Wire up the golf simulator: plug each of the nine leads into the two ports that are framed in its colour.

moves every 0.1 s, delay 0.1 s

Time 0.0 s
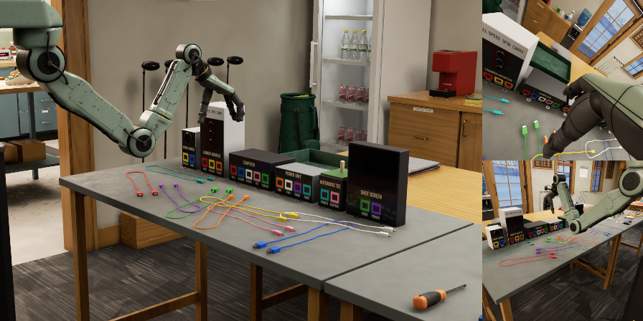C513 R481596854500600500588500548115t519487648i527625649m505626650r484626645e415607805

hold
Rm500498500
Ri497500500m500477498r500488501
Ri495500500m501448482r500451492
Ri493500499m502436455r502430465
Rm502454450r503441438
Rm502481465r504473445
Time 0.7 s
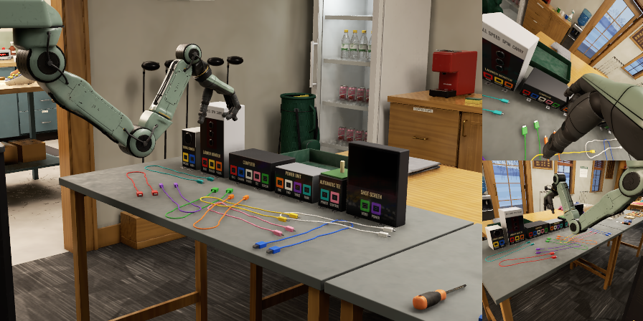C513 R481596854500600500588500548091t519487648i522623649m506572630r483575635e415607805

hold
Rm500498492r500500491
Rm500499494
R500498500
R500494500e500494500
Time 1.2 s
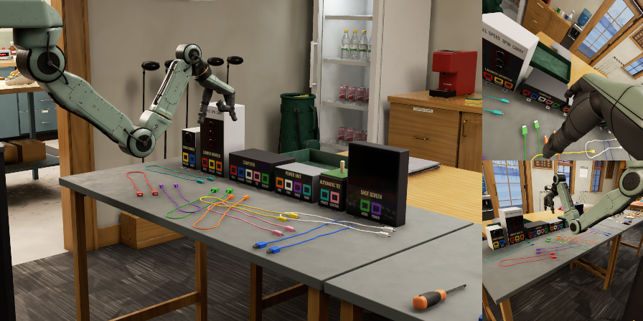C513 R481596854500600500588500548080t520487647i520621650m508552590r487548580e415607805

R500488500e499488500
R500482500e500482500
R500478500e501479501
R500475500e502477501
R500476500e501478501
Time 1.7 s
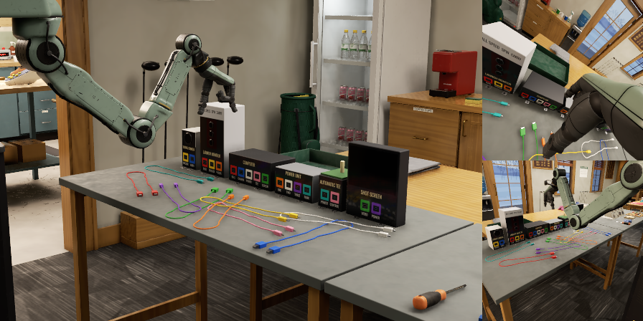C513 R481587854500600500588500548080t520487647i520621650m508552590r487548580e415600805

R500479500e500479500
R500480500e500480500
R500480500e500480500
R500479500e500480500
R500481500e499481499
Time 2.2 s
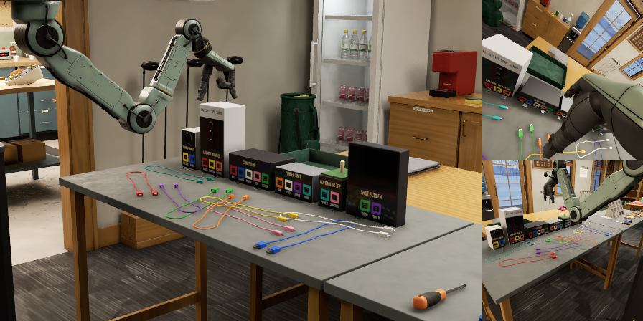C513 R481575854500600500588500548080t520487647i520621650m508552590r487548580e416588806

R500480500e500480500
R500480500e500481500
R500481500e500481500
R500481500e500481500
R500482500e499481499
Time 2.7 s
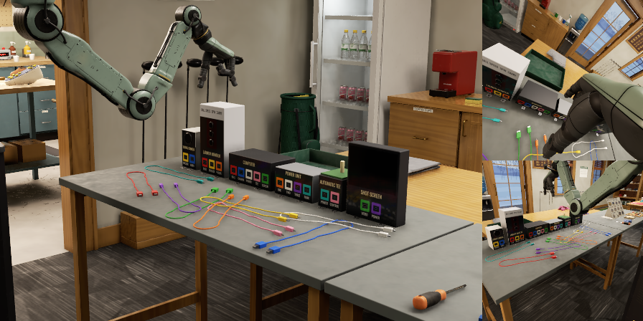C513 R481564855500600500588500548080t520487647i520621650m508552590r487548580e416577806

R500479499e500480500
R500480499e500480500
R500483500e499482499
R500488500e497485498
R499494500e498492499
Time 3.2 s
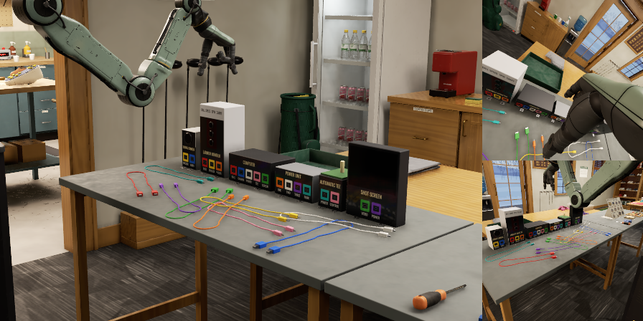C513 R481554854500600500588500548080t520487647i520621650m508552590r487548580e415566805

hold
R500500500
hold
hold
R499500500i500501500
R493504501500496499500t500503501i500497500
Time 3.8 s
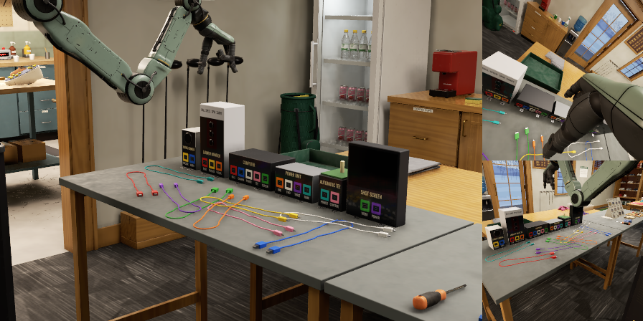C513 R481553854500600500588500548080t520487647i520621650m508552590r487548580e415564805

R486509502500492497500t500507501i500494500
R476516503499486495500t500510501i500491500
R466523505499480494500t500511500i500490500
R457530505500475493500t500510500i500490500
R451535505500472492500t500510500i500490500
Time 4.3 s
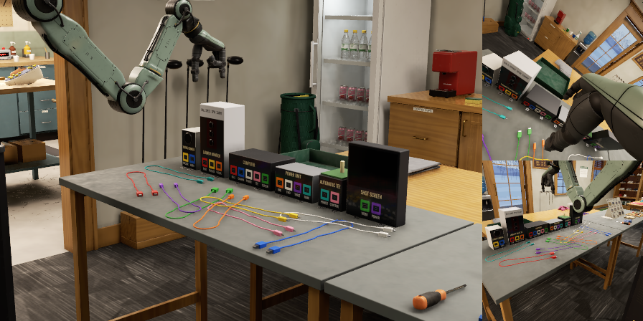C513 R471560856507600499575495566064t520498649i520611650m508552590r487548580e406573801

R449536503500471493500t500510500i500490500
R449536502501470494500t500511500i500489500
R449537501501469494500t500511500i500489500
R450537499500469495500t500510500i500489500
R450537497500470495500t500510500i500489500
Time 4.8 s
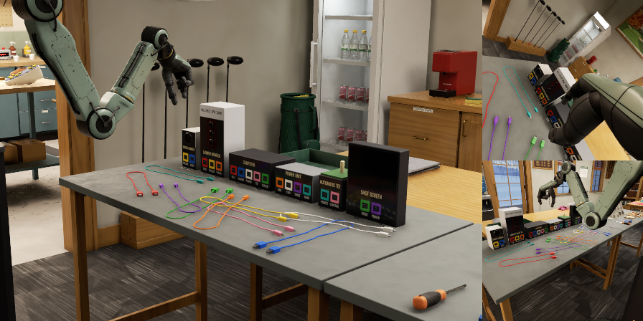C513 R443580858520598508527487595040t520514649i520594650m508552590r487548580e384590786

R450537497501469495500t499510500i500489500
R450537497501469496500t500510500i500495500
R451537496501469496500t500510500i500496500
R451537496502469496500t501504499i501492499m500500499r500500499
R451537496502469496500t500499500i500498500m500501500r499500500
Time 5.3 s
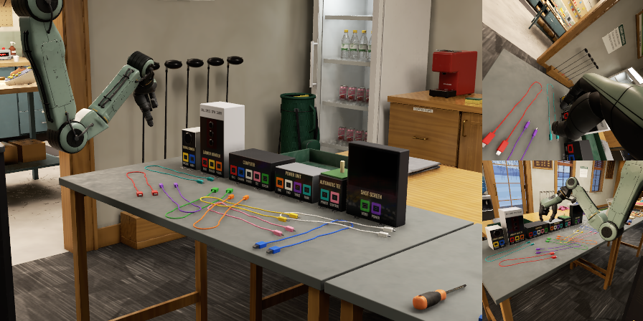C513 R416600857523595521468487594018t519529649i520582650m508552589r487548580e365597771

R451537496502469496500t500501500r500500501
R452537495502469496500t500505499i500497499r500500499
R452537493502469495500t501514497i502488497m500500496r500500497
R453536492502469495500t500501500i500502500m500499500r500501500
R453535491502469495500i499506501m500500501r500500501
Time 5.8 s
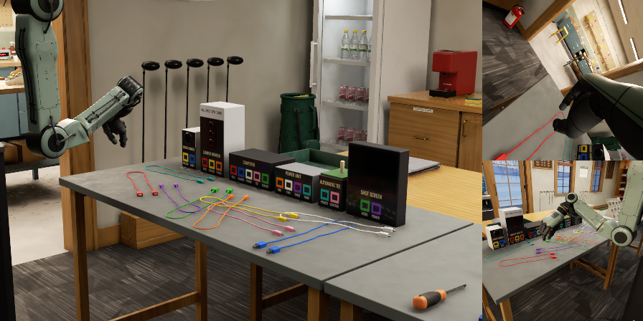C513 R388620855515592537420490559008t520536647i521574649m508553588r486548578e353598760

R455534490502470494500r500500502
R459531490502473495500
R466526491502477496500
R476519493502483497500
R485512496501489498500
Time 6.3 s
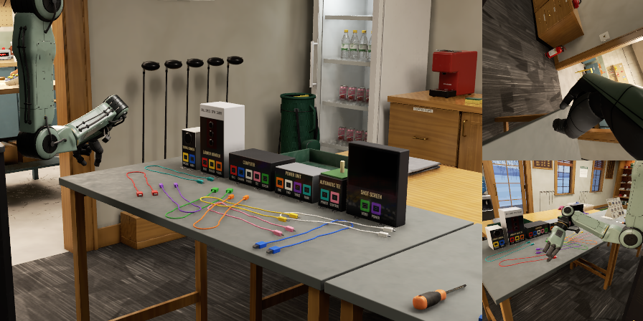C513 R365637851503589546401498511014t520533648i520579650m508553589r486549580e349598754

R493506498
hold
hold
hold
B502500498
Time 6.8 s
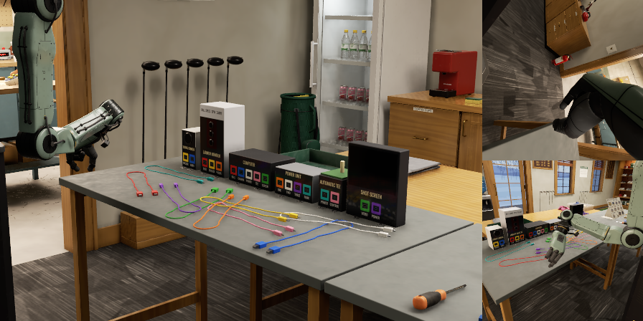C513 R360640850501588547400500501014t520533648i520579650m508553589r486549580e349598753

B509500494
B518500487
B528499479
B536499472
B543499469
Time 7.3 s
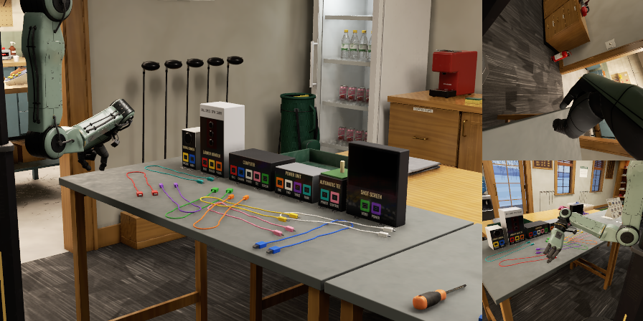C513 R373640853503588547400500506014t520533648i520579650m508553589r486549580e356598756

B549498465
B554498460
B557498458
R502500500 B559498457
B559498456
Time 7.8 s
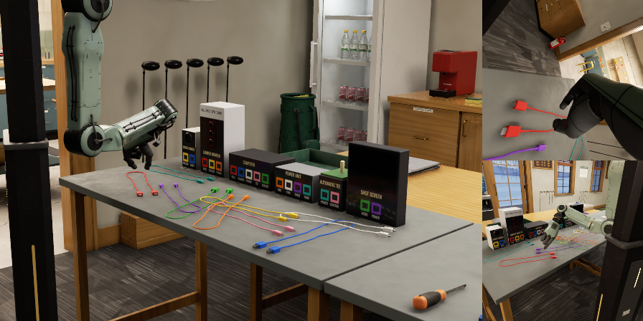C513 R415640858510588546402500521014t520533648i520579650m508553589r486549580e382598765

B558498457
B555498459
B550498463
B544498468
B537499474
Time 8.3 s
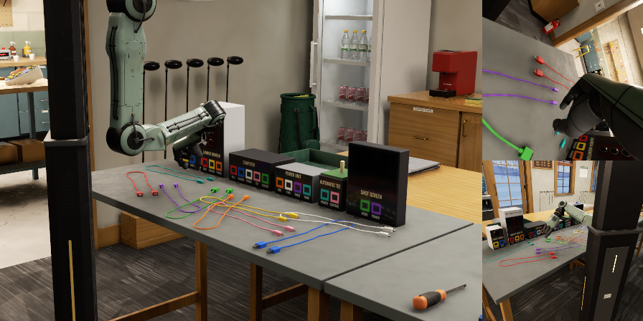C513 R459640857517589543407500536014t520533648i520579650m508553589r486549580e412598770

B528499481
B519499486
R497499500 B510499492
hold
hold
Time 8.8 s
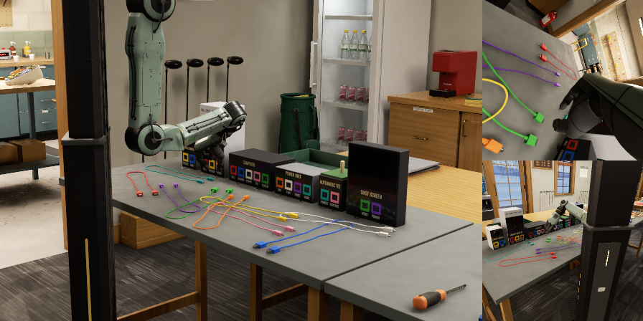C513 R475640855519589543409500541014t520533648i520579650m508553589r486549580e426598771

hold
hold
hold
R502509501t500498500i500502500 B500500500
R502519502
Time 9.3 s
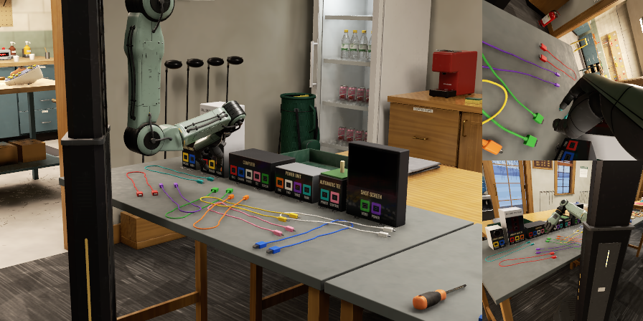C513 R475640855519588543409500541014t520533648i520579650m508553589r486549580e425598771

R502530503
R503536503
R503533502
R502525502
R501515501
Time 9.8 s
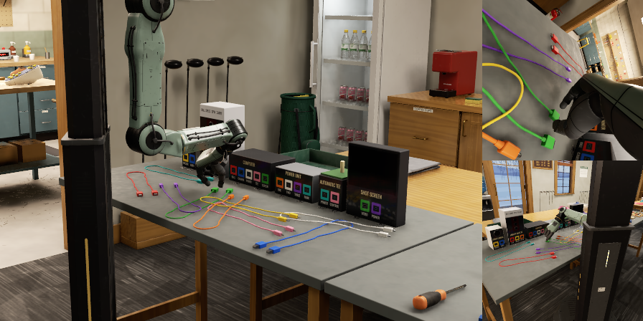C513 R476657856519589542409500541016t519531648i521581650m508553589r486549580e427598772

R500508500
R500503500
R500501500500501500500
Ri499501500
hold
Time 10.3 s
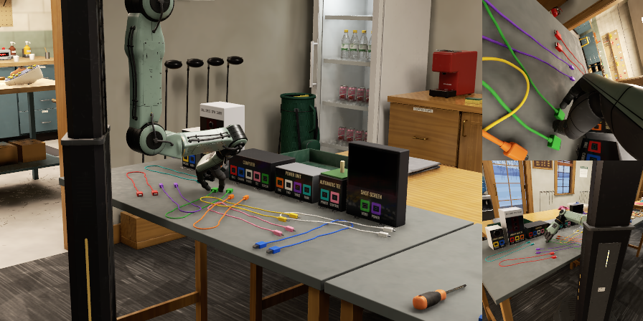C513 R476660856519588543409500542016t519531648i521581650m508553589r486549580e427598772

Rt500501500i499500500
Rt500504500i500497500
hold
Rt500504500i500496500
Rt500503500i500496500
Rt500503500i500495500
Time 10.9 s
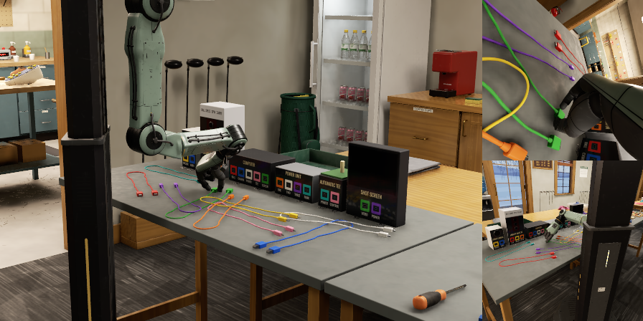C513 R476660857519588543409500542011t519535648i520580650m508553589r486549580e427598772

Rt500503500i501494500
Rt500503501i501494500
Rt500503500i501493499
Rt500504500i501492499
Rt500504498i501493498
Rt501514496i502484495m500500497r500500497
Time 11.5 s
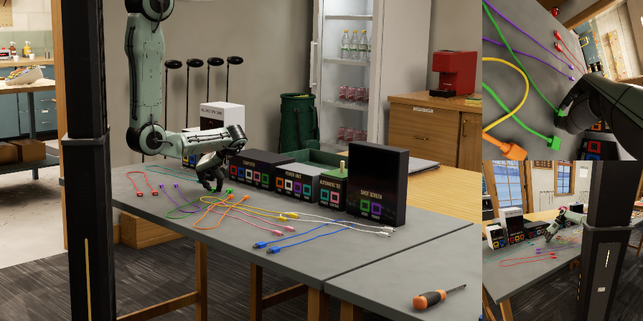C513 R476660857519588543409499542006t519539649i521575651m508553589r486549580e427598772

Rt502523492i504476491m500500496r500500496
Rt503525491i505474490
Rm500500496r500500497
Rm500500496r500500497
Rm500500496r500500497
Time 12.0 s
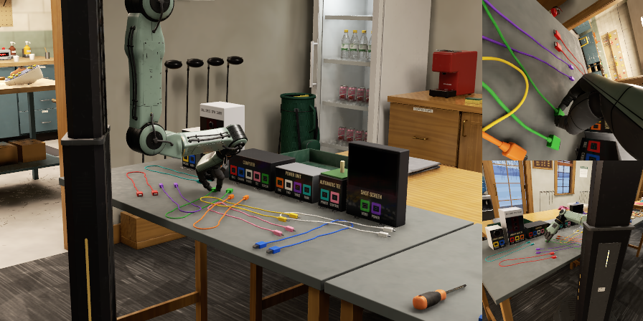C513 R476660857519588543409499542003t519541648i522574651m508553585r486549576e427598772

Rm500500496r500501497
Rm500500496r500501497
R500502499
R500499499t504523492m500500497r500501497
R500489498
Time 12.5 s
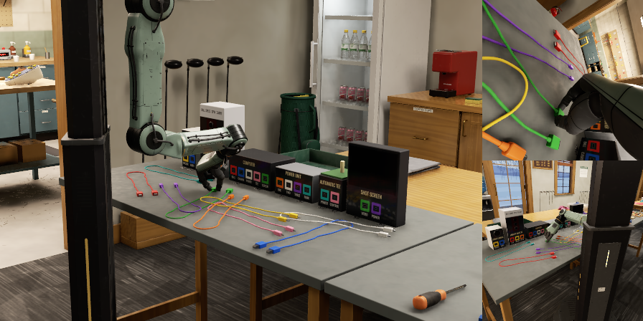C513 R476660857519588543409499542003t519542648i523574651m508553579r486550571e427598772

R501479497t504520493i501476491m500501498r500501498
R504473491501503501500t503513496i499484495m500501498r500501498
R508471482501507504500t503515495i501482494m500501499
R513477472502510506500t503518494i503480493r500501499
R517485465503512507500t503521493i504477492
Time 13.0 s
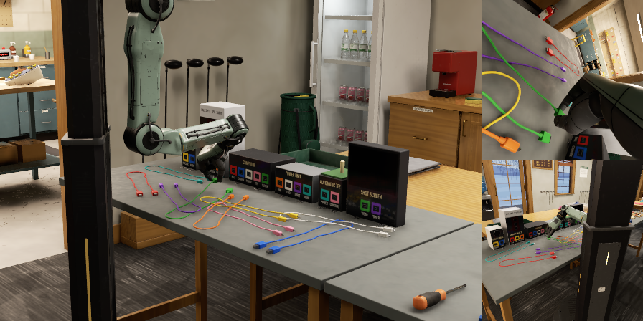C513 R478648852519588542412497547004t520541648i521574651m508554575r486551567e425598771

R518492461503513507500t503524491i504474490
R517497461503514506500i505474490
R517499462504514506500
R516500461504514506500
R516501461503514505500
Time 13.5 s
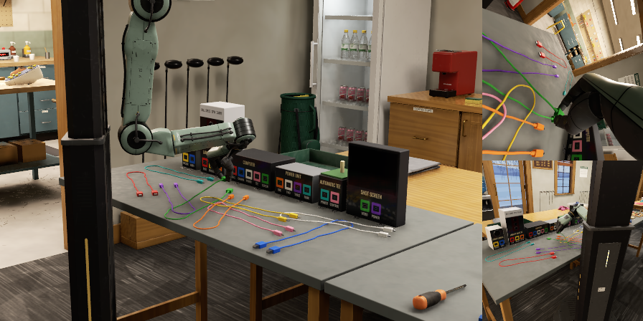C513 R487644832519587545427482566003t520541648i523574651m508554575r486552567e418597773

R515501461503514505500
R514500460503515504500
R512500459502516503500
R510501458502516503500
R509501458502517502500
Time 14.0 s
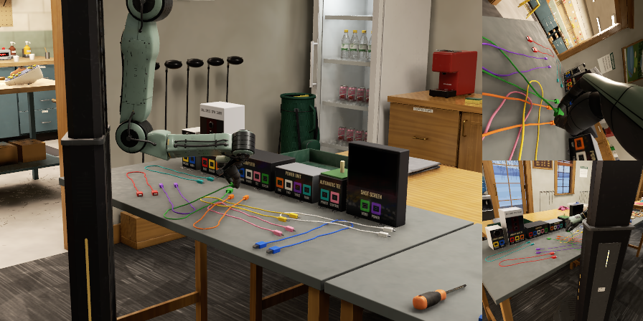C513 R494643812523586546447471580003t520541648i524574651m508554575r486552567e417597779

R508501457500518501500
R507501456499518501500t505523491
R506501455499519500500
R505502454499520500500
R503502453498522500500
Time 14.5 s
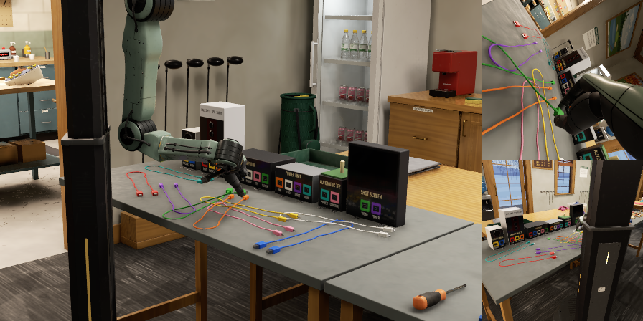C513 R499643788535585540476467591003t521541648i524574651m508554575r486552567e419597784

R501501450496524500500
R495502452493524500500
R487503460488523501500
R482506469484520502500
R479511481482516503500
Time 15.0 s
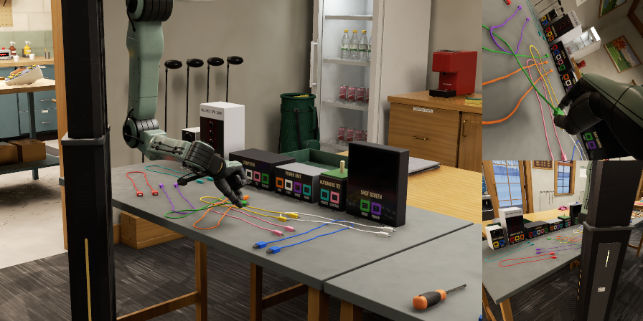C513 R498645759548587512520476595003t521541648i524574651m508554575r486552567e420596793

R480517490484512503500
R485522495489507503500
R491524498493503502500
R496521499
R499517500
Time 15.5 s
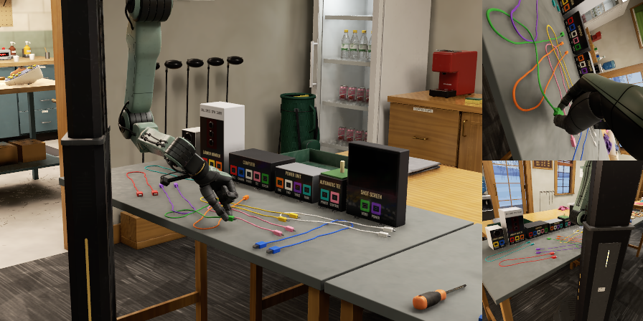C513 R489654752544588483538499592003t521541648i524574651m508554575r486552567e415592806

R500511500t504522493i501475490
R500505500t504514496i500482494
Rt503509498i500487496
R500500500t502510497i502488496
Rt501511497
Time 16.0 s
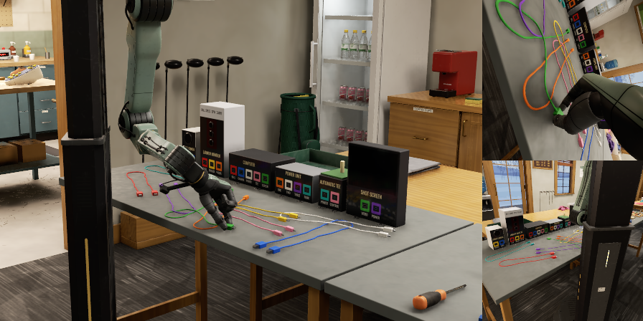C513 R489660752544588482539500592004t523540649i521574650m508554575r486552567e415592806

hold
Rt500507498i501493498
Rt500501500i500499500
Rt500499500i500501500
hold
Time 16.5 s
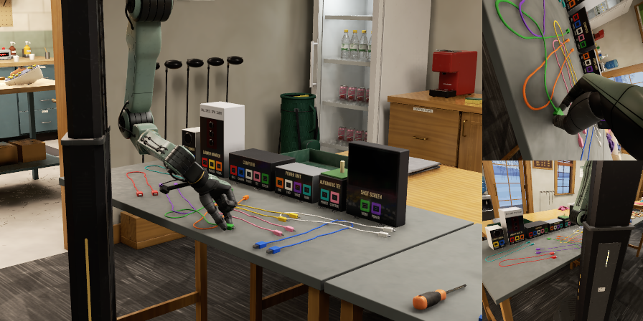C513 R489660752544588482539500592005t523539649i521574650m508554575r486552567e415592806

Rt500499500
Rt500499500i500501500
Rt500496500i499504500
Rt499491500i499508500m500500502r500498505
Rt497492500i499505500m500498508r500498506
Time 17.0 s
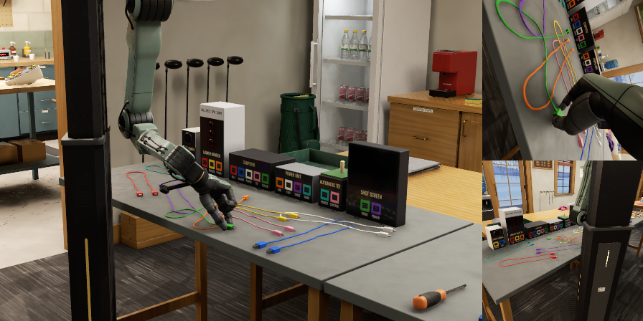C513 R489660752544588482539500592009t523537649i521577650m508554575r486552567e415592806

Rt497496500m500499506r500499506
Rm500499508r500499507
Rm500500506r500499506
Rm500500506r500499505
Rm500500503
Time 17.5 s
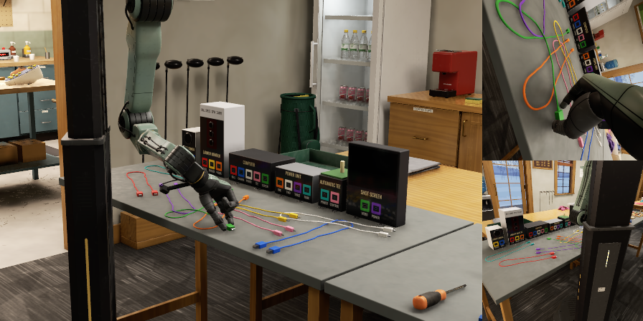C513 R489660752544588482539500592018t520530649i520582651m508552585r486549577e415592806

Rm500500502
hold
hold
R500496500t499501500i500497500
R500491500t500505499i501493499r500500499
R501483501501500500500t499502500i500498500r500500501
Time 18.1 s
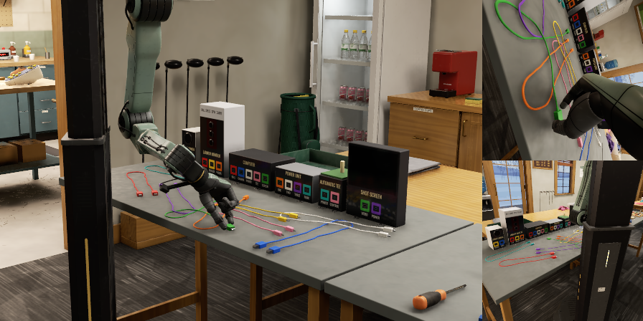C513 R489658752544588482539500592016t520531649i520581651m508552589r486549579e415592806

R504476502502499499500t500501500
R510474506506497497500i500502500r500500501
R516476512509493495500
R521484521512488495500
R523492530513483495500
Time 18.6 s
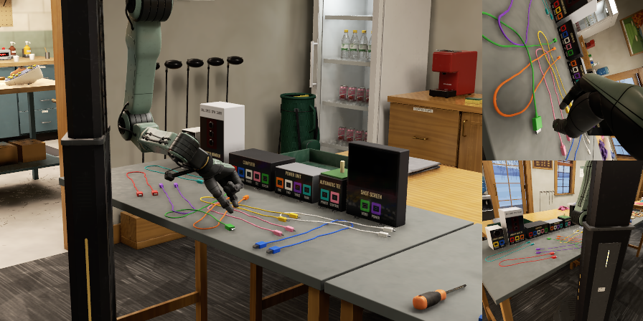C513 R494646757549587494531489594014t519533649i521579650m508552589r486549580e415593803

R521497537510478496500
R518499541507476498500
R514500542505475499500
R510500541503475500500
R509500540501476500500
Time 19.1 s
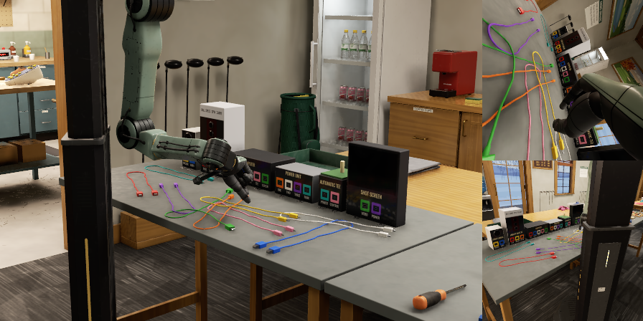C513 R504644779547584527490475596014t519533649i521579650m508552589r486549580e417596788

R507501540499476499500
R505501540498476499500
R503500541497476499500
R502500541496476498500
R499500540495476496500
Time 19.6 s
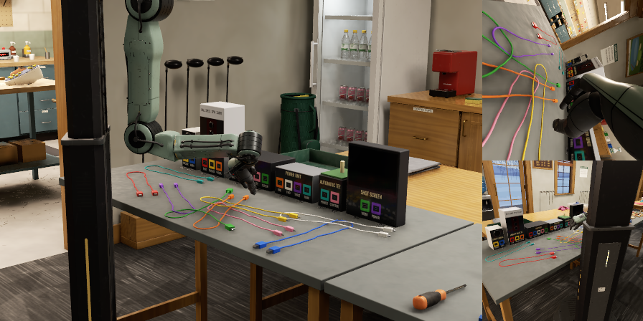C513 R507644800533585540452479585014t519533649i521579650m508552589r486549580e424598778

R497500539495477495500
R495500539494477495500
R495500536494478494500
R495500532495481494500
R496500524497486495500
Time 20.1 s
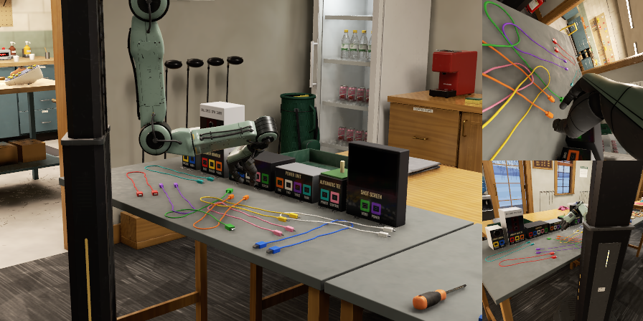C513 R504645823523588541417495555014t519533649i521579650m508552589r486549580e434598776

R497500515499491497500
R498500507500495499500
R499500502
hold
hold
R501507501500501500500
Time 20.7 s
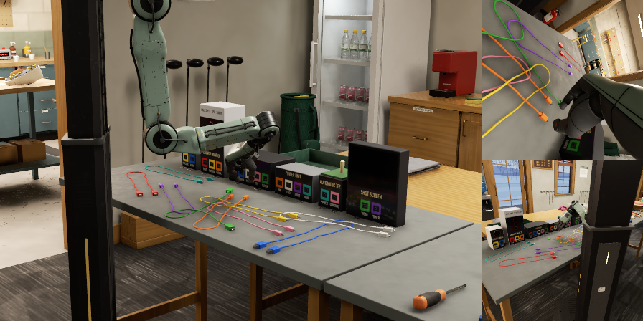C513 R503644829521588542411500545014t519533649i521579650m508552589r486549580e437598777

R501516503
R501523504
R501527505500501499500
R501525504
R500519502
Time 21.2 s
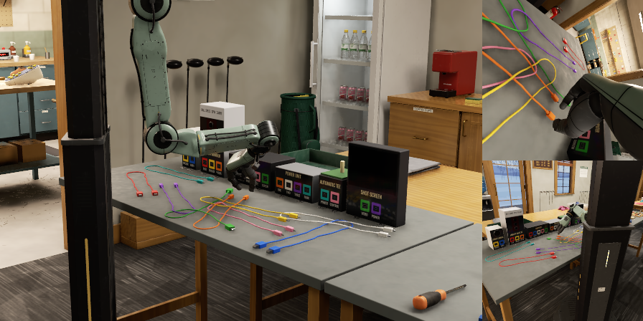C513 R504654831522588542411500546014t519533649i521579650m508552589r486549580e438598777

R500512501
R500507500
hold
hold
hold
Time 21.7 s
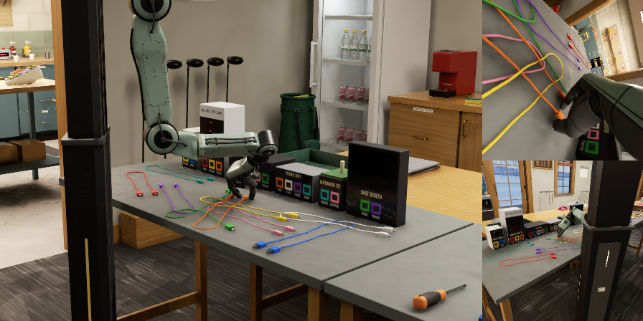C513 R504660831522588542411500546014t519533649i520580650m508552589r486549580e438598777

Rt500504500i500497500
R500501500t500505500i500495500
Rt500505500
Rt500505500i501494500
Rt500504500i501493500
Rt500504500i501493500
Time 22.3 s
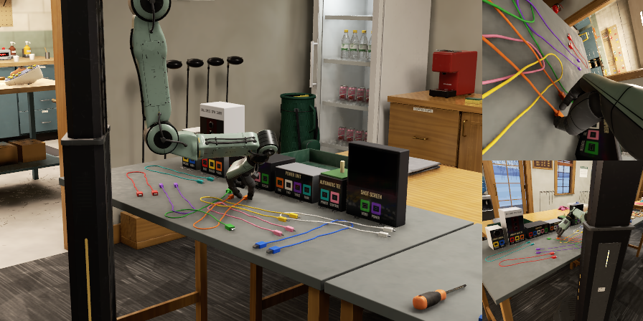C513 R504660831522588542411500546006t520539649i520577651m508552589r486549580e438598777

Rt500504500i501492499
Rt500504500i502491499
Rt500504500i501491499
Rt500504498i501492497r500500499
Rt501514495i503483494m500500497r500500496
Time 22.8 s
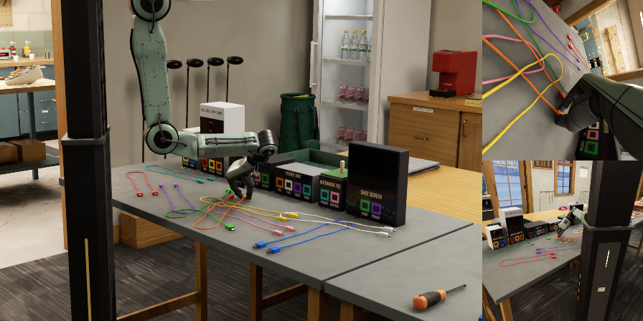C513 R504660831522588542411500546000t520543649i521571652m508552589r486549580e438598777

Rt502523491i504475490m500500496
Rt503525490i505474489r500500496
Ri505474489m500500496r500500497
Rm500500496r500500497
R501503500m500500496r500500497
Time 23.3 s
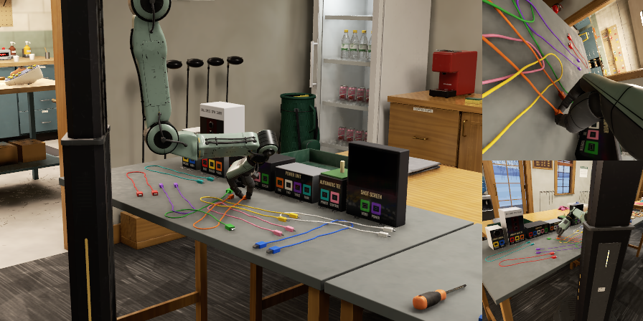C513 R504660831522588542411500546000t519545648i521570651m508553584r486549575e438598777

R501502500m500500496r500501497
hold
R501495500t503523491i505473489m500500496r500501497
R501486500
R503476501500503500500t503521493i504477491m500501497r500501497
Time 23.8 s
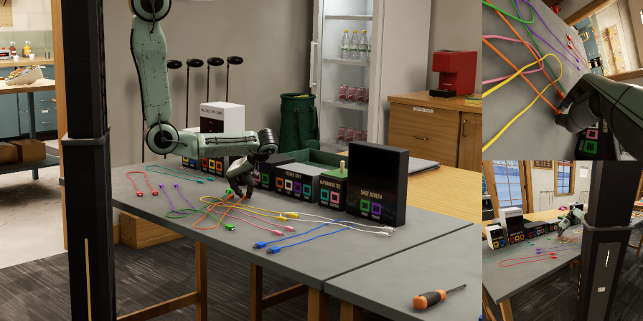C513 R504658831522588542411500546000t519544648i521570651m508553578r486550570e438598777

R509470503501507501500t502513496i503484495
R517471507501512501500t502511496i502486495r500501498
R527478511501518501500t502511497i502487496r500501499
R532490513502521501500t502513496i503485495
R533501515502521501500t502517495i503483494
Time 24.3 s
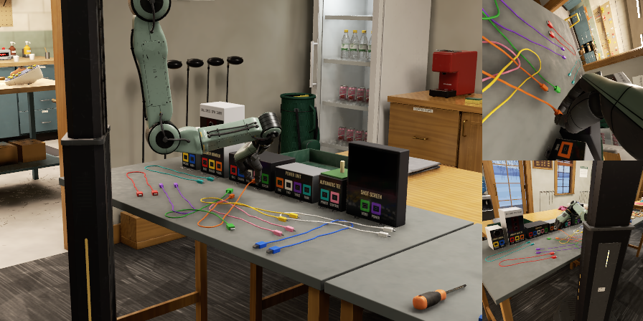C513 R514645835530588537424498565000t520543648i521570651m508554576r486551567e439598777

R529509514502516501500t502519493i503480492
R521513512502509500500t503521492i503477491
R514512510501504499500t503524491i504475490
R508509506i505474489
R504505503t503522492i504477491
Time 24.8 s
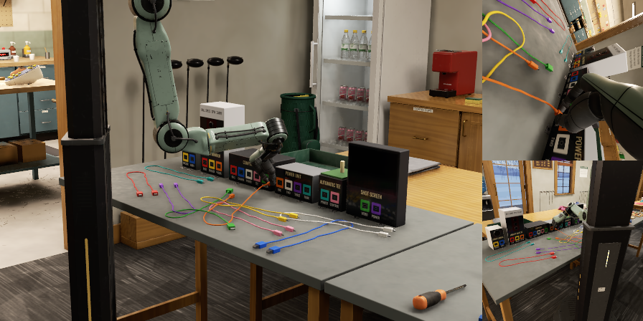C513 R526649841535588532439496579000t520544648i521570651m508554576r486552567e445597779

Rt503519493i504480492
Rt502512497i502487496m500501499
Rt502511497i502488496
hold
R501500501
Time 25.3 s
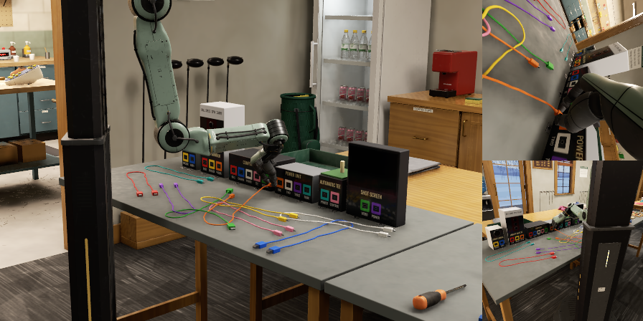C513 R527651841536588532439496579000t520543649i521570651m508555575r486552567e446597779

R503499503500501499500
R505499504
R505499504500500499500
R505500505
R505501505
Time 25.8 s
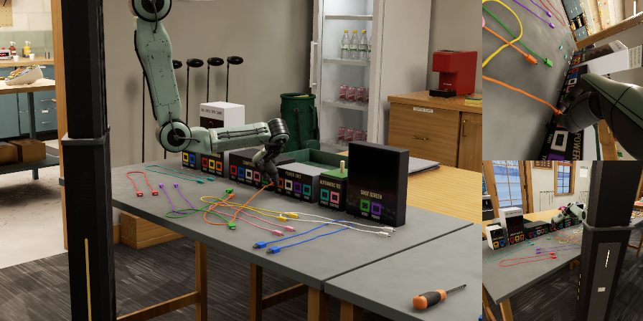C513 R529650843537587532440497580000t520543649i521570651m508555575r486552567e447597780

R505500504
R505500504
R505500503t501515495i502486495m500499501
Rt501517494i503483494
Rt501520493i503481493
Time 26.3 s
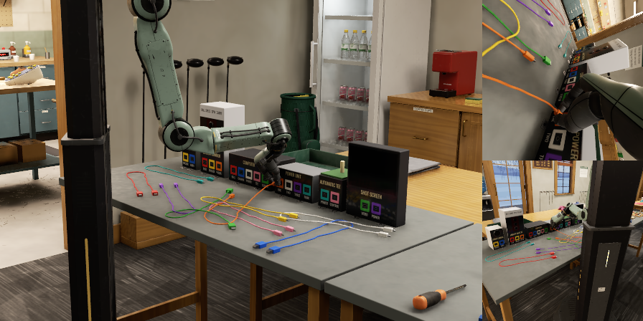C513 R530650845537587532439497579000t521543649i522570650m508554575r486552567e450597781

Rt501522492i504478492
Rt501524491i504476490
R502500501501501498500t502531486i505469485
R501501500503501496500t502533485i504467484
R501501500504501495500t503533485
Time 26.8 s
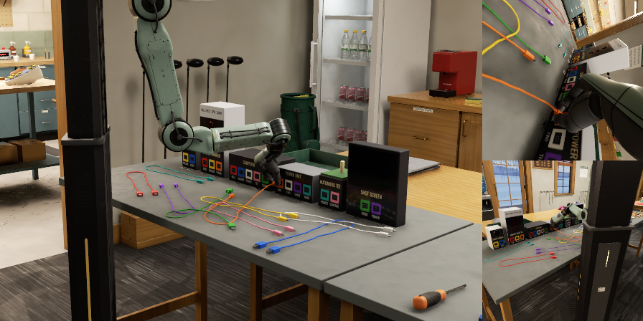C513 R531650845539586532440497580000t521544648i523569650m508554576r486552567e449597780

R502501500504502494500i505467484
R504501501504502495500
R507500504
R509500506
R511500508
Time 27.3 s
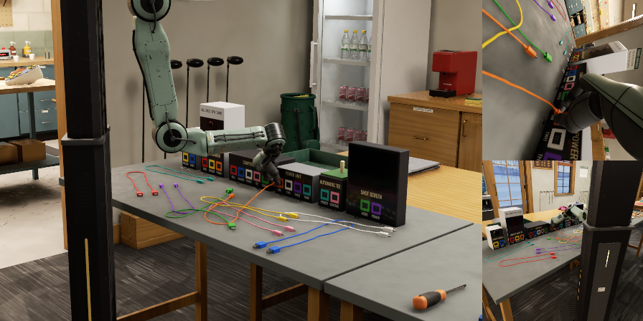C513 R531651845544582536441496581000t521544648i522569650m509554576r486552567e445597779

R510500507
hold
hold
Rt501525490i504474489
R507500504t500509497i501491497
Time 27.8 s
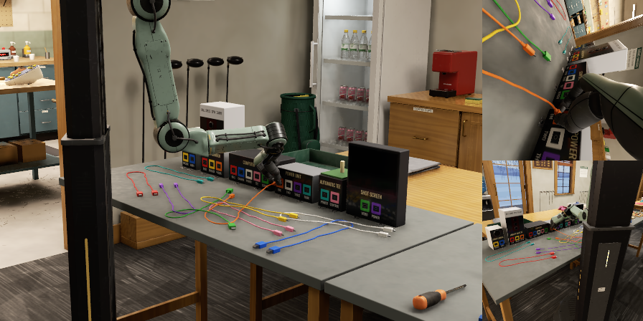C513 R532651846544582536441496581000t521544648i522569650m509554576r486552567e446597780

R505501503t499500500i499500500
R503501502t499499500i499501500
R501498500500500500500i499500500
R497495497t500500499i500500499
R493489494t500498499i499502499
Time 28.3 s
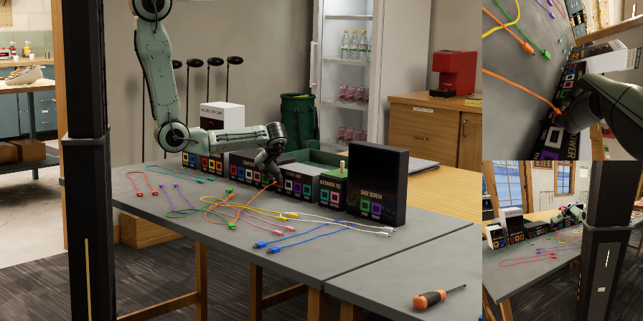C513 R532650846545582536441496581002t521542649i522572651m509554576r486552567e446597779

R488485493500501500500t500493500i499506499m500499503r500499504
R482483498499505501500t499491501i498509500m500500505r500499506
R476485505499509501500i499506500m500497507r500499506
R471491514499514501500m499499508r500499506
R468496521499517501500t499499500m499501505r500499506
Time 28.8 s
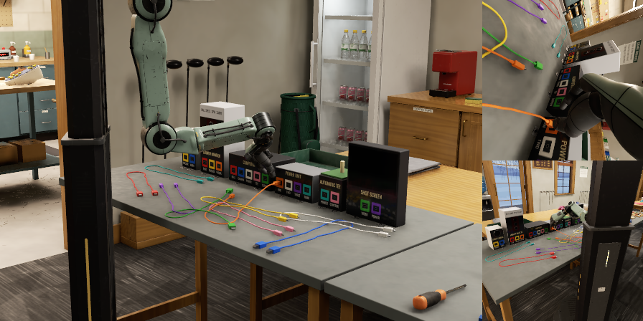C513 R523642846547583530450497586013t520533649i521580650m509552582r486550573e436598777

R470499524500518501500m500502504r500498505
R475501523500516501500m500500503r500499503
R479503522500514501500m500500503
R481503523500514501500m500500502
R481502523500514501500
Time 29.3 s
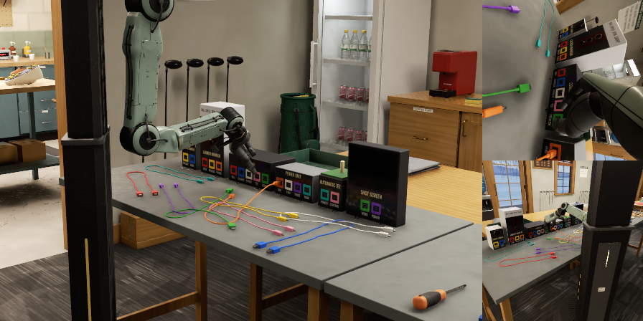C513 R509643857552584512479498598014t520533649i521580650m508552588r486548579e423598769

R480502522501513501500m500500501
R481502521501513501500
R481502521500513501500
R482502521500513501500
R482502522500514501500
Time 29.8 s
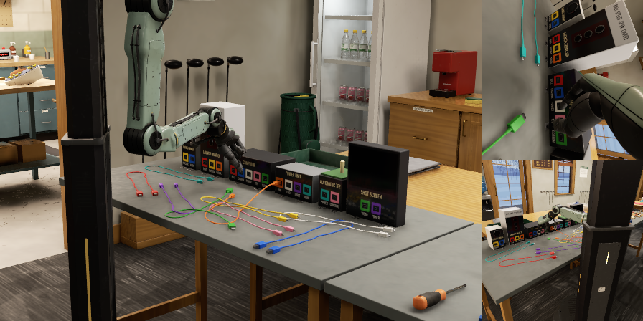C513 R498644869552585498505499600014t520533649i521580650m508552589r486549579e426598766

R481501523500515502500
R480501524501515502500
R480501524501515502500
R477501528500518502500
R473501533500521502500
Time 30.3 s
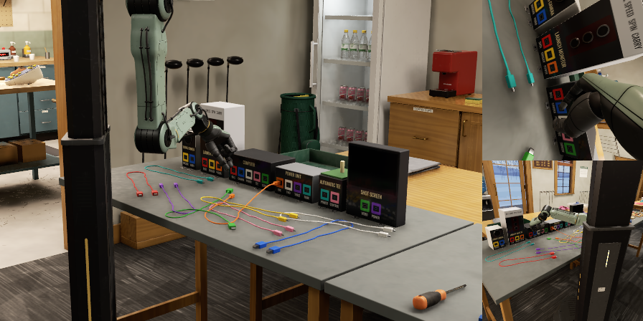C513 R488644881548586484534499594014t520533649i521580650m508552589r486549579e432598776

R470500536500523502500
R470499536500523502500
R472499534501522502500
R479499525501517502500
R486498515501510502500
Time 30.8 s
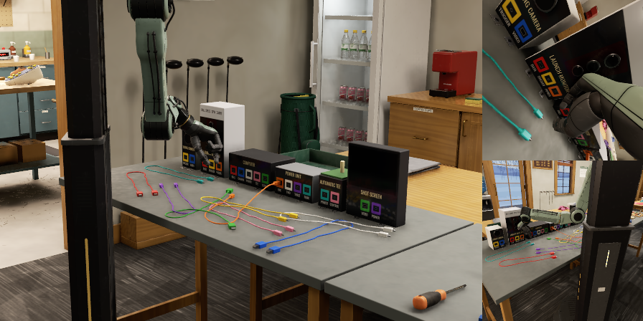C513 R472645900535588467570499572014t520533649i521580650m508552589r486549579e433594806

R494499507500505501500
hold
hold
hold
hold
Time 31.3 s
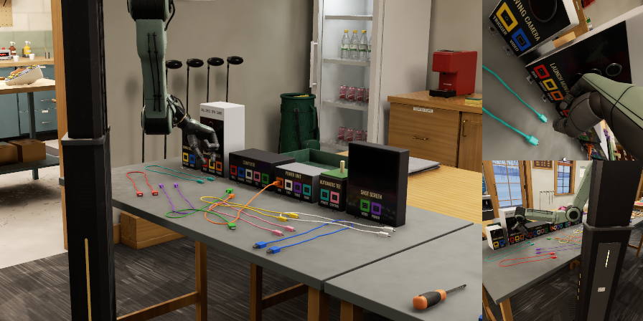C513 R469644902531588465575500566014t520533649i521580650m508552589r486549579e431591814

R500507498
R501516497
R502524496501500500500
R503528496
R503526496
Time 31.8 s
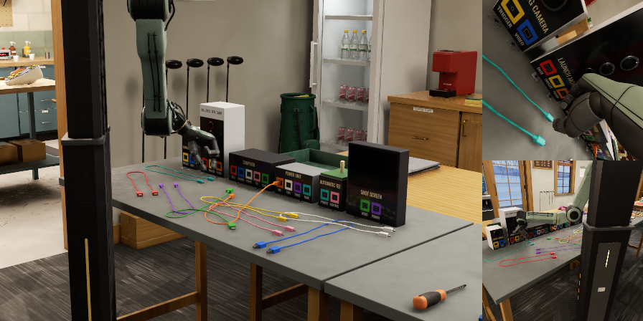C513 R470652901531588465575500566014t520533649i521580650m508552589r486549579e432591813

R501520497
R500512499
R500506500
R500502500
hold
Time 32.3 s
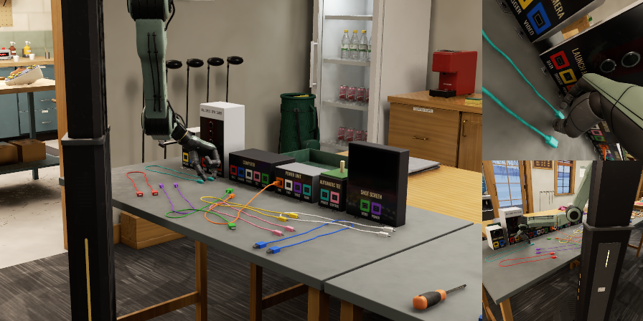C513 R470660900531588465575499566014t519533649i521580650m508552589r486549579e432591813

Rt500499500
Ri499500500
Rt500502500i499499500
Rt500505500i500496500
hold
Rt501505500i501495500
Rt500504500i500494500
Rt500504500i501494500
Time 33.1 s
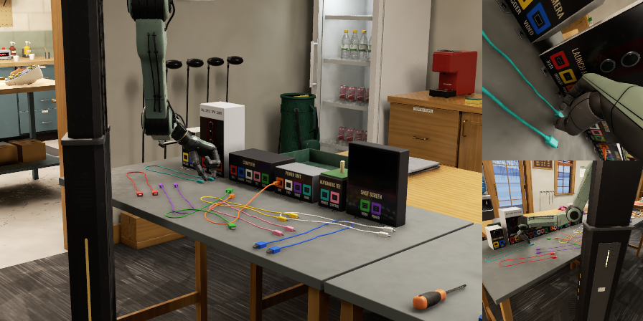C513 R470660900532588466575499566007t519538649i521577650m508552589r486549579e432591813

Rt500504500i501493500
Rt500504500i501493500
R500502499t500504500i501492499
Rt500501500i501495499
Rt501509497i502487496m500500498r500500499
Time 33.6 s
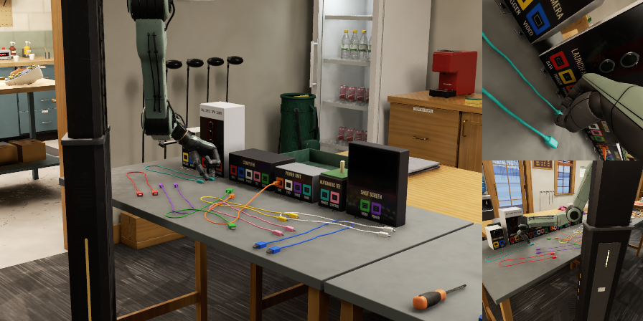C513 R470660901532588466575499567000t519542649i521572651m508552590r486549579e432591813

Rt502519493i504479492m500499496r500500496
Rt503525490i505473489
Rm500500496r500500496
Rt503524490i505472488m500500496r500500497
Rm500500496r500500497
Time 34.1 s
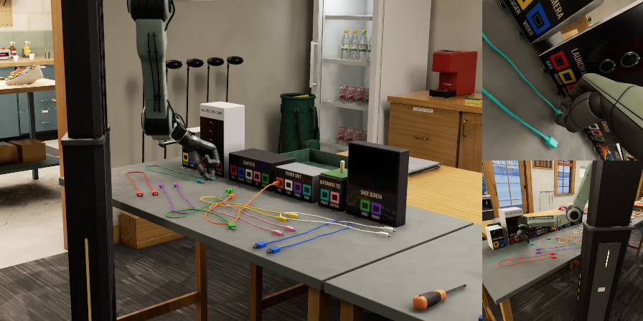C513 R470660901532588466575499566000t520545648i521570651m508552585r487549575e432591813

Rt503524491m500500496r500501497
R499502499
R499500499500500501500m500500496r500501497
R498495498
R497487497m500501497r500501497
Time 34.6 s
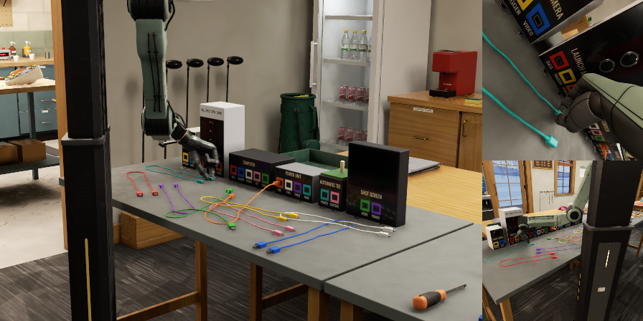C513 R470660900531589466575499566000t520544648i522570651m508552579r486550570e432591812

R496477492500498500500t502518494i503479492m500501498
R497471485500496500500t502511497i502486496m500501498r500501498
R503473476500493500500t502512496i502485495m500501499r500501499
R512478469500489499500t502516494i503482493
R523487463499485499500t502520493i503479492
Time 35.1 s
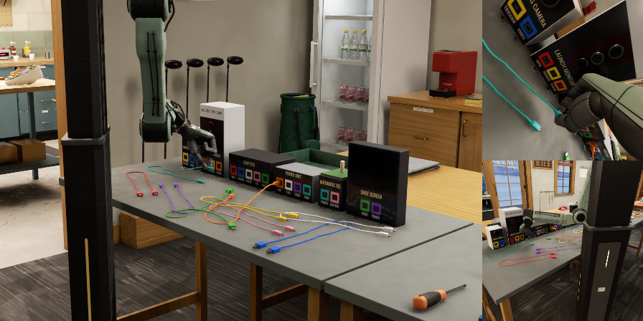C513 R470647892534589470568499573000t520543649i521570651m508554576r486551567e432595802

R532494460500482500500t503523492i504477491
R534498461500481500500t503525490i505474489
R532499464500482499500t503525490
R530500467500484499500
R527500470500485499500
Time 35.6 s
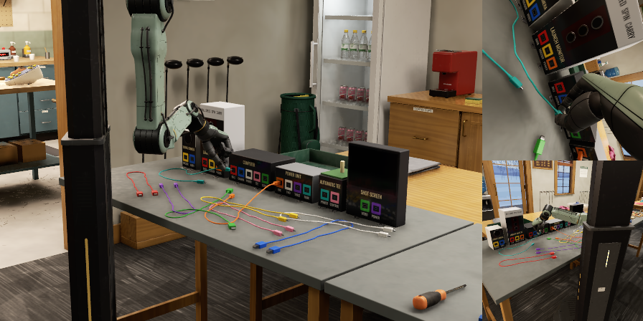C513 R487644872542589482540499591000t520544648i521569651m508554576r486551567e431598773

R524500473501487499500
R523500475501488499500
R523500475500488499500
R522499476500488498500
R522500476500488499500
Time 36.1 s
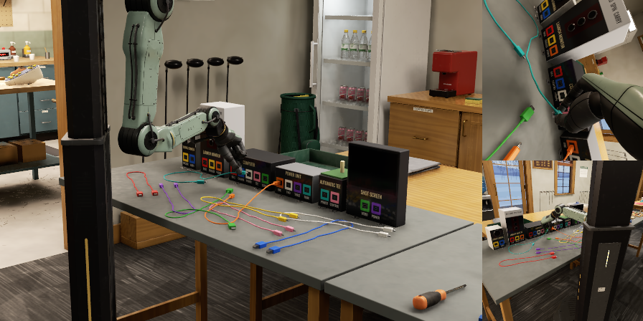C513 R500644858546589495516497599000t520544648i521569651m508554576r486551567e422597762

R522500476499489499500
R522500477499489499500
R523500476500488500500
R524500475500487500500
R523500475500487499500
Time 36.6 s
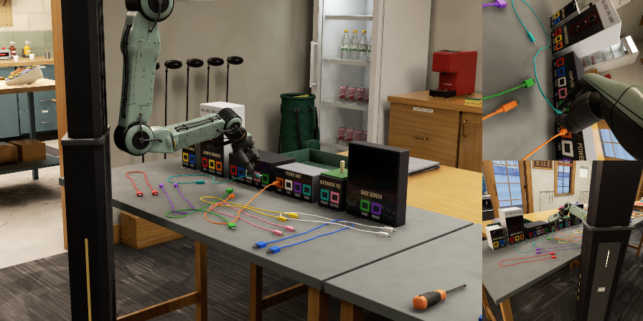C513 R513644845546588506494497600000t520544648i521569651m508554576r486551567e418597767

R525500474500487499500
R528501471499486500500
R530500469499484500500
R533500466499483500500
R537502463499481501500
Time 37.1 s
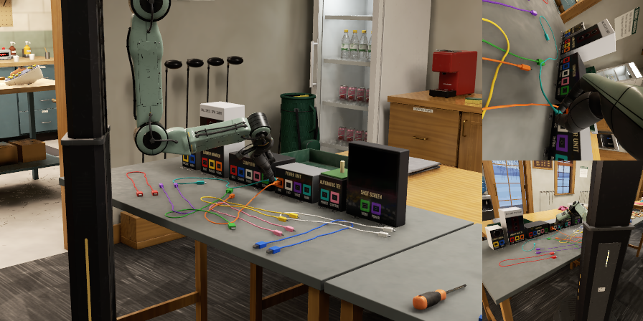C513 R527644829544587520466496594000t520544648i522569651m508554576r486551567e430598775

R539504464499481501500
R536507472499484500500
R529511483499488501500
R521513495498493501500
R513512502
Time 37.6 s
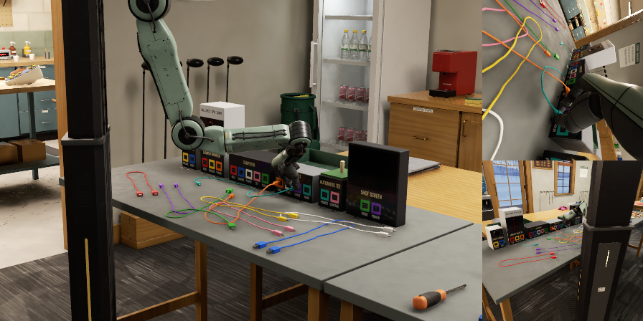C513 R545647815536587533440495580000t520544648i522569651m508554576r486551567e459594775

R507509504
R504505503t504523491i504475490
R502501502500500500500t503516495i503482494
Rt503511497i502487496
hold
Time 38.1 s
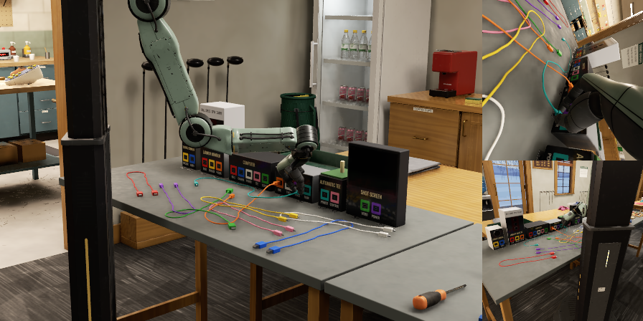C513 R548651816535588532439495579000t520544648i521570651m508554576r486551567e465593776

hold
Rt501512496
hold
hold
R502499501499499499500
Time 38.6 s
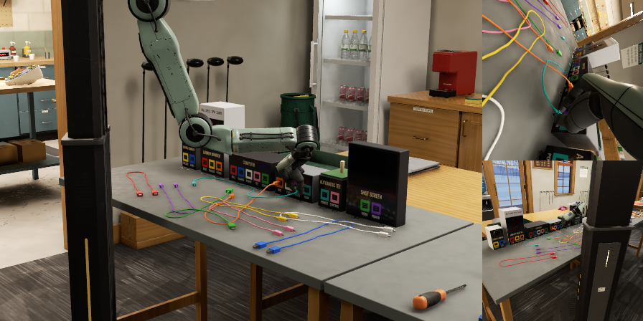C513 R548651816535588532439496579000t521543649i521570651m508554576r486551567e465593776

R504498504498498498500
R504498505498499499500
R504499505
R505500504
R505500504
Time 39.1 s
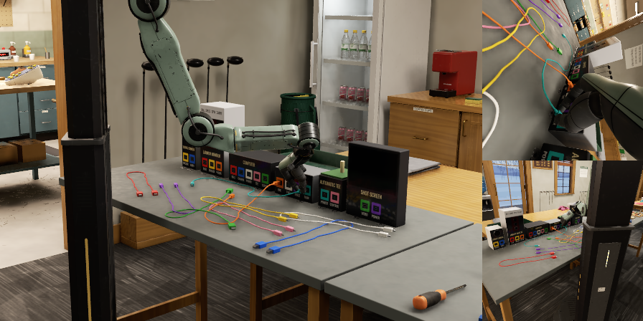C513 R551650818536588530438498578000t521543649i521570651m508554576r486551567e467592777

R505500504
R505500504t501513496i503485495
Rt501516495i503483494
Rt500518494i503480493
Rt501520492i503478491
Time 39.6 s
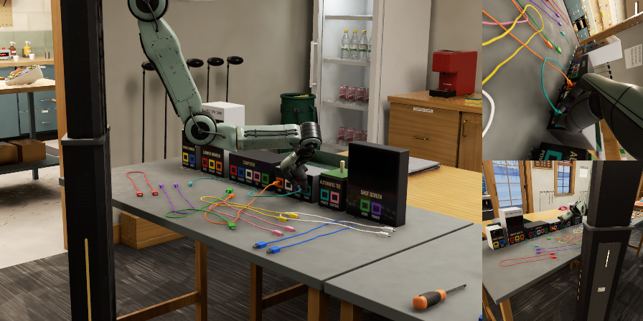C513 R552650820536588530438498578000t522544648i522570651m508554576r486551567e469591777

Rt501523491i504476490
Rt501525491i505473489
hold
hold
hold
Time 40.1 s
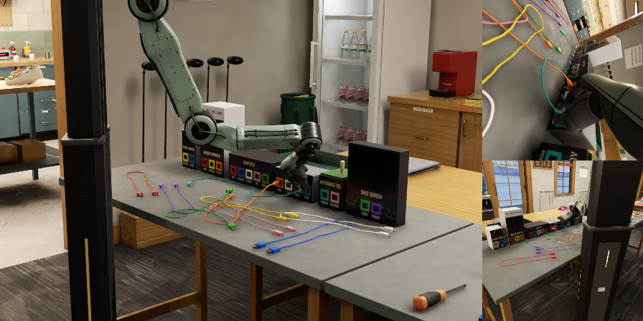C513 R552650820536588530438498578000t521544648i521570651m508554576r486551567e469591777

hold
hold
hold
hold
R502501500502501497500t502528488i506469486
R502501500503502495500t503531486i507466484
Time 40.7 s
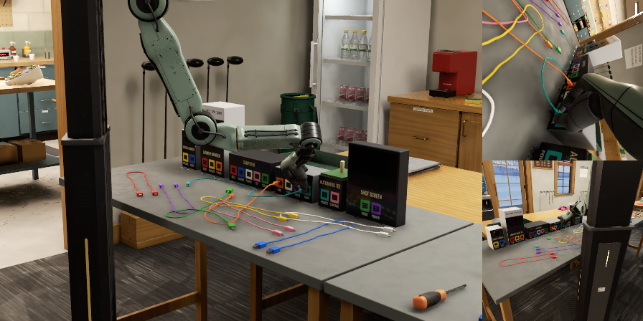C513 R552650820536588530438498578000t521544649i521570651m508554576r486551567e469591777

R502501499504502494500t503532485i507465483
R503501500504502494500
R506501502503502496500
R508499505
R510499507
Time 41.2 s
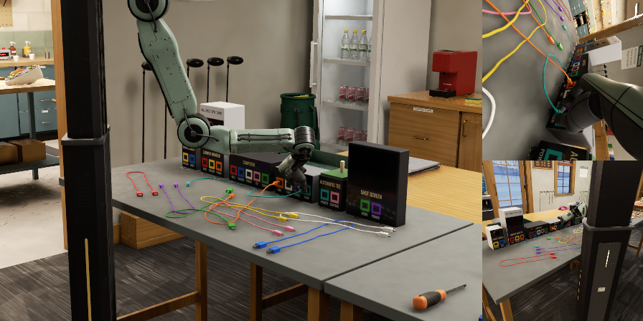C513 R552651820543583534440498580000t521545648i522570651m508554576r486551567e464593776

R511500507
R508500505
R508500505
hold
hold
Rt501517494i503482493
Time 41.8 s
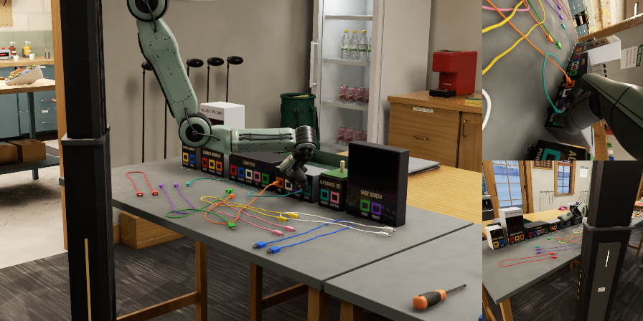C513 R553650821543583534440498580000t521544648i522569651m508554576r486551567e465593776

R507501504t499500500i500499500
R506501503t500499500i500501500
R503500502
R498498499500500500500t500500499i500500499
R495495496t500499500
R492490494t500496500i499504500m500500501r500500501
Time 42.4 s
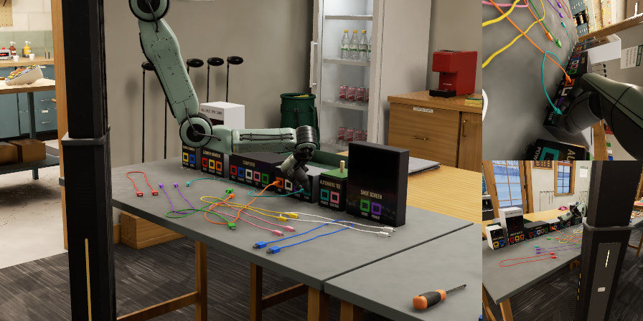C513 R554650821544583534440498580002t522542648i522572651m508554576r486551567e465593776

R490486492t498492500i498508499m500500502r500498506
R489483491t498492500i498509499m500499508r500497508
R490481491i499505499m500499505r500497508
R490485491i500501500m500499508r500499506
R492490493m500500506r500500504
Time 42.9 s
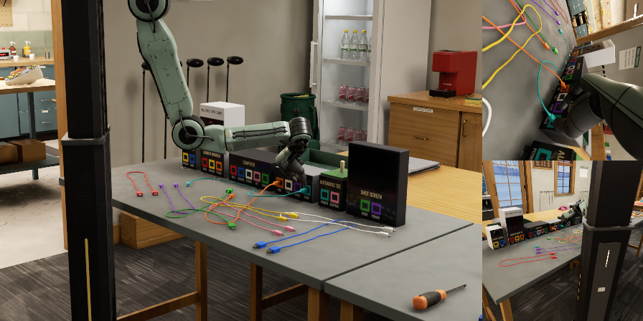C513 R548642817544583534440499580014t520534648i520581650m508553582r486548575e459595775

R495495496m500500506
hold
Rr500500501
Rm500500501
B499500501
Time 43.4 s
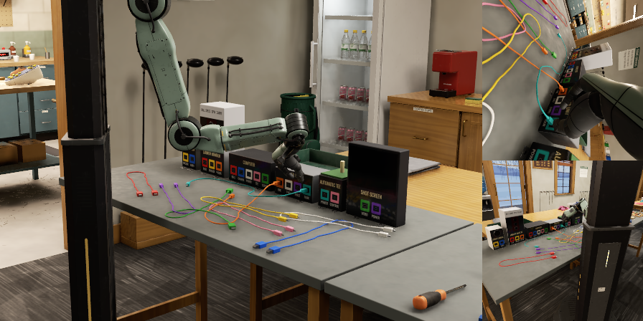C513 R546639815544583534440498580014t520533648i521580650m508552589r486548579e457595775

B494500508
B485500521
R498499501 B474499535
B466499546
R496498501 B461498551
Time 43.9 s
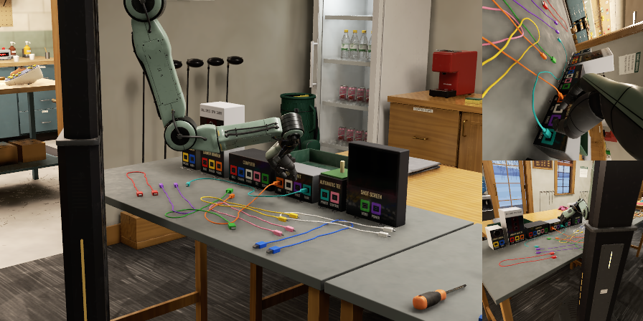C513 R538640822541583537436498576014t520533648i521580650m508552589r486548580e451595777

R498499500500499500500 B460498553
B463498549
B469499540
B477499529
B488500517
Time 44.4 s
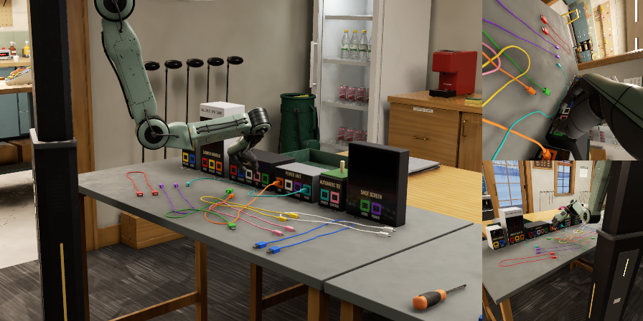C513 R505639841534583544422498562014t520533648i521580650m508552589r486548580e430595780

R502501499500501500500
hold
R503501500
hold
hold
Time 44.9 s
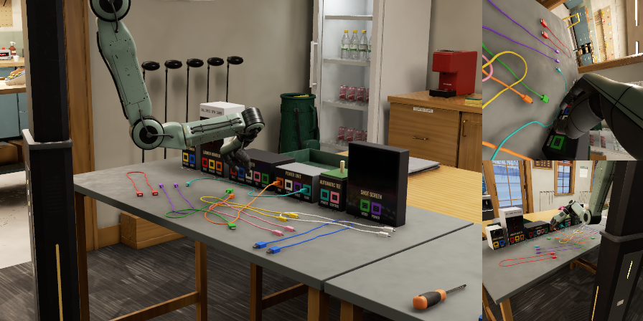C513 R501640844533583545421498561014t520533648i521580650m508552589r486548580e426595781

hold
hold
hold
R498501502500504500500
R493500505500508500500
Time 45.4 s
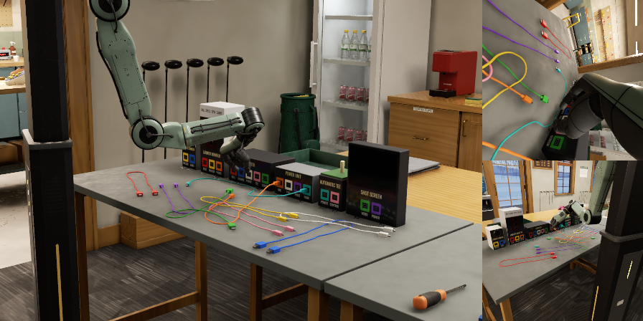C513 R501639843533583545421498561014t520533648i521580650m508552589r486548580e426595781

R488500509499514500500
R484501513499521500500
R481502516500526501500
R479501518500529501500
R480501517500528500500
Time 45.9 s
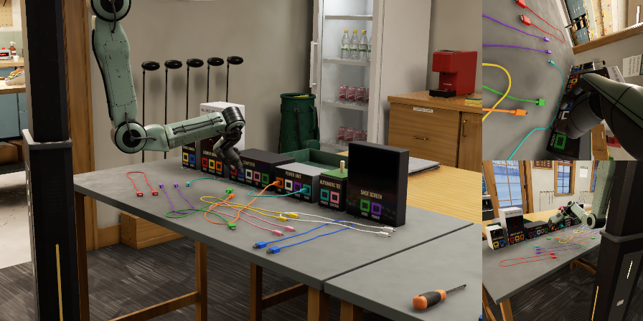C513 R495640849544584531444499583014t520533648i521580650m508552589r486548580e410598777

R482501515500525500500
R485501514500522500500
R487500513501519500500
R488500512501518500500
R488501512500518500500
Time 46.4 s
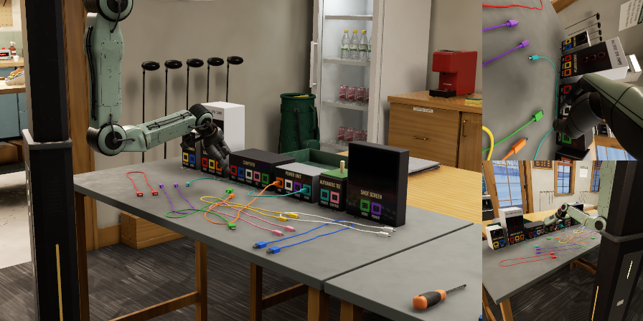C513 R486641856552585507487500599014t520533648i521580650m508552589r486548580e396598770

R488501512500517500500
R489501512501517501500
R489501511501517501500
R489501511500518501500
R488501512500519501500
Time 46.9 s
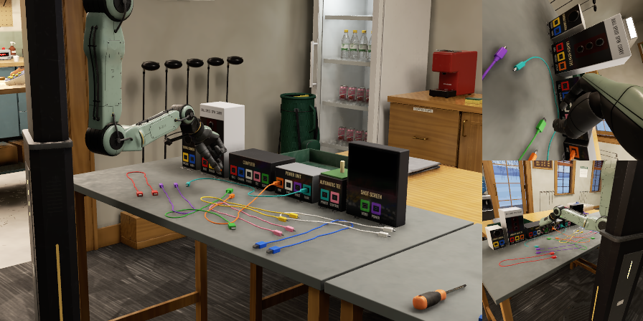C513 R480641861551585490521500598014t520533648i521580650m508552589r486548580e397598768

R488501513501520501500
R488501513501521501500
R486502514500523501500
R485502516500526501500
R484502518500528501500
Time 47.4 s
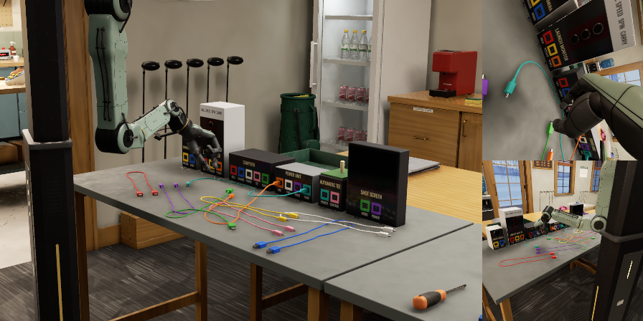C513 R472642868541586471557500582014t520533648i521580650m508552589r486548580e403598777

R483501519501530501500
R483501518501531501500
R483502518501531501500
R483502517501531502500
R483502517501531502500
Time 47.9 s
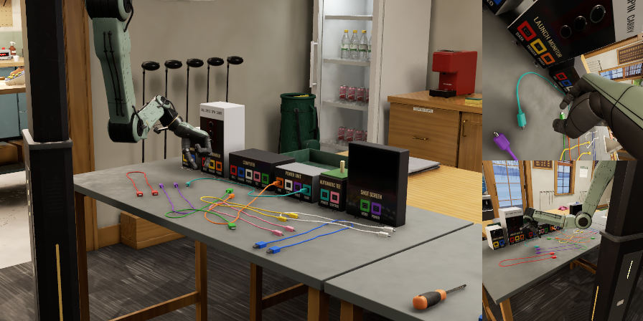C513 R462643877519587455593499537014t520533648i521580650m508552589r486548580e407594803

R485501515500528501500
R488501513500523501500
R491501509501517501500
R494500505501511501500
R497500502500506501500
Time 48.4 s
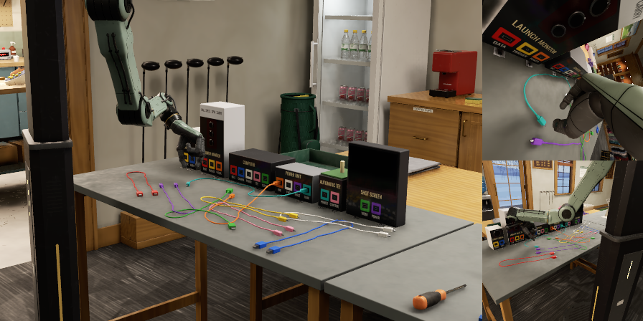C513 R453644884496588453600500490014t520533648i521580650m508552589r486548580e410584826

hold
R501500500500500500500
hold
R500501500
R499507498
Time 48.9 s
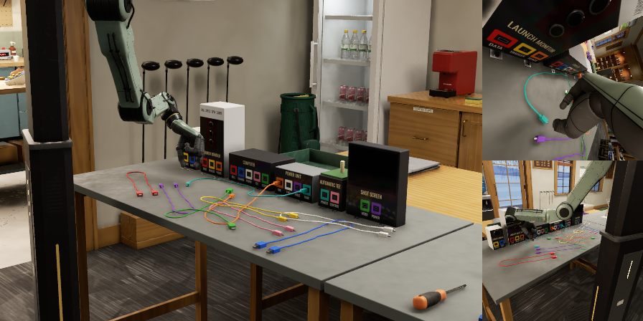C513 R453644885493588453599500485014t520533648i521580650m508552589r486548580e411582828

R499514496501501500500
R499522494501503500500
R499528494500503500500
R499526495
R499521497
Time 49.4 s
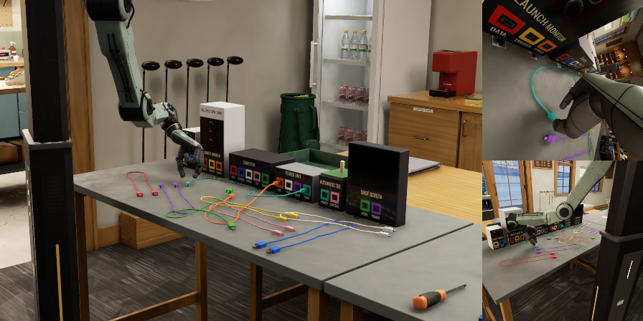C513 R452655882491588454598500482014t520533648i521580650m508552589r486548580e411582828

R500513499
R500507499501501500500
hold
hold
Rt500502500i500498500
Rt500510498i501490498m500500498r500500498
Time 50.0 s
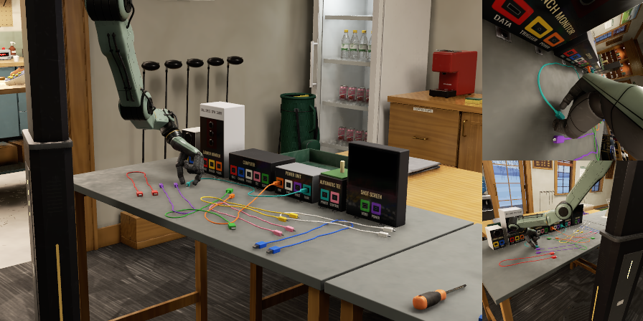C513 R452660882491589454598500481014t520533648i520580650m508552589r486548580e412581829

Rt502519495i503481495m500499496r500500496
Rt502523493i504477492
Rm500500496r500500496
Rt501515495i502486495m500500496r500500497
Rt501507498i501493498m500500496r500500497
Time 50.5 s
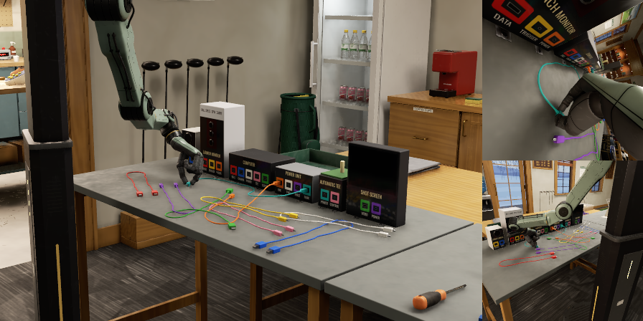C513 R452660882491589454598500481000t520543646i522570648m508552585r486548575e412582829

Rt500503500i500497500m500500496r500501497
R500501500t501506499i501494499m500500496r500501497
Rt501509497i501491497m500500496r500501497
R501501500500499500500t502512496i502489496m500501497r500501497
Rt502514495i502487495
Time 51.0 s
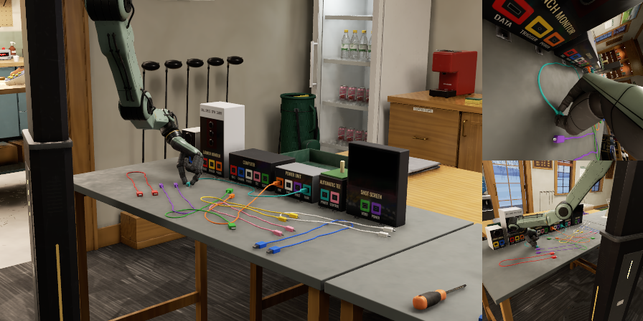C513 R452660882491589454598500481000t520543647i522570648m509552578r486549570e412581829

R500499501t502516494i503485494m500502498r500501498
R500493501t502518494i503484494r500502499
R501485500t501514496i502487496
R502476498500498500500t501506499i500494499r500501499
R503471497500494500500t501505499
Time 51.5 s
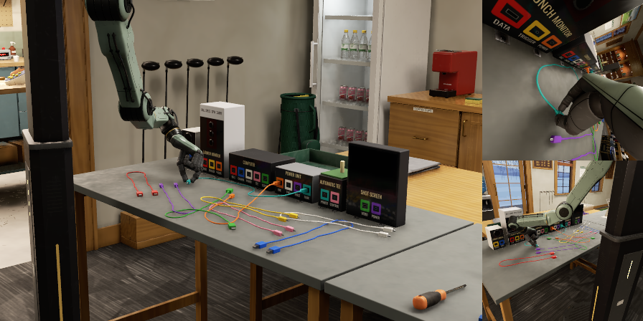C513 R452657882491589454598500482000t520544647i522570648m509554576r486552568e411582828

R506473495500488500500t501508498i501491497
R510477493500482499500t502511496i502488496
R514486490499476499500t502514495i502486495
R516494488499471499500t502516494i503484494
R517498487500469499500t502518493i503482492
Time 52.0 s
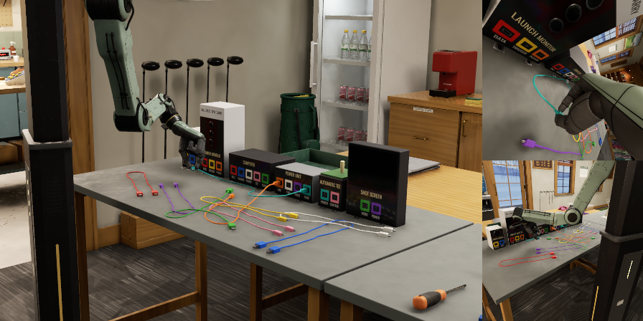C513 R457644879504589454600500509000t520543647i522570649m509554575r486552567e409590814

R518499486500469499500t502519493i503481492
R518499486500469499500t503520493i504479492
R518499486500469499500
R518499486501469499500
R518499486501470499500
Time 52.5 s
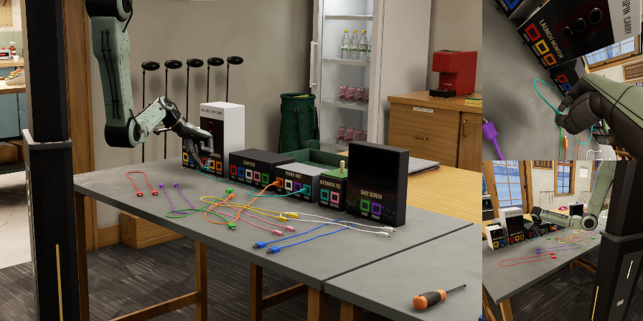C513 R468643872530588464578500563000t520544647i523570649m509554575r486552567e406597788

R516499487501473499500
R514499489501477499500
R513500490501479499500
R513500491501480499500
R513499491500481499500
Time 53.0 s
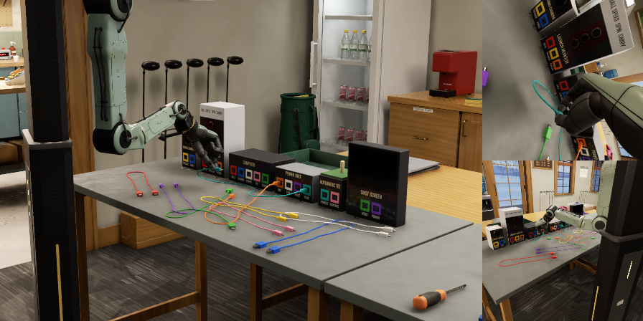C513 R477643866544588483538498592000t520544647i523570649m509554575r486552567e401598772

R512499490500482499500
R512499490500482499500
R512499491500482500500
R513499492500481500500
R514500491500481500500
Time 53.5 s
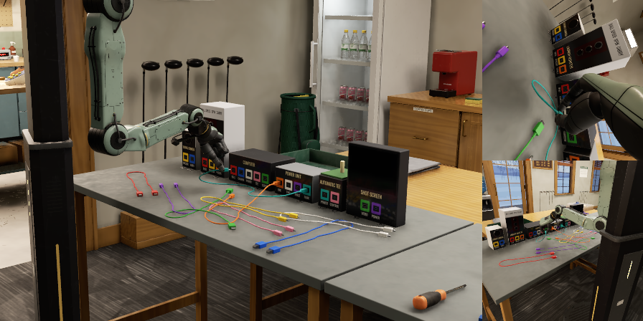C513 R484642862548588500504497600000t520544647i523570649m509554575r486552567e398598771

R514500490500479500500
R515499490500478500500
R517499488500475500500
R520499487500472500500t504520492
R523499486500470500500
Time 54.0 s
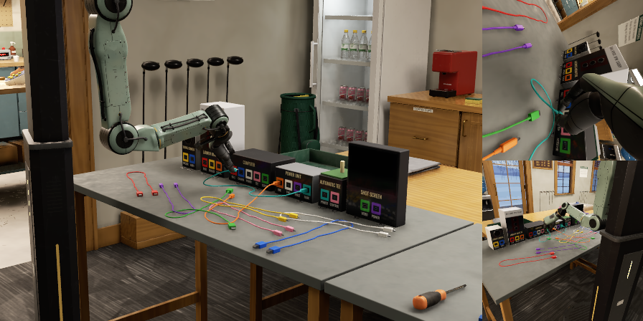C513 R492642857544587521462497593000t520544647i523570649m509554575r486552567e407598777

R524499486500469500500
R522499487500471500500
R519499489499474501500
R514499492498480501500
R510499495498486500500
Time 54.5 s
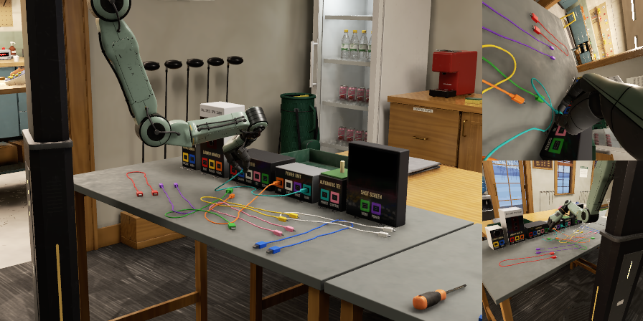C513 R503641851527586543419496559000t520544647i523570649m509554575r486552567e433593785

R505500497499492500500t504517494i502482493
Rt504515495i501484494
Rt503507498i500492497
R500500500i500493497
hold
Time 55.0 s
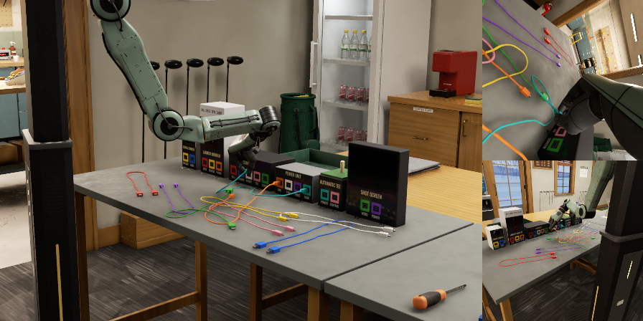C513 R505641849520587545412496547000t522543647i522570649m509554575r486552567e441590787

Rt501507498
B503500494
B508500483
B515500470
R502501499 B521499459
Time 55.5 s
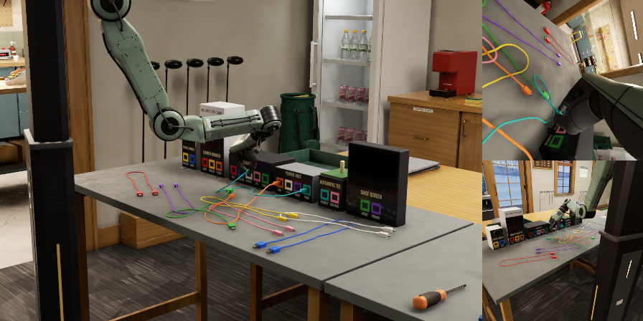C513 R508640847522587545413496549000t522543648i522570649m509554575r486552567e443590786

R503501499 B525499449
B528498444
Rt500508498i501492498 B530498440
R500499499 B530498440
B528498443
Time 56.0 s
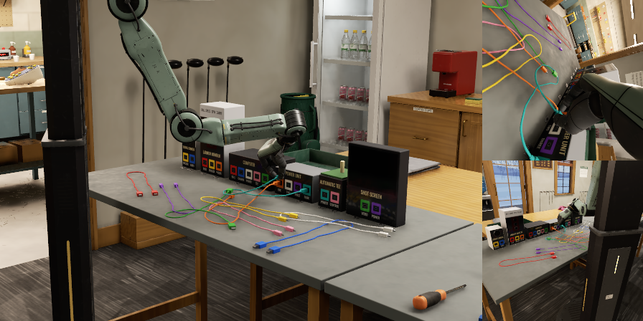C513 R535641826529587540424496565000t522543648i522570649m509554575r486552567e459589778

B526498448
B523499456
B518499467
R498499501t499508498i501491497 B512499478
R498499502 B505499490
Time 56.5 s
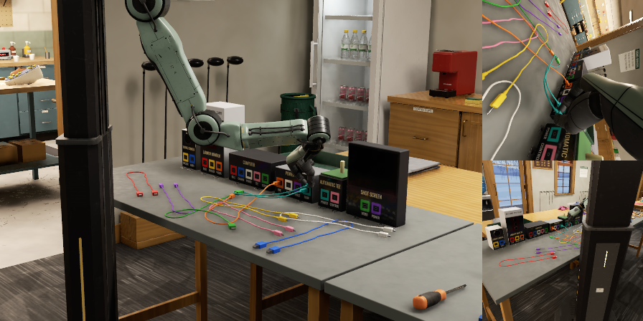C513 R556641800536587534437496578000t522543648i521571649m509554575r486552567e473589768

hold
hold
hold
hold
hold
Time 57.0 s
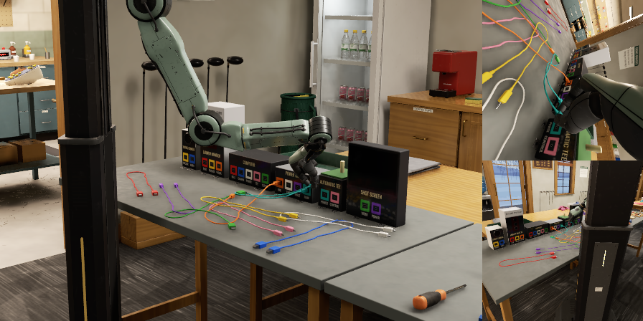C513 R557640798537587533438496579000t521543648i521571649m509554575r486552567e474589767

hold
hold
hold
R500504500
R502508500
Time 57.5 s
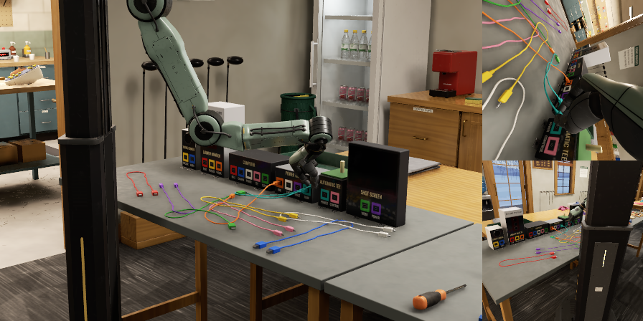C513 R557641798537587533438496579000t521543648i521571649m509554575r486552567e474589767

R504512501
R505515503499501500500
R506515505
R506513505t499510497i502489497r500500501
R506509504t499512496i502486496
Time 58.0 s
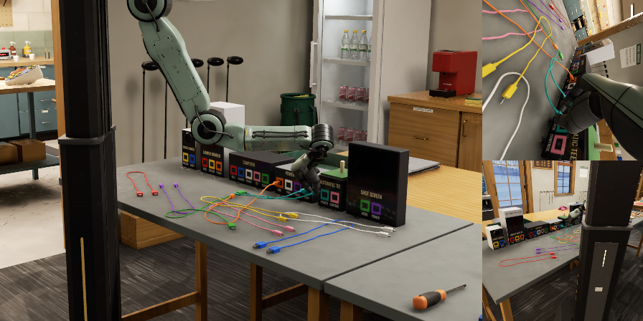C513 R560647799537587532439497579000t521543648i521571649m509554575r486552567e476589767

R504505503t499510496i502488496
R502502502t500508498i501490497
hold
hold
Rt501509497
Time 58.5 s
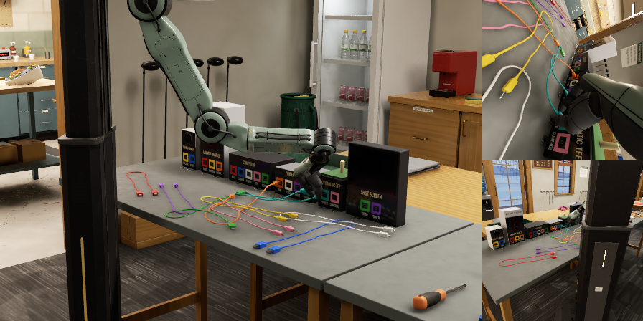C513 R562650801537587532439497579000t519543648i521570650m509554575r486552568e478588767

hold
R502500502500500501500
R504499504499500501500
R505499505499500501500
R505500505
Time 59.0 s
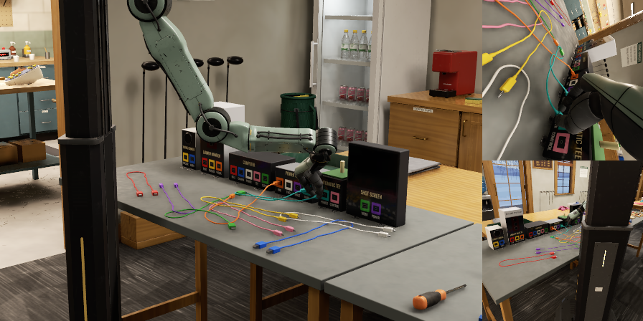C513 R562650802536588532439497579000t520543648i521570650m509554575r486552568e479587768

R505500504
R505500504
R505500504
R505500504t500511497i502488496
Rt500513496i502485495
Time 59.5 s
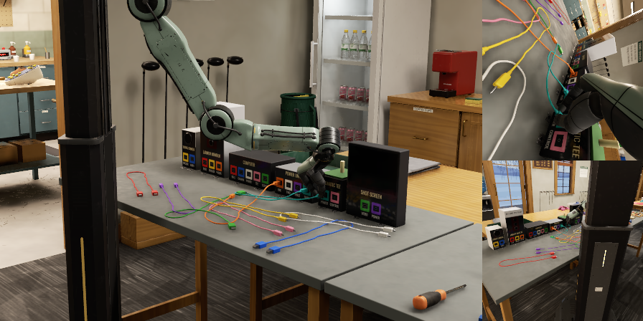C513 R564650804536588531439496579000t521543648i521570650m509554575r486552568e482585768

R504500503t500516495i503483494
Rt500518493i503481492
Rt501521492i504479491
Rt501526489i505474488
R503501501502501497500t502529488i506471487
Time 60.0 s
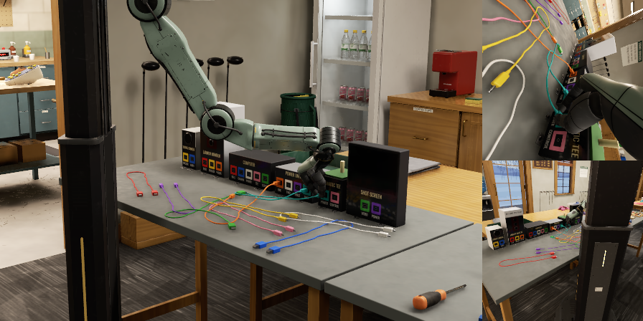C513 R565650804535588531439496579000t521544648i522569649m509554575r486552568e482585769

R502501500504501494500i505471486
R502502500505501493500t502529487
R503502500505502493500
R505501503
R507500506
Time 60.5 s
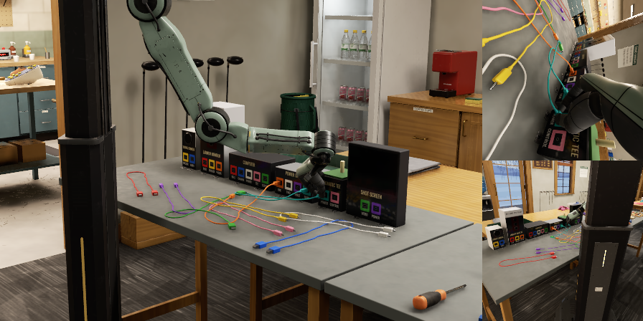C513 R565651804543583536440496580000t521544647i523569649m509554575r486552568e478588768

R509499508
R510500508
hold
hold
R507501505t501523491i502478490
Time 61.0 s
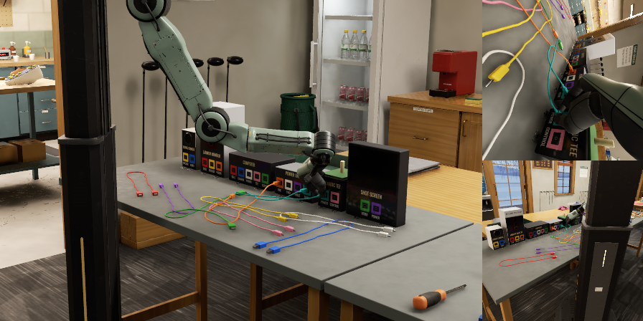C513 R566650805544582536441496580000t522544647i523569649m509554575r486552568e479587768

R506501504t500508498i500492498
R505500503t501500500i501500500
R503500502t500499500i501501500
R500498500500500500500i501500500
R495494497500500501500t499500500i501500500
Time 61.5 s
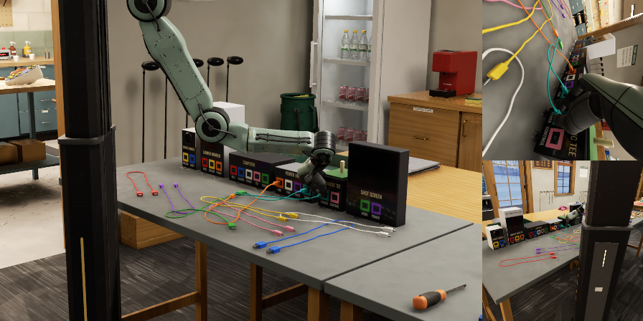C513 R567650806545582536441497580001t523542648i522571650m509554575r486552568e478587768

R491488494t499498500i500502500
R487483492t499492500i499507500m500499504r500498503
R478482494500499501500t498492500i498507500m500498508r500499506
R468484499499497501500i498505500m499498509r500499506
R457489508499495501500i499503500m499499508r500499507
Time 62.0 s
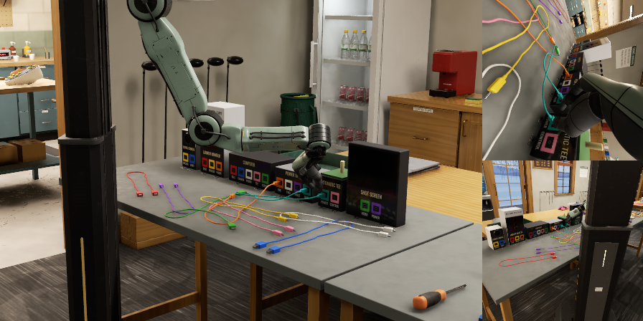C513 R560643803543582536440496580010t521535648i522577650m509553579r486550571e472590767

R449495517499494502500t499499501m499500506r500499505
R444501525498493502500m500500503r500498505
R441503528498492502500i499500500m500501502
R441504529498492502500
R442505528498492502500
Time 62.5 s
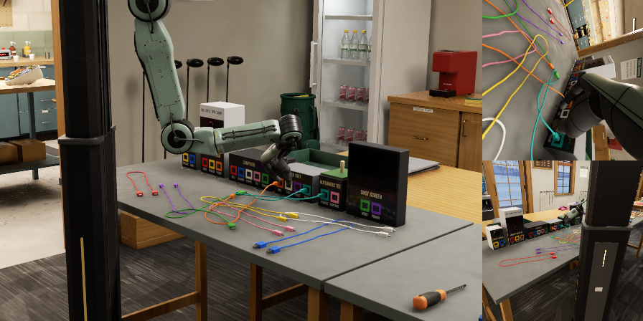C513 R532641813537585538432498573014t520533649i521580650m508552588r487548579e449597771

R442505528498492502500m500500501
R442504528498493501500
R448503526498493501500
R455503522499494502500
R468502516500496502500
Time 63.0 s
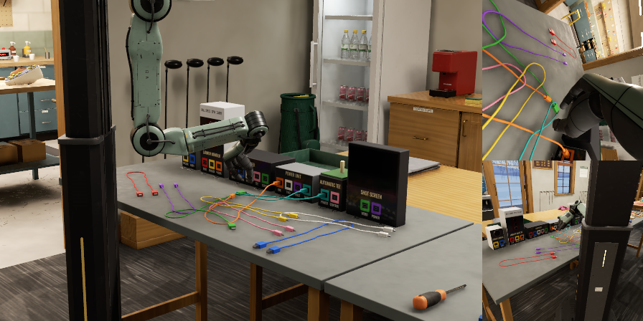C513 R501643828531588537423500563014t520533649i520580650m508552589r487548580e427598770

R480502510500497501500
R491502505
R497501501
hold
hold
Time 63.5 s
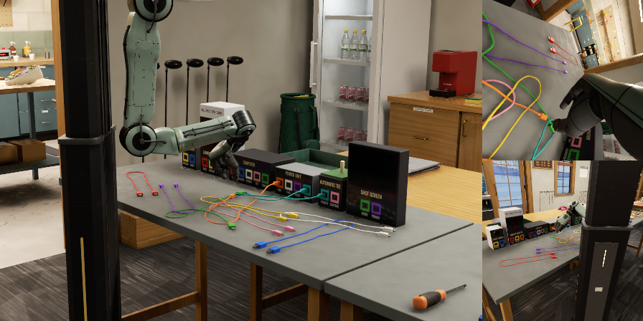C513 R490644833528588538420500560014t520533649i520580650m508552589r487548580e421598767

R501503499497500498500t500498499i500502500
R501506498493500495500t500494499i499505500
R501508497490500493500t500492500i499507500
R501510495488500491500
R501512494487501490500
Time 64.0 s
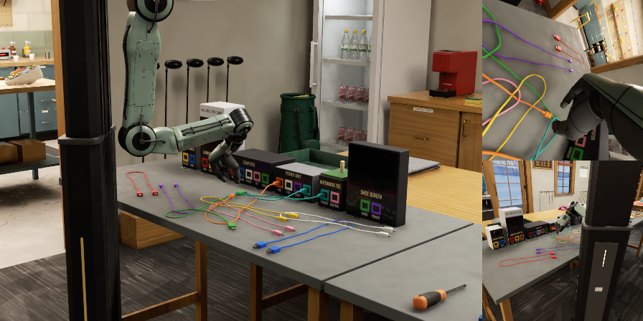C513 R491646832534589529420511559021t519528648i520584650m508552589r487548580e421597766

R501513495488501490500
R501513497491501493500
R500515498495501496500
R499515501498500498500
R498513504
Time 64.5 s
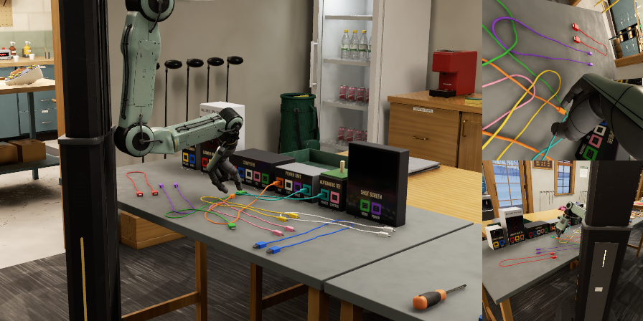C513 R492654829547587512424533556026t519524649i519587650m508552589r487548580e419597762

R496507509
R494502514
R494500517
R495500518
R496500519
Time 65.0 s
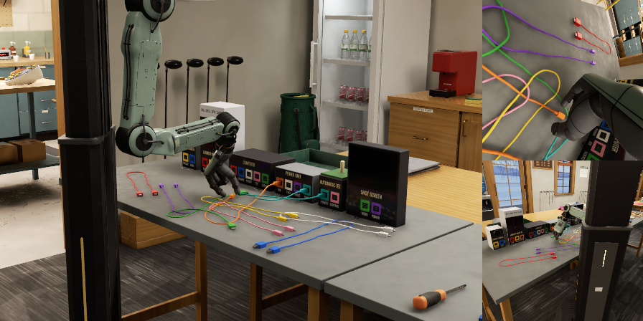C513 R490657835548587511424534556026t519524649i520587650m508552589r487548580e421597762

R496500520
R496500520
R496499520i500501501
R497497517i500502501
R499494512i500501500
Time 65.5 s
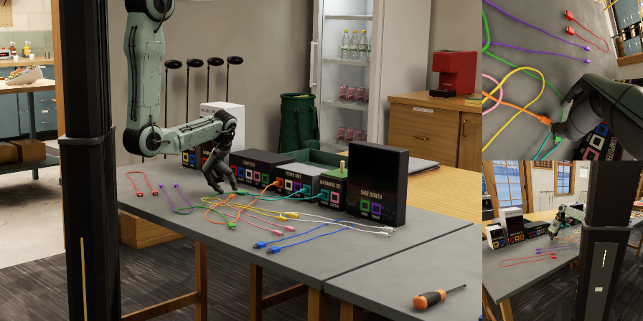C513 R488657846548587511424534556026t519524649i520587650m508552589r487548580e426598765

R503487502503498502500
R505481490505497504500
R506483481508495507500
R506486477510493509500
R507488476511493510500
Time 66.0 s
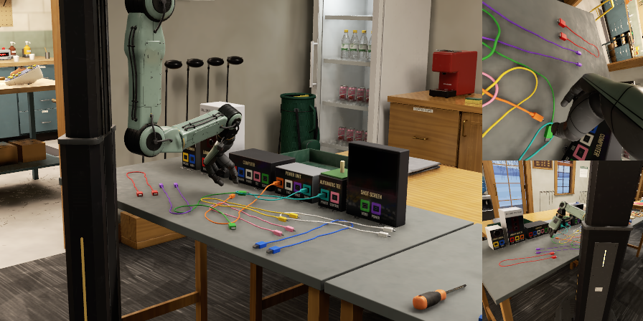C513 R489650845541589520420525554026t519524649i520588650m508552589r487548580e426598766

R507489477511493510500
R507490479510493510500
R505493485507495507500
R502497493
hold
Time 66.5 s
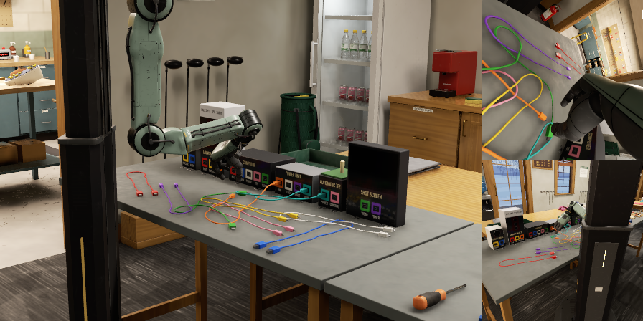C513 R491644834522588542411500546026t519524649i520588650m508552589r487548580e428598769

hold
R500502501t500501500
R501508501500500501500t500505500i500497500
R501515501t500506500i500495500
R501523502499500500500t500505500
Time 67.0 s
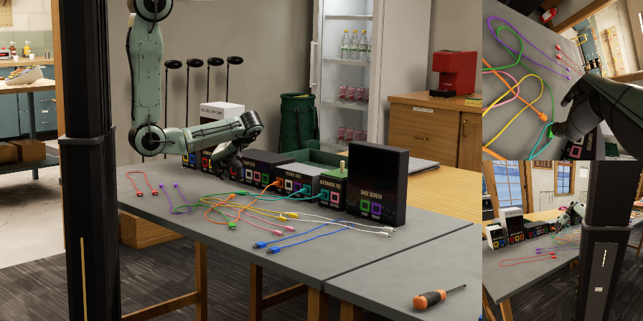C513 R491646834521588542411500546025t519526649i520588650m508552589r487548580e428598769

R501528503t500504500i500495500
R501526502t500501500i500499500
R501520501500501500500t501507499i501493499m500500499r500500499
R500512501t500501500i500499500m500501500r500501500
R500506500t500504499i500496499
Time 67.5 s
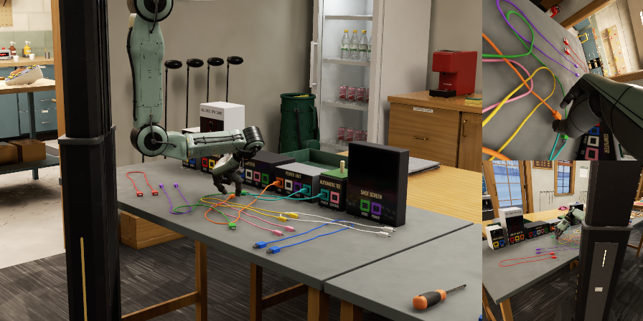C513 R492659835521589541411500546015t520532649i520582650m508552589r487548580e430598770

Rt500511497i501490497m500500498r500500498
Rt500498500i500499500m500500501r500499500
Rt500499501i500502501m500500501
Rt500492502i499506502
Rt500498501
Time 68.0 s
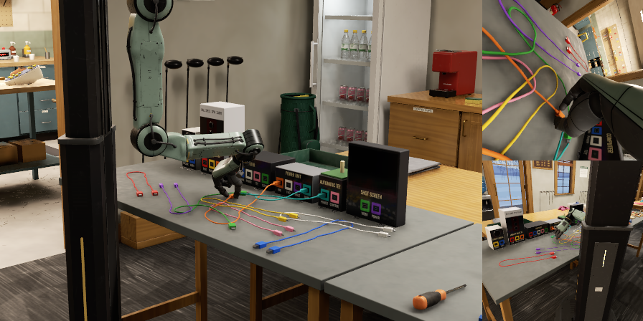C513 R492660835522589541412500547009t519536648i521576649m508553589r487548579e429598770

Rt500503500i500498501
Rt500505500
Rt500505500i500496500
Rt500504500i501494500
Rt500504500i501494500
Rt500504500i501493500
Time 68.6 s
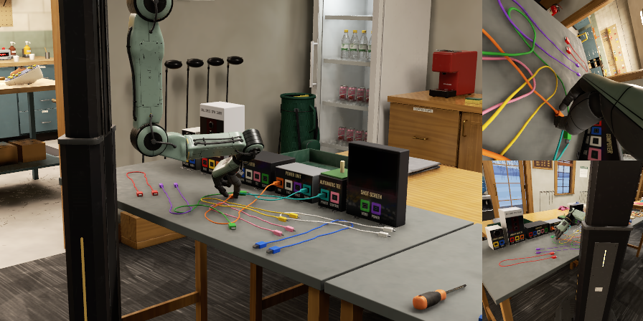C513 R492660835521589541412500547005t519540649i521576651m508553589r487548579e429598770

Rt500504500i501492499
Rt500504500i501491499
Rt500504499i501492498r500501500
Rt501513495i503483494m500500497r500501498
Rt502522491i504475490m500499496r500500496
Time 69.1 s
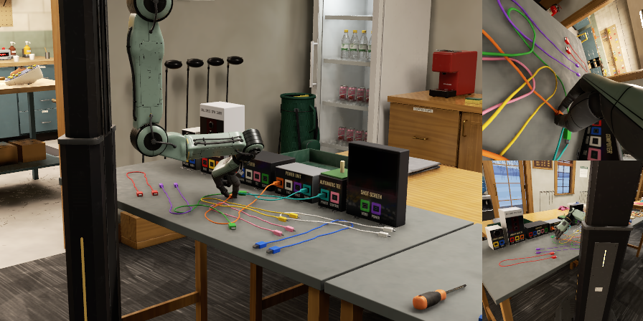C513 R491660835521589541412499547000t519543649i521571652m508553590r487548579e429598770

Rt503525490i505473489r500500496
Ri505473489m500500496r500500497
Rm500500496r500500497
Rm500500496r500500497
R500503500m500500496r500501497
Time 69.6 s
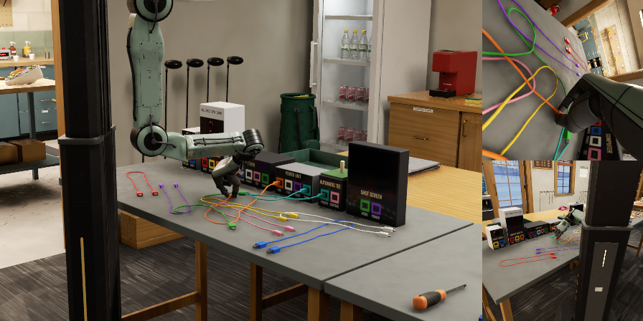C513 R492660835521589541412499547000t519544648i521570651m508552584r487549575e429598770

Rm500500496r500501497
R501501500
R501496500m500500497r500501497
R500488501
R498478504t502518494i503480493m500501498r500501498
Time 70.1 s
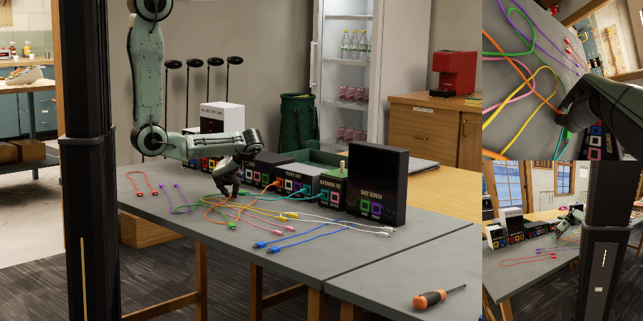C513 R492659835521589541412500547000t519544648i522570651m508552578r486550570e429598770

R496472508500501500500t502511497i502487496m500501498r500501498
R492472519500504500500r500502499
R488476531501506501500t502514495i503484494m500501499
R484485542502507501500t502517494i503482493
R481493549502509500500t503521493i504479492
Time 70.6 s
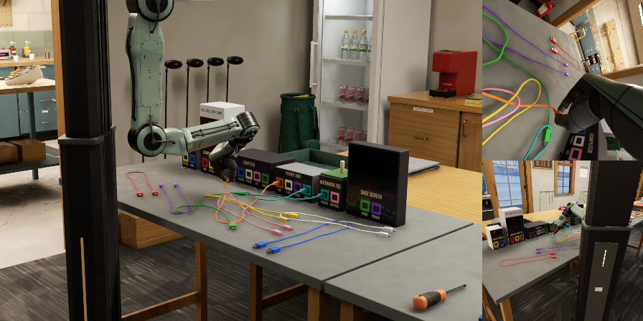C513 R488646844523589540414500551000t520543649i522570651m508554575r486552567e428598769

R478497552502510500500t503523491i504477490
R478498552502510501500t503526490i504474489
R478499553502510501500
R478499555503510500500t504525490
R478500555503509500500
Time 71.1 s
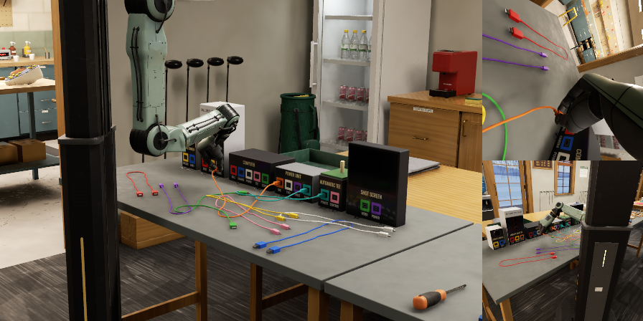C513 R477644872530589535425499567000t519544648i522569651m508554575r486552567e431598769

R479501554502509500500
R484504549502509500500
R491508541502507500500
R498512530502504500500
R504514519
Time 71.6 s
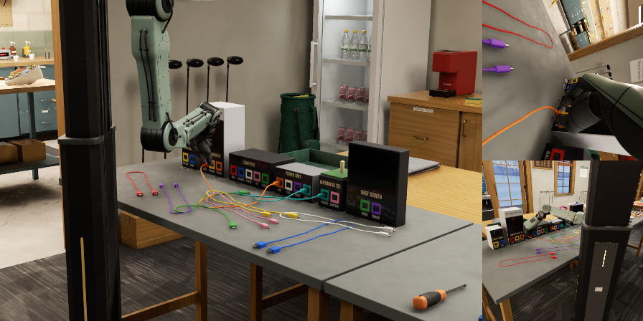C513 R469646899536588532438498578000t519544648i522569651m508554575r486552567e437598781

R506512511
R506507506
R503503503t505521492i503478491
R501501501t504513496i501485495
Rt504512496i501488496
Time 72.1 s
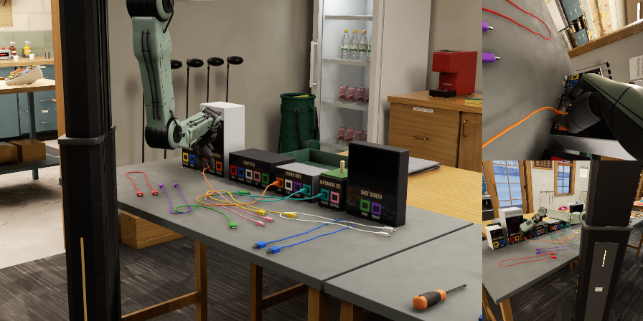C513 R471650905537587532439497579000t519544648i522569651m508554575r486552567e439597786

hold
hold
R503500501501501501500
R506500502502501501500
R506500503
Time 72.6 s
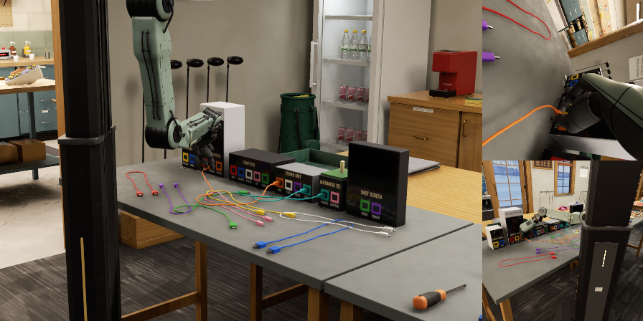C513 R471651906536587533439496579000t521543648i521570651m508554575r486552567e439597786

R505500504
R506500504
R506500504
R505500504
R506499504t501515495i503485495
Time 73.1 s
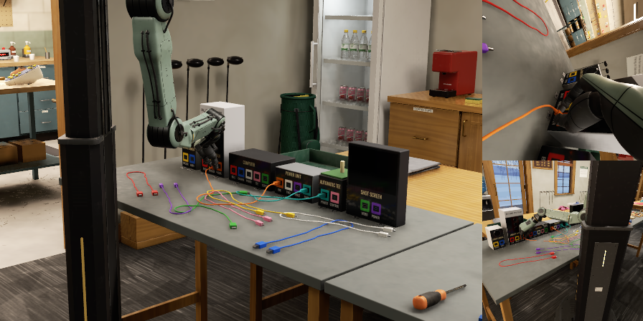C513 R474651907536587534439495579000t521543648i521570651m508554575r486552567e440596789

R505500503t501517494i503482494r500499500
Rt501519493i503480492
Rt501522492i503477491
Rt501524491i504475490
Rt502525490i505474489
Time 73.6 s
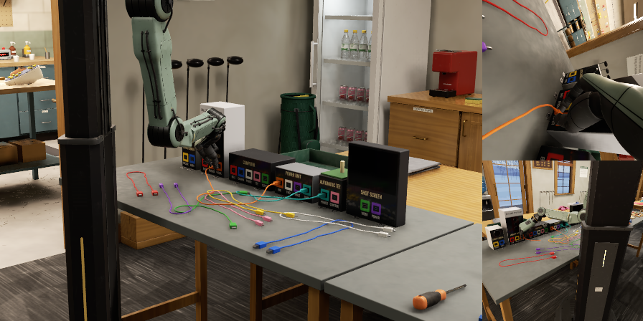C513 R474651908536587534439495579000t522544648i521570650m508554575r486551567e441596789

R503500501
R501500500
R500500500
R499500499
R500499499
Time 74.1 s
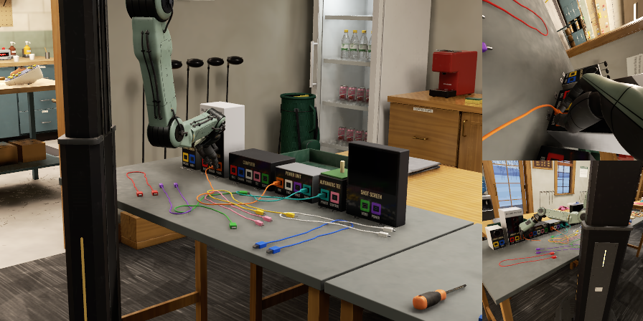C513 R474651908536587534439495579000t521544648i521570650m508554575r486551567e441596789

Rt502522492i504477491
R500498499t501515495i503484495r500501500
Rt501516495i503483494
R500499501t500511497i502487496
R499500502
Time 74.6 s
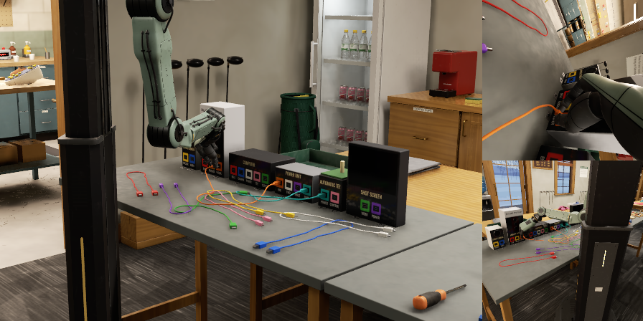C513 R474650907536587534439495579000t521544648i522570651m508554575r486552567e440596788

R499502502t501513496i502486496
R499503501t501513496i502488496
R500502500t501514495i502487495
R501502499t501517494i503484494
R502501498t500513496i502488496
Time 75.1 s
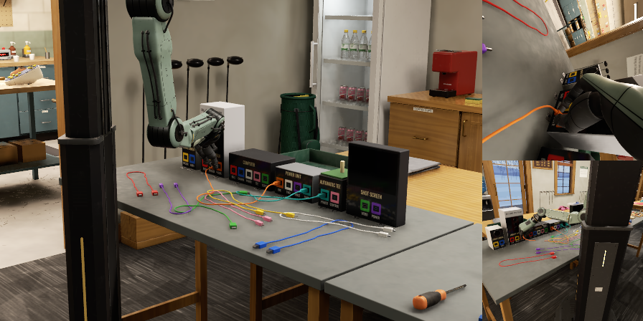C513 R474651908536587534439495579000t521543649i521570651m508554575r486552567e440596789

R502499498t500512496
R502499500
R502499502t502512497i502487496
R503499503t502513496i502486495
R504500504t502516495i503483495r500499500
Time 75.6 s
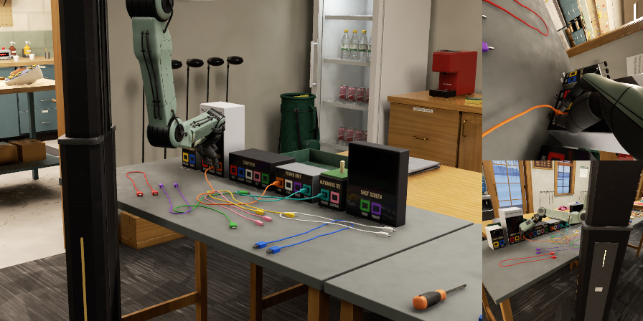C513 R474651907536587534439495579000t520543648i522570651m508554575r486552567e440596789

R504500504t501518493i503481493
Rt501521492i503479492
Rt502523491i503477490
Rt502526490i504475489
R503500502501501499500t503530488i505471487
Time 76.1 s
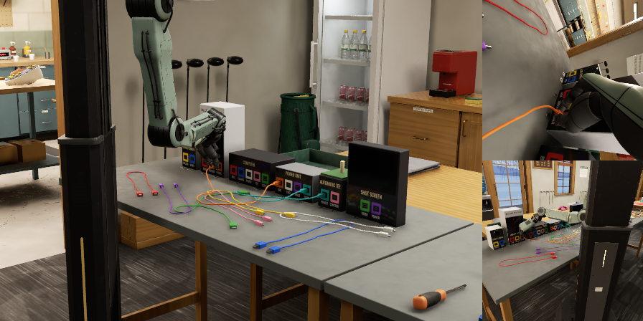C513 R475651908536587534439495579000t520544648i521569651m508554575r486551567e441596789

R502500502502502497500t504533486i506468485
R501501501504502495500t504533485i505467484
R500501501505502493500
R501501502505502493500
R505500504
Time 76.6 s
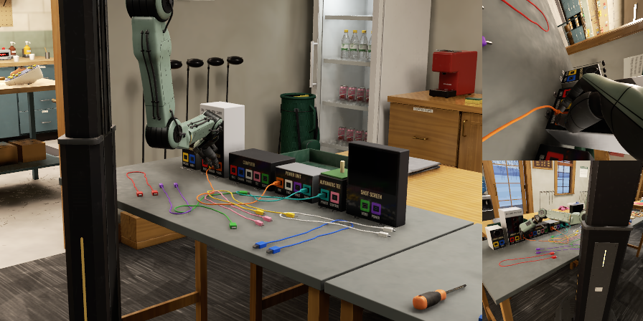C513 R475651908542583536441495580000t520544648i522569650m508554575r486551567e439597786

R508499506
R510499507
R511499508
hold
Rt503532486i506466483
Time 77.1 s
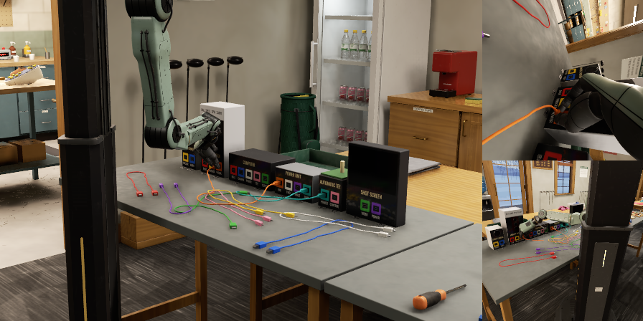C513 R476651909545581538441495580000t521545648i522570650m508554575r486551567e439597787

R508500505
hold
Rt502524491i504473489
Rt500508497i501491497
R507500504t500499500i499500500
R505500503i500501500
R502501501t499499500
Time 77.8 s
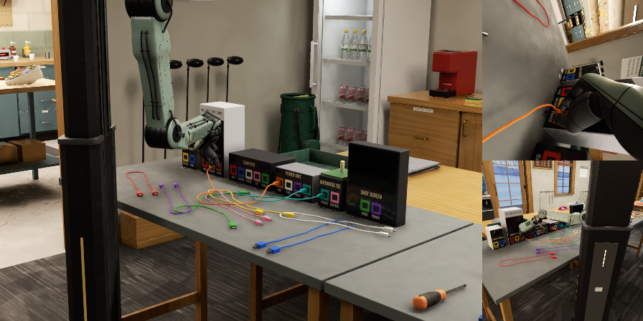C513 R476651909545581538441495581000t522544648i522571651m508554575r486551567e439597787

R499498498i500500499
R496495496499501501500t500497500i500501499
R493489493t500494500i499505499m500498503r500499504
R492484489500501501500t499491500i498508499m500500505r500499506
R493481481500504501500i499506500m500499510r500499506
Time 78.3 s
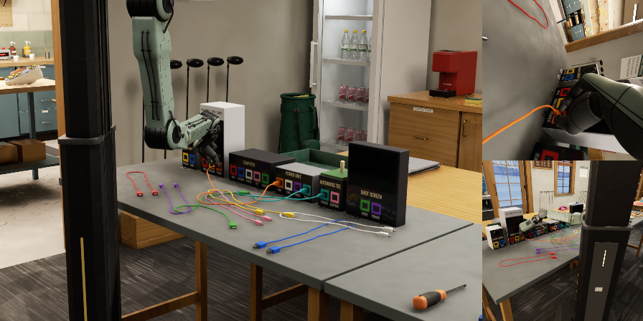C513 R475648908545581537442495581005t521540648i522574650m508554576r486551568e438597784

R498483471498508501500i499502500r500499507
R507489460498513502500m500501505r500499506
R516495452498518502500m500500503r500499505
R523501447497521503500m500500503
R527504445496523503500
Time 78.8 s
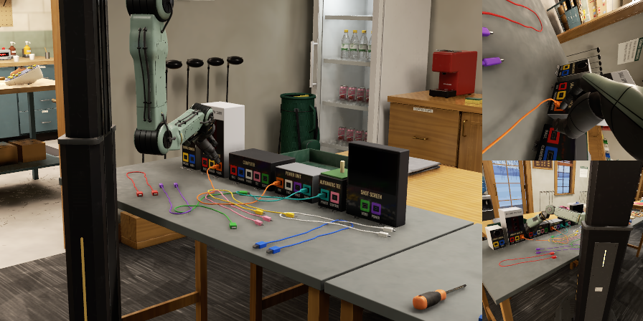C513 R476641889549583527459495591014t520533648i520580650m508553586r487549578e432598769

R530506445497524503500m500500502
R530506446497523503500
R528505450497521503500
R524504457498519502500
R517504469498514501500
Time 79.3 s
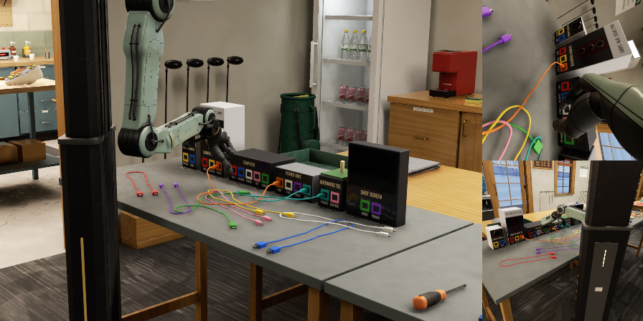C513 R491643859548588502499498600014t520533648i520580650m508553589r487549579e422596755

R511503480499509501500
R506501490
hold
hold
hold
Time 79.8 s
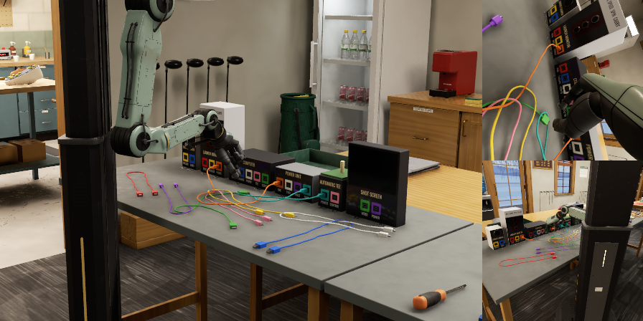C513 R497644848546589494514499599014t520533648i520580650m508553589r487549579e418596753

R502502497499505501500t499502500i500497500
R504504493500510502500
R506507489501516504500t500510498i501489497m500500498r500500498
R508509484501522505500t500501500i500499500m499500501r500499500
R509510482502525505500t501504499i501496499m499500500
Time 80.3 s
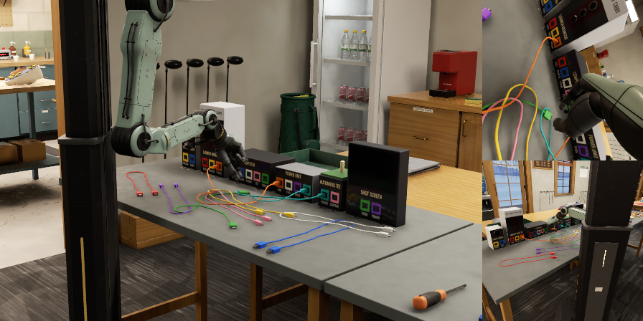C513 R498646845541590488528500596008t519537648i521575649m508553589r487549579e419596753

R509512482502524505500t501509497i501490497m500500497r500500497
R507514485501519504500t500498501i500501501m500500501r500500501
R505514490501512502500t499494502i499507502
R502515495500506501500m500500502
R500515499500502500500
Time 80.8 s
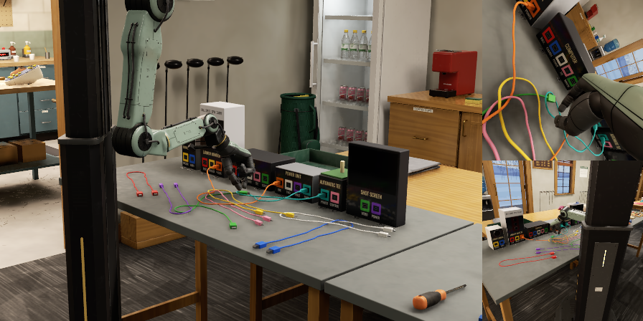C513 R501653836527594478562501578004t520539648i521573650m508553589r487548579e419596753

R500511500
R500507500
hold
hold
hold
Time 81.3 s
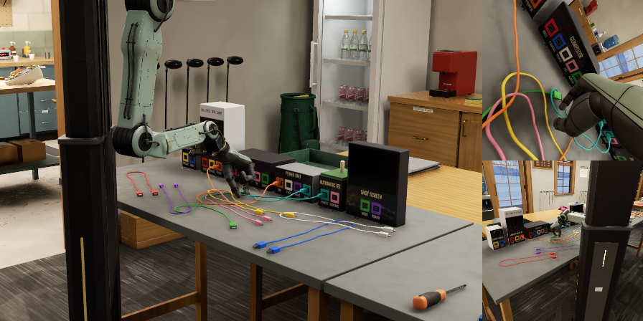C513 R502659836527594477563501577010t519535649i521577650m508553589r487548580e420596754

Rt500504500i500497500
Rt500506500i500495500
hold
Rt500505500i500495500
Rt500504500i500495500
Rt500504500i501495500
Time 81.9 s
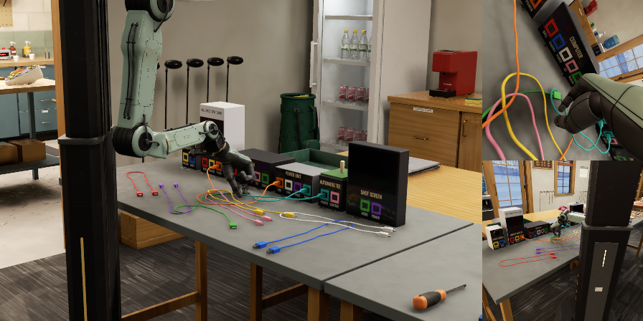C513 R502659836527594478563501577001t519542649i521571650m508553589r487548580e420596754

Rt500504500i501495500
Rt500504500i501495500
Rt500505500i500495500
Rt500505500i501494499
Rt500507499i501493498
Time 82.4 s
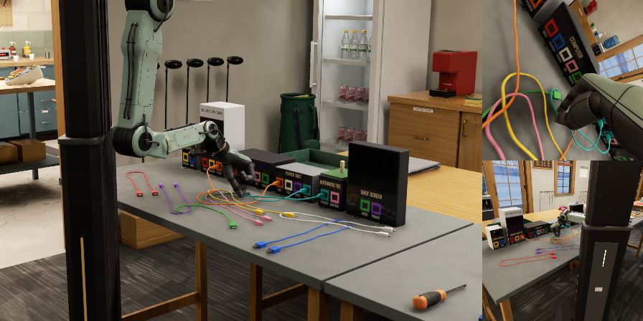C513 R502659836527594478563501577000t519546649i522565651m508553589r487548580e420596754

Rt500508499
Rt500507498i501492498r500500499
Rt501511496i502487496m500500497r500500497
Rt502514495i503483495m500500496r500500496
Rr500500496
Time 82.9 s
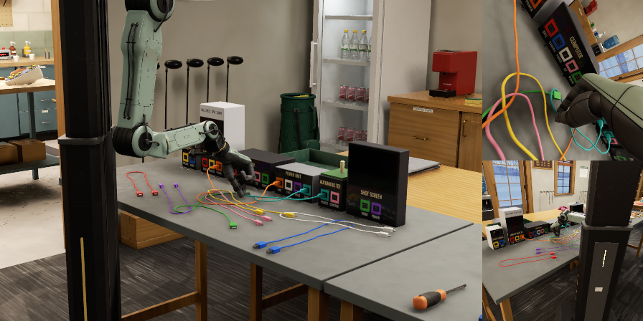C513 R502659836527594478563501577000t519547650i522565651m508553587r487548578e420596754

Rt501516495m500500496r500500496
Ri502485495m500500496r500500497
Rm500500496r500501497
Rm500500496r500501497
Rm500500496r500501497
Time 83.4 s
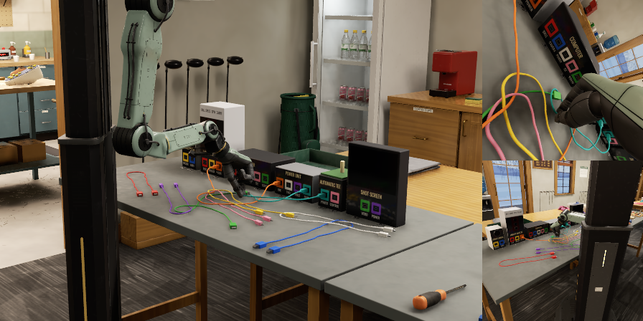C513 R502659836527594478563501577000t520547650i523563651m508553581r487549572e420596754

Rr500501497
R500499500501499500500m500501497r500501497
R500498500r500501498
R502493500m500501498r500502499
R504486501r500502499
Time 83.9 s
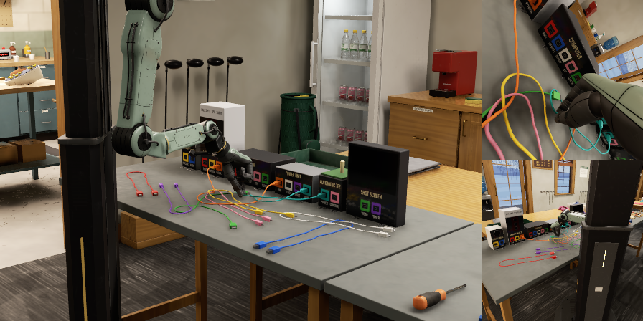C513 R502658836527594479563500578000t520547650i523563651m508554576r486550568e419596753

R508480501500499500500
R514479499499498499500
R521482497498496498500
R526489495498493497500
R528495493498492497500
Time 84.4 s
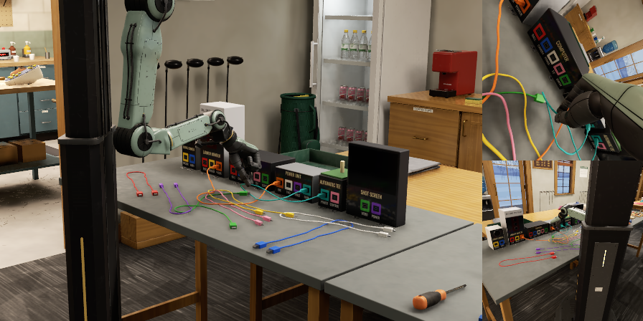C513 R509648836530593479559500581000t520547650i523563651m508554576r486552567e420596757

R527500492498494497500
R522503494499496498500
R514504496
R508503498
hold
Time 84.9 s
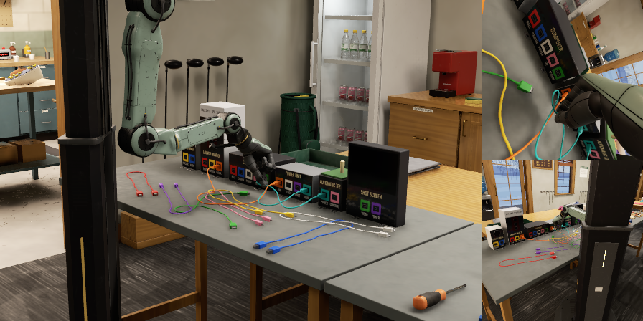C513 R521649832534592479551500586000t520547650i523563651m508554576r486552567e422597763

hold
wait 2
Rt500513496i501490497m500500502r500499502
Rt500500498i500502499m500499507r500498506
Rt500489499i498517501m500498512r500496509
Rt500486499i498517500m500499510r500499508
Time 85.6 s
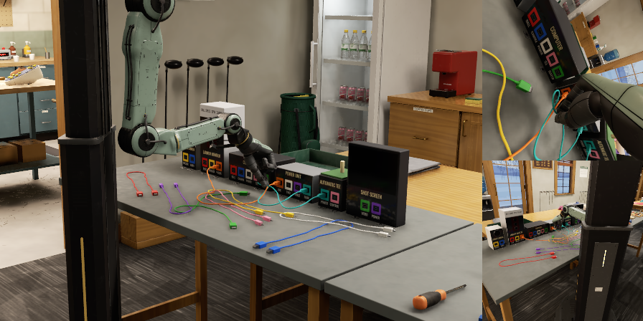C513 R522649832535592479552500586000t519545649i522563651m508553580r487550571e422597763

Rt500487499i498516498m500500507r500499506
Rt500494500i499506499r500500504
Ri500501499
Ri500499500
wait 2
R500499500
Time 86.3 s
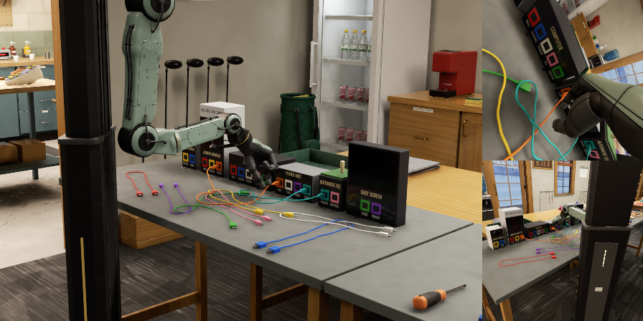C513 R522649832535592479552500586015t520532649i521580650m508553590r487549580e422597763

R499498501
R495494503499499499500
R490490506499497499500
R480490512499493499500
R469492519499489498500
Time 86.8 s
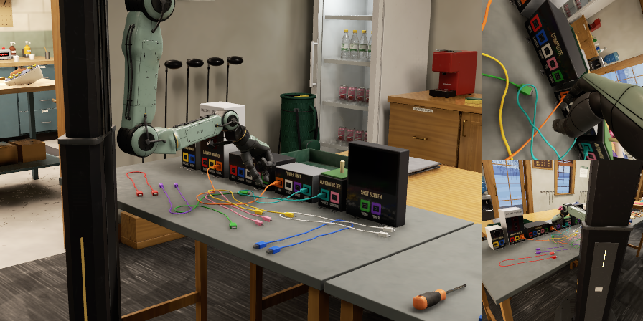C513 R518646834536591480549500587015t520532649i521580650m508553590r487549580e422597762

R463495523499486497500
R461499524499484497500
R467502520499486497500
R477503514500490498500
R488501508500494500500
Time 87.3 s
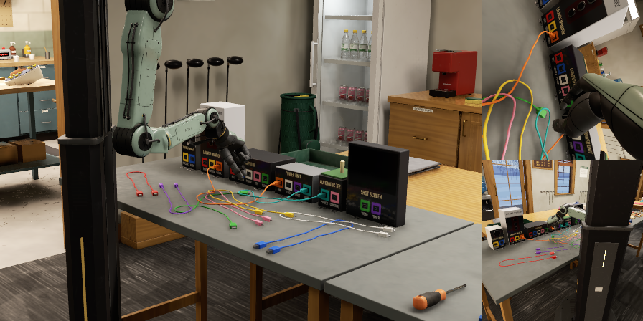C513 R500644846546588487525500597015t520532649i521580650m508553590r487549580e420596754

hold
hold
R495515501501501501500t500501500
R491530502t500503499i500498499
R493531501t500507499i500494499m500500498r500500498
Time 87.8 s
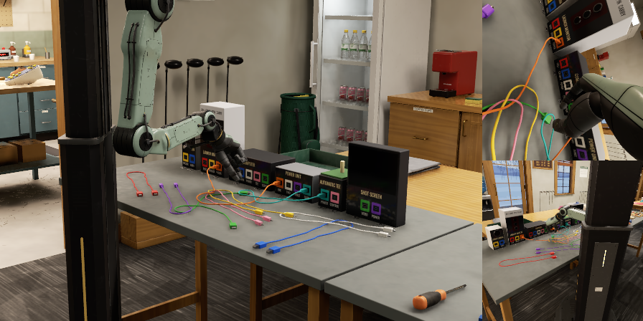C513 R497649848546588489523500597014t520533649i521580650m508553590r487549580e420596753

R498525501501500500500t500502500i500499500m499500500r500499500
R504517500t500505499i500496499m500500499r500500499
R508509498t500496501i500502501m500500501r500500501
R510505498
R511503498
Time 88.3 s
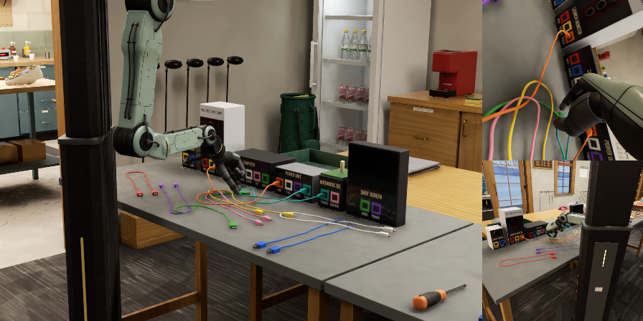C513 R498659848546588490523499597009t520536648i521577650m508552589r487548579e420596753

R508503499
R505503500
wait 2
Ri499501500
Rt500501499
Rt500504500i500498500
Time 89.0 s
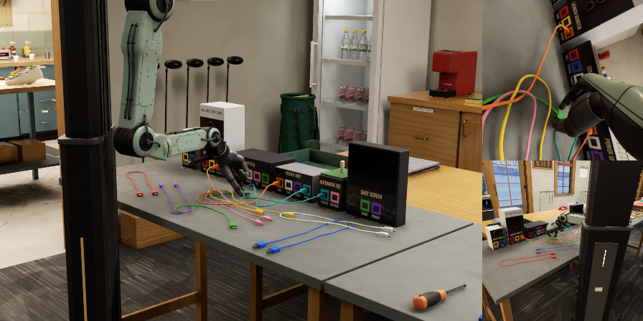C513 R501660848546588490523499597013t519533649i520579650m508552589r487548580e420596755

Rt500506500i501494500
hold
Rt501506500i501493500
Rt500505500i500497500
R499501499500500501500t500506498i501492498
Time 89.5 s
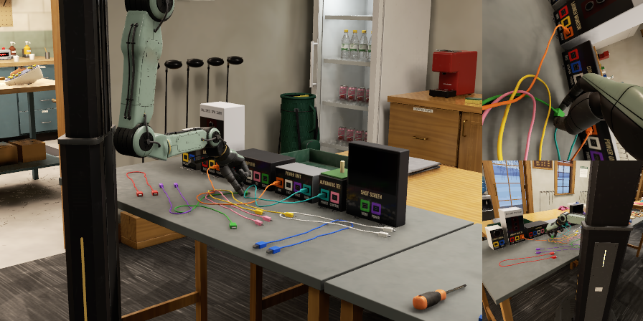C513 R501660848546588490523499597006t519538649i521575651m508552589r487548580e420596755

R500499499t501516495i503481494m500500497r500500497
R500490500t503525491i505473490m500500496r500500496
R500480500500499500500t502521493i504478492
R501473500500496499500t501513497i502486496m500500496r500500497
R503470501500492499500m500500496r500500497
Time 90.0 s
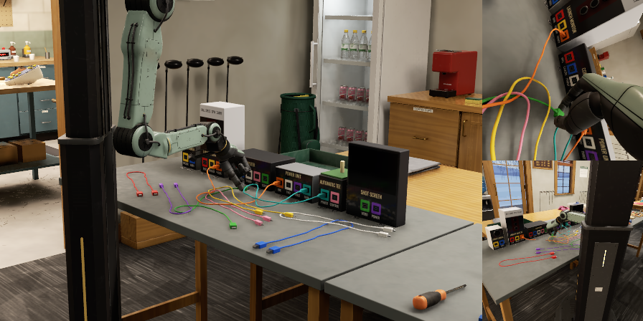C513 R501654848545589491521499598003t519540649i522573651m508553586r487548576e420596755

R505476501500487499500t501513496m500500496r500500497
R507484502501483499500t502516495i503483494m500500496r500501497
R507490502501481498500t502519494i503480493m500500496r500501497
R507495502501480498500t502521493i503478492r500501497
R507499501501480498500t502524492i503475491m500500497r500501497
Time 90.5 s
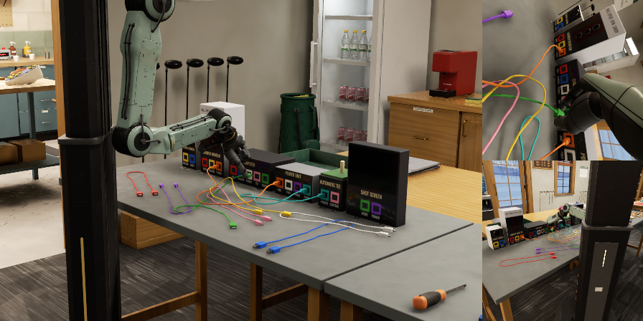C513 R504644849549587506492497600004t519540649i521573651m508553579r487549571e419596758

R509500502501478498500t503527490i505472489m500501497
R510500503501476498500r500501498
R512502504502475499500r500502498
R513507505502478499500
R514512507501484499500
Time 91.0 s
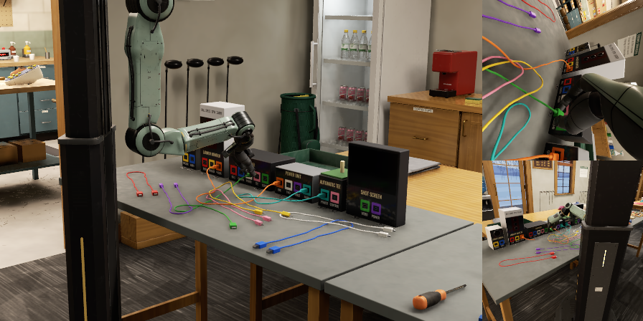C513 R509644852544585530450495587003t519541649i524573651m508554576r486552567e427598768

R512514508500490500500
R510513508500495500500t504523492i501475490
R507509506t504521493i501477491
R504505504t504517495i501481493
Rt503513497i502486496
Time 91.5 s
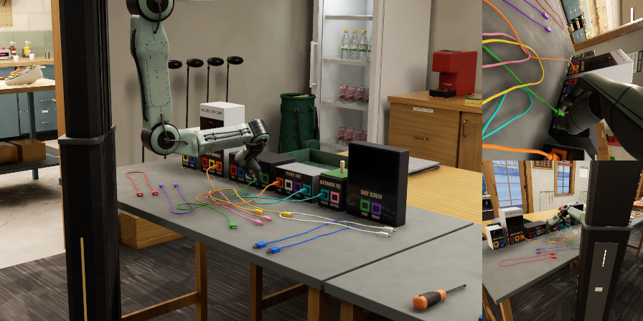C513 R515651856540584536439495579004t519540649i521573651m508554576r487552567e438598774

hold
Rt501514496
R500500500
R501500500
R503501502
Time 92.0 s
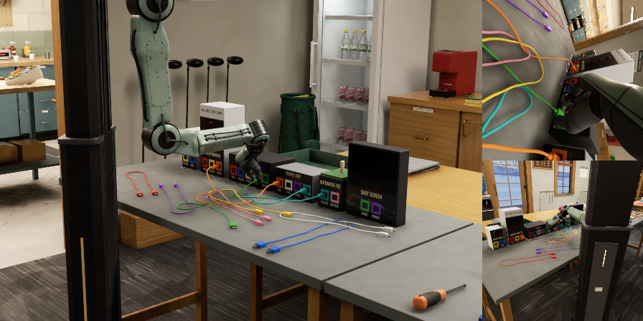C513 R515651856540584536439495579004t520540649i521574651m508554576r487552567e438598774

R504501503500500499500
R505500504
R505500505
R505500505
R505500504
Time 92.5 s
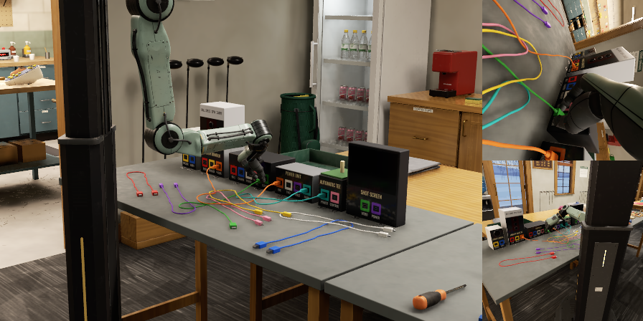C513 R517651858541584536439495579004t521540649i521574651m508554576r487552567e440598775

R506500504t500513496i503484495
R506500504t500516495i503481494
Rt500519494i503479493
Rt500522493i503477492
Rt501524491i505474490
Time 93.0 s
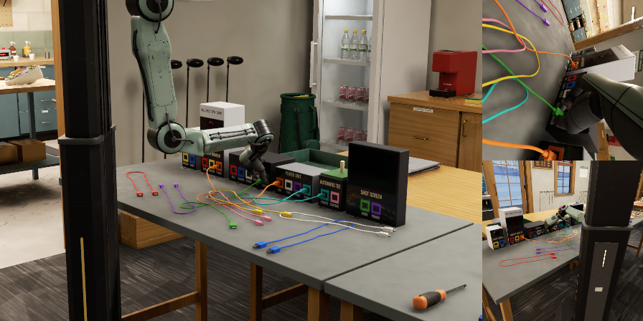C513 R518651859540584536439495579004t521540649i521573651m508554576r487552567e442598776

Rt501527490i505472489
hold
hold
hold
hold
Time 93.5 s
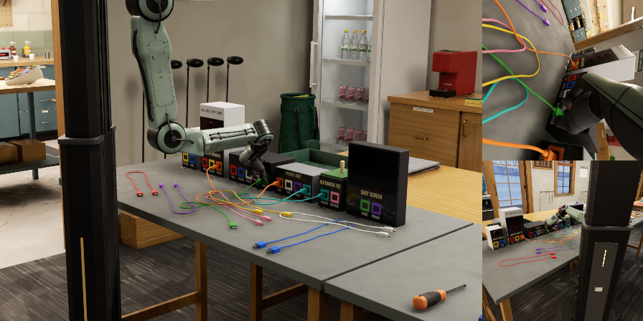C513 R518651859540584536439495579003t520540649i521573651m508554576r487552567e442598776

hold
hold
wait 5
R502500501501501498500t503531488i505468486
R502499500502502496500t504537484i507462482
R501499499504502495500t504538483i506461481
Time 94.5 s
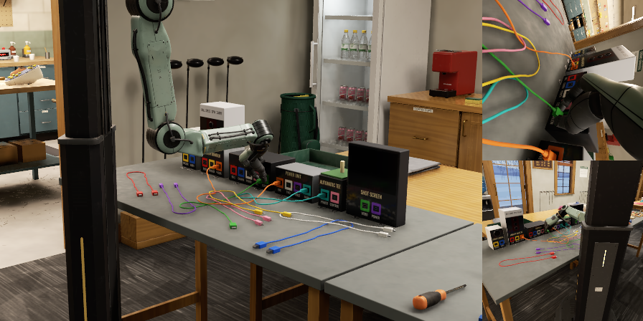C513 R518651859542583537439496579003t519540649i523572651m508554576r487552567e442598776

R501499499504501495500t505538483
R503499500503501496500
R505499502502501497500
R507499504
R509499506
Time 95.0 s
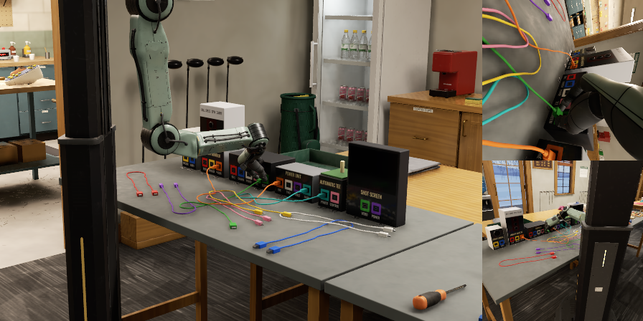C513 R518651859547579540440495580003t518541649i523572651m508554576r487552567e438598774

R509499507t508538483
R508500506
hold
R506501504
hold
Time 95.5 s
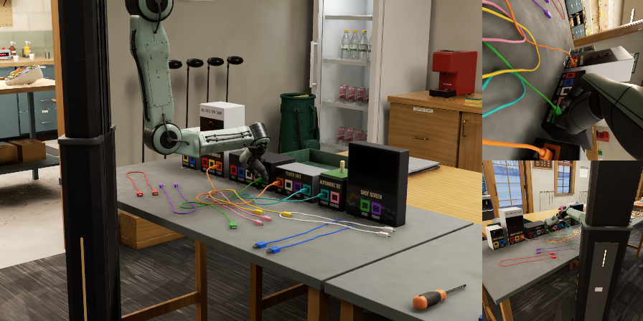C513 R520651861548578540440495580003t520540649i523572651m508554576r486552567e439598775

hold
R505501502t504533486i504467485
R503501501t501514496i501485495
R500501499t500499500i499500500
R497501497499500500500i499500500
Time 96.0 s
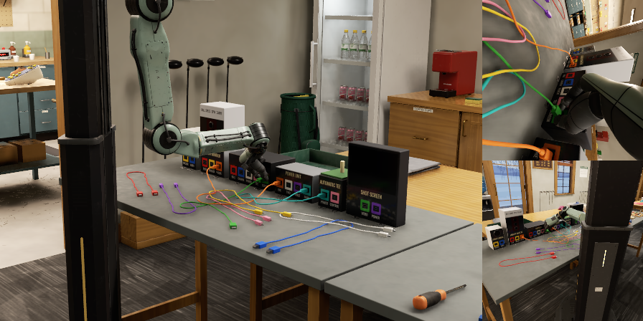C513 R520651861548578540440495580003t520540649i523573651m508554576r486552567e439598775

R492502493498500499500t501499500i501500500
R487502489498500498500i501500500
R486501488498500498500t501498499i500501499
R488500491498501499500t500495500i499504499m500499503r500499502
R494500495t500493499i498507498m500499507r500498506
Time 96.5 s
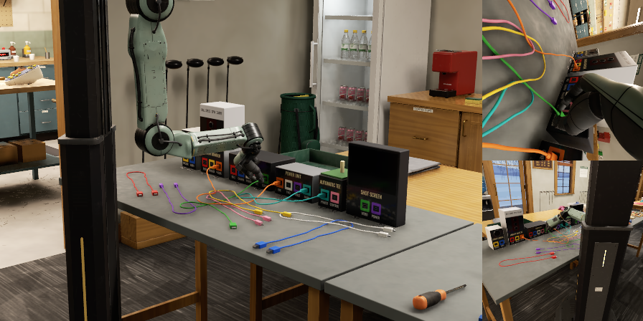C513 R515651856550578538440499580008t520537649i522575651m508554576r487552567e433598771

Rt499495500i498505499m500500507
Rm500500507r500499506
R500500501m500500503r500499506
Rt500503500m500500506r500498507
Rt500506500i500497500
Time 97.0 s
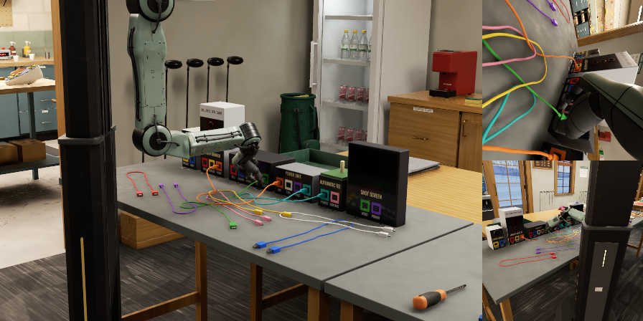C513 R514652856550578537441500581016t520531649i520581650m508553585r487549576e431598770

hold
R500501500500499499500t500504500i500496500
Rt500504500i500496500
Rt499504500
Rt500504500i501496500
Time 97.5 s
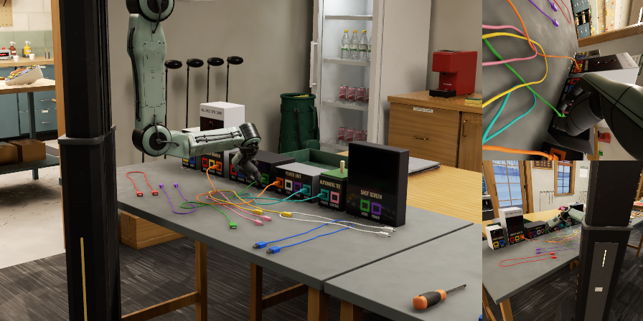C513 R514652856551578537440500580007t520539649i521577650m508553589r487548580e431598770

R501499500t500504500i501496500
R502498501t500504500i500496500
R503498501t500504500i500496500
R503498502t500504500i500496500
R504499503t500505500i501496500
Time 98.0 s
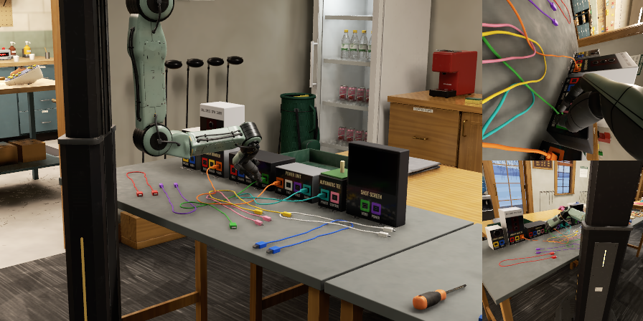C513 R514651856551578537440500580000t520544649i521571650m508553589r487548580e432598771

R506500505t499505500i500495500
R508500506t499506499i501495500
R510500507i500494500
Rt498505498i500493499
Rt498512497i501490497m500500499r500500499
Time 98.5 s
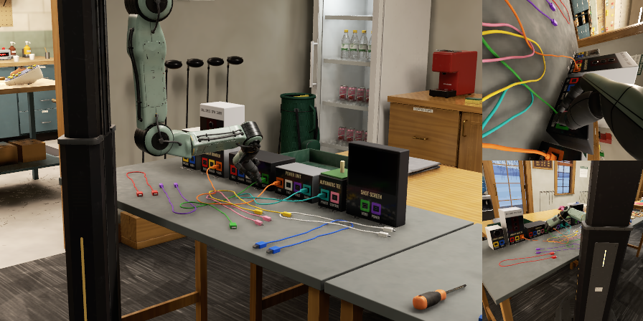C513 R514651856550579537440500580000t522545650i522569652m508553589r487548580e434598772

R511499506t499519494i502484494m500500496r500500496
R511499506t499523492i503480492
Rt498518493i502483493m500500496r500500496
Rt498519493i502482493m500500496r500500497
R512498504m500500496r500500497
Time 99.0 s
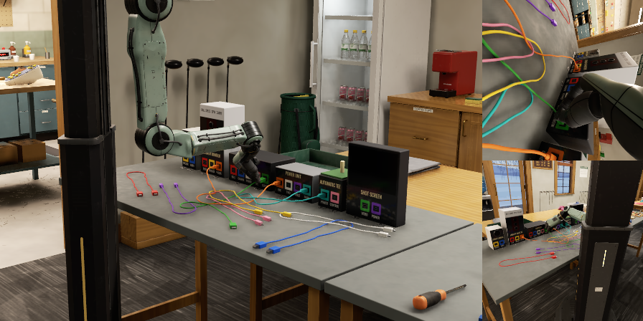C513 R514651857549579537440500580000t523550649i523566651m508553584r487548575e434598772

R513498503m500500496r500500497
R513499503i504481492m500500496r500501497
R513501503
R512502504i503480492m500500497r500501497
R509502505
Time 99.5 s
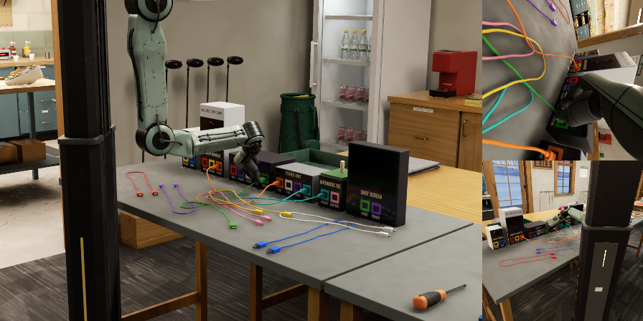C513 R515651856549578538439500579000t525552649i525567651m508553578r487549571e434598772

R509501506m500501498r500501498
R510500506
R512499507t498518493m500501499r500502499
R513499507
R514500507
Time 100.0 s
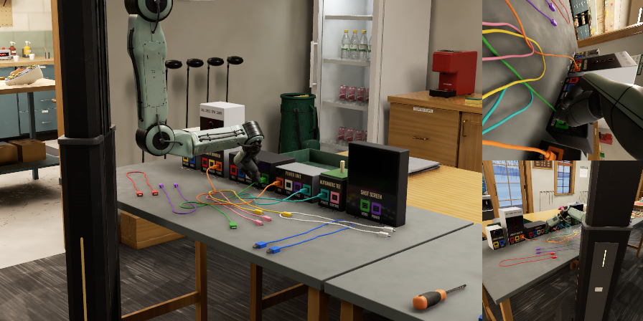C513 R515651856549579537439500580000t524552649i524567651m508554576r487551568e434598772

hold
R512501506
hold
R511501506t497516494i501481493
Rt497504497i500492496m500499505r500499503
R509501505t496489500i499506499m500499507r500499506
R507501504t496481500i498513499m500498510r500497511
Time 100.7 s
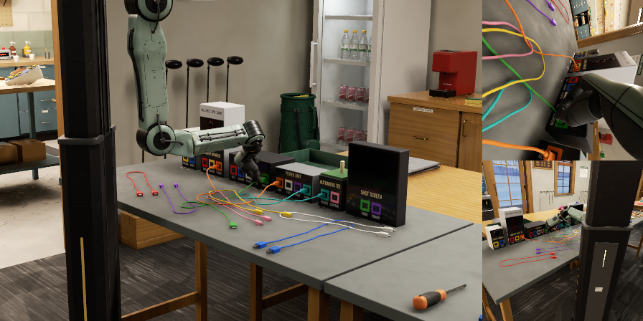C513 R516650857549579537439500580000t523551649i524567651m508554577r487551569e435598772

R504500502500500499500t496480500i497514500m500499509
R500498500t496481501i497515501
R496493497500500500500t499494500i496512501
R490487493t500501500i498503500
R490482489500502501500i500498500
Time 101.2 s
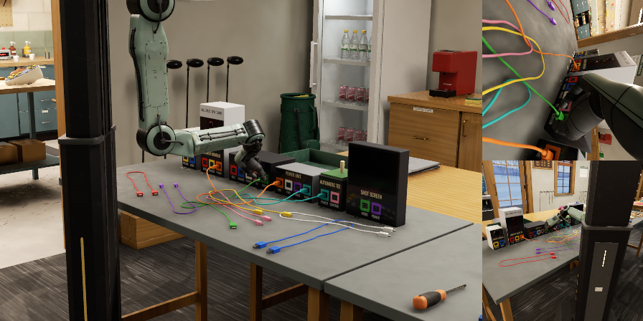C513 R516649857549578537439501579019t519529648i520583650m508552589r487548579e434598772

R492481483500507501500i500496500
R497483479499513502500
R503489476498520503500i500498500
R510495473498525504500
R516498472499529504500
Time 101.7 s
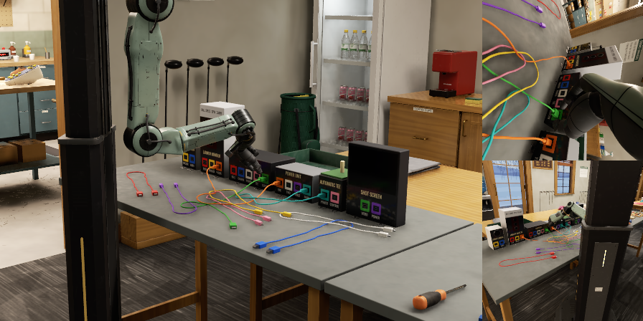C513 R513640846553581526456500590015t519532648i520580650m508552589r487548579e424598767

R520499473499531504500
R521500473499532505500
R522500473500532505500
R522501472500532504500
R522501471500531504500
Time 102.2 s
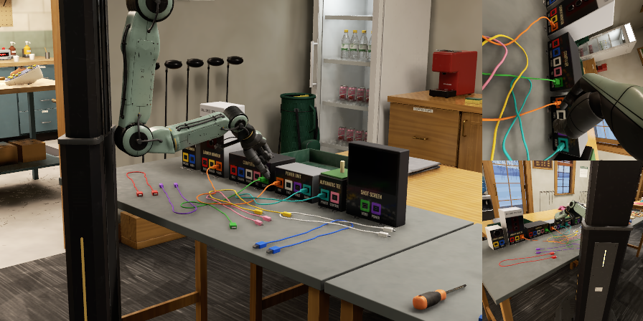C513 R523640829550586494513499599014t519532648i520580650m508552589r487548579e418597764

R522500471501531504500
R522500473502531504500
R520501475502528503500
R516501479501522502500
R512500486501515501500
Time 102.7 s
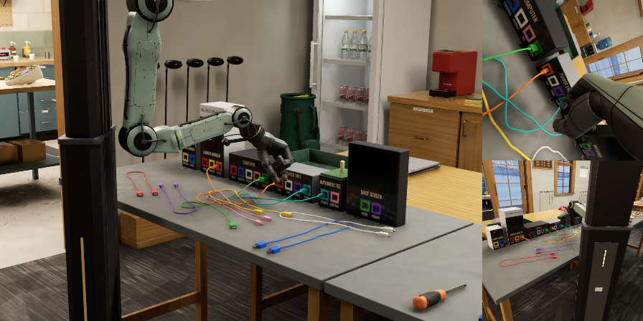C513 R534640813533591473565499576014t519532648i520580650m508552589r487548579e422598766

R507500492500510501500
R503501496
hold
R500500500
hold
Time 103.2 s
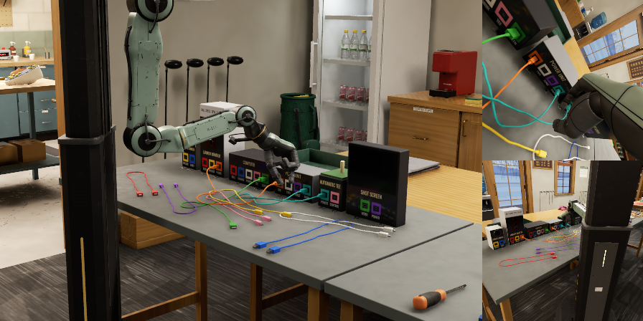C513 R537641808526591469576500565014t519532648i520580650m508552589r487548579e425598767

B498500498
B489500492
B475500482
B463501466
R495497499 B455503455
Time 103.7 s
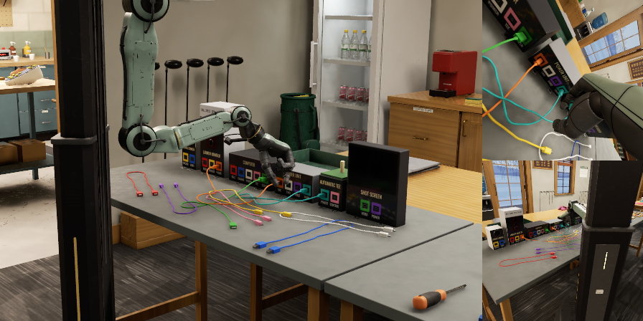C513 R531641808526591468577501564014t519532648i520580650m508552589r487548579e419598768

B453503455
R500500499 B457503461
B467503468
B480503478
hold
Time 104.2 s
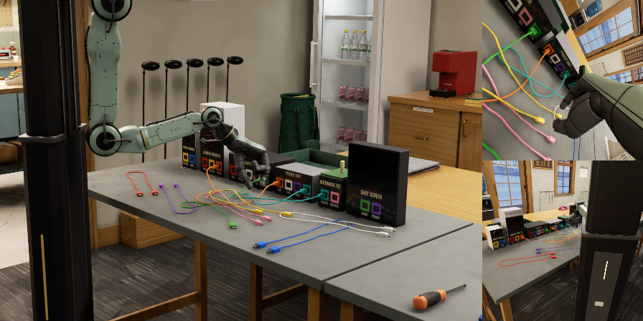C513 R511640794523591466584500554014t519532648i520580650m508552589r487548579e396598769

R502501500
R502501500
hold
hold
hold
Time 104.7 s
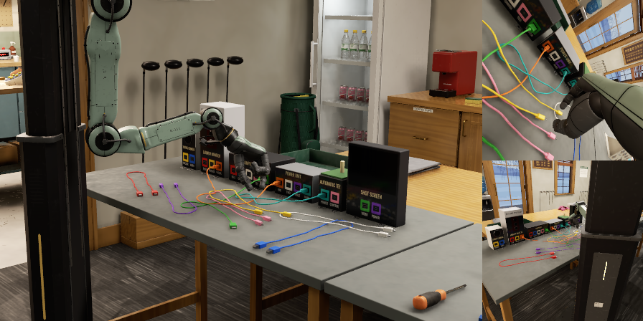C513 R512641793522591465585500553014t519532648i520580650m508552589r487548579e394598769

R500500500
hold
hold
hold
R500509499500496500500t500502500i500497500 B500500500
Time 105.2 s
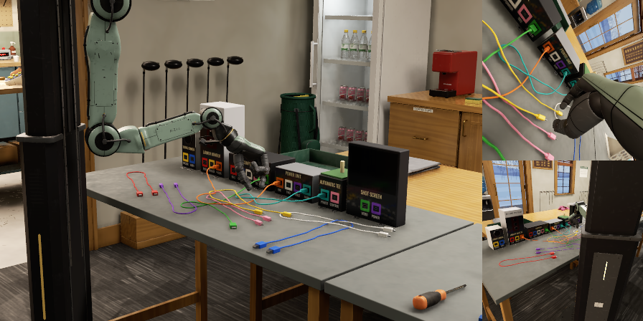C513 R512641793522591465585500553014t519532648i520580650m508552589r487548579e394598769

R501519498500492500500t500504500i501495500
R501530497500489500500
R502536496500488500500t500501500
R502532497501491500500t501509498i501491498m500500498r500500498
R501524499501495500500t500501500i499500500m500500501r500500501
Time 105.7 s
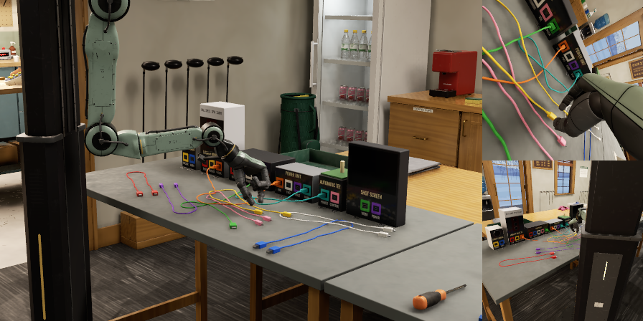C513 R512655792527591469574501567008t520536648i521575650m508552589r487548579e393598769

R500515499500497500500t500505499i500495499m499500500r500500499
R500508499t499497501i499504501m499500501r500500501
R500503500
Ri499505501
Ri499505501
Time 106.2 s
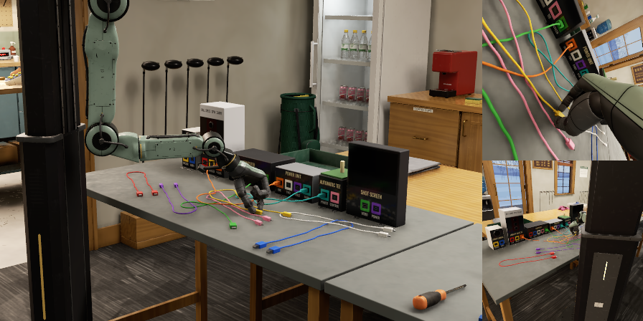C513 R513660792528591471572500570004t519538648i521572649m507552589r487548579e394598770

Ri499506501
Rt500501500i499502501
Rt500505500i500498501
hold
Rt500504500i500496500
Rt500501500i501494500
Rt501508498i502491497m500500499r500500499
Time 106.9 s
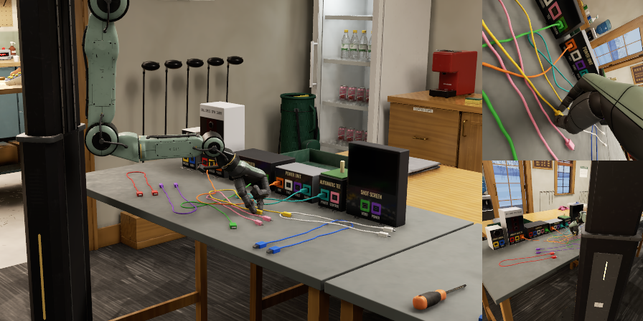C513 R513660792529591471572500570001t519541649i521571651m507552589r487548580e394598770

Rt502517494i503482493m501500496r500500497
Rt503525490i505476489r500500496
Ri504477490m500500496
Ri502476490m500500496r500500497
Rt505522492m500500496r500500497
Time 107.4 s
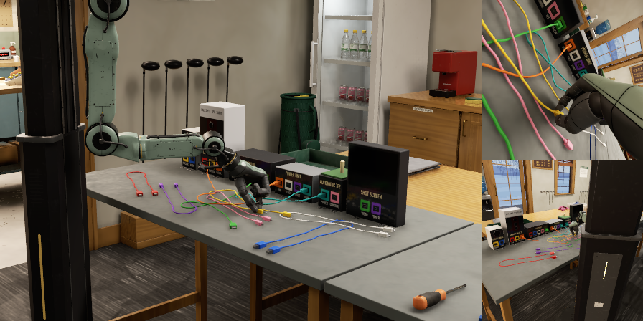C513 R513659792529591471572499570000t518544647i528568650m508552585r487548576e394598770

R499502499t507523492m500500496r500500497
R498502500m500500496r500501497
R498495500t508523491i495477489m500500496r500501497
R497486501
R497476505500498500500t510519493i494479490m500501497r500501497
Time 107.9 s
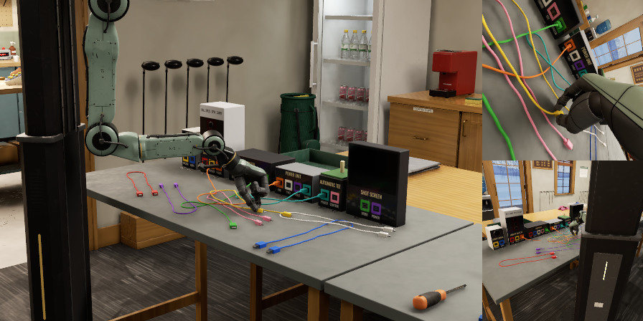C513 R513658792528591471572500570000t517545647i532566650m508553579r487549571e393598770

R494471512500495500500t510511497i490486494
R488473523499492500500t509509498i490488495m500501498r500501498
R483480534498488501500t510513496i494485494r500502499
R479489545499484501500t507518494m500501500
R475495553499481501500t504522492i502483493
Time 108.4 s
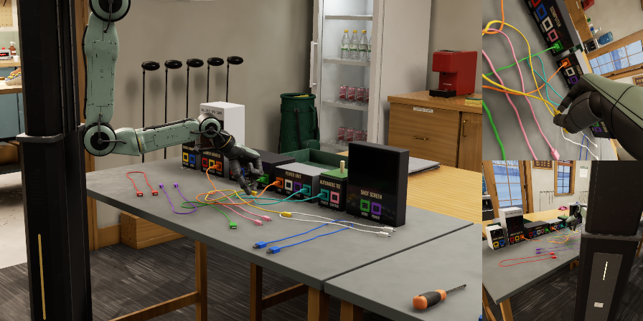C513 R508645802532591473563501578000t523542649i522568650m508554575r487551568e392598768

R473499555499480500500t502524491i503481492
R473500555499480500500t502526490i504478491
R473500556499480501500
R473500556499479501500t501525490
R473500556500479500500
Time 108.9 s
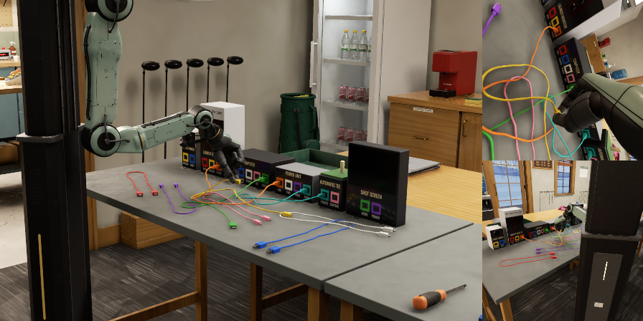C513 R494644832540590483530505595000t525543649i522569650m508554575r487552568e394598766

R473500556500480500500
R473500556499480500500
R473500556499479500500
R473500556500479500500
R473500556500479500500t501524491i504476490
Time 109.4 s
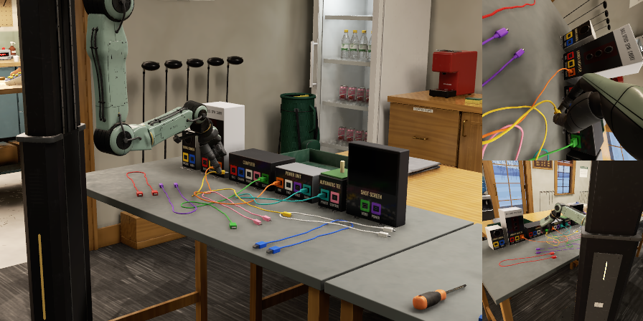C513 R479643863545589496492508599000t524543648i521569650m508554575r487552568e404598772

R473499556500479500500
R474499556500480500500
R476500554500480500500
R478502551500481500500
R484507545500485500500
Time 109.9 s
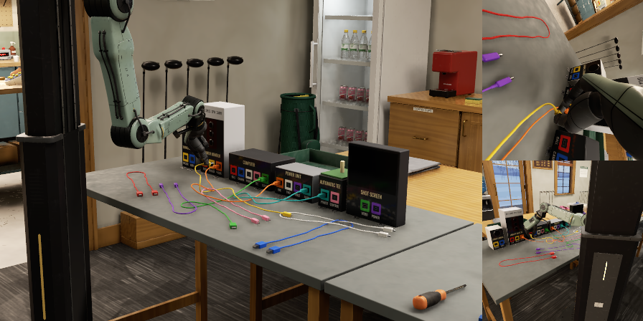C513 R465643894545589512456510589000t522543648i521569650m508554575r487552568e413596789

R492511537500489500500
R499512525501493500500
R505512515501496500500
R506510509
R505506505
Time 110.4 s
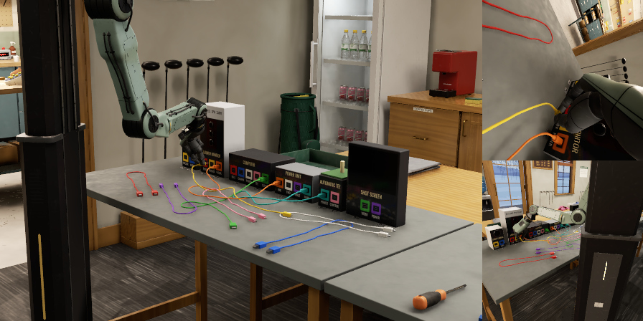C513 R462649912542588519440512579000t521543648i522569650m508554575r487552568e419591804

Rt502521492i504479491
Rt500513496i502486495r500500499
Rt500510497i501489497
Rt501510497
hold
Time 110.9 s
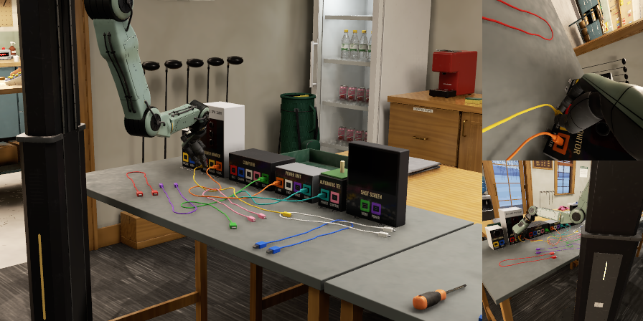C513 R463651914542588520440511579000t520543648i521570650m508554575r487552567e420591805

Ri502489496
hold
R501500501
R503500503499498500500
R504499505498498500500
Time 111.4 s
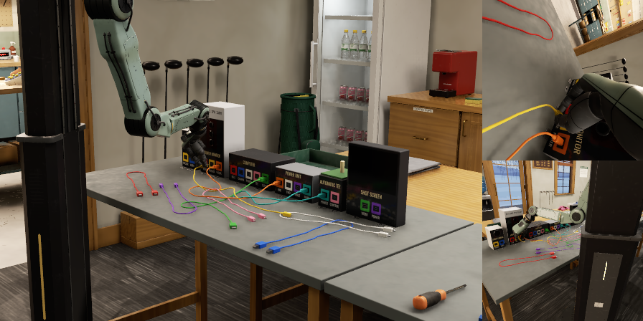C513 R463651914542588520440511579000t520543648i522570650m508555576r487552567e421591805

R504499505
R504500504
R505500504
R504500503
R504500503
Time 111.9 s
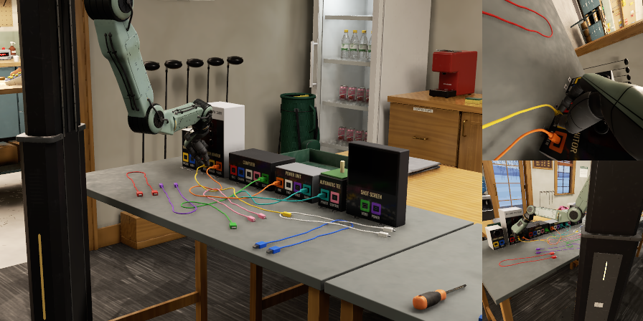C513 R465651916542589519438512578000t520543648i522570650m508555576r487552567e423589809

hold
Rt502513496i502486495r500500501
Rt502516495i502484494
Rt503518494i503482493
Rt503521492i504479491
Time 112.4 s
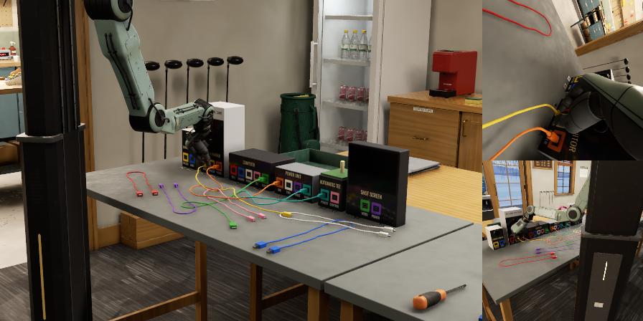C513 R466651917542589519438512578000t520543648i522569650m508555576r487552567e424588810

R501500501502500497500t505530487i506470486
R501501500505500493500t503523491i503477491
R502501500507500491500t503519493i503481493r500500499
R504500501508500490500t503522492i504478491
R506500503507501491500t504525490i505474489
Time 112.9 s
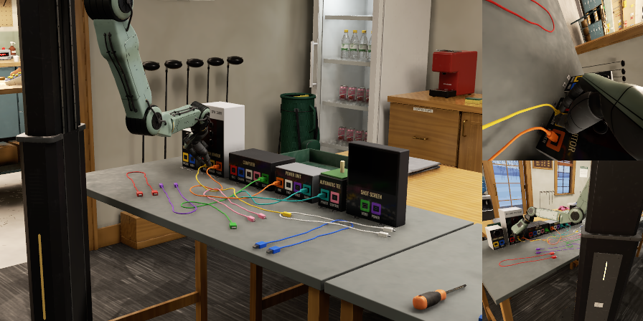C513 R467651917549584524439513578000t520544648i521569650m508555576r487552567e421590806

R508500506t504528488i505471486
R509500507t504531486i506468485
R509500506r500500501
R508500504
hold
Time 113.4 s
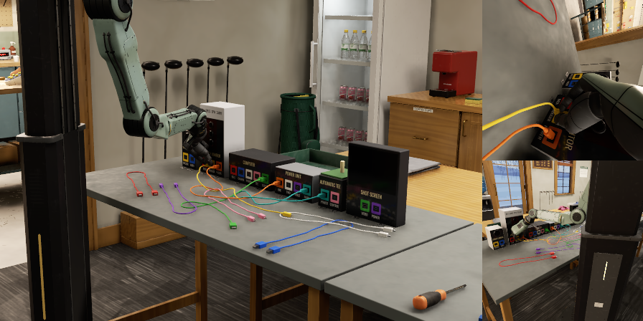C513 R468651919555579529440513579000t521544648i523569650m508555576r487552567e420591805

R508500505
hold
Rt502529487i505469485
Rt501515495i502485494
R507500504t500499500i501500500
R506500503i500501500
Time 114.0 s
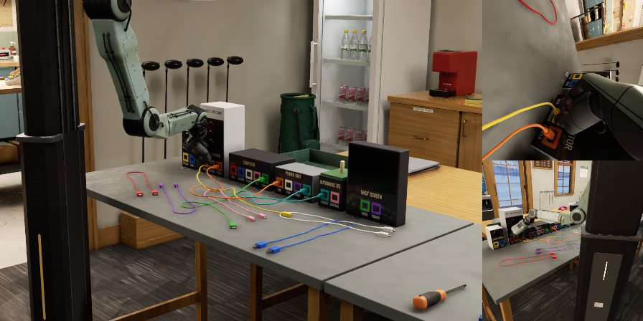C513 R468651919555579529440513579000t522543648i523569650m508555576r487552568e420591805

R504500502
R502499500500500500500t499500500i499500500
R500497499t500499500i500500499
R496491496t499495500i499504500m500500501r500499501
R493485493t499491500i499508499m500498505r500497505
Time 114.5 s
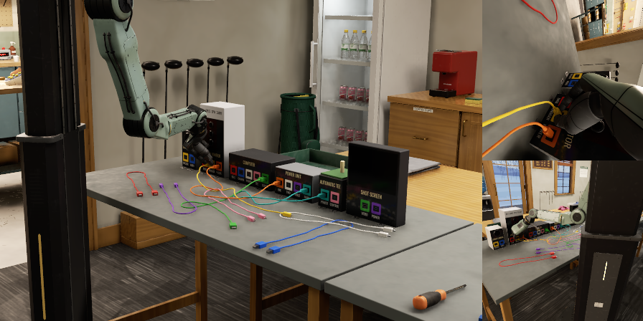C513 R469650918556578529440513579003t522541648i522573650m508555576r486552568e419591804

R493482485499502501500i498508499m500498509r500499507
R495481476499505502500t499495501i499504500m500499505r500499507
R503485466500508502500m500498505r500499506
R513491457500512502500m500499505r500499505
R522497450500516503500t499500500m500499504r500499503
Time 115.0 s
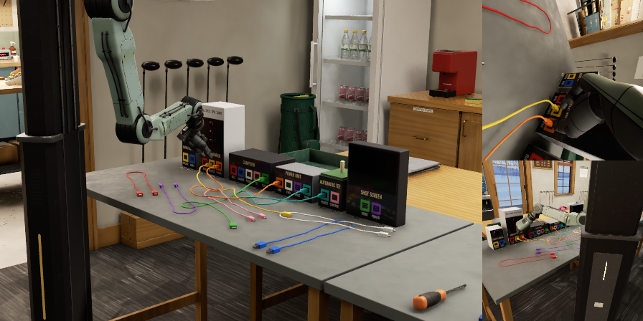C513 R468640905556579524447512584014t520532649i521580650m508551584r487549577e415595795

R529500447500518503500m500500503
R532502446500519503500m500501502r500500501
R533503446500519503500
R533503445500519503500m500501502
R534502445500519503500
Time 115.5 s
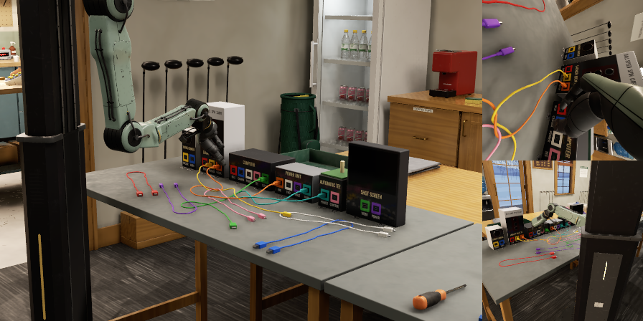C513 R483641875555583506477508597014t519533649i521580650m508552589r487549580e409598779

R534502445500519503500
R533503445501520503500
R533503445501520502500i499500500
R533503445501519502500
R534502445501519502500
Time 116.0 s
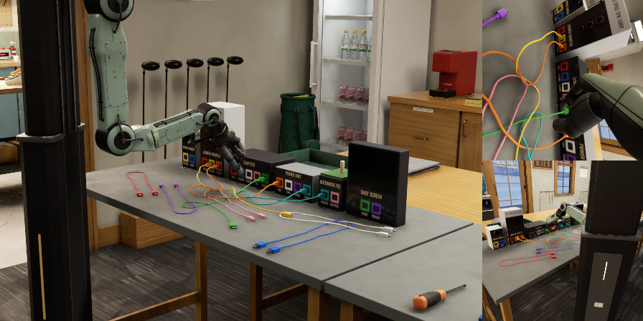C513 R501642844549586490513505599014t519533649i520580650m508552590r487549580e403598772

R534502444501519502500
R534503444501519502500
R534503444502519502500
R534502445502519502500
R534502444502519501500
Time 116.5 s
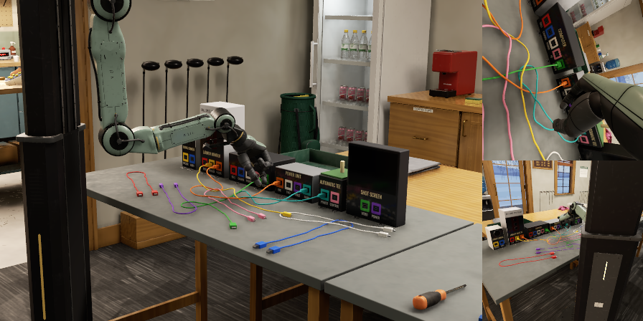C513 R519643813539590478546502589014t519533649i520580650m508552590r487549580e404598772

R532502448502518501500
R528502454501515501500
R522502464501512500500
R515501475500509500500
R508501486
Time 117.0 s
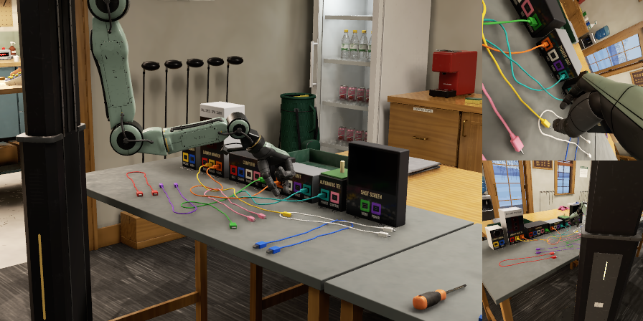C513 R533644789530591473569499573014t519533649i520580650m508552590r487549580e412598772

hold
R500500499500501500500
hold
R500500500
R503510501500501499500
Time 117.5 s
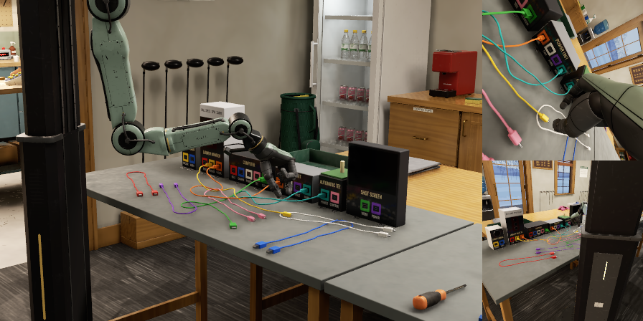C513 R534644786529591472571500571014t519533649i520580650m508552590r487549580e414598772

R507526502500502499500
R507532501499502500500
R505528500
R500521499500501500500
R497512496
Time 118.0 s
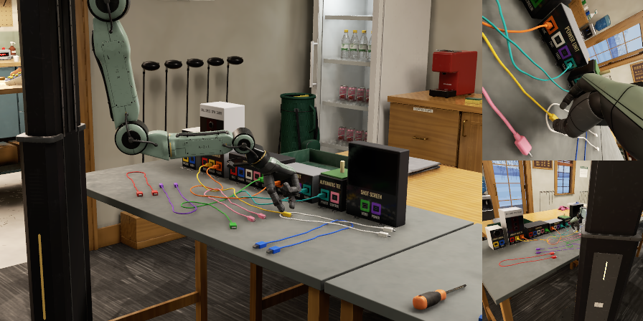C513 R537657787528591470572500569014t519533649i520580650m508552590r487549580e416597772

R496506496
R498504498
R499503499
hold
hold
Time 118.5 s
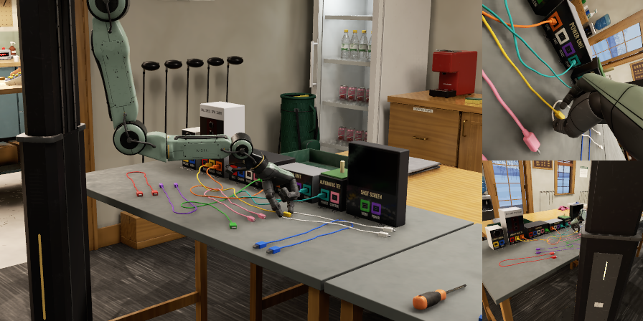C513 R535660786528591470573500569014t519533649i520580650m508552590r487549580e415597772

Rt500503500i500497500
Rt501506500i501494500
Rt500506500
Rt500505500i501494500
Rt500505500i501494500
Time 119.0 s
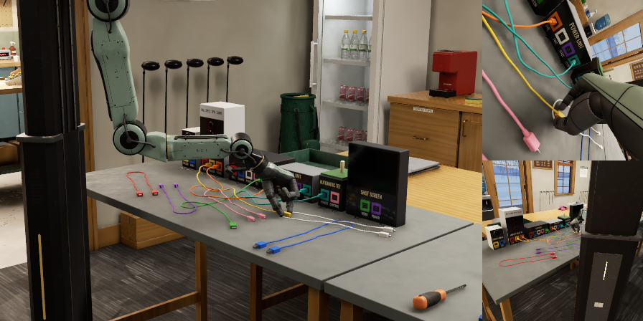C513 R535660786528591470573500569007t519538649i521576650m508552590r487549580e415597772

Rt500505500i501493500
R500502499t500505500i501493500
Rt500505500i501492500
Rt500507498i501491497m500500499
Rt501518494i503480493m500500497r500500497
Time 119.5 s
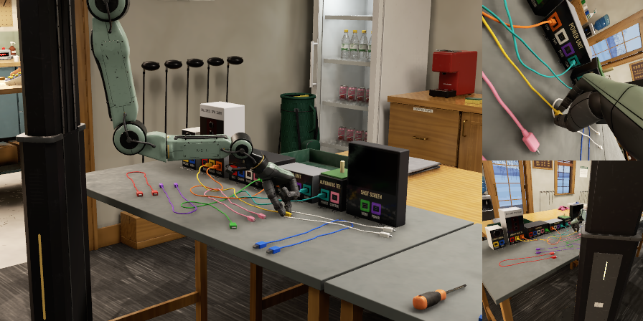C513 R536660786529591470573499569000t519542650i521571652m508552590r487549580e415597772

Rt503528490i505471488m500499496r500500496
Rt504529489i506469488m500500496
Rm500500496r500500497
Rt504528489m500500496r500500497
Rm500500496r500500497
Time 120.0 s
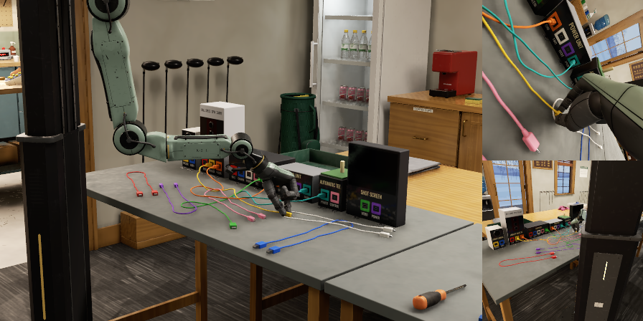C513 R536660785529591470573499569000t518544649i521569652m508552584r487549575e415597772

Rm500500496r500501497
R500502500m500500496r500501497
R500502500500500500500
R500499500m500501497r500501497
R500493500
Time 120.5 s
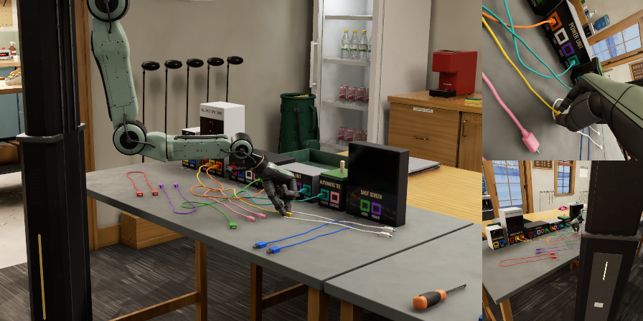C513 R536660785529591470573499569000t518544649i521569652m508552578r487550571e415597772

R500484502t504525491i505474489m500501498r500501497
R496475506500499500500t503517494i503481493m500501498r500501498
R491470511500497500500t503515496i503484495
R485473522500494500500t503516495i503482494
R478480532500491500500t503519494i503480493
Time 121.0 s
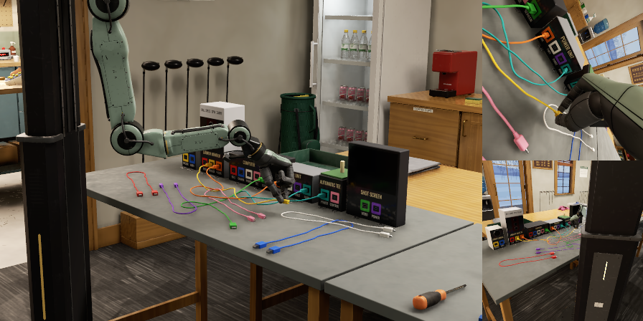C513 R533648789530591471571499571000t518543649i521569652m508554575r486551567e413598772

R470489542500488500500t504522492i504477491
R466496549500487499500t504524491i504475490
R464500551500486500500t504527490i505473489
R464501551500485500500t505529489i506471488
R464500551501485500500
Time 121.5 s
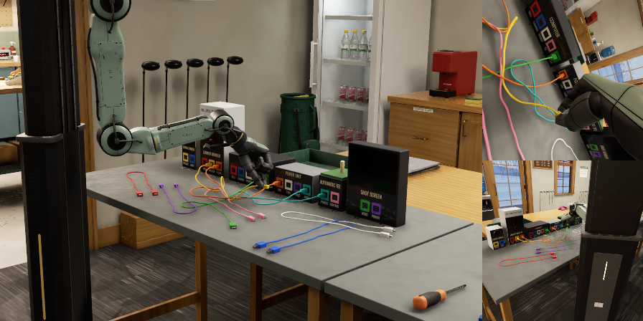C513 R516644815537590478552499585000t517544649i521569651m508554575r486551567e403598771

R463501551501486500500
R464500551501486500500
R464501552501485500500
R464501552501485500500
R464501552501485500500
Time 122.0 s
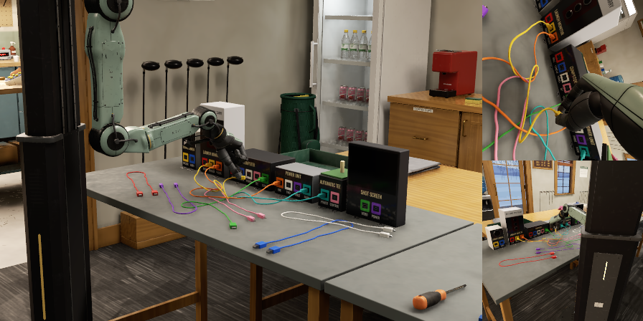C513 R496644844542590489527499596000t517544649i521569651m508554575r486551567e399598769

R464500552501485501500
R464500552501485501500
R465500552501486500500
R464501552502486500500
R464500552502485501500
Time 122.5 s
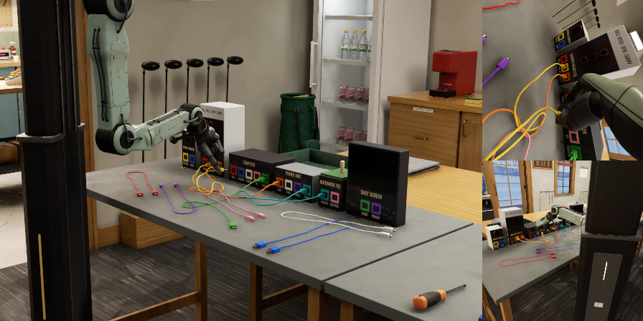C513 R477644873545589500500499600000t517544649i521569651m508554575r486551567e404598773

R464500552501485501500
R465500552501485500500
R465500552501485500500
R465499552501485501500
R465499552502485501500
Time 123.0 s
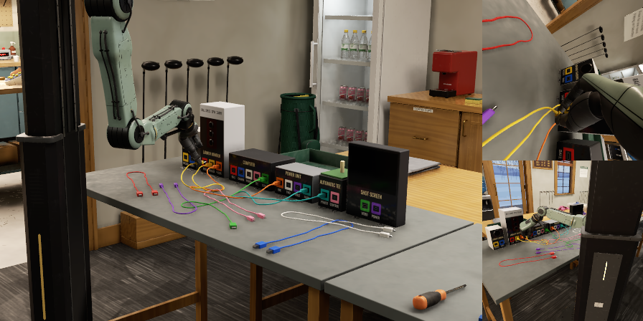C513 R457644902543589513473499596000t517544649i521569651m508554575r486551567e409597786

R465500553502486501500
R465500552501486500500
R466500551501486500500
R470502549501486501500
R478506542501489501500
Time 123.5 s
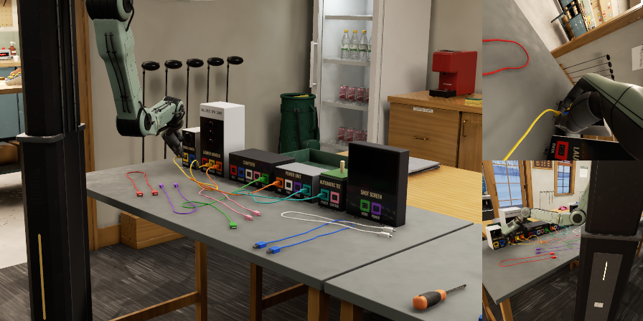C513 R438644930538589524448499586000t517544649i521569651m508554575r486551567e413591807

R488510534501492501500
R497513524501495501500
R504512516
R506509508501499500500t507529489
R505504504
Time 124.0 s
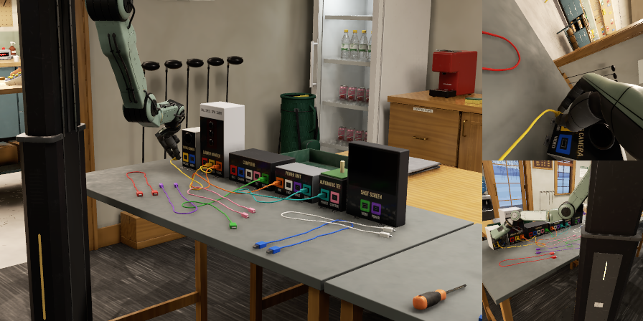C513 R434650945535589529440498580000t516544649i521569651m508554575r486551567e416582824

R502502502
Rt507522493i504479492
Rt506515496i503485495
hold
Rt505516495
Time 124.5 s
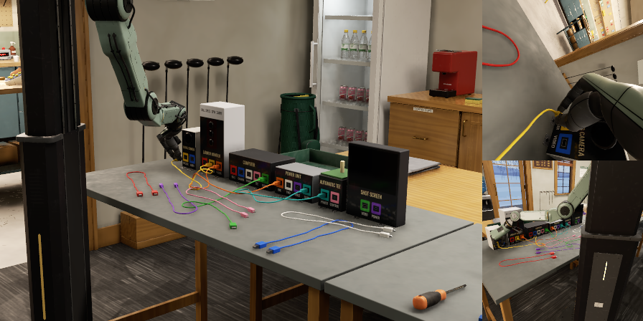C513 R435651946535589529439498579000t518543649i522569652m508554575r486551567e417581826

R501499500501501501500
R502498501502503502500
R503497502502503503500
R504498503502502502500
R505499504
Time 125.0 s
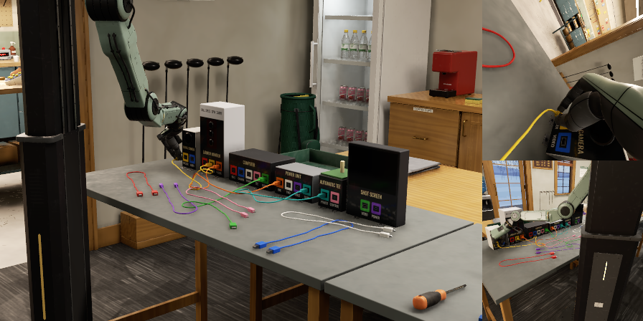C513 R436650946533589530442494581000t518543649i522569652m508554575r486551567e417581825

R505500504500501500500
R504500504
R504501503
Rt504518494i501484494
R502499502t504520493i502481493m500500501
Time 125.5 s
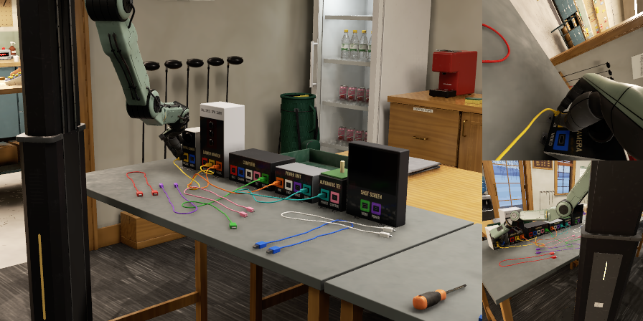C513 R438651948533589530443493582000t519543649i523569652m508554575r486551567e418580828

Rt505523492i503479492
Rt505525491i504476491
Rt506527490i505474490
Rt506530488i506471488
Rt506532487i506469487
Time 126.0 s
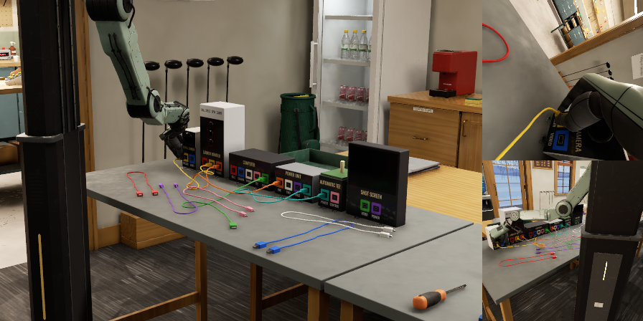C513 R438651948533589530443493582000t519543649i521569651m508554576r486551567e418579828

R502500501502500497500t507537484i507465483
R502500501505500493500t507537483i507464482
R502501501507500491500
R503500501507500491500
R506500504505500493500
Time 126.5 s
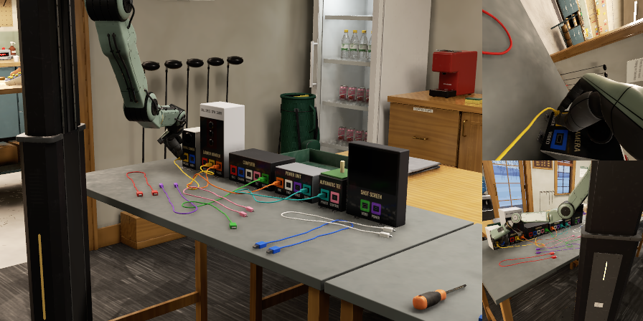C513 R439651949541584536442493581000t519544649i522568651m508554576r486551567e416582825

R509499506
R512498508
R513499509
R510500506501501499500t504536484i506463482
R507501502
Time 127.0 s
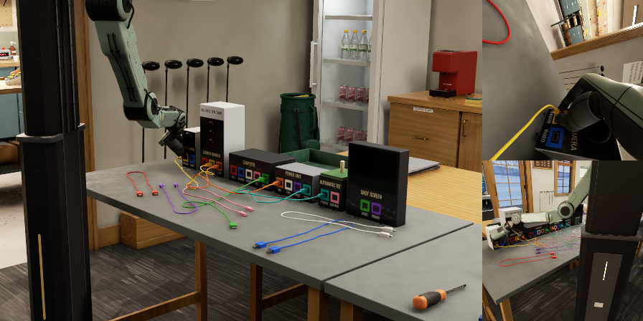C513 R441650950544581539441493581000t520544649i523569651m508554576r486551567e416581826

hold
hold
Rt502522492i503476491
R506501503t500504499i500496499
R505500502t500499500i501500500
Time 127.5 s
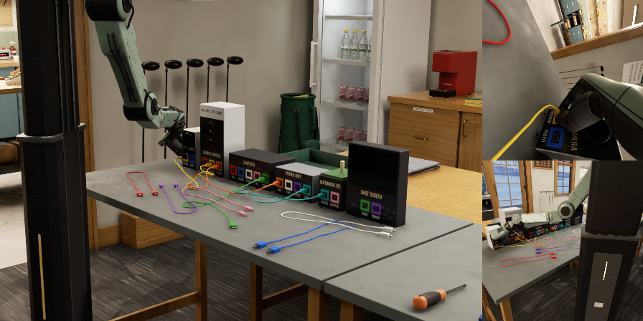C513 R440650950545581539441493581000t519545649i521569651m508554576r486551567e416582825

R504500501i501501500
R501498500t500499500
R498495498500500501500t500499500i500499500
R495489495t500496500i500502499
R492484490500501501500t500493500i499505498m500501504r500498505
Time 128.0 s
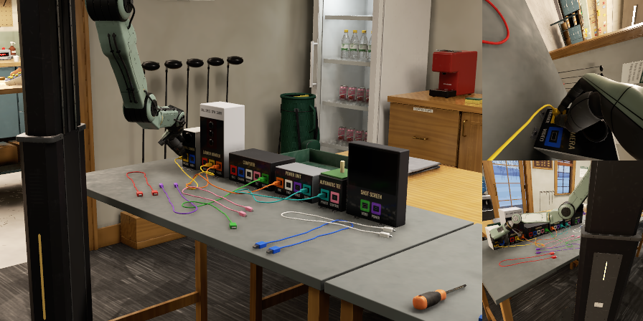C513 R440649950545580539442493581001t519542649i522572652m508554576r486551567e416582824

R492482482500503501500t500491499i498508498m500500505r500497508
R496482473499506500500m500499505r500497508
R504487462498510501500t500496500m500498508r500499507
R513493453498514501500r500500505
R522498448498517501500m499500506
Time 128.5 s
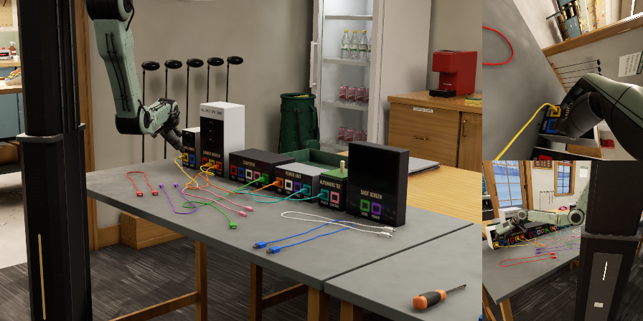C513 R439640935547582533452493587014t519533649i520580650m508552585r487548577e412590810

R527501445498520502500
R529503445498520502500i500499500m500500502
R529503445498520502500
R529503445498521502500m500500501
R529503444498521502500
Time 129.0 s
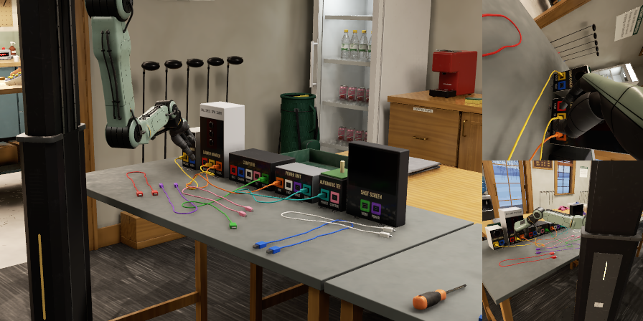C513 R454641904552585512486494599014t519532649i520580650m508552589r487548579e407597788

R529503444498520501500
R530503444499520501500
R530503444499520502500
R530503445499520502500
R530503444499521502500
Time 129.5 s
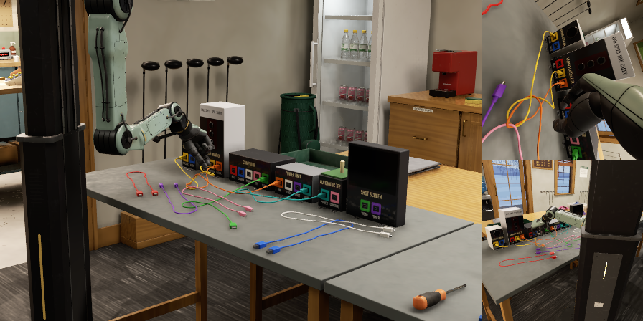C513 R470642872548587492524495597014t519532649i520580650m508552589r487548579e402598770

R531503444499521502500
R531503444499520502500
R530503444499520502500
R530502444499520502500
R531502444499520502500
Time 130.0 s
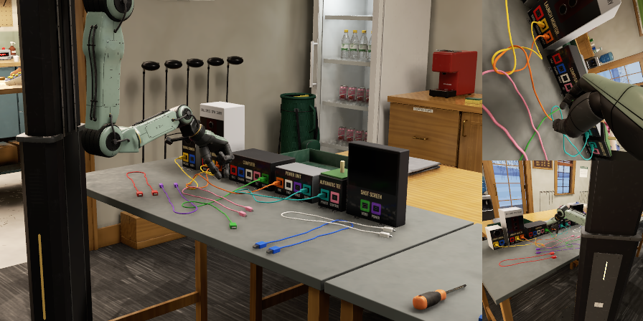C513 R485643841537590476558498581014t519532649i520580650m508552589r487548579e395598762

R531503443500520502500
R530503444500520501500
R527503449500518501500
R523502457500515501500
R517502469499511501500
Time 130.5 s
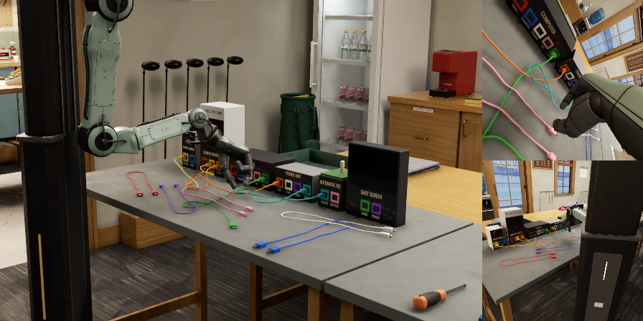C513 R500645811523592467583499556014t519532649i520580650m508552589r487548579e391597764

R511501480499507500500
R506501490499504500500
hold
hold
hold
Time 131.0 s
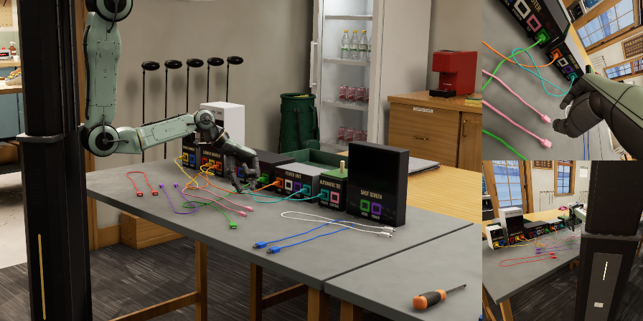C513 R504645803519592465588501548014t519532649i520580650m508552589r487548579e393598766

R501507499
R502515497500500499500
R503522495
R503526495
R502524496
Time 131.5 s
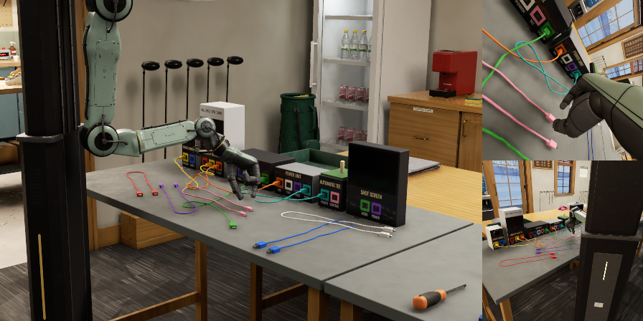C513 R505653802519591464588500548014t519532649i520580650m508552589r487548579e392598766

R502519497
R501512498
R500506500
hold
R500501500
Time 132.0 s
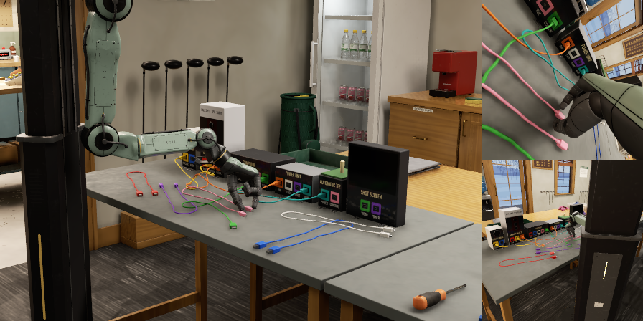C513 R506660801520591464588500548014t519532649i520580650m508552589r487548579e393598767

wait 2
Rt500504500i500497500
Rt500506500i500496500
Ri501495500
Rt501506500i501495500
Rt501505500i501495500
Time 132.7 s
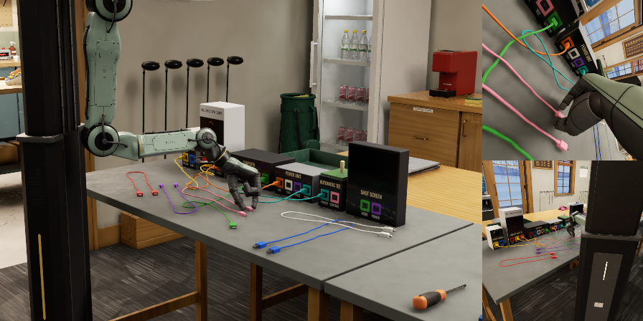C513 R506660801520591464588500548008t519537649i520577650m508552589r487548579e393598767

Rt500505500i500494500
Rt500505500i501494500
Rt500505500i501493500
Rt500501499i501496499
Rt501510497i502488496m500500498r500500499
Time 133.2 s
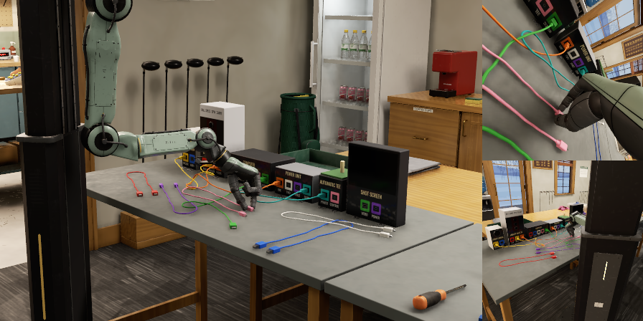C513 R506660801520591465588499548000t519543649i521573651m508552590r487548579e393598767

Rt502519493i504479492m500500496r500500496
Rt503526489i505474489
Rt503525490m500500496r500500496
Rt503525490i502474489m500500496r500500497
R498506500499500501500t506523491m500500496r500500497
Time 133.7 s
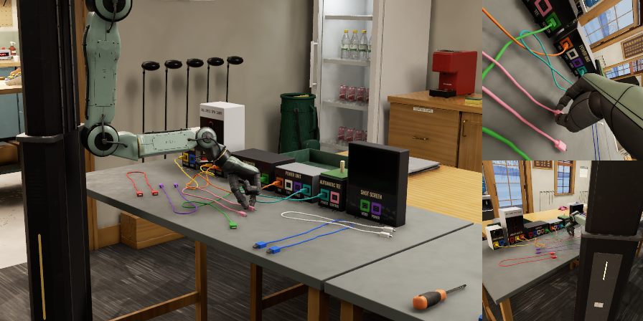C513 R506659801521591465588499548000t518546648i530569650m508553585r487548575e393598767

Rt509522491i495476489m500500496r500501497
Rt512523491m500500496r500501497
R498505499
R497502499t513523491i495476489m500500497r500501497
R497495499
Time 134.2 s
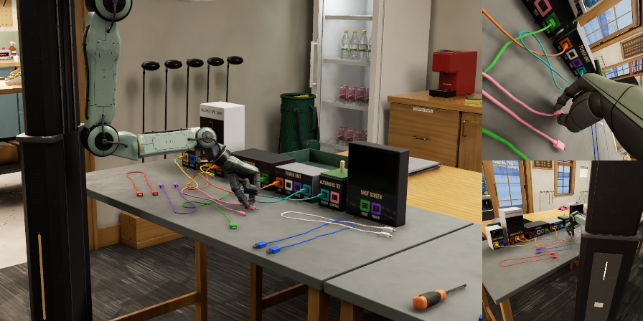C513 R507659801521591464588498548000t515547647i533567650m508553579r487549570e393598767

R499483501500498501500t514524491m500501498r500501498
R499473505500496500500t511524491i504479492r500502499
R499471510499492500500t506517494i502486495m500501498r500502499
R498475516499486501500t500514495i501489496
R497482524499480501500t498516495i502485495
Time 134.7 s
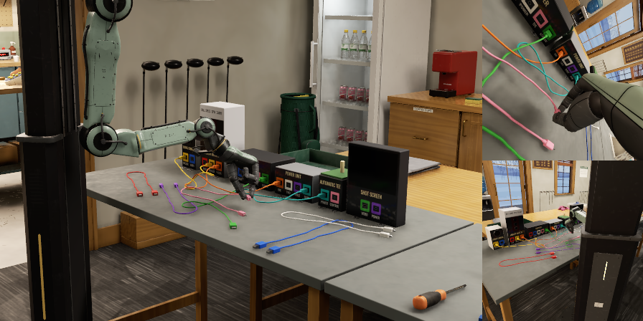C513 R505649803523591465584500554000t525544649i521570650m508554576r486552568e392598766

R496491530498474501500t499518494i503482494
R496497534498471501500t501520493i504479492m500500501
R496499535498470501500t502523492i504476491
R496500534498469501500t502525490i504474489
R497500534499469501500
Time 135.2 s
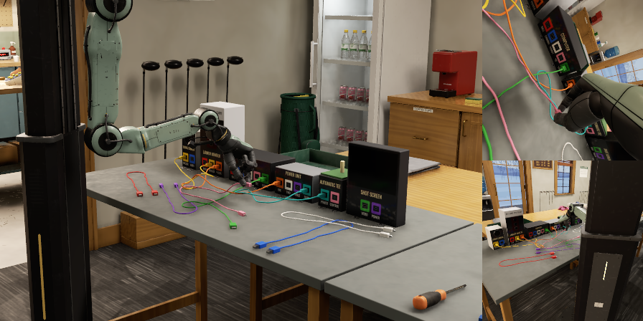C513 R504644820536590476549504587000t522545649i521571651m508554576r486552567e396598768

R497500535499469501500
R497500535499469501500
R497500534499469500500
R497500534499469500500
R498501534498470500500
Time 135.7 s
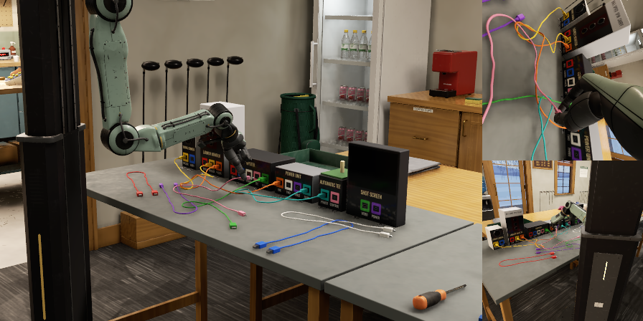C513 R503643840544590496492508599000t522545649i521571650m508554576r486552567e408598774

R499501533498471500500
R500504530499474500500
R503509527500480500500
R506512521500486500500
R508513515500492500500
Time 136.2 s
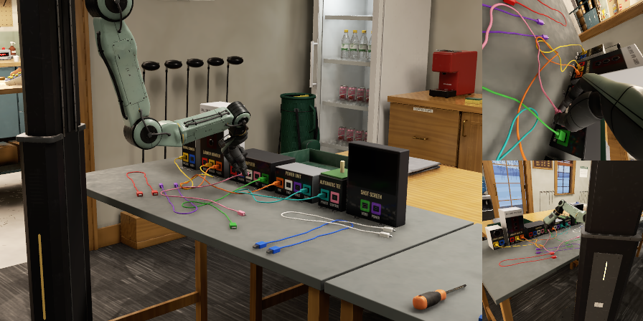C513 R503646858542589516445511583000t522545649i521571651m508554576r486552567e424595784

R508511510
R506507506t501524490
R503504503
Rt500518494i503480493m500500499
Rt501510497i502487496
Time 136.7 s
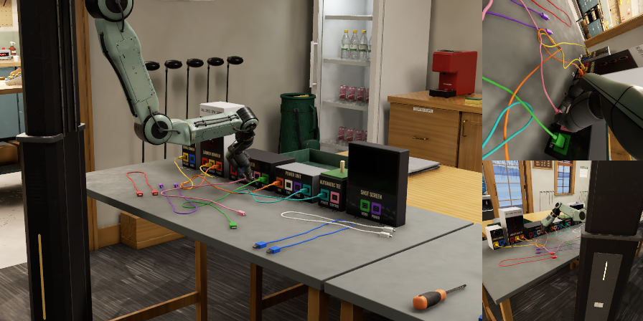C513 R506651864541589519440511579000t521545648i522571651m508554576r486552567e431593788

hold
Rt502511496
R501499500499499500500
R503499502498496499500
R505499503498496499500
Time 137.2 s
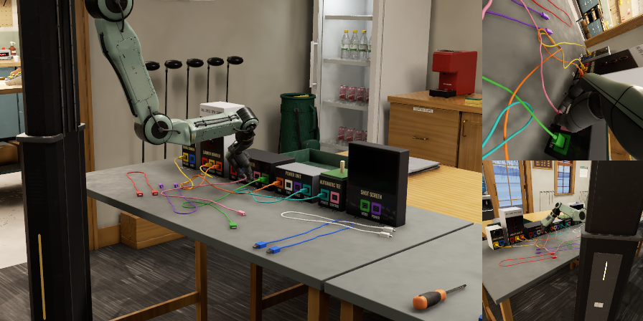C513 R506651864541589519439512579000t520544649i522571651m508554575r486552567e431593788

R505499503499498500500
R504499504499499500500
R504500504
R504500504
R505500503
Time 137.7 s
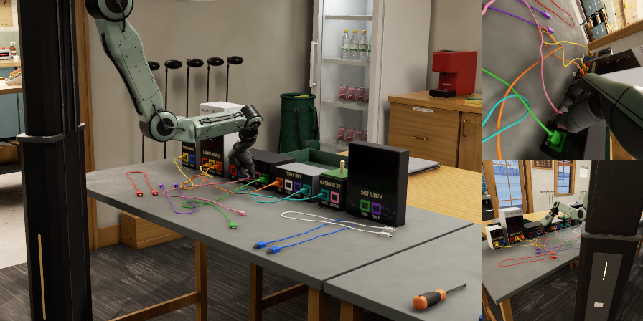C513 R509650866541589518436514576000t521544648i522571651m508554575r486552567e435591791

R505500503t500514496i502485495m500500501
Rt500517495i502482494
Rt500514496i502485495
Rt500517494i503482493
Rt501519493i504480492
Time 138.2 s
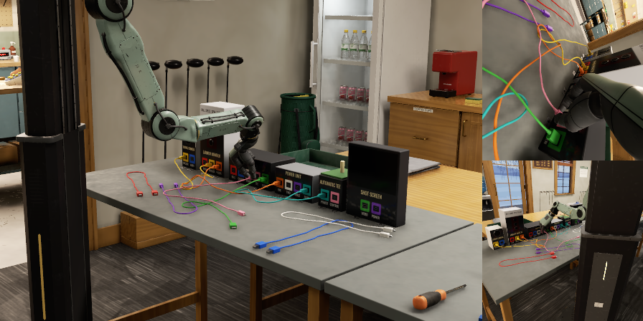C513 R510651867541589518436514576000t521544649i521571651m508554576r486552567e436590792

Rt501522492i504477491
Rt501524490i504475490
Rt502525490i504474489
hold
hold
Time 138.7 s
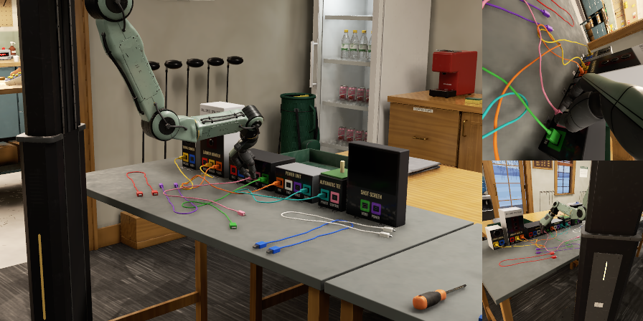C513 R510651867541589518436514576000t521545649i521570650m508554576r486552567e436590792

hold
hold
R500501501504500496500
R501501501507501492500t503530487i501468485
R501502501509502490500t503532486i501466484
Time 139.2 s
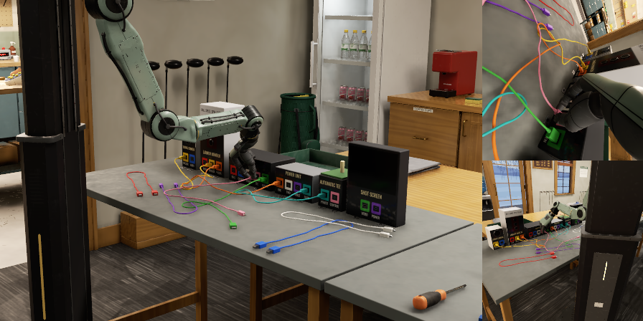C513 R510650866543588520437514576000t522545648i527570651m508554576r486552567e435591791

R503501502509501489500i503466483
R505500504505501492500t504529487i505469486
R508499506t504532485i506467484
R510499507501500499500
R510500507
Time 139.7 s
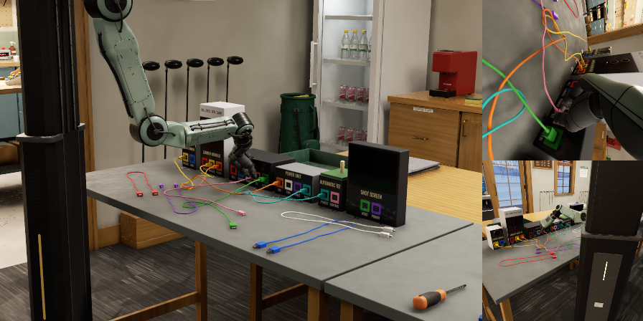C513 R511651868555579528440514579000t523545648i522571650m508554576r486552567e428594787

hold
hold
hold
Rt500517494i502482494
R506500503t500501500i500500501
R505500503t500499500i500501500
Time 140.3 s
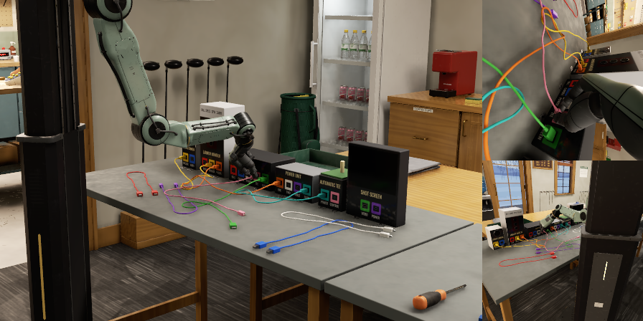C513 R512651869554579528440514578000t523545648i522570650m508554576r486552567e429593787

R503500502
R499499499500500500500t499499500i500499499
R497496497i500500499
R494491495t500495499i500504499m500500501r500500501
R491486492t498491500i498508499m500501504r500498505
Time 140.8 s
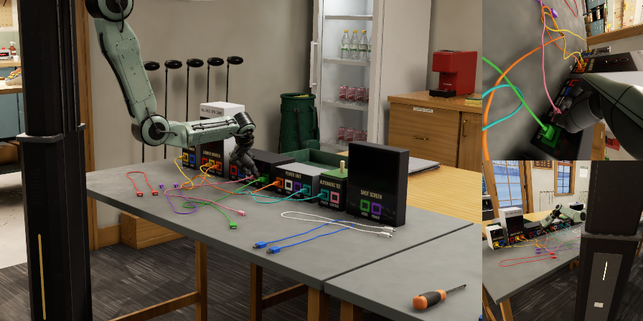C513 R512650869555578529440514578002t523543649i522573651m508554576r486552567e428594787

R489483487500503501500t497491500m500500506r500499506
R488482481500507502500i498503500m500499505r500499506
R488485474500514502500m500498508r500499506
R488491468500520501500t499499500i500499500m500499507r500498505
R491497464501525502500m500500506r500498504
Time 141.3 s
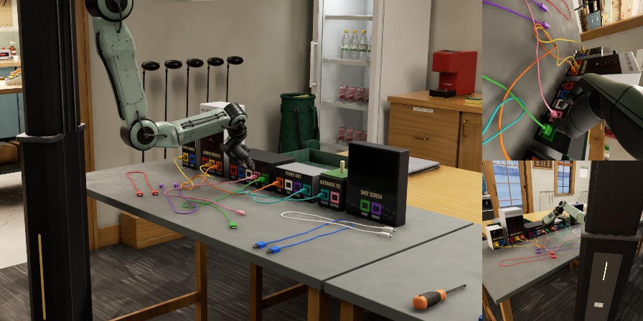C513 R506641859556580522449512585014t520533648i520581650m508553583r487550575e419597780

R495501463502528502500r500499503
R497503462502529502500
R497503462501530502500
R497503463501530501500
R497503463502530501500
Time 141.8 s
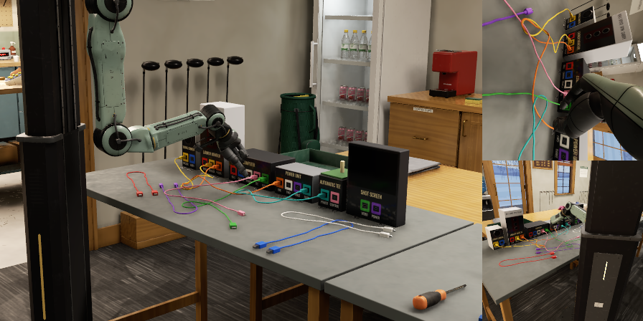C513 R503641837557582494498508600014t520533648i520580650m508553589r487548580e400598770

R497503462502530500500
R498503461502531500500
R498503461502531500500
R499503461502530500500
R499503461502530500500
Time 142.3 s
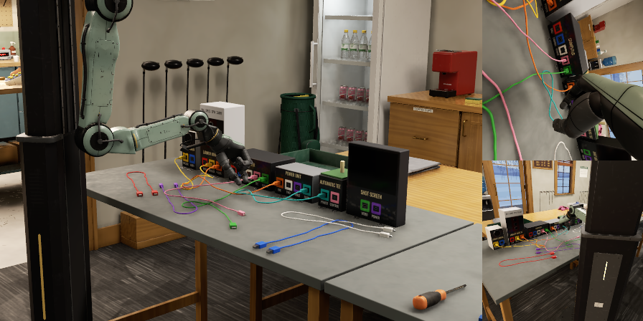C513 R500643815544584468554504584014t520533648i520580650m508553589r487548580e388597763

R499503462501530499500
R499503465501526499500
R499503470501522499500
R500502479500517500500
R500502487499511500500
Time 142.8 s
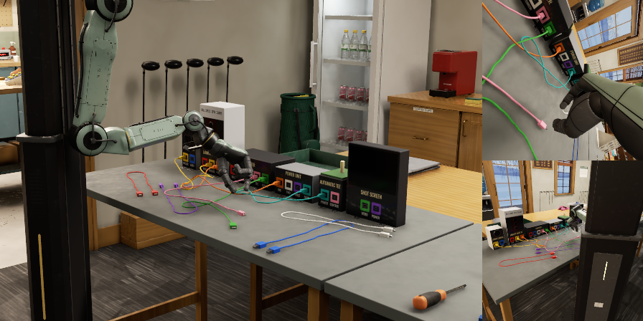C513 R499644794524586455588500547014t520533648i520580650m508553589r487548580e384596761

R500501494
hold
R500500500
R500500500500500500500
R501500500
R504499501502499501500
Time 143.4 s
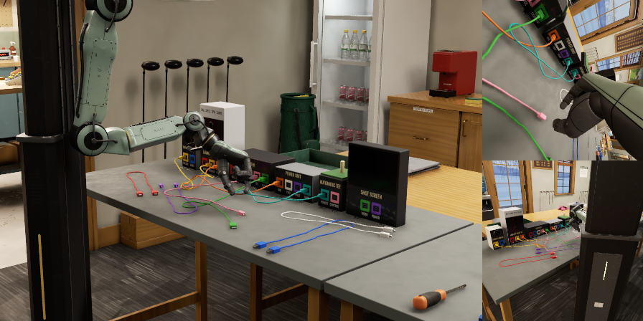C513 R498644791520586453592500538014t520533648i520580650m508553589r487548580e385596762

R506497501504497503500
R508494499505496503500
R509493497505495503500
R508493496505495502500
R506493495504496501500
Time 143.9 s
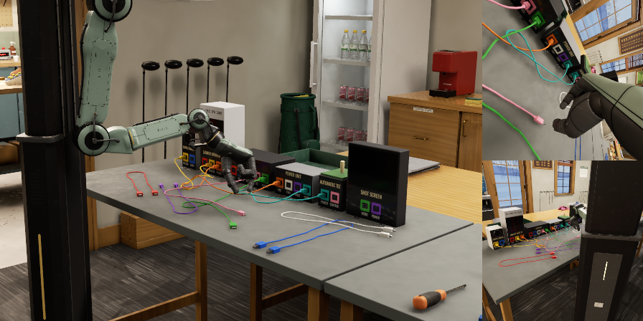C513 R502642791519590460590501544014t520533648i520580650m508553589r487548580e386597765

R503496496
R501499498501500500500
hold
hold
B499500500
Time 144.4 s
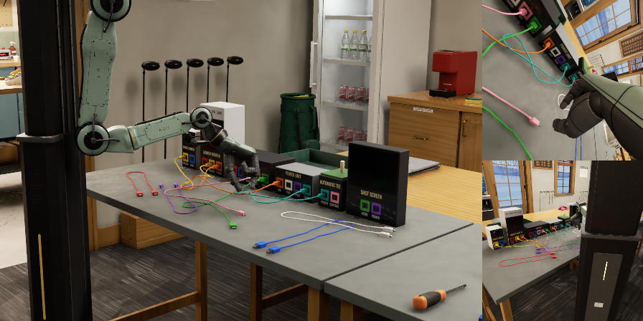C513 R503641789519591464588500547014t520533648i520580650m508553589r487548580e386597766

B492500500
B480500500
B473500500
B476500500
hold
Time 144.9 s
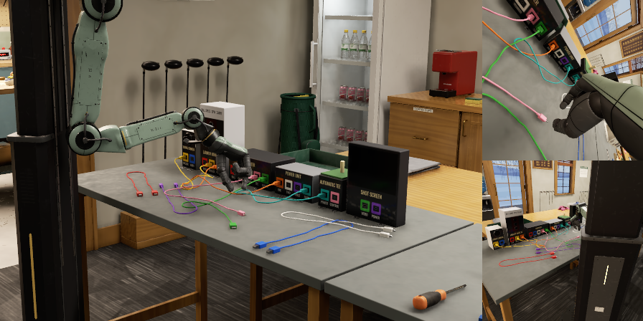C513 R495641791519591464588500547014t520533648i520580650m508553589r487548580e379597767

hold
hold
hold
hold
hold
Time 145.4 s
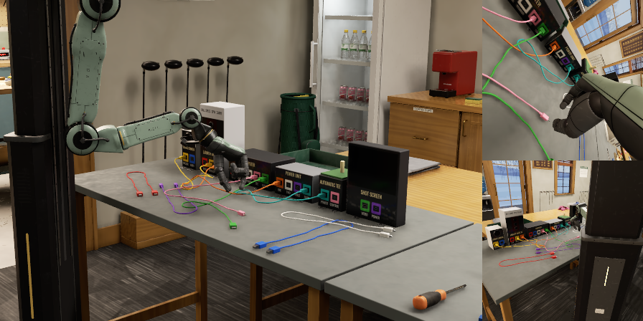C513 R495641791519591464588500547014t520533648i520580650m508553589r487548580e377597768

hold
hold
hold
R504509499
R506518497
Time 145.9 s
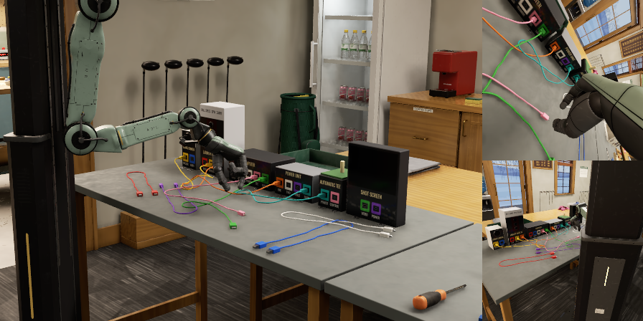C513 R494641791519591464588500547014t520533648i520580650m508553589r487548580e377597768

R510528496
R513535495
R511533496
R506526497500500500500
R501516498
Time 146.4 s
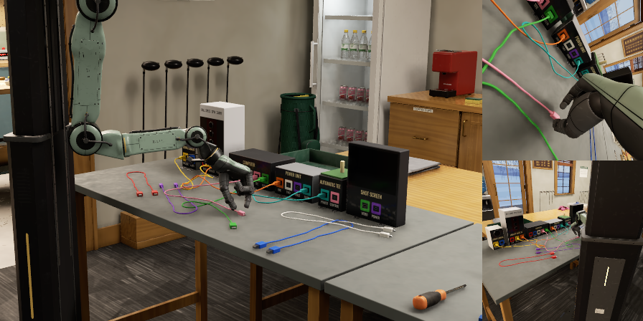C513 R499657789519591464588500547014t520533648i520580650m508553589r487548580e380597770

R500508499
hold
R500502500
hold
hold
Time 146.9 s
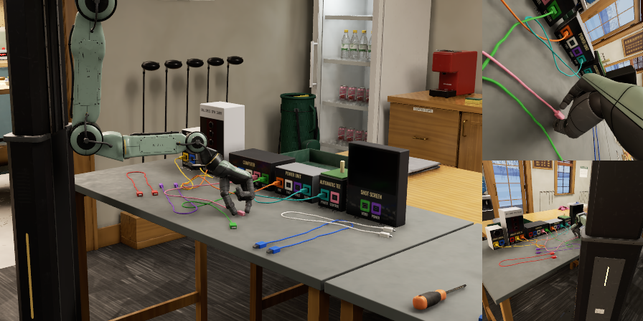C513 R500660789519591464588500547014t519533648i520580650m508553589r487548580e381598770

R500502501
R500502502i500500501
R500502502
hold
R500503501
Ri500502500
Rt500501500i500498500
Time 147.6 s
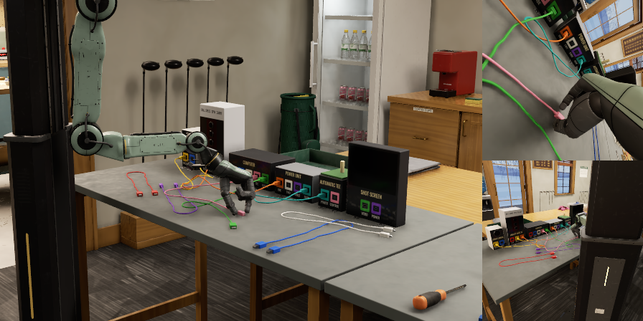C513 R500660789520591464588499547013t519533648i520578650m508553589r487548580e381598770

Rt500504500i501495500
hold
Rt500504500i501494500
Rt500504500i501493499
Rt500504500i501492499
Rt500504500i501492499
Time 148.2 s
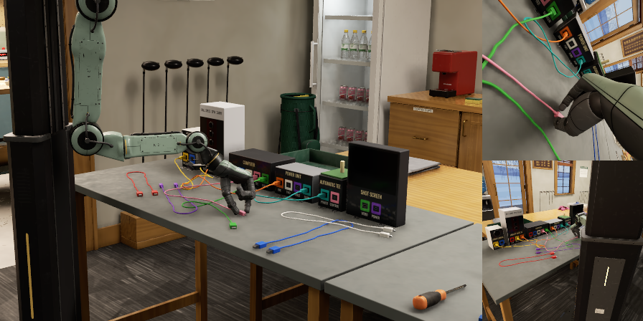C513 R500660790520591464588499547008t519537648i521575651m508553589r487548580e382598770

Rt500504500
Rt500504500i501493499
Rt500500499i501496499
Rt501509497i502487496m500500499r500500498
Rt502518494i504479492m500500496r500500496
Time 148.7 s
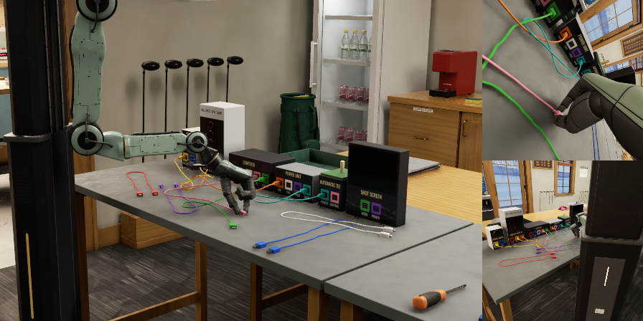C513 R500660790520591464588499547001t520541649i521571651m508553589r487548580e382598770

Rt503524491i505473488
Ri505474489m500500496r500500496
R499504499m500500496r500500497
Rm500500496r500500497
R500503498m500500496r500501497
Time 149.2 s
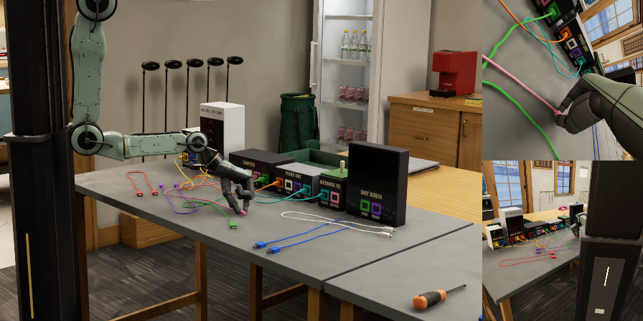C513 R500660790520591464588499547000t520543648i521569650m508553584r487549574e382598770

R500502498
R500500498m500500496r500501497
R500492499
R501481499500500500500m500500497r500501497
R503472500500496499500t502516495i504481493m500501498
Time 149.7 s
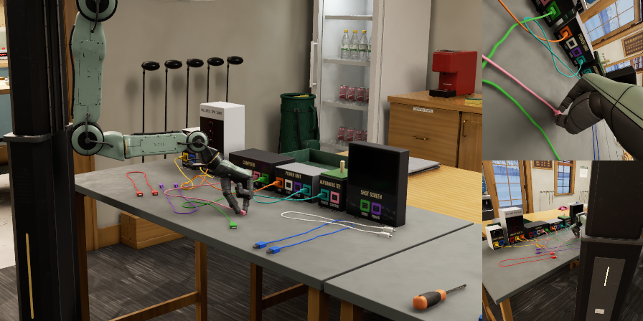C513 R500659789519591464588500547000t520543648i522569650m508553578r487550570e382598770

R504470501500491500500t501509498i502488496m500501498r500501498
R506475501500486500500r500501499
R508482502500481500500t501513496i501484494
R510489502500478500500t502517494i503482493
R510495501500477500500t503520493i504480492
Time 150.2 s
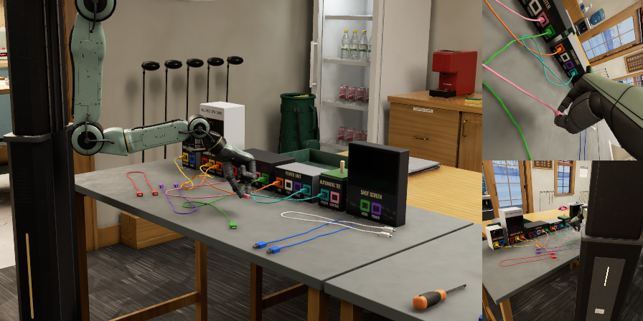C513 R503645790527591469577499564000t519542649i522569650m508554575r486551567e383598772

R511498501500476500500t503522492i504477491
R512498501500474500500t503524491i503475489
R513498501501472500500i503475489
R514498501501470500500i501475489
R515498502501469500500t506522492i496475489
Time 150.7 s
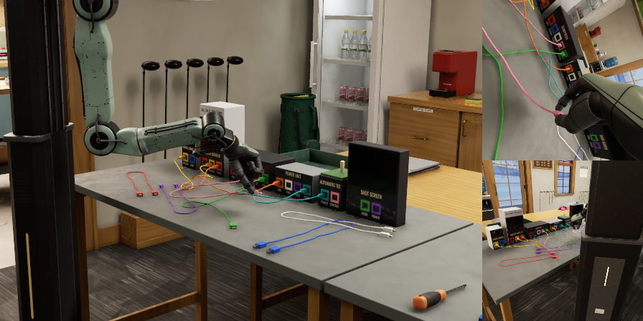C513 R510643792539591486537499593000t518544648i531567650m508554575r486551567e395598773

R516498502500469500500t509522492
R516498501500468501500
R516498501500468501500i505475489
R516498501500469501500
R515498502500471501500
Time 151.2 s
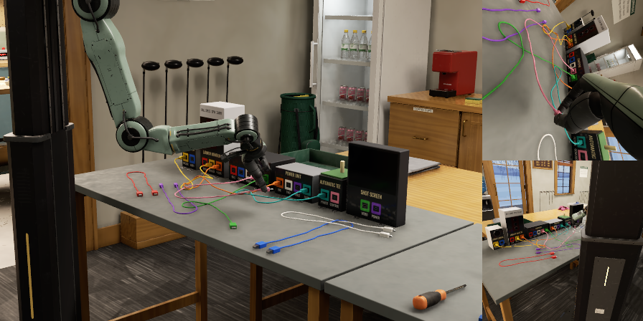C513 R519642793541591511478498597000t521543648i521569651m508554575r486551567e422594769

R513498502500475501500
R509499502500482501500
R506499501500488501500
R503499500500494500500t501518494i503481493
Rt501510497i502488496r500501499
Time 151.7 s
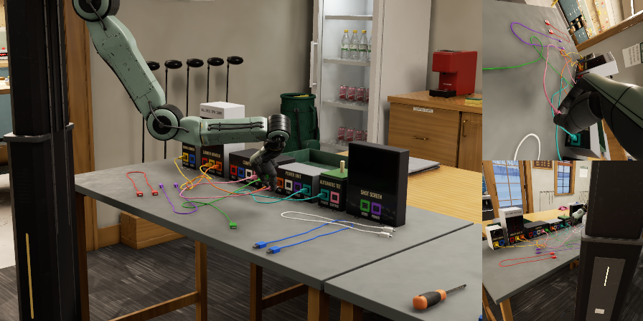C513 R525641795531591527440497580000t522543648i522568650m508554575r486551567e443585767

Ri502489496
Rt501510497
Ri502488496
B502500500
B510500500
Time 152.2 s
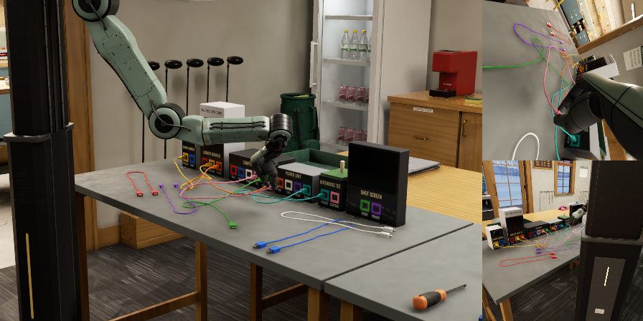C513 R525641795531591528439497579000t522542649i522569650m508554575r486552567e444584767

B523500500
B535500500
B545500500
Rt500510497r500499501 B550500500
B551500501
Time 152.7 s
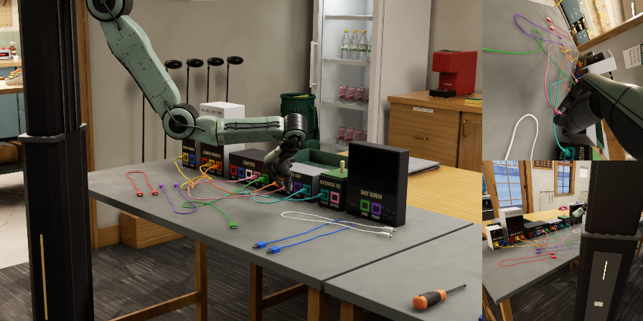C513 R539641792532591528439497579000t522542649i522569651m508554575r486552567e458584764

B548500501
B541500500
B532500500
B519500500
hold
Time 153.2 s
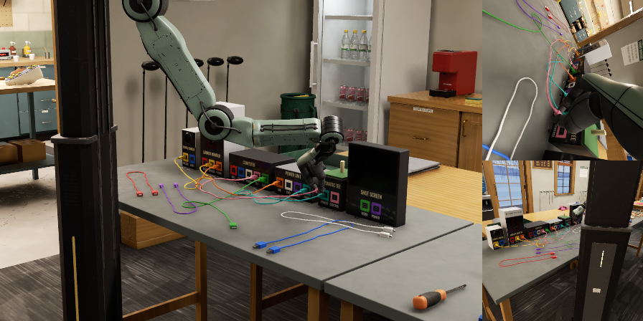C513 R563641788531591528439496579000t521542648i522569651m508554575r486551567e482584760

hold
B500500500
hold
R502505500t499510497
R501508502
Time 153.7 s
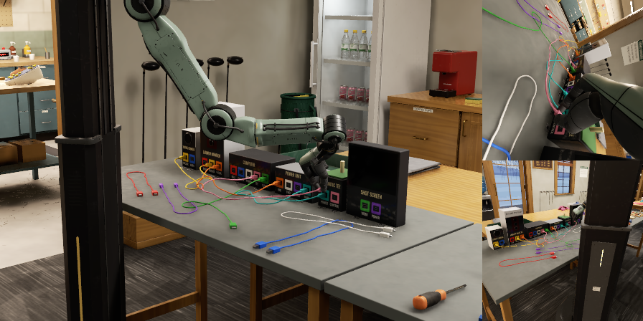C513 R564640788532591528439497579000t521542648i522569651m508554575r486551567e484584760

R500510505
R501512506
R504513507
R506513507500500499500
R506509505
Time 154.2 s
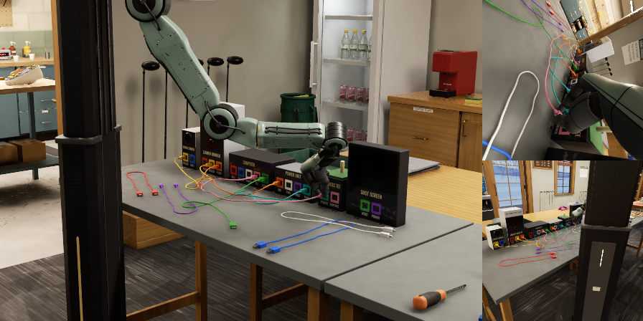C513 R565647790531591528439497579000t520542648i522569651m508554575r486551567e485583760

R504505503
hold
R500500501
hold
hold
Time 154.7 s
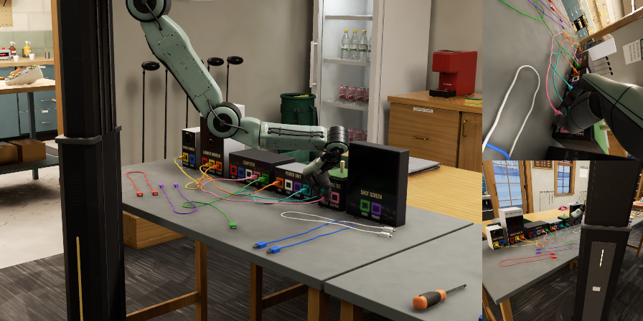C513 R567649792532591528439497579000t520542648i522569651m508554575r486551567e487582761

R503501501499499499500
R505502502499498499500
R506502503499498499500
R506501504500498499500
R506500504
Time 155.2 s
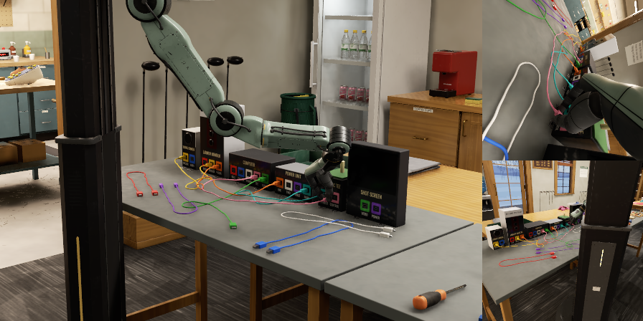C513 R569650793533591527437499578000t520542648i522569651m508554575r486551567e489581762

R505500504
R504499504
R503500503
R503500503t499513496i502485495
R503500502t499515495i503482494
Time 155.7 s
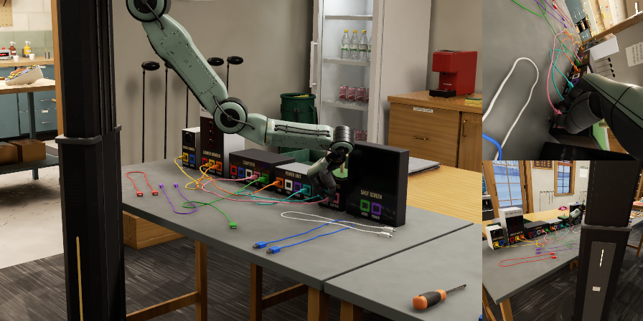C513 R571650795532590528437499577000t521542648i522569651m508554575r486551567e492579762

Rt499518494i503480493
Rt499520492i504478491
Rt500524491i505475489
R501500500
R500500499
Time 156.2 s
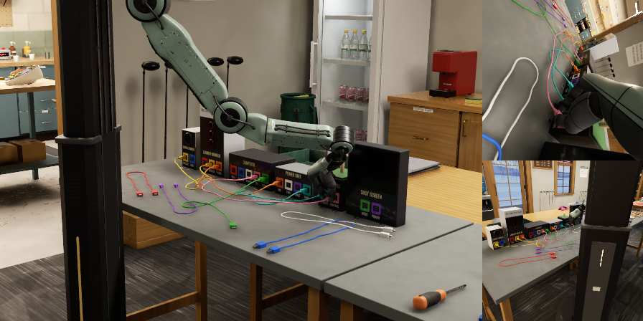C513 R571650795532590528437499577000t521543648i522568650m508554575r486551567e492579762

hold
hold
R501498500
R501498499
R500498500t499517494i503482493
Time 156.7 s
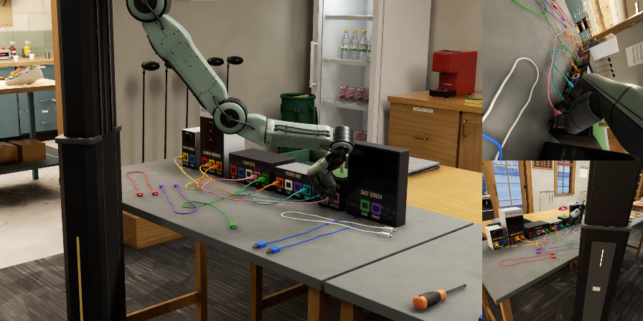C513 R571650794533590528437499577000t520543648i522568650m508554575r486551567e492579762

R499499502t500515495i503484494
R499501502t499510497i502488496r500501499
R499503502t499511496i502487495
R500503501t499510497i502488496
R501503500t500514496i503486495
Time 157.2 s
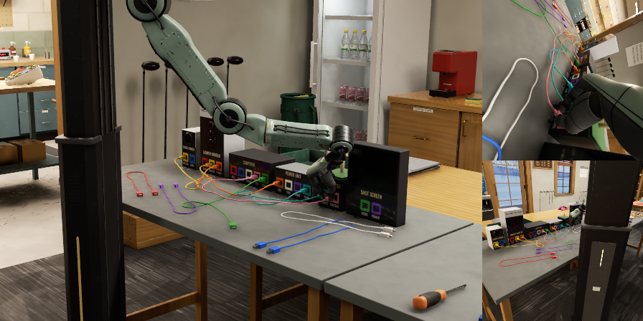C513 R571650795533590528437499577000t520542648i522569650m508554575r486552567e491580762

R502501498t500511496i502488496r500500501
hold
R501499498
R500499499t502511497
R501499502
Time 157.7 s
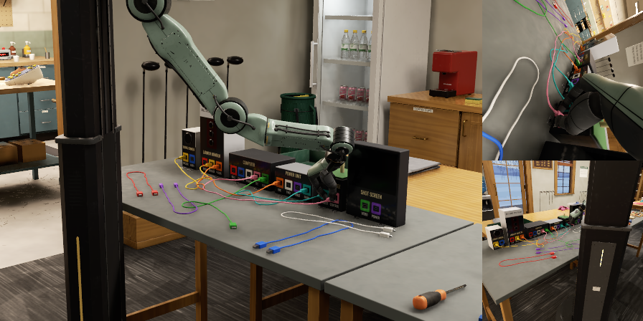C513 R571651794533590528437499577000t518542648i522568650m508554575r486552567e492579762

R502499504
hold
Rt502513497
Rt502515496i503485495
Rt502518494i503482493
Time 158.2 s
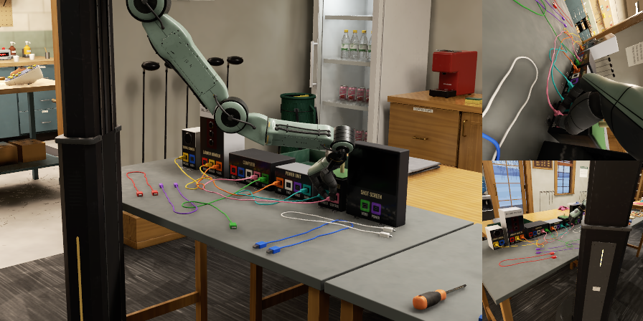C513 R572650795533590528436499577000t519542648i522568650m508554575r486552567e493579762

Rt503523491i504477490m500500501r500499500
R501501501503501496500t503524491i504475490
R501502501506503492500t503522491i503476490
R501502501507503490500t502517494i502481493m500500499r500500499
R503501502507503490500t503520493i504477491
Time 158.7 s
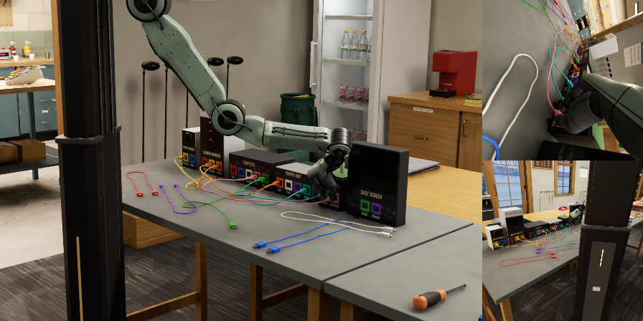C513 R572651795538587531438499579000t519543648i522569650m508554576r486552568e489581762

R505501504505502493500t502513496i501484494
R507501507t502517494i502480492
R509500508t502520493i503477491
R507501506t502524491i504474489r500500501
Rt503527489i506472487
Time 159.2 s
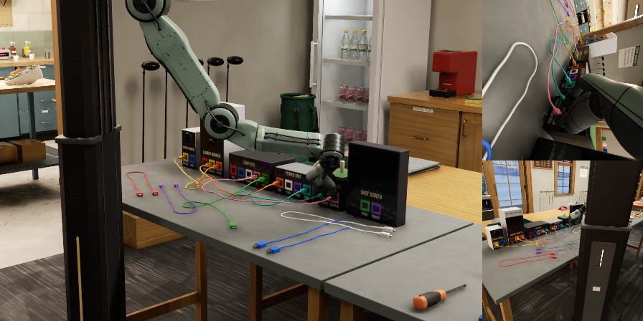C513 R574651798547581536440499580000t520543648i522569650m508554575r486552567e485583761

R505500503t503530487i506469485m500500501
Rt504532486i507467484
hold
R501501501500500500500
hold
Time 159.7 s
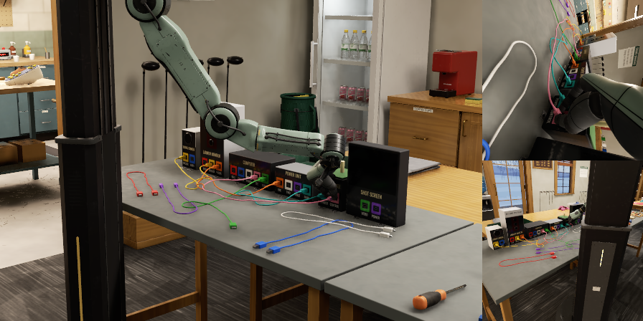C513 R574651798547580536440499580000t520543648i522568650m508554576r486551567e486583761

hold
hold
R500500500500500500500
hold
hold
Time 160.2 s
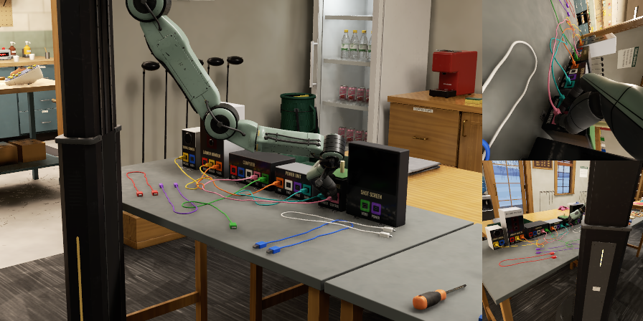C513 R574651798548580537440499580000t520543648i522568650m508554576r486552567e485583761

hold
Rt504530487i506469486
R502500501t502515495i503485495
R504500503499501501500t500499500i500499500
R504501503i500500499
Ri499500500
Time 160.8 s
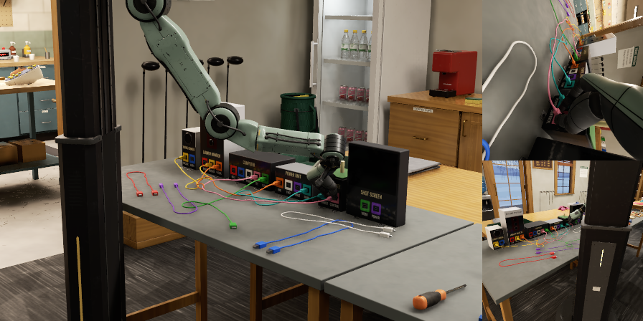C513 R574651798547580537440499580000t520543648i522569651m508554576r486552567e486583761

Rt500500499i500501500
R504501502t500499500i500501500
Rt500495500i499505499m500500501r500500501
Rt499491500i498510499m500498504r500498506
Rm500497506
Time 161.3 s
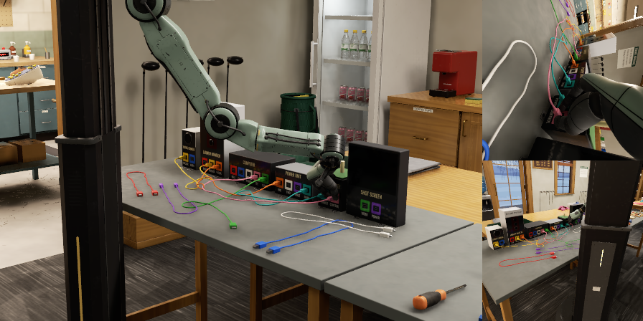C513 R574651798548580537440499580004t520539648i521572650m508554576r486551567e486583761

Rt500496500i500505500m500500506r500498512
Ri500501500m500500504r500500512
Rm500500503r501500510
Rm500500503r501502509
R502501504r500503507
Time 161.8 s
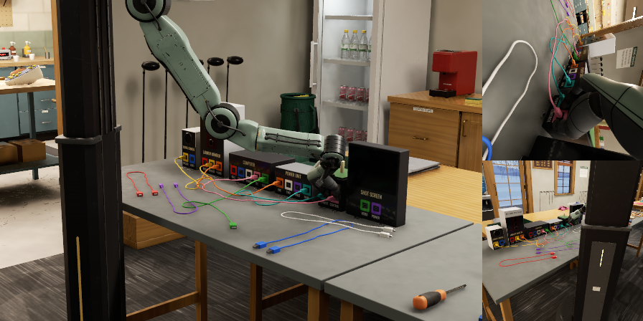C513 R574651797548579538440498580015t520532648i520580650m508552584r486547579e486583761

R502500503m499500503r500503507
R501499503m499500503
R498495501
R496490498m500501502r500502503
R493486492498502501500r500500496
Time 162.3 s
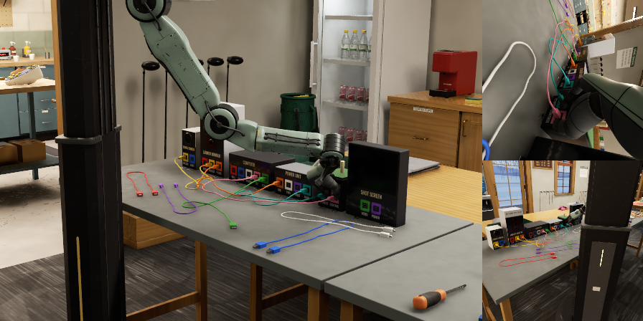C513 R574650797548579538440498580015t520532648i520580650m508552588r487549586e485584761

R493482484499505500500r500499493
R496483477499509501500m500500501
R502488471499515502500r500499496
R510494466499521502500
R519499463499526503500
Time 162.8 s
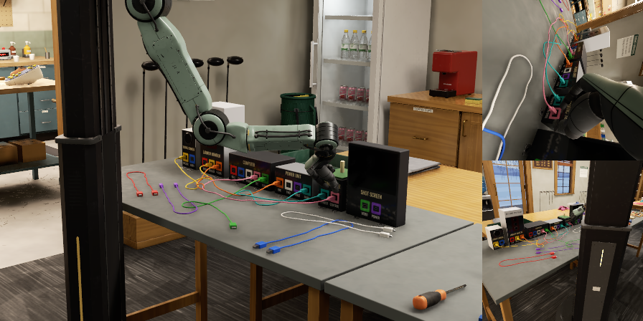C513 R572641787551581528452500588015t520532648i520580650m508552589r487549581e477588759

R523502462499528503500
R525503461499529503500
R525504461499530503500
R526503461499530502500
R526503461500530502500
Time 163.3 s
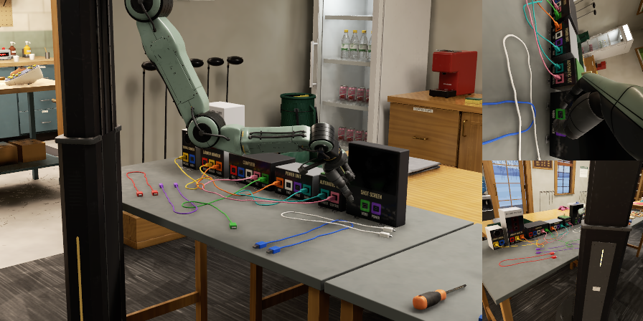C513 R584642764552585499504499600015t520532648i520580650m508552589r487548580e474589755

R527503461500530503500
R525503463500527502500
R522502468500523501500
R516502476500518501500
R511501485500512501500
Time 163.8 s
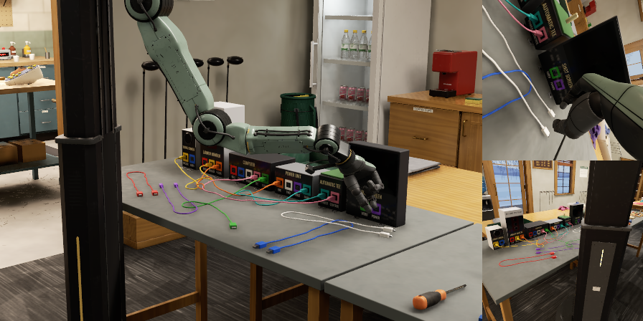C513 R597644743540588475553500585015t520532648i520580650m508552589r487548580e479586752

R505501492500507500500
R502500497
hold
hold
R503507499499501500500
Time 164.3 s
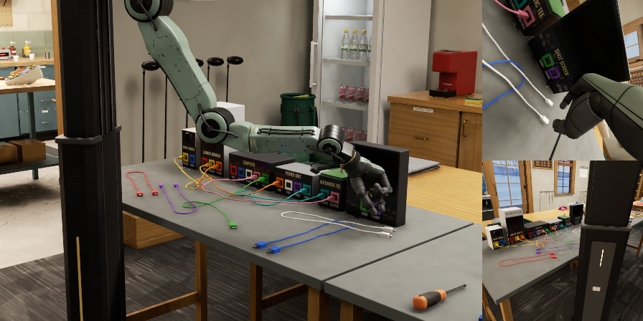C513 R600644738537588470563500578015t520532648i520580650m508552589r487548580e481585752

R505516496500503500500
R507524494500504500500
R508528494500504500500
R506525496500503500500
R503519497
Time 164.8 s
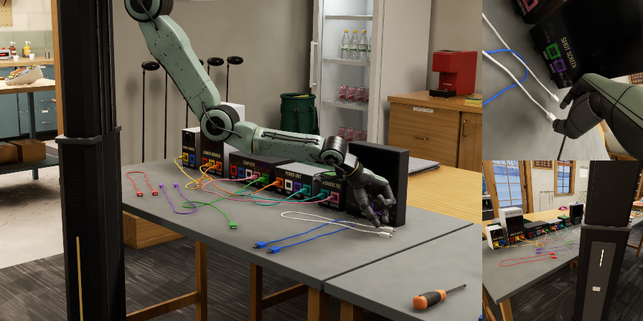C513 R603654736535588468567500574015t520532648i520580650m508552589r487548580e485582751

R501513499
R500507499
hold
Ri500499500
hold
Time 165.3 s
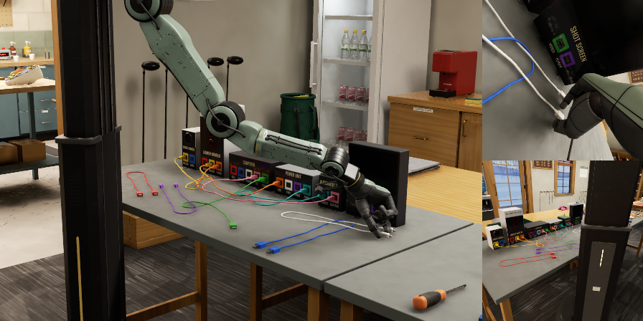C513 R604660735535588468568500573015t520532648i520581650m508552589r487548580e488580750

hold
Rt500502500i500497500
Rt500503500i500496500
Rt500503500i501495500
R500501500t500503500i501495500
Rt500503501i501495500
Ri501494500
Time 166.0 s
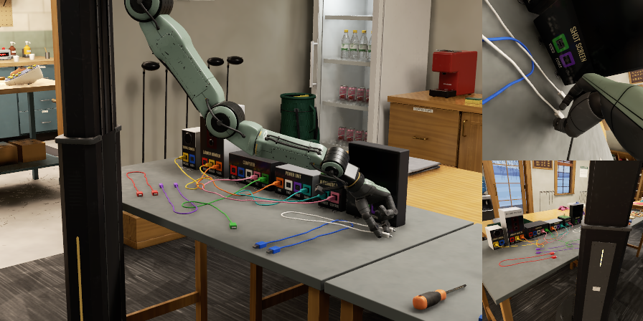C513 R604660735535588468568500573009t520536648i521577650m508552590r487548580e488580750

Rt500503500i501494500
Rt500505500i501493500
Rt500505500i501493500
Rt500505500i501492499
Rt500501500i501494499
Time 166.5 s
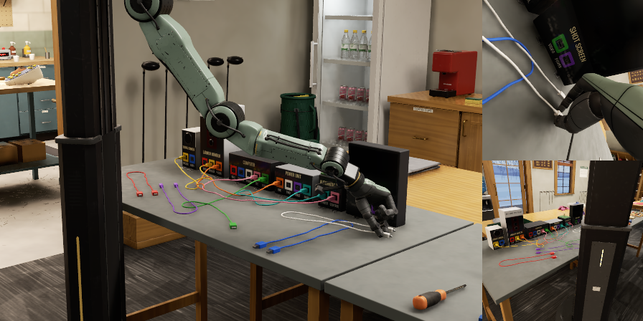C513 R604660735535588468568500573001t520541649i521571652m508552590r487548580e488580750

Rt500510497i502487496m500500498r500500499
Rt502520493i504479492m500500496r500500496
Rt503526490i505473488
Rm500500496r500500496
Rt503526490i505472488m500500496r500500497
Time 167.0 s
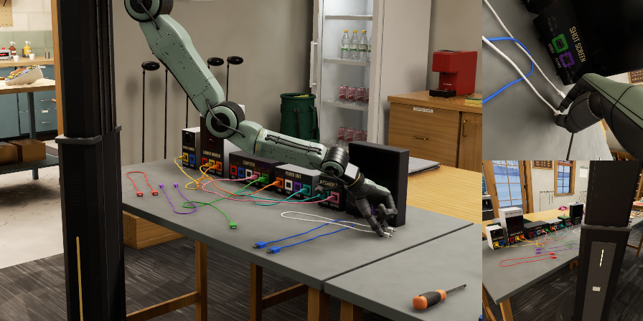C513 R604660735535588468568500573000t520543649i522568651m508552586r487548576e488580750

Ri505472488m500500496r500500497
Rm500500496r500500497
Rm500500496r500501497
hold
R499498500m500500497r500501497
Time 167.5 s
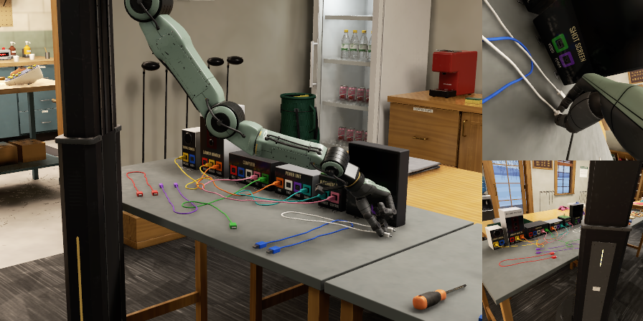C513 R604660735535588468568500573000t519543648i523568651m508553579r487549571e488580750

R499492500
R498481502t503522492i503475490m500501498r500501498
R495472506500499500500t503515495i502482493m500501498r499501498
R489471514499496500500t503513496i501484494m500501498r499502499
R481475524499493501500t503516495i502481493
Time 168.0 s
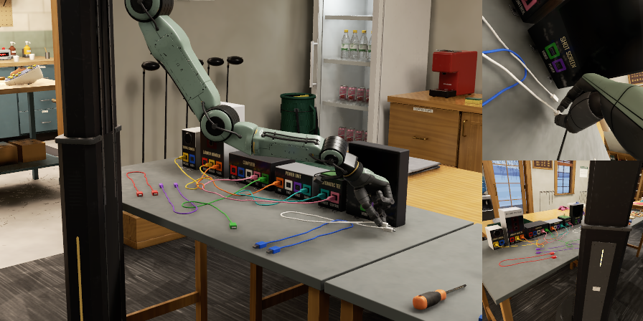C513 R602651737535588468567500574000t520543649i523568651m508554576r486551568e484583751

R472483534499490501500t503519494i502479493
R465492542499487500500t503521492i503477491
R461498546499485500500t504524491i505475489
R460500548499485500500t504526490i505472488m500500501
R460500548499485501500i505473488
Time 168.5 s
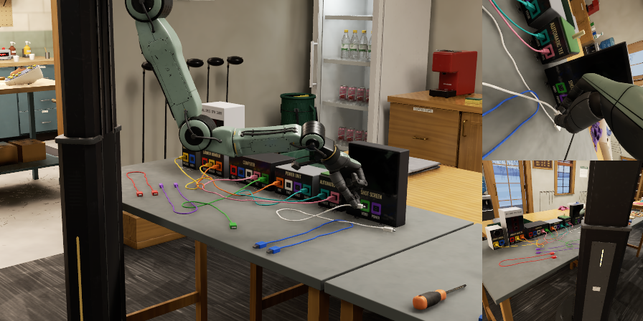C513 R585644758542587474549503587000t520542649i521568651m508554575r486552568e468592759

R460501548500485501500
R460501549500485500500
R460501549499485500500
R460500549499485500500
R460500548500485500500
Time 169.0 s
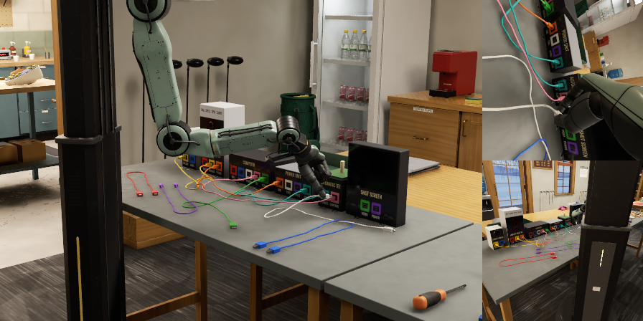C513 R563644785547587484523505597000t520543649i523568651m508554576r486552568e449597765

R459501548500484501500
R459501549500484501500
R460500549500485500500
R460500548500485500500
R460501548500484500500
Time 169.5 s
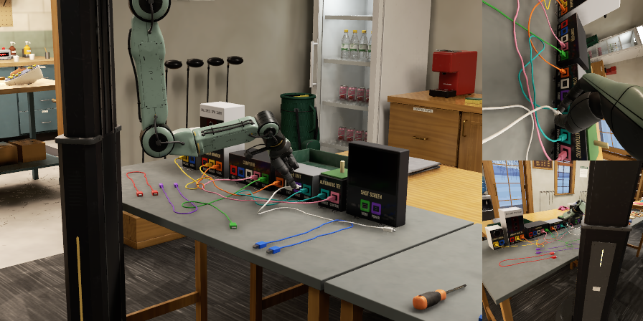C513 R541644812550586497495507600000t520543649i523568651m508554576r486552568e436598766

R460501549500484500500t505526490
R460500549500485500500
R460500549500485499500
R460500549500484499500
R460500549501484500500
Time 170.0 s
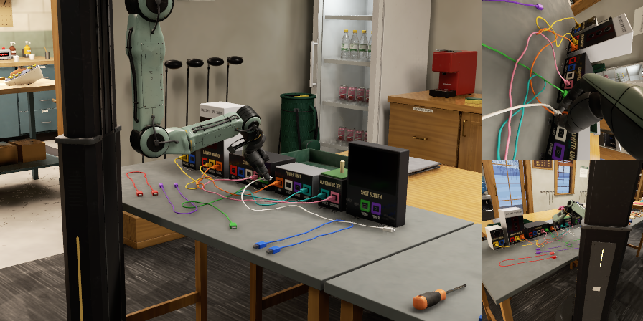C513 R519644840551586509467510594000t520543649i523568651m508554576r486552568e431598764

R461501548501485500500
R463502547500485500500
R470505543500487500500
R479509537501489501500
R489513528501492501500
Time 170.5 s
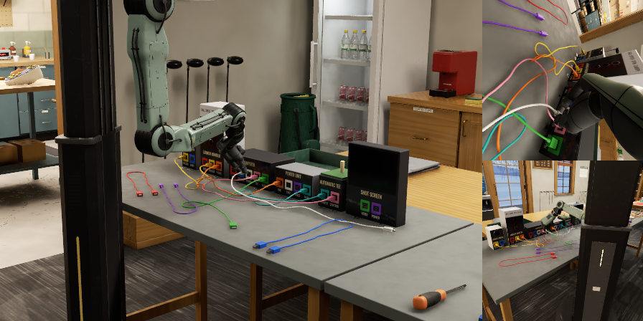C513 R500645865548585521444511582000t520543649i523568651m508554576r486552568e434598767

R499514519t506526490
R504512512501498500500
R504508507
R503504504t505523492i503476490
Rt504516495i501483494m500500499r500500499
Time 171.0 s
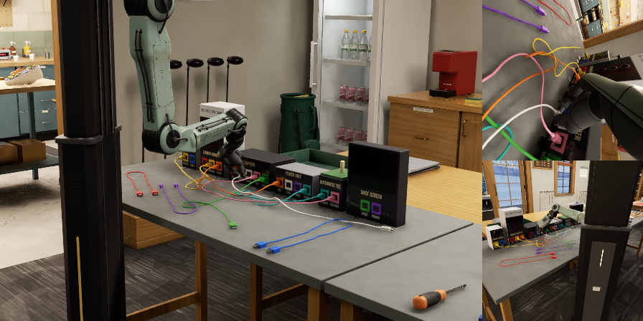C513 R500651873547585524440511579000t521542649i523568651m508554576r486552568e439598773

Rt504513496i501487495
hold
hold
Rt502513496
hold
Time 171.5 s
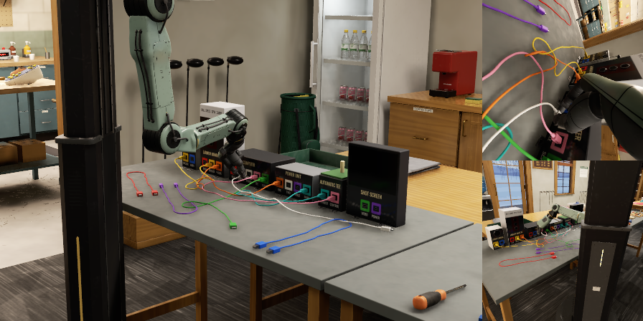C513 R500651873546585524440511579000t523542649i522569651m508554575r486552567e439598773

R500499501500499500500
R501498503498496500500
R503498504496495499500
R504499505
R504500505499499500500
R505499504t501513496r500500501
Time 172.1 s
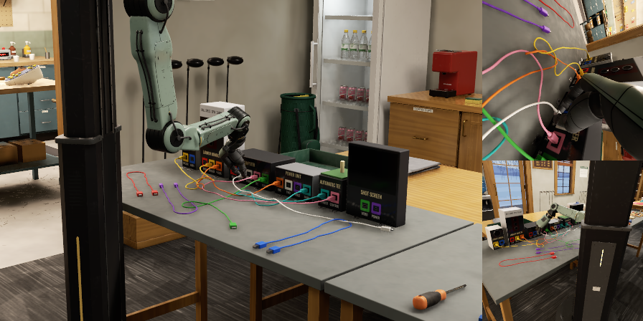C513 R501651875546586523436514575000t523542649i522569651m508554575r486552567e442597776

R506499504
R505500504i502485495
R505501504t500516495i503482494m500500501
Rt499519494i503480493
R505500503t499521492i504477491
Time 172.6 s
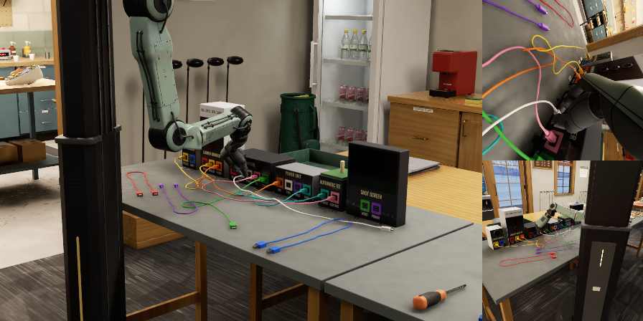C513 R502651876545586523435514575000t524542649i522569651m508554575r486552568e444597778

Rt499523492i504474490
Rt499525490i504472488
Ri504471488
R504500502
R502500500
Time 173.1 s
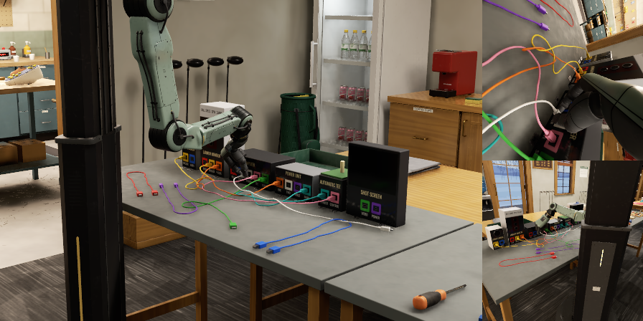C513 R503650876545586523435514575000t524543648i524569651m508554576r486552568e444597779

R501500499
R500500499
hold
R501499499
Rt501522492i505474489m500500499
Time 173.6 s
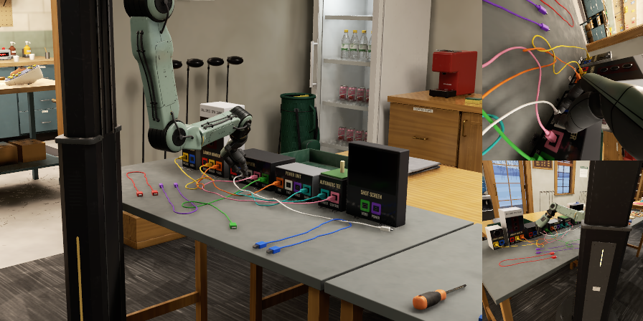C513 R502650876546586523435514575000t522543648i521569651m508554576r486552568e443597778

R501499500t501524491i505471488
R500499501
R499499502
R499501502t501521492i503475489
R499503501t501524491i503473488
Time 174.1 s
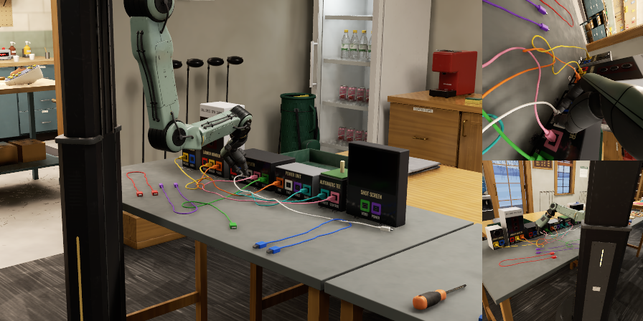C513 R502650876546586523435514575000t521543649i523568651m508554575r486552568e443597778

R500503500t501525490i503472487
R501502500
R502501499
hold
R502500500
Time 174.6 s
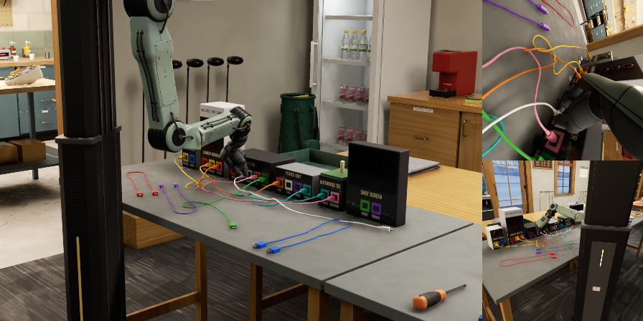C513 R502651876546586523435514575000t521543648i524568651m508554575r486552568e443597778

R502499501
R502499503
R504500505
hold
R504501504
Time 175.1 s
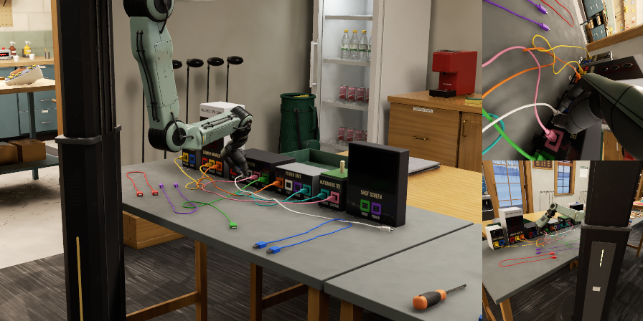C513 R503650876546586523435514575000t521542649i524567651m508554575r486552568e444597778

R504501504
hold
Rt502526490i503473488
R503500503
R501500501
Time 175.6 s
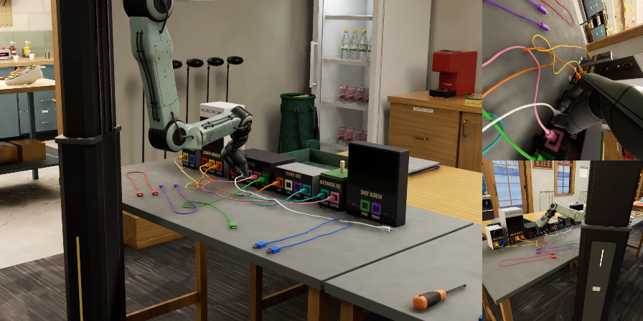C513 R503650876545586523435514575000t521542649i523567651m508554575r486552568e444597778

R498500498
R494500494
R492500492t503522492i504477490
R492499494t503520494i504479492
Rt502512497i502486496r500500499
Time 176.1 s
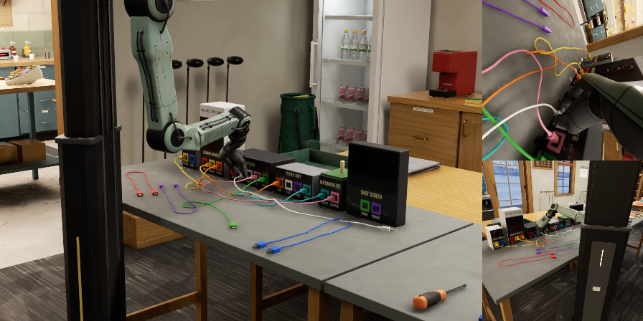C513 R501651874546586523435514575000t520542648i522568651m508554575r486552568e441597776

R501501501
R503501502i502486495
Rt502513496
hold
hold
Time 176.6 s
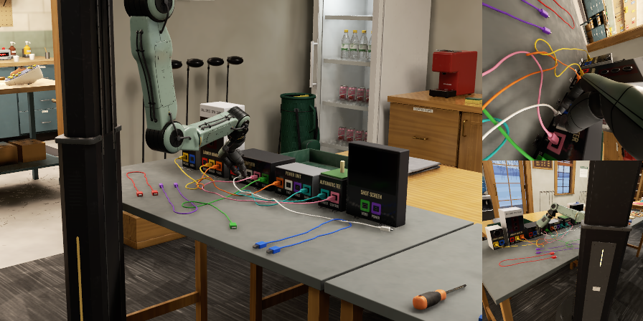C513 R501651874546586523435514575001t520541649i522568651m508554575r486552567e441597776

R500500500501500500500
R501501501503503499500
R501501501504505499500
R502501502503504500500
R503500503
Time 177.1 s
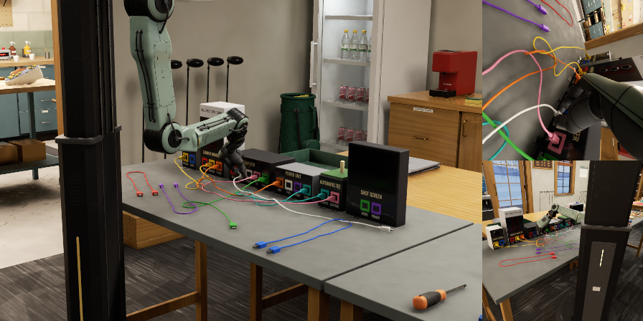C513 R501651874547585525438512578000t520541649i522568651m508554575r486552567e440598774

R504499503
R503499503
R502499502
Rt502515496i503485495r500500501
R501499500t502518495i503483494
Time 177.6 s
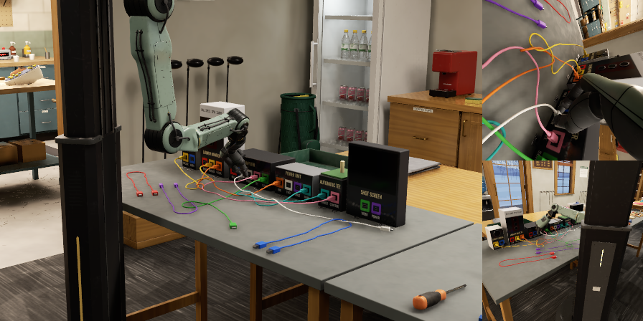C513 R502651875547585525440511579000t521541649i522568651m508554575r486552567e441597775

R501499501t501516495i502484494
R500500501t501513496i501486495
R499501502t501516495i502484494
Rt502518494i503481493
R500502501t502521493i504479492
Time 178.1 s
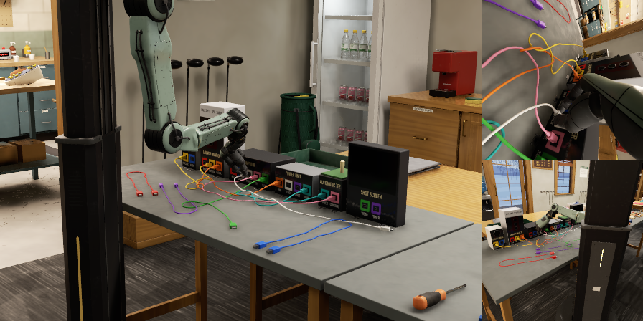C513 R502650876548584525440511579000t521542649i522568651m508554575r486552568e441597775

R501503500t502524491i504477490
R501502499t502526490i505474489
R502501499t502527490i505473489
R502500499
R502499500i505473488
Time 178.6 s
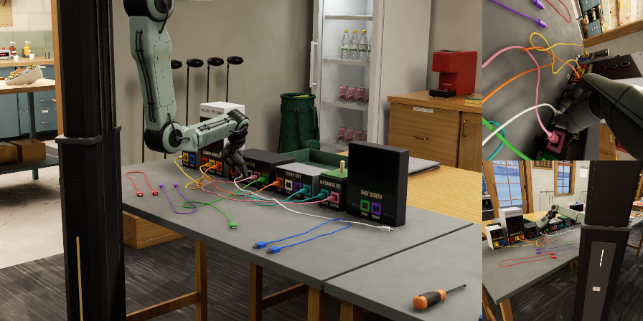C513 R502651876548584525440511579000t521542649i522568651m508554575r486552568e441597775

R503499502
R504499503
R504500504
R504500504
hold
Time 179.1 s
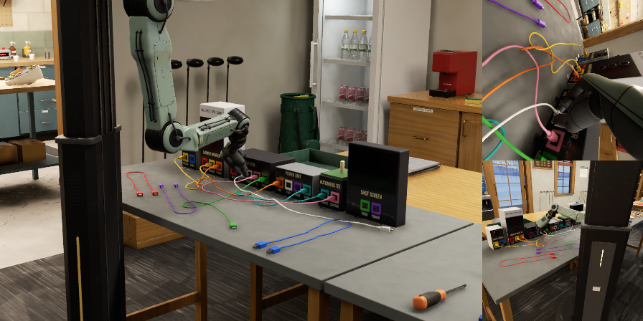C513 R503651876547585525439511579000t521542649i523568651m508554575r486552568e441597776

R504501503501500499500
hold
hold
R503500502502500497500t502530488i505469486m500500501
R503501501504500495500t503533485i506466483
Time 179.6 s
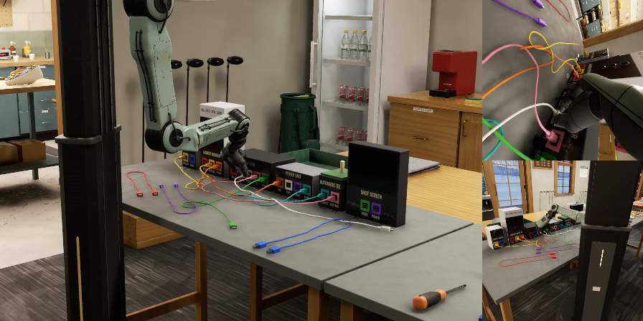C513 R503651876548584525439511579000t522542649i523568651m508554575r486552568e441597776

R503501501505501494500t503534485
R504500501505501493500i507465483
R506499503
R509499506502500498500
R511499508
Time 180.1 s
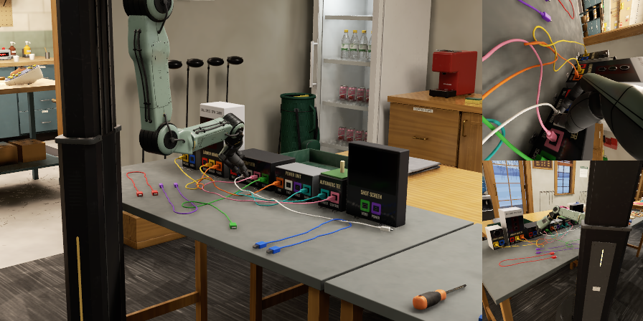C513 R503651876555578530441511580000t521543649i522568651m508554576r486552568e438598772

R513498509
hold
hold
hold
R508501505t500526490i505472488
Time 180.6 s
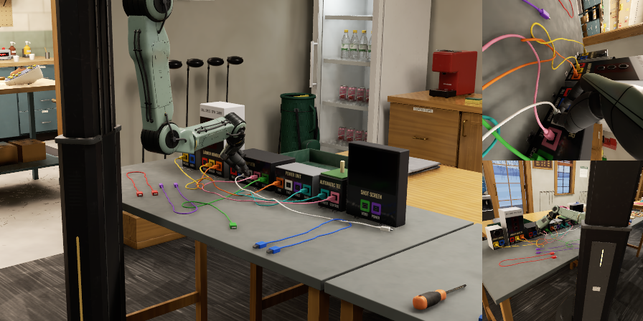C513 R504650877555578531440511580000t523543649i522568651m508554576r486552568e439598773

R507501504t500509497i502490497
R506501504t500499500i500501500
R504500503
R500499500500500500500
R496496497t499500500i500500499
R493489494t500498499i500502499
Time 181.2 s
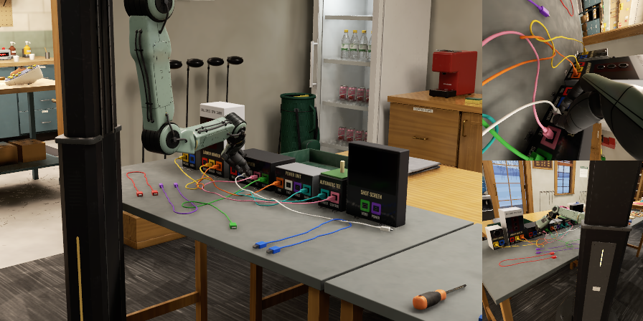C513 R505650878555577531441511580002t523541649i522570651m508554576r486552568e439598773

R491484490t499494500i499507499m500499503r500499503
R494482484500501501500t498491500i498510500m500498505r500499506
R500483476500504501500t497493500m500499509r500499506
R510487468500507501500t497497500m500501506r500499506
R520492460500509501500m500500503r501499505
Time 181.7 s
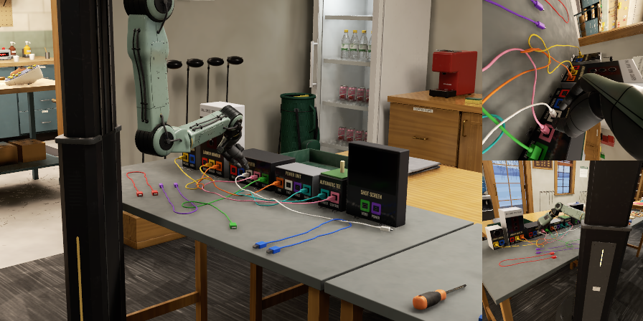C513 R502642870556578530443510581013t521533649i520579650m508552582r486551573e434598767

R530497455500511502500m500500503r501498505
R537501453500513502500m500500503
R540503453500514501500r500499502
R540502453500514501500i500499500m500500503
R540502452499514501500
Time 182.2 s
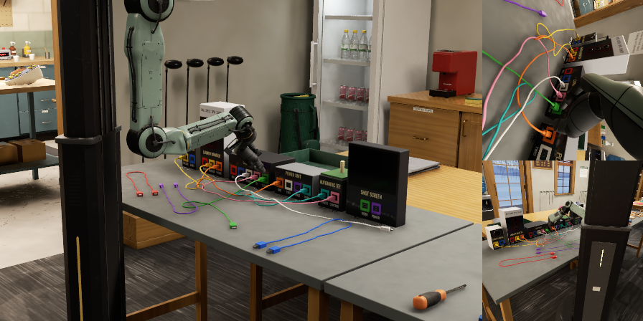C513 R518640845558579519461507592015t520532649i520581651m508553587r487548579e428598763

R541502452500514501500
R541502452500514501500
R541503452500513501500
R541503453500513501500
R541502452500514501500
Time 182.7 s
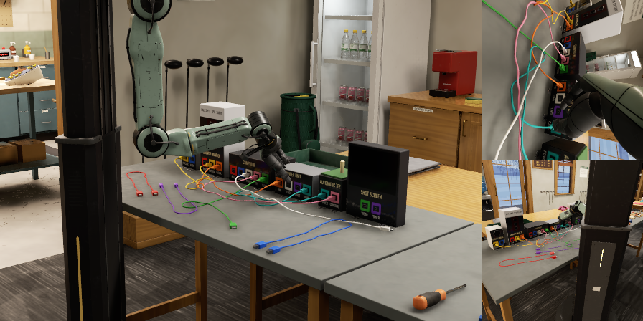C513 R540641818558581506484504599014t520532649i520580651m508552589r487548580e432598765

R541502452500514501500
R541502452500514501500
R541502452500514501500
R542502452500514501500
R542501452501514501500
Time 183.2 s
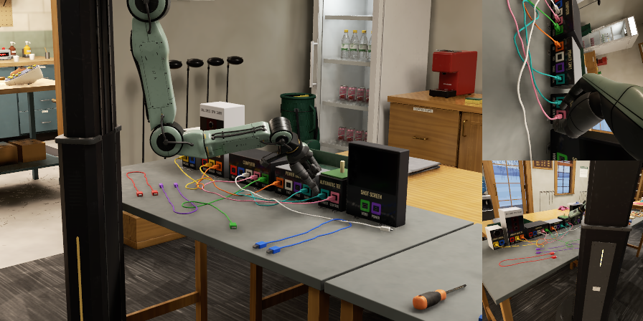C513 R562643790556583492510503599014t520532649i520580651m508552589r487548580e446597765

R541501452501513501500
R541502452501513501500
R541502453501513501500
R537501458501512500500
R531500464500511500500
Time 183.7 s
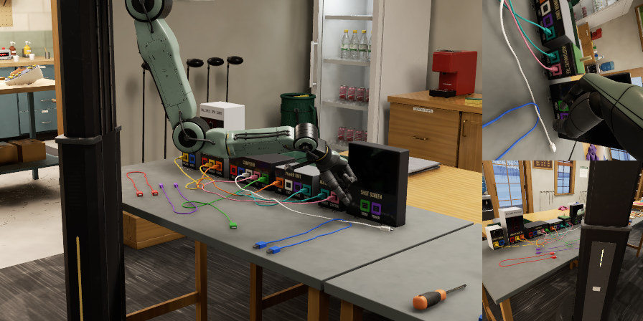C513 R584644763550585482534500594014t520532649i520580651m508552589r487548580e465593759

R522500474500508500500
R514500484500505500500
R507500492
hold
hold
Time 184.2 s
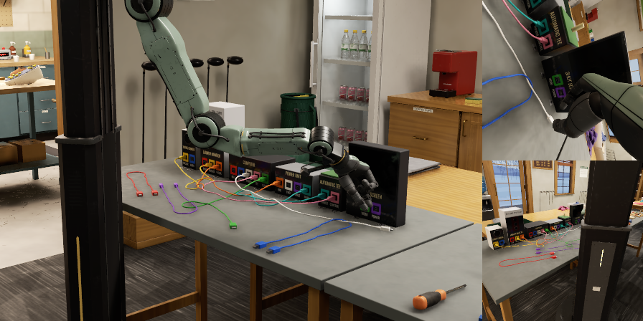C513 R594644750547585477545499589014t519532649i520580651m508552589r487548580e474589755

hold
hold
R507506500499499499500t500502500i500498500
R515513499
R520520498499498499500
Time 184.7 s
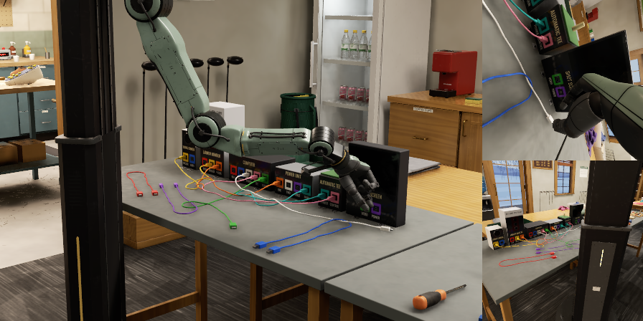C513 R596645750548584476545500589014t520533649i520580651m508552589r487548580e475588755

R522523497499498498500
R519523497499499498500
R513521498499499498500
R507517499
R503511499
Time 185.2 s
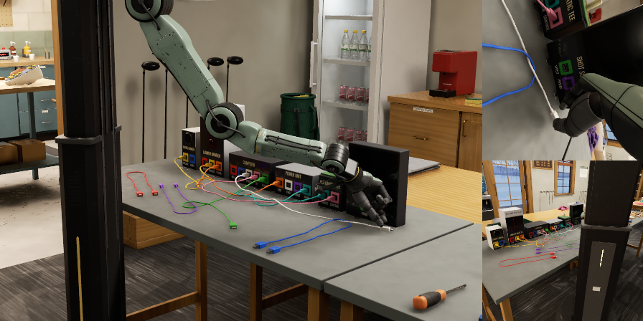C513 R606657749551583476542500591012t520534649i520578651m508552589r487548580e488581752

R500505500
hold
R499501500
R500501500i500500499
hold
hold
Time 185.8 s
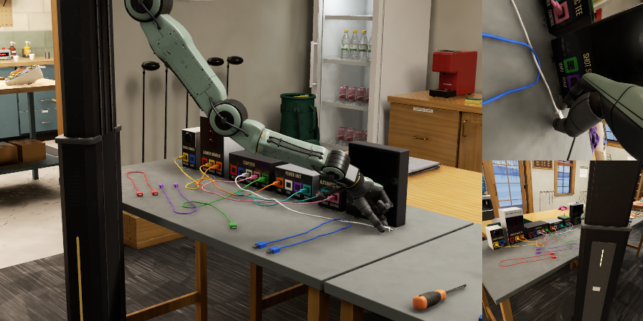C513 R607660749551582476542500591012t520534649i520578650m508552589r487548580e490579752

hold
Rt500502500
Rt500505500i500497501
Rt500505500
Rt500505500i500496500
Rt500505500i501493500
Rt500505500i501493500
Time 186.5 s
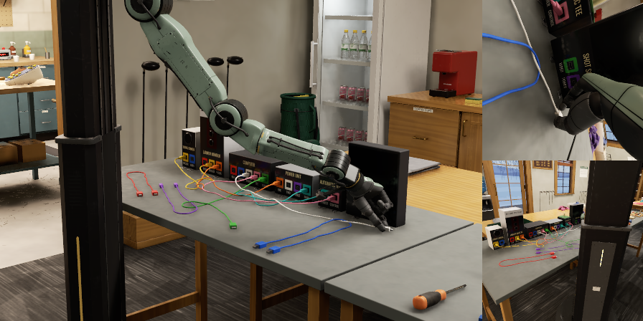C513 R607660749551582476542500591006t519539649i521576651m508552590r487548580e490579752

Rt500505500i501493500
Rt500502500i501493499
Rt501509497i502488496m500500499r500500499
Rt502518493i504479492m500499496r500500496
Rt503526489i505473488
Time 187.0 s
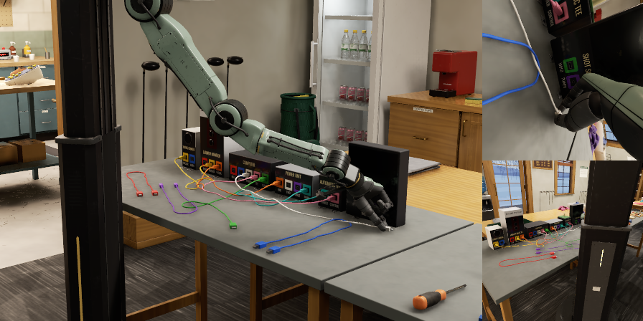C513 R607660749551582476542500591000t519543649i521571651m508552589r487548580e490579752

Ri505474489m500500496r500500496
Rm500500496r500500497
Rm500500496r500500497
Rm500500496r500500497
R500499500m500500496r500501497
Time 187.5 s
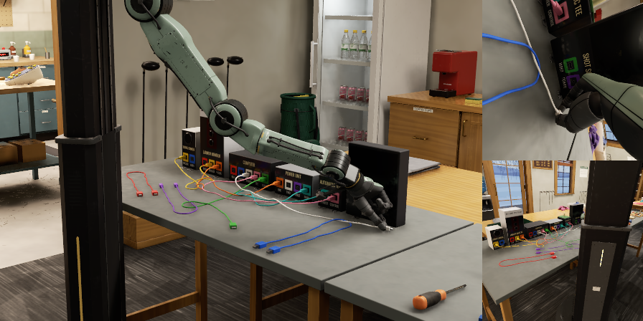C513 R607660749551582476542500591000t518544648i521569650m508552583r487548574e490579752

R499495499
R496486496t505522492i504477491m500500496r500501497
R492476495500499500500t504514496i502485495m500501497r500501497
R484472499500497500500t504513496i502487495
R476472505500494500500t504517495i503483494m500502499r500502499
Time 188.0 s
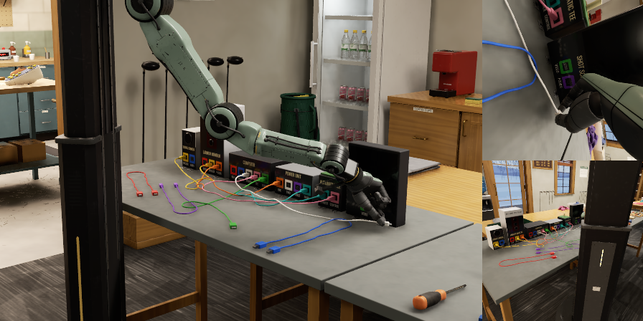C513 R605654748551583476542500591000t519544648i521570651m508552577r487550569e486582752

R469479517500490500500t504520493i504480493r499502499
R464486529500486500500t504523492i504478492
R460493539501484500500t504524491i504475490
R458498545501482500500t504526490i503474489
R458500548500480500500t505525490
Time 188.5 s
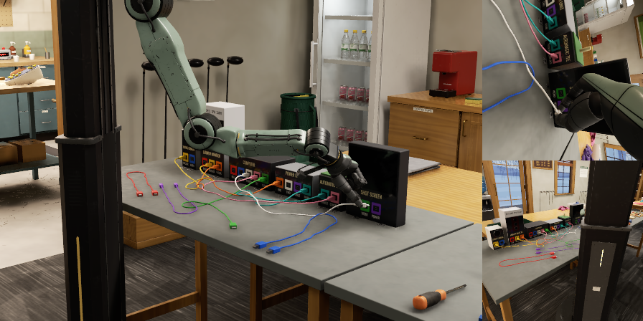C513 R587644760555582487522500597000t519544648i525569651m508554576r486552567e469591756

R458500548500480500500
R458500548501481501500
R458500549501481501500t509524490i499474488
R458500549501480500500
R458500548501480500500
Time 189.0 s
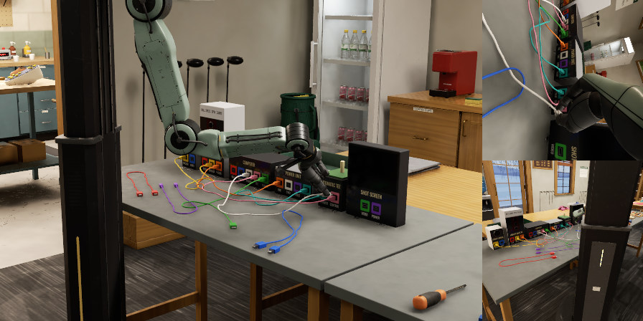C513 R564644787556582507487500599000t517545648i527569651m508554576r486552567e455596763

R459500548501480501500
R459500549501480501500t509525490i501475489
R460500548501481501500
R462501546501482501500t509525490i498474488
R470505542501484501500t510523491i489474487
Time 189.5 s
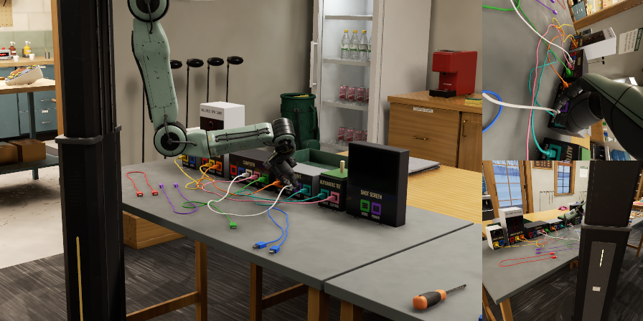C513 R543643811551582525455500589000t520545648i535567650m508554576r486552567e446597767

R480510535501487500500
R491513526502492500500t516525490i502475489
R500514518501495501500t513526489i503476490
R504510511t510527489i504477490
R505506506t501526489
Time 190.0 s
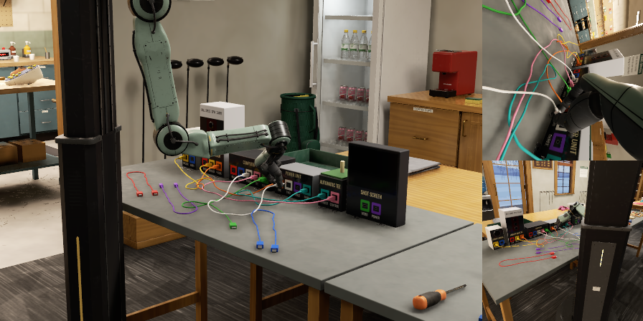C513 R532649831543582537436499577000t528543649i523569650m508554576r486552567e447597769

R502503503501500500500t498523491i498475489
Rt496516495i497483493m500500499
R500500500t495512496i497487495
Ri498488496
Rt497513496i500489496
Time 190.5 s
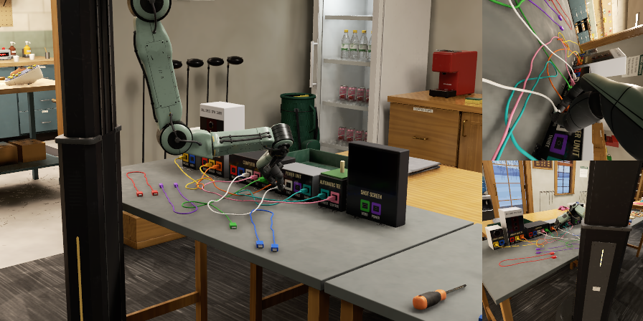C513 R533650833543582537435499576000t527543649i523569650m508554575r486552567e449597770

Rt498513496
hold
hold
R502500501498497499500
R505500504496493497500
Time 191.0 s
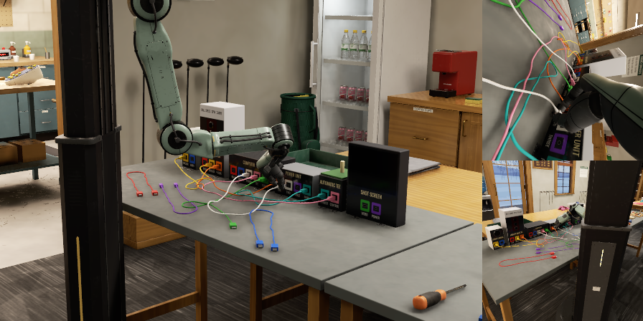C513 R533650833543582537435499576000t524543649i521570650m508554575r486552567e449597770

R506500506496493496500t498512496m500500501
R506500506497496498500
R506499505498498499500
R505500505
R506500505t498513496i502486496
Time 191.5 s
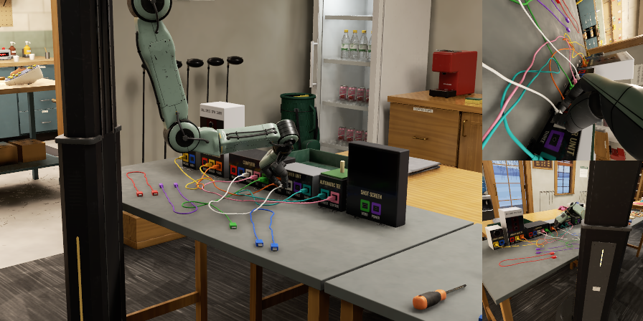C513 R536650835543583536429506570000t523544649i521570650m508554576r486552567e454596772

R508500506t498516495i503484495
Rt498518494i503481493
Rt500520493i504478492
R501499501t500522491i504476490
Rt501525490i505474489
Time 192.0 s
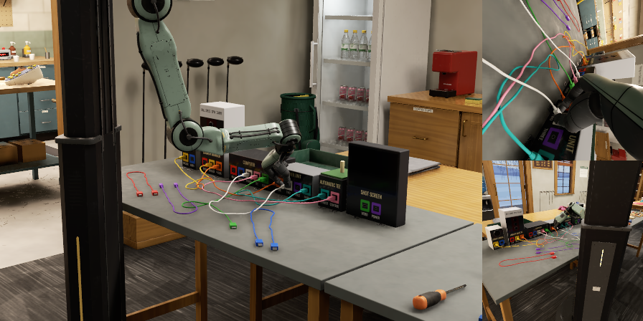C513 R538651837543583536429506570000t522544648i521570651m508554576r486552567e457595773

hold
Rt500521492i504477491
Rt501523491i505475490
Rt501525490i505474489
hold
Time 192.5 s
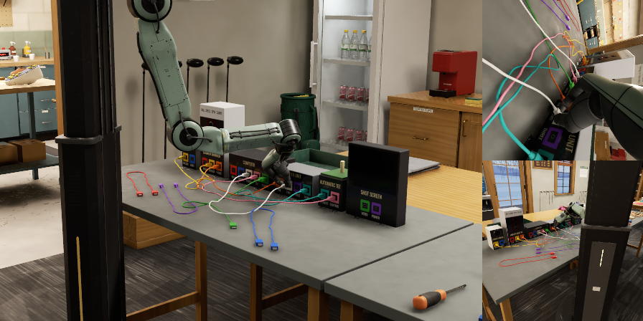C513 R539651837543583536429506570000t522544648i524570651m508554576r486552567e457595773

hold
hold
hold
R503500503502503499500
R505500505503507498500t505532486i506469485
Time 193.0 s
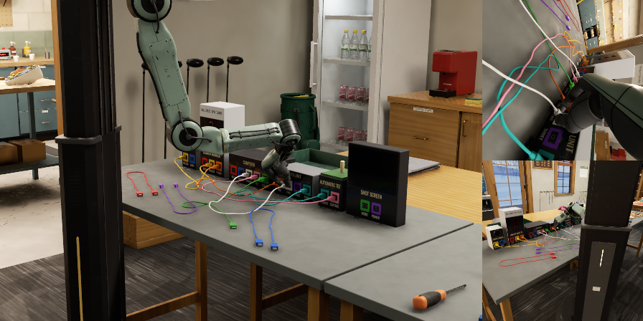C513 R538651837543583536429506570000t519544648i522569650m508554576r486552567e456595773

R507500507503508497500t505533485i506468484
R508500507503508497500i506467484
R507500505502505497500
hold
hold
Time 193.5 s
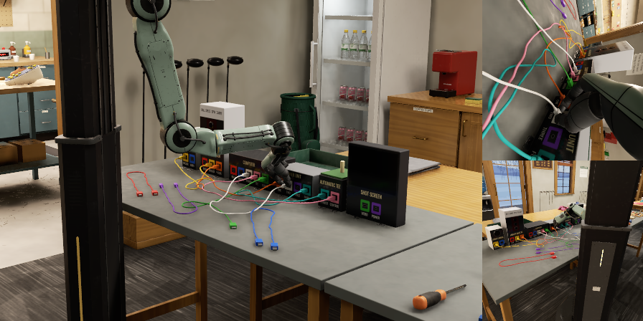C513 R539651838550580534438505578000t520544648i522569650m508554576r486552567e452596772

Rt503525490i504475489
R506500503t501509497i501491497
R505500503t500499500i501500500
R504500502i501501500
R501498500
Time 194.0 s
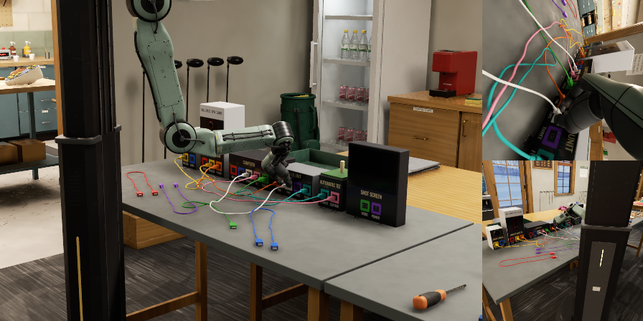C513 R540650839550579534438506578001t521542648i522570651m508554576r486552567e452596772

R498495498500500500500t499499500i499500500
R494490495t499497500i499502500
R491485491500501501500t500493500i499506499m500498503r500498503
R491482483500504501500t500492500i499508499m500499504r501497507
R492482475499509501500t500494500m500499509r501497508
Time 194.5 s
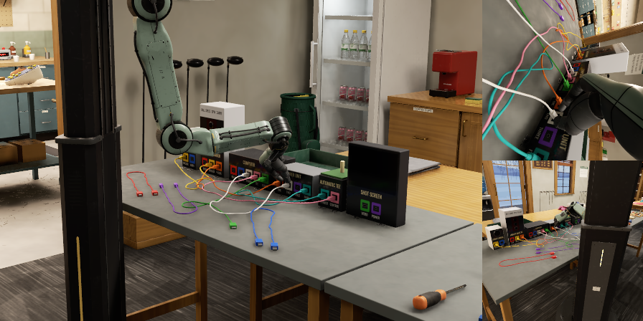C513 R537646836550580534438505579005t520539649i522573650m508554577r486551568e449597770

R495487466499515502500t499497500i499503500m500501506r501498507
R500491458498521502500m500500503r500500505
R505496452498526502500m499500503r500500504
R508500450498530503500m499500503
R508502450499531503500
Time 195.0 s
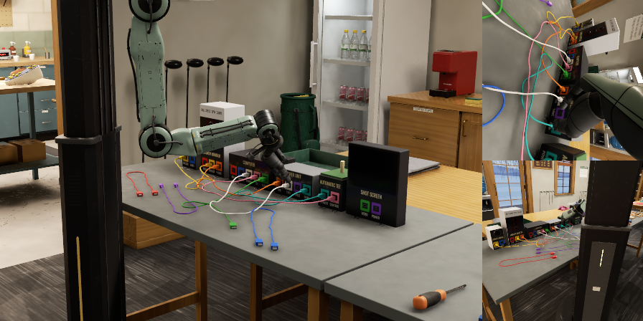C513 R537640812556582512472505596014t519533649i521580650m508553586r487548579e435598766

R506502451499531503500m500500503
R504501451499531502500
R503501451500532502500
R502501451501532502500m500500501
R502501451501531501500
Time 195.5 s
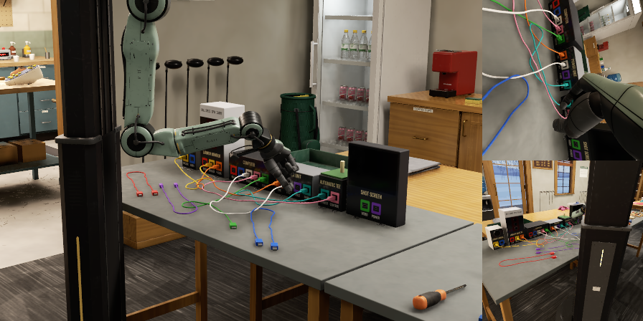C513 R539640784548586481530505595014t519533649i521580650m508553589r487548580e422598766

R502501451500531501500
R502502451500532501500
R502501451501532501500
R500500451501531501500
R499500451500531500500
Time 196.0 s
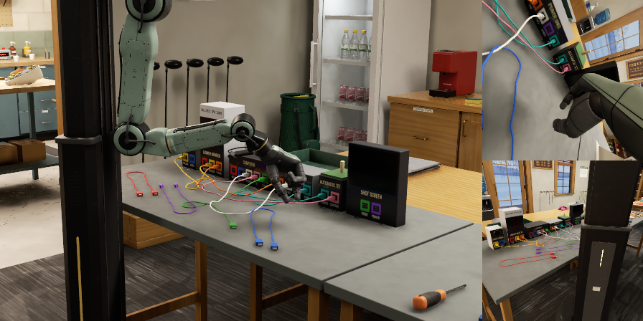C513 R538641756527588461578503563014t519533649i521580650m508553589r487548580e417597768

R497501451500532499500
R495501451500532499500
R494500453500530499500
R494500457500527498500
R495500464499524498500
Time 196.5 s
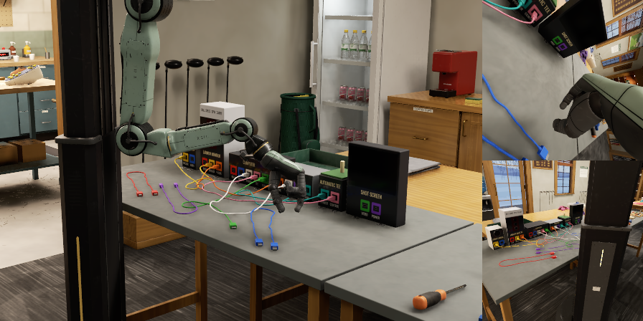C513 R534641729503589455600501510014t519533649i521580650m508553589r487548580e419597769

R496500474499517499500
R497500484499511500500
R499500492
hold
R500501500499500500500
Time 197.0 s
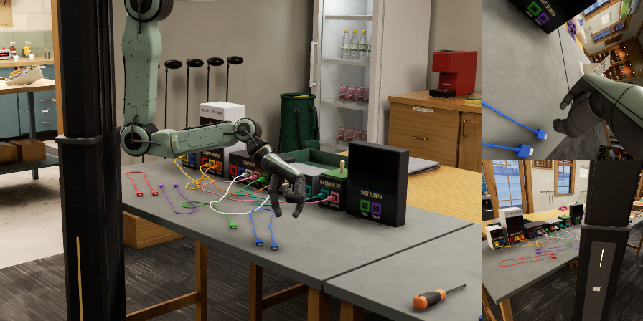C513 R532641719494589455599500486014t519533649i521580650m508553589r487548580e423598768

hold
R500500500
hold
B491500500
B477500500
B465500500
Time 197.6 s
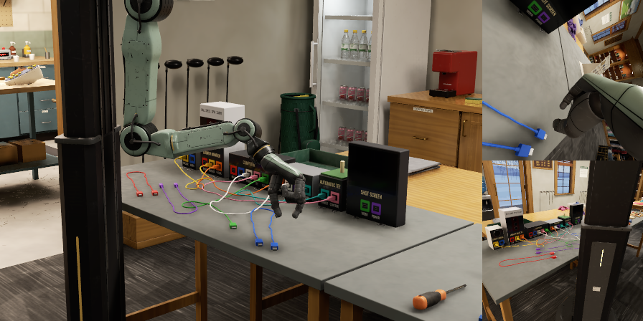C513 R531641719494589454599500486014t519533649i521580650m508553589r487548580e421598769

B461500501
B465500501
B476500500
B490500500
hold
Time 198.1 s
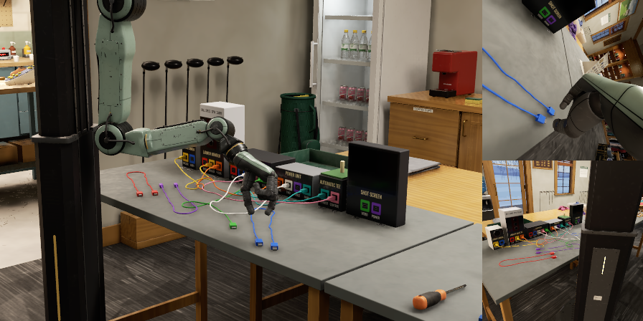C513 R512640723495589454599499486014t519533649i521580650m508553589r487548580e403598772

hold
hold
hold
hold
hold
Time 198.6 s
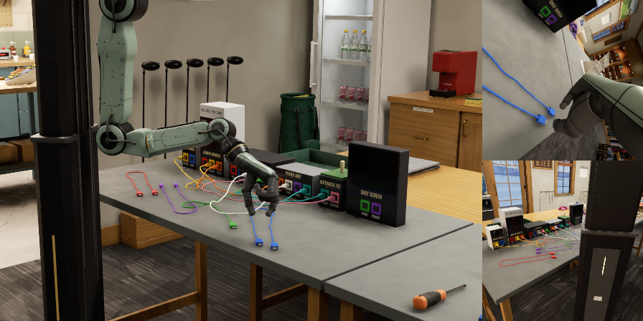C513 R513641723494589454599500486014t519533649i521580650m508553589r487548580e404598772

hold
R500509498500497500500t500498500i499502500
R498518496500494500500
R497528494500492500500t500498500
R497534493500491500500
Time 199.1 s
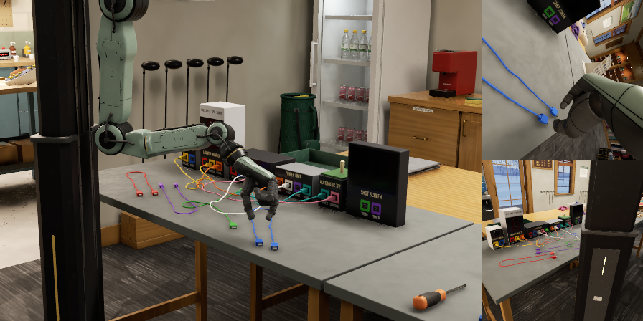C513 R513645722496589454600500491016t519532649i520581650m508553589r487548580e403598773

R498532494500493500500
R500525496
R500515499500499500500
R500507500
hold
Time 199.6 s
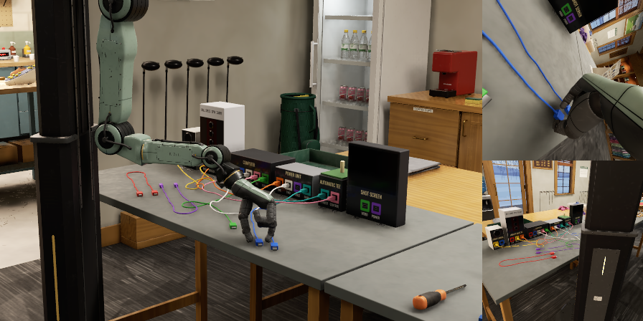C513 R512660719500588453600500501017t519531649i520582650m508553589r487548580e403598773

R499501500
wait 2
Rt500503500i500497500
Rt500505500i500496500
R500502500i500495500
Rt500504500i500495500
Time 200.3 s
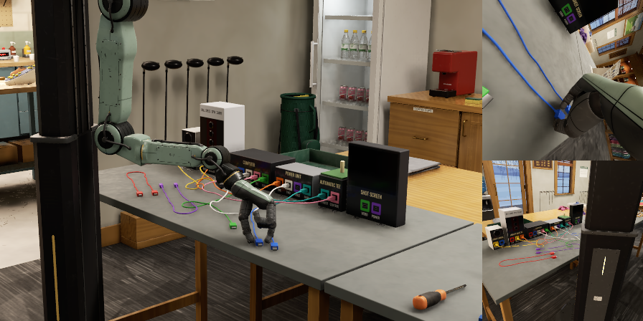C513 R512660719501588453600500501013t519534649i520580650m508553589r487548580e403598774

Rt500504500i501494500
Ri501493500
Rt500504500i501492499
Rt500504500i501492499
Rt500500499i501496499
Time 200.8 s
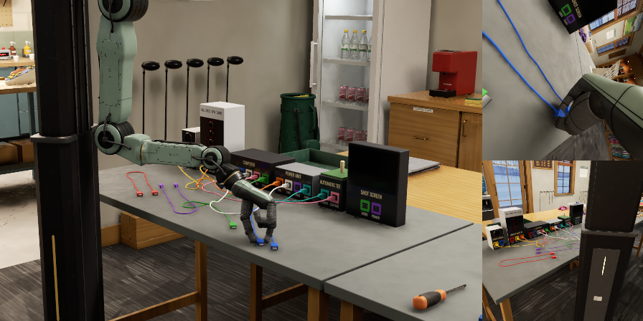C513 R513660719501588453600499501006t519539649i521576651m508553589r487548580e403598773

Rt501509497i502487496m500500498r500500498
Rt502518494i504478493m500500496r500500496
Rt503525491i505474490
Rm500500496r500500496
Ri504475490m500500496r500500497
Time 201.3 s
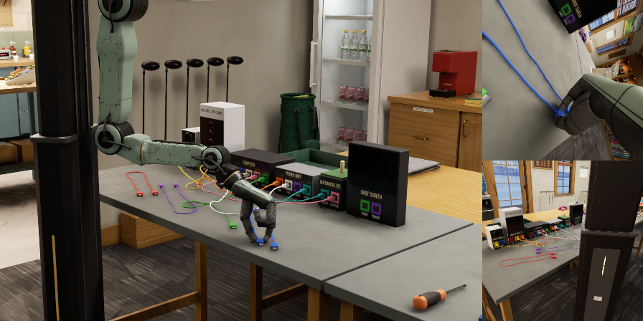C513 R513660719501588453600499501003t520540648i522573650m508553586r487548576e403598774

Ri503474490m500500496r500500497
Rt503523492m500500496r500501497
R499503500
R499501500m500500496r500501497
R499494500
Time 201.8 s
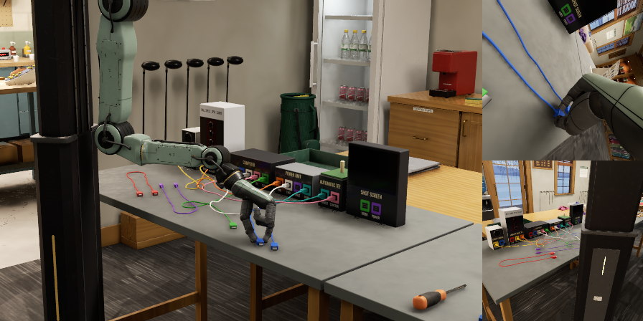C513 R512660719501588453600500501003t520540648i522573650m508553580r487549571e403598774

R499484501500499501500m500501497r500501497
R499475505500497501500t503517495i502481494m500501498
R498471512501494503500t502510497i500488496m500501498r500501498
R498474523502488505500t502511497i501487496r499502499
R497481534503482508500t502515496i502484495
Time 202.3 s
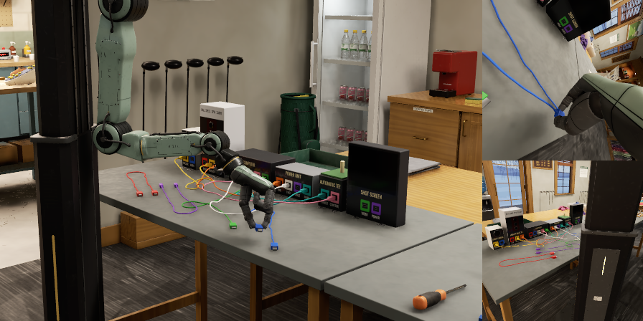C513 R512650722501589454600502506004t520540648i521573651m508554576r487550568e401597774

R495489544503478510500t502517495i503482494
R494496553503474511500t503520493i504480492
R493500558502472510500t503522492i504477491
R493501560501472509500t503525491i504475490
R491501561500472508500
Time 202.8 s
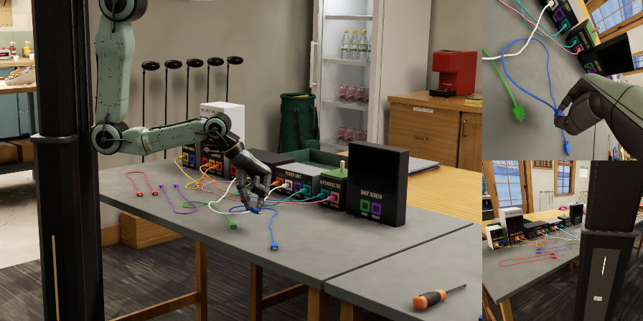C513 R509645751505591458583519552004t520540648i521573650m508554575r486552567e400597772

R490501562500473506500
R489501562500474504500
R488500562501474502500
R488500562502474501500
R488500561502474500500
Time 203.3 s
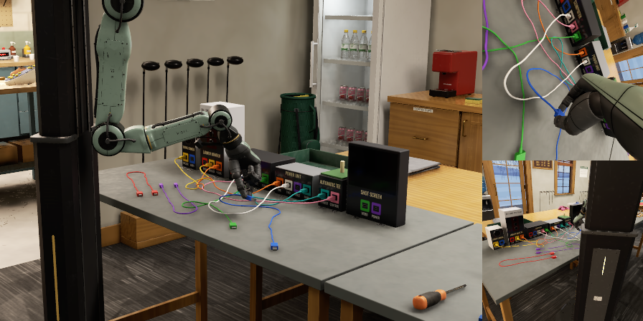C513 R504645785519591462546526585004t520540648i521573650m508554575r486552567e399597768

R488500561502475500500
R489500561502475501500
R489501562502474501500
R488500561503475500500
R488500561504476499500
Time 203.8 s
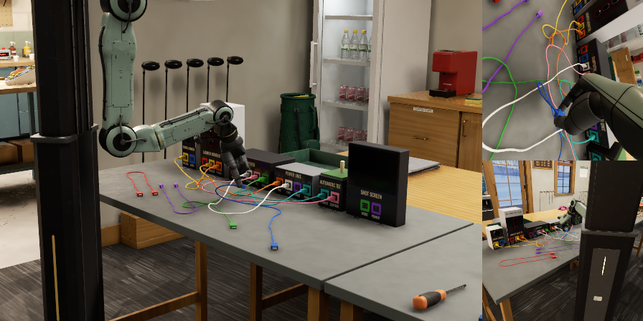C513 R498645819534591476501525597004t520540648i521573650m508554575r486552567e406598766

R488500560505476499500
R487499559508477499500
R487499559510478500500
R488500558512479500500
R488501557514481500500
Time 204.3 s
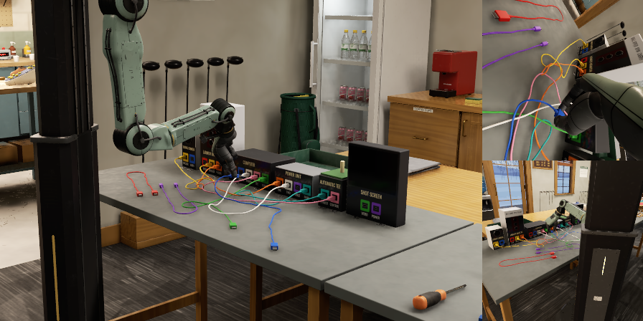C513 R492644853541591503460514591004t520540648i521573650m508554575r486552567e417598772

R491504551513484501500
R497508543511487501500
R502511532508491501500
R505513522505495501500
R506512513
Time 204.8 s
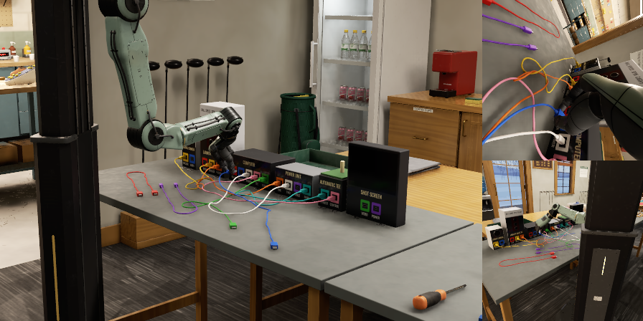C513 R490648877536589529439499580004t520540648i521573650m508554575r486552567e426597781

R505508507
R503504503501500500500t503521492i504478492
Rt502514496i502486496
Rt502511497i502489497
R500500500
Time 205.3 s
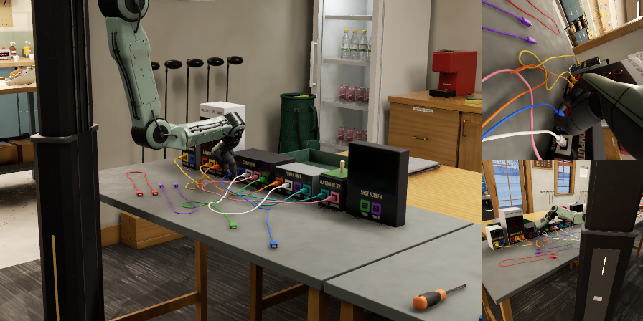C513 R492651880536588531439497579004t520540648i521573651m508554575r486552567e430596784

Rt501511497
R501499501
R504497503500500501500
R506497504500500502500
R506498504
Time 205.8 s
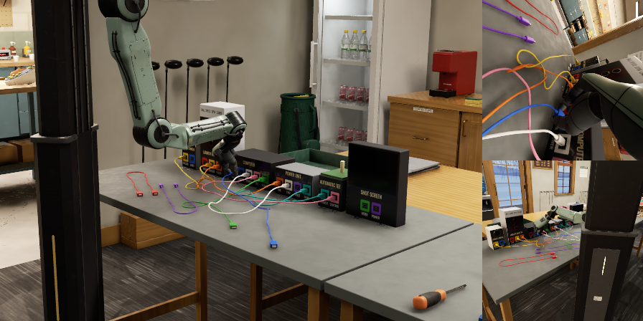C513 R493651881535588531439496579005t520540648i521573651m508554575r486552567e431596784

R505499504
R504499504
R503499502
R503499501
R502499501
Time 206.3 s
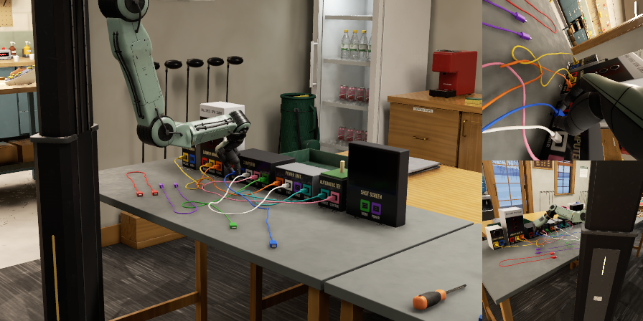C513 R495650882534589531439496579005t520540648i521573651m508554575r486552567e433595787

R500500502
R499501502t502514496i502485495
Rt501512497i501487496
R501502500t501515496i502484495
R502501499t501512496i502487496
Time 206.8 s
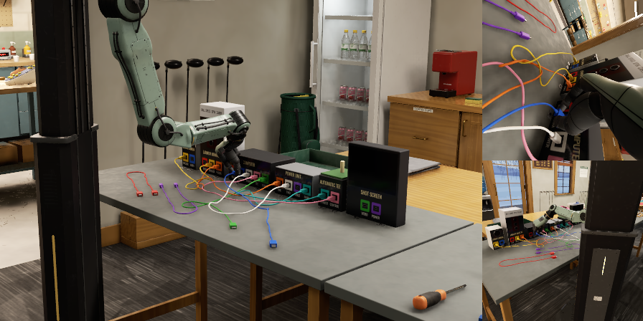C513 R495650883534589531439496579005t521539648i521573650m508554575r486552567e434595787

R503500500t501515495i502485495
R504500502t502517494i503482494
Rt502520494i503480493
R503499501t502522493i504477492
Rt502524491i504475490
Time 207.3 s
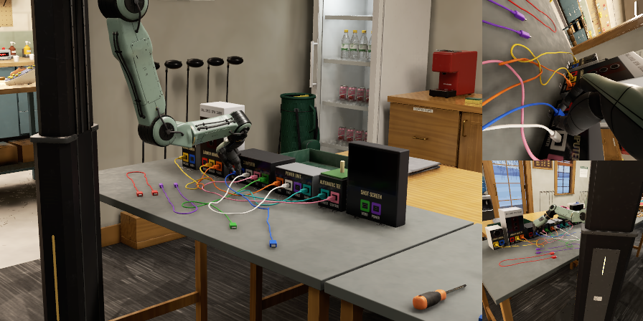C513 R496650883534589531439496579004t521540648i521573650m508554575r486552567e434594787

hold
hold
R501501501502501498500t504532487i507466485
R501502501504502495500t504534485i507464483
R502502501505502492500t504535485
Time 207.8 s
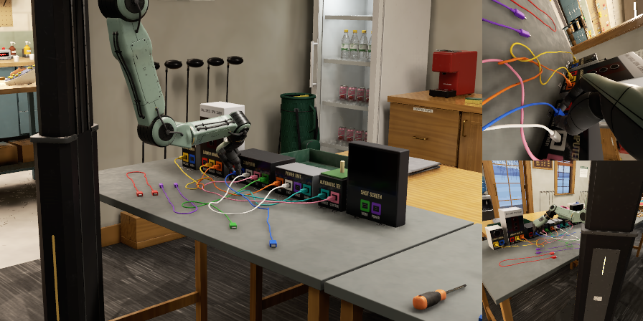C513 R496651883536588532439495579003t520541648i521573650m508554575r486552567e434595787

R502501501506502491500
R504501503505502493500
R507501505503502496500
R509500506502501497500
R511500508
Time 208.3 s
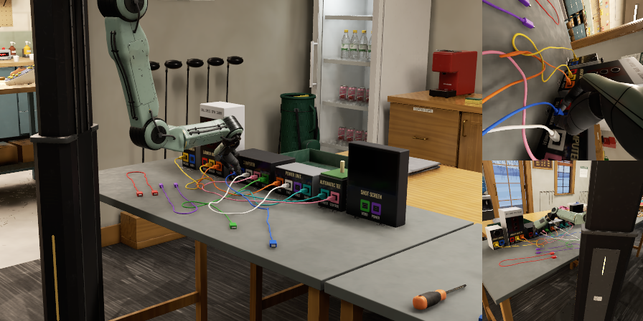C513 R496651884546581537441496581003t522541648i522573650m508554575r486552567e429596783

R512500508t502534485i506463482
R511500507
R511501507
hold
R510501507
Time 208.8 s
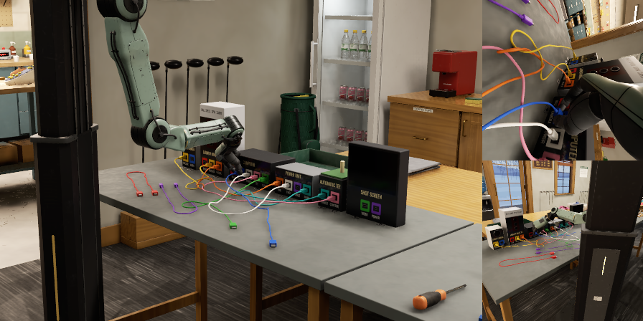C513 R497651885546581538441496580003t522540648i523572650m508554575r486552567e430596784

hold
Rt501527489i503472488
Rt500509497i501490497
R508502505t499500500i499500500
R505503503500500500500t497500500i496501500
R502502501t499500500
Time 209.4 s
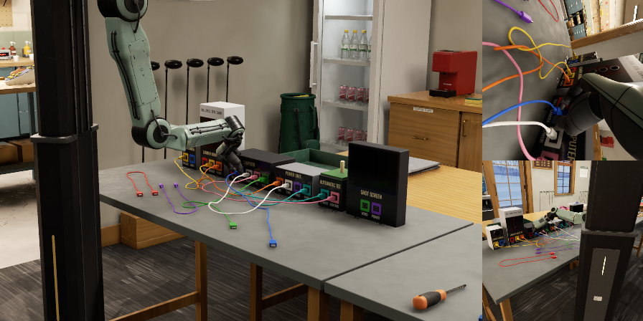C513 R498650885546580538441496580006t523538648i524574651m508554575r486552567e430596784

R500500499t499500500i499500500
R498497497499501501500t500498499i499502499
R495492495t499494500i498505499m500499504r501498503
R492486491499501500500t498495500i497506499m500498508r500499506
R491482484498503500500i497504500m500499510r500499506
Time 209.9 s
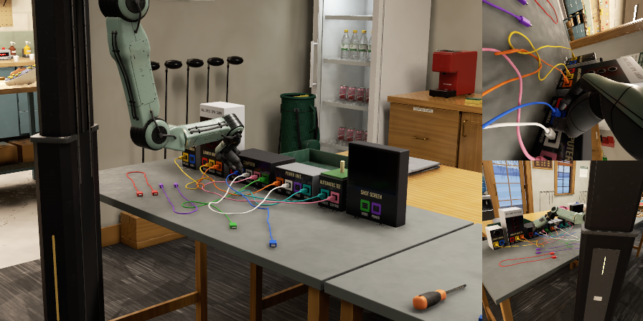C513 R497648884546581537441496581012t522534648i522578650m508553578r486551569e429596783

R491482477496506500500m500499508r500499507
R496486467495512500500t499500500i500499500m500500503r500499506
R502491458493518500500m500500503r500498505
R508497451491523501500m500500503
R513501448491526502500
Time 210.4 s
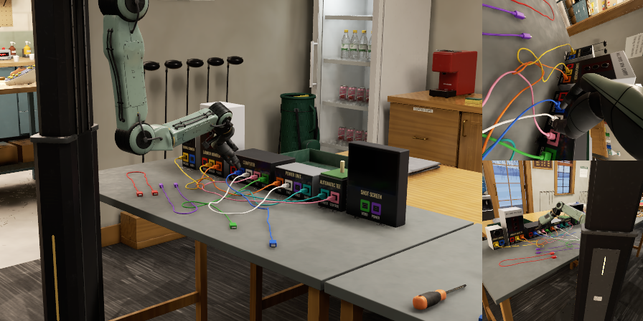C513 R495640865552583518461504592014t520533648i521581650m508552587r486549579e418598773

R516502445492527502500m500501502
R517503444493528502500
R515503443494528503500
R514503442496527503500
R515502442498526502500
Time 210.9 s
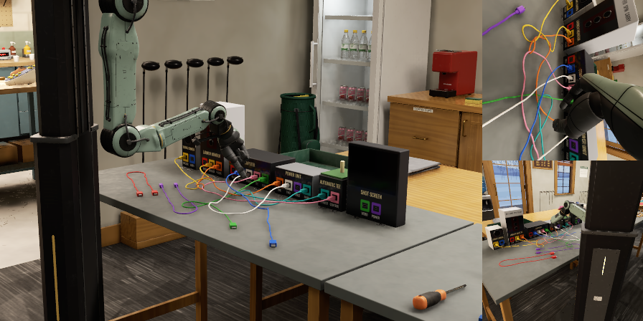C513 R503642833547587482510515598014t520533648i521580650m508553590r486548579e408598765

R515502441498526501500
R514502441498526501500
R514502441499526501500
R514502441499526501500
R514503440499526501500
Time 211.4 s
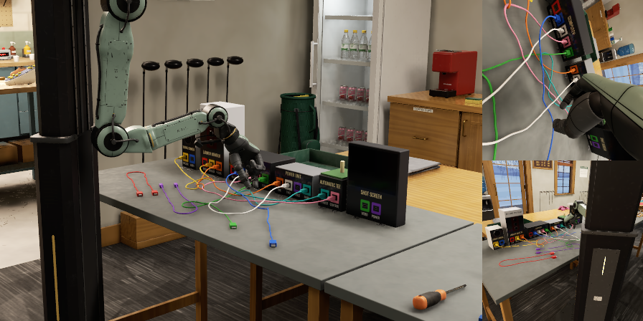C513 R509642799530588462555517582014t520533648i521580650m508553590r486548579e401597764

R515502440500525501500
R515502439500525500500
R514502439500525499500
R512502439500525498500
R511501439500524496500
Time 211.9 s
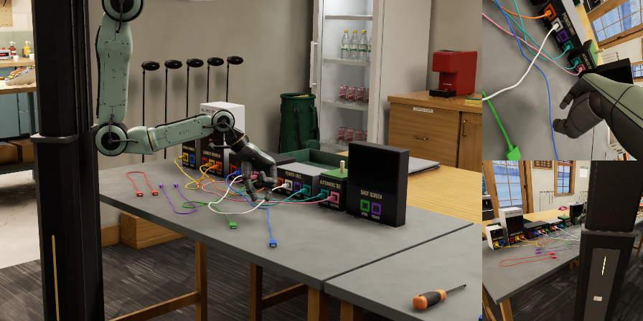C513 R516643766509589455586516548014t520533648i521580650m508553590r486548579e402598768

R511500439499524495500
R510500439499524494500
R510501440499522493500
R508501446498520493500
R506501454497517495500
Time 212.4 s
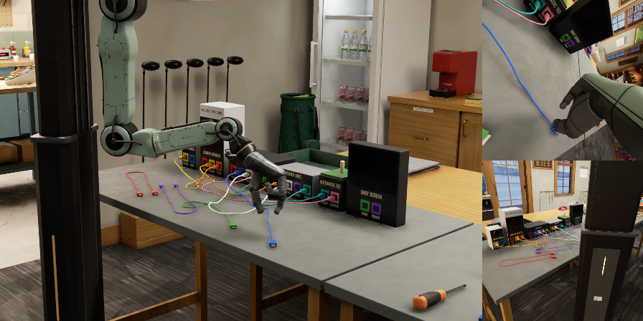C513 R520644733498589455600506506014t520533648i521580650m508553590r486548579e407598770

R505500467497512496500
R503500479498508497500
R501501490
hold
hold
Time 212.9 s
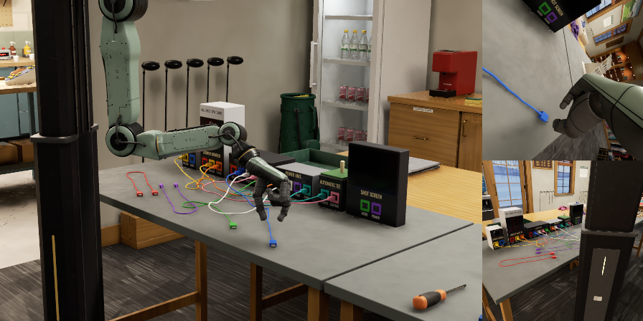C513 R521644720495588453599500489014t520533648i521580650m508553590r486548579e412598770

hold
R501507499t500498500i500501500
R501516497500499500500
R501525496
R501529495500499499500i499501500
R501526496
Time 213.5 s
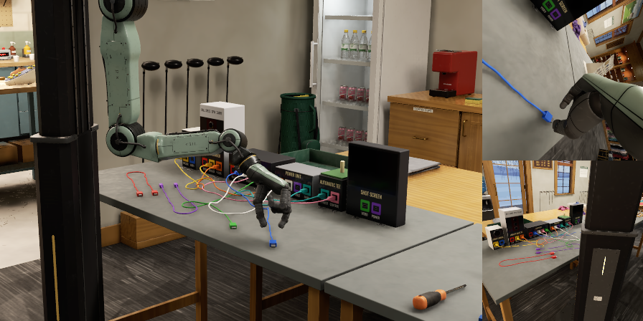C513 R522650719495588453599501490017t520531648i521581650m508553590r486548579e412598770

R500520497500499500500
R500513499
R500507500
R500503500
hold
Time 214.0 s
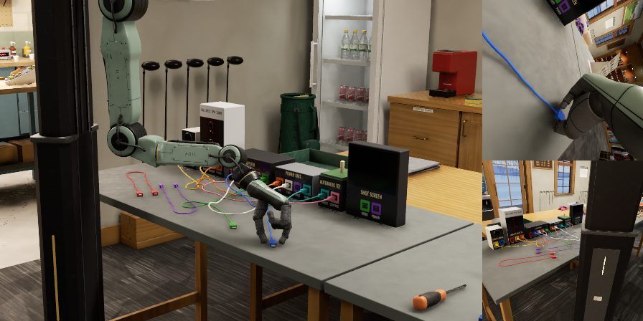C513 R522660717496588453600500491017t520531648i520582650m508553590r486548579e413598769

hold
Rt500503500i500497500
Rt500504500i501495500
hold
Rt500503500i501495500
Rt500503500i501495500
R499501500500500500500i501494500
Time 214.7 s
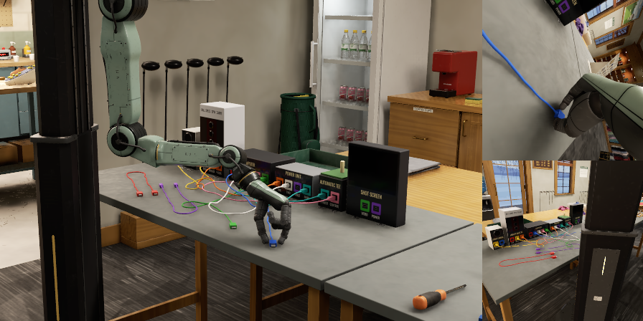C513 R522660717496588453600500491010t520535648i521578650m508553590r486548579e413598769

Rt500503501i501494500
Rt500503501i501494500
Rt499500500i500497499
Rt500508497i501489496m500500498r500500499
Rt501518494i503480493m500499496r501500497
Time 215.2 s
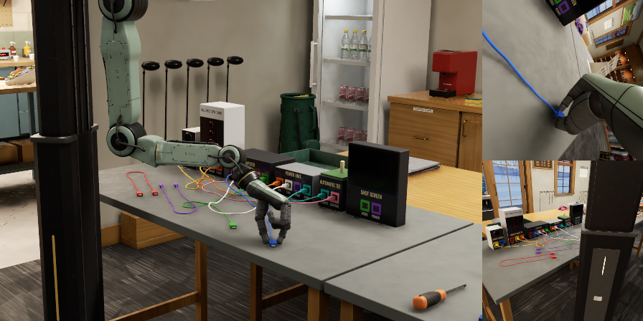C513 R522660717496588453600499491007t519537649i521573651m508553590r486548579e413598769

Rt503526491i504475490r501500496
R500501500m500500496
Ri504475490m500500496r500500497
Rm500500496r500500497
Rm500500496r500500497
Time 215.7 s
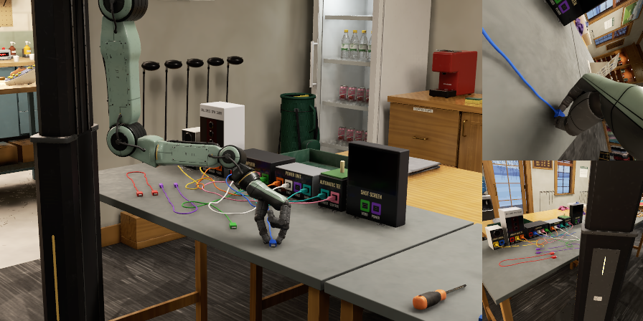C513 R522660717496588453600499491004t519539648i521571650m508552584r487548574e413598769

R501500500m500500496r500501497
R501499500m500500496r500501497
R501492500t503522492i504479492m500500496r500501497
R500481501t502514496i502486496r500501497
R498474506500498501500t502511497i502489497m500501498
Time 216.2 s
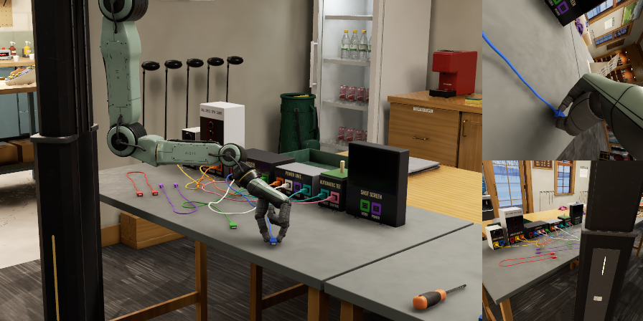C513 R522658717496588453600500491004t519539648i521572650m508553577r487550569e413598769

R496471514500496503500r499502499
R494474526501494504500t502512497i502486496m500501499r499502499
R490482539502491506500t502515496i503484495
R486490549503488509500t502517495i503482494
R485496556503486510500t502520493i503480492
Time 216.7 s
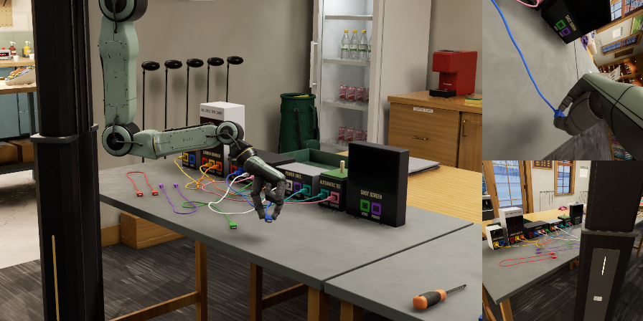C513 R519645731495589454600507504005t520539648i522572651m508554576r486552567e409598770

R483500560502485510500t502522492i503477491
R482502561502484509500t503525491i504475490
R482502560502484508500
R481502560501484508500
R479501561501484507500
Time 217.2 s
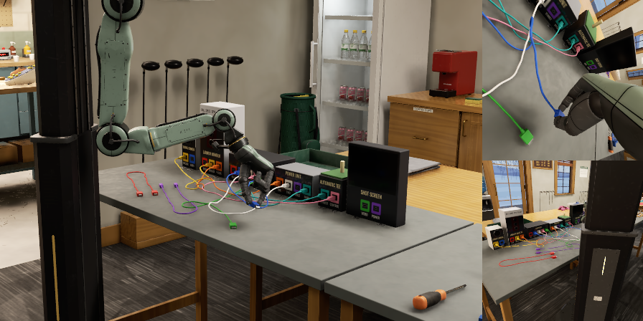C513 R509645764494589454592523532004t520539648i521571650m508554576r486552567e403598768

R479501560501484505500
R478501560500483504500
R476501560500483503500
R476501559501483502500
R476501558502482501500
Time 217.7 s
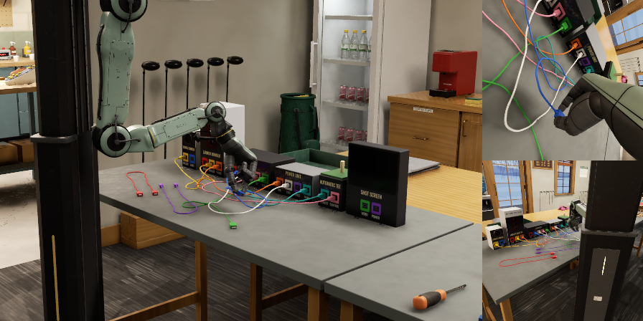C513 R498645797503588452575530559004t520539648i521571650m508554576r486552567e402597763

R475501558502482501500
R474501559501482501500
R475501559501482501500
R476501559502482501500
R475501559502482501500
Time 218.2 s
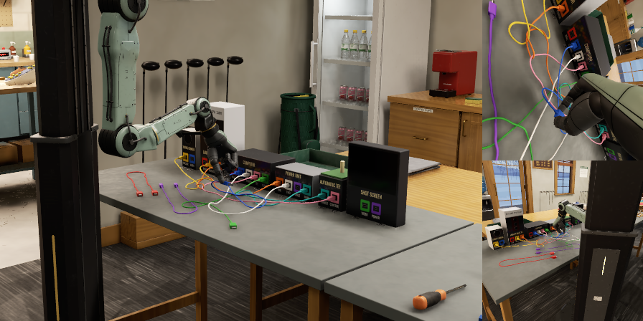C513 R485645829518588456551530581004t520539648i521571650m508554576r486552567e408598763

R475500558501482500500
R475500558501482500500
R475500559502482501500
R475500558502481501500
R475500558502481500500
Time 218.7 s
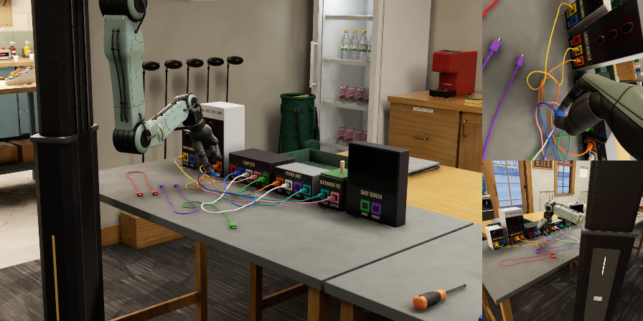C513 R472645862532588465520529593004t520539648i521571650m508554576r486552567e416598774

R474500557504481500500
R472500557505480500500
R472499555507480500500
R472499555508480500500
R472499554510480500500
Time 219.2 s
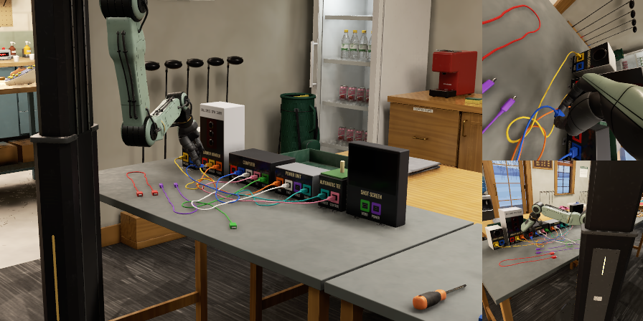C513 R458645893543589486485523596004t520539648i521571650m508554576r486552567e419596790

R471499554511479500500
R472500553512479501500
R473501551512480502500
R478504546511482503500
R487508540509486503500
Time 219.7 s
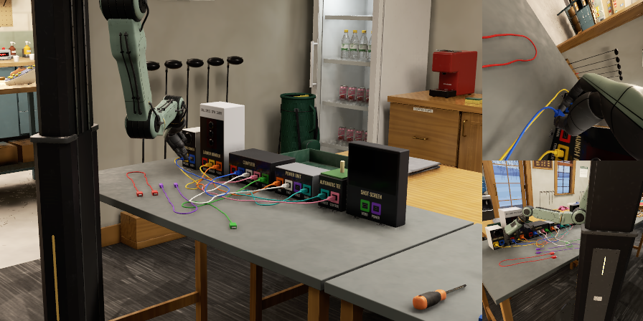C513 R443645924542589519450506586004t520539648i521571650m508554576r486552567e420592803

R496511531507491502500
R502512521505495501500
R505511512503497501500
R505508506
R504504503t504522493i504479492
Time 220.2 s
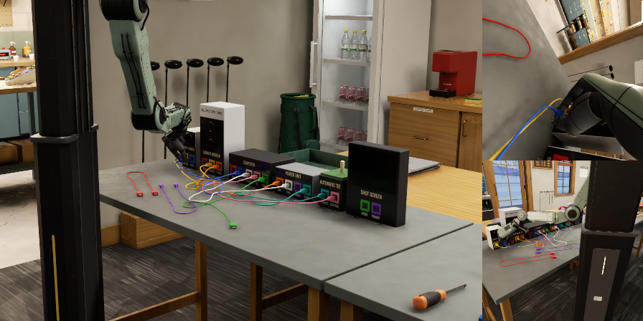C513 R442651937537588531439497579004t520539648i521571650m508554576r486552567e424587814

Rt503514496i502486496
Rt503511497i502489497
hold
Rt502511497
R501499501
R502497503500500501500
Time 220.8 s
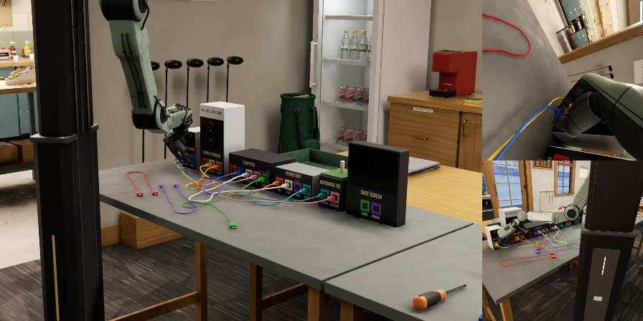C513 R442652937536588532439497579005t521539648i522572651m508554576r486552567e424587815

R503496504
R504497504
R504499504
R504499503
R503499502
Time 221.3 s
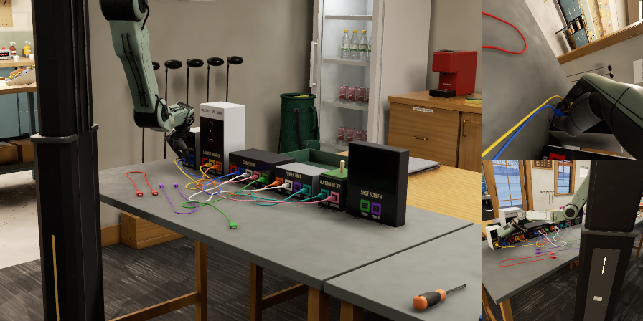C513 R444650939536588532439496579005t521539648i522572651m508554576r486552567e425585817

R502499501
R501499501
R500500502t502514496i502485495
Rt502516495i502483494
R500501501t502519494i503481493
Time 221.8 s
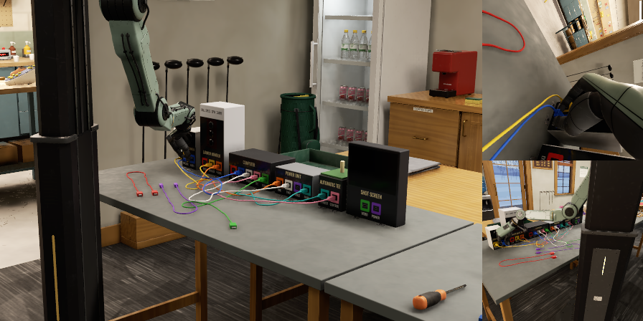C513 R445650940536588532439496579005t521539648i522572651m508554576r486552567e426585818

R501502500t502521493i504479492
R502501499t502524492i504477491
R503500500t502525491i503476490
R503500501
R504500502
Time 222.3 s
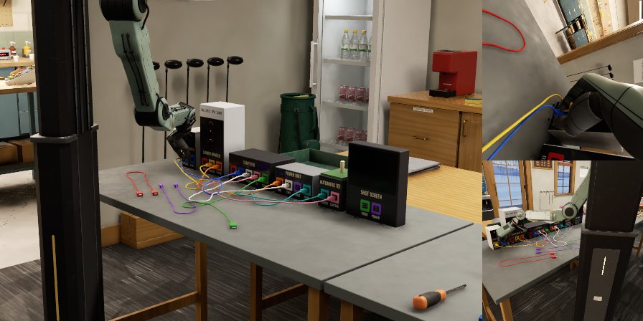C513 R445650940535588532439496579004t520539648i521572650m508554576r486552567e426585818

hold
hold
R503501501502501498500t503528489i505471488
R503501501504501495500t504534486i507466484
R503501502505502494500t504535485i506465483
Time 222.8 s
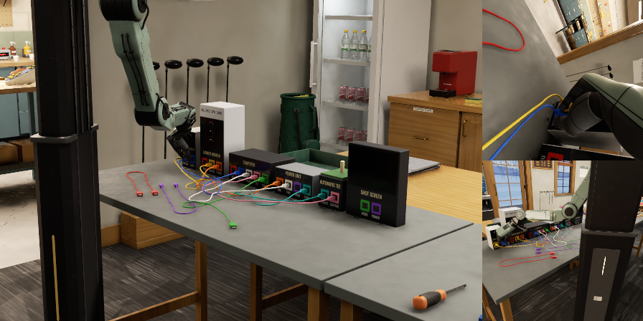C513 R445650940536587532439496579004t521539648i522572650m508554576r486552567e426585818

R503501502506502493500
R505502503504501494500i506464483
R507501504502501496500
R509499506502501498500
R511499507
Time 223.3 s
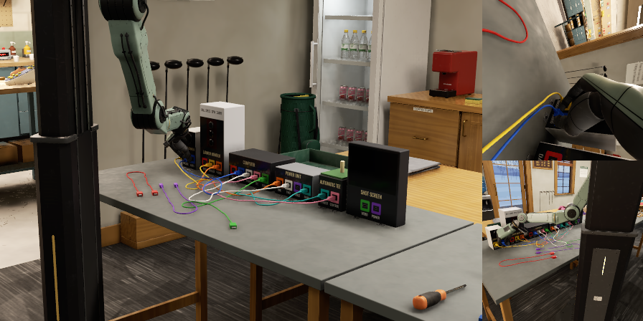C513 R446651941545581537440496580004t521540648i522572650m508554576r486552567e424587815

R512500508
R513500508
R513500508
hold
hold
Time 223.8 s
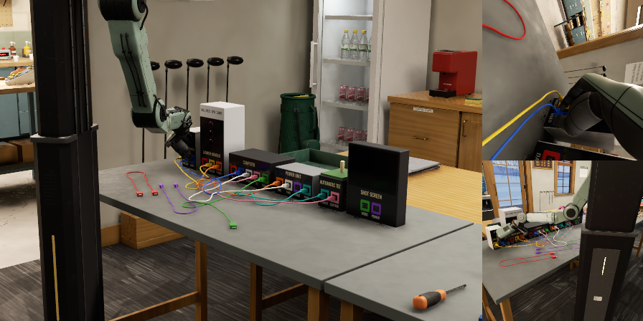C513 R447650942545581538440496580004t522540648i522572650m508554576r486552567e424586817

R509501505t500518494i502480493
Rt499500500i500499500
R507500504500501500500t500499500i500501500
R505500503
R502498501t500500499
R499495499500500501500i500500499
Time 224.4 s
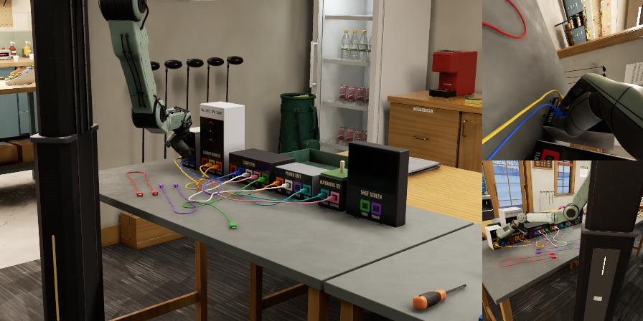C513 R447650942546580538440496580007t523537648i522574651m508554576r486552567e424586816

R495489496t500496500i500504500m500500501r500500501
R492484492499501501500t498494500i498507499m500499506r500499503
R490482484499504501500t498495501i499506500m500498509r501496508
R491482477499508501500t498498501i499502500m500498509r501497508
R496486469499515501500m500498505r501498508
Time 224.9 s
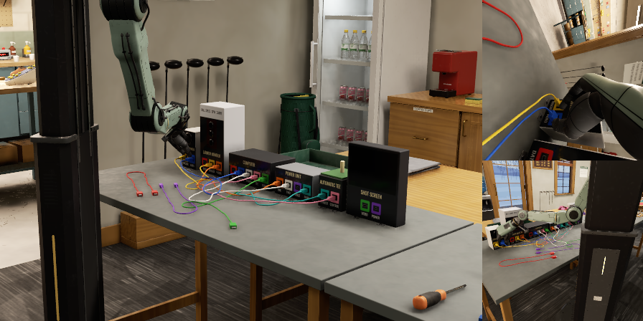C513 R444644938546581537442496581015t521532648i521580650m509552581r486550571e422589811

R502491464499520501500t499501500m499500503r500500505
R508496461498523501500m499500503
R512499461498526501500
R515500459499529502500m500501502r500500501
R516501457499530502500
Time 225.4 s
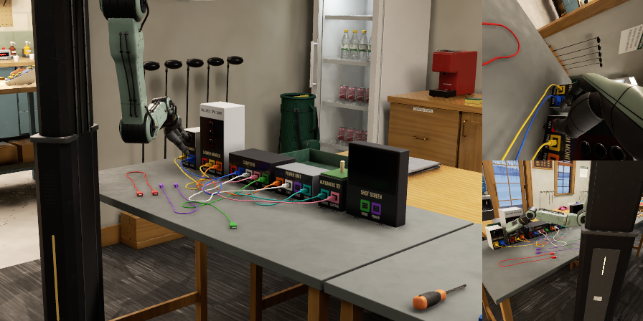C513 R446639918554583516476497597014t520533649i521580650m508551588r487549579e417595795

R517501455499531501500m500501501
R518501454499531501500
R518501454499531502500
R519501454499532502500
R519501454499532502500
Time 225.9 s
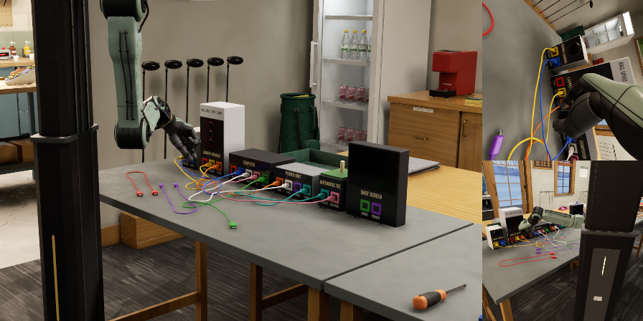C513 R455640892550586485533497594014t520533649i521580650m508552589r487548580e415597785

R519501453499531501500
R519501453499531501500
R520501453499531502500
R519501456500529502500
R516501461500526501500
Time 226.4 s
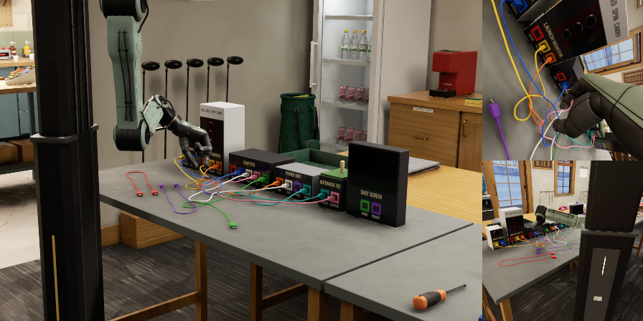C513 R465640865529588462580499560014t520533649i521580650m508552589r487548580e415598781

R512501470499520500500
R508501480499513500500
R504501489499507500500
R502500495
hold
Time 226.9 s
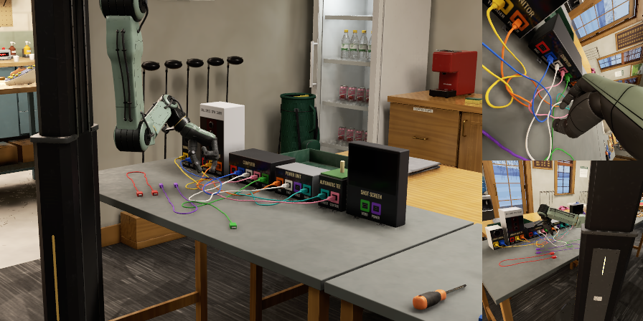C513 R470640850515588456595500531014t520533649i521580650m508552589r487548580e416598779

R500500500500500500500
hold
B497500499
B488500496
B477500492
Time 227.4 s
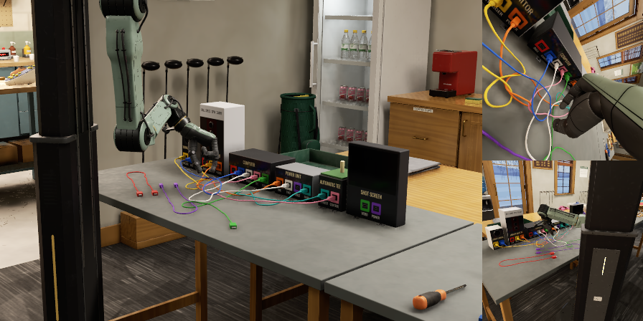C513 R469640850514588455595500531014t520533649i521580650m508552589r487548580e415598779

B467500488
B458501485
B451501482
B446501482
B444501482
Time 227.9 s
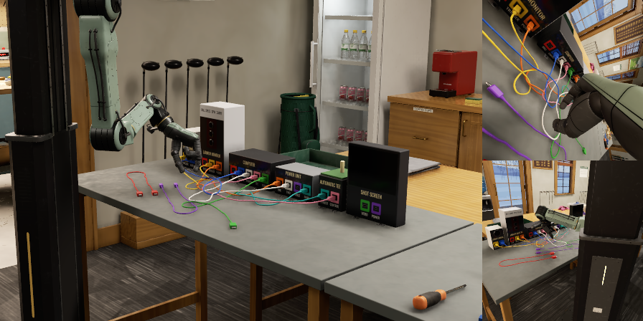C513 R452640850512588455597500525014t520533649i521580650m508552589r487548580e396598782

B444501482
B447501482
B452501483
B459501486
B468500490
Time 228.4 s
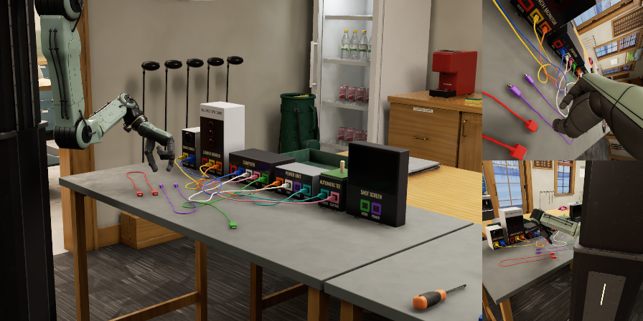C513 R430640852509588454598500519014t520533649i521580650m508552589r487548580e368598788

B479500494
B490500496
hold
hold
hold
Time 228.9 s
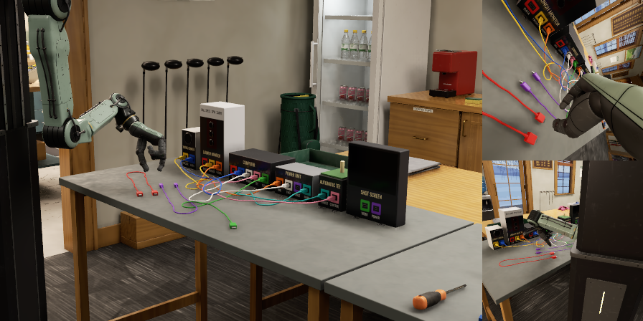C513 R422640853508588454599500517014t520533649i521580650m508552589r487548580e358598791

hold
hold
R500509499t500498500i499502500
R501519496
R501530494
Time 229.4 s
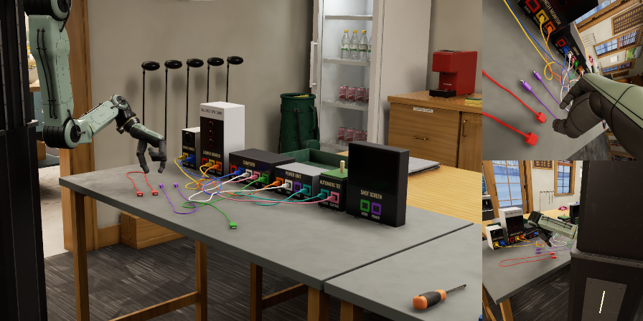C513 R422643853508588454599500517015t520532649i520581650m508552589r487548580e358598791

R500536495500499500500
R500532496
R500524497
R500515498
R500508499
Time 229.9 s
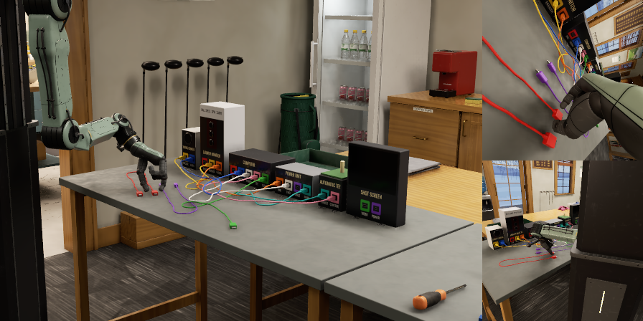C513 R423659851508588453598500518017t520531649i520582650m508552590r487548580e358598788

R500503500
R500501500
hold
hold
Rt500504500i501495500
Rt500505500i501494500
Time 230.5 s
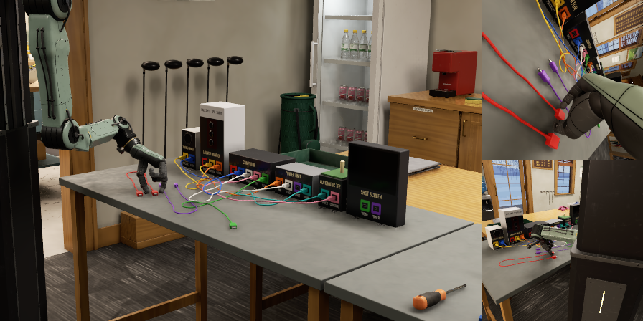C513 R423660850509588454598500518017t519531649i520581650m508552590r487548580e358598788

Rt500505500i501494500
Rt500504500i501492499
Rt500504500i501492499
Rt500504500i501493500
Rt500501500i501497500
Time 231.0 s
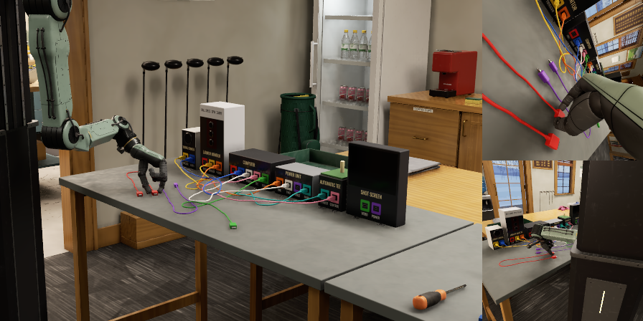C513 R423660851509588454598499518007t520537649i521575651m508552589r487548580e358598788

Rt501508498i502490497m500500499r500500499
Rt501517494i503482493m500500496r500500496
Rt502525491i504475490
Rm500500496r500500496
Ri505475490m500500496r500500497
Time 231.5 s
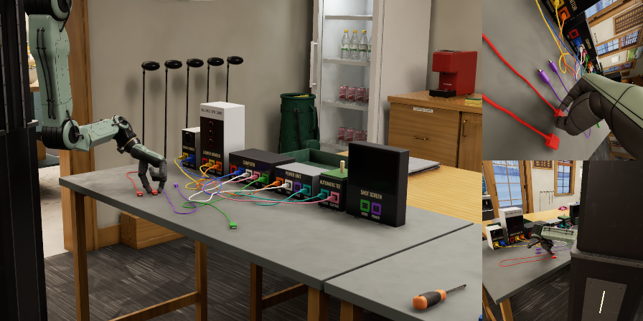C513 R423660851509588454598499518003t519540648i521573650m508552586r487549576e358598788

Rm500500496r500500497
R499502500i504475490m500500496r500500497
R498502500t504523492m500500496r500501497
R499500500
R499492500m500500497r500501497
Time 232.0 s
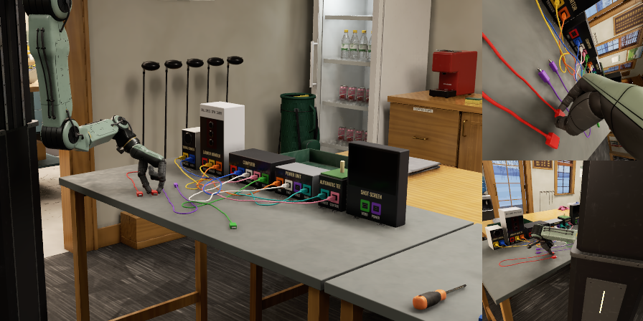C513 R422660851509588454598500518003t519540648i521572650m508553580r487549571e358598788

R500482500t503517495i503482494m500501497r500501497
R501475503500497500500t502510497i502489497m500501497
R503471508500493499500m500501498r500501498
R505474515499487499500r500502499
R507481522499481500500
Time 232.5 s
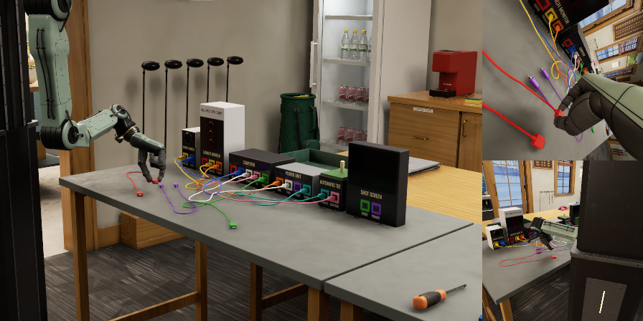C513 R423648853513588455597499525005t520539648i521573650m508554576r487551568e357598787

R510488528499476500500t502513496i502486495
R512495532500472499500t502516495i502483494
R512499533501470499500t503518494i503481493
R513500533501469499500t503521493i504479492
R513499533501469499500t503523492i504477491
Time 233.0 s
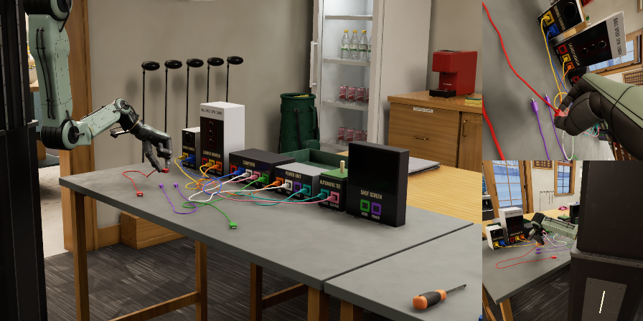C513 R430644868532587463576500565005t520539648i521572650m508554576r487552567e358598788

R513499532501470499500t503524492i504476491
R513500530501471499500
R513500528501473500500
R512500526502475500500
R512500525502476500500
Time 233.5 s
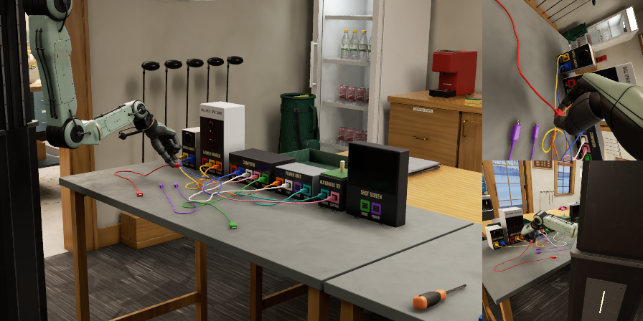C513 R438644888548587488526499597004t520540648i522573650m508554576r487552567e361598791

R512500525501476500500
R513499525501476500500
R513500525501476500500
R513500526501476500500
R514500527501475500500
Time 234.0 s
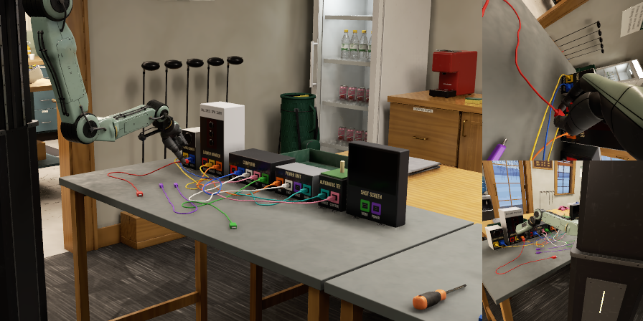C513 R445643903549586512480498598004t520540648i522573650m508554576r487552567e371595800

R515501529501474500500
R515504527501477501500
R515508523501482501500
R514512518501488500500
R511513513501493500500
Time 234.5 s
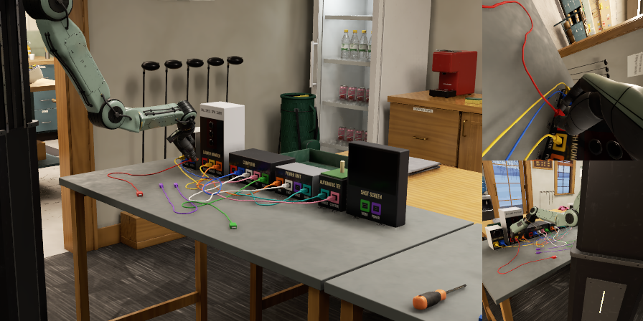C513 R453646918540586531443497582004t520540648i522573650m508554576r487552567e389586816

R509510508
R506507505500499500500
R503504503t503520493i503478492
Rt502513496i501485495
Rt502510497i501489496
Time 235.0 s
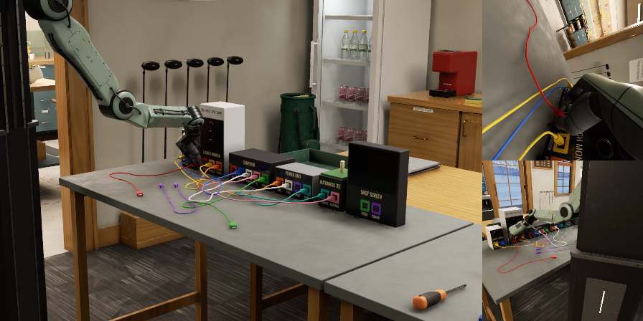C513 R456651922539586534439496579004t520540648i522573650m508554576r487552567e397579823

hold
hold
R502500502
R505500504501500500500
R506500504
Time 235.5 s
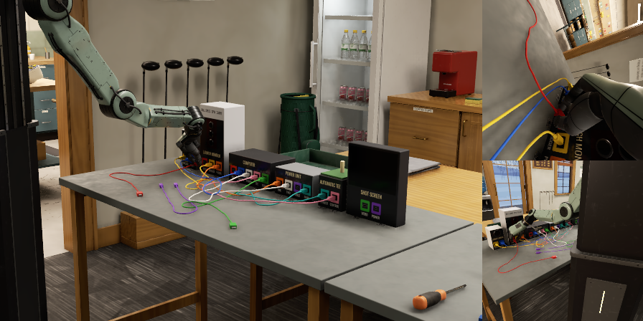C513 R457651923539586534439496579005t521539648i521573650m508554576r487552567e398579823

R505500503
R505499504
R505500505
R505500504t499511497i502487496
R506500504t498514496i502484495
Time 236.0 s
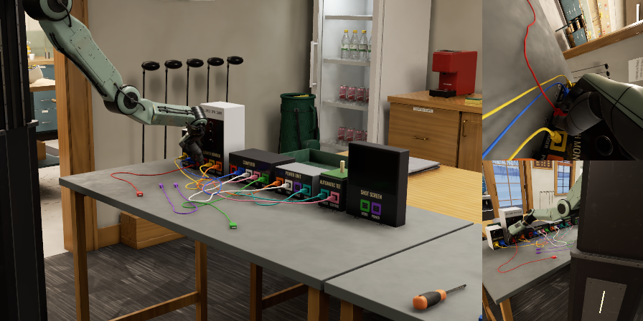C513 R459651925538586534439496579005t523539648i521573650m508554576r487552567e401576826

R506500504t498516495i503482494
Rt499519494i503480493
Rt499522493i504478492
Rt499524492i504476491
hold
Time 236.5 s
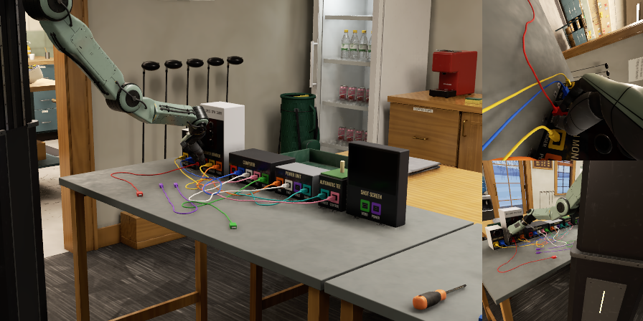C513 R460651926538586534439496579004t522540648i521572650m508554576r487552567e402574827

hold
Ri505475490
hold
hold
hold
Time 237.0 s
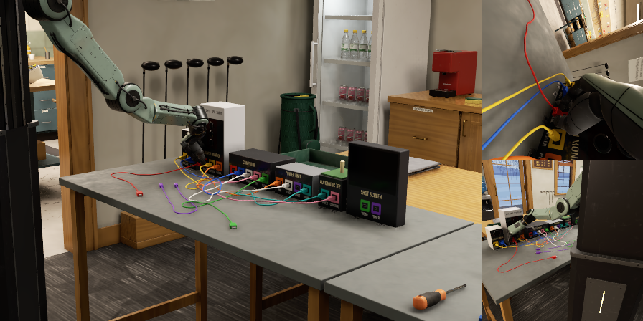C513 R461651926539586534439496579004t521540648i525572650m508554576r487552567e402574827

hold
hold
R500501501501501498500t503527489i501471487
R499501500503501497500t504533486i502466484
R499501499504501495500t505534485i503465483
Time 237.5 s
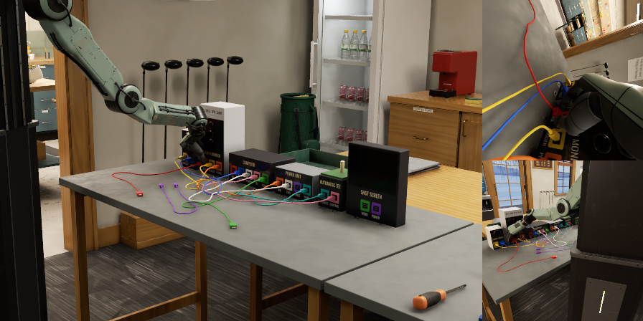C513 R460651926540585535440496580003t519540648i523572650m508554576r487552567e401575827

R500500499504502495500
R501500500503501496500t506534485
R503499502502501497500t505528489i504470487
R506499504t505527489i504471487
R507499505t504531487i504467485
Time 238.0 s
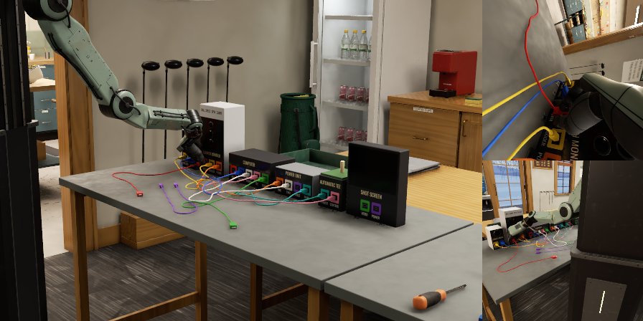C513 R460651926546580538441496581003t521540648i523572650m508554576r487552567e397579823

R509499506t504534485i505464483
R510500506t502534485
hold
Rt500534485
hold
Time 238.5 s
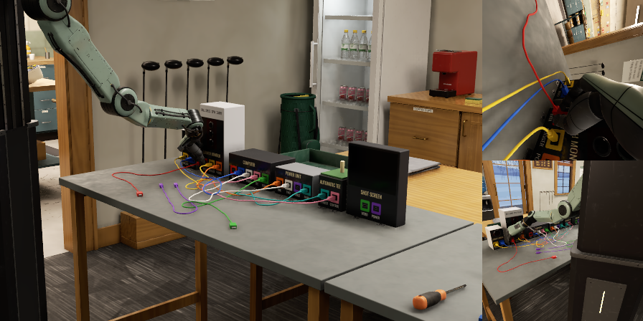C513 R461651927546580538441496580003t524541648i522573650m508554576r487552567e399577825

hold
R510498502
R511497501
R511499501
R511500500
R511501501
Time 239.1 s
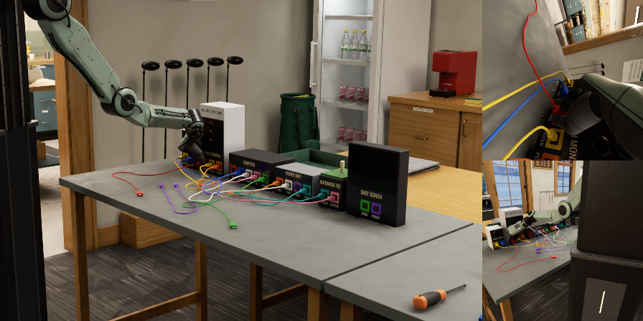C513 R461651927546580538440496580003t524542648i522573650m508554576r487552567e399577825

R510502502
R510500503
R510499503
R511499504
R513499504
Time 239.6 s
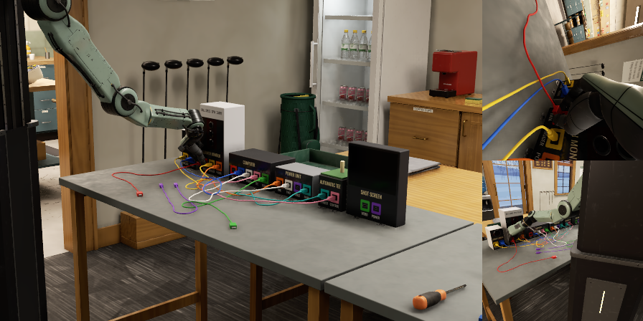C513 R461651927546580538440496580003t524542648i522573650m508554576r487552567e399577825

R513499504
R513499504
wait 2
R514500503
R515500502t500534485i507462482
R515500502
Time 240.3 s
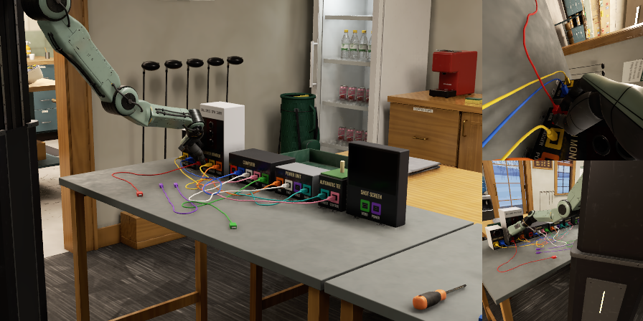C513 R461651927546580539440496580002t525542648i522574650m508554576r487552567e400576826

R515500502
hold
hold
R511500502t499525490i505470488
R508500501500501500500t500509497i502489497
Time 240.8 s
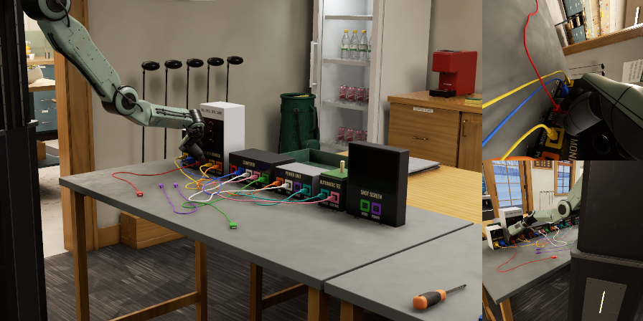C513 R462651927546580539440496580002t525543647i521575651m508554576r487552567e400576826

R502501499t499500500i497500500
R496502497499501500500t499500499i491501499
R492501494498501499500t500499500i497499499
R487501491498500499500t501499500i499499499
R485502491498500499500t501498500i499501499
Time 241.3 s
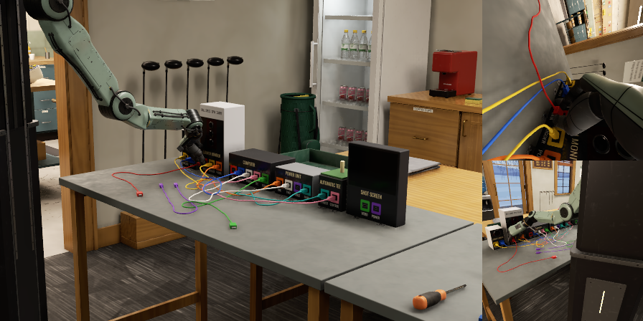C513 R460651925547580537441498580006t524540648i521577651m508554576r487552567e397580823

R487501493t499493500i498505499m500499503r500498503
R493501496499500499500t497493501i499504500m500499505r500497507
Rt496495501m500499509r500497508
R501501500t497498501i500499500m500499508r500498508
R501500499t498499500m500500504
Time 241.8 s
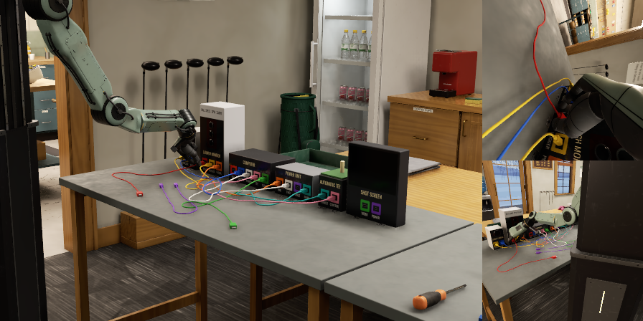C513 R456651922549580536440500580015t521533649i520582650m508552583r487549575e391584819

Rt498502500i500497500m500500506r500500504
Rt499505500i501495500
Ri500495500
Rt500504500i501494500
R500500500501501500500t500504500i501495500
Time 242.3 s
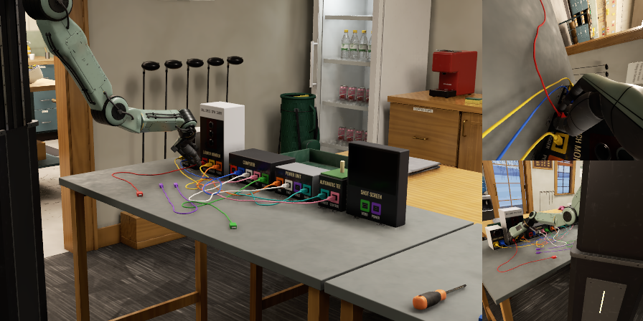C513 R456651922548580536440500580009t520536649i521577650m508552590r487548580e391584819

R500500499t500504500i501494500
R500500499500500500500t500504500i501494500
R501499499t500505500i500495500
R502499500t499505500i500494500
R503499501t499505500i500494500
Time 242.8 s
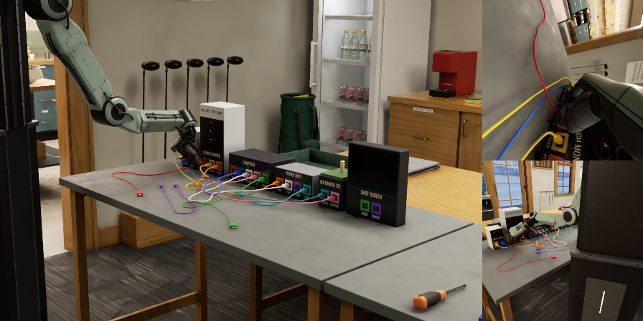C513 R456651922549580536441500581000t520543649i522568651m508552590r487549580e391584819

R504498502t500505500i500498500
R507498503t500505500i500501500
R509498505t500506500
R510498507t500505498i501494498m500500499
R512498508t500509497i501490497m500500497r500500498
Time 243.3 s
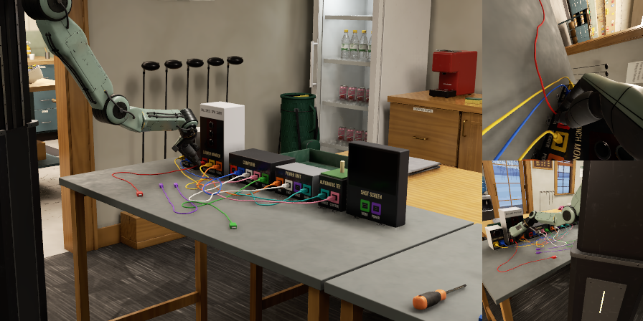C513 R457651922548580536440500580000t521547650i523562650m508552590r487549580e393583820

Ri501490497r500500497
Rt499512497i501490497m500500496r500500496
Rt499513496i501490496m500500496r500500496
Rt499514496i501488496
Rt500514495i502487495m500500497r500501497
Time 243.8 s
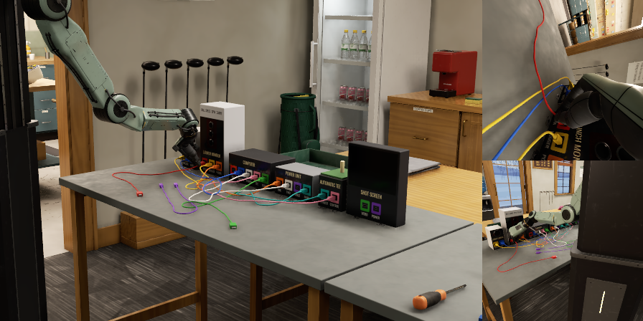C513 R457651923547581536440500580000t521547650i523561650m508552584r487549575e394582821

R513497507t500515495i502486495m500501497
R514497508t500516495i502485494r500501498
R516498508t500517494i502484493m500501498r500501498
R517497510i502483493m500500498
R519496510t501519493i503482493r500501498
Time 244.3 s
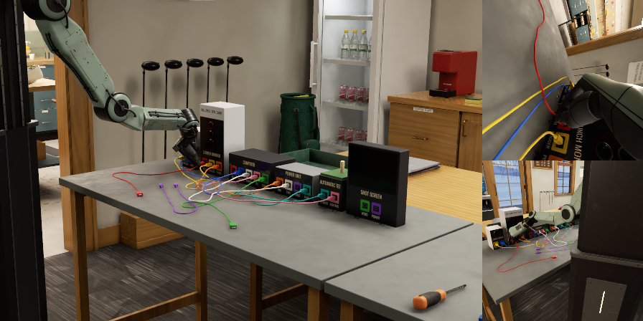C513 R457652923547581535440500580000t521547650i523561650m508553581r487550572e394581821

Ri504481492m500500498
Rt501521492i504480492
hold
Rt501523491i504478490m500500498r500500498
R518495510
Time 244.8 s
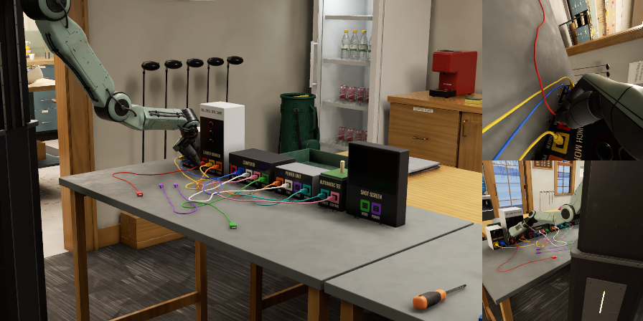C513 R457652923547581535440500580000t520547649i523560650m508553578r487551570e395581822

R518494510
hold
R517497509
R517498509
R517499509
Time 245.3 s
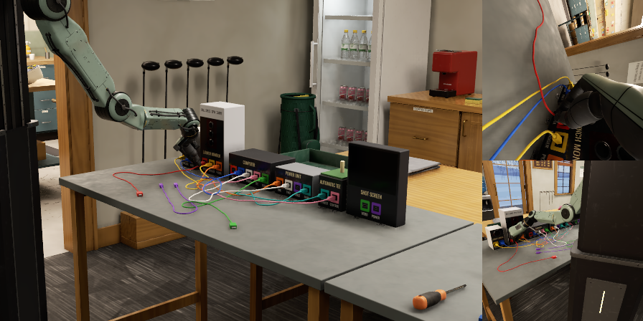C513 R457651923546581535440500580000t522546650i524560650m508553577r487551568e395581822

R516499510t500525491m500501499r500501499
R516498511
R517497511
R519497512
R520497512
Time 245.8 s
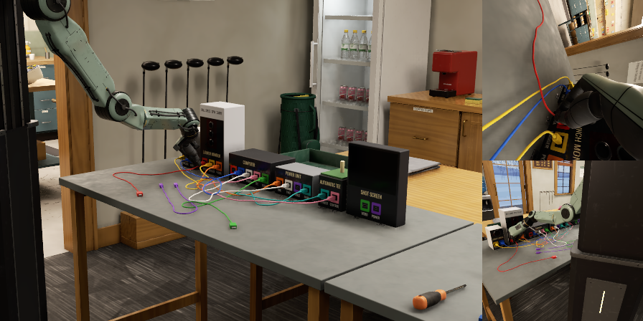C513 R457651923546581535440500580000t522546650i524559650m508554576r487552567e395581822

hold
hold
R519496513
R518495514
Ri502479490
R519497512
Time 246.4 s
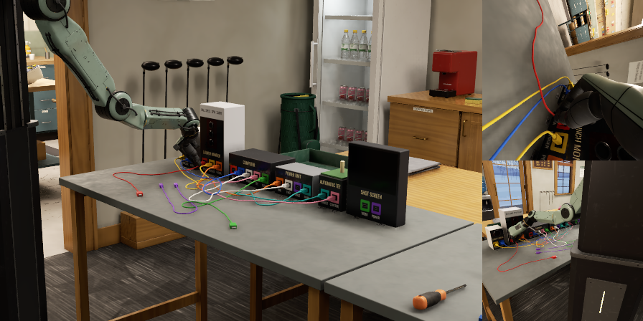C513 R457651923546582535440500580000t522546650i525559650m508554576r487552567e395580823

R519498513
R518499513
R518498514
R518497514
R520497515
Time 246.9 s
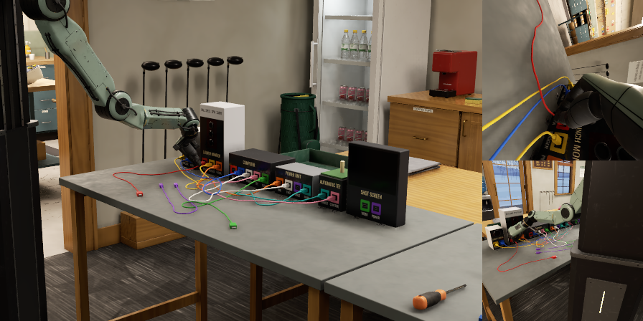C513 R457651923547581535440500580000t522546650i525559649m508554576r487552567e395580823

R521497515
R522497515t500526490
hold
hold
R517498512
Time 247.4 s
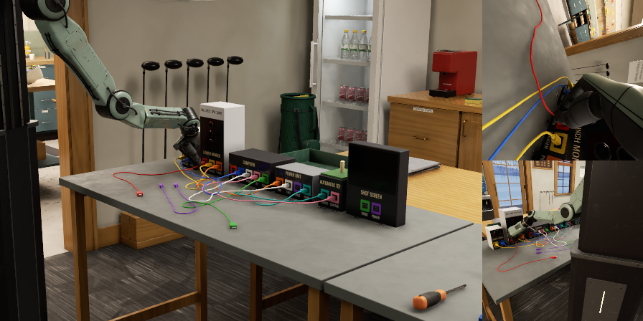C513 R457651924546582535440500580000t522545650i525558649m508554576r487552567e396580823

R513498508
R508500504
R504502500
R500502497
R497503495
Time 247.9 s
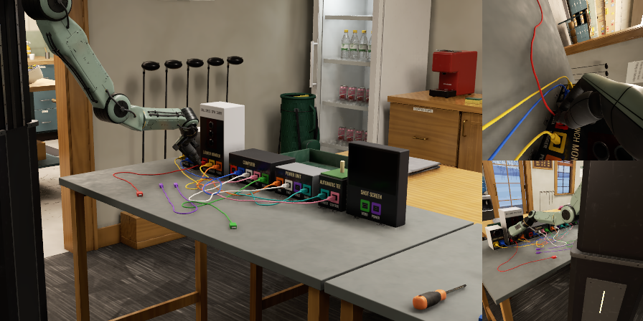C513 R457650923548580536441500581000t521547650i524560650m508554576r487552567e393582821

R496503496500500500500
R498501497
Rt505519493i502483493
Rt505517494i501485493
Rt506519493i502482492
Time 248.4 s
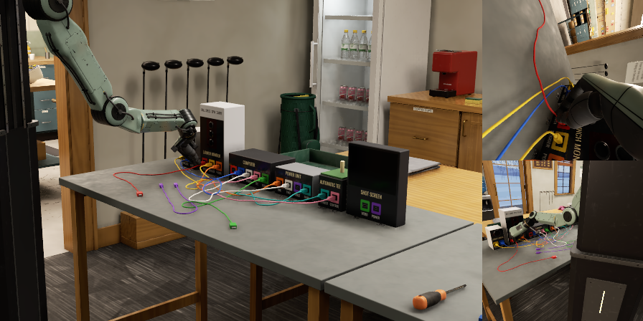C513 R456651922548580536441500581000t515549649i524559649m508554576r487552567e391584819

Rt505520492i499481491
Rt506516494i496486493
R500499501500500501500t508507497i499491496m500499502r500499502
R501500501499500502500t508490501i497510501m500496505r500498506
R502500501499499503500t508478503i496524503m500499511r500497511
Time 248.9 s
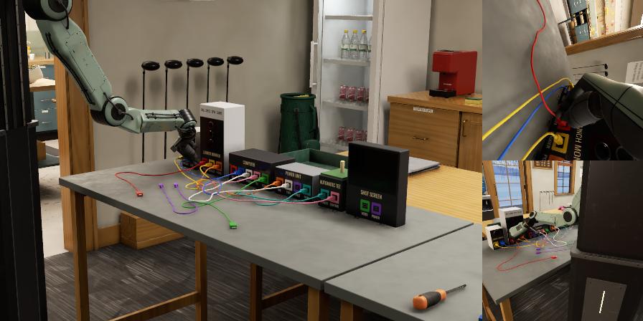C513 R456651922548580536441499581000t512555646i525554648m508554576r487552568e391584819

R501500500499499503500t507478503i494530503m500501509
R501499500499500503500i495528502m500501508r500499506
R500499500499500503500i498509500m500500503
R500499500i499500500m500500502
Ri500497500
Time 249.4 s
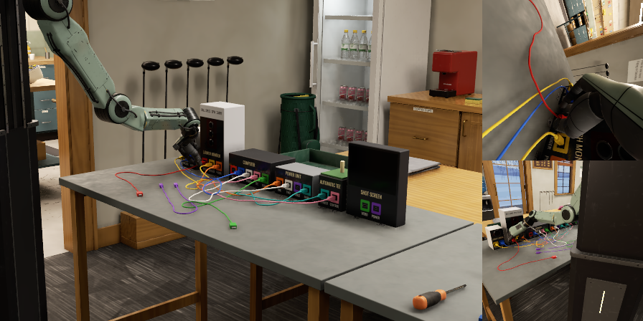C513 R456651922543583534440498580016t519532649i520584650m508552589r487548579e394582821

hold
hold
R502500501501499499500
R504501503502498499500
R506502504503498498500
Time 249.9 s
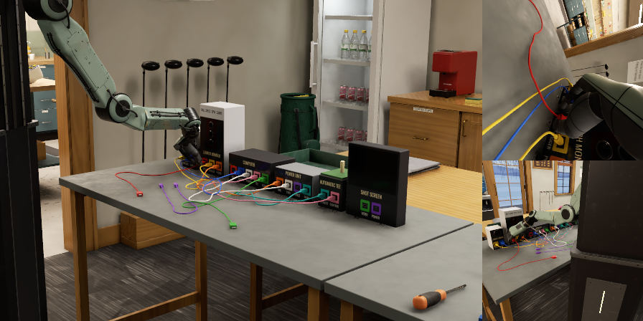C513 R456651922543583536439497579016t519532649i520581650m508553589r487548579e395582821

R507502504504498497500
R506502503503498498500
R505500503502498498500
R503499502502499499500
Rt499498500
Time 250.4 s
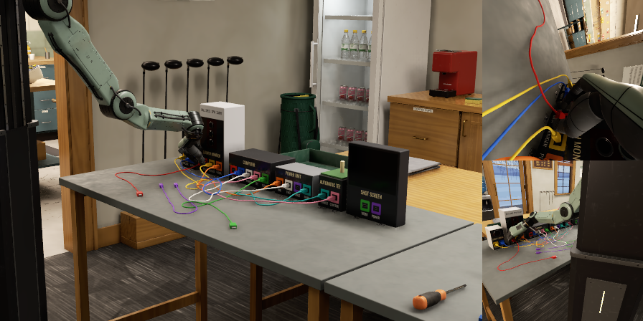C513 R459652925545579542436496577014t521534648i520581650m508553589r487548579e398579823

hold
Rt498497500
Rt498499500i500499500
Rt499503500i501495500
hold
Ri501495500
Rt500503500i500496500
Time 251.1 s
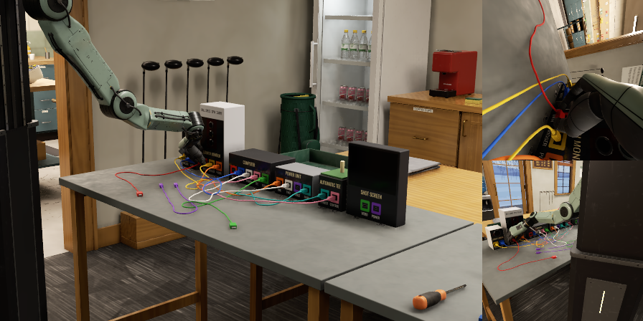C513 R460652925545579542436495577009t520536648i521577650m508553589r487548579e398579823

Ri500496500
R500501500t500500501i500496500
Rt500502499i500497499
Rt501512496i502488496m500500498r500500498
R501499500499501502500t502522492i503480492m500500496r500500496
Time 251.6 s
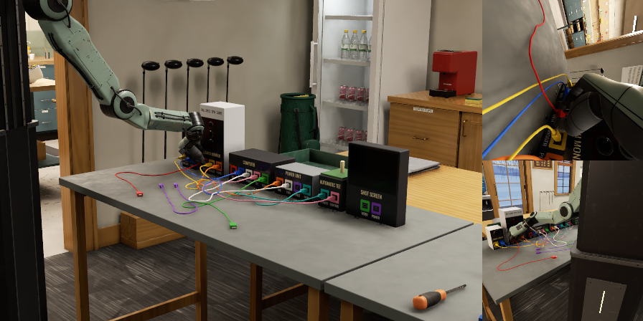C513 R460652925545579542436495577007t520537648i521573650m508553589r487548579e398579823

R501498500497502503500t502524492i504477491
R501497501496502504500m500500496r500500496
R501497502495502505500m500500496r500500497
R501497502496502504500t503523492m500500496r500500497
R501498501497501503500m500500496r500501497
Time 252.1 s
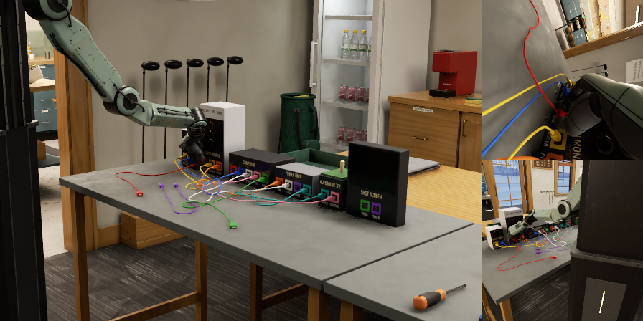C513 R460651925540585535439496579004t519539648i521572649m508553583r487548573e400576825

R501498501
Rm500500497r500501497
Rm500500497r500501497
hold
Rt503527490i505474489m500501498r500501498
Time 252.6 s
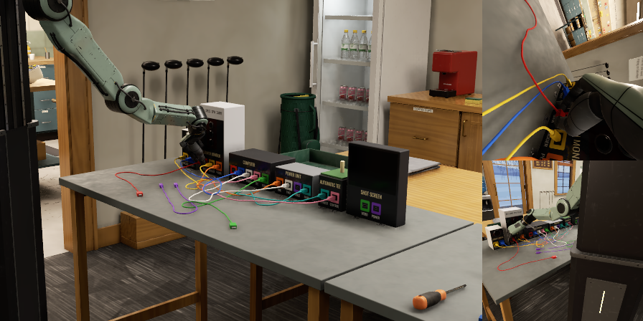C513 R460651925538586534440496580004t520539648i521572649m509553578r487550569e402575827

R503500502501500499500t504533486i506468485r500502499
R504501503502500498500t504534486i505467484
R505501504502501497500i503466484m500500499
R507500506502501497500
R507501505502500498500
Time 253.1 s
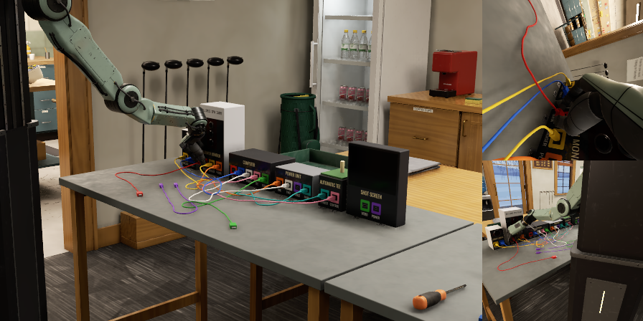C513 R461651926541584535440496580004t521540648i523572649m509554576r487552567e402575827

R507500504
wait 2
R506499504t500518494i502482494
R505499503t500501500i500499500
Rt500499500i500501500
R503500502
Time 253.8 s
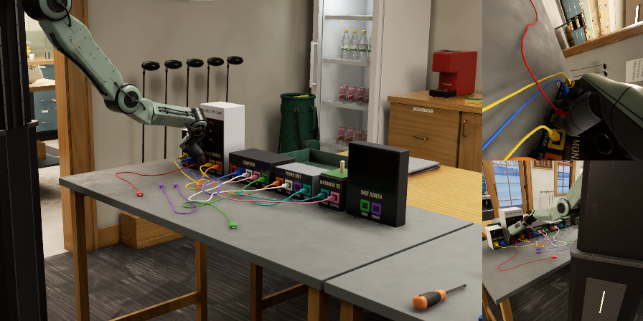C513 R461651926541583536439495579005t523539648i522573650m509554576r487552567e401575827

R500499500t499500499i500500499
R499496498499500501500t500499500
R496490496t500496500i500503500
R493486493500501501500t500496500i500503500
R488485489500503501500t499497500i499503500m500499502r500499502
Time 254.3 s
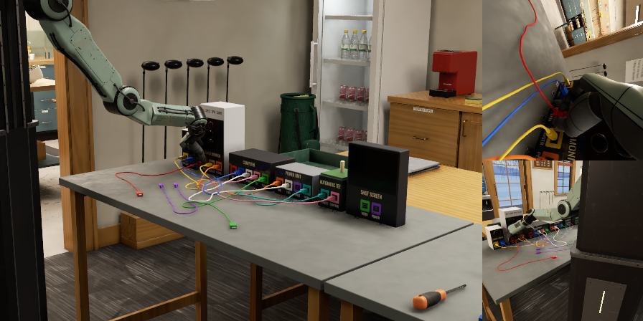C513 R461649926541583536439496579009t523536648i522575650m509554576r487552567e400577825

R485483486500505500500t498499500i499502500m500499507r500498506
R483485482499508500500i499502500m500498509r500499506
R481490478499513501500t498499500i499501500m499499509r500499507
R480494476499516501500i499501500m499500503r500499506
R479497475499520500500m500500503r500498505
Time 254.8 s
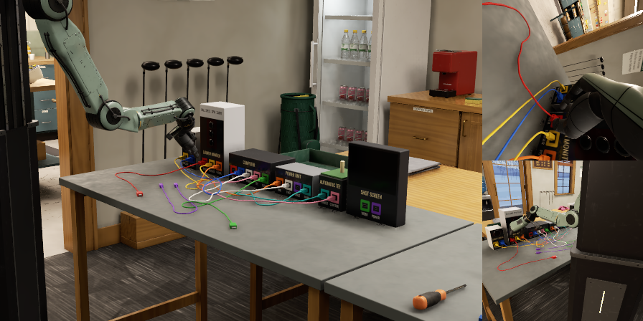C513 R453641917545584530451496587013t521533648i521579650m508552585r487550574e386588813

R480500474499523500500m500500503
R480502474499523501500
R481502474499523501500m500501502r500500501
R482502474499523501500
R483502475500523501500
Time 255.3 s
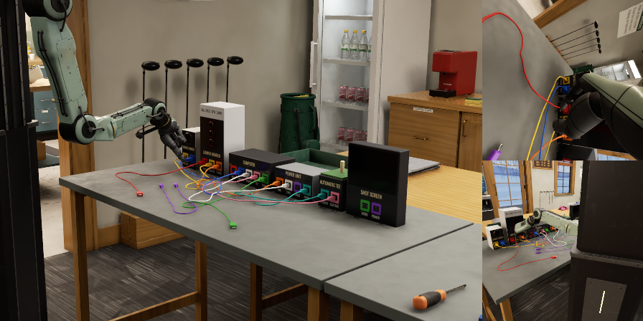C513 R442641901551585508490497599014t520532648i521580650m508552589r487548579e368596799

R483502475499523501500
R482503474499524501500
R482503473499525501500
R482502472499525501500
R481502470499527501500
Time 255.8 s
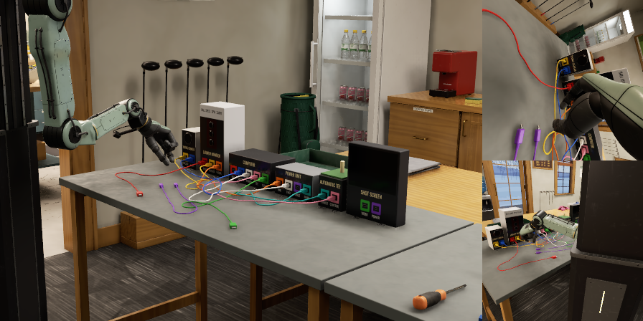C513 R432642886548586484535497594014t520532648i521580650m508553589r487549580e359598789

R480503467499529501500
R479503466499530502500
R479503466500531502500
R479504465499531502500
R480504466499529502500
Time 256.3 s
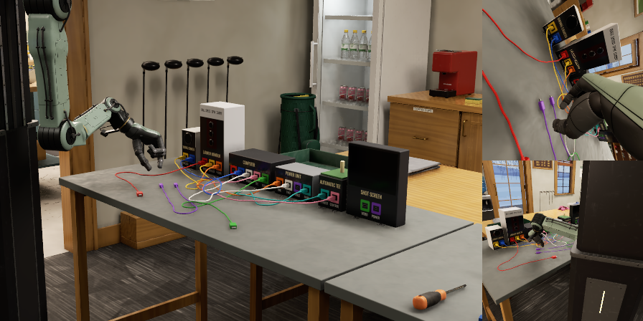C513 R420642867531588464579498561014t520532648i520580650m508553589r487549580e356598784

R482503470499526502500
R485503474499523502500
R489502481499517502500
R493502488499510502500
R496501495499505501500
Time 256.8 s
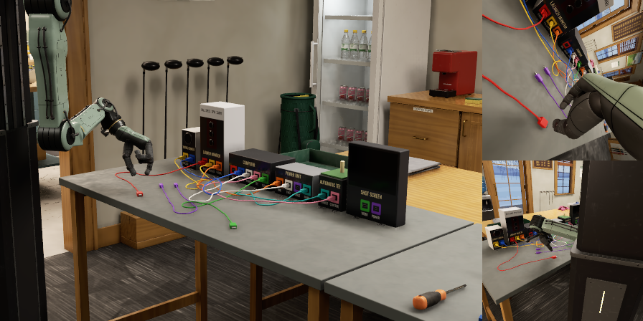C513 R410644851510589455598499521014t520532648i521580650m508553589r487549580e355598783

hold
hold
hold
R501508498t499498500i499502500
R501517496499499501500
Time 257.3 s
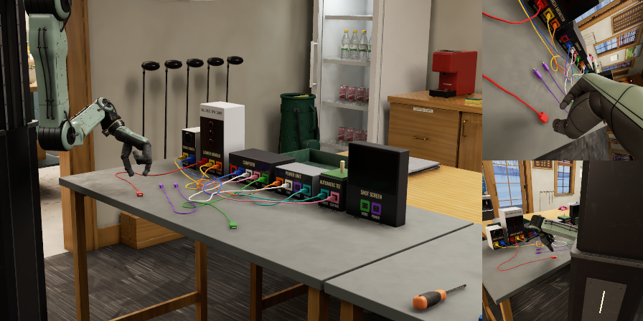C513 R409644850508588454599500516014t520532648i521580650m508553589r487549580e355598784

R501525494
R502529495500499500500
R501526496
R500520497500499500500
R500513498
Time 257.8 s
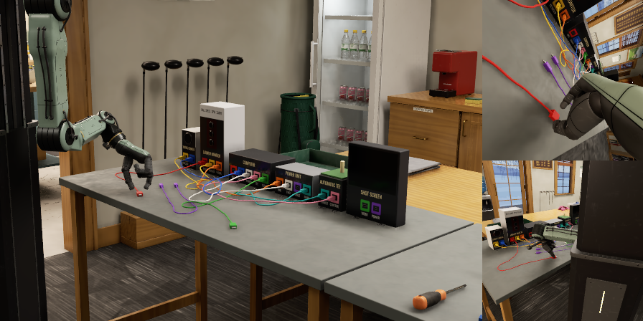C513 R410657847508588453598501518017t519531648i520582650m508553589r487549580e355598782

R500507499
R500503499
hold
Rt500500501
hold
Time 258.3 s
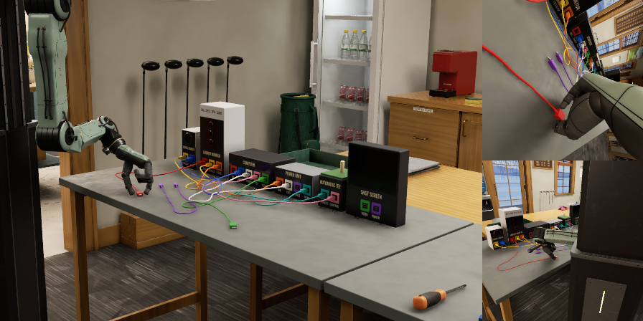C513 R410660847508588453598500518017t519530649i520581650m508553589r487549580e355598781

Rt500501500
Rt500504500i500497501
Rt500506500
Ri500496500
Rt500505500i501493500
Rt500505500i501492500
hold
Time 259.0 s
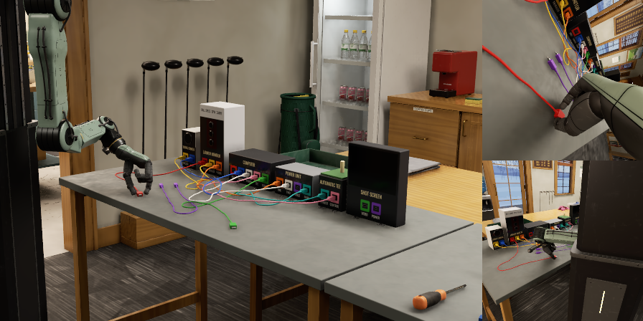C513 R410660847509588453598500518010t519537649i520580651m508553589r487549580e355598781

Rt500505500i501490499
Rt500505500i501489499
Rt501505498i502488497r500500499
Rt502514495i504480493m500500497r500500497
Rt503523491i505472489m500500496r500500496
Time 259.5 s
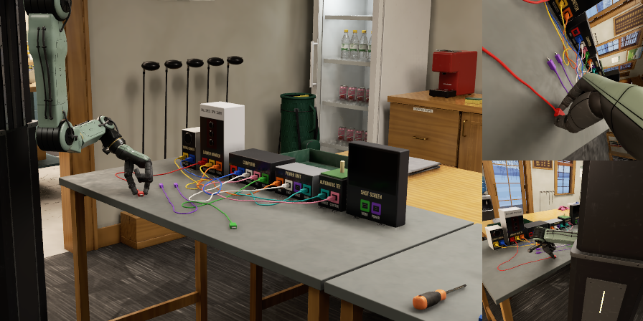C513 R410660847509588453598500518004t519541649i520576652m508553589r487549580e355598781

Rt503526490i505472488
Ri505471489m500500496r500500497
Rm500500496r500500497
Rm500500496r500500497
Rm500500496r500500497
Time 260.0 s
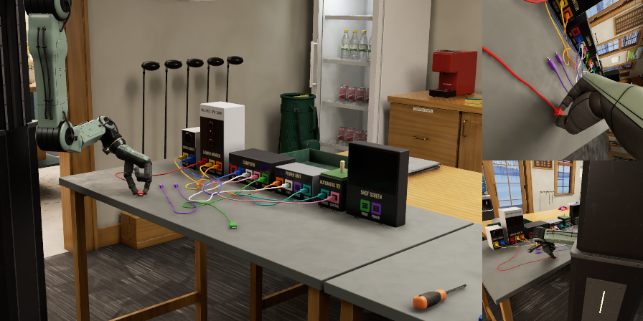C513 R410660847509588453598500518002t520542648i521574651m508553583r487549574e355598781

R499502499m500500496r500501497
R499498499499500501500
R500489499m500500497r500501497
R501478501500499501500t502521492i504474490m500501497
R505472503500495500500t501514496i503481494r500501497
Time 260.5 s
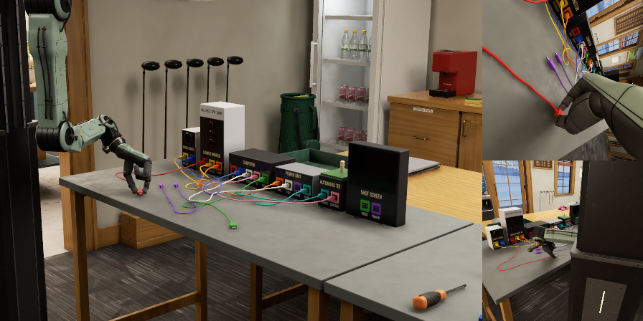C513 R410658847508588453598501518003t520542648i521574651m508553578r487550570e355598781

R511472506499490500500t501512497i503484495
R518477511499484500500t501513496r499502499
R525484515500478499500t502516495i503482494
R530493517500473499500t502519494i503479493
R533498518500471499500t502521493i503477492
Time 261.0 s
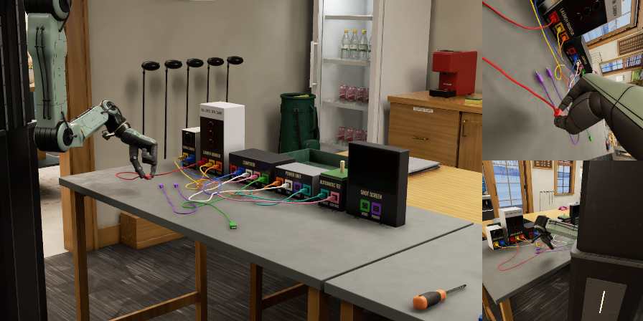C513 R418645851519587455591501542004t519540649i521574651m508554576r486552567e354598779

R532500518500471499500t503524491i504475490
R530500517501472499500t503526490i505472489
R529500515501474498500
R527500513501476498500t503525491
R525500513502478499500
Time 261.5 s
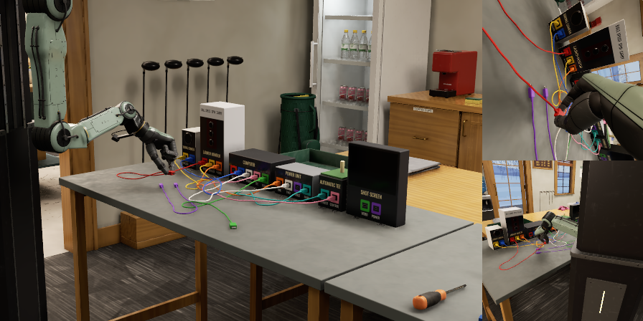C513 R436644861540587470557501582003t519541648i521573651m508554576r486552567e353598779

R524500513502479499500
R525500512501479499500
R525500511501479500500
R525500512501479500500
R525500512501479499500
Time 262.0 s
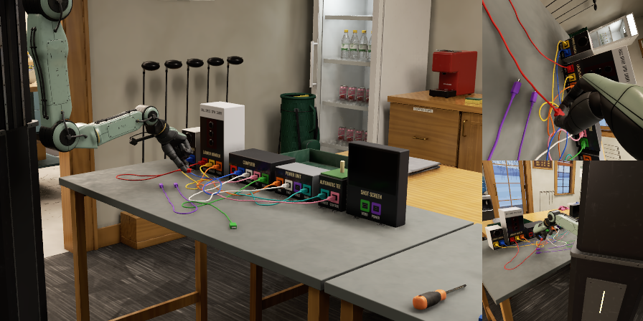C513 R451644869549587491520499598004t519541648i521573651m508554576r486552567e359598785

R525500512501479499500
R527500512501478499500
R529500513500476500500
R530500514500476500500
R529500514501477500500
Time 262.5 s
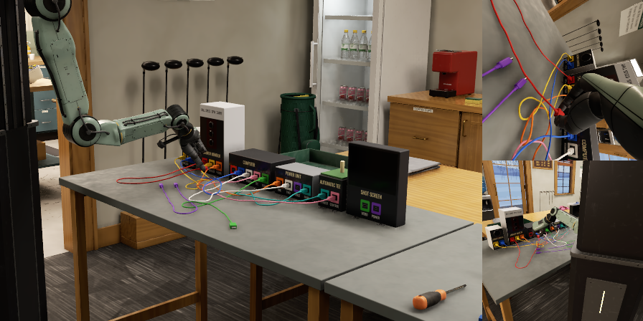C513 R466644877550586513478498597003t519541648i521573651m508554576r486552567e376595795

R527501513501479500500
R524504512501483500500
R521507511501487500500
R518509511500490500500
R515512510500493500500
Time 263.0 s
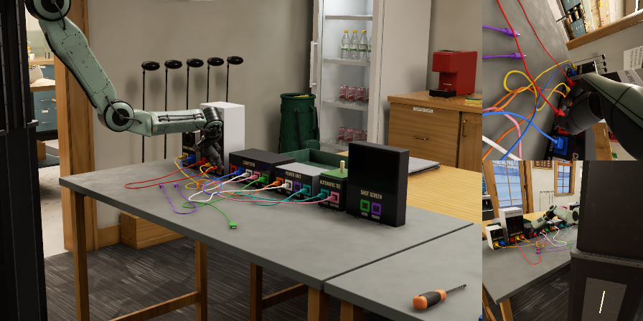C513 R480646885542585531444497583003t519541648i521573651m508554576r486552567e401584805

R512512508500496500500
R508509505
R504504503
R500502501t504521493i504477492
Rt503514496i502485495
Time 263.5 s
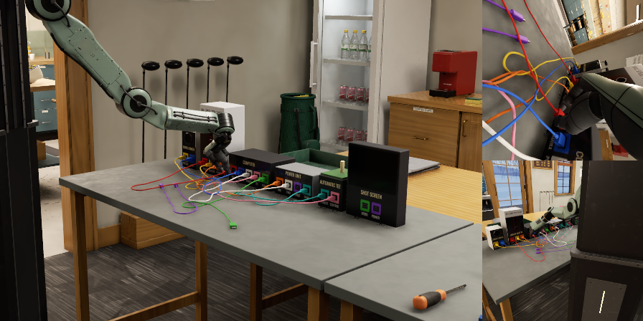C513 R486652889539585534439497579003t519541648i521573651m508554576r486552567e412575811

R500500500t502512496i501486496
hold
Ri502486496
hold
R501499500
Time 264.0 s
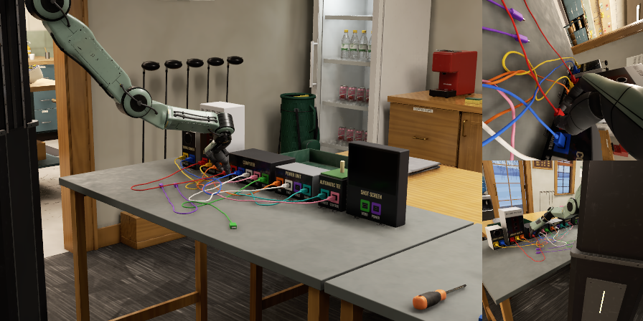C513 R486652889539585534439497579004t520540648i521574651m508554576r486552567e412575811

R503498502500501499500
R505498503
R505499504
R506499505
R506499505500500499500
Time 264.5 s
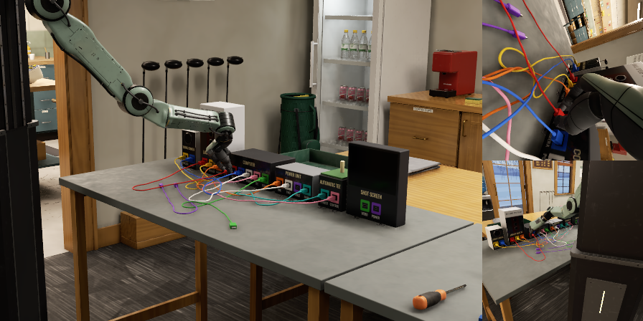C513 R487651890540585534439497580004t520540648i521574651m508554576r486552567e414574812

R505500504
R506500504t500515496i503483495
R507499504t499517495i503480494
R506500503t499520493i503478492
Rt499522493i504475491
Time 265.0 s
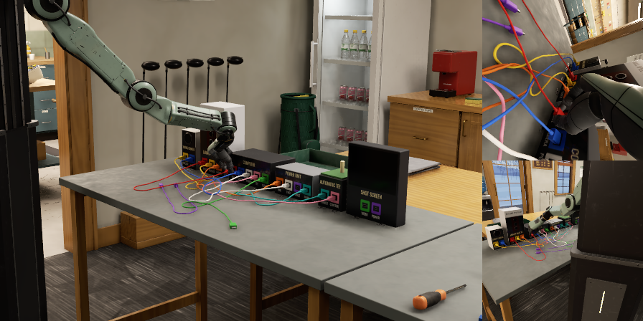C513 R489651892541585534439498579004t522541648i521574651m508554576r486552567e417570814

Rt500524491i505472489
Rt500525491i505471489
Rt501533485i507463483
R505500502502501497500t501535484i507461482
R504500501504502495500t501536484i508461481
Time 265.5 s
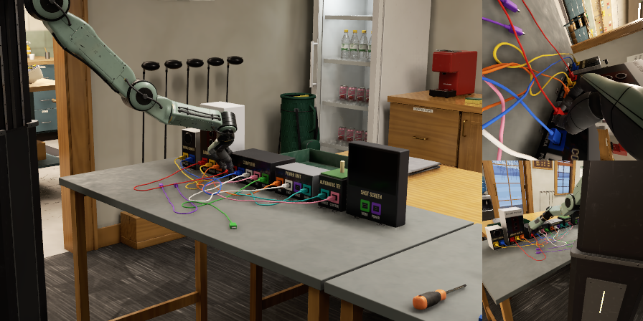C513 R489651892541585534439498579003t522542648i521574651m508554576r486552567e417570814

R503500500504502494500t501535484
R504499500504501495500
R506499502503501496500
R508499504
R510498505
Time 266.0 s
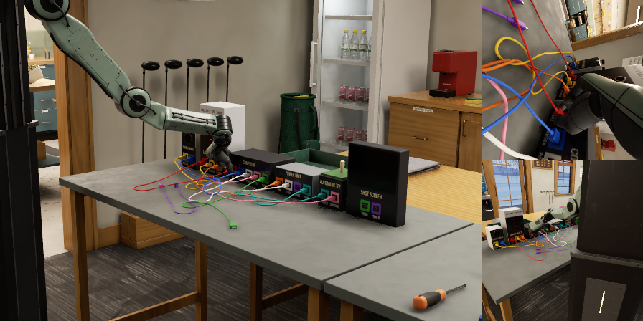C513 R489651892547580538440498580002t522542648i521574651m508554576r486552567e412576811

R510498505
R510498505
hold
hold
R512498505
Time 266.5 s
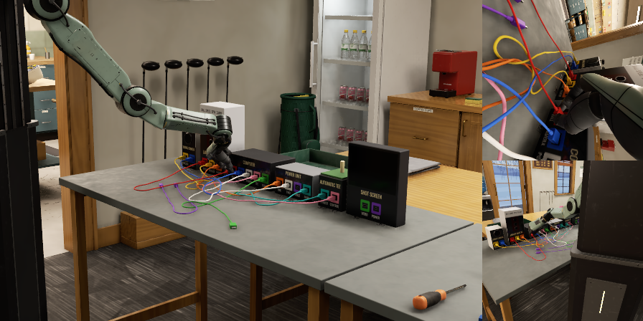C513 R489651893547580538440498580002t523543648i521574651m508554576r486552567e413575812

R514498505
R516498506
R517499506
hold
hold
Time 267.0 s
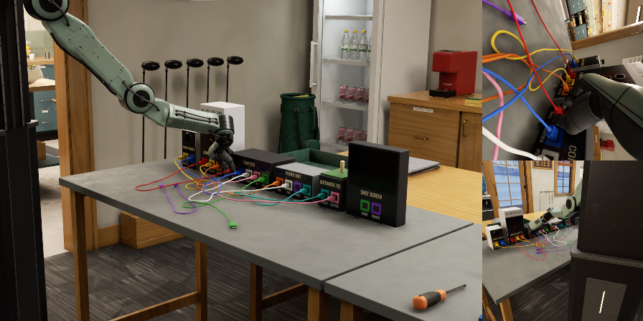C513 R491651893547580538440498580002t523542648i521574651m508554576r486552567e416572813

hold
R511500504t500518494i503479493
R510500503t500501500i500499500
R508500503t500499500i500501500
R505500502500501500500
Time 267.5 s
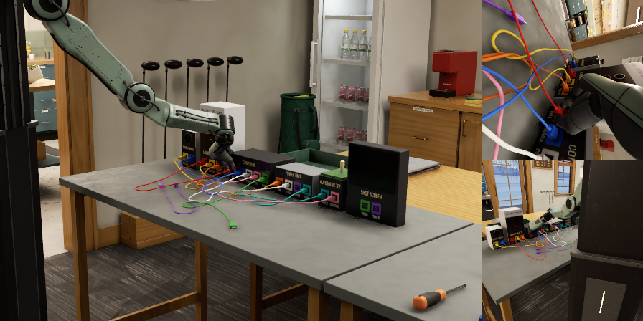C513 R491651893547579538440498580004t523541648i521576651m508554576r486552567e416572813

R502498500t500499500
R499495498i499500500
R495489496500500500500t500496499i499503499
R490484492
R482483488500500501500t499497500i500502499m500500502r500499502
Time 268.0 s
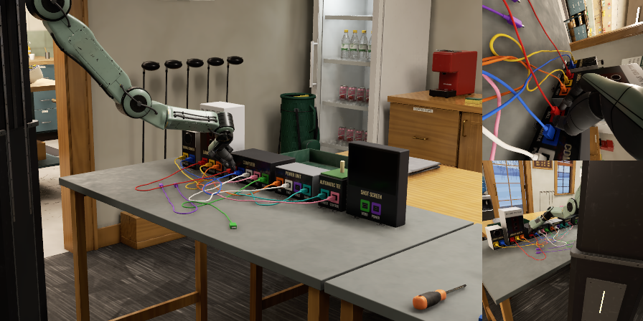C513 R490647892547580538440498580008t523538648i521578651m508554576r486552567e412576811

R476485486499500501500t498499501i500499500m500499506r501497507
R469489484499500501500t497499501i500498500m500500507r501497508
R461494481499500502500i500498500m500497506r501498508
R453499479498500502500i500498500m500498505r500499505
R446503478497499502500t499500500m499500506r500500504
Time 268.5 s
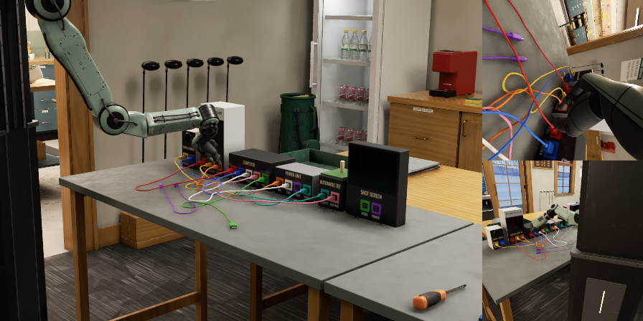C513 R473641883546581536440498580010t520536649i521578650m508552583r487548577e395588802

R442506476497499503500
R440507476497499503500m500500503
R440507477497499503500m500500502
R440507477497499504500
R442507477497499504500
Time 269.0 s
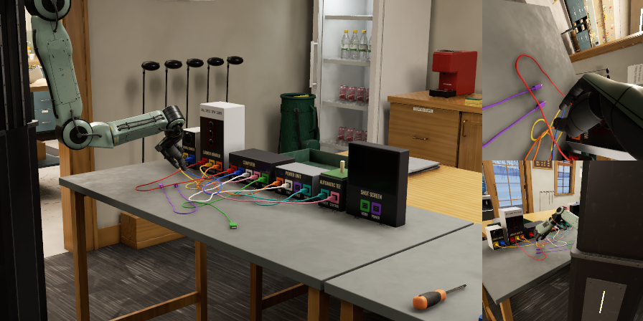C513 R441644870541585532439500579009t520536649i521577650m508552589r487549579e368597789

R449507480497500503500
R457506483498500502500
R470504488499499502500
R483502493499499502500
R493501497
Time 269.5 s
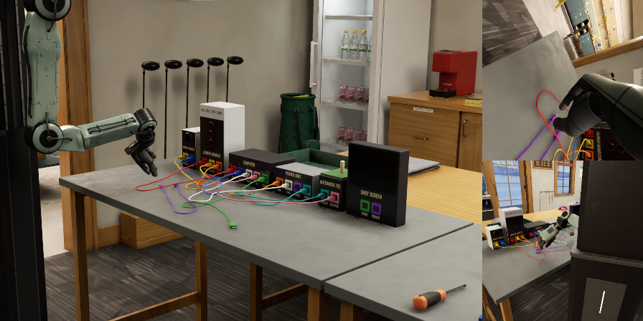C513 R418647861538588529439500579009t520536649i521577650m508552590r487549579e347598777

R498501500
hold
R500500500
R500502499500501500500t500502500i500498500
R502511499500502500500t500503500i501495499m500500499
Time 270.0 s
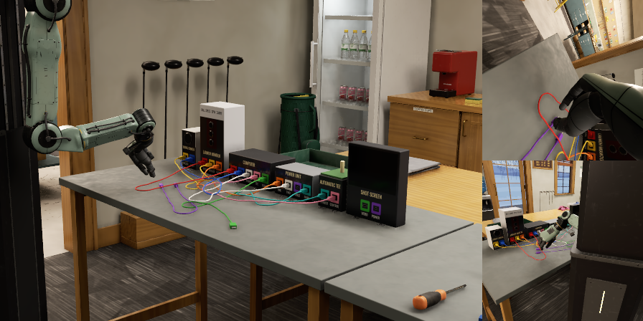C513 R417647861537588529438500579009t520536649i521577650m508552590r487549579e346598776

R504520499500504500500t500499500i500498500m500501500
R505526498500505500500t499500500
R504527498500504500500m500500501
R502519499t500501500
R500510500
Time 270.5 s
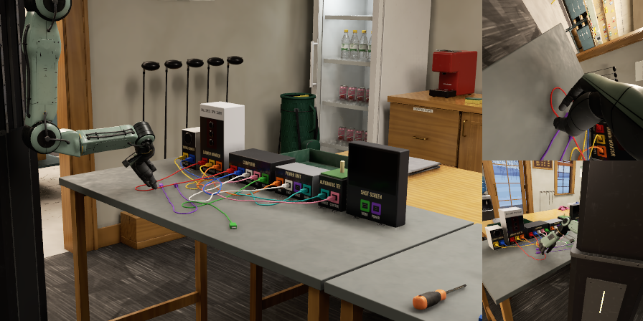C513 R419659860538589526444500583007t519537649i521575650m508553590r487549579e346598776

hold
R500502499
hold
hold
Rt500502500i500497500
Rt500505500i501494500
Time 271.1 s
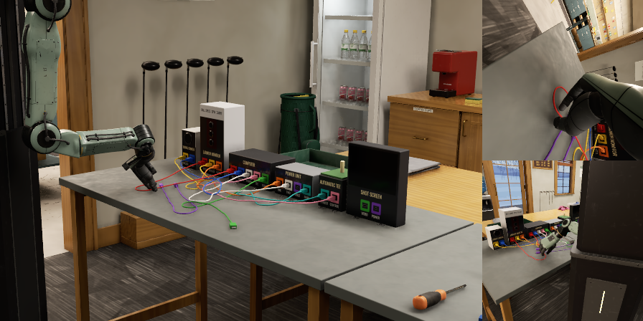C513 R419660860539588527444500583007t519537649i521575650m508552590r487549579e346598776

Ri501494500
R500502500t500504500i501492499
Rt500504500i501491499
Rt500504500i501491499
Rt500504500
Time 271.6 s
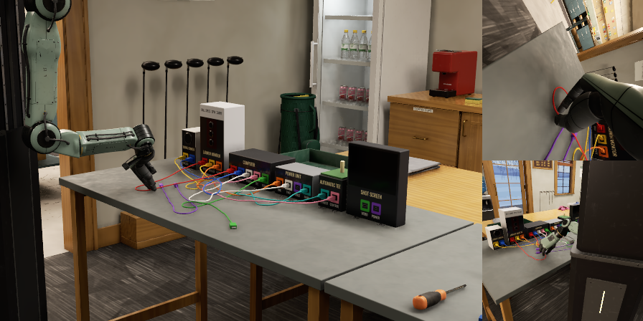C513 R419660860539588527444499583000t520544649i521569651m508552590r487549579e346598776

Rt500504500i501494499
Rt500504500i501493498
Rt500504500i501493498
Rt500505500
Rt500506500
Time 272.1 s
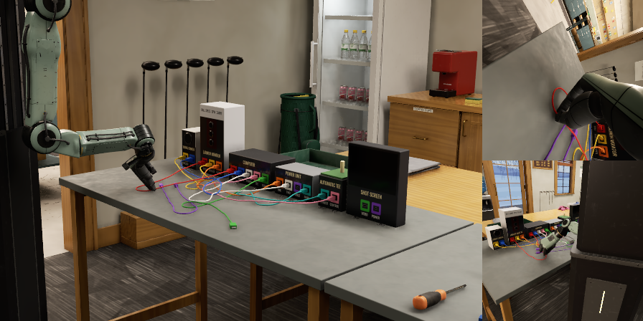C513 R419660860539588527444500583000t520548649i522564651m508552590r487549579e346598776

Rt500503499i501497499m500500499
Rt500507497i501492498m500500498r500500499
R500501499t501512495i502487496m500499496r500500496
R500498500t501513495i502486495m500500496
R499492501m500500496r500500496
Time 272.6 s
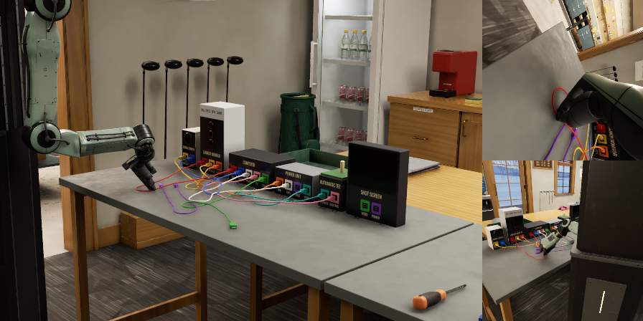C513 R419660860539588526444500583000t519550649i522563651m508552587r487549577e346598776

R499483504500501500500t502513496m500500496r500500497
R497479509500503500500m500500496r500500497
R493481517500506500500m500500496r500500497
R490487525500510500500m500500496r500501497
R488493532500514500500t502509497i502490497m500500497r500501497
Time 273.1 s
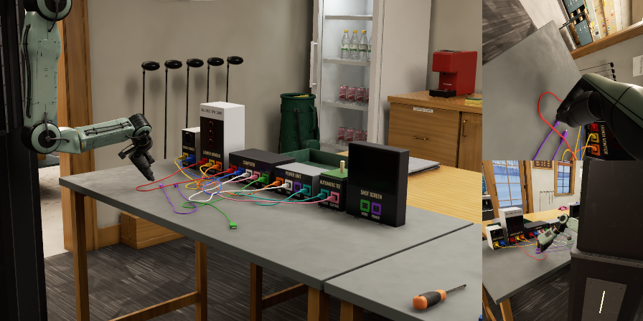C513 R417651866541588523450500587000t519550649i522563651m508552581r487549572e346598774

R487496535500516500500t501505498i501494498m500501497r500501497
R487498536501515500500t501502499i501497499m500501501r500501500
R488500536501515500500t500500499i500501500m500500505r500500504
R490502538501514500500m500499508r500499507
R493505541501514499500i500502500m500500507r500498507
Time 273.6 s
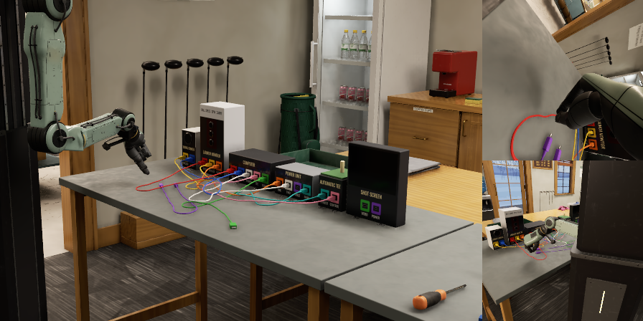C513 R411650884545589510478501597000t519547649i523562650m508553581r487550572e351598775

R497509542501513500500t500504499i501500500m500500505
R499511541501512500500i501500500r500500502
R500513535500510500500i500501500m500500501
R500514527500506500500
R501513517501503500500
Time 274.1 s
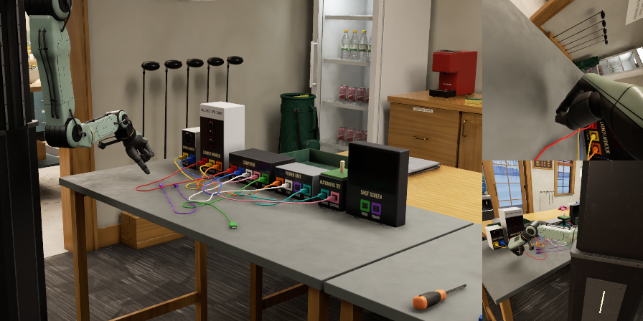C513 R409656905547588499500501600000t519546649i524561650m508552588r487549578e359598792

R501510507t500503499i499502500m500500501r500500501
R501506501
R500502500500500500500
hold
hold
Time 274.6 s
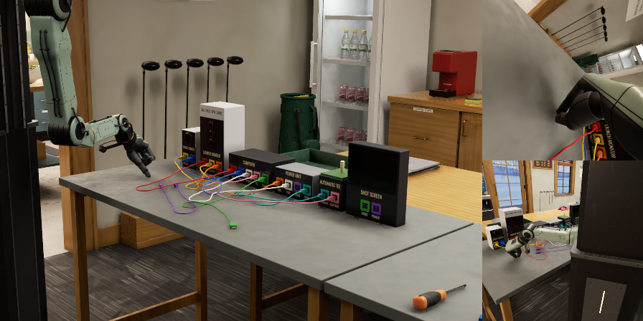C513 R410659909547588499502500600000t519546649i523561650m508552589r487549579e360597797

hold
Ri500502501
hold
hold
R501495499t500501499i500502500
R503487497t500495500i499508501r500500501
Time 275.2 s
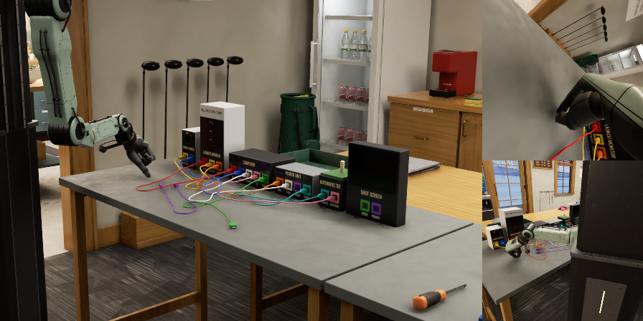C513 R410659909547588499502500600000t519547649i523563651m508552589r487549579e360597797

R509482487500498501500t501489500i498517502m500500501
R517481473500495501500t501489499i498518501
R523485463500491502500
R526493457500489502500t500497500i500503498
R527499456499489502500
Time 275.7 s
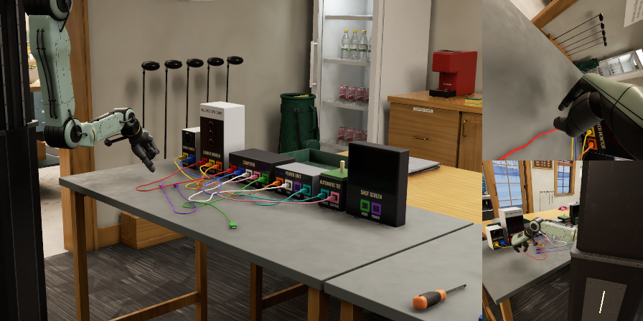C513 R416651898545589503494500600010t519536648i521577652m508552590r487549580e359598789

R527501457499489502500t500501501i499499499
R527501458499490502500
R525505461499491502500
R521512467499493502500
R515517477498495501500
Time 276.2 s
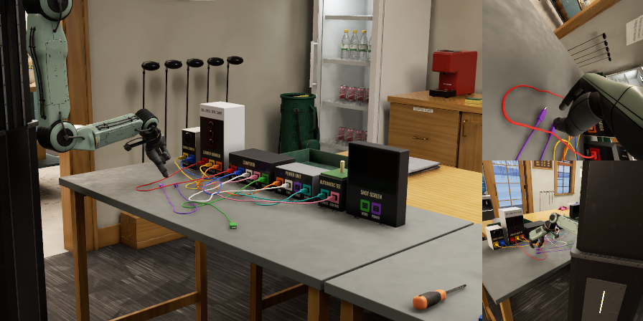C513 R430651875540591512473499596010t519536649i521577650m508552590r487549580e356598782

R509519489
R503517497
R500512499
R500507499
R500502500t500501500
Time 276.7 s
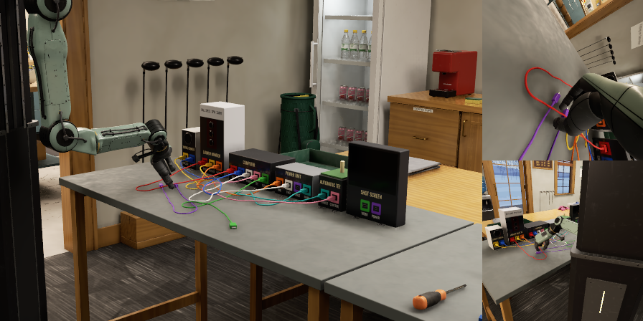C513 R434660869538591513469500595010t519536649i521577650m508552590r487549580e357598783

R500502500
hold
Ri500499500
Rt500504500i500497500
Rt500505500i500496500
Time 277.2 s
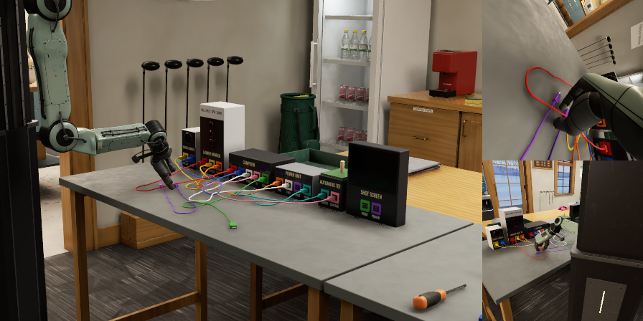C513 R434660869539591513469500595009t519537649i521577650m508552590r487549580e357598783

Rt500505500i501495500
Rt500505500i501494500
Rt500505500i501493500
Rt500505500i501492500
Rt500505500i501491499
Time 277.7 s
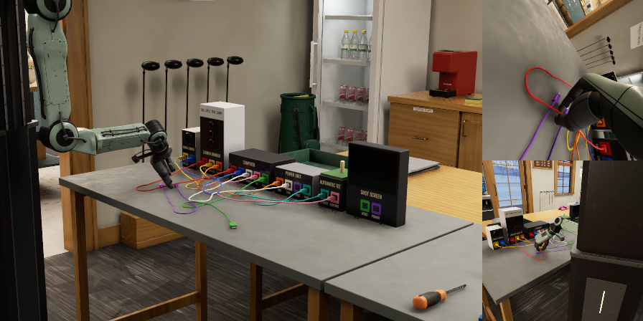C513 R434660869539591513469499595000t519545649i521572651m508552590r487549580e357598783

Rt500505500i501490499
Rt500505500i502490498
Rt500506500
Rt500504499i501494499
Rt500509497i502489497m500500499r500500499
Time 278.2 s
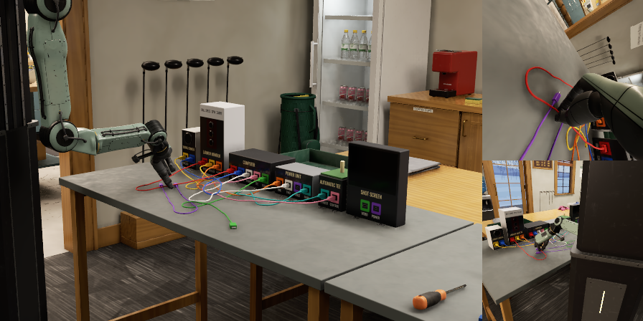C513 R435660869539591513469500595000t520549650i522567652m508552590r487549580e357598783

R500503499t500513495i502484495m500499496r500500496
Rt501515495i503484495
Rm500500496r500500496
Rm500500496r500500497
R499499500t500515495i502485495m500500496r500500497
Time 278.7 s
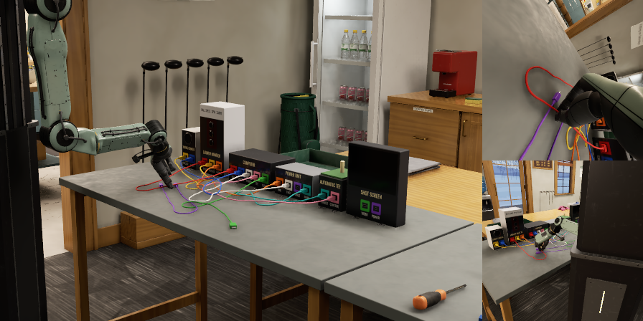C513 R435660869539591513469500595000t521549650i523564651m508552585r487549575e358598783

R498492501m500500496r500500497
R498484504500501500500t499513496i501487496m500500496r500501497
R495479508500502500500t499510497i501491497m500500496r500501497
R489481515500504500500t499509497i501492497m500501498
R483486524500508500500r500501499
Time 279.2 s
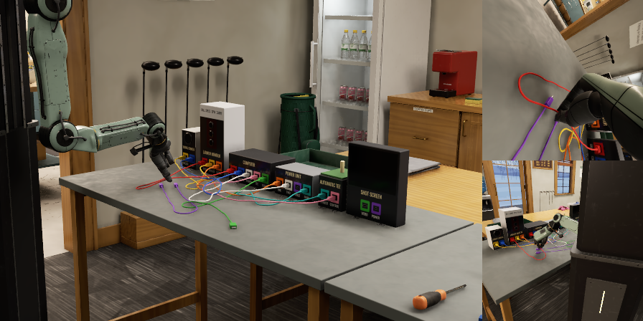C513 R433654871539591512470500596000t520549650i522564651m508552579r487550570e357598783

R478492531500510500500t500509497m500501501
R474495534500511500500t500511497i501491497
R474498535500512501500t501513496i502490497m500501500
R474502536500513501500t501514496i502489497m500501498r500501499
R475506537501512501500t501515495i502487496
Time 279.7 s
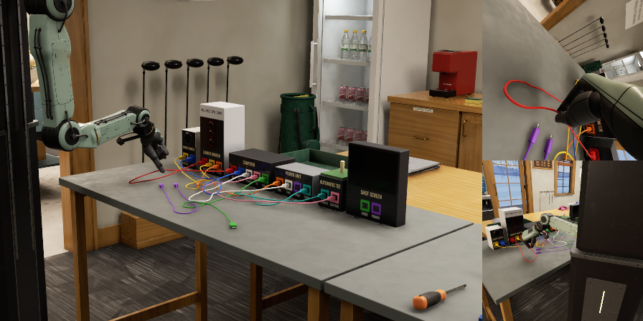C513 R425649889542591502493501600000t519547650i522564651m508554579r487551569e358598786

R478510539501511501500t503516495i502486495m500500498r499501498
R487512536501510501500t510517495i502488495
R493514528500507501500t512516496i502491496
R497514518500504501500
R501510509501502500500i501494498
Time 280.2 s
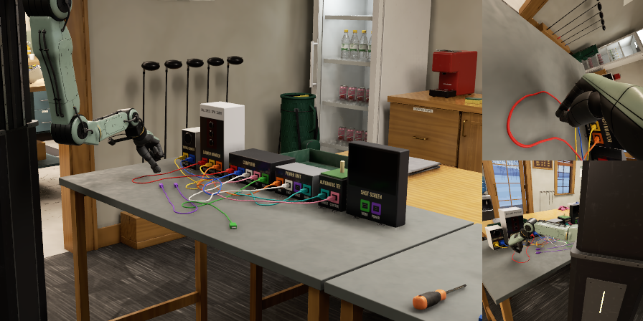C513 R418656907541591495511501599000t511554647i524555648m508554576r486552567e362596799

R501507503
Rt509503499i499501500
Rt509496501i498507502m500499504r501498504
Rm500498508r501497507
Rt510506499i500499500m500499504r500499504
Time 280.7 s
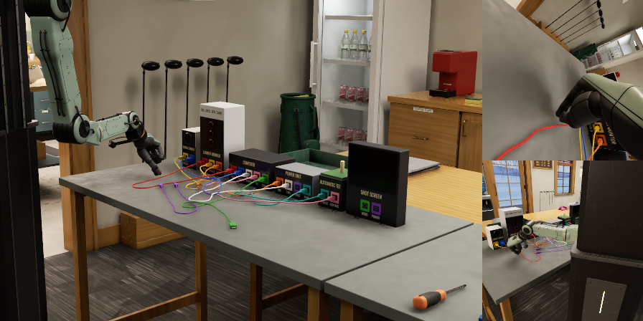C513 R419658908541591495512500599000t510552647i524556648m508553579r486550570e363596802

Rt508503500i500503501m500500499r500501500
Rt508502500m500501498r500501499
R499496500t508497501i500508502m500500501r500500501
R499491500t507488501i498519504m500500506r500498505
R498482500500498500500t507481501i498527504m500500507r500499506
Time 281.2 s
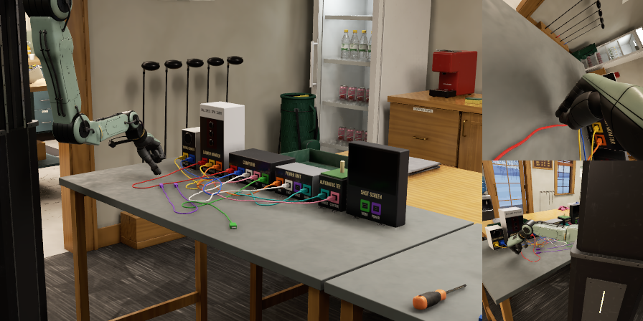C513 R419657908541591495512500599000t511550647i524555648m508553581r486550573e363596801

R495475499500496500500t506482501i499522502m500500507r500499506
R487474498500490500500i499513498
R479477497500483500500t501496500i499505498
R471484495500477499500t501500500
R465492495500472499500i499500500
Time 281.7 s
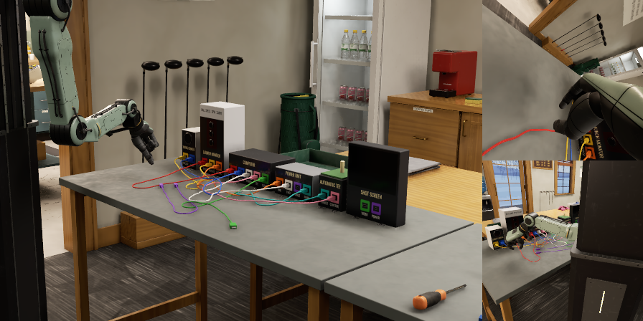C513 R412644908541591504492499600016t518531648i522581650m508553589r486549580e362597798

R462498495500469500500
R462498495500468500500
R462499494500468500500t501500500i499500500
R463499495500468500500
R463499495500468500500
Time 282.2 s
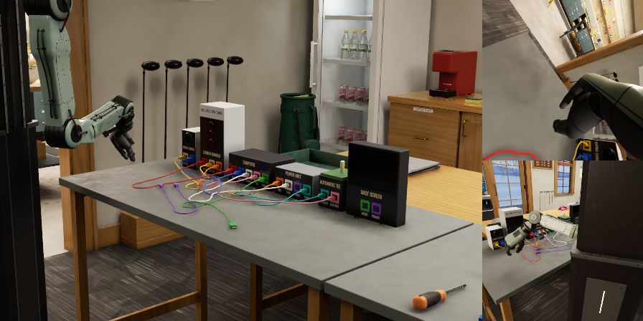C513 R390642906534590527438500578015t519532648i521581650m508553590r486549580e359598791

R463499495501468501500
R463499496501468501500
R463499496500468500500
R463499496500468500500
R463499497500468501500t500501500
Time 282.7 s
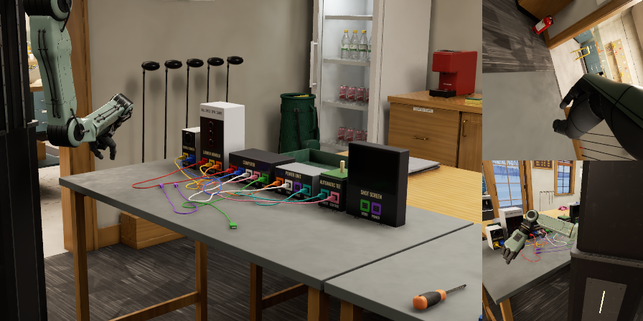C513 R369641904514589543404501528015t519532648i521581650m508553590r486549580e360597795

R463498498500467501500
R464498498500468501500
R467499498500471501500
R471500498500475501500
R479499498500481501500
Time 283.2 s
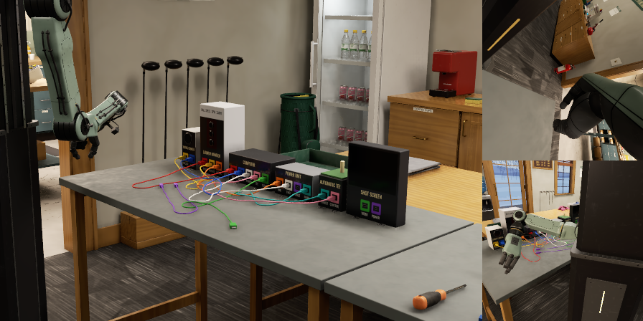C513 R348640903487588545404501471014t519533648i521581650m508553590r486549580e362595807

R487499499500488501500
R493500500499494501500
hold
hold
R500500499500500500500
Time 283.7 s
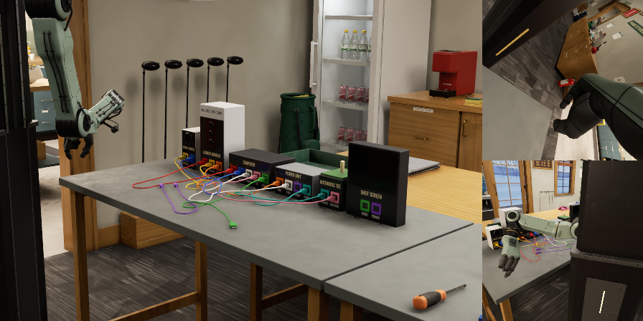C513 R343640903479588542410499456014t519533648i521581650m508553590r486549580e362593813

hold
B505500496
B515500490
B527500482
B536499475
R505499498 B544499469
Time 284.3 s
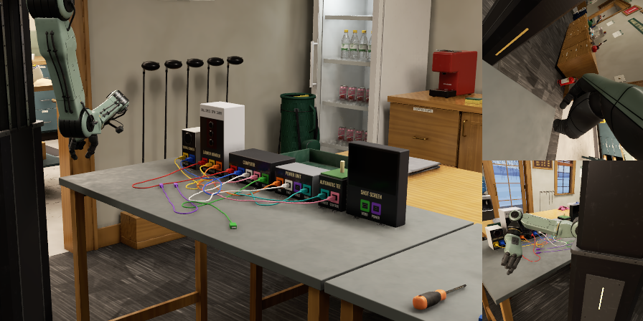C513 R351640901481588542409500459014t519533648i521581650m508553590r486549580e368593810

B551498466
R500500500 B555498463
B556498463
B555498465
B552498466
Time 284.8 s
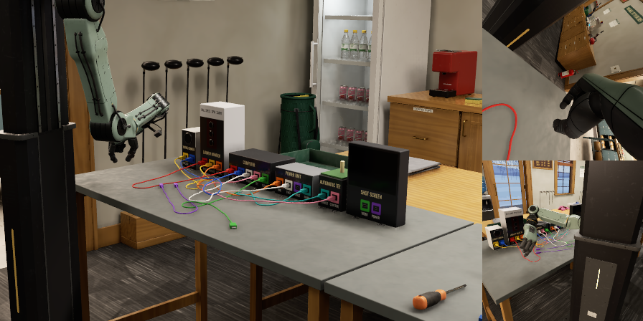C513 R393640887486588545404500471014t519533648i521581650m508553590r486549580e397593795

B546499470
B538499475
B529499480
B518499488
R497500501 B507500496
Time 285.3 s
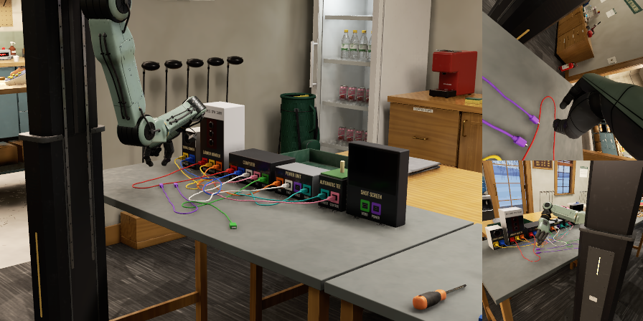C513 R426640870491588546402499482014t519533648i521581650m508553590r486549580e419593779

hold
hold
hold
hold
hold
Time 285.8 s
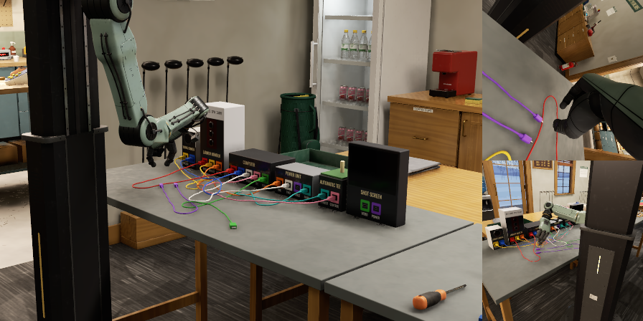C513 R427640870492588546402500483014t519533648i521581650m508553590r486549580e421593778

hold
hold
hold
hold
R501509500
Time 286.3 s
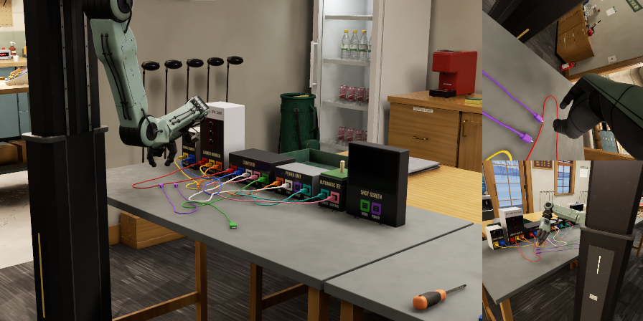C513 R427640870492588546402500483014t519533648i521581650m508553590r486549580e421593778

R501519502
R500529504500501500500
R500535504
R500532503500501499500
R501524502
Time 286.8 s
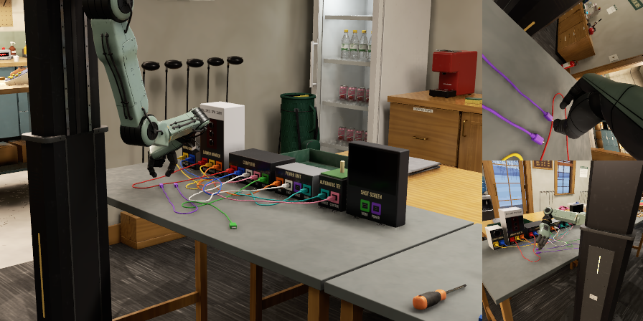C513 R427652871492588546401499483014t519533648i521581650m508553590r486549580e421593779

R500515501
R500508500
hold
R500501500
hold
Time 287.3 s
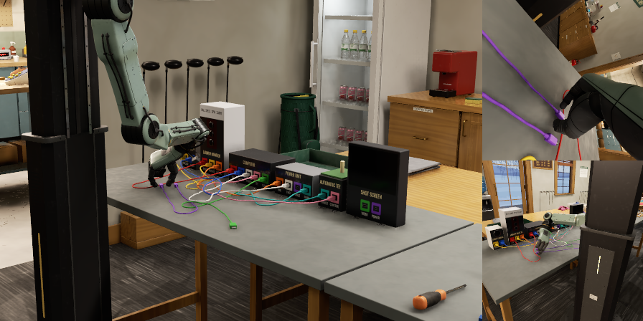C513 R428660872493588546401500484014t519533648i520581650m508553590r486549580e422592780

Ri499499500
Ri500499500
Rt500503500i500496500
Ri500495500
hold
Rt500503501i501494500
Ri501494500
Rt500503501i501493500
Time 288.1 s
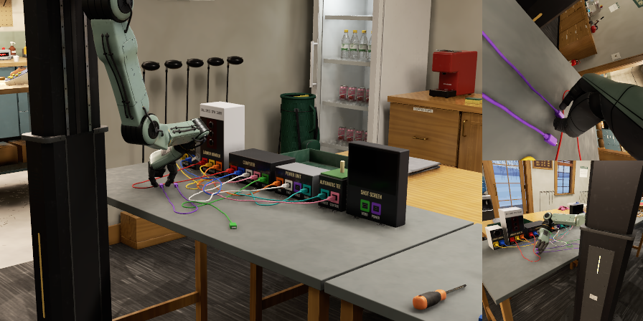C513 R427660872492588546401500484010t519536648i520578651m508553590r486549580e422592780

Rt500505500i501492500
Rt500506499i501491499
Rt500506499i501490499
Rt500505500i501491499
Rt501508498i502487496m500500499r500500499
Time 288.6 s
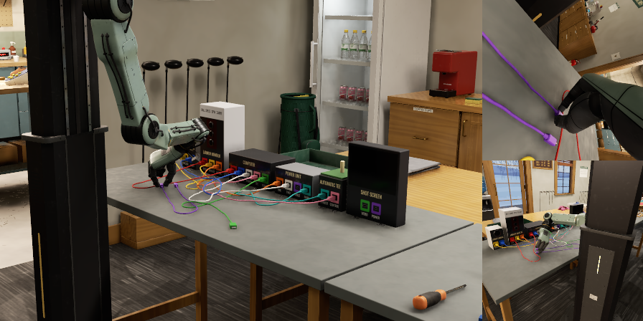C513 R427660872492588546401500484001t519542649i521571652m508553590r486549580e422592780

Rt502517493i504478491m500499496r500500496
Rt503525489i505471487
R500502500500500500500i505473488m500500496r500500496
Rt503525491i505472488m500500496r500500497
Rm500500496r500500497
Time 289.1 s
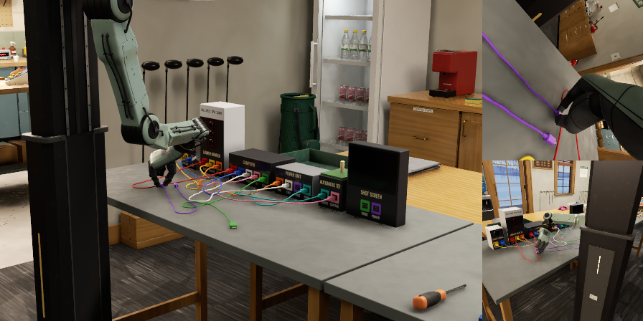C513 R427660872492588547401500484000t519544648i523569651m508552585r486549575e422592780

Rm500500496r500501497
R500502500
Rt505525491m500500496r500501497
R500500500
R500493500m500501497r500501497
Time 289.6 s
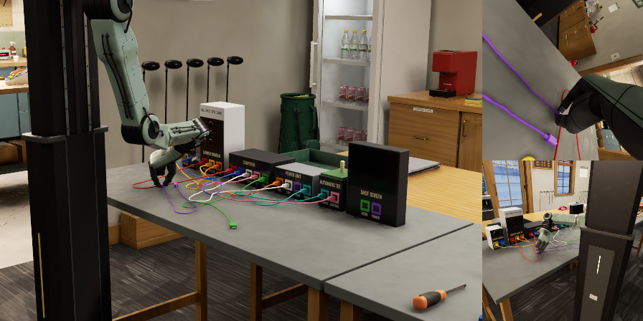C513 R427660872492588547401500484000t518543648i521568651m508552580r486550571e422592780

R501484499t505522492i505476490m500501498
R506476497500502500500t504514496i503483494m500501498r500501498
R513471494500504500500t503511497i498486495m500501498r500501499
R524473489500507500500t505513496i492483493m500501499
R535479483500510501500t507517495
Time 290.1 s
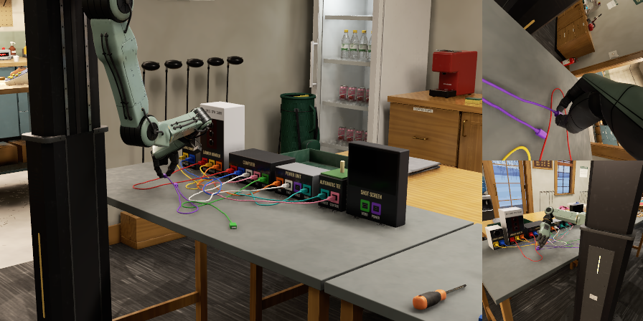C513 R432648870495588547401500489000t518543648i523569651m508554575r486551567e421593777

R546489478500513501500t506520493i504479492
R553496475500515500500t505523492i504477491
R556499474500516500500t504525490i505474489
R557500474500516500500t503526490i504473489
R557501474500517500500
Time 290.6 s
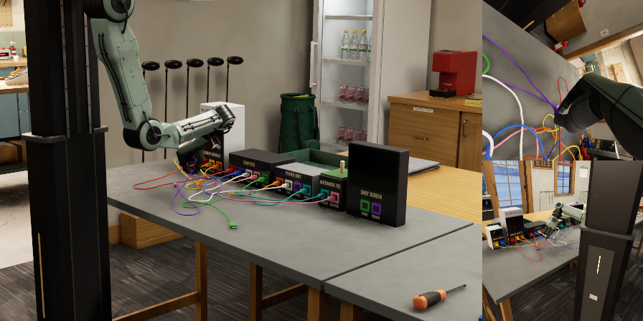C513 R459644857506588547401498515000t521543649i521568651m508554575r486552567e425594770

R557501473500517500500
R558500473499517500500
R558500474499517500500
R557500474500517500500
R557500474500517499500
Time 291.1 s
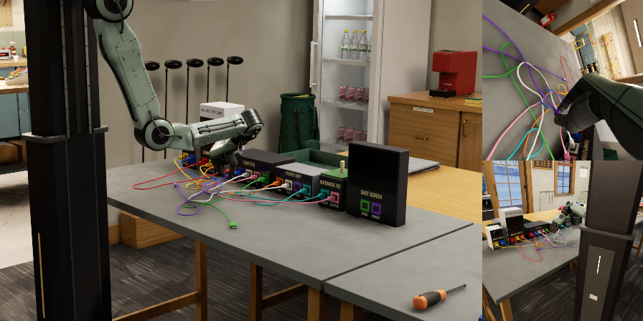C513 R491644842519588544411496545000t521543648i522568651m508554575r486552567e434593766

R558499474500516499500
R558500474500516500500
R557501475499517500500
R555502477499516499500
R548506483500513499500
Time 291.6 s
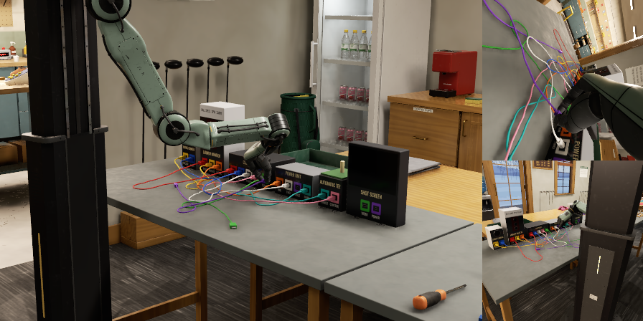C513 R523644827530588536429496570000t521543648i522568651m508554575r486552567e447588763

R540510490500510499500
R528512498500507499500
R519512503
R511510505499501499500
R505506504
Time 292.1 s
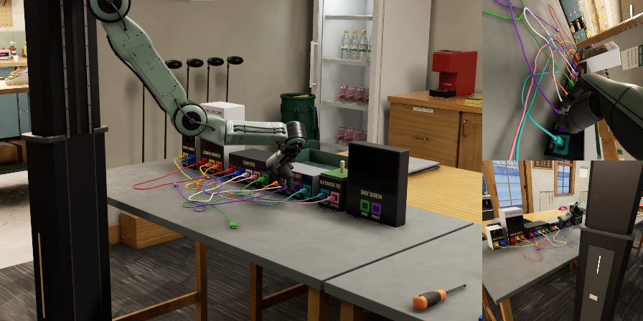C513 R540649824535588533439495579000t521543648i522568651m508554575r486552567e460581763

R502503502t504522492i504476490
Rt503515495i502483494
Rt503511497i497485495
Rt505511497i492485494
Ri499485495
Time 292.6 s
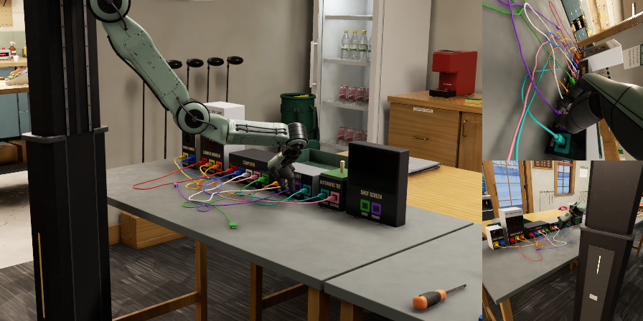C513 R541651825536588532439496579000t520543649i522569652m508554575r486552567e462580764

Ri502487495
hold
R501499501501500501500
R504498503
R506498504501500501500
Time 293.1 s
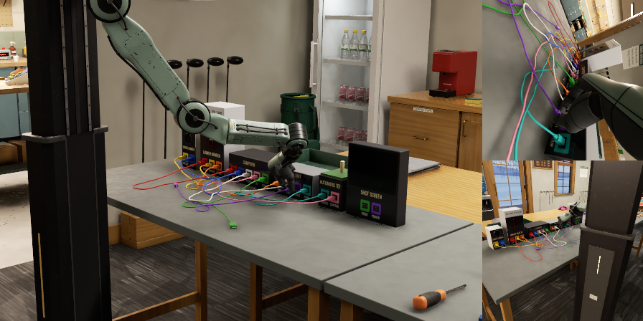C513 R542651825535588532439495579000t523542649i521569651m508554575r486552567e463580764

R505499504t500513496
R505500504
R505499505
R504500504
R504500503
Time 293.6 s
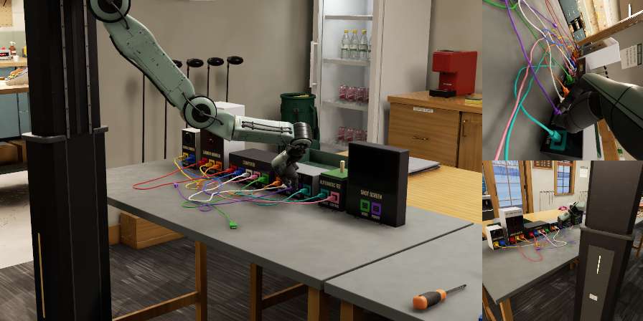C513 R544650827534588533439494579000t522542649i521569651m508554575r486552567e467576766

R505500503t500515495i503484495
Rt499517494i503481493
Rt499519493i504478492
Rt499521492i504475490
R504500502t499524491i505472489
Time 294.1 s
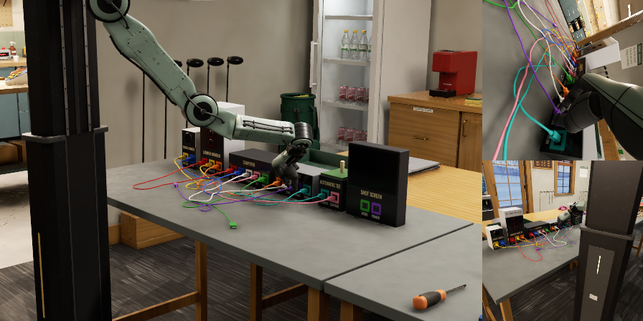C513 R545650828534588533439494579000t524543648i522569651m508554575r486552567e469575766

Ri505472488
hold
R501501500t498524491i505472488
R498500498
R494500495
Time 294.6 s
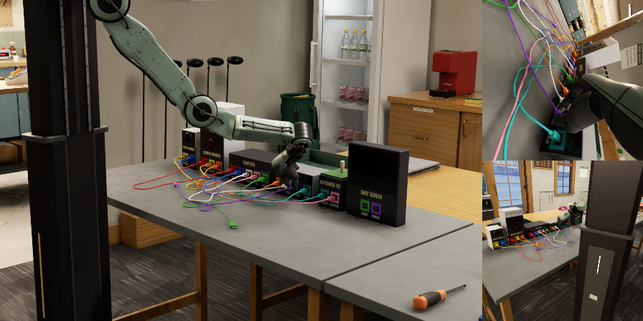C513 R544650827534588533439494579000t522543648i523569651m508554575r486552567e468575766

R492500493t500520493i503476491
R492500493t502513496i502484494
R496499495t502511497i502486495
R500501499t503511497
R503501502
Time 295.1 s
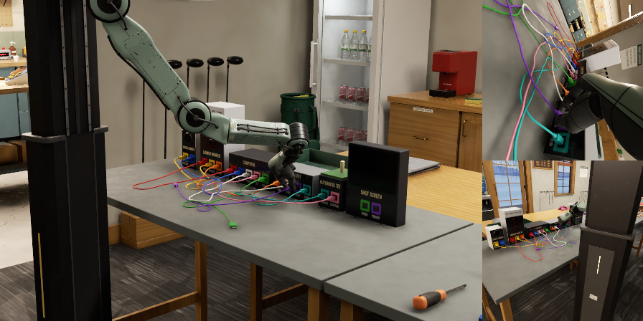C513 R542650825535588533439494579000t519542649i522569651m508554575r486552567e463579764

Rt502513496
R500500501
hold
hold
R501499502499500499500
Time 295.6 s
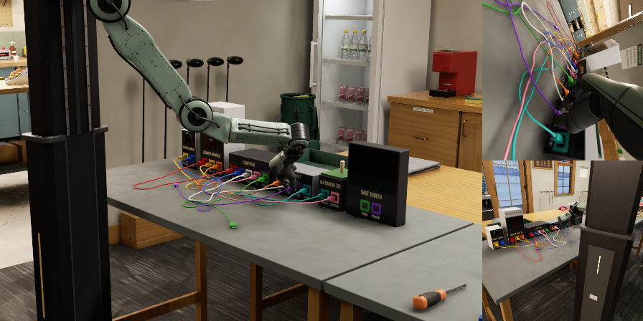C513 R542650825534588533439494579000t519542649i521569651m508554575r486552567e464578764

R502500504499500498500
R503500505
R503500504500500499500
R503499502
R502499501
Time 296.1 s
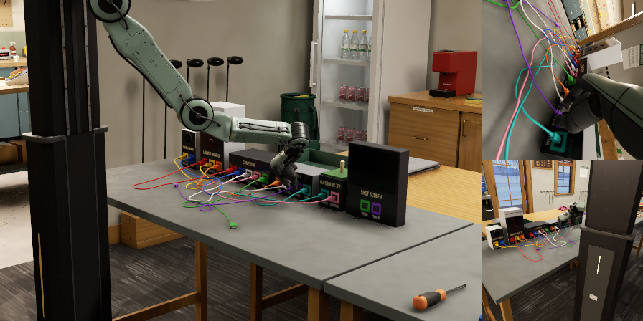C513 R544650827536587532439496579000t519542649i521569651m508554575r486552567e465578766

R502498500
R501498500
R500498501
R499500502
R499501501
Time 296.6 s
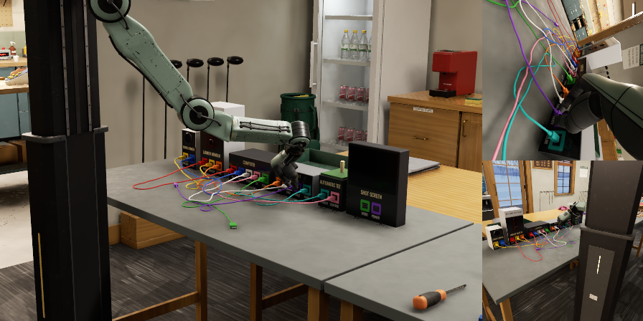C513 R544650828536587532439496579000t520542649i521569651m508554575r486552567e465577766

R499502501
R500503500
hold
R501501499
R502500498
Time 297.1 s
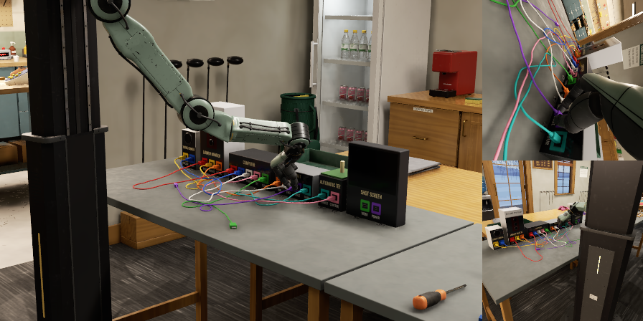C513 R544651828537587532439496579000t520542649i521569651m508554575r486552567e465577766

R502499499
R502499501
R503499503t503514495
R504500505t503517494i503483494
Rt502519494i503480493
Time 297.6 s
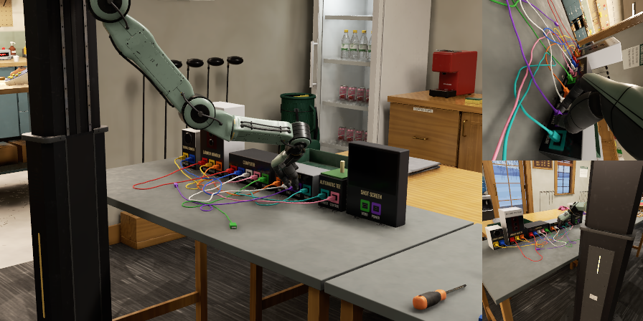C513 R544650828536587532439496579000t520542648i522569651m508554575r486552567e466577766

Rt502521493i504478492
Rt502523491i504475490
Rt503526490i505473489
Ri501473488
Rt502525491i499473488
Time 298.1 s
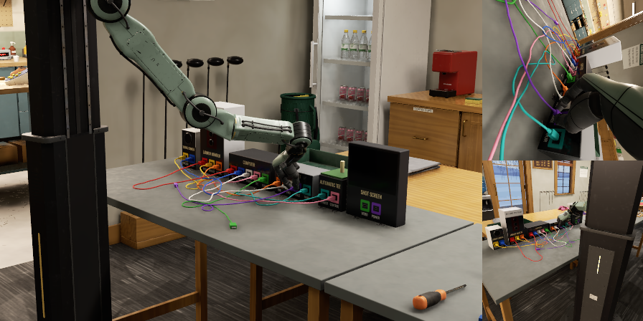C513 R545650828536587532439496579000t521544648i525569651m508554575r486552567e467576766

hold
hold
hold
R502500501502501497500t505530487i506470486
R502501500504501495500t506533486i507466484
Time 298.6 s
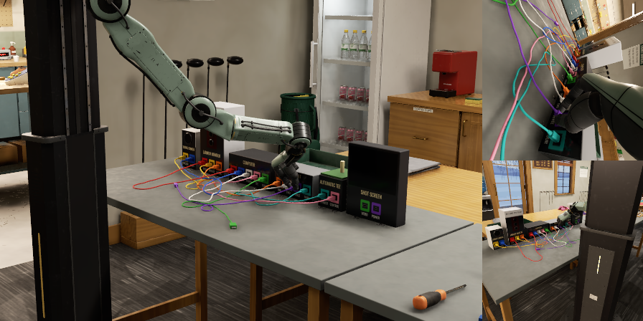C513 R545650828537587532439496579000t520543648i521568651m508554575r486552567e467576766

R502501499505502493500t506533485i507466483
R502501499505502493500
R505500502
R508500505501501498500
R510499507
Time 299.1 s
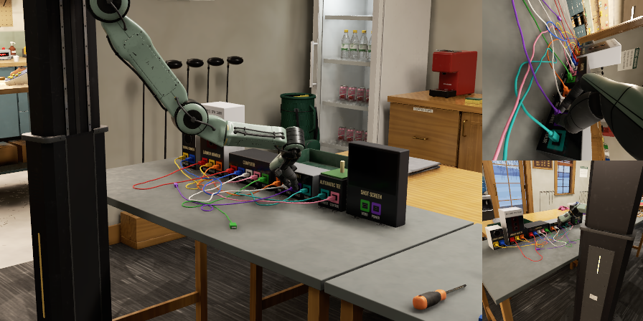C513 R545651829544582537440496580000t521544648i522569651m508554575r486552567e461581764

R510499507
hold
Rt503532486i507464483
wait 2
Rt501517494i503481493
R507500504t501500500i500500499
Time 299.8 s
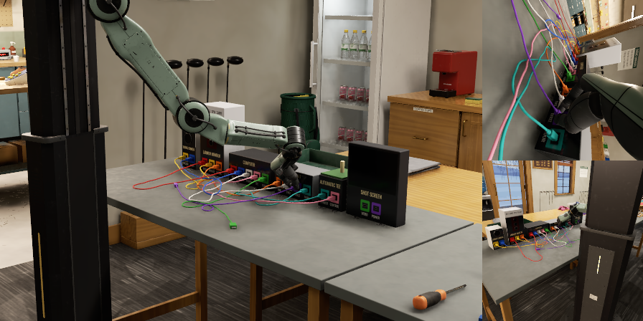C513 R546651829545582537440496580000t521543648i522568651m508554575r486552567e463580765

R505500503t500499500i500501500
R503500501500500500500
R498498499t499500500i500499500
R495495496t500499500i500500499
R492489494t499496500i499504499m500500501r500500501
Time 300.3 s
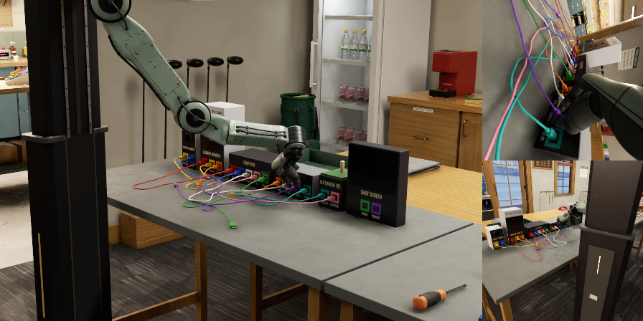C513 R546650830545581537440497580002t521541649i522571651m508554575r486552567e462580765

R489485493t499492500i499509499m500500502r500498505
R483483494499503502500t499491500i499510499m500498508r500497508
R477483496497507504500t499495500i499506500m500499505r500497508
R470486501496512506500i499502500m500499508r500499506
R463490506495517509500m500500506r500500504
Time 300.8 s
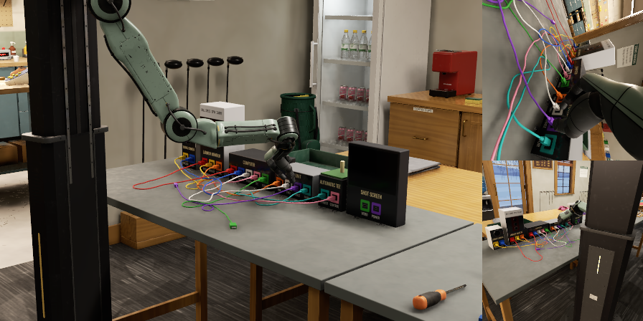C513 R539642826544583533445497583015t520532649i521580650m508553582r486548575e451587762

R461495511495520511500i500499500m500500506
R462499515495522512500r500500502
R463501517496523513500m500500502
R463501516498523514500
R463501515499523514500
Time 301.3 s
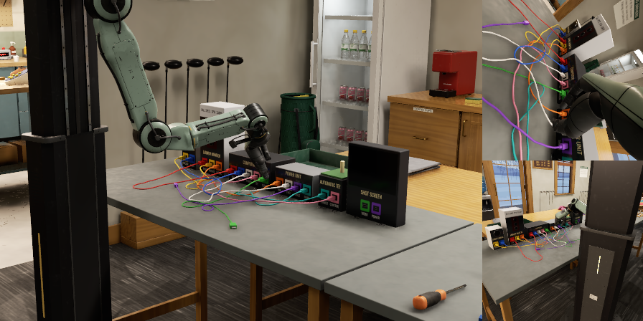C513 R518640832534594509481498598015t520532649i520580650m508552588r486548580e431594762

R462502515500523514500
R462502515502523515500
R461502514503524515500
R461502514504524514500
R462502513505523513500
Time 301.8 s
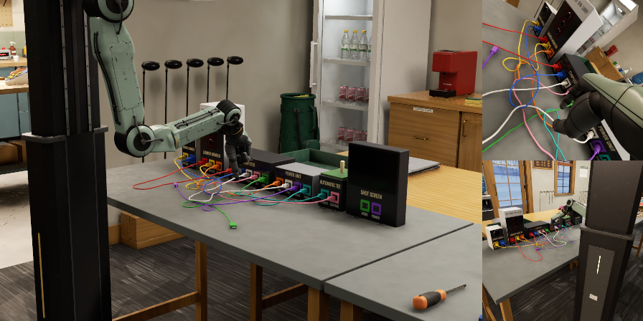C513 R495641840508600500527498596015t520532649i520580650m508552589r486548580e419597759

R463502512506523513500
R464502512507523512500
R465502511508522511500
R465503510509521510500
R467503508509519509500
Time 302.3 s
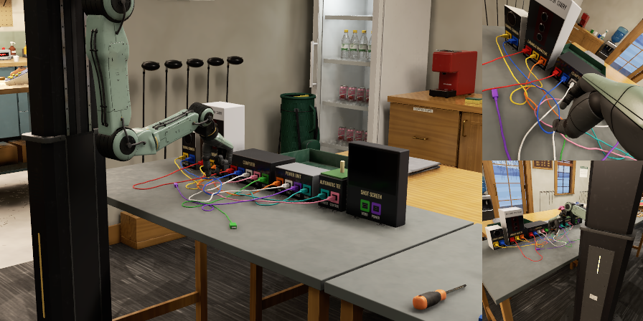C513 R474642847488598513566498575015t520532649i520580650m508552589r486548580e407598751

R469502508509518508500
R470502508508517507500
R472503507508516506500
R474503507508516505500
R475502507508515505500
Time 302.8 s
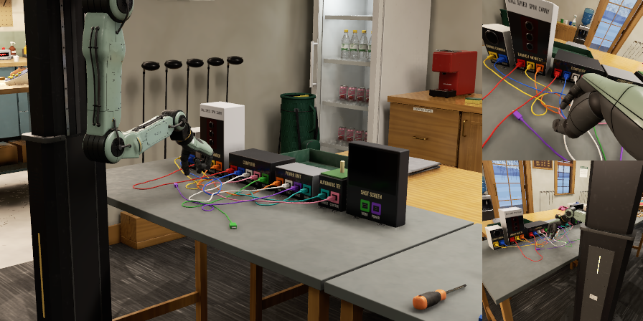C513 R457643853483593533588499548015t520532649i520580650m508552589r486548580e400598740

R475502507508514504500
R475503506508514504500
R475502506508514503500
R478502505507512502500
R483502505506509502500
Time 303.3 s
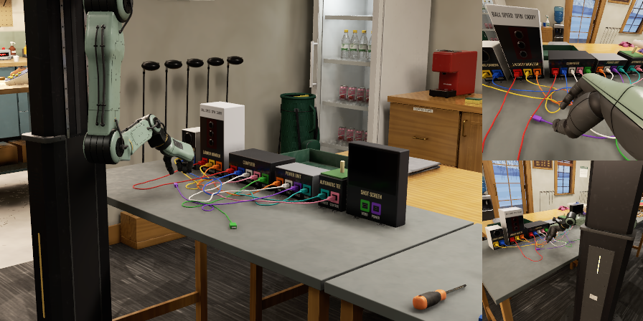C513 R443644857489585551598499522015t520532649i520580650m508552589r486548580e402597734

R490501503504505502500
R497500501501502501500
hold
hold
R500501501i500499500
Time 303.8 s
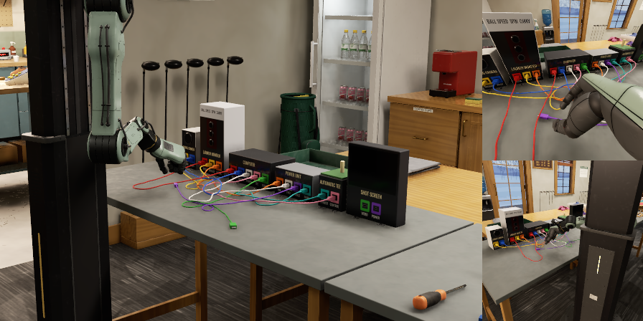C513 R438644859493582557599500513015t520532649i520580650m508552589r486548580e404597734

R501506508
R503513516501499500500t500507499i501493499r500500499
R505521524501498500500t500501500i500498500r500501500
R505527529500498500500t500503499i500497499r500501500
R504526523t500499500i500502500r500500501
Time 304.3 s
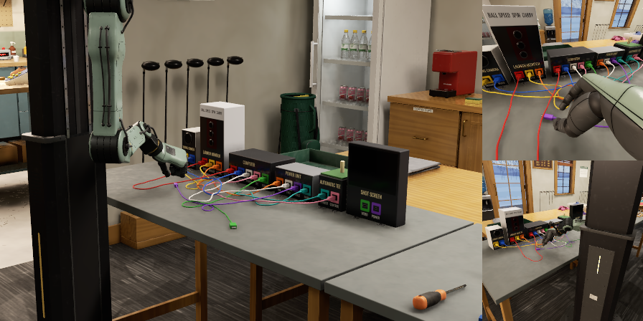C513 R440650865492582557599500514009t520536648i521576650m508552589r486548579e404598740

R502521513500499500500
R501514505
R500508501
R500503500
hold
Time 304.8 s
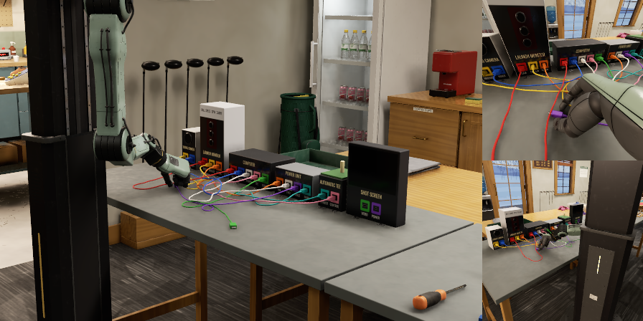C513 R441660873491582557599500516010t520535648i521577650m508552589r486549580e405598748

Rt499500501
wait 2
Rt499503500i500497500
Rt499505500
Rt499506500
Rt499506500i500497501
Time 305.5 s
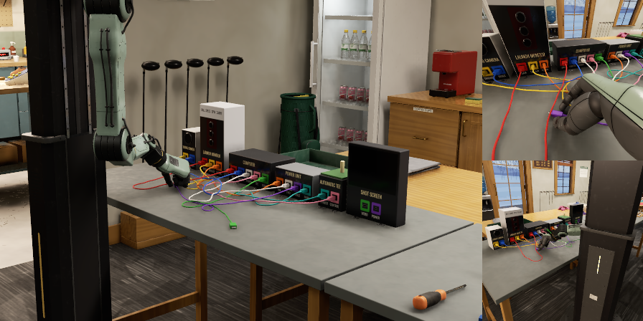C513 R441660873491582557599500516006t521538649i521575650m508552589r486549580e405598748

Rt498506499i500497500
Rt498506499i500496500
Rt498506500i501494500
Rt499505498i501495498r500500499
Rt500514495i502486495m500500497r500500497
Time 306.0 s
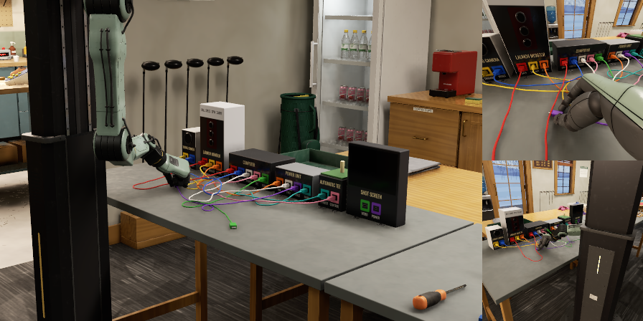C513 R441660873491582557599500516000t521543650i521572651m508552589r486549580e405598748

Rt501523490i504478490m500500496r500500496
Rt501525490i504477491r500500496
Ri504476490m500500496r500500496
Rm500500496r500500497
R500501500m500500496r500500497
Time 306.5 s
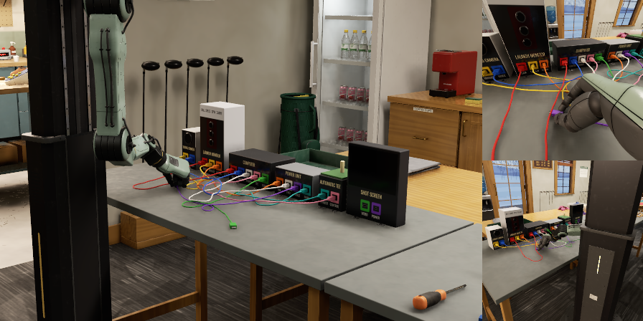C513 R441661873491582557599500516000t522545648i521570650m508553584r487549574e405598748

Rm500500496r500501497
hold
R501500497m500500496r500501497
R502497494
R503491488m500501497r500501497
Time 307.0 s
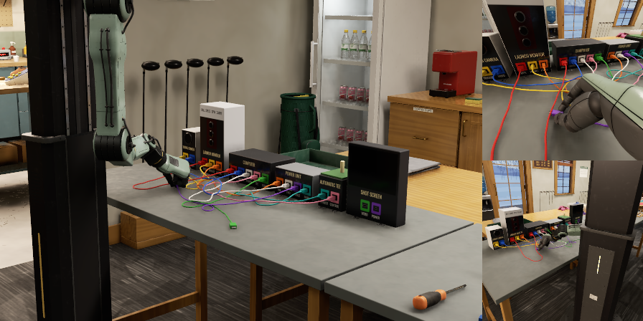C513 R441660872491582557599500516000t521545648i521570650m508553578r486550570e405598748

R504485482t501517494i503483494
R507478477500502500500t500510497i502490497m500501498r500501498
R511473474500505500500t500511496i502488496m500501499r500501499
R518473471500509501500
R525477468500514501500t501515495i502486495
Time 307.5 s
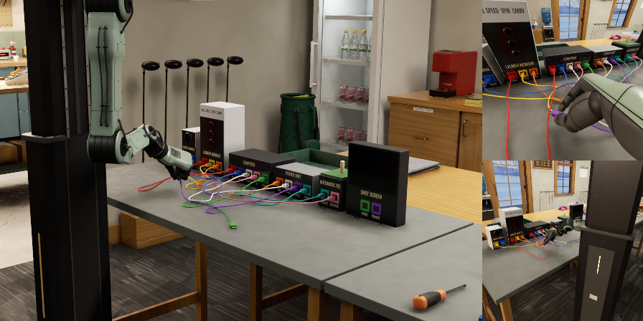C513 R445649860493582557599500511000t521544648i521571650m509554575r486551567e403597737

R533485464500520501500t501517494i503483494
R539492461500525501500t501520493i503481493
R542496460500527501500t502522492i504479492
R543498459500528501500t502524491i504477491
R544498458500529501500
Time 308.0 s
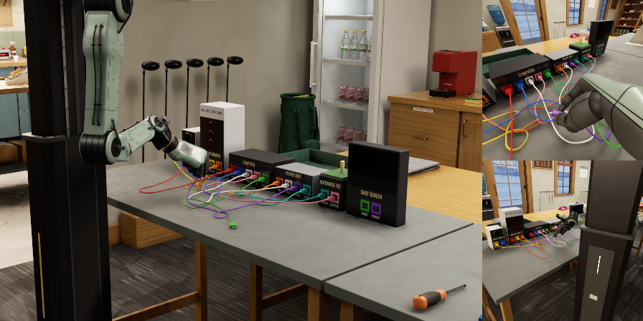C513 R466643839515581556595504469000t521545648i522571650m509554575r486551567e400596731

R544497459500529501500
R544497460500528501500
R544498461500528500500
R540498464499526500500
R534498470499522500500
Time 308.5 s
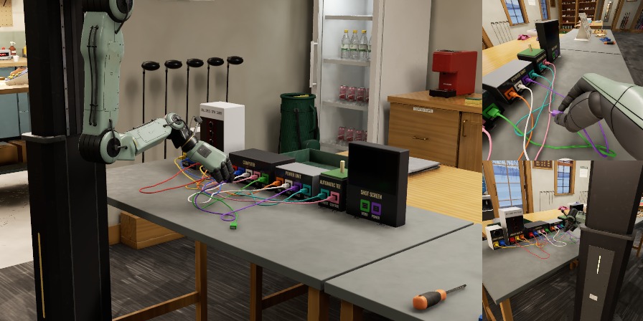C513 R490642816539582543567507426000t521545648i521571650m509554575r486551567e398597738

R524499479500516500500
R515499487500510500500
R508499493t502520492i504479492
Rt501513496i502486496
R500500500499501499500t501510497i502489497
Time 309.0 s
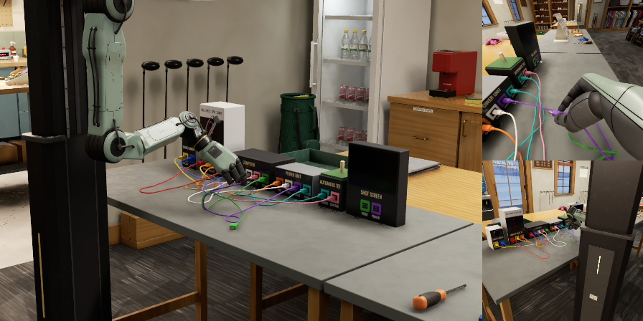C513 R500641807546582534551507414000t521545648i522571650m509555575r486551567e401598744

hold
hold
hold
B503500501
B512500506
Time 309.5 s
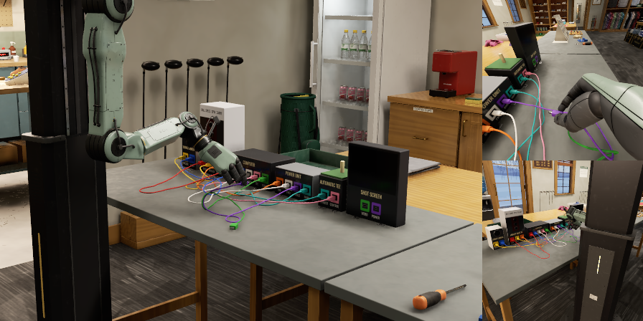C513 R500641807547582533550506414000t521544649i522571650m509554575r486551567e402598745

B524500513
R503501498501500501500 B536501519
B545501523
R502501499 B550501524
B551501524
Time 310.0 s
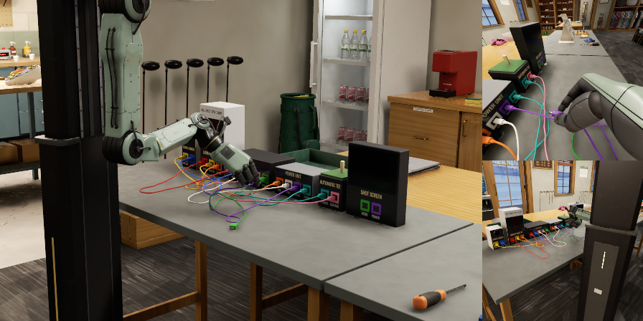C513 R512641804545582537556507417000t521544649i522571650m509554575r486551567e415598737

R499500501 B547501524
B540501520
B529500515
B517500508
hold
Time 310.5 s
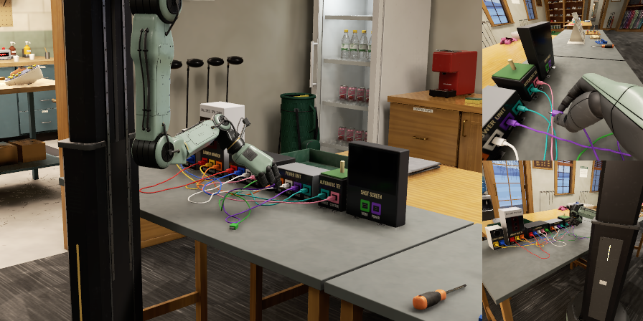C513 R527641801541582540562507422000t521544649i522571650m509554575r486551567e437598727

hold
hold
hold
hold
R508501495
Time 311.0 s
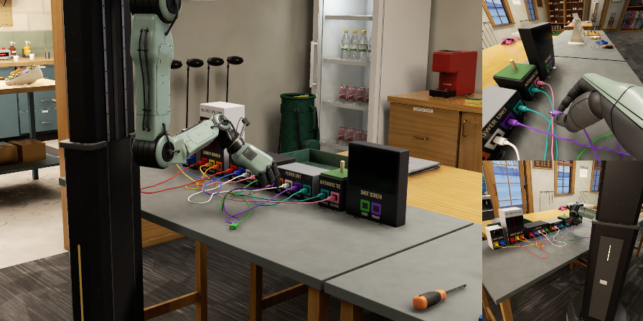C513 R527641802541582540562507422000t521544649i522571650m509554575r486551567e438598726

R514500490
R524500483
R535501476
R543502470t502512496i501488495
R547502467t502515495i502484494
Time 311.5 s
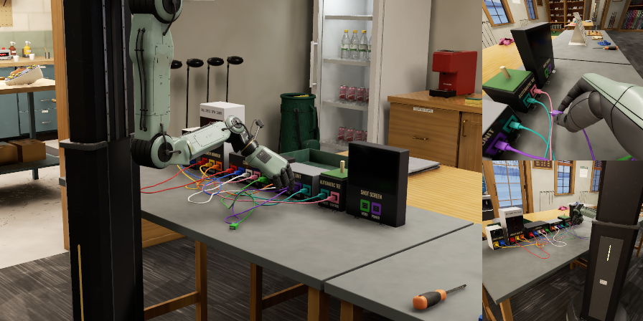C513 R540642793541582540562507422000t521544649i522571650m509554575r486551567e438598727

R549501466t503518493i503482493
R550500466t502521492i503480492
R551501464t502524491i504477491
R553501463i504476490
R553502464
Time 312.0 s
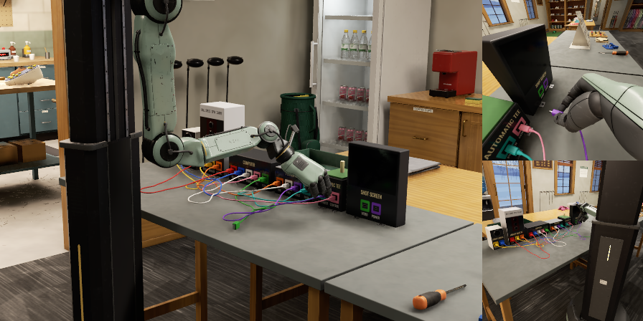C513 R567643773540582541562508422000t522545648i521570650m509555575r486551567e444598733

R552503466
R546506472
R540509480
R530512491
R521513500
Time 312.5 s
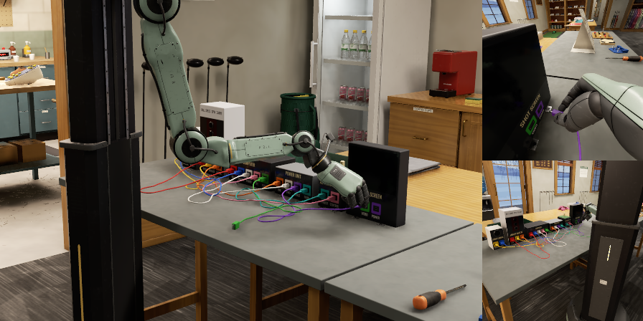C513 R592647758541582541562508422000t522545648i521570650m509555575r486551567e462596737

R512511504
R507507504
R503503503t501519493i503480493
Rt500511496i502488496
Rt500509497i502489497
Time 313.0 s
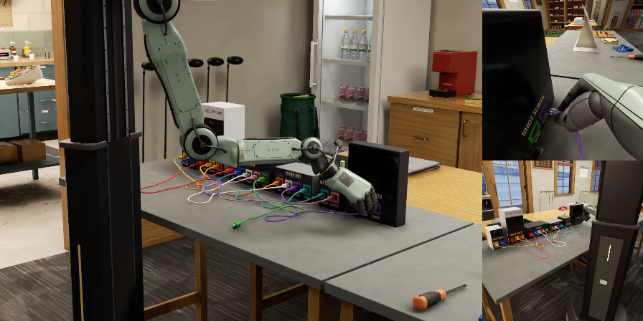C513 R597651760541582540562507422000t522545648i521571650m509555575r486551567e469594738

hold
hold
Rt500511497
R500500500499500500500
R500500503498501498500
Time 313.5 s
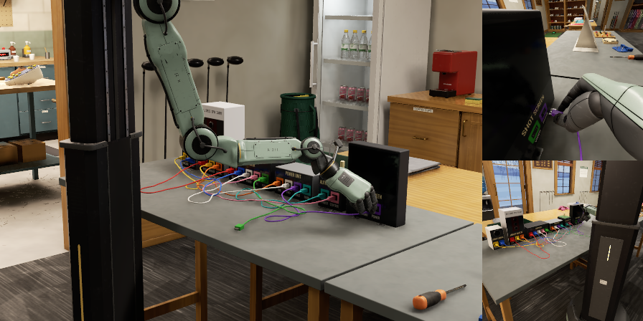C513 R597651760541582540562507422000t522543649i522570650m509555575r486551567e469594738

R500499506497502496500
R501499507497501497500
R503499506
R505500505
R505501505
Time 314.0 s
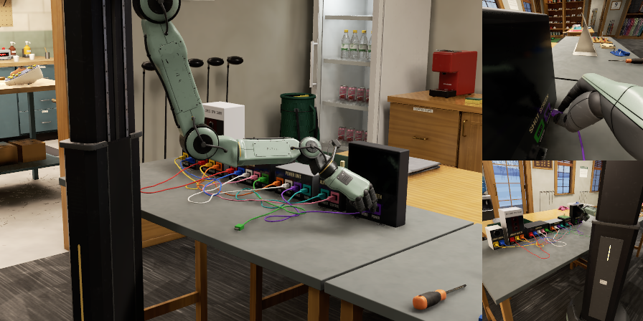C513 R598651763545582536561501421000t522544649i522570650m509555575r486551567e469594740

R504500505
R504499505t501512496i502488496
Rt502515495i502486495
Rt504517494i503483493
Rt504519493i503481492
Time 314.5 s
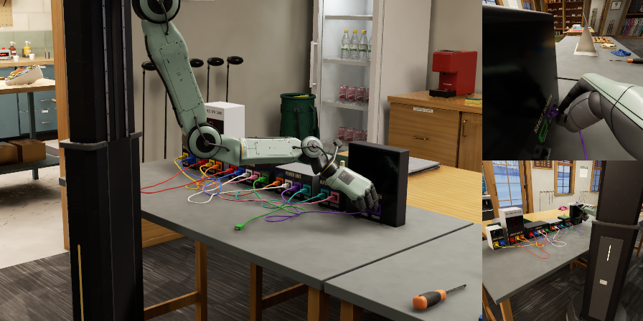C513 R599651764545582536561501420000t520544648i521571650m509555575r486551567e471593741

Rt505522492i504478491
R502500502t505524491i504476491
R504501504501500499500
R506501507502500498500
R507501508502500498500
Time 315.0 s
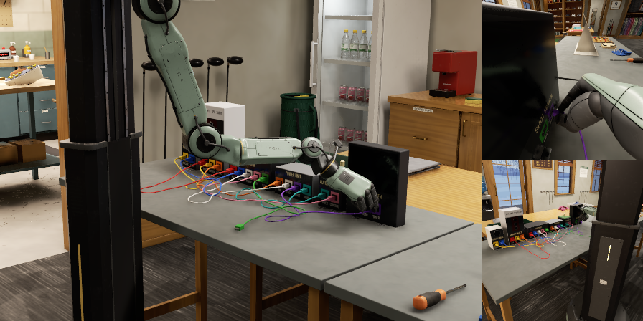C513 R600651764546581536560502420000t519545648i521570650m509555575r486551567e471593741

R507501509502499498500
R507501509
Rt504523491
hold
hold
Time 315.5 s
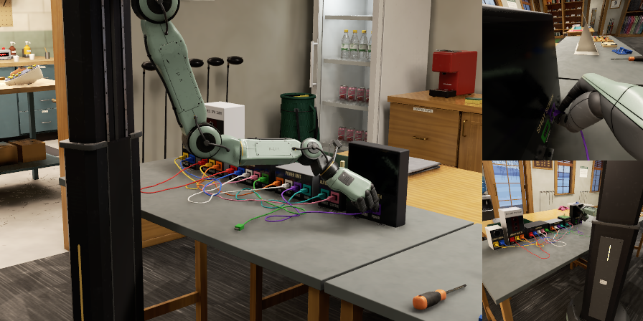C513 R600651765547580537560502420000t518546648i521571650m509555575r486551567e471593741

R506501508
R505502506
hold
R504501506
R505500506
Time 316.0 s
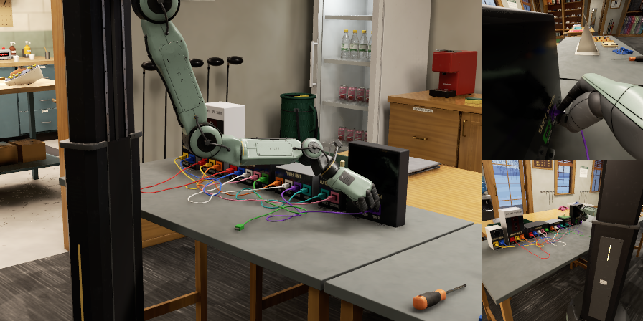C513 R601651765547580538560502420000t517546648i521572650m509555575r486551567e472593741

R504500506
R503502506
R503503506
R504504505
R504503505
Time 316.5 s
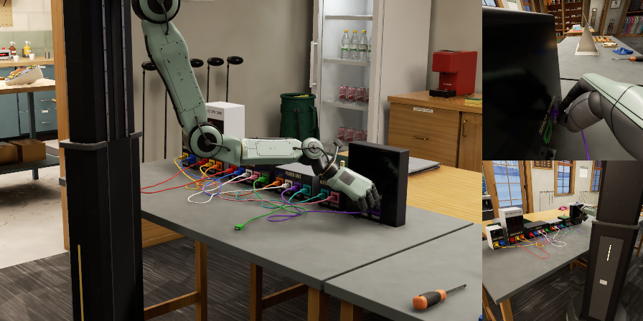C513 R601651766547580538561502420000t517546648i521572650m509555575r486551567e472593741

R505502505
R506501506
R506501508
hold
hold
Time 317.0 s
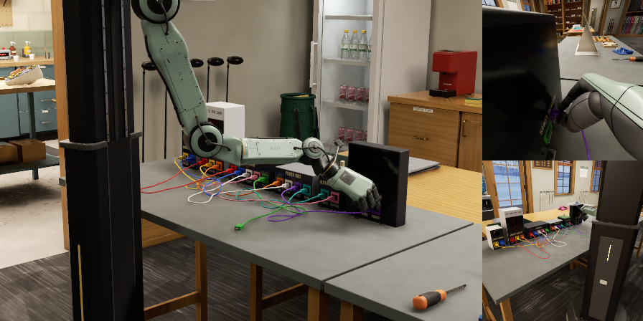C513 R601651766547580538560502420000t516546647i521572650m509555575r486551567e473593741

Rt504513496i503484495
R505501506t501502499i501497499
R504501505t500499500i500501500
R503501502500500500500
R499499499t501499500
R496496496t501499500i500500499
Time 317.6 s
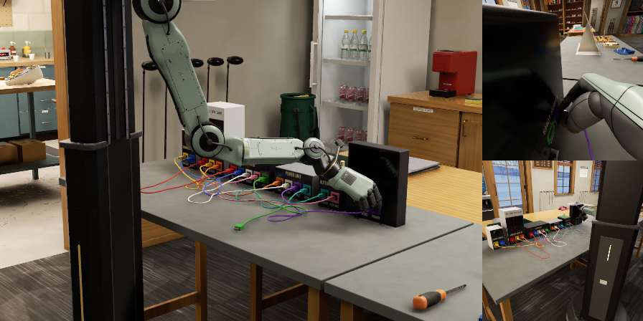C513 R602651767547580538561502420000t516545647i521574651m509555575r486551567e473593742

R493491494t500496500i499503499
R491486492t501490500i499507499m500500502r500498505
R485483490498499502500t502490501i499506500m500498508r500497507
R477481489497498504500i500503500m500496508r500497508
R465485490495497506500t502496501m499500506r500499507
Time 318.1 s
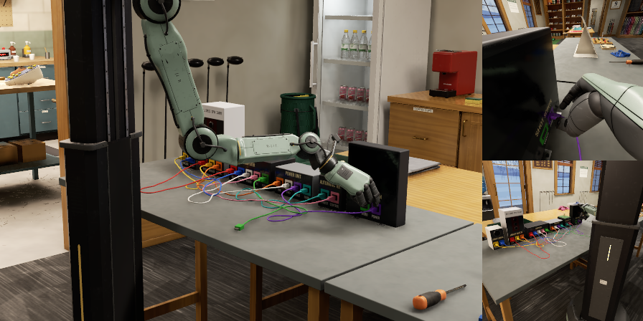C513 R597645763546581537561502421011t517536648i520580650m509554578r487549571e467595739

R455489491492496509500i500499500m499500503r500500505
R447495494489494512500m500500503
R444500496488493514500m500500503r500500502
R443502498487492514500m500500503
R442503498486492514500m500500503
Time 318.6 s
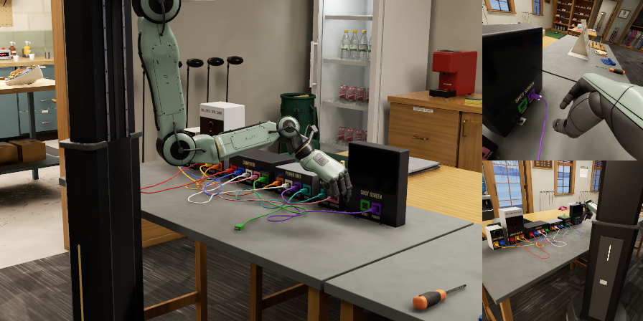C513 R571640758527593526567501426014t519533649i520580650m508552586r486548579e451598735

R441503498485492514500m500500503
R441503499485492514500m500501502
R441504499485492514500
R442504499484493514500
R442504499484493513500
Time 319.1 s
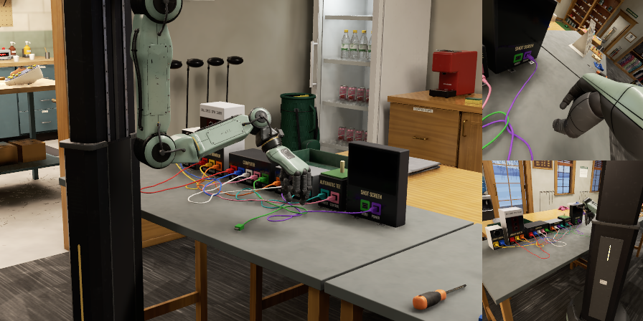C513 R538642756501600501577500437014t519533649i520580650m508552589r486548580e437598729

R442505499484493512500
R448505499486493511500
R456504499488495509500
R469503500491497507500
R481502500494498505500
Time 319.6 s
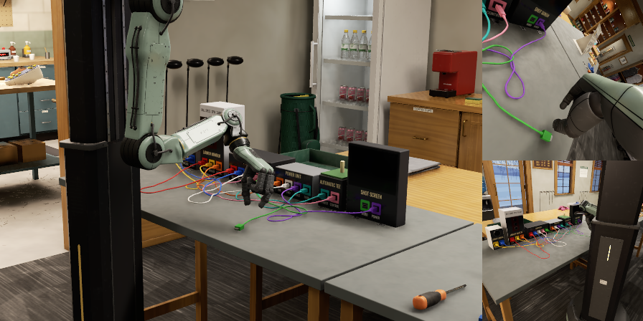C513 R508644755484595473585499447014t519533649i520580650m508552589r487548580e431597720

R491502500497499503500
R497501500
hold
hold
R498508500498500501500t500498500i499502500
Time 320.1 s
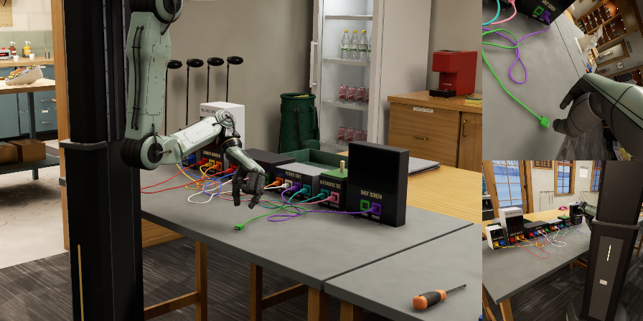C513 R502644754481593468586500448014t519533649i520580650m508552589r486548580e431597719

R496516500497500503500
R495524499496500503500i500501500
R495529498495500503500
R496526499496500503500
R498520500
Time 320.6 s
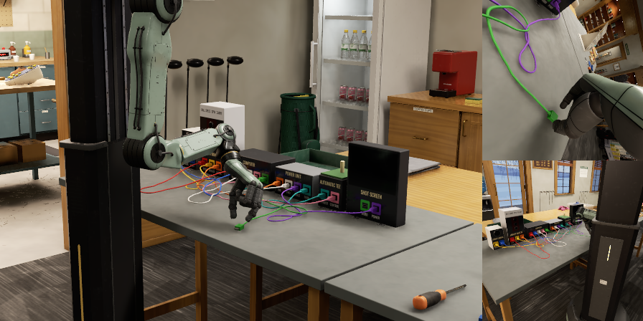C513 R500655754476589461586500448017t519531649i520581650m508553589r486548580e433597720

R499513499
R499507499500500500500
hold
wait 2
Rt500504500i500497500
Rt500506500i500495500
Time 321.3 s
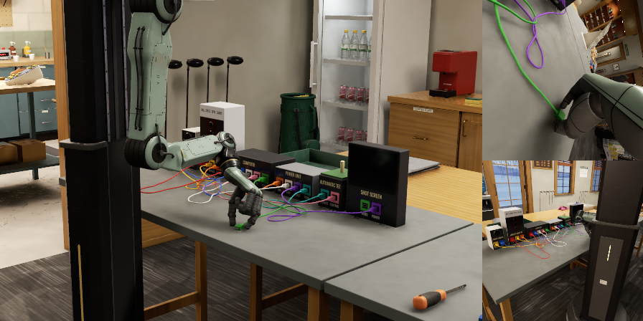C513 R499660753476588460586500448017t519531649i520582650m508553589r487548580e433597721

hold
Rt500505500i501494500
Rt500504500i501493500
R499502500t500504500i501493500
Rt500504500i501491499
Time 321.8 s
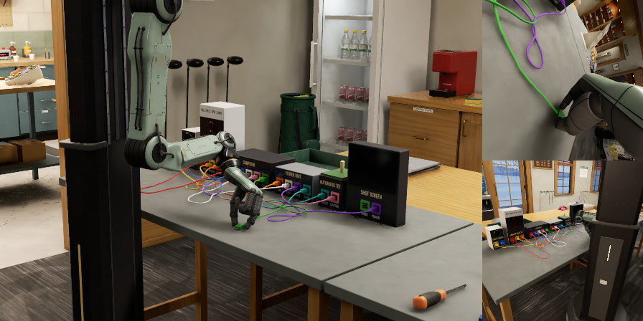C513 R500660753476588460586500448008t519538649i520579651m508553589r486548580e433597721

Rt500504500i501490499
Rt500501500i501494499
Rt501509497i502485496m500500498r500500498
Rt502519493i504477492m500500496r500500496
Rt503525490i505471488
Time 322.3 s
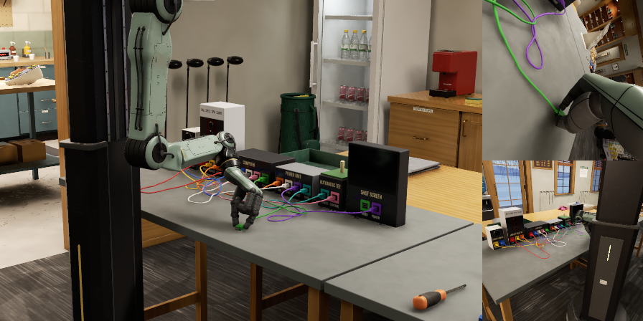C513 R500660753476588460586500448004t519541649i520576652m508553589r486548579e434597721

Rm500500496r500500496
Rt502524491i505471489m500500496r500500497
Rm500500496r500500497
Rm500500496r500501497
R499502500
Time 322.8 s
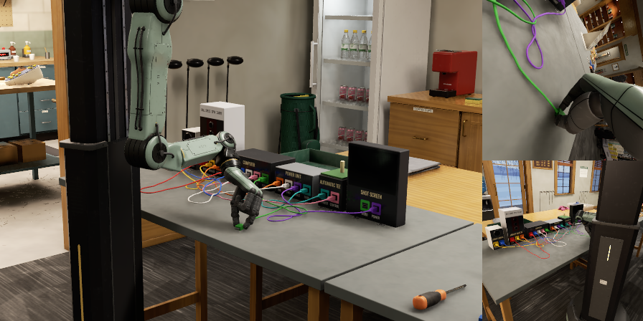C513 R500660753476588460586500448002t519542648i521575651m508553582r487548573e434597721

R499500500t503524491m500500496r500501497
R501494500
R504484498500499500500m500500497r500501497
R509476498500495500500t502518494i504478493m500501497
R514471498500491500500t501511497i502485496r500501498
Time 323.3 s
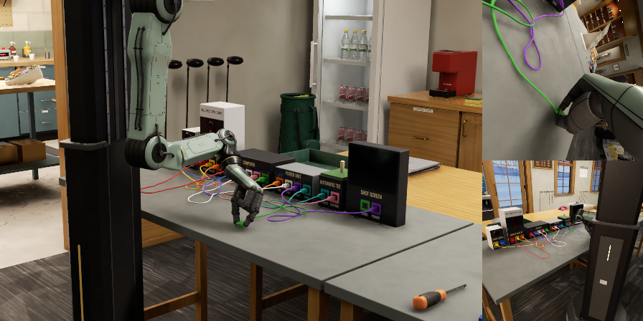C513 R500657753476588460586500449002t519542648i521575651m508553577r486550569e433597721

R520473499500486500500t502512496i503484495r500502499
R525480501499480500500t502515495i503481494
R527488503499475500500t502518494i503479493
R528495505500472499500t503521493i504477492
R528499506500470499500t503524492i505475491
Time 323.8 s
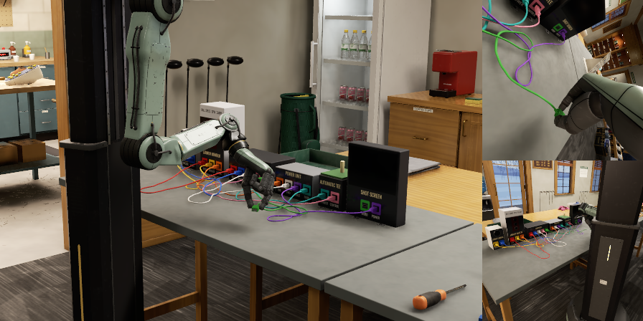C513 R511645753487588455596501473004t520541648i521574651m508554575r486552567e430597720

R528500506500469498500t503526490i505472489
R527500505500470498500
R525500505501472499500
R523500505501474499500t504525491
R521501504501477498500
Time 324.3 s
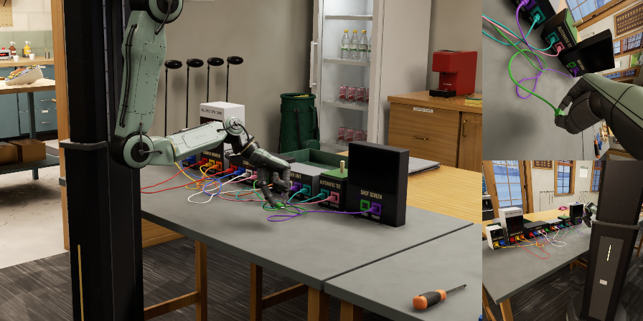C513 R529644756515588455594501533003t519542648i522574651m508554575r486552567e423596719

R519501503501479498500
R518501502501480499500
R518500502500481499500
R519500503500481499500
R519500503501481500500
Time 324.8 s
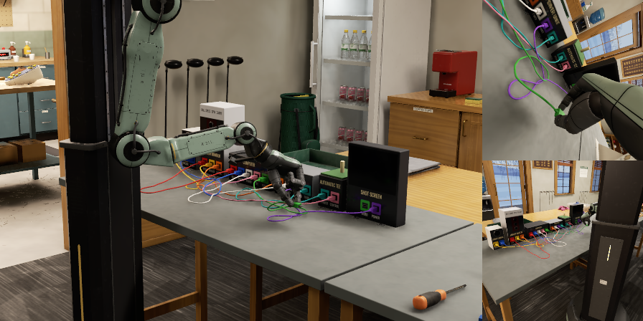C513 R541644758533587465574499568003t519542648i522574651m508554575r486552567e422596724

R519500502501480500500
R520500502500480499500
R520500502500480499500
R522500502500477500500
R525499502501475500500
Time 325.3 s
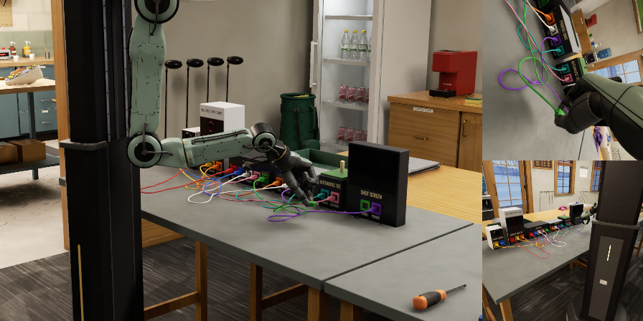C513 R552644760545587480543498590003t519542648i522574651m508554575r486552567e432598730

R528499502501473499500
R530500503500471499500t505525490
R531500503500471500500
R530499502501472500500
R528499502501474500500
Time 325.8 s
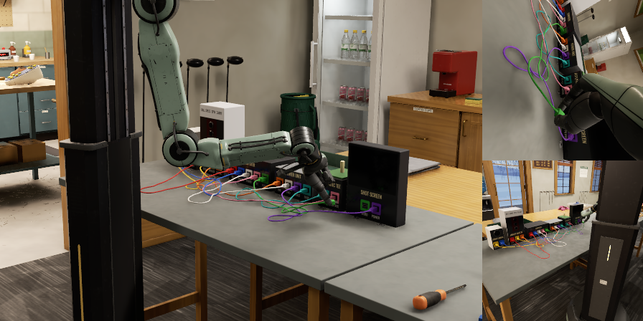C513 R568644763550586506492497600003t520542648i522574651m508554575r486552567e461596731

R525500502500477500500
R523501503500479500500
R521503503500482500500
R519506505500486500500
R518508506500488501500
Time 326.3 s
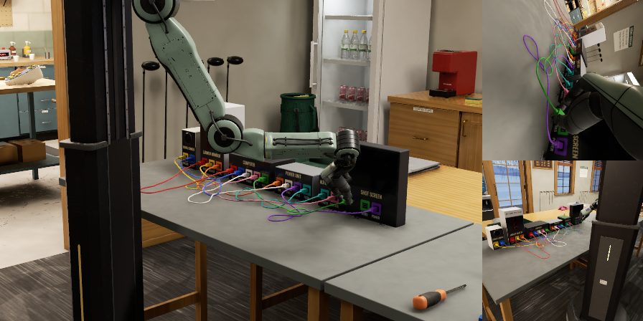C513 R581644765543586528451496587003t521542648i522574651m508554575r486552567e491586729

R515510507500491501500
R513512507500495500500
R509511506
R505506504
R502503502t504524492i504473490
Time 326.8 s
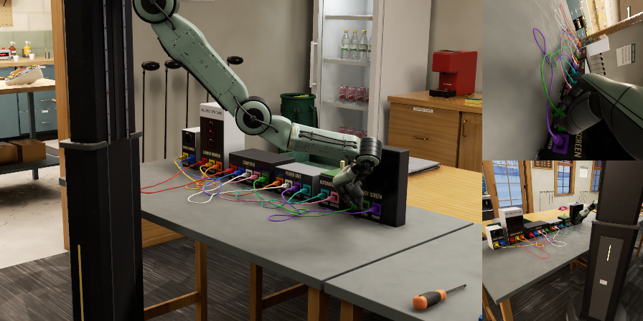C513 R589650769538586535439495579003t521542648i522574651m508554575r486552567e508573730

R500501501t503517495i502480494
Rt502511497i501486496
hold
hold
R502500501t501513496
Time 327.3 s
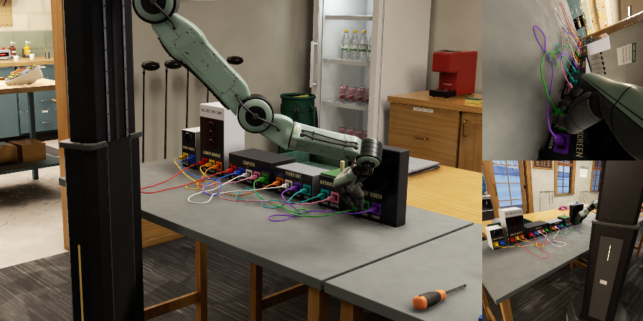C513 R590651769538586534439496579004t522541649i521574651m508554575r486552567e509572730

R505499502499500499500
R506499502
R505499503
R505499504
R505500505
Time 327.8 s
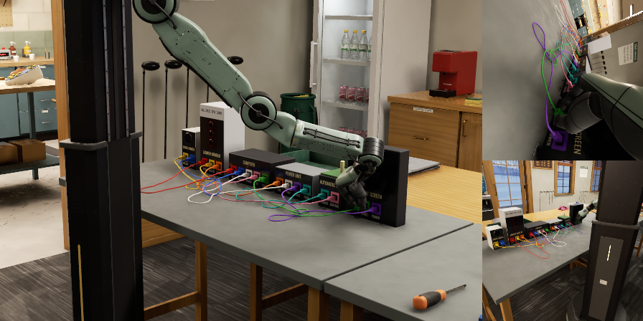C513 R592651770539586533439497579004t522541649i521575651m508554575r486552567e512570731

R505500505t500512496
R506500505t498514496i502484495m500500501
Rt497516495i503480494
Rt497518494i504478492
Rt497521492i504476491
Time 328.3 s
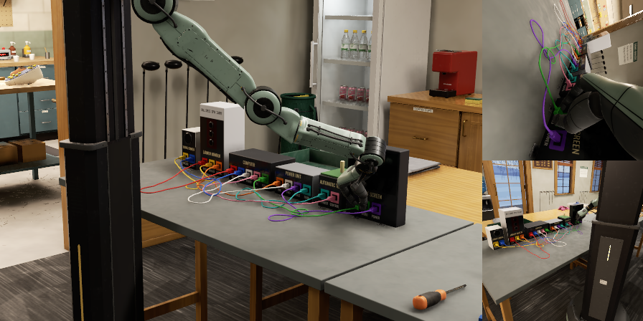C513 R593651772538586533439497579003t524542649i521575651m508554576r486552567e515567732

Rt498524491i504473490
Rt498525490i504472489
hold
hold
hold
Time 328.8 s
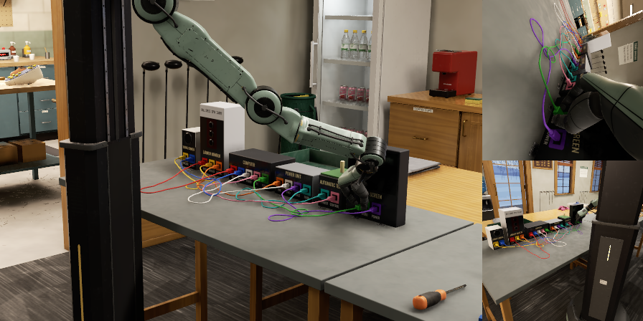C513 R594651772539586533439497579003t523542648i521574651m508554576r486552567e515567732

hold
hold
hold
Rt498524491
hold
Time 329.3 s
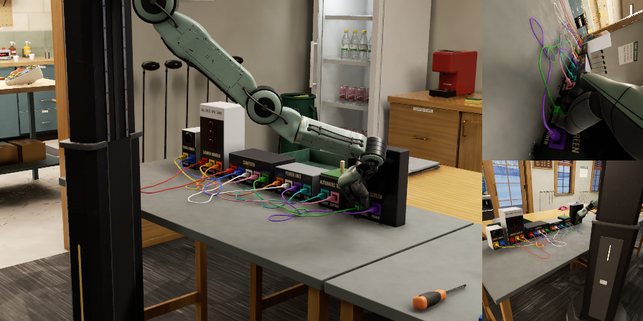C513 R594651772539586533439497579003t523542648i521574651m508554576r486552567e515567732

hold
hold
R501500500501501498500t499529488i506468486
R501500499503501496500t500535484i507462482
R500500499504501495500t501536484i508461482
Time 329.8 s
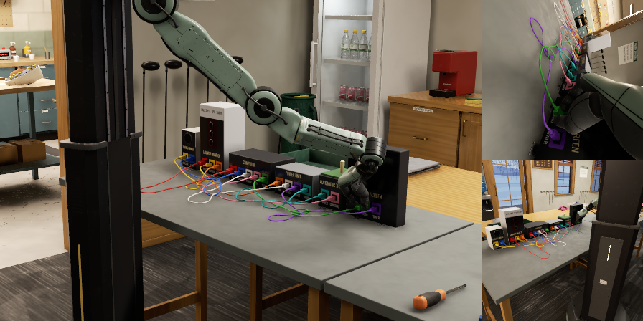C513 R594651772540586533439497579003t521542648i521574651m508554576r486552567e514568731

R500500499504502495500
R501500501503501496500
R503500503502500497500
R505499504
R506499505
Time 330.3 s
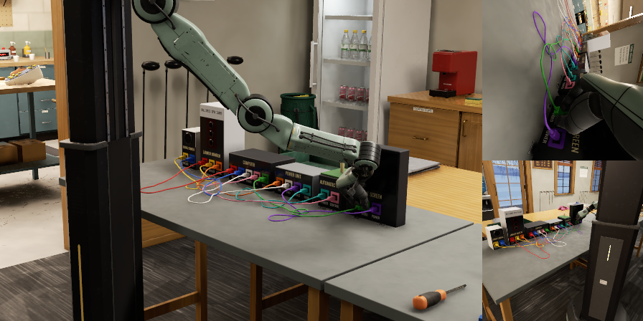C513 R594651772546581537440497580003t519542648i521573651m508554576r486552567e509572730

hold
R504500503
R504500502
hold
hold
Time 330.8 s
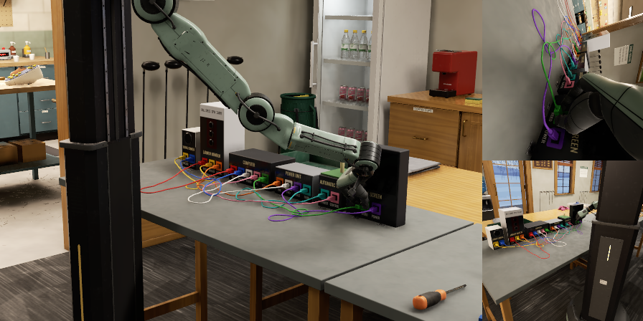C513 R594651773546580538440496580003t519542648i521573651m508554576r486552567e510572730

R505500504
R507500505
R508500505
R509500506t503537483i507462482
hold
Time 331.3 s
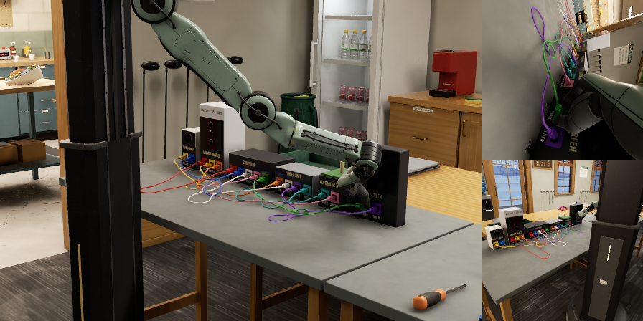C513 R595651774546580538440496580003t520541649i521573651m508554576r486552567e512570731

hold
Rt505536483
hold
hold
hold
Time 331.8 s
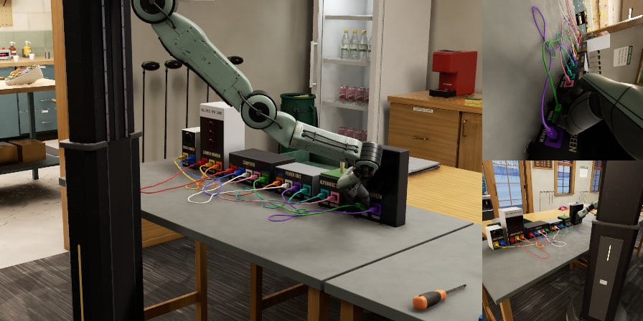C513 R595651774547579539440496580002t519542648i522574651m508554576r486552567e512570731

R505501503
R504502502
R503502501
R502502501499500500500
R502503501
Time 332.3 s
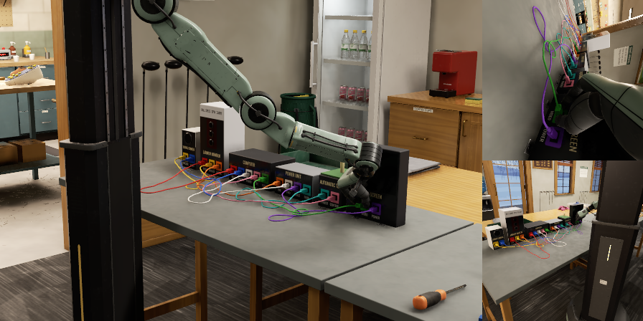C513 R595651774547579539440497580002t518542648i522574651m508554576r486552567e512570731

hold
R502502501
hold
hold
Rt503519494i502479493
R501501501t501500500i500499500
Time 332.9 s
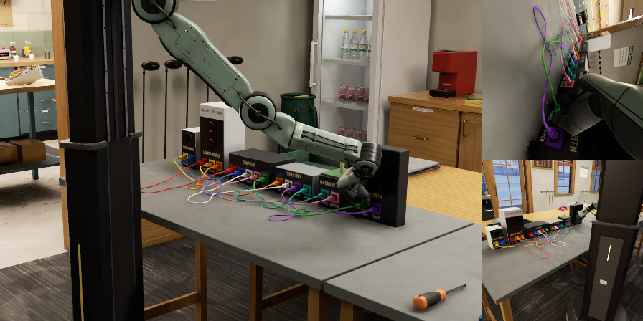C513 R595651774547579539440497580002t518542648i522574651m508554576r486552567e511571731

Rt500499500i500501500
R500501500
R499500499t499500499i500500499
R497500498499500502500t499499500
R496500496t500495500i500504500m500500501
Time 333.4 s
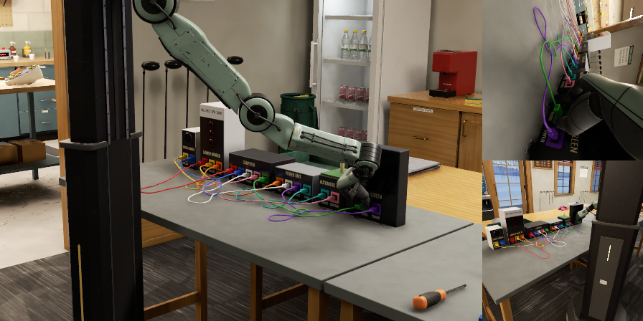C513 R595651773547580538440497580006t518539648i522576651m508554576r486552567e510572731

R496500496500501502500t501491500i499507499m500499506r500498505
R496501496500501503500t501493500i498505499m500498509r500499506
R496501497t501497500i499501499m500498509r500499506
R497501499499500501500i499499500m500500507r500499506
R499500500m500500503r500498505
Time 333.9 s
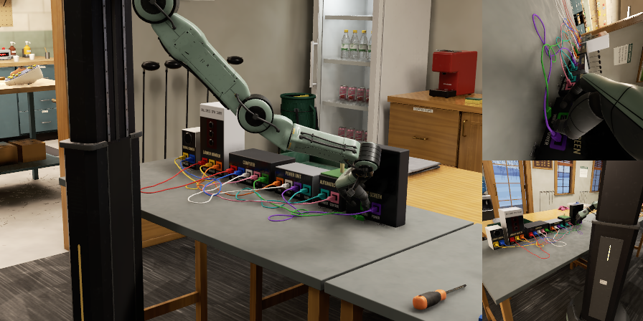C513 R593651772544582537441495580015t519532648i520582650m508552585r486551573e509572730

Ri500499500m499501503r500498505
Ri500499500
hold
R499496499t500504500i500496500m500500501
R497492498500501500500
R493489496500504501500i500496500
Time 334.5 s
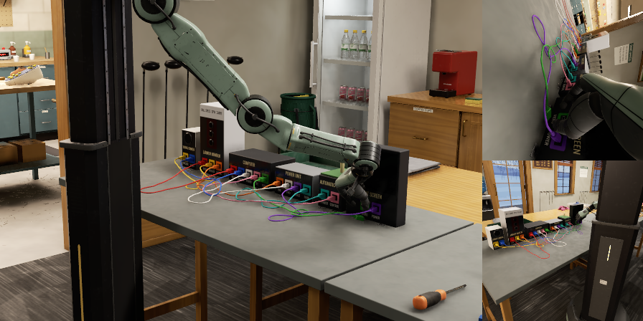C513 R592651771544582537441496580014t519533648i520580650m508552589r487548580e508573730

R490487496499506501500i500497500
R487489497498510502500t500498500i499500500
R484493498497515503500t500499500i500499500
R482496499497518504500t501508498i502491497m500500498r500500498
R480498499497521505500t500502500i500499500m500501500r500500501
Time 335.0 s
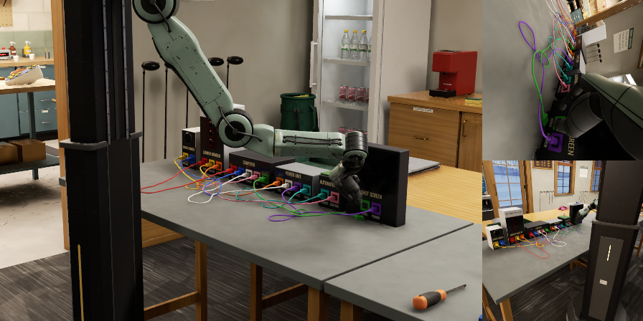C513 R587645769546585527455497589010t519535648i521577650m508552590r487548580e493584730

R478499498497524506500t501505499i501494499m500500499r500500499
R478501497498524506500t501510497i501490497m500500496r500500497
R478504497498522505500t499498501i499503501m500500501r500500501
R480511497498516504500t499495502m500500502r500500502
R483516497499510502500
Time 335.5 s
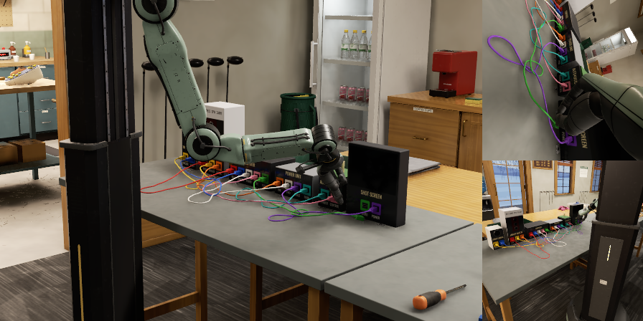C513 R575645767543590502496499600000t520544646i522566648m508553587r487548577e470594732

R489518498500505501500t500497501
R494518499
R498514499
R499508500
R500503500
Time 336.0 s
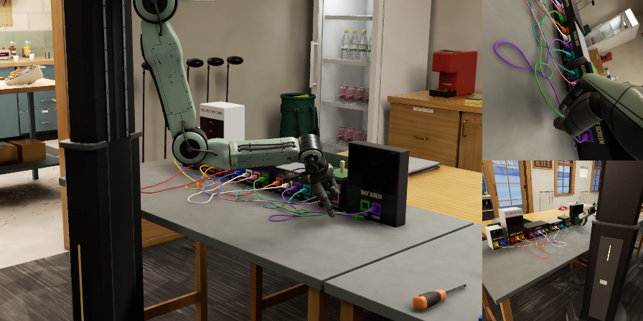C513 R569654766540591498506500600008t519537649i521575650m508553590r487548580e463596733

R500501500
hold
hold
Rt500504500i500496500
Rt500506500i501494500
Rt500506500i501494500
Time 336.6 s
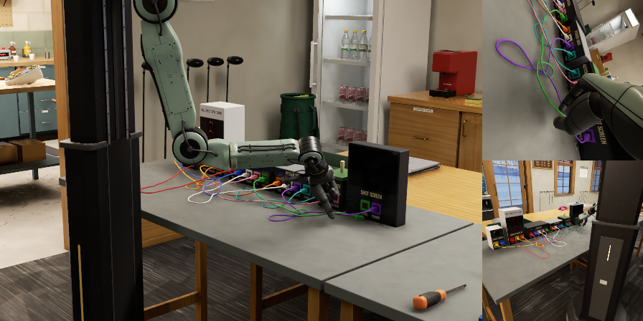C513 R569655766540591498506500600005t519538649i521573651m508553590r487548580e463596733

Rt500505500i501494500
Rt500505500i501494500
Rt500505500i501494500
Rt500505500i501494499
Rt500506499i501493498
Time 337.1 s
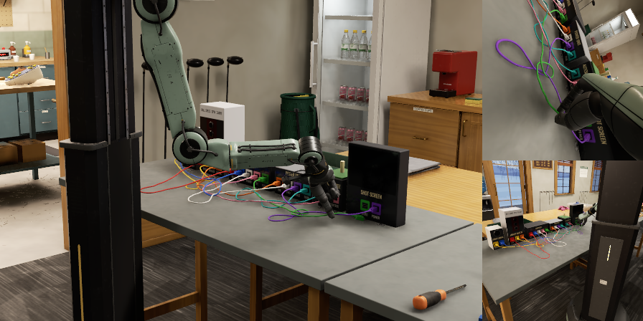C513 R569655766540591498506500600000t520545649i522566651m508553590r487548580e463596733

Rt500508499
Rt500505499i500495499
Rt500509497i501490497m500500498r500500498
Rt501513495i502485495m500499496r500500496
Rt501515495i502484495
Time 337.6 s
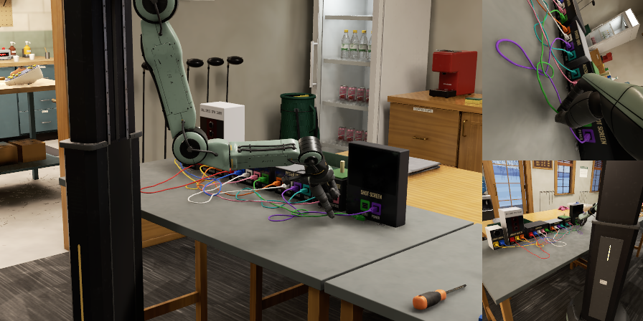C513 R569655766540591498506500600000t519547650i522565651m508553589r487548579e463596733

Rm500500496r500500496
Ri502486495m500500496r500500497
R500500500500499500500m500500496r500500497
Rm500500496r500501497
Rm500500496r500501497
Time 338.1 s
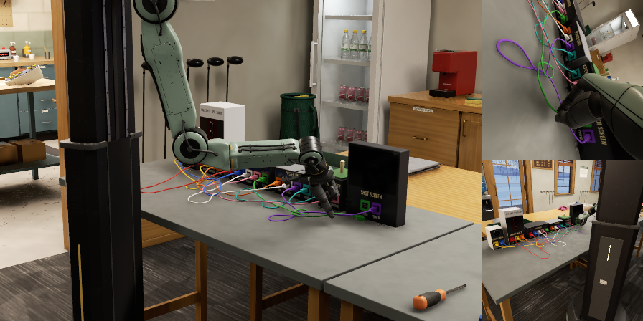C513 R569655766541591498505500600000t519548649i522563651m508552582r487548573e463596733

R500499500m500500496r500501497
R499497500500500499500r500501497
R499493500500500498500m500501498
R498485499500501497500m500501498r500501498
R497478499500501495500m500502498r500502498
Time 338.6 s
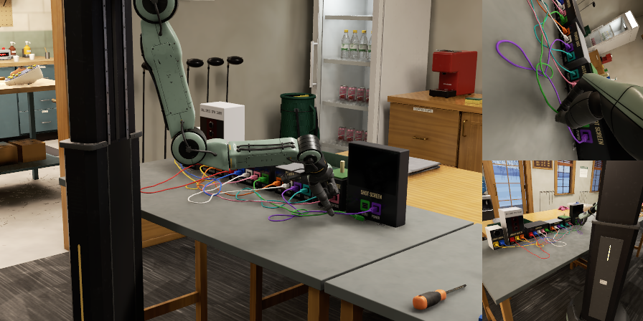C513 R569654766542591498505500600000t519548649i522564651m508552577r487550569e462596733

R495473498499501493500
R495471498499501493500
R496470499500501493500
R496474499500501494500
R497482499500501496500
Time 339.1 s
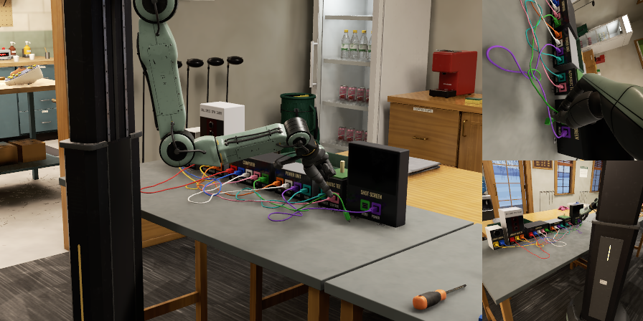C513 R567637765553584496507500600000t519548649i522564651m508554575r486552567e454597732

R499490500500501498500
R500495500
hold
hold
hold
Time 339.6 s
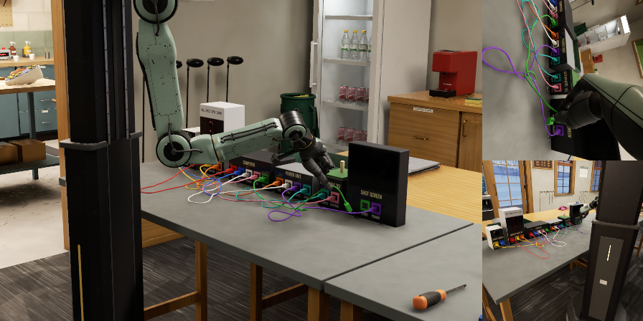C513 R566633765556583496508500600000t519548649i522563651m508554575r486552567e452598732

hold
R497496498500502500500
R494493496500504500500
R488492492500510501500
R483494487500516503500
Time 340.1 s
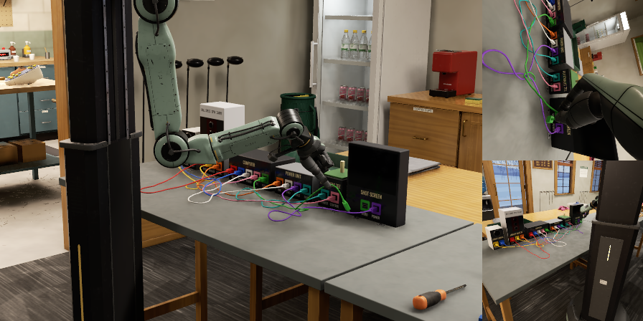C513 R565631763555583493513500599000t519548649i522563651m508554575r486552567e450598732

R479501484501520505500
R479511483502521507500
R484521486502518507500
R490527490502514506500
R493531494502510504500
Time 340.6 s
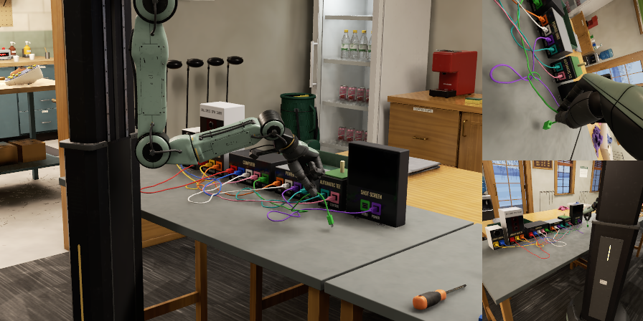C513 R554637755540589479547500588000t519548649i522563651m508554575r486552567e437598731

R495531498502508503500
R493529501501506502500
R492526503500504500500
R491524505500503500500
R491521507500503500500
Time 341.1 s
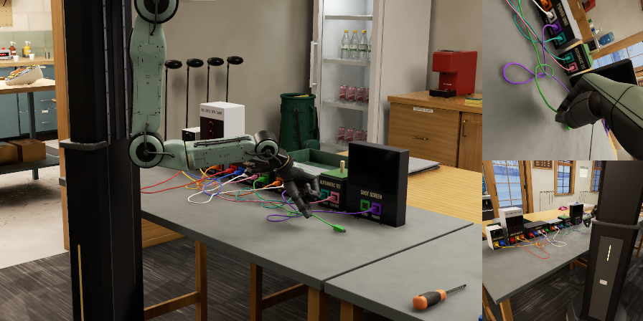C513 R550653754533591476558501582000t519548649i522563651m508554575r486552567e432598731

R493515506
R495509504501501500500
R497504502
hold
hold
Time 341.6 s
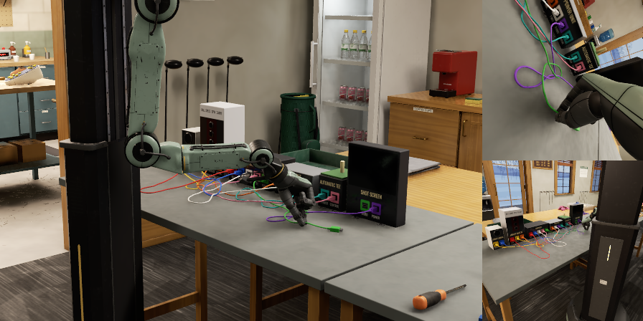C513 R547659757533591476560500580000t519548649i522563651m508554575r486552567e429598730

hold
Rt501511496i502489496m500499501r500499501
Rt500500498i500501499m500499506r500498505
Rt500487500i498514500m500499510r500496509
Rt500483500i498518500m500501509r500498508
Rt501483500i498517499m500501505r500499507
Rt500492500i499508500m500500503r500500505
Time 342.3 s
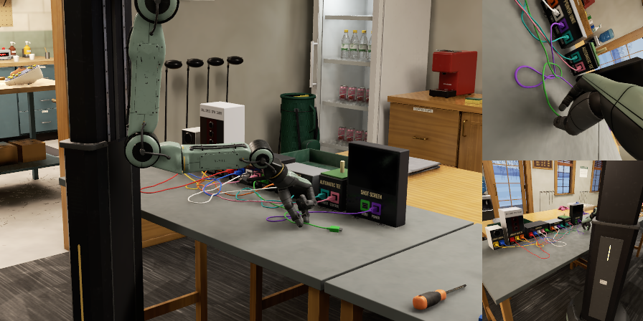C513 R547659757533591476560500580011t519535649i521577650m508554585r487548576e429598730

Rm500500502r500500503
Rm500500502
Rm500499502
hold
hold
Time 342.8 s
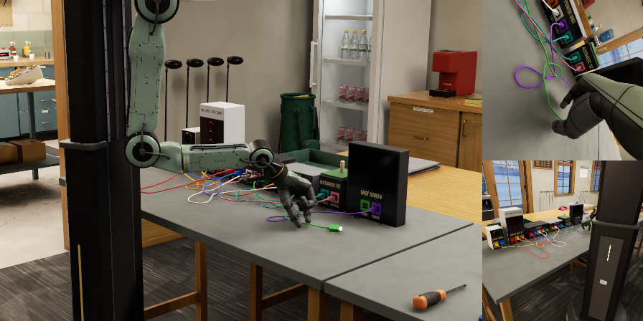C513 R547659757533591476560500580019t519530649i520583650m508553589r487548580e429598730

hold
R500499500
R500497500
R503492499
R507485497499500499500
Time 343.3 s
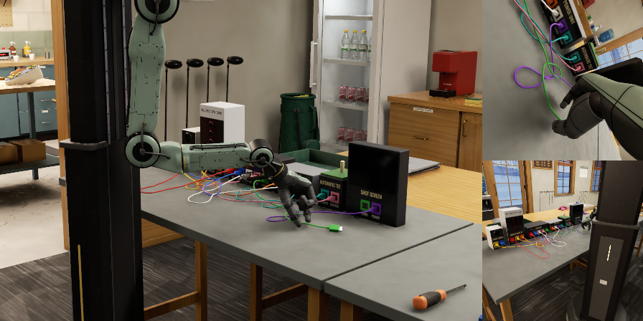C513 R547658757532591476560500580019t519530649i520583650m508553589r487548580e429598730

R514479494
R524477491499499499500
R531479489498498498500
R533483488498498497500
R528488489498499497500
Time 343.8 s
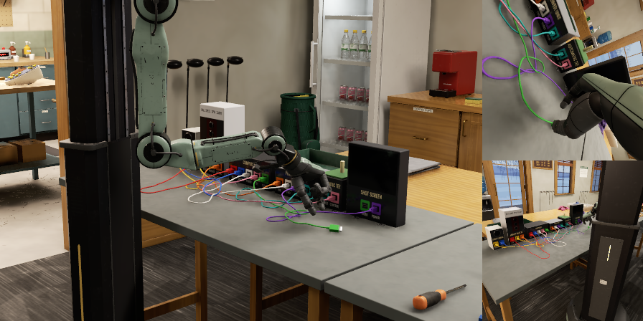C513 R559647752536590474558500581018t519530649i520583650m508553589r487548580e437598731

R520493492498499498500
R511497496
R505499499
R501500500500500499500
hold
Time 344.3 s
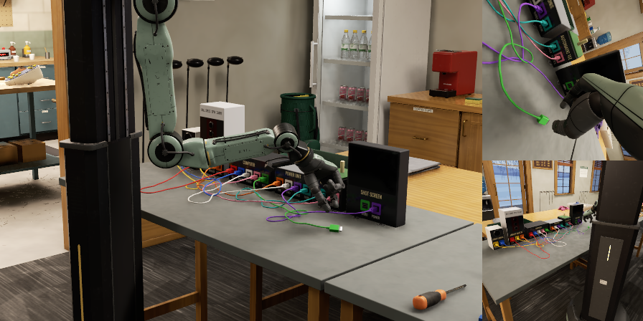C513 R567644749538588473557500582018t519530649i520583650m508553589r487548580e446598732

hold
R498511489500493500500t500505500i500495500
R497522478500485501500t500506500i501493500
R498525480500486500500t500506500i501493500
R500522488500490500500t500505500i501495500
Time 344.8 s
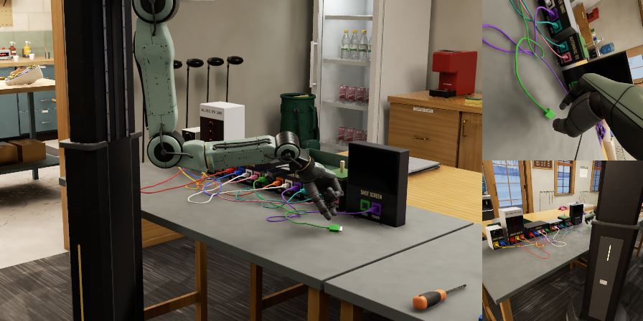C513 R566650743542588479545500589011t519534649i521577651m508553589r487548580e446598731

R500517497500494500500t500503499i500496499
R501510504t501509497i502489497m500500498r500500498
R502505507t500501500i500499500m500500501r501500500
R502502507m500500501r500500501
R502502507i498506502r500500501
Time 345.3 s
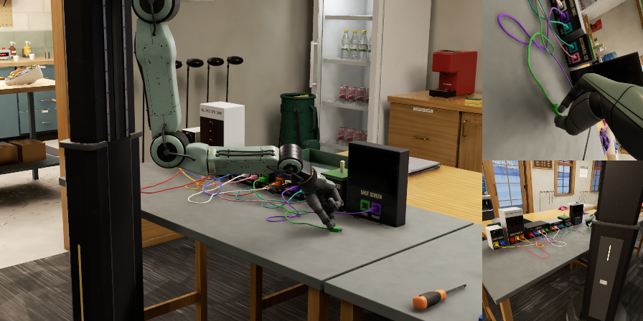C513 R567657744544588482538500592001t520541648i522569649m508552589r487548579e449598731

R502503507i499506501
R502504506500500501500i499506501
R502506505i499507501
R502507503
R501505502i500500501
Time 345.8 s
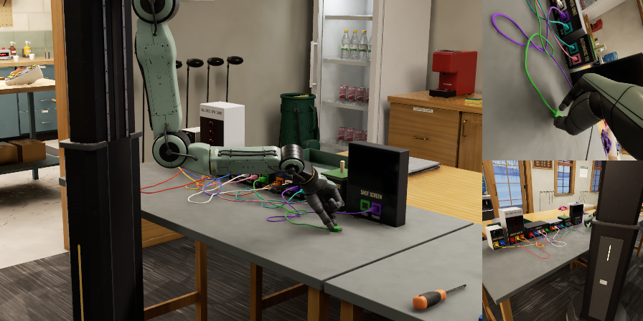C513 R568659747543588482538500592006t519539649i521576650m508553590r487548580e450598731

R500504501t500501500i500498500
R499504501
Ri500497499
hold
hold
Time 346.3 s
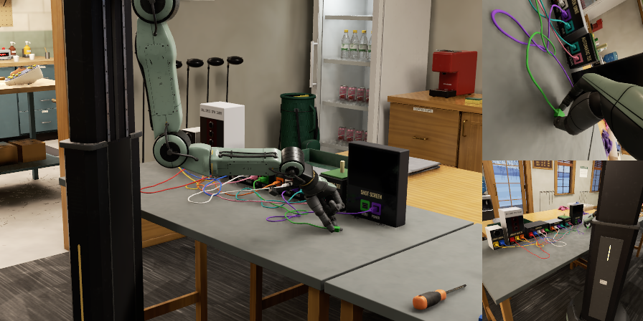C513 R568660747543588482539500592006t519538649i521575651m508553590r487548580e451598731

Rt501508498i502491498m500500499r500500499
Rt502518494i503482494m500500496r500500497
Rt503526491i505474490r500500496
Rm500500496
Ri504474490m500500496r500500497
R499500500m500500496r500500497
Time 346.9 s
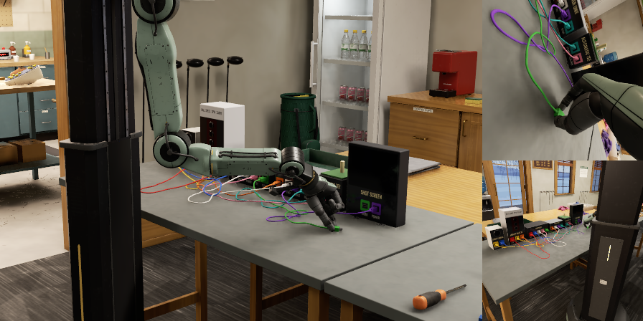C513 R568660748544588482539500592003t519541648i523573650m508553586r487548576e451598731

R499494500m500500496r500500497
R500483500t503520494i504480493m500500496r500501497
R501476501500498500500t502512496i502487496m500500496r500501497
R503472503500493499500t502511497i502488497m500500497r500501497
R507473505500488499500t502514496i502486495m500501497r500501497
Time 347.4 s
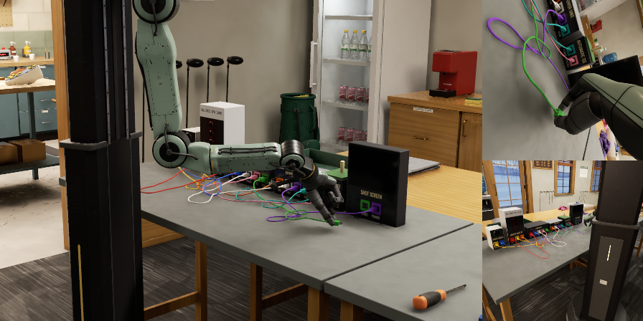C513 R568654748544588482537500593004t519540649i522573650m508553579r487549571e450598731

R510480508500483499500t502517495i502483494
R513487512501477499500t503519494i503480493m500501498r500501498
R515494514501473499500t503522492i503478492r499502499
R517497514501471499500t503524491i504476491
R517499514501471499500t503525491i504475490
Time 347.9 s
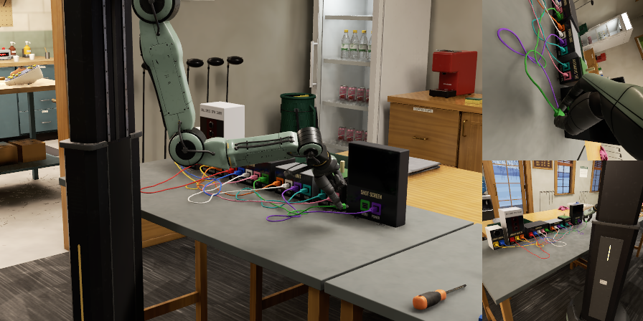C513 R574644754549587500501499600004t520540649i521573650m508554576r486551568e464596730

R517500514502472499500
R517501514502473500500
R516502514501476500500
R515506513501482500500
R514509512501487500500
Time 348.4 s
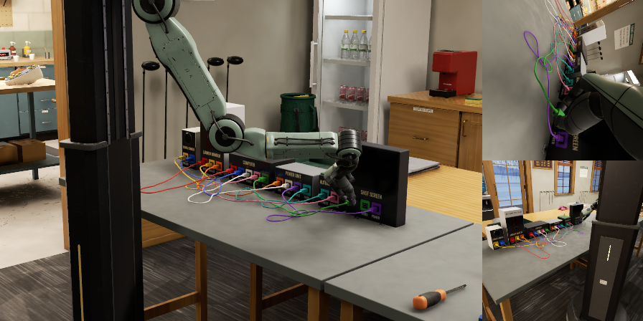C513 R583644763544586527451497587004t520540648i521573650m508554576r486552568e492585728

R512511511500492500500
R510512509500496500500
R506510506
R504505504
R502502502t502522492i504477491
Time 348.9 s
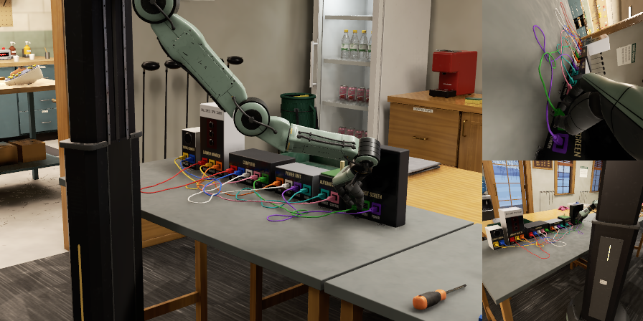C513 R589650769539585535439496579004t520540648i521573650m508554576r486552568e507574730

Rt502515496i503484495r500500499
Rt501511497i502488496
hold
hold
R502500501
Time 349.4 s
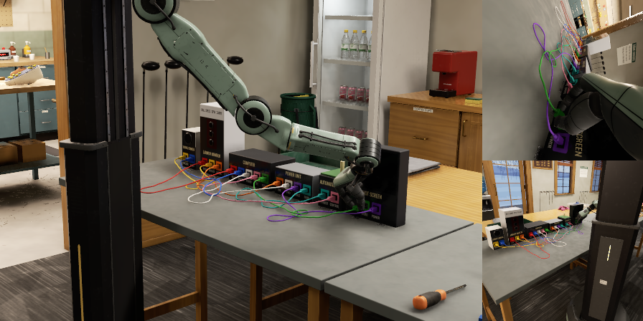C513 R590651769540585534439496579005t519540649i521573650m508554576r486552567e508574730

R504501503500499499500
R505500504
R505500504
R506500505
R505500505
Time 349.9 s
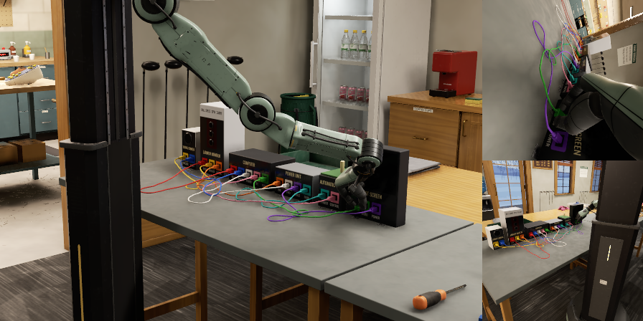C513 R592651771540585535438497579005t519540649i521573650m508554576r486552567e511571730

R504500504t501513496i502487496
R505500504t500516495i502485495r500500501
R505500504t500518494i503482494
Rt500520493i503480493
Rt500523492i504477492
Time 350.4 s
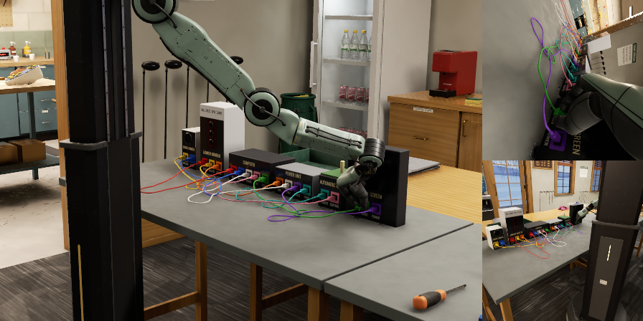C513 R593651772539585535438496579004t522540649i521573650m508554576r486552567e514568731

Rt499525491i504475490
Rt500528489i505472488
R504500502501501498500t502537483i508462482
R503500501503501496500t502539482i507461481
R501501501504501495500i505461480
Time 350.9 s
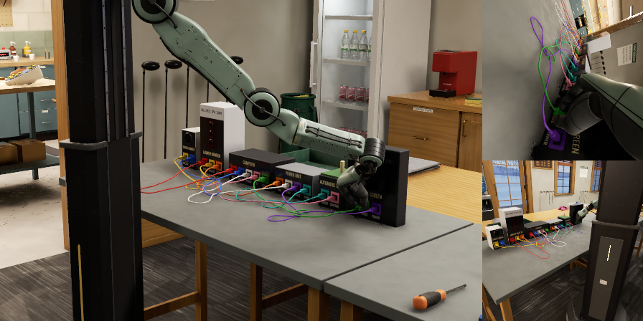C513 R593651772540585535439497579003t522541648i524573650m508554575r486552568e513569731

R502500500504502494500
R504500502503502495500
R506500504502501497500
R508499505
R509498506
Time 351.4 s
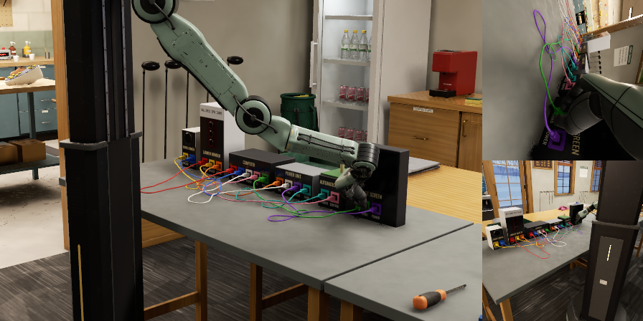C513 R593651772547580538440496580003t522541648i522573650m508554575r486552568e508573730

hold
R508499506
hold
hold
R511499504
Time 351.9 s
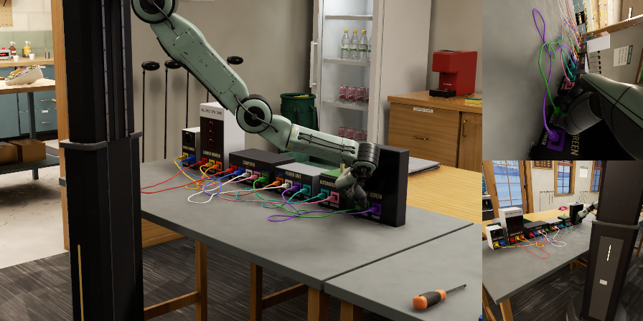C513 R593651773547580538440496580003t523542648i522573650m508554575r486552568e509573730

R513499504t502539482i507460480
hold
hold
R512499504
hold
Rt501540480i507457477
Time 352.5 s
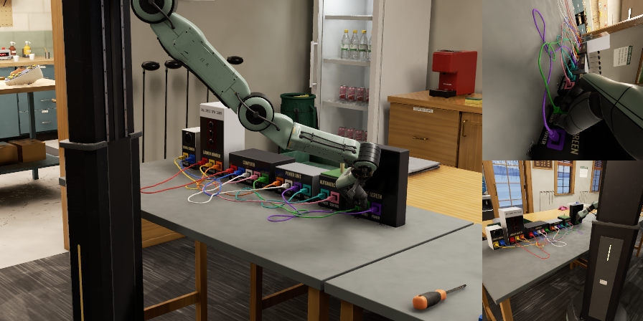C513 R594651773546580539440496580002t524543648i522574650m508554575r486552568e511571730

R512499503501500498500t502541479i508456476
R513498503501499498500
R513498502500498498500
R512498502500498498500
R512499502
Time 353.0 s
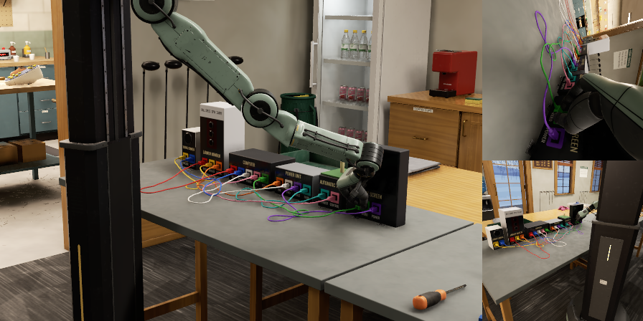C513 R594651772545580541437496578001t525546647i521577651m508554575r486552568e513569730

R512500503500500499500
hold
R511500504
R511500504500501498500t499534482
R511498505
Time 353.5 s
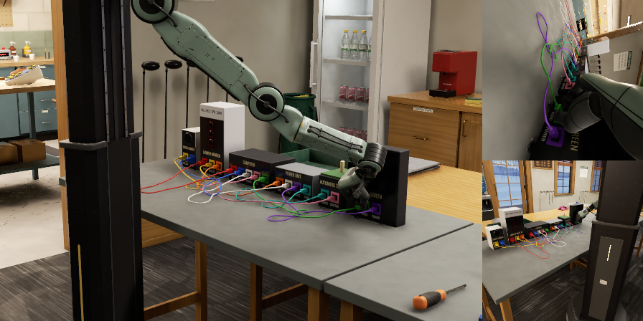C513 R595651772544580541436496576000t527549645i521580651m508554575r486552568e518564730

hold
hold
hold
R508499503500502500500t498529485i509453478
R506499503498502501500t498526488i508455481
R504500502497502502500t497525489i507457483
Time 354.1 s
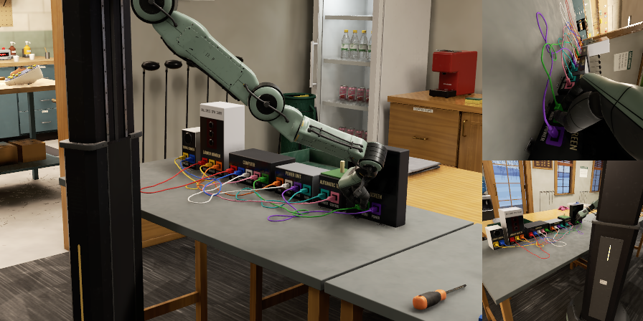C513 R595651772544580541436496577000t527550645i520580651m508554575r486552568e517564730

R502500501497502503500t497524489i507459483
R500500500497501503500t497524489i507461484
R499500499498501502500t497524489i505463485
R499501499499501501500i506464486
Ri506465486
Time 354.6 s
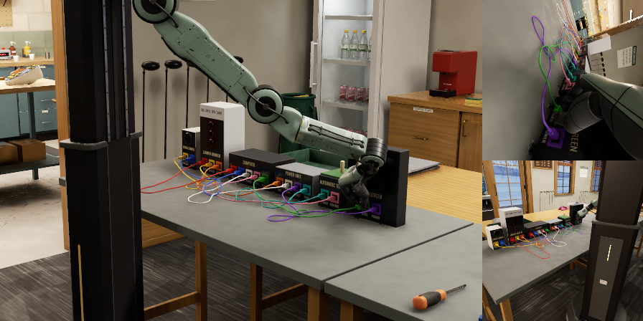C513 R594651772540584536437497578000t525547647i521578651m508554575r486552568e516566731

Rt499521491i505468488r500500499
Rt499520492i505470489
Rt499513495i504477493m500501499r500500498
R500500499500499500500t498506498i502485496m500501498
Rt498504499i502488497m500500499
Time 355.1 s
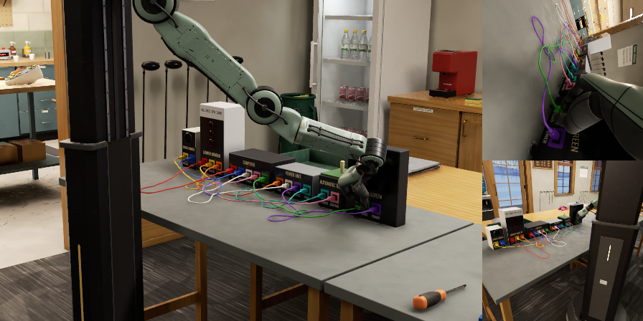C513 R594651772540585535437497578001t524545647i520578651m508554575r486552567e515567731

R501500499500498501500i502489497m500499500r500500501
R501500499500497501500i501490498m500499501
R502499499t500508498
R501500499500498500500t500509497i501489497m500500501
Rt501510497
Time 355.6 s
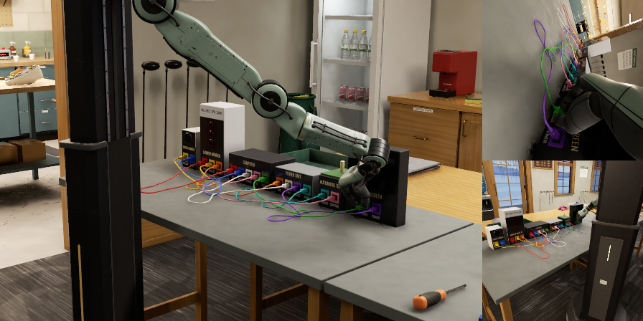C513 R594651772538585537435496576003t523543648i520577651m508554575r486552567e520562731

Rt502511497i502487497
Rt501509497i501489497
Rt499504499i501491498m500500501
Rt499506498m500500502r501499502
R501500500501500499500t501512496i502486496
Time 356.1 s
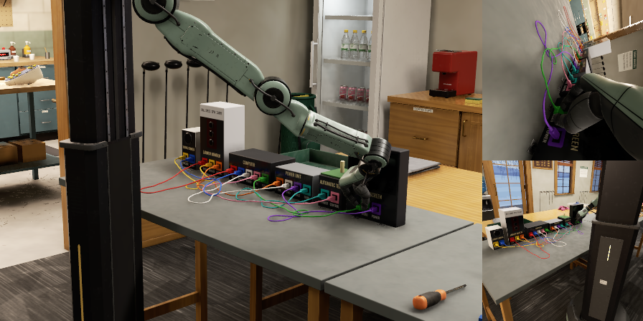C513 R594651772538585538434496575003t523543648i520577651m508554575r486552567e521560731

R502500499t502515495i502484496
R503500499501499499500t502517494i502482495e517478499
R503499500t503521492i504478493m500500499r500500499e524466499
R502498500t503523491i505473491e516475500
Rt503525489i505470489e506490500
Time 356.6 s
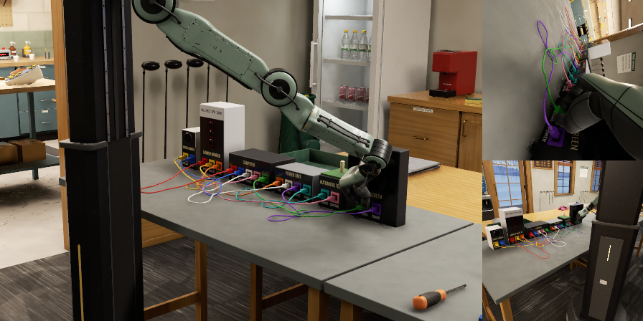C513 R595651772538584539433496574002t524545647i520578651m508554577r487551569e527552730

Rt503528487i505467487
Rt503529486i505466486
R502499499500500499500
Ri505465486
R500501499t501526489i500467487r499501499
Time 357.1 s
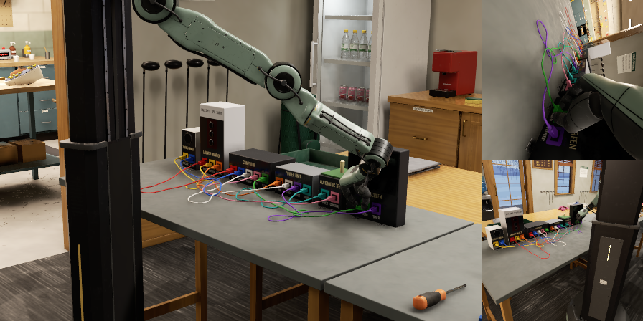C513 R595650772539583540432496574001t527546647i526578652m508554576r487551568e529549730

Rt501528487i501464485
Rt503528487i506465487
Ri506466487
hold
hold
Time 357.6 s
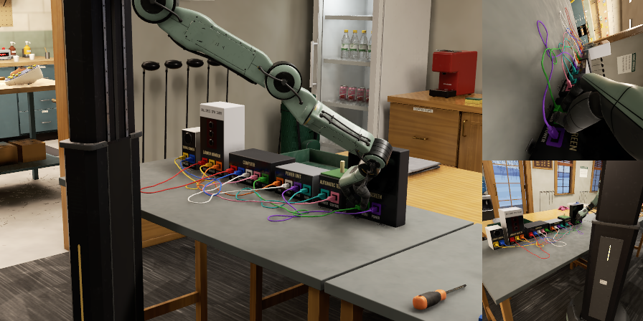C513 R595650772538583540432496573000t526546647i520578651m508554576r486552567e529549730

hold
Re502498500
Re505494499
Re507493499
R503500499e505497499
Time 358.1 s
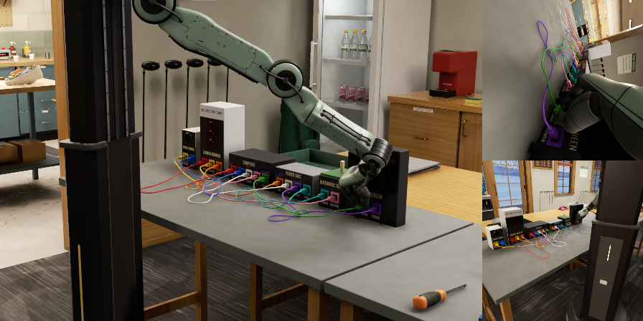C513 R595650772538583540432496573000t526546647i520578651m508554576r486552567e530548730

Re502501499
Re501501499
Re500502499
R503500499e501501499
R503500499500501500500e501502499
Re501501499
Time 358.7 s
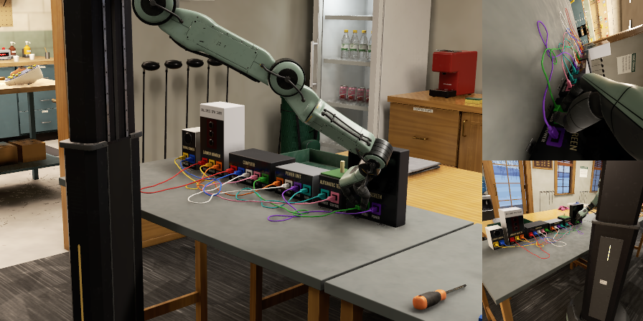C513 R595650772538583540432496573000t526547647i520578651m508554576r486552567e531547730

hold
hold
R503500499500501500500
R504501499500502500500t502521491i505472490
Rt501515494i503478493
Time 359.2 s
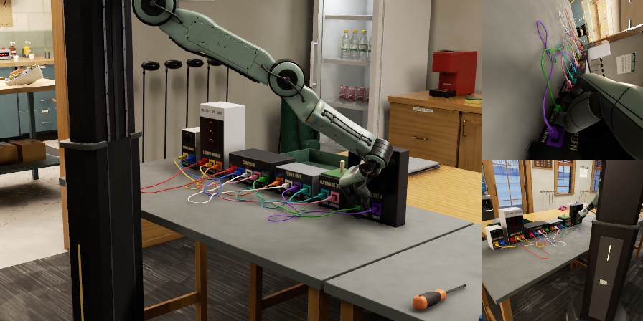C513 R595650772538584540432496573000t526547647i520578651m508554576r486552567e531547730

Rt500511496i502482495
R504501499499501500500t499508497i502484496
R504501499499502500500t498506498i502486496
Rt498504499i502487497
Rt497503499i501488497
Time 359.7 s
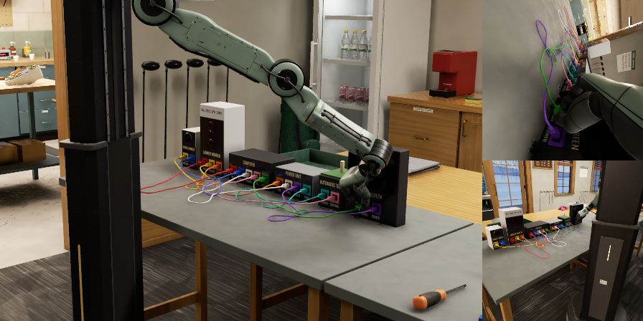C513 R595651772538584539434496575002t525546647i520579651m508554576r486552567e531548730

R504500500i501489497r500500501
Rt498502500i501489498
Rm500500501r500499501
Rt499503499i501491498m500500502r501499501
Rr501499502
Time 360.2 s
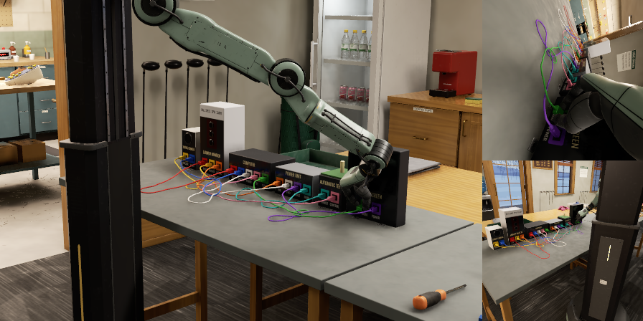C513 R595651771538584538434496575004t523542648i520578651m508554576r486552568e531547730

hold
Rm500499501
Rm500499502
Rr500499501
hold
Rt499504499
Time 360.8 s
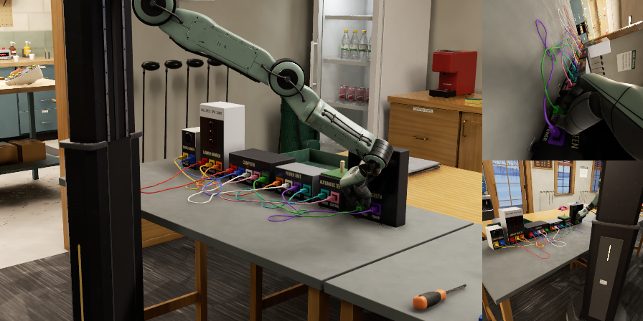C513 R595651771538584538434496575004t523542648i520577651m509553579r487550570e531547730

hold
R503500500500501500500
R503501501
R503501501501501500500
R503500501501502500500
hold
R504501501
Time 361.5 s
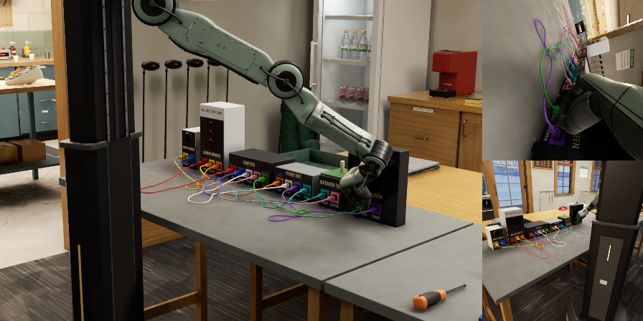C513 R595651772538584538435495576004t523542648i520577651m509553579r487550570e530549730

hold
hold
hold
hold
hold
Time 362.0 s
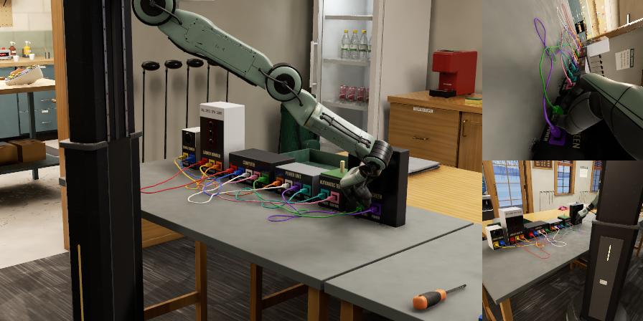C513 R595651772538584538435495576004t522542648i520577651m509553579r487550570e529550730

Re504495500
R504500501500501499500
R505501501e495509500
Re488519500
Re487520500
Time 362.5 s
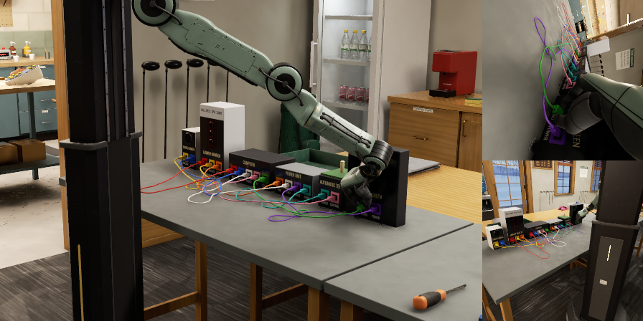C513 R596651772539584538435495576004t522542648i520578651m509553579r487550570e529550730

Re488518500
R503500501500501500500e489517500
R502499501e489515500
hold
R501499500
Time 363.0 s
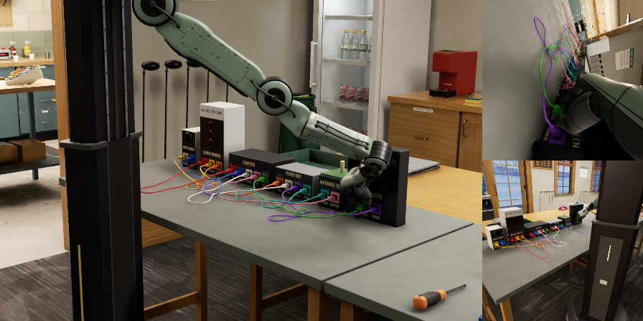C513 R596651772539584539435495576004t522542648i520578651m509553579r487550570e523560730

hold
R501499500
hold
hold
R499499499
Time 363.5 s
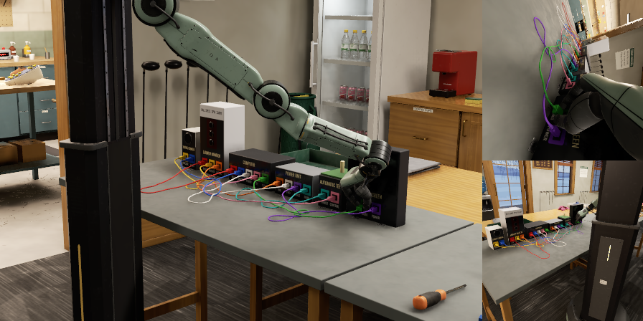C513 R596651772539584538436495576004t522542648i520578651m509553579r487550570e521563730

R497498498t502509498i501489498
R493496495t502511497i501488498m500501498r500501499
R490493492t501507498i501491498r500501498
R488492490500503500500t499505499i501492498
R488492490499506501500t499506498i501491497
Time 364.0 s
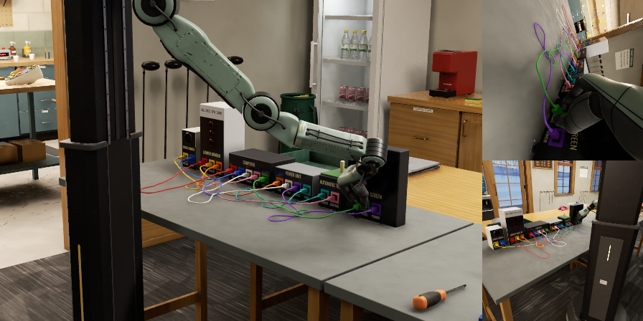C513 R593649769539584538436495577004t523542648i520577651m509554578r487551569e513571729

R487493490499508501500t500508497m500500499
R488495490499513501500t501510497i501490498
R487498489498517501500t501511496i501490497m500500499r500501499
R485500487498520502500
R481504484498524502500t501510497m500500499
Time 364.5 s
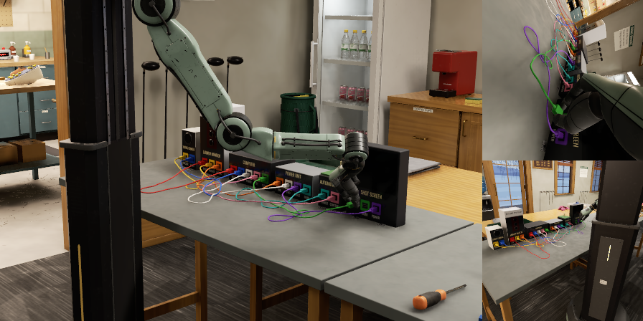C513 R586646762545586525457497590003t524543648i520577651m509554577r487552568e494585728

R478508481498526502500t500507498i501490498
R476511479498525503500t500508498i501489498
R478514480498522503500t500510497
R482517484498518502500
R488518488499512501500
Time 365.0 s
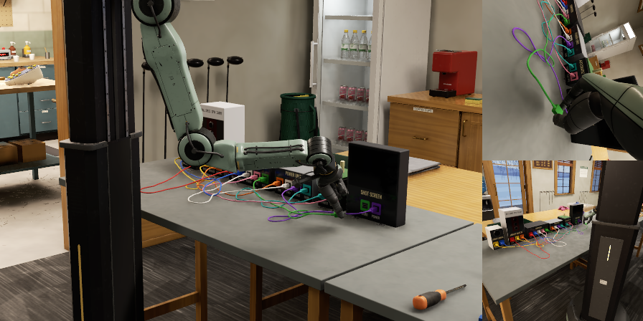C513 R575651752546589502497499600003t524543648i520577651m509554576r487552568e469596729

R494518494500506500500t499508498i501490497
R498516498500502500500t499507498i501491497
R499510499t498503499i501493498m500500501
R500505500499500500500m500500502r500499502
Rm500499503r500499503
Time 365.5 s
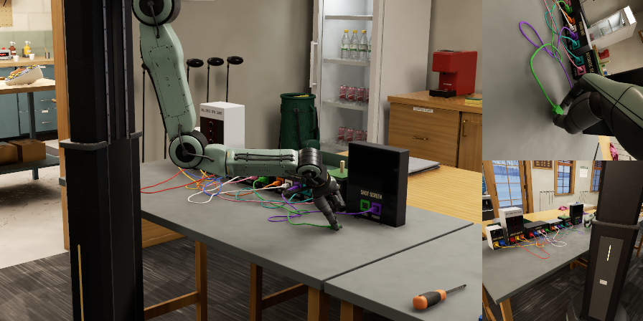C513 R571659748545589496509500600004t523541648i521576651m509554576r487552568e462598729

Rm499499503r500499503
R500500500
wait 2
R500499500
Rm500500502r500499501e499507500
Re499512500
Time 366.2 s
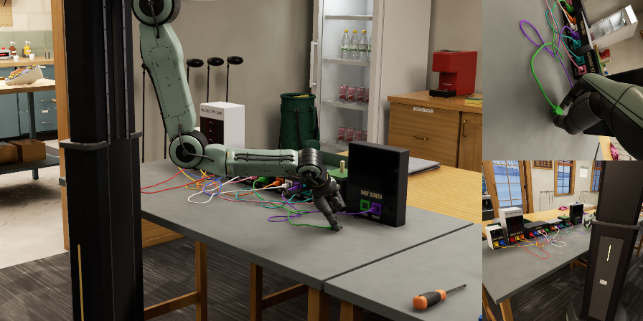C513 R571660748545589496509500600004t522541648i521576651m508553579r487551571e462598729

Re499515500
Re499516500
R500499500e500518500
Re500519500
Re501520500
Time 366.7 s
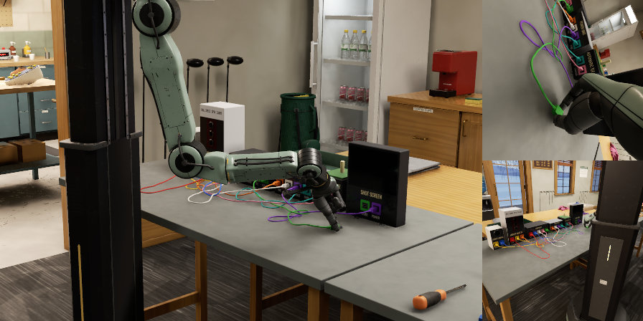C513 R571659748545589496509500600004t522541648i521576651m508552581r487550572e462606729

Re501519500
Re502518500
Re502516500
R500501500e502514500
Re502511500
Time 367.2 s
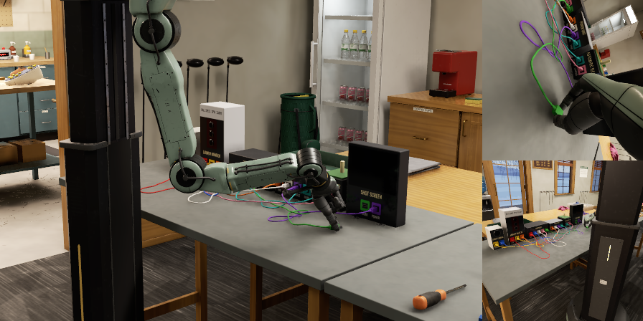C513 R571659748545589496509500600004t522541648i521576651m508552581r487550572e462616729

Re501508500
hold
hold
hold
hold
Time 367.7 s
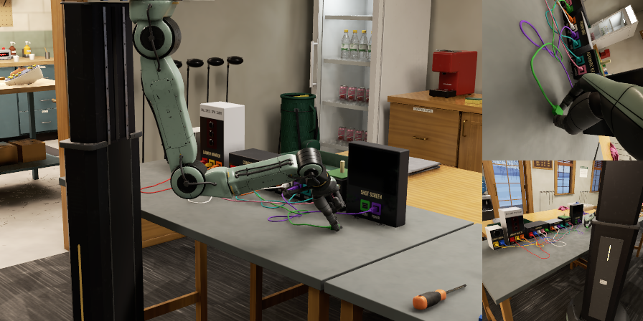C513 R571659748545589496509500600004t522541648i521576651m508552581r487550572e463620729

Rt500502499i501496499
Rt500501500i500499500
R500501501t500499500i500501500
hold
Rt500499500i500501500
Rt500499500i499501500
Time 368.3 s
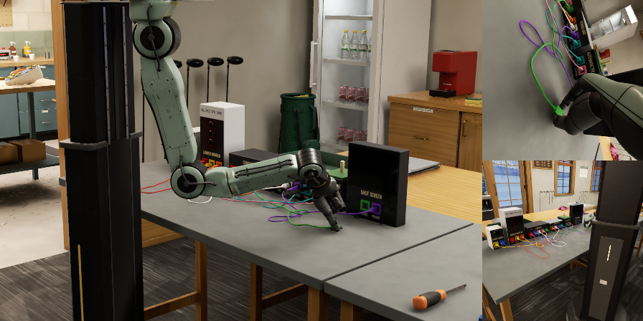C513 R571660749545589496509500600006t522539648i521578651m508553581r487550572e463620729

Rt500499500
Ri500501500
Rm500500501r500500501
Rt499499500i500499499m500499504r500499504
R499500501500500499500t498498500m500500506r500499506
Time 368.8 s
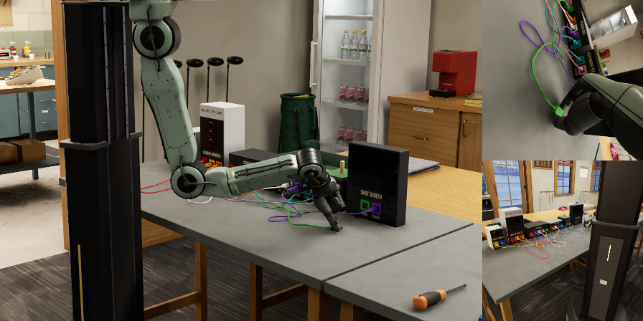C513 R571660749545589496509500600008t522538648i521579651m508553581r487550572e463620729

R496501501500500496500m500500506r500499505
R494501501500501494500i500499500m500500503
R493500500500501493500t499499500m500500502r500500502
R493500500499501493500
R494501500499501493500
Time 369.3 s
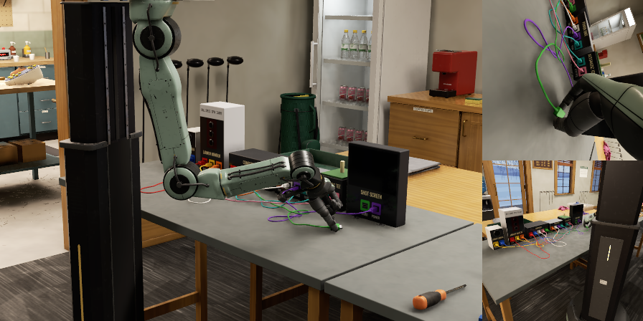C513 R569660749552585495510500599009t520536648i521577650m508552588r487548578e457621730

R495502501500500494500m500501501
hold
R499502500
hold
hold
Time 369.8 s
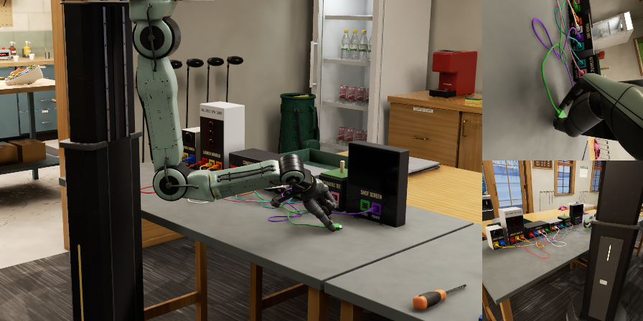C513 R568660749558581494511499599010t520536648i521577650m508553589r487549579e450622731

Ri500498500
Rt500504500i501495500
Ri501494500
Ri501493499
Rt500506498i501490497m500500499r500500499
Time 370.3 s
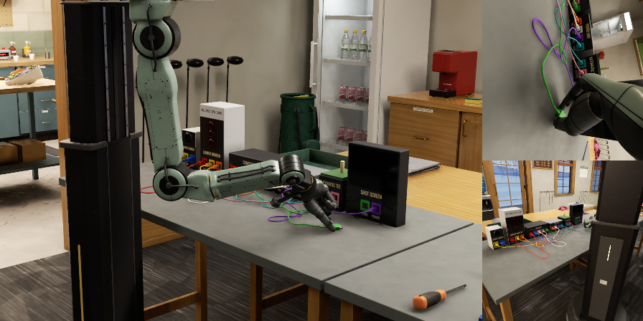C513 R568660749558581495511499599007t520537649i521576651m508553589r487549579e450622731

Rt501516495i503482494m500500496r500500497
Rt503525491i505475490r500500496
Rm500500496
R500500500i504475490m500500496r500500497
R500496500m500500496r500500497
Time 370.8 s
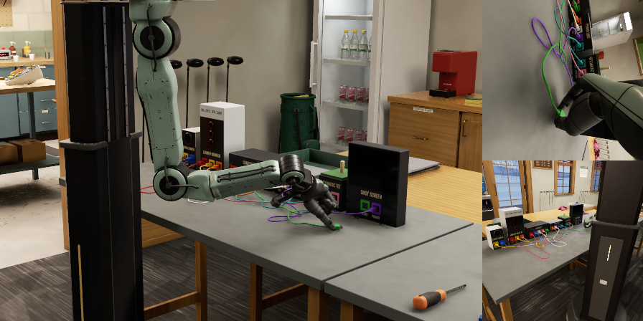C513 R568660749559581495511499599004t519540648i523573650m508553585r487549576e451622731

R500488500m500500496r500500497
R500476500t504517495i502480493m500500496r500501497
R500469500t504509498i501488496r500501497
R500471500m500500497r500501497
R500478500m500501497r500501497
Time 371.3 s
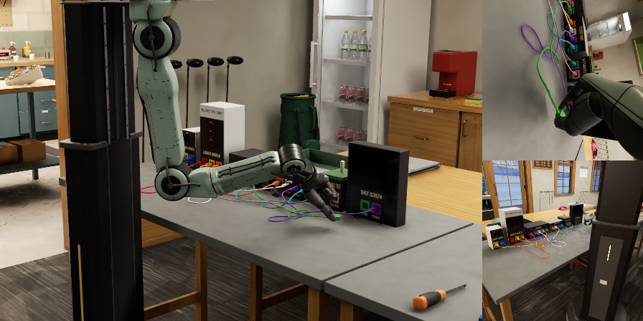C513 R568651749558581494511499599005t519539648i521573650m508553579r487549571e452622731

R501487500t501511497i501489497
Rr499501498
Rm500500499r499501499
Ri502488496
Rt501512497i502487496r500501500
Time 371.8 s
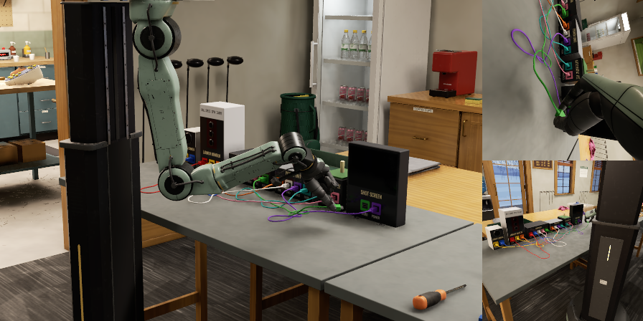C513 R568644749558581494511499599006t520539648i521574650m508554576r486551567e454621730

R502500502499497500500i502486496
R505499505499493500500t501513497
R510499508498487500500t502513496
R514499511497482500500
R519499515497477501500t502516495i503483494
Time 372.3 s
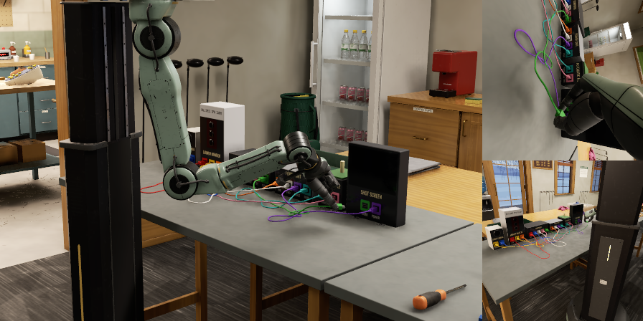C513 R569644751559581498503501600005t520539648i521573651m508554576r486552567e459621730

R522498518497473501500t502518494i503479492
R522499519497472500500t502521493i504476491
R521502518497474499500t503524492i505474490
R520505517498479499500t503527490i505472488
R518509515498484499500t504528489i505471487
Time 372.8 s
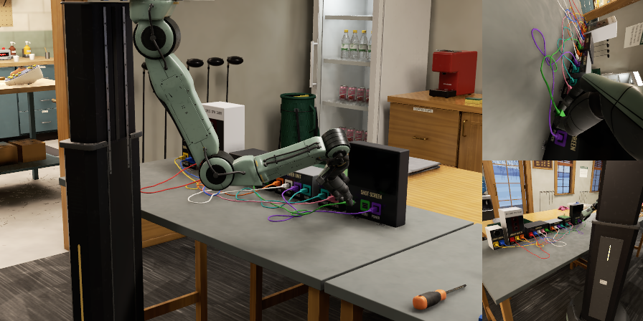C513 R581645762554581522453508588004t520540648i522573650m508554575r486552567e485612729

R514512512499490500500i501470486
R511513510499496500500t507526490i500470486
R508510507
R504505504
R502502501t508524491i502472488
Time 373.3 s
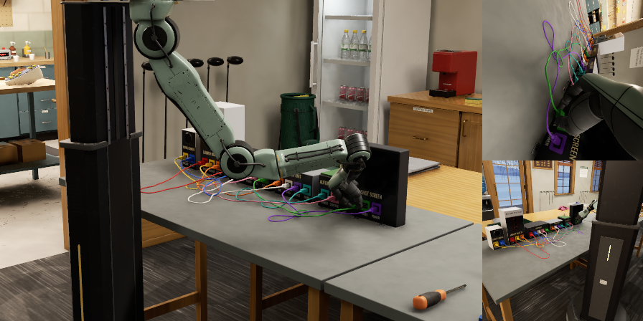C513 R589651769550582529438510578003t518541648i525573651m508554575r486552567e497606731

Rt507517494i500479492r500500499
R500500500t507511497i501486495m500501499
Rt504512497i502487496
Rt501513497
Rm500500501r500500501
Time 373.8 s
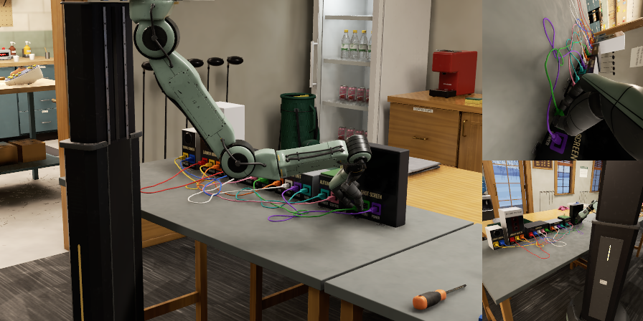C513 R589651769550581529439510578006t524539648i521573650m508555575r486552566e497606731

R500499500500498500500t500511497i502489497
R502499501499495499500t500509497i501490497
R503499503498493498500t500508497i501491497
R503500504498492498500t499507498
R503500503498494499500i501492498
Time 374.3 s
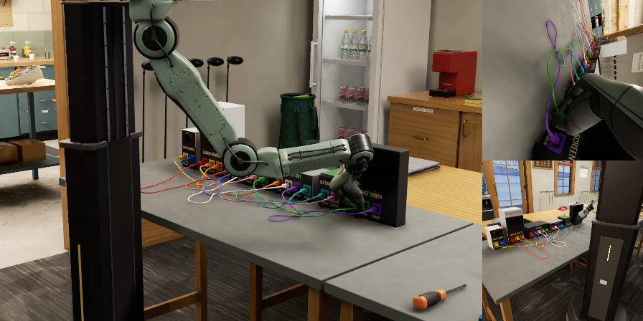C513 R590651770550581531434512574006t522539648i521574650m508555575r486552567e499604732

R502499501499497499500t500506499
Ri501493498m500499500
R499500499m500499501
Rr500500501
Rt500506498
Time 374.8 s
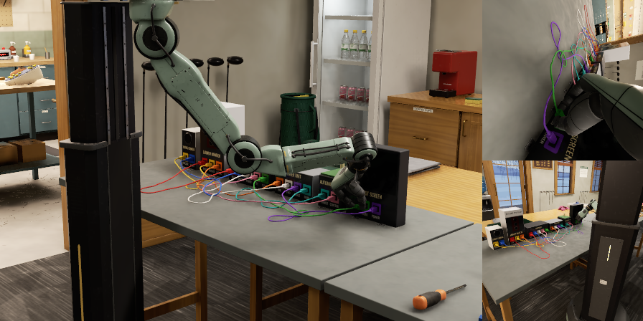C513 R591651771549581533430514570006t522538649i521574650m508554576r486552567e501603732

Rt500507498i501492498r500499501
R501501501t500508498i501491498
R502501501r500500499
R504500502
R505500503m500500499
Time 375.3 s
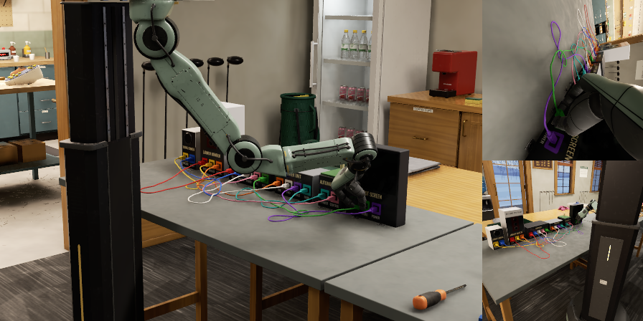C513 R591651771549581533430514570006t521539648i521574651m508554576r486551568e502602732

R504500503
R504500503t500509497i502489496
R504499503t499511497i502487496
Rt499513496i502485495
R503500502t499515496i503484495
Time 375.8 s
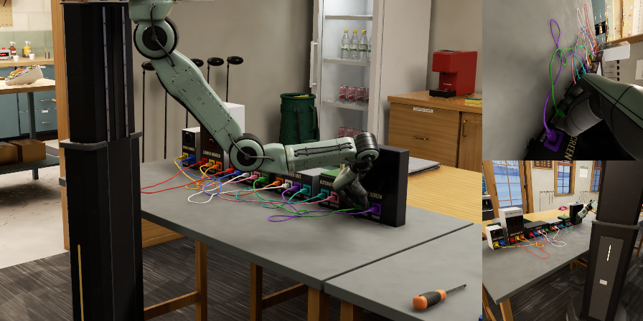C513 R592651772549581533430514570005t522539648i521573650m508554576r486552567e503601733

Rt499517495i503482494
Rt499518494i503481493
hold
Rt500526491i505473489m500500501
R503499502500501500500t501529489i506469487
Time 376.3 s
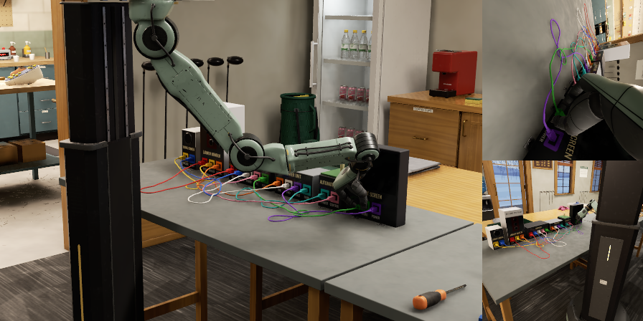C513 R592651772549581533430514570004t522540648i521573650m508554575r486552567e503601733

R503500502500502500500t500530488i503468486
R501501503500502500500
R503500504500502499500t502530488m500500499
R504500504
R506500505
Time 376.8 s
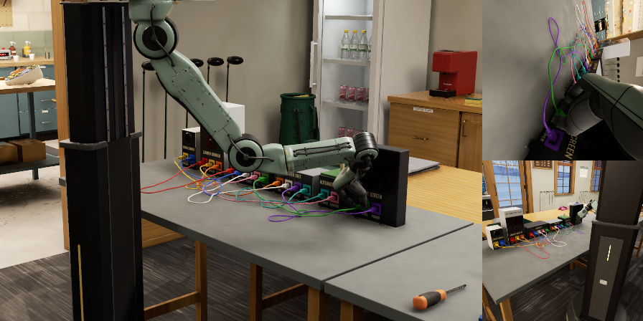C513 R593651772549581531432514572004t521540648i522572650m508554576r486552567e503602733

R508499507
R508499507
R508499506
hold
hold
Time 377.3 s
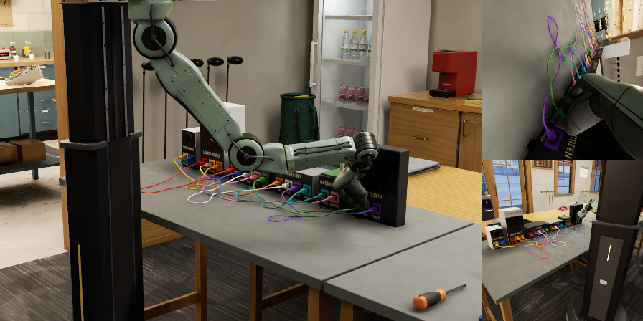C513 R593651772549582531432514572003t523540648i523573650m508554575r486552567e503601733

R509500506t501532487i505466484
R509501507t501533486i505465483
R510500507
R510500506
R510500507
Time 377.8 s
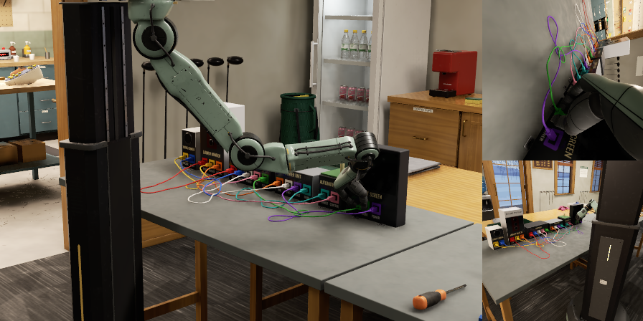C513 R593651772549582531432514572003t524540648i523572650m508554575r486552567e504601734

R510500508
hold
R510500507
hold
hold
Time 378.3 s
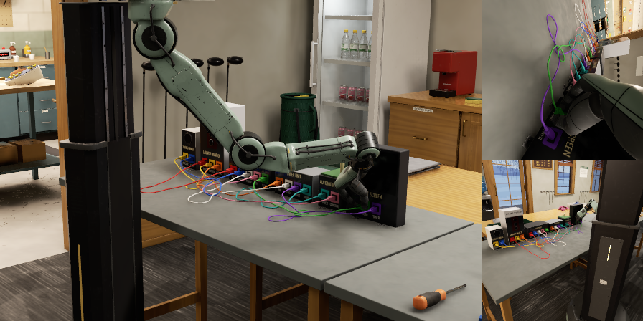C513 R594651773549582531432514572003t525540648i523573650m508554575r486552567e505600734

hold
R507500504t499520493i502478492
R506500504t500504499i500496499
R505500503t500499500i501500500
R504500502i501500500
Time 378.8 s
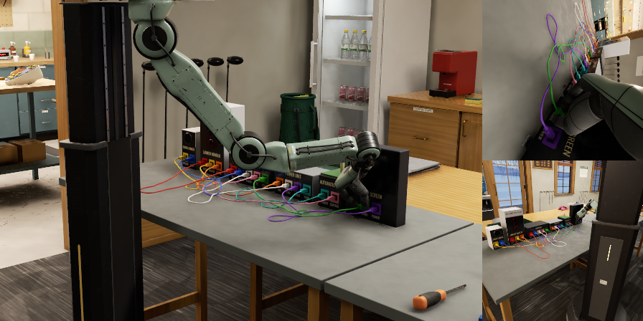C513 R594651773549582531432514572004t525540648i522573650m508554575r486552567e505600734

R500501500500500500500t499499500i500500499
R498500498t499499500
R496497497500500501500t500496500i500503500
R495492497t498492500i499507500m500499506r500498505
R492486494t496493500i498507500m500498509r501497508
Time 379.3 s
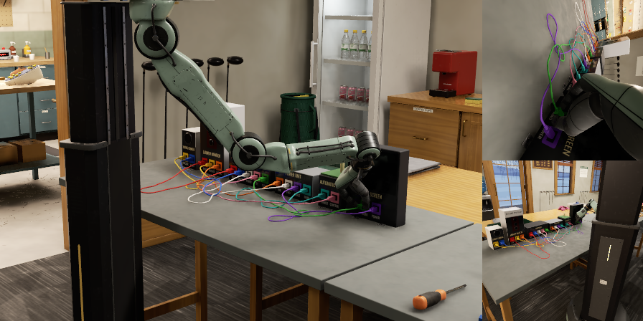C513 R594651773549582531432514572008t525537648i522576650m508554575r486552567e504600734

R488479490500501500500i498504500m500498509r501498509
R483472485501505501500t497499501m500500507r500499507
R478468481502509502500m500500503
R474467478503513503500t499500500m500500503r500500502
R473468477504516503500m499501502r500500501
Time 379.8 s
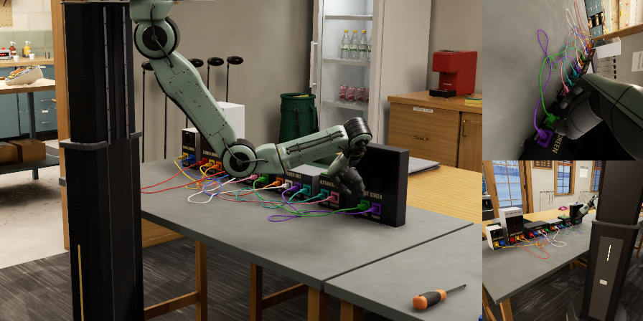C513 R586638766550582528437512577018t520530649i520583650m508552587r486548578e497606731

R473468478504518503500r500500501
R474469478505518503500m500501502
R476472480505517503500
R482479485504513502500m500500501
R489487491502508501500
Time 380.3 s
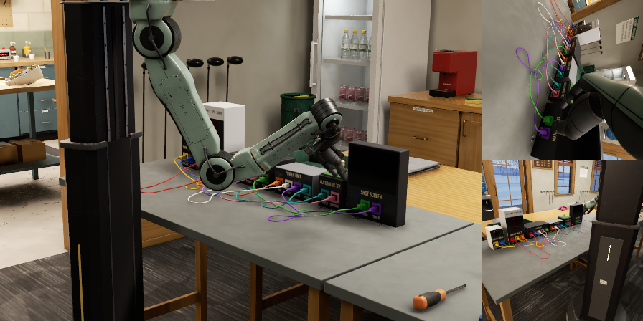C513 R572620754554582518465502594018t520530648i520583650m508552590r486548580e483613726

R496495496501504501500
hold
R501500500
hold
hold
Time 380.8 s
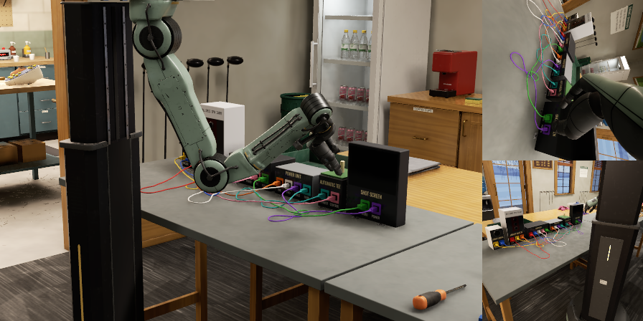C513 R569617751554583515473500596018t520530648i520583650m508552590r486548580e480614725

hold
hold
hold
hold
hold
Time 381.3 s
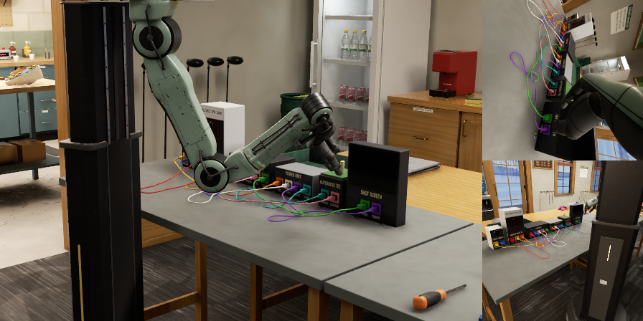C513 R569617751554583515473500596018t520530648i520583650m508552590r486548580e480614725

hold
hold
hold
hold
hold
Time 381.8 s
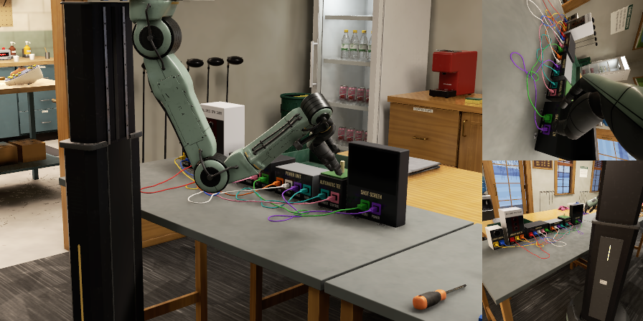C513 R569617751554583515473500596018t520530648i520583650m508552590r486548580e480614725

done
